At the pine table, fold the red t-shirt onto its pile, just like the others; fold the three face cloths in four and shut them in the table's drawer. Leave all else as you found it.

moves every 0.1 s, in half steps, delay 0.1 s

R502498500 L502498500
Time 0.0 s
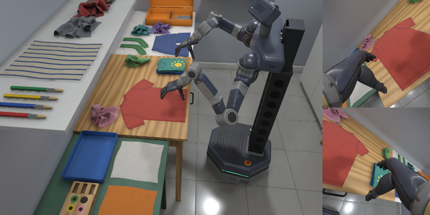C543 R536734624500600500405500531096t515488623i521606624m504606625r487607622l472604602e591699688 L514742528500600500595500470096t515512623i521394624m504394625r487393622l472396602e583743485

B503501502
B512505507
B523510513
R496504501 B534514519
B543517524
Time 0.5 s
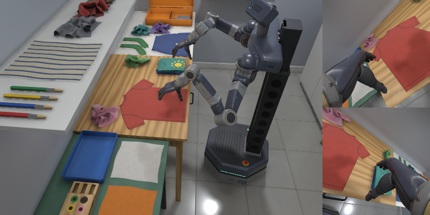C543 R528734620500600500404500528096t515488623i521606624m504606625r487607622l472604602e584699686 L509741523500600500596500472096t515512623i521394624m504394625r487393622l472396602e580743483

L498502500 B548520527
B550521528
B550521529
R506496499 B547520527
B542518524
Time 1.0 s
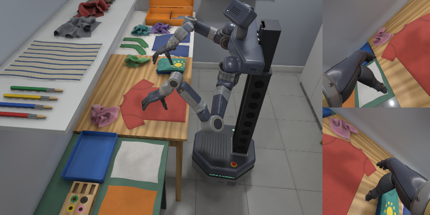C543 R496734603500600500402500518096t515488623i521606624m504606625r487607622l472604602e546699675 L487742505501600500599500483096t515512623i521394624m504394625r487393622l472396602e563743473

B534514519
B524509514
B512505507
hold
hold
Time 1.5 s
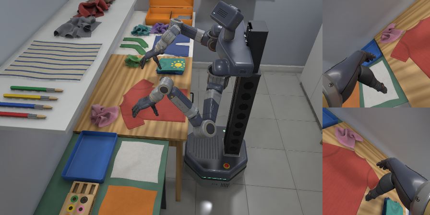C543 R480734593501600500401501512096t515488623i521606624m504606625r487607622l472604602e523699666 L476742494501600500599499488096t515512623i521394624m504394625r487393622l472396602e553743466

hold
hold
hold
L500500502
hold
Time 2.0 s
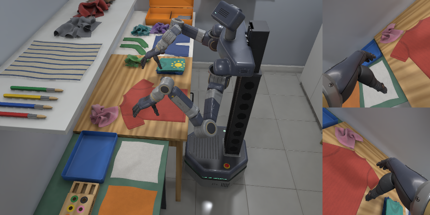C543 R481734593500600500401500512096t515488623i521606624m504606625r487607622l472604602e523699666 L477742494501600500599500488096t515512623i521394624m504394625r487393622l472396602e553743466

hold
R505502497500498500500 L501500502500502500500
R508506492500494500500r500498500l500499501 L497504505500506500500r500502500l500501501
R515510481500486500500t500505502i500497501m500498500 L492508508500512500500t500495501i500503501m500501500
R523514473500480500500t500503501m500497500r500497500l500498501 L489512510500518500500t500497501m500503500r500503500l500502501
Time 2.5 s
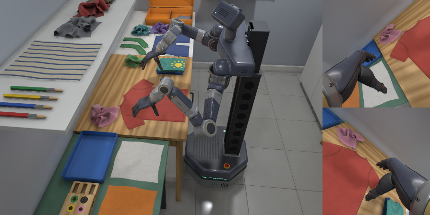C543 R482735592500600500400500509096t515488623i521606624m504606625r487606622l472604603e523700666 L476742495501600500599499485096t515512623i521394624m504394625r488394622l472396603e553743466

R529520464500476500500t500506502i500497501r500497500l500498501 L488514514500522500500t500492502i500505501m500504500r500503500l500502501
R533524458500472500500t500516503i500491502m500494500r500495500l500497502 L486518517500526502500t500484503i500509502m500507500r500504500l500503502
R533526457498470500500t500503500i500497500m500499500l500498501 L483520519500526502500t500498500i500502500m500501500
R534526455498470501500t500507501i500496501m500497500r500495500l500496502e493516486 L483520519500526500500t500494501i500503501m500502500r500505500l500503502
R534526455500470502500t500495498i500501499m500497500r500497500l501500500e493510486 L483518519500528500500t500505498i500500499m500503500r500503500l500501500
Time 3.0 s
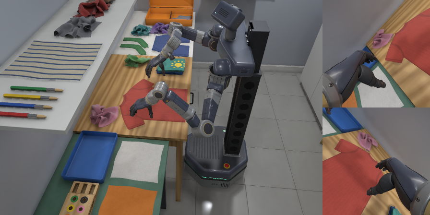C543 R490742581501600500401501483085t515500626i521598626m504601625r488600622l472600605e521704663 L472748499500600500593500463085t515500626i521402626m504399625r488399622l472400605e551746468

R535524455500470500500t500501500i500498500m500497500r500496500l500496502 L483518519500528502500t500497500i500502500m500503500r500505500l500504502
R535524455500470500500t500513501i500493501m500495500r500497500 L484520517500528502500t500503499i500500499m500503500l500502501
R535526455500470500500t500502499i500497499m500495500r500495500l500497501 L483520519500528500500t500499500i500500499r500505500l500503501
R533526457498470500500i500498499m500495500l500498501 L481520518500526500500t500488501i500506501m500505500r500503500
R534526455498470500500t500495498i500500499m500495500r500495500l500498501 L481518518500526500500t500498499i500505500m500505500r500504500l500503501
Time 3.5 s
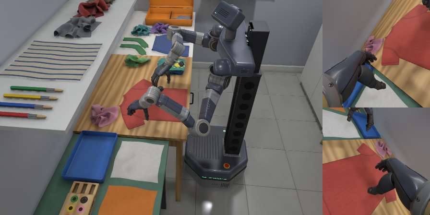C543 R499749568500600501410500456073t515505625i521593626m504595625r488594622l472596607e519708658 L466754503500600500579500439082t515501625i521404625m504403625r488406622l472405607e546747471

R534524455500470500500t500501500i500496500m500495500l500496502 L484518517500528500500t500499499i500505500m500505500
R535524455500470500500t500507500m500498500r500496500l501494502e493514476 L484520517500528502500t500502499m500505500r500504500l500503502e480492507
R535526455500472500500t500504500i500497500m500497500r500497500l500498501e493510478 L483520519500526502500t500498500i500503500m500505500r500503500
R534526455498470500500t500504500i500496500m500495500r500495500l500496501 L484518517500526500500t500493500m500502500r500505500l500504501
R534524455498470500500t500503500i500496500l500496500 L483518519500528500500t500498500m500503500r500503500
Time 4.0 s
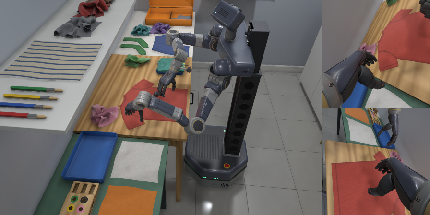C543 R508756555500600501427501432068t515507624i521589626m504590625r488588622l472591609e517713651 L461759508500600500561500421070t515496625i521411626m504411625r488411621l472410609e540746473

R533524457500470500500t500504500i500496500m500495500r500495500l500494500 L483520519500528500500t500496500i500503500m500505500r500505500l500503500
R535526455500470502500t500504500i500496500m500495500l500496500 L484520517500528502500t500497500i500503500l500500499
R534526455498470501500t500504500i500496500m500495500r500495500l500496500 L484518517500526502500t500496500i500503500m500505500r500505500l499499499
R534526455498470500500t500504500i500495500m500495500 L483518519500526500500t500496500i500504500m500504500l499497498
R535526457500470500500t500504500i500495500m500495500r500495500l500495500e498512465 L483520519500528500500t500496500m500505500r500504500l499497498
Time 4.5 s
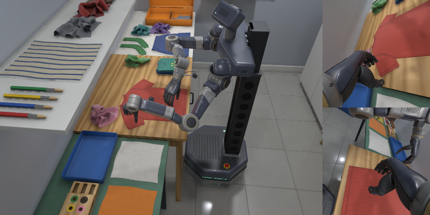C543 R517764542500600500450500414055t515512624i521583626m504581625r488581622l472583609e515719643 L455765512500600500538500407059t515490625i521415626m504417625r488417622l473417611e533744478

R535524457500472500500t500504500i500495500m500496500 L483518519500528500500t500496500i500504500l499492498
R533522457498472500500t500504500i500495500m500496500r500496500l500496500 L484518517500526500500t500496500i500504500m500504500r500504500
R530522462498474500500t500504500i500496500 L486516515500522502500t500496500i500504500
R524518469500480500500t500505499i500497499r500498500l500498500 L488512514500518502500i500505500m500503500
R517510479500486502500t500502500i500498500m500499500 L494508509500514500500t500493499i500504499
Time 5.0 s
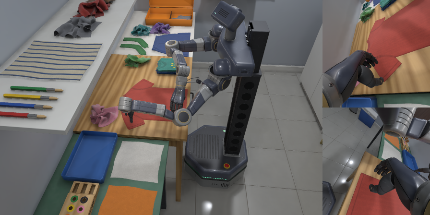C543 R525771530500600500474500403043t515518624i521575626m504575625r488576622l472578609e515723633 L450771516500600500514500401047t515484625i521421626m504423625r488422622l472410609e524740484

R511506490500492502500t500506499i500496499m500498499 L499504506498508500500t500499500i500502500m500501500l500503500
R507502498500496500500t500499500i500501500m499500500 Ll500509501
Rt500499500i500501500m500499500 L501498502
R502498500m500500501
Ll500503500
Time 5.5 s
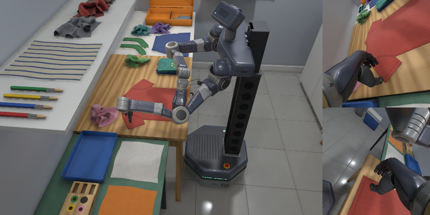C543 R527772527500600500479500402039t515520624i521574625m504575625r488575622l472577609e516724630 L450772517500600500509500400043t515482625i521423626m504424625r488423622l472417610e522739487

hold
Ll500502499
L503496503
R503498503 L505496503
hold
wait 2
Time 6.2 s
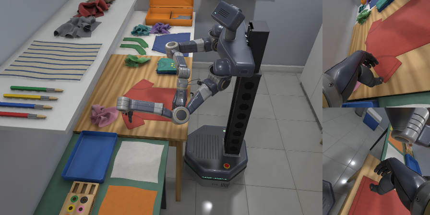C543 R527772527500600500479500402040t515519624i521575625m504574626r488575622l472577609e516724630 L450772518500600500509500400044t515483625i521423626m504424625r488423622l472421609e522739487

R503502503t500501500i500499500r500499500 L501502502
R505504505498498500500t500502500i500498500m500498499r500498500l500498500 L503508505t500499500i500501500r500501500l500501500
R504508507t500504500 L502514507
R506512508500496500500t500502500i500498500m500497499r500498500l500497500 L502518509502502500500i500502500r500501500
R507516506t500505500i500498500 L502522509i500501500m500501500
R505518505500496500500t500501500i500498500m500498500r500498500l500498500e501506504 L502522507t500499500i500501500r500501500l500501500
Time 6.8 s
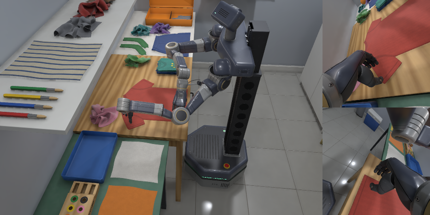C543 R528774528500600500481500402035t515522624i521573625m504572625r488573622l472575609e516726631 L450775518500600500509500400043t515482625i521424626m504424625r488423622l472422609e522741487

R505520505500496500500t500505499i500497500m500499500e501506506 L503520505
R505520505500496500500t499500500m500498500r500497500l500498500 L503520505i500501500r500501500
R503522503t500504499m500499500 L503522503m500501500
R501524502498498500500t500499501m500499501 L501520502e502500500
R501526502498496500500t500504499i500497499m500499500 L501520502
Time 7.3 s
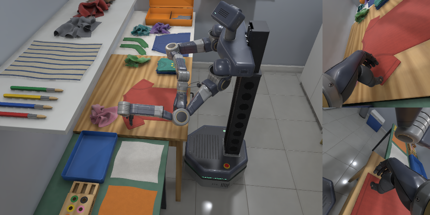C543 R528780529500600500484500401029t515526624i521569625m504570625r488570622l472572609e516729632 L450781520500600501508501400041t515481625i521426626m504425625r488425622l472423609e523744488

R501528502t500497501i500501500m500501500 L502520500
R504524501t500498500i500500501m500499500 L504516501
R502516500t500497501i500501501 L501510502
R501508502m500499500 L501504502
hold
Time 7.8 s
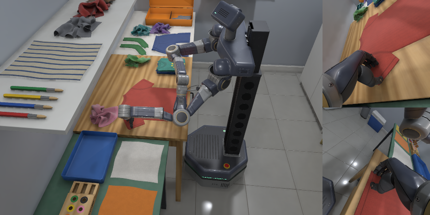C543 R528786529501600499486499401029t515525624i521569626m504569625r488569622l472572609e517733633 L450786519500600501508501400040t515481625i521426626m504426625r488425622l472423609e523745488

hold
hold
L501502502t500496499i500502499m500501500r500507500l500507500
L503502505t500489498i500506499m500502499
L502502507t501480496i500511498m500505499
Ri500499500r500497500l500497500 Lt503472491i500516496m500507498r500503500l500503500
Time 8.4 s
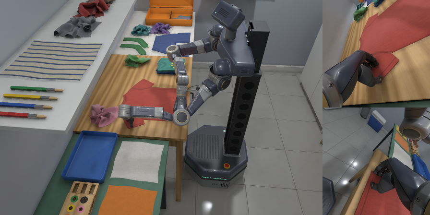C543 R528786529501600499486499401028t515525624i521569626m504569625r488569622l472572609e517733633 L450786520500600500508501400032t515475623i521429625m504428624r488431622l472429609e523745489

Rt500505499i500496499m500499500r500494500l500493500 L501500504t503473490i500516496m500509498r500503500l500503500
R503504505t501512497i500493498m500497499 L501500504t502482493i500512497m500508499r500505500l500505500
R502504507t502521494i500489497m500495499 L502498507t500493499r500505500l501505500
R502502507t503527490i500486496m500492498r500498500 L502498507t500495499i499508498m500504500r500505500l501505500
Rt502523491i500487496m500493498r500498500l500498500 L501498504t500497499i499508498r500505500l500505500
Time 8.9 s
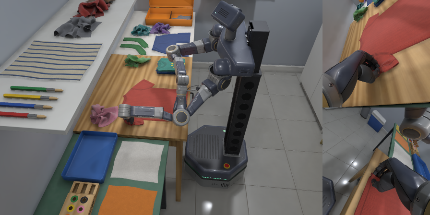C543 R528787530500600499486499401008t516540621i521560623m504565624r488564622l472565609e517733633 L450787521500600501508501400000t517454618i521440623m504438623r488437622l472435609e523745489

R503500505i499490497m500494498r500497500l500497500 L501498504t500498500i500507498m500502500r500504500l500504500
R503500505i499489496m500495499r500496500l500496500 L502498507t500499501i500507499r500503500l500503500
R503500505t502514494i499487496m500494499r500496500l500496500 L502500507t500496499i500508498m500502500r500502500l500502500
R503500505r500497500 L503500505t500492497i499510497m500503500r500502500l500502500
R502500507t502515493i499486495m500494498r500497500l501497500 L501500504t501487495i499512496m500505500r500502500l500502500
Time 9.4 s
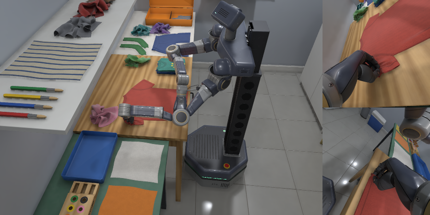C543 R529787531500600499486499401000t516546619i521559624m504560624r488559622l472560609e517733634 L449787522500600501508501400000t517456620i521442624m504441623r488442622l472440609e523745489

R502500507t502516493i499485495m501494498r500497500 L501500506t501485494i499513496m500505499l500502500
Rt502517492m501493498l500498500 Lt502483492i499515494m500505498r500502500l500502500
R503500505t503518491i500483494 L502500507t502481491i500517494m500505498r500503500l500503500
R502502507t503520490i500482493m500492497r500498500l500498500 Lt502480490i500518493
Rm500492497 L502500507m500504499
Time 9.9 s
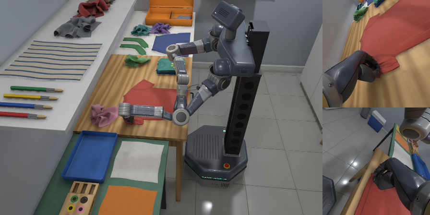C543 R529787532500600499486499401000t516545620i520559625m505559624r488556622l472558609e517733635 L449786523500600501508501400000t517455621i521441625m504446622r488445622l472443609e523746490

R503502505l500498500 Lt502479489i498518493m500505499r500502500l500502500
Ri499481493m500491497r500499500
Rt503521490r500499500 Lt503479489i497518493r500502500l500502500
R501502502t503521489l500499500 L501502502t504479489i497518493m501506498r500502500l500502500
Rt503522489i500480492m501492496r500498500l500498500
Rt503523488m501491496 Lt504479489i497518492r500502500
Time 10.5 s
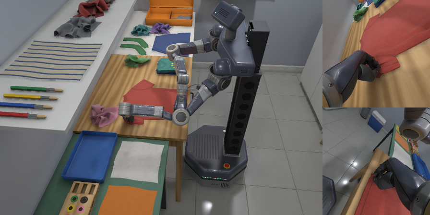C543 R529786532501600499486499401000t516545621i519559626m503557625r488554622l472555609e517733636 L449786524500600501508501400000t515453620i522444625m504446624r488448622l472446609e523746490

L502502500t504479489m500507497l500501500
Lt505479489i497518492
hold
Rr500499500 Lt508479489
Ll501501500
R500500502 L502498500i503520492m501508496r500501500
R501494504 L503480505498500501500
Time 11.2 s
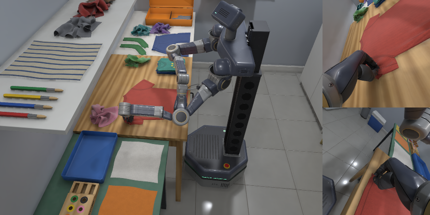C543 R529786532501600499486499401000t514545621i516559625m504557625r488552622l472553609e517733636 L449786524500600501508501400000t510452620i517444625m503446625r488450622l472448609e523746490

R501486506498500501500e497486503 L502464511496500501500
R502482507e498488510 L505456515496502501500t508478488
R504482509496500501500 L506458520496502501500
R504484509494500501500 L505460522494500501500
R504484509494500501500 L504462526494502501500
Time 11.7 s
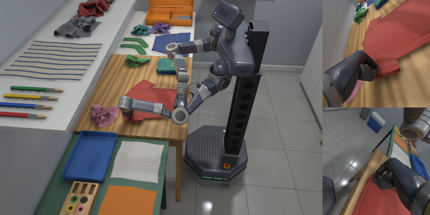C543 R529783534500600497486497401000t514545621i516559625m504557625r488551622l472553609e517732638 L450778527499600497507497400000t510452620i516444626m503446625r488451622l473449609e521743490

R502486511494500501500 L505466530494502501500
R503486511494500501500 L507468530492502500500
R505488514493500502500 L507470532490502500500
R505488515491500502500 L508472537489502502500
R502490517492500500500 L507474539489502502500e485478511
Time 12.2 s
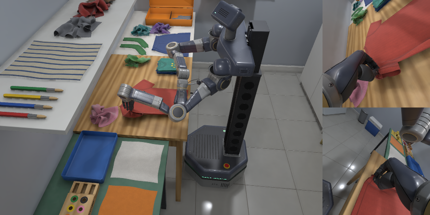C543 R529780536499600492486492401000t514545621i516559625m504557625r488551622l472553609e518732644 L450770533499600491506491401000t511452620i517445626m503447625r488451622l473449609e518738492

R503492515492500500500 L507478541490502500500
R505494515489500502500 L507482541489502502500
R504494517489500502500 L509486541489502502500
R506494518491500502500e509506531 L508488543489502502500
R505496515491500502500 L507492541489502502500
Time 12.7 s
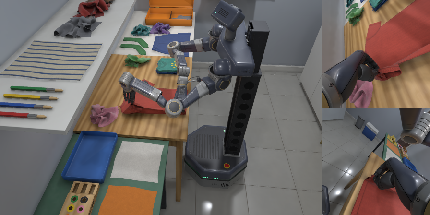C543 R529778540498598482486482403000t514545621i516559625m504557625r488551622l472553609e520736652 L452764545498598480504480402000t511452620i517445626m503447625r488451622l473449609e514734496

R502498509 L505496524
L502498507498500500500
hold
hold
hold
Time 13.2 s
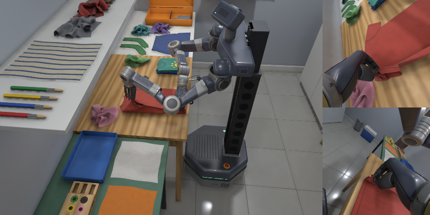C543 R530777542498598478486478403000t514545621i516559625m504557625r488551622l472553609e521737656 L452763550498597475503475403000t511452620i517445626m503447625r488451622l473449609e512732499

hold
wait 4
R503500511494500501500 L506500526493502502500
R505500522487500501500 L509502549485502503500
R504502526487500501500 L508508560483502502500
R505502524487500501500 L509514558484502500500
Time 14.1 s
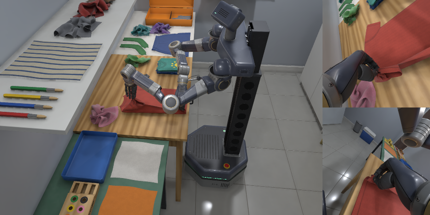C543 R530777544497596474486474404000t514545621i516559625m504557625r488551622l472553609e524739660 L453763554497595470502470405000t511452620i517445626m503447625r488451622l473449609e510731502

R506506520487500501500 L508522551485502501500e484490541
R506510518489500502500 L509528547487504501500e489496538
R503512515491500502500 L508532543489504502500e491502539
R503512513491500502500 L507536539489502502500e493506537
R505514514492500500500 L506542534491502502500e494510535
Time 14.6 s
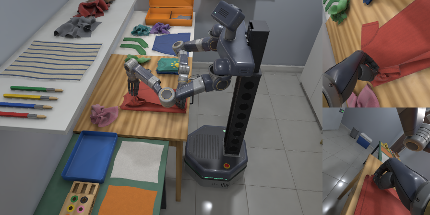C543 R530779549496593464487463408000t514545621i516559626m504557625r488551622l472553609e531745669 L454770568495590457500457410000t511452620i517445626m503447625r488451622l473449609e506730514

R503514511494500501500 L505546530492502500500
R502516509494500501500 L505546524494500501500
R502516507 L504544517496500501500
R503510503 L504528507
hold
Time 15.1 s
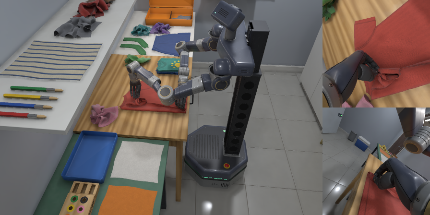C543 R531783551496591458487458410000t514545621i516559626m504557625r488551622l472553609e535748674 L455782575495587451499451413000t510452620i517445626m503447625r488451622l473449609e505734521

hold
hold
hold
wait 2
R502500499 L500500498
hold
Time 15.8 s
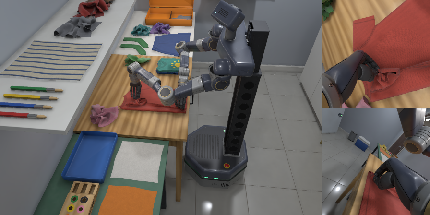C543 R531784551496591458487458410000t514545621i516559626m504557625r488551622l472553609e536748674 L455784575494587451499451413000t510452620i517445626m503447625r488451622l473449609e505734521

hold
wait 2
R502498499502500500500t504520491i504481493m501492497 L502498500502500500500t508478489
R500498498504500501500t503514495i504485495m501494498 L502498499506500499500t507485494i503516494m501505498r499499500l499499500
R502500499506500499500t502511496i502486496m501495498 L502498499508500500500t505501501i503506498m501499500r499493500l499494500
R502500499511500498500t500506497i499489496m500497498r500502500l500502500 L502498500511500498500t504512503i503498499m500495500r500490500l500491500
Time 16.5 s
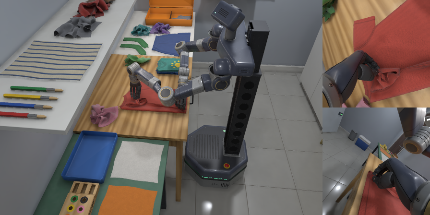C543 R530784551496591460487460409000t517546622i521559626m504556625r488551622l472553609e535748673 L455784575495588453499453412000t512451621i520445626m504446625r487450622l472448609e506735521

R502498500513500499500t499496501i500496498m500502500r500506500l500506500 L502498500513500499500t502514504i500497499m500496500r500492500
R502498500513500499500t498489502i500501499m500505500r500510500l501507500 L500498498513500499500t503518504i500493499m500494500r500493500l500493500
R504500501513500499500t498488503i500502500l500507500 L502498500515500499500t501510502l500495500
R502500500513500499500t499487502i500506500m500506500r500507500l500507500 L504498501515500499500t500506500i500494500m500495500r500495500l500494500
R501498502513500499500t500493501 L501498502515500499500m500496500r500496500
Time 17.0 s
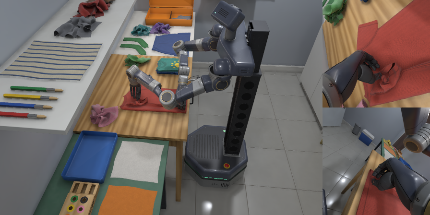C543 R531784552497596471486471405010t515535624i521559626m504560625r488561622l472561609e531745670 L455784576496593465499465406015t515469625i521438625m504439625r487439622l472437609e507738517

R503498503513500499500t500495500i500505500m500505500r500504500l500506500 L501498504515500497500t500503499i500496500m500495500r500495500l500495500
R503498505513500499500 L503500503513500497500t500503500m500496500r500496500l500496500
R503500505513500499500t500496500i500504500m500504500r500505500l500505500 L503498503513500499500t500505500i500496500m500495500r500495500l500495500
R503500505513500499500i500503500m500503500e482472488 L503498505515500499500t500505500i500496500m500496500r500496500l500496500
R502498507513500499500t500495500i500505500m500504500r500505500l500504500 L502498507515500497500t500505500i500495500m500496500r500495500l500496500
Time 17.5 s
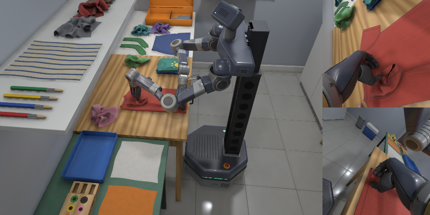C543 R531784553498598483486483403024t515527624i521566625m504566625r488567622l472569609e526740666 L455784577497597478498477403026t515474624i521433625m504432625r487432622l472430609e509741514

R502500507513500499500 L502498507515500497500t500504500i500496500m500496500l500496500
R502500507513500499500t500495500i500505500m500504500r500504500l500504500 L502498507513500499500t500504500i500495500m500496500r500496500l500495500e504504493
R502498511513500499500i500503500 L504498509513500499500m500496500r500497500
R504498517509500498500 L505498515513498499500
R506500526506500499500 L505500522511496498500m500499500
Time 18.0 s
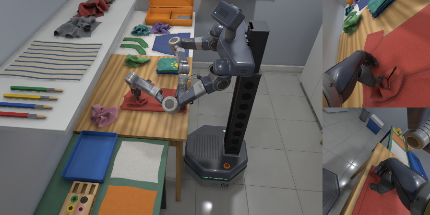C543 R531784556500600494486494401035t515522624i521572625m504572625r488572622l472574609e522733662 L456784580499600491498491400038t515480624i521426625m504426625r487426622l472424609e511744512

R507500539 L508498535508494500500t500501500
R507500547504500499500 L512498546506492499500
R507498547504500499500 L510498552506494499500
R508498545504500499500 L510498552506494499500
R507496541e518482535 L507496547506490501500
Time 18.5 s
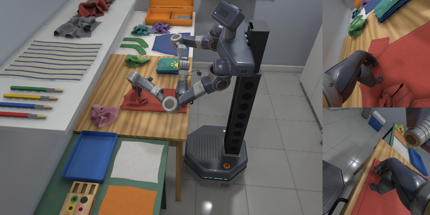C543 R532784567500600498486498401036t515521624i521572625m504572625r488573622l472574609e526731671 L457784591500600498504498400040t515480624i521426625m504426625r487426622l472423609e511747516

R506492536502500500500 L507492541504486501500
R505482532 L506484534502482500500
R505476530 L505476532500480500500
R506470526 L503466530500480500500
R505466524 L501462529500482500500e489478510
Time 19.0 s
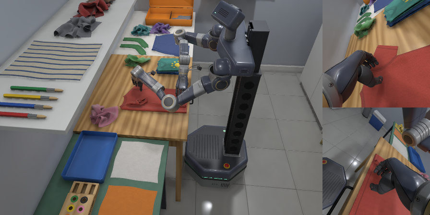C543 R534780577500600499486499401036t515521624i521572625m504572625r488573622l472574609e531727680 L458780602500600500519500402040t515480624i521426625m504426625r487426622l472423609e511747520

R504468519 L501466523500484500500e490478508
R505474515 L500470516500486500500
R502480509 L502478511
R503488505 L503486505501496502500
R501494502 L502494500
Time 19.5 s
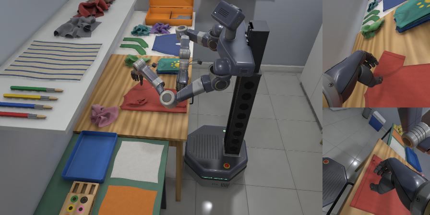C543 R534773581500600499486499401036t515521624i521572625m504572625r488573622l472574609e535722685 L458772607500600500531500405040t515480624i521426625m504426625r487426622l472423609e508742522

L500498498500498500500
hold
hold
R502500492 L502500490500502500500
R502500484 L501500478i500499500
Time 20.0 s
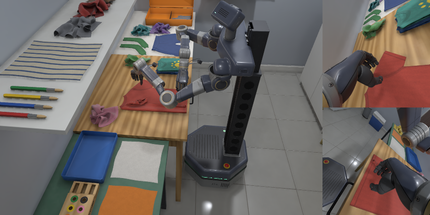C543 R534772582500600499486500401036t515521624i521572625m504572625r488573622l472574609e535722686 L458772607500600500532501405040t515480624i521426625m504426625r487426622l472423609e508742522

R500500475 L501498461500504500500t501495500i500501500m500501500
R498500467 L501498451500506500500t500499500r500501500l500501500
R499502463 L501500445500508500500t500496500
R499502463e473496465 L499500444500508500500t500501500m500501500
R498500465 L499500444500506500500
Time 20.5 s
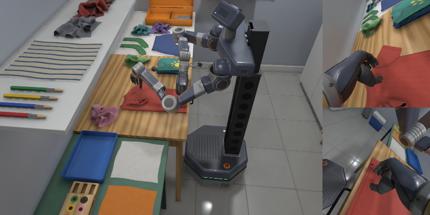C543 R533773574500600500486500401036t515521624i521572625m504572625r488573622l472574609e529723678 L458772595499600500527501404036t515477624i521427625m504426625r487426622l472424609e510744515

R498500467 L501498445498506500500t500501500i500499500m500499500r500501500l500501500e510500465
R498500467 L500498447498506500500t500496499i500501500m500501500e507496469
R500500465 L500498447500506498500t500500501l500501500
R498500465 L500500447500506498500t500497500m500501500
R498502465 L499500444498508500500t500502500i500501500m500501500r500501500l500501500
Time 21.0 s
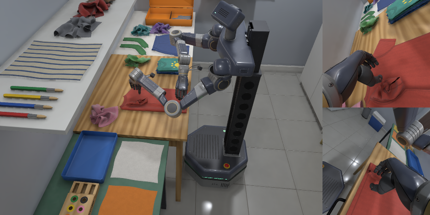C543 R532773565500600500486500401036t515521624i521572625m504572625r488573622l472574609e523722668 L457772582500600500522500402034t515476624i521427625m504427625r487427622l472425609e514746506

R500502465 L500500447498508500500t500501500i500501501
R500500467 L500500449500506500500
R500500475 L501500461500504500500
R500500484 L502498476
L501498488
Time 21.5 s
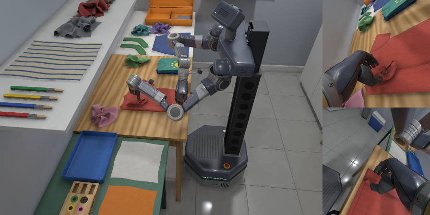C543 R532774555500600500486500401036t515521624i521572625m504572625r488573622l472574609e519723659 L457772567500600500516500401035t515478624i521428626m504428625r487428622l472426609e517747500

hold
hold
hold
hold
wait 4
R503504503502500500500t500501500 L504500501500502500500t500499500i500501499m500501500r500501500l500501500
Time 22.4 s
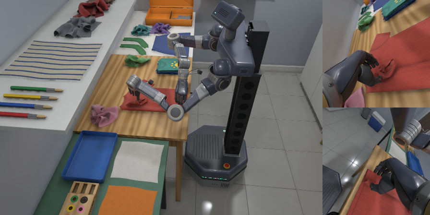C543 R531774555500600500486500401036t515521624i521572625m504572625r488573622l472574609e519723658 L457772566500600500516500401035t515478624i521428626m504428625r487428622l472426609e517747499

R503508503t500502500i500499500r500499500l500499500e500498502 L504502501t500498500i500502499m500502500r500502500l500502500
R504512501t500501500m500499500 L504508501t501495499i500504499m500501500
R504516501m500501500r500498500 L503512503t500497500i500502500m500502500r500502500l500503500
R506518501t501505499i500497499m500499500 L503514503t500494499
R503518503t500502500i500498500m500498500l500499500 L504516501t500499500i500501500m500503500r500502500l500502500
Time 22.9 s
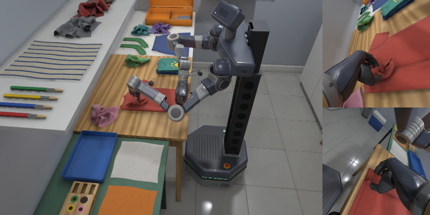C543 R532777555500600500486501401034t515522624i521571625m504572625r488571622l472574609e519724657 L457774566500600500515500401028t515474624i521432625m504430625r487430622l472428609e518748499

R503518503t500505499i500498500m500499500r500499500 L504520501t500497499m500501500e505506497
R503518503t500499500m500498500l500498500 L504522501500500502500t501491498i500505499m500502499r500502500l500502500
R502520500t500503500i500499500m500499500 L502522500t500501500i500499500m500500501
R502520500500502502500t500498500e500504498 L502522500t500495499i500502500m500502500
R502516500e500502500 L502522500t499505502i500499501m500501501
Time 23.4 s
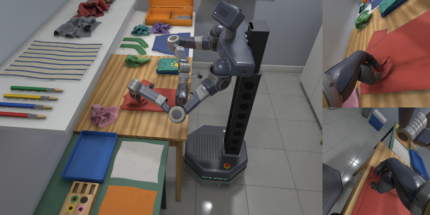C543 R532782555500600500486500401028t515526624i521569625m504569625r488570622l472572609e520727658 L458780566500600500515500401021t516469623i521434624m504432625r487433622l472431609e519750499

R502512500t500498500 L502518500t500499500i500501500m500500499r500504500l501504500
R502506500i500501500 L502508500t501493498i500504499m500502499r500505500
Lt501490498i500505499m500503499l500504500
Lt500494499i500503500m500502500
Rt500501500i500499500r500494500l501495500 Lt500500501r500501500
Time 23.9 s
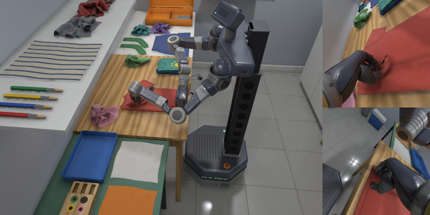C543 R532785555500600500485500401030t515524624i521569625m504569625r488570622l472572609e520728658 L458784566500600500515500401011t516462622i521438624m504436624r487438622l472435609e520752499

Rt501509498i500495499m500498499 Lt499503501r500502500l500502500
Rt500502500i500499500m500499500 Lt500503501i500499500l500503500
Rt501510498i500495499m500497500l500498500 Lt500503501r500502500
Rt500498501i500501501m500501501 Lt500503501
Rt500506499i500496499m500499500r500499500l500498500 Lm500500501
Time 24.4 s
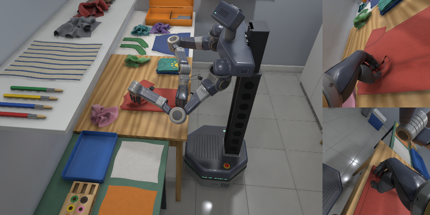C543 R532785555500600500485500401020t516531623i521566625m504567625r488564622l473566609e520728658 L458784566500600500515500401014t516465623i521437625m504436624r487440622l472438609e520752499

Rt501512497i500492498m500496499r500498500l500498500 Lt500502501i500499501
Rt501518494i500489497m500494498l500498500 Lt500503501r500498500l500497500
Rt502522491i499487496m500492498r500498500l500498500 Lt500499500i500499500r501500500l500499500
Rt501514494m500494498r500497500l500497500 Lt500493498i500503499m500502499r500501500l500501500
Rt502515494i499489497m500495499 Lt501486496i500506498m500504499
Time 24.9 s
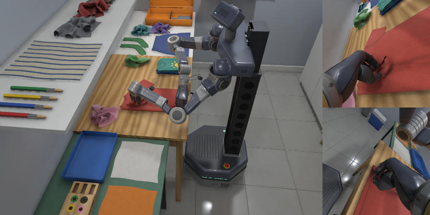C543 R532785555500600500485500401000t516545619i521558623m504561623r488562622l473564609e520728658 L458784566500600500515500401016t515467624i521436625m504436625r488440622l472437609e520752499

Rm500496499r500497500l500497500 Lt502481493i500509497m500506498
Rt503516492i500486495m500496499r500497500l500497500 Lt503476489i499512496m500507497
Rt502516492m500495499r500496500l500497500 Lt502480490i499511496m500507497r500501500
Rt503517491i500484494l500497500 Li499512496l500501500
Rt503518491m500495499 Lt503483491r500501500
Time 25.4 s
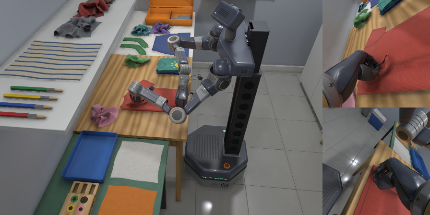C543 R532785555500600500485500401000t516546620i521559624m504557623r488557622l472559609e520728658 L458784566500600500515500401000t516451619i521441624m504443623r487441622l472439609e520752499

Ri499483494r500498500l500498500 Li500514495m501504499r500502500l501502500
Rt502519491m501495499 Lt503483491
Rt502519490i499482493m501495498r500498500l500498500 Lt503483491i499515495m501505499r500502500l500502500
Rt503520490 Lt503483491
Ri499481493m500494498r500498500l500498500 Lt503483491i498516494m500505498r500502500l500502500
Rt502521489 Lt503482490i499516494m500505498
hold
Rt503522488i499481492m501494497r500499500l500499500
Lt503481490m500506498l500501500
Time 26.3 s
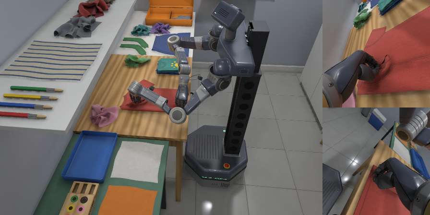C543 R532785555500600500485500401000t516546621i521557625m504555624r488553622l472554609e520728658 L458784566500600500515500401000t516450619i521441625m504444623r487445622l473443609e520752499

Lr500501500
hold
L501496502498502500500i499518493l500501500
R501498502496500501500 L501492506494502501500t503481489m501506497r500501500
R503498505489500502500 L501488513487504501500
R504498507485498503500 L504484519483506502500
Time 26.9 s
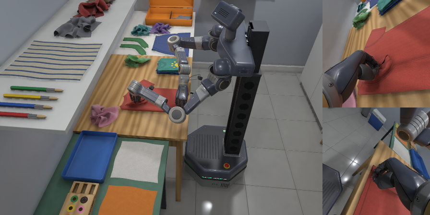C543 R532785555499600499485499401000t517546621i523556625m505555624r488552622l472554609e520729658 L457783566500600498514498401000t515450620i520441625m504445624r487446622l472445609e519751500

R502498507483500502500 L503482523479506503500
R502498507481500502500 L503484523477508503500t503480489
R502498507481500502500 L502488525477508501500
R502498507481500502500 L504494526477506501500
R503498505481500504500 L504498526477506503500
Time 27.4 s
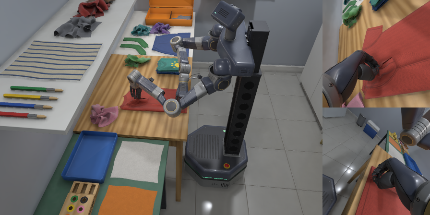C543 R532784556498599483486483403000t517546621i523556625m505555624r488552622l472554609e526736668 L458779571498598478507479403000t516450620i520441625m504445624r487447622l472445609e512742507

R502500507481500504500 L504500526475506502500
R504502507481500502500 L504502528477504501500
R502502507481500502500 L504506528477506501500e480468549
R502502507483500502500 L504510528477506501500e483472552
R502502507483500502500 L506510528477504501500
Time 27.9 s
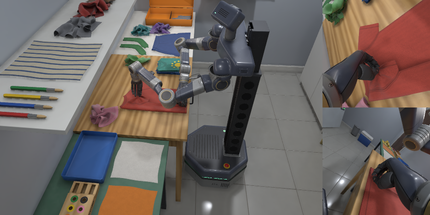C543 R532784557496594465486465407000t517546621i523556625m505555624r488552622l472554609e535743677 L458780578495590457502457410000t516449620i520441625m504445624r487447622l472445609e506735518

R503502505483500502500r500499500 L506512526479504501500
R503502505487500501500 L504510519485504501500
R503502503494500501500 L502506509492502500500l500501500
hold
hold
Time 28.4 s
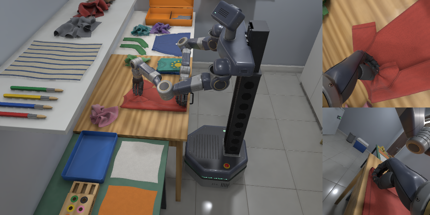C543 R533785559494588454487453413000t517546621i523556625m505555624r488551622l472554609e540745682 L458783583494582443500443418000t516449620i520441625m504445624r487447622l472445609e504731530

hold
hold
L504500501
hold
R501500496
hold
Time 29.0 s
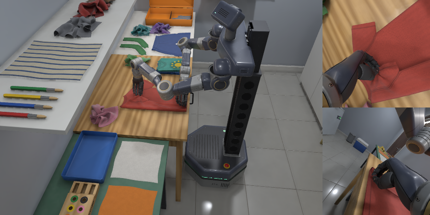C543 R533785559494588454487453413000t517546621i523556625m505555624r488551622l472554609e540745682 L458783583494582443500443418000t516449620i520441625m504445624r487447622l472446609e504731530

R502498499
hold
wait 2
R502500499 L501500494
R503500497 L500502490
R501500496 L499502487
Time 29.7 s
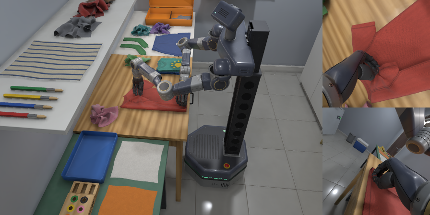C543 R533785558494588454487453413000t517546621i523556625m505555624r488551622l472554609e540745682 L458783583494582443500443418000t516449620i520441625m504445624r487447622l472446609e504731530

R501500496 L499502485
L501504486
R503500497 L501504488
hold
R502498499502500500500t502520490i497484493 L501498496502500500500
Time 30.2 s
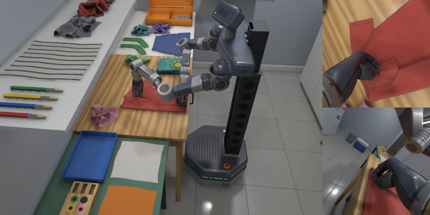C543 R533785557494588454487453413000t517546621i523556625m505555624r488551622l472554609e540746681 L458784580494582443500443418000t516449620i520441625m504445624r487447622l472446609e504732527

R502498500504500499500t501513494i497488495m500496498 L502498499504500501500t502488494i500515495m500505498l500499500
R502500499506500499500t501511496i498489496m499497499 L502498499506500499500t500504501i500506498m500499500r500496500l500495500
R500500498508500500500t501506498i499492497m499499500r500502500l500501500 L502498500509500498500t499515504i501501500m500496501r500494500l500493500
R502498499511500498500t500495502i500498499m500502501r499506500l500505500 L502498500511500498500t499518505i500499500m500494502r500493500l500493500
R502496500511500498500t499488503i500502500m500504501r500507499l500506500 L501496502510500500500t500519504i500497500m500493502r500494500l500494500
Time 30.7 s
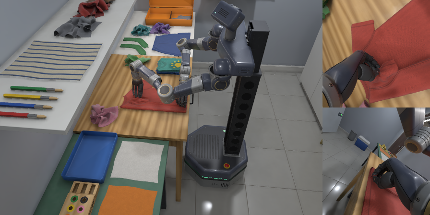C543 R532785558495591459486458410000t516546621i521557626m504555624r488552622l472554609e538745680 L458784580494585448499448415000t515457622i521442625m504443624r487443621l472441609e505733525

R502498500510500500500t500486503i500503500m500505501r500508500l501506500 L501496502510500500500t500510502i500496500m500496501r500496500l500496500
R502498500510500500500t500487502i500505500m500505500r500507500l500507500 L503496505511500498500t500505500i500495500m500496500r500496500l500496500
R502498500511500498500t500494501l500505500 L502496507511500498500i500497500r500497500l500497500
R503498503511500498500t500496500i500504500m500504500r500504500l500505500 L502496507511500498500t500503500i500496500m500496500r500495500l500495500
R503498503511500498500t500498500i500504500m500504500r500504500l500504500 L502494507511500498500t500502500m500497500l500497500
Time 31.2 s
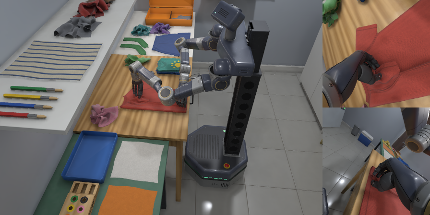C543 R532784558496595468486468406016t515531625i521562625m504562625r487562622l472564609e534742677 L458783582495590457499457410019t515471625i521436625m504436625r487436621l472434609e506736522

R503498503511500498500t500497500l500504500 L504494509511498498500t500504500i500496500m500496500r500496500l500496500
R501498504513500499500t500497500i500503500m500503500r500503500l500504500 L503492511512494501500
R503498505513500499500t500497500i500503500m500503500r500503500 L503488515516488502500t500503500i500497500m500497500r500497500l500497500
R502496507513500499500t500497500i500503500m500503500r500503500l500503500e482472489 L503484521520482503500t500503500i500497500m500497500r500497500l500497500
R505494515515500499500 L501478529522480503500
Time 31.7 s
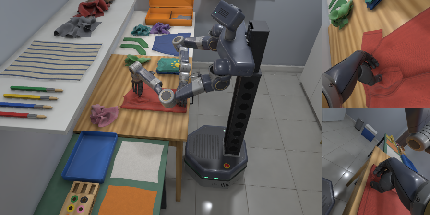C543 R533784560497598479486479403025t515527624i521567625m504567625r488567622l472569609e530738674 L458781585497595469505469405029t515475625i521432625m504431626r487431622l472429609e507738520

R504494526519500498500t500498500i500502500m500502500r500502500 L500476535520480503500t500502500i500498500m500498500r500498500l500498500e503504495
R505492538521500497500i500501500 L501476537520480503500
R508490545521500497500l500501500 L503478538518478504500
R507490547517500498500t500499500 L503482538514476503500
R505488547511500498500e514464528 L503484540510474502500
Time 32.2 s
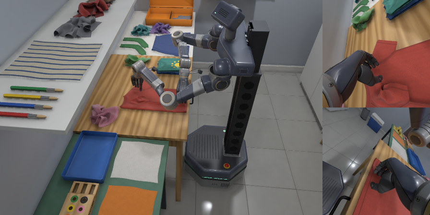C543 R534782570499600497485497401029t515525624i521569625m504569625r487570622l472571609e527727674 L458776596499599486526487404033t515477625i521429625m504429626r487428622l472427609e508741518

R505486547 L503486540508474502500
R507484547502500500500 L504486542508472502500
R507482547 L504486544508472502500
R507480549 L506486545508472502500
R507478549 L504488544508472502500
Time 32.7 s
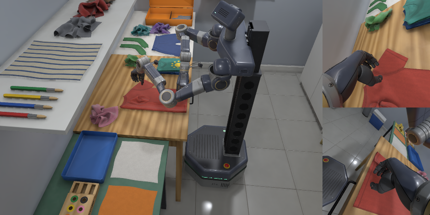C543 R535778583499600500485500401030t515525624i521569625m504569625r487570622l472572609e534720685 L459772608500600493550494413033t515477625i521429625m504429626r487428622l472427609e507741523

R505478548e551476545 L504490544508474502500e493490527
R504480542 L505492540506478501500
R506482534 L505492532506482501500
R505486524 L503494521504488499500
R503492513 L502496511502492500500
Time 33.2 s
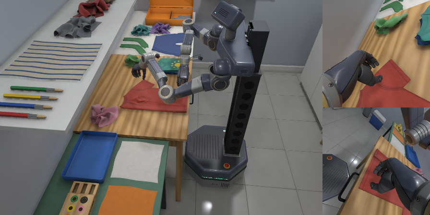C543 R536773595499600500485500401030t515525624i521569625m504569625r487570622l472572609e548715697 L459770619500600499567500426033t515477625i521429625m504429626r487428622l472427609e506739530

L501498504
hold
hold
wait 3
L503500497
hold
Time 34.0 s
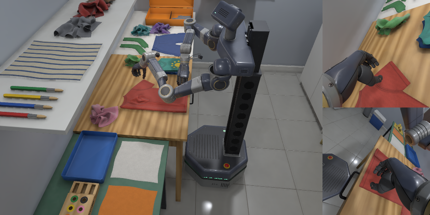C543 R536772597500600500485500401030t515525624i521569625m504569625r487570622l472572609e550715699 L459770620499600500569500427033t515477625i521429625m504429626r487428622l472427609e506739531

hold
hold
R502504500 L505502505500498500500
R503508503t500501500r500499500l500499500 L507506512500496500500
R503514505m500499500 L510514517500494500500
R505520505m500501500 L511520521500492498500m500501500r500501500
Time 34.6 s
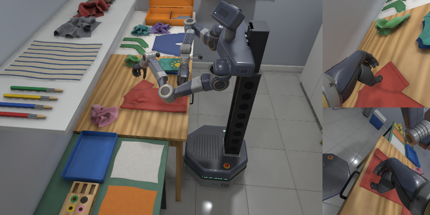C543 R536773597500600500485500401030t515525624i521569625m504569625r487570622l472572609e550716699 L460770621500600500570500428033t515477625i521429625m504429626r487428622l472427609e506739532

R505522505i500499500m500499500 L511522521500490498500
R503520503t500501500m500501500r500499500l500499500 L510522519502490500500t500499500i500501500l500501500
R501520502t501505499i500498500m500499500 L508522516501490502500
R504522501t500501500i500499500m500499500e502506500 L507524512500490500500r500501500
R504522501 L507524506500490500500
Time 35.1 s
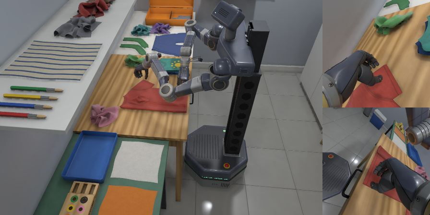C543 R537779598500600500485500401027t515527624i521568625m504569625r488568622l472570609e552719700 L462777627500600500576500435032t515477625i521430625m504430626r487429622l472427609e508742537

R502522499500498500500 L504526501500492500500
R500522498 L502528500
R500522498t500499500 L502528500
R500516498 L502522499
R502510499 L501514496t500499500m500501500r500502500l500502500e501502496
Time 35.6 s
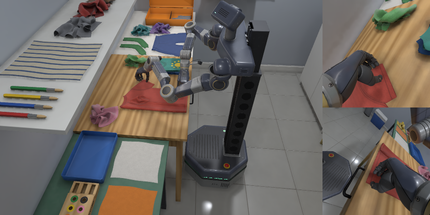C543 R537785599500600500486500401026t515527624i521567625m504568625r488568622l472570609e553722700 L463785628501600500579500439031t515476625i521430625m504430626r487430621l472427609e509745539

R502504499 L501506496t500494499i500503500m500502500r500506500l500506500
Rt500502500i500498500m500498500r500498500l500498500 L503502497t501488497i500506499m500503499
R500502498t501507499i500497500m500499500r500495500l500495500 L505502495t502479494i500511497m500506498l500505500
R501502496t501516496i500492498m500497499r500495500l500495500 Lt503473490i499515495m500508497r500502500
R501502496t502526491i499487496m500494498r500495500l501495500 L505500497t503477491i499513496m500508498r500502500l500502500
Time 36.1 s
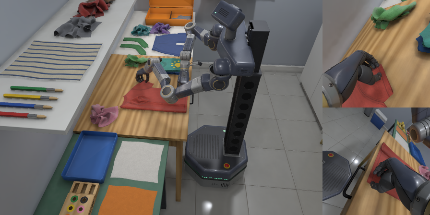C543 R537786598500600500486500401023t515528624i521566625m504567625r488566622l472568609e553723700 L463787628500600500579500439016t516465622i521436624m504433624r487436621l472433609e509746538

R501502496t503526489i499485495m500492498 L505498497i499509497m500506498r500503500l501503500
Rt502519491i499488496m500493498r500497500l500497500 L505498495t502489495i500510497m500505499r500503500l501503500
R501500494m500495499r500497500l500497500 Lt502490495i500512496m500505499r500504500l500504500
Rt502515493i500488496m501496499r500497500l500497500 L505498497t502490496
R501500494t503516493i500487496m501496499r500497500l500497500 L505498495t502489495i499512496m500504499r500503500l500503500
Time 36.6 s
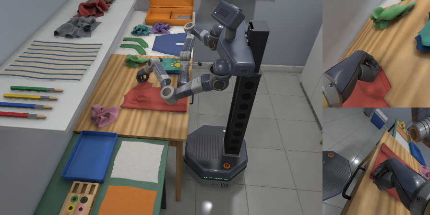C543 R537787598500600500486500401000t516546619i520558623m504559623r488560622l472562609e551724699 L464787627500600500579500439000t517450617i521441623m504441622r487439622l473437609e510746537

R501500494t503517492i500486495m500495499 Li499512496m500503500r500503500l500503500
R501500494r500498500l500498500 L505500497t502488495i499513496m500504500
Rt502519491i499485495m500494499r500498500l500498500 L505500497t502487493i500514495m500504499r500502500l500502500
R501500494m501494498r500498500l500498500 L505500495t503486493i500514495m501505499r500502500l500502500
Ri499484494r500498500l500498500 Lt503485492i500516494r500503500l500503500
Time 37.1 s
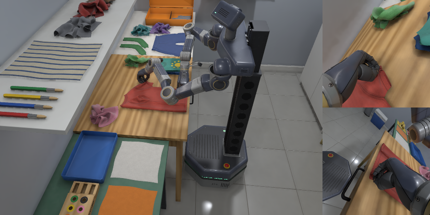C543 R536787597500600500486500401000t516546620i521558624m504557623r488557622l472559609e550724698 L465786627500600500579500439000t516450618i520443624m504444623r487443622l472441609e510747536

R501502494t503521490i499483494m500494498r500498500l500498500 L505500495
Rt503521489i499483493r500498500l500498500 Lt502484492m500505498r500502500l500502500
Ri499482493 Lt502483491i498516493r500502500
Rt503522488m501493497r500498500l500498500 Lm500505498l500501500
Lm500505498
Li499517493
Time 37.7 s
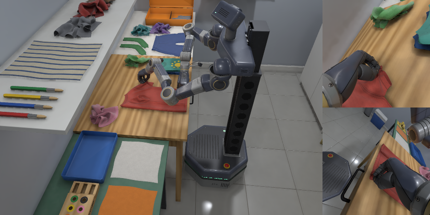C543 R537786596500600500486500401000t515546621i519558625m504556624r488553622l472555609e550724698 L465786626500600500579500439000t516449619i521443625m504447623r487448622l472445609e510747536

Lt503483491
Ll500501500
Lr500501500
Lt502482490i497517493m500505498
Ll501501500
Lr500501500
L500502498i500519492m501505498
Ll500501500
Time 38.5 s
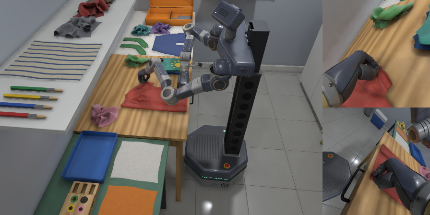C543 R537786596500600500486500401000t515546621i519558625m504556624r488552622l472554609e550724698 L465786626500600500579500439000t515449619i519443625m503448623r487449622l473447609e510747536

hold
Lt503481490
hold
Lr500501500
R500496498 L501484494502500500500t503481489
R501488496502502499500 L501462488504500499500
R502484492504500499500 L498448481506500499500
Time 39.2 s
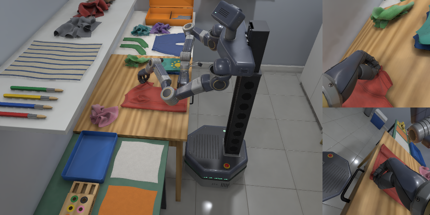C543 R537786596500600500486500401000t515546621i519558625m504556624r488552622l472554609e549724698 L465786626500600500579500439000t516448620i523444625m504448623r487450622l473448609e510747535

R500484490506500499500 L498446475506500499500
R500484490508500500500 L497450468508500500500e493486468
R500486490509500498500 L498454465508502500500
R501488488511500498500 L495456460511502498500
R499488485511500498500 L496458458513502499500
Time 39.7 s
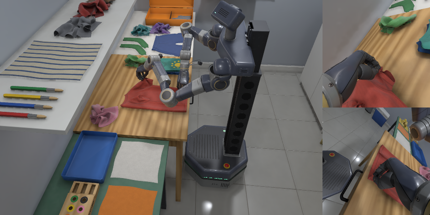C543 R536782594501600506486506401000t515546621i519558625m504555624r488552622l472554609e543720694 L464772619501600507579504439000t516448620i523444625m504448623r487450622l473448609e508744527

R500488484513500499500i501481492 L495464453513502499500
R500490484513500499500 L496468450513502499500
R500492484513500499500 L494472447515500499500
R500492484515500499500 L495476445515500497500
R500494484515500499500 L495482443515502497500
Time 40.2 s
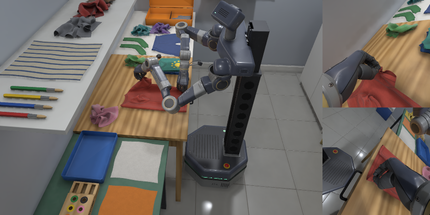C543 R536779590502598518486518403000t515546621i519558625m504555624r488552622l472554609e533715684 L463762606501598520578511439000t516448620i523444625m504448623r487450622l473448609e512747515

R500496482515500499500 L495488443515502499500e528520453
R500498482515500499500 L493494443515502499500e531522456
R500498484515500499500 L495498443517502498500e534528461
R500500484513500497500e477484458 L495504443517502498500
R500502484513500497500 L495510445515502499500
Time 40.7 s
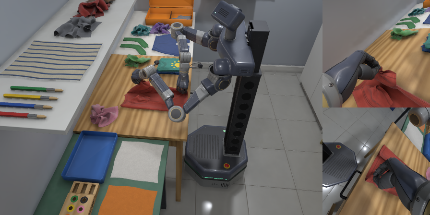C543 R535778586503595532486532406000t515546621i519558625m504555624r488552622l472554609e524710671 L461760591503594534578519440000t515447620i523444625m504448623r487450622l473448609e520754502

R502504484513500499500 L494514447515502499500
R501506486513500499500 L496520450515502497500
R501506488513500499500 L495526452513502497500
R501508488512500501500 L496530456511502498500
R499510487510500500500 L495534460510500500500
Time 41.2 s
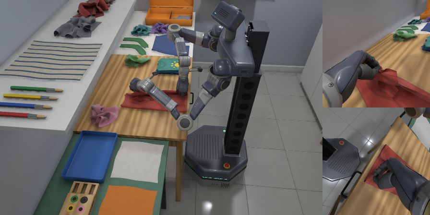C543 R535779583505591542487542410000t515546621i519558625m504555624r488552622l472554609e519708659 L459763578505588546577526442000t515447619i523444625m504448623r487450622l473448609e531763497

R501510488509500498500 L496536464510500500500
R502510492509500498500 L499540469509502498500
R501512494506500499500 L500544473507502498500e524514502
R501512494506500501500 L499546479506500499500e522512503
R501512496504500501500 L500546484504500501500
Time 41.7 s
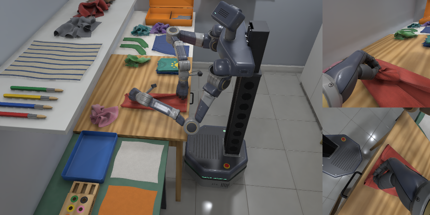C543 R535782580506586551487551415000t515546621i519558625m504555624r488552622l472554609e517708650 L458775568507583555577531444000t515447619i523444625m504448623r487450622l473448609e540770497

R502510499 L500532490502500500500
R502504500500500500500
L502500500
hold
hold
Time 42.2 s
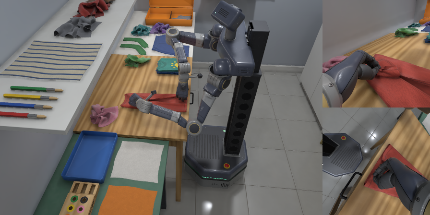C543 R535784579506585553487553416000t515546621i519558625m504555624r488552622l472554609e516709648 L458782565506582557577533445000t515447619i523444625m504448623r487450622l473448609e543773498

hold
L501498502
R501498502 L501498504
L501498504
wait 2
L503494505
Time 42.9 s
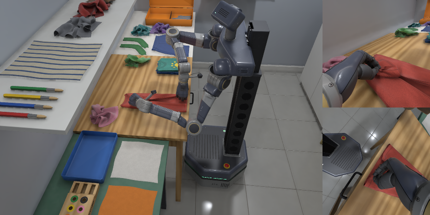C543 R535784579506585552487553416000t515546621i519558625m504555624r488552622l472554609e516709648 L458782565506582557577533445000t515447619i523444625m504448623r487450622l473448609e543772498

L502488511496500501500
L500480518491500502500
L500472525489500502500
L503466532485500501500
L502468535483500502500
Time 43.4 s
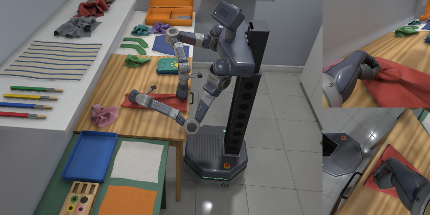C543 R535784579506585553487553416000t515546621i519558625m504555624r488552622l472554609e516709648 L457777569506585552576529443000t515447619i523444625m504448623r487450622l473448609e540770497

L503470540483500502500
L504474542483500502500
L504476544483498502500
L505480548481498504500e454462512
L506482551479498503500
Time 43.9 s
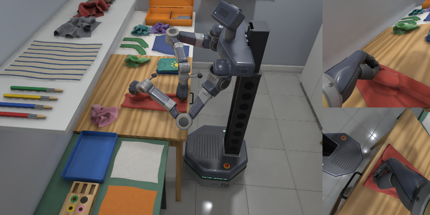C543 R535784579506585553487553416000t515546621i519558625m504555624r488552622l472554609e516709648 L457770580504593536576520439000t515447619i523445625m504448623r487450622l473448609e529762499

L504484550479498501500
L505488548481498502500
L506494545481498502500
L503510538487498501500
L501524529498500501500
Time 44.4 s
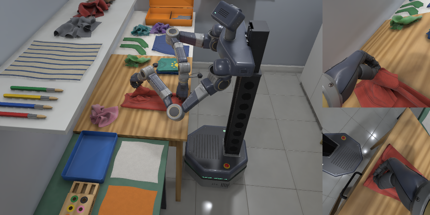C543 R535784579506585552487553416000t515546621i519558625m504555624r488552622l472554609e516709648 L458768592503598518577510437000t515447619i523445625m504449623r487450622l473448609e517752506

L500526502512502501500
L500522475523504499500
L498518456527504498500
L496516450530504497500e549538469
L495520453527502498500
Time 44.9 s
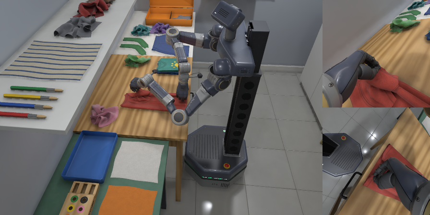C543 R535784579506585552487553416000t515546621i519558625m504555624r488552622l472554609e516709648 L457775589504594534576519438000t515447619i523445625m504449623r487450622l473448609e524760504

L496524458523500497500
L498526465521500497500
L501522471519500498500
L501516480513500499500
L501510488506500499500
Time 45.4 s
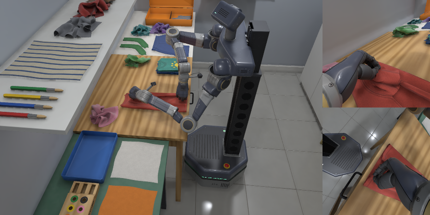C543 R535784579506585552487553416000t515546621i519558625m504555624r488552622l472554609e516709648 L456781579506585553576531443000t515447619i523445625m504448623r487450622l473448609e536769500

L501504496502500499500
L502502500
hold
hold
L502490509496500501500
L502482517489498502500
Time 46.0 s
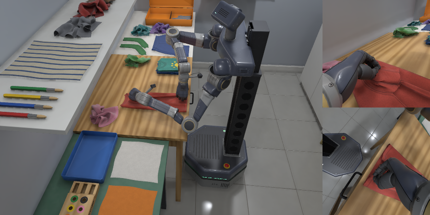C543 R535784579506585552487553416000t515546621i519558625m504555624r488552622l472554609e516709648 L456782578506584555576531443000t515447619i523445625m504448623r487450622l473448609e538770501

L503472530481498502500
L505462540475498500500
L505458547473498502500
L506462551472498504500e439444516
L506468553472498504500e441442525
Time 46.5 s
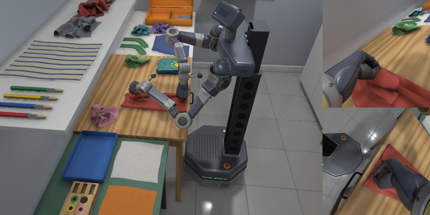C543 R535784579506585553487553416000t515546621i519558625m504555624r488552622l472554609e516709648 L457774586505592538577521440000t515447619i523445625m504448623r487450622l473448609e527762502

L505470555474498504500e444444538
L506472561477496503500e447446551
L506476567477496503500e450446562
L508478570477498503500e455444569
L508480568476498505500
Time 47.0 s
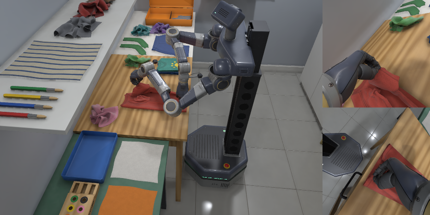C543 R535784579506585553487553416000t515546621i519558625m504555624r488552622l472554609e516709648 L457767601502599515578508438000t515447619i523445625m504449623r487450622l473448609e512746513

L508484560476498505500
L506488551479498503500
L506502534483498502500
L506516520489498502500
L502524509496500501500
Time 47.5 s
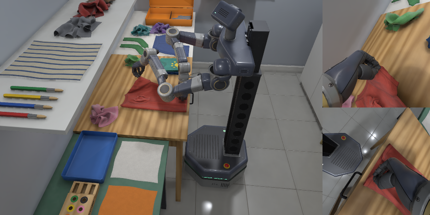C543 R535784579506585552487553416000t515546621i519558625m504555624r488552622l472554609e516709648 L459764615500600494579497439000t515447619i523445625m504449623r487450622l473448609e505735531

L501524502
L502514500
hold
R502500500
hold
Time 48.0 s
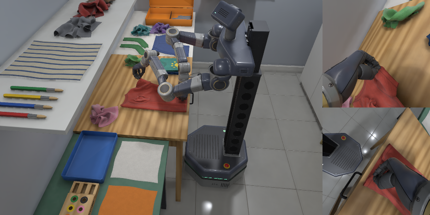C543 R535784579506585552487553416000t515546621i519558625m504555624r488552622l472554609e516709648 L459769616499600492580496440000t515447619i523445625m504449623r487450622l473448609e505736533

hold
hold
L502500499
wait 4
L499496494
L499492485504500499500
L498488475511502498500
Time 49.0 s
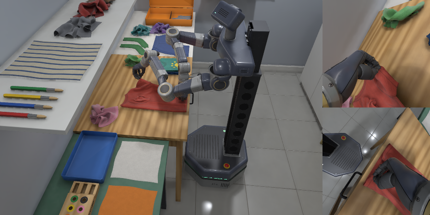C543 R535784579506585552487553416000t515546621i519558625m504555624r488552622l472554609e516709648 L459769616499600492579496439000t515447619i523445625m504449623r487450622l473448609e505736532

L496488466515502499500
L495488460517502498500e511518447
L496488456519502498500e514520444
L496492456519502498500
L496496456519502496500
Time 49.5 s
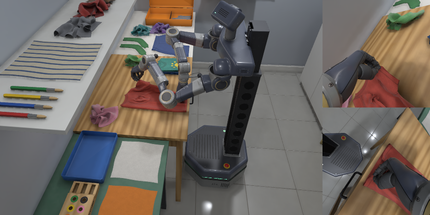C543 R535784579506585552487553416000t515546621i519558625m504555624r488552622l472554609e516709648 L457766607500600506578503438000t515447619i523445625m504449623r487450622l473448609e508741519

L494498455519502496500
L496502458519504498500
L498510458518504500500
L498516458519502498500
L498520458517502498500
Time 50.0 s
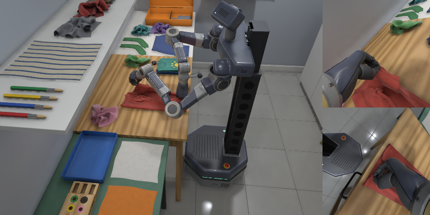C543 R535784579506585552487553416000t515546621i519558625m504555624r488552622l472554609e516709648 L456767595502597524577514437000t515447619i523445625m504449623r487450622l473448609e516751507

L497522460517502498500
L497522460519502498500e536530478
L497524460517502498500
L497524462515502497500
L497522462515500497500
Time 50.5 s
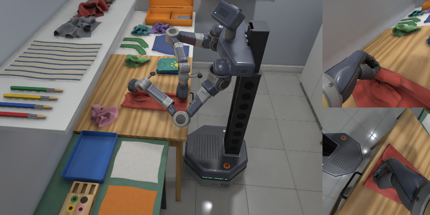C543 R535784579506585552487553416000t515546621i519558625m504555624r488552622l472554609e516709648 L455773585505591541576523439000t515447619i523445625m504449623r487450622l473448609e527761501

L499524463515500499500
L500524465515500499500
L500522467513500497500
L499520471513500499500
L501516480508500500500
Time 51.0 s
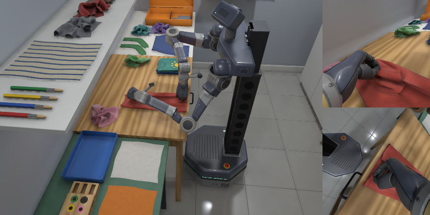C543 R535784579506585552487553416000t515546621i519558625m504555624r488552622l472554609e516709648 L454779575506584553576530443000t515447619i523445625m504449623r487450622l473448609e536768499

L501508488504500499500
L501502494
hold
L501500502500500500500
L501498502
hold
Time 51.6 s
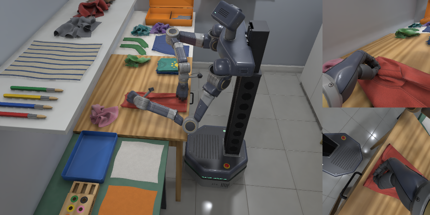C543 R535784579506585553487553416000t515546621i519558625m504555624r488552622l472554609e516709648 L454782572507582557576533444000t515447619i523445625m504449623r487450622l473448609e538770500

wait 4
R502498500498500500500 L502498499
R500498498496500501500 L501500494
R501500494489500502500 L501500488
R502500492483500502500t503519490i501483493 L499502485t503483490
R501498494479500503500t503514494i501486495m500496499 L501500488498500501500t502490495i497513495m500502499r500498500l500499500
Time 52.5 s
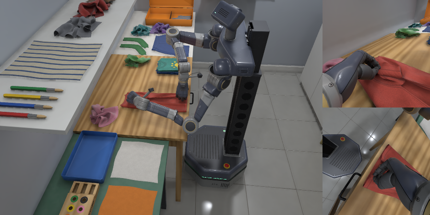C543 R534784578505587549487549414000t515546621i519558625m504555624r488552622l472554609e516710650 L454782570507582557576533444000t515447619i523445625m504449623r487450622l473448609e539770499

R501498496475500502500t502512495i501487496e513514550 L502498492494500501500t501506502i498504498m500496501r500493500l499494500
R502500499472500504500t501507498i500490497m500498500r500501500l500502500 L503498497492500500500t500517505i499497500m500492502r500493500l501494500e492488490
R502498500472500504500t500496501i500498499m500503500r500506500l500506500 L502498499491500502500t500519505r500492500l499492500
R502498500472500504500t499488503i500503500m500506501r500508500l501506500 L502496499491500502500t500519504i500495500m500491502r500492500l500493500
R503500503470500503500t499487503r500507500l500507500 L502498499492500500500t500509501m500496500r500495500
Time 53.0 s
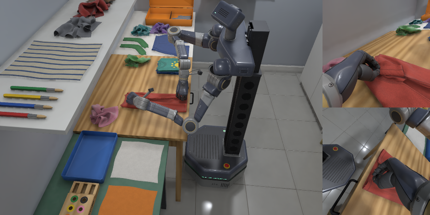C543 R534784576503596527486527405000t516545622i521557626m504556625r488554622l472556609e520713662 L453782568506585553576530443002t515460623i521442625m504442625r487443622l473442609e538769497

R501498502470500503500t499486502i500507500m500506501r500507500l500507500 L502496500492500500500t500506500i500494500m500495500r500494500l501494500
R502500500472500504500t500494501i500504500m500503500r500504500l500505500 L502496500491500502500r500497500
R502500500472500504500t500495500i500505500m500505500r500506500l500506500 L502496499493500502500t500505500i500495500m500495500r500495500l500494500
R502500500472500504500m500503500r500503500l500503500 L503496497494500501500
R501498496477500503500t500496500i500504500m500504500r500504500l500504500 L503498497492500500500t500505500i500495500m500495500r500495500l500495500
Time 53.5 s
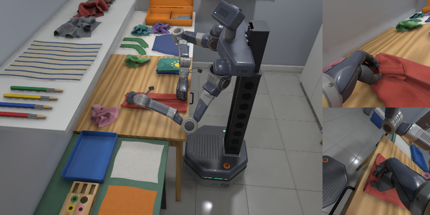C543 R534784575500600500486500401018t515530625i521563625m504563625r488564622l472566609e529724678 L454782567505588546576527441020t515471624i521435625m504435625r487435622l473433609e537767496

R502500490481500502500 L501496494489500502500
R499500479485500501500 L502494484487496501500
R497500468491500502500 L502492474484492498500
R497500462493500502500 L500492467484492498500
R498500465494500501500e484514473 L498490465484492500500
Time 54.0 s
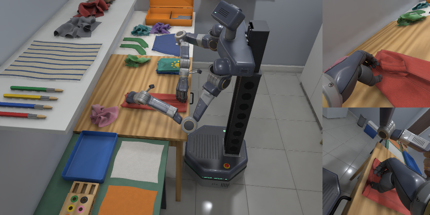C543 R533784570498599483486483402026t515526625i521567626m504567625r487568622l472570609e534732682 L454781563504593536578520441030t515476624i522430625m504430625r487430622l473428609e536765494

R500498475498504500500 L499488469482492500500
R499494487502506500500 L501484478484492500500
R499488496506510499500 L500480484484490500500
R498482500511512498500 L499478485484490500500
R496474501511514497500 L499474487484490500500e480468489
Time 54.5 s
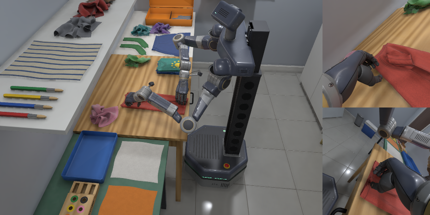C543 R533783564498599484481483403026t515526625i521567626m504567625r487568622l472570609e530735676 L453777554502598521583510445030t515476624i522430625m504430625r487430622l473428609e534760490

R492470500511514497500 L498470489484490500500e478464489
R490464500513512497500 L498464491485490501500
R492462500513512497500 L499464494485490501500
R492464500511512498500 L499466496485492501500
R494468501508510500500 L500470500489494502500
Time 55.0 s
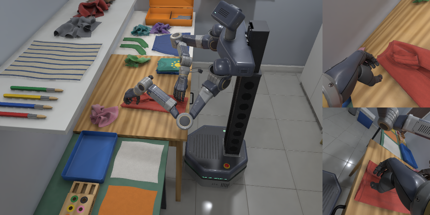C543 R530776564499600494470494405026t515526625i521567626m504567625r487568622l472570609e524727669 L452770551501600508587503452030t515476624i522430625m504430625r487430622l473428609e528751488

R496478501504506499500 L500478502494496501500
R498486501502502499500 L500488500496498499500
L502494500
hold
hold
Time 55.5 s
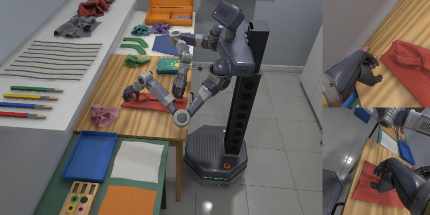C543 R528769565500600500464500407026t515526625i521567626m504567625r487568622l472570609e522723666 L451765550501600501590500456030t515476624i522430625m504430625r487430622l473428609e525747489

hold
R501498504500504500500 L502500507500502502500
R498498510500508500500 L503500513500508502500
R493496519500510502500 L506500526500516500500
R492496527500514502500e511494521 L508498535498520500500
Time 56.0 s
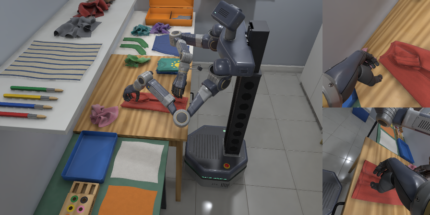C543 R528769566500600500461500408026t515526625i521567626m504567625r487568622l472570609e523723667 L452765552500600501587500452030t515476624i522430625m504430625r487430622l473428609e524747489

R490496533500518500500e514492528 L507500539498524500500
R490494535500520500500 L507502539500528500500
R490494535500520500500 L508502537502528500500
R490494533500518500500 L508504535500526500500
R490496533500518500500 L507504530500526502500
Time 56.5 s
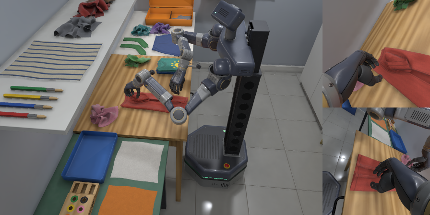C543 R525768574500600500447500415026t515526625i521567626m504567625r487568622l472570609e526722674 L453765562500600500575500434030t515476624i522430625m504430625r487430622l473428609e521746493

R490496533500520500500 L508504529500528502500
R490494533502520500500 L506508526500528500500
R490494533502520500500 L506508526500526500500e488494514
R488494534500520500500e517492523 L505508524500526500500e489494512
R488494534500518500500e519492525 L506510520500526500500t500501500m500499500r500499500l500499500e490498516
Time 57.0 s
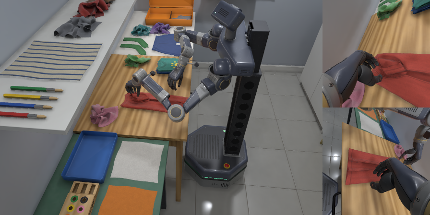C543 R521767584500600500430500428026t515526625i521567626m504567625r487568622l472570609e531722681 L454768570500600500553500415030t515476624i522430625m504430625r487430622l473428609e518745497

R490494533500518500500e518496521 L504510517500528500500e492498517
R490494533500520500500e518500519 L505512515500528500500
R488496532500520500500e518500519 L503514513500524500500
R488496532500518500500e519496517 L503520511500520500500
R491494531502518500500 L504532509
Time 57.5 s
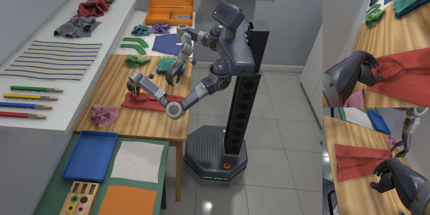C543 R517766593500600500418500442026t515526625i521567626m504567625r487568622l472570609e536721687 L455772574500600499530499405031t515476624i522430625m504430625r487429622l473427609e515745501

R491494529501516502500 L503544505
R493496519500512502500 L501538502
R497498512500508500500 L502524500
L502512500
hold
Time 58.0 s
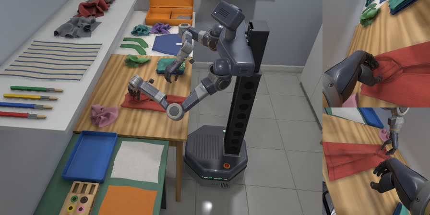C543 R515765599500600500412500452026t515526625i521567626m504567625r487568622l472570609e539720690 L455781576500600499528499404031t515476624i522430625m504429625r487429622l473427609e517749503

hold
Lt500498500i499502500m500502500r500502500l500502500
Lt501493499i499503500r500506500l500506500
Lt501485497i499507499m500504499
Lt502482495i500509498m500505499r500505500l500505500
Lt501484495i500509497m500505498r500503500l500503500
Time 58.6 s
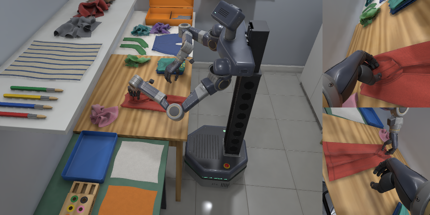C543 R515765599500600500412500452026t515526625i521567626m504567625r487568622l472570609e539720690 L455781576500600499528499404018t516467623i520435625m504432625r487434622l473433609e517749503

Lt501491497i500506498m500504499r500503500l500503500
Lt500494498i500504499m500504499r500503500l500503500
Lt500494498i500505499m500504500
Lt501490496i500507498m500504499r500502500l500502500
Lt501486494i500510497m500505499r500502500l500502500
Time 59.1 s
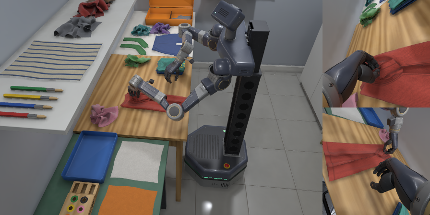C543 R515765599500600500412500452026t515526625i521567626m504567625r487568622l472570609e539720690 L455781576500600499528499404000t516455619i521442623m504439623r487439622l472437609e517749503

Lt502485494i499511497m501505499r500503500l500503500
Lt502485493i499513496r500503500
Lt502484493i499515495m500505499r500503500l500503500
Lt503483491i499516494r500503500l500503500
Li499516494m500506498r500503500l500503500
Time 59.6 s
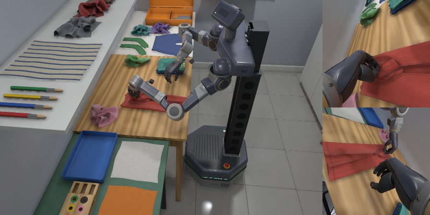C543 R515765599500600500412500452026t515526625i521567626m504567625r487568622l472570609e539720690 L455781576500600499528499404000t516452619i521441625m504443623r487443622l472441609e517749503

Lt503482491i499517493r500503500l500503500
Lm501506498
hold
Li499518493r500501500
Lt503482490m500507497l500501500
hold
Lt502481490i498518493r500501500
hold
Ll500501500
Lt502481490i497518493r500501500
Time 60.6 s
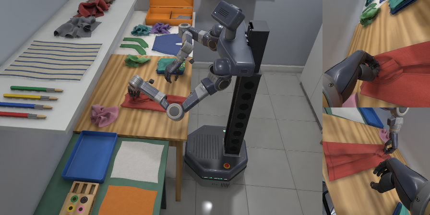C543 R515765599500600500412500452026t515526625i521567626m504567625r487568622l472570609e539720690 L455781576500600499528499404000t517451620i523442625m504444624r487447622l472446609e517749503

Lm501507498
hold
L502498499502502500500t503480489i497519492
L503496497504502501500m500507497r500501500l500501500
L502496492508500500500
L501494486519500498500i500520492
L502494482525500498500
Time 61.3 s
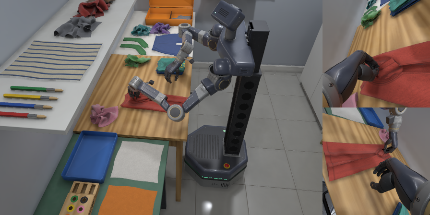C543 R515765599500600500412500452026t515526625i521567626m504567625r487568622l472570609e539720690 L455780575500600505527505404000t514452620i519442626m504445624r487449622l472447609e518750502

L503494480528500496500
L503496480528500496500
L503498480528500496500
L503500480528500496500
L501502480528500496500e520520494
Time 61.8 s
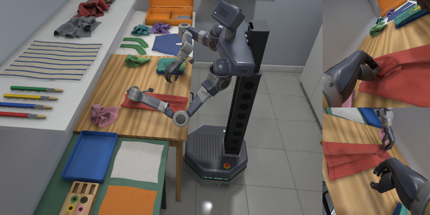C543 R515765599500600500412500452026t515526625i521567626m504567625r487568622l472570609e539720690 L455779570503595531528529408000t514452620i518442626m504445624r487449622l472447609e525758500

L503504480528500496500
L503506480528500496500t505479489
L503508480528500496500
L503508480527500498500
L503510480525500498500m501508496
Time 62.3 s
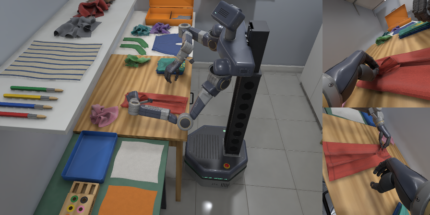C543 R515765599500600500412500452026t515526625i521567626m504567625r487568622l472570609e539720690 L456780566506583555529551419000t514452620i518441626m504445624r487449622l472447609e530764500

L502510484521500497500r500501500
L502506490515500497500
L503502497
hold
hold
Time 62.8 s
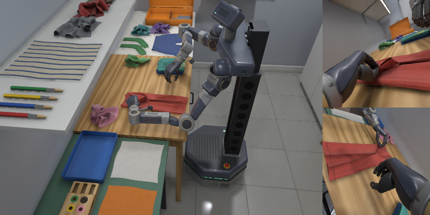C543 R515765599500600500412500452026t515526625i521567626m504567625r487568622l472570609e539720690 L456782563507575566530562427000t514452620i518441626m504445624r487450622l472447609e533767502

hold
R496498501500502500500
R489498503
R478498505498504500500 Lt504486494i502517494m501506498r500498500l500499500
R468496505496506499500 L502498499t502502501i502507497m500500499r500493500l500495500
R457496506496506501500e505500505 L501498496t501513504i502501499m500496501r500493500l501494500
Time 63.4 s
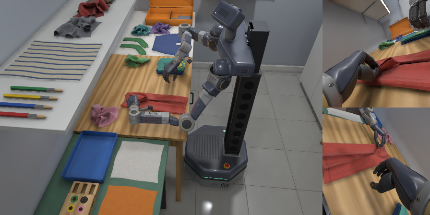C543 R511764599500600499411500454026t515526625i521567626m504567625r487568622l472570609e540720691 L456782563507575566530562427000t515452620i520441626m504444625r487449622l472446609e533767502

R449496508496508501500 L501498494t499515504i500499499m500496500r500492500l500494500
R447496508496510501500 L501498494t500518503i500496499m500494500r500493500l500493500
R447496506496508501500 L500496492t500509501i500496500m500496500
R447498508498508501500 L499494485498498500500t500506500i500495500m500495500r500495500l500494500
R447498508496508501500e494500492 L499492479493494496500i500496500m500496500r500496500l500495500
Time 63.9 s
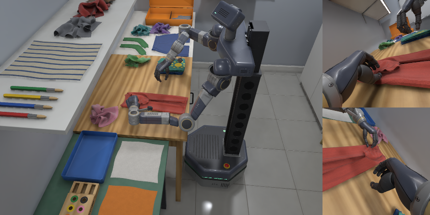C543 R496764601500600495408498461026t515526625i521567626m504567625r487568622l472570609e540722690 L455782561507575566530561427017t515470624i521438625m504438625r487438622l472437609e532767501

R449498506496508501500 L497488468487490493500t500503500i500495500m500496500r500495500l500495500
R451498507496508499500 L495484462483488492500m500497500
R449498506496508499500 L493480476481484491500l500498500
R449500508496508501500 L493476494481480491500e503488478
R451502507496508501500 L491472504481478491500e499484479
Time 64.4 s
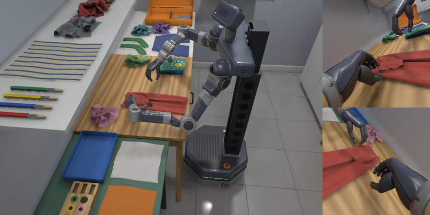C543 R481763602500600492405497468026t515526625i521567626m504567625r487568622l472570609e537722688 L454778553505583556543548424025t515473624i521433625m504433625r487433622l472431609e534765496

R452502503 L486468507483478492500
R451504499498504501500 L482468506484478490500
R450508496496504501500e482504479 L478470505482478489500
R450510494496504501500e481502477 L476474507481478491500
R451512490498504501500e479506474 L478478507483478492500
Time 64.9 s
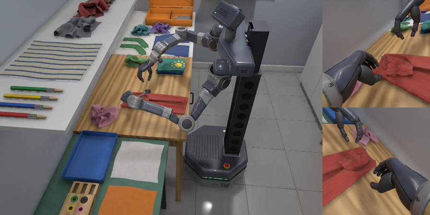C543 R467765602500599488404497473026t515526625i521567626m504567625r487568622l472570609e534724684 L448771554503591542563531428025t515473624i521433625m504433625r487432622l472431609e531759492

R451514488498504501500e478510470 L480486507485478492500
R450516486496504501500e479512468 L478494507485476492500
R450518484496504501500e477508466 L479502511485474494500
R453520482498504501500 L480508516485474494500
R453520482498504501500 L477514519487474495500
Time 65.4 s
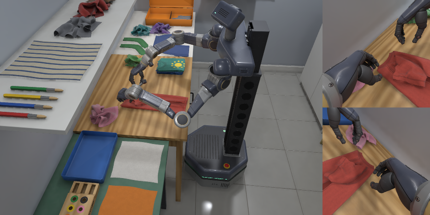C543 R452770598499599485403496477026t515526625i521567626m504567625r487568622l472570609e528726676 L441769556502596528580516442025t515473624i521433625m504433625r487432622l472431609e526752492

R453520481496504501500 L478520523487476495500
R459518482496504501500 L480522522488478497500
R468516486498504501500 L483518519490482498500
R480510491 L491514512492488498500
R489504493 L496508509496494499500
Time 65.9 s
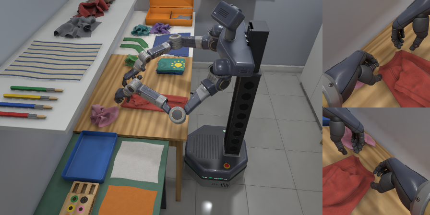C543 R441776593499599483402495480026t515526625i521567626m504567625r487568622l472570609e523729665 L435775561502598518590506458025t515473624i521433625m504433625r487432622l472431609e520749496

R497502497 L499502504498496500500
hold
hold
hold
R502504500 L501506502
R500510500 L501512502
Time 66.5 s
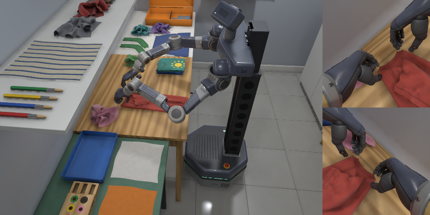C543 R440776592498598483402495480026t515526625i521567626m504567625r487568622l472570609e522729663 L435776561502599517591505460025t515473624i521433625m504433625r487432622l472431609e519748498

R500516500 L501518502e502502500
R500520498 L501520502
R500520498 L501522502
R500520498 L501522504500502500500
R500522500 L501522504
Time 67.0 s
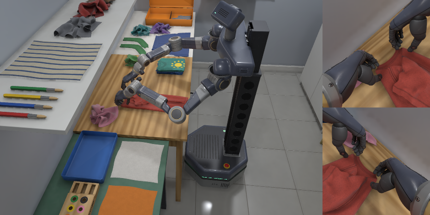C543 R439781592498598483402495480026t515526625i521567626m504567625r487568622l472570609e522731662 L434781562502599517591505460025t515473624i521433625m504433625r487432622l472431609e520750498

R500522500e499506494 L501520504
R500516500 L501518504502500500500
R500512500t500503500i500499500r500497500l500497500 L501514502t500499500i500502500m500502500r500502500l500501500
R502508500i500498500m500498500r500498500l500498500 Lt500495499i500501500m500501500r500505500l500505500
R504508501t500505500i500496500m500496500r500497500l500497500 L504508499t501489497i500504499m500502499
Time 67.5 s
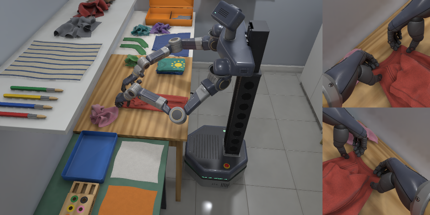C543 R439786592498598483402495480027t515526625i521567626m504567625r487567622l472569609e522733661 L434786563502598518591506459025t515473624i521433625m504433625r487433622l472431609e521752499

R504508501t501510498i500496499m500498499r500495500l500495500 L504508499t502480494i500508497m500504498r500504500
R505508503t502518495i499492498m500496499r500495500l500495500 L504506499t503475491i499513496m500507498
Rt503526491i499488496m500494498r500495500l500495500 Lt502477490i499512496m500507498
R505504503t502523491i499488496m500493498 L504500499t502484492i500509497m500506498r500501500l500502500
R508502502t502518491i500489496m500493497r500498500 L507500498t502485493i500511497m500505499r500503500l500503500
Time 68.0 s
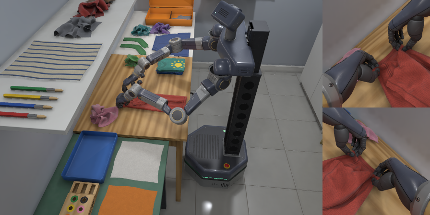C543 R439786592498598483402495480003t517543621i520558624m504563624r487561622l472562609e522734662 L435787563502598518591506459000t517454619i520441623m504439623r487438622l472436609e521753499

Rt502518491i500488495m500494498r500498500l500498500 L509500498m500505499
R506500499t502518491i500486495r500498500 L507502498t502485493i499513496m500505499r500503500l500503500
R506502501t502518491m500495499r500498500l500498500 L505502497t502484492i499514495m501505498r500503500l501503500
R506502501t501516492r500498500l500498500 L505502497t502483492i499515495m501505499r500503500
R506502501t501512495i499488497m500497500r500498500 L507502498r500503500l500502500
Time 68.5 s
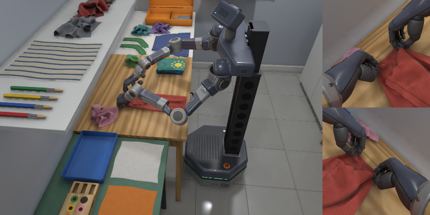C543 R440786592498598483402495480000t517547620i522559624m504557623r488558622l472560609e523734663 L436787562502598518591506459000t517452619i521440624m504443623r487441622l472440609e522753498

R508502502t501515493i499486495m500496499r500498500l501498500 Lt502483491m500505498l500502500
Rt502519490i498484494m501495498r500498500 L506502499t502482490i499517494m500506498r500503500l500502500
Rt502521489i498483493m501494498r500498500l500498500 Lt502481490l500502500
Lm500506498
Lm500506498r500502500l500501500
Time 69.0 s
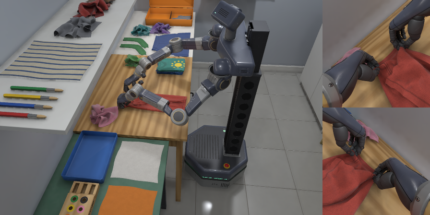C543 R441786592498598483402494480000t516547620i520559625m504556623r487555622l472557609e523734663 L437787562501598518591506459000t517452620i520441625m504444624r487444622l472443609e522754498

Rt503521489i500482493m500494498r500499500 Lt502480489i499518493m500507497r500502500l500501500
Rr500499500
Li500518493
Rr500499500l500499500 Ll500501500
hold
Rt503521489 Lr500502500
R504502501 L502502499
R506496501i499481493 L505498497
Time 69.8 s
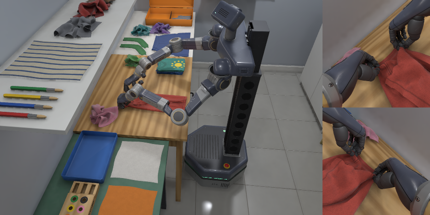C543 R441786592498598483402494480000t516547621i521559625m504556624r487553622l472555609e523734663 L437786562501598518591506459000t517452620i522441625m504445624r487446622l472445609e522754498

R510490502m500493497 L509492498
R516476502t502522488r500499500 L515478497
R523464499t501515493i497485494m500495498l501499500 L521464497t501486494i498514495m501504499
R528458496t500508497i496490496m501497499e503480515 L528458494t500494498i499510497m501501500
R532458497t500505498i497491497m501498500e502476517 L532458493t499496499i499509497
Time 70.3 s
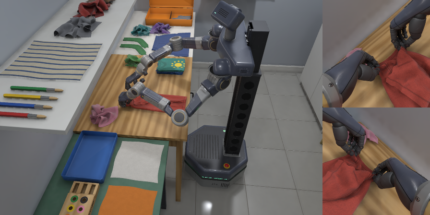C543 R445781592498598483402495480000t516547621i523558626m504555624r487552622l472555609e524733666 L440781561502598518591506459000t517452620i521441625m504446624r487447622l472445609e523753496

R534460496 L532458495t500495498l500501500e505488481
R534462496t501506498 L534460496
R536460494 L536462494
R538462495 L536462494
R538464495 L538462495
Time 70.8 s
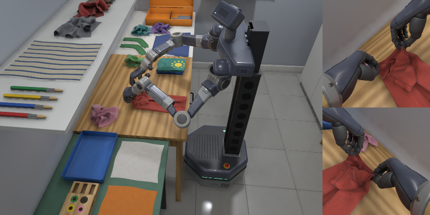C543 R454770591498598483402495480000t516547621i522559626m504556625r487552622l473554609e525727671 L449771559502598518591506459000t517452621i521441626m504445624r487447622l472446609e526751491

R539464493r500499500 L538464495
R541464493 L538466495
R541466493500500502500e503480511 L541466493
R541466493499502504500 L541466493499500504500
R543466494501504506500 L541466493500500508500e515494481
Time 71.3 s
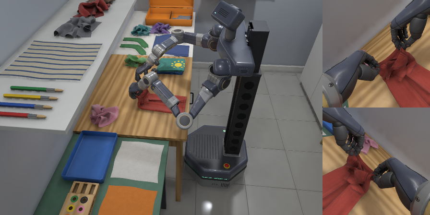C543 R465761589497598483402493480000t516547621i522559626m504556625r487551622l473554609e526723674 L460761557501598518591506459000t517452621i521441626m504445624r487447622l472446609e528750487

R543466494502504509500 L543466494502500509500
R543468494502504511500 L543468494502502511500
R543470492500504510500 L543470494502502511500
R545470492502504511500 L543470492500500510500
R543472494502504511500e498478500 L541472493500500510500
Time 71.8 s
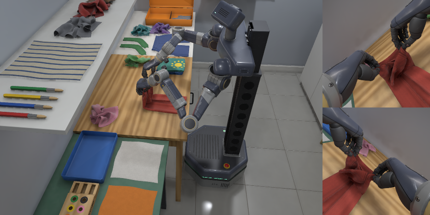C543 R476752587487598483402484484000t516547621i522559626m504556625r487551622l473554609e527719676 L471752556491598519590516459000t517452621i521441626m504445624r487447622l472446609e534751482

R537476492500502508500 L536476494502500511500
R528484496501502504500 L526482496
R517488498501502502500 L517488498499500504500e508494494
R508494500 L508494500500500502500e505494495
hold
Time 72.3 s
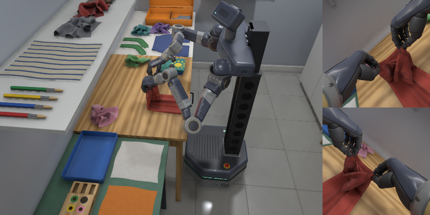C543 R483747586481597485403479487000t516547621i522559626m504556625r487551622l473554609e526715675 L477747554484597519589522459000t517452621i521441626m504445624r487447622l472446609e537752479

hold
R502500500
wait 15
R501498502
R499498504 L499498504 B498501500
R497498505 L497498505 B497502500
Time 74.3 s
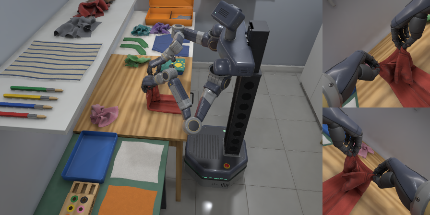C543 R483747586481597485403479487000t516547621i522559626m504556625r487551622l473554609e526714675 L477747554485597519589522459000t517452621i521441626m504445624r487447622l472446609e538751479

R496498507 L497498505 B496502500
R494498507 L494498507 B495503500
R489500510 L489498512 B493504500
R489500512 L489498512 B492504501
R488498514 L487500511 B492504501
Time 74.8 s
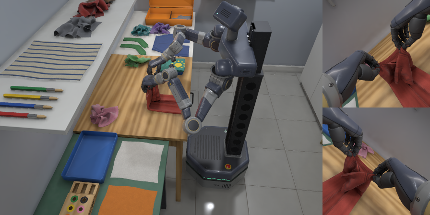C543 R483747586481597485403479487000t516547621i522559626m504556625r487551622l473554609e530715675 L477747555485597519589522459000t517452621i521441626m504445624r487447622l472446609e538751478

R486498515 L486498515 B491505500
R482500516 L484498517 B490506500
R482500516 L482498516 B489506501
R482498516500500502500 L482498516 B489507501
R481498520 L479498518 B488507500
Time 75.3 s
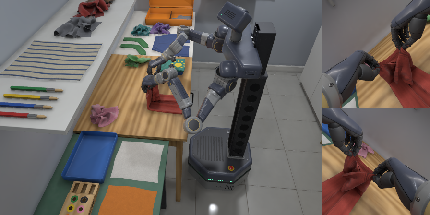C543 R483747586481597485403479486000t516547621i522559626m504556625r487551622l473554609e536716674 L477747554485597519589522459000t517452621i521441626m504445624r487447622l472446609e538749478

R479498520 L477500519 B487507500
R479498520 L478500522 B487507501
R478498522e506496508 L478498522500502500500 B487508501
R476500521 L476498521e480486514 B486508500
R474500523500502500500 L476498521e480486514 B485508500
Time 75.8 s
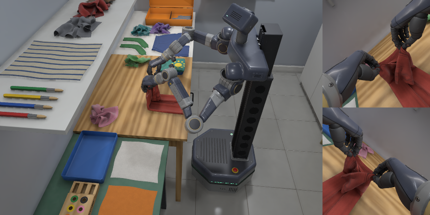C543 R483747586481597485403479486000t515547621i522559626m504556625r487551622l473554609e544717671 L477747555485597519589522459000t517452621i521441626m504445624r487447622l472446609e540747477

R476498523 L476498521e482490516 B486508501
R478498522 L476498523 B486509501
R476498521 L474498523 B486509501
R476498521 L476500521 B486508501
R476498521 L479498520 B486507501
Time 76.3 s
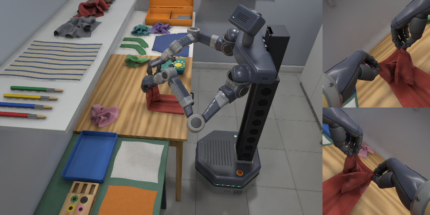C543 R482747586481597485403479487000t516547621i522559626m504556625r487551622l473554609e553717668 L477747555485597519589522459000t517452621i521441626m504445624r487447622l472446609e542744476

R478500522 L478498522 B486508500
R478498522 L479498520 B487508500
R479498518 L479498518 B487507500
R480498516 L477498517 B488507501
R481498518 L481498518 B489507501
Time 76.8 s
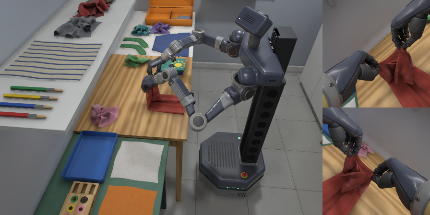C543 R483747586481597485403479486000t515547621i522559626m504556625r487551622l473554609e561718663 L477747555485597519589522459000t517452621i521441626m504445624r487447622l472446609e545741476

R482498516 L484498515 B489506501
R484500515e501496502 L485500513 B490505500
R488498514 L487498513e491490510 B491505500
R488496514 L487498513 B492505500
R489498510 L487498509 B493504500
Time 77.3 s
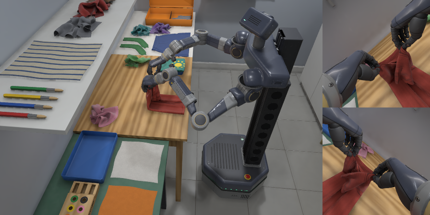C543 R483747586481597485403479486000t515547621i522559626m504556625r487551622l473554609e566718660 L477747555485597519589522459000t517452621i521441626m504445624r487447622l472446609e547739476

R490500506 L492498508 B494503500
R492500506 L494498509 B495503501
R496498507 L496498507 B496502501
R499498504 L497498503
R500498502 B499501500
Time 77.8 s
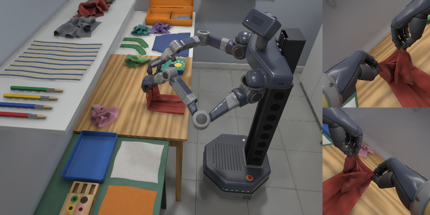C543 R483747586481597485403479486000t515547621i522559626m504556625r487551622l473554609e569718657 L477747555485597519589522459000t517452621i521441626m504445624r487447622l472446609e549738476

hold
hold
hold
hold
hold
R508500500501502504500 L508500500501500504500
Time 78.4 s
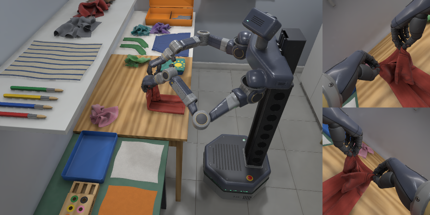C543 R483747586481597485403479486000t516547621i522559626m504556625r487551622l473554609e569718657 L477747555485597519589522459000t517452621i521441626m504445624r487447622l472446609e549738476

R515504497502502509500 L515502497500498508500
R526508496502502511500 L526506496500498510500
R536510496502502511500 L536512496502498511500
R543516494502502511500 L543516494502498511500
R545518494502502509500e517518514 L545518492500498510500
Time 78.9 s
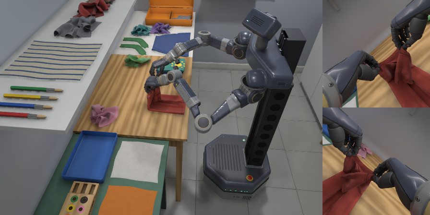C543 R487749586473595486405472487000t515547621i522559626m504556625r487551622l473554609e572721660 L482749554478596519587529461000t517452621i521441626m504445624r487447622l472446609e552743473

R545520492502502509500e516518512 L545520492500500510500
R545522494502502509500e518528511 L545522494500500510500
R545524494502502511500e519530509 L545522494500498510500
R543524494502502511500 L545524494500498510500
R543524492502502509500 L543524494500498510500
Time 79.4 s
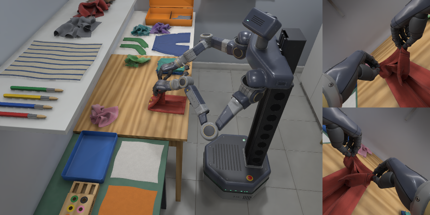C543 R499755584464593488408463489000t515547621i522559626m504556625r487551622l473554609e577728664 L494755553467593519585537462000t517452621i521441626m504445624r487447622l472446609e561753468

R541524493502504509500 L541524493500498510500e538534489
R541526493502502509500 L539526491500498508500e542536487
R539530493502502509500 L539528491502498509500e549540491
R539532493502502511500 L539532493500500510500e555542495
R537532492502502511500 L537532492500500510500e560542498
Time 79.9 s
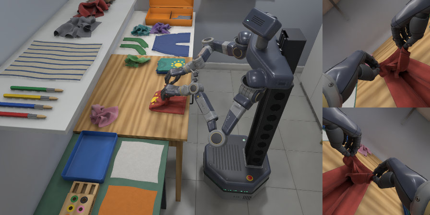C543 R509762583455589491411455490000t515547621i522559626m504556625r487551622l473554609e582738664 L504762551458589519581546464000t517452621i521441626m504445624r487447622l472446609e573764466

R537532492502502509500 L537532492500498510500e564542499
R537532492502502509500 L537534490500498510500e570538500
R537532492502502511500 L537534490500498510500e574534499
R537532492502504511500 L539532493500498510500e574528499
R537532492502504511500 L538530495500498508500
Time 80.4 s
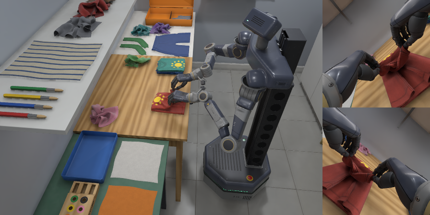C543 R519771581447584493416446491000t515547621i522559626m504556625r487551622l473554609e589749663 L514771548449584518577554465000t517453621i521441626m504445624r487447622l472446609e592775465

R536532494502502509500 L537530492502498509500
R534528494502502509500e517520496 L534528494502500511500
R530522495502502511500e512516495 L532526495500500510500
R522518495502502511500e510514494 L523520497500498508500
R513512497502502509500 L515512497500498508500e513492489
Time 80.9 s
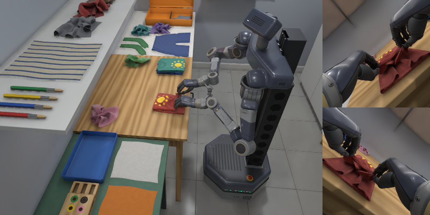C543 R528779579438579495422438493000t515547621i522559626m504556625r487551622l473554609e594756661 L523779547441578518571562466000t517453621i521441626m504445624r487447622l472446609e609777463

R506504499
hold
hold
hold
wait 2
R502500500500500502500 L502500499
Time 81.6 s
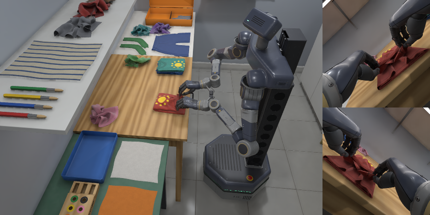C543 R529780579435576496424435493000t515547621i522559626m504556625r487551622l473554609e595758661 L525780547438576517569564467000t517453621i521441626m504445624r487447622l472446609e611776461

hold
L502500499500500502500
hold
hold
hold
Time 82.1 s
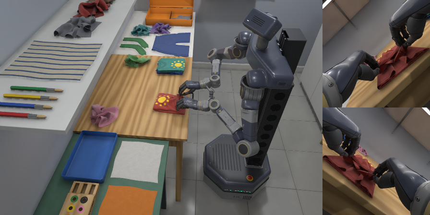C543 R529780579435576496425435493000t515546621i522559626m504556625r487551622l473554609e595758661 L525780547437576517569564466000t517453621i521441626m504445624r487448622l472446609e611776461

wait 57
Ri498490497 Lr500501500
Rt501504499i498491497m500498499r500501500 Lt499497499i499508498m500501500r500500499l500499500
R504498499t500496501i499496498m500501499r500505500l499504500 Lt498505502i499504499m500498501r500496500l500495500
Rt500489502i500500499m500503500r500508500l499508500 Lt498512503i500500499m500495501r500493500l500494500
Rt500488502i500501499m500504500r500508500 Lt498513503i500499500r500493500l500493500
Rt500489502l500505500 L504498501t499511502i500498500
Ri500503500m500503500r500504500l501503500 Li500498500m500498500r500497500l500496500
Ri500503501m500503501r500503500l501503500 Li500497500m500497500r500497500l500497500
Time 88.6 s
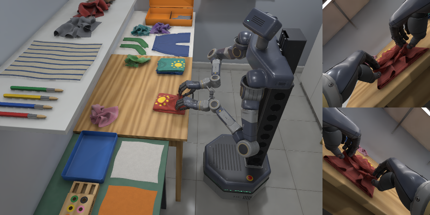C543 R530780579435576496425435493011t515533624i521559625m504560625r487560622l472562609e595758661 L525780547437576517569564466011t515467625i521440625m504440625r487440621l472438609e611776461

R504500501
Rm500501500 L502500499
Rt500499500i500502500m500501500r500502500l500502500 Lt500502500i500499500m500498500r500498500l500498500
R502498499t500497500i500503500m500503500r500503500l500503500 Lt500503500i500497500m500497500r500497500l500497500
L504498501
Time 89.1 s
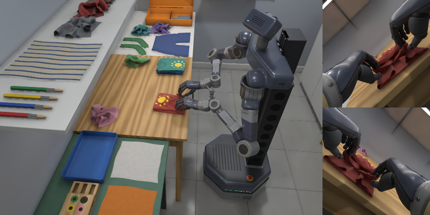C543 R530780579435576496425435493017t515531625i521563626m504563625r487564622l473565609e595758661 L525780547437576517569564466017t515469625i521437625m504437625r487437622l472435609e611776460

Rt500498500
Rt500499500i500501500m500501500r500501500l500501500 Lt500502500i500499500m500499500r500498500l500498500
Rt500497500i500503500m500503500r500503500l500503500 Lt500503500i500497500m500497500r500497500l500497500
R504500501
Rt500498500 L502500499i500498500
hold
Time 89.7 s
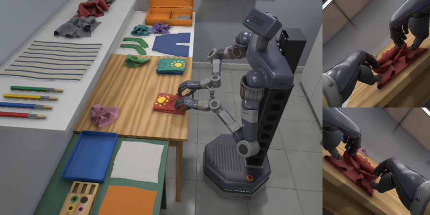C543 R530780579435576496425435493026t515526625i521567626m504568626r487568622l473570609e595758661 L525780547437576517569564467026t514473625i521433625m504432625r487432622l472430609e611776460

hold
Rt500499500i500501500m500501500r500501500l500501500 Lt501502500i500499500m500499500r500498500l500498500
Rt500497500i500503500m500502500r500502500l500503500 Lt501503500i500497500m500497500r501497500l500497500
R502498499r500502500
L504498501r500499500
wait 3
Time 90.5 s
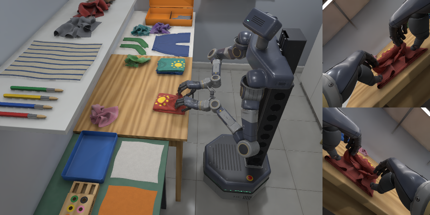C543 R531780578435576496425435493032t515523625i521571626m504570626r487571622l473573609e595758661 L526780547437576517569564466032t515476625i521430625m504429625r488429622l472427609e611775460

hold
R500490500499500496500 L500490498501500494500
R500480502498498489500 L499480498500500490500
R498474501498496483500 L498474500500502484500
R494470501497494479500t500501500i500499500l500499500 L496472501501504478500i500501500m500501500l501500500
R488474499495494476500 L489476502500504475500
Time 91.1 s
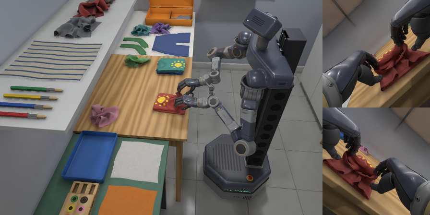C543 R530777579441580495420441493032t515523625i521571626m504570626r487571622l473573609e595756662 L525777546443581518573559467032t515476625i521429625m504429625r487429622l472427609e608776461

R480482499495494476500i500498500m500499500r500499500 L483482502497504477500t500498500m499500500r500503500l500503500
R473488502496494474500l500499500 L477488503497504477500t500499500i500501500m500501500r500501500l500501500
R468490503496494474500t500501500r500498500l500499500e470458507 L470490503500504475500t500498500r500503500l500503500
R471492501497494477500m500499500r500499500 L470492503500504475500i500501500m500502500r501500500l501500500
R475496500497494477500 L474494504499504477500m500501500l501500500
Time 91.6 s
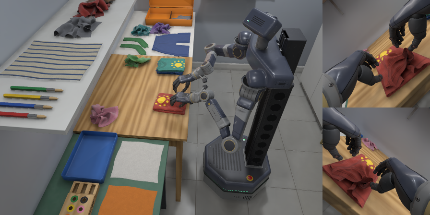C543 R523773579464593488408463489029t515525625i521569626m504569626r487569622l473571609e588748663 L520773547467593519585538462029t515475625i521431625m504431625r487432622l473430609e591774465

R484508500496496481500 L481504504498504481500r500499500l500499500
R490520500495498485500 L489514502500502484500
R496524499497498489500 L496520501499502487500
R500522500500498492500 L498520501500502492500
R502514500
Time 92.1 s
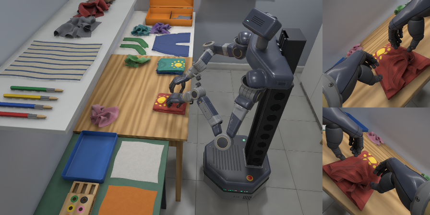C543 R520777579480597485404477486029t515525625i521569626m504568626r487569622l473571609e585743663 L516776548484597519588523459028t515475625i521431625m504431625r487431622l473429609e580769465

hold
L502500499
hold
hold
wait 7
R503500497 L502494499
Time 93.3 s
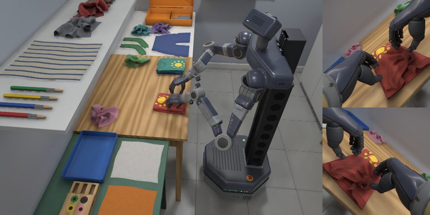C543 R520778579481597485403479486029t515525625i521569626m504568626r487569622l473571609e585744663 L516777548484597519589522459028t515475625i521431625m504431625r487431622l473429609e580769465

R504502493 L501490496
R505504489 L499482494
R505504489e491498494 L500474490
R507502489 L501474486
R504502491t500501500i500498500m500499500r500497500l500496500 L500476484
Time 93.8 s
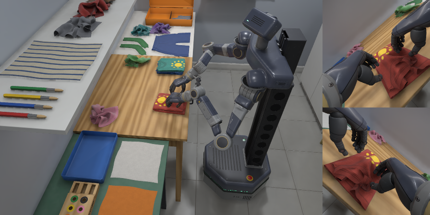C543 R521779576481597485403478486028t515525625i521569626m504568626r487569622l473571609e583744662 L516773546484597519589522459028t515475625i521431625m504431625r487431622l473429609e579767464

R503502495t501505499i500496499m500498499r500493500l500492500 L500478484498500500500
Rt500504500i500495500m500496500r500497500l500497500 L498482481
Rt500506499i500496499m500498499r500495500l500495500 L498486481498500501500
R502498500t501513497i500493498m500496499r500496500 L499486479496500501500e495484485
Rt500502500i500499500m500499500r500497500 L499488477
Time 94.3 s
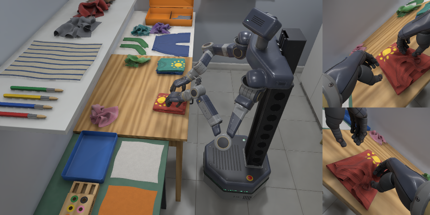C543 R521779575481597485403479486019t515530624i521563625m504565625r487563622l472565609e583745661 L515768541484597517589522459028t515475625i521431625m504431625r487431622l473429609e578765462

Rt501506498i500496499m500498499r500497500l500497500 L497488477496500501500
Rt499497502i500501501m500499501l500499500 L496490474496500501500
Rt500500501i500497500m500496500r500497500l500497500 L496490472496500501500
Ri500498501m500497501 L494492472496500501500
Rt500503500i500496500m500496500r500495500l500494500 L494492472496500499500
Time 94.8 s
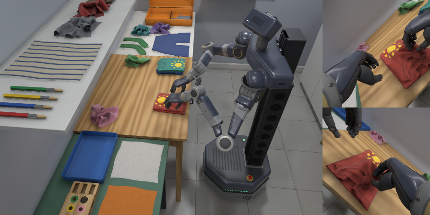C543 R521779575481597485403479486011t515534624i521560625m504562625r487559622l472561609e583745661 L514766534484598514588521458028t515475625i521431625m504431625r487431622l473429609e579762458

Rt500504500i500496500m500496500r500495500l500494500 L495494470496500499500
Ri500495500m500495500r500494500l500494500 L496496472496500501500
Rt500503500i500496500m500495500r500494500l501494500 L497498479
Rt500504500i500495500m500495500r500494500l501494500 L497498485
Ri500495500m500495500r500495500
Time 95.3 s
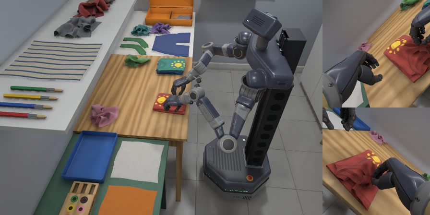C543 R521779575481597485403479486001t515538624i521554625m504555625r487551622l472552610e583744661 L512765527484598511588519457028t515475625i521431625m504431625r487431622l473429609e581760455

Rt500504500i500495499m500495500
Rt500505500i500494498m500495500
Ri500496499m500495500
Rt500506500
Rt500508498i499497499m500498499
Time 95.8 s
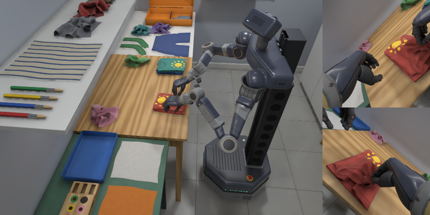C543 R521779575481597485403479486000t515541625i522550626m504548626r487547622l473549610e583744661 L512765526484598511588519457028t515475625i521431625m504431625r487431622l473429609e581760454

Rt502520492i498489496m500495497
Rt504534484i497481491m501490494
Rt505537482i497479490m501489494
hold
hold
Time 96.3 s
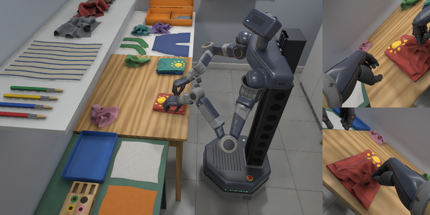C543 R521779575481597485403479486000t514548624i522551626m505548626r487547622l473549610e583744661 L512765526484598511588519457028t515475625i521431625m504431625r487431622l473429609e581760454

hold
hold
R502496500500498498500
R502494499503496497500t505531484i496479490
R500490498506494493500t504521490i497486494m500494496r500503500l499503500
R500486498509492490500t502507496i498492497m499499498l499504500
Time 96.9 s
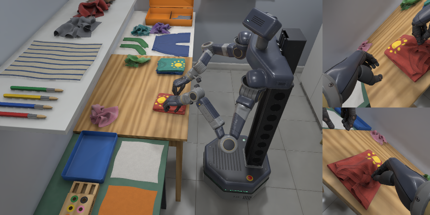C543 R521779575482597486403480485000t514548624i522551626m505548626r487547622l473549610e582743661 L512765526484598511588519457028t515475625i521431625m504431625r487431622l473429609e581760454

R501484496511490490500t501487500i499506499m499510500r500509500l499510500
R503484497511490490500t501495501i501500500m499503500r500504500l500503500
R503486497511488488500t501488501i500508500m500510501r500510500l500509500
R503488495511488488500t500495500i500502499m500504500r500504500l501504500
R501492494511488488500t500489500i500510499m500511500r501507499l500507500
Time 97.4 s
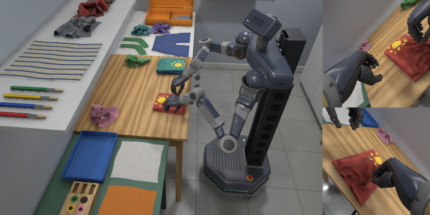C543 R522775575494600495404493473003t515538625i521557626m504556626r487556622l472558610e576735660 L512765526484598511588519457028t515475625i521431625m504431625r487431622l473429609e581760454

R501496494510488486500t500498500i500501500m500502500r500501500l500502500
R502498492510486484500t500491500i500508500m500508500r500509500l501507500
R503500486508484483500t500497500i500502500m500502500r500505500l500505500e478476482
R502498484508482485500t500491500i500509500m500509500r500509500l501508500
R502500482508482485500t500498500i500502500m500502500r500502500l500503500
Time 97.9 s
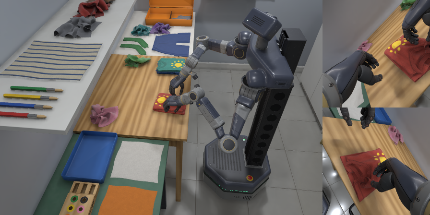C543 R523774572509600505409510460020t515529625i521564626m504564625r488565621l473567610e569728655 L512765526484598511588519457028t515475625i521431625m504431625r487431622l473429609e581760454

R502500482508482483500t500493500i500507500m500508500r500507500l500508500
R501500486508484483500t500498500i500502500m500502500r500502500l500503500
R502500490505486487500t500493500i500506500m500506500r500507500l500507500
R503504495505488489500
R504516499
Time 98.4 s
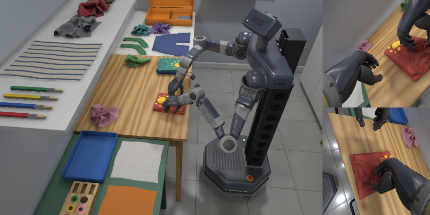C543 R523774569521597514419525448035t515522625i521572626m504572626r488573622l473575610e564725649 L512765526484598511588519457028t515475625i521431625m504431625r487431622l473429609e582760454

R504526501
R503524503
R501514502500500500500
R505506503
R509500506
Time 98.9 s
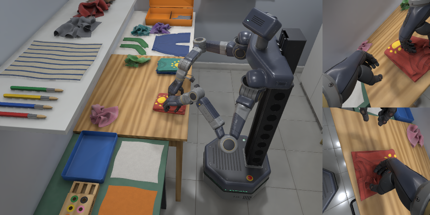C543 R524780569523596515420528446040t515519625i521574626m504574626r488575622l473577610e564727648 L512765526484598511588519457028t515475625i521431625m504431625r487431622l473429609e582760454

R514498510
R520496513e509496514
R525496514e510492517
R525494514
R525496516
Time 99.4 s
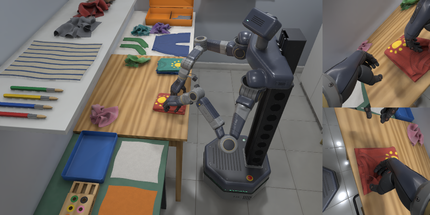C543 R528779572523596515420527447040t515519625i521574626m504574626r488575622l473577610e566727651 L512765526484598511588519457028t515475625i521431625m504431625r487431622l473429609e582760454

R527498517
R527500517
R527498517
R527498517
R527500517
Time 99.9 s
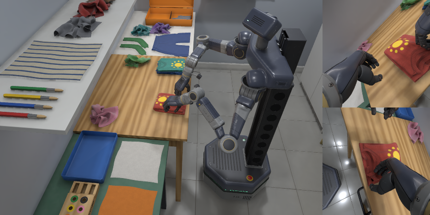C543 R535779576523596515420527447040t515519625i521574626m504574626r488575622l473577610e570727656 L512765526484598511588519457028t515475625i521431625m504431625r487431622l473429609e582760454

R527500515
R524498512
R520496511
R518492511
R516484510
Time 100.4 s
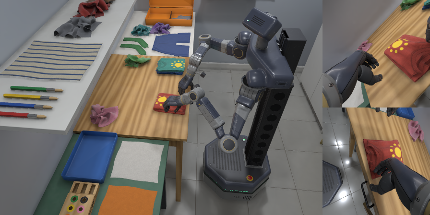C543 R541778580523596515420527447040t515519625i521574626m504574626r488575622l473577610e574728661 L512765526484598511588519457028t515475625i521431625m504431625r487431622l473429609e582760454

R515476508e505480512
R513472507e504480509
R511470507
R507478504
R504486501
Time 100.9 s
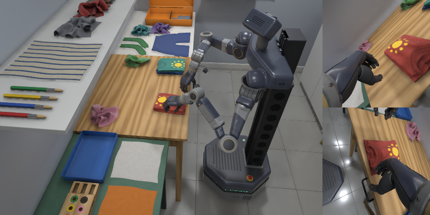C543 R544772582523596515420527447040t515519625i521574626m504574626r488575622l473577610e576724663 L512765526484598511588519457028t515475625i521431625m504431625r487431622l473429609e581760454

hold
R502498500
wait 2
R502498499500498502500i500501500m500501500 L504498499
R500496498498496501500t500498500i500502500m500502500r500502500l500502500 L505498497500500502500e504496493
R497492497497492503500 L508498494499500504500
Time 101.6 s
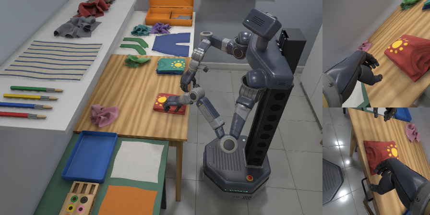C543 R544770582522596515420527446040t515519625i521574626m504575626r488575622l473577610e576724663 L512765526484598511588519457028t515475625i521431625m504431625r487431622l473429609e582760454

R493490494495488505500t500497500i500503500m500503500r500503500l500503500 L511498490499500504500t500501500
R492488492492484506500t500497500i500503500m500503500r500503500l500503499 L514498485499500504500
R490488491492480506500i500503500 L516496483499500506500i500499500m500499500r500499500l500499500
R486486490492478508500t500496500i500504500m500504500r500504500l500504500 L519496482500500508500
R484486488490478508500r500503500l500503500 L519496482500500508500t500501500
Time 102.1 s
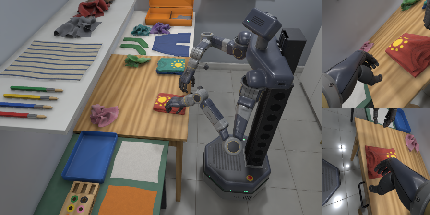C543 R541768580515598512428520433048t515515625i521578626m504579626r487579622l473581609e578725664 L515764522479597510587523457029t515475625i521431625m504431625r487430622l473428609e587761452

R484488488490478508500t500495500i500505500m500505500r500505500 L519496482498500508500
R484490490491476510500i500503500m500503500r500503500l500502500e505508503 L519496480498500508500m500499500r500499500l500499500
R484492490491476510500t501495500i500505500m500505500r500505500l500505500 L517498479501498506500
R484492490490478508500r500503500 L519498482501498506500t500501500i500499500
R481494491490478508500t500495500i500505500m500505500r500505500l501503500 L519496482498500508500
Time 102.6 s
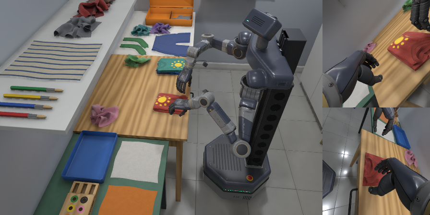C543 R536765577506600506442509419059t515510625i521584626m504584626r487585622l472586609e579728665 L519763517472596509586529458031t515476625i521430625m504430625r487429622l473427609e597766451

R481496491490476508500t500496500 L519496482498500508500i500499500m500499500r500499500l500499500
R480498489493474504500t500495500i500505500m500505500r500505500l500504499 L519496482498500508500
R478500489497472503500t500495500i500504500r500504500l500505498 L517496481501500506500t500501500i500499500
R474502490500470502500t500495500i500504500m500504500r500504500l499505498 L517496479501500506500
R472500489500470500500t500495500i500505500m500505500r500505500l500505498 L519498480498500508500l500499500
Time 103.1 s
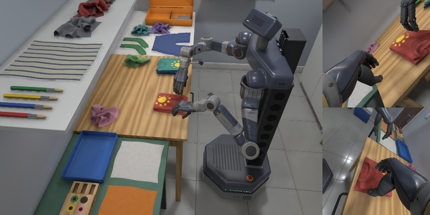C543 R529765573500600500466500406074t515502625i522591626m504591626r487592622l473592608e577733662 L524762512465593509584535458033t515477625i521429625m504429625r487428622l473427609e608769452

R470502489500472500500 L519496482498500508500
R469502491500472500500t500496500i499505500m500505500r500505500l499505498e469494468 L519496482501500506500t500501500i500499500m500499500r500499500
R469502491500470500500e469490468 L519496482501500506500
R469504491500470502500t500496500i500504500m500504500r500504500l500504498 L517496479498500508500m500499500r500499500l500499500
R471506491500472502500 L517496481498500508500e530548573
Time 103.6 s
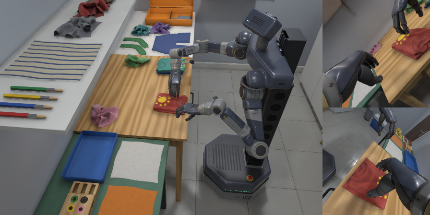C543 R520765570501600500494500400087t515496625i521598626m504598626r487598622l472598606e569732654 L528762506458591508581541458035t515478625i521428625m504428625r487427622l473426609e621772455

R473506492500474500500t500497500i500502500m500503500r500503500 L516498483501498506500t500501500e509584644
R475506492500474500500t500497500i500502500m501503500r500503500l500502499 L514494483500500508500m500499500r500499500e484580671
R479508493500472502500i500502499r500503500l499502499 L517496481498500508500i500499500e470554668
R481510493501472502500t500497499i500503499m500504499r500503500l499503498 L521500482499500506500t500501500l500499500e471528637
R485510492502472500500r500503500 L523500483499500506500e481510598
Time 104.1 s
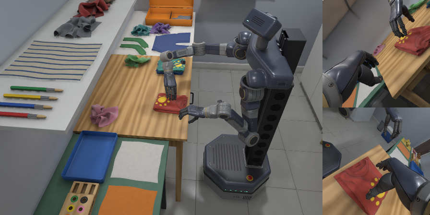C543 R513768568500600499521499402095t515491624i521600626m504602626r487603622l472601604e562731643 L532760501451587507578547458037t515479625i521427625m504427625r487426622l473425609e622788491

R489522493500472500500t500497499i500506498m500504500r500503500l500503498 L521500482499500506500e486502567
R493540494500472500500t500499500i500502499m500501500r500501500l500503498 L519498480499500506500t500501500i500499500m500499500r500499500e490498549
R499550498500480500500t500498499i500503499m500501500r500501500l500504498 L517498481499500506500l500499500e491498537
R500548498500490502500t500499500 L516496483498500508500e493498529
R502540500501496502500m500501500 L516496485499500506500e495498521
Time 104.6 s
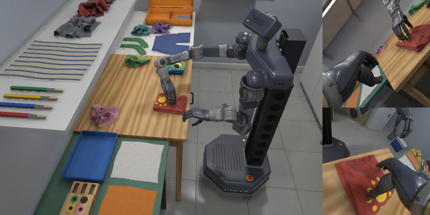C543 R511777566501600500542499409096t515488623i521603625m504606625r487606622l473602604e557732633 L536760496446584506575551457039t515480625i521426625m504426625r487426622l472424609e617789511

R502532500 L513498489501500504500t500501500e497498514
R502522500500500500500 L510500492e500500508
R502514500 L507500496500500502500e502502500
R502506500 L505498497e502500499
R502502500 Le503500497
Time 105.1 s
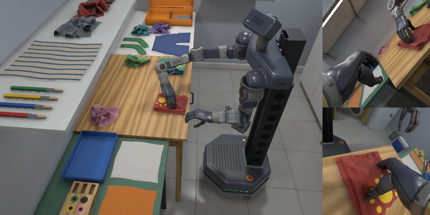C543 R511784566500600500543500410096t515488623i521606624m504606625r487607622l472604602e558735632 L539760493443582506573554457040t515481625i521426625m504426625r487425622l472423609e616788516

hold
hold
R502502500t501500500
hold
R502502500500506500500
R502502500500512500500
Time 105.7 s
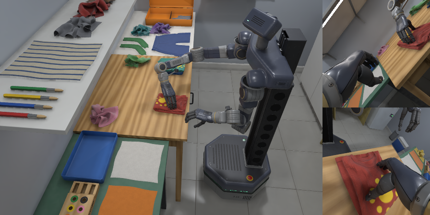C543 R511785566500600500543500410096t515488623i521606624m504606625r487607622l472604602e558735632 L539760493443582506573554457040t515481625i521426625m504426625r487425622l472423609e617788515

R502500500500518500500
R502500500500522500500t501500500
R502502500500526500500
R502500500500528500500
R502500500500530500500
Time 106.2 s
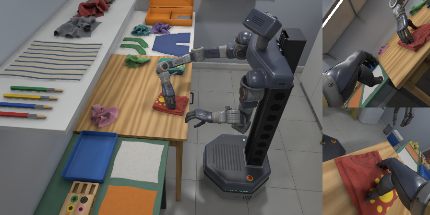C543 R511785566500600500527500404096t515488623i521606624m504607625r487607622l472604602e560738636 L539760493443582506573554457040t515481625i521426625m504426625r487425622l472423609e617788515

R502502500500532500500e514504526
R502500500500532500500i500499500
R501500502500532500500
R502500500500532500500
R500500500502532500500m499499501
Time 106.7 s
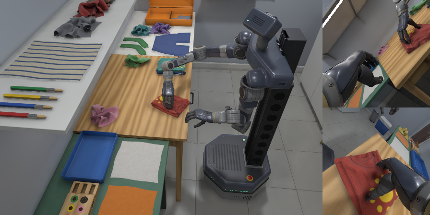C543 R511785566501600499498499400096t515488623i521605624m504607625r487607622l472604602e565739643 L539760493443582506573554457040t515481625i521426625m504426625r487425622l472423609e617788515

R502502500502528500500
R502500500500522500500
R502500500500514500500t501501500
hold
hold
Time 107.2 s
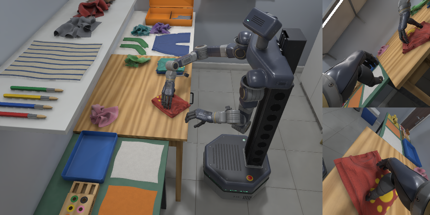C543 R511785566500600500475500403096t515488623i521605624m504606626r487607622l472604602e568740647 L539760493443582506573554457040t515481625i521426625m504426625r487425622l472423609e617788515

Rt501501500
Rt502502500m499500500
Ri500498500
Rt501502500i500497500m500500499
Rt501502500i500496501
Rt500503501i499494502
Rt500502501i499492503
hold
Rt500501500
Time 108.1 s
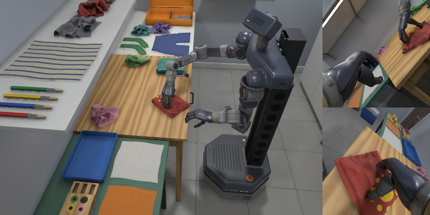C543 R511785566500600500475500403096t516491623i521601625m504606625r487607622l472604602e568740647 L539760493443582506573554457040t515481625i521426625m504426625r487425622l472423609e617788515

hold
hold
Ri501497500
hold
Rt500502501i501498500m500501501
hold
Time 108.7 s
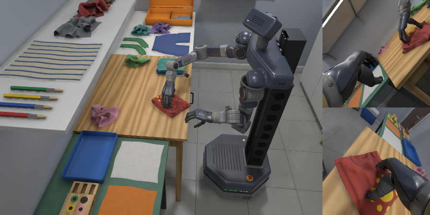C543 R511785566500600500475500403096t516491623i521598626m504606625r487607622l472604602e568740647 L539760493443582506573554457040t515481625i521426625m504426625r487425622l472423609e617788515

Ri500497501
Rt500501500i500496501m499501500
hold
Rm499502500
hold
Ri500496501
Rm500501499
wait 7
Ri499497501
hold
hold
Ri500498500
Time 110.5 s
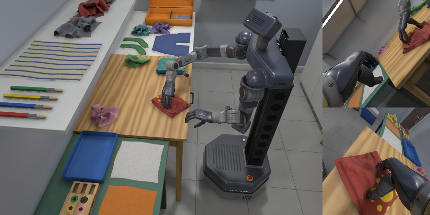C543 R511785566500600500475500403095t516491623i520597627m504607625r487607622l472604602e568740647 L539760493443582506573554457040t515481625i521426625m504426625r487425622l472423609e617788515

Ri500499500
Ri500500499
hold
R502502500500502500500
R500502500500504500500i500498501m501501501
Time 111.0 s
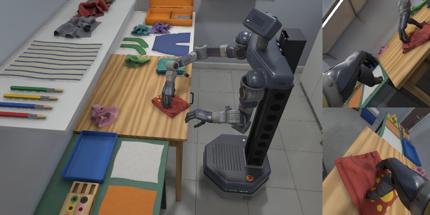C543 R511785566500600500475500403096t516491623i520598626m504607625r487607622l472604602e568740647 L539760493443582506573554457040t515481625i521426625m504426625r487425622l472423609e617788515

R500500500502508500500i500496502e499494504
R500500500502514500500t500501500e501492506
R498502501500518500500i500497500
R496502501500522500500i500499500m499500500
R496502501500528500500i500501499m499500499
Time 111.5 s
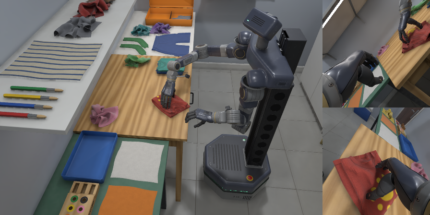C543 R510785566500600499464500407095t515492623i521597627m505607626r487607622l472604602e568740648 L539760493443582506573554457040t515481625i521426625m504426625r487425622l472423609e617788515

R498502501502530500500
R498500500502532500500m499500499e502490509
R496500499500534500500t501501501
R496500501500534500500i500499501
R498500500500532500500i500498500
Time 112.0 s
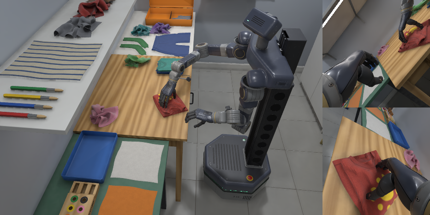C543 R509785566500600499439500421096t515492623i521598626m504607625r487607622l472604602e569738650 L539760493443582506573554457040t515481625i521426625m504426625r487425622l472423609e617788515

R500500500502532500500t501500499
R500500500502532500500i499499500e495494497
R500500500500532500500m499500501
R500500498500532500500t501501501i499498501
R500502498500532500500
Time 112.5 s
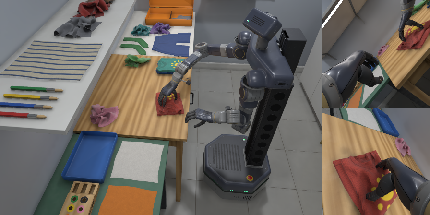C543 R508785566500600500418500443095t515492622i521598626m504607625r487607622l472604602e568738650 L539760493443582506573554457040t515481625i521426625m504426625r487425622l472423609e617788515

R502502499500532500500
R502500500502532500500e489500485
R502500499502532500500t502500500i500499500
R502502499500532498500t502499499
R502502499500532498500
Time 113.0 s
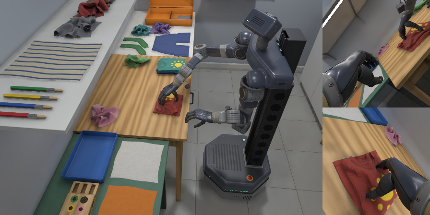C543 R508785565499600500405499470094t516493624i520597626m504606626r487607622l472604602e566739646 L539760493443582506573554457040t515481625i521426625m504426625r487425622l472423609e617788515

R504502499500532500500
R504500499500532500500t501501500m500501499e487500476
R504500499500532498500
R504502499502532499500
R504502499500532500500t500501501
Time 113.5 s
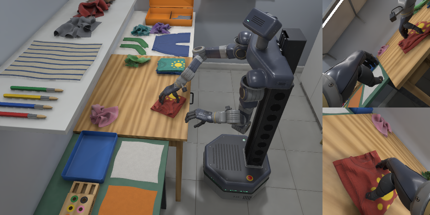C543 R509785565500600500400500500094t516492623i520597626m504606625r487607622l472604602e563740640 L539760493443582506573554457040t515481625i521426625m504426625r487425622l472423609e617788515

R504500499500532500500i500499500
R507500498500532498500
R507502498500532498500e486498466
R504502499500532500500t500499499
R504500499500532500500i500498501
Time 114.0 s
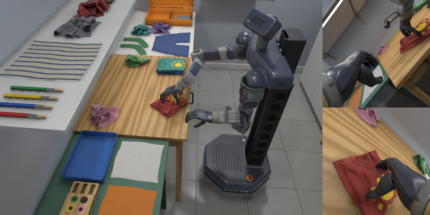C543 R510785564500600500405500531094t516493624i521597626m504607625r487607622l472604602e560741632 L539760493443582506573554457040t515481625i521426625m504426625r487425622l472423609e617788515

R506500499500532500500t501499499i500497501m500500501
R506502499500532498500i500498501
R507502498500532498500
R509502498500532500500i500499500e491498467
R510502500500532500500i500499500
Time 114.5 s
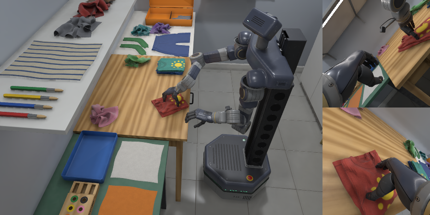C543 R511785564500600500419500558094t516492623i521597627m504607626r487607622l472604602e558742623 L539760493443582506573554457040t515481625i521426625m504426625r487425622l472423609e617788515

R510502500500532498500i500500499
R509502498500530498500i500501499
R509500498500530498500
R511500498498528500500i499498501
R509502498498524500500i499496501m500500499
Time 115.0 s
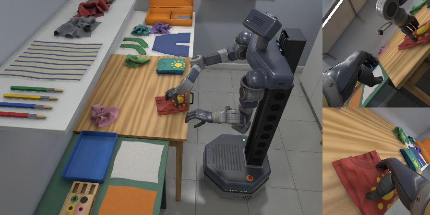C543 R513784564500600500439499579095t516492622i521598625m504607626r487607622l472604602e557743615 L539760493443582506573554457040t515481625i521426625m504426625r487425622l472423609e617788515

R506502499500518500500e494488484
R506500499500514500500i500498500e490476491
R504500501498510500500i500499501
R504500501499506498500i500498501e497490497
Rt501500500i499499500e497492497
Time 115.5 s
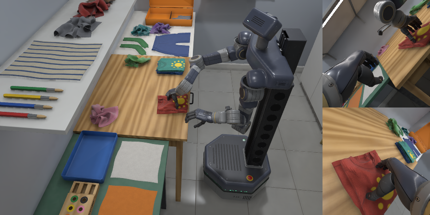C543 R514785563500600500451500587094t516492622i521597627m504606625r487607622l472604602e556740612 L539760493443582506573554457040t515481625i521426625m504426625r487425622l472423609e617788515

R502502500500502500500
Ri499500499
Rm500500501
Ri500499501
Rt502499500i500499501
Ri500498501
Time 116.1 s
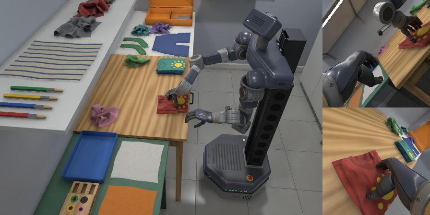C543 R514785563500600500452500588094t516492622i520597626m504606625r487607622l472604602e555739611 L539760493443582506573554457040t515481625i521426625m504426625r487425622l472423609e617788515

Rm499500500
Rt501500500i500499500
Ri500500499
Ri500501500
Ri500501500
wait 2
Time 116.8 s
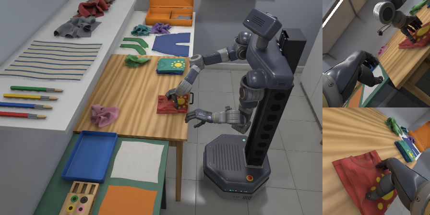C543 R514785563500600500452500588095t517492622i521598626m504606625r487607622l472604602e555739611 L539760493443582506573554457040t515481625i521426625m504426625r487425622l472423609e617788515

hold
hold
Ri500501499
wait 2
Ri500499500
Ri500498501
Ri500497501m500500499
Rt500499500i500497501
Rt500499500i500498500
Rt500500501
Rt500501500
Ri500498501m500500501
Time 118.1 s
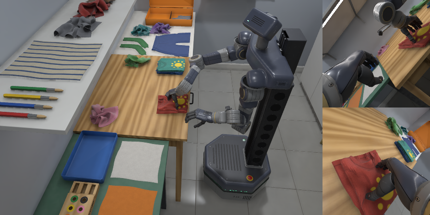C543 R514785563500600500453500588095t516492623i521597626m504606625r487607622l472604602e555739611 L539760493443582506573554457040t515481625i521426625m504426625r487425622l472423609e617788515

hold
Ri500497501
Rt501500500
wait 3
Rm499501500
Ri500498500
Ri500499500
hold
Ri500498501
hold
hold
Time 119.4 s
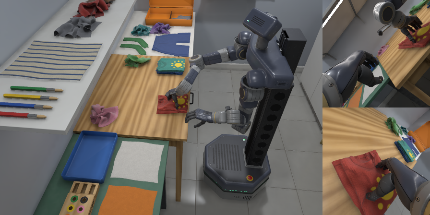C543 R514785563500600500453500588095t516492622i521597626m504606625r487607622l472604602e555739611 L539760493443582506573554457040t515481625i521426625m504426625r487425622l472423609e617788515

Ri500498500
Ri500499500
Ri500500499
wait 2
Ri499497501
Ri499496502
Ri500495502m500500499
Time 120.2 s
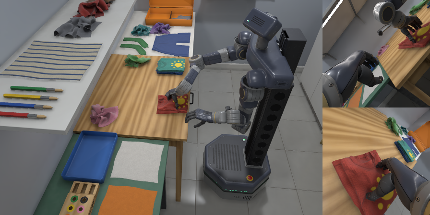C543 R514785563500600500453500588095t516492622i521597626m504607625r487607622l472604602e555739611 L539760493443582506573554457040t515481625i521426625m504426625r487425622l472423609e617788515

Ri500498500
Ri500499500
Ri500501499m500501500
Rm500501501
hold
Ri500499501
hold
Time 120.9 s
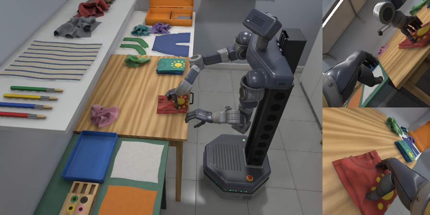C543 R514785563500600500453500588095t516492622i521598626m504607625r487607622l472604602e555739611 L539760493443582506573554457040t515481625i521426625m504426625r487425622l472423609e617788515

hold
Ri500499500
Ri500500499
Ri500502499m500499500
hold
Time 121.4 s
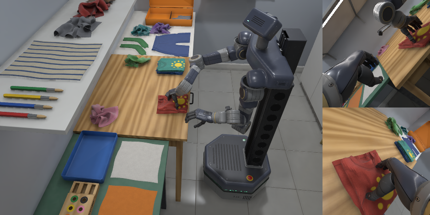C543 R514785563500600500453500588095t516492622i521597626m504607625r487607622l472604602e555739611 L539760493443582506573554457040t515481625i521426625m504426625r487425622l472423609e617788515

Ri500501500
hold
hold
hold
Ri500499500
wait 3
Ri500499501
Ri500498501
hold
Ri500499500
Ri500500499
Ri500501499
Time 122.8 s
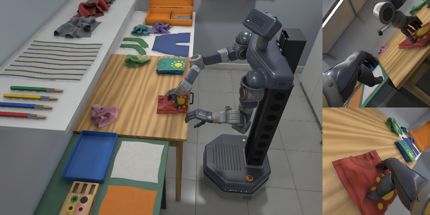C543 R514785563500600500453500588094t516492622i521597627m504606625r487607622l472604602e555739611 L539760493443582506573554457040t515481625i521426625m504426625r487425622l472423609e617788515

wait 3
Ri499499501
Ri499498501
Ri499497501
Ri500498500
hold
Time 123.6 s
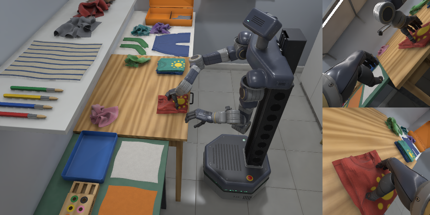C543 R514785563500600500453500588094t516492622i520597626m504606625r487607622l472604602e555739611 L539760493443582506573554457040t515481625i521426625m504426625r487425622l472423609e617788515

Ri500499500
hold
Rm500501500
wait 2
Ri500498501
hold
Rt500499500
Rt500499500i500498500m499500500
Ri500499500
Ri500500499
Ri500501500
Rt500501500
Ri500499500
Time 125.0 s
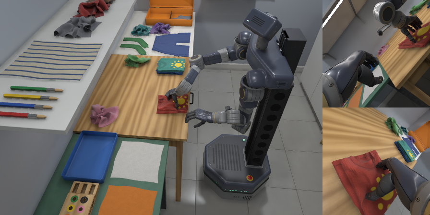C543 R514785563500600500453500588096t516491622i521598626m504606625r487607622l472604602e555739611 L539760493443582506573554457040t515481625i521426625m504426625r487425622l472423609e617788515

R504500501i500499500
R508500500i500500499e499494506
R513500499e497488505
R517500498i500499500m501500500e496486507
R521500497i500496502e495486503
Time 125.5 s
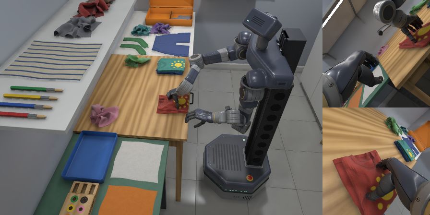C543 R516785563500600500452500588095t516492622i521598625m504607625r487607622l472604602e555738612 L539760493443582506573554457040t515481625i521426625m504426625r487425622l472423609e617788515

R521500497i500495502e497488505
R521500499i500496501m500499500e497486505
R521500499i500498500e497486505
R521500497m499500500e497488503
R519500496i499500500m499500500e497488503
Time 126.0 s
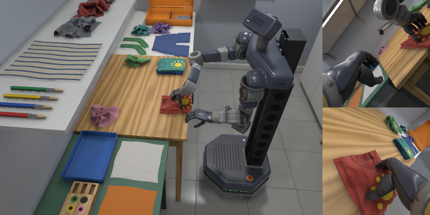C543 R521785562500600500452500588094t516492622i521597626m505606625r487607622l472604602e554734613 L539760493443582506573554457040t515481625i521426625m504426625r487425622l472423609e617788515

R519500498e498490501
R516500500e498490501
R510498500
R504492501500498500500
R502480500500496500500e497482505
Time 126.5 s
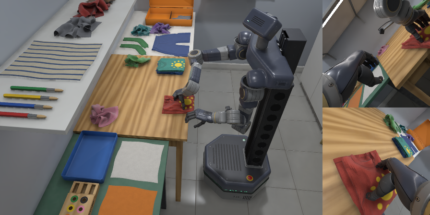C543 R525784562500600500452500588094t516492622i520597626m504606625r487607622l472604602e553731613 L539760493443582506573554457040t515481625i521426625m504426625r487425622l472423609e617788515

R502468500500494500500t499497501e494468507
R502462500500492500500i501504499m500499500r500499500e494464507
R502466500500490502500i501507498e495462505
R501472502501488502500t499502501i501505499m500496500r500497500l500498501e496464507
R503476503501486504500r500497500e498466510
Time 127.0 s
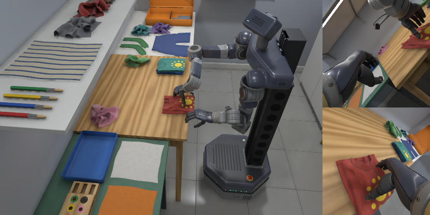C543 R525776562499600500446499584096t515489623i521602625m504605625r487606622l472604602e552723614 L539760493443582506573554457040t515481625i521426625m504426625r487425622l472423609e617788515

R503478503501486504500t500504501i500498500m500499500r500495500l500497502e499470512
R505480503501486504500t500508502i500495501m500500501e500470510
R507480506503486505500t500503500i500496500m500496500l500501500e501470513
R506480508503486505500t500507501i500497501m500497500r500497500l500497502e502470511
R506482508501486504500t500514502i500493501m500495500r500495500l500495502e503468513
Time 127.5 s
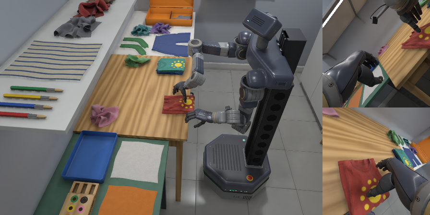C543 R525770563494600502435495576088t515496625i521598626m504601625r487600622l472601604e551715617 L539760493443582506573554457040t515481625i521426625m504426625r487425622l472423609e617788515

R506484508501486504500t500502499i500497499m500495500l500496502e504468517
R506486508501486506500t500499499i500498499m500495500r500496500e505472515
R508486510501486506500t500495498i500499499m500495500r500497500l500497501e506472518
R509488513503486505500t500501499i500496500m500495500r500496500l500498501e506470516
R510490511503486505500m500495500r500496500e507472514
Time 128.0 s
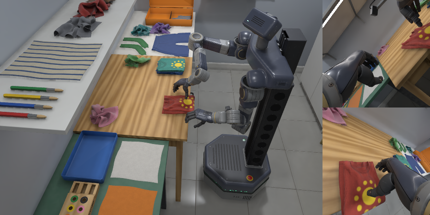C543 R527767565489599502425491566079t515500625i521593625m504594625r487594622l472595607e553706622 L539760493443582506573554457040t515481625i521426625m504426625r487425622l472423609e617788515

R509490513501488504500t500504500i500495500m500495500r500495500l500495502e508476518
R509492513501486504500t500504500i500498500m500499500r500496500l500496502e507484520
R511494513501486504500t500514500i500493500m500497500r500495500l500493502e507488520
R511496513501488504500t500503500i500497500m500497500r500497500
R507498512501490504500t500504500i500497500r500497500
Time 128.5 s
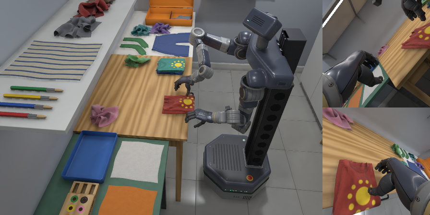C543 R529765568485599502418486556062t515510624i521586625m504589625r487587622l472588610e555700627 L539760493443582506573554457040t515481625i521426625m504426625r487425622l472423609e617788515

R504498507501494502500t500511499i500493500m500494500l500501499
Rt500499500i500499500m500497500
R503498503500498500500t500497500i500501500
Rm500501500
hold
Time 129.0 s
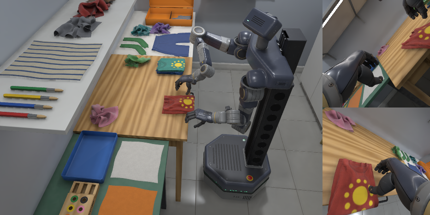C543 R529764570483599502416485552057t515511624i521583625m504584625r487585622l474583611e556699630 L539760493443582506573554457040t515481625i521426625m504426625r487425622l472423609e617788515

hold
B496500500
B485500500
B470500500
B457499500
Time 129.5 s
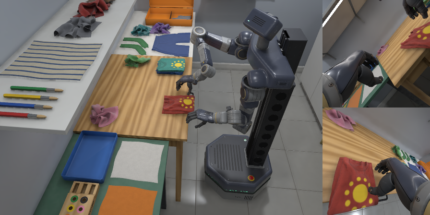C543 R532765570484599502416485552060t515509624i521584625m504584625r487585622l474583611e558699629 L542760493444582506573553457040t515481625i521426625m504426625r487425622l472423609e619788515

B448499500
B445499501
B448499501
B457499500
B470500500
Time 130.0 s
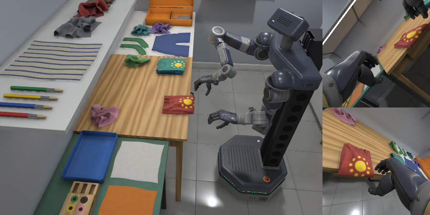C543 R562764567483598502416484551060t515509624i521584625m504584625r487585622l474583611e585699627 L572759490443582506573554458040t515481625i521426625m504426625r487425622l472423609e646788512

B485500500
hold
hold
hold
R504498499
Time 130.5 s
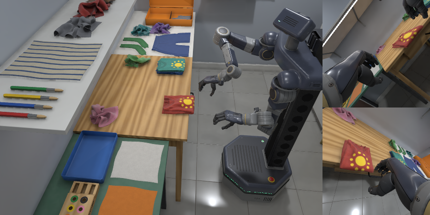C543 R567765566483599502416485552060t515509624i521584625m504584625r487585622l474583611e593699626 L576760490443582506573554457040t515481625i521426625m504426625r487425622l472423609e655788512

hold
hold
hold
hold
R501500502501498502500 L501502506502500500500
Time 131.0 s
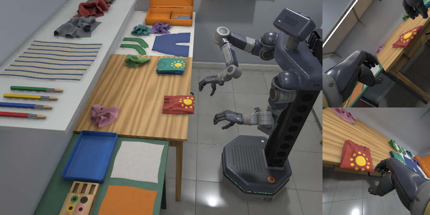C543 R567764566483599502416485552060t515509624i521584625m504584625r487585622l474583611e593699626 L577760490443582506573554457040t515481625i521426625m504426625r487425622l472423609e655788512

R505500505502494507500t500501500i500499500m500499500r500499500l499503499 L501504513503500503500i500499500m500499500r500499500l500499500
R506502510503490511500 L498510524505502505500e505488555
R505504514505486515500l499503498 L494516535509504506500t500501500e514480569
R505506515508482518500t500501500i500499500m500499500r500499500l499502499 L492522543511504507500e521474577
R506510518507480520500r500498500l499504498 L491524545511502507500i500499500m500499500r500499500l500499500e527470574
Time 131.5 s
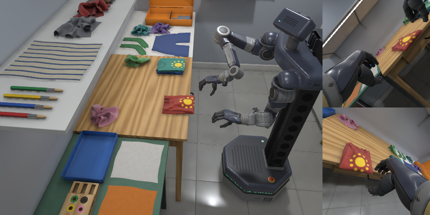C543 R568765568475597503414477545058t515510624i521583625m504584625r487584622l473583611e594698627 L576762495440580511570558459041t515481625i521425626m504425625r487425622l472423609e656785523

R506512518507480520500t500506500i500497500m500498500l499502498 L491524545511502507500
R505512515509482521500t500502500i500498500l499505498 L489524545513504507500t500501500
R503514513509482521500t500504500i500498500l499500498 L487524544512504509500
R503514513507480520500t500501500r500499500 L485524544510504509500i500499500m500499500r500499500l500499500
R503516513507480520500t500499500m500499500l500498500e499500498 L485522544511504507500
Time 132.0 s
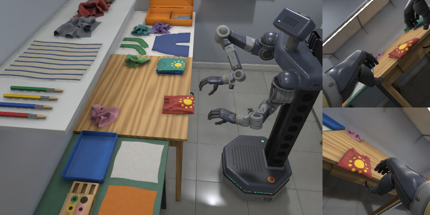C543 R567769573454589504414455524052t515514624i521581625m504582625r488582622l472585609e594698628 L571769509435573522564568464043t515482625i521424626m504424626r487424622l472422609e662776541

R503518513507480520500t499500500r500498500l500499500 L485522544513504507500t500501500
R501518513507480520500t500499500i500499500m500498500l500499500e497520505 L485522544512502509500e511472531
R501518513507482520500m500499500r500498500l500498500e500534516 L483522543512502509500t501502500i500499500m500499500r500499500l500499500e508474527
R501518513507482520500t500505500i500497500m500499500e501542521 L483522543512504509500e506482518
R499520512507482522500t501500500i500499500e502542525 L484522541510504509500
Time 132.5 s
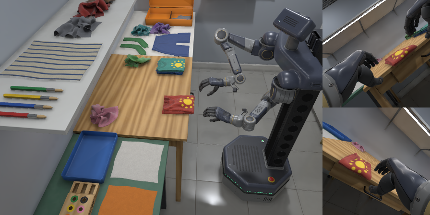C543 R567773576438578500422438504051t515514624i521580625m504580625r488580622l472582609e594702630 L566776522430564532557576471045t515483625i521423626m504423626r487423622l472421609e666769550

R495522511503482523500t500504500i500498500m500498500r500499500e509550531 L482522541508502508500
R491524510498482524500t500500499m500499500r500499500l500499500e522566553 L481522543506500510500e502494507
R489528510496482526500t499500500m500498500e544586581 L480522542506500510500e504490509
R487528511496484526500t499500500m500499500r500499500l500499500e565594590 L480520542504500509500e498488508
R485526511496484524500e570582576 L480518538504500509500
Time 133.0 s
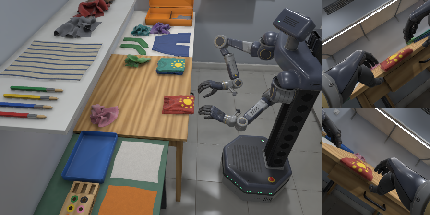C543 R564780579423562489438422492047t515516624i521578625m504579625r488579622l472581609e599719642 L560782534426556537550583475046t515484625i521423626m504422626r487422622l472420609e668765553

R484524506497486520500e563566556 L481516535504500509500
R489518503499490514500t501500500e544546531 L486512523502500507500
R493510502498494510500e523524514 L491508512503500505500
R498504500499496506500e509510504
hold
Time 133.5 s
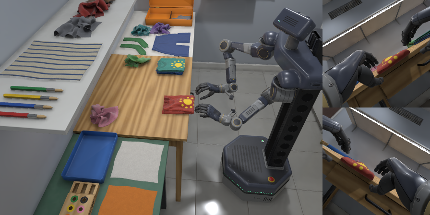C543 R560785581416550480451413489046t515516624i521578625m504578625r488579622l472581609e613735655 L556785541422550539545587478046t515484625i521423626m504422626r487422622l472420609e666764554

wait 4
R501498496
hold
hold
hold
R496502499e505506503 L498502501
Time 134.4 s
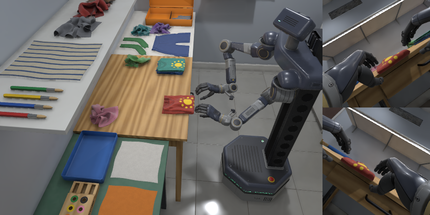C543 R560785581416550480452413488047t515516624i521578625m504578625r488579622l472581609e613735655 L556785541422550539545587478046t515484625i521423626m504422626r487422622l472420609e666764554

R488504497e509512504 L491504504
R482504496e509512504 L484504506
R479504495e508512502 L481506510
R477506494e508514500 L479506509
R477506494e508514500 L479506509
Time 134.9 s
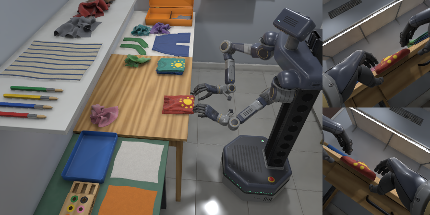C543 R556786580416550480452413488047t515516624i521578625m504578625r488579622l472581609e615738656 L552786543422550539545587478046t515484625i521423626m504422626r487422622l472420609e664765554

R479504495e506512499 L481504510
R479502495e506514499 L480504507
R477502494e504514499 L479504509e490512491
R477502492e505514497 L479502509e495514486
R481500493e507514498 L484500506e497514485
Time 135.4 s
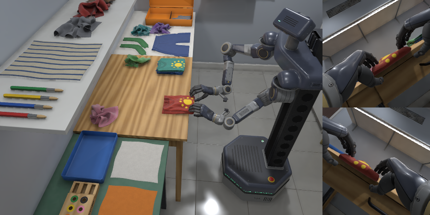C543 R550788579416550480451413488047t515516624i521578625m504578625r488578622l472581609e617742656 L546788546422550539545587478046t515484625i521423626m504422626r487422622l472420609e661767552

R487500495e508512500 L489500503e499512487
R494500499 L495500503e500508492
hold
hold
Rt500502500i500497500m500497500r500497500l500497500 Lt500499500i500501500m500501500r500503500l500503500
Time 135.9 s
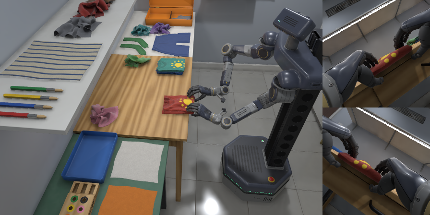C543 R546788578416550480452413488047t515516624i521578625m504578625r488579622l472581609e618745656 L543788547422550539545587478046t515484625i521423626m504422626r487422622l472420609e660770549

Rt500506500m500498500r500494500l500494500 Lt500494499i500503499m500502499r500506500l500506500
Rt500502500m500497500r500497500l500497500 Lt500497500i500503500m500503500r500502500l500502500
Rt500507499i500496499m500498499r500494500l500495500 Lt500493499i500503500m500502500r500504500l500504500
Rt500501500i500497500m500496500r500499500l500499500 Lt500498500m500503500r500501500l500501500
Rt500504500i500497500m500499500r500496500l500496500 Lt500495500i500502500m500501500r500504500l500504500
Rt500499500i500499500m500498500r500501500l500501500 Lt500489498i500506499m500504499r500504500l500503500
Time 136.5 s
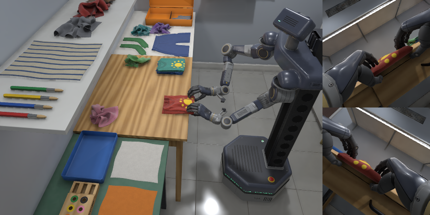C543 R546788578416550480452413488036t515522624i521573625m504574625r488572622l472574609e618745656 L543788547422550539545587478037t516478624i521426625m504425625r487427622l472426609e660770550

Rm500499500 Lt500498500i500502500m500501500l500503500
Rt499501500i500498500m500496500r500499500l500499500 Li500502500m500504500r501500500l501500500
Rt500505500i500498500m500499500r500495500l500495500 Lt500501500m500500501r500502500l500503500
Rt500502500m500498500r500498500l501498500 Lt500493499i500504500m500502500
Rt500507499i500497500m500498500r500495500l501495500 Lt501489498i500506499m500502499r500503500l500503500
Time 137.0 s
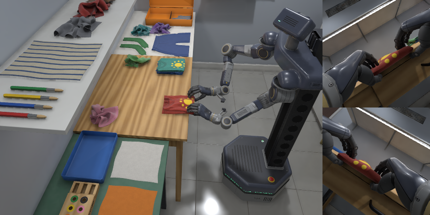C543 R546788578416550480452413488032t515524624i521570625m504571625r488570622l472573609e618745656 L543788547422550539545587478030t515474624i521430625m504429625r488431622l473429609e660770550

Rt500501500m500497500r500499500l500499500 Lt499501501i500502500m500504500r500501500l501500500
Rt500504500m500499500r500496500l500496500 Lt500498500i500503500m500503500r500504500l500503500
Rt501512497i500494498m500497499r500497500l500497500 Lt500491497i499506498m500505499r500504500l500504500
Rt502519494i500490497m500495498l500496500 Lt501488497r500504500
Rt502519494i500489497m500494498r500497500 Lt501490497i500506499m500504499r500503500l500503500
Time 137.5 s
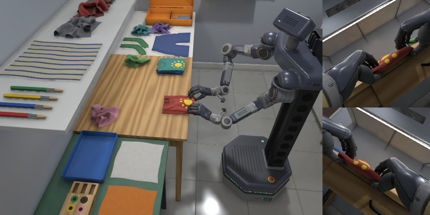C543 R546788578416550480452413488022t515530623i521567625m504568625r488565622l472568609e618745656 L543788547422550539545587478017t516466623i521436625m504433625r487435622l472433609e660770550

Rt501514495i500491498m500494499l500498500
Rt501513495i499490498m500495499r500498500l500498500 Lt501493498i500506499m500503500r500502500l500502500
Rt502516493i499487496m500493498r500498500l500497500 Lt502485494i499510497m500506499r500502500l500502500
Rt502518492i499486496m500493498r500497500l500497500 Lt502482492i499512496m500507498r500503500l500502500
Rt502519491i500485495m500492498r500497500l500497500 Lt502480490i499515495m500508497l500502500
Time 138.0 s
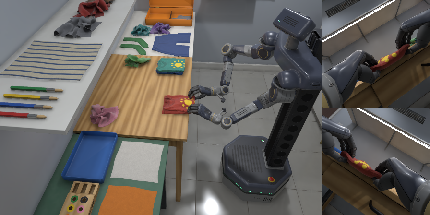C543 R546788578416550479452413488005t516543620i521562624m504563624r488562622l472564609e618745656 L543788547422550539545587478005t516458621i521439624m504437624r487438622l472437609e660770550

Ri499484495r500497500 Lt502480490r500503499l500502500
Rt503520490i499483494m501491497r500497500l500497500 Lt503480490i500516494m501508497l500502500
Lt503479490i500517494l500502500
Rt503521490i500482494 Lr500502500
Rm500491497 Lm500508497
Rt503521489r500499500l500499500 Li499518494m500509497r500502500l500501500
Rt502522489i499481493m500490496r500498500l500498500 Lt502479489
Rm500489496
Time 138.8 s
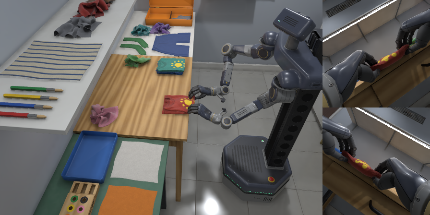C543 R546788578416549479452413489003t517543621i522562625m504562625r488556622l472558609e618745656 L543788547422550539544587478003t516456621i520438625m504439625r487443622l472441609e660770549

Ri498481493 Lt503478489i500519493m500510497r500502500l500501500
Rt502523488
Rr500499500
Ri499480493 Lt502477488i499519493m501510496r501502500l501501500
hold
Rt503524488m501489496l500499500 Lt502476488
Lr500502499l500501500
Rr500499500 Li498519493
Rt503525487i498480492m501488495l501499500
Ri498479492 Li498520493m500511496
Li498520492l500501500
Rt503525487 Lt502475487r500502500
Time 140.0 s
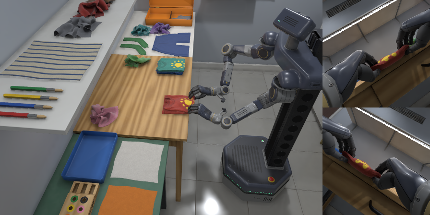C543 R546788578416549479452413489003t516543622i519561626m505561626r488554622l473556609e618745656 L543788547422550539544587478002t517457622i522439626m504439626r487445622l473444609e660770550

Li499521492m501511495
Rr500499500
L500502498e507510487
Le521526464
Le530536445
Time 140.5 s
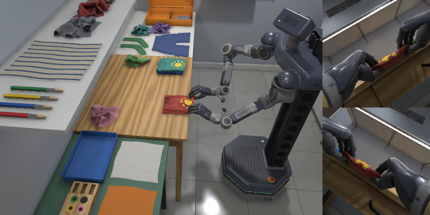C543 R546788578416549479452413489003t516543622i519561626m505561626r488553622l473555609e618745656 L543788547422550539544587478002t517457622i523439626m504440626r487445622l473445609e661771548

Lt502474487e528538437
Lr500502499e524536436
Ll500501500e519532437
Le515528436
Le511524437
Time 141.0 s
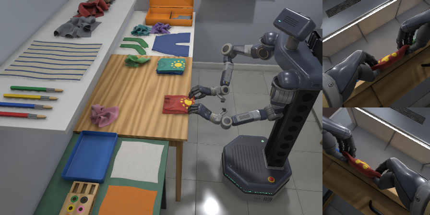C543 R546788578416549479452413488003t516543622i519561626m505561626r488553622l473555609e618745656 L543788547422550539544587478002t517457622i523439626m504440626r487446622l472445609e668780532

Le506520440
Le503516443
Le500514449
Le499512452
Le498508458
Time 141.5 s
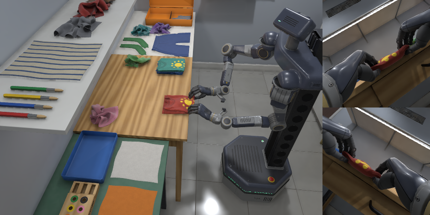C543 R546788578416549479452413488003t516543622i519561626m505561626r488553622l473555609e618745656 L543788547422550539544587478002t517457622i523439626m504440626r487446622l472446609e670785517

Re514512503 Le497506468
Re543538510
Re565558512
Re575564506
Re577564498
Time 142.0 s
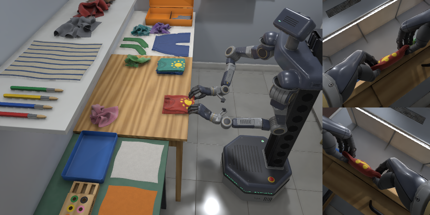C543 R546788578416550480452413488003t516543622i519561626m505561626r488553622l473555609e626752657 L543788547422550539544587478002t517457622i523439626m504440626r487446622l472446609e669786511

Re575562487
Re575560479
Re573556470
Re570554463
R500500500500500498500e558546463 L500500500
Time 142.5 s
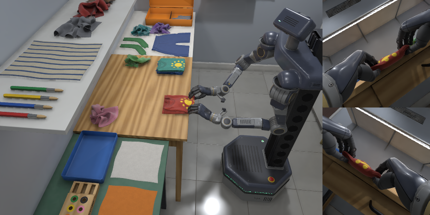C543 R546788578416550480452413489003t516543622i519561626m505561626r488553622l473555609e647768653 L543788547422550539544587478002t517457622i523439626m504440626r487446622l472446609e669786510

R500494500e535526475 L500496500499500496500
R498488501499500494500 L500488500499500494500
R495476503500500490500l500499500 L496476501498500491500
R493464502499500487500 L494466501498500489500
R492462500499500487500 L494460501499500487500m501511495
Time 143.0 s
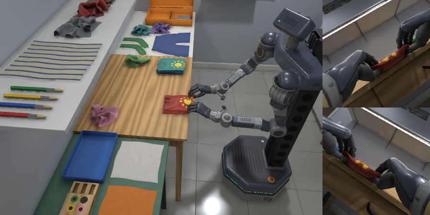C543 R545784578419555480447416489002t516543622i519560626m505560626r488553622l473555609e656775648 L542784548425554538549584476002t517456622i523439626m504440626r487446622l472446609e668787507

R492464500498500489500 L492462500499500487500
R491464502498500489500e469480519 L490464500501498488500
R489464502499500487500 L490464500499500485500
R487462501499500485500 L488464499497500485500
R483460502497500485500 L482464498497500485500e428498433
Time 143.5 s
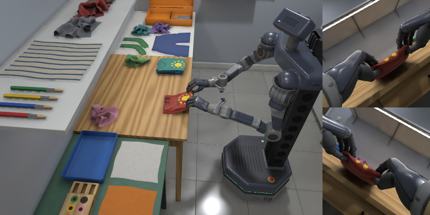C543 R542775579426564479437423489002t516543622i519560626m505560626r488553622l473554609e649770652 L540774548433564537559577475002t517457622i523439626m504440626r487447622l472446609e660789501

R477456503498502483500 L477458501500500484500e407490426
R473452502498502481500 L471452499500498482500e395480440
R470452503496500481500 L468448503499498479500
R468452505496500481500 L468450505499498479500
R466454504498500481500 L466452504498500481500
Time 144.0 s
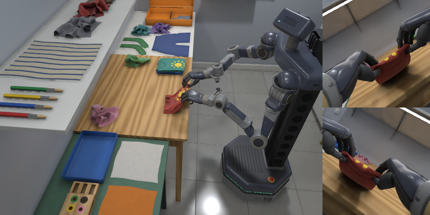C543 R535763579438575477425435491002t516543622i519560626m505560626r488553622l473554609e630751660 L532763548445575535572565474002t517457622i523439626m504440626r487447622l472446609e634785484

R466456504498500481500 L467454502498500483500
R466458504497500485500e460418503 L467456502499500485500
R464458504497500487500t503526487 L464458504499500487500
R462460505498500489500 L460460505498500489500
R460464505498500489500 L458462504500500492500
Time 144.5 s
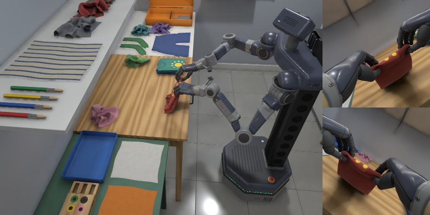C543 R525751580450583476416447492002t516543622i519560626m505560626r488553622l473554609e617728662 L522751549457583534581553474002t517457622i523439626m504440626r487447622l472446609e610772479

R458464504498500489500 L458464504500500492500
R458462504498500489500e474438481 L460462505498500489500
R462462505498500489500i501480492e478440480 L462460503498500489500e468468505
R466460504500500492500e480448479 L465458502500500492500e455446508
R470456505499502494500e484460480 L468456505498500491500
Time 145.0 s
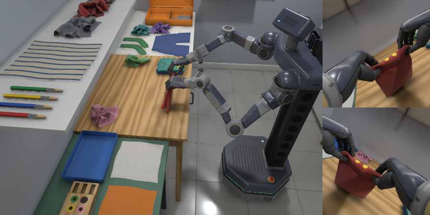C543 R514742582459588475411456492002t516543622i519560626m505560626r488553622l473554609e611711657 L511742550465587534585545473002t517457622i523440626m504440626r487447622l472446609e595758481

R475454502499502496500e486466480 L472452504
R477452503499500496500e488470481 L479452503499500496500
R481452502e488474481 L481454502
R487456501499500498500 L485456501500498498500
R492466500 L492466500
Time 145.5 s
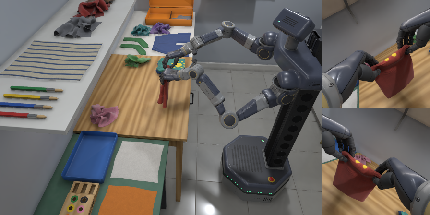C543 R507729582463589474409460493002t516543622i520560626m505560626r488553622l473554609e607701652 L503729551470589533588540473002t517457622i523440626m504440626r487447622l472446609e586744483

R496478501500500498500 L496476501500500500500
R498486501 L498486500
hold
hold
hold
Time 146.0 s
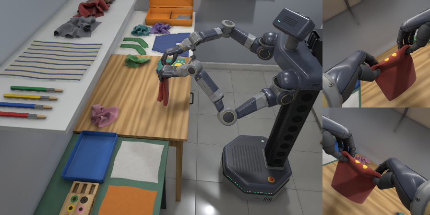C543 R505725583464590474408461493002t516543622i520560626m505560626r488553622l473554609e606699650 L502725551470589533588539473002t517457622i523440626m504440626r487447622l472446609e584739485

hold
L502498500
R504500501
hold
L502498499
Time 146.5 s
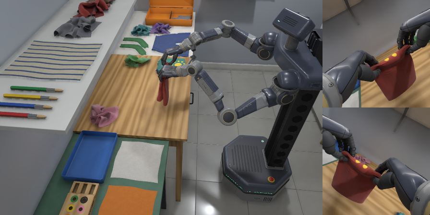C543 R505725583464590474408461493002t516543622i520560626m505560626r488553622l473554609e607699651 L502725552470589533588540473002t517457622i523440626m504440626r487447622l472446609e584739485

hold
hold
hold
hold
hold
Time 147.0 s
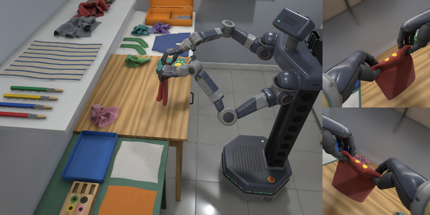C543 R505725583464590474408461493002t516543622i520560626m505560626r488553622l473554609e607699651 L502725551470589533588540473002t517457622i523440626m504440626r487447622l472446609e584739485

hold
hold
hold
hold
hold
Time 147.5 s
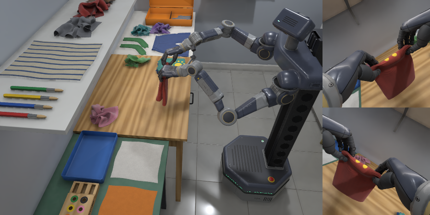C543 R505725583464590474408461493002t516543622i520560626m505560626r488553622l473554609e607699651 L502725551470589533588540473002t517457622i523440626m504440626r487447622l472446609e584739485

hold
hold
hold
hold
hold
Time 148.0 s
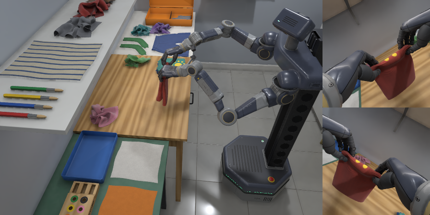C543 R505725583464590474408461493002t516543622i520560626m505560626r488553622l473554609e607699651 L502725551470589533588540473002t517457622i523440626m504440626r487447622l472446609e584739485

hold
hold
hold
B501495500
B503487500
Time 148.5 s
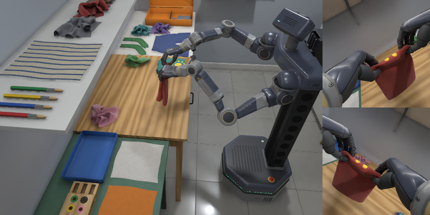C543 R505725583464590474408461493002t516543622i520560626m505560626r488553622l473554609e607699651 L502725551470589533588540473002t517457622i523440626m504440626r487447622l472446609e584739485

B505478500
B507470500
B509462500
R503498505 B511455500
B513449500
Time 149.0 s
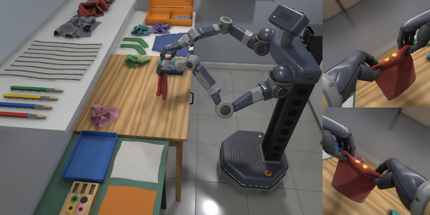C543 R503725599464590475408461493002t516543622i520560626m505560626r488553622l473554609e605699664 L500725567470589533588540473002t517457622i523440626m504440626r487447622l472446609e582739498

B514444500
B514439500
B515436500
B516435501
B516434501
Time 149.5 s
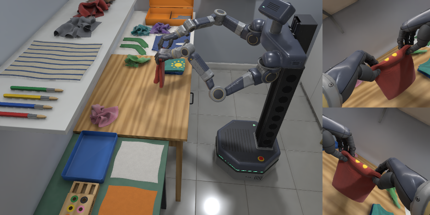C543 R499725633464590474408461493002t516543622i520560626m505560626r488553622l473554609e601699697 L496725601470589533588540473002t517457622i523440626m504440626r487447622l472446609e578739531

B515434500
B515436500
B514440500
B513444500
B512449500
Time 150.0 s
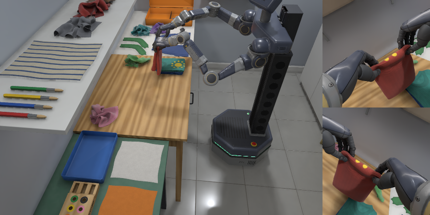C543 R494725669464590474408461493002t516543622i520560626m505560626r488553622l473554609e596699733 L491725637470590533588539473002t517457622i523440626m504440626r487447622l472446609e573739567

B511455500
B509462500
B507470500
B505478500
B503487500
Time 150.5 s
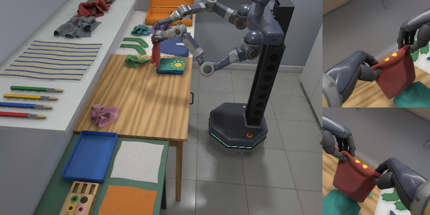C543 R491725691464590474408461493002t516543622i520560626m505560626r488553622l473554609e593699757 L488725659470590533588539473002t517457622i523440626m504440626r487447622l472446609e570739591

hold
hold
hold
hold
hold
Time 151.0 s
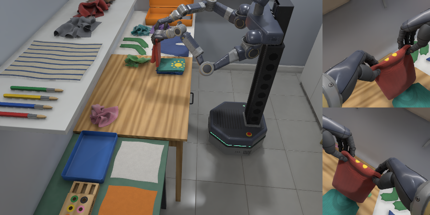C543 R491725692464590474408461493002t516543622i520560626m505560626r488553622l473554609e592699760 L488725660470589533588540474002t517457622i523440626m504440626r487447622l472446609e570740594

hold
hold
hold
hold
hold
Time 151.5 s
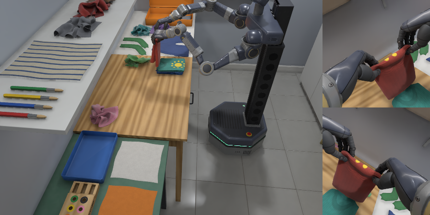C543 R491725692464590474408461493002t516543622i520560626m505560626r488553622l473554609e592699760 L488725661470589533588540473002t517457622i523440626m504440626r487447622l472446609e570739594

hold
hold
hold
hold
hold
hold
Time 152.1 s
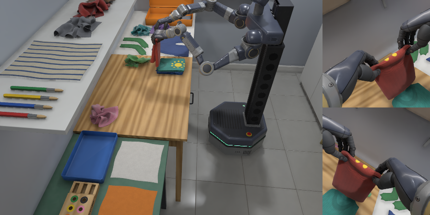C543 R491725692464590474408461493002t516543622i520560626m505560626r488553622l473554609e592699760 L488725661470589533588540473002t517457622i523440626m504440626r487447622l472446609e570739594

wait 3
R498500500 L498500500
R494500499 L494500501
R488502499 L488500499
R482504498 L480502497
R476506496 L476508498
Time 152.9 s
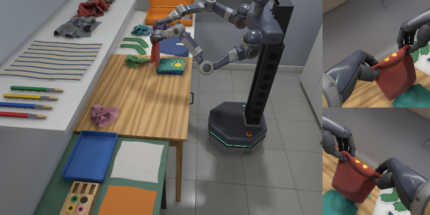C543 R489726692464590474408461493002t516543622i520560626m505560626r488553622l473554609e591700759 L485725661470589533588540473002t517457622i523440626m504440626r487447622l472446609e569739595

R474510496 L474512498
R478516499500502502500 L478516499
R486520499 L484520498500502500500
R499528498 L496526499
R509532498e500510502 L507532498
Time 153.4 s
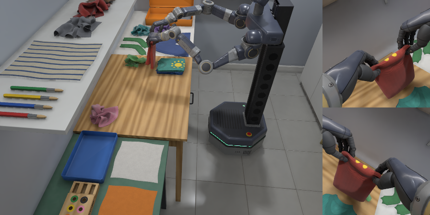C543 R483730692463589474408461494002t516543622i520560626m505560626r488553622l473554609e588703755 L479730660470590533588539472002t517457622i523440626m504440626r487447622l472446609e569738597

R517530498 L515530497
R523522497501500502500 L523524497501500502500
R534518496501500504500 L534518496501500504500
R540514495 L540516495501500504500
R540514495501500504500 L540514495499500504500
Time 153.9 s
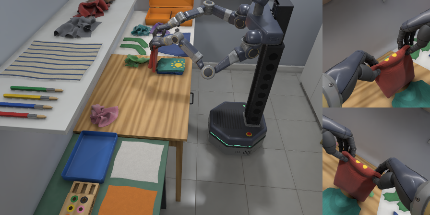C543 R488738691461589475409459493002t516543622i520560626m505560626r488553622l473554609e590706759 L485737660468589534587541473002t517457622i523440626m504440626r487447622l472446609e573747594

R538518495501500506500 L538516495499500504500
R536522496501500506500e514518518 L536518496501500506500e525532483
R533522498501500506500 L533522498502500509500
R534522496501500506500 L534522496502500507500
R534524496501500506500 L534524496501500506500
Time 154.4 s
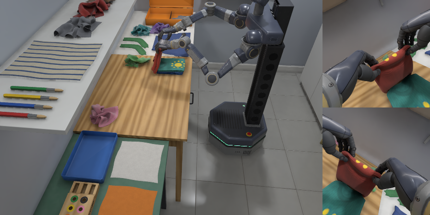C543 R498743690456586475412453493002t516543622i520560626m505560626r488553622l473554609e594711765 L494743659463586534584547473002t517457622i523440626m504440626r487447622l472446609e580757590

R534524496502498509500 L532524497500500508500
R532524497502500509500 L532524497500500508500
R532524497502500509500 L532524495500500508500
R532524495502500511500m500488495e517544508 L532524495502502511500
R532526495502500511500 L532526495502502511500
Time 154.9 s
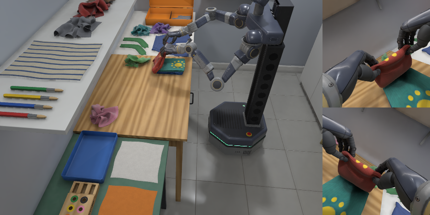C543 R506750689449583476416446492002t516543622i520560626m505560626r488553622l473554609e599723769 L502750658456583535580554474002t517457622i523439626m504440626r487447622l472446609e590767589

R532526495502500511500 L532526497502500511500
R532526497502500511500 L532526497502500511500
R531526499502500511500 L532526497502500509500
R532526497502500511500 L532526497500500510500
R532526495502500511500 L532526495502500511500
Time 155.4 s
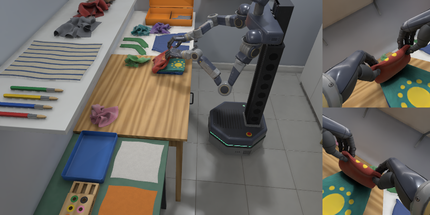C543 R514757689441577477422438492002t516543622i520560626m505560626r488553622l473554609e605737770 L510757657448577536574562474002t517457622i523439626m504440626r487447622l472446609e604778590

R532526495502500511500e532550497 L532526495502500511500
R530526497501500513500e536550496 L530526497501500513500
R530526497501500513500 L530528497501500513500
R532528495502498511500 L532528497501500513500
R532528497501498513500t503526486 L532526497501500513500
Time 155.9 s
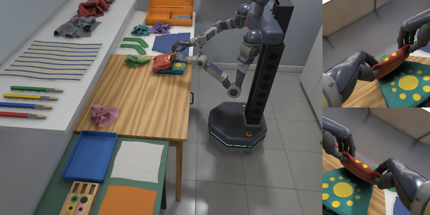C543 R522764688432570478429430491002t516543622i520560626m505560626r488553622l473554609e615752769 L518764657439571537567570475002t517456622i523439626m504440626r487447622l472446609e622786595

R529526499501500513500 L532526497502500511500
R530526497501500513500 L532528497502500511500
R532526495501500513500e552542480 L532526497501502513500
R532526497501500513500 L530524497501502513500
R529524499503500513500 L530524497501500513500
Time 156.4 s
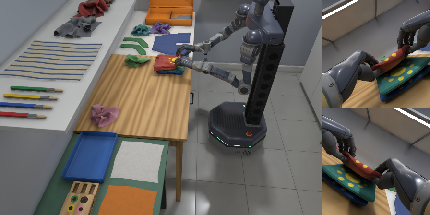C543 R530772687425562479439422490002t516543622i520560626m505560626r488553622l473554609e630766764 L526771656432563538558578476002t517456622i523439626m504440626r487447622l472446609e643789608

R527522498503500511500 L529522499501500513500
R524520495502500511500 L525520498501500513500
R519516496502500509500 L520518494500500510500
R515512497501500506500 L515514495500500508500
R511508498501500504500i500479491 L511508498
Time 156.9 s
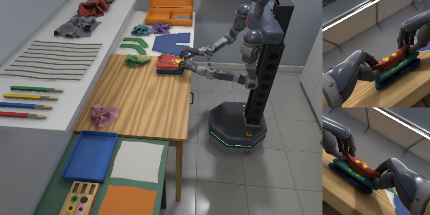C543 R536776687418554480447416489002t516543622i520561626m504561626r488553622l473554609e643774759 L532777656426554539550584477002t517456622i523439626m504440626r487447622l472446609e657786619

R509508498501500502500 L506506499500500502500
L504504499500500502500
L502504500
hold
L500502500
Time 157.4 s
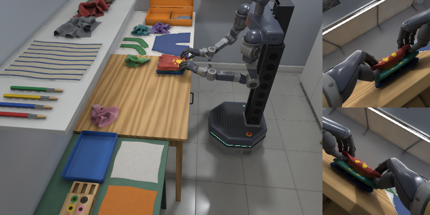C543 R537777687417552480449415489002t517544622i522561626m505561626r488553622l473554609e645774759 L534777655424552539547585478002t517456622i523439626m504440626r487447622l472446609e659785621

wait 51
R500502500
R498500500t501519491i498482493m500489495 L500500502t501480491i497518493m500510496
Rt500515494i499485495m500491496 L500498502t500485494i497515495m500508497
R498498500t500513495i499486495 L500496502t500487494i498514495
R498496500t500505498i500491497m500494497r500503500l500503500 L498494500t500495498i500510497m500505498r500498500l500497500
R498494500t499494501i500498499m500499499r500508500l500506500 L498494500t499506501i500502499m500500499r500493500l500494500
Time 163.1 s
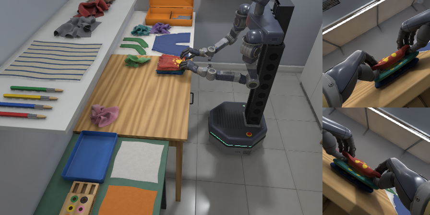C543 R537777686417553480448415489003t517543623i521561626m504560626r488553622l473554609e644774759 L533777656424553539548585478003t516457623i521439626m504440626r487447622l472446609e659786620

R500494500t498490502i500500499m500501499l499508500 L500494500t499510502i500500499m500499499r500492500
R500494498t498487502i500503499m500504499r500508500l499509500 L502494500t498513501i499497499m501496499r500491500l500493500
R500494498t498487501i500503499m500504499r500505500l500506500 L500494500t498513501i500497499l500493500
Rt498485501i500506500m500505500r500506500l500506500 L500496500t498515501i500495500m500495500r500494500l500492500
R500498500t498486501i500504500 L500496500t499514501
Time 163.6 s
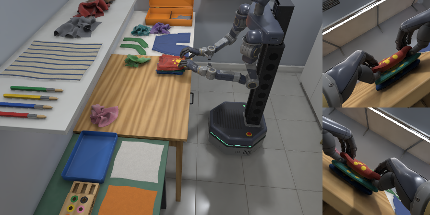C543 R537775686418553480448415489012t516536624i521562625m504562625r488562622l472564609e644774759 L533776656424553539548585478012t516465623i521438625m504438625r487438621l472438609e658786620

R504498499t498484501i500505500m500504500r500505500l500505500 L506498499t499515501i500495500m500495500r500495500l500495500
R513498497t498484501 L517500498t499514501i500497500m500497500
R532500497t498482501i500504500m500504500r500505500l500505500 L534500496t499516501i500495500m500496500r500496500l500495500
R553502494t499483501 L551500494t499516501i500497500
R548496497501500496500t499483501i500503500m500504500r500504500l500504500 L547494493497500495500t499516501i500497500m500497500r500497500l500496500
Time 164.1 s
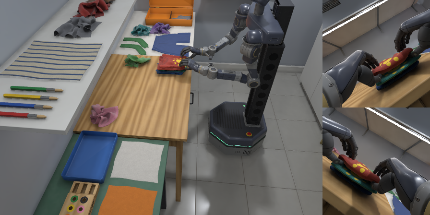C543 R540774686417553480448415489028t514526623i521569625m504569625r488569622l472571609e645773760 L536774655424553539548585478029t515475623i521431625m504431625r487430621l472429609e662784623

R523484508503502488500m500502500 L521484489493500488500t500509501l500498500
R505470522505502481500t501504500i500502500m500502500r500502500l500502500 L499470477490500483500t501496500i500498500m500497500r501498500l500498500
R500458533506502477500t502509500 L490456463490498481500t501491500m500498500
R501450539508502477500t502508500i500499500m500499500r500494500l500494500 L490448456489496479500t501493500i499500500m500499500r500498500l500498500
R501446537508502477500t501504500i500501500m500502500r500501500l500502500 L489448458489496479500t500496500i500498500m500499500
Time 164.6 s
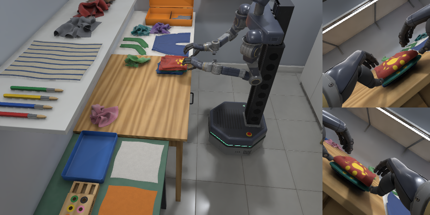C543 R546769690425563483438423488043t514515624i521573625m504572625r488573622l472575609e645767767 L541769650431563534557577472043t515485624i521427625m504427625r488427622l472425609e663783627

R497450530506502475500t500502500 L488452464489498477500t500498500
R493458519504502476500 L488460474491498477500
R489462512504502476500i500501500 L484464482491496477500e374494359
R483462512504502476500 L479462487491498479500e360468380
R476464515504502476500 L471460491493498480500e359450402
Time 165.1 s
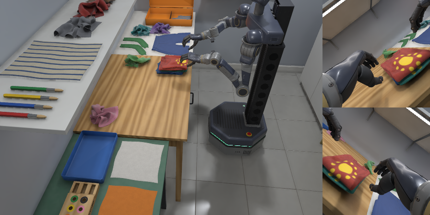C543 R544757698441580488422439485040t515519624i521574625m504574625r488574622l472577609e629745779 L538757642445580525573560467040t515481624i521426625m504426625r487426622l472423609e634788598

R470466515504502476500 L465462492491496477500e367436427
R464464514504504476500 L461460493491498477500e378426452
R460464513504504476500 L456462494491498479500e392424470
R454466512504502476500 L451464497491498479500e405424483
R450468513504502476500 L447466498491498479500e415422496
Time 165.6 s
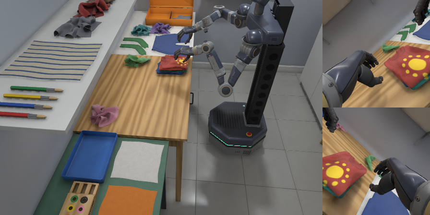C543 R535747702460591493410459485040t515519624i521574625m504574625r488574622l472577609e615721781 L528748639463592516584540464040t515481624i521425625m504426625r487426622l472423609e599770580

R448470512504502476500 L445468499491498479500e425424505
R446472510503502478500 L446470503490498481500e436428511
R451474507502502482500 L450474504492498484500
R459480507503502486500 L458478504495498486500
R470486503502500490500 L470484503496500491500
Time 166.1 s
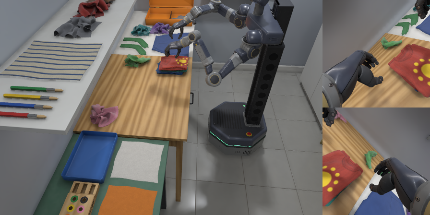C543 R521740705481598497403480485040t515519624i521574625m504574625r488574622l472577609e604707774 L514740639482598507591519463040t515481624i521425625m504426625r487426622l472423609e579750581

R481490502502500492500 L481490502497500495500
R491494502 L492494500499498498500
L498498500
R502500500
hold
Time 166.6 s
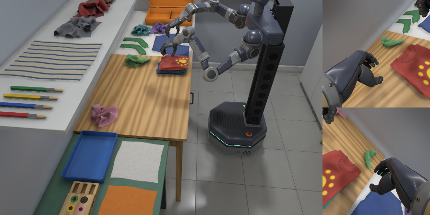C543 R516738706487599498402487485040t515519624i521574625m504574625r488574622l472577609e600705770 L509738639488599505592513464040t515481624i521425625m504426625r487425622l472423609e575744584

hold
Rt503502500i500503501
Rt526514499i501516500m500510502r500504500
Rt547535487i503546491m500532502r499517501l498508499
Rt549555470i504555481m500557493r497548493l493523494
Rt525564457i504546477m500564478r495561479l490536484
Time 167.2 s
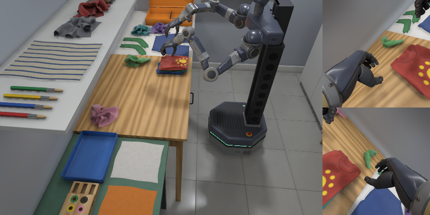C543 R516738706486599498402486485045t551539620i523604623m504595628r487585623l471581609e600705770 L508738639487599505592513464040t515481624i521425625m504426625r487426622l472423609e575744584

Rt496554460i503527479m501541481r496549476l491535479
Rt486533475i501513487m501517487
Rt488515489i501507493m500509491r499509492l498510490
Rt494505498m500507493r500503496l499504496
R503500497i500501499
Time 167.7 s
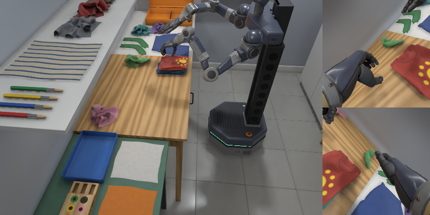C543 R516738706486599498402486485029t559603573i527644597m504650605r482644598l461621587e600705770 L508738639487599505592513464040t515481624i521425625m504426625r487426622l472423609e575744584

R504502491t500500501
R506506483499502504500t499500501r500499500
R510512474499502506500r500499500
R515518464498502508500t501500500r500503496e490506491
R517524457499504512500t501500500e488504489
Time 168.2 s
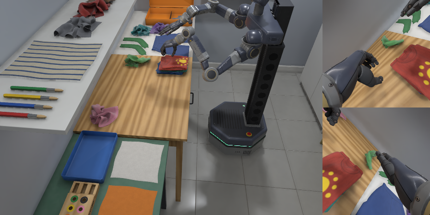C543 R517740702483599498402483486030t556604575i527644597m504654602r483640604l460622586e599706769 L508738639487599505592513464040t515481624i521425625m504426625r487426622l472423609e575744584

R516528452499504512500
R516528452499502512500
R515530454499502512500t498501500
R516534459499504512500
R516534461499504512500
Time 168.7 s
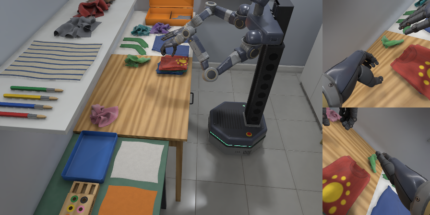C543 R521748689472596498405472490030t557604574i527644597m504654602r483642602l460622586e595710766 L508738639487599505592513464040t515481624i521425625m504426625r487426622l472423609e575744584

R513536462499504512500t501500500e478524478
R512536466499504512500
R512536468499502512500t499500500
R511538470499502512500t497501500
R510540474499504514500
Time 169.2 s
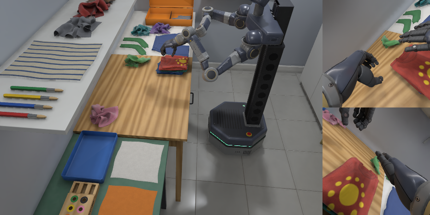C543 R524758679461592498408461493030t557603574i527644597m504654602r483642602l460622586e590718760 L508738639487599505592513464040t515481624i521425625m504426625r487426622l472423609e575744584

R510540476499504514500t496501500
R510540478499502512500t501500500e491532477
R507540481499504512500e492530475
R506542485499504512500
R505542487500504510500
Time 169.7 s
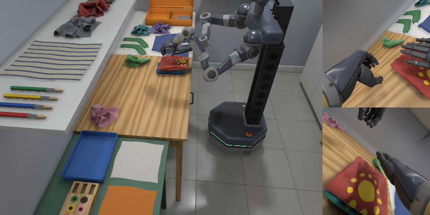C543 R525769673450586498414450497030t555604574i527644597m504654602r483642602l460622586e587728753 L509738639487599505592514464040t515481624i521425625m504426625r487426622l472423609e575744584

R505542489500502510500
R502544492e501528486
R501546494500500502500e501522488
R501548496e503524488
R501548496e503524488
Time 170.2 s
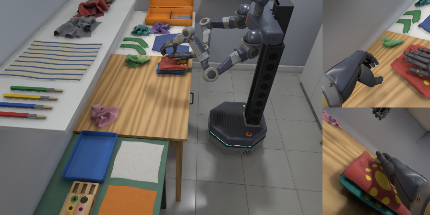C543 R525781671445583499417445498030t556604574i527644597m504654602r483642602l460622586e587737749 L508738639487599505592513464040t515481624i521425625m504426625r487426622l472423609e575744584

R502544499e504522491
R502538500e504520491
R502530500e504514493
R502520499
R504516501500500500500r499500499
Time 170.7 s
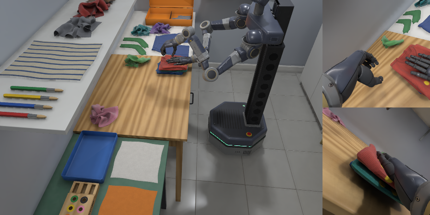C543 R525791670444583498417444499029t555604574i527644597m504654602r483642601l460622586e588743746 L509737639487599505592514464040t515481624i521425625m504426625r487426622l472423609e575744584

R502516500r499504494
Rt501499501r499504493
Rr499505492
Rr499501496
Rt502498501r499501495
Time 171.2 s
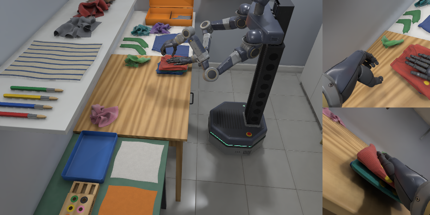C543 R525792670445583497417445499029t555605574i527644597m504654602r482644599l460622586e589743747 L509738639487599505592514464040t515481624i521425625m504426625r487426622l472423609e575744584

Rr500502495
Rr500501499
Rt503498501r500501500
Rt504498501r500500502
Rr501498503
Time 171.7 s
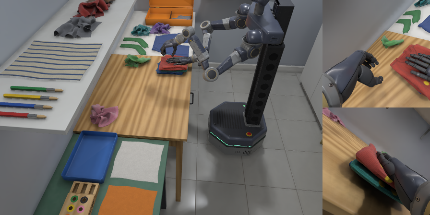C543 R525792670445584497416445500029t554604574i527644597m504654602r482646595l460622586e589743747 L509738639487599505592514464040t515481624i521425625m504426625r487426622l472423609e575744584

Rr500499502
hold
hold
R502510499
R502508499
R500504500t503499501
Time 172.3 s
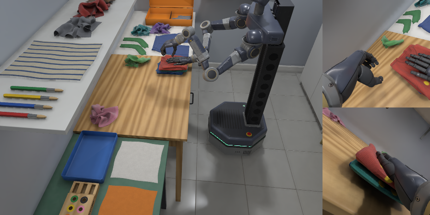C543 R525791670445584497416445500030t555604574i527644597m504654602r482645597l460622586e589743747 L509738639487599505592514464040t515481624i521425625m504426625r487426622l472423609e575744584

R498502500
R496502501
R493502502t502499500 L502498500
R489504503
R487502503
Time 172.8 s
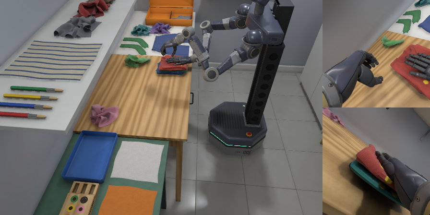C543 R524791670444583498417444499031t559603575i527644597m504654602r482645597l460622586e588743747 L509737639487599505592514464040t515481624i521425625m504426625r487426622l472423609e575744584

R487502503t498501500
R487502503t497501500
R491496502t496502500
R497488503
R501474504t497501500e493482502
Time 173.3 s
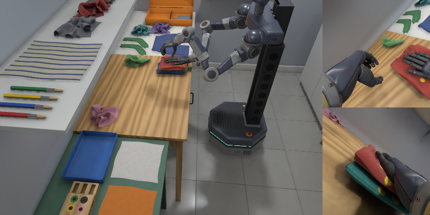C543 R521790670444583498417444498030t557604574i527644597m504654602r482645597l460622586e588742746 L509737639487599505592513464040t515481624i521425625m504426625r487426622l472423609e575744584

R501462504e492474506
R501452504500500498500t499500500e494472509
R501450506501498494500t501500500e495470511
R500452508500498492500e498466518
R499452512500498492500
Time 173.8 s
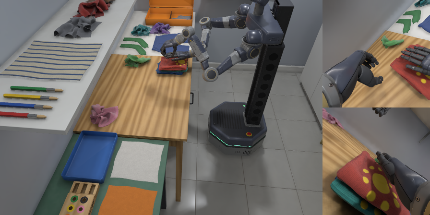C543 R521779672447585498415447498029t555604574i527644597m504654602r482645597l460622586e587736749 L509738639487599505592514464040t515481624i521425625m504426625r487426622l472423609e575744584

R500452518500498490500
R499454520500498490500t501500500
R496454524500498490500e505458522
R498456526500498490500e507456522
R497456530500498492500
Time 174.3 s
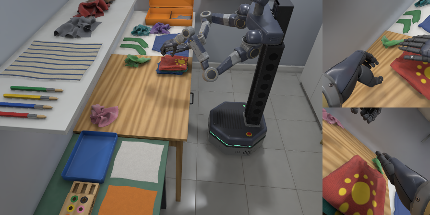C543 R520767677455589498411455496030t557604574i527644597m504654602r482645597l460622586e588725755 L509738639487599505592513464040t515481624i521425625m504426625r487426622l472423609e575744584

R496458532500498492500t498501500
R496458534500498490500
R495458538500498490500
R494460542500498490500t500499500e523462526 Le499500504
R496462544500498490500t501499500e524462526
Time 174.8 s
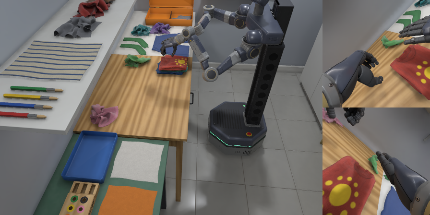C543 R519756687464593497407464494029t555604574i527644597m504654602r482645597l460622586e592716762 L508737639487599505592513464040t515481624i521425625m504426625r487426622l472423609e575744584

R495462546500498492500t501500500e525468525
R492464550500498492500e525472523
R492468550502498492500e526474521
R496474544500498492500t499500500e524480518
R496480532
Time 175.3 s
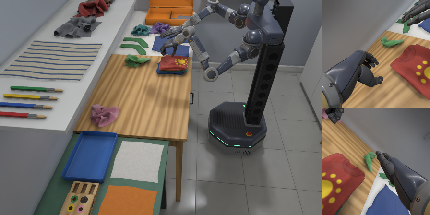C543 R517747700472596497404472492030t556604574i527644597m504654602r482645597l460622586e600706770 L509738639487599505592513464040t515481624i521425625m504426625r487426622l472423609e575744584

R497486520500500498500
hold
R501498502
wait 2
Rt503498501i500498502m500499500
Rt519481512i498490511m500494506r501498503
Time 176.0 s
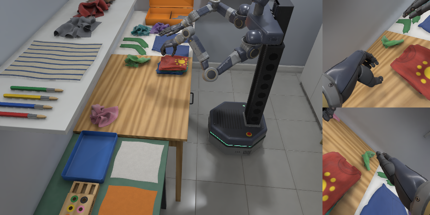C543 R516744704474597497404474491030t555604574i527644597m504654602r482645597l460622586e602704772 L509738639487599505592513464040t515481624i521425625m504426625r487426622l472423609e575744584

Rt522453530i496479519m500481515r502489511l502497503
Rt500424545i495472522m500467520r504475519l505494508
Rt457409540i496474516m499468515r504470519l509487513
Rt445428523i498483509m500475509r503475513l509486513
Rt455461506i499490504m500485503r502484506l506491508
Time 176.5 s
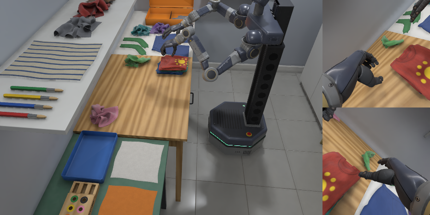C543 R516745704474597497404474491071t563533619i522616620m504622622r486623615l465617593e602704772 L509738639487599505592513464040t515481624i521425625m504426625r487426622l472423609e575744584

Rt480480497m500491501r501492503l503495503
Rt490491497m500495500l502497502
Rt494494498l501498501
Rt496498499
hold
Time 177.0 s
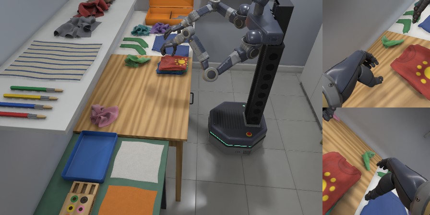C543 R516745704474597497404474491096t516488623i521606624m504606625r487607622l472602603e602704772 L509738639487599505592513464040t515481624i521425625m504426625r487426622l472423609e575744584

hold
hold
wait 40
B500501500
B503506500
B507515499
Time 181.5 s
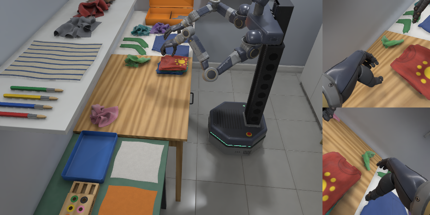C543 R516745703474597497404474492096t515488623i521606624m504606625r487607622l472603603e602704771 L508737639487599505592513464040t515481624i521425625m504426625r487426622l472423609e575744584

B511524499
B515533499
B519541500
B522547499
B524552499
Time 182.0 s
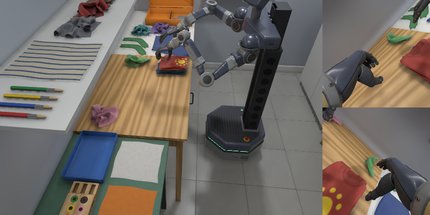C543 R507745688474597497404474492096t515488623i521606624m504606625r487607622l472603603e594704758 L499737623487599505592513463040t515481624i521425625m504426625r487426622l472423609e566744570

B525556499
B527559499
B528560498
B528560498
B527559499
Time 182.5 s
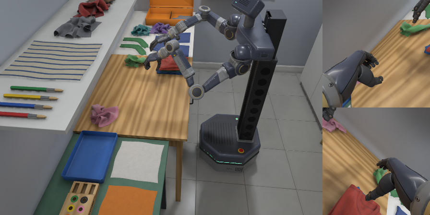C543 R489745658474597497404474492096t515488623i521606624m504606625r487607622l472603603e577704728 L480738594488599505592513463040t515481624i521425625m504426625r487426622l472423609e548744541

B525556499
B523551499
B521545499
B518538499
B514531499
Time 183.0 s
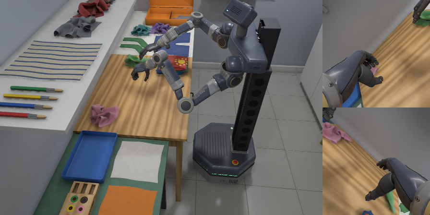C543 R473744631474597498404474493096t515488623i521606624m504606625r487607622l472603603e561704701 L464738567488599505592514462040t515481624i521425625m504426625r487426622l472423609e531744513

B510523499
B506514500
hold
hold
hold
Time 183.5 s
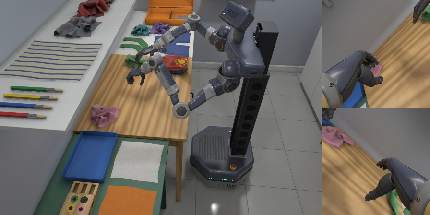C543 R468744623474597498404474493096t515488623i521606624m504606625r487607622l472603603e555704691 L459738559488599505592513462040t515481624i521425625m504426625r487426622l472423609e525744503

hold
hold
hold
hold
hold
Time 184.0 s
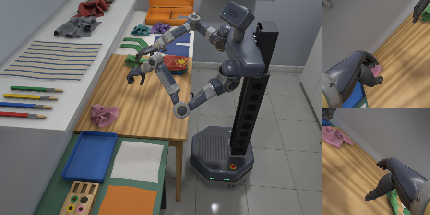C543 R468745624474597498404474493096t515488623i521606624m504606625r487607622l472603603e555704691 L459738560488599505592513462040t515481624i521425625m504426625r487426622l472423609e525744504

hold
hold
hold
R501498506500502500500
R500498516500504498500t500502501i500498501m500498500r500498500l499500500
R501500531499506496500l499500500
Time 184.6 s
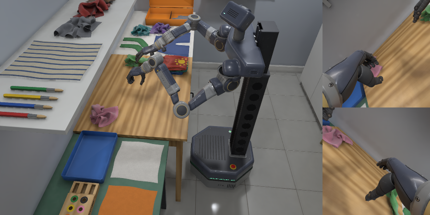C543 R468744625474597498404474494096t515488623i521606624m504606625r487607622l472603603e555704691 L459738560488599505592513462040t515481624i521425625m504426625r487426622l472423609e525744504

R501500546499508494500t500504501i500497501m500496500r500496500l500499501
R500500560499510494500e523494516
R499502565498512491500t500504501i500496501m500496501r500497500l500498501
R500504568498514491500t500506501i500496501m500498500r500498500
R498504567500514492500t500504500i500496500m500496500r500497500l500499500
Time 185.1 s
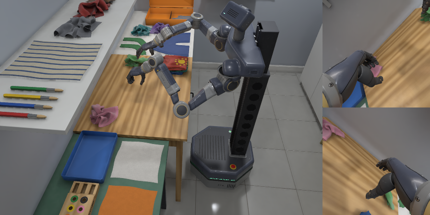C543 R467745640481598499402481503093t515493624i521601625m504601625r487602622l472601604e560704694 L459737560488599505592513462040t515481624i521425625m504426625r487426622l472423609e525744504

R499504565500514492500t500505501i500497501m500499500r500497500l501498501
R499506564500514492500t500513501i500493501m500496500r500495500l501497502e513498507
R501508564500514492500t500502500i500499500m500499500l500499501e513498507
R499508564500514492500t500509500i500496500m500496500r500495500l500496502e507498504
R500510562498514491500t500496499i500502499m500497500r500497500
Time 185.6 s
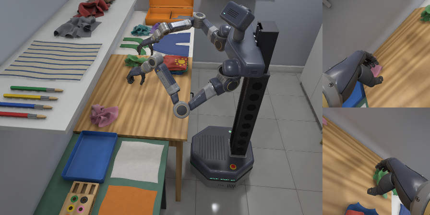C543 R467747658489599500402489516078t515503625i521595626m504597625r488596622l472597606e565704698 L459737560488599505592513462040t515481624i521425625m504426625r487426622l472423609e525744504

R500510562498514491500t500500499i500498499m500495500r500496500l500496502
R500512560500514492500i500498499m500495500
R500512560500514492500t500502500i500496500m500495500r500496500l500497501e500500500
R501512558500514492500i500499500m500499500
R501514558499514494500t500510500i500495501m500498500r500497500l500498501
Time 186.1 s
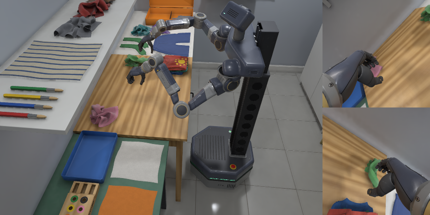C543 R466751676498600500405498530072t515504625i521591625m504591625r488591622l472592608e566705699 L459737560488599505592513462040t515481624i521425625m504426625r487426622l472423609e525744504

R501520556501514496500t500501500i500499500m500499500
R501524556500516498500t500508500i500495500m500496500r500498500l500497501
R501528556500518500500t500498500i500499500e503512503
R501534554501518502500t500504500m500499500r500498500l500498500e503514503
R502538552502518500500t500511499i500495500m500497500r500498500e500516500
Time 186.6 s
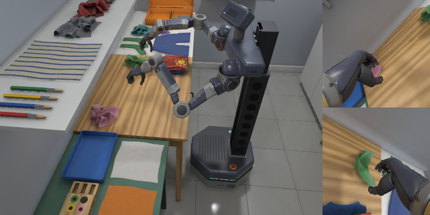C543 R466758692500600500410500544063t515510625i521588626m504587625r488588622l472589609e567708699 L459737560487599505592514462040t515481624i521425625m504426625r487426622l472423609e525744504

R503540548500516500500t500499500i501500500m500499500r500498500l500499500e496520499
R500536541500514500500t500504500i500497500m500496500r500498500
R502532535502512500500t500493500m500498500l500499500
R503522523502508500500
R503512515500506500500
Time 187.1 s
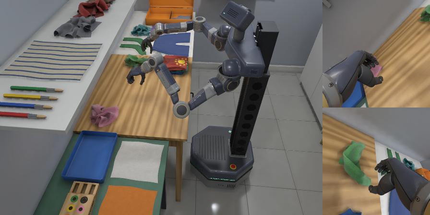C543 R466769704500600500417500556057t515512625i521584626m504584625r488585622l472587609e567713700 L459737560488599505592513462040t515481624i521425625m504426625r487426622l472423609e525744504

hold
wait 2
R502498499
Ri500501500r500499500l500499500
R502508500501494502500t500505500i500499500m500499500
R502516500501490502500t500503500i500498500m500497500r500497500l500497500
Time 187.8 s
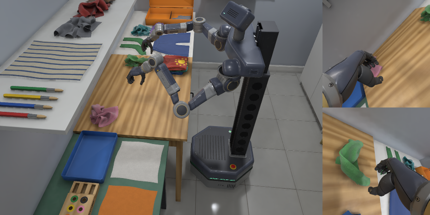C543 R466770705500600500418500557060t515509624i521584626m504584625r488585622l472587609e567714699 L459737560488599505592513462040t515481624i521425625m504426625r487426622l472423609e525744504

R504524501500484500500t500505500m500498500
R504530501500480500500t500513498i500493499m500495499r500496500l500496500
R504534501500480500500t499500500i501500500m499500500r500497500
R502534500500482500500t500508499i500495499m500496499r500497500l500498500e504520499
R502534499500486500500t500496501i500499500m500498501
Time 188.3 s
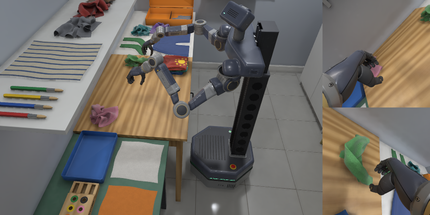C543 R467777706500600500410500544045t515519624i521579625m504580625r488581622l472582609e569720700 L459737560488599505592513462040t515481624i521425625m504426625r487426622l472423609e525744504

R502532499502492500500i500498500m500498500
R502528499
R500522498
R501512496
hold
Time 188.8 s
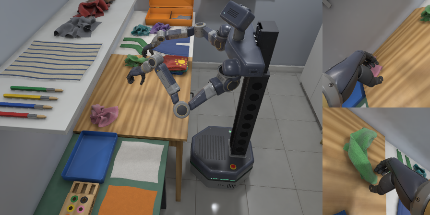C543 R466786706500600501407500538047t515516625i521578625m504578625r488579622l472581609e570724700 L459738560488599505592513462040t515481624i521425625m504426625r487426622l472423609e525744504

hold
Rt500501500r500497500l500497500
Rt500506499i500497500m500499500
Rt500502500i500498500m500498500
Rt500506499i500496500r500495500l500495500
Rt500501500m500497500r500498500l500497500
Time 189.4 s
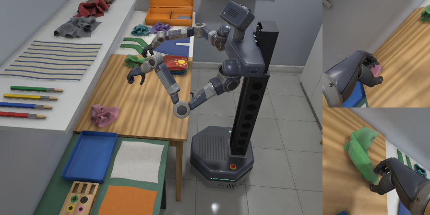C543 R466786706500600501407500538044t515519624i521577625m504578625r488577622l472579609e570725700 L459737560488599505592513462040t515481624i521425625m504426625r487426622l472423609e525744504

Rt500504500m500499500r500496500l500495500
Rt501512498i500493499m500497500r500497500
Rt502525493i500487497m500494498r500496500l501497500
Rt503531490i499483496m500490498r500496500l501497500
Ri499486496m500491498r500496500l500496500
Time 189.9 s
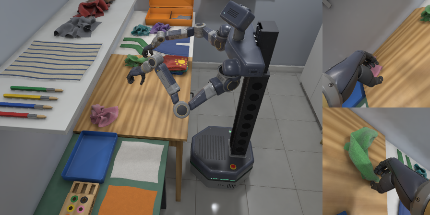C543 R466786706500600501407500538024t516532622i521568624m504573625r488571622l472573609e570725700 L459737560488599505592513462040t515481624i521425625m504426625r487426622l472423609e525744504

Rt501511496i500491498m500493499r500495500l500494500
Rt500507498m500495500r500494500l500494500
Rt500506498i500491498l500495500
Rt500506498m500497500r500496500l500496500
Rt500509497i499490498m500496500r500497500l500497500
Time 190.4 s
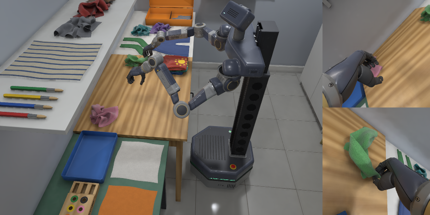C543 R466786706500600501407500538003t517545619i521562624m504563623r488563622l472565609e570725700 L459737560488599505592513462040t515481624i521425625m504426625r487426622l472423609e525744504

Ri500489497m500496499r500497500l500497500
Rt501513494i500487496m500495499
Rt501517492i500485495m501494498r500497500l500497500
Rt501518492m501493498
Rt501519491i499484494
R502498499t501520490i499483493m500493497r500498500l500499500
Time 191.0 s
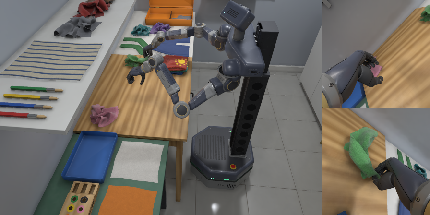C543 R466786706500600501407500538001t518545620i522561625m504561624r488558622l472560609e570725700 L459737560488599505592513462040t515481624i521425625m504426625r487426622l472423609e525744504

Ri498482493m500492497l500498500
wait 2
Rm500492497r500499500
Rt502521489i501481493
hold
Ri500481493m501492497
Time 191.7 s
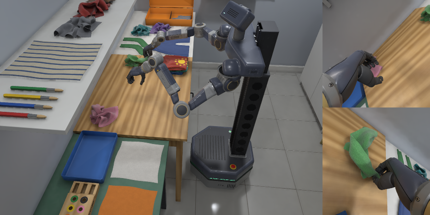C543 R467786706500600501407499538001t517545621i521561625m504561625r488556622l472558609e570725700 L459737560488599505592513462040t515481624i521425625m504426625r487426622l472423609e525744504

Rm501491497l500499500
Rr500499500
hold
Rt502522489i499481493
R500498498m500491496
hold
Rt501523488i498480492r500499500l501499500
hold
Rm501490496
R501494496
R499486496
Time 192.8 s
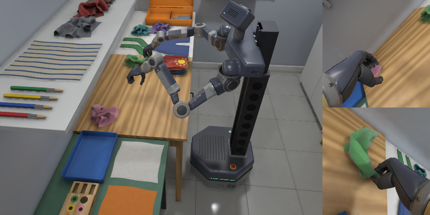C543 R466786706500600501407499538000t518545621i523560626m504560625r488554622l473556609e569725700 L459737560488599505592513462040t515481624i521425625m504426625r487426622l472423609e525744504

R496474493
R493458488
R488446483e482470496
R486442482e481468493
R484442480e478470490
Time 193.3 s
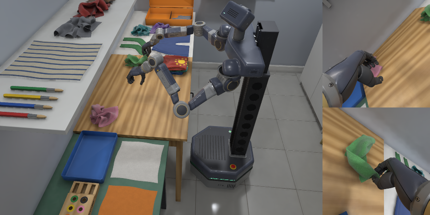C543 R464778703500600501407499538000t518545621i523560626m505560625r488554622l473556609e568720700 L459738560487599505592513462040t515481624i521425625m504426625r487426622l472423609e525744504

R482442479e478472489
R480444479e477478486
R478442478e475474484
R479444476e474470481
R477444474
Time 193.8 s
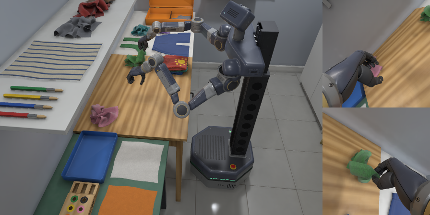C543 R459764698500600501407499538000t518545621i523560626m505560625r488554622l473556609e562712697 L459737560488599505592513462040t515481624i521425625m504426625r487426622l472423609e525744504

R477444474
R482444473
R489448471500498500500l500499500
R491448469500494502500t501524488
R495450468500486502500e486478488
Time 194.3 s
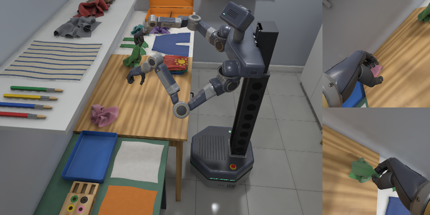C543 R453748691500600501407500537000t518544621i523560626m505560625r488554622l473556609e556705692 L459737560488599505592513462040t515481624i521425625m504426625r487425622l472423609e524744504

R498450467500480500500
R498454465500476500500i497479492r500499500
R498458465500474500500
R499466471500478500500
R499478479500486500500
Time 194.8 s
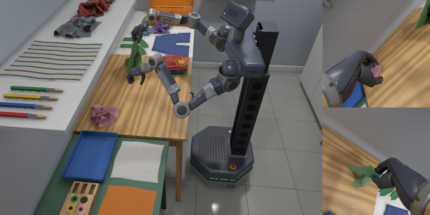C543 R451735682499600501402499519000t519545622i523560626m505560625r488553622l473555609e554701689 L459738560488599505592513462040t515481624i521425625m504426625r487426622l472423609e525744504

R501486488500494500500m500490496
hold
Rt500525487
Rl500499500
Rm500490495
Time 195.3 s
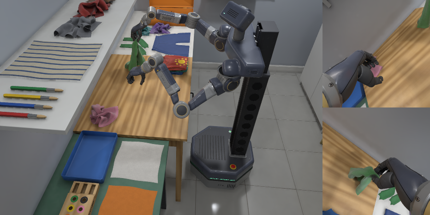C543 R451732679499600501401499512000t519545622i524560626m504559626r488553622l473555609e553700688 L459738560488599505592513462040t515481624i521425625m504426625r487426622l472423609e525744504

Ri496479491r500499500
hold
hold
Ri500478491
Rm501490496
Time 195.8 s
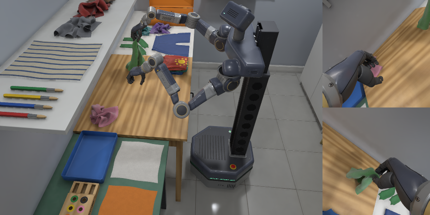C543 R451732679499600501401499513000t517545622i519561626m504559625r488552622l473554609e553700688 L459737560488599505592513462040t515481624i521425625m504426625r487426622l472423609e525744504

hold
hold
hold
hold
hold
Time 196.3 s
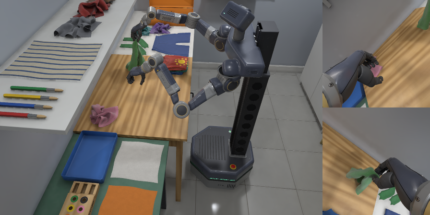C543 R451732679499600500401499513000t518545622i521560626m504559626r488552622l473554609e553700688 L459738560488599505592513462040t515481624i521425625m504426625r487425622l472423609e525744504

hold
hold
hold
hold
R503492495 L503498495
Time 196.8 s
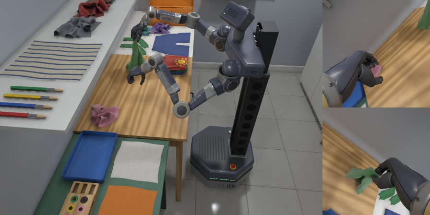C543 R451732679499600500401499513000t518545622i521560626m504559626r488552622l473554609e553700688 L459738560488599505592513462040t515481624i521425625m504426625r487426622l472423609e525744504

R505482487 L505498489500502500500
R508470475 L506498483499506498500
R508462467 L508496477499508498500
R509458461 L507494471499506498500
R510460459500498500500e485488484 L509496469497506495500
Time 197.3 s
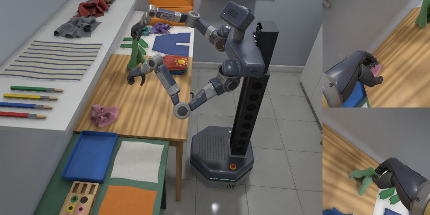C543 R452726674499600501401499513000t518545622i521560626m504559626r488552622l473554609e552697687 L460737557489599505590512459040t515481624i521425625m504426625r487426622l472423609e525744502

R510466457e485502486 L509496471497508495500
R511474455500498500500e484510488 L509496471499508498500
R511478453500494500500 L509496471499508498500
R511480453498492500500 L509496471499508496500
R512480451498492500500 L508494473497508495500
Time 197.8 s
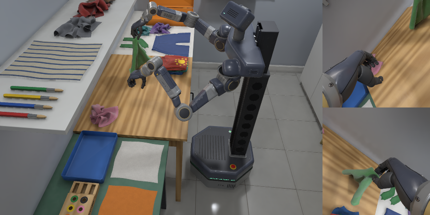C543 R454718662499600501400499510000t518545622i521560626m504559626r488552622l473554609e550696684 L462736549492600503588508452040t515481624i521425625m504426625r487426622l472423609e527744498

R514482450500492498500 L508496473497508495500
R515484448500492500500 L509496471499506498500
R513486446500492500500 L509494471499506498500
R513488446500492500500e480506481 L511496472497508495500
R514490444498490500500 L508496473497508495500
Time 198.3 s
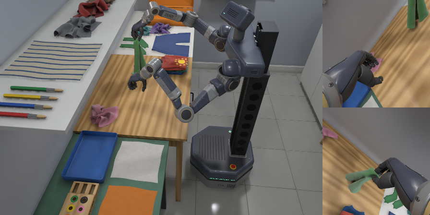C543 R457714648500600500400500502000t518545622i521560626m504559626r488552622l473554609e548694681 L464735541496600502584504446040t515481624i521425625m504426625r487426622l472423609e528742494

R516494444498492500500 L508496475499508498500
R515494448500492500500 L508496475499508498500
R512494460500494500500 L507496481
R508496475 L505496489499502498500
R505500489
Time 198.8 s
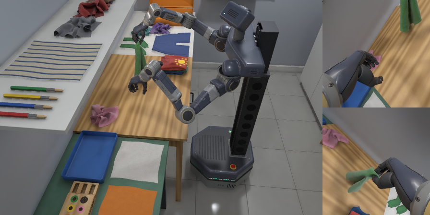C543 R460712634500600500400500495000t518545622i521560626m504559625r488552622l473554609e544695677 L466735534499600501580501441040t515481624i521425625m504426625r487426622l472423609e529741491

hold
hold
R504498501500498500500
hold
hold
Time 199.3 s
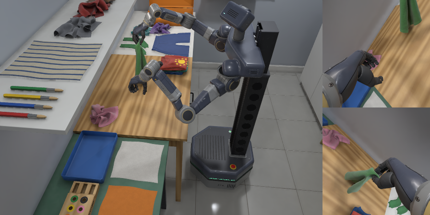C543 R461712632500600500400500494000t518545622i521560626m504559625r488552622l473554609e544695677 L466735534500600500580500440040t515481624i521425625m504426625r487426622l472423609e529741491

hold
hold
hold
R503498503
hold
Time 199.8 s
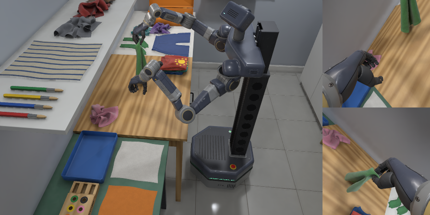C543 R461712632500600500400500494000t518545622i521560626m504559625r488552622l473554609e544695677 L466735534500600500580500440040t515481624i521425625m504426625r487426622l472423609e529741491

hold
hold
hold
hold
hold
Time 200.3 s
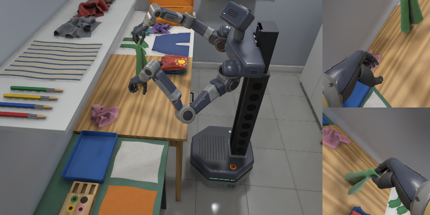C543 R461712633500600500400500494000t518545622i521560626m504559625r488552622l473554609e544695677 L466735534500600500580500440040t515481624i521425625m504426625r487426622l472423609e529741491

hold
hold
hold
hold
hold
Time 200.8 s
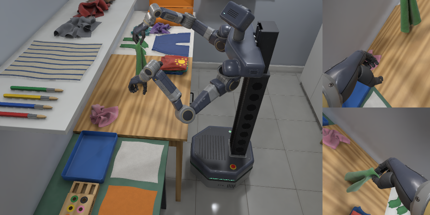C543 R461712633500600500400500494000t518545622i521560626m504559625r488552622l473554609e544695677 L466735534500600500580500440040t515481624i521425625m504426625r487426622l472423609e529741491

hold
hold
hold
hold
hold
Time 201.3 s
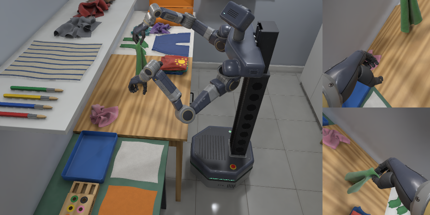C543 R461712633500600500400500494000t518545622i521560626m504559625r488552622l473554609e544695677 L466735534500600500580500440040t515481624i521425625m504426625r487426622l472423609e529741491

hold
hold
hold
hold
hold
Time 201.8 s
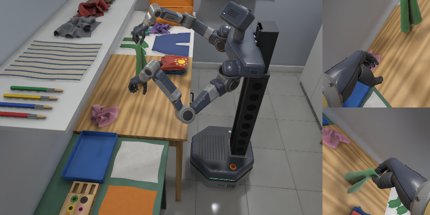C543 R461712633500600500400500494000t518545622i521560626m504559625r488552622l473554609e544695677 L466735534500600500580500440040t515481624i521425625m504426625r487426622l472423609e529741491

hold
hold
hold
hold
hold
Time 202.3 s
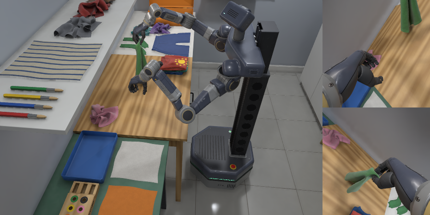C543 R461712633500600500400500494000t518545622i521560626m504559625r488552622l473554609e544695677 L466735534500600500580500440040t515481624i521425625m504426625r487426622l472423609e529741491

R502500499
R501500496500496500500 L504500499
R500498492500492500500
R499498487500490500500 L503500497500502500500
R498498483500486500500
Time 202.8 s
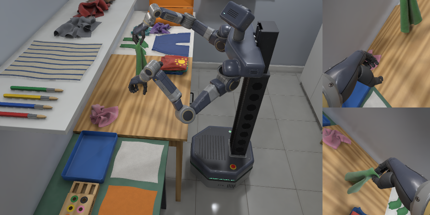C543 R461712632500600500400500491000t518545622i521560626m504559625r488552622l473554609e544695677 L466735534500600500580500440040t515481624i521425625m504426625r487426622l472423609e529741491

R497498479500482500500 L503498497500502500500
R496500474500480502500 L503500495
R495500470500476502500 L503500495500502502500
R493498468500472500500 L503500495
R492498463500470500500e482500473 L503500495502504500500
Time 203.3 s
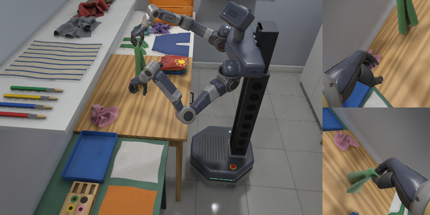C543 R459712625500600500404500473000t518545622i521560626m504558625r488552622l473554609e541697673 L467735532500600500579500439040t515481624i521425625m504426625r487426622l472423609e530741491

R492500463500470500500 L504500493
R494500464500470502500 L504500493500502500500
R494500464498470501500 L503502495498504500500
R494500464500470500500 L503500495
R496500464500468500500 L501500494500502500500
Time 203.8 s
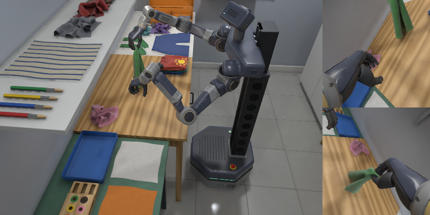C543 R456712615500600500415499447000t519545622i521560626m504558625r488552622l473554609e536698666 L467736530500600500577500436040t515481624i521425625m504426625r487426622l472423609e531742490

R497498462500468500500 L502500492
R496500464500470500500 L504500493500504500500
R499498463500470500500 L503500495
R497500462500470502500 L503500495500502500500
R498500458500470502500 L505500495500502500500
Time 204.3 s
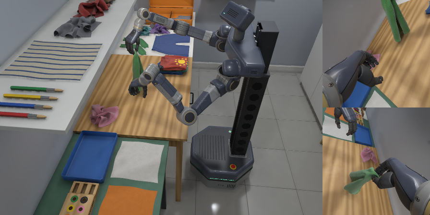C543 R455713604500600500435500424000t519545622i521560626m504558625r488552622l473554609e531698654 L467736528500600500575500434040t515481624i521425625m504426625r487426622l472423609e531742489

R498500456500470500500t500525487 L503500495500504500500
R498500456500470500500 L504500493
R501502463500476500500 L504500493500502502500
R504500482500488502500 L503500495500504502500
Rm500491496 L504500499500502500500
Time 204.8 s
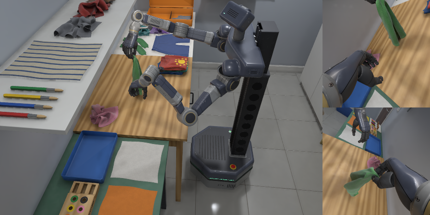C543 R453713592500600500458500409000t520545622i521561626m504558625r488552622l473554609e530692634 L467737526500600500574500432040t515481624i521425625m504426625r487426622l472423609e532742488

R504500507500500500500
hold
Ri499477491 L502498500
hold
hold
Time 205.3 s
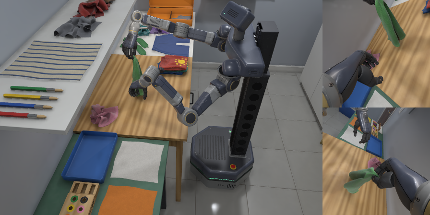C543 R453713592500600500459500409000t519545622i520561626m503557625r488552622l473554609e530691633 L468737526500600500573500432040t515481624i521425625m504426625r487426622l472423609e532742488

Rm501491496r500499500l500499500
hold
hold
hold
hold
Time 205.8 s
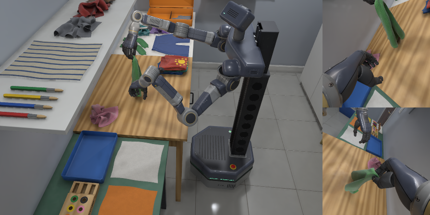C543 R453713592500600500459500409000t518545622i518560626m504557625r488551622l473553609e530691633 L468737526500600500573500432040t515481624i521425625m504426625r487426622l472423609e532742488

Rt501526486
hold
hold
hold
hold
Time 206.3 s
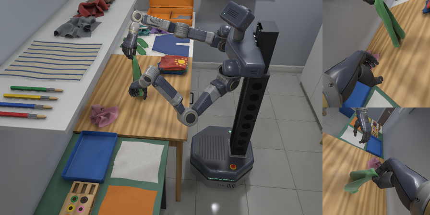C543 R453713592500600500459500409000t518545622i518560626m504557625r488551622l473553609e530691633 L468737526500600500573500432040t515481624i521425625m504426625r487426622l472423609e532742488

hold
hold
hold
hold
hold
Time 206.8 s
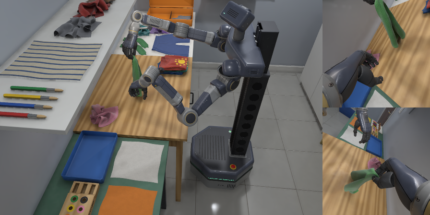C543 R453713592500600500459500409000t518545622i518560626m504557625r488551622l473553609e530691633 L468737526500600500573500432040t515481624i521425625m504426625r487426622l472423609e532742488

hold
hold
hold
hold
hold
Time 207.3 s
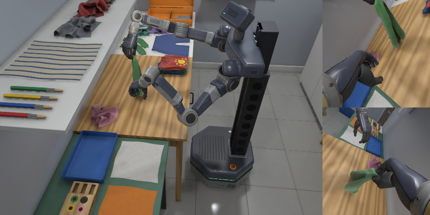C543 R453713592500600500459500409000t518545622i518560626m504557625r488551622l473553609e530691633 L468737526500600500573500432040t515481624i521425625m504426625r487426622l472423609e532742488

hold
hold
hold
hold
hold
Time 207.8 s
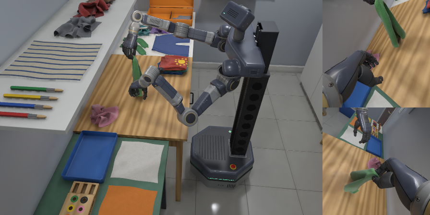C543 R453713592500600500459500409000t518545622i518560626m504557625r488551622l473553609e530691633 L468737526500600500573500432040t515481624i521425625m504426625r487426622l472423609e532742488

hold
hold
hold
hold
hold
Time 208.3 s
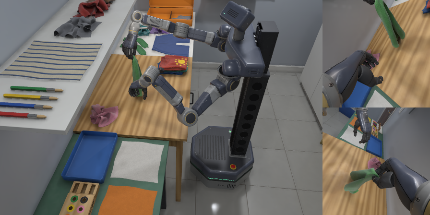C543 R453713592500600500459500409000t518545622i518560626m504557625r488551622l473553609e530691633 L468737526500600500573500432040t515481624i521425625m504426625r487426622l472423609e532742488

hold
hold
R509502498500498500500
R514504495500494500500 L502498500
R523510489500490500500 L502498499500502500500
R533514483500486500500 L503498497
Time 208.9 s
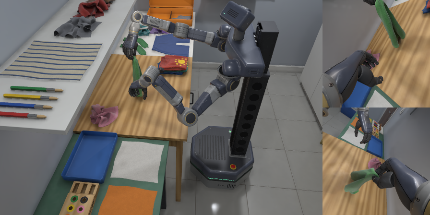C543 R454714591500600500461500408000t518545622i518560626m504557625r488551622l473553609e530692633 L468737526500600500573500432040t515481624i521425625m504426625r487426622l472423609e532742488

R538520478500482500500 L503500495500502500500
R543526473500480500500e495530528 L504500493500502500500
R543532473500482500500 L504500491500504500500
R543534475500484500500 L504498491
R541536477498486500500 L502498492500502500500
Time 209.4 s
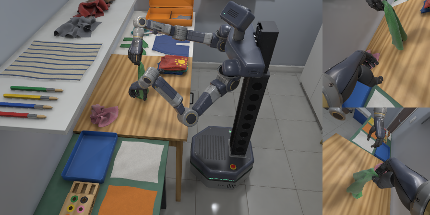C543 R463720585500600501476501403000t518545622i518560626m504557625r488551622l473553609e528701643 L468737524500600500571500430040t515481624i521425625m504426625r487426622l472423609e533742487

R538540478498486500500 L502500492500502502500
R538544480500486500500 L504500493500504502500
R540544479500486500500 L504498493
R540544481500486500500 L502498492500502500500
R540544481498488500500e502534511 L502500492500504500500
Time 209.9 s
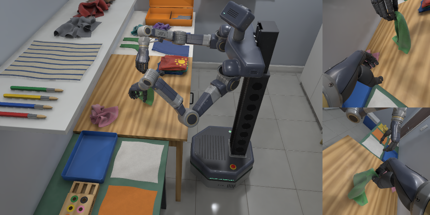C543 R474732578499600501490500401000t519545622i518560626m504557625r488551622l473553609e528713647 L468737521500600500569500428040t515481624i521425625m504426625r487426622l472423609e533742486

R540542481498492500500e503530511 L504500493e502494492
R540540481500496500500 L504498493500502500500
R540540481500498500500 L504498493500502500500
R540542479 L504500493500504500500
R540540479 L502500492
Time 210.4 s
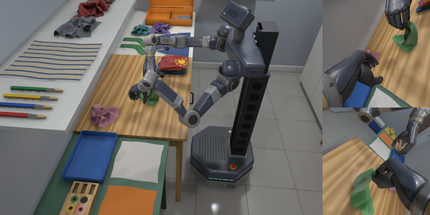C543 R484744572499600500497500400000t519545622i518561626m504556625r488551622l473553609e529722651 L468738519500600500567500426040t515481624i521425625m504426625r487426622l472423609e534742485

R542540481 L502500492500502500500
R541540483 L504498493500504500500
R542540481e506522508 L504498493
R542538481 L504500493
R542538481 L504500493500502500500
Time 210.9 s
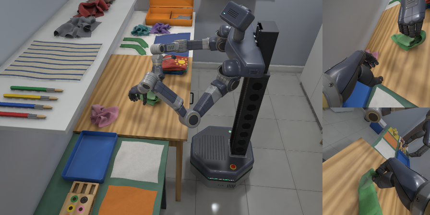C543 R495756566500600500497500400000t519545622i518561626m504556625r488551622l473553609e531731654 L468738516500600500565500424040t515481624i521425625m504426625r487426622l472423609e535741484

R543538484 L502500492500504500500
R545538484 L502498492
R545536484 L504498493498504500500
R543534484 L504500493
R538528487 L503500495500502500500
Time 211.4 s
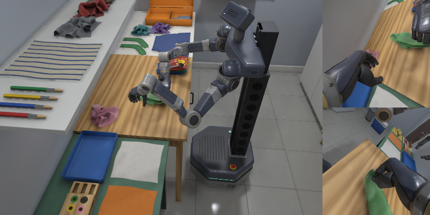C543 R506767561500600500497500400000t519545622i518561626m504556625r488551622l473553609e534738655 L468738513500600500563500422040t515481624i521425625m504426625r487426622l472423609e535741483

R531522489 L503498495e507494489
R522516493 L503498497500502502500e508490485
R515510497 Le507490487
L501498502500500500500
hold
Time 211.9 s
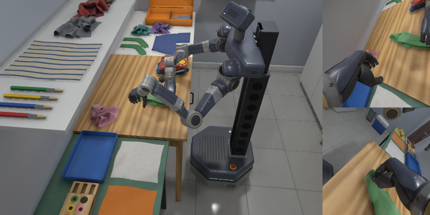C543 R513773558500600500497500400000t519545622i518561626m504556625r488551622l473553609e535742655 L469738512499600500562500421040t515481624i521425625m504426625r487426622l472423609e537739481

hold
hold
hold
R504498501
hold
L503498503
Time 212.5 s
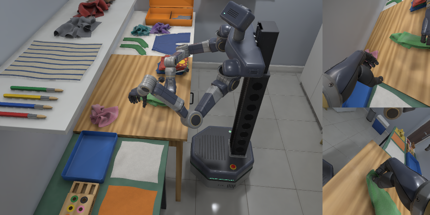C543 R514773558500600500497500400000t519545622i518561626m504556625r488551622l473553609e535742655 L469738512500600500562500421040t515481624i521425625m504426625r487426622l472423609e537739480

hold
L503498503
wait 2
L503500505502502500500
L502502509505504503500t500499500
L503506515509510504500i500501500
L503512521511514505500i499500500r500501500l500501500
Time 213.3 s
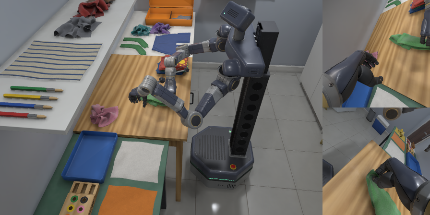C543 R514773558500600500497500400000t519545622i518561626m504556625r488551622l473553609e535742655 L469739513499600503560503420040t515481624i521425625m504426625r487426622l472423609e537740481

L502516527515516506500i500501500m500501500
L503518532519518507500i500499500m500499500
L504522534521520507500t500495499i500502500m500501500
L502524535520522509500t500499500i500502500m500501500r500501500l500501500
L502522535520520509500t500496500
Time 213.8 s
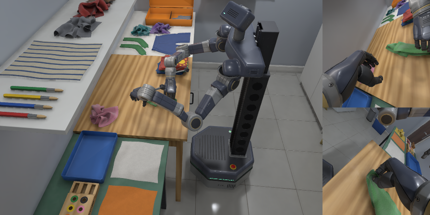C543 R514773558500600500497500400000t519545622i518561626m504556625r488551622l473553609e535742655 L469744522495598520544520413037t515478624i521427625m504426625r487426622l472424609e538748485

L504524536519520507500t500501500m500502500r500501500l500501500
L504526536519520507500t500496500i500502500m500501500
L503526538521520507500t500501500i500499500m500499500r500501500l500501500
L503528538521520507500t500496500i500502500m500501500
L501528537520520509500t500501500i500499500m500500501r500501500l500502500
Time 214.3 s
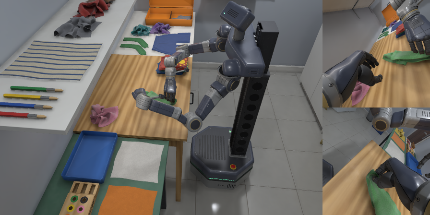C543 R514773558500600500497500400000t519545622i518561626m504556625r488551622l473553609e535742655 L469752532494591540525540412033t515476624i521428625m504427625r487428621l472425609e539756491

L501530537519520509500i500501500m500502500
L503530538519520507500t500501500m500499500r500501500
L503530540519520505500t500501500i500501500m500502500
L502532542518518504500i500499500m500501500r500501500
L504532542514514501500t500496500i500502500
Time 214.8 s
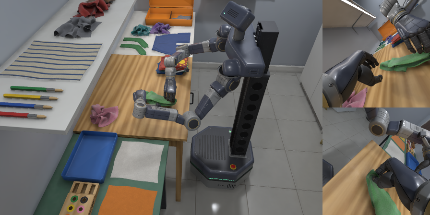C543 R514773558500600500497500400000t519545622i518561626m504556625r488551622l473553609e535742655 L469759542497583556507556417033t515476624i521429625m504428625r487429621l472427609e538760498

L504534542512512501500t500499500i500501500
L504536542513512499500t499500500
L502536544513512499500t500502500m500501500l500501500
L501536546515512499500t500501500
L503538546512512501500
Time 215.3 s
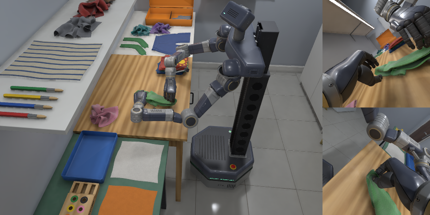C543 R514773558500600500497500400000t519545622i518561626m504556625r488551622l473553609e535742655 L469770555505574567496568426031t515476624i521430625m504430625r487429621l472428609e536763505

L505536540510510500500
L504528534510508500500r500501500
L503520523506506499500i500501500
L503512515502504499500
L502504507502502500500
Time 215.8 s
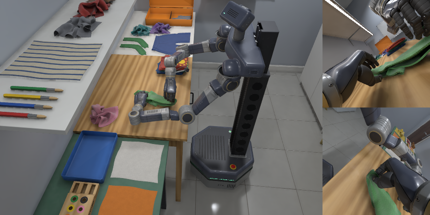C543 R514773558500600500497500400000t519545622i518561626m504556625r488551622l473553609e535742655 L469778565511567573490574433030t515476624i521431625m504430625r487430621l472428609e533762512

hold
hold
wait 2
L502502507
L505506515
L505508522e500500502
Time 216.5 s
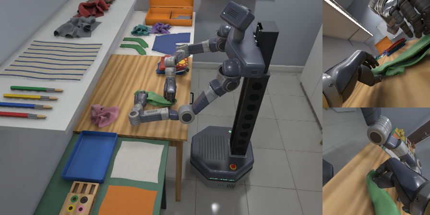C543 R514773558500600500497500400000t519545622i518561626m504556625r488551622l473553609e535742655 L469779565511567574489574434030t515476624i521431625m504430625r487430621l472428609e533761512

L505508524e499500504
L505506524e498502508
L506504526
L506502526
L507500524
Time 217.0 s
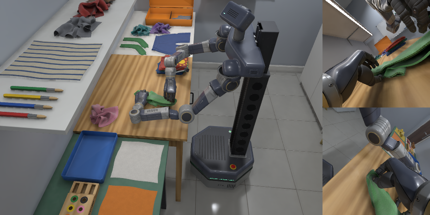C543 R514773558500600500497500400000t519545622i518561626m504556625r488551622l473553609e535742655 L470781572511567573489574434030t515476624i521431625m504430625r487430621l472428609e533763514

L505498522
L504498517t500498500i500502500m500502500r500502500l500502500
L503498511t500495499r500505500l500506500
Lt500497500i500502500m500503500r500503500l500503500
L502496500t500495499i500502499r500505500l501505500
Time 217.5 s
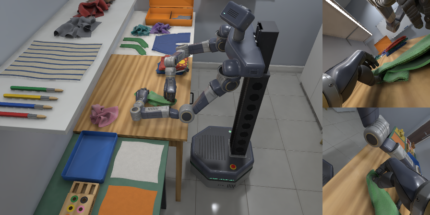C543 R514773558500600500497500400000t519545622i518561626m504556625r488551622l473553609e535742655 L471781577511567573489574434027t515474624i521432625m504432625r487432621l472430609e534764516

Lt501487497i500507499m500504499
L502494500t500497500i500504500m500504500r500502500l500502500
L504494501t500500501i500502501m500505500r500502500l500503500
Lt499502502i500502501l500502500
L502496500t500495499i500503499m500502499r500505500l500505500
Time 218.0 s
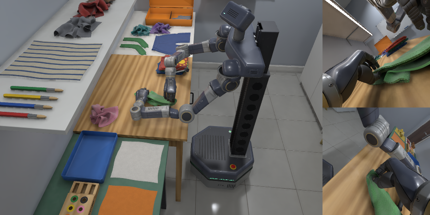C543 R514773558500600500497500400000t519545622i518561626m504556625r488551622l473553609e535742655 L471780577511567574489574434015t515467623i521437625m504437625r487437621l472435609e534764516

L502494500t502480493i500511496m500505498r500505500l500505500
Lt504469486i499517493m500509496r500505500l500505500
L502496500
L502496500
L504494501i500515495r500502500l500501500
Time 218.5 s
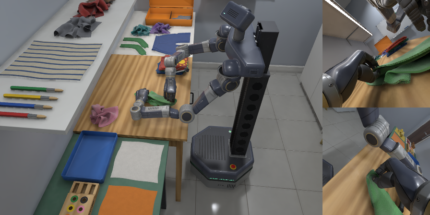C543 R514773558500600500497500400000t519545622i518561626m504556625r488551622l473553609e535742655 L471780577511567574490574434001t516459622i520441624m504444623r487443622l472442609e534764516

Lt503477488i500516494m501505498l500501500
Lt503476488i500517494r500502500l500502500
L502498500m501506498
Lr500501500
Lt503475488i499518493m500506498r500501500l500501500
Lm500506498r500501500
Lm500507498r500501500l500501500
Lt503474487i499519493r500502500l500502500
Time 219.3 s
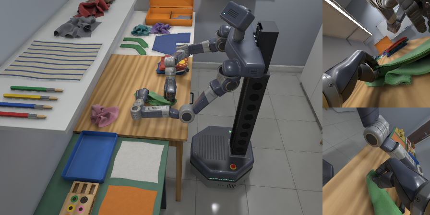C543 R514773558500600500497500400000t519545622i518561626m504556625r488551622l473553609e535742655 L471779577511567574490574434000t516458622i521441625m505445624r487447622l472445609e534764516

hold
R501496502500502500500 L502494499498498500500m500507497
R501490504500506500500 L503488497498496500500t503473486i498519492r500501500
R502484507498510500500e499488512 L504478493496492501500t503472486m500507497l500501500
R503476511498516500500e500486516 L502466490494488501500r500501500
R502470517498522501500 L501458486492484500500i498520492m500507497
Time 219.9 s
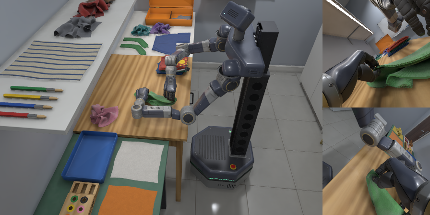C543 R514770559500600499491500400000t519545622i518561626m504556625r488551622l473553609e535741656 L471776575508569572493573432000t517458623i522442625m504446624r487449622l472447609e536765514

R502464519496526501500 L502452482489482502500r500501500
R501462523496528501500 L505450481489480502500m501507497l500501500
R500462525498526501500 L505450481492478500500t502471485m501507497r500501500
R497460528498526501500 L503452478492476498500
R497460530496528501500 L504452476492474498500
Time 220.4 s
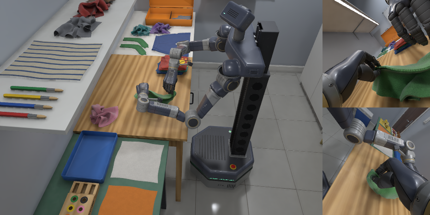C543 R513760565498600497467496406000t518545622i518561626m504557625r488551622l473553609e537738662 L470763570495575566507566425000t518458623i525443626m504447624r487450622l472448609e541769510

R496462534495528503500 L504454474490472498500
R495462538495528503500 L504454474490472498500i494520492r500501500
R493462537495528503500e509480529 L506454475492472498500e510498478
R489462538497526503500 L506456475492474498500l500501500
R487464538497526503500 L506458477490474498500i502522491m501507497
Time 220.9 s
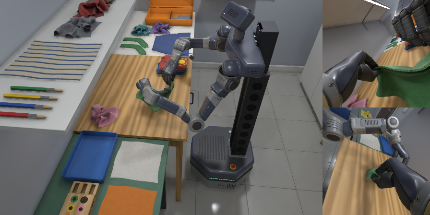C543 R511750575494600493443491418000t518545622i518561626m504557625r488551622l473553609e539734669 L471751562480580556528559425000t515458623i516442626m504448624r487451622l472448609e546771505

R485464536495528503500 L507460479491472496500
R486464534495528503500 L509462481493472496500t503470485
R485466529497528503500 L508462483493472496500i492519492
R482466524497526505500 L507462487493472496500m500505498r500501500l501501500
R478468523497526505500 L507464487495474495500
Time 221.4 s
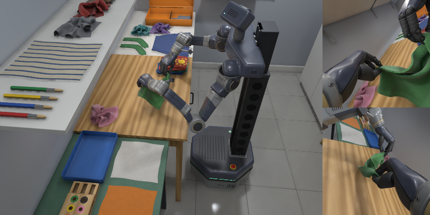C543 R506740584489599491424486436000t518545622i518560626m504557625r488551622l473553609e541730674 L472740556470585542550552431000t520456623i531444626m505452622r487451622l472449609e546769501

R475468525499528506500 L507466487495474495500
R474470524499528504500e494470499 L507466487495472495500
R470470522499528504500e493468496 L509466490495472495500t501473485
R466468521499528506500e493472496 L511468490495472495500
R464470520499528506500e493476496 L511468490495472495500
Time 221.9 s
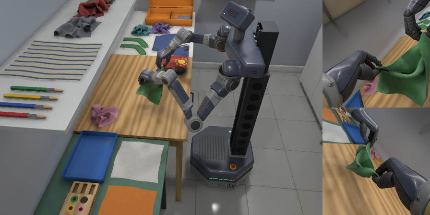C543 R497732590483598493411481459000t518545622i518560626m504557625r488551622l473553609e540723674 L473731552465589530569546445000t518455622i531445626m505452623r487452622l473450609e542764498

R462472520499526506500 L510470492496472493500
R461472517499526506500 L510472494496472493500
R461474515499526506500 L509474496495474495500
R466478512499524506500 L509476496495478495500
R471482511499518504500 L509482498495482497500
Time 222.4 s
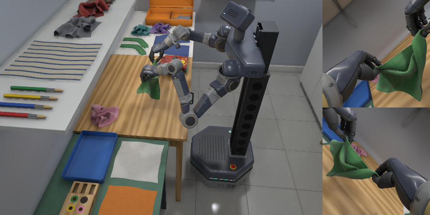C543 R486724595476597496404476483000t518546622i518560626m504557625r488551622l473553609e537716671 L475724550464592517584540463000t517455622i530445626m505452623r487452622l473450609e534756497

R480488507500512502500 L506488499497488497500
R489494503500508502500 L504492501499492498500
L504496501
hold
hold
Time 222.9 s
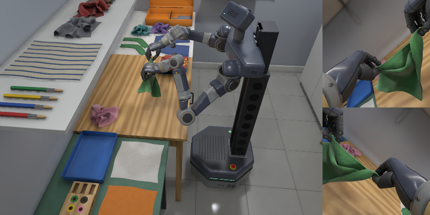C543 R481722596474597498404474491000t518546622i518560626m504557625r488551622l473553609e536714669 L476722549465593512588537470000t517454622i530445626m505452623r487452622l473450609e531751498

R502498500
hold
hold
L502498500
hold
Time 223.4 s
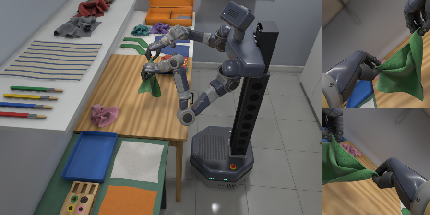C543 R481722596474597498404474491000t518546622i518560626m504557625r488551622l473553609e536714669 L476722549465593512588537470000t517454622i530445626m505452623r487452622l473450609e531751498

hold
hold
hold
hold
hold
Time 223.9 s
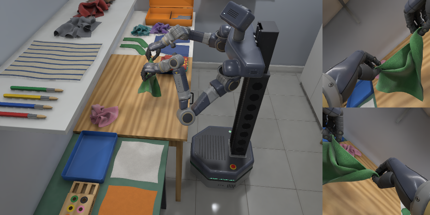C543 R481722596474597498404474491000t518546622i518560626m504557625r488551622l473553609e536714669 L476722549465593512588537470000t517454622i530445626m505452623r487452622l473450609e531751498

hold
hold
hold
hold
Le496516532
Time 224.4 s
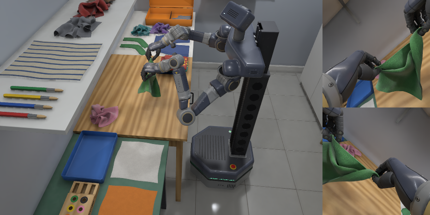C543 R481722596474597498404474491000t518546622i518560626m504557625r488551622l473553609e536714669 L476722549465593512588537470000t517454622i530445626m505452623r487452622l473450609e531751498

Le492528558
Le491524564
Le493522562
L502498500e496518559
R498498501 L498498501
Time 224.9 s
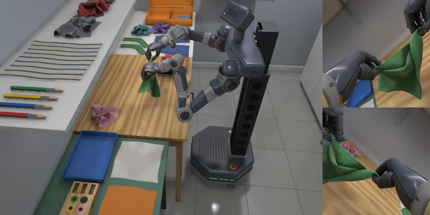C543 R481722596474597498404474491000t518546622i518560626m504557625r488551622l473553609e536714669 L476722549465593512588537470000t517454622i530445626m505452623r487452622l473450609e529756511

R491500504 L489500502
R478500505500500502500 L477500501
R466500506e500502502 L465498502499500498500
R453502507500500502500e497502497 L452500505
R446504510499500504500e497504495 L445504505499500498500
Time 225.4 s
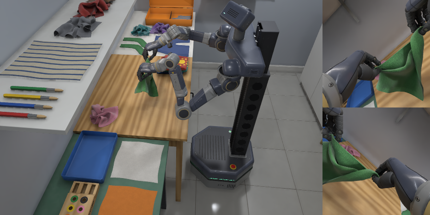C543 R475722597474596498404474491000t518546622i518560626m504557625r488551622l473553609e536714669 L469722549466593511588536470000t517454622i530445626m505452623r487452622l473450609e528756515

R444508511499500504500e497508495 L443506505499500498500
R446510512499502504500 L443508505499500498500
R453512509499502506500 L452512505499500496500
R461516507499500506500 L460516505
R472524506 L470524503500500498500
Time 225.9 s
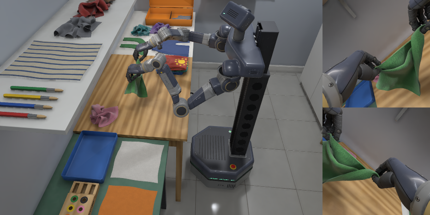C543 R459725600470595497405470492000t518546622i518560626m504557625r488551622l473553609e535716667 L454725551470595510590532469000t517454622i530445626m505452623r487452622l473450609e525752516

R481534504500500502500 L479534503
R487546501 L485546503
R494556501500500502500e507532506 L493556502
R504554499499500504500e510530511 L506556499500500502500
R519548498499500506500e513534513 L519548496501500504500
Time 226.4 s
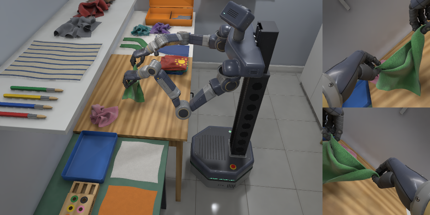C543 R455738600469595497405469491000t518546622i518560626m504557625r488551622l473553609e535723667 L449738551471595510590531469000t517454622i530445626m505452623r487452622l473450609e528757517

R533546498e517538516 L532544495501500504500
R544544496501500504500e517536514 L544542496501500504500
R551542494501500504500e519534517 L551542494501500504500
R553540492499500504500e519532515 L553540492503500505500
R553540494499502504500e521534515 L553540494503500505500
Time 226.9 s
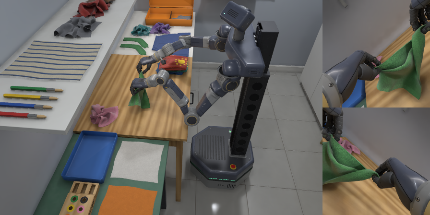C543 R465750599465593496407464491000t518546622i518560626m504557625r488551622l473553609e540732672 L459750550466593512588536469000t517454622i530445626m505452623r487452622l473450609e541771517

R550538496501500506500 L551540494501500504500
R549538493501500506500 L549540493501500504500
R548540495499500506500 L547538493502500507500
R549540493498500508500 L547538495502500507500
R549538493500500508500e523532506 L548538495502500507500
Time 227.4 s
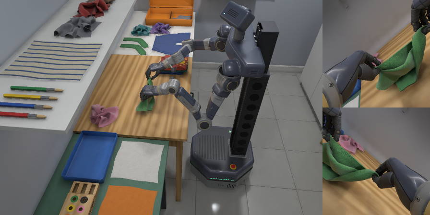C543 R477760598460591496409460492000t518546622i518561627m504557625r488551622l473553609e546743675 L471760548462591513586541470000t517454622i530445626m505452623r487452622l473450609e560783519

R549536493501500506500e523528506 L551538494502500507500
R548536495501500506500e526532504 L551536494502500507500
R551534494501500506500e526532504 L551534494502500507500
R553532494498500508500e528530505 L551532494502500507500
R553530494498500508500 L551530492502500507500
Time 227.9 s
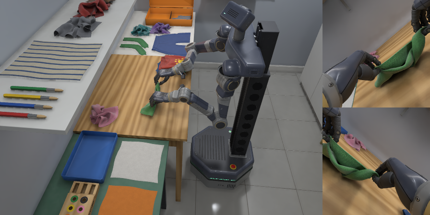C543 R492771596453588495412452492000t518546622i518561627m504557625r488551622l473553609e554752677 L486771547455588516583548472000t517454622i530445626m505452623r487452622l473450609e585789525

R553528494501500506500 L553528492501500506500
R553524492501500506500 L553524492501500506500
R555522493500500508500e521520499 L555524493502500507500
R553520494501500506500e516514500 L553522492502500507500
R551518494499500506500e513514497 L551518494503502505500
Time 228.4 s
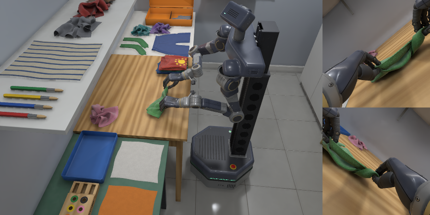C543 R506778594446584495416446492000t518546622i518561627m504557625r488551622l473553609e561759677 L500779545449584517580554473000t517454622i530445626m505452623r487452622l473450609e611786536

R542514496e509510496 L542512496503502505500
R532510495499500504500 L532510495e548474505
R521506497 L522506495500500502500e534482496
R515504497 L515504497
hold
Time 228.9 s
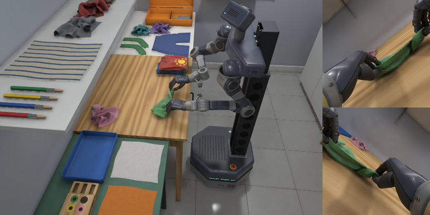C543 R515781593443582494418443493000t518546622i518561627m504557625r488551622l473553609e563762677 L509781544446582518578557473000t517454622i531445626m505451623r487452622l473450609e627778541

L504500501502500500500
hold
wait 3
L500500498
hold
L500500498
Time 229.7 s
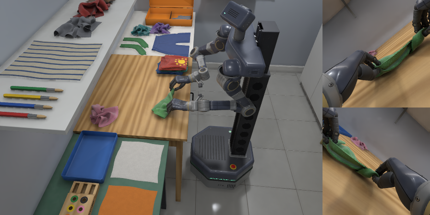C543 R515782593443582494418443493000t518546622i518561627m504557625r488551622l473553609e564762676 L509782544446582519577557473000t517454622i531445626m505451623r487452622l473450609e628777541

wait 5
Lt502474486
Rt501518491i502480492m501493496r499501500l500501500 Lt501481491i490514494m500502499r500498500l499498500
Rt499504498i502489496m501497498r499504500l500504500 Lt499496498i490507497m499496501r500494500l499493500
Rt497492502i502495498m500500499r500506500l500506500 Lt499508502i492500499m499492502r500493500l500492500
Rt496490503i502496499m500499500r500506500l500506500 Lt501511503i496500499m500493502r500492500l500493500
Rt495490503 Lt503511503i497500499m500495501l500495500
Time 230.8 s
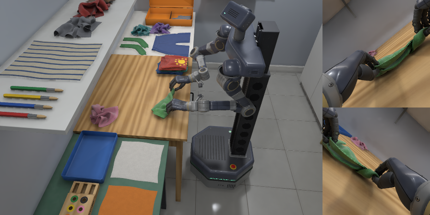C543 R515782593443582494418443493001t519544622i520560626m504558626r487554622l473556609e564762676 L509782544446582519577557473000t512455622i523442626m504446625r487447621l472445609e628777541

Rt497494501i501497499 Lt503508501i498500499
Lt501504500
Rt500499500i500502500m500502500r500502500l500502500 Li499499499m500496500r500497500l500498500
L502498500t499500500m500495500
Rt501499500i500504501m500504500r500503500l500503500 Lt499502500i499496499m500493500r500496500l500496500
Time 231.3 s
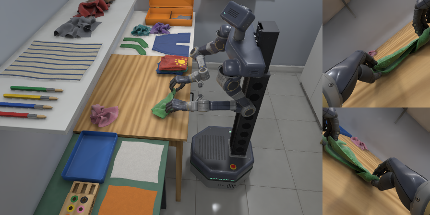C543 R515782593443582494418443493009t514533625i521557625m504557626r487558622l473560609e564762676 L509782544446582519577557473010t516467625i520441625m504442625r487442621l472440609e628777541

R502498499i500504500r500503500l500503500 L502496499i500497500m500494501
Rm500503500 Lm501494501
R502498500
R502498500t500498500i500502500m500502500r500502500l500502500 Lt500502500i500499500m501495501r500497500l500497500
Rt500497500i500502500m500502500r500503500l500503500 L500498500
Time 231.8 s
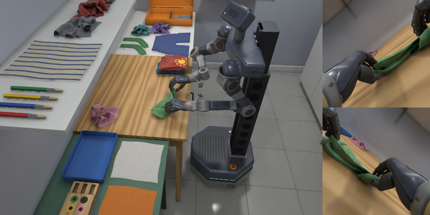C543 R515781593443582494418443493015t515532625i521562625m504562626r487562622l472564609e564762676 L509781544446582519577557473018t515469625i520435625m504436625r487438621l472436609e628777541

R502496499 Lt500504500i500498499m500494500r500496500l500496500
Rt500496500i500503500m500503500r500503500l500503500 L502496500r500497500
R502496500t500498500 Lt500504500i500499499m500494500r500497500l500497500
R502496500t500496500i500504500m500505500r500504500l500504500 L502496499t500503500i500498500m500494501r500497500l500497500
R502494500t500498500i500502500m500502500r500502500l500502500 L502494499t500503500r500497500l500497500
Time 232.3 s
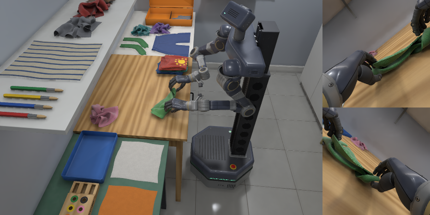C543 R515781593443582494418443493023t515528625i521566625m504566626r487566622l472568609e564762676 L509781544446582519577557473028t514473625i521431625m504430625r487433621l472431609e627778541

R508490500t500497500i500503500m500503500r500503500l500503500 L509490496
R516488502 L516488492e514494495
R520488503 L519486490i500501500m500499500e517492490
R518490502 L516488492m499500500e514492491
R512494503 L512494495i500502500m499501500e509496496
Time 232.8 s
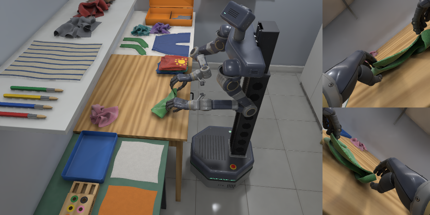C543 R519778594443582494418443493029t514525625i521569625m504569626r487570622l472571609e564762676 L512778542446582519577557473032t514475625i521429625m504427625r487430621l472428609e629776540

R504498501
Li500502500m500502500
hold
Lm501502500
hold
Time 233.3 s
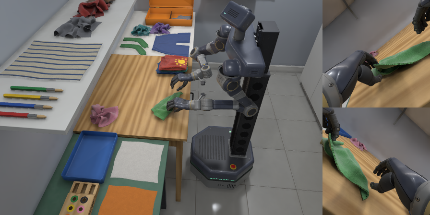C543 R519778594443582494418443493029t514525625i521569625m504569626r487570622l472572609e564762676 L513778542446582519577557473030t514476625i521431625m503429625r487430621l472428609e631776539

Lm501502500 B494505500
B484514500
R505496495501500502500 Li500499500 B474523500
B470527500
Lm500501499 B473524500
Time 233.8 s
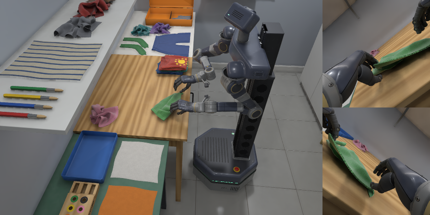C543 R526778586443582494419442493029t514525625i521569625m504569626r487570622l472572609e569763670 L520778534446582519578557473029t514476625i521432625m504431626r487430621l472428609e636776533

Li500498500 B484514500
R494504509
hold
L494500507498500500500
Li500499501
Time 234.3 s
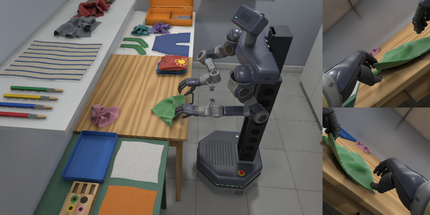C543 R531778581443582494419442493029t515525625i521569625m504569626r487570622l472572609e576762663 L525778529446582519577557473030t514476625i521431625m504431625r487430621l472428609e643776526

hold
hold
hold
hold
Lm499501500
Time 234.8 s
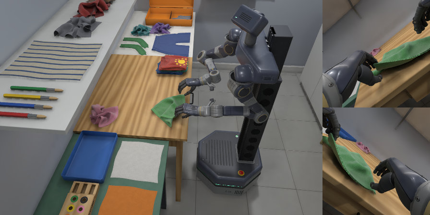C543 R531778580443582494419442493029t515525625i521569625m504569626r487570622l472572609e576762663 L525778528446582519577557473030t514476625i521430626m504431625r487430621l472428609e643776526

hold
R502498500500500498500
R501498502500500492500 L500498500
R499498504501502486500
R499500506503502480500 L500496500i499500499m501500500
R499502506502502476500 L500494502
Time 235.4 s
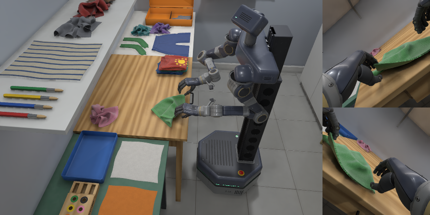C543 R531778581448585495415447493029t515525625i521569625m504569626r487570622l472572609e576763663 L525777528446582519577557473030t514476625i521430626m503431625r487430621l472428609e642776526

R499502504502504476500 L500494502m501499501
R499504504502504476500i500499500m500499500r500499500l500499500 L498496501
R499506504502502474500 L498496501
R499508504502502476500 L500496502i500501500
R499510504501502478500e492500492 L500496500
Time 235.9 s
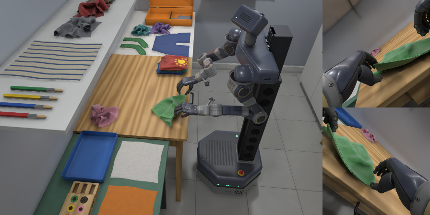C543 R531779582470595498405470494029t514525625i521568625m504569626r487569622l472571609e576766659 L524776529446582519577557473030t514476625i521430625m504431626r487430621l472428609e641777525

R499516504501500480500e493498496 L498496500
R500522502502500482500e499502498 L498496501
R501522502501500486500e503504497 L500496502i500501500
R502518500500500490500 L500496500m500500499
R500512500499500494500t501504499i500499500m500499500r500494500l500494500 Lt501497499m500502499r500506500l501506500
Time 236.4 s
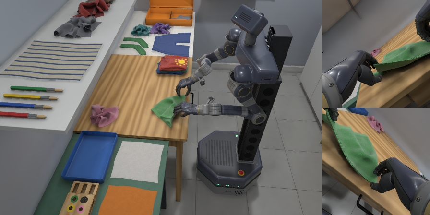C543 R532785583488599499401488494029t514525625i521568625m504568626r487569622l472571609e575767657 L523775529446582519577557473030t514476625i521430625m504431626r487430621l472428609e640778525

R500504500t501509498i499497499m500498499 L502498500t501493498i500502499m500503499
R498502500500500498500t501513497i499495499m500497499 Lt501499500i500499500m500499500
R498500500i500495499m500497499 Lt500497500i500501500m500501500
R498500500t501507498i500496499r500499500 Lt500501501i500501501m500503500r500501500
R498500500i500497499m500498499r500499500l500499500 Lt500497500i500504500
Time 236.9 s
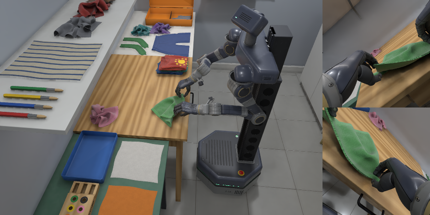C543 R531786583492600499401492494014t515536622i521564625m504566625r487563622l472565609e575767657 L523775529446582519577557473026t515472624i521431625m504432625r487436621l473434609e639778525

R498500500i500497500m500498500r500498500l500498500 Lt500497500i500504500m500505500r500503500l500503500
R498500500t500501500 Lt500496500i500505500m500505500
R498498500t500501500 Lm500505500r500504500l500504500
R498498500t500502500i500498499m500499500r500498500l500498500 Lt500497500i500504500m500505500
R496500501m500499500 Lt500497500i500505500m500505500r500504500l500504500
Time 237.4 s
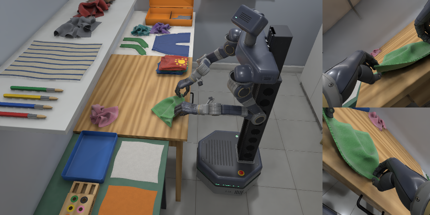C543 R530786583492600499401492494008t516539621i521561624m504563624r487561622l472563609e575767657 L523775529446582519577557473015t515468624i521438625m504438625r487439622l473437609e639778525

R496500501t500502500i500499500m500499500 Lt500497500
R498498500i500499500m500499500r500499500 Lt500497500i500504500m500505500r500505500l500506500
R498498500t500502500l501499500 Lt500496500i500505500m500505500r500505500l500506500
R498500500i500498500r500499500 Li500505500m500505500r500505500l500506500
Rm500499501r500499500 Lt499496500i500505500m500506499r500505500l500506500
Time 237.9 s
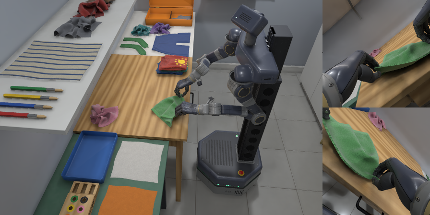C543 R529786583492600499401492494005t516540622i521560624m504561624r487559622l472561609e575766657 L523775529446582519577557473004t516464624i521444625m504445626r487445622l473444610e639778525

Rt500502500l500499500 Lt499496500i500506500m500506500r500505500l500505500
Rt500503499i500497499m500498500r500498500l500498500 Lt500494500i500506499m500506500r500505500
Rt500504499 Lt500493499i500507498
Rm500498500 Lt500494499i499504499
Rl500499500 Lt500490497i499507498m501503499
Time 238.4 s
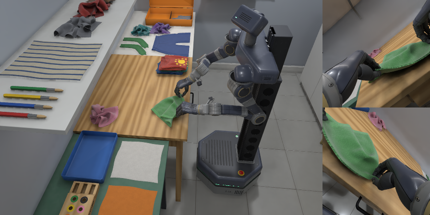C543 R529786583491600499401491494004t516541622i521559624m504560624r487557622l473559609e575766657 L523775529446582519577557473000t515463626i522447626m504452626r487452622l472451610e639778525

Lt501486495i498509497m501503498
Rt500504499r500499500 Lt501483494i499510496m501504497
R502496500i500496499m500498499 L500496500m500503498
R500490500500500502500 L498490500500500498500
R498480501l500499500 L496482501499500496500t501485495
R497468503501500502500 L493470504497500495500
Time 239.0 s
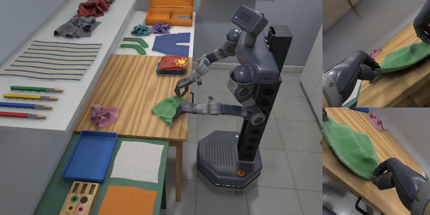C543 R529785583491600499401491495003t516541622i521559624m504559624r487556622l473558609e574766657 L523774529447582519578557473000t515460625i522447626m504456624r487453622l472451610e638779525

R495456505501498504500r500499500 L488460507496500493500
R490446506499498506500t500504499e475476502 L484454508497500489500
R486442507499498506500e470470503 L480452507497500489500
R484442506m500498500 L476452507498500491500
R482444508499498504500i499495499 L473454508498500493500
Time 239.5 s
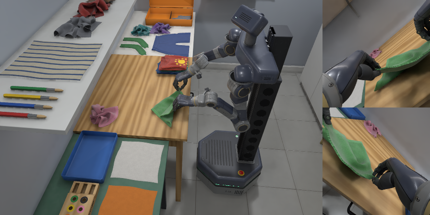C543 R525771585487599499401487493003t516541622i521559625m504559624r487555622l472557609e568761657 L518763531454587516582549471000t515460625i522447626m504456624r487453622l472451610e616788518

R479446509t500505499 L469456509498500493500
R475446510t500505498m500498499l500499500 L466454512498500493500
R469448511501500502500t500506498i500494498m500497499r500499500 L464456512498500493500
R466450512e476462505 L465458510498500493500
R464450512l500499500 L463458510498500493500
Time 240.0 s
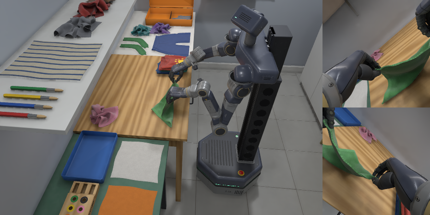C543 R518757588485599499401485492002t516541623i521559625m504558625r487554622l472556609e561753656 L509751534460591514586542471000t515460625i522447626m504456624r487453622l472451610e582787510

R462450511500498502500 L462458511498500493500
R462452511 L462458513498500493500
R462452511499500504500 L460458511497500495500
R460452511 L462460511497500495500
R460454511 L463460510499500494500
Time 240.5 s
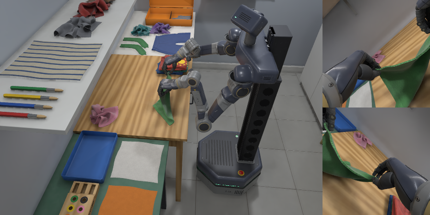C543 R506743591483599499402483492002t516541623i521559625m504557625r487554622l472555609e555744656 L497740536466593511588536470000t515460625i522447626m504456624r487453622l472451610e558775508

R462454511500498502500e485464501 L463460510499500494500
R462454513e488464505 L463460510497500495500
R460454513 L462460511497500495500
R460456513 L462460511498500493500
R458456511 L463460510498500493500
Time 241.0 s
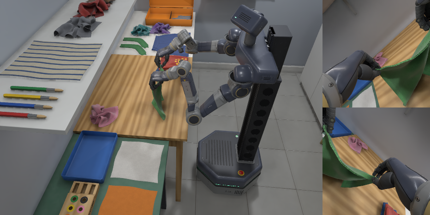C543 R495731594483598498402483491002t516541623i521559625m504557625r487554622l472555609e551734655 L487729539472596509591529469000t515460625i522447626m504456624r487453622l472451610e543762510

R458458511 L461462509497500495500
R458458513 L461462509497500495500
R460462511 L465466510499500496500
R467468509 L469470509499500496500
R475476508 L476478505
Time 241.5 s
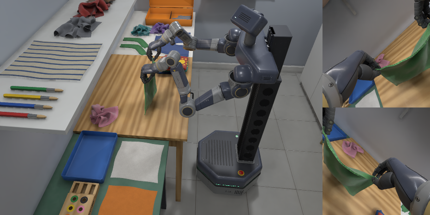C543 R483720597483599498402483491002t516541623i521559625m504557625r487554622l472555609e547725653 L476720542479597507592523468000t515460625i522447626m504456624r487453622l472451610e534748512

R485484505 L487486503499500498500
R494490501 L495492503
hold
R502498500
hold
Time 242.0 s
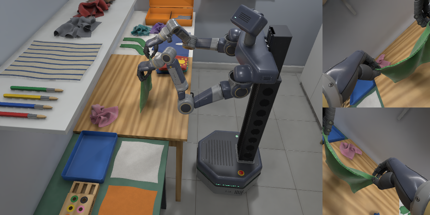C543 R479717598483598498402482491002t516541623i521559625m504557625r487554622l472555609e546722651 L473717542480598506593521468000t515460625i522447626m504456624r487453622l472451610e531742513

hold
hold
L502498499
hold
hold
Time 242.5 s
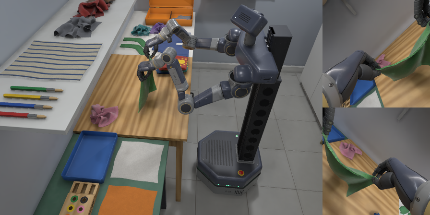C543 R479717598482598498402482491002t516541623i521559625m504557625r487554622l472555609e546722651 L473717542480598507593521468000t515460625i522447626m504456624r487453622l472451610e531742513

hold
hold
hold
hold
hold
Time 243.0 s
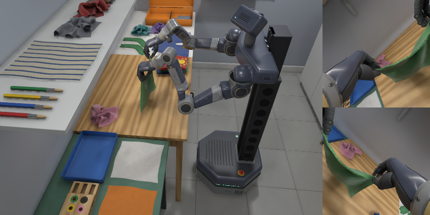C543 R479717598482598498402482491002t516541623i521559625m504557625r487554622l472555609e546722651 L473717542480598507593521468000t515460625i522447626m504456624r487453622l472451610e531742513

hold
hold
hold
hold
hold
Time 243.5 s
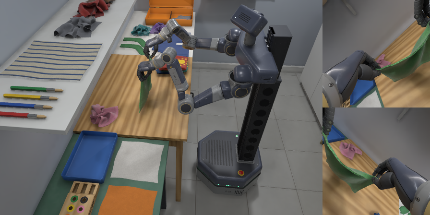C543 R479717598482598498402482491002t516541623i521559625m504557625r487554622l472555609e546722651 L473717542480598507593521468000t515460625i522447626m504456624r487453622l472451610e531742513

hold
hold
hold
hold
hold
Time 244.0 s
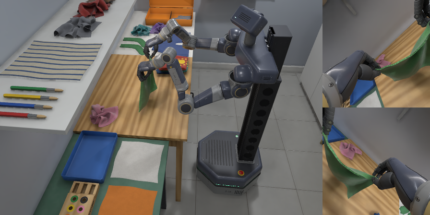C543 R479717598482598498402482491002t516541623i521559625m504557625r487554622l472555609e546722651 L473717542480598507593521468000t515460625i522447626m504456624r487453622l472451610e531742513

hold
hold
hold
hold
hold
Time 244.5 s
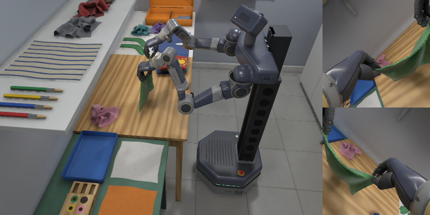C543 R479717598482598498402482491002t516541623i521559625m504557625r487554622l472555609e546722651 L473717542480598507593521468000t515460625i522447626m504456624r487453622l472451610e531742513

hold
hold
hold
hold
hold
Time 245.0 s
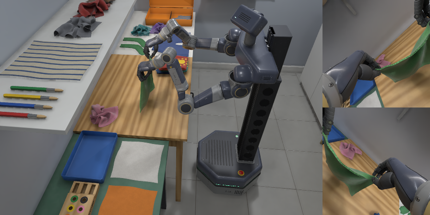C543 R479717598482598498402482491002t516541623i521559625m504557625r487554622l472555609e546722651 L473717542480598507593521468000t515460625i522447626m504456624r487453622l472451610e531742513

hold
hold
hold
hold
hold
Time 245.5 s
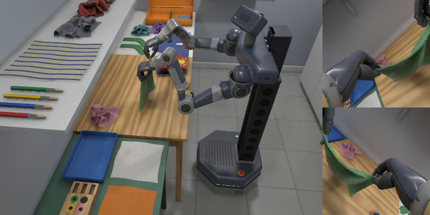C543 R479717598482598498402482491002t516541623i521559625m504557625r487554622l472555609e546722651 L473717542480598507593521468000t515460625i522447626m504456624r487453622l472451610e531742513

hold
hold
hold
hold
hold
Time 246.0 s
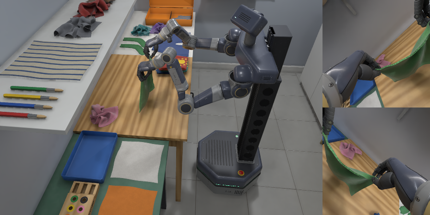C543 R479717598482598498402482491002t516541623i521559625m504557625r487554622l472555609e546722651 L473717542480598507593521468000t515460625i522447626m504456624r487453622l472451610e531742513

hold
hold
hold
hold
hold
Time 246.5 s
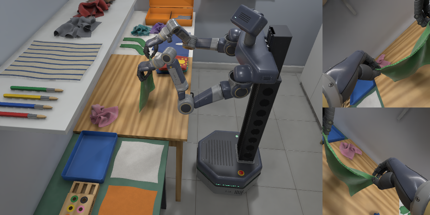C543 R479717598482598498402482491002t516541623i521559625m504557625r487554622l472555609e546722651 L473717542480598507593521468000t515460625i522447626m504456624r487453622l472451610e531742513

hold
hold
hold
hold
hold
hold
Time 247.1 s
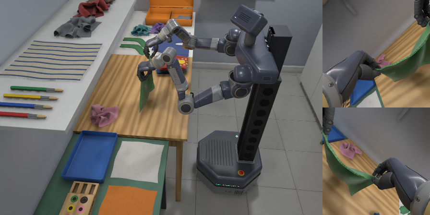C543 R479717598482598498402482491002t516541623i521559625m504557625r487554622l472555609e546722651 L473717542480598507593521468000t515460625i522447626m504456624r487453622l472451610e531742513

hold
R504498501
R508498500 L506498499
R513498499 L513498499
R515500499 L515500497
R518500500 L519500496
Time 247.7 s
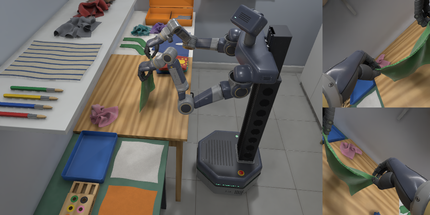C543 R481717598482598498402482491002t516541623i521559625m504557625r487554622l472555609e546723652 L474717542480598506592521468000t515460625i522447626m504456624r487453622l472451610e532743513

R525498500500502500500 L524498495
R529498499e505498512 L528498494500498500500
R533498498501500502500e507500514 L532498493
R539500499 L537500492
R542500498500502502500 L541500491e504506484
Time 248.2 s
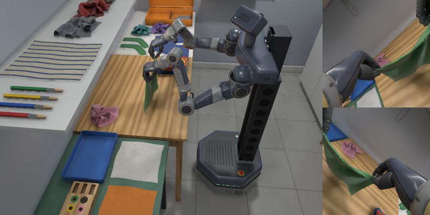C543 R487717598481598499402481492002t516541623i521559625m504557625r487554622l472555609e548723654 L480717541480598506593521469000t515460625i522447626m504456624r487453622l472451610e532745512

R542500496 L543498492e503498451
R544500496 L543500492500498498500e505492429
R547500495500500500500e507494514 L543500492e506484423
R545500494501500502500e511482523 L545500494e509482428
R547502495500500500500e512476526 L548502495e512480433
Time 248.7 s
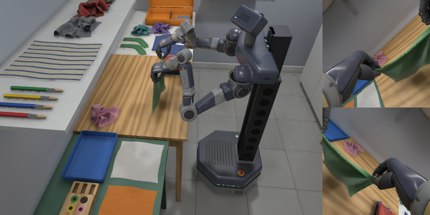C543 R500718597480598499402480493002t516541623i521559625m504558625r487554622l472555609e549724657 L492718539480598506593521470000t515460625i522447626m504456624r487453622l472451610e534743499

R551504494e513474524 L551502494500500498500e513478435
R553506494501500496500e514472520 L553506494e514476440
R553508494e512470519 L553508494499500496500e515476446
R547508495501500496500e514472520 L547510495e514482458
R538510497e514472518 L536510496499502496500e514488468
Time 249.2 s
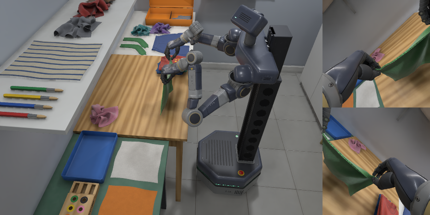C543 R513719595481598499402481493002t516541623i521559625m504558625r487554622l472555609e553716663 L506719537482598506594519470000t515460625i522447626m504456624r487453622l472451610e537737482

R521512497499500496500e513480515 L519510498e511494478
R502512499499500496500e510486511 L502510500499500496500e508496483
R487514501499500496500e510490511 L487514501499500496500e511490482
R476516505501500494500e506496508 L477516503499500496500e511488478
R468516507501500494500e501506502 L468516505499500496500e509488481
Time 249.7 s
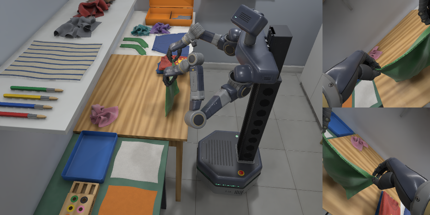C543 R515723595485599499401485493002t516541623i521559625m504557625r487554622l472555609e556711667 L507723537486599505594515470000t515460625i522447626m504456624r487453622l472451610e541734475

R462516505499500496500 L461518507499500496500e509484481
R455518506499500496500 L455518506497500495500e506482485
R453520507501500496500 L453520505499500496500e501492496
R453522507501500496500 L451520507499500496500
R453522505501500496500 L453520507499500496500
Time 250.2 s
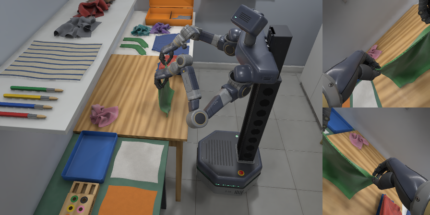C543 R503729597491600500401491493002t516541623i521559625m504557625r487554622l472555609e556713667 L495729538491600503595510470000t515460625i522447626m504456624r487453622l472451610e542730471

R457522506501500496500 L459522507499500498500
R461522507499500496500 L464522506499500498500
R466522504 L466524504499500498500
R470524505500500498500 L468526505499500496500
R470526505501500496500 L470526505
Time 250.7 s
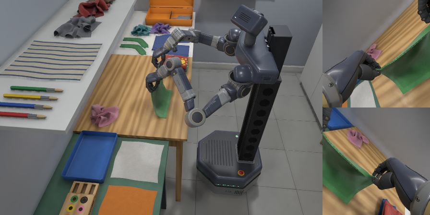C543 R491736598495600500400495493002t516541623i521559625m504557625r487554622l472555609e554717664 L484736540495600502595505469000t515460625i522447626m504456624r487453622l472451610e540732474

R470528505 L470526505499500498500
R470530503500500498500 L470528505499500498500
R472530504499500496500 L472528504499500496500
R472528504499500496500 L472530504
R472530506 L472530506499500498500
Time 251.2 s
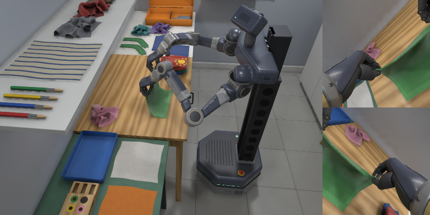C543 R482744599499600500400499493002t516541623i521559625m504557625r487554622l472555609e552721662 L475744541499600501595501469000t515460625i522447626m504456624r487453622l472451610e539735478

R470532505 L472532506500500500500
R470534505501500504500 L470534505501500504500
R470536505500500508500 L468536503502500509500
R470538505500500508500 L468536503502500509500
R474534504500500508500 L474532504502498507500
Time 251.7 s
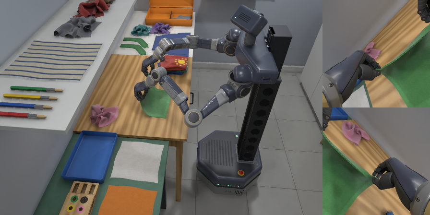C543 R473754600497600500400497493002t516541623i521559625m504557625r487554622l472555609e551726659 L466754542496600501595504469000t515460625i522447626m504456624r487453622l472451610e539739481

R481526504498500508500 L481528504502498507500
R493518502499500512500 L492518500503500511500
R504508501500502516500 L504508499505500515500
R515502497497500520500 L517502498506500520500
R525502498497500522500 L523500497507500520500
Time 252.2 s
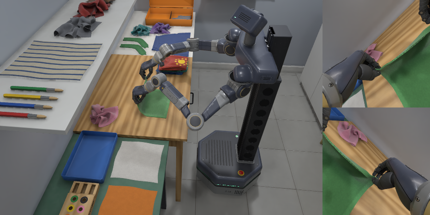C543 R470759601485599500401485493002t516541623i521559625m504557625r487554622l472555609e553732660 L463760543486599505594515470000t515460625i522447626m504456624r487453622l472451610e542745480

R531502499499500522500e529524525 L530500497507500520500
R533502498499500520500 L534502496507500520500
R536502496499500520500 L536504494507500520500
R536504496499500522500 L536504494506500520500
R536508496499500520500 L534506496506500520500
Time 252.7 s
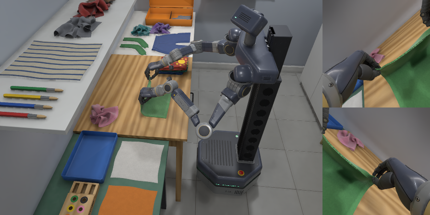C543 R477760600465594498407465493002t516541623i521559625m504557625r487554622l472555609e561740667 L470760542467594511589535472000t515460625i522447626m504456624r487453622l472451610e554758476

R534510496498500518500 L534510496507500520500e559546496
R532512495498500518500 L534512496506500518500
R532512497500500516500e535534508 L532514495505500515500
R529512499501500515500e532528506 L528514496503500511500
R525512498499500512500 L525512498504500509500
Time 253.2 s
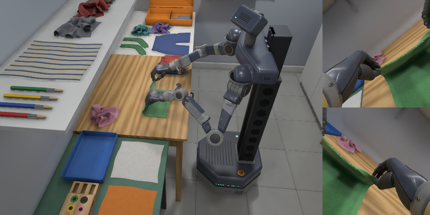C543 R485763599449586497414449494002t516542623i521559625m504557625r487554622l472555609e571751669 L478763541451586516582551474000t515460625i522447626m504456624r487453622l472451610e570771476

R521510497498500508500 L521510499502500509500
R517508498499500506500 L517506498502500507500
R511504498501500506500 L511504498501500504500
R506502499 L506502499
R504500499 L504500501501500502500
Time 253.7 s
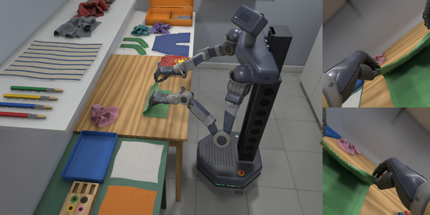C543 R489765598443582497418443494002t516542622i521559625m504558625r487554622l472555609e578757669 L482765540446582517578557475000t515460625i522447626m504456624r487453622l472451610e581777479

hold
hold
hold
hold
R506502499500500502500 L507502498
R513506499499500504500 L513506497500500502500
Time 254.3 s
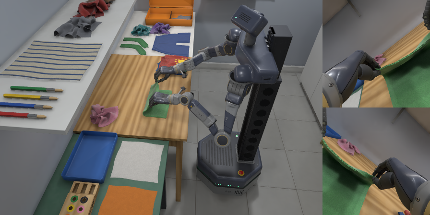C543 R490765598443582497418443494002t516542622i521559625m504558625r487554622l472555609e578758669 L482765540445582518578558476000t515460625i522447626m504456624r487453622l472451610e582778480

R521510499499500506500 L519510496501500504500
R525514498499500506500 L524516493502500507500
R528518496500500508500 L528518494502500509500
R528518494500500508500e534524496 L528518494502500509500
R528520494498502508500e534522496 L526520494501500506500
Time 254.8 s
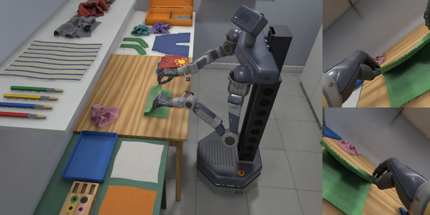C543 R495769598438578496422438494002t516542622i521559625m504558625r487554622l472555609e585763668 L488769539440578519574562477000t515460625i522447626m504456624r487453622l472451610e594783485

R528520496498502508500 L524520493501500506500e550504508
R528520496500500508500 L524520493502498507500e544494488
R526520496500500508500 L524520493502498507500e540486472
R526522494499500506500 L526522494503500505500e535482467
R524522493499500504500 L524524495501500504500e527480463
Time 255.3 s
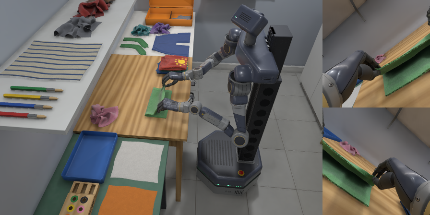C543 R502775596432573496427432496002t516542622i521559625m504558625r487554622l472555609e595769667 L494775537435574519570568478000t515459625i522447626m504456624r487453622l472451610e608783485

R524522495501500504500 L522524495501500504500e518472453
R523524497501500504500 L521524497501502504500e509468447
R519526496499500504500 L521524499501502502500e503470451
R517524498 L517524498e501476463
R513518499 L511518498e501484478
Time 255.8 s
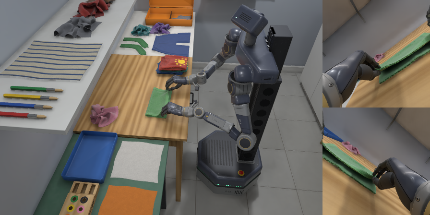C543 R508781595430571496429429496002t516542622i521559625m504558625r487554622l472555609e602771667 L499781537433571520568570479000t515459625i522447626m504456624r487453622l472451610e613776473

R506512499 L506512499e501492488
R504506501 L504506499e499496494
Le499498498
hold
hold
Ri499494498
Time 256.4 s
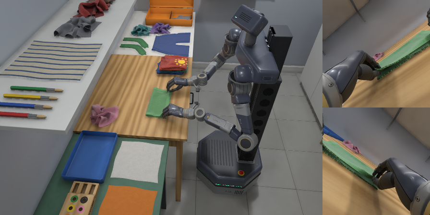C543 R509784595430571496429429496002t516542622i521559625m504558625r487554622l472555609e604771667 L501784536433571521568570479000t515459625i522447626m504456624r487453622l472451610e613773470

Rt500502499i499496499m500499499r500501500l500502500 Lt501491496i498508497m500497500r500497500l500498500e495498497
R500498500t500496501i500499500m500502500r500505500l500505500 L500498500t501498499i498501499m500492501r500493500l499494500e492496492
Rt499492502i500501500m500503500r500507500l500507500 Lt500503500i499495500m500491501r501494499l500492500e493498494
Rt499491502i500502500r500506500l500506500 Lt501504500i499495499m500492501r500492500
L502498500t501505500i500498498m500490501l500495500
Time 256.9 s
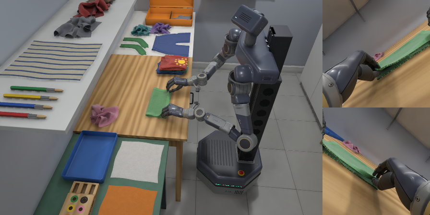C543 R509784595430571496429429496008t515537624i521559625m504560625r487559622l472561609e604771667 L500784536433571521568570479000t514460624i521443626m504449624r488447621l472445609e612773469

Rt500497500i500501500 Lt501503500m500491501l500497500
Lt500501500i500501499m500492501
Rt500497500i500502500m500503500r500503500l500503500 Lt500502500i499498499m500492501r500497500l500496500
R500498500 L500496500r500497500e493496494
R498496500t500495500i500504500m500505500r500505500l500504500 L498494501t500505500i499495500m500493500r500495500l500494500e486494490
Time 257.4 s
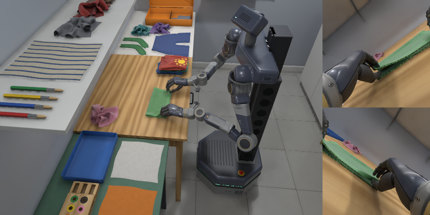C543 R509784595429571496429429496015t515532624i521562625m504562625r487562622l472565609e604772667 L500784536433571521568570479011t515465624i521440624m504438625r487441621l472439609e612773469

R498494500t500495500r500503500l500503500 L498494501r500496500e484492490
R498494501t501493500i500504500m500504500r500504500l500504500 L498494501t500506500i500494500m500494500r500494500l500495500e484492488
R496494499t501493500i500503500r500503500 L496494501t500504500r500496500e482494489
R496496499i500505500m500504500r500504500l500504500 L496494501t500505500i500494500m500495500r500495500l500495500e482494489
R498496500t500495500r500503500l500504500 L498494501i500495501e482492489
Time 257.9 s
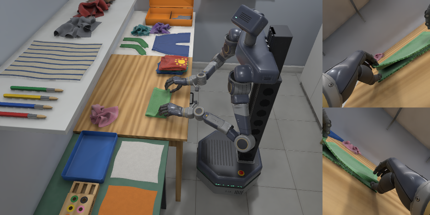C543 R508782595430571496429429496027t515525624i521567625m504567625r487568622l472570609e603772666 L499782537433571521568570479025t515472624i521433624m504430625r487434622l472433610e607771466

R498494500t500496501 L498494501e484492490
Rr500501500 L500496502m501500500r500499500e489494493
Li501500500m501502500e496498499
Rt500500501 L502498500m500503500
Li500501500m500504499
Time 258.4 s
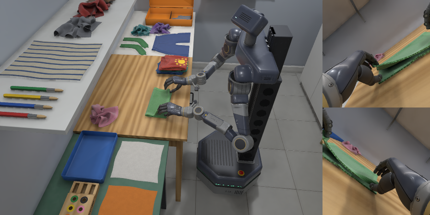C543 R507782595430571496429429496034t515521625i521570625m504570625r487571622l472573609e602772666 L498781537433571521568570479031t515474624i521429625m504427626r487431622l472429610e604769463

Rt500501500 Lm500504499
Li500501500
Li500501500m500503500
Rm500501500r500501500 Lm500503500
R506496501
R510490502500500498500t499498499i500502500m500502500r500502500l500502500
R514484503501500496500
R516476504502498492500t500498500i500503500m500503500r500503500l500503500 Lm500501500
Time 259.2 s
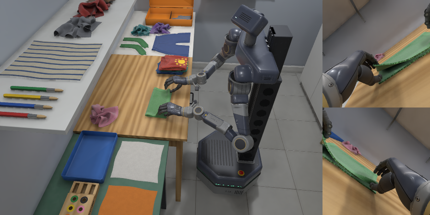C543 R508781595430571496429430496034t515522625i521571625m504571625r487572622l472574609e602771667 L498781537433571521568570479027t515474624i521432625m504432625r487431622l472429610e604769463

R508470502503492486500r500502500
R500466498504484482500t500498500i500503500m500503500r500503500l500502500 Li499500501
R497464495505480481500t500498500
R496464491503480480500t500497500i500503500m500502500r500502500l501503500 Lm501500500
R497470487503480480500 Lm500499500
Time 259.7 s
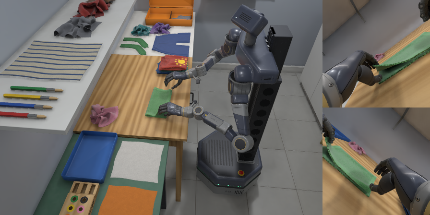C543 R509773595441580492421440486040t515519624i521575625m504575625r487575622l472577609e595764673 L498781537433571521568570479027t515474624i521432626m504433625r487431622l472429610e604769463

R497478485503478480500t500497500i500502500m500502500r500502500l500503500
R495486485504476482500t500498500
R494494484508476485500t500498500i500502500m500502500r500502500l500502500 Li500500499
R491498486509474488500r500502500
R489500485509474490500t500498500i500502500m500502500r500502500l500502500e466424514
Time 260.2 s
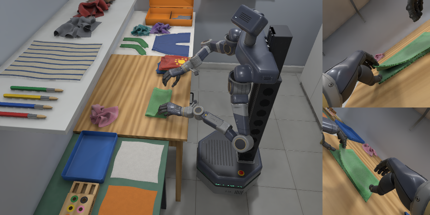C543 R508769591458590485417456466046t515516624i521577625m504577625r487578622l472580609e582746680 L498781537433571521568570479027t515474624i521432626m504432625r487431622l472429610e604769464

R488500483507474489500e463418508
R486498482507474489500t500498500i500502500m500502500r500502500l500502500
R484498482509474490500 Li501500500
R484500480509474490500t500498500i500502500m500502500r500502500l500502500
R482500479509472490500l500501500
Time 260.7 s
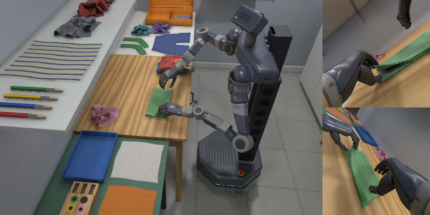C543 R504769586472595484425468442051t515514624i521580625m504580625r487580622l472583609e572723681 L498781537433571521568570479027t515474624i521432625m504432625r487431622l472429610e605769464

R480498481509474490500t500498500i500502500m500502500r500502500l500502500
R478496480507476489500l500501500
R480496479507474489500t501498500i500502500m500502500r500502500l500502500 Li499500500m501499500
R480498479509474490500
R483498477509474490500t500498500i500502500m500502500r500502500
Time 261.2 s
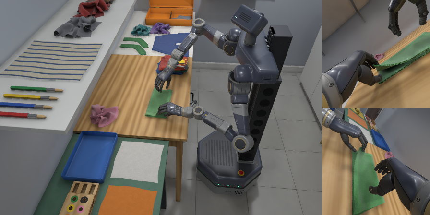C543 R499769580485598487439480423056t515512624i521582625m503582625r487583622l472585609e561705672 L498781537433571521568570479028t515474624i522432625m504432625r487431622l472429610e605769464

R485498478509472490500t500498500e470532470
R486500480508472492500e468526463
R486506480508472494500e468528461 Lm499500500
R488514481509472496500e471526460 Li500501500
R488524481509472498500e473524459
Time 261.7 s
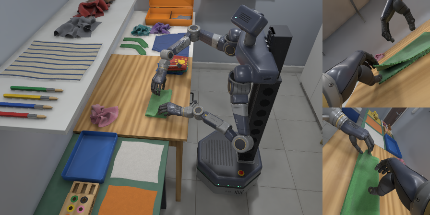C543 R494769575496600492460492409060t515509624i521584625m503584625r487585622l472586609e553713663 L498781537433571521568570479028t515474624i521431625m504431625r487431622l472429610e604769463

R488526483508474500500
R491524486506478499500
R495520488505484497500
R498512493504490499500 Lm501500501
R499506496502494500500
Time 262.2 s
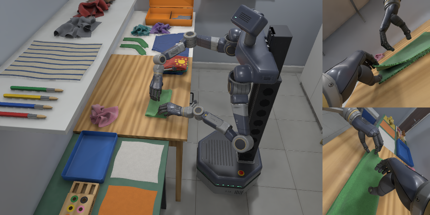C543 R491776570500600499481499402060t515509624i521584625m503584625r487585622l472586609e546719652 L498781537433571521568570479028t515474624i521432625m504432625r487431622l472429610e605769464

Li499501500
R502500500
hold
hold
R501504502 L504498501
R501508502502498500500 L504498499m500500499
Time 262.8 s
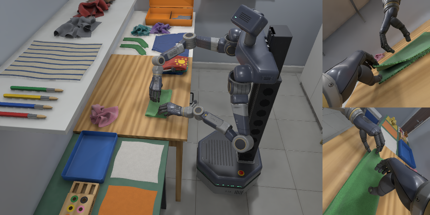C543 R491777570500600500484500401060t515509624i521584625m503584625r487585622l472586609e546720651 L498781537433571521568570479027t515474624i521432626m504432626r487431622l472429610e605769463

R502512500 L506498499e498494493
R502516500500500500500 L506498499e493490488
R502518500 L507496498m500499500e491488487
R501516502 L509496498500498500500i501500500e493490488
R502516500 L508496500e496492493
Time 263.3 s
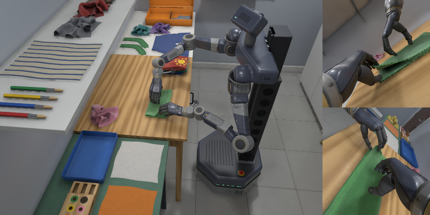C543 R491781570500600500485500401060t515509624i521584625m503584625r487585622l472586609e546722650 L500781536433571521568570479027t515474624i521432625m504432625r487431622l472429610e604767461

R502516500 L508496500e499496496
R502514500 Le500498498
R501510502 L504498499t500501500i500499499m500499500r500499500
L504498499499500498500
R502502500m501500500 Lt500502500i499498500m500498500r500498500l500498500
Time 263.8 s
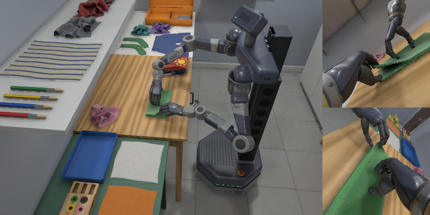C543 R491785570500600500485500401060t515509624i521584625m503584625r487585622l472586609e546724650 L501780536433571520568570479028t515475624i522432625m504431625r487431622l472429610e604766460

L503498497499500498500r500499500
L502498492499500496500t500502500i499497500m500497500r500498500l500497500
Rm500501500 L502498490499500496500
L503496488499500496500t500502500i500497500m500497500r500498500l500498500
L503496486499500496500
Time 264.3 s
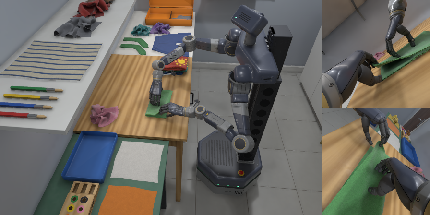C543 R491785570500600500485500401060t515509624i521584625m504584625r487585622l472586609e546724650 L501780534436574519571567478034t514477624i521428625m504428625r487429622l472426610e602762457

Rm500501501 L504496484497500495500t501502500i500497500m500498500r500498500l500498500
L502496482498500491500
L503494478497500489500t500503500i499498500m500498500r500498500l500498500
L502490474497500489500t500502500
L501488471497500489500t500503500i499500500m500497500r500498500l500498500
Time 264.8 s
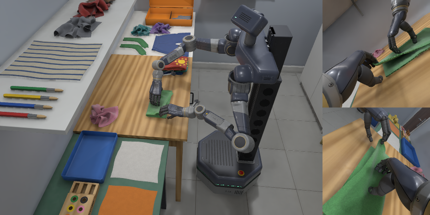C543 R491785569500600500485500401060t515510624i521585625m504584626r487585622l472586609e546724650 L502780529442579518576561477041t515480624i521423625m504425625r487426622l472424610e599754451

L501488471495500488500
Ri500498501 L501486471495498486500t500502500m500497501r500498500l500498500
Ri500498500 L502484476497500487500i500501500m500499500
Rm500499499 L501482480497500489500t500501500
L500480484497500489500m500501500
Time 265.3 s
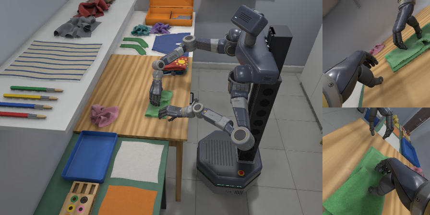C543 R491785569500600500485500401060t515510624i521584626m504585626r487585622l472586609e546724650 L502776521452586515583550475044t515482624i520423625m504422625r487424622l472422610e594736443

Rt499498500 L499478487497500489500
L500480492496500491500
L501486496497500495500
hold
L502496500500500500500
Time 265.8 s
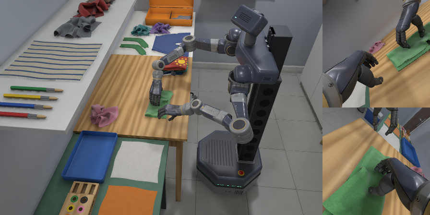C543 R491785569500600500485500401060t515509624i521584625m504585625r487585622l472586609e546724650 L502772518459590512586543474044t515483624i521423625m504423626r487423622l472422610e589719441

Rt500499500i500500501m499499501
hold
Rt500502500i500498500m500497500r500498500l500498500 L501500502
R501500502t500504500m500499500r500494500l500494500
Rt501509499i500496499m500498499
Rt501513499i500494499m500497499r500495500l500496500
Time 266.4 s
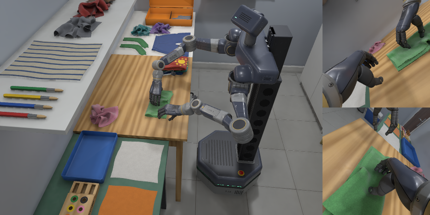C543 R491785570500600500485500401058t515510624i521582626m504583625r487583622l472584609e546724650 L502772518459590512586543474044t515483624i521423625m504423626r487423622l472422610e589719441

Ri500493500m500496500r500497500l500497500
Rt500509499i500493500m500495500r500496500l500496500
Ri500494500m500495501r500495500l500495500
Rt500503500m500496500r500495500l500495500
Rm500496500r500495500l500496500
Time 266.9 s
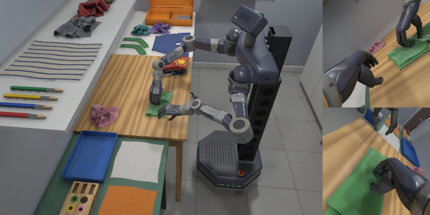C543 R491785570500600500485500401038t516524623i521575625m504578625r487575622l472577609e546724650 L502772518459590512586543474044t515483624i521423625m504423626r487423622l472422610e589719441

Rt500499501i500498500r500496500l500496500
Rt500501500i500497500m500497500r500497500
R501502502t500502500r500497500l501497500
Rt500504500i500497500m500497500
Rt500508499i500495499m500497500r500498500l500498500
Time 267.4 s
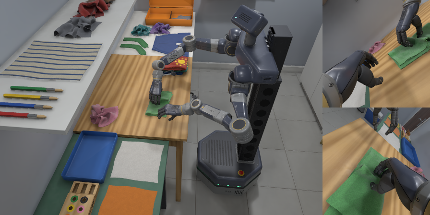C543 R491785570500600500485500401033t516525624i521571625m504573625r487569622l472571609e546724650 L502772518459590512586543474044t515483624i521423625m504423626r487423622l472422610e589719441

Rt500508498i500495499m500496499r500498500l500498500
Rt500508498i500494499m500496499r500497500l500497500
Rm500497500
Rr500498500l500498500
Rt500503500i500497500m500498501r500498500l500498500
Rm500498500
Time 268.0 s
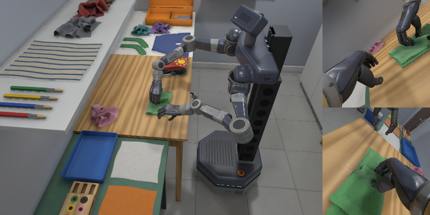C543 R490785570500600500485500401018t516534622i521565624m504568625r487565622l472567609e546724650 L502772518459590512586543474044t515483624i521423625m504423626r487423622l472422610e589719441

Rt500503500i500497500m500497500r500498500l500498500
R504502501t500504499i500496499r500497500l500497500
Rt500504499m500497500
Rt500505499i500496499r500497500l500498500
Rm500498500
Rl500499500
R501502502i500496500m500498500l500499500
Rt501505499r500499500
Rl500499500
Ri500496499m500498500r500498500l500498500
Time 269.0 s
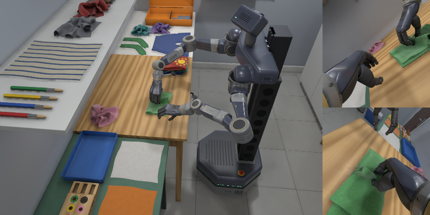C543 R491785570500600500485500401012t515536623i521561625m504564625r487560622l472562609e546724650 L502772518459590512586543474044t515483624i521423625m504423626r487423622l472422610e589719441

Rt500506499i500495499m500497500r500498500
Rl500498500
Rt500507498r500498500
Ri499494498m500497499r500498500l500498500
hold
Rt501507498
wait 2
R501500502
R501494502
R501486502
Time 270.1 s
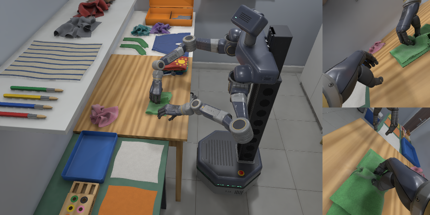C543 R491785570500600500485500401009t515536623i521560625m504561625r487557622l472558609e546724650 L502772518459590512586543474044t515483624i521423625m504423626r487423622l472422610e589719441

R501476502r500499500
R502470500e500480502
R502468500
R502466500
R502468500
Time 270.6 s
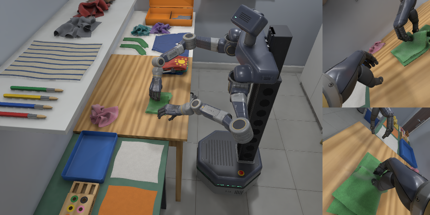C543 R491778570500600500485500401009t515537623i521560625m504561625r487556622l472558609e546720650 L502772518459590512586543474044t515483624i521423625m504423626r487423622l472422610e589719441

R502468500
R504468501
R502466500
R501466502e497478497
R502468500
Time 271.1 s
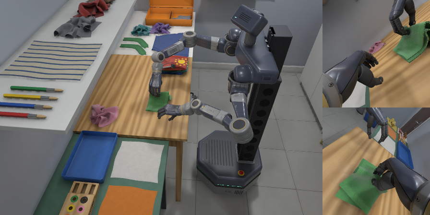C543 R491770570500600500485500401009t516537623i521560625m504561625r487556622l472558609e546717651 L502772518459590512586543474044t515483624i521423625m504423626r487423622l472422610e589719441

R502468500i500494499
R502468500
R503468503t501508498
R504468501m500497499r500499500l500499500
R502468500i500494498
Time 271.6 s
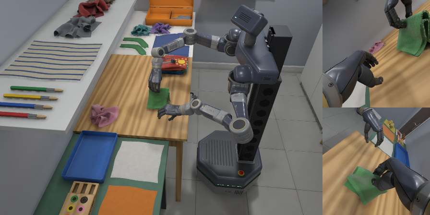C543 R491761570500600500485500401008t516537623i521560625m504561625r487556622l472558609e546712651 L502772518459590512586543474044t515483624i521423625m504423626r487423622l472422610e589719441

R502468500r500498500
R502468500t500509497i500493498e498480493
R501470502l501499500e498480493
R501474502
R504482501
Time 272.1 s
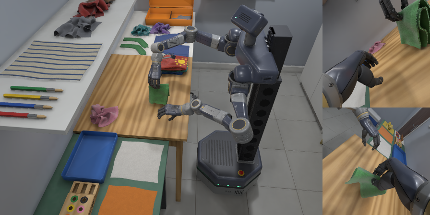C543 R490754569500600501485501401008t516537624i521559625m504560624r487555622l472557609e546707650 L502772518459590512586543474044t515483624i521423625m504423626r487423622l472422610e589719441

R503488503
R501492502
hold
hold
hold
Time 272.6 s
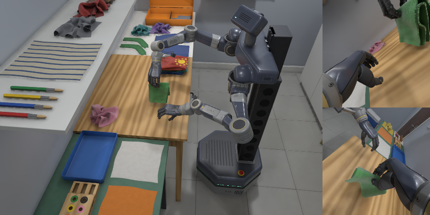C543 R491751569500600500485500401008t516537624i521559626m504560624r487555622l473556609e546706650 L502772518459590512586543474044t515483624i521423625m504423626r487423622l472422610e589719441

hold
hold
hold
hold
hold
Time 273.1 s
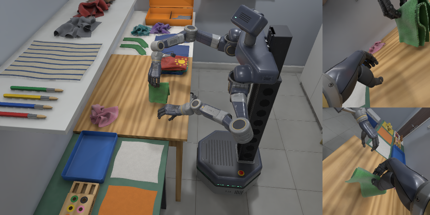C543 R491751569500600500485500401008t516537624i521559626m504560624r487555622l473556609e546706650 L502772518459590512586543474044t515483624i521423625m504423626r487423622l472422610e589719441

hold
hold
hold
hold
B499500500
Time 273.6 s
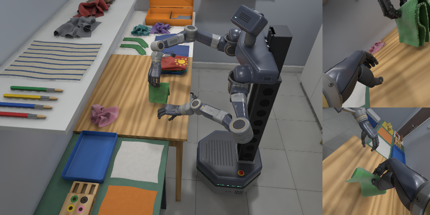C543 R491751569500600500485500401008t516537624i521559626m504560624r487555622l473556609e546706650 L502772518459590512586543474044t515483624i521423625m504423626r487423622l472422610e589719441

B494497500
B486493500
B476489500
B467485499
B459481499
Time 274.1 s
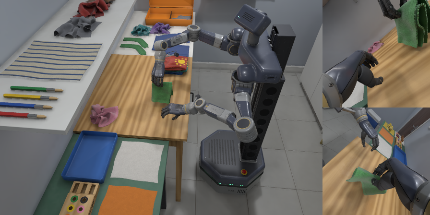C543 R498751572500600500485500401008t516537624i521559626m504560624r487555622l473556609e552706652 L509772521459590512587543474044t515483624i521423625m504423626r487423622l472422610e595719443

B452478499
B447476499
B443474499
B441473499
B440472499
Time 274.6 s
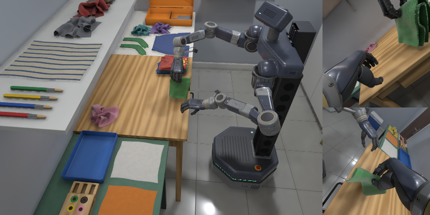C543 R529751582500600500484500401008t516537624i521559626m504560624r487555622l473556609e581706662 L540772531459590512586543473044t515483624i521423625m504423626r487423622l472422610e623719452

B442473499
B444474499
B448476499
B453478499
B460482499
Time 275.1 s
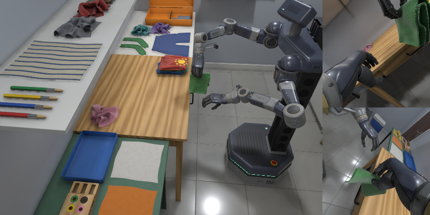C543 R561751593500600500484500401008t516537624i521559626m504560624r487555622l473556609e614706672 L572772542459590513586543473044t515483624i521423625m504423626r487423622l472422610e655719463

B468485499
B476489499
B486493500
hold
hold
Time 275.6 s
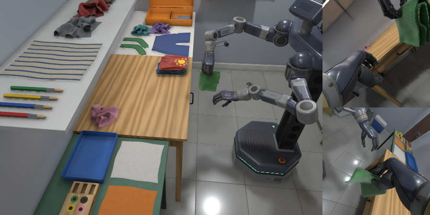C543 R576751598500600500484500401008t516537624i521559626m504560624r487555622l473556609e631706678 L587772547459590513586543473044t515483624i521423625m504423626r487423622l472422610e672719468

hold
hold
hold
hold
hold
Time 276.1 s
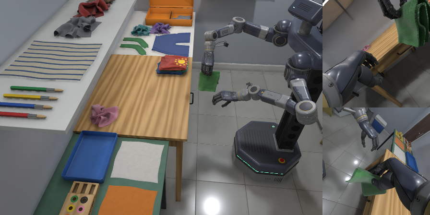C543 R575751598500600500484500401008t516537624i521559626m504560624r487555622l473556609e631706678 L586772546459590513586543473044t515483624i521423625m504423626r487423622l472422610e672719468

hold
hold
hold
hold
hold
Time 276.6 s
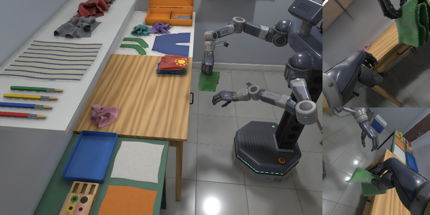C543 R575751598500600500484500401008t516537624i521559626m504560624r487555622l473556609e631706678 L586772546459590513586543473044t515483624i521423625m504423626r487423622l472422610e672719468

hold
hold
hold
hold
hold
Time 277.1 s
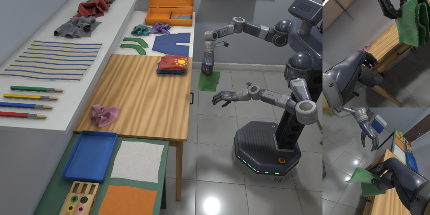C543 R575751598500600500484500401008t516537624i521559626m504560624r487555622l473556609e631706678 L586772546459590513586543473044t515483624i521423625m504423626r487423622l472422610e672719468

hold
hold
hold
hold
hold
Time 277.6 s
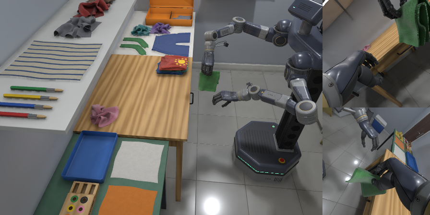C543 R575751598500600500484500401008t516537624i521559626m504560624r487555622l473556609e631706678 L586772546459590513586543473044t515483624i521423625m504423626r487423622l472422610e672719468

hold
hold
hold
R503498505 L501500506
R504498509 L501502513501500502500m500501500
R505496515 L499506520501498506500
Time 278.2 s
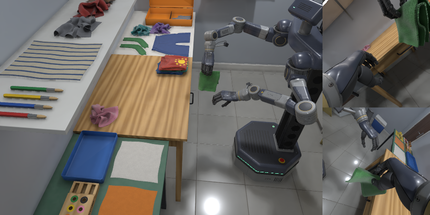C543 R575751598500600500484500401008t516537624i521559626m504560624r487555622l473556609e631706678 L586772547459590513586543473044t515483624i521423625m504423626r487423622l472422610e672719468

R505496522 L499512529502496509500t500499500r500501500l501501500
R504496528 L497516538502498511500i500501500m500501500
R505494532 L494518544502498511500i501500500
R507494532 L495518548503496511500t500495500i500503500m500502500r500501500
R506494534 L495518548505496514500t500498500r500502500l500501500e484580539
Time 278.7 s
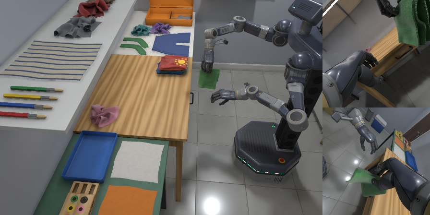C543 R576750605500600500484500401008t516537624i521559626m504560624r487555622l473556609e633706682 L584776557451586514583551476042t515482624i521424625m504425626r487424622l473422610e669737473

R507494532 L493518548503496513500t500496500
R505496532e512494517 L491518545503496513500t500499500i500502500m500502500r500502500
R504496534 L491520545503496513500t500496500i500502500l500502500
R506496534 L491520545503496511500t500500499i500501500m500501500
R507496532 L491518547503496511500t500501500m500501500
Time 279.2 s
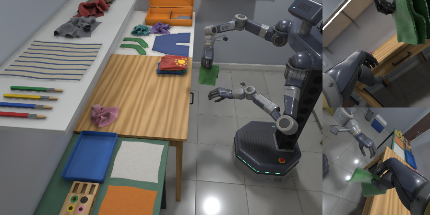C543 R577749614500600500484500401008t516537624i521559626m504560624r487555622l473556609e637706688 L581782569440579514577561481034t515477624i521428625m504427626r487427622l473424610e666758484

R507496532 L489518547503496513500t500501500r500501500l500501500
R507496532500498500500 L490518549503496513500
R507498532 L490518549503496511500l500501500e491542555
R505498532 L490518551502494511500i500501500e488538557
R507498532 L488516551502494511500m500501500r500501500l500501500
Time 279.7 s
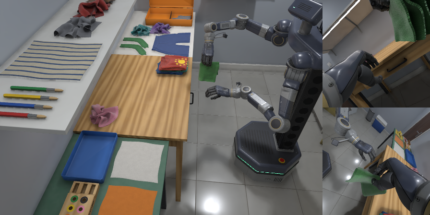C543 R578748623500600500484500401008t516537624i521559626m504560624r487555622l473556609e641707693 L577787583432572513570570486035t515478624i521428625m504428625r487428622l473426610e664772499

R507498532 L486518548503496511500t500495499i500503499m500502499
R507500532e511500513 L485518546503496513500t500501500i501500500m500501500l500501500
R507500532e513496513 L484520541501494513500t500496500i500502500m500501500
R507498530 L483522537502494511500t500494499i500503500m500502500
R505498532 L480522530502496511500t500501500i499500500m501500500
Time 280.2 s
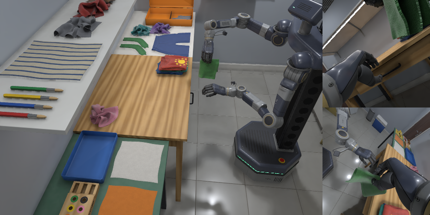C543 R579749632500600500484500401008t516537624i521559626m504560624r487555622l473556609e645707698 L572792595424564510563577490031t515475624i521430625m504430625r487429622l473427610e662780515

R505498532 L475522525502498509500i500499500m500499500
R507498530 L469524519502498507500m500499500
R508498529 L468526515501500506500
R506498526 L469522511501500504500
R503498521 L473518508501500502500
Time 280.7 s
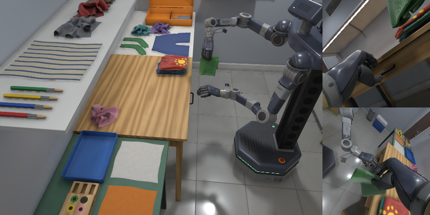C543 R580748641500600500484500401008t516537624i521559626m504560624r487555622l473556609e648708701 L563799602419558510558581492032t515477624i521430625m504429625r487429622l473427610e655781523

R503498513e505494503 L483514504
R504500507 L489508502
R503498503
hold
hold
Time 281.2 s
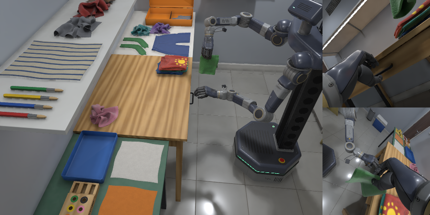C543 R580748644500600500484500401008t516537624i521559626m504560624r487555622l473556609e650708703 L559802603419558510557582493032t515477624i521430625m504429625r487429622l473427610e651779526

hold
hold
hold
R503498497
hold
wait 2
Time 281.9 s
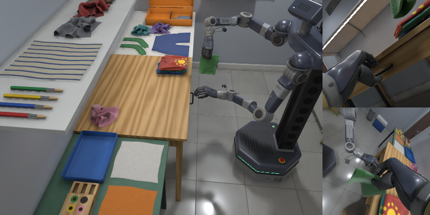C543 R580748644500600500484500401008t516537624i521559626m504560624r487555622l473556609e650708703 L559802603419558510557582493032t515477624i521430625m504429625r487429622l473427610e651779526

L500500498500500502500
hold
L502498500
hold
hold
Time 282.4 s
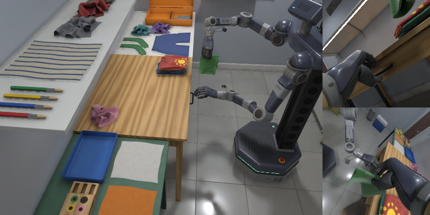C543 R580748644500600500484500401008t516537624i521559626m504560624r487555622l473556609e650708703 L559802603419557510557582493032t515477624i521430625m504429625r487429622l473427610e651779526

hold
hold
hold
L496502499r500501500
L490506500t500496500i500502500m500501500l500501500
L486510499t500501500i500499500m499500500
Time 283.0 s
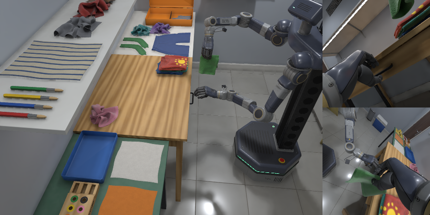C543 R580748644500600500484500401008t516537624i521559626m504560624r487555622l473556609e650708703 L559802603419557510557582493032t515477624i521430625m504429625r487429622l473427610e651779526

L485512501t500496500i500502500m500501500
L484512500t500501500i500499500
L483512502
L484512500i500499500
L485512501
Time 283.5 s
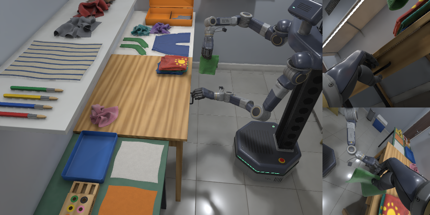C543 R580748644500600500484500401008t516537624i521559626m504560624r487555622l473556609e650708703 L554806603418557510557582493030t515476624i521430625m504430625r487430622l473427610e647778529

L487510501i500501500
L490506500
L494502499502500500500
hold
hold
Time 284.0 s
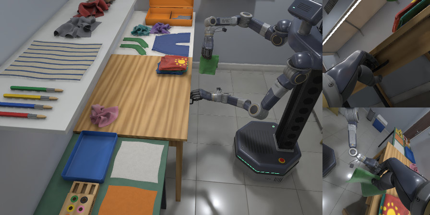C543 R580748644500600500484500401008t516537624i521559626m504560624r487555622l473556609e650708703 L551808603418557510557582493031t515476624i521431625m504430625r487430622l473427610e644776531

Lt500497500i500503500m500504500r500504500l500503500
Lt500496500i500504500m500505500r500505500l500504500
Li500504500m500505500r500505500l500505500
Lt500497500i500504500m500505500r500505500l500505500
Lt500497500i500504500m500505500r500505500l500506500
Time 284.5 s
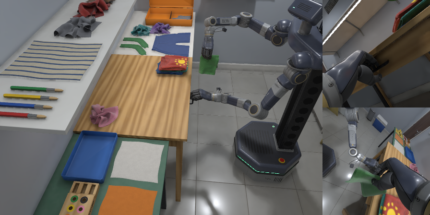C543 R580748644500600500484500401008t516537624i521559626m504560624r487555622l473556609e650708703 L551808603418557510557582493022t515473624i521435625m504435625r487435622l472432610e644776531

Lt500497500i500504500m500505500r500505500l500506500
Lt500497500i500504500m500505500r500505500l500506500
Lt500497500i500504500m500505500r500505500l500506500
Lt500496500i500504500m500505500r500505500l500506500
Lt500496500i500505500m500505500r500505500l500506500
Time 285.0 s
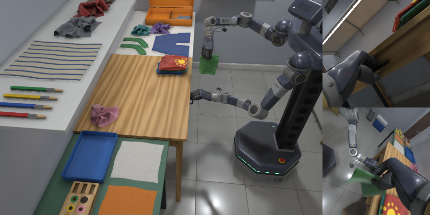C543 R580748644500600500484500401008t516537624i521559626m504560624r487555622l473556609e650708703 L551808603418557510557582493011t515469624i521441625m504443625r487442622l472441610e644776531

Lt500496500i500505500m500505500r500506500l500501499
Lt500496500i500505500m500504500r500500499
L502500499500500500500t500496500i500505500
Lt500496501i500501500r501499499
Lt500496500
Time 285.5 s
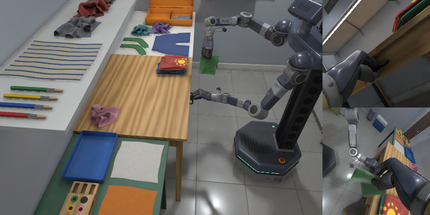C543 R580748644500600500484500401008t516537624i521559626m504560624r487555622l473556609e650708703 L550808603418557510556582493000t515463624i521446626m504449626r487444621l472442609e644776531

Lt500495500
Lt500496498i500505498m500502499
Lt501485494i499512496m500505497r500502499
Lt503474487i498518493m501509495r500504498l501501500
L504498499t504470484i498520491m501509495r500505498l501502500
L508498500r500504499
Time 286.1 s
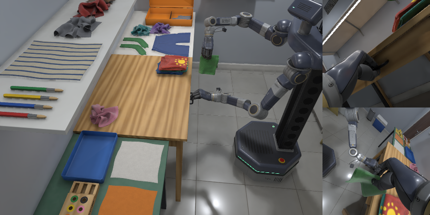C543 R580748644500600500484500401008t516537624i521559626m504560624r487555622l473556609e650708703 L550809604418557510557582493000t515457623i517447626m504451624r488445621l472442609e644776531

L513496497t504473486i502520491l500503499
L523496497l500504499
L532496497500500498500r501504499
L536496496
L538496497e520506486
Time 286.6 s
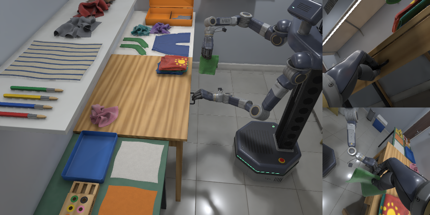C543 R580748644500600500484500401008t516537624i521559626m504560624r487555622l473556609e650708703 L554809603419558510557582493000t516457623i522448626m505452624r488446621l473442609e646778530

L540496495500500498500
L540496495
L540496495502500499500
L540496495502500499500
L540496495500500498500
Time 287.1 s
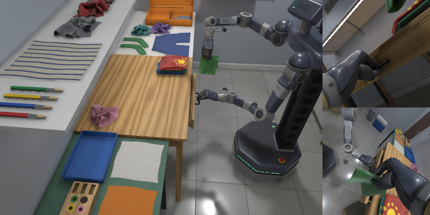C543 R580748644500600500484500401008t516537624i521559626m504560624r487555622l473556609e650707703 L563809602420559510559581492000t516457623i522448626m505452624r488447621l473442609e653780526

L540496495
L540496495500500498500
L540496495
L540496495502500499500
L540496495502500499500
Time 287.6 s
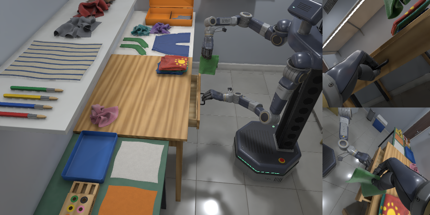C543 R580748644500600500484500401008t516537624i521559626m504560624r487555622l473556609e650708703 L572809601421561510560579492000t516457623i522448626m505452624r488447621l473442609e661783524

L540496495500500498500
L540496495500500498500t502474487m500508496r500504498l498504499
L540498495
L539498493500500498500
L539498493
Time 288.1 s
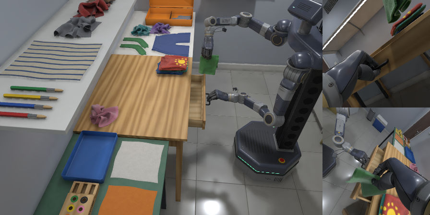C543 R580748644500600500484500401008t516537624i521559626m504560624r487555622l473556609e650708703 L581809600422562510561578491000t516457623i522448626m503453624r487447621l472443609e667784521

L539498493503498497500
L534498494
L530498493
L524498495500500498500
L517498496
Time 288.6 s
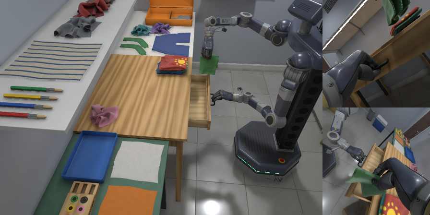C543 R580748644500600500484500401008t516537624i521559626m504560624r487555622l473556609e650708703 L589809599423563510563577491000t516457623i522448626m503453624r487447621l472443609e668783517

hold
hold
hold
L509498496
L514498495t501474487i497520491m502508495l500504499
L520498494
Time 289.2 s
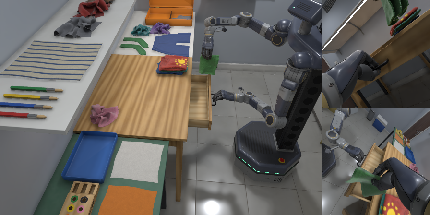C543 R580748644500600500484500401008t516537624i521559626m504560624r487555622l473556609e650708703 L590809599424564509563577491000t516457623i522448626m503453624r487447621l472443609e668783516

L526498494502498499500
L530498493501498496500m499506496l499504499
L532498493501500496500
L532498493
L532498493501498496500
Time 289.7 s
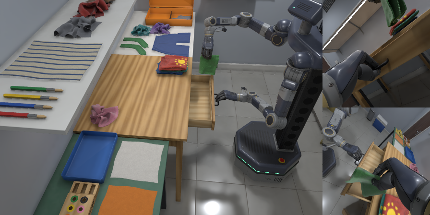C543 R580748644500600500484500401008t516537624i521559626m504560624r487555622l473556609e650708703 L596809598425566509565575491000t516457623i522448626m505453624r487447621l472443609e667782514

L530498493
L530498493500500498500
L533498491501500496500
L533498491
L532498493500498498500t500475487i497521490m500507496r501503499l499504499
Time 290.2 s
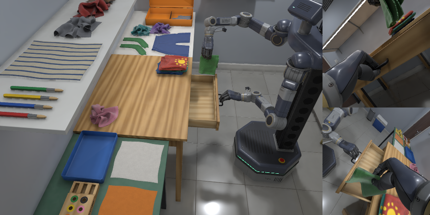C543 R580748644500600500484500401008t516537624i521559626m504560624r487555622l473556609e650708703 L603809597427568509567574491000t516457623i522448626m504453624r487447621l472443609e666780512

L530498493501498496500
L531498491e484492496
L533498491e478492497
L531498491500500498500i498520490m502508495l499504499e480494497
L531498491501498496500e484494498
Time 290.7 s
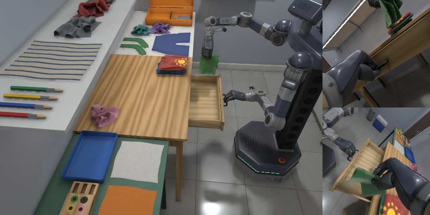C543 R580748644500600500484500401008t516537624i521559626m504560624r487555622l473556609e650708703 L610809597428569509569572491000t515457623i521448626m503453624r488448621l472444609e663779511

L531498491501498496500e485494501
L529498492t500474488m499506497e485494501
L522500493e485496503
L516498494502498499500e487496503
hold
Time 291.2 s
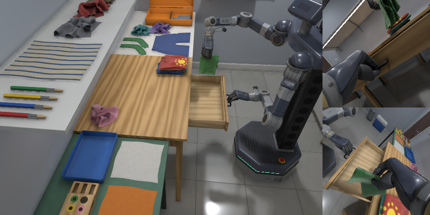C543 R580748644500600500484500401008t516537624i521559626m504560624r487555622l473556609e650708703 L616809596430571509570571490000t516457623i521449625m504454624r488448621l472444609e659778512

Lm502507496l500504499
hold
hold
hold
Lt500479491i499515494m499505497r500502499l500503499
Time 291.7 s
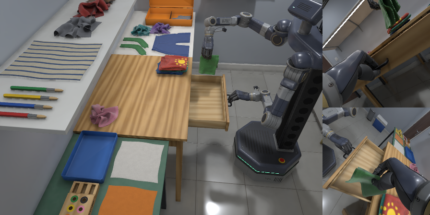C543 R580748644500600500484500401008t516537624i521559626m504560624r487555622l473556609e650708703 L617809596430571509571570491000t516458624i521449625m506454624r488448621l472444609e658778512

L507498496500500498500t500493497i500505498m499502499r500501500l500501500
Lt500501500i498499500m500499500r500499500l500499500
L509498496502500499500t499500500i495500500
L507496496t499501500i498500500m501499500r500498500l499499500
L507496498t499500500i499502499m500501499r500501499
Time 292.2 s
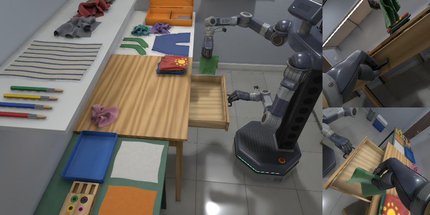C543 R580748644500600500484500401008t516537624i521559626m504560624r487555622l473556609e650708703 L617809595431572509572569491000t517459624i521445627m506451625r488446622l473442609e658777512

L507496498500498500500t499505500i500496499m501495500r500496500l500499499
L507496498500498498500i500497499m500493500r500497499l499497500
L507496498t498514500i500487499m499487500r500490499l497489500
Lt499505500i500496499m498491499r500495499l500496500
L504498499t499510501i500491500m498486499r501492499l501492500
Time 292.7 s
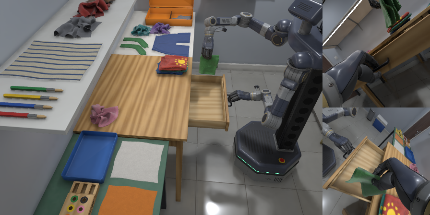C543 R581748644500600500484500401008t516537624i521559626m504560624r487555622l473556609e650708703 L618808595432573509572568492014t515468624i521438625m506440625r488438621l471435609e658777512

L502496499500500498500t500510500i500491500m498488499r500490500l501491500
L502492499501500496500t500509500m499491500r500491501l500491500
L502488499499500496500i500495500l500495500
L505478497498500491500m500499501
L504466493497500485500
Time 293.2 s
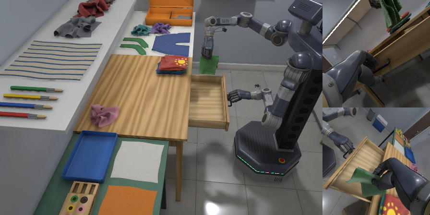C543 R580748644500600500484500401008t516537624i521559626m504560624r487555622l473556609e650708703 L619806595435575508575566491036t515478624i521428625m504427625r488427622l472425609e658777511

L500458490497502479500
L495454488496502474500
L487454485496504472500
L480456479496506472500
L473460475494508472500
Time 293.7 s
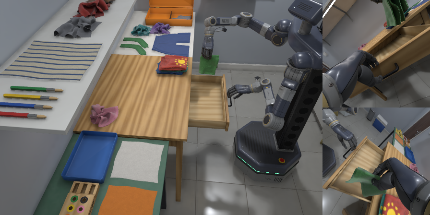C543 R580748644500600500484500401008t516537624i521559626m504560624r487555622l473556609e650708703 L618795592454588507588547487036t515479624i521428625m504427625r488427622l472425609e659775507

L470462472494508474500
L470464470495508476500
L471466466496508481500
R501500494 L471468458499508487500
R499500485498500500500 L472468452499508494500
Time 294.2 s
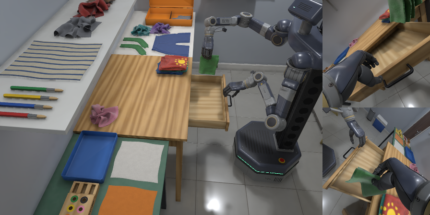C543 R580748644500600500484500401008t516537624i521559626m504560624r487555622l473556609e650708703 L610786583475597506594525479036t515479624i521428625m504427625r488427622l472425609e660773503

R498500473 L470470444499508496500
R496500464498500501500 L468472437499510496500
R495502452496500501500 L467472432499510496500
R495504445496500501500 L467474430499508496500
R494506441495500503500e478504478 L470476429499508496500
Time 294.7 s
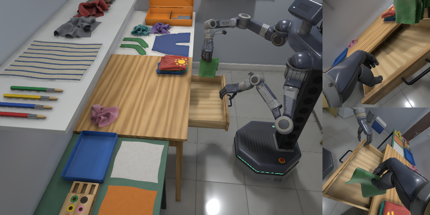C543 R579749634500600497485497401008t516537623i521559626m504560624r487555622l473556609e646709700 L601778566480598507593521470036t515479624i521428625m504427625r488427622l472425609e665763489

R494506441493500502500e475506475 L472478427499508496500
R494506441494500501500e476508474 L476478428499508498500
R494508441494500501500e474508471 L480482429499510498500e539464468
R494510441496498501500e476508470 L482484430500510500500
R494510441496498501500e478510470 L484482430501510502500
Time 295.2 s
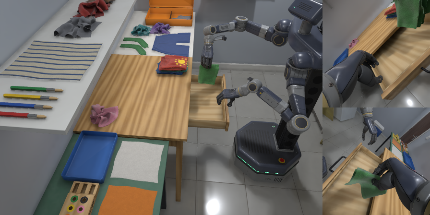C543 R577752617499600492485492401007t515537623i521559626m504560624r487555622l473556609e640711693 L594772546484598507591518462036t515479624i521428625m504427625r488427622l472425609e675750477

R494508441493500502500e478512470 L486484431503512503500
R493510443493500502500e477512468 L486486431503512503500
R495512443494500501500e477512466 L486486431501512504500
R495512443494500501500 L486486431501512504500
R495514445493500502500 L486488429503512505500
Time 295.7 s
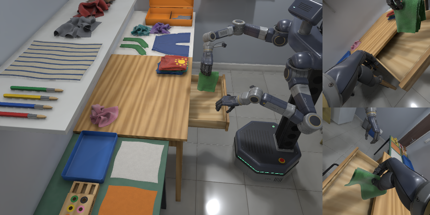C543 R575755600499599487486487402007t515537623i521559626m504560624r487555622l473556609e634713685 L589768526482598511586521453036t515479624i521428625m504427625r488427622l472425609e687744473

R493512443491500504500 L489490427501512502500
R494512441489498502500 L490490430501512502500
R495514443489498502500e484518463 L491490436501510504500
R495516443489500503500e489518469 L493494445501508504500
R495516443489500503500e487524462 L496496458500508502500
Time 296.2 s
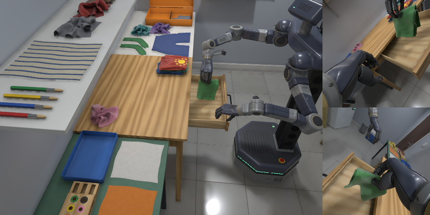C543 R572759584497598479487479403007t515537623i521559626m504560624r487555622l473556609e629719675 L586766507480597515580526445036t515479624i521428625m504427625r488427622l472425609e689745474

R495518445489500502500e489526460 L498496473
R494520447489500502500e491526461 L500498484500502500500
R496524450487500503500e491530461
R498526450487498503500 L502498500
R497528454487498501500
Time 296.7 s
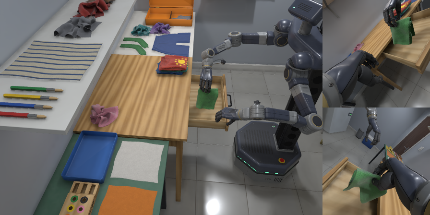C543 R570765568496595468488468406007t515538623i521559626m504560624r487555622l473556609e627726665 L585765501480597516578526443036t515479624i521428625m504427625r488427622l472425609e688745474

R497532460487500501500
R497532468489502503500
R499530477491500504500
R501520486493500502500
R502512492496500501500
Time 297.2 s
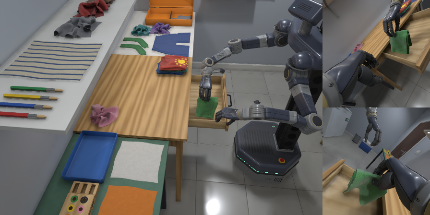C543 R569774558495591459489459410006t515538623i521559625m504560624r487555622l473556609e627735656 L585765501480597516578526443036t515479624i521428625m504427625r488427622l472425609e688745474

R501504496
R502500500
hold
hold
hold
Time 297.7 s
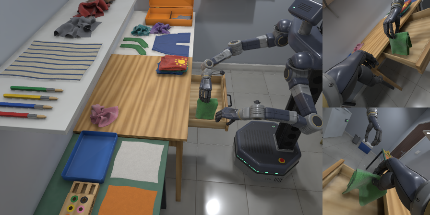C543 R569775557495591458489458410006t515538623i521559625m504560624r487555622l473556609e628737655 L585765501480597516578526443036t515479624i521428625m504427625r488427622l472425609e688745474

hold
hold
R503496505
hold
hold
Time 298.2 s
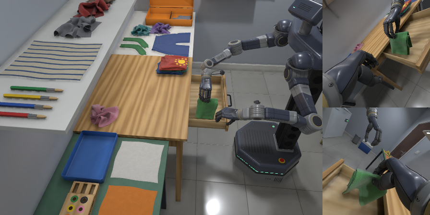C543 R569775557495591458489458410006t515538623i521559625m504560624r487555622l473556609e628737655 L585765501480597516578526443036t515479624i521428625m504427625r488427622l472425609e688745474

hold
hold
hold
hold
R501498502
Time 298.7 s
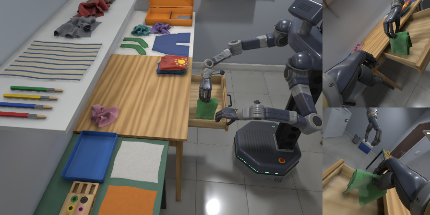C543 R569775557495591458489458410006t515538623i521559625m504560624r487555622l473556609e628737655 L585765501480597516578526443036t515479624i521428625m504427625r488427622l472425609e688745474

hold
hold
hold
hold
hold
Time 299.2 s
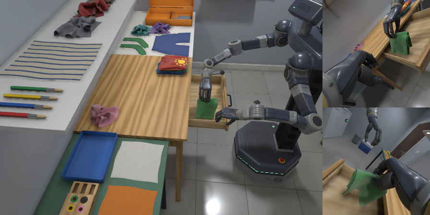C543 R569775557495591458489458410006t515538623i521559625m504560624r487555622l473556609e628737655 L585765501480597516578526443036t515479624i521428625m504427625r488427622l472425609e688745474

hold
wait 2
R502500500498500500500
R502500499494500501500
R504502499489500502500
R502506500485500503500
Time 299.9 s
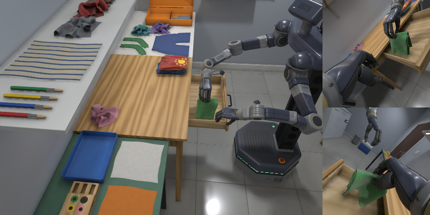C543 R569775557495590456489456411006t515538623i521559625m504560624r487555622l473556609e628738655 L585765501480597516578526443036t515479624i521428625m504427625r488427622l472425609e688745474

R501510502479500503500
R503512503477500503500e516538500
R503514503479500503500
R503516505483500502500m500497500
R503518511487500501500
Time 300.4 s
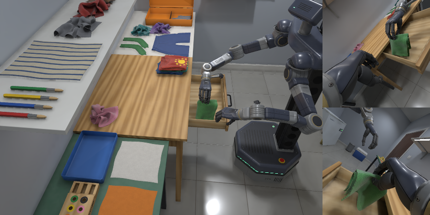C543 R569777557493581442490442419006t515538623i521559625m504560624r487555622l473556609e632748656 L585765501480597516578526443036t515479624i521428625m504427625r488427622l472425609e688745474

R506520518489500502500
R505520522489500502500r500499499l500499500
R507522524491500502500t501508498
R506520526494500501500i499493498
R507518524496500501500
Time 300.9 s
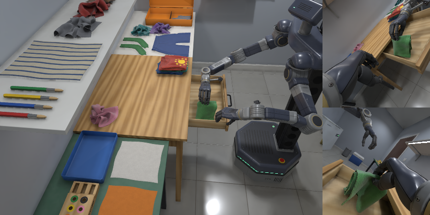C543 R569784561492573433491432427005t515539623i521559625m504559625r487554622l473555609e637755656 L585765501480597516578526443036t515479624i521428625m504427625r488427622l472425609e688745473

R505514524m501497499r500499500
R505514524l500499500
R504512526t501509498
R506512526m500497499
R507512524t501509497i500492498r501499500
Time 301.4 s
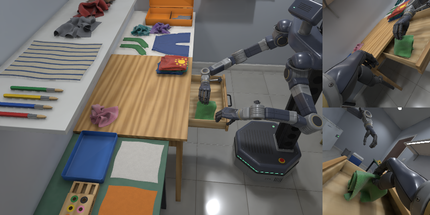C543 R570788567491572431491431428005t515539623i521558626m504558625r487554622l473555609e639758659 L585765501480597516578526443036t515479624i521428625m504427625r488427622l472425609e688745474

R507514524m500496499r501498500l500499500
R505514524t501509497e502500511
R505514522500500498500i499492497r500498500
R505516522502500499500i499492497m500496498
R506518520504500499500
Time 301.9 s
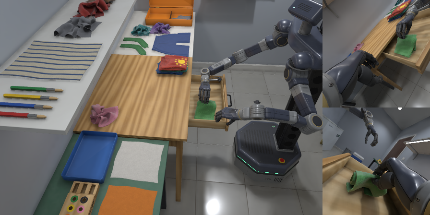C543 R571792573492572431491431428004t515539624i521558626m504558626r488552622l473553609e641760662 L585765501480597516578526443036t515479624i521428625m504427625r488427622l472425609e688745473

R504516517
R505512515502500500500t501511497
R503508511502500500500
R502504507
Ri500491497r500499500l500499500
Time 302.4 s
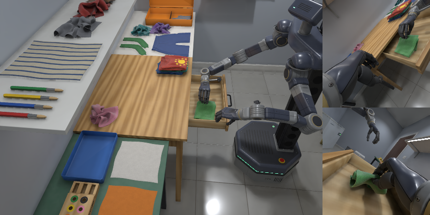C543 R572797578492574433491433427004t515539624i521558626m504557625r488552622l473553609e642761664 L585765501480597516578526443036t515479624i521428625m504427625r488427622l472425609e688745473

Rm500496499
hold
Rt501511496
R501500502r500498499
R503502505
R504504509
R505510514
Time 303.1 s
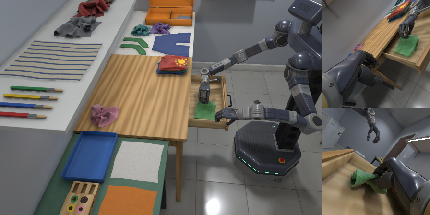C543 R572798578492574433491433426003t515539624i521557626m504557626r487551622l473552609e642761663 L585765501480597516578526443036t515479624i521428625m504427625r488427622l472425609e688745473

R505514515
R505514515
R502514517
R503516515
R505516514502500500500
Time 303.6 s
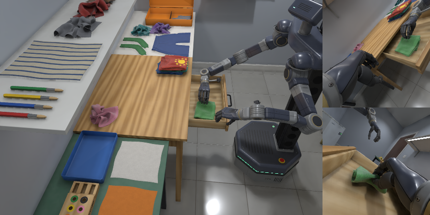C543 R572802582492574433491433426003t515539624i521557626m504557626r487550622l473552609e644762664 L585765501480597516578526443036t515479624i521428625m504427625r488427622l472425609e688745473

R505518514
R503518513502500500500
R503518511504500499500
R504516509
R502514509502500500500
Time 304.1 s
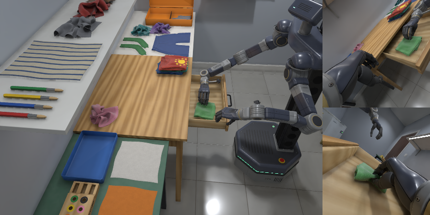C543 R573807585492576436490435425003t515539624i521557626m504556625r487550622l473552609e644763663 L585765501480597516578526443036t515479624i521428625m504427625r488427622l472425609e688745473

R502510507502500500500
L501498502
hold
hold
R502500500
R502496500
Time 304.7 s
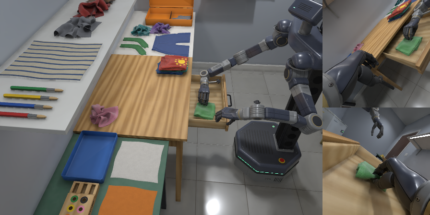C543 R573809586492576436491435424003t515539624i521557626m504557625r487551622l473552609e644763663 L585765501480597516578526443036t515479624i521428625m504427625r488427622l472425609e688745473

R501490502498500500500
R503486505
R503480505496500501500e498494510
R502478507494500501500
R502480509494500501500
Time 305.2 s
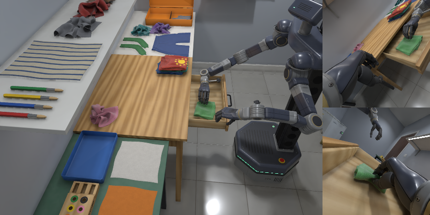C543 R573805587492575434491434426003t515539624i521557626m504556625r487550622l473552609e644763665 L585765501480597516578526443036t515479624i521428625m504427625r488427622l472425609e688745473

R504484509494500501500
R504484509
R503486511496500501500
R505488515496500501500
R504488519496500501500
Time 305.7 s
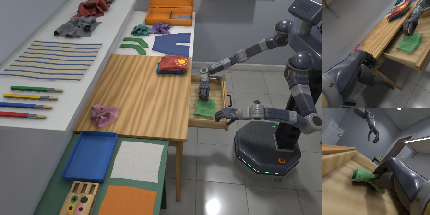C543 R573802589491572431491430429003t515539624i521557626m504556626r487550622l473552609e646763667 L585765501480597516578526443036t515479624i521428625m504427625r488427622l472425609e688745474

R503490521
R505494522496500499500
R506498520498500500500
R504502519502500500500
R505506515
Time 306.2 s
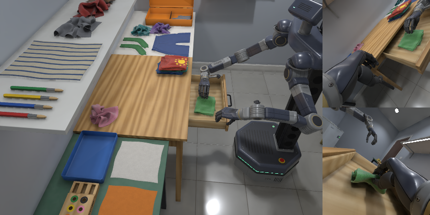C543 R574800595491570429491429430003t515539624i521557626m504556626r487550622l473552609e647764670 L585765501480597516578526443036t515479624i521428625m504427625r488427622l472425609e688745474

R505510515502500499500
R505514515504500499500
R505514514
R503514511504500501500
R502514511504500499500
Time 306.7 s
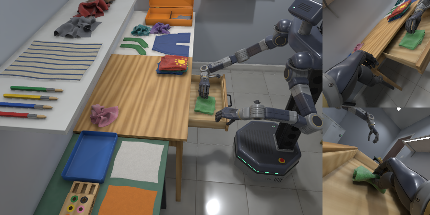C543 R574804598492572431491431428003t515539624i521557626m504556626r487550622l473552609e648764671 L585765501480597516578526443036t515479624i521428625m504427625r488427622l472425609e688745474

R502514509504500499500
R502512507
R503510505502500500500
R503506503
hold
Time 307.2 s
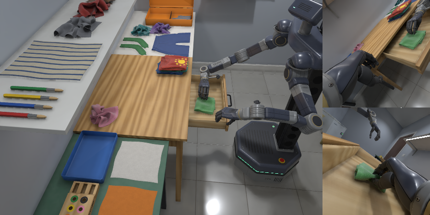C543 R574807600492574434491433426003t515539624i521557626m504556625r487550622l473552609e648764670 L585765501480597516578526443036t515479624i521428625m504427625r488427622l472425609e688745474

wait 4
R502500500
hold
hold
R502498500
R502498499t501507498i499494498m500498499r500502500l500502500
R502494499t500499499i499500499m500502499r500508500l500506500
R503492497t500496500i500502500m500503500l500507500
R501492496t500490500i500507500m500508500r500511500l500509500 L501498506500504500500
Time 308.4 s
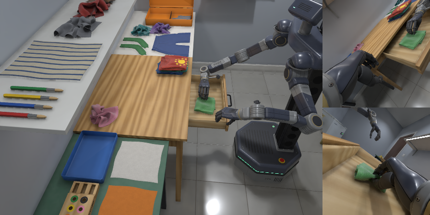C543 R574807600492574434491433426004t515538624i521558626m504557625r487553622l473554609e648764670 L585765501480597516578526443036t515479624i521428625m504427625r488427622l472425609e688745474

R500492498t500493501i500505500m501505501r500506500l500507500 L499498514500508500500
R500490498t500490500i500508500m500508500r500509500l500510500e495492505 L493498527500512502500
R500490498t500497500i500503500m500502500r500504500l500506500 L489500538500518502500
R503494505t500497500i500504500m500504500r500505500l500506500 L487502546500522500500e459494498
R503496511502500500500t500498500i500503500m500503500r500504500l500504500 L485504552500524500500e455492499
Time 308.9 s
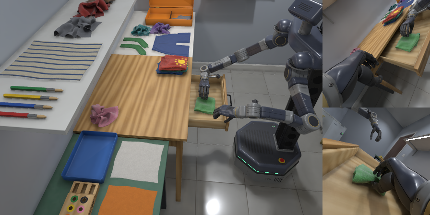C543 R574805599492574434491433426024t515527624i521566626m504566625r487566622l472568609e647763671 L583766508481596519570526434036t515479624i521428625m504427625r488427622l472425609e683745474

R506496520 L485506554498526500500
R506494526502500500500t500497500i500502500m500503500r500503500l500503500 L485508552500526500500
R507492532504500499500i500502500 L485510552500526502500
R507490532506498499500 L487510553500526502500
R505484532508500500500 L487510553500526500500
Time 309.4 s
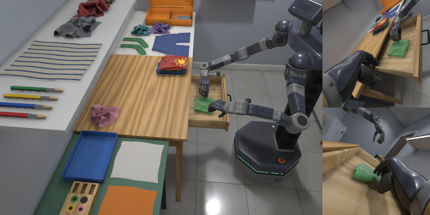C543 R575804605492577436490436424031t515524624i521570626m504570626r487570622l472573609e649763675 L578768522486597522551526418036t515479624i521428625m504427625r488427622l472425609e671744475

R505478530513500499500 L487514553500526500500e449496515
R508472529515500497500 L487516553500524502500e451494515
R508470529515500497500 L488514551500524502500
R506470528513502497500 L488516551500526500500
R506470528511506498500e507478532 L488518551500526500500l500499500
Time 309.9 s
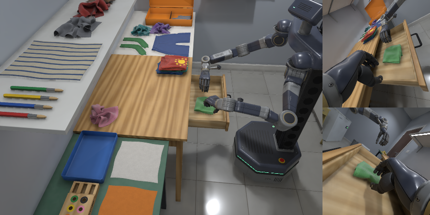C543 R576798614493584446489446417032t515524624i521571626m504570626r487571622l472573609e651759683 L574773536492597525530526408036t515479624i521428625m504427625r488427622l472425609e657744479

R508470529511508498500 L490520551500524500500
R509472529509508498500 L490522551500522500500t500501500i500499500m500499500
R508470527509508498500 L490528551500522500500
R508470525509508498500 L490534551500522502500r500499500l500499500
R508470525509510498500 L492540550500522502500t500501500i500499500e454502538
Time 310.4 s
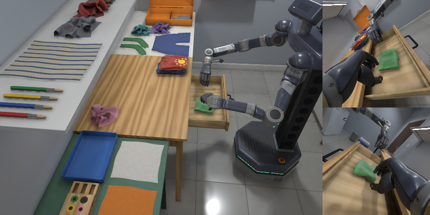C543 R577790621491589455482454413032t515524624i521571626m504570626r487571622l472573609e655754692 L571780550498597526508526404038t515479624i521427625m504426625r488427622l472424609e644745487

R510470525509510498500 L492542550500522500500
R510470525509508498500 L491538545500520500500r500499500
R509474523509508498500 L495534538500518500500
R507480514 L498526526500512502500
R506486508502502500500 L498514516500506502500
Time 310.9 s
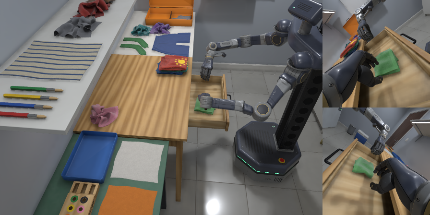C543 R579783628489593464474462411032t515524624i521571626m504570626r487571622l472573609e659749700 L568791562503597526490526404039t515480624i521426625m504426625r488425622l473424609e633746498

R503494503502502500500e499490506 L501506506
R502498500 L501500502500502500500
R502498500
hold
hold
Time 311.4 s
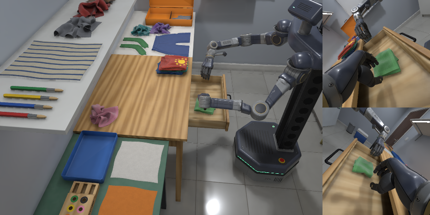C543 R580782629489593465473463411032t515524624i521571626m504570626r487571622l472573609e660748701 L568792564503597526487526404039t515480624i521426625m504426625r488425622l473424609e631747501

hold
L502498499
hold
L502498499
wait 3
L500504502502500500500
L499508504504502499500
L500514508509504498500
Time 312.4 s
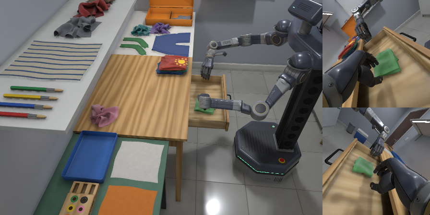C543 R580782629489593465473463411032t515524624i521571626m504570626r487571622l472573609e660748701 L568793564503596527487527405039t515480624i521426625m504426625r488425622l473424609e631747501

L500518510513506497500
L500520510513508497500
L500522510513508497500
L498522508515508497500
L500522508515506497500i500501500r500501500
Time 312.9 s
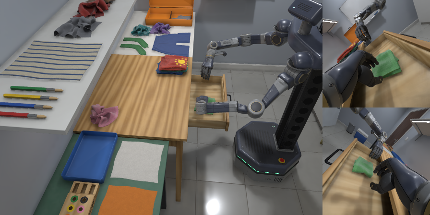C543 R580782629489593465473463411032t515524624i521571626m504570626r487571622l472573609e660748701 L567798567508592538482539410039t515480624i521426625m504426625r488425622l473424609e628749508

L501522506513506497500
L501522504513508497500
L501522504509506498500
L503522505504502499500
L505520505
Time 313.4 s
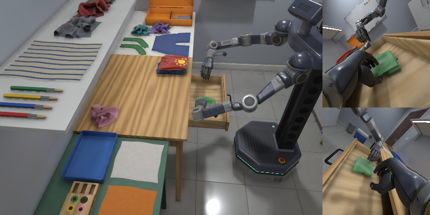C543 R580782629489593465473463411032t515524624i521571626m504570626r487571622l472573609e660748701 L567805569513587547478549416038t515480624i521427625m504426625r488426622l473424609e623749520

L505520503
L506516501
L505508503
L506504508
L507504514
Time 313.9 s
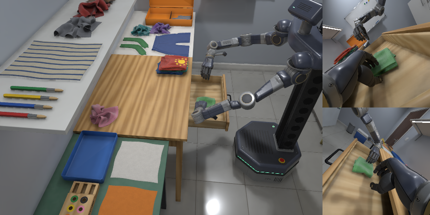C543 R580782629489593465473463411032t515524624i521571626m504570626r487571622l472573609e660748701 L567809569513587548478549416037t515479624i521427625m504426625r488426622l473424609e621749525

L508504516
L508504518502500500500
L510504517t500503501
L510502517
L508502510t500504501
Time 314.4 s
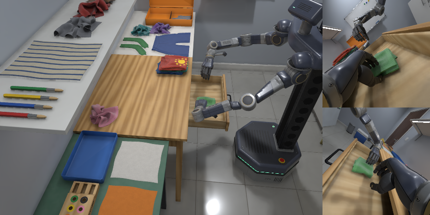C543 R580782629489593465473463411032t515524624i521571626m504570626r487571622l472573609e660748701 L568809574513587548478550416036t515478624i521427625m504426625r488426622l473424609e622751524

L507504506t500504501
Lt500504501
hold
L506504501t500502500r500503500l500503500
Lt500496500i500503500m500502500r500506500l500507500
L504504499t500492498i500505499m500503499
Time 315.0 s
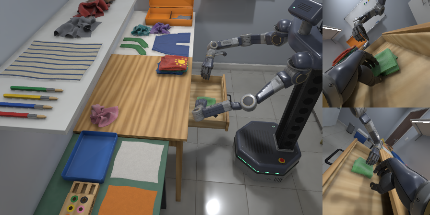C543 R580782629489593465473463411032t515524624i521571626m504570626r487571622l472573609e660748701 L568809574512587548478550416036t515478624i521427625m504426625r488428622l473425609e623752524

Lt501489498i500506499m500504499
L505500497t501491498i500505499m500504499r500503500l500503500
hold
L503500495t500496500i500503500m500503500r500503500l500503500
Lt500497500i500503500
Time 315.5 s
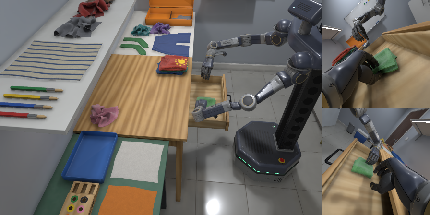C543 R580782629489593465473463411032t515524624i521571626m504570626r487571622l472573609e660748701 L568810574513587548478550416018t516466622i521434624m504431624r488434622l473432609e623752524

L502500499t500497500i500503500m500503500r500503500l500502500
L503500497t500497499i500504499m500503500r500503500l500503500
L503500497t500496499m500503500r500503500l500503500
L503500497i499504499m500503499r500503500l500503500
L503500497m500502500
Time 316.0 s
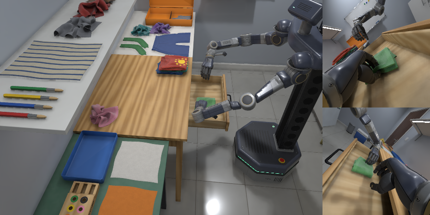C543 R580782629489593465473463411032t515524624i521571626m504570626r487571622l472573609e660748701 L568810573513587548478550416012t516463622i521437624m504435625r488437622l473436609e622751525

L503500497m500502500
L503500497t500497499r500502500l500501500
Li500503500m500502500
Ll500501500
hold
Lt500497499i500504499m500502499r500502499l500501500
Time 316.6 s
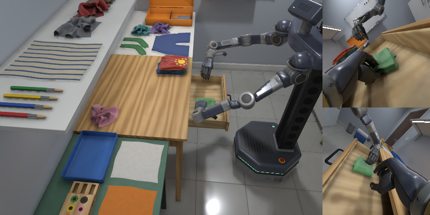C543 R580782629489593465473463411032t515524624i521571626m504570626r487571622l472573609e660748701 L568810572513587548478550416008t516461622i521439625m504437624r488440622l473439609e621750527

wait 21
L504494501
L506490501498500500500
L505484503l500501500
L507474506498498501500e513504462
L509468506m500501500e517502457
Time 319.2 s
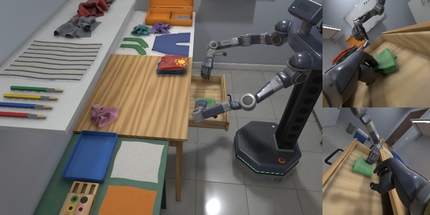C543 R580782629489593465473463411032t515524624i521571626m504570626r487571622l472573609e660748701 L568809573513587548478549416008t516461622i521439624m504438624r488441621l473439609e622751524

L509468506498498501500
L506468510
L506468510498496500500
L506468510496496501500t500496499
L508468508493498502500
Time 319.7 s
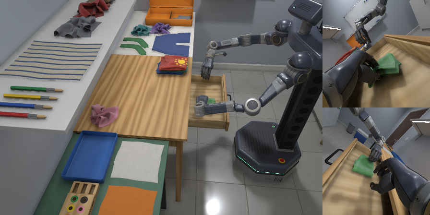C543 R580782629489593464473463411032t515524624i521571626m504570626r487571622l472573609e660748701 L569801575511588546480547414007t516461622i521440624m504439624r488441621l473440609e627752514

L508468510493498502500
L507468512494498501500m500501500r500501500
L505468512492498500500e499484487
L505468512491498502500e499482485
L507468512493496502500e499486487
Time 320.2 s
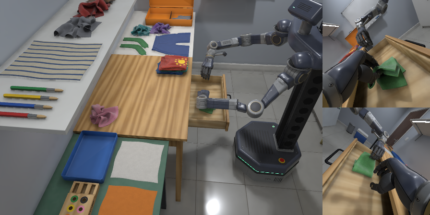C543 R580782629489593465473463411032t515524624i521571626m504570626r487571622l472573609e660748701 L570792578509592539481540410007t516461622i521440624m504439624r488442621l473440609e628750509

L507470512493496502500
L507470512491498502500
L507470514491498502500
L507470514491498502500
L507470514493498502500
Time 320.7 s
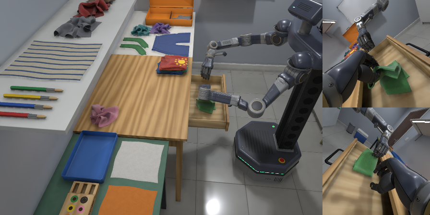C543 R580782629489593465473463411032t515524624i521571626m504570626r487571622l472573609e660748701 L571785581506594533483533407007t516461622i521440624m504439624r488442621l473440609e628746506

L507470514494498501500
L507474512494498501500
L506482510496498501500
L503490505498498501500
L502494500
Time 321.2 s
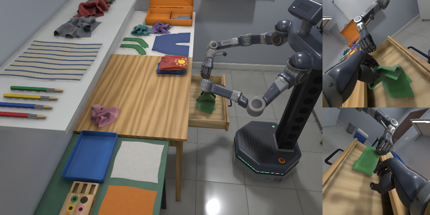C543 R580782629489593465473463411032t515524624i521571626m504570626r487571622l472573609e660748701 L573778584505596526485526405007t516461622i521440624m504439624r488442621l473440609e626742505

hold
hold
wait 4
L502494500498500500500
L502486500e492484500
L502474499498500501500
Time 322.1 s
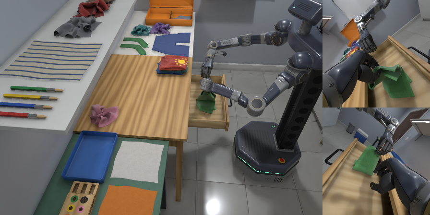C543 R580782629489593465473463411032t515524624i521571626m504570626r487571622l472573609e660748701 L573777584504597525485526404007t516461622i521440624m504439624r488442621l473440609e626742505

L503466497496500501500
L500462498494500501500
L500462500496498501500
L502460499496498501500
L503460497494500501500
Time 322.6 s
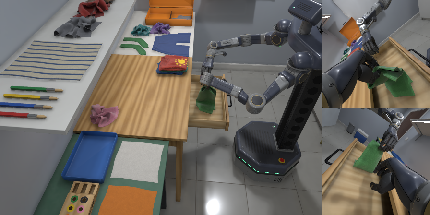C543 R580782629489593465473463411032t515524624i521571626m504570626r487571622l472573609e660748701 L572768584504598521485522403007t516461622i521440624m504439624r488442621l473440609e624736504

L500460498494500501500e492466500
L500460498496498501500
L503460497496498501500
L503460497496500501500
L502460499494500501500
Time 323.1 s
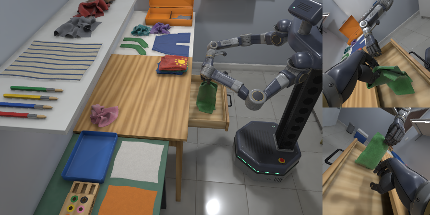C543 R580782629489593465473463411032t515524624i521571626m504570626r487571622l472573609e660748701 L572757583503599516486517402007t516461622i521440624m504439624r488442621l473440609e623728503

L502460500494498501500
L500460498496498501500
L500462498496500501500e492468506
L502462499496500501500e492464506
L502464499496500501500
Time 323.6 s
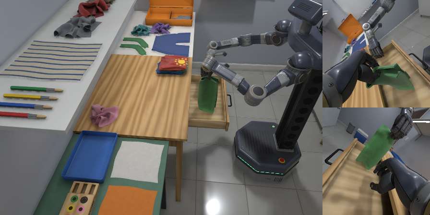C543 R580782629489593465473463411032t515524624i521571626m504570626r487571622l472573609e660748701 L572748582502599512487512402007t516461622i521440624m504439624r488442621l473440609e621720504

L502474499496500501500
L502482499i500504499
hold
hold
hold
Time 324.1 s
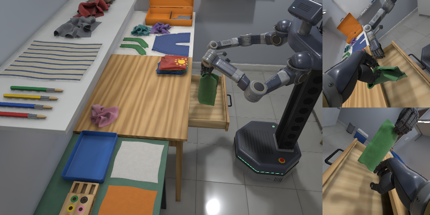C543 R580782629489593465473463411032t515524624i521571626m504570626r487571622l472573609e660748701 L572741582501600508487509401006t516461622i521440624m504439624r488442621l473440609e620715505

Ll500501500
hold
Lm500501500
hold
hold
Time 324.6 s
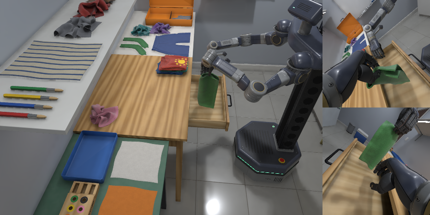C543 R580782629489593465473463411032t515524624i521571626m504570626r487571622l472573609e660748701 L572741582501600509487509401006t516461622i521440624m504439624r488442621l473441609e620715505

hold
hold
hold
hold
hold
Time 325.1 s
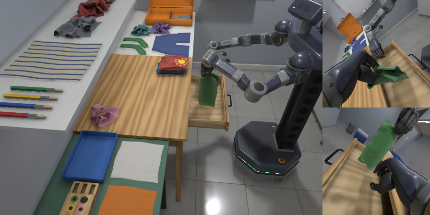C543 R580782629489593465473463411032t515524624i521571626m504570626r487571622l472573609e660748701 L572741582501600509487509401006t516461622i521440624m504439624r488442621l473441609e620716505

hold
hold
hold
hold
L502500499
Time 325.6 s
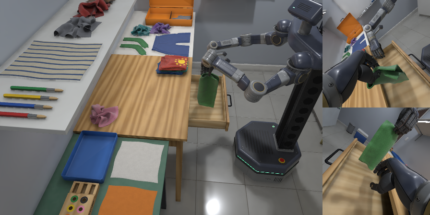C543 R580782629489593465473463411032t515524624i521571626m504570626r487571622l472573609e660748701 L572741582501600509487509401006t516461622i521440624m504439624r488442621l473441609e620716505

L501504496
L501510494502498500500
L502514492504498499500
L501518488504500499500
L499520485506500501500
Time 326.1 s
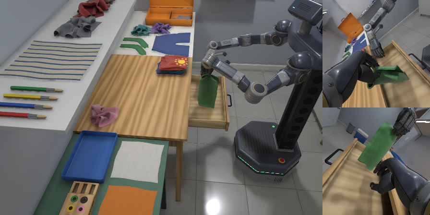C543 R580782629489593465473463411032t515524624i521571626m504570626r487571622l472573609e660748701 L572743581502599510488510401006t516461622i521440624m504439624r488442621l473441609e621718504

L501522480506498501500
L500522475504498499500
L499520471504500499500
L498516467504500499500
L496514464504500499500e512508486
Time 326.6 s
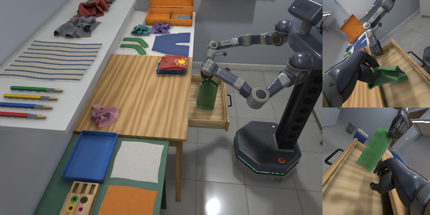C543 R580782629489593465473463411032t515524624i521571626m504570626r487571622l472573609e660748701 L571749575502599515489515402006t516461622i521440624m504439624r488442621l473441609e624724500

L497514462
L499514463502500500500
L497512462504500501500
L497512462504500499500
L499514463
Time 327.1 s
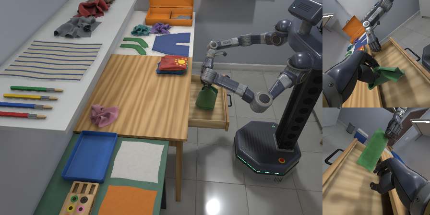C543 R580782629489593465473463411032t515524624i521571626m504570626r487571622l472573609e660748701 L570753565502598519489519402006t516461622i521440624m504439624r488442621l473441609e628727496

L498518467502500500500
L498518467
L499520469498500500500e506500493
L499522469
L497522468
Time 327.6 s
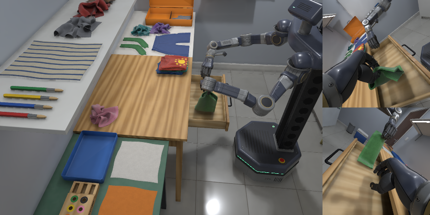C543 R580782629489593465473463411032t515524624i521571626m504570626r487571622l472573609e660748701 L569759555502598520489520403006t515461622i521440624m504439624r488442621l473441609e631730493

L497522470498500501500
L499524471
L500524473
L498526473498500500500
L498528475496500499500
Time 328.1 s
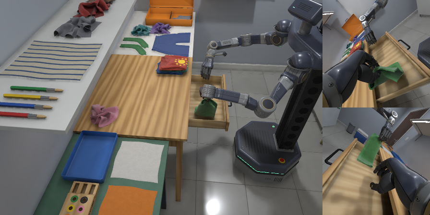C543 R580782629489593465473463411032t515524624i521571626m504570626r487571622l472573609e660748701 L568765547502598519489519402006t515461622i521440624m504439624r488442621l473441609e633732492

L499530477491502502500
L499530477487500503500e500496498
L499532477485500503500e500494498
L501534480485500503500e498496500
L499532485485500503500
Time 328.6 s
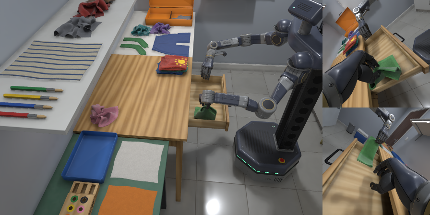C543 R580782629489593465473463411032t515524624i521571626m504570626r487571622l472573609e660748701 L567775540501600510488510401006t515461622i521440624m504439624r488442621l473441609e633733491

L500524492483500502500
L501516502481500502500
L503510513479500503500
L505506522479500503500
L506504528479500503500r500501500
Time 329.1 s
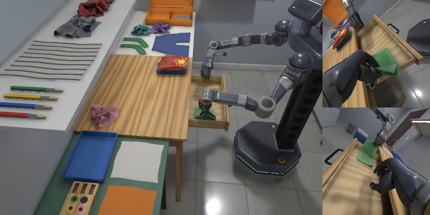C543 R580782629489593465473463411032t515524624i521571626m504570626r487571622l472573609e660748701 L567781538499600493488493401005t516461622i521441624m504439624r488442621l473441609e632731492

L507504530479500503500
L507504532479500503500
L507508532481500504500
L507510532483500504500e481486520
L507510532483500502500e478482523
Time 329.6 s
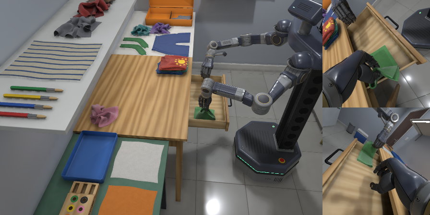C543 R580782629489593465473463411032t515524624i521571626m504570626r487571622l472573609e660748701 L568783546497596473489473404005t516461622i521442624m504440624r488443621l473441609e628728495

L505508530485500503500
L504508526489500502500
L506506520494500501500
L505504512496500501500
L504502507496500501500
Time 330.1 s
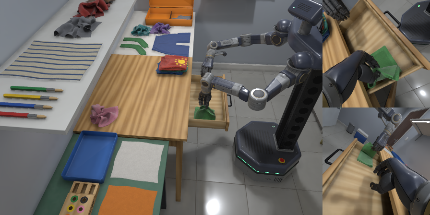C543 R580782629489593465473463411032t515524624i521571626m504570626r487571622l472573609e660748701 L568786553495592461489461409005t516461622i521442624m504440624r488443621l473441609e624725500

hold
L501498502
L502498500
hold
hold
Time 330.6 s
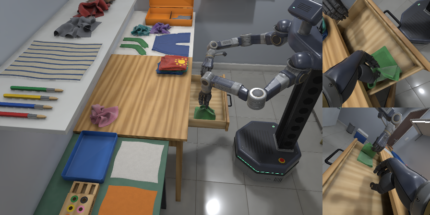C543 R580782629489593465473463411032t515524624i521571626m504570626r487571622l472573609e660748701 L569786554495591459489459409005t516461622i521442624m504440624r488443621l473441609e623725501

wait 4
L501500502
L502504507498500501500
L503508515494500501500
L504510519491500502500
L505512522489500502500
L505514524489500502500
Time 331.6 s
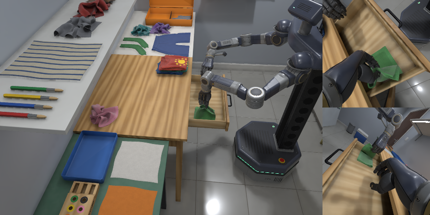C543 R580782629489593465473463411032t515524624i521571626m504570626r487571622l472573609e660748701 L569788556495590456490455411005t515461622i521442624m504440624r488443621l473441609e621725504

L503516523489500502500
L503516523489502502500
L503516521489502502500m500501500
L505516522489500502500t501496500
L505518522491500502500e489498528
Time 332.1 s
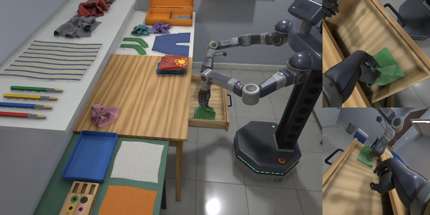C543 R580782629489593465473463411032t515524624i521571626m504570626r487571622l472573609e660748701 L569792562493584447489446416004t515460622i521442624m504440624r488443621l473441609e617725512

L504518519493500502500t501496499i500502500l499501500
L502518519493500502500t500495499i500504500m500502500r500501500
L504520519494500501500l500502500
L504520519494500501500i500504499r500502500
L504520517493500502500t501494498i500505498m500503499r500502500l500502500
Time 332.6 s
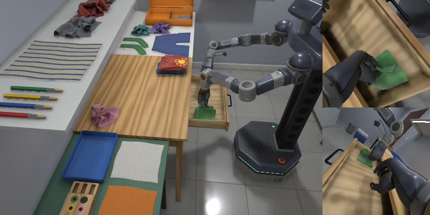C543 R580782629489593465473463411032t515524624i521571626m504570626r487571622l472573609e660748701 L570798568493580440490440421003t515460623i521442625m504440625r488444621l472442609e615726519

L503520515493500502500l500502500
L503520513494500501500
L503522513494500501500t500494498
L503520511496500501500
L502514507498500501500
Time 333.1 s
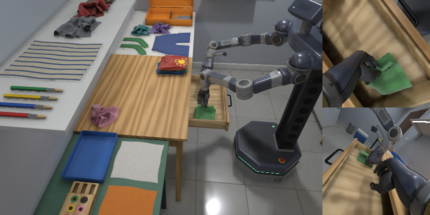C543 R580782629489593465473463411032t515524624i521571626m504570626r487571622l472573609e660748701 L570804572492576435491435425002t516459623i521442625m504441625r488446621l473444609e613729527

L503508503
hold
L502500500
hold
L502498499498500500500
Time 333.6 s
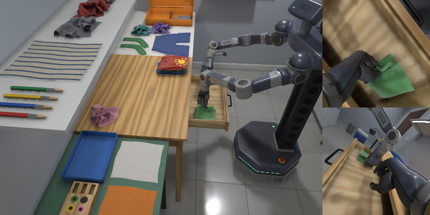C543 R580782629489593465473463411032t515524624i521571626m504570626r487571622l472573609e660748701 L570806573492575434491434426003t516459623i521442625m504441625r488446621l473444609e613730528

L502498499
hold
hold
L501500502
L502500507498500500500
L502500509
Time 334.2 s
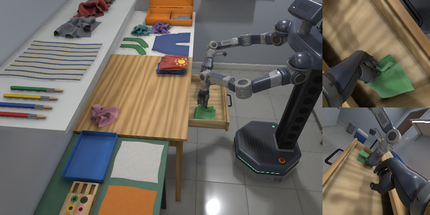C543 R580782629489593464473463411032t515524624i521571626m504570626r487571622l472573609e660748701 L570806573492574433491433426003t516459623i521442625m504441625r488446621l473444609e613730529

L502500509498500501500
L502500509498502501500
L502500509498502501500
Lt500497499i500503499m500501499r500499500l500498500
Lt499503500i500499500m500499500r500495500l500494500
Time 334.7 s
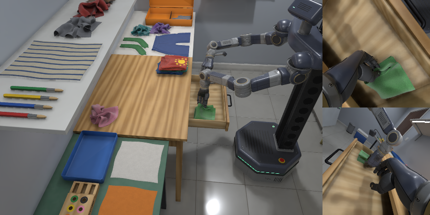C543 R580782629489593464473463411032t515524624i521571626m504570626r487571622l472573609e660748701 L570806576491572432491431428003t516459623i521442625m504441625r488446621l473444609e612730533

L501498496t499508502i500497501m500498501r500493500l500494500
Lt499508502i500496501m500498501l500494500
hold
Lt500505500i500497500m500497500r500496500l500496500
L502496499
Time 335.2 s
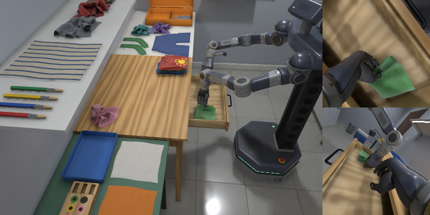C543 R580782629489593464473463411032t515524624i521571626m504570626r487571622l472573609e660748701 L570806576491572432491431428013t515467625i521439626m504439626r488439621l473437609e612730533

L501494496i500498500l500497500e497492503
L501494494t500503500i500496500m500496500r500497500l500496500
L501494494t500503500r500497500
L501494494t500504500i500495500m500495500r500495500l500496500
L501494494i500497500
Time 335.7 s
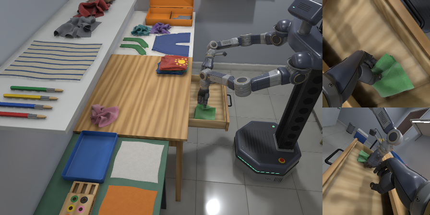C543 R580782629489593464473463411032t515524624i521571626m504570626r487571622l472573609e660748701 L570805575491572432491431428022t515472624i521434625m504434626r488434621l473432609e612729532

L501494494t500505500i500496500m500495500r500495500l499495500
L501494496t500503500m500497500r500497500l499497500
L501496502t500503500i500497500m500497500l500497500
L504498509t500503500i500498500m500498500r500498500l500498500
L505498515502498499500i500498500
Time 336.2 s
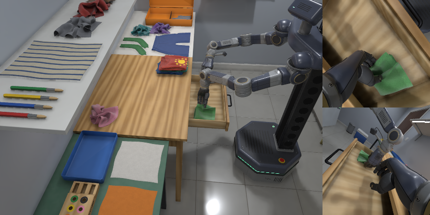C543 R580782629489593464473463411032t515524624i521571626m504570626r487571622l472573609e660748701 L570804574491572432491431428033t515477624i521429625m504429626r488428621l472427609e612728531

L505496522t500503500i500498500m500498500r500498500l500498500
L505496524502500500500
L505496522504502501500r500499500l500498500
L506494520504500499500i500499500r500499500
L506492520506500499500
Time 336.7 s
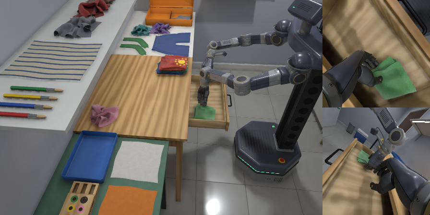C543 R580782629489593464473463411032t515524624i521571626m504570626r487571622l472573609e660748701 L570804580491574433491433427039t514480624i521426625m504426626r488426621l473424609e612729535

L504490517508500500500
L503486515511500498500
L503482513511500498500
L505482512511500498500
L506484510508500500500
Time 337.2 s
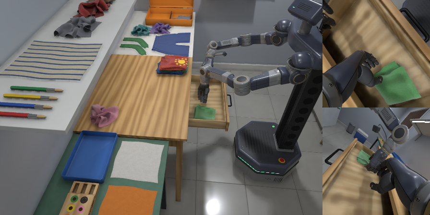C543 R580782629489593464473463411032t515524624i521571626m504570626r487571622l472573609e660748701 L571801585492579439490439422039t514480624i521426625m504426626r488425621l473423609e612729534

L502488507506500499500
L501492502e500492498
hold
hold
L502500499
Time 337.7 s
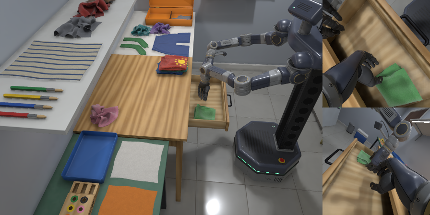C543 R580782629489593464473463411032t515524624i521571626m504570626r487571622l472573609e660748701 L572798587493582443490443419039t514480624i521426625m504426626r488425621l473423609e612727533

hold
hold
R502498499500502500500 L502494499504500501500
R502500499500506502500 L501486496506498499500
R502500499497510503500 L502472492513496499500
R500500500497516505500 L502460490519494498500
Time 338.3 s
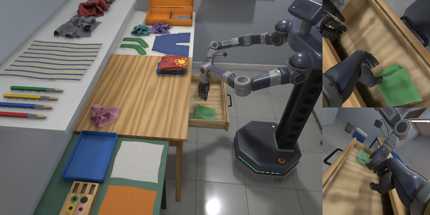C543 R580782629487593464470462412032t515524624i521571626m504570626r487571622l472573609e661748702 L572797587494584446490446417039t514480624i521426625m504426626r488425621l473423609e612727532

R500502500497522505500 L501452488523492497500
R500504498496524507500 L499448485525490498500
R502504499494526507500 L500450484524486502500e515494446
R502502500494526507500e533512508 L498458481524482504500e517496446
R500502500496526507500 L500464482521480505500
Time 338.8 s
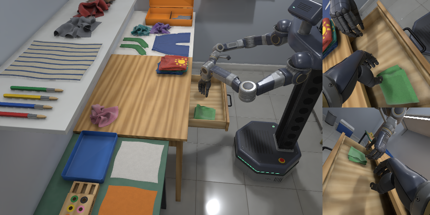C543 R579783629476590464456457421032t515524624i521571626m504570626r487571622l472573609e669753704 L572785585498593464498464407039t514480624i521426625m504426626r488425621l473423609e615726518

R500504500496526509500 L500466482517476506500
R500504498494526509500 L499468479515474508500
R500502498494526507500 L497468477517476508500i500501500r500501500l500501500
R500502498496526507500e512492511 L500468473517476508500
R502502499496526507500 L501470471515476508500
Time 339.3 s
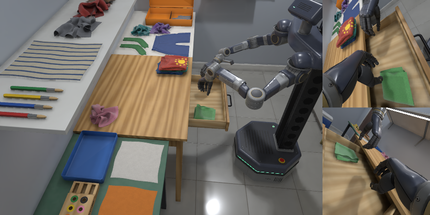C543 R578784629460586469440449438032t515524624i521571626m504570626r487571622l472573609e677755705 L571775579497598482523483404039t514480624i521426625m504426626r488426621l473423609e622727504

R503502497494526507500 L499470471515476508500e531502458
R500502498494526507500 L497472470517474508500t501499500m500501500e532504460
R500504500496526507500 L497472468517474508500e537508459
R498504500496526507500 L498474467517476508500e538510462
R498504500496528509500 L498476465516476510500
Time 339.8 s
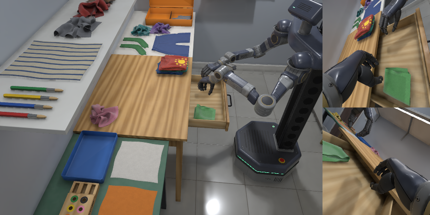C543 R577785629447581476431442457032t515523624i521571626m504570626r487571622l472573609e687770695 L570767571492600496546500411038t515480624i521427625m504427626r488426621l473424609e631728492

R500504500496528507500 L499480463514476510500l500501500
R500504500496526507500 L499482463515476508500
R500504500496526507500 L497482460517476508500
R498502500496526507500 L496484458517476508500
R500502498496526507500 L496486458517474508500t500499500i500501500m500501500r500501500e544518478
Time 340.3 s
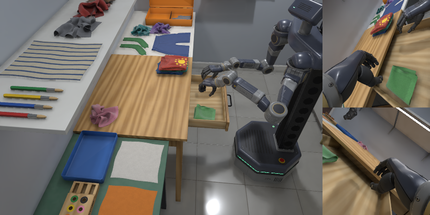C543 R576786629437576487427435479032t515523624i521571626m504570626r487571622l472573609e698787667 L568762561483598508565517426038t515480624i521427625m504427626r488426621l473425609e644733483

R500506500496526507500 L496490456517474508500
R500506500496526507500 L496492456515476508500
R502506500496522507500 L497494462513480507500
R502502500497518505500 L497496468511484507500
R501500502497514503500 L499498479507488504500
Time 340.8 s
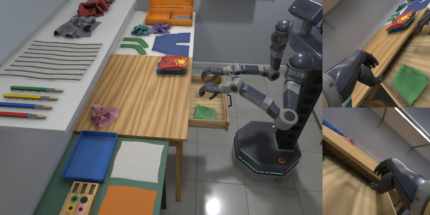C543 R576787629431572499428431498032t515523624i521571626m504570626r487571622l472573609e703789648 L566760550473595517577532445036t515479624i521428625m504428626r488427621l473425609e656740478

R501498502499508504500 L501498488504492501500
R501498502500504502500 L501498494
hold
hold
R501500502
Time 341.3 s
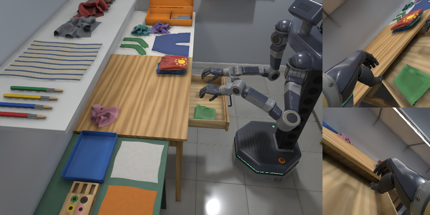C543 R575787629429571502429429503032t515523624i521571626m504570626r487571622l472573609e703789648 L566760547471594518580534450036t515479624i521428625m504428626r488427621l473425609e660742477

hold
hold
hold
L501500502
L501500504
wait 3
R501486502499498496500
R500474502500496490500
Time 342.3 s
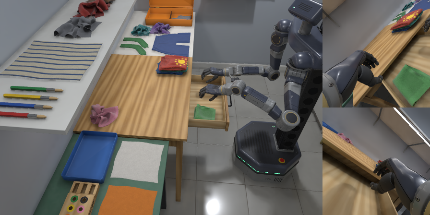C543 R575787629429571502429429503032t515523624i521571626m504570626r487571622l472573609e703789648 L566760547471594518580534450036t515479624i521428625m504428626r488427621l473425609e659742477

R498460500500494482500
R497452495500492475500
R496446493500492473500e394462598
R494444490500492475500t500499500r500501500e390450581
R492442490502490476500e397444562
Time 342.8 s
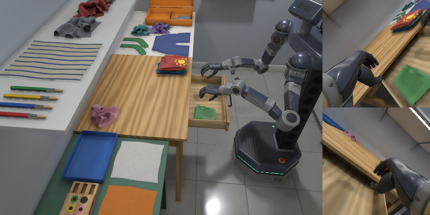C543 R574777628443582499418443498032t515523624i521571626m504570626r487571622l472573609e684784669 L566760547471594518580534450036t515479624i521428625m504428626r488427621l473425609e659742477

R493444488501488478500i500501500m500501500r500501500l500501500
R491444486503486480500
R490444483503486480500t500499500i500501500m500501500r500501500l500502500 L504498501
R488444483503486480500l500501500
R488446481503488480500
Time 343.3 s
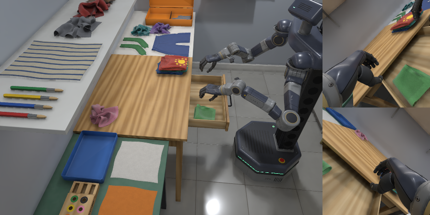C543 R572762624462592496408462487034t515523624i521571626m504571626r487572622l472574609e659768680 L566760547471594518580534450036t515479624i521428625m504428626r488427621l473425609e660742477

R492454484502490484500
R495466488500492490500
R497482495499496496500
hold
hold
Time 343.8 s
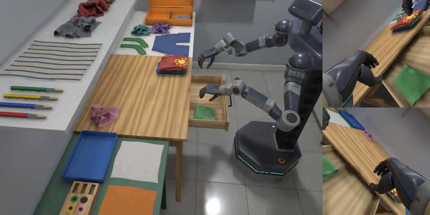C543 R570752620475597495406474478034t514522624i521572626m504572626r487572622l472574609e646756679 L566760547471594518580534450036t515479624i521428625m504428626r488427621l473425609e660742477

hold
R502500500
hold
R502502500
R501500502e499494506
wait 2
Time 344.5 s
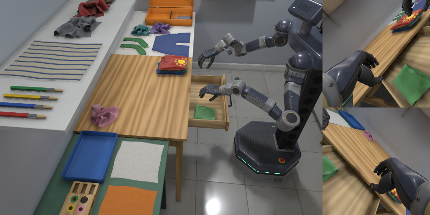C543 R570752620474597494406474478034t514522624i521572626m504572626r487572622l472574609e646756680 L566760547471594518580534450036t515479624i521428625m504428626r488427621l473425609e660742477

hold
B502501500
B506505500
B513510500
R499502498 B520516500
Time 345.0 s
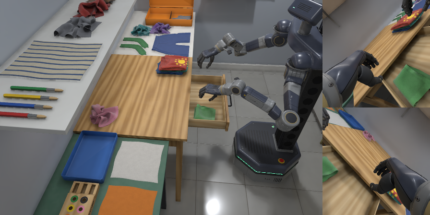C543 R569752619474596494406474479035t514522624i521572626m504572626r487572622l472574609e645755679 L565759547471594518580534450036t515479624i521428625m504428626r488427621l473425609e658742477

B526521500
B532525500
B538529500
B542533500
B546536500
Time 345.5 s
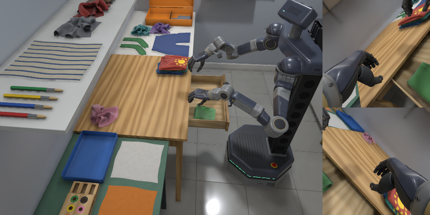C543 R549752608474596494406474479035t514522624i521572626m504572626r487572622l472574609e628756669 L546760535471594518580534450036t515479624i521428625m504428626r488427621l473425609e641742467

B549538501
B551540501
B553542500
B554543500
B554542500
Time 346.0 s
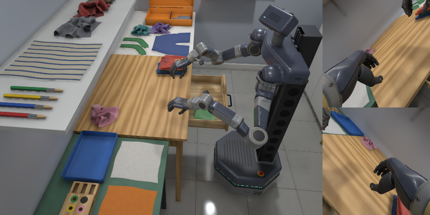C543 R518752589475597494406474478035t514522624i521572626m504572626r487572622l472574609e598756651 L515760517471594518580534450036t515479624i521428625m504428626r488427621l473425609e612742449

B553541500
B551540500
B549538500
B545535500
B541532500
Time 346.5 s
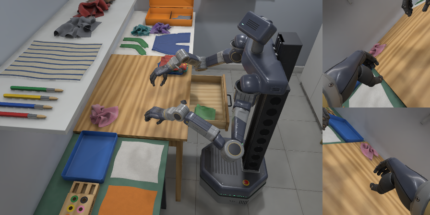C543 R490752572475597494406474478035t514522624i521572626m504572626r487572622l472574609e566756633 L486760500471594518580534450036t515479624i521428625m504428626r488427621l473425609e580742430

B536529500
L503496503500500502500 B531525501
B525520501
B519514500
B512509500
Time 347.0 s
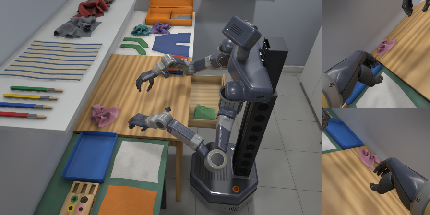C543 R468752559475597494406474478035t514522624i521572626m504572626r487572622l472574609e545756620 L464760486471594518580534450036t515479624i521428625m504428626r488427621l473425609e560743417

B505504500
hold
hold
hold
hold
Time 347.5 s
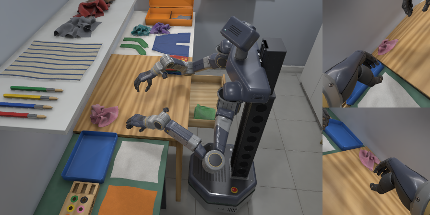C543 R466752558474596494406474478035t514522624i521572626m504572626r487572622l472574609e542756618 L462759485471594518580535450036t515479624i521428625m504428626r488427621l473425609e556743415

R503500505 L494500507
R507498512 L490498514500498500500t500499500i500501500r500501500l500501500
R513496522500500502500 L479498526500496500500
R520496529 L469500536500494500500m500501500l500501500
R522498536500500502500 L463500543500492502500
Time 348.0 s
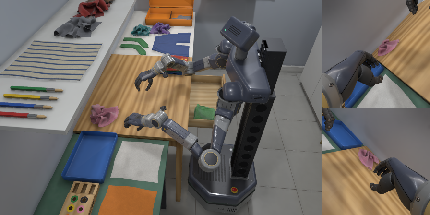C543 R468752561474596494406473478035t514522624i521572626m504572626r487572622l472574609e543757619 L458760489471594518581534452035t515478624i521428625m504428626r488428621l473425609e552742417

R524498539 L460502546500492502500r500501500l500501500
R524496539500500502500 L458502545500492500500t500499500i500501500
R524496539 L459504544500492500500m500501500l500501500e446490534
R524498537500500502500 L459506544500492502500t500495499i500503499m500502499
R524498537 L459506544500492502500t500499500i500501500m500501500r500501500l500501500
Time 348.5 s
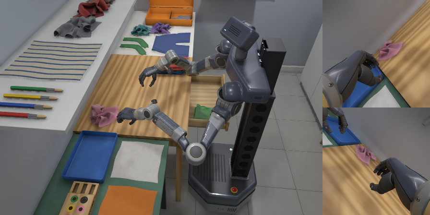C543 R473751571472596494407471478035t514522624i521572626m504572626r487572622l472574609e551761624 L446761501470594515584534458033t515477624i521429625m504429625r488429621l473426609e538741425

R524496539500500502500 L461506542500494500500
R524496539500500502500e533508518 L462508540500494500500i500499500l500501500
R524498539500500502500e533508518 L460510538500492502500i500501500
R524498537500500502500 L460510538500492502500
R522496536 L460512538500492500500
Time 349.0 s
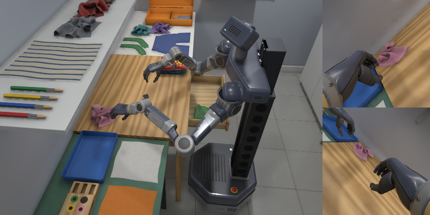C543 R479751582470595493407469479035t514522624i521572626m504572626r487572622l472574609e560764629 L434764512469594513587534464031t515476624i521430625m504430625r488430621l473427609e526740437

R522496536500500502500 L461512536500494500500t500499500
R524498539 L461518534500494502500e473494545
R524496539500500502500 L461524534
R524496537500500502500 L463530534500496500500
R522498536 L463532532502494500500
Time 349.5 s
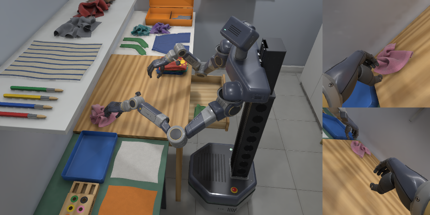C543 R485750591468595493408467479035t514522624i521572626m504572626r487572622l472574609e568767631 L424769521468594511588534468030t515476624i521431625m504430625r488430621l473427609e517739450

R521498534500500502500 L464532528501494502500
R520496529 L470530524500496502500
R515496522 L480522516
R509498513 L489512510
L495504503
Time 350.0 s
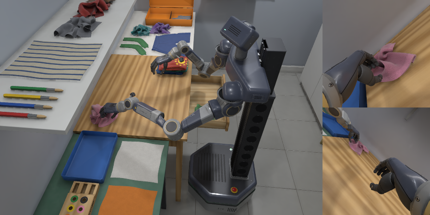C543 R490750601467594492408466479035t514522624i521572626m504572626r487572622l472574609e575770632 L414778528468594510590534471030t515475624i521431625m504430625r488430621l473427609e513740462

L500500500500498500500
R502500499
L502498499
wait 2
R502496499 L503498497
hold
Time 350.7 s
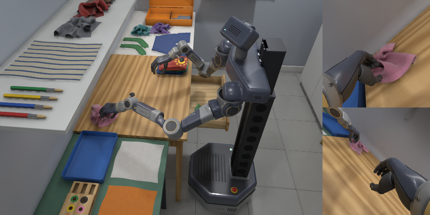C543 R490750601467594492408466479035t514522624i521572626m504572626r487572622l472574609e576770632 L413778529468594510590534472030t515475624i521431625m504430625r488430621l473427609e513740464

hold
hold
L502504499501500504500t500501500i500499500
L500508500502498507500t500502500i500498500m500499500r500498500l500499500
L500510502504498509500
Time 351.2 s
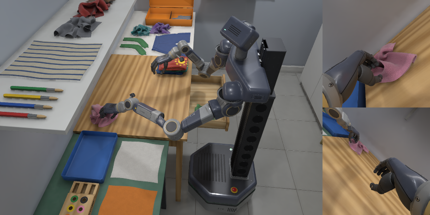C543 R490750601467594492408466479035t514522624i521572626m504572626r487572622l472574609e575770632 L413779528466593510589536472030t515476624i521431625m504430625r488430621l473427609e513741463

L501510504503498511500t500503500i500497500m500498500r500497500l500498500
L501512504503498511500m500498500
L499512504504498509500t500502500i500498500m500498500l499498500e505514505
L501512504504498509500e505514505
L501508502502498507500
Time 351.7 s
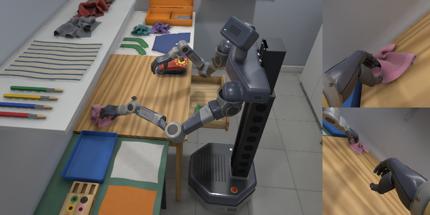C543 R490750601467594492408466479035t514522624i521572626m504572626r487572622l472574609e575770632 L412782530457589512586545476037t515479624i521427625m504427626r488427621l473425609e515746463

L506504501501498504500l500499500
L510502500
L518500502t500501500
L526500502
L534500504500498500500t500502500
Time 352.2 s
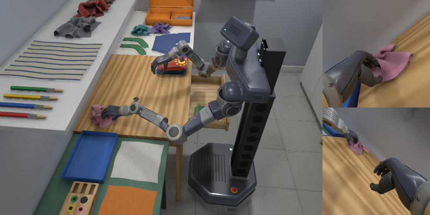C543 R490750601467594492408466479035t514522624i521572626m504572626r487572622l472574609e575770632 L415783531454588513585547477036t515478624i521427625m504427626r488426621l472424609e517749463

L540498504
L544498504500496500500
L546500507t500502501
L546500505500498500500t500502501e515516489
L546500505500498500500e513514489
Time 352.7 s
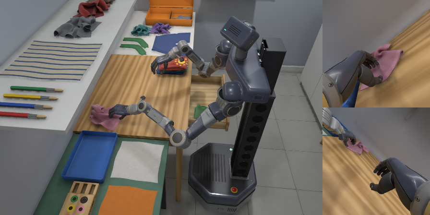C543 R490750601467594492408466479035t514522624i521572626m504572626r487572622l472574609e575770632 L426783532454588511585547479037t515479624i521427625m504427626r488426621l472424609e522756460

L546500507500498500500t500503500
L546500507500498500500
L546500505500498498500
L546500505500498498500
L546500507500498500500
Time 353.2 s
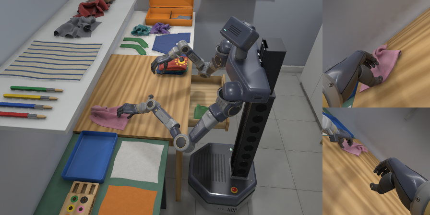C543 R490750601467594492408466479035t514522624i521572626m504572626r487572622l472574609e575770632 L439783534454588511586547481038t515480624i521427625m504427626r488426621l472424609e527761457

L546500507500498500500e515514497
L546500505500496500500e515512497
L544500504
L546500507500498500500
L546500507500498500500
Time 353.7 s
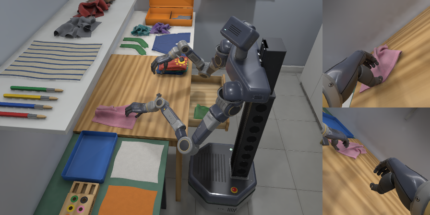C543 R490750601467594492408466479035t514522624i521572626m504572626r487572622l472574609e575770632 L451783536453588509586547483038t515480624i521427625m504427626r488426621l472424609e532766457

L546500505500498500500
L546500505500498500500
L544500504500496500500e510512502
L544500506e509510504
L546500507t501502500e513512505
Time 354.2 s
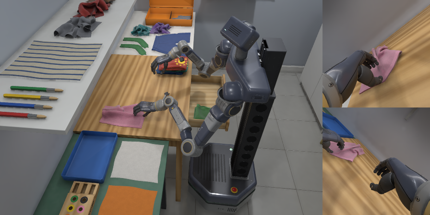C543 R490750601467594492408466479035t514522624i521572626m504572626r487572622l472574609e575770632 L462783537453588509587548485038t515480624i521427625m504427626r488426621l472424609e537771458

L546502505498498500500e515512506
L546500505
L546500507500498500500t500503501
L544500506
L542500506500496498500
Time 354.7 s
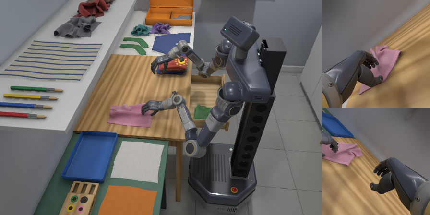C543 R490750601467594492408466479035t514522624i521572626m504572626r487572622l472574609e575770632 L475783539453588507587548487037t515479624i521427625m504427626r488426621l472424609e542775459

L536500505
L530500503t500504500e505504503
L520502501
L512500501
L506500499
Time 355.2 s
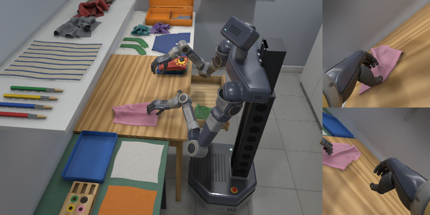C543 R490750601467594492408466479035t514522624i521572626m504572626r487572622l472574609e575770632 L483783541454588506588547488037t515479624i521427625m504427626r488426621l472424609e544777461

hold
hold
L500494498
L501486496500498498500
L499480494499498496500
L500480490498500493500t499500500m500501500r500502500l500502500
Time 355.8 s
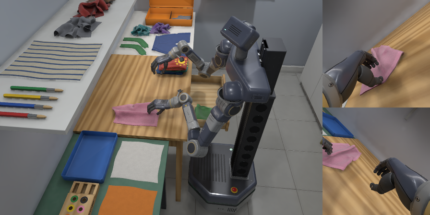C543 R490750601467594492408466479035t514522624i521572626m504572626r487572622l472574609e575770632 L484782541454589506588546489040t515482625i521427625m504427626r488426621l472424609e544777461

L500486482498500489500t500494499i500502499m500502499r500506500l500507500
L502494476499500487500t500496500i500502500m500502500r500501500l500502500
L506500468499500485500t501496500m500501500
L507500463499500485500t500498500m500501500r500499500l500498500
L508500459497500485500t500496500i500501500m500501500e507498479
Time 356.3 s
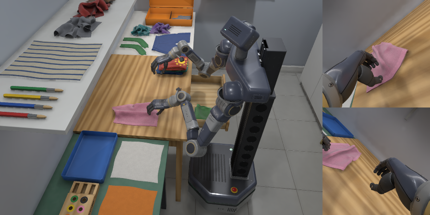C543 R490750601467594492408466479035t514522624i521572626m504572626r487572622l472574609e575770632 L484780535464593505592536488034t515478624i521429625m504429625r488429621l473427609e543776460

L508502459497500485500t500498500i500502500m500502500r500502500l500501500e505496479
L507504461497500485500t500496500e509498481
L506504465497500487500t500499500l500502500e508498483
L503506472499500487500t500496500i500501500m500501500
L499508477499500487500t500501500
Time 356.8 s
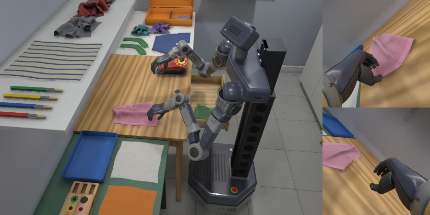C543 R490750601467594492408466479035t514522624i521572626m504572626r487572622l472574609e575770632 L486781525477597503597523488028t515474624i521431625m504431625r488430621l473428609e546775455

L498516481498498489500
L499524487498500491500
L500524492499500494500
L501516496499500496500r500502500l500502500
L502508499t500495499i500502500m500501500
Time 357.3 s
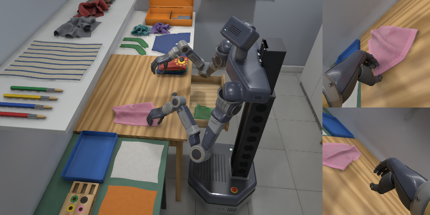C543 R490750601467594492408466479035t514522624i521572626m504572626r487572622l472574609e575770632 L486785520486599502598514488028t515475624i521431625m504431625r488430621l473429609e548776453

L504506499t500492498i500504499m500502499r500506500l500506500
Lt500490498i500505499m500503499
L502504499t500495499i500502499
L504504499t501494499i500503500m500502500
Lm500502500r500501500l500501500
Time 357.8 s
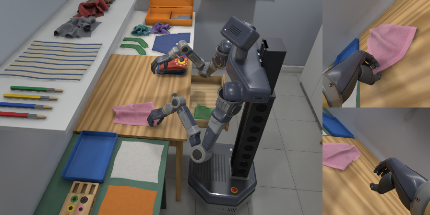C543 R490750601467594492408466479035t514522624i521572626m504572626r487572622l472574609e575770632 L487787520488599502598512488017t515466622i521435624m504434624r488436621l473434609e549776453

L504502499r500501500l500501500
L507502498t500497500i500503500m500503500r500502500l500502500
Lt500497500i500504499r500503500l500502500
L506502499m500503500l500502500
L506504499t500497499i499504499m500503500r500503500l500503500
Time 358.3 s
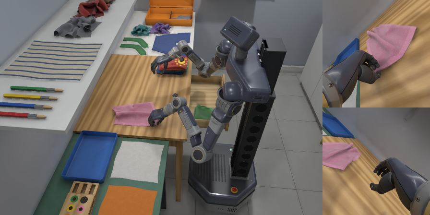C543 R490750601467594492408466479035t514522624i521572626m504572626r487572622l472574609e575770632 L488787520487599502598513488010t516462622i521437625m504436624r488438621l473436609e550777453

L506504499
L506504499i500503500
L506504499t500498500m500502500l500501500
L508504500i500503499r500501500
Ll500501500
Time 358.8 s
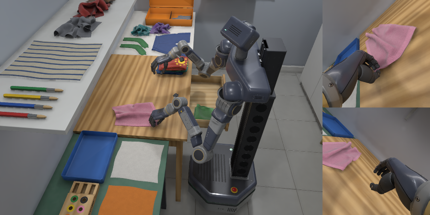C543 R490750601467594492408466479035t514522624i521572626m504572626r487572622l472574609e575770632 L488787520487599502598513488005t516460621i521440625m504439624r488441621l473439609e551777453

Lt500498500i500504499m500502500r500502500l500502500
hold
hold
Lt501497499i500504499m500502500
Lr500501500l500501500
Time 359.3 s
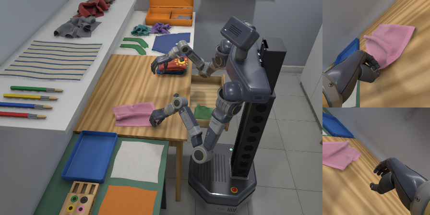C543 R490750601467594492408466479035t514522624i521572626m504572626r487572622l472574609e575770632 L489787520487599502598513488003t515459622i521441624m504440624r488443621l473441609e551778453

hold
hold
L498500500502500509500t500498499
L494496501502500517500t500504501i499500500m500498500r500496501l499496500e521506491
L494494501503500521500t500510502i500495501m500494501r500492500l500493500
L496496499504500519500t500512502i500494501m500493501r500491500l500491500
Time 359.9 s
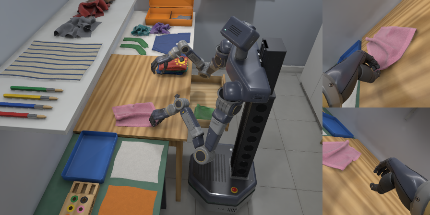C543 R490750601467594492408466479035t514522624i521572626m504572626r487572622l472574609e575770632 L488786520479598502597521488005t515461622i521441624m504441624r488442622l473440609e553778452

L498496500502500511500t500513502i500492501m500493501r500491500l500492500
L498498501t499508501i500496500m500496500r500495500
L494500501498500493500t500510501i500495500m500495500r500495500l500494500
L492502500497500485500t500509500
L494504501499500479500t499509500
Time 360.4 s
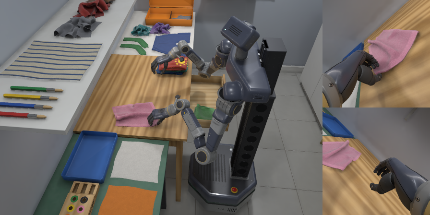C543 R490750601467594492408466479035t514522624i521572626m504572626r487572622l472574609e575770632 L486785520476597503596524488026t515473624i521432625m504432625r488431621l473429609e555779452

L496506499497500477500t499508500
L498504500497500479500t499507501
L500504500496500481500t500502501i500502500m500502500r500501500l500502500
Lt500497500m500501500r500505500l500506500
L504502499t501490498i500505499m500502499
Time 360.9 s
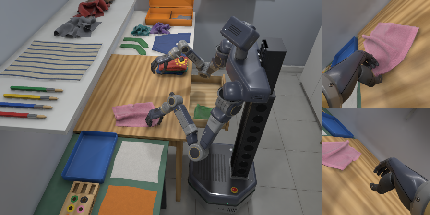C543 R490750601467594492408466479035t514522624i521572626m504572626r487572622l472574609e575770632 L485786520494600501599506488032t515478624i521431625m504430625r488430621l473428609e545775454

L507502498t501482496i500508498m500504499r500505500
L506502499i500508498m500504499l500502500
L506502499500500498500i500506499m500504500r500502500l500502500
L506500499t500495499i500505499m500504500r500503500l500503500
L506500499t500496500l500503500
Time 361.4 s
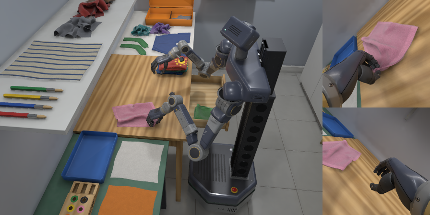C543 R490750601467594492408466479035t514522624i521572626m504572626r487572622l472574609e575770632 L486787520495600501599505488009t516461620i521439624m504435624r488437621l473434609e545775454

L506502499t500496499i500505499m500503499r500503500l500503500
L507502498t500495499i500506499m500503500r500503500l500503500
L507502498m500503500
Lt500495499m500503500r500502500l499502500
L504502499t500494498i499507498m500503499r500502500l499502500
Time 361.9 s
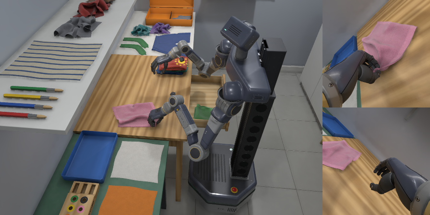C543 R490750601467594492408466479035t514522624i521572626m504572626r487572622l472574609e575770632 L487787520495600501599505488005t516460621i521440624m504439624r488441622l473439609e546775454

L507502498m500503499r500502500l500502500
L507502498500500500500t501493498r500502500l500502500
L507502498i500507498m500503500
hold
L504504499i500508498r500501500l500501500
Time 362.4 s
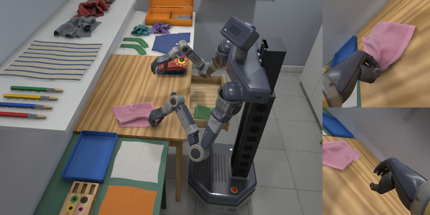C543 R490750601467594492408466479035t514522624i521572626m504572626r487572622l472574609e575770632 L488786520495600501599505488004t516460622i521440624m504440624r488443622l472441609e546776454

Lt500492498m500504499
Li500509498r500501500l500501500
Lr500502500l500501500
Lt501491497m500505499l500502500
Li499510497
Lr500501500l500502500
Lt500490496m501505498r500501500
L504504499i500510497
L504500499500500500500t501491497
L504494499501500504500
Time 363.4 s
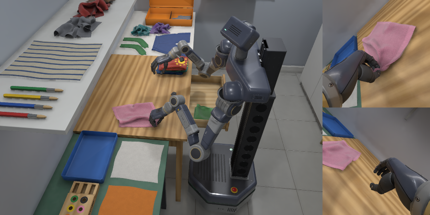C543 R490750601467594492408466479035t514522624i521572626m504572626r487572622l472574609e575770632 L489786520495600501599505488003t516460622i521441625m504442625r488447622l473445609e546776454

L505484497500500508500r500501500l500501500
R502498499 L505474495502500511500t500491497m500504499e498496491
L506468493501500513500
L506468491501500513500
L506470491502502511500m500504498
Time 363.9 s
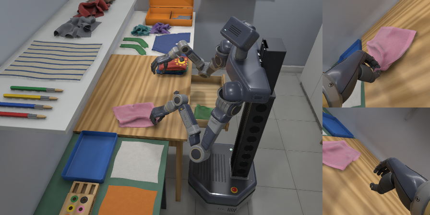C543 R490750601467594492408466479035t514522624i521572626m504572626r487572622l472574609e575770632 L489780519486599501598514488003t516460623i521442626m504442625r488448622l473446609e547775453

L506470491502500509500r500501500
L507470489501500506500
L507472489501500504500
L507472487501500506500
L508470485501500506500
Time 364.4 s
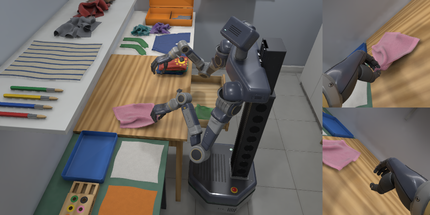C543 R490750601467594492408466479035t514522624i521572626m504572626r487572622l472574609e575770632 L490773517479598503597521488003t516460623i521442626m504442625r488449622l473446609e547775452

L508470483501500506500
L508472483501500506500e497492487
L509474481501500506500e499492485
L509474481501500504500
L509474481501500504500
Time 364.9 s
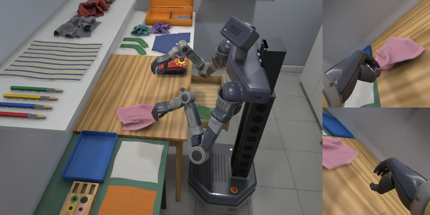C543 R490750601467594492408466479035t514522624i521572626m504572626r487572622l472574609e575770632 L492765512473596503596527488003t516460623i521442626m504442625r488449622l473446609e546773449

L511476482501500506500
L508484485
L505490489
L503494495
L502498499500500502500
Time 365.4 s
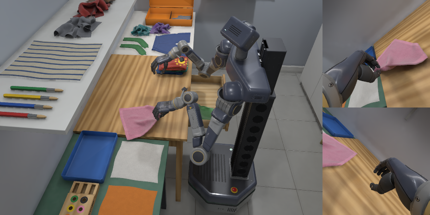C543 R490750601467594492408466479035t514522624i521572626m504572626r487572622l472574609e575770632 L494760508471595504595530488003t516460623i521442626m504442625r488449622l473446609e547772447

hold
hold
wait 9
L502494500
L499490504
L498486510
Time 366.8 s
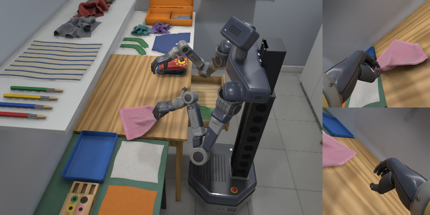C543 R490750601467594492408466479035t514522624i521572626m504572626r487572622l472574609e575770632 L494760508470595503595530488003t516460623i521442626m504442625r488449622l473446609e546772447

L497480514502500500500
L496474518
L495468519
L493464521
L492464523
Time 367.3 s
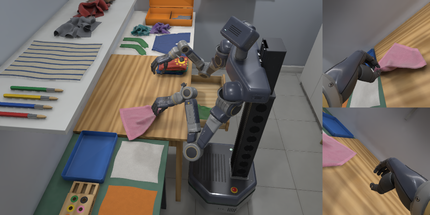C543 R490750601467594492408466479035t514522624i521572626m504572626r487572622l472574609e575770632 L492754512470595504594530488003t516460623i521442626m504442625r488449622l473446609e537767451

L494464525e452462521
L494464523
L495464521
L494464523
L494464523
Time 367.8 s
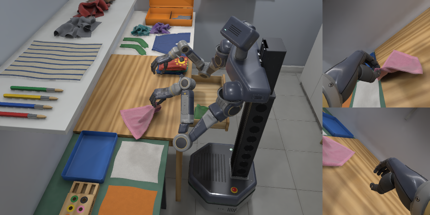C543 R490750601467594492408466479035t514522624i521572626m504572626r487572622l472574609e575770632 L490744519470595504594530488003t516460623i521442626m504442625r488449622l473446609e524757458

L495464521
L495464521501502502500
L495464521e474458514
L497464522500502500500e471448508
L497464522500502500500e475450508
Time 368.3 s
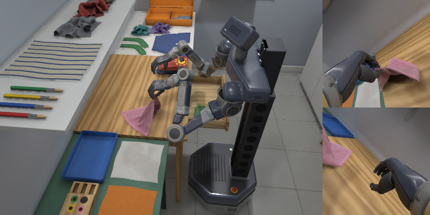C543 R490750601467594492408466479035t514522624i521572626m504572626r487572622l472574609e575770632 L487735526469595505594531487003t516460623i521442626m504442625r488449622l473446609e515747465

L495462521500504500500e481454510
L495462521e483458512
L497464522501504502500e486462515
L497464522e488464516
L495462521500502500500e487456509
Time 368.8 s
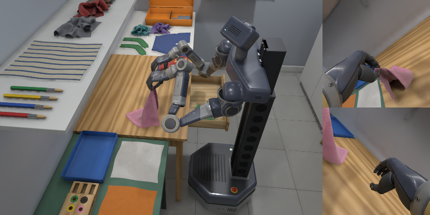C543 R490750601467594492408466479035t514522624i521572626m504572626r487572622l472574609e575770632 L486725532469595505594531484003t516460623i521442626m504442625r488449622l473446609e510734468

L497462522500504500500e489448503
L497464522e491448502
L497464520502502500500e494448499
L497464520502504500500e497444495
L498464518e498450500
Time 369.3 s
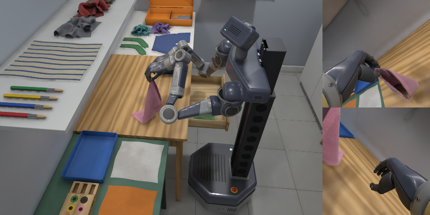C543 R490750601467594492408466479035t514522624i521572626m504572626r487572622l472574609e575770632 L484716538470595506593531482003t516460623i521442626m504442625r488449622l473446609e507720470

Re503498503 L498468516500502500500e500458502
L499476514500502500500e501464502
L500484508e502476500
L501488504e501482494
hold
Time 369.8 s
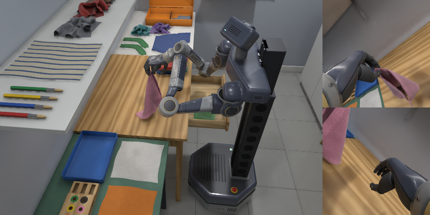C543 R490750601467594492408466479035t514522624i521572626m504572626r487572622l472574609e575769632 L483707543470595507593531480003t517460623i521442626m504443625r488449622l473446609e507709470

hold
hold
hold
hold
hold
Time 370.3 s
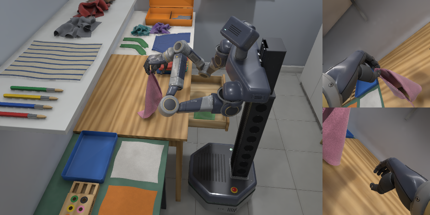C543 R490750601467594492408466479035t514522624i521572626m504572626r487572622l472574609e576769632 L483707543470595507593531480003t517460623i521442626m504443625r488449622l473446609e507707470

hold
hold
hold
hold
hold
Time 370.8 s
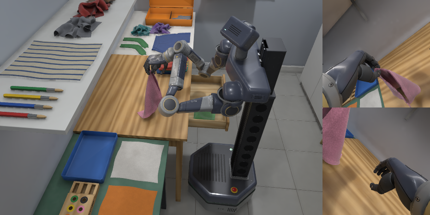C543 R490750601467594492408466479035t514522624i521572626m504572626r487572622l472574609e576769632 L483707543470595507593531480003t517460623i521442626m504443625r488449622l473446609e507707470

hold
hold
hold
hold
hold
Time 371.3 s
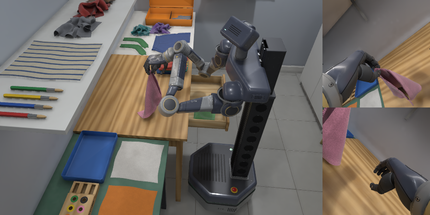C543 R490750601467594492408466479035t514522624i521572626m504572626r487572622l472574609e576769632 L483707543470595507593531480003t517460623i521442626m504443625r488449622l473446609e507707470

hold
hold
hold
hold
hold
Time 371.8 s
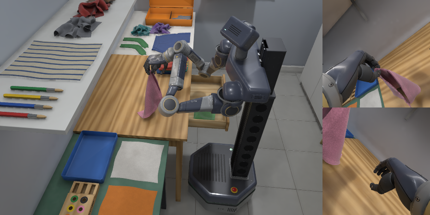C543 R490750601467594492408466479035t514522624i521572626m504572626r487572622l472574609e576769632 L483707543470595507593531480003t517460623i521442626m504443625r488449622l473446609e507707470

hold
hold
hold
hold
hold
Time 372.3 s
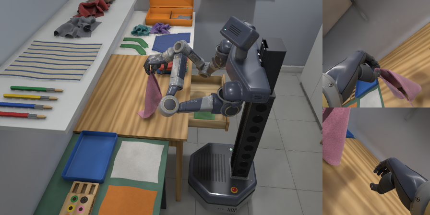C543 R490750601467594492408466479035t514522624i521572626m504572626r487572622l472574609e576769632 L483707543470595507593531480003t517460623i521442626m504443625r488449622l473446609e507707470

hold
hold
hold
hold
hold
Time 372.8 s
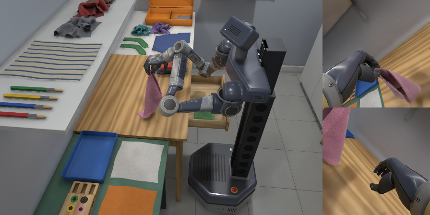C543 R490750601467594492408466479035t514522624i521572626m504572626r487572622l472574609e576769632 L483707543470595507593531480003t517460623i521442626m504443625r488449622l473446609e507707470

hold
hold
hold
hold
hold
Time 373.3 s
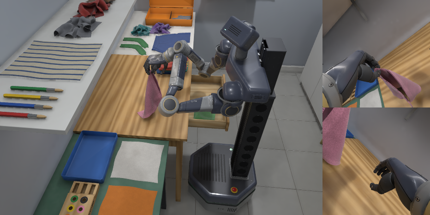C543 R490750601467594492408466479035t514522624i521572626m504572626r487572622l472574609e576769632 L483707543470595507593531480003t517460623i521442626m504443625r488449622l473446609e507707470

hold
hold
hold
hold
hold
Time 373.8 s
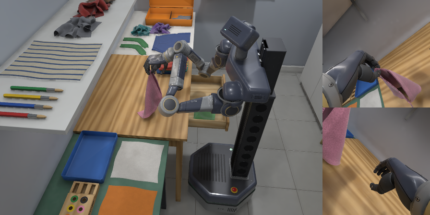C543 R490750601467594492408466479035t514522624i521572626m504572626r487572622l472574609e576769632 L483707543470595507593531480003t517460623i521442626m504443625r488449622l473446609e507707470

hold
hold
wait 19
R505498495501500502500
R508496492506496501500
R514494485512492501500
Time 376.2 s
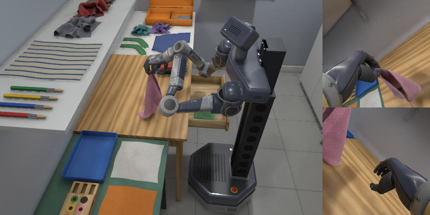C543 R490750600466594493409466478035t514522624i521572626m504572626r487572622l472574609e576770632 L483707544470595507593531480003t517460623i521442626m504443625r488449622l473446609e507707470

R518492478516490502500
R522490470520486503500
R524490467524484502500t501501500i500499500m500499500r500499500l500499500
R525490465524484502500
R523490462524482504500t500502500i500498500
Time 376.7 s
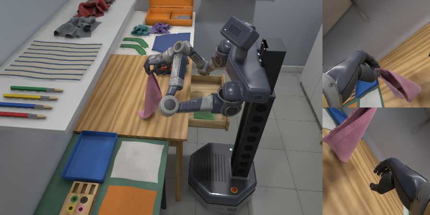C543 R496748594465593506413470461034t515522624i521571626m504571626r487572622l472574609e574767634 L483707543470595507593531480003t517460623i521442626m504443625r488449622l473446609e507707470

R521490462524482504500t500501500i500499500r500499500l500499500
R520490460524484502500i500499500m500499500l500499500
R520490460526484502500e463462516
R518490459526482502500t500501500i500499500r500499500l500499500
R516490459524482504500
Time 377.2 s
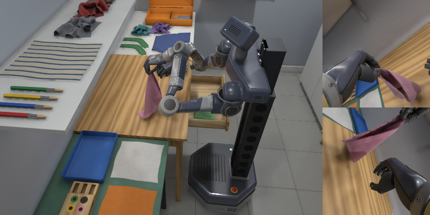C543 R501745584460589522422479442031t515524624i521570626m504570626r487571622l472573609e566759638 L483707543470595507593531480003t517460623i521442626m504443625r488449622l473446609e507707470

R515490456522484503500
R515490454523484508500
R516488452522484511500
R516488452521484513500
R514488450521484515500
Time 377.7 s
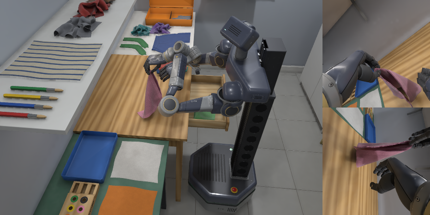C543 R504742572449579534433489427030t515524624i521569626m504570626r487570622l472572609e554749637 L483707543470595507593531480003t517460623i521442626m504443625r488449622l473446609e507707470

R513490447519484515500
R511490447520484513500e449460473
R509492447521484513500e450456469
R504496448521484513500
R500500449518486512500
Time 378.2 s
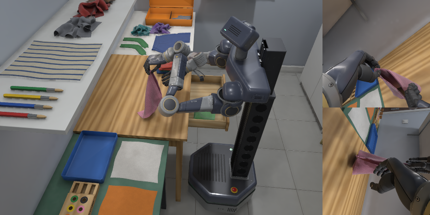C543 R506739558434564539446496416030t515524624i521569626m504570626r487570622l472572609e540739630 L483707543470595507593531480003t517460623i521442626m504443625r488449622l473446609e507707470

R495502452515486514500
R489504458511488515500
R486504466505492512500
R489504477502494507500
R493502486503496505500
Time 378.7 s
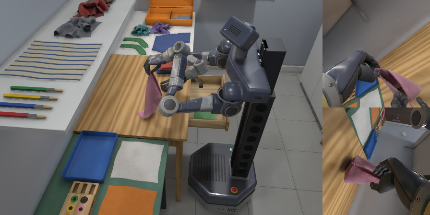C543 R503739547423551538455500410030t515524624i521569626m504570626r487570622l472572609e532734621 L483707543470595507593531480003t517460623i521442626m504443625r488449622l473446609e507707470

R499502494501498502500
hold
hold
hold
R500498502
R497498505
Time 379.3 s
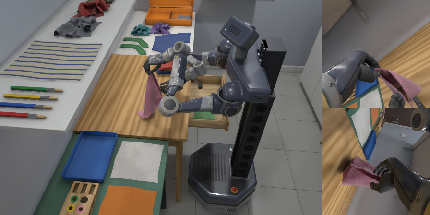C543 R502740546422549538457500410030t515524624i521569626m504570626r487570622l472572609e532734620 L483707543470595507593531480003t517460623i521442626m504443625r488449622l473446609e507707470

R492498508
R489498512
R489500512500498500500
R487500509
R486498507
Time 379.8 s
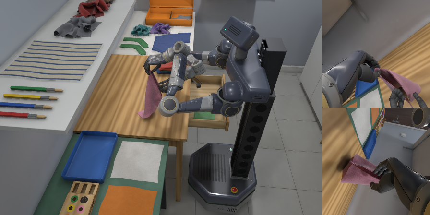C543 R499740548422550537457500410030t515524624i521569626m504570626r487570622l472572609e534735624 L483707543470595507593531480003t517460623i521442626m504443625r488449622l473446609e507707470

R486498507
R486502505
R486502505
R486502505
R486504505e508498510
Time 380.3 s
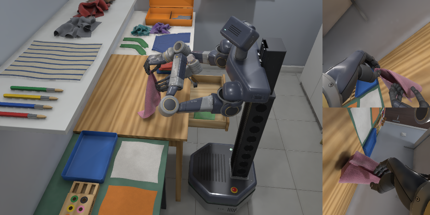C543 R495740550421550537457500410030t515524624i521569626m504570626r487570622l472572609e537736628 L483707543470595507593531480003t517460623i521442626m504443625r488449622l473446609e507707470

R486504507
R487502509498500500500
R494502509
R497500505500500500500
hold
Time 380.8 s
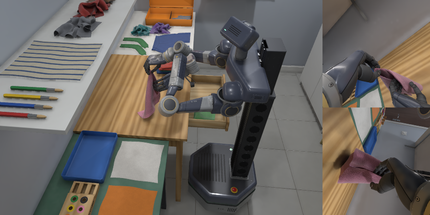C543 R491741552422550537457499410030t515524624i521569626m504570626r487570622l472572609e539736631 L483707543470595507593531480003t517460623i521442626m504443625r488449622l473446609e507707470

hold
hold
hold
hold
hold
hold
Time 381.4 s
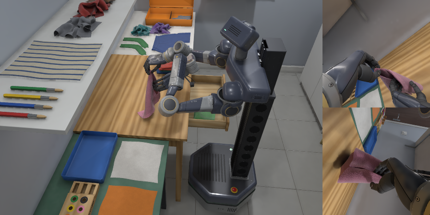C543 R491741552422550537457500410030t515524624i521569626m504570626r487570622l472572609e540736631 L483707543470595507593531480003t517460623i521442626m504443625r488449622l473446609e507707470

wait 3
Rm500499500r500499500l500499500
hold
R502500499t500501500i500498500r500496500l500495500
R503500497t500506499i500496499m500498499r500494500l500493500
R503500497t500501500i500499500m500499500r500497500l501497500
R503502497t500504499i500498499m500498499r500496500l501496500
R505504497t500501500i500498500m500497500r500501500l500501500
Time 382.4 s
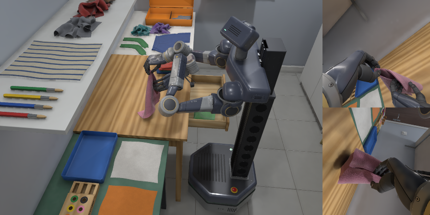C543 R491741552422550537457500410025t515527624i521567625m504568625r487565622l472566609e539736630 L483707543470595507593531480003t517460623i521442626m504443625r488449622l473446609e507707470

R507504498t500503500i500498500m500499500r500498500l500498500
R507504498t500507499i500497500m500499500r500498500
R507506498t501512497i500494499m500497499r500496500l500497500
R507506498t501511497l500497500
R509506498i500495499m500496499r500497500l500497500
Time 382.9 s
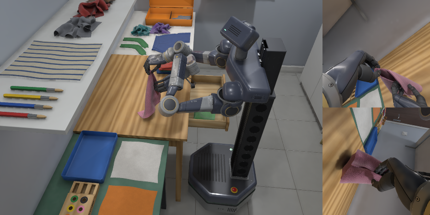C543 R492743551422550537457500410011t516537622i521561625m504565624r487562622l472564609e539737630 L483707543470595507593531480003t517460623i521442626m504443625r488449622l473446609e507707470

R511510498t500504499
R513516499i500498499m500498500r500498500l500498500
R515522499t500502500i500498499
R519530498m500498500r500498500l500498500
R521532499t501502500i500498500
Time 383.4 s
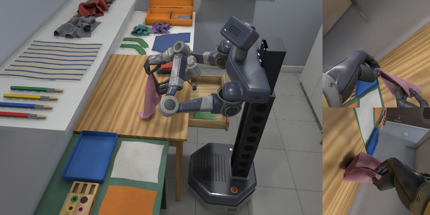C543 R495748551422550537457500410003t515541621i521558624m504561624r487559622l472561609e541740630 L483707543470595507593531480003t516460623i521442626m504443625r488449622l473446609e507707470

R516526500
R510518500t501501500r500499500l501498500
Rt501499501m500500501r500498500
Rt500497501i500500501
Rt500496502
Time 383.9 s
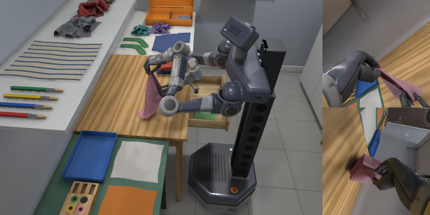C543 R498753551422550537458500409003t515540622i521557624m504560624r487557622l472559610e543744631 L483707543470595507593531480003t516460623i521442626m504443625r488449622l473446609e507707470

Rr500499500l500498500
Rr500499500
Rm500499500r500498500l500498500
hold
Rl500499500
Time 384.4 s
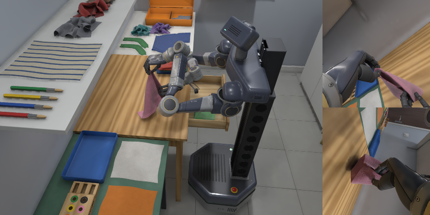C543 R497753551422550537457500410007t515537624i521558625m504559625r487555622l472556609e543744631 L483707543470595507593531480003t516460623i521442626m504443625r488449622l473446609e507707470

hold
Rt500499500
hold
hold
hold
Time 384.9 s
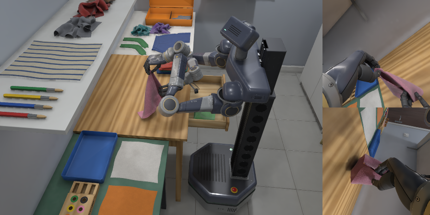C543 R497753551422550537457500410008t515536624i521558625m504559625r487554622l472556609e543744631 L483707543470595507593531480003t516460623i521442626m504443625r488449622l473446609e507707470

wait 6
R502500499
Rt500499500i500501500m500501500r500502500l500502500
R502502500t500497500i500503500m500503500r500506500l500506500
R504504501t500495500i500505500m500504500r500508500l501507500
R504506499r500508500l500506500
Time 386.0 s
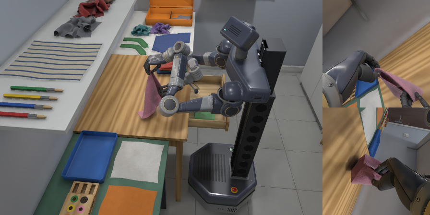C543 R497753551422550537457500410010t515535624i521559625m504560625r487556622l472558609e543744631 L483707543470595507593531480003t516460623i521442626m504443625r488449622l473446609e507707470

R504508499l500505500e500496500
R507510498e500496500
R509510496e502504499
R510510494
R510512494
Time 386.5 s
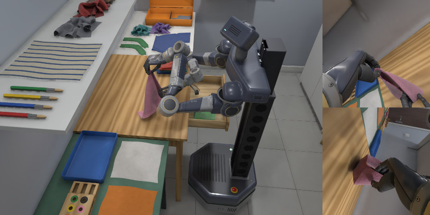C543 R499756551422550537457500410017t515531624i521563625m504563625r487564622l472565610e544745631 L483707543470595507593531480003t516460623i521442626m504443625r488449622l473446609e507707470

hold
hold
hold
Rt500504500i500496500m500496500r500495500l500494500
hold
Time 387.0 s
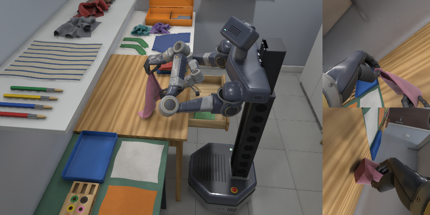C543 R500757550422550537457500410017t515531624i521563625m504563625r487564622l472566610e544746630 L483707543470595507593531480003t516460623i521442626m504443625r488449622l473446609e507707470

Ri500496500m500496500r500495500l500494500
Rt500503500i500495500m500496500r500494500l500494500
Rt500503500m500496500r500495500l500494500
Rt500503500i500495500m500496500r500494500l500494500
Rt500503500i500495500m500496500r500494500l501494500
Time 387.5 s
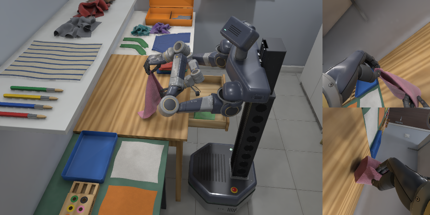C543 R500757550422550537457500410006t515536624i521557625m504557625r487556622l472556610e544746630 L483707543470595507593531480003t516460623i521442626m504443625r488449622l473446609e507707470

Rt500504500i500495500m500496500r500494500l501494499
Ri500494499m500495500r500495500
Rt500505500i500493499m500495500
Rt500507500m500495500
Rt501505499i499496499m500499499
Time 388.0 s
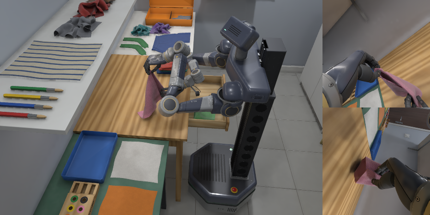C543 R500757550422550537457500410000t514537625i522553626m504551626r487548622l473549609e544746630 L483707543470595507593531480003t516460623i521442626m504443625r488449622l473446609e507707470

Rt502512496i499493497m500496498
Rt502517494i498489496m501494497
Rt503519494
hold
hold
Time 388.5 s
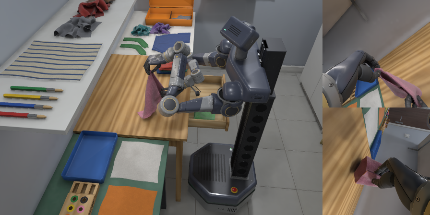C543 R500757550422550537457500410000t514537625i521552626m504550626r487547622l473549609e544746630 L483707543470595507593531480003t516460623i521442626m504443625r488449622l473446609e507707470

hold
Ri499489496
hold
hold
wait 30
B498498500
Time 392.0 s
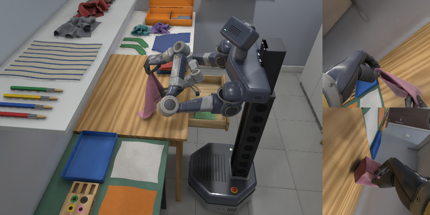C543 R500757550422550537457500410000t514537626i522551626m505550626r487547622l473549609e544746630 L483707543470595507593531480003t516460623i521442626m504443625r488449622l473446609e507707470

B492490500
B483478499
B475468499
R510496509500500502500 B472465499
B476470499
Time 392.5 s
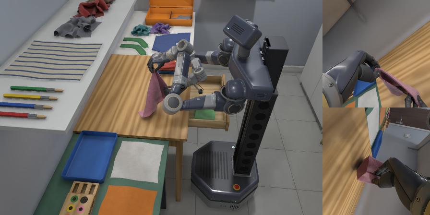C543 R507758557422550537457500410000t514537626i522551626m505550626r487547622l473549609e552746638 L490707550470595508593531480003t516460623i521442626m504443625r488449622l473446609e515707478

B485481499
hold
hold
hold
hold
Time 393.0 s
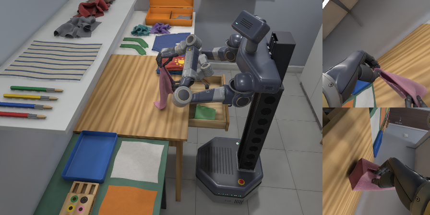C543 R516757567422550537457500410000t514537626i522551626m505550626r487547622l473549609e560746646 L499707560470595507593531480003t516460623i521442626m504443625r488449622l473446609e523708485

hold
hold
hold
hold
hold
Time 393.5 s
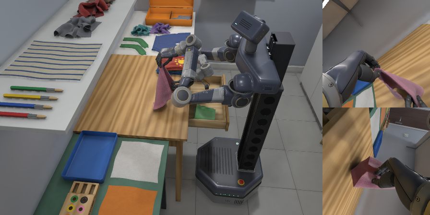C543 R516757566422550537457500410000t514537626i522551626m505550626r487547622l473549609e560746646 L499707559470595507593531480003t516460623i521442626m504443625r488449622l473446609e523707486

hold
hold
hold
hold
R507496496499498498500 L500500498500504500500e502498492
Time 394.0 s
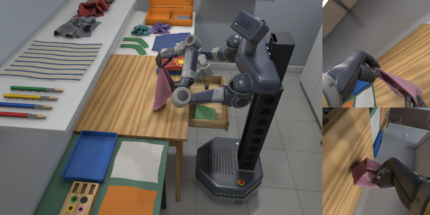C543 R515757566422550537457500410000t514537626i522551626m505550626r487547622l473549609e560746646 L499707559470595507593531480003t516460623i521442626m504443625r488449622l473446609e523707486

R512494495498498493500 L499500496498510500500e503498478
R512494493498498491500 L497500495498512500500e505496472
R513492491498498491500 L495500495498512500500
R514490491498498491500 L495500495497514497500e503504478
R514490491496498491500 L496502493497516497500
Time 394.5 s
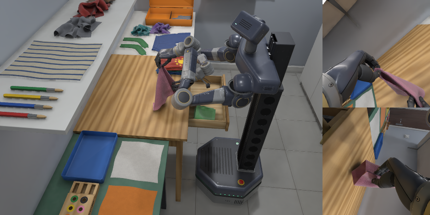C543 R518756565424555535458501409000t514537626i522551626m505550626r487547622l473549609e559745645 L498707558471595508591530472003t517460623i521442626m504443625r488449622l473446609e523707481

R515490489497496489500 L496502493498516500500
R515488489497496489500 L495502495499518498500
R515486487497498489500 L495502495497518497500
R515486487497496487500 L494502492496518499500
R515484487497496485500 L494502492497520497500
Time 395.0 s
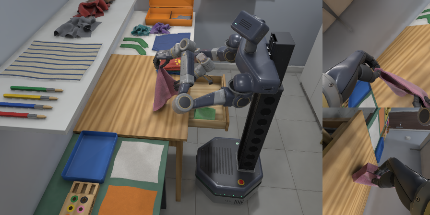C543 R522754562429564531461502408000t514537626i522551626m505550626r487547622l473549609e556744642 L496708557475596509586527456002t517460623i521442626m504443625r488449622l473446609e524710476

R515482487495496486500 L494502492497520497500
R515482487495496486500 L494502492497522497500
R518482486495496485500 L492502492495522497500
R518480486495496485500 L492502492494522499500
R516478485495496485500 L492502492496522499500m500503499
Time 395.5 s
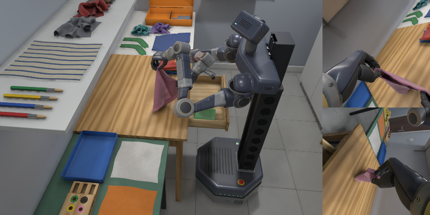C543 R525750558437573526465504406000t514537626i522552626m505551626r487547622l473549609e551742637 L494709555479597510577523441002t518460623i521442626m504443625r488449622l473446609e525714473

R514478485495496485500 L492504492497524497500
R514476485495496485500 L492504492495524497500e502506492
R514476485494496482500 L492502492495524497500l500501500
R514476485494494482500 L491502494497524497500
R512476484495494485500 L493502494497524497500
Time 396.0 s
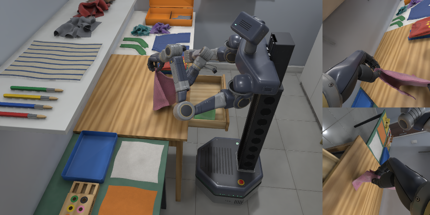C543 R530744553450584519470504405000t514537626i522552626m505551626r487547622l473549609e547739632 L491710552485598510561517423002t518460623i521442626m504444625r488449622l473446609e526717471

R512476484495496485500 L493504494495524497500
R510474486495496485500 L492502492495524497500
R510474486495496485500 L492502492497524497500
R510474486495496485500e492482490 L491504494497524497500
R510474486494496484500e495474497 L491504494494524499500
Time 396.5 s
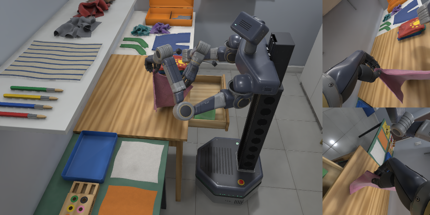C543 R533738549463592513475504403000t514537626i522552626m505551626r487547622l473549609e543735626 L488712550490599509542512410002t519460623i521442626m504444625r488449622l473447609e525718473

R508474485494496484500e495466505 L494502492494522499500
R507474487495496485500e494472501 L495502495495522497500
R507474487495496485500 L493502494497522497500
R507474487495496486500 L493502494497520497500
R505476487497496487500 L493502494497520497500
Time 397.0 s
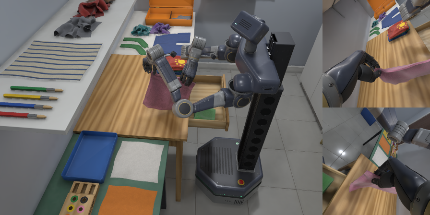C543 R536731545477597508480503402000t514537626i522552626m505551626r487547622l473549609e541728625 L485713548494600506521507402002t519460623i521442626m504444625r488449622l473447609e524716475

R505476487497496487500 L493502494496520499500
R505476489495496486500 L495502495496518499500
R505476489495496488500 L495502495496516499500
R502478490497496489500 L497502497497516497500
R502480490498496489500 L497500497497516497500
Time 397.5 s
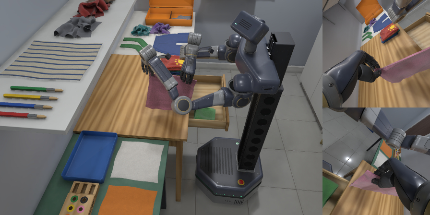C543 R537725541488599504484502401000t514538626i522552626m505550626r487547622l473549609e539725621 L483714547497600504505504400002t519460623i521442625m504444625r488449622l473447609e523714479

R504480491498498491500e497484497 L495500495496514499500
R504482493496498493500e499482504 L495502495496512499500
R501484494496498493500e501480506 L497500497498512500500
R501484494498498493500e500480502 L498500500498510500500m500503499
R503490497499500496500 L500500500498506500500
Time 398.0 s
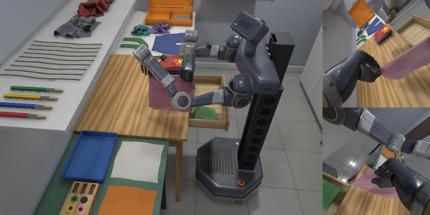C543 R537719538498600500487500401000t514538626i522552626m505550626r487548622l473549609e538721620 L482714545500600501490501401002t519460623i521443625m504444625r488449622l473447609e523711483

hold
Lt498490497
hold
hold
Li499509497r500501500
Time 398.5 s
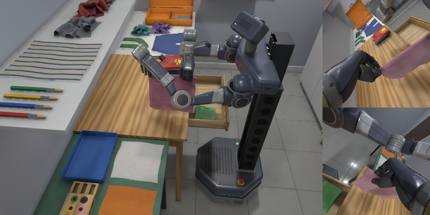C543 R537718538500600500487500401000t514538626i522552626m505550626r487548622l473549609e538719620 L481715545500600500487500401001t519460623i521442625m504445625r488449622l473447609e523710484

Ll500501500
Lt498490496
Li500510497m500503499
hold
hold
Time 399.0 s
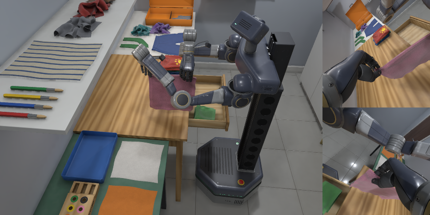C543 R537718538500600500487500401000t514538626i522552626m505550626r487548622l473549609e538719620 L481715545500600500487500401001t518460623i520442626m504445625r488449622l473448609e523710484

Lt498489496
hold
Lm501503499
hold
hold
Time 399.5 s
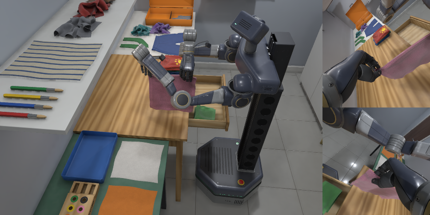C543 R537718538500600500487500401000t514538626i522552626m505550626r487548622l473549609e538719620 L481715545500600500487500401001t519461623i521443626m504445625r488450622l473448609e523710484

hold
hold
hold
hold
R504500501 L502500500
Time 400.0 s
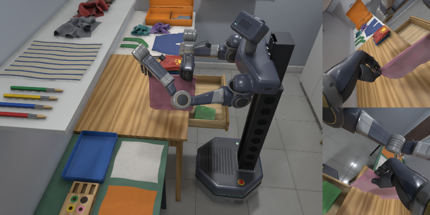C543 R537718538500600500487500401000t514538626i522552626m505550626r487548622l473549609e538719620 L481714545500600500487500401001t519461623i521443626m505445625r488450622l473448609e523710484

R503504503 L503504503
R504508507 L502508507
R505510514 L503512511
R506514518 L504516517
R506518520 L506520520
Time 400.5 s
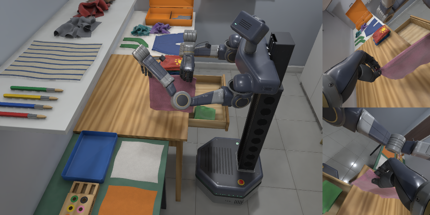C543 R537720539500600500487500401000t514538626i522552626m505550626r487548622l473549609e539721621 L482716546500600500487500401001t519461623i521443626m505445625r488450622l473448609e523711484

R507520524 L507522524
R508522529498498500500 L508522529498498501500
R508520535 L506522534e498508516
R508518537498500501500 L508520537498500501500e498500518
R508518537496500501500 L508516537498500501500
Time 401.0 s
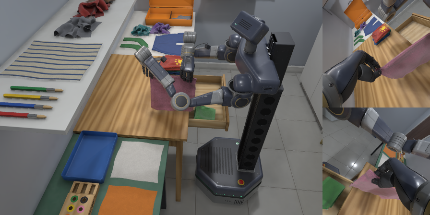C543 R538726547500600499488499401000t514538626i522552626m505550626r487548622l473549609e542728628 L483723554500600499488499401001t519461623i521443626m505445625r488450622l473448609e522715487

R510516537 L508514537496500501500
R509516539498500501500 L507516539
R507516539496500501500e530526536 L507516541496500501500
R507516539e534518545 L507516539
R508516537498500500500e534512545 L507516539498500501500
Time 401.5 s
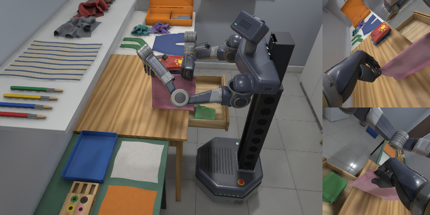C543 R540730557499600495488495401000t514538626i522552626m505550626r487548622l473549609e549737637 L484727564499600495488495401001t519461623i521443626m505445625r488450622l473448609e522715494

R508518535498500501500e536518539 L506518534
R508520535498500500500 L507520532498500501500
R507522532 L507522532
R507524530500500500500 L507522532
R507524530 L505524530
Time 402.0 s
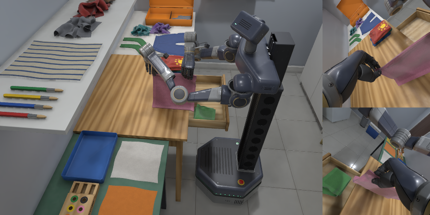C543 R541735566499600493488493401000t514538626i522552626m505550626r487548622l473549609e558743646 L485732573499600493488493401001t519461623i521443626m505445625r488450622l473448609e522716501

R507524530e537518525 L505526530
R505526530e543508533 L505526530
R506528528e541514524 L507526530
R508528527 L506528528
R508528527 L506530526
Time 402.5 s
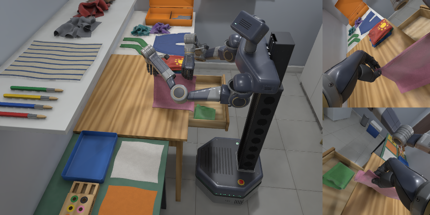C543 R542744576499600493487493401000t514538626i522552626m505550626r487548622l473549609e569748652 L486740583499600493488493401001t519461623i521443626m505445625r488450622l473448609e523719506

R506530528504500499500 L504530526504500499500
R506534528508500500500e533506516 L506532528508500500500
R506536528511500498500e537496527 L506536528510500500500
R508536529511500498500e535502519 L506538528511500498500
R507534524508500500500e527508507 L505534524511500498500
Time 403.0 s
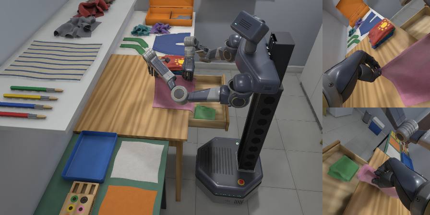C543 R543753585500600498488498401000t514538626i522552626m505550626r487548622l473549609e579753656 L487750592499600497488497401001t519461623i521443626m505445625r488450622l473448609e524725510

R504530517508500500500 L504528517510500500500
R502518507513500499500e500488508 L502518507513500499500
R501508496517500498500e482468514 L501510494515500497500r500501500
R500506484519500498500e465450510 L498504481519500498500
R498504473521502497500e450448502 L497502470521500497500
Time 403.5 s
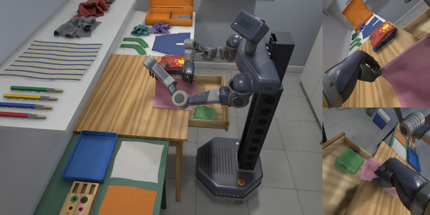C543 R544760589501600509488509401000t514537626i522552626m505550626r487548622l473549609e582751659 L488757596501600508488508401001t519460623i521443626m505445625r488450622l473448609e525733508

R498502465521502497500 L496502464523500497500
R497502460521500497500 L497502460523500497500e509538453
R497504460521500497500 L495504460521500497500
R497504460521500499500 L495506462521500497500
R499508461521500499500 L497510462521500497500
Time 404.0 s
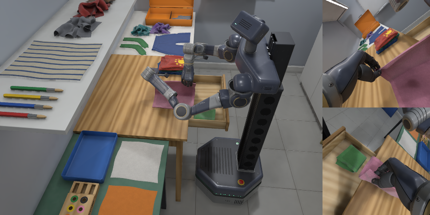C543 R542761581504596529488529405000t514537626i522551626m505550626r487548622l473549609e565738655 L487758588503596529488529405001t519460623i521443626m505445625r488450622l473448609e528744496

R499512463519500498500 L497514460519500498500
R498514465517500498500 L498516465517500498500
R500514467515500497500 L497514468515502497500
R500512473511500498500 L498512475511502498500
R499508479508500500500 L499510479509500498500
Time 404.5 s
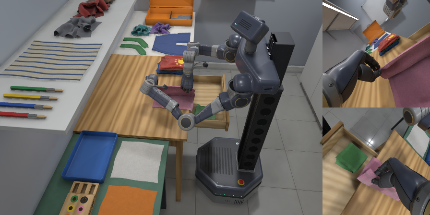C543 R541764572506589545489546412000t514537626i522551626m505550626r487548622l473549609e551731643 L486761579505589545489546412001t519460623i521442626m505445625r488450622l473448609e533754489

R501504486506500499500 L501506488
R502504492 L502504492502500500500
L501500496502500500500
R502500499
hold
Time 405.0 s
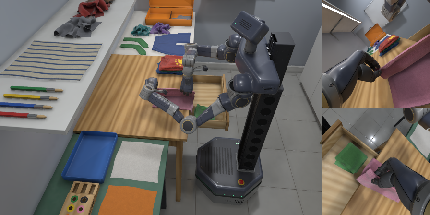C543 R541766569506587550489550414000t514537626i522551626m505550626r487548622l473549609e548730639 L485763576506587549489550414001t519460623i521442626m505445625r488450622l473448609e536757487

hold
hold
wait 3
R503502497502500500500e496484499 L501502496502500500500
R502504492504500499500e491474496 L500506492504500501500
R501508488506500499500e487474487 L499510485506500499500
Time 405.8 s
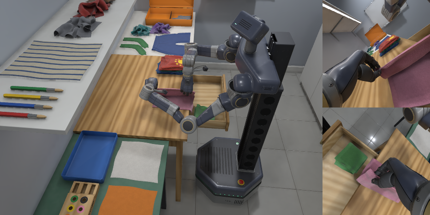C543 R541766568506587550489550414000t514537626i522551626m505550626r487548622l473549609e548729639 L485763576506586550489550414001t519460623i521442626m505445625r488450622l473448609e536757487

R502512484508500500500e483476475 L501514480509500498500
R500514482511500498500 L499516477511500498500
R501516480511500498500 L499518477511500498500
R500518482513500499500 L499520477511500498500
R502518484513500499500 L501520480511500498500
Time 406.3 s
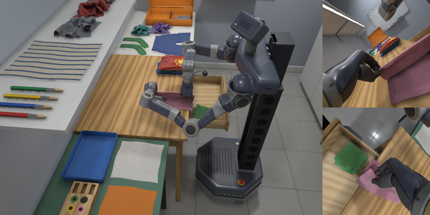C543 R541769564507582557490557419000t514537626i522551626m505550626r487548622l473549609e543724632 L485767571507582557490557419001t519460623i521442626m505445625r488450622l473448609e539762486

R502518484511500498500 L500520482511500498500
R500518482508500500500 L500520482510500500500
R500518484506500499500 L500520482508500500500
R502518484506500499500 L500522482506500499500
R502518484506500499500 L500520482504500499500
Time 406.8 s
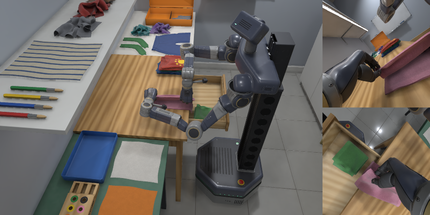C543 R540774560508576565491565425000t514537626i522551626m505550626r487548622l473549609e540725623 L485773565508576565490565425001t519460623i521442626m505445626r488450622l473448609e544766485

R501518486504500499500 L500520482504500499500
R501520488504500499500 L500522484506500499500
R501520488506500501500 L499524487506500499500
R501518488504500501500 L501524488504500499500e499498496
R502518490502500500500 L500520490
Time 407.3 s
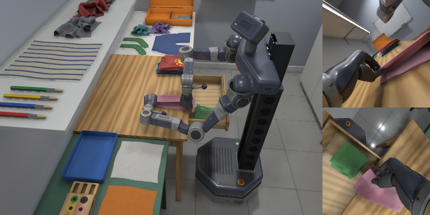C543 R540780556509572569491570429000t514537626i522551626m505550626r487548622l473549609e538726616 L484780561509572569491569428001t519460623i521442626m505445626r488450622l473448609e546769484

R501514494502500500500 L499516494502500500500
R503508497 L500510498
hold
R502500500 L502500500
hold
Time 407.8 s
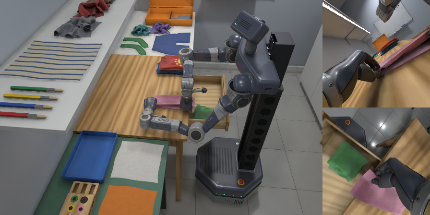C543 R540783554509571570491571430000t514537626i522551626m505550626r487548622l473549609e538728614 L484784559509571570491571430001t519459623i521442626m505445626r488450622l473448609e546769484

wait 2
Rt502514495i499494497m500498498r500502500l499503501 Lt497493498i499508497m500502498r499498500l499498500
R503498503t501506497i500504501m499503499r500507500l500506500 L501498502t497500500i499503498m500499499r499494500l499495500
Rt501500499i500506500m499507500r501506499l499510501 Lt496505501i500500499m499497500r500492500l500494500
Rt501500499i500506500m500507500r501507500l500507500 Lt496505501r500493500l500494500
Ri500507499m500506500r500505500l500506500 L502498500t497504501l500496500
Ri500505499m500502500 Lt498503501
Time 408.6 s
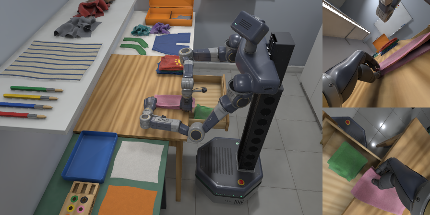C543 R540783555509571570491571430004t514537625i521555626m504557625r488555622l472558609e538728614 L484784559509571570491571430007t515464624i521442625m504442625r487442621l472441609e546768484

Ri500502500 Lt500501500
Rt500498500i500501500m500502500r500503500l500503500 Lt500502500i500498500m500498500r500497500l500497500
R501496502 L503496503t501501500
R501494504t500496500i500503500m500504500r500504500l500504500 L503494505t500503500i500496500m500496500r500496500l500496500
R503494505r500503500l500503500 L503494505r500497500l500497500
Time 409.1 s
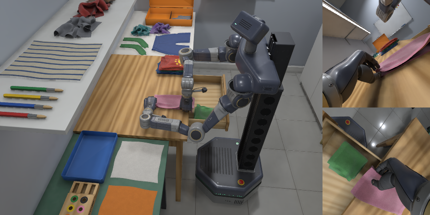C543 R540783555509571570491571430010t515535625i521559625m504560625r487560622l473562609e538728614 L484783560509571570491571430011t515467624i521440625m504440625r487439621l472437609e546768484

R503494505t501496500i500503500m500503500r500503500l500503500e499490504 L503494505t500503500i500496500m500496500r500497500l500497500
R503494505t501496500i500504500m500503500r500504500l500504500 L503494505t500503500i500496500m500497500r500497500l500497500
R503494505m500503500l500503500 L503494505t500504500m500497500r500497500l500497500
R503494505t500496500i500504500m500504500r500504500l500504500 L503494505t500504500i500496500m500496500r500496500l500496500
R502494507r500503500 L503494505
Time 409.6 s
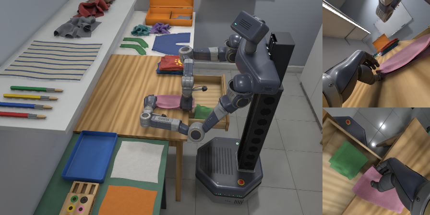C543 R540782556509571570491571430020t515530625i521564625m504564625r487565622l473567609e538726615 L484782561509571570491571430020t515471624i521435625m504435625r487435621l472433609e546768484

hold
hold
Rt500499500
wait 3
L503500503
hold
hold
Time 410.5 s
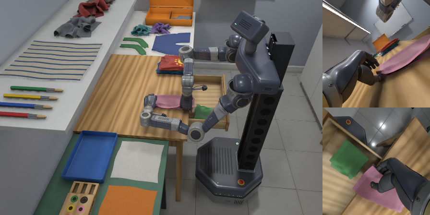C543 R540781557509571570491571430025t515526625i521567625m504567625r487568622l473570609e538726616 L484782561509571570491571430026t514474624i521432625m503432625r487432621l472430609e546768484

hold
R500498498 L501498496
R500498492498500500500 L502498492
R500498484496500501500 L499496485498500500500
R500498475492500500500 L499496477496500501500
R498494467489500502500 L499494469494500501500
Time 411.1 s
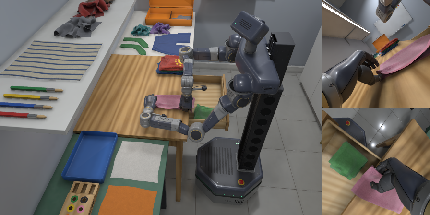C543 R540781555509572569491570429025t515526625i521567625m504567625r487568622l473570609e538726615 L484782560509571570491570429026t514474624i521432625m503432625r487432621l472430609e546768483

R495490460485500503500 L498492465494498501500
R495488462483502504500 L499486463492492500500
R495486470483504504500i500501500m500501500l500501500 L501480461492490500500
R494486480485508505500 L503476462489488502500
R493486488488514507500t500499500r500501500 L503472464489488502500
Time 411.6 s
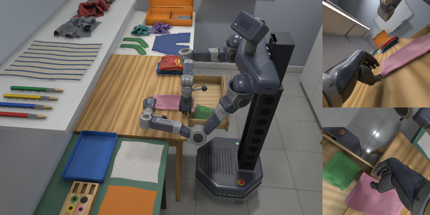C543 R538779544508581558488559420026t515526625i521567625m504567625r487568622l473570609e538727612 L483779549506576565494565425026t514473624i521432625m503432625r487432621l472430609e548769478

R494486492488516507500e502494511 L503472464490488500500
R494486492488516505500 L503474464490488500500
R494486492488516505500 L503478462492490500500e508496473
R493488494490514508500i500501500m500501500l500501500 L503480462492490500500
R493488494490514508500 L505482462492490500500
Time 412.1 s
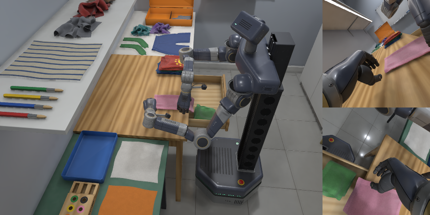C543 R536775541511587547474548417027t515526625i521568625m504568625r487569622l473570609e538727616 L483772538498582558503558418026t514473624i521432625m503432625r487432621l472430609e552770471

R495486495488516507500t500499500r500501500 L505482462494492499500
R493486496488516507500 L505484460494492499500
R492488498488514505500 L505484460494492499500
R492488498490514506500 L507484461492492498500
R493486496490514508500t500499500i500501500m500501500l500501500 L507484461492490498500
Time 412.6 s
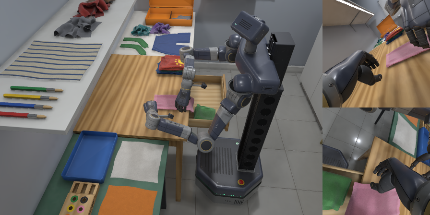C543 R533772539511593536459537417029t515525624i521569625m504569625r487570622l473571609e539728619 L484768527494585552511553416026t514474624i521432625m503432625r487432621l472430609e555769466

R490486498488516507500 L509484461494490499500
R492488500488516505500r500501500 L510484459494492499500
R492488500488514505500 L510486459492492498500
R490486500488514507500l500501500e505498515 L510486459492492498500e510492478
R489486502490516508500 L512486460494492499500e512492476
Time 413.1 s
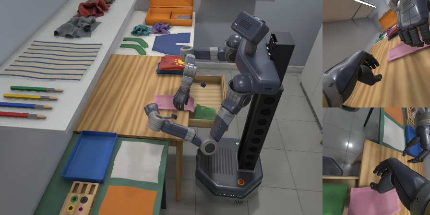C543 R530769538510596524445526421030t515524624i521570625m504570625r487570622l473572609e540729623 L486764515491588546519547414026t514474624i521432625m503432625r487432621l472430609e558769462

R489488502490516508500t500499500i500501500m500501500 L514488460494492501500
R489488502488514507500 L514488460492492498500
R489488502488514505500r500501500 L512488458492492498500
R489488503488516505500 L512490458494492499500
R489488503490516508500l500501500 L516490459494492499500
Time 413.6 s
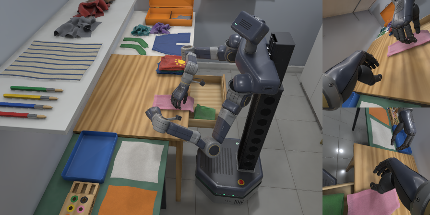C543 R527766537506599513433513427032t514523624i521570625m504571625r487571622l473573609e542729627 L489761503489591539527541413026t514474624i521432625m503432625r487432621l472430609e561768456

R489488503490514508500 L516492461494492499500
R489488503490514506500 L515494463494492499500
R491490504491512504500 L512494468494492499500
R493492504493508504500 L510494476494494499500
R495494503495506503500 L508496485
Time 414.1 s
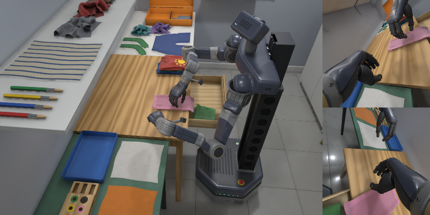C543 R523763537502600502423503437032t514523624i521570625m504571625r487571622l473574609e543731629 L492760492487593534535536413026t514474624i521432625m503432625r487432621l472430609e565767453

R500496502498504501500 L506498491
hold
L502498500
hold
hold
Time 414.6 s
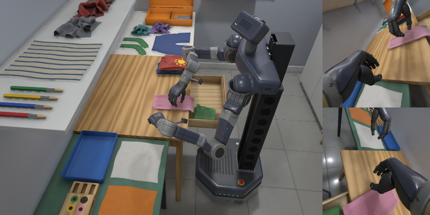C543 R522762537500600500421500439032t514523624i521570625m504571625r487571622l473574609e544732630 L493760489487594532536535413026t514473624i521432625m503432625r487432621l472430609e566767452

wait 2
B498499500
B491495500
B480489500
B470483500
B462477500
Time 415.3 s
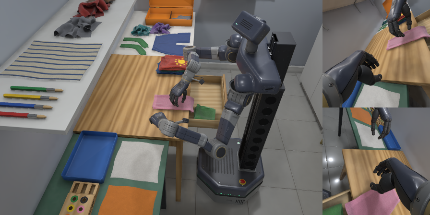C543 R525763539501600500421501439032t514523624i521570625m504571625r487571622l473574609e548732632 L496760490488594532536534413026t514473624i521432625m503432625r487432621l472430609e570767454

B455473500
B450471500
B447470500
B445469500
B445468500
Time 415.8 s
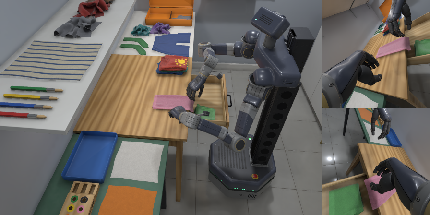C543 R553762551500600500421500439032t514523624i521570625m504571625r487571622l473574609e575732643 L524760502488594532536534413026t514474624i521432625m503432625r487432621l472430609e597767465

B448469499
B452472499
B458476500
B466480500
B475485500
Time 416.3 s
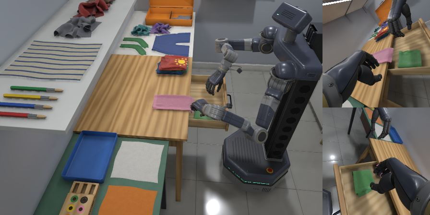C543 R583762563500600500421500439032t514523624i521570625m504571625r487571622l473574609e605732655 L554759515487594532535534413026t514473624i521432625m503432625r487432621l472430609e626767477

B484491500
B493497500
hold
hold
hold
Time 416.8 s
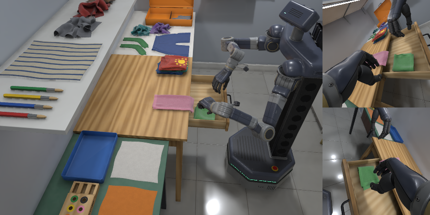C543 R591762566500600500421500439032t514523624i521570625m504571625r487571622l473574609e613732659 L562760518488594532535534413026t514473624i521432625m503432625r487432621l472430609e635767481

hold
hold
hold
hold
hold
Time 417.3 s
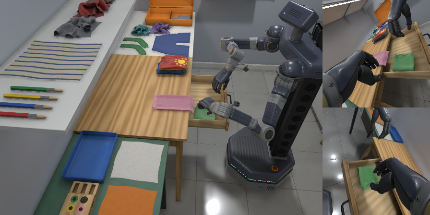C543 R591762566500600500421500439032t514523624i521570625m504571625r487571622l473574609e613732659 L562759518487594532535535413026t514474624i521432625m503432625r487432621l472430609e635767481

hold
R501500502500502502500t501499500i500501500m500501500
R498500501499504506500t501498500r500501500l500501500
R494502501496508509500
R492504500495512513500i499501500m500501500r500501500l500501500
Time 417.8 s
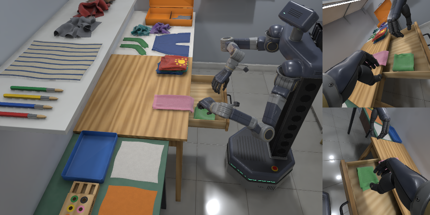C543 R590762566497600499419497441034t515522624i522571625m504571626r487572622l473574609e613732659 L562760518488594532535534413026t514473624i521432625m503432625r487432621l472430609e635767481

R487508501494516517500t500499500
R485508501493518519500i500502500m500501500r500501500l500501500
R484510500493518519500i500501500
R482512500493518521500t500499500i500501500m500502500r500502500l500502500
R482514500493518521500i500501500l500501500
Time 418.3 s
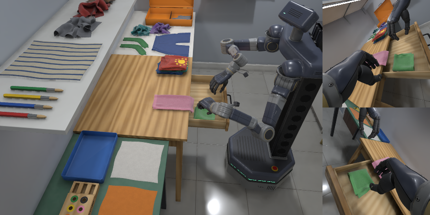C543 R585765566481598495413480455037t515521624i521573625m504573626r487573622l473575609e614736658 L562760518488594532535534413026t514473624i521432625m503432625r487432621l472430609e635767481

R481516502493518519500t500498500l500501500
R479516501493518519500i500501500e502518490
R480518499493518521500i500501500m500501500r500501500l500501500e501518488
R480520499493518521500
R477520501493518519500t500499500i500501500l500502500
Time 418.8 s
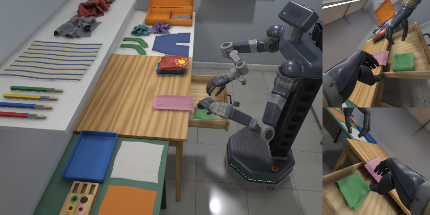C543 R578769565461592493412461472040t515519624i521574625m504575626r487575622l473577609e615741655 L562760518488594532536534413026t514473624i521432625m503432625r487432621l472430609e635767481

R477520501493518519500i500501500
R477520501493518521500t500498500i500501500m501501500r500501500
R477520501493518521500i500501500
R478522499493518519500i500501500
R475524500495518519500
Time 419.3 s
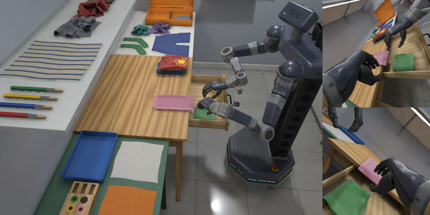C543 R571775565444583496418444491043t515518624i521576625m504576626r487576622l473578609e616749649 L562760518488594532535534413026t514473624i521432625m503432625r487432621l472430609e635767481

R473524500497518522500e501516469
R473528500499518522500e500514465
R473530500499516520500e501514463
R475528500502514519500
R477526501502514517500
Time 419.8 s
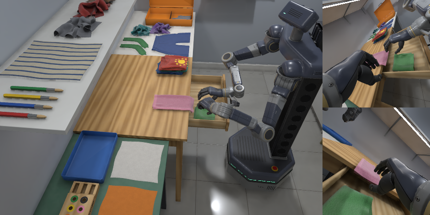C543 R562782565429570505430429504044t515517624i521576625m504576626r487576622l473578609e617754640 L562760518488594532536534413026t514473624i521432625m503432625r487432621l472430609e635767481

R484520500499510512500
R491510502499506506500
R497504503
R500500502500500502500
R502498500
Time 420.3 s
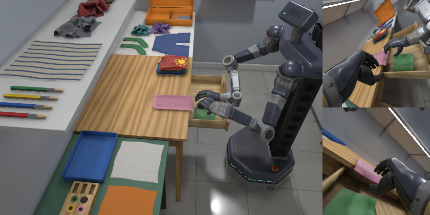C543 R558786565424564510436424509044t515517624i521576625m504576626r487576622l473578609e618756634 L562760518488594532535534413026t514473624i521432625m503432625r487432621l472430609e635767481

hold
R502498500t500499500i500501500m500501500r500501500l500501500
R498502500
R494504501t500497500i500503500m500503500r500503500l500503500
R488508499t500498500i500502500
R482510498t500497500i500503500m500504500r501504500l500504500
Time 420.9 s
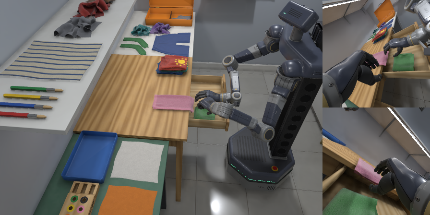C543 R558787565424564510437423509046t515516624i521577625m504577626r487577622l473580609e618756634 L562760518488594532535534413026t514473624i521432625m503432625r487432621l472430609e635767481

R480510499
R479510501500500498500t500497500i500503500m500503500r500503500l500503500
R479508503t500497500
R479504503i500502500
R479502503
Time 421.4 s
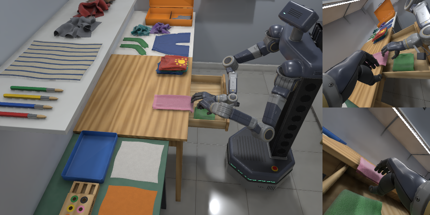C543 R552790564424565510436424508054t515513624i521581625m504582626r487582622l473584609e618756632 L562760518488594532535534413026t514474624i521432625m503432625r487432621l472430609e635767481

R478502505e494492492
R476502505
R476500505
R478500505
R478498505
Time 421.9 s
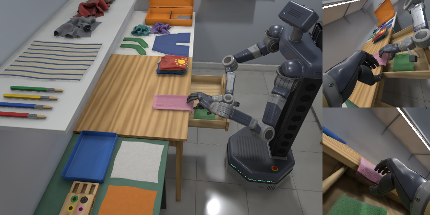C543 R545791565425565510436424508056t515511624i521582625m504582626r487582622l473585609e617755631 L562760518488594532535534413026t514474624i521432625m503432625r487432621l472430609e635767481

R483498504
R491498504t500501500m500499500r500498500l500497500
Rt501506500i500497500m500498500r500494500l500494500
R504496501t500504500m500496500r500497500l500497500
R506494501t500504500i500495500m500496500r500497500l500498500
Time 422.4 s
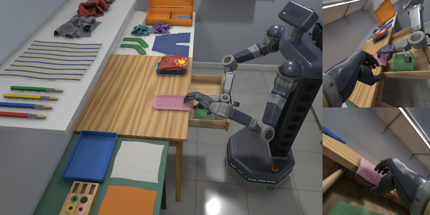C543 R541791566424565510436424508054t515513624i521582625m504581626r487580622l473582609e616754631 L562760518488594532535534413026t514474624i521432625m503432625r487432621l472430609e635767481

R506494501t500504500i500498500r500496500l500496500
R506494501t500502500i500497500m500496500l500497500
R506496501t500502500m500498500r500495499l500494500
R506496501t500506499i500495499m500497499r500496499
R506496501t500504500i500495500m500494500r500495500l500496500
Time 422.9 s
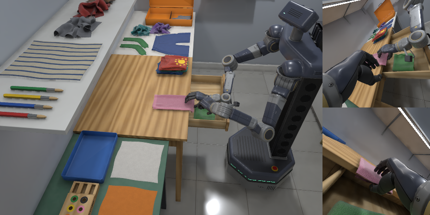C543 R542790565424565510436424508044t515518624i521577626m504576626r487574622l473577609e616754631 L562760518488594532535534413026t514473624i521432625m503432625r487432621l472430609e635767481

R506494501t500504500i500495500l500496500
R508494502t500503500i500496500m500495500r500495500l500495500
R506494499t500504500i500495500m500494500
R506496499t500504500i500495500m500494500r500495500l500495500
R506496499t500504500i500496500r500496500
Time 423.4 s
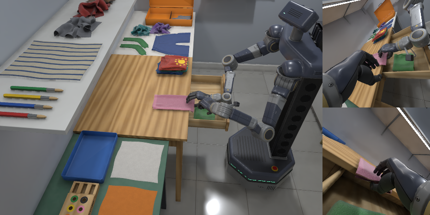C543 R543789565424565510436424508030t515524624i521570625m504569625r487567622l473569609e616754632 L562760518488594532535534413026t514473624i521432625m503432625r487432621l472430609e635767481

R506496501t500504500i500495500m500494500r500495500l500495500
R506496501t500504500i500495500r500496500l500496500
R506496501t500508500m500494499r500495500l500495500
R506498499t500504500i500495500r500496500l500496500
Rt500504500i500495500
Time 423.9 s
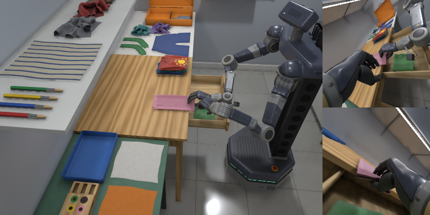C543 R544788565424565510436424508017t515530624i521562625m504561626r487561622l473563609e616754632 L562760518488594532535534413026t514474624i521432625m503432625r487432621l472430609e635767481

R504500501t500501500i500499500m500499500r500497500l500497500
Rt500506498i500498499m500497499r500496500l500496500
Rt501511497i500495498m500496499r500496500l500496500
Rt501513496i500493498m500495498
hold
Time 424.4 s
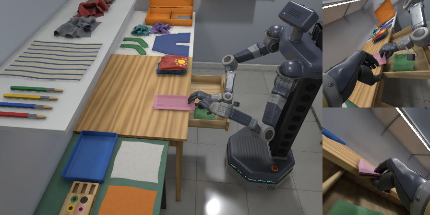C543 R544788565424565510436424508007t516537623i521559625m504559625r487556622l473557609e616754632 L562760518488594532535534413026t514474624i521432625m503432625r487432621l472430609e635767481

hold
R504500501500502500500r500498499l500499500
Rm500495498
R504502501500500500500i499494498
hold
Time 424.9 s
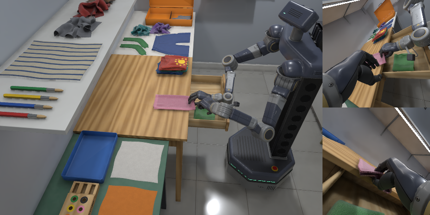C543 R544788565424564511436423509004t516540623i521559625m504559625r487555622l473555609e616754632 L562760518488594532535534413026t514473624i521432625m503432625r487432621l472430609e635767481

hold
R501498502
R500496502500500498500
R500490502m500496499e493488502
R500482502499500498500
R498476501497500495500
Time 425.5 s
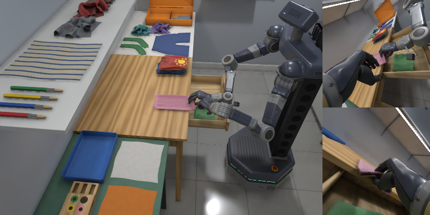C543 R544787565425565511436424508003t515540623i521558625m504557625r487554621l473555609e616753632 L562760518488594532535534413026t514474624i521432625m503432625r487432621l472430609e635767481

R495470503498500493500t501508497r500499500
R493464502499500494500
R493458504499498494500
R491454504498496489500
R488450505499496485500e486468517
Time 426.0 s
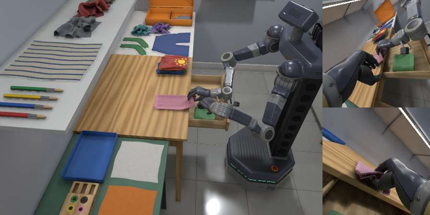C543 R543779565428569509431428509003t515540623i521558625m504557625r487553621l473555609e614750635 L562760518488594532535535413026t514474624i521432625m503432625r487432621l472430609e635767481

R484446506499494485500e485462519
R482444506497492485500
R482444506497492485500
R482444506499492485500l500499500
R482444508500492484500
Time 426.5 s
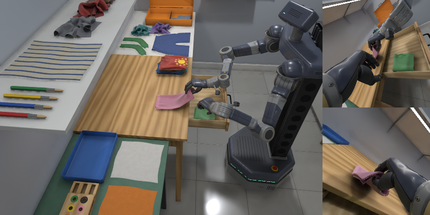C543 R538765566439579504421439505003t516540623i521558625m504557625r487553621l473555609e611741640 L562760518488594532535534413026t514474624i521432625m503432625r487432621l472430609e635767481

R482446508500492484500e489462510
R486448507499492485500e490460508
R488448507497492485500e492462508
R492450508498494483500
R494454507500492484500
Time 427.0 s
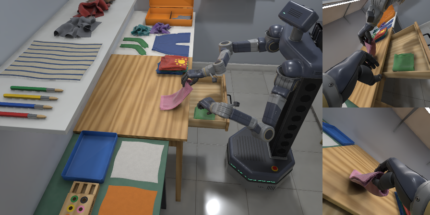C543 R534752567450587500413450499003t516540623i521558625m504557625r487553621l473554609e608731642 L562760518488594532536534413026t514473624i521432625m503432625r487432621l472430609e635767481

R499454506501486488500
R502454511502480490500
R505452512503478488500
R507452514503478488500
R509452514504476491500e502468519
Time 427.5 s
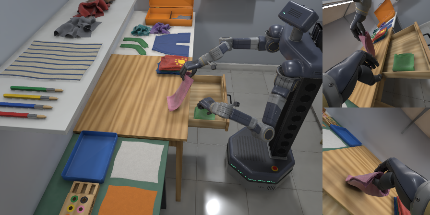C543 R533739569464593495408464485003t516540623i521558625m504556625r487553621l473554609e607723645 L562760518488594532535534413026t514473624i521432625m503432625r487432621l472430609e635767481

R511452515504476491500e502470517
R512454517503476488500m500497499e503472515
R514456520503476488500
R516460520504478491500
R516464520505478489500
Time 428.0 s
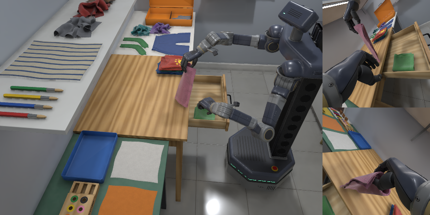C543 R536726573475597492411474463002t516540623i521558625m504556625r487553621l473554609e608715650 L562760518488594532535535413026t514473624i521432625m503432625r487432621l472430609e635767481

R516470520503476488500
R518476521502476490500
R519484523504476491500
R521490524504476491500
R524496526504476493500
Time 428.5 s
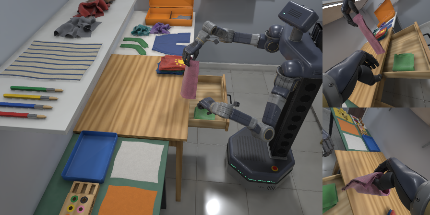C543 R541719579487599491420484443002t517540623i521558625m504556625r487553621l473554609e609712652 L562760518488594532535534413026t514473624i521432625m503432625r487432621l472430609e635767481

R530500530503476497500
R536500531503476497500
R541500535503474497500
R547500536503474497500e515510532
R548502538505474497500
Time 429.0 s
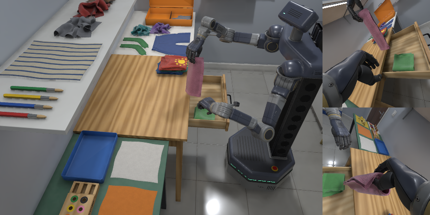C543 R548719585493599492433489426002t517540623i521558625m504556625r487553621l473554609e611715658 L562760518488594532535534413026t514473624i521432625m503432625r487432621l472430609e635767481

R550502539505474497500
R550502539503476497500
R546502538503476497500
R545504535503474497500
R542504533503474497500
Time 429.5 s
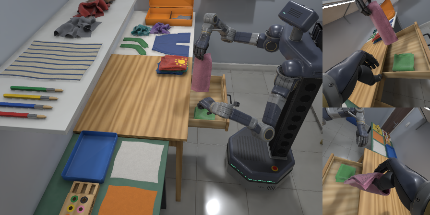C543 R562720597497600494455494411002t517540623i521558625m504556625r487553621l473554609e615719667 L562760518488594532536534413026t514474624i521432625m503432625r487432621l472430609e635767481

R536506531502476499500
R530508528502480499500
R525512525500484498500e511508515
R521520524498488500500
R521530524498490500500
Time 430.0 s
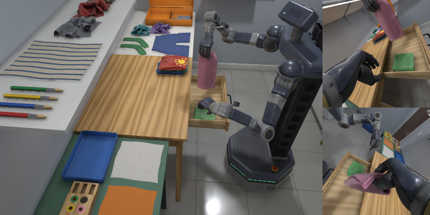C543 R571722605499600496474496403002t518540623i521558625m504556625r487553621l473554609e619722671 L562760518488594532535534413026t514473624i521432625m503432625r487432621l472430609e635767481

R522538522498492500500
R520544519498492500500
R517546516498492501500
R513544515498494501500
R509540513498496500500
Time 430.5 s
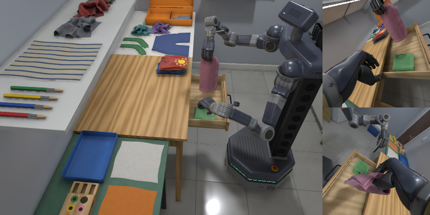C543 R576733610499600493483493402002t518540623i521558625m504556625r487553621l473554609e624733676 L562760518488594532535534413026t514474624i521432625m503432625r487432621l472430609e635767481

R508536510498496500500
R507528506498496500500i500494498
R505520505500496500500e509510504
R503514505
R503508503
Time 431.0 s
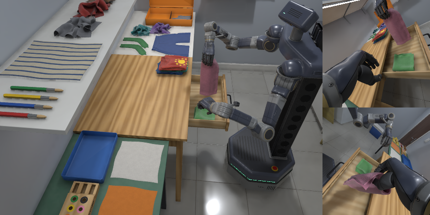C543 R577742613500600492487492401002t518540623i521558625m504556625r487553621l473554609e628740677 L562760518488594532535534413026t514473624i521432625m503432625r487432621l472430609e635767481

hold
hold
hold
hold
hold
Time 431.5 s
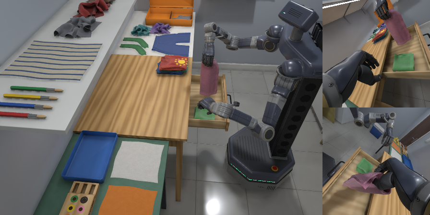C543 R578744613500600492487492401002t518540623i521558625m504556625r487553621l473554609e629740677 L562760518488594532535534413026t514473624i521432625m503432625r487432621l472430609e635767481

hold
hold
hold
hold
hold
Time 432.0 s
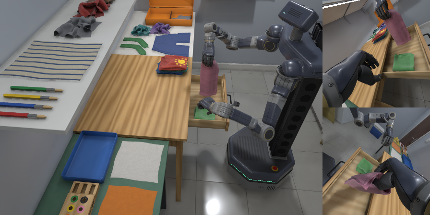C543 R578744613500600492487492401002t518540623i521558625m504556625r487553621l473554609e629740677 L562760518488594532535534413026t514473624i521432625m503432625r487432621l472430609e635767481

R502498500498500501500
hold
R502500500500500500500
hold
hold
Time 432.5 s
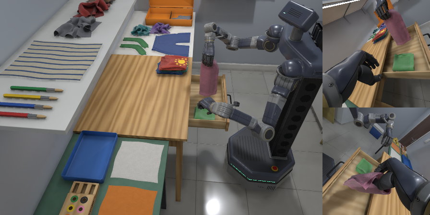C543 R577744613499600491487491401002t518540623i521558625m504556625r487553621l473554609e629741677 L562760518488594532535534413026t514473624i521432625m503432625r487432621l472430609e635767481

hold
hold
hold
hold
hold
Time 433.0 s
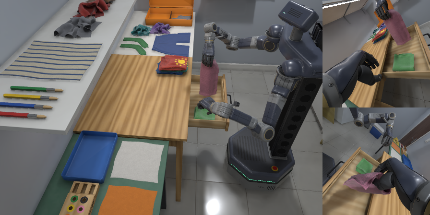C543 R577744613499600491487491401002t518540623i521558625m504556625r487553621l473554609e629741677 L562760518488594532535534413026t514473624i521432625m503432625r487432621l472430609e635767481

hold
hold
hold
hold
hold
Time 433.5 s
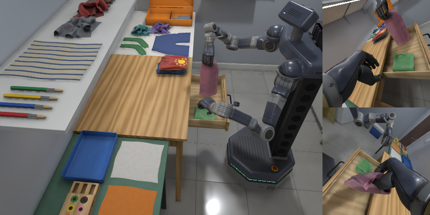C543 R577744613499600491487491401002t518540623i521558625m504556625r487553621l473554609e629741677 L562760518488594532535534413026t514474624i521432625m503432625r487432621l472430609e635767481

hold
hold
hold
hold
hold
hold
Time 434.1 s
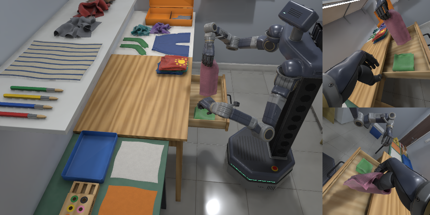C543 R577744613499600491487491401002t518540623i521558625m504556625r487553621l473554609e629741677 L562760518488594532535534413026t514473624i521432625m503432625r487432621l472430609e635767481

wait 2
R501500502
R503504503498500501500
R503510505
R504514509496500501500
R505520512493500502500
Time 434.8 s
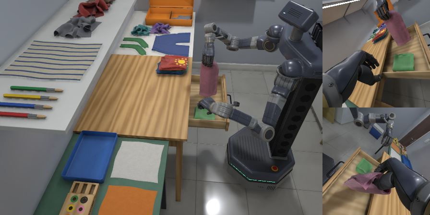C543 R577745613499600490487490401002t518540623i521558625m504556625r487553621l473554609e630742677 L562760518488594532535534413026t514473624i521432625m503432625r487432621l472430609e635767481

R505522515491500502500
R505522522494500501500
R506522526496500501500
R507520530496498501500
R506516534
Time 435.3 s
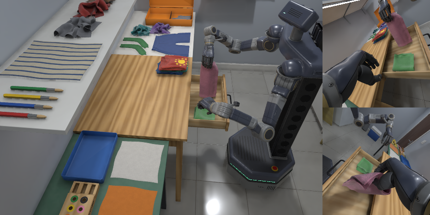C543 R578751618498599484487484402002t518540623i521558625m504556625r487553621l473554609e636749678 L562760518488594532535534413026t514473624i521432625m503432625r487432621l472430609e635767481

R508516537496500501500
R507516539e524510512
R507516539496500501500e522508511
R507514539
R508516537498500500500
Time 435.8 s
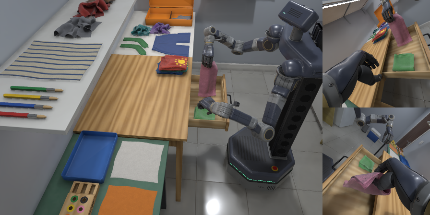C543 R579756628497598480487480403002t518540622i521558625m504556625r487553621l473554609e642753681 L562760518488594532535534413026t514474624i521432625m503432625r487432621l472430609e635767481

R507520532
R507522532
R507522530
R505522530502500500500
R505524530
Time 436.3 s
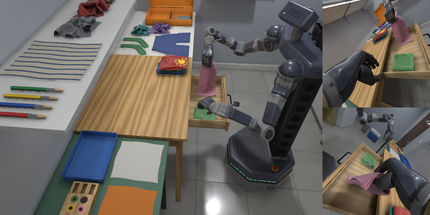C543 R581762637497598479487479403002t518540622i521558625m504556625r487553621l473554609e647756682 L562760518488594532535534413026t514473624i521432625m503432625r487432621l472430609e635767481

R505526530502500499500
R506526528
R506526526504500501500
R507528524504500501500
R505530524506500499500e511500507
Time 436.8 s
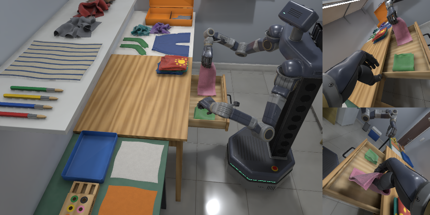C543 R582769645497598482487481403002t518540622i521558625m504556625r487553621l473554609e651758682 L562760518488594532535534413026t514474624i521432625m503432625r487432621l472430609e635767481

R505532522511500498500
R505534522515500499500
R504536519515500497500
R503534515517500498500
R502528509517500498500
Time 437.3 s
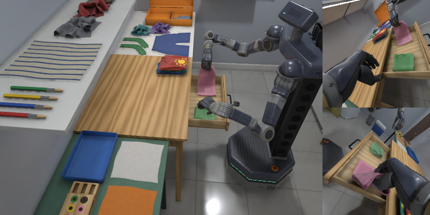C543 R583779652499600491487491401002t518540623i521558625m504556625r487553621l473554609e653759683 L562759518488594532535534413026t514473624i521432625m503432625r487432621l472430609e635767481

R502518499519500498500
R501510488521500499500
R498506481521500497500
R498504475521500497500
R499504471521500497500
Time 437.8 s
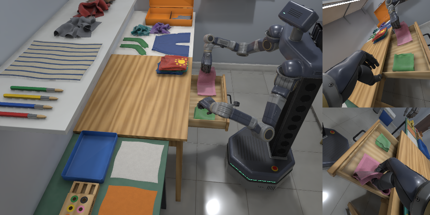C543 R583784652501600508487508401002t518540623i521558625m504556625r487553621l473554609e652758683 L562760518488594532535534413026t514473624i521432625m503432625r487432621l472430609e635767481

R497506468521500497500
R498508467521500497500e474486496
R498508467521500499500e473486493
R498508467519500498500e474490490
R497510468515500497500e472492487
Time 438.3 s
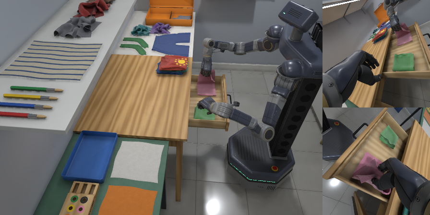C543 R581786644504595530488531406002t518540623i521558625m504555625r487553621l473554609e645755682 L562760518488594532535534413026t514474624i521432625m503432625r487432621l472430609e635767481

R498508473513500499500
R499506479508500500500
R499504485506500499500
R500502492
hold
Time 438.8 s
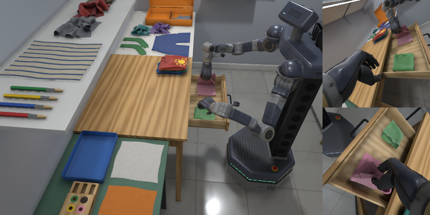C543 R581788637505591541488541410002t518540623i521557625m504555625r487553621l473554609e640753679 L562760518488594532535534413026t514473624i521432625m503432625r487432621l472430609e635767481

hold
hold
hold
hold
hold
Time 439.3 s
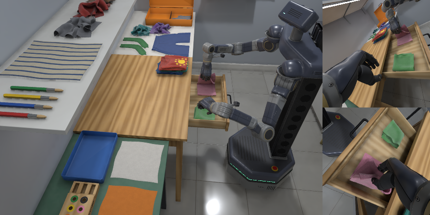C543 R581788637505591541488541410002t518540623i521557625m504555625r487553621l473554609e639753678 L562760518488594532535534413026t514473624i521432625m503432625r487432621l472430609e635767481

hold
hold
hold
hold
hold
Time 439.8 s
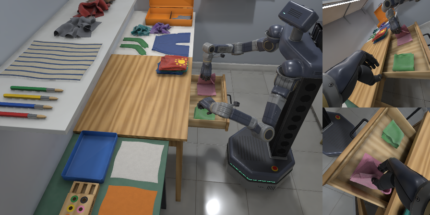C543 R581788637505591541488541410002t518540623i521557625m504555625r487553621l473554609e639753678 L562760518488594532535534413026t514473624i521432625m503432625r487432621l472430609e635767481

hold
hold
hold
R503500497502500500500
R502502492504500499500
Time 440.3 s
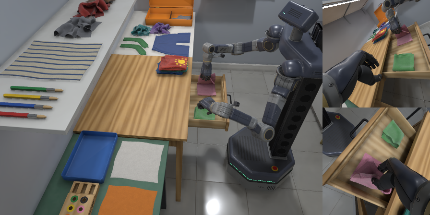C543 R581788637505591541488541410002t518540623i521557625m504555625r487553621l473554609e639753678 L562760518488594532535534413026t514473624i521432625m503432625r487432621l472430609e635767481

R502504484504500499500
R501506480504500499500
R499510477506500499500
R499510477508500500500
R501510478506500499500
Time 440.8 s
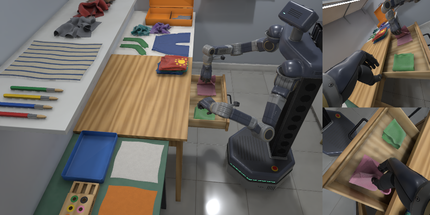C543 R580790633506589545488546412002t517540623i521557625m504555625r487553621l473554609e636753676 L562760518488594532535534413026t514473624i521432625m503432625r487432621l472430609e635767481

R501510478504500499500
R501512478504500499500
R501514478504500499500
R501514478504500499500
R501514480504500501500
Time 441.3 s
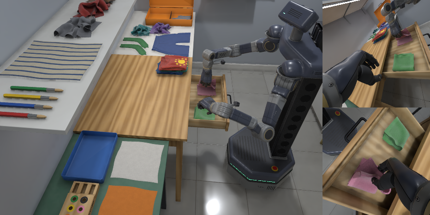C543 R580793626507586550489550414002t517540623i521557625m504555625r487553621l473554609e633754672 L562760518488594532535534413026t514473624i521432625m503432625r487432621l472430609e635767481

R500516484504500501500
R501518486504500499500
R500520492504500499500
R501520496504500499500
R502516499504500501500
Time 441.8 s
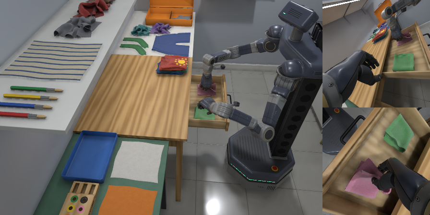C543 R580798622507584554489554417002t517540623i521557625m504555625r487553621l473554609e630755668 L562760518488594532535534413026t514473624i521432625m503432625r487432621l472430609e635767481

R502510500504500501500
R502504500
hold
hold
R500504500502500500500e494492499
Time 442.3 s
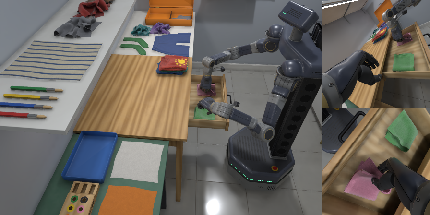C543 R580801622507583556489556418002t517540623i521557625m504555625r487553621l473554609e630755667 L562760518488594532535534413026t514474624i521432625m503432625r487432621l472430609e635767481

R500510498506500499500
R502512499509500498500
R502512499509500498500
R500510500508500500500
R500510500508500500500
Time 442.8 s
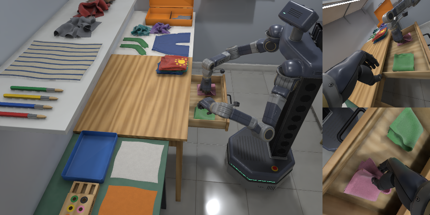C543 R580804622508579560490561421002t517540623i521557625m504555625r487553621l473554609e628754666 L562760518488594532536534413026t514474624i521432625m503432625r487432621l472430609e635767481

R502512499508500500500
R502512500508500500500t499508498
Rt499505499i500497499m500500499r500502500l499502500
R502500500502498499500t498498500i500501500m500503500r500506501l499506500
Rt498494501i500503500m500505500r500508500l500506500
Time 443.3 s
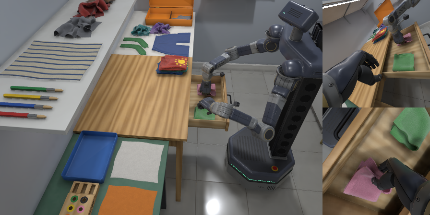C543 R580806622509575566490566426002t517540623i521558625m504556625r487553621l473554609e627754663 L562760518488594532535534413026t514473624i521432625m503432625r487432621l472430609e635767481

R501498502500500500500t498493502i500503501m500505501l500506500
Rt498493502l500505500
Rt499495500i500503500m500504500r500504500l500506500
R501498502
R503496505i500502500m500502500
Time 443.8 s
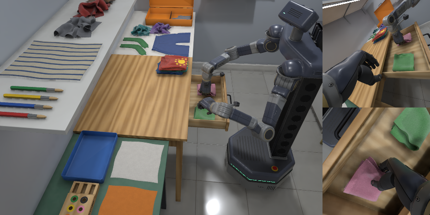C543 R580806622509574566491567426015t515531625i521562626m504562625r487561621l472564609e626754663 L562760518488594532535534413026t514473624i521432625m503432625r487432621l472430609e635767481

R503494505t500497500i500504500m500503500r500504500l500503500
R503494505t500496500i500505500m500504500r500505500l500504500
R502494507t500495500i500505500m500505500r500505500l500505500
R502494507
R502494507t500495500i500504500m500504500r500504500l500504500
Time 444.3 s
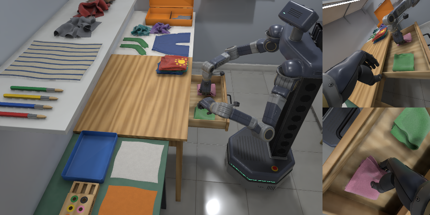C543 R580805623509574566491567426025t515527624i521567625m504567625r487568621l473570609e627754664 L562760518488594532535534413026t514473624i521432625m503432625r487432621l472430609e635767481

R503496505m500503500l500503500
R502496499
R500498490t500498500i500502500m500502500r500502500l500502500
R498498483
R499498477t501498500i500502500m500502500r500502500l500502500
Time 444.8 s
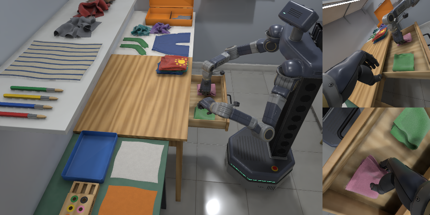C543 R580804623509574566491567426034t514522624i521572625m504572625r487572621l473574609e626753664 L562760518488594532535534413026t514473624i521432625m503432625r487432621l472430609e635767481

R500496475
R498496475t500498500i500502500m500502500r500502500l500502500
R497496477498500501500i500501500
R499494479496500501500
R498492481494500501500
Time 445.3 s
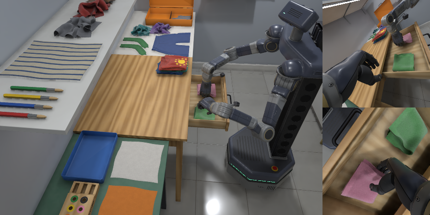C543 R579803616509575566490566426039t515520624i521574625m504574625r487575621l473577609e623753660 L562760518488594532535534413026t514473624i521432625m503432625r487432621l472430609e635767481

R498488481491500502500
R500486482489500503500
R500484484487500501500
R499482485487500501500
R499480485489500502500
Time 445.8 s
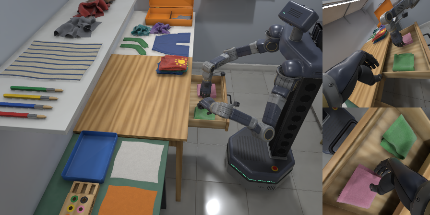C543 R578801611508580560490561421040t515519624i521574625m504575625r487575621l473577609e623753659 L562760518488594532535534413026t514473624i521432625m503432625r487432621l472430609e635767481

R500484490493500502500
R501488494496500501500e495492503
hold
hold
R502500500
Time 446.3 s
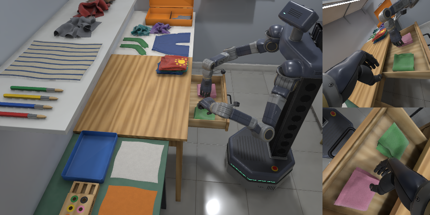C543 R578797607507584554489555417040t515519624i521574625m504575625r487575621l473577609e623752659 L562760518488594532535534413026t514473624i521432625m503432625r487432621l472430609e635767481

hold
R502498500
R502492500496500501500
R502484500493502502500
R500472500487502501500
R499458498483502502500
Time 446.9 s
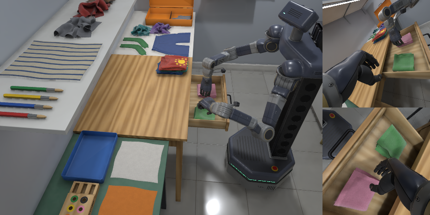C543 R578795607507586551488551415040t515519624i521574625m504575625r487575621l473577609e623752660 L562760518488594532535534413026t514473624i521432625m503432625r487432621l472430609e635767481

R499446498479504503500
R499440496474504504500
R497438495476504505500
R498438493478506505500
R498440491478506505500e502490511
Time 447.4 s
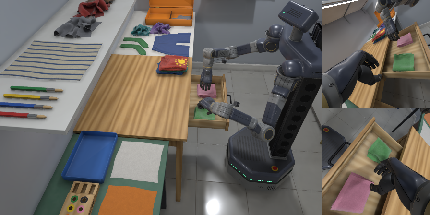C543 R576780604505595531484532407040t515519624i521574625m504575625r487575621l473577609e625752663 L562760518488594532535534413026t514474624i521432625m503432625r487432621l472430609e635767481

R498440489480506506500
R498440489480506506500
R498440489480506506500
R497440489480506507500
R497440487480506507500
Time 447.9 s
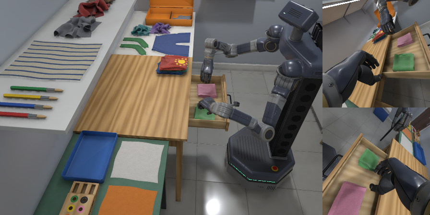C543 R575763601501599512477512403040t515519624i521574625m504575625r487575621l473577609e625750665 L562760518488594532536534413026t514474624i521432625m503432625r487432621l472430609e635767481

R497440487480506506500
R497442485480506506500
R497442485480506506500e494490501
R498442483480504506500e493488502
R496442483480504506500
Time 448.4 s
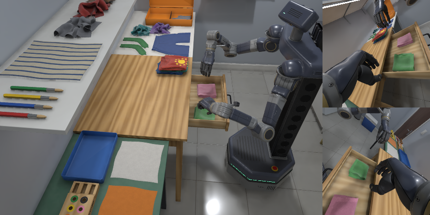C543 R574747596495600493471492405040t515519624i521574625m504575625r487575621l473577609e623748665 L562760518488594532536534413026t514473624i521432625m503432625r487432621l472430609e635767481

R496444483478506505500
R496444483478506507500
R496442481480506507500
R497442479480506506500
R497446479480506506500
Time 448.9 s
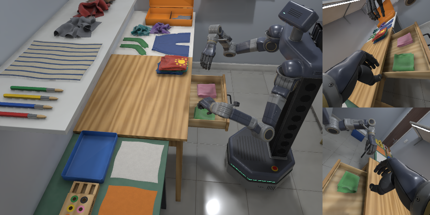C543 R572733590489596475468473409040t515519624i521574625m504575625r487575621l473577609e621746664 L562760518488594532535534413026t514473624i521432625m503432625r487432621l472430609e635767481

R496452481482506506500
R497458485485504505500
R498472489489502503500
R499484494493502502500
R501492496
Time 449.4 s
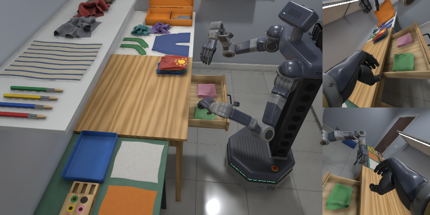C543 R570720584484591461465458416040t515519624i521574625m504575625r487575621l473577609e619745661 L562760518488594532535534413026t514474624i521432625m503432625r487432621l472430609e635767481

hold
hold
hold
R502498507500502500500
R501498513500504500500
R499498520500510500500
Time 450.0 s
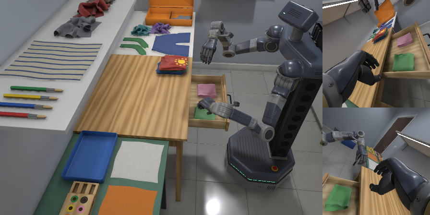C543 R570719585483590461464457417040t515519624i521574625m504575625r487575621l473577609e619745661 L562760518488594532535534413026t514474624i521432625m503432625r487432621l472430609e635767481

R495496528500514500500e510498519
R493494539500520500500
R493494548500524500500
R491496555500528500500
R489494561500530500500
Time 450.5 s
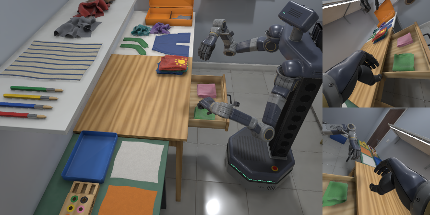C543 R567719594477590464450457425040t515519624i521574625m504575625r487575621l473577609e622745666 L562760518488594532535534413026t514474624i521432625m503432625r487432621l472430609e635767481

R491494564500530500500
R491494564502530500500
R489494563502532500500
R489492563500532500500e520494527
R491494564500532500500
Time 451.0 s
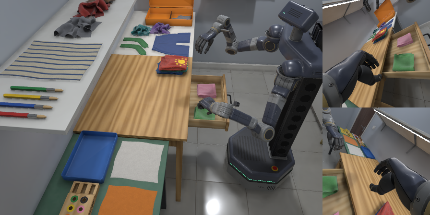C543 R563717612467591473430458443040t515519624i521574625m504575625r487575621l473577609e628745673 L562760518488594532535534413026t514474624i521432625m503432625r487432621l472430609e635767481

R491494564500532500500
R491494564500530500500
R493494564502530500500
R493494564502532500500
R491494564500532500500
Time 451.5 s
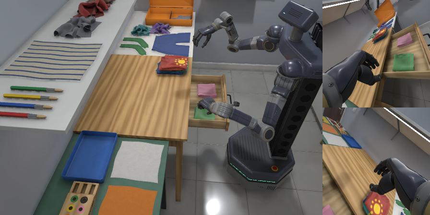C543 R560716629462591483417458463040t515519624i521574625m504575625r487575621l473577609e633744679 L562760518488594532535534413026t514474624i521432625m503432625r487432621l472430609e635767481

R492496566500532500500
R492496566500532500500
R492496566500532500500e513490515
R492496566502532500500e513490515
R494494567502532500500e509490513
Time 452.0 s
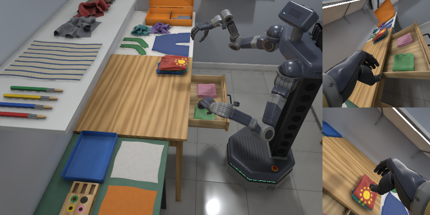C543 R557715649458591496409458494040t515519624i521574625m504575625r487575621l473577609e636743683 L562760518488594532535534413026t514474624i521432625m503432625r487432621l472430609e635767481

R494494567500530500500e508492510
R494496567500532500500e508492510
R494496567502532500500
R494496568502532500500
R494496568500532500500
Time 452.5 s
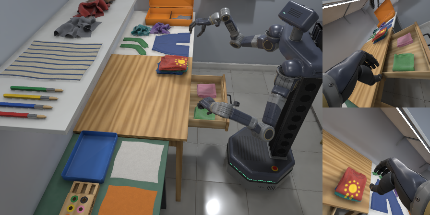C543 R554714668459591510412458521040t515519624i521574625m504575625r487575621l473577609e638740686 L562760518488594532535534413026t514473624i521432625m503432625r487432621l472430609e635767481

R496496569500532500500
R496496569500532500500
R496496569502532500500
R496496569502530500500e502482509
R495496571500530502500
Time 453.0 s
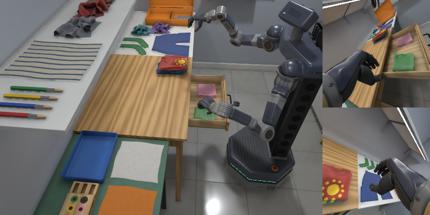C543 R553713688464591522422458546040t515519624i521574625m504575625r487575621l473577609e638737687 L562760518488594532535534413026t514473624i521432625m503432625r487432621l472430609e635767481

R495496573500532502500
R495496571502532500500
R496496569502532500500
R499496565500528500500
R499498557500526500500e492478500
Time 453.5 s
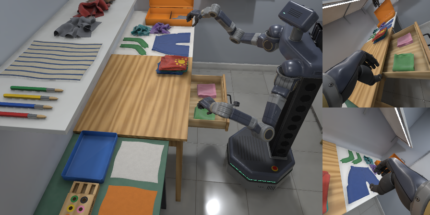C543 R551712708472591531439458567040t515519624i521574625m504575625r487575621l473577609e637732688 L562760518488594532535534413026t514473624i521432625m503432625r487432621l472430609e635767481

R499496547502522500500e494480501
R499498537502516500500e494486499
R500498525500510500500
R501498513500506500500
R503498505
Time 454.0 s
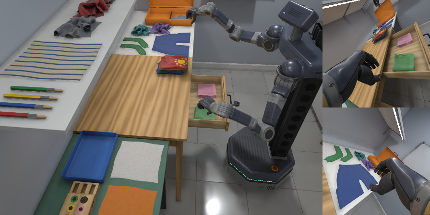C543 R550712719477591535451458576040t515519624i521574625m504575625r487575621l473577609e636727688 L562759518488594532535534413026t514473624i521432625m503432625r487432621l472430609e635767481

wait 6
R502498499
hold
hold
R503500495 L501500496500498502500
R505502489500496500500 L500502490501494502500
R505504481500492500500 L500504482503490505500
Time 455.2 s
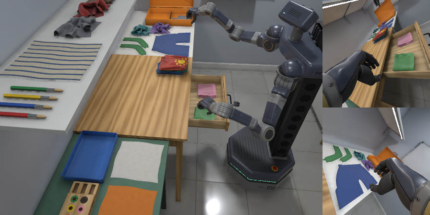C543 R551712719477591536451458576040t515519624i521574625m504575625r487575621l473577609e636727688 L562760518487594532536535413026t514473624i521432625m503432625r487432621l472430609e635767481

R507506473500490500500 L500508473502484507500
R509508463500488500500 L501510463502478509500
R511510455498484500500 L498512456504474509500
R512512449499482498500 L497514452503472511500
R512512449499482498500 L499516452503472511500
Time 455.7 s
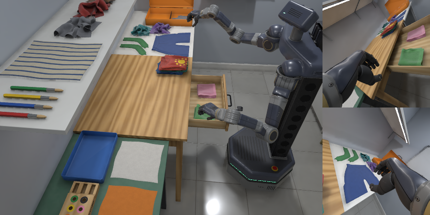C543 R552715709474591532442458570040t515519624i521574625m504575625r487575621l473577609e637732688 L561763508474591531549540423026t514473624i521432625m503432625r487432621l472430609e642772483

R510512449499480498500e508518500 L499516452503472511500
R512514451498480500500e510518500 L497516452503472511500
R512514449498482500500e510518500 L497516452503472513500
R510514449499482498500e505518497 L497516454503472513500
R510512449500482498500 L497516454505470512500
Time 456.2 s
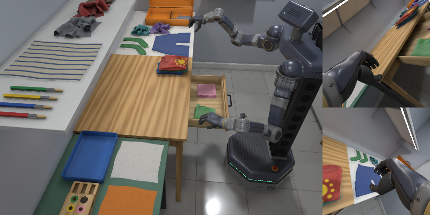C543 R555719695470592526429460558040t515519624i521574625m504575625r487575621l473577609e640738688 L559767495456586524563549440026t514474624i521432625m503432625r487432621l472430609e651779490

R510512449500480498500 L497514452505470512500
R510512449499480498500 L497514454503472511500
R512512451498482500500 L497516454503472511500
R512514451498482500500 L497516454503470511500
R510512451499482498500 L497516454503472511500
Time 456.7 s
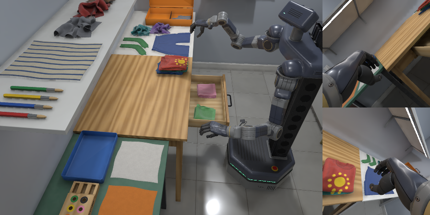C543 R557723681466592520420461545040t515519624i521574625m504575625r487575621l473577609e641743686 L557771481441580514571559462026t514474624i521432625m503432625r487432621l472430609e657784498

R510512449499482498500e503510497 L497516454503472513500
R510512449498480500500 L497516454503470513500
R510514449498480500500 L497514454503470511500
R510514449499482498500 L494514455503472511500
R510512449499482498500 L494516455505472512500
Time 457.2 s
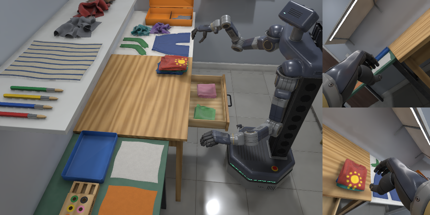C543 R560727666465593513412462530040t515519624i521574625m504575625r487575621l473577609e642747684 L556776468431573498572568484026t514474624i521432625m503432625r487432621l472430609e661787507

R510512449499480498500 L495516453505470512500
R512512451500480498500 L495516453503470513500
R512514451500482500500 L496516456503472513500
R510514449498482500500e499510494 L496516456503472511500
R508512449499482498500 L494516455503470511500
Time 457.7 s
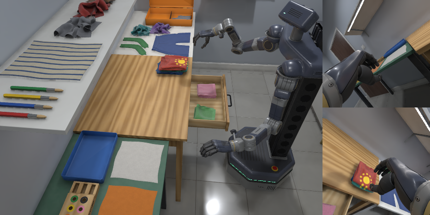C543 R562731652464593506408464514040t515519624i521574625m504575625r487575621l473577609e641751681 L554780454426565482565576506026t514474624i521432625m503432625r487432621l472430609e662789513

R509510453499482498500 L494514455503472511500
R509512455498482500500 L496514458503474511500
R509510461500484500500 L496512464504476509500
R508508467500488500500 L496510472502480507500
R505504479498492500500 L498504481501488506500
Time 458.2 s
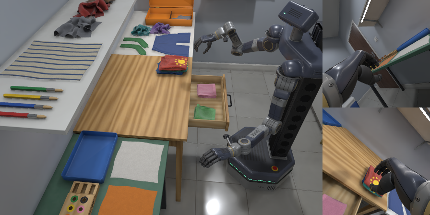C543 R564734639465594500406465499040t515519624i521574625m504575625r487575621l473577609e640754679 L552784442427559466554581524026t514473624i521432625m503432625r487432621l472430609e662789514

R505502489 L500502490501492504500
R503500497500498500500 L501500496
hold
hold
hold
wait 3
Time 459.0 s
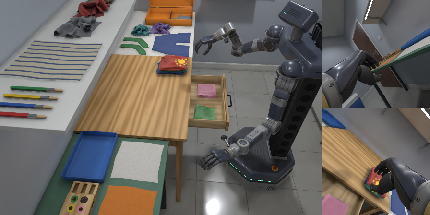C543 R564735637465594499406465496040t515519624i521574625m504575625r487575621l473577609e640754678 L551785440427557462551582527026t514474624i521432625m503432625r487432621l472430609e661789513

L500498500
hold
L502498500
hold
L501494502500502500500
L502490507500502498500
L503482515501506494500
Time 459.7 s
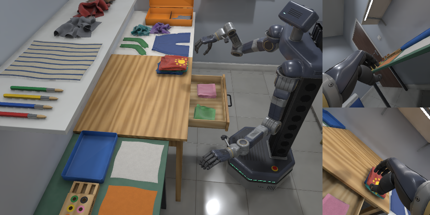C543 R564735637465594499406465496040t515519624i521574625m504575625r487575621l473577609e640754678 L551784440427557463551582526026t514474624i521432625m503432625r487432621l472430609e661789513

L504474528502510492500e507498498
L506464536502512490500
L505456547503514486500
L506452553506516483500
L508450553506516483500
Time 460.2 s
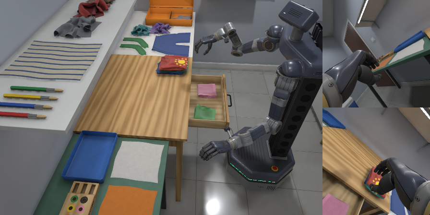C543 R564735637465594499406465496040t515519624i521574625m504575625r487575621l473577609e640754678 L552775451430566472562575522026t514474624i521432625m503432625r487432621l472430609e662789513

L507452555506516483500
L507454557506516485500
L507458557504518484500
L506462559504518482500
L508464560506516485500
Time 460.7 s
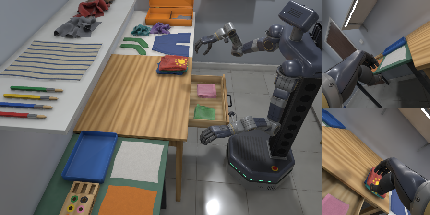C543 R564735637465594499406465496040t515519624i521574625m504575625r487575621l473577609e640754678 L554764467438577486576563515026t514474624i521432625m503432625r487432621l472430609e658788509

L510468562503516486500
L510470562501516488500t501501500l500499500
L510472562500516490500
L509472564500514492500i500499500m501499500r500499500
L509472564500514492500t500501500
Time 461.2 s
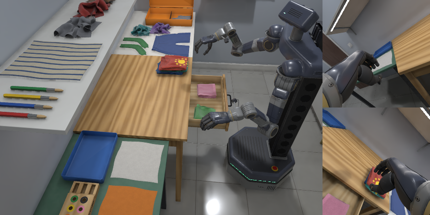C543 R564735637465594499406465496040t515519624i521574625m504575625r487575621l473577609e640754678 L556756484446584496584554504027t515474624i521432625m504432625r487432621l473429609e653785504

L511474566500514492500t500501500m500499500r500499500l500499500
L511474566500514492500e477488478
L511476566500514492500t500501500i500499500m500499500r500499500l500499500
L511476566500514492500
L512478569500514492500t500501500m500499500r500499500l500499500
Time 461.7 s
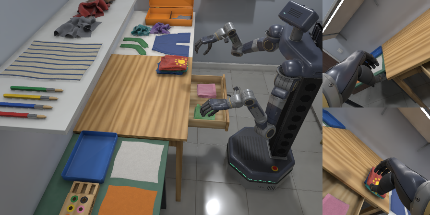C543 R564735637465594499406465496040t515519624i521574625m504575625r487575621l473577609e640754678 L559749503453588502588547493029t515475624i521431625m504431626r487431621l473428609e646782499

L512480569500514492500t500501500
L512480571500514492500t500501500i500499500m500499500r500499500l500499500
L512482571500514492500t500501500
L512486571500514492500t500501500m500499500r500499500l500499500
L514486571499514494500t500501500
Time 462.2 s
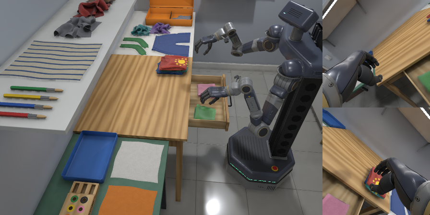C543 R564735637465594499406465496040t515519624i521574625m504575625r487575621l473577609e640754678 L562744523461592507590539481031t515476624i521430625m504430626r487429622l473427609e636777496

L513488565499512494500t500501500i500499500r500499500e463478499
L512492554499510494500t500501500
L509496539499508496500
L506496526500506498500
L503498513
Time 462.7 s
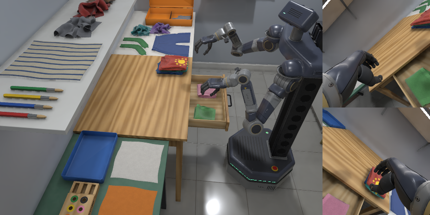C543 R564735637465594499406465496040t515519624i521574625m504575625r487575621l473577609e640754678 L564742538467594509590534472033t515477624i521429625m504429626r487428622l473427609e626772497

hold
L502498500
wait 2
B500501500
B501504500
L502500499 B502509500
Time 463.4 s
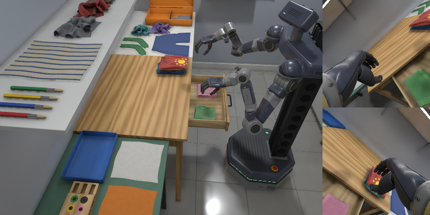C543 R564735637465594499406465496040t515519624i521574625m504575625r487575621l473577609e640754678 L565742539467594510589534471033t515477624i521429625m504429626r487428622l473427609e625772497

B504515500
L501500494500500498500 B505520500
B506524500
B507529500
B508533500
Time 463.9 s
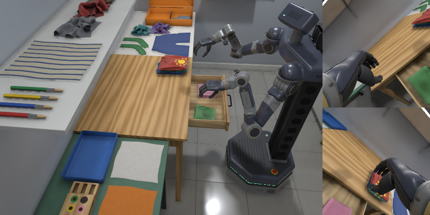C543 R561735629465594499406465496040t515519624i521574625m504575625r487575621l473577609e637754670 L561742530468594510590534471033t515477624i521429625m504429626r487428622l473427609e622771489

R502498499 B509537500
B510541500
L500500498 B511545500
B512549500
B512552500
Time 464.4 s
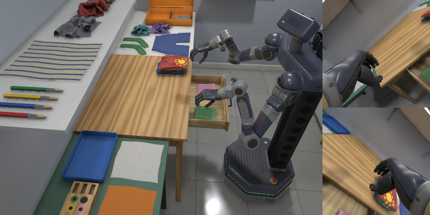C543 R553735608465594499406465496040t515519624i521574625m504575625r487575621l473577609e629754649 L553742510468594510590534471033t515477624i521429625m504429626r487428622l473427609e614771468

B513556500
B514559500
B515561500
B515563501
B516565501
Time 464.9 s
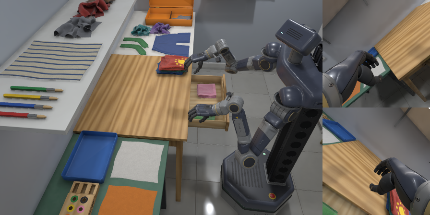C543 R542735578465594499406465496040t515519624i521574625m504575625r487575621l473577609e617754619 L542742480468594510590534471033t515477624i521429625m504429626r487428622l473427609e602771438

B516567500
B517569500
B517570500
B517571500
B517571500
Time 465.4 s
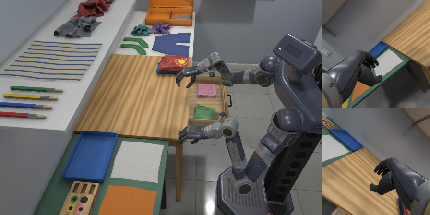C543 R527735542465594499406465496040t515519624i521574625m504575625r487575621l473577609e603754583 L528742443468594510590534471033t515477624i521429625m504429626r487428622l473427609e588771402

B517571500
B517571500
B517570500
B517569500
B517568500
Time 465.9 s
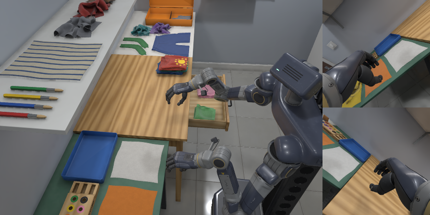C543 R513735504465594499406465496040t515519624i521574625m504575625r487575621l473577609e589754545 L513742405468594510590534471033t515477624i521429625m504429626r487428622l473427609e574771364

B516567500
B515565500
B515563500
B515560500
B514557500
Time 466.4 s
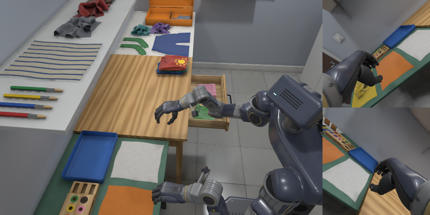C543 R499735468465594499406465496040t515519624i521574625m504575625r487575621l473577609e575754510 L499742370468594510590534471033t515477624i521429625m504429626r487428622l473427609e560771329

B513554500
B512551500
B511547500
B510543500
B510539500
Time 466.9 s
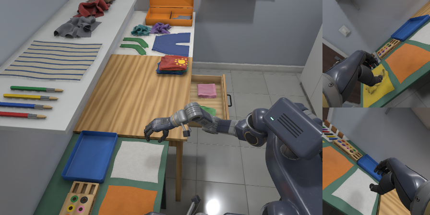C543 R488735440465594499406465496040t515519624i521574625m504575625r487575621l473577609e564754481 L488742341468594510590534471033t515477624i521429625m504429626r487428622l473427609e549771300

B509535500
B507531500
B506526500
B505522500
B504517500
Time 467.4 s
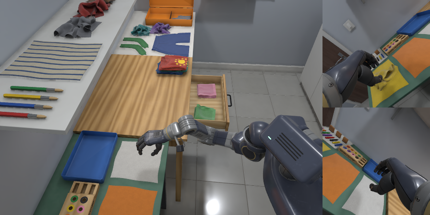C543 R481735422465594499406465496040t515519624i521574625m504575625r487575621l473577609e557754463 L481742323468594510590534471033t515477624i521429625m504429626r487428622l473427609e542771282

B503512500
B502507500
hold
hold
L502500500t500501500m500499500l500499500
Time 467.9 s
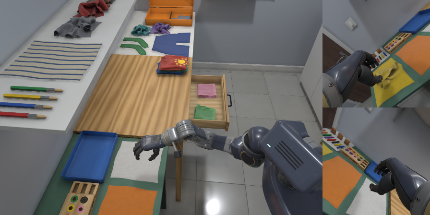C543 R479735416465594499406465496040t515519624i521574625m504575625r487575621l473577609e555754458 L479742318468594510590534471033t515477624i521429625m504429626r487428622l473427609e540771277

L498506493501498506500r500499500
L492516482503496511500t500502500i500498500m500498500r500498500l500498500
L486528472506494518500
L479538468507494524500t500502500i500498500m500498500r500498500l500498500
L478544470506492526500
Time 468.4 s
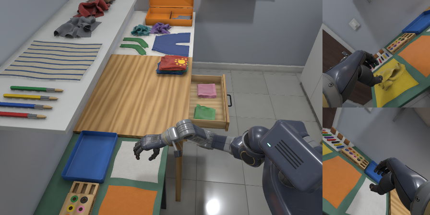C543 R479735417465594499406465496040t515519624i521574625m504575625r487575621l473577609e555754458 L477746315460591511587541475036t515479624i521427625m504427626r487427622l473425609e549778279

L478546472506492526500t500502500i500498500m500498500r500498500l500498500
L477550476506492526500
L476552480506492526500t500502500
L477554484507492524500
L477556486505494522500
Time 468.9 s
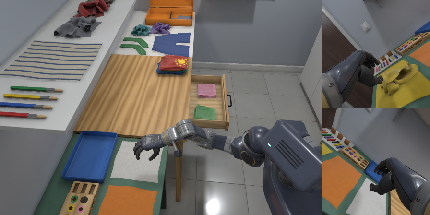C543 R479735417465594499406465496040t515519624i521574625m504575625r487575621l473577609e555754458 L469759308439578513576563483041t515481624i522425625m504425626r487424622l473423609e576789296

L476558490504494519500
L477560492504492517500
L482550496503494515500
L488536497500496510500
L494518499
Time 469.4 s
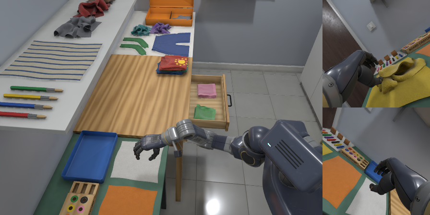C543 R479735417465594499406465496040t515519624i521574625m504575625r487575621l473577609e555754458 L462774305426566511565575490042t514482624i522425625m504425626r487424622l473423609e588789307

L500504500
hold
hold
L499500496502500500500
L498504493
L495506488
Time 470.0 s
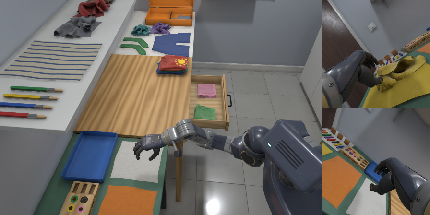C543 R479735417465594499406465496040t515519624i521574625m504575625r487575621l473577609e555754458 L461777305424564511564577491042t514482624i522425625m504425626r487424622l473423609e588789307

L491506487
L490506489
L489506493
L488502497
L487500501
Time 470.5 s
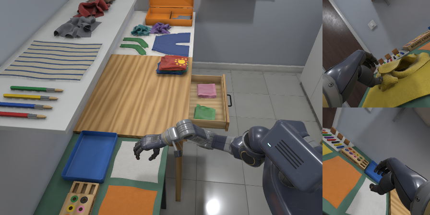C543 R479735417465594499406465496040t515519624i521574625m504575625r487575621l473577609e555754458 L458779303424564511564577491042t514482624i522425625m504425626r487424622l473423609e586789305

L485498501
L485496501
L487496503
L486496505
L488494507
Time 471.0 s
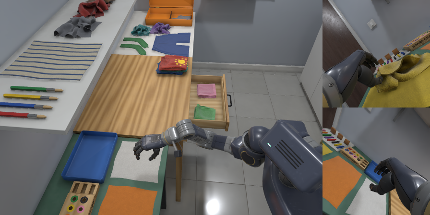C543 R479735417465594499406465496040t515519624i521574625m504575625r487575621l473577609e555754458 L454779303424564511564577491042t514482624i522425625m504425626r487424622l473423609e582790302

L490492508
L492492506
L497496505
L500496502
hold
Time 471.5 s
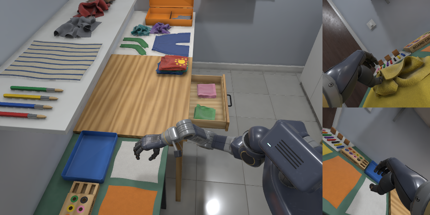C543 R479735417465594499406465496040t515519624i521574625m504575625r487575621l473577609e555754458 L451777305424564511564577491042t514482624i522425625m504425626r487424622l473423609e579789299

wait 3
L502500499
hold
L500500498
L500500498
hold
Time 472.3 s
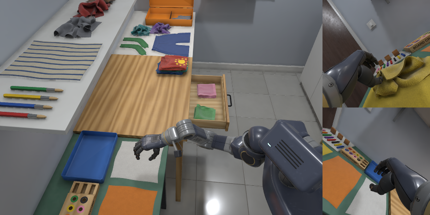C543 R479735417465594499406465496040t515519624i521574625m504575625r487575621l473577609e555754458 L451777305424564511564577491042t514482624i522425625m504425626r487424622l473423609e579789299

hold
L502500499500504500500
L502500499500508500500t501499500m500501500r500503500l500502500
L502500499500514500500i499501500r500501500l500501500
L502500500500520498500i499500500r500502500l500502500
L502500500500522498500t500495500i500502500m500502500r500505500l500505500
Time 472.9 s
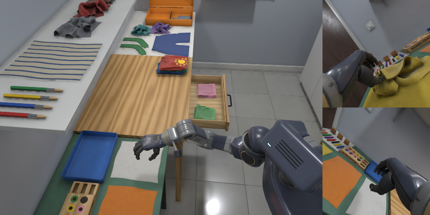C543 R479735417465594499406465496040t515519624i521574625m504575625r487575621l473577609e555754458 L451777305425564515563577487041t515481624i521425625m504426626r487426622l473424609e578789298

L504500501498524500500t500498500i500502500r500501500l500501500
L504502501498524500500t500496500r500504500l500504500
L502500500500524498500t500499500i500502500m500502500r500499500l499499500
L501500502500524498500t500497500r500504500l499504500e475492465
L501502504499524498500t500499500i500502500m500502500r501500500l500499500
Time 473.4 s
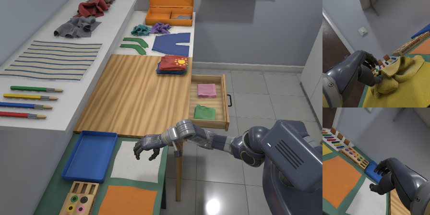C543 R479735417465594499406465496040t515519624i521574625m504575625r487575621l473577609e555754458 L452778306431566531560575473035t515478624i521428625m504428626r487430622l473428609e573788292

L501502504499524498500t500496500r500504500l500504500
L501502504499524498500t500499500i500502500m500502500r500499500l501500500
L501502506499524498500t500496500r500504500l500504500
L500500508499524498500t500499500i500503500m500502500r501500500l500500499
L502500509500524500500t500496499i500501500r500504500l500504500
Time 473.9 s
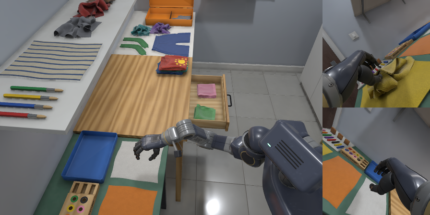C543 R479735417465594499406465496040t515519624i521574625m504575625r487575621l473577609e555754458 L452779308442568545553574459029t515475624i521430625m504431626r487432622l473430609e566785284

L502502509500522500500t500499500i500502500m500502500r500499500l500499500
L500502510499522498500t500497500r500504500l500504500
L500502510499522498500t500501500i500502500r500499500l500499500
L500500508498516500500t500497499m500502499r500504500l500504500
L501500506498510500500t499501500m500501500r500498500l500498500
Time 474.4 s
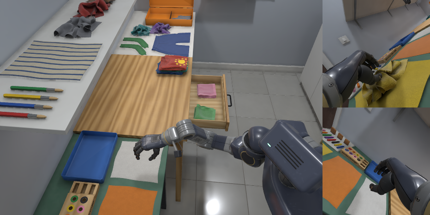C543 R479735417465594499406465496040t515519624i521574625m504575625r487575621l473577609e555754458 L452779311453569555545573448024t516472624i521433625m504433626r488435622l473433609e558781277

hold
hold
hold
hold
L502496499500498500500t500501500
L505492497500496500500t500502500i500499500m500499500r500499500l500499500
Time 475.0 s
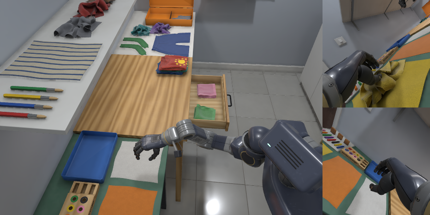C543 R479735417465594499406465496040t515519624i521574625m504575625r487575621l473577609e555754458 L452780312457569558542572445023t515472624i521434625m504434626r488433622l473431609e556780276

L505486495500492500500
L505482495500486500500t500502500i500498500m500498500r500498500l500498500
L511484498500480500500m500498500
L514490501501474502500t500502500i500498500m500497500r500498500l500498500
L516494504501470502500m500498500
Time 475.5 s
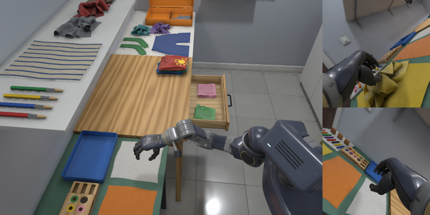C543 R479735416465594499406465496040t515519624i521574625m504575625r487575621l473577609e555754458 L453777311451569553548572449027t515474624i521432625m504432626r488431622l473429609e561782279

L519494507502470500500t500502500i500498500m500498500r500498500l500498500
L519494509500470500500
L518496511500470502500t501503500i500498500m500498500r500498500l500497500
L518498512501470502500i500498500
L515498514502470500500i500498500m500498500r500498500
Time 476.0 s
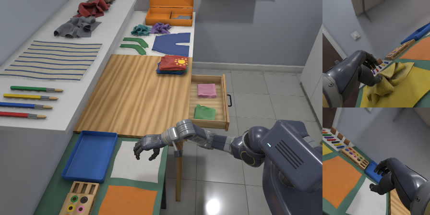C543 R479735417465594499406465496040t515519624i521574625m504575625r487575621l473577609e555754458 L457775312437568537559573466032t515477624i521430625m504429626r488429622l473427609e574788291

L513500513500470500500t500501500
L511502515500470502500t500502500i500498500m500498500r500498500l499499500
L510504517500470502500i500499500m500499500
L510504519500470500500i500498500m500499500r500498500l500498500
L508504516500474500500i500499500
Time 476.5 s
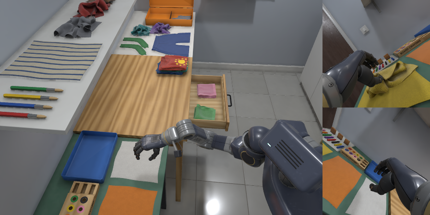C543 R479735417465594499406465496040t515519624i521574625m504575625r487575621l473577609e555754458 L460776315428568518566574485038t515480624i521427625m504426626r488426622l472425609e584790303

L507506514500476500500l500499500
L507506514500478500500t500501500i500499500m500499499l500499500
L507506512500478502500e508498510
L505506512500478502500m500499500e502498507
L503506511500476500500t500502500i500499500m500498500r500499500l500499500e492500492
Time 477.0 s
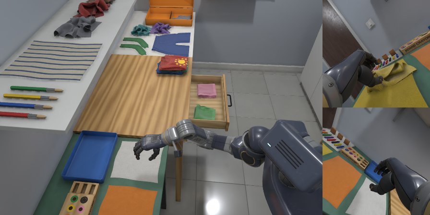C543 R479735417465594499406465496040t515519624i521574625m504575625r487575621l473577609e555754458 L461778320426567501567574500040t515481624i521425625m504426625r488425622l473423609e589789306

L503508515500472500500
L499510512500468500500i500499500r500498500l500498500
L496508509500468502500i500499500e416496420
L494508509500472502500t500501500i500499500m500499500e405488432
L494508507500474500500i500499500r500499500
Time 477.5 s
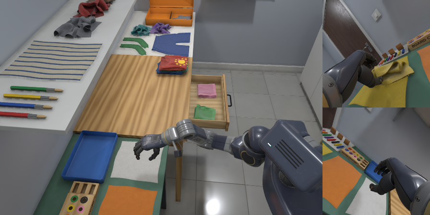C543 R479735417465594499406465496040t515519624i521574625m504575625r487575621l473577609e555754458 L461780323428567481565574517043t515482624i521424625m504424625r488423622l473421609e579789295

L496506507500480500500
L497504503500488500500
L500502500500492500500
hold
hold
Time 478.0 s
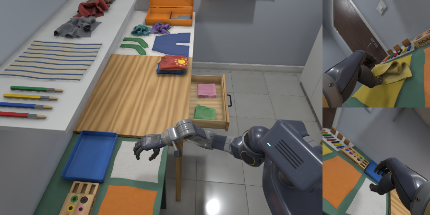C543 R479735417465594499406465496040t515519624i521574625m504575625r487575621l473577609e555754458 L460782324432566470561575527045t515483624i521423625m504423625r488422622l473421609e564786290

hold
L500500498
L497502495
L494506492
L492508492
L490506489
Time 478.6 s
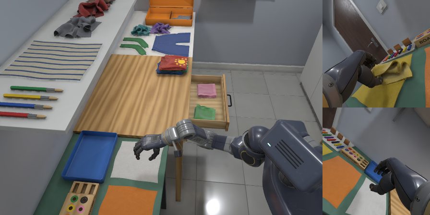C543 R479735417465594499406465496040t515519624i521574625m504575625r487575621l473577609e555754458 L459783323432567470561575527045t515483624i521423625m504423625r487422622l473421609e564786290

L488504489
L488504489
L488504491t500499500r500502500l500502500
L488502491t500500501i500501500m500501500r500501500l499500500
L488500491t500498500i500503500m500503500r500503500l500502500
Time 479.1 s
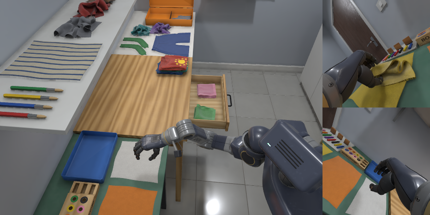C543 R479735417465594499406465496040t515519624i521574625m504575625r487575621l473577609e555754458 L455784321432567470561575527045t515483624i521423625m504423625r488423622l473421609e562786289

L486498488t500495500m500501500r500505500l500505500
L488496489t501489498i500505499m500502500r500505500
L492494490t501485497i500507499m500503499r500504500l500505500
L498494493t501487497i500507499m500504499r500503500l500503500
L501494496i500505499m500504499r500503500l500503500
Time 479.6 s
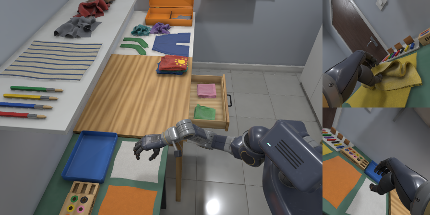C543 R479735417465594499406465496040t515519624i521574625m504575625r487575621l473577609e555754458 L452784318432567470561575527030t516473623i521429625m504426625r488429622l473427609e560785288

L502494499t500495499i500504499m500504500r500504500l500504500
L502494499t500497500i500503500
Lt500497500i500503500m500503500r500503500l500503500
L502498499t500497500i500503500m500503500r500503500l500503500
Lt500499500r500503500l500503500
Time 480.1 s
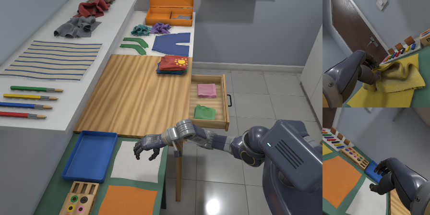C543 R479735417465594499406465496040t515519624i521574625m504575625r487575621l473577609e555754458 L452783318432567470561575527015t516463621i521436624m504431624r488433622l473432609e560785288

Lt499502501i500500501r500503500l500503500
Lt499504502m500501501
Lr500502500l500502500
L500496498t500497499i500503499m500503500r500502500l500502500
Lt501491498i500506499m500504499r500503500l500502500
L500494498l500502500
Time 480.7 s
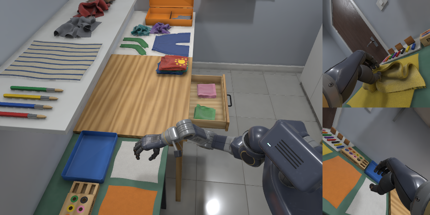C543 R479735417465594499406465496040t515519624i521574625m504575625r487575621l473577609e555754458 L451783318432567470561575527014t516465623i521437625m504435625r488438622l473436609e560785288

L499494498
L499496498t500496499i500503499m500503500r500502500l500503500
L499498498r500502500
L500498498t500496499i500504499m500503500r500502500
Lt500495499r500502500l500502500
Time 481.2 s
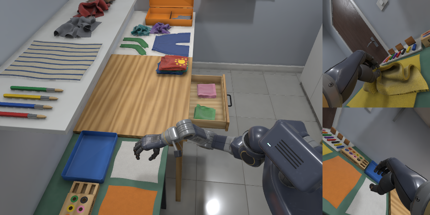C543 R479735417465594499406465496040t515519624i521574625m504575625r487575621l473577609e555754458 L451782317432567470561575527003t516458622i521441624m504439624r488441622l473440609e560785288

L502498499i499505499
Lt500495498m500501500r500502500
Lt500494498i499506499m500502500l499502500
Lr500502500
Li500506498
Lt500493498i500507498m500502500r500502500l500501500
hold
Ll500501500
Lt500492497i500508498r500501500l500502500
Lm500501500
Lt500491497
L502494499500502498500i499508497m500502499r500501500
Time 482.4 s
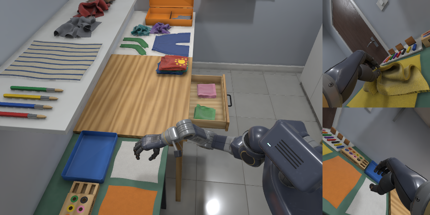C543 R479735417465594499406465496040t515519624i521574625m504575625r487575621l473577609e555754458 L451782317432567470561575527000t516458623i521442625m504444624r488446622l472445609e560785288

L502490499
L500484498503502497500i499509497r500501500l500501500
L500478498503504495500
L500468498502506492500
L501462496502508490500e477490484
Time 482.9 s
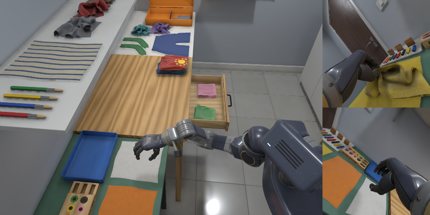C543 R479735417465594499406465496040t515519624i521574625m504575625r487575621l473577609e555754458 L451779317433569472564572527000t516458623i521442626m504445624r488448622l472446609e559784287

L501456496505510489500
L501452496505510487500
L500450498505510487500
L502450499505510487500
L502450499503510488500
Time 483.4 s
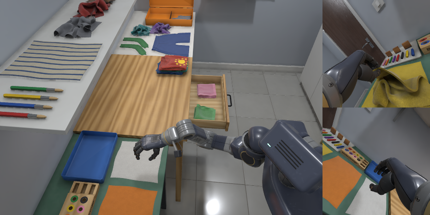C543 R479735417465594499406465496040t515519624i521574625m504575625r487575621l473577609e555754458 L451767317439577481573564524000t516458623i521442626m504445624r488448622l472446609e552781283

L500448498500510490500
L500448498502510490500
L502450499503510488500e457464483
L502452499503510488500e457462483
L502450499502510490500e460462486
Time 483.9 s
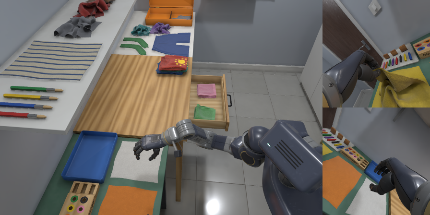C543 R479735417465594499406465496040t515519624i521574625m504575625r487575621l473577609e555754458 L451754317447584488582554518000t516458623i521442626m504445624r488448622l472446609e541773279

L502450499500510490500t501490496
L502450499500510490500
L502452499502510490500
L502450499502510490500
L502450499503510488500
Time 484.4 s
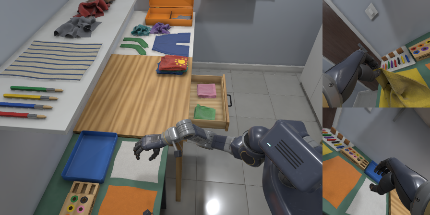C543 R479735417465594499406465496040t515519624i521574625m504575625r487575621l473577609e555754458 L451741317455589495588546510000t516458623i521442626m504445624r488448622l472446609e530762277

L502450499501510488500
L504450499500510492500
L504450499501508494500
L504450499501506496500e476458496
L504452501500506498500e478458497
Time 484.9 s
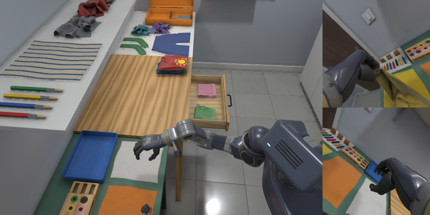C543 R479735417465594499406465496040t515519624i521574625m504575625r487575621l473577609e555754458 L452727317463593499593537502000t516458623i521442626m504445624r488448622l472446609e521750276

L504452499
L504450499500504498500
L504450501500506498500
L504452501500506498500
L504452499499506498500
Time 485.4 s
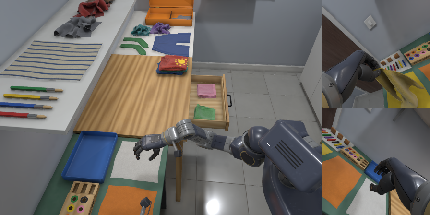C543 R479735417465594499406465496040t515519624i521574625m504575625r487575621l473577609e555754458 L453714317465594502594535498000t516458623i521442626m504445624r488448622l472446609e516739276

L506450499499506498500
L506450501500506500500
L506452501500506500500
L506452499500506498500
L504452499500504498500
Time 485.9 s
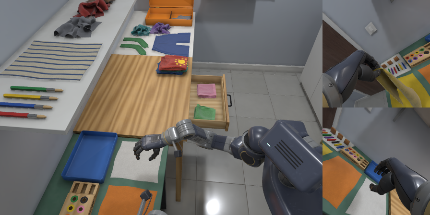C543 R479735417465594499406465496040t515519624i521574625m504575625r487575621l473577609e555754458 L453702317466594503594534492000t516458623i521442626m504445624r488448622l472446609e512728278

L504456499500504498500e493460502
L506460499500504498500e496460501
L504466499500504500500
L504474501500504500500
L504484501
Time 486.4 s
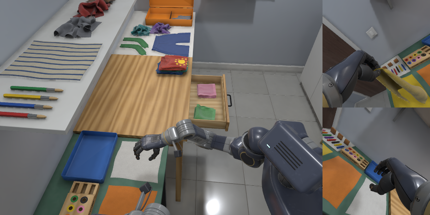C543 R479734417465594499406465496040t515519624i521574625m504575625r487575621l473577609e554754458 L454690317469595505594532488000t516458623i521442626m504445624r488448622l472446609e510717279

L504488501
hold
L502498499
hold
hold
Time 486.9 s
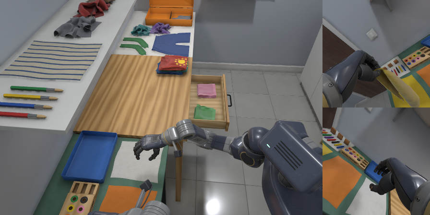C543 R479735417465594499406465496040t515519624i521574625m504575625r487575621l473577609e554754458 L455687318469595505594531487000t516458623i521442626m504445624r488448622l472446609e510715279

hold
hold
hold
hold
hold
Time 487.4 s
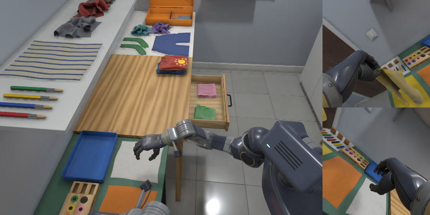C543 R479735417465594499406465496040t515519624i521574625m504575625r487575621l473577609e554754458 L455687317469595505594532487000t516458623i521442626m504445624r488448622l472446609e510715279

hold
hold
hold
hold
hold
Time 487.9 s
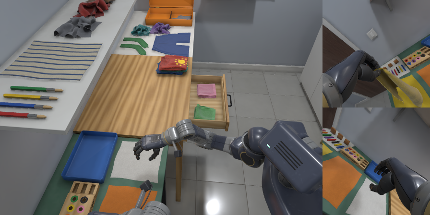C543 R479735417465594499406465496040t515519624i521574625m504575625r487575621l473577609e554754458 L455687317469595505594532487000t516458623i521442626m504445624r488448622l472446609e510715279

hold
hold
hold
hold
hold
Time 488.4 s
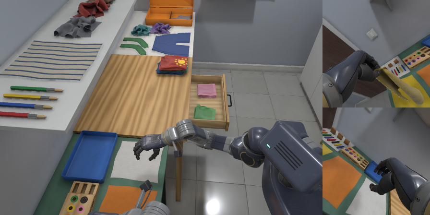C543 R479735417465594499406465496040t515519624i521574625m504575625r487575621l473577609e554754458 L455687317469595505594532487000t516458623i521442626m504445624r488448622l472446609e510715279

hold
hold
hold
hold
hold
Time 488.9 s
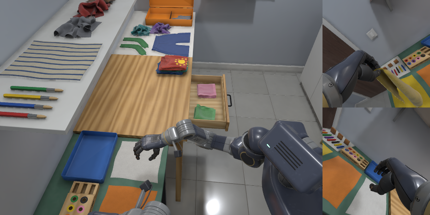C543 R479735417465594499406465496040t515519624i521574625m504575625r487575621l473577609e554754458 L455687317469595505594532487000t516458623i521442626m504445624r488448622l472446609e510715279

hold
hold
hold
hold
hold
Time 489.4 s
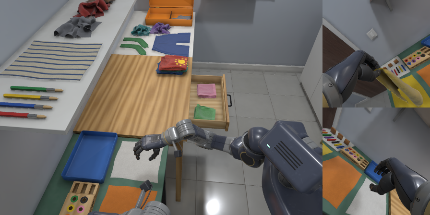C543 R479735417465594499406465496040t515519624i521574625m504575625r487575621l473577609e554754458 L455687317469595505594532487000t516458623i521442626m504445624r488448622l472446609e510715279

hold
hold
hold
hold
hold
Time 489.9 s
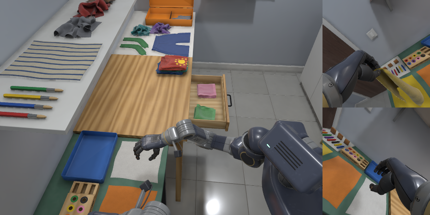C543 R479735417465594499406465496040t515519624i521574625m504575625r487575621l473577609e554754458 L455687317469595505594532487000t516458623i521442626m504445624r488448622l472446609e510715279

hold
hold
hold
hold
hold
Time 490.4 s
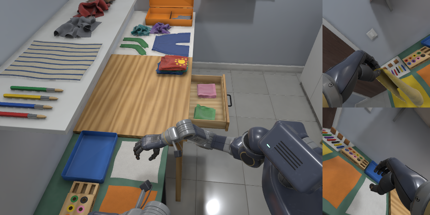C543 R479735417465594499406465496040t515519624i521574625m504575625r487575621l473577609e554754458 L455687317469595505594532487000t516458623i521442626m504445624r488448622l472446609e510715279

hold
hold
hold
hold
hold
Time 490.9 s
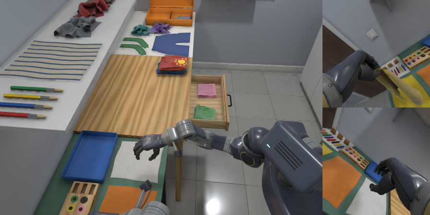C543 R479735417465594499406465496040t515519624i521574625m504575625r487575621l473577609e554754458 L455687317469595505594532487000t516458623i521442626m504445624r488448622l472446609e510715279

hold
hold
hold
hold
hold
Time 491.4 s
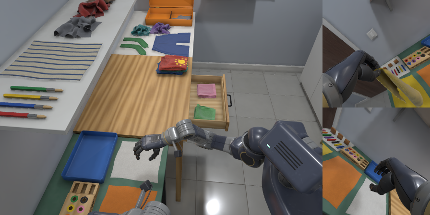C543 R479735417465594499406465496040t515519624i521574625m504575625r487575621l473577609e554754458 L455687317469595505594532487000t516458623i521442626m504445624r488448622l472446609e510715279

hold
hold
hold
hold
hold
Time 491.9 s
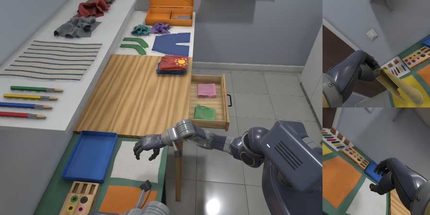C543 R479735417465594499406465496040t515519624i521574625m504575625r487575621l473577609e554754458 L455687317469595505594532487000t516458623i521442626m504445624r488448622l472446609e510715279

hold
hold
hold
hold
hold
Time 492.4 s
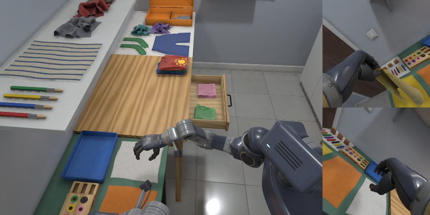C543 R479735417465594499406465496040t515519624i521574625m504575625r487575621l473577609e554754458 L455687317469595505594532487000t516458623i521442626m504445624r488448622l472446609e510715279

hold
hold
hold
hold
hold
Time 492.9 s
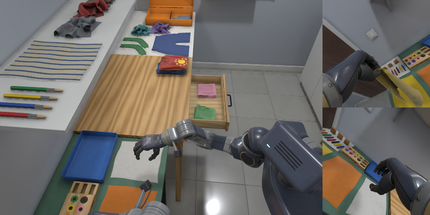C543 R479735417465594499406465496040t515519624i521574625m504575625r487575621l473577609e554754458 L455687317469595505594532487000t516458623i521442626m504445624r488448622l472446609e510715279

hold
hold
hold
hold
hold
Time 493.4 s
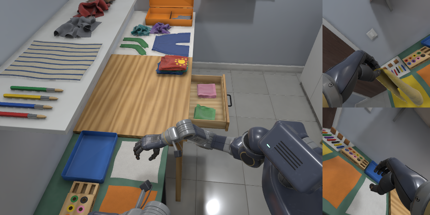C543 R479735417465594499406465496040t515519624i521574625m504575625r487575621l473577609e554754458 L455687317469595505594532487000t516458623i521442626m504445624r488448622l472446609e510715279

B500497500
B501491500
B501485500
B501479499
B501473499
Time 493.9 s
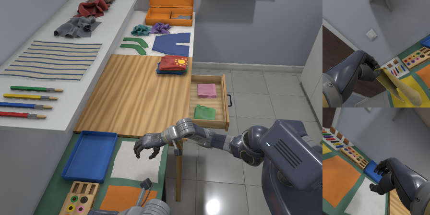C543 R479734419465594499406465496040t515519624i521574625m504575625r487575621l473577609e555754462 L455687320469595505594532487000t516458623i521442626m504445624r488448622l472446609e510715283

B501468499
B502463499
B502458499
B502453499
B502449499
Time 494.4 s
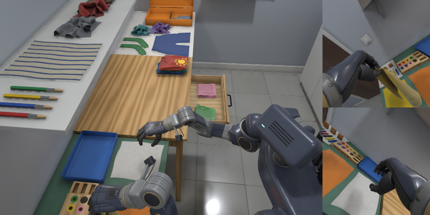C543 R481734439465594499406465496040t515519624i521574625m504575625r487575621l473577609e557754480 L456687340469595505594532487000t516458623i521442626m504445624r488448622l472446609e511715302

B503445499
B503441499
B503438499
B503435499
B503433498
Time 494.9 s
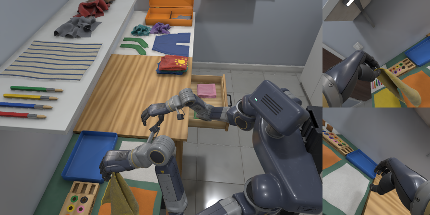C543 R484735471465594499406465497040t515519624i521574625m504575625r487575621l473577609e560754512 L459687372469595505594531486000t516458623i521442626m504445624r488448622l472446609e514715333

B503431498
B503430498
B503428499
B504428499
B504428498
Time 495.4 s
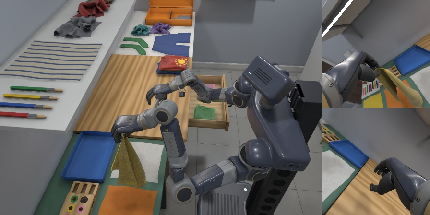C543 R489735510465594499406465497040t515519624i521574625m504575625r487575621l473577609e564754551 L463687411469595505594532486000t516458623i521442626m504445624r488448622l472446609e517715372

B503429498
B503430499
B503431499
B503433498
B503436498
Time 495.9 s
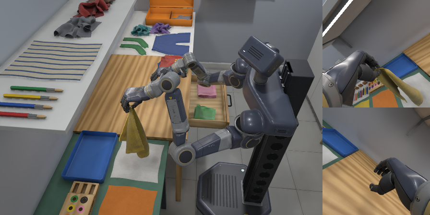C543 R493735550465594499406465498040t515519624i521574625m504575625r487575621l473577609e569754590 L466687452469595505594532485000t516458623i521442626m504445624r488448622l472446609e521715412

B503439499
B503442499
B502445499
B502449499
B502454499
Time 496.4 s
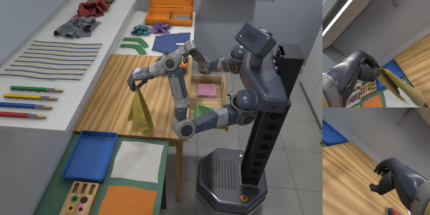C543 R497735585465594499406465498040t515519624i521574625m504575625r487575621l473577609e573754624 L470687486469595506594531485000t516458623i521442626m504445624r488448622l472446609e524715446

B502459499
B502464499
B502469499
B501475499
B501480500
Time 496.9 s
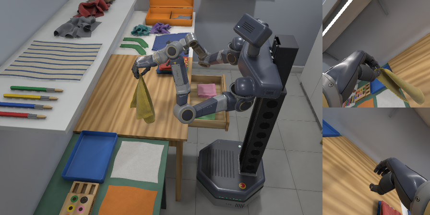C543 R499735605465594499406465499040t515519624i521574625m504575625r487575621l473577609e576754646 L472687507469595506594532484000t516458623i521442626m504445624r488448622l472446609e526715469

B501486500
B500492500
hold
hold
hold
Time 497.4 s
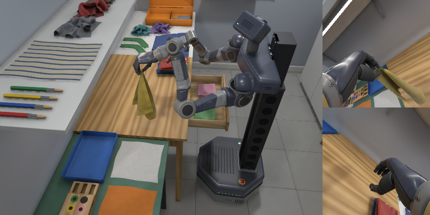C543 R500735614465594499406465499040t515519624i521574625m504575625r487575621l473577609e577754653 L473687516469595506594531484000t517458623i521442626m504445624r488448622l472446609e527715475

hold
hold
hold
hold
hold
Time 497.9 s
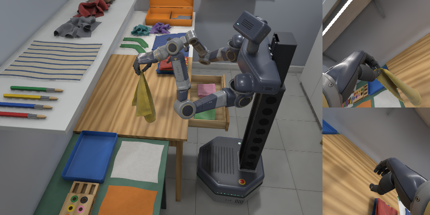C543 R500735613465594500406465499040t515519624i521574625m504575625r487575621l473577609e577754653 L473687515469595506594531484000t516458623i521442626m504445624r488448622l472446609e527715475

hold
hold
hold
hold
hold
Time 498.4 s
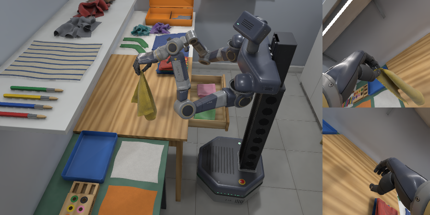C543 R500735613465594500406465499040t515519624i521574625m504575625r487575621l473577609e577754653 L473687515469595506594532484000t516458623i521442626m504445624r488448622l472446609e527715475

hold
hold
hold
hold
hold
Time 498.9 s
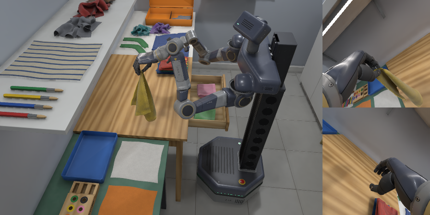C543 R500735613465594500406465499040t515519624i521574625m504575625r487575621l473577609e577754653 L473687515469595506594532484000t517458623i521442626m504445624r488448622l472446609e527715475

hold
hold
hold
hold
hold
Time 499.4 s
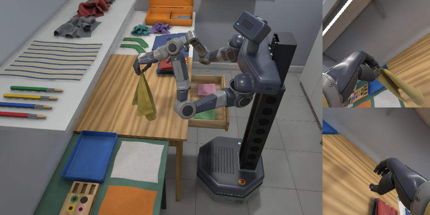C543 R500735613465594500406465499040t515519624i521574625m504575625r487575621l473577609e577754653 L473687515469595506594532484000t516458623i521442626m504445624r488448622l472446609e527715475

hold
hold
hold
hold
hold
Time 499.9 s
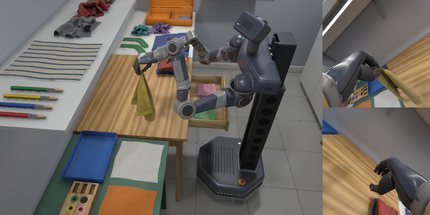C543 R500735613465594500406465499040t515519624i521574625m504575625r487575621l473577609e577754653 L473687515469595506594532484000t516458623i521442626m504445624r488448622l472446609e527715475

hold
hold
hold
hold
hold
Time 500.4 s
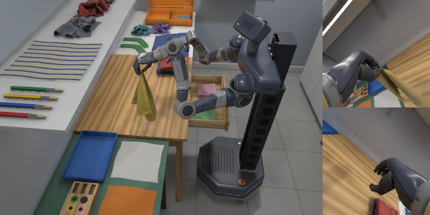C543 R500735613465594500406465499040t515519624i521574625m504575625r487575621l473577609e577754653 L473687515469595506594532484000t517458623i521442626m504445624r488448622l472446609e527715475

hold
hold
hold
hold
hold
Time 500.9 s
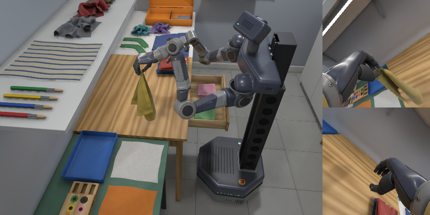C543 R500735613465594500406465499040t515519624i521574625m504575625r487575621l473577609e577754653 L473687515469595506594532484000t516458623i521442626m504445624r488448622l472446609e527715475

hold
hold
hold
hold
hold
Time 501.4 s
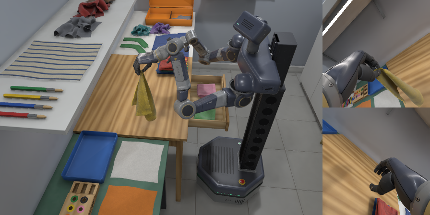C543 R500735613465594500406465499040t515519624i521574625m504575625r487575621l473577609e577754653 L473687515469595506594532484000t517458623i521442626m504445624r488448622l472446609e527715475

hold
hold
hold
hold
hold
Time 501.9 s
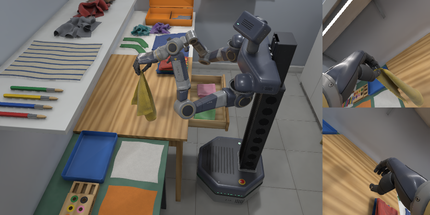C543 R500735613465594500406465499040t515519624i521574625m504575625r487575621l473577609e577754653 L473687515469595506594532484000t516458623i521442626m504445624r488448622l472446609e527715475

hold
hold
hold
hold
hold
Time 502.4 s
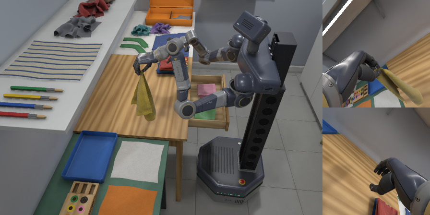C543 R500735613465594500406465499040t515519624i521574625m504575625r487575621l473577609e577754653 L473687515469595506594532484000t516458623i521442626m504445624r488448622l472446609e527715475

hold
hold
hold
hold
hold
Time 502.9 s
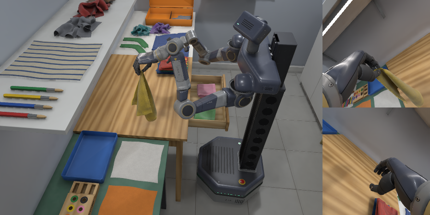C543 R500735613465594500406465499040t515519624i521574625m504575625r487575621l473577609e577754653 L473687515469595506594532484000t516458623i521442626m504445624r488448622l472446609e527715475

hold
hold
hold
hold
hold
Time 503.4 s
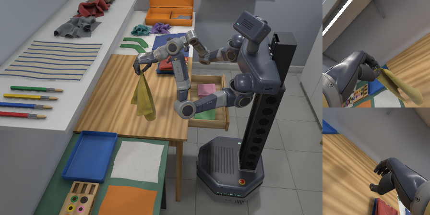C543 R500735613465594500406465499040t515519624i521574625m504575625r487575621l473577609e577754653 L473687515469595506594532484000t516458623i521442626m504445624r488448622l472446609e527715475

hold
hold
hold
hold
hold
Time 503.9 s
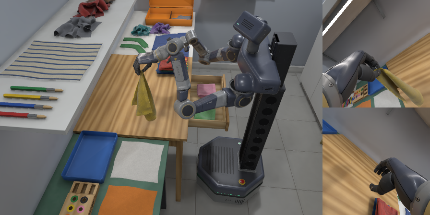C543 R500735613465594500406465499040t515519624i521574625m504575625r487575621l473577609e577754653 L473687515469595506594532484000t517458623i521442626m504445624r488448622l472446609e527715475

hold
hold
L504498501500502500500
R503500497498498500500 L506498501500504500500
R501500494494498499500 L508498502500508500500
R502500492493498496500 L510500502500512500500
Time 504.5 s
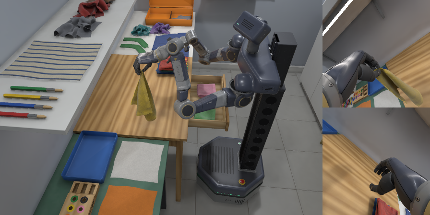C543 R500735613466594499406466498040t515519624i521574625m504575625r487575621l473577609e577755653 L473687515469595506593531483000t517458623i521442626m504445624r488448622l472446609e527715475

R500500490491496496500 L514500503501518502500
R501500488489494495500 L515498506501520502500
R501500486487492495500 L517498506500524502500
R502502484485492494500 L519498507500526500500
R502502484483494494500 L519500507502526500500e506508485
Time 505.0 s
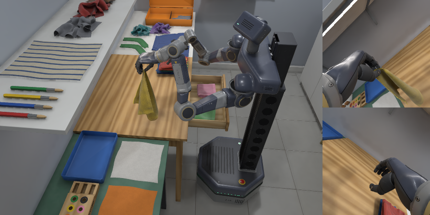C543 R500735610470595488405470497040t515519624i521574625m504575625r487575621l473577609e576755651 L476687517470595512589533467000t517458623i521442626m504445624r488448622l472446609e527718475

R500502484485494494500 L519500507501526502500e508502477
R500502484485492494500 L519500507501526502500e506506483
R502502484485492494500 L517498506502526500500e504506493
R502502484485492494500 L519498507500526500500e505504489
R502506484485494494500 L521500507500526500500e506502485
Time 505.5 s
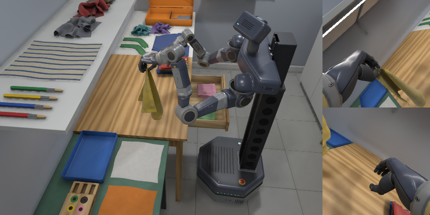C543 R500736605477593472403475495040t515519624i521574625m504575625r487575621l473577609e575757649 L481687519472594520577534447000t517458623i521442626m504445624r488448622l472446609e529719471

R500504484485494494500 L517500506502526500500e505506489
R500502484485492494500 L517498506501526502500e500502500
R502506484485492494500 L519500507501526502500e504504493
R502506484485494494500 L519500509502528500500e505496487
R500504484485494494500 L519500507500526500500e501496496
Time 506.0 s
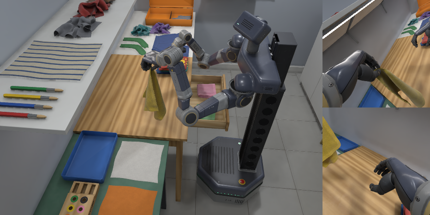C543 R500737600485589458403480491040t515519624i521574625m504575625r487575621l473577609e575759647 L485688522477594527561535429000t517458623i521442626m504445624r488448622l472446609e530720468

R500504482485492494500 L517500506500526502500e500502500
R500506484485494492500 L517498506501526502500e500498498
R502506484485494492500 L517498506502526500500e504496491
R502506482485494492500 L519500507500526498500e500494498
R500506482485494492500 L519500507500526500500e500494498
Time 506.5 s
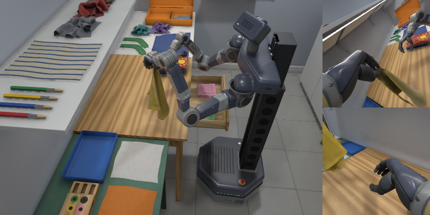C543 R500739594494583445402485487040t515519624i521574625m504575625r487575621l473577609e575762644 L490688524484593533541537416000t518458623i521442626m504445624r488448622l472446609e531719466

R500506484485494492500 L519500507500526500500e504492491
R500506484485492492500 L517500506500526500500e500490498
R500506482485492492500e498502493 L517500506502526500500e500492502
R500508482485494492500t500501500r501499500l500499500e498508489 L517500506502526500500e501490496
R502508482485494492500m500499500 L517500506500526500500e501486494
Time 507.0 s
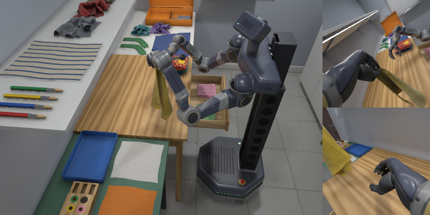C543 R500741589505574433402490482040t515519624i521574625m504575625r487575621l473577609e574764641 L495688526493593536519537409000t518458623i521442626m504445623r488448622l472446609e531717465

R502508482485494492500e500506492 L519500507500526500500e503484497
R500508482486494490500e497508487 L519500507500526500500e503484497
R500508482486494490500 L517500506500526500500e500484502
R500510482485494492500 L517502506500526500500e496488509
R502510482485494492500 L519502507500526500500e495490511
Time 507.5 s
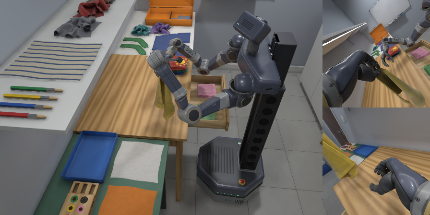C543 R500743583515564424403496478039t515520624i521574625m504574625r488574621l473576609e574766638 L499688527502593537496537407000t518458623i521442626m504445623r488448622l472446609e532713464

R502508482485494492500i500499500 L517500506500526500500e499482506
R502506484487494495500 L517500506500522500500e502480499
R501506488491496496500 L513500505502518500500e502486499
R500504490493496496500 L510500502502514499500e499492504
R502502492495498497500 L508500502500510500500e499490504
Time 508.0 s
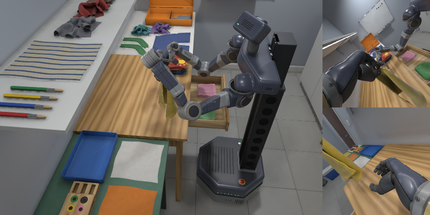C543 R500745579523553418404499473038t515520624i521573625m504574625r488574621l473576609e574769634 L503689529510593536475538411000t518458623i521442626m504445624r488448622l472446609e532709464

R503502497 L506500501e500490500
R502500499498500500500 L506498501500502500500e500494500
hold
hold
hold
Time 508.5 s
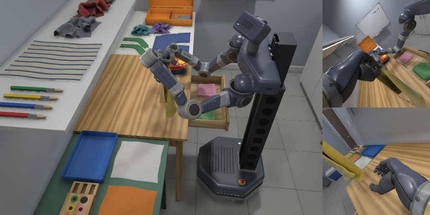C543 R501745577524550417404500472038t515520624i521573625m504574625r488574621l473576609e574769634 L504689529512593536471538412000t518458623i521442626m504445624r488448622l472446609e532708464

hold
hold
L503500503
hold
L504498501
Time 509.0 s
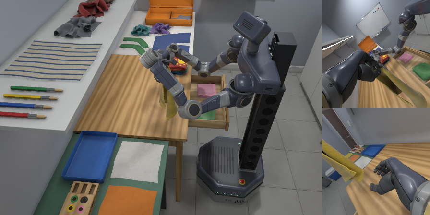C543 R500745577524550417404500472038t515520624i521573625m504574625r488574621l473576609e574769634 L504689529512593536471538412000t518458623i521442626m504445624r488448622l472446609e532708464

hold
hold
hold
hold
hold
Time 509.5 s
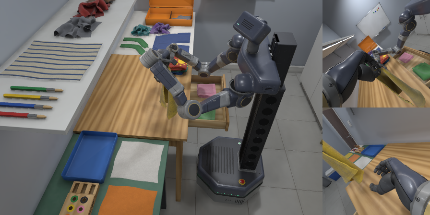C543 R500745577524550417404500472038t515520624i521573625m504574625r488574621l473576609e574769634 L504689529512593536471538412000t518458623i521442626m504445624r488448622l472446609e532708464

hold
hold
hold
hold
hold
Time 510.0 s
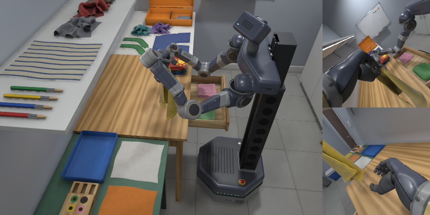C543 R500745577524550417404500472038t515520624i521573625m504574625r488574621l473576609e574769634 L504689529512593536471538412000t518458623i521442626m504445624r488448622l472446609e532708464

hold
hold
hold
hold
hold
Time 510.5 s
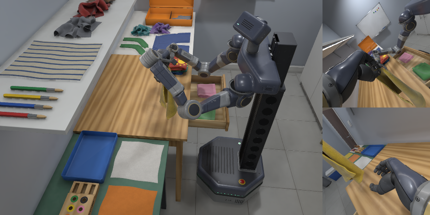C543 R500745577524550417404500472038t515520624i521573625m504574625r488574621l473576609e574769634 L504689529512593536471538412000t518458623i521442626m504445624r488448622l472446609e532708464

hold
hold
hold
hold
hold
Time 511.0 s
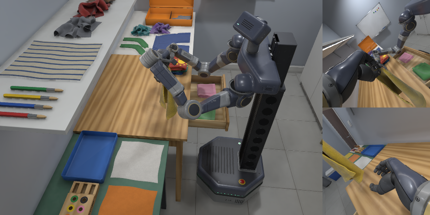C543 R500745577524550417404500472038t515520624i521573625m504574625r488574621l473576609e574769634 L504689529512593536471538412000t518458623i521442626m504445624r488448622l472446609e532708464

hold
hold
hold
hold
hold
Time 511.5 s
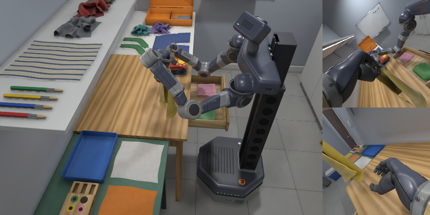C543 R500745577524550417404500472038t515520624i521573625m504574625r488574621l473576609e574769634 L504689529512593536471538412000t518458623i521442626m504445624r488448622l472446609e532708464

hold
hold
hold
hold
hold
hold
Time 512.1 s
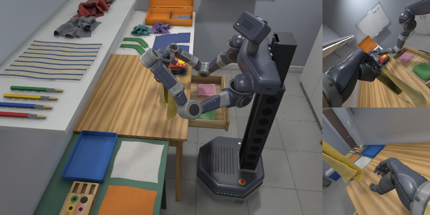C543 R500745577524550417404500472038t515520624i521573625m504574625r488574621l473576609e574769634 L504689529512593536471538412000t518458623i521442626m504445623r488448622l472446609e532708464

hold
hold
hold
hold
hold
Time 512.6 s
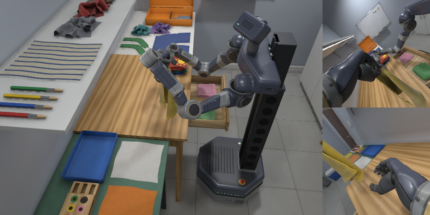C543 R500745577524550417404500472038t515520624i521573625m504574625r488574621l473576609e574769634 L504689529512593536471538412000t518458623i521442626m504445624r488448622l472446609e532708464

hold
hold
hold
hold
hold
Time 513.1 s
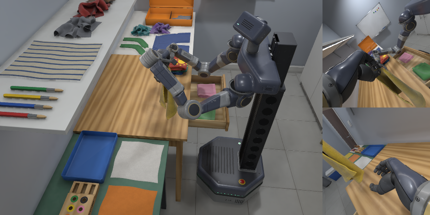C543 R500745577524550417404500472038t515520624i521573625m504574625r488574621l473576609e574769634 L504689529512593536471538412000t518458623i521442626m504445624r488448622l472446609e532708464

hold
hold
hold
R504496493498498500500
R504494482496494499500r500499500l500499500
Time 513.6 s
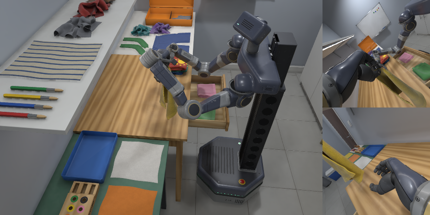C543 R501745577525550417404500472038t515520624i521573625m504574625r488574621l473576609e574769634 L504689530512593536471538412000t518458623i521442626m504445624r488448622l472446609e532708464

R505492472492492498500t500504500i500498500m500499500
R504492466491492496500t500501500m500498500r500498500l500499500
R505492464491492496500t500503500m500499500l500499500
R507490463491492496500t500500501m500499500l500499500
R506490465491492496500t500503500i500498500l500499500
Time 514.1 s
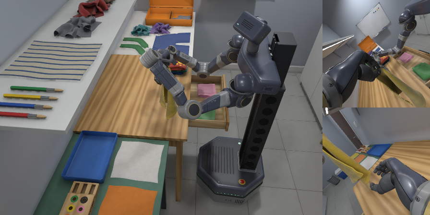C543 R502743569532543416407501464034t515523624i521571625m504572625r488572621l473575609e572769631 L504689529512593536471538412000t518458623i521442626m504445624r488448622l472446609e532708464

R506490465488490497500t500499500i500501500r500499500l500499500
R505490464488490497500t500500499i500499500m500499500l500499500
R504492466491492496500t500499500l500499500
R505492472492494498500m500499500
R505494479494496499500
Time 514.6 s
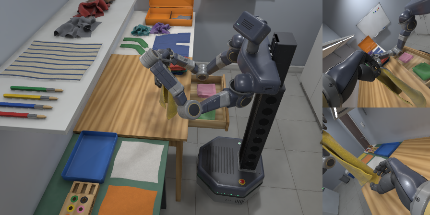C543 R503741559541533415410501456033t515523624i521570625m504571625r488571621l473574609e569769626 L504689529512593536471538412000t518458623i521442626m504445624r488448622l472446609e532708464

R505498489496498499500
hold
hold
hold
R501500496502496500500i500501500
R501500488504492501500t500499500m500501500r499501500l500501500
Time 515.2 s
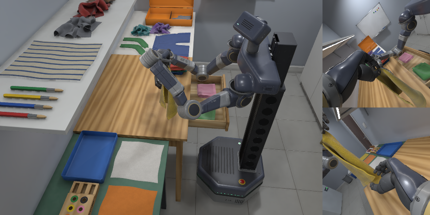C543 R503740557543531415411500455033t515523624i521570625m504571625r488571621l473573609e568769625 L504689529512593536471538412000t518458623i521442626m504445624r488448622l472446609e532708464

R500502482503490503500
R501504480503488503500i500501500
R503504478505486503500t500499500i500501500m500501500r500501500
R505504479505488503500
R509502480503492503500
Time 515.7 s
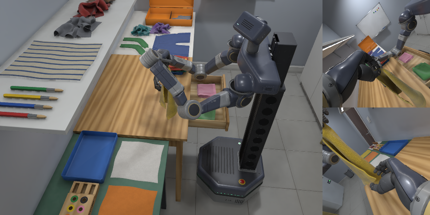C543 R503741552551535421416500446035t515522624i521572625m504572625r487572621l473574609e564766623 L504689529512593536471538412000t518458623i521442626m504445624r488448622l472446609e532708464

R511502480503494503500t500501500m500499500
R512502482r500499500
R514502483502496500500
R516502485502496500500
R513500489501498502500
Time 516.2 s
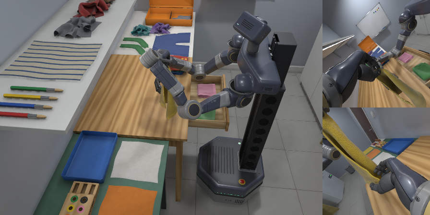C543 R506742547554538425419500441034t515522624i521572625m504571625r487572621l473574609e562765621 L504689529512593536471538412000t518458623i521442626m504445624r488448622l472446609e532708464

R507500496
hold
hold
hold
hold
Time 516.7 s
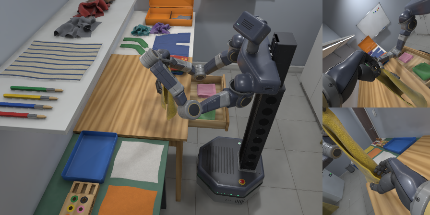C543 R507743545555539426420500441034t515522624i521572625m504571625r487572621l473574609e563765621 L504689529512593536471538412000t518458623i521442626m504445624r488448622l472446609e532708464

hold
hold
hold
hold
hold
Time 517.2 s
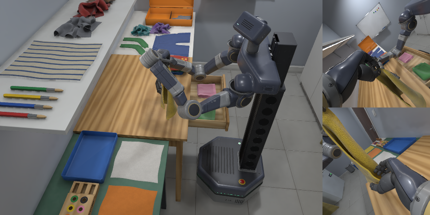C543 R507743545555539426420500441034t515522624i521572625m504571625r487572621l473574609e563765621 L504689529512593536471538412000t518458623i521442626m504445624r488448622l472446609e532708464

hold
hold
hold
Rt500501500r500495500l500494500
R504498501t501506499i500497500m500499500
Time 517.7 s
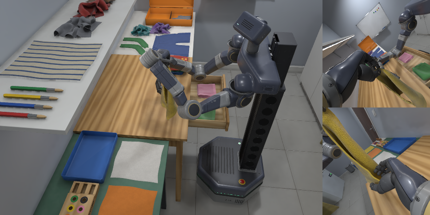C543 R507743545555539426420500441034t515522624i521572625m504571625r487572621l473574609e563765621 L504689529512593536471538412000t518458623i521442626m504445624r488448622l472446609e532708464

Rt500501500i500499500m500500501l500496500
Rt500506499i500497500m500498500r500498500l500498500
Rt500500501i500498500m500498500r500501500l500502500
Rt500503500r500498500l500498500
Rt500500501i500498500m500497500r500499500l500499500
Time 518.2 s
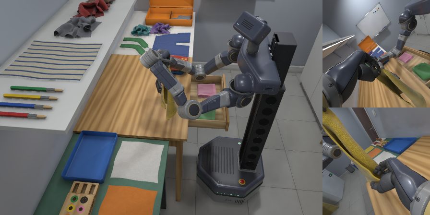C543 R507743545555539426420500441027t515527624i521569625m504570625r487567621l473569609e563766621 L504689529512593536471538412000t518458623i521442626m504445624r488448622l472446609e532708464

R504500501t500502500m500499500r500496500l500496500
Rt500507498i500496499m500498499l500497500
Rt500502500i500499500m500499500
Rt500505499i500498500m500498500r500498500l500498500
R504498501t500500501i500497501m500496501
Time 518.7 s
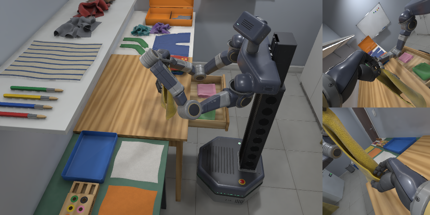C543 R508743545555539426420500441020t515532623i521565625m504567625r487563621l473565609e563766621 L504689529512593536471538412000t518458623i521442626m504445624r488448622l472446609e532708464

R504498499i500496500m500495500e499494506
Rt500501500i500499500m500499500r500498500l500498500
Rt500509498i500496499m500498499r500496500l500496500
Rt499500500i500499500m500499500r500501500l499500500
Rt500498500m500499500r500497500l500497500
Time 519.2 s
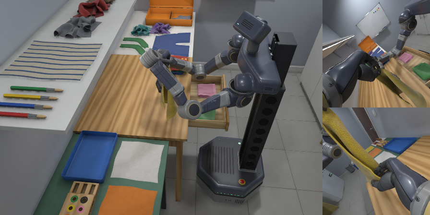C543 R508743545555539426420500441014t515534624i521563625m504563625r487560621l473563609e563765622 L504689529512593536471538412000t518458623i521442626m504445624r488448622l472446609e532708464

R504500501t500501500i500498500m500499500
Rt500500501i500498500m500498500r500498500l500499500
R504498501t500502500i500499500m500499500r500498500l500498500
Rt501507498i500496499m500497499r500497500l500497500
Rt500501500i500499500m500499500r500498500l500498500
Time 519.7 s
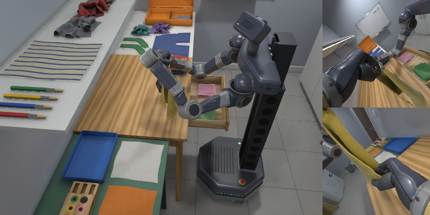C543 R508743545555539426420500441010t515535624i521560625m504561625r487558621l472560609e563765622 L504689529512593536471538412000t518458623i521442626m504445624r488448622l472446609e532708464

Rt500505499i500498500r500498500l500498500
Rt500508498i500496499m500498500
R504500501t501512496i500494498m500497499
Ri500494498m500496499r500499500l500498500
Rr500498500
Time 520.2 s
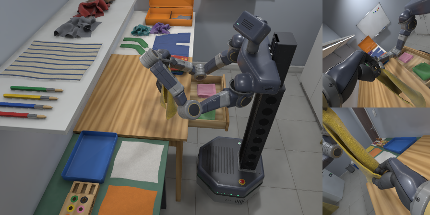C543 R508743545555539426420500441002t516541623i521557625m504559625r487555621l472557609e563766622 L504689529512593536471538412000t518458623i521442626m504445624r488448622l472446609e532708464

Ri499494498
Rt501510497
hold
Rt501510496i500493498m500497499
Rt501510496r500499500l500499500
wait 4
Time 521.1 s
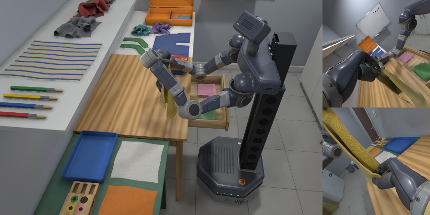C543 R508743545555539426420500441001t516541623i521557625m504558625r487552621l472555609e563766622 L504689529512593536471538412000t518458623i521442626m504445624r488448622l472446609e532708464

hold
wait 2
R502496507504500501500 L502500500498496500500
R503492511506502501500 L502500500498492500500
R503490513505504503500 L502498500498490500500
R505492515507504504500 L502498500498490500500
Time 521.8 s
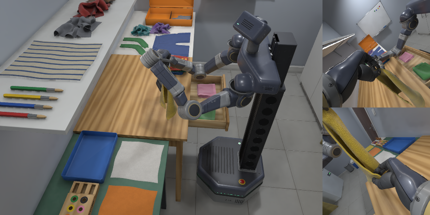C543 R508742546554541427419501441001t516541623i521557625m504558625r487552621l472555609e563765622 L504689529511593535474537411000t518458623i521442626m504445624r488448622l472446609e532708463

R504492519510504502500 L502500500496488499500
R504490519510504502500 L500502500496486499500
R504488519511504505500 L500502500496486499500
R502488519511504505500 L500502498497486497500
R503488521511504505500 L500502500496484499500
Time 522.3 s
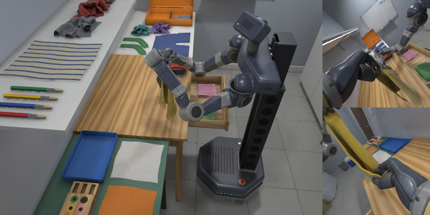C543 R509741550550548428417503444001t516541623i521557625m504558625r487552621l472555609e562763626 L504690529508594534484535408000t518458623i521442626m504445624r488448622l472446609e534708460

R503488521513506505500 L500502500496482499500
R503486523513506505500 L500502500494482499500
R505484524515506506500 L500504498494482499500
R503484523515506506500 L500504498497480497500e513494480
R503484521515506506500 L500506500497480497500
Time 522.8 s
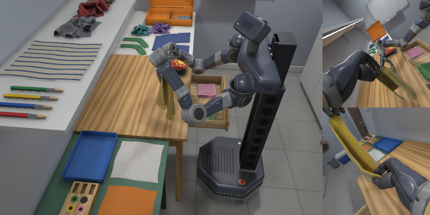C543 R508737557543560433414506450001t515541623i521557625m504558625r487552621l472555609e561758630 L503691528505595530501530405000t517458623i521442626m504445624r488448622l472446609e536708457

R503484521515508506500 L500506500494478499500
R503482523515508506500 L498508500494478499500
R503482523515506506500 L499508498495478497500
R501482521517506506500 L498508500495478497500
R502482519517508506500 L500508500494478499500
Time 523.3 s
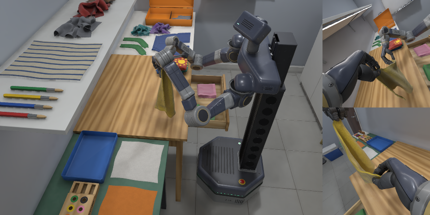C543 R508733563535572440410508457001t515541623i521557625m504558625r487552621l472555609e559752634 L501693528501596526522525406000t517458623i521442626m504445624r488448622l472446609e540707452

R504482519517508506500 L500510500494478499500
R503480521517508506500 L499510498494478499500
R502480519517506506500 L499510498495478497500
R500482516517508506500 L500510500495476497500e505496495
R502482517517508506500 L498512500494476499500e500502500
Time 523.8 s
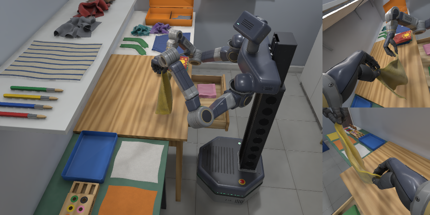C543 R508729569526583450407509465001t515541623i521557625m504558625r487552621l472555609e556744638 L500697527499598521542520411000t516458623i521442626m504445624r488448622l472446609e543705448

R502480517517508506500 L498512500494478499500
R501480515517506506500e495464513 L498512500494478499500
R501482515515506506500 L499512498492478498500e500498500
R501482513515508506500 L500512500495478497500e495504505
R501482513517508506500 L500514502495478497500e495504505
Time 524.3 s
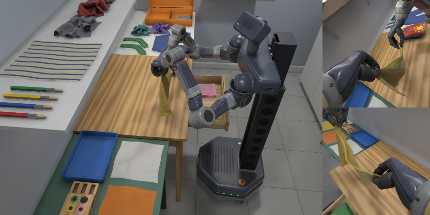C543 R507724574518591463404508473001t515541623i521557625m504558625r487552621l472555609e554735641 L499700526497599515561514422000t516458623i521442626m504445624r488448622l472446609e544705447

R502480511517506506500e497458512 L498514500494478499500e494500507
R500480508515506506500e501454515 L499512498494480499500e491504510
R500482508515508508500e501456513 L499512498494480499500e494498507
R500484508515508506500e500458508 L498512500494480499500
R501484506513506505500e502458507 L498512500495480497500e494496509
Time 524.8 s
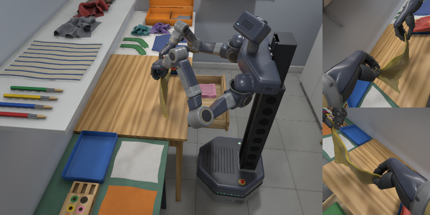C543 R506720577510597476402506481001t515541623i521557625m504558625r487552621l472555609e554723644 L498704526497600509576508436000t516458623i521442625m504445624r488448622l472446609e543705449

R501484506513506505500e502460507 L500512500495482497500e492500508
R501484504513506505500e503460505 L500512500496482499500
R501486502511506505500e503462503 L498512500496484499500
R500486502511506505500e504464501 L499510498496484499500e491502510
R500486502511504505500e502464499 L500510500496486499500
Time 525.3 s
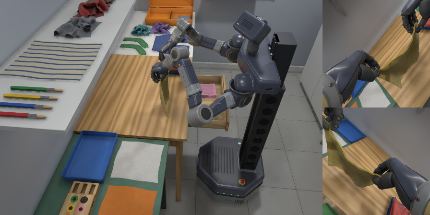C543 R505716579505599488401503488001t515541623i521557625m504558625r487552621l472555609e555712645 L497708525498600505586504450000t515458623i521443625m504445624r488448622l472446609e542704450

R500486502509504504500e504464499 L500510500496486499500
R500488502508504502500 L500510500496488499500
R502490500508504502500 L502508500496490499500
R502492500507504504500 L500506500496490499500
R500492500507502504500 L500504500498490500500e489508512
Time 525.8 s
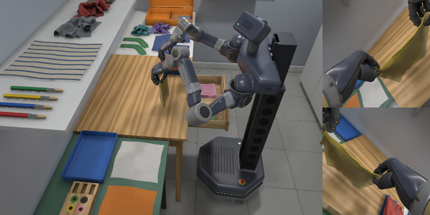C543 R504713579501600497400501492001t515541623i521557625m504558625r487552621l472555609e555704644 L496711525499600501592501461000t515458623i521443625m504445624r488448622l472446609e541703451

L502502500
Rm501496498
hold
hold
hold
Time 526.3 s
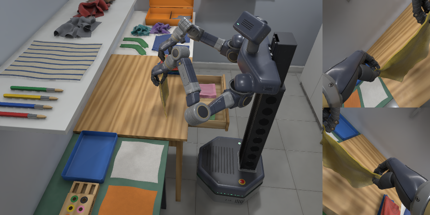C543 R504712579500600500400500493001t515541623i521557625m504558625r487552621l472555609e555702644 L496712525499600500594501465000t515458623i521443625m504444624r488448622l472446609e540704453

hold
hold
hold
hold
hold
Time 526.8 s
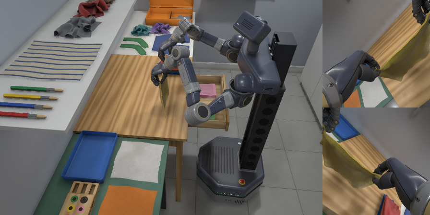C543 R504712579500600500400500493001t515542623i521557625m505558625r487552621l472555609e555702644 L496712525499600500594501465000t515458623i521443625m504444624r488448622l472446609e540704453

hold
hold
hold
Le492512508
Le480528522
Le480532522
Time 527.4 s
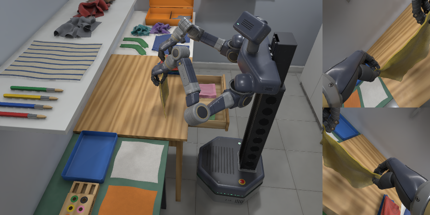C543 R504712579500600500400500493001t515542623i521557625m505558625r487552621l472555609e555702644 L496712525499600500594501465000t515458623i521443625m504444624r488448622l472446609e539705453

hold
hold
hold
hold
hold
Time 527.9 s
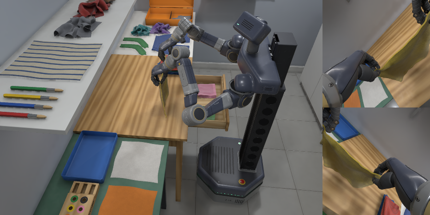C543 R504712579500600500400500493001t515542623i521557625m505558625r487552621l472555609e555702644 L496712525499600500594501465000t515458623i521443625m504444624r488448622l472446609e537709456

hold
B496504500
B486511501
L505498497500500500500 B475520501
B466528502
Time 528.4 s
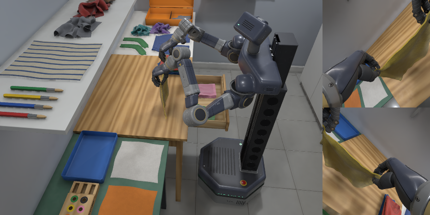C543 R506713577500600499400500493001t515542623i521557625m505558625r487552621l472555609e557702641 L498713522500600499594500465000t515458623i521443625m504444624r488448622l472446609e539709453

B459534502
B455537502
B454537502
L500500502 B457535502
B462531502
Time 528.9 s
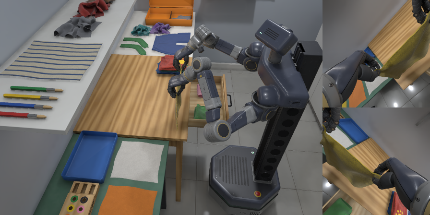C543 R528712551500600500400500492001t515542623i521557625m505558625r487552621l472555609e575702619 L520712497499600500594500466000t515458623i521443625m504444624r488448622l472446609e559709431

B469525501
B478518501
B489509501
hold
hold
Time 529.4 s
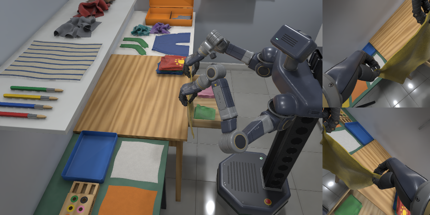C543 R539712538500600500400500492001t515542623i521557625m505558625r487552621l472555609e588702604 L531712484499600500594501466000t515458623i521443625m504444624r488448622l472446609e572709417

hold
hold
hold
hold
hold
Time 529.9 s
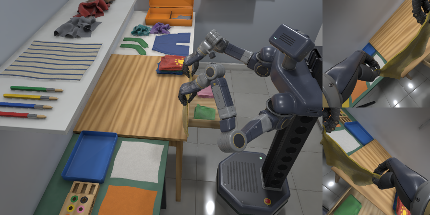C543 R538712539500600500400500492001t515542623i521557625m505558625r487552621l472555609e588702605 L531712485499600500594500466000t515458623i521443625m504444624r488448622l472446609e572709417

hold
hold
hold
hold
hold
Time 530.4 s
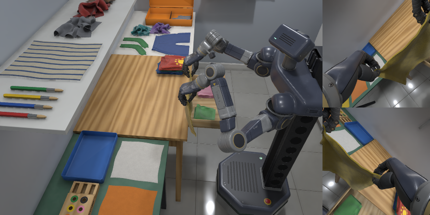C543 R538712540500600500400500492001t515542623i521557625m505558625r487552621l472555609e588702604 L531712485500600500594500466000t515458623i521443625m504444624r488448622l472446609e572709417

hold
hold
hold
hold
hold
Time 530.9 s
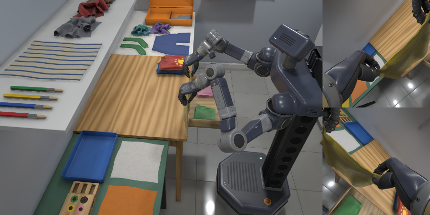C543 R538712540500600500400500492001t515542623i521557625m505558625r487552621l472555609e588702604 L531712485500600500594500466000t515458623i521443625m504444624r488448622l472446609e572709417

hold
hold
hold
hold
hold
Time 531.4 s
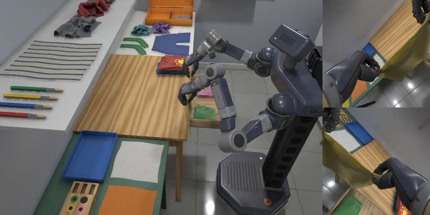C543 R538712540500600500400500492001t515542623i521557625m505558625r487552621l472555609e588702604 L531712485500600500594500466000t515458623i521443625m504444624r488448622l472446609e572709417

hold
hold
hold
hold
hold
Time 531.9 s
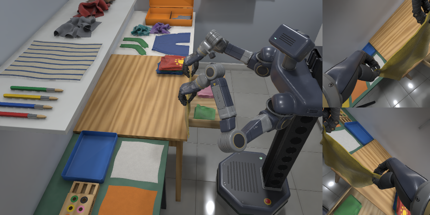C543 R538712540500600500400500492001t515542623i521557625m505558625r487552621l472555609e588702604 L531712485500600500594500466000t515458623i521443625m504444624r488448622l472446609e572709417

hold
hold
hold
hold
hold
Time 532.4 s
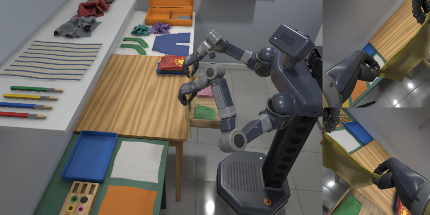C543 R538712540500600500400500492001t515542623i521557625m505558625r487552621l472555609e588702604 L531712485500600500594500466000t515458623i521443625m504444624r488448622l472446609e572709417

hold
hold
hold
hold
hold
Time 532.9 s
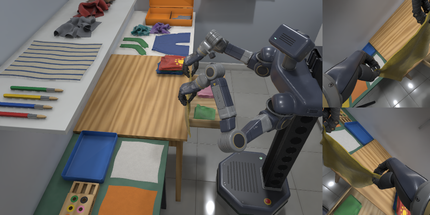C543 R538712540500600500400500492001t515542623i521557625m505558625r487552621l472555609e588702604 L531712485500600500594500466000t515458623i521443625m504444624r488448622l472446609e572709417

hold
hold
hold
hold
hold
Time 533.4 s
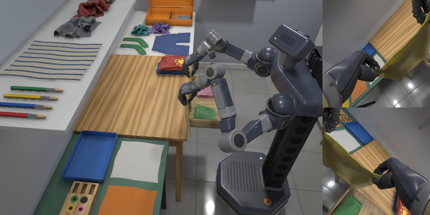C543 R538712540500600500400500492001t515542623i521557625m505558625r487552621l472555609e588702604 L531712485500600500594500466000t515458623i521443625m504444624r488448622l472446609e572709417

hold
hold
hold
hold
hold
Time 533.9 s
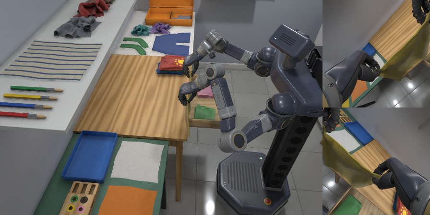C543 R538712540500600500400500492001t515542623i521557625m505558625r487552621l472555609e588702604 L531712485500600500594500466000t515458623i521443625m504444624r488448622l472446609e572709417

hold
hold
hold
hold
hold
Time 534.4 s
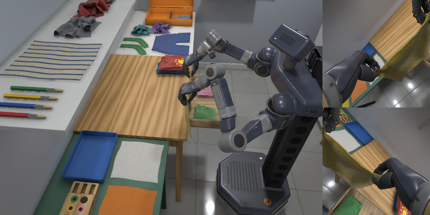C543 R538712540500600500400500492001t515542623i521557625m505558625r487552621l472555609e588702604 L531712485500600500594500466000t515458623i521443625m504444624r488448622l472446609e572709417

hold
hold
hold
R501500502 L501500502e503494497
R499504504 L497502503e506490493
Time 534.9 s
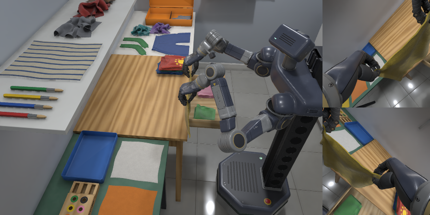C543 R538712540500600500400500492001t515542623i521557625m505558625r487552621l472555609e588702604 L531712485500600500594500466000t515458623i521443625m504444624r488448622l472446609e572709417

R498510510500502500500 L492506506e503494497
R495516513 L489512510500502500500e500496502
R491522512500502500500 L487520509e500506498
R490528508500502500500 L486528507
R491536504 L487534503
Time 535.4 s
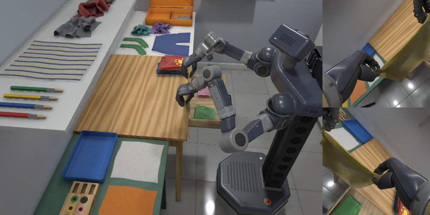C543 R536717542500600500400500493001t515542623i521557625m505558625r487552621l472555609e588705606 L527716487500600500594500465000t515458623i521443625m504444624r488448622l472446609e573708416

R489542503 L489540503
R485538505 L485538503500500498500
R478532505500502498500 L478532505499500496500
R470526505499502496500 L468526507499500496500
R462524505499500494500 L463524508497502495500
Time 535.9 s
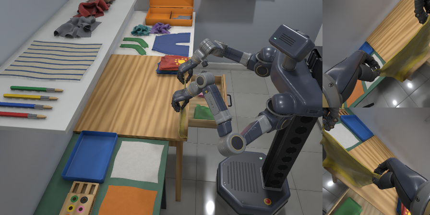C543 R531726543501600500400501494001t515541623i521557625m505558625r487552621l472555609e588711607 L523725487501600500594498465000t515458623i521443625m504444624r488448622l472446609e572714416

R459524507e491502487 L459522507e489502518
R457522506501500496500e499500498 L457520506499500498500e489500520
R461522507501500496500e488506483 L461522507499498496500
R463524508e488514483 L463524508e486516523
R464526506 L466526506500500500500e489526522
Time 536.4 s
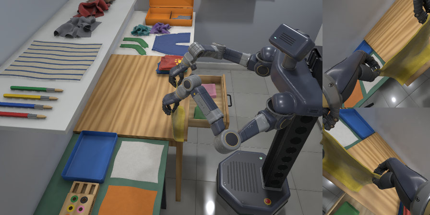C543 R519734545507600501400507494001t515541623i521557625m505558625r487552621l472555609e586713604 L510733489506600498594493465000t515458623i521443625m504444624r488448622l472446609e569715421

R466526506500500500500 L468528507e489520522
R468528507 L468526505
R470530507 L468530505
R470530505 L468530505
R470530505 L470530505
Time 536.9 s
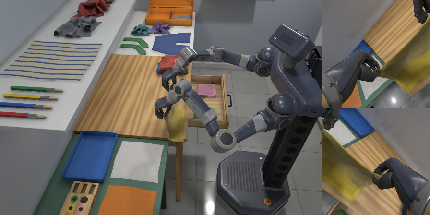C543 R510741546507600501400507494001t515541623i521557625m505558625r487552621l472555609e584717600 L501740491507600498593493465000t515458623i521443625m504444624r488448622l472446609e566720426

R470534505499500504500 L472534506501500502500
R472536506499500506500 L472536504501500506500
R472540506500500508500 L472540506502500509500
R472544506500500510500 L472542506504500509500e504524501
R476540505499500512500 L476540505503500511500
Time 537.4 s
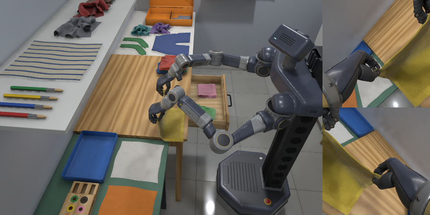C543 R500753548503600500400503494001t515541623i521557625m505558625r487552621l472555609e583722598 L491752492503600499594497465000t515458623i521443625m504444624r488448622l472446609e565725429

R483536504499500512500e507522506 L481534502503500513500
R493524502498500516500 L496524501507500514500
R506512501499502520500 L509514498508500518500
R523506499499502522500 L524506495507500520500
R536504496498500524500 L534502494509500523500
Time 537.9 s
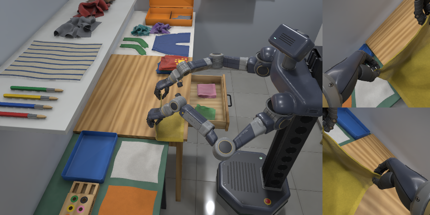C543 R497760548488599500401488494001t515542623i521557625m505558625r487552621l472555609e586729601 L488759493488599504593512465000t515458623i521443625m504444624r488448622l472446609e569733426

R543504494498500524500i499492497 L541502493508500525500
R545504494498500524500 L545504492509500523500
R545508494498500524500e537536527 L545508492509500523500e547548468
R543512494498500524500e538538523 L543512494509500521500
R543514494499500520500 L541514493508500518500
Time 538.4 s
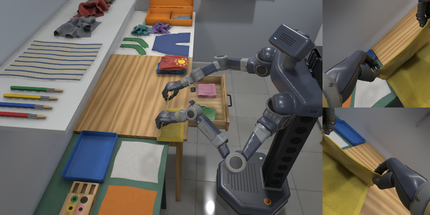C543 R507762547465593498407464495001t515542623i521558625m505558625r487552621l472555609e596739611 L499761491466593512587536467000t515458623i521442626m504444624r488448622l472446609e581746415

R538514495500500518500 L538516495506500516500
R532514497501500515500 L532514495505500514500
R527512498500500510500 L526512496503500511500
R519508496498500508500 L519508498502500507500
R511504498 L513504499501500504500
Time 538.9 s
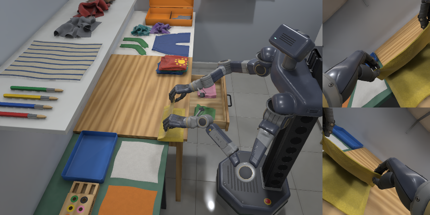C543 R515765545451587497413451495001t515542623i521558625m505558625r487552621l472555609e605750613 L507764490454587517582549470000t515457622i521442626m504444624r488448622l472446609e594759412

R506502499
hold
L502498500
hold
hold
hold
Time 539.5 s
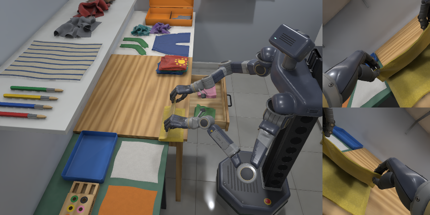C543 R516766545451587497413451495001t515542623i521558625m505558625r487552621l472555609e606752613 L508765490453587517581550470000t515457622i521442626m504444624r488448622l472446609e596761413

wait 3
R502498500500500502500
hold
hold
R504502501501500502500 L504500499
R506504501 L508504500501500502500
R512510503501500506500 L516510502502500507500
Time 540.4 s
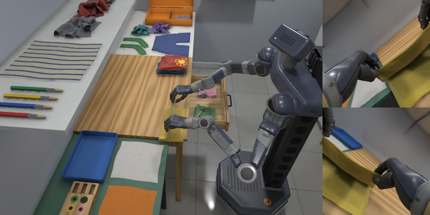C543 R516766545449586497414449495001t515542623i521558625m505558625r487552621l472555609e607753613 L508765490453587517581550470000t515457622i521442626m504444624r488448622l472446609e596761413

R515514506500498510500 L520514503504500509500
R515516506500498510500 L522516503504500509500e536528505
R515516506500500510500 L522516503504500509500t501491497e535526506
R515518506500500510500e531524499 L522518501504500507500e540530512
R516518504500500510500e531524499 L522518503504500507500
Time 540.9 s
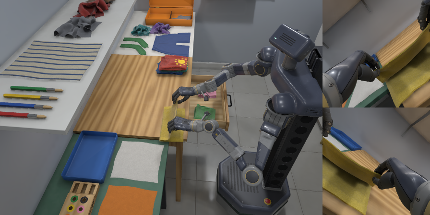C543 R519770547443582497418443495001t515542623i521558625m505558625r487552621l472555609e614759614 L512769490447582520577557471000t515457622i521442626m504444624r488448622l472446609e605769414

R516516504500500510500 L522518503502500509500
R514518503500500510500 L520520501502500509500
R514518503500500508500 L520520501502500509500
R514518503500500508500 L520518503502500507500
R512518503498500508500 L518520502502500507500
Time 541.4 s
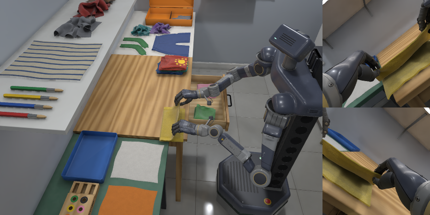C543 R522775548436576497424436495001t515542623i521558625m505559625r487552621l472555609e623766613 L518774491440577522572564473000t515457622i521442626m504444624r488448622l472446609e619778419

R511520505499500506500 L518520502502502507500
R512520503501500506500 L518522500502500507500
R510520502500500508500 L518522500502500507500
R510518502498500508500 L516520502502500507500
R510518502499500506500 L514520501503500505500
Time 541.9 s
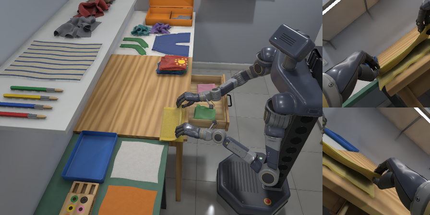C543 R525780548430572496429430495001t515542623i521558625m505559625r487552621l472555609e633773609 L522780492435572524568569475000t515457622i521442626m504444624r488448622l472446609e631783425

R508514502501500504500 L512514503503500503500
R504508499 L508508502501500502500
L504504501
R502500500
hold
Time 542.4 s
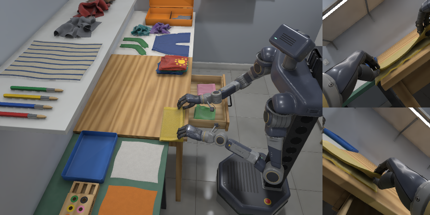C543 R526783549428569496431428495001t515542623i521558625m505559625r487552621l472555609e638776607 L524783492433570525565572476000t515457622i521442626m504444624r488448622l472446609e637784428

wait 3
Rt501508497i499493497r500501500 Lt501493497i500508497l500499500
Rt501501499i500497498m500498499r500504500l500504500 Lt501500499i500504498m501500500r500497500l500496500
R500498500500500502500t500494502i500501500m499501500r500507500l500506500 Lt500507501i500500499m500497500r500493500l500494500
Rt500491502i500502500m499502500r500507500 Lt500509502i500499500m500496501r500492500l500494500
R502498500t500491502l500505500 Lt500509502i500498500l500495500
Rt500495501m500501500
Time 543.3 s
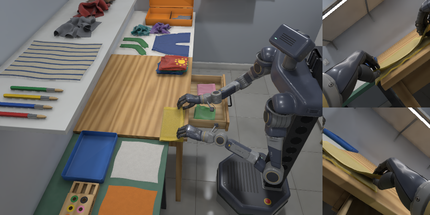C543 R526783549428569496431428495006t515538624i521559625m504559625r487558621l473560609e638776606 L524783492433570525566572476005t515462623i521442625m504441624r488442622l473441609e637784428

R500498498t500496500i500503500m500503500r500504500l500505500 L500496500t500504500i500496500m500497500r500497500l500495500
R498496500 L498494501
R498494500t500495500i500505500m500505500r500505500l500505500 L498494501t500504500i500495500m500495500r500495500l500495500
R496494499 L498494501
R496494499t500495500i500505500m500505500r500505500l500505500 L498492501t500506500i500495500m500495500r500494500l500495500
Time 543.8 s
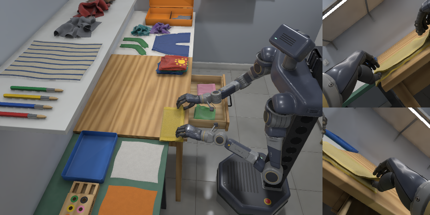C543 R525783549428569496431428495018t515530624i521563625m504563625r487564621l473566609e637776607 L523782492433570525566572476017t515469624i521437625m504437625r488437622l473434609e636784428

R498494501 L496492501m500496500
R502496500 L502494500
R509496498i500501500 L511498498
R519498498e507496506 L522498493
R530498497e517498508 L533498490e528486478
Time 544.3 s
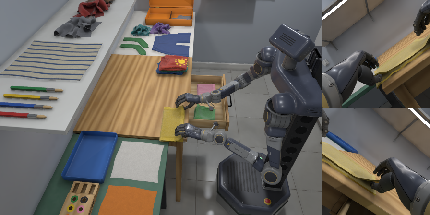C543 R525782549428569496431428495027t515526624i521568625m504568625r487569621l473571609e637776607 L523781493433570525566571476028t515475624i521432625m504432625r488431622l473429609e635784428

R535498498 L539498485500502500500i500499500l500499500e526478461
R537498499 L538500480500506500500e522470450
R535498500500500498500 L534496477500510500500t500502500i500497500m500498500r500498500l500498500e510456434
R528496503 L527490474500516500500i500498500l500498500e495438417
R523490506499500494500t500498500i500502500m500501500r500501500l500501500 L522484470499520498500t500504500i500497500m500496500r500497500l500497500
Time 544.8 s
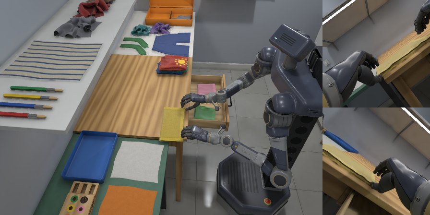C543 R534781548428569496431428495027t515526624i521568625m504568625r487569621l473571609e643775609 L533781488434570528564572473029t515475624i521431625m504431625r488430622l473428609e642777416

R520480509500500490500 L516480469499522498500
R517470514500500490500i500502500m500502500r500502500l500502500 L509480469500520500500t500503500i500497500m500497500r500497500l500497500
R515462516500500490500 L503482472500520500500
R514460518501500488500t501498500i500501500m500502500r500502500l500502500 L499484477500522500500t500502500i500498500m500498500r500498500l500498500
R510460517501500488500i500501500 L497486479500522500500
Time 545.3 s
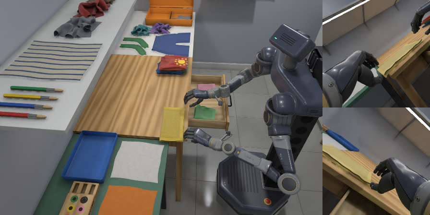C543 R539775551433575496426433495031t514524624i521570625m504570625r487571621l473572609e642769615 L536776480441571540559571461037t515479624i521427625m504427625r487426622l473424609e638756396

R506460516501500488500i500502500m500502500r500502500l500502500 L495488478500520500500t500502500i500499500r500498500l500498500
R505462515501500488500t500499500 L495488478500520500500i500499500m500499500
R502464517500500490500t500499500 L494490480500520500500t500502500i500498500m500499500
R503464515500500490500e471454526 L492490482500520500500m500499500
R503464515501500488500t500498500i500501500m500501500r500501500l500501500 L490490483500520500500t500502500i500498500m500498500r500499500l500498500
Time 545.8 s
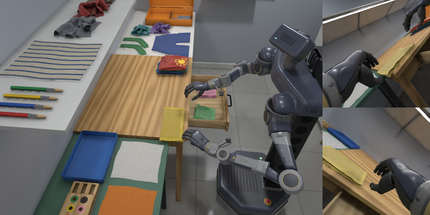C543 R541766555442581496419442495035t515522624i521572625m504572625r487573622l473574609e635759623 L535773475450571550551571450041t515481624i521425625m504425625r487424622l473422609e631740388

R503464515501500488500 L490490483500520500500
R503464515500500490500i500501500l500502500 L487490485500520500500i500499500r500498500
R503462515500500490500l500501500 L485492486500522500500
R503464515500500490500t500499500i500501500m501501500r500501500l500501500 L482494488500520500500t500501500i500499500m500499500l499499500
R503468513500500490500 L482494489500516500500
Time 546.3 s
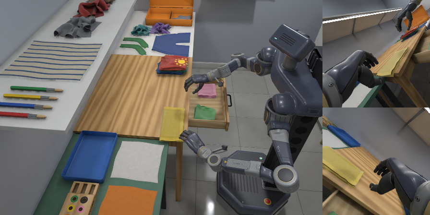C543 R541755560452588497413452494038t515520624i521573625m503573625r487574622l473576609e628746629 L532770470462571559539571441045t515483624i521423625m504423625r487422622l473420609e622731387

R503474511502500492500m500501500 L485496494500514500500
R502482507501500496500e492474506 L490498498500510500500
R501490502 L496498499
hold
hold
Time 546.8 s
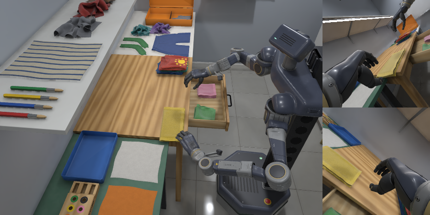C543 R542750562457590498410457494039t515520624i521574625m504574625r487575622l473576609e625738631 L528770469469571563532571437046t514484624i521422625m504422625r487422622l472420609e615729388

hold
L498502501500502500500t501501500r500499500
L493504502502506500500
L486508505501510502500
L480512507501512502500i500499500m500499500l500499500
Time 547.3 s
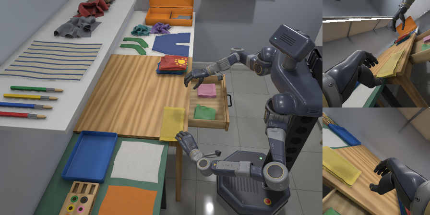C543 R542750562457590498410457494039t515520624i521574625m504574625r487575622l473576609e625738631 L527771469471570565530571436047t515484624i521422625m504422625r487421622l472420609e613729388

L477516511502516500500
L476518513502518500500
L476518515502518500500
L476518515502516500500t500501501r500499500
L480518516502516500500
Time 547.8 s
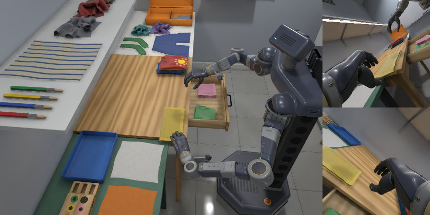C543 R542750562457590498410457494039t515520624i521574625m504574625r487575622l473576609e625738631 L520775473481569570519573434048t515485624i521422625m504421625r487421622l472419609e600733394

L482518516504518501500
L482518516503518503500
L484520517501516502500
L486520517502516500500
L487522520502514500500
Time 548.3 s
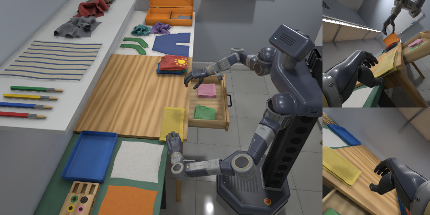C543 R542750562457590498410457494039t515520624i521574625m504574625r487575622l473576609e625738631 L515781477492567574507575434049t515486625i521422625m504421625r487420622l472419609e587737404

L488522524502512500500
L490522524502512500500
L494520525502512500500
L495514528502512500500
L497508528502508500500
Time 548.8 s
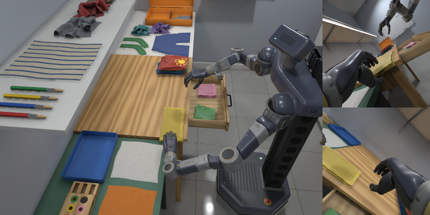C543 R542750562457590498410457494039t515520624i521574625m504574625r487575622l473576609e625738631 L512787483501565576499576435049t515486625i521422625m504421625r487420622l472419609e576742418

L501504529
L506500528
L506500526500500500500
L504500519
L503498513
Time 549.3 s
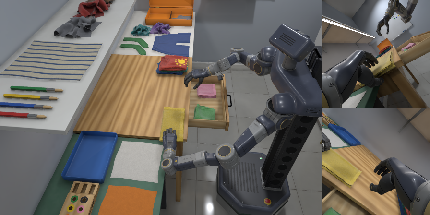C543 R542750562457590498410457494039t515520624i521574625m504574625r487575622l473576609e625738631 L512788491503564577497577436049t515486625i521422625m504421625r487420622l472419609e574744423

L502498507
hold
hold
L503496497t500499500r500503500l500503500
Lt500495499i500502500m500501500r500506500l500506500
L503494497t500496500i500503500m500503500r500503500l500503500
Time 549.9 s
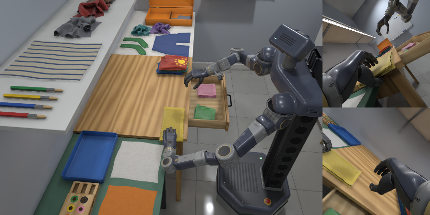C543 R542750562457590498410457494039t515520624i521574625m504574625r487575622l473576609e625738631 L512788492503564577497577436049t515485625i521422625m504421625r487421622l472419609e574744424

L503494497i500502500m500501500r500504500l500504500
L501494494t500494499i500504499m500503499r500504500l500503500
L501494494t500495500i500505500m500505500r500506500l500505500
L501494496l500505500
L502494499t500497500i500503500m500507500r500506500l500505500
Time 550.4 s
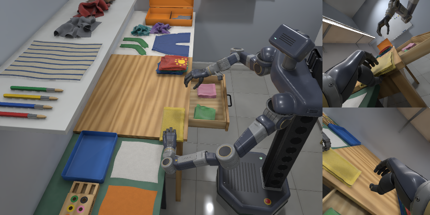C543 R542750562457590498410457494039t515520624i521574625m504574625r487575622l473576609e625738631 L512787491503564577497577436040t515479624i521425625m504424625r487427622l472425609e574743423

L502494499t500496500i500504500m500505500l500504500
L503494497t500496500i500504500m500505500r500506500l500505500
L503494497t500496500i500504500m500504500l500504500
L502494499t499496500i500504500m500505500r500505500l500505500
L502494499t499496500i500504500m500505500l500504500
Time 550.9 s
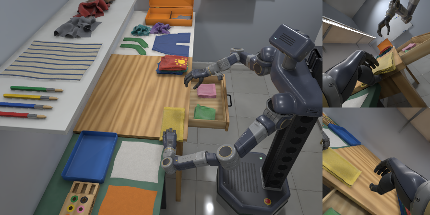C543 R542750562457590498410457494039t515520624i521574625m504574625r487575622l473576609e625738631 L512786490503564577497577436025t516473624i521432625m504433625r487436622l472433609e574742422

L502494500t500496500i500508500m500505500r500505500l500505500
L503494503t500496500i500504500m500505500l500504500
L503494503t500495500i500505500m500505500l500503500
Lt500495500i500504500m500504500
Lt500499500i500501500m500501500r500503500l500504500
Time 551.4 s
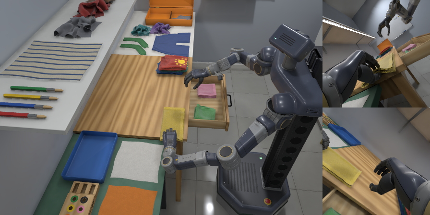C543 R542750562457590498410457494039t515520624i521574625m504574625r487575622l473576609e625738631 L512785491503564577497577436012t515467624i521439625m504441625r487442622l472440609e574742421

Lt501493498i500504499m500502499r500505500l500505500
Lt501488496i499506498m500504499l500505500
Lt501486495i499508497
Li499506498
Lr500501500
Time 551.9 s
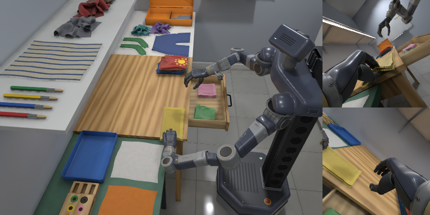C543 R542750562457590498410457494039t515520624i521574625m504574625r487575622l473576609e625738631 L512785490503564577497577436003t515462623i520443625m504444625r487448622l472446609e574742421

Lm501503498
Li500506498
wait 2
Lt501489496
Le505518505
Le509528506
Le508530508
Le508528510
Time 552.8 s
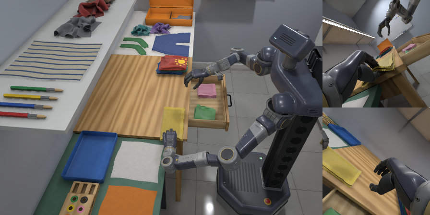C543 R542750562457590498410457494039t515520624i521574625m504574625r487575622l473576609e626738631 L512785491503564577497577436003t515461623i521443625m505444625r487448622l472446609e576745421

Le507528512
Le507528514
Le505526514
Le504528517
R502498500 L504496501
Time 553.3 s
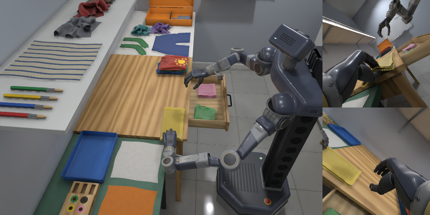C543 R542750562457590498410457494039t515520624i521574625m504574625r487575622l473576609e626738631 L512785490503564577497577436003t515461623i521443625m505444625r487448622l472446609e578753424

R503498503 L503492503e500508508
R505496505 L503486503496502501500e500500502
R506494508 L504480507494502501500e498494493
R505492512 L504472509492500500500
R507492514 L505462512490502500500
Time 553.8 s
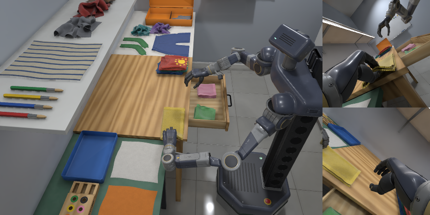C543 R542749564457590498410457494039t515520624i521574625m504574625r487575622l473576609e627738632 L513782492504567574497574433003t515461623i521443625m505444624r487448622l472446609e580755424

R508490516 L507456514489502502500
R510490519 L509456514487502501500
R510490519 L509454514487502501500
R508488518 L508454516487502501500
R508490518 L508454518487502501500
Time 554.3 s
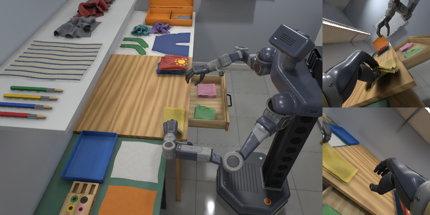C543 R544747568457590498410457494039t515520624i521574625m504574625r487575622l473576609e632737633 L514770495505575566495566425003t515461623i521443625m505444624r487448622l472446609e579749419

R508490518 L508456518487502501500
R510490519 L508456518487502503500
R510490519e521488505 L508456518487502503500
R508490518 L512456519485502501500
R508490518 L512456519485502501500
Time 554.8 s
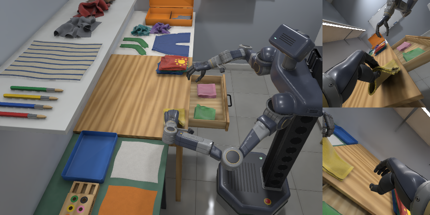C543 R546744574457590498410457494039t515520624i521574625m504574625r487575622l473576609e638735635 L516759500505583556493556417003t515462623i521443625m505444624r487448622l472446609e576740417

R508492518 L512458519487502503500
R507492520 L511458521487502503500
R508490518 L511456521485500501500
R510490519 L511456521485500501500
R510492519 L513458522485502503500
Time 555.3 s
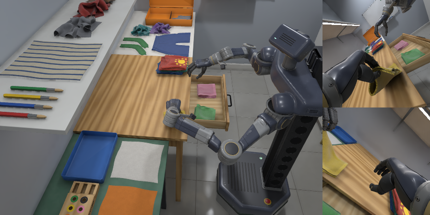C543 R548742579457590498410457494039t515520624i521574625m504574625r487575622l473576609e645734636 L518747506505590543491544410003t515462623i521444625m505444624r487448622l472446609e572728417

R507492520500500498500 L514458520485502503500
R506492518499498496500 L516458520487502501500
R508492518499498496500 L516460520489502502500
R507492520501498496500e519482505 L513460522489500502500
R507492520501498496500 L516460520487500501500
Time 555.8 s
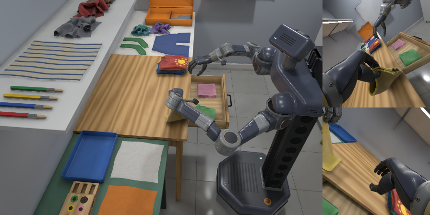C543 R549740585459591497409459493039t515520624i521574625m504574625r487575622l473576609e650732637 L522736511504595531489532406002t515462623i521444625m505444624r487448622l472446609e569715420

R508492518501498496500 L516460520487500501500
R507492520501498496500 L516460520489500502500
R507492520501498496500 L516460520489500502500
R506492518501498496500 L518462521489500502500
R506492516501498496500 L518466519491500502500
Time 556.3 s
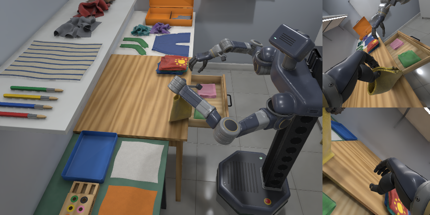C543 R551738590463593497408463491039t515520624i521574625m504574625r487575622l473576609e654729637 L525726517503598520489520403002t515462623i521444625m505444624r487448622l472446609e567703426

R507494514 L515470514491500502500
R506496510500498498500 L512476511494500501500
R503498505 L509486506496500501500
R501498502 L504492501
hold
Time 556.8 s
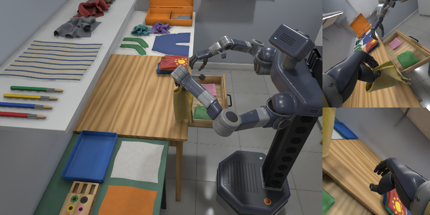C543 R552737594465594497407465489039t515520624i521574625m504574625r487575622l473576609e656728637 L528720520502599514489514402002t515462623i521444625m505444624r487448622l472446609e567696430

L502498499
R502498499
hold
hold
hold
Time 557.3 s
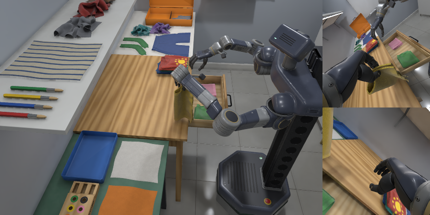C543 R552737594465594497407465489039t515520624i521574625m504574625r487575622l473576609e656728637 L528719520502599514489514402002t515462623i521444625m505444624r487448622l472446609e567696431

R501498496 L501498496
hold
hold
hold
hold
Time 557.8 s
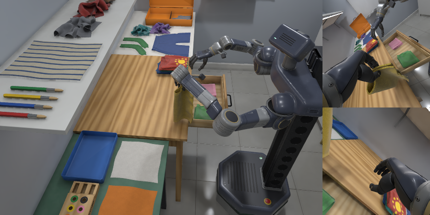C543 R552737594465594497407465489039t515520624i521574625m504574625r487575622l473576609e656728637 L528719520502599514489514402002t515462623i521444625m505444624r487448622l472446609e567696431

hold
hold
hold
hold
hold
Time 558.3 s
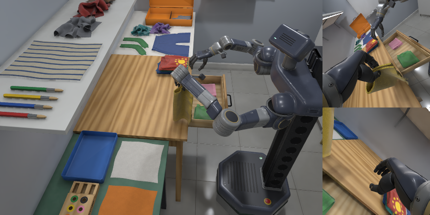C543 R552737593465594497407465489039t515520624i521574625m504574625r487575622l473576609e656728637 L528719520502599514489514402002t515462623i521444625m505444624r487448622l472446609e567696431

hold
hold
hold
hold
hold
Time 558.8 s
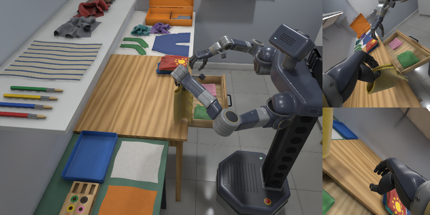C543 R552737593465594497407465489039t515520624i521574625m504574625r487575622l473576609e656728637 L528719520502599514489514402002t515462623i521444625m505444624r487448622l472446609e567696431

hold
hold
Le495512505
Le490528506
Le487532509
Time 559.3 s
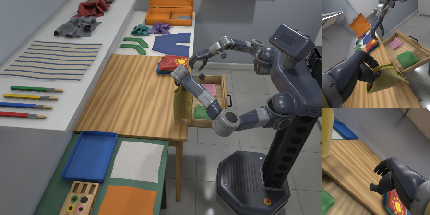C543 R552737593465594497407465489039t515520624i521574625m504574625r487575622l473576609e656728637 L528719520502599514489514402002t515462623i521444625m505444624r487448622l472446609e567697431

hold
hold
hold
B499498500
B497492500
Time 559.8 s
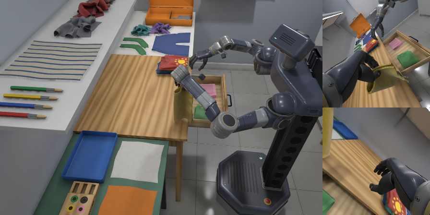C543 R552737594465594497407465489039t515520624i521574625m504574625r487575622l473576609e656728637 L528719520502599514489514402002t515462623i521444625m505444624r487448622l472446609e565701432

B493483500
R505500503 B489474500
B486466500
B483458500
B480451501
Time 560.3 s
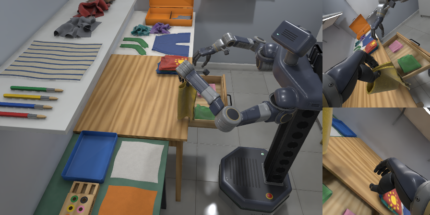C543 R559737605465594497407465489039t515520624i521574625m504574625r487575622l473576609e662728647 L536719532502599514489514402002t515462623i521444625m505444624r487448622l472446609e571701441

B478446501
B476443500
B475440500
B474439501
B475439501
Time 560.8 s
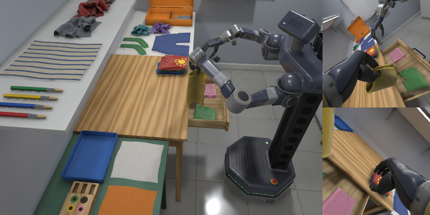C543 R575737631465594497407465489039t515520624i521574625m504574625r487575622l473576609e679728675 L551719558502599514489514402002t515462623i521444625m505444624r487448622l472446609e588701469

B476441500
B477443500
B478448500
B480454500
B483461500
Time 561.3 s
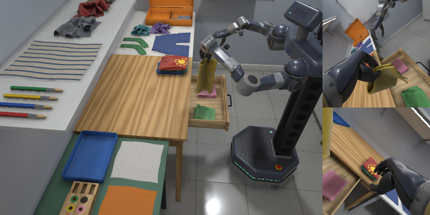C543 R594737664465594496407465489039t515520624i521574625m504574625r487575622l473576609e696728705 L570719591502599514489514402002t515462623i521444625m505444624r487448622l472446609e606701499

B487468501
B491476501
B494485500
hold
hold
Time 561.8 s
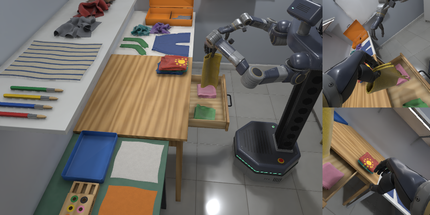C543 R601737677465594496407465489039t515520624i521574625m504574625r487575622l473576609e705728720 L578719603502599514489514402002t515462623i521444625m505444624r487448622l472446609e615701514

hold
hold
hold
hold
hold
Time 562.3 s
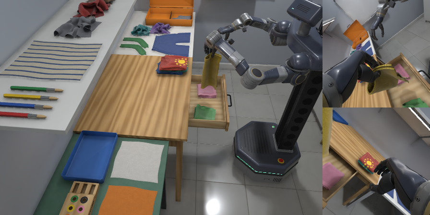C543 R601737676465594496407465489039t515520624i521574625m504574625r487575622l473576609e705728720 L578719602502599514489514402002t515462623i521444625m505444624r487448622l472446609e615701514

hold
hold
hold
hold
hold
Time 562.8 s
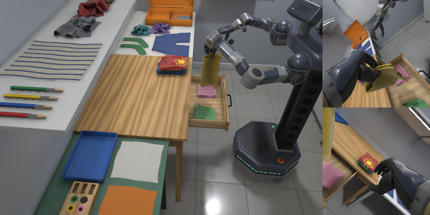C543 R601737676465594496407465489039t515520624i521574625m504574625r487575622l473576609e705728720 L578719602502599514489514402002t515462623i521444625m505444624r487448622l472446609e615701514

hold
hold
hold
hold
hold
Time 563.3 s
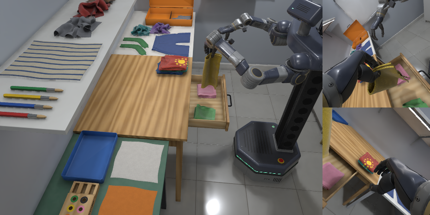C543 R601737676465594496407465489039t515520624i521574625m504574625r487575622l473576609e705728720 L578719602502599514489514402002t515462623i521444625m505444624r487448622l472446609e615701514

hold
hold
hold
hold
hold
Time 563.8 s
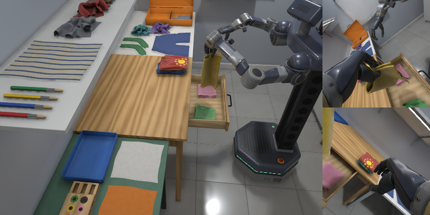C543 R601737676465594496407465489039t515520624i521574625m504574625r487575622l473576609e705728720 L578719602502599514489514402002t515462623i521444625m505444624r487448622l472446609e615701514

hold
hold
hold
hold
hold
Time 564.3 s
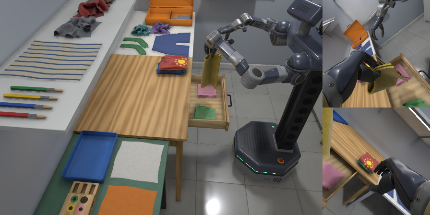C543 R601737676465594496407465489039t515520624i521574625m504574625r487575622l473576609e705728720 L578719602502599514489514402002t515462623i521444625m505444624r487448622l472446609e615701514

hold
hold
hold
hold
hold
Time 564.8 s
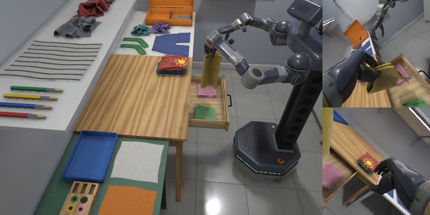C543 R601737676465594496407465489039t515520624i521574625m504574625r487575622l473576609e705728720 L578719602502599514489514402002t515462623i521444625m505444624r487448622l472446609e615701514

hold
hold
hold
hold
hold
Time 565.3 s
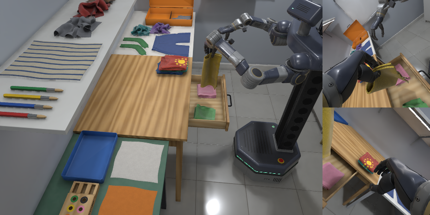C543 R601737676465594496407465489039t515520624i521574625m504574625r487575622l473576609e705728720 L578719602502599514489514402002t515462623i521444625m505444624r487448622l472446609e615701514

hold
hold
hold
hold
hold
L504502499
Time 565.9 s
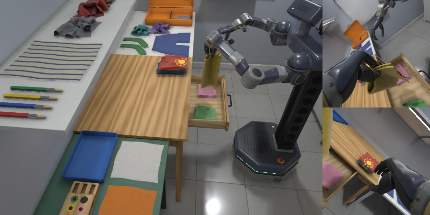C543 R601737676465594496407465489039t515520624i521574625m504574625r487575622l473576609e705728720 L578719602502599514489514402002t515462623i521444625m505444624r487448622l472446609e615701514

L504504501
L504510501
L506514501
L508520502500498500500
L509526504
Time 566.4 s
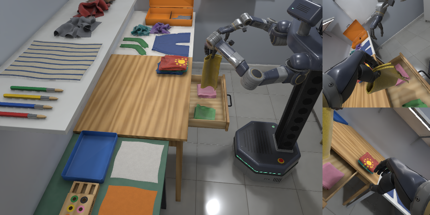C543 R601737676465594496407465489039t515520624i521574625m504574625r487575622l473576609e705728720 L578722603502599514489514402002t515462623i521444625m505444624r487448622l472446609e615702514

L509532504500498500500
L510534502500498500500
L508534500500498500500
L506536499
L506536499500498502500
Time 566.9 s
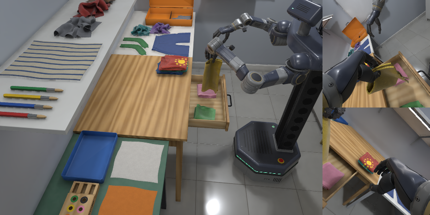C543 R601737676465594496407465489039t515520624i521574625m504574625r487575622l473576609e705728720 L580732604502599514491514401002t515462623i521444625m505444624r487448622l472446609e616706511

L507536498
L505536495
L504538493498500500500
L502536492
L502532492
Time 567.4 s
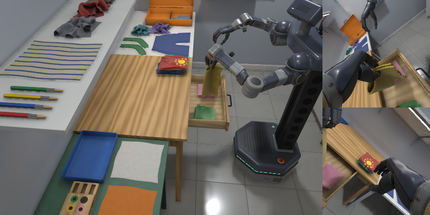C543 R601737676465594496407465489039t515520624i521574625m504574625r487575622l473576609e705728720 L581742604501599513492513401002t515462623i521444625m505444624r487448622l472446609e616711509

L503530488
L500528484
L497526477
L498526473
L497524468
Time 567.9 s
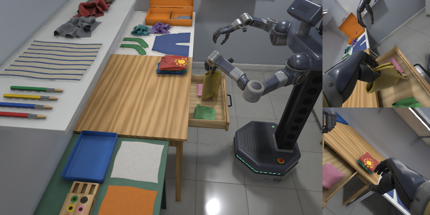C543 R601737676465594496407465489039t515520624i521574625m504574625r487575622l473576609e705728720 L581751599501599513492513401002t515462623i521444625m505444624r487448622l472446609e618716505

L498522467
L496522466502500500500
L496524466
L497524468500500500500
L498524473498500500500
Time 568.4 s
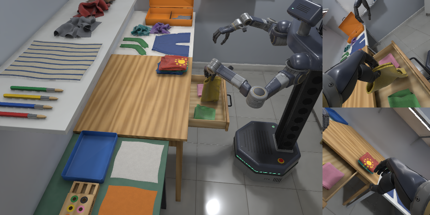C543 R601737676465594496407465489039t515520624i521574625m504574625r487575622l473576609e705728720 L579757591501599514492514401002t515462623i521444625m505444624r487448622l472446609e622721500

L498526473
L496526472496500501500
L496526472
L498526473
L498526475496500499500
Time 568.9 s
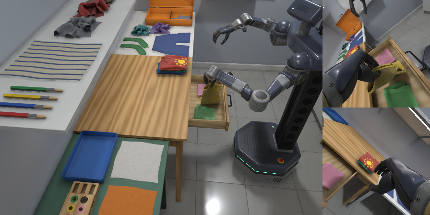C543 R601737676465594496407465489039t515520624i521574625m504574625r487575622l473576609e705728720 L578765583501599512492512401002t515462623i521444625m505444624r487448622l472446609e624724496

L498526475
L499528477496500501500
L499528479493500502500
L498528481491500502500
L498530483489500502500e499510504
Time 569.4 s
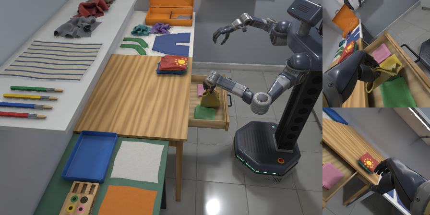C543 R601737676465594496407465489039t515520624i521574625m504574625r487575622l473576609e705728720 L577773577500600507492507401002t515462623i521444625m505444624r487448622l472446609e627727494

L499530487489500502500e499510504
L500528490490500500500
L500522490492500500500
L502514492494500501500
L501510496
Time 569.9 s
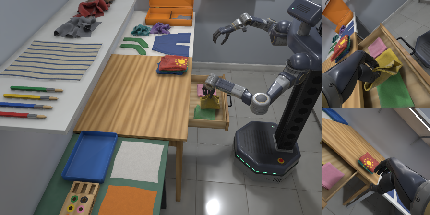C543 R601737676465594496407465489039t515520624i521574625m504574625r487575622l473576609e705728720 L577781573500600498492498400002t515462623i521444625m505444624r487448622l472446609e626728495

L500506498498500501500
hold
hold
hold
hold
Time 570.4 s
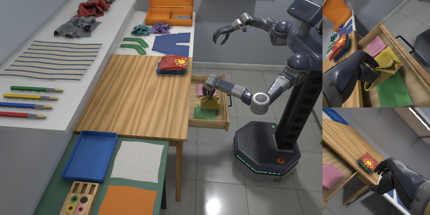C543 R601737676465594496407465489039t515520624i521574625m504574625r487575622l473576609e705728720 L577782573500600496492496400002t515462623i521444625m505444624r487448622l472446609e626728495

hold
hold
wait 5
L501496502498500500500
L503492505496500501500
L504488509491500502500
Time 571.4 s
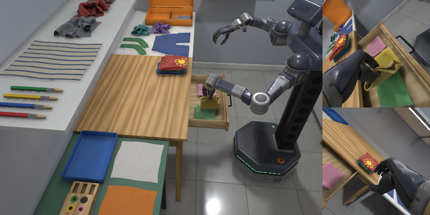C543 R601737676465594496407465489039t515520624i521574625m504574625r487575622l473576609e705728720 L577782573500600496492496400002t515462623i521444625m505444624r487448622l472446609e626728495

L505484514489500502500
L504484517485500501500
L505488522481500502500
L506494526481500504500
L507498530481500502500
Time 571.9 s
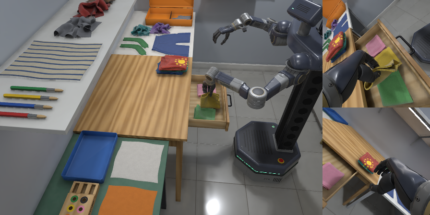C543 R601737676465594496407465489039t515520624i521574625m504574625r487575622l473576609e705728720 L577778577499599484492484402002t515462623i521444624m505444624r487448622l472446609e621721500

L507502532481500502500
L507506532481500502500
L507506532483500502500
L507508530485500503500
L508512529485500503500
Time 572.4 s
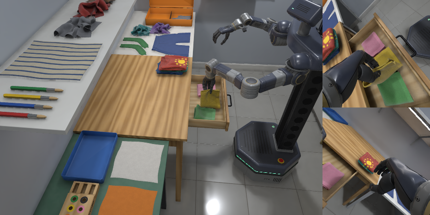C543 R601737676465594496407465489039t515520624i521574625m504574625r487575622l473576609e705728720 L578779585497594466492466406002t515462623i521444624m505444624r487448622l472446609e614715513

L508514527485500503500
L506516526487500501500
L507518524487500501500
L507522524487500501500
L505522522487500503500
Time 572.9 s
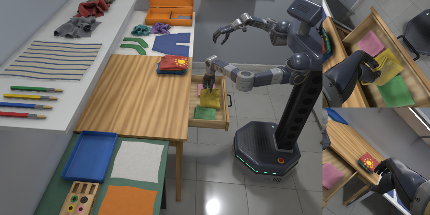C543 R601737676465594496407465489039t515520624i521574625m504574625r487575622l473576609e705728720 L580784593496589454493454412002t515462623i521444624m505444624r487448622l472446609e610713525

L506522520487500503500
L508522518487500501500
L506524518489500502500
L505526515489500502500
L505528515489500502500
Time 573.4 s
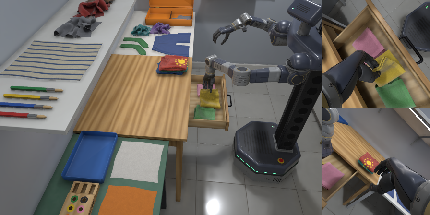C543 R601737676465594496407465489039t515520624i521574625m504574625r487575622l473576609e705728720 L581790598495582443494443418002t515462623i521444624m505444624r487448622l472446609e608715538

L505528514489500502500
L503526511492500500500
L504528507494500501500
L502528507496500501500
L502526507498500501500
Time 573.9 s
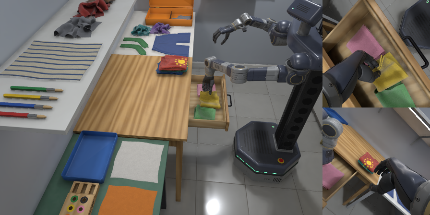C543 R601737676465594496407465489039t515520624i521574625m504574625r487575622l473576609e705728720 L582798602495576436494436424002t515462623i521444624m505444624r487448622l472446609e608719547

L503524505498502501500
L502520500496500501500
L502514500
L502506499
L502502499
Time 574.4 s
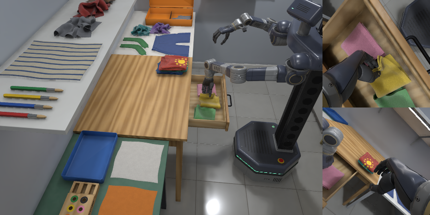C543 R601737676465594496407465489039t515520624i521574625m504574625r487575622l473576609e705728720 L582804603495574433494433426002t515462623i521444624m505444624r487448622l472446609e609722552

hold
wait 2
L500498498t501490497i500505499m500502500
L501496496t500497499i500500499m500499501r500495500l500495500
L502494492t500504501i500495501m499495501r500493499l499491500
L500494490t500506501i500494501m499494501r500491500l500492500
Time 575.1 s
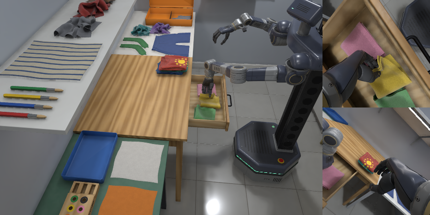C543 R601737676465594496407465489039t515520624i521574625m504574625r487575622l473576609e705728720 L582804603495574433494433426003t515462624i521444625m505444625r487447622l472445609e609722552

L500496490t500510501i500492501m500491500r500492500l500491500
L500496490t500506500i500496500m500496500l500496500
L500494490t500506500i500495500m500495500r500494500l500494500
L500494490t500502500i500498500m500498500l500497500
L500496490t500505500i500495500m500495500r500494500l500495500
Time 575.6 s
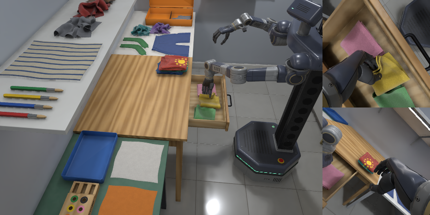C543 R601737676465594496407465489039t515520624i521574625m504574625r487575622l473576609e705728720 L581803601495574433495433426021t515471624i521435625m504435625r487436622l472434609e609721549

L500496492l500496500
L500496498t500503500
L503496505
L505494514
L506492520
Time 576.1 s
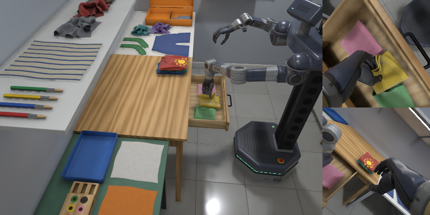C543 R601737676465594496407465489039t515520624i521574625m504574625r487575622l473576609e705728720 L581802600495574433494433426030t515476624i521431625m504430625r487430622l472428609e609721549

L507488524
L507486524
L505482522
L506480520
L504478517
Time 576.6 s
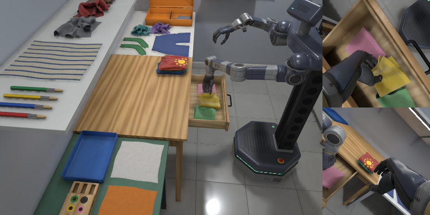C543 R601737676465594496407465489039t515520624i521574625m504574625r487575622l473576609e705728720 L582799607495574433494433426030t515476624i521431625m504430625r487430622l472428609e609720554

L505476515
L504474509504498499500
L502474507508496500500
L501472502510496500500
L503472503510496500500
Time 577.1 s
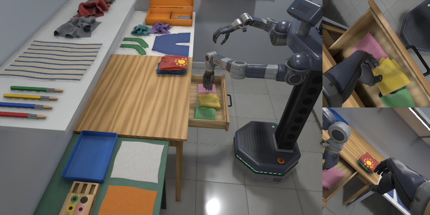C543 R601737676465594496407465489039t515520624i521574625m504574625r487575622l473576609e705728720 L583793611496576436495435424030t515476624i521431625m504430625r487430622l472428609e609717556

L505470503511494498500
L504470501511494498500
L504470499512494501500
L504468499512494501500
L504468499511496498500
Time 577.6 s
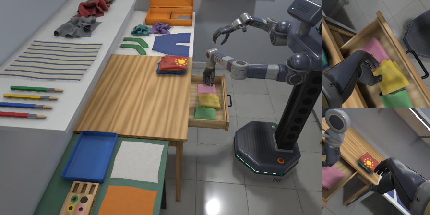C543 R601737676465594496407465489039t515520624i521574625m504574625r487575622l473576609e705728720 L584785612499583444499444417030t515476624i521431625m504430625r487430622l472428609e609713549

L504472499509496498500
L503478497506496499500
L503486497
L502494499
hold
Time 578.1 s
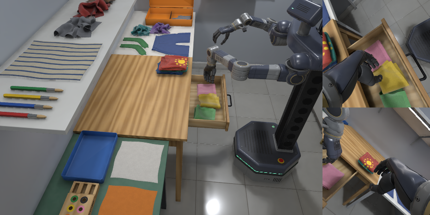C543 R601737676465594496407465489039t515520624i521574625m504574625r487575622l473576609e705728720 L585779613501586450502450414030t515476624i521431625m504430625r487430622l472428609e608710544

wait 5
L503500497
hold
hold
hold
R501500496 L501496496502500500500
R500504492500502500500 L500492492504500501500
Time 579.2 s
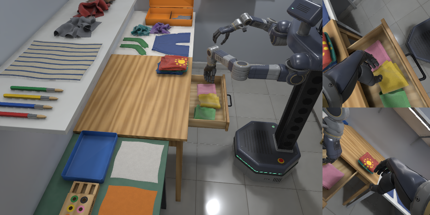C543 R601737676465594496407465489039t515520624i521574625m504574625r487575622l473576609e705728720 L585779613501586450502450414030t515476624i521431625m504430625r487430622l472428609e608710544

R499508485500504498500 L499488485504498501500
R496512481501506496500t500501500m500499500r500499500l500499500 L500486482506498499500
R494520474501508496500i500499500 L500482475508500500500
R493526470499508496500i500499500 L499476469510500500500
R492528465499510496500t500505500i500497500m500499500 L498472465512498501500
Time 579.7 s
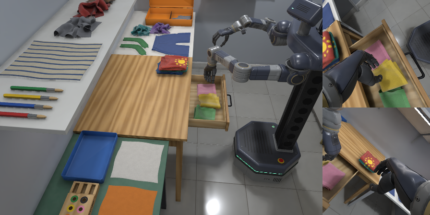C543 R600741672467594498406467493039t515520624i521574625m504574625r487574622l473576609e701727720 L584776609501589454503454411030t515476624i521431625m504430625r487430622l472428609e609709538

R490530463499512494500t500501500i500501500r500499500l500499500 L497472462512498501500
R491532461499512494500t500504500i500498500m500498500e445492497 L497474460512500501500
R491532461501512494500t499500500i500499500m500499500r500498500l500498500 L499474461513500499500
R490530463501512494500t500499500m500499500 L499474461513498499500
R490530463499510494500t500500499 L497474460512498501500
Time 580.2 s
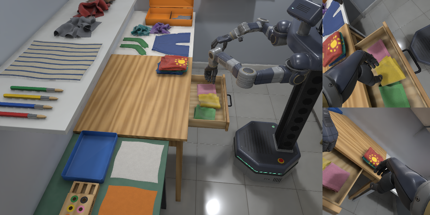C543 R597750663473596501404473503033t515524624i521572625m504572625r487573622l473575609e688727720 L583769600501594465504465406030t515476624i521431625m504430625r487430622l472428609e611707522

R490532463499510494500t500499500i500499500m500499500 L495474460512498501500
R490532463499512494500i500500501r500499500l500499500 L497476460512498501500
R490532463499514494500t500504500i500498500m500499500 L497478460513500499500
R490532463499514494500t500501500i500499500m500499500e436502474 L498480458513500499500
R491530461499514494500 L496480458512498501500
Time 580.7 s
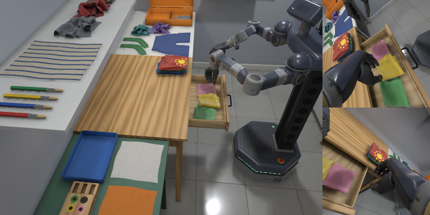C543 R595759653479598503403479515033t515523624i521571626m504571625r487571621l473573609e671729715 L582762589501597476505476403030t515476624i521431625m504430625r487430622l472428609e617708508

R491530459498516493500t500499500i500499500r500499500l500499500 L495480460512498501500
R489530458498516493500m500499500 L497480460512498501500
R489530458497516495500 L497482460512498501500
R489530458497516495500t500504499i500497499 L496484458510498500500
R489530458498516493500t500499500i500499500r500499500l500499500e448510452 L496482458510498500500
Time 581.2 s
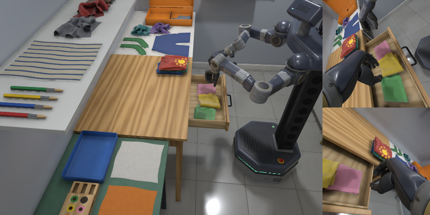C543 R592768642485599503406485529030t515524624i521569626m504570625r487570621l473572609e654732705 L581757578500599488507488401030t515476624i521431625m504430625r487430622l472428609e624711496

R489530458498516493500t500503500i500498500m500499500e451508449 L496482458512498501500
R489530458497516495500t500500501i500501500e457514448 L496484458512500501500
R491530461497516495500t500503500i500499500 L496486458510500500500
R490532463498516493500t500499500i500501500l500499500 L495486460510498500500
R492532465498516493500t500499500 L495484460512498501500
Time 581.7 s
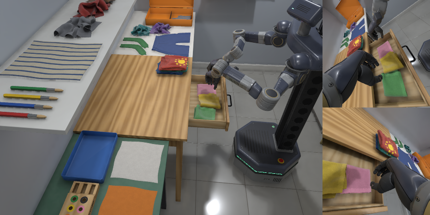C543 R588777630492600503411491544027t515526624i521568625m504569625r487569621l473571609e642736691 L579753567500600499508499400030t515476624i521431625m504430625r487430622l472428609e632715488

R493534468497516495500t500501500i500499500r500499500 L496484458512498501500
R494534472497516495500t500500501i500499500m500499500 L496486458510498500500e520524484
R495534476498516493500t501500500i500499500m500499500l500499500 L496486458510498500500e520524486
R494536480497516495500t500499500 L496486458512498501500e520516486
R498540483497514495500 L496486458512498501500e517512488
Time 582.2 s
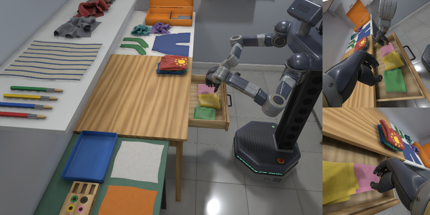C543 R586786621498600501418498558026t515526625i521567625m504568625r487568621l473570610e636741679 L577749555499599510510511401030t515476624i521431625m504430625r487430622l472428609e638720482

R499542487497512497500 L496488458510500500500
R498542489499510498500e499516479 L495488460510500500500
R500542492499510498500t500501500e500512484 L496488464510500502500
R501540494498508500500 L498490467508500502500
R501534496498506500500 L499492471506500499500
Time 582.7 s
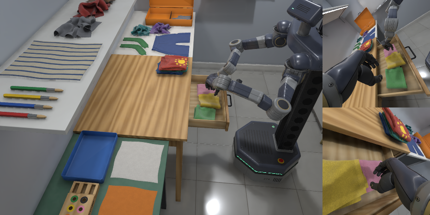C543 R585798617502600499426502567026t515526624i521567625m504568625r487568621l473570610e635747672 L575746544497598521511522403030t515476624i521431625m504430625r487430622l472428609e644723479

R500526498498506500500 L499494479504500499500
R502518500 L499496487504500501500
R502510500 L500496492
hold
hold
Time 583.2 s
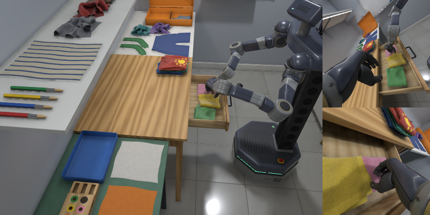C543 R585805616502600498429503570026t515527624i521567625m504568625r487568621l473570610e636750670 L575745538497597526511526404030t515476624i521431625m504430625r487430622l472428609e645725478

hold
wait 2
R501498504 L503498505
L502498507
L503498505
hold
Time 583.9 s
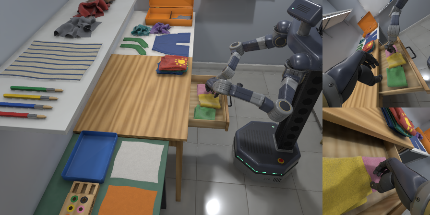C543 R585805617502600498429503570026t515527624i521567625m504568625r487568621l473570610e636750670 L575745539497597526511526404030t515476624i521431625m504430625r487430622l472428609e645724478

hold
R501504502
R501508502
R503508503
R504506501
R502504500
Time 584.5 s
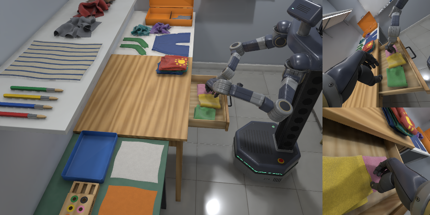C543 R585807617502600498429503570026t515527624i521567625m504568625r487568621l473570610e636751670 L575745539497597526511526404030t515476624i521431625m504430625r487430622l472428609e645724478

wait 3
Rt500499500i500501500
R501502502
hold
R502502500t499497500i500503500m500502500r500502500l500502500
hold
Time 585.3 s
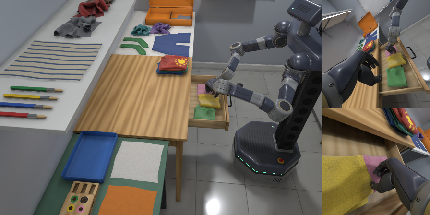C543 R585808617502600498429503570026t515526624i521567625m504567625r487568621l473570610e637751670 L575745539497597526511526404030t515476624i521431625m504430625r487430622l472428609e645724478

R504502499t500495500i500506500m500505500r500504500l500504500
Rt500495500m500505500
R504500499t500493500i500507500m500507500r500504500l500504500
R507500498
R507500498t500495500i500507501m500507501r500504500l500504500
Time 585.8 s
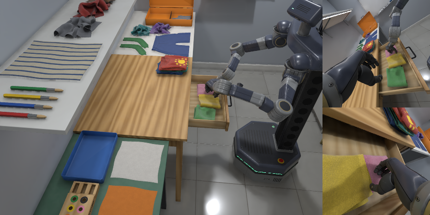C543 R586808616502600498429503570039t515519624i521574625m504574625r487573621l473575610e637751670 L575745539497597526511526404030t515476624i521431625m504430625r487430622l472428609e645724478

R504500499t500499500r500502500
R504500499t500499500i501506500m500506500r500503500l500504500
R505500497
R505500497t500497500i501506500m500506500r500504500l500504500
R505502497
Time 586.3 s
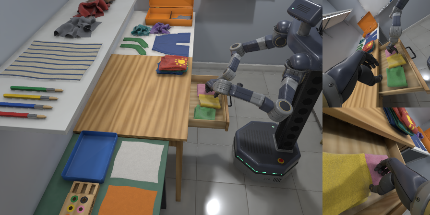C543 R587808615502600498429503570049t515517624i521581625m504580625r487577621l473580610e637752669 L575745539497597526511526404030t515476624i521431625m504430625r487430622l472428609e645724478

R505502497t500496500i500505500m501506500r500504500l500504500
R505500497
R504500499m500503500
Ri500501500m500500501
Ri500499500
Ri499498500m500498501
hold
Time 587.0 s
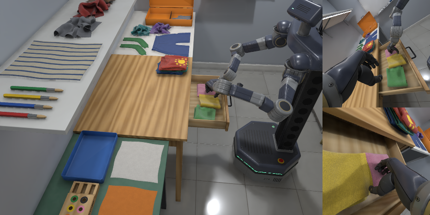C543 R588808614502600498429503570057t515513624i521585625m504585625r487582621l473584610e637752669 L575745539497597526511526404030t515476624i521431625m504430625r487430622l472428609e645724478

R502498500i500497500m500498500
R502492500i500497500m499497500e496492501
R504484501i500497500e494488501
R504474501e493486502
R501466502t501503500m500499500r500495500l500494500
R501462502501496502500t500501500i500499500m500499500r500499500l500498500
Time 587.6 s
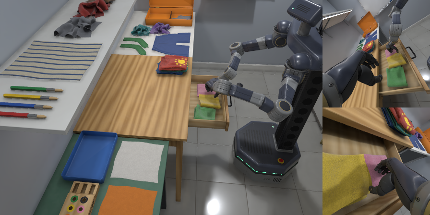C543 R588804614502600498429503570053t515513624i521581625m503582626r487582621l473584610e636750669 L575745539497597526511526404030t515476624i521431625m504430625r487430622l472428609e645724478

R503462503503490505500t500502500i500499500r500495500l500494500
R505460505505488505500t500506500i500496500m500497499r500496500
R508462508505488505500t500501500i500499500m500499499r500498500l500499500
R510462509504486507500t501505500i500497500m500498500
R512464511504486507500t500501500i500497500m500497500r500499500l500500499e499478520
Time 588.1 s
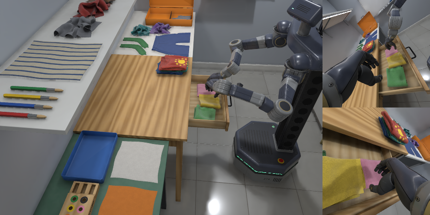C543 R589793616498600502422497563047t515517624i521579625m504579625r487576622l473578610e635746672 L575745539497597526511526404030t515476624i521431625m504430625r487430622l472428609e645724478

R512466511504486507500t500502500i500498500m501500500r500499500
R514468512506486508500t500507499i500496500m500498500r500497500l500496500
R516470510506484508500t500499500i500499500
R520470511504482509500t500503500i500498500m500498500r500496500l499496500
R524472512504482509500i500497500m500497500
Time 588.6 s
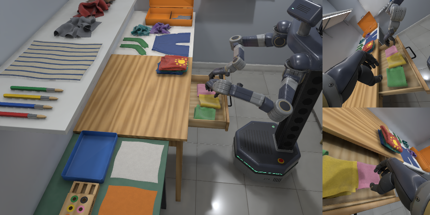C543 R592784618489599506414488550040t515521624i521575625m504577625r487574622l473575609e635741678 L575745539497597526511526404030t515476624i521431625m504430625r487430622l472428609e645724478

R528474513504482509500t500503500i500495500m500495500r500495500l500496500
R532476514504482509500t500503500i500495500e511480529
R534478512504482509500t500503500i500495500m500495500r500495500l500496500
R534480512504484509500t500503500i500496500m500495500l500497500
R528486511504486507500t500503500i500496500m500495500l500497500
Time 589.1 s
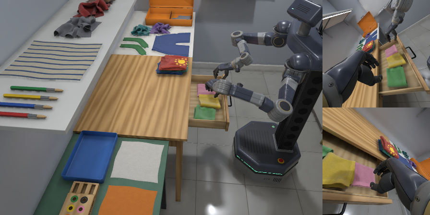C543 R599778622479598507409478534030t515525624i521568625m504571625r487568622l473570609e638736687 L575745539497597526511526404030t515476624i521431625m504430625r487430622l472428609e645725478

R520490509503492505500t500501500i501500500m500498500
R511494505501496502500t500504500i500498500
Rt500502500i500499500m500498500
Rt500504500i500497500m500499500
Rt499500500i500499500m500498500
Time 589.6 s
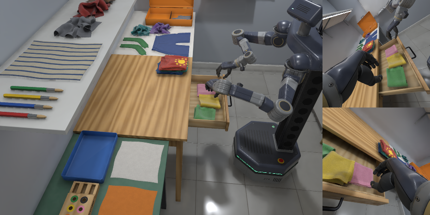C543 R603776623476597508408474528023t515528624i521565625m504567625r487566621l473568609e640735690 L575745539497597526511526404030t515476624i521431625m504430625r487430622l472428609e645725478

Ri500501500
R506500501500498502500t500499500i500501500r500499500
R512500501m500499500
R523500499501496504500t500502500i500498500r500498500l500498500
R534504496501492506500t501507498i500496499
R540508495500490508500t500501500i500499500r500497500l500496500e503500503
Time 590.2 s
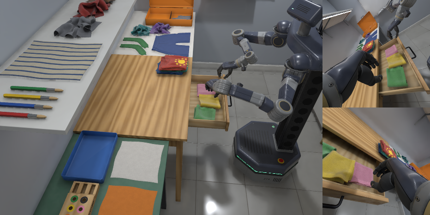C543 R605776623474596507407473526021t515529624i521565625m504565625r487565621l473568609e641735690 L575745539497597526511526404030t515476624i521431625m504430625r487430622l472428609e645725478

R542512496502490509500t500504499i500498499m500498499e499498498
R540516495502488511500t499499501i500498500m500497500r500497500l500497500
R536518496502488511500t500502501i500497501m500496501r500497500l500498500
R532520497502490509500i500498501m500496501r500496500l500497500
R528526496502492509500t500503500i500497500m500496500
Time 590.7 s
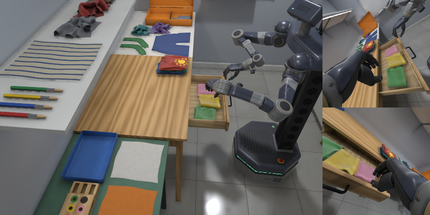C543 R615780621464593505408464516014t515532624i521561625m504562625r487561621l473563609e641736690 L575745539497597526511526404030t515476624i521431625m504430625r487430622l472428609e645724478

R526532496502494507500t500505499i500497499m500498499r500497500l500496500
R523536497501494506500t500503500i500496500m500497500
R519538498500494508500t500504500i500496500m500495500r500495500l500495500e496510491
R515540499500494508500i500496500r500495500l500495500e495508488
R510542500501496506500t500504500i500495500m500495500r500495500l500495500e497512489
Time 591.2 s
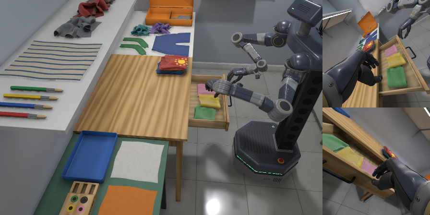C543 R621789620457590504410457509005t515537624i521557626m504557625r487557622l473558609e640740687 L575745539497597526511526404030t515476624i521431625m504430625r487430622l472428609e645724478

R504540499501498504500t500504500i500495500m500496500r500497500
R502538500501498504500t500504500r500498500
R502540500501500504500t500504499i500497499m500498499
R500538500501500504500t501509497i499494498m500497499
R498536501499500504500t501508497e518526504
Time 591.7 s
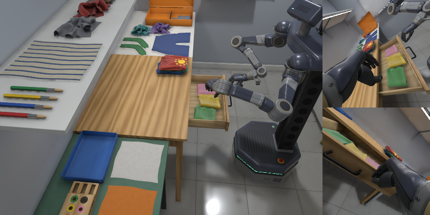C543 R622800620452588504413452507000t515541625i521552626m504551625r487551622l473553609e640745684 L575745539497597526511526404030t515476624i521431625m504430625r487430622l472428609e645724478

R496530501t500504499i500496499m500499500e524528510
R498520501500500502500
R500510502
hold
Ri499497499
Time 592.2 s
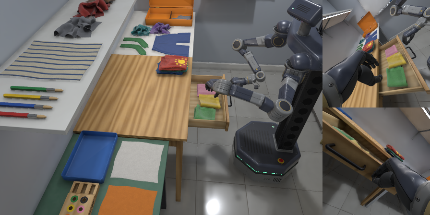C543 R621807620450587503414450507000t515542624i522551626m504550625r487551622l473553609e644750685 L575745539497597526511526404030t515476624i521431625m504430625r487430622l472428609e645725478

hold
hold
R502500500
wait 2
R500500502
R495500503501500502500
R491502502501500504500
R487502503501500504500
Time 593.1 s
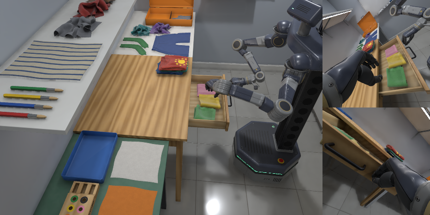C543 R620807620449586504414449507000t515542624i521552626m504550625r487551622l473553609e644750685 L575745539497597526511526404030t515476624i521431625m504430625r487430622l472428609e645724478

R481504504501502504500
R472506506501502506500t501503499
R468508507501500506500e512504511
R464508506500500508500e519510517
R463506508500500508500
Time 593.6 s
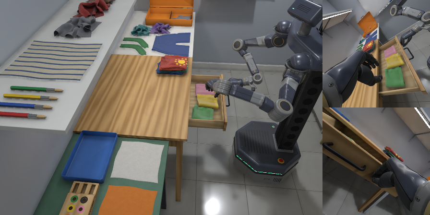C543 R614808621444583505418444507000t515541625i521551626m504548625r487551622l473553609e645751685 L575745539497597526511526404030t515476624i521431625m504430625r487430622l472428609e645724478

R463504508500500508500t500504499
R463504508500500508500
R463504508500500508500
R461504507502500509500
R461502507502500509500
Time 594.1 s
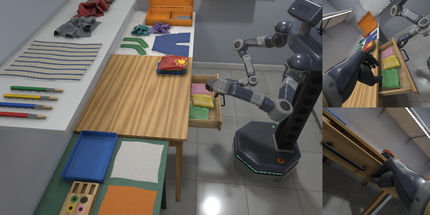C543 R605809622437577506423436507000t515541625i521551626m504546623r487551622l473553609e646752686 L575745539497597526511526404030t515476624i521431625m504430625r487430622l472428609e645724478

R463502508500500508500
R463502508500500508500e491492496
R461502507500500508500e489492493
R461502507500500510500e493496494
R461502507500500510500e500502498
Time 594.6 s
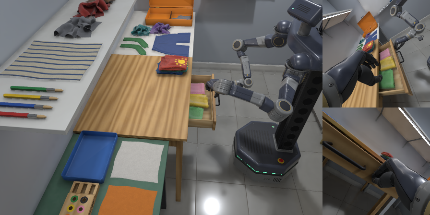C543 R595809623430572506429430506000t515540625i521551626m504546623r487551622l473553609e644751684 L575745539497597526511526404030t515476624i521431625m504430625r487430622l472428609e645725478

R463502508500500508500e511512505
R463502508502500509500e513514505
R461502507502500509500
R461502507500500508500
R461502507500500508500i500499499
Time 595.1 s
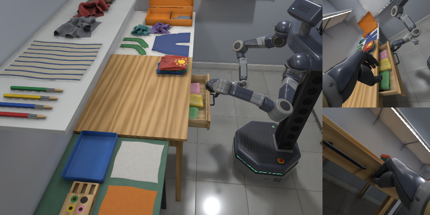C543 R586810624425565507435424505000t515540625i521550625m504546624r487551622l473553609e646753684 L575745539497597526511526404030t515476624i521431625m504430625r487430622l472428609e645724478

R463500508500500508500
R463500508500500508500
R461500507500500508500t500505498e505512495
R461500507500500508500e511516497
R461502507500500508500
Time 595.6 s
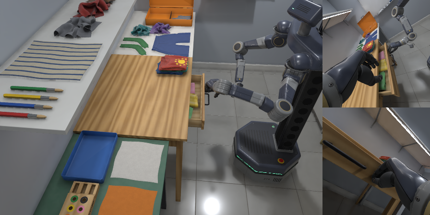C543 R577810625420560507440420505000t515540625i521550625m504547624r487551622l473553609e645755682 L575745539497597526511526404030t515476624i521431625m504430625r487430622l472428609e645724478

R461502507502500509500
R461500507502500507500
R462500505501500506500
R464500506500500508500
R464500506500500508500i501500500
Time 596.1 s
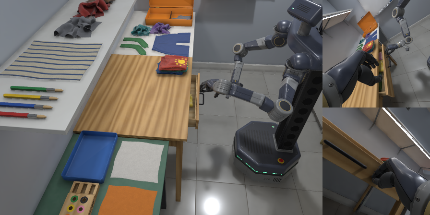C543 R568810626416554507446416504000t514540624i521549624m504547624r487551622l473553609e645757679 L575745539497597526511526404030t515476624i521431625m504430625r487430622l472428609e645724478

R461500507t500505498i501501501
R461500507500500502500
R462500505500500502500t500504498
R464500506
R468500505500500502500i500502500
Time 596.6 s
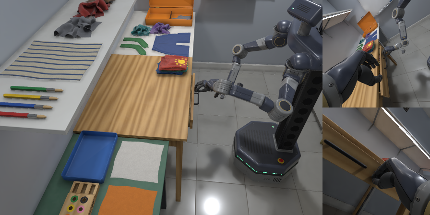C543 R558810627414551507449414504000t514539624i521548625m504548624r487551622l473553609e643757676 L575745539497597526511526404030t515476624i521431625m504430625r487430622l472428609e645724478

R472500506e486496482
R476502505i501503501
R481500504
R485500503
R489500502500500502500t500504499
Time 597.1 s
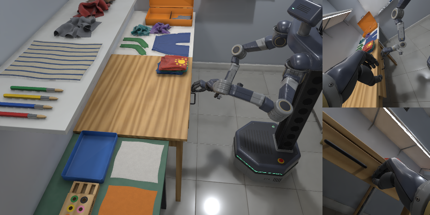C543 R553810628414551507450414504000t514540624i522548624m504548624r487551622l473553609e641757673 L575745539497597526511526404030t515476624i521431625m504430625r487430622l472428609e645724478

hold
hold
R495500503
R493500502501500502500t500504498
R489500503
R489500503500500502500
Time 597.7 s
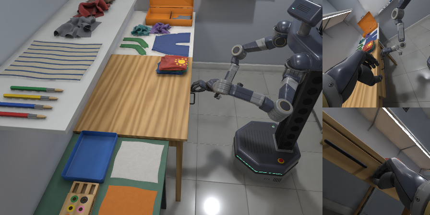C543 R552810628413549508451413504000t514539624i522548624m504548624r487551622l473553609e641757672 L575745539497597526511526404030t515476624i521431625m504430625r487430622l472428609e645724478

R489500503499500504500
R489502503
R489502503501500504500t500504499i501504501
R489502502
R489500502500500502500
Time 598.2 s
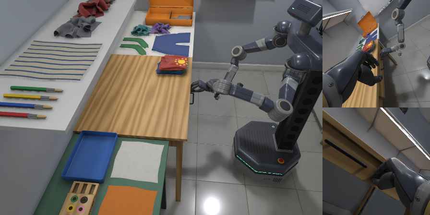C543 R550810628412547507453412504000t514539623i522548624m504549624r487551622l473553609e641758670 L575745539497597526511526404030t515476624i521431625m504430625r487430622l472428609e645724478

R491500502500500502500t500503499
hold
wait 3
R498500501 Lt500502500i500498500m500498500r500498500l500498500
R502500500 Lt500504500i500496500m500496500r500496500l500496500
R508500500t500501500i501505502m500502501r500501500l500501500 Lt500505500i500496500m500496500r500496500l500496500
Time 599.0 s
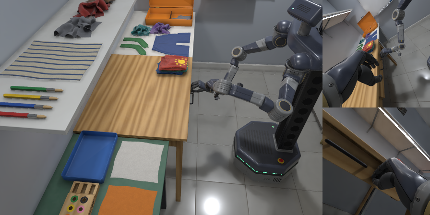C543 R549811628411546508455411503000t514539623i522548624m504548624r487551622l473553609e641758669 L575745539497597526511526404031t515476624i521430625m504430625r487430622l472428609e645724478

R517498498499500498500t500497500i501508502m500505501r500504500l500504500 Li500497500m500497500l500497500
R530496497499500496500t499494500i501509501m500507500r500506500l500506500 Lt500504500i500496500m500496500r500496500l500496500
R535494498499500496500t500493500i499507500m500507500r500507500l500506500 Lt500503500
R537494499499500496500t500495501m500505500l500505500 Lt500505500i500495500m500495500r500495500l500495500
R537494499499500496500t501496501i499504500m500506501r500505500l500505500e506494520 Lt500503500i500497500m500497500l500497500
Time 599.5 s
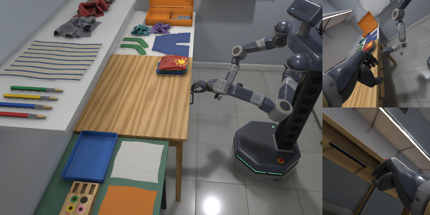C543 R555810627413548507452412504007t513535623i523558626m504555625r487556621l473558609e642758673 L575745539497597526511526404043t515482624i521424625m504424625r487424622l473421609e645724478

R535492498499500494500m500504500e503488521 Lt500505500i500495500m500495500r500495500l500495500
R531488501500500492500t501496500i500504500m500505500r500505500l500505500 Li500497500m500497500r500497500l500497500
R528484503500498490500 Lt500505500i500495500m500495500r500495500l500496500
R528480505498498489500t500497500i499503500m500504500r500504500l500504500 Li500497500m500497500r500497500
R527476507498498491500t500497500i499503500m500504500r500504500l500503500 Lt500505500i500495500m500495500r500495500l501498500
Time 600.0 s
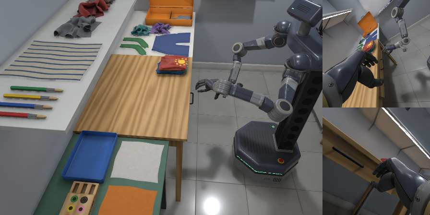C543 R564808627416554507446416504018t514530624i522564626m504563625r487563621l473565609e644755680 L575745539497597526511526404055t515488624i521418625m504418625r487418622l473415609e645724478

R527472508500498492500t501497500i499503499m500504500r500504500l500504500 Li500497500m500497500l500497500
R525470508500498490500t501496500i500504499m500504500r500504500l500504500 Lt500505500i500495500m500495500r500495500l500496499
R522468510498500489500i500503500m500504500r500503500l500504500 Ll500498500
R522468510498500491500t500496500i500504500m500504500r500504500l500504500e502470525 Lt500505500i500495500m500495500r500495500l500496499
R520466511500498492500t500496500i500504500m500504500r500504500l500504500
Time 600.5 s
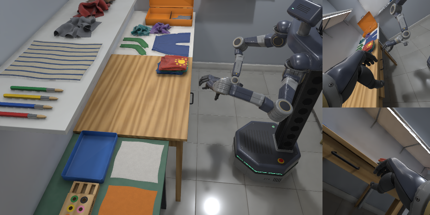C543 R571801629422562505438422504028t515525624i521568625m504568625r487569621l473571609e646749689 L575745539497597526511526404067t515494625i521412625m504412625r487411622l473412609e645724478

R518466512500498492500t500495500i500505500m500505500r500505500l500505500 Lt500505500i500495500m500495500r500495500l499494498
R518466512498500489500 Lt500505500i500496500l499495498
R516466510498500489500t500495500i500505500m500505500r500505500l500505500 Lt500505500i500496500m500495500r500496500l499495498
R514468510500498492500 Lt501504500i500496500m500496500r500496500l500496498
R512468511499498494500t500495500i500505500m500505500r500505500l500505500 Lt501504500i500496500m500496500r500495500l500495498
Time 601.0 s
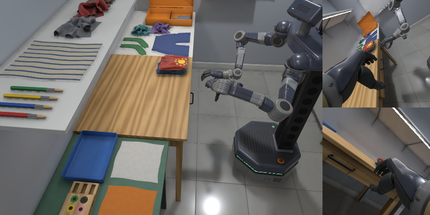C543 R576793631427569504432427504039t515520624i521574625m504574625r487574622l473577609e648740696 L575745539497597526511526404080t514501625i521406626m504406625r487405622l472406607e645724478

R512468511499498494500e506464520 Lt500504500i500496500m500496500r500495500l500495498
R511470513499498494500t500495500i500505500m500505500r500505500l500505500 Lt500504500i500496500m500496500r500496500
R511470513499498494500i500503500m500503500l500503500 Lt500504500i500496500m500496500r500496500l500496498
R511468513500500492500t500494500i500505500m500505500r500505500l500503500 Lt500503499i500497499m500496500r500496500l500497498
R512468511500500492500t500496500i500503500m500503500l500502500 Lt500504499i500497499m500495500r500496500l500497498
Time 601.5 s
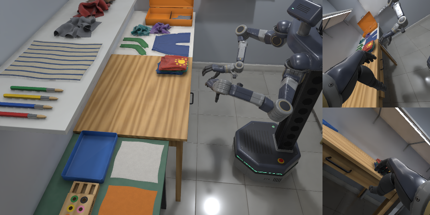C543 R579784635433574503426433502053t515513624i521581625m504582625r487582622l473584609e651731702 L575745539497597526511526404095t515508624i521398625m504399625r487398622l472399604e645724478

R511468513499498494500t500495500i500505500m500505500r500505500l500505500 Li500497499r500496499l500497499
R511468513499498494500i500503500m500503500r500503500l500503500e511460515
R511468513499498494500t500495500i500505500m500505500r500505500l500505499e510460511 Ll499497498
R512468511499498494500t500497500i500503500m500503500r500503500l500502499e513460513
R509468513499498494500t500494500i500506500m500505500r500505500l500504498e515458514 Ll500500501
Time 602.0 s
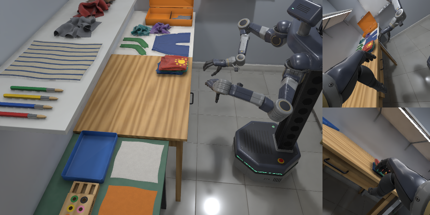C543 R582775638438578502422438502065t515507624i521587625m504587625r487588622l473590609e654721707 L575745539497597526511526404096t515512623i521395625m503394626r487393621l472396602e645725478

R509466514499498494500t500497500i500503500m500503500r500503500l500502499 Ll500501501
R509466514499498494500t500494500i500506500m500506500r500506500l499505498 Ll500500501
R509466514501500494500t500497500i500503500m500503500r500503500l500503499
R509466514501500494500t500494500i500505500m500506500r500506500l500505498
R509468513499498494500
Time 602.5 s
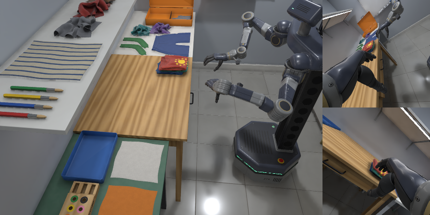C543 R584766642443582501418443500080t515500624i521594625m504594625r487595622l472595607e659710710 L575745539497597526511526404096t515512623i521395624m503394626r487393621l472397603e645724478

R506478508499498496500i500503500e520486509
Re512518509
Re512540511
R501490506500500498500t500497500i500502500m500502500r501502500l500502499e516532510
R505476512499500496500t500499500i500501500m501500500r501500500l500501500e524498512
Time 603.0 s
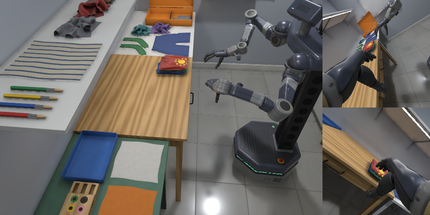C543 R585762643446584500416446499088t515496624i521598625m504598625r487599622l473599605e664709713 L575745539497597526511526404096t515512623i521395624m503394626r487393621l472397603e645724478

R507466514499498496500t500496500i500503500m500505500r500505500l499503498
R507464514499498494500i500503500m500504500r500504500
R503474511e514472501
R503490505500500498500e509512506
R501498502e503538505
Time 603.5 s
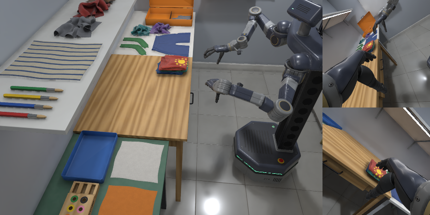C543 R586755646450586499414450499096t514491624i521603625m504603625r488603622l472599605e670704715 L575745539497597526511526404096t515512623i521395624m503394626r487393621l472397603e645724478

R501496502t501498500i500502500m500502500r500502500l500505498e506538508
R502486507500500498500e511516507
R504480509499500496500t500497499i500502499m500503500r500503500l500505497e512496503
R504478509
R502482507500498498500i500503499
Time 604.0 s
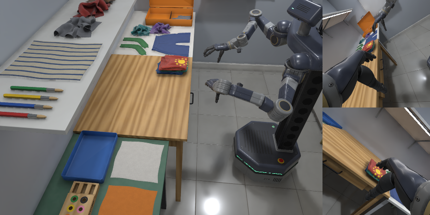C543 R586752647452588499412452499096t515489623i521603625m504605625r488606622l472603603e673709717 L575745539497597526511526404096t515512623i521395624m503394626r487393621l472397603e645724478

R503488505
hold
R501498502
R502498500
hold
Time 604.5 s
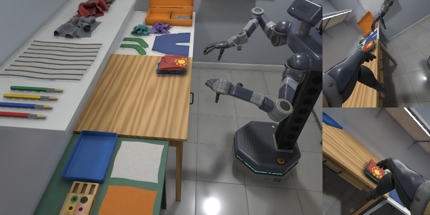C543 R587750648453588499412453498096t515488623i521606624m504606625r488607622l472605602e675706717 L575745539497597526511526404096t515512623i521395624m503394626r487393621l472397603e645724478

hold
hold
hold
hold
hold
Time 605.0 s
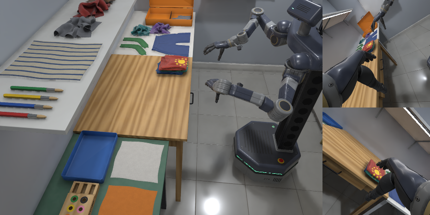C543 R587750648453588499412453498096t515488623i521606624m504606625r488607622l472605602e675706717 L575745539497597526511526404096t515512623i521395624m503394626r487393621l472397603e645724478

done
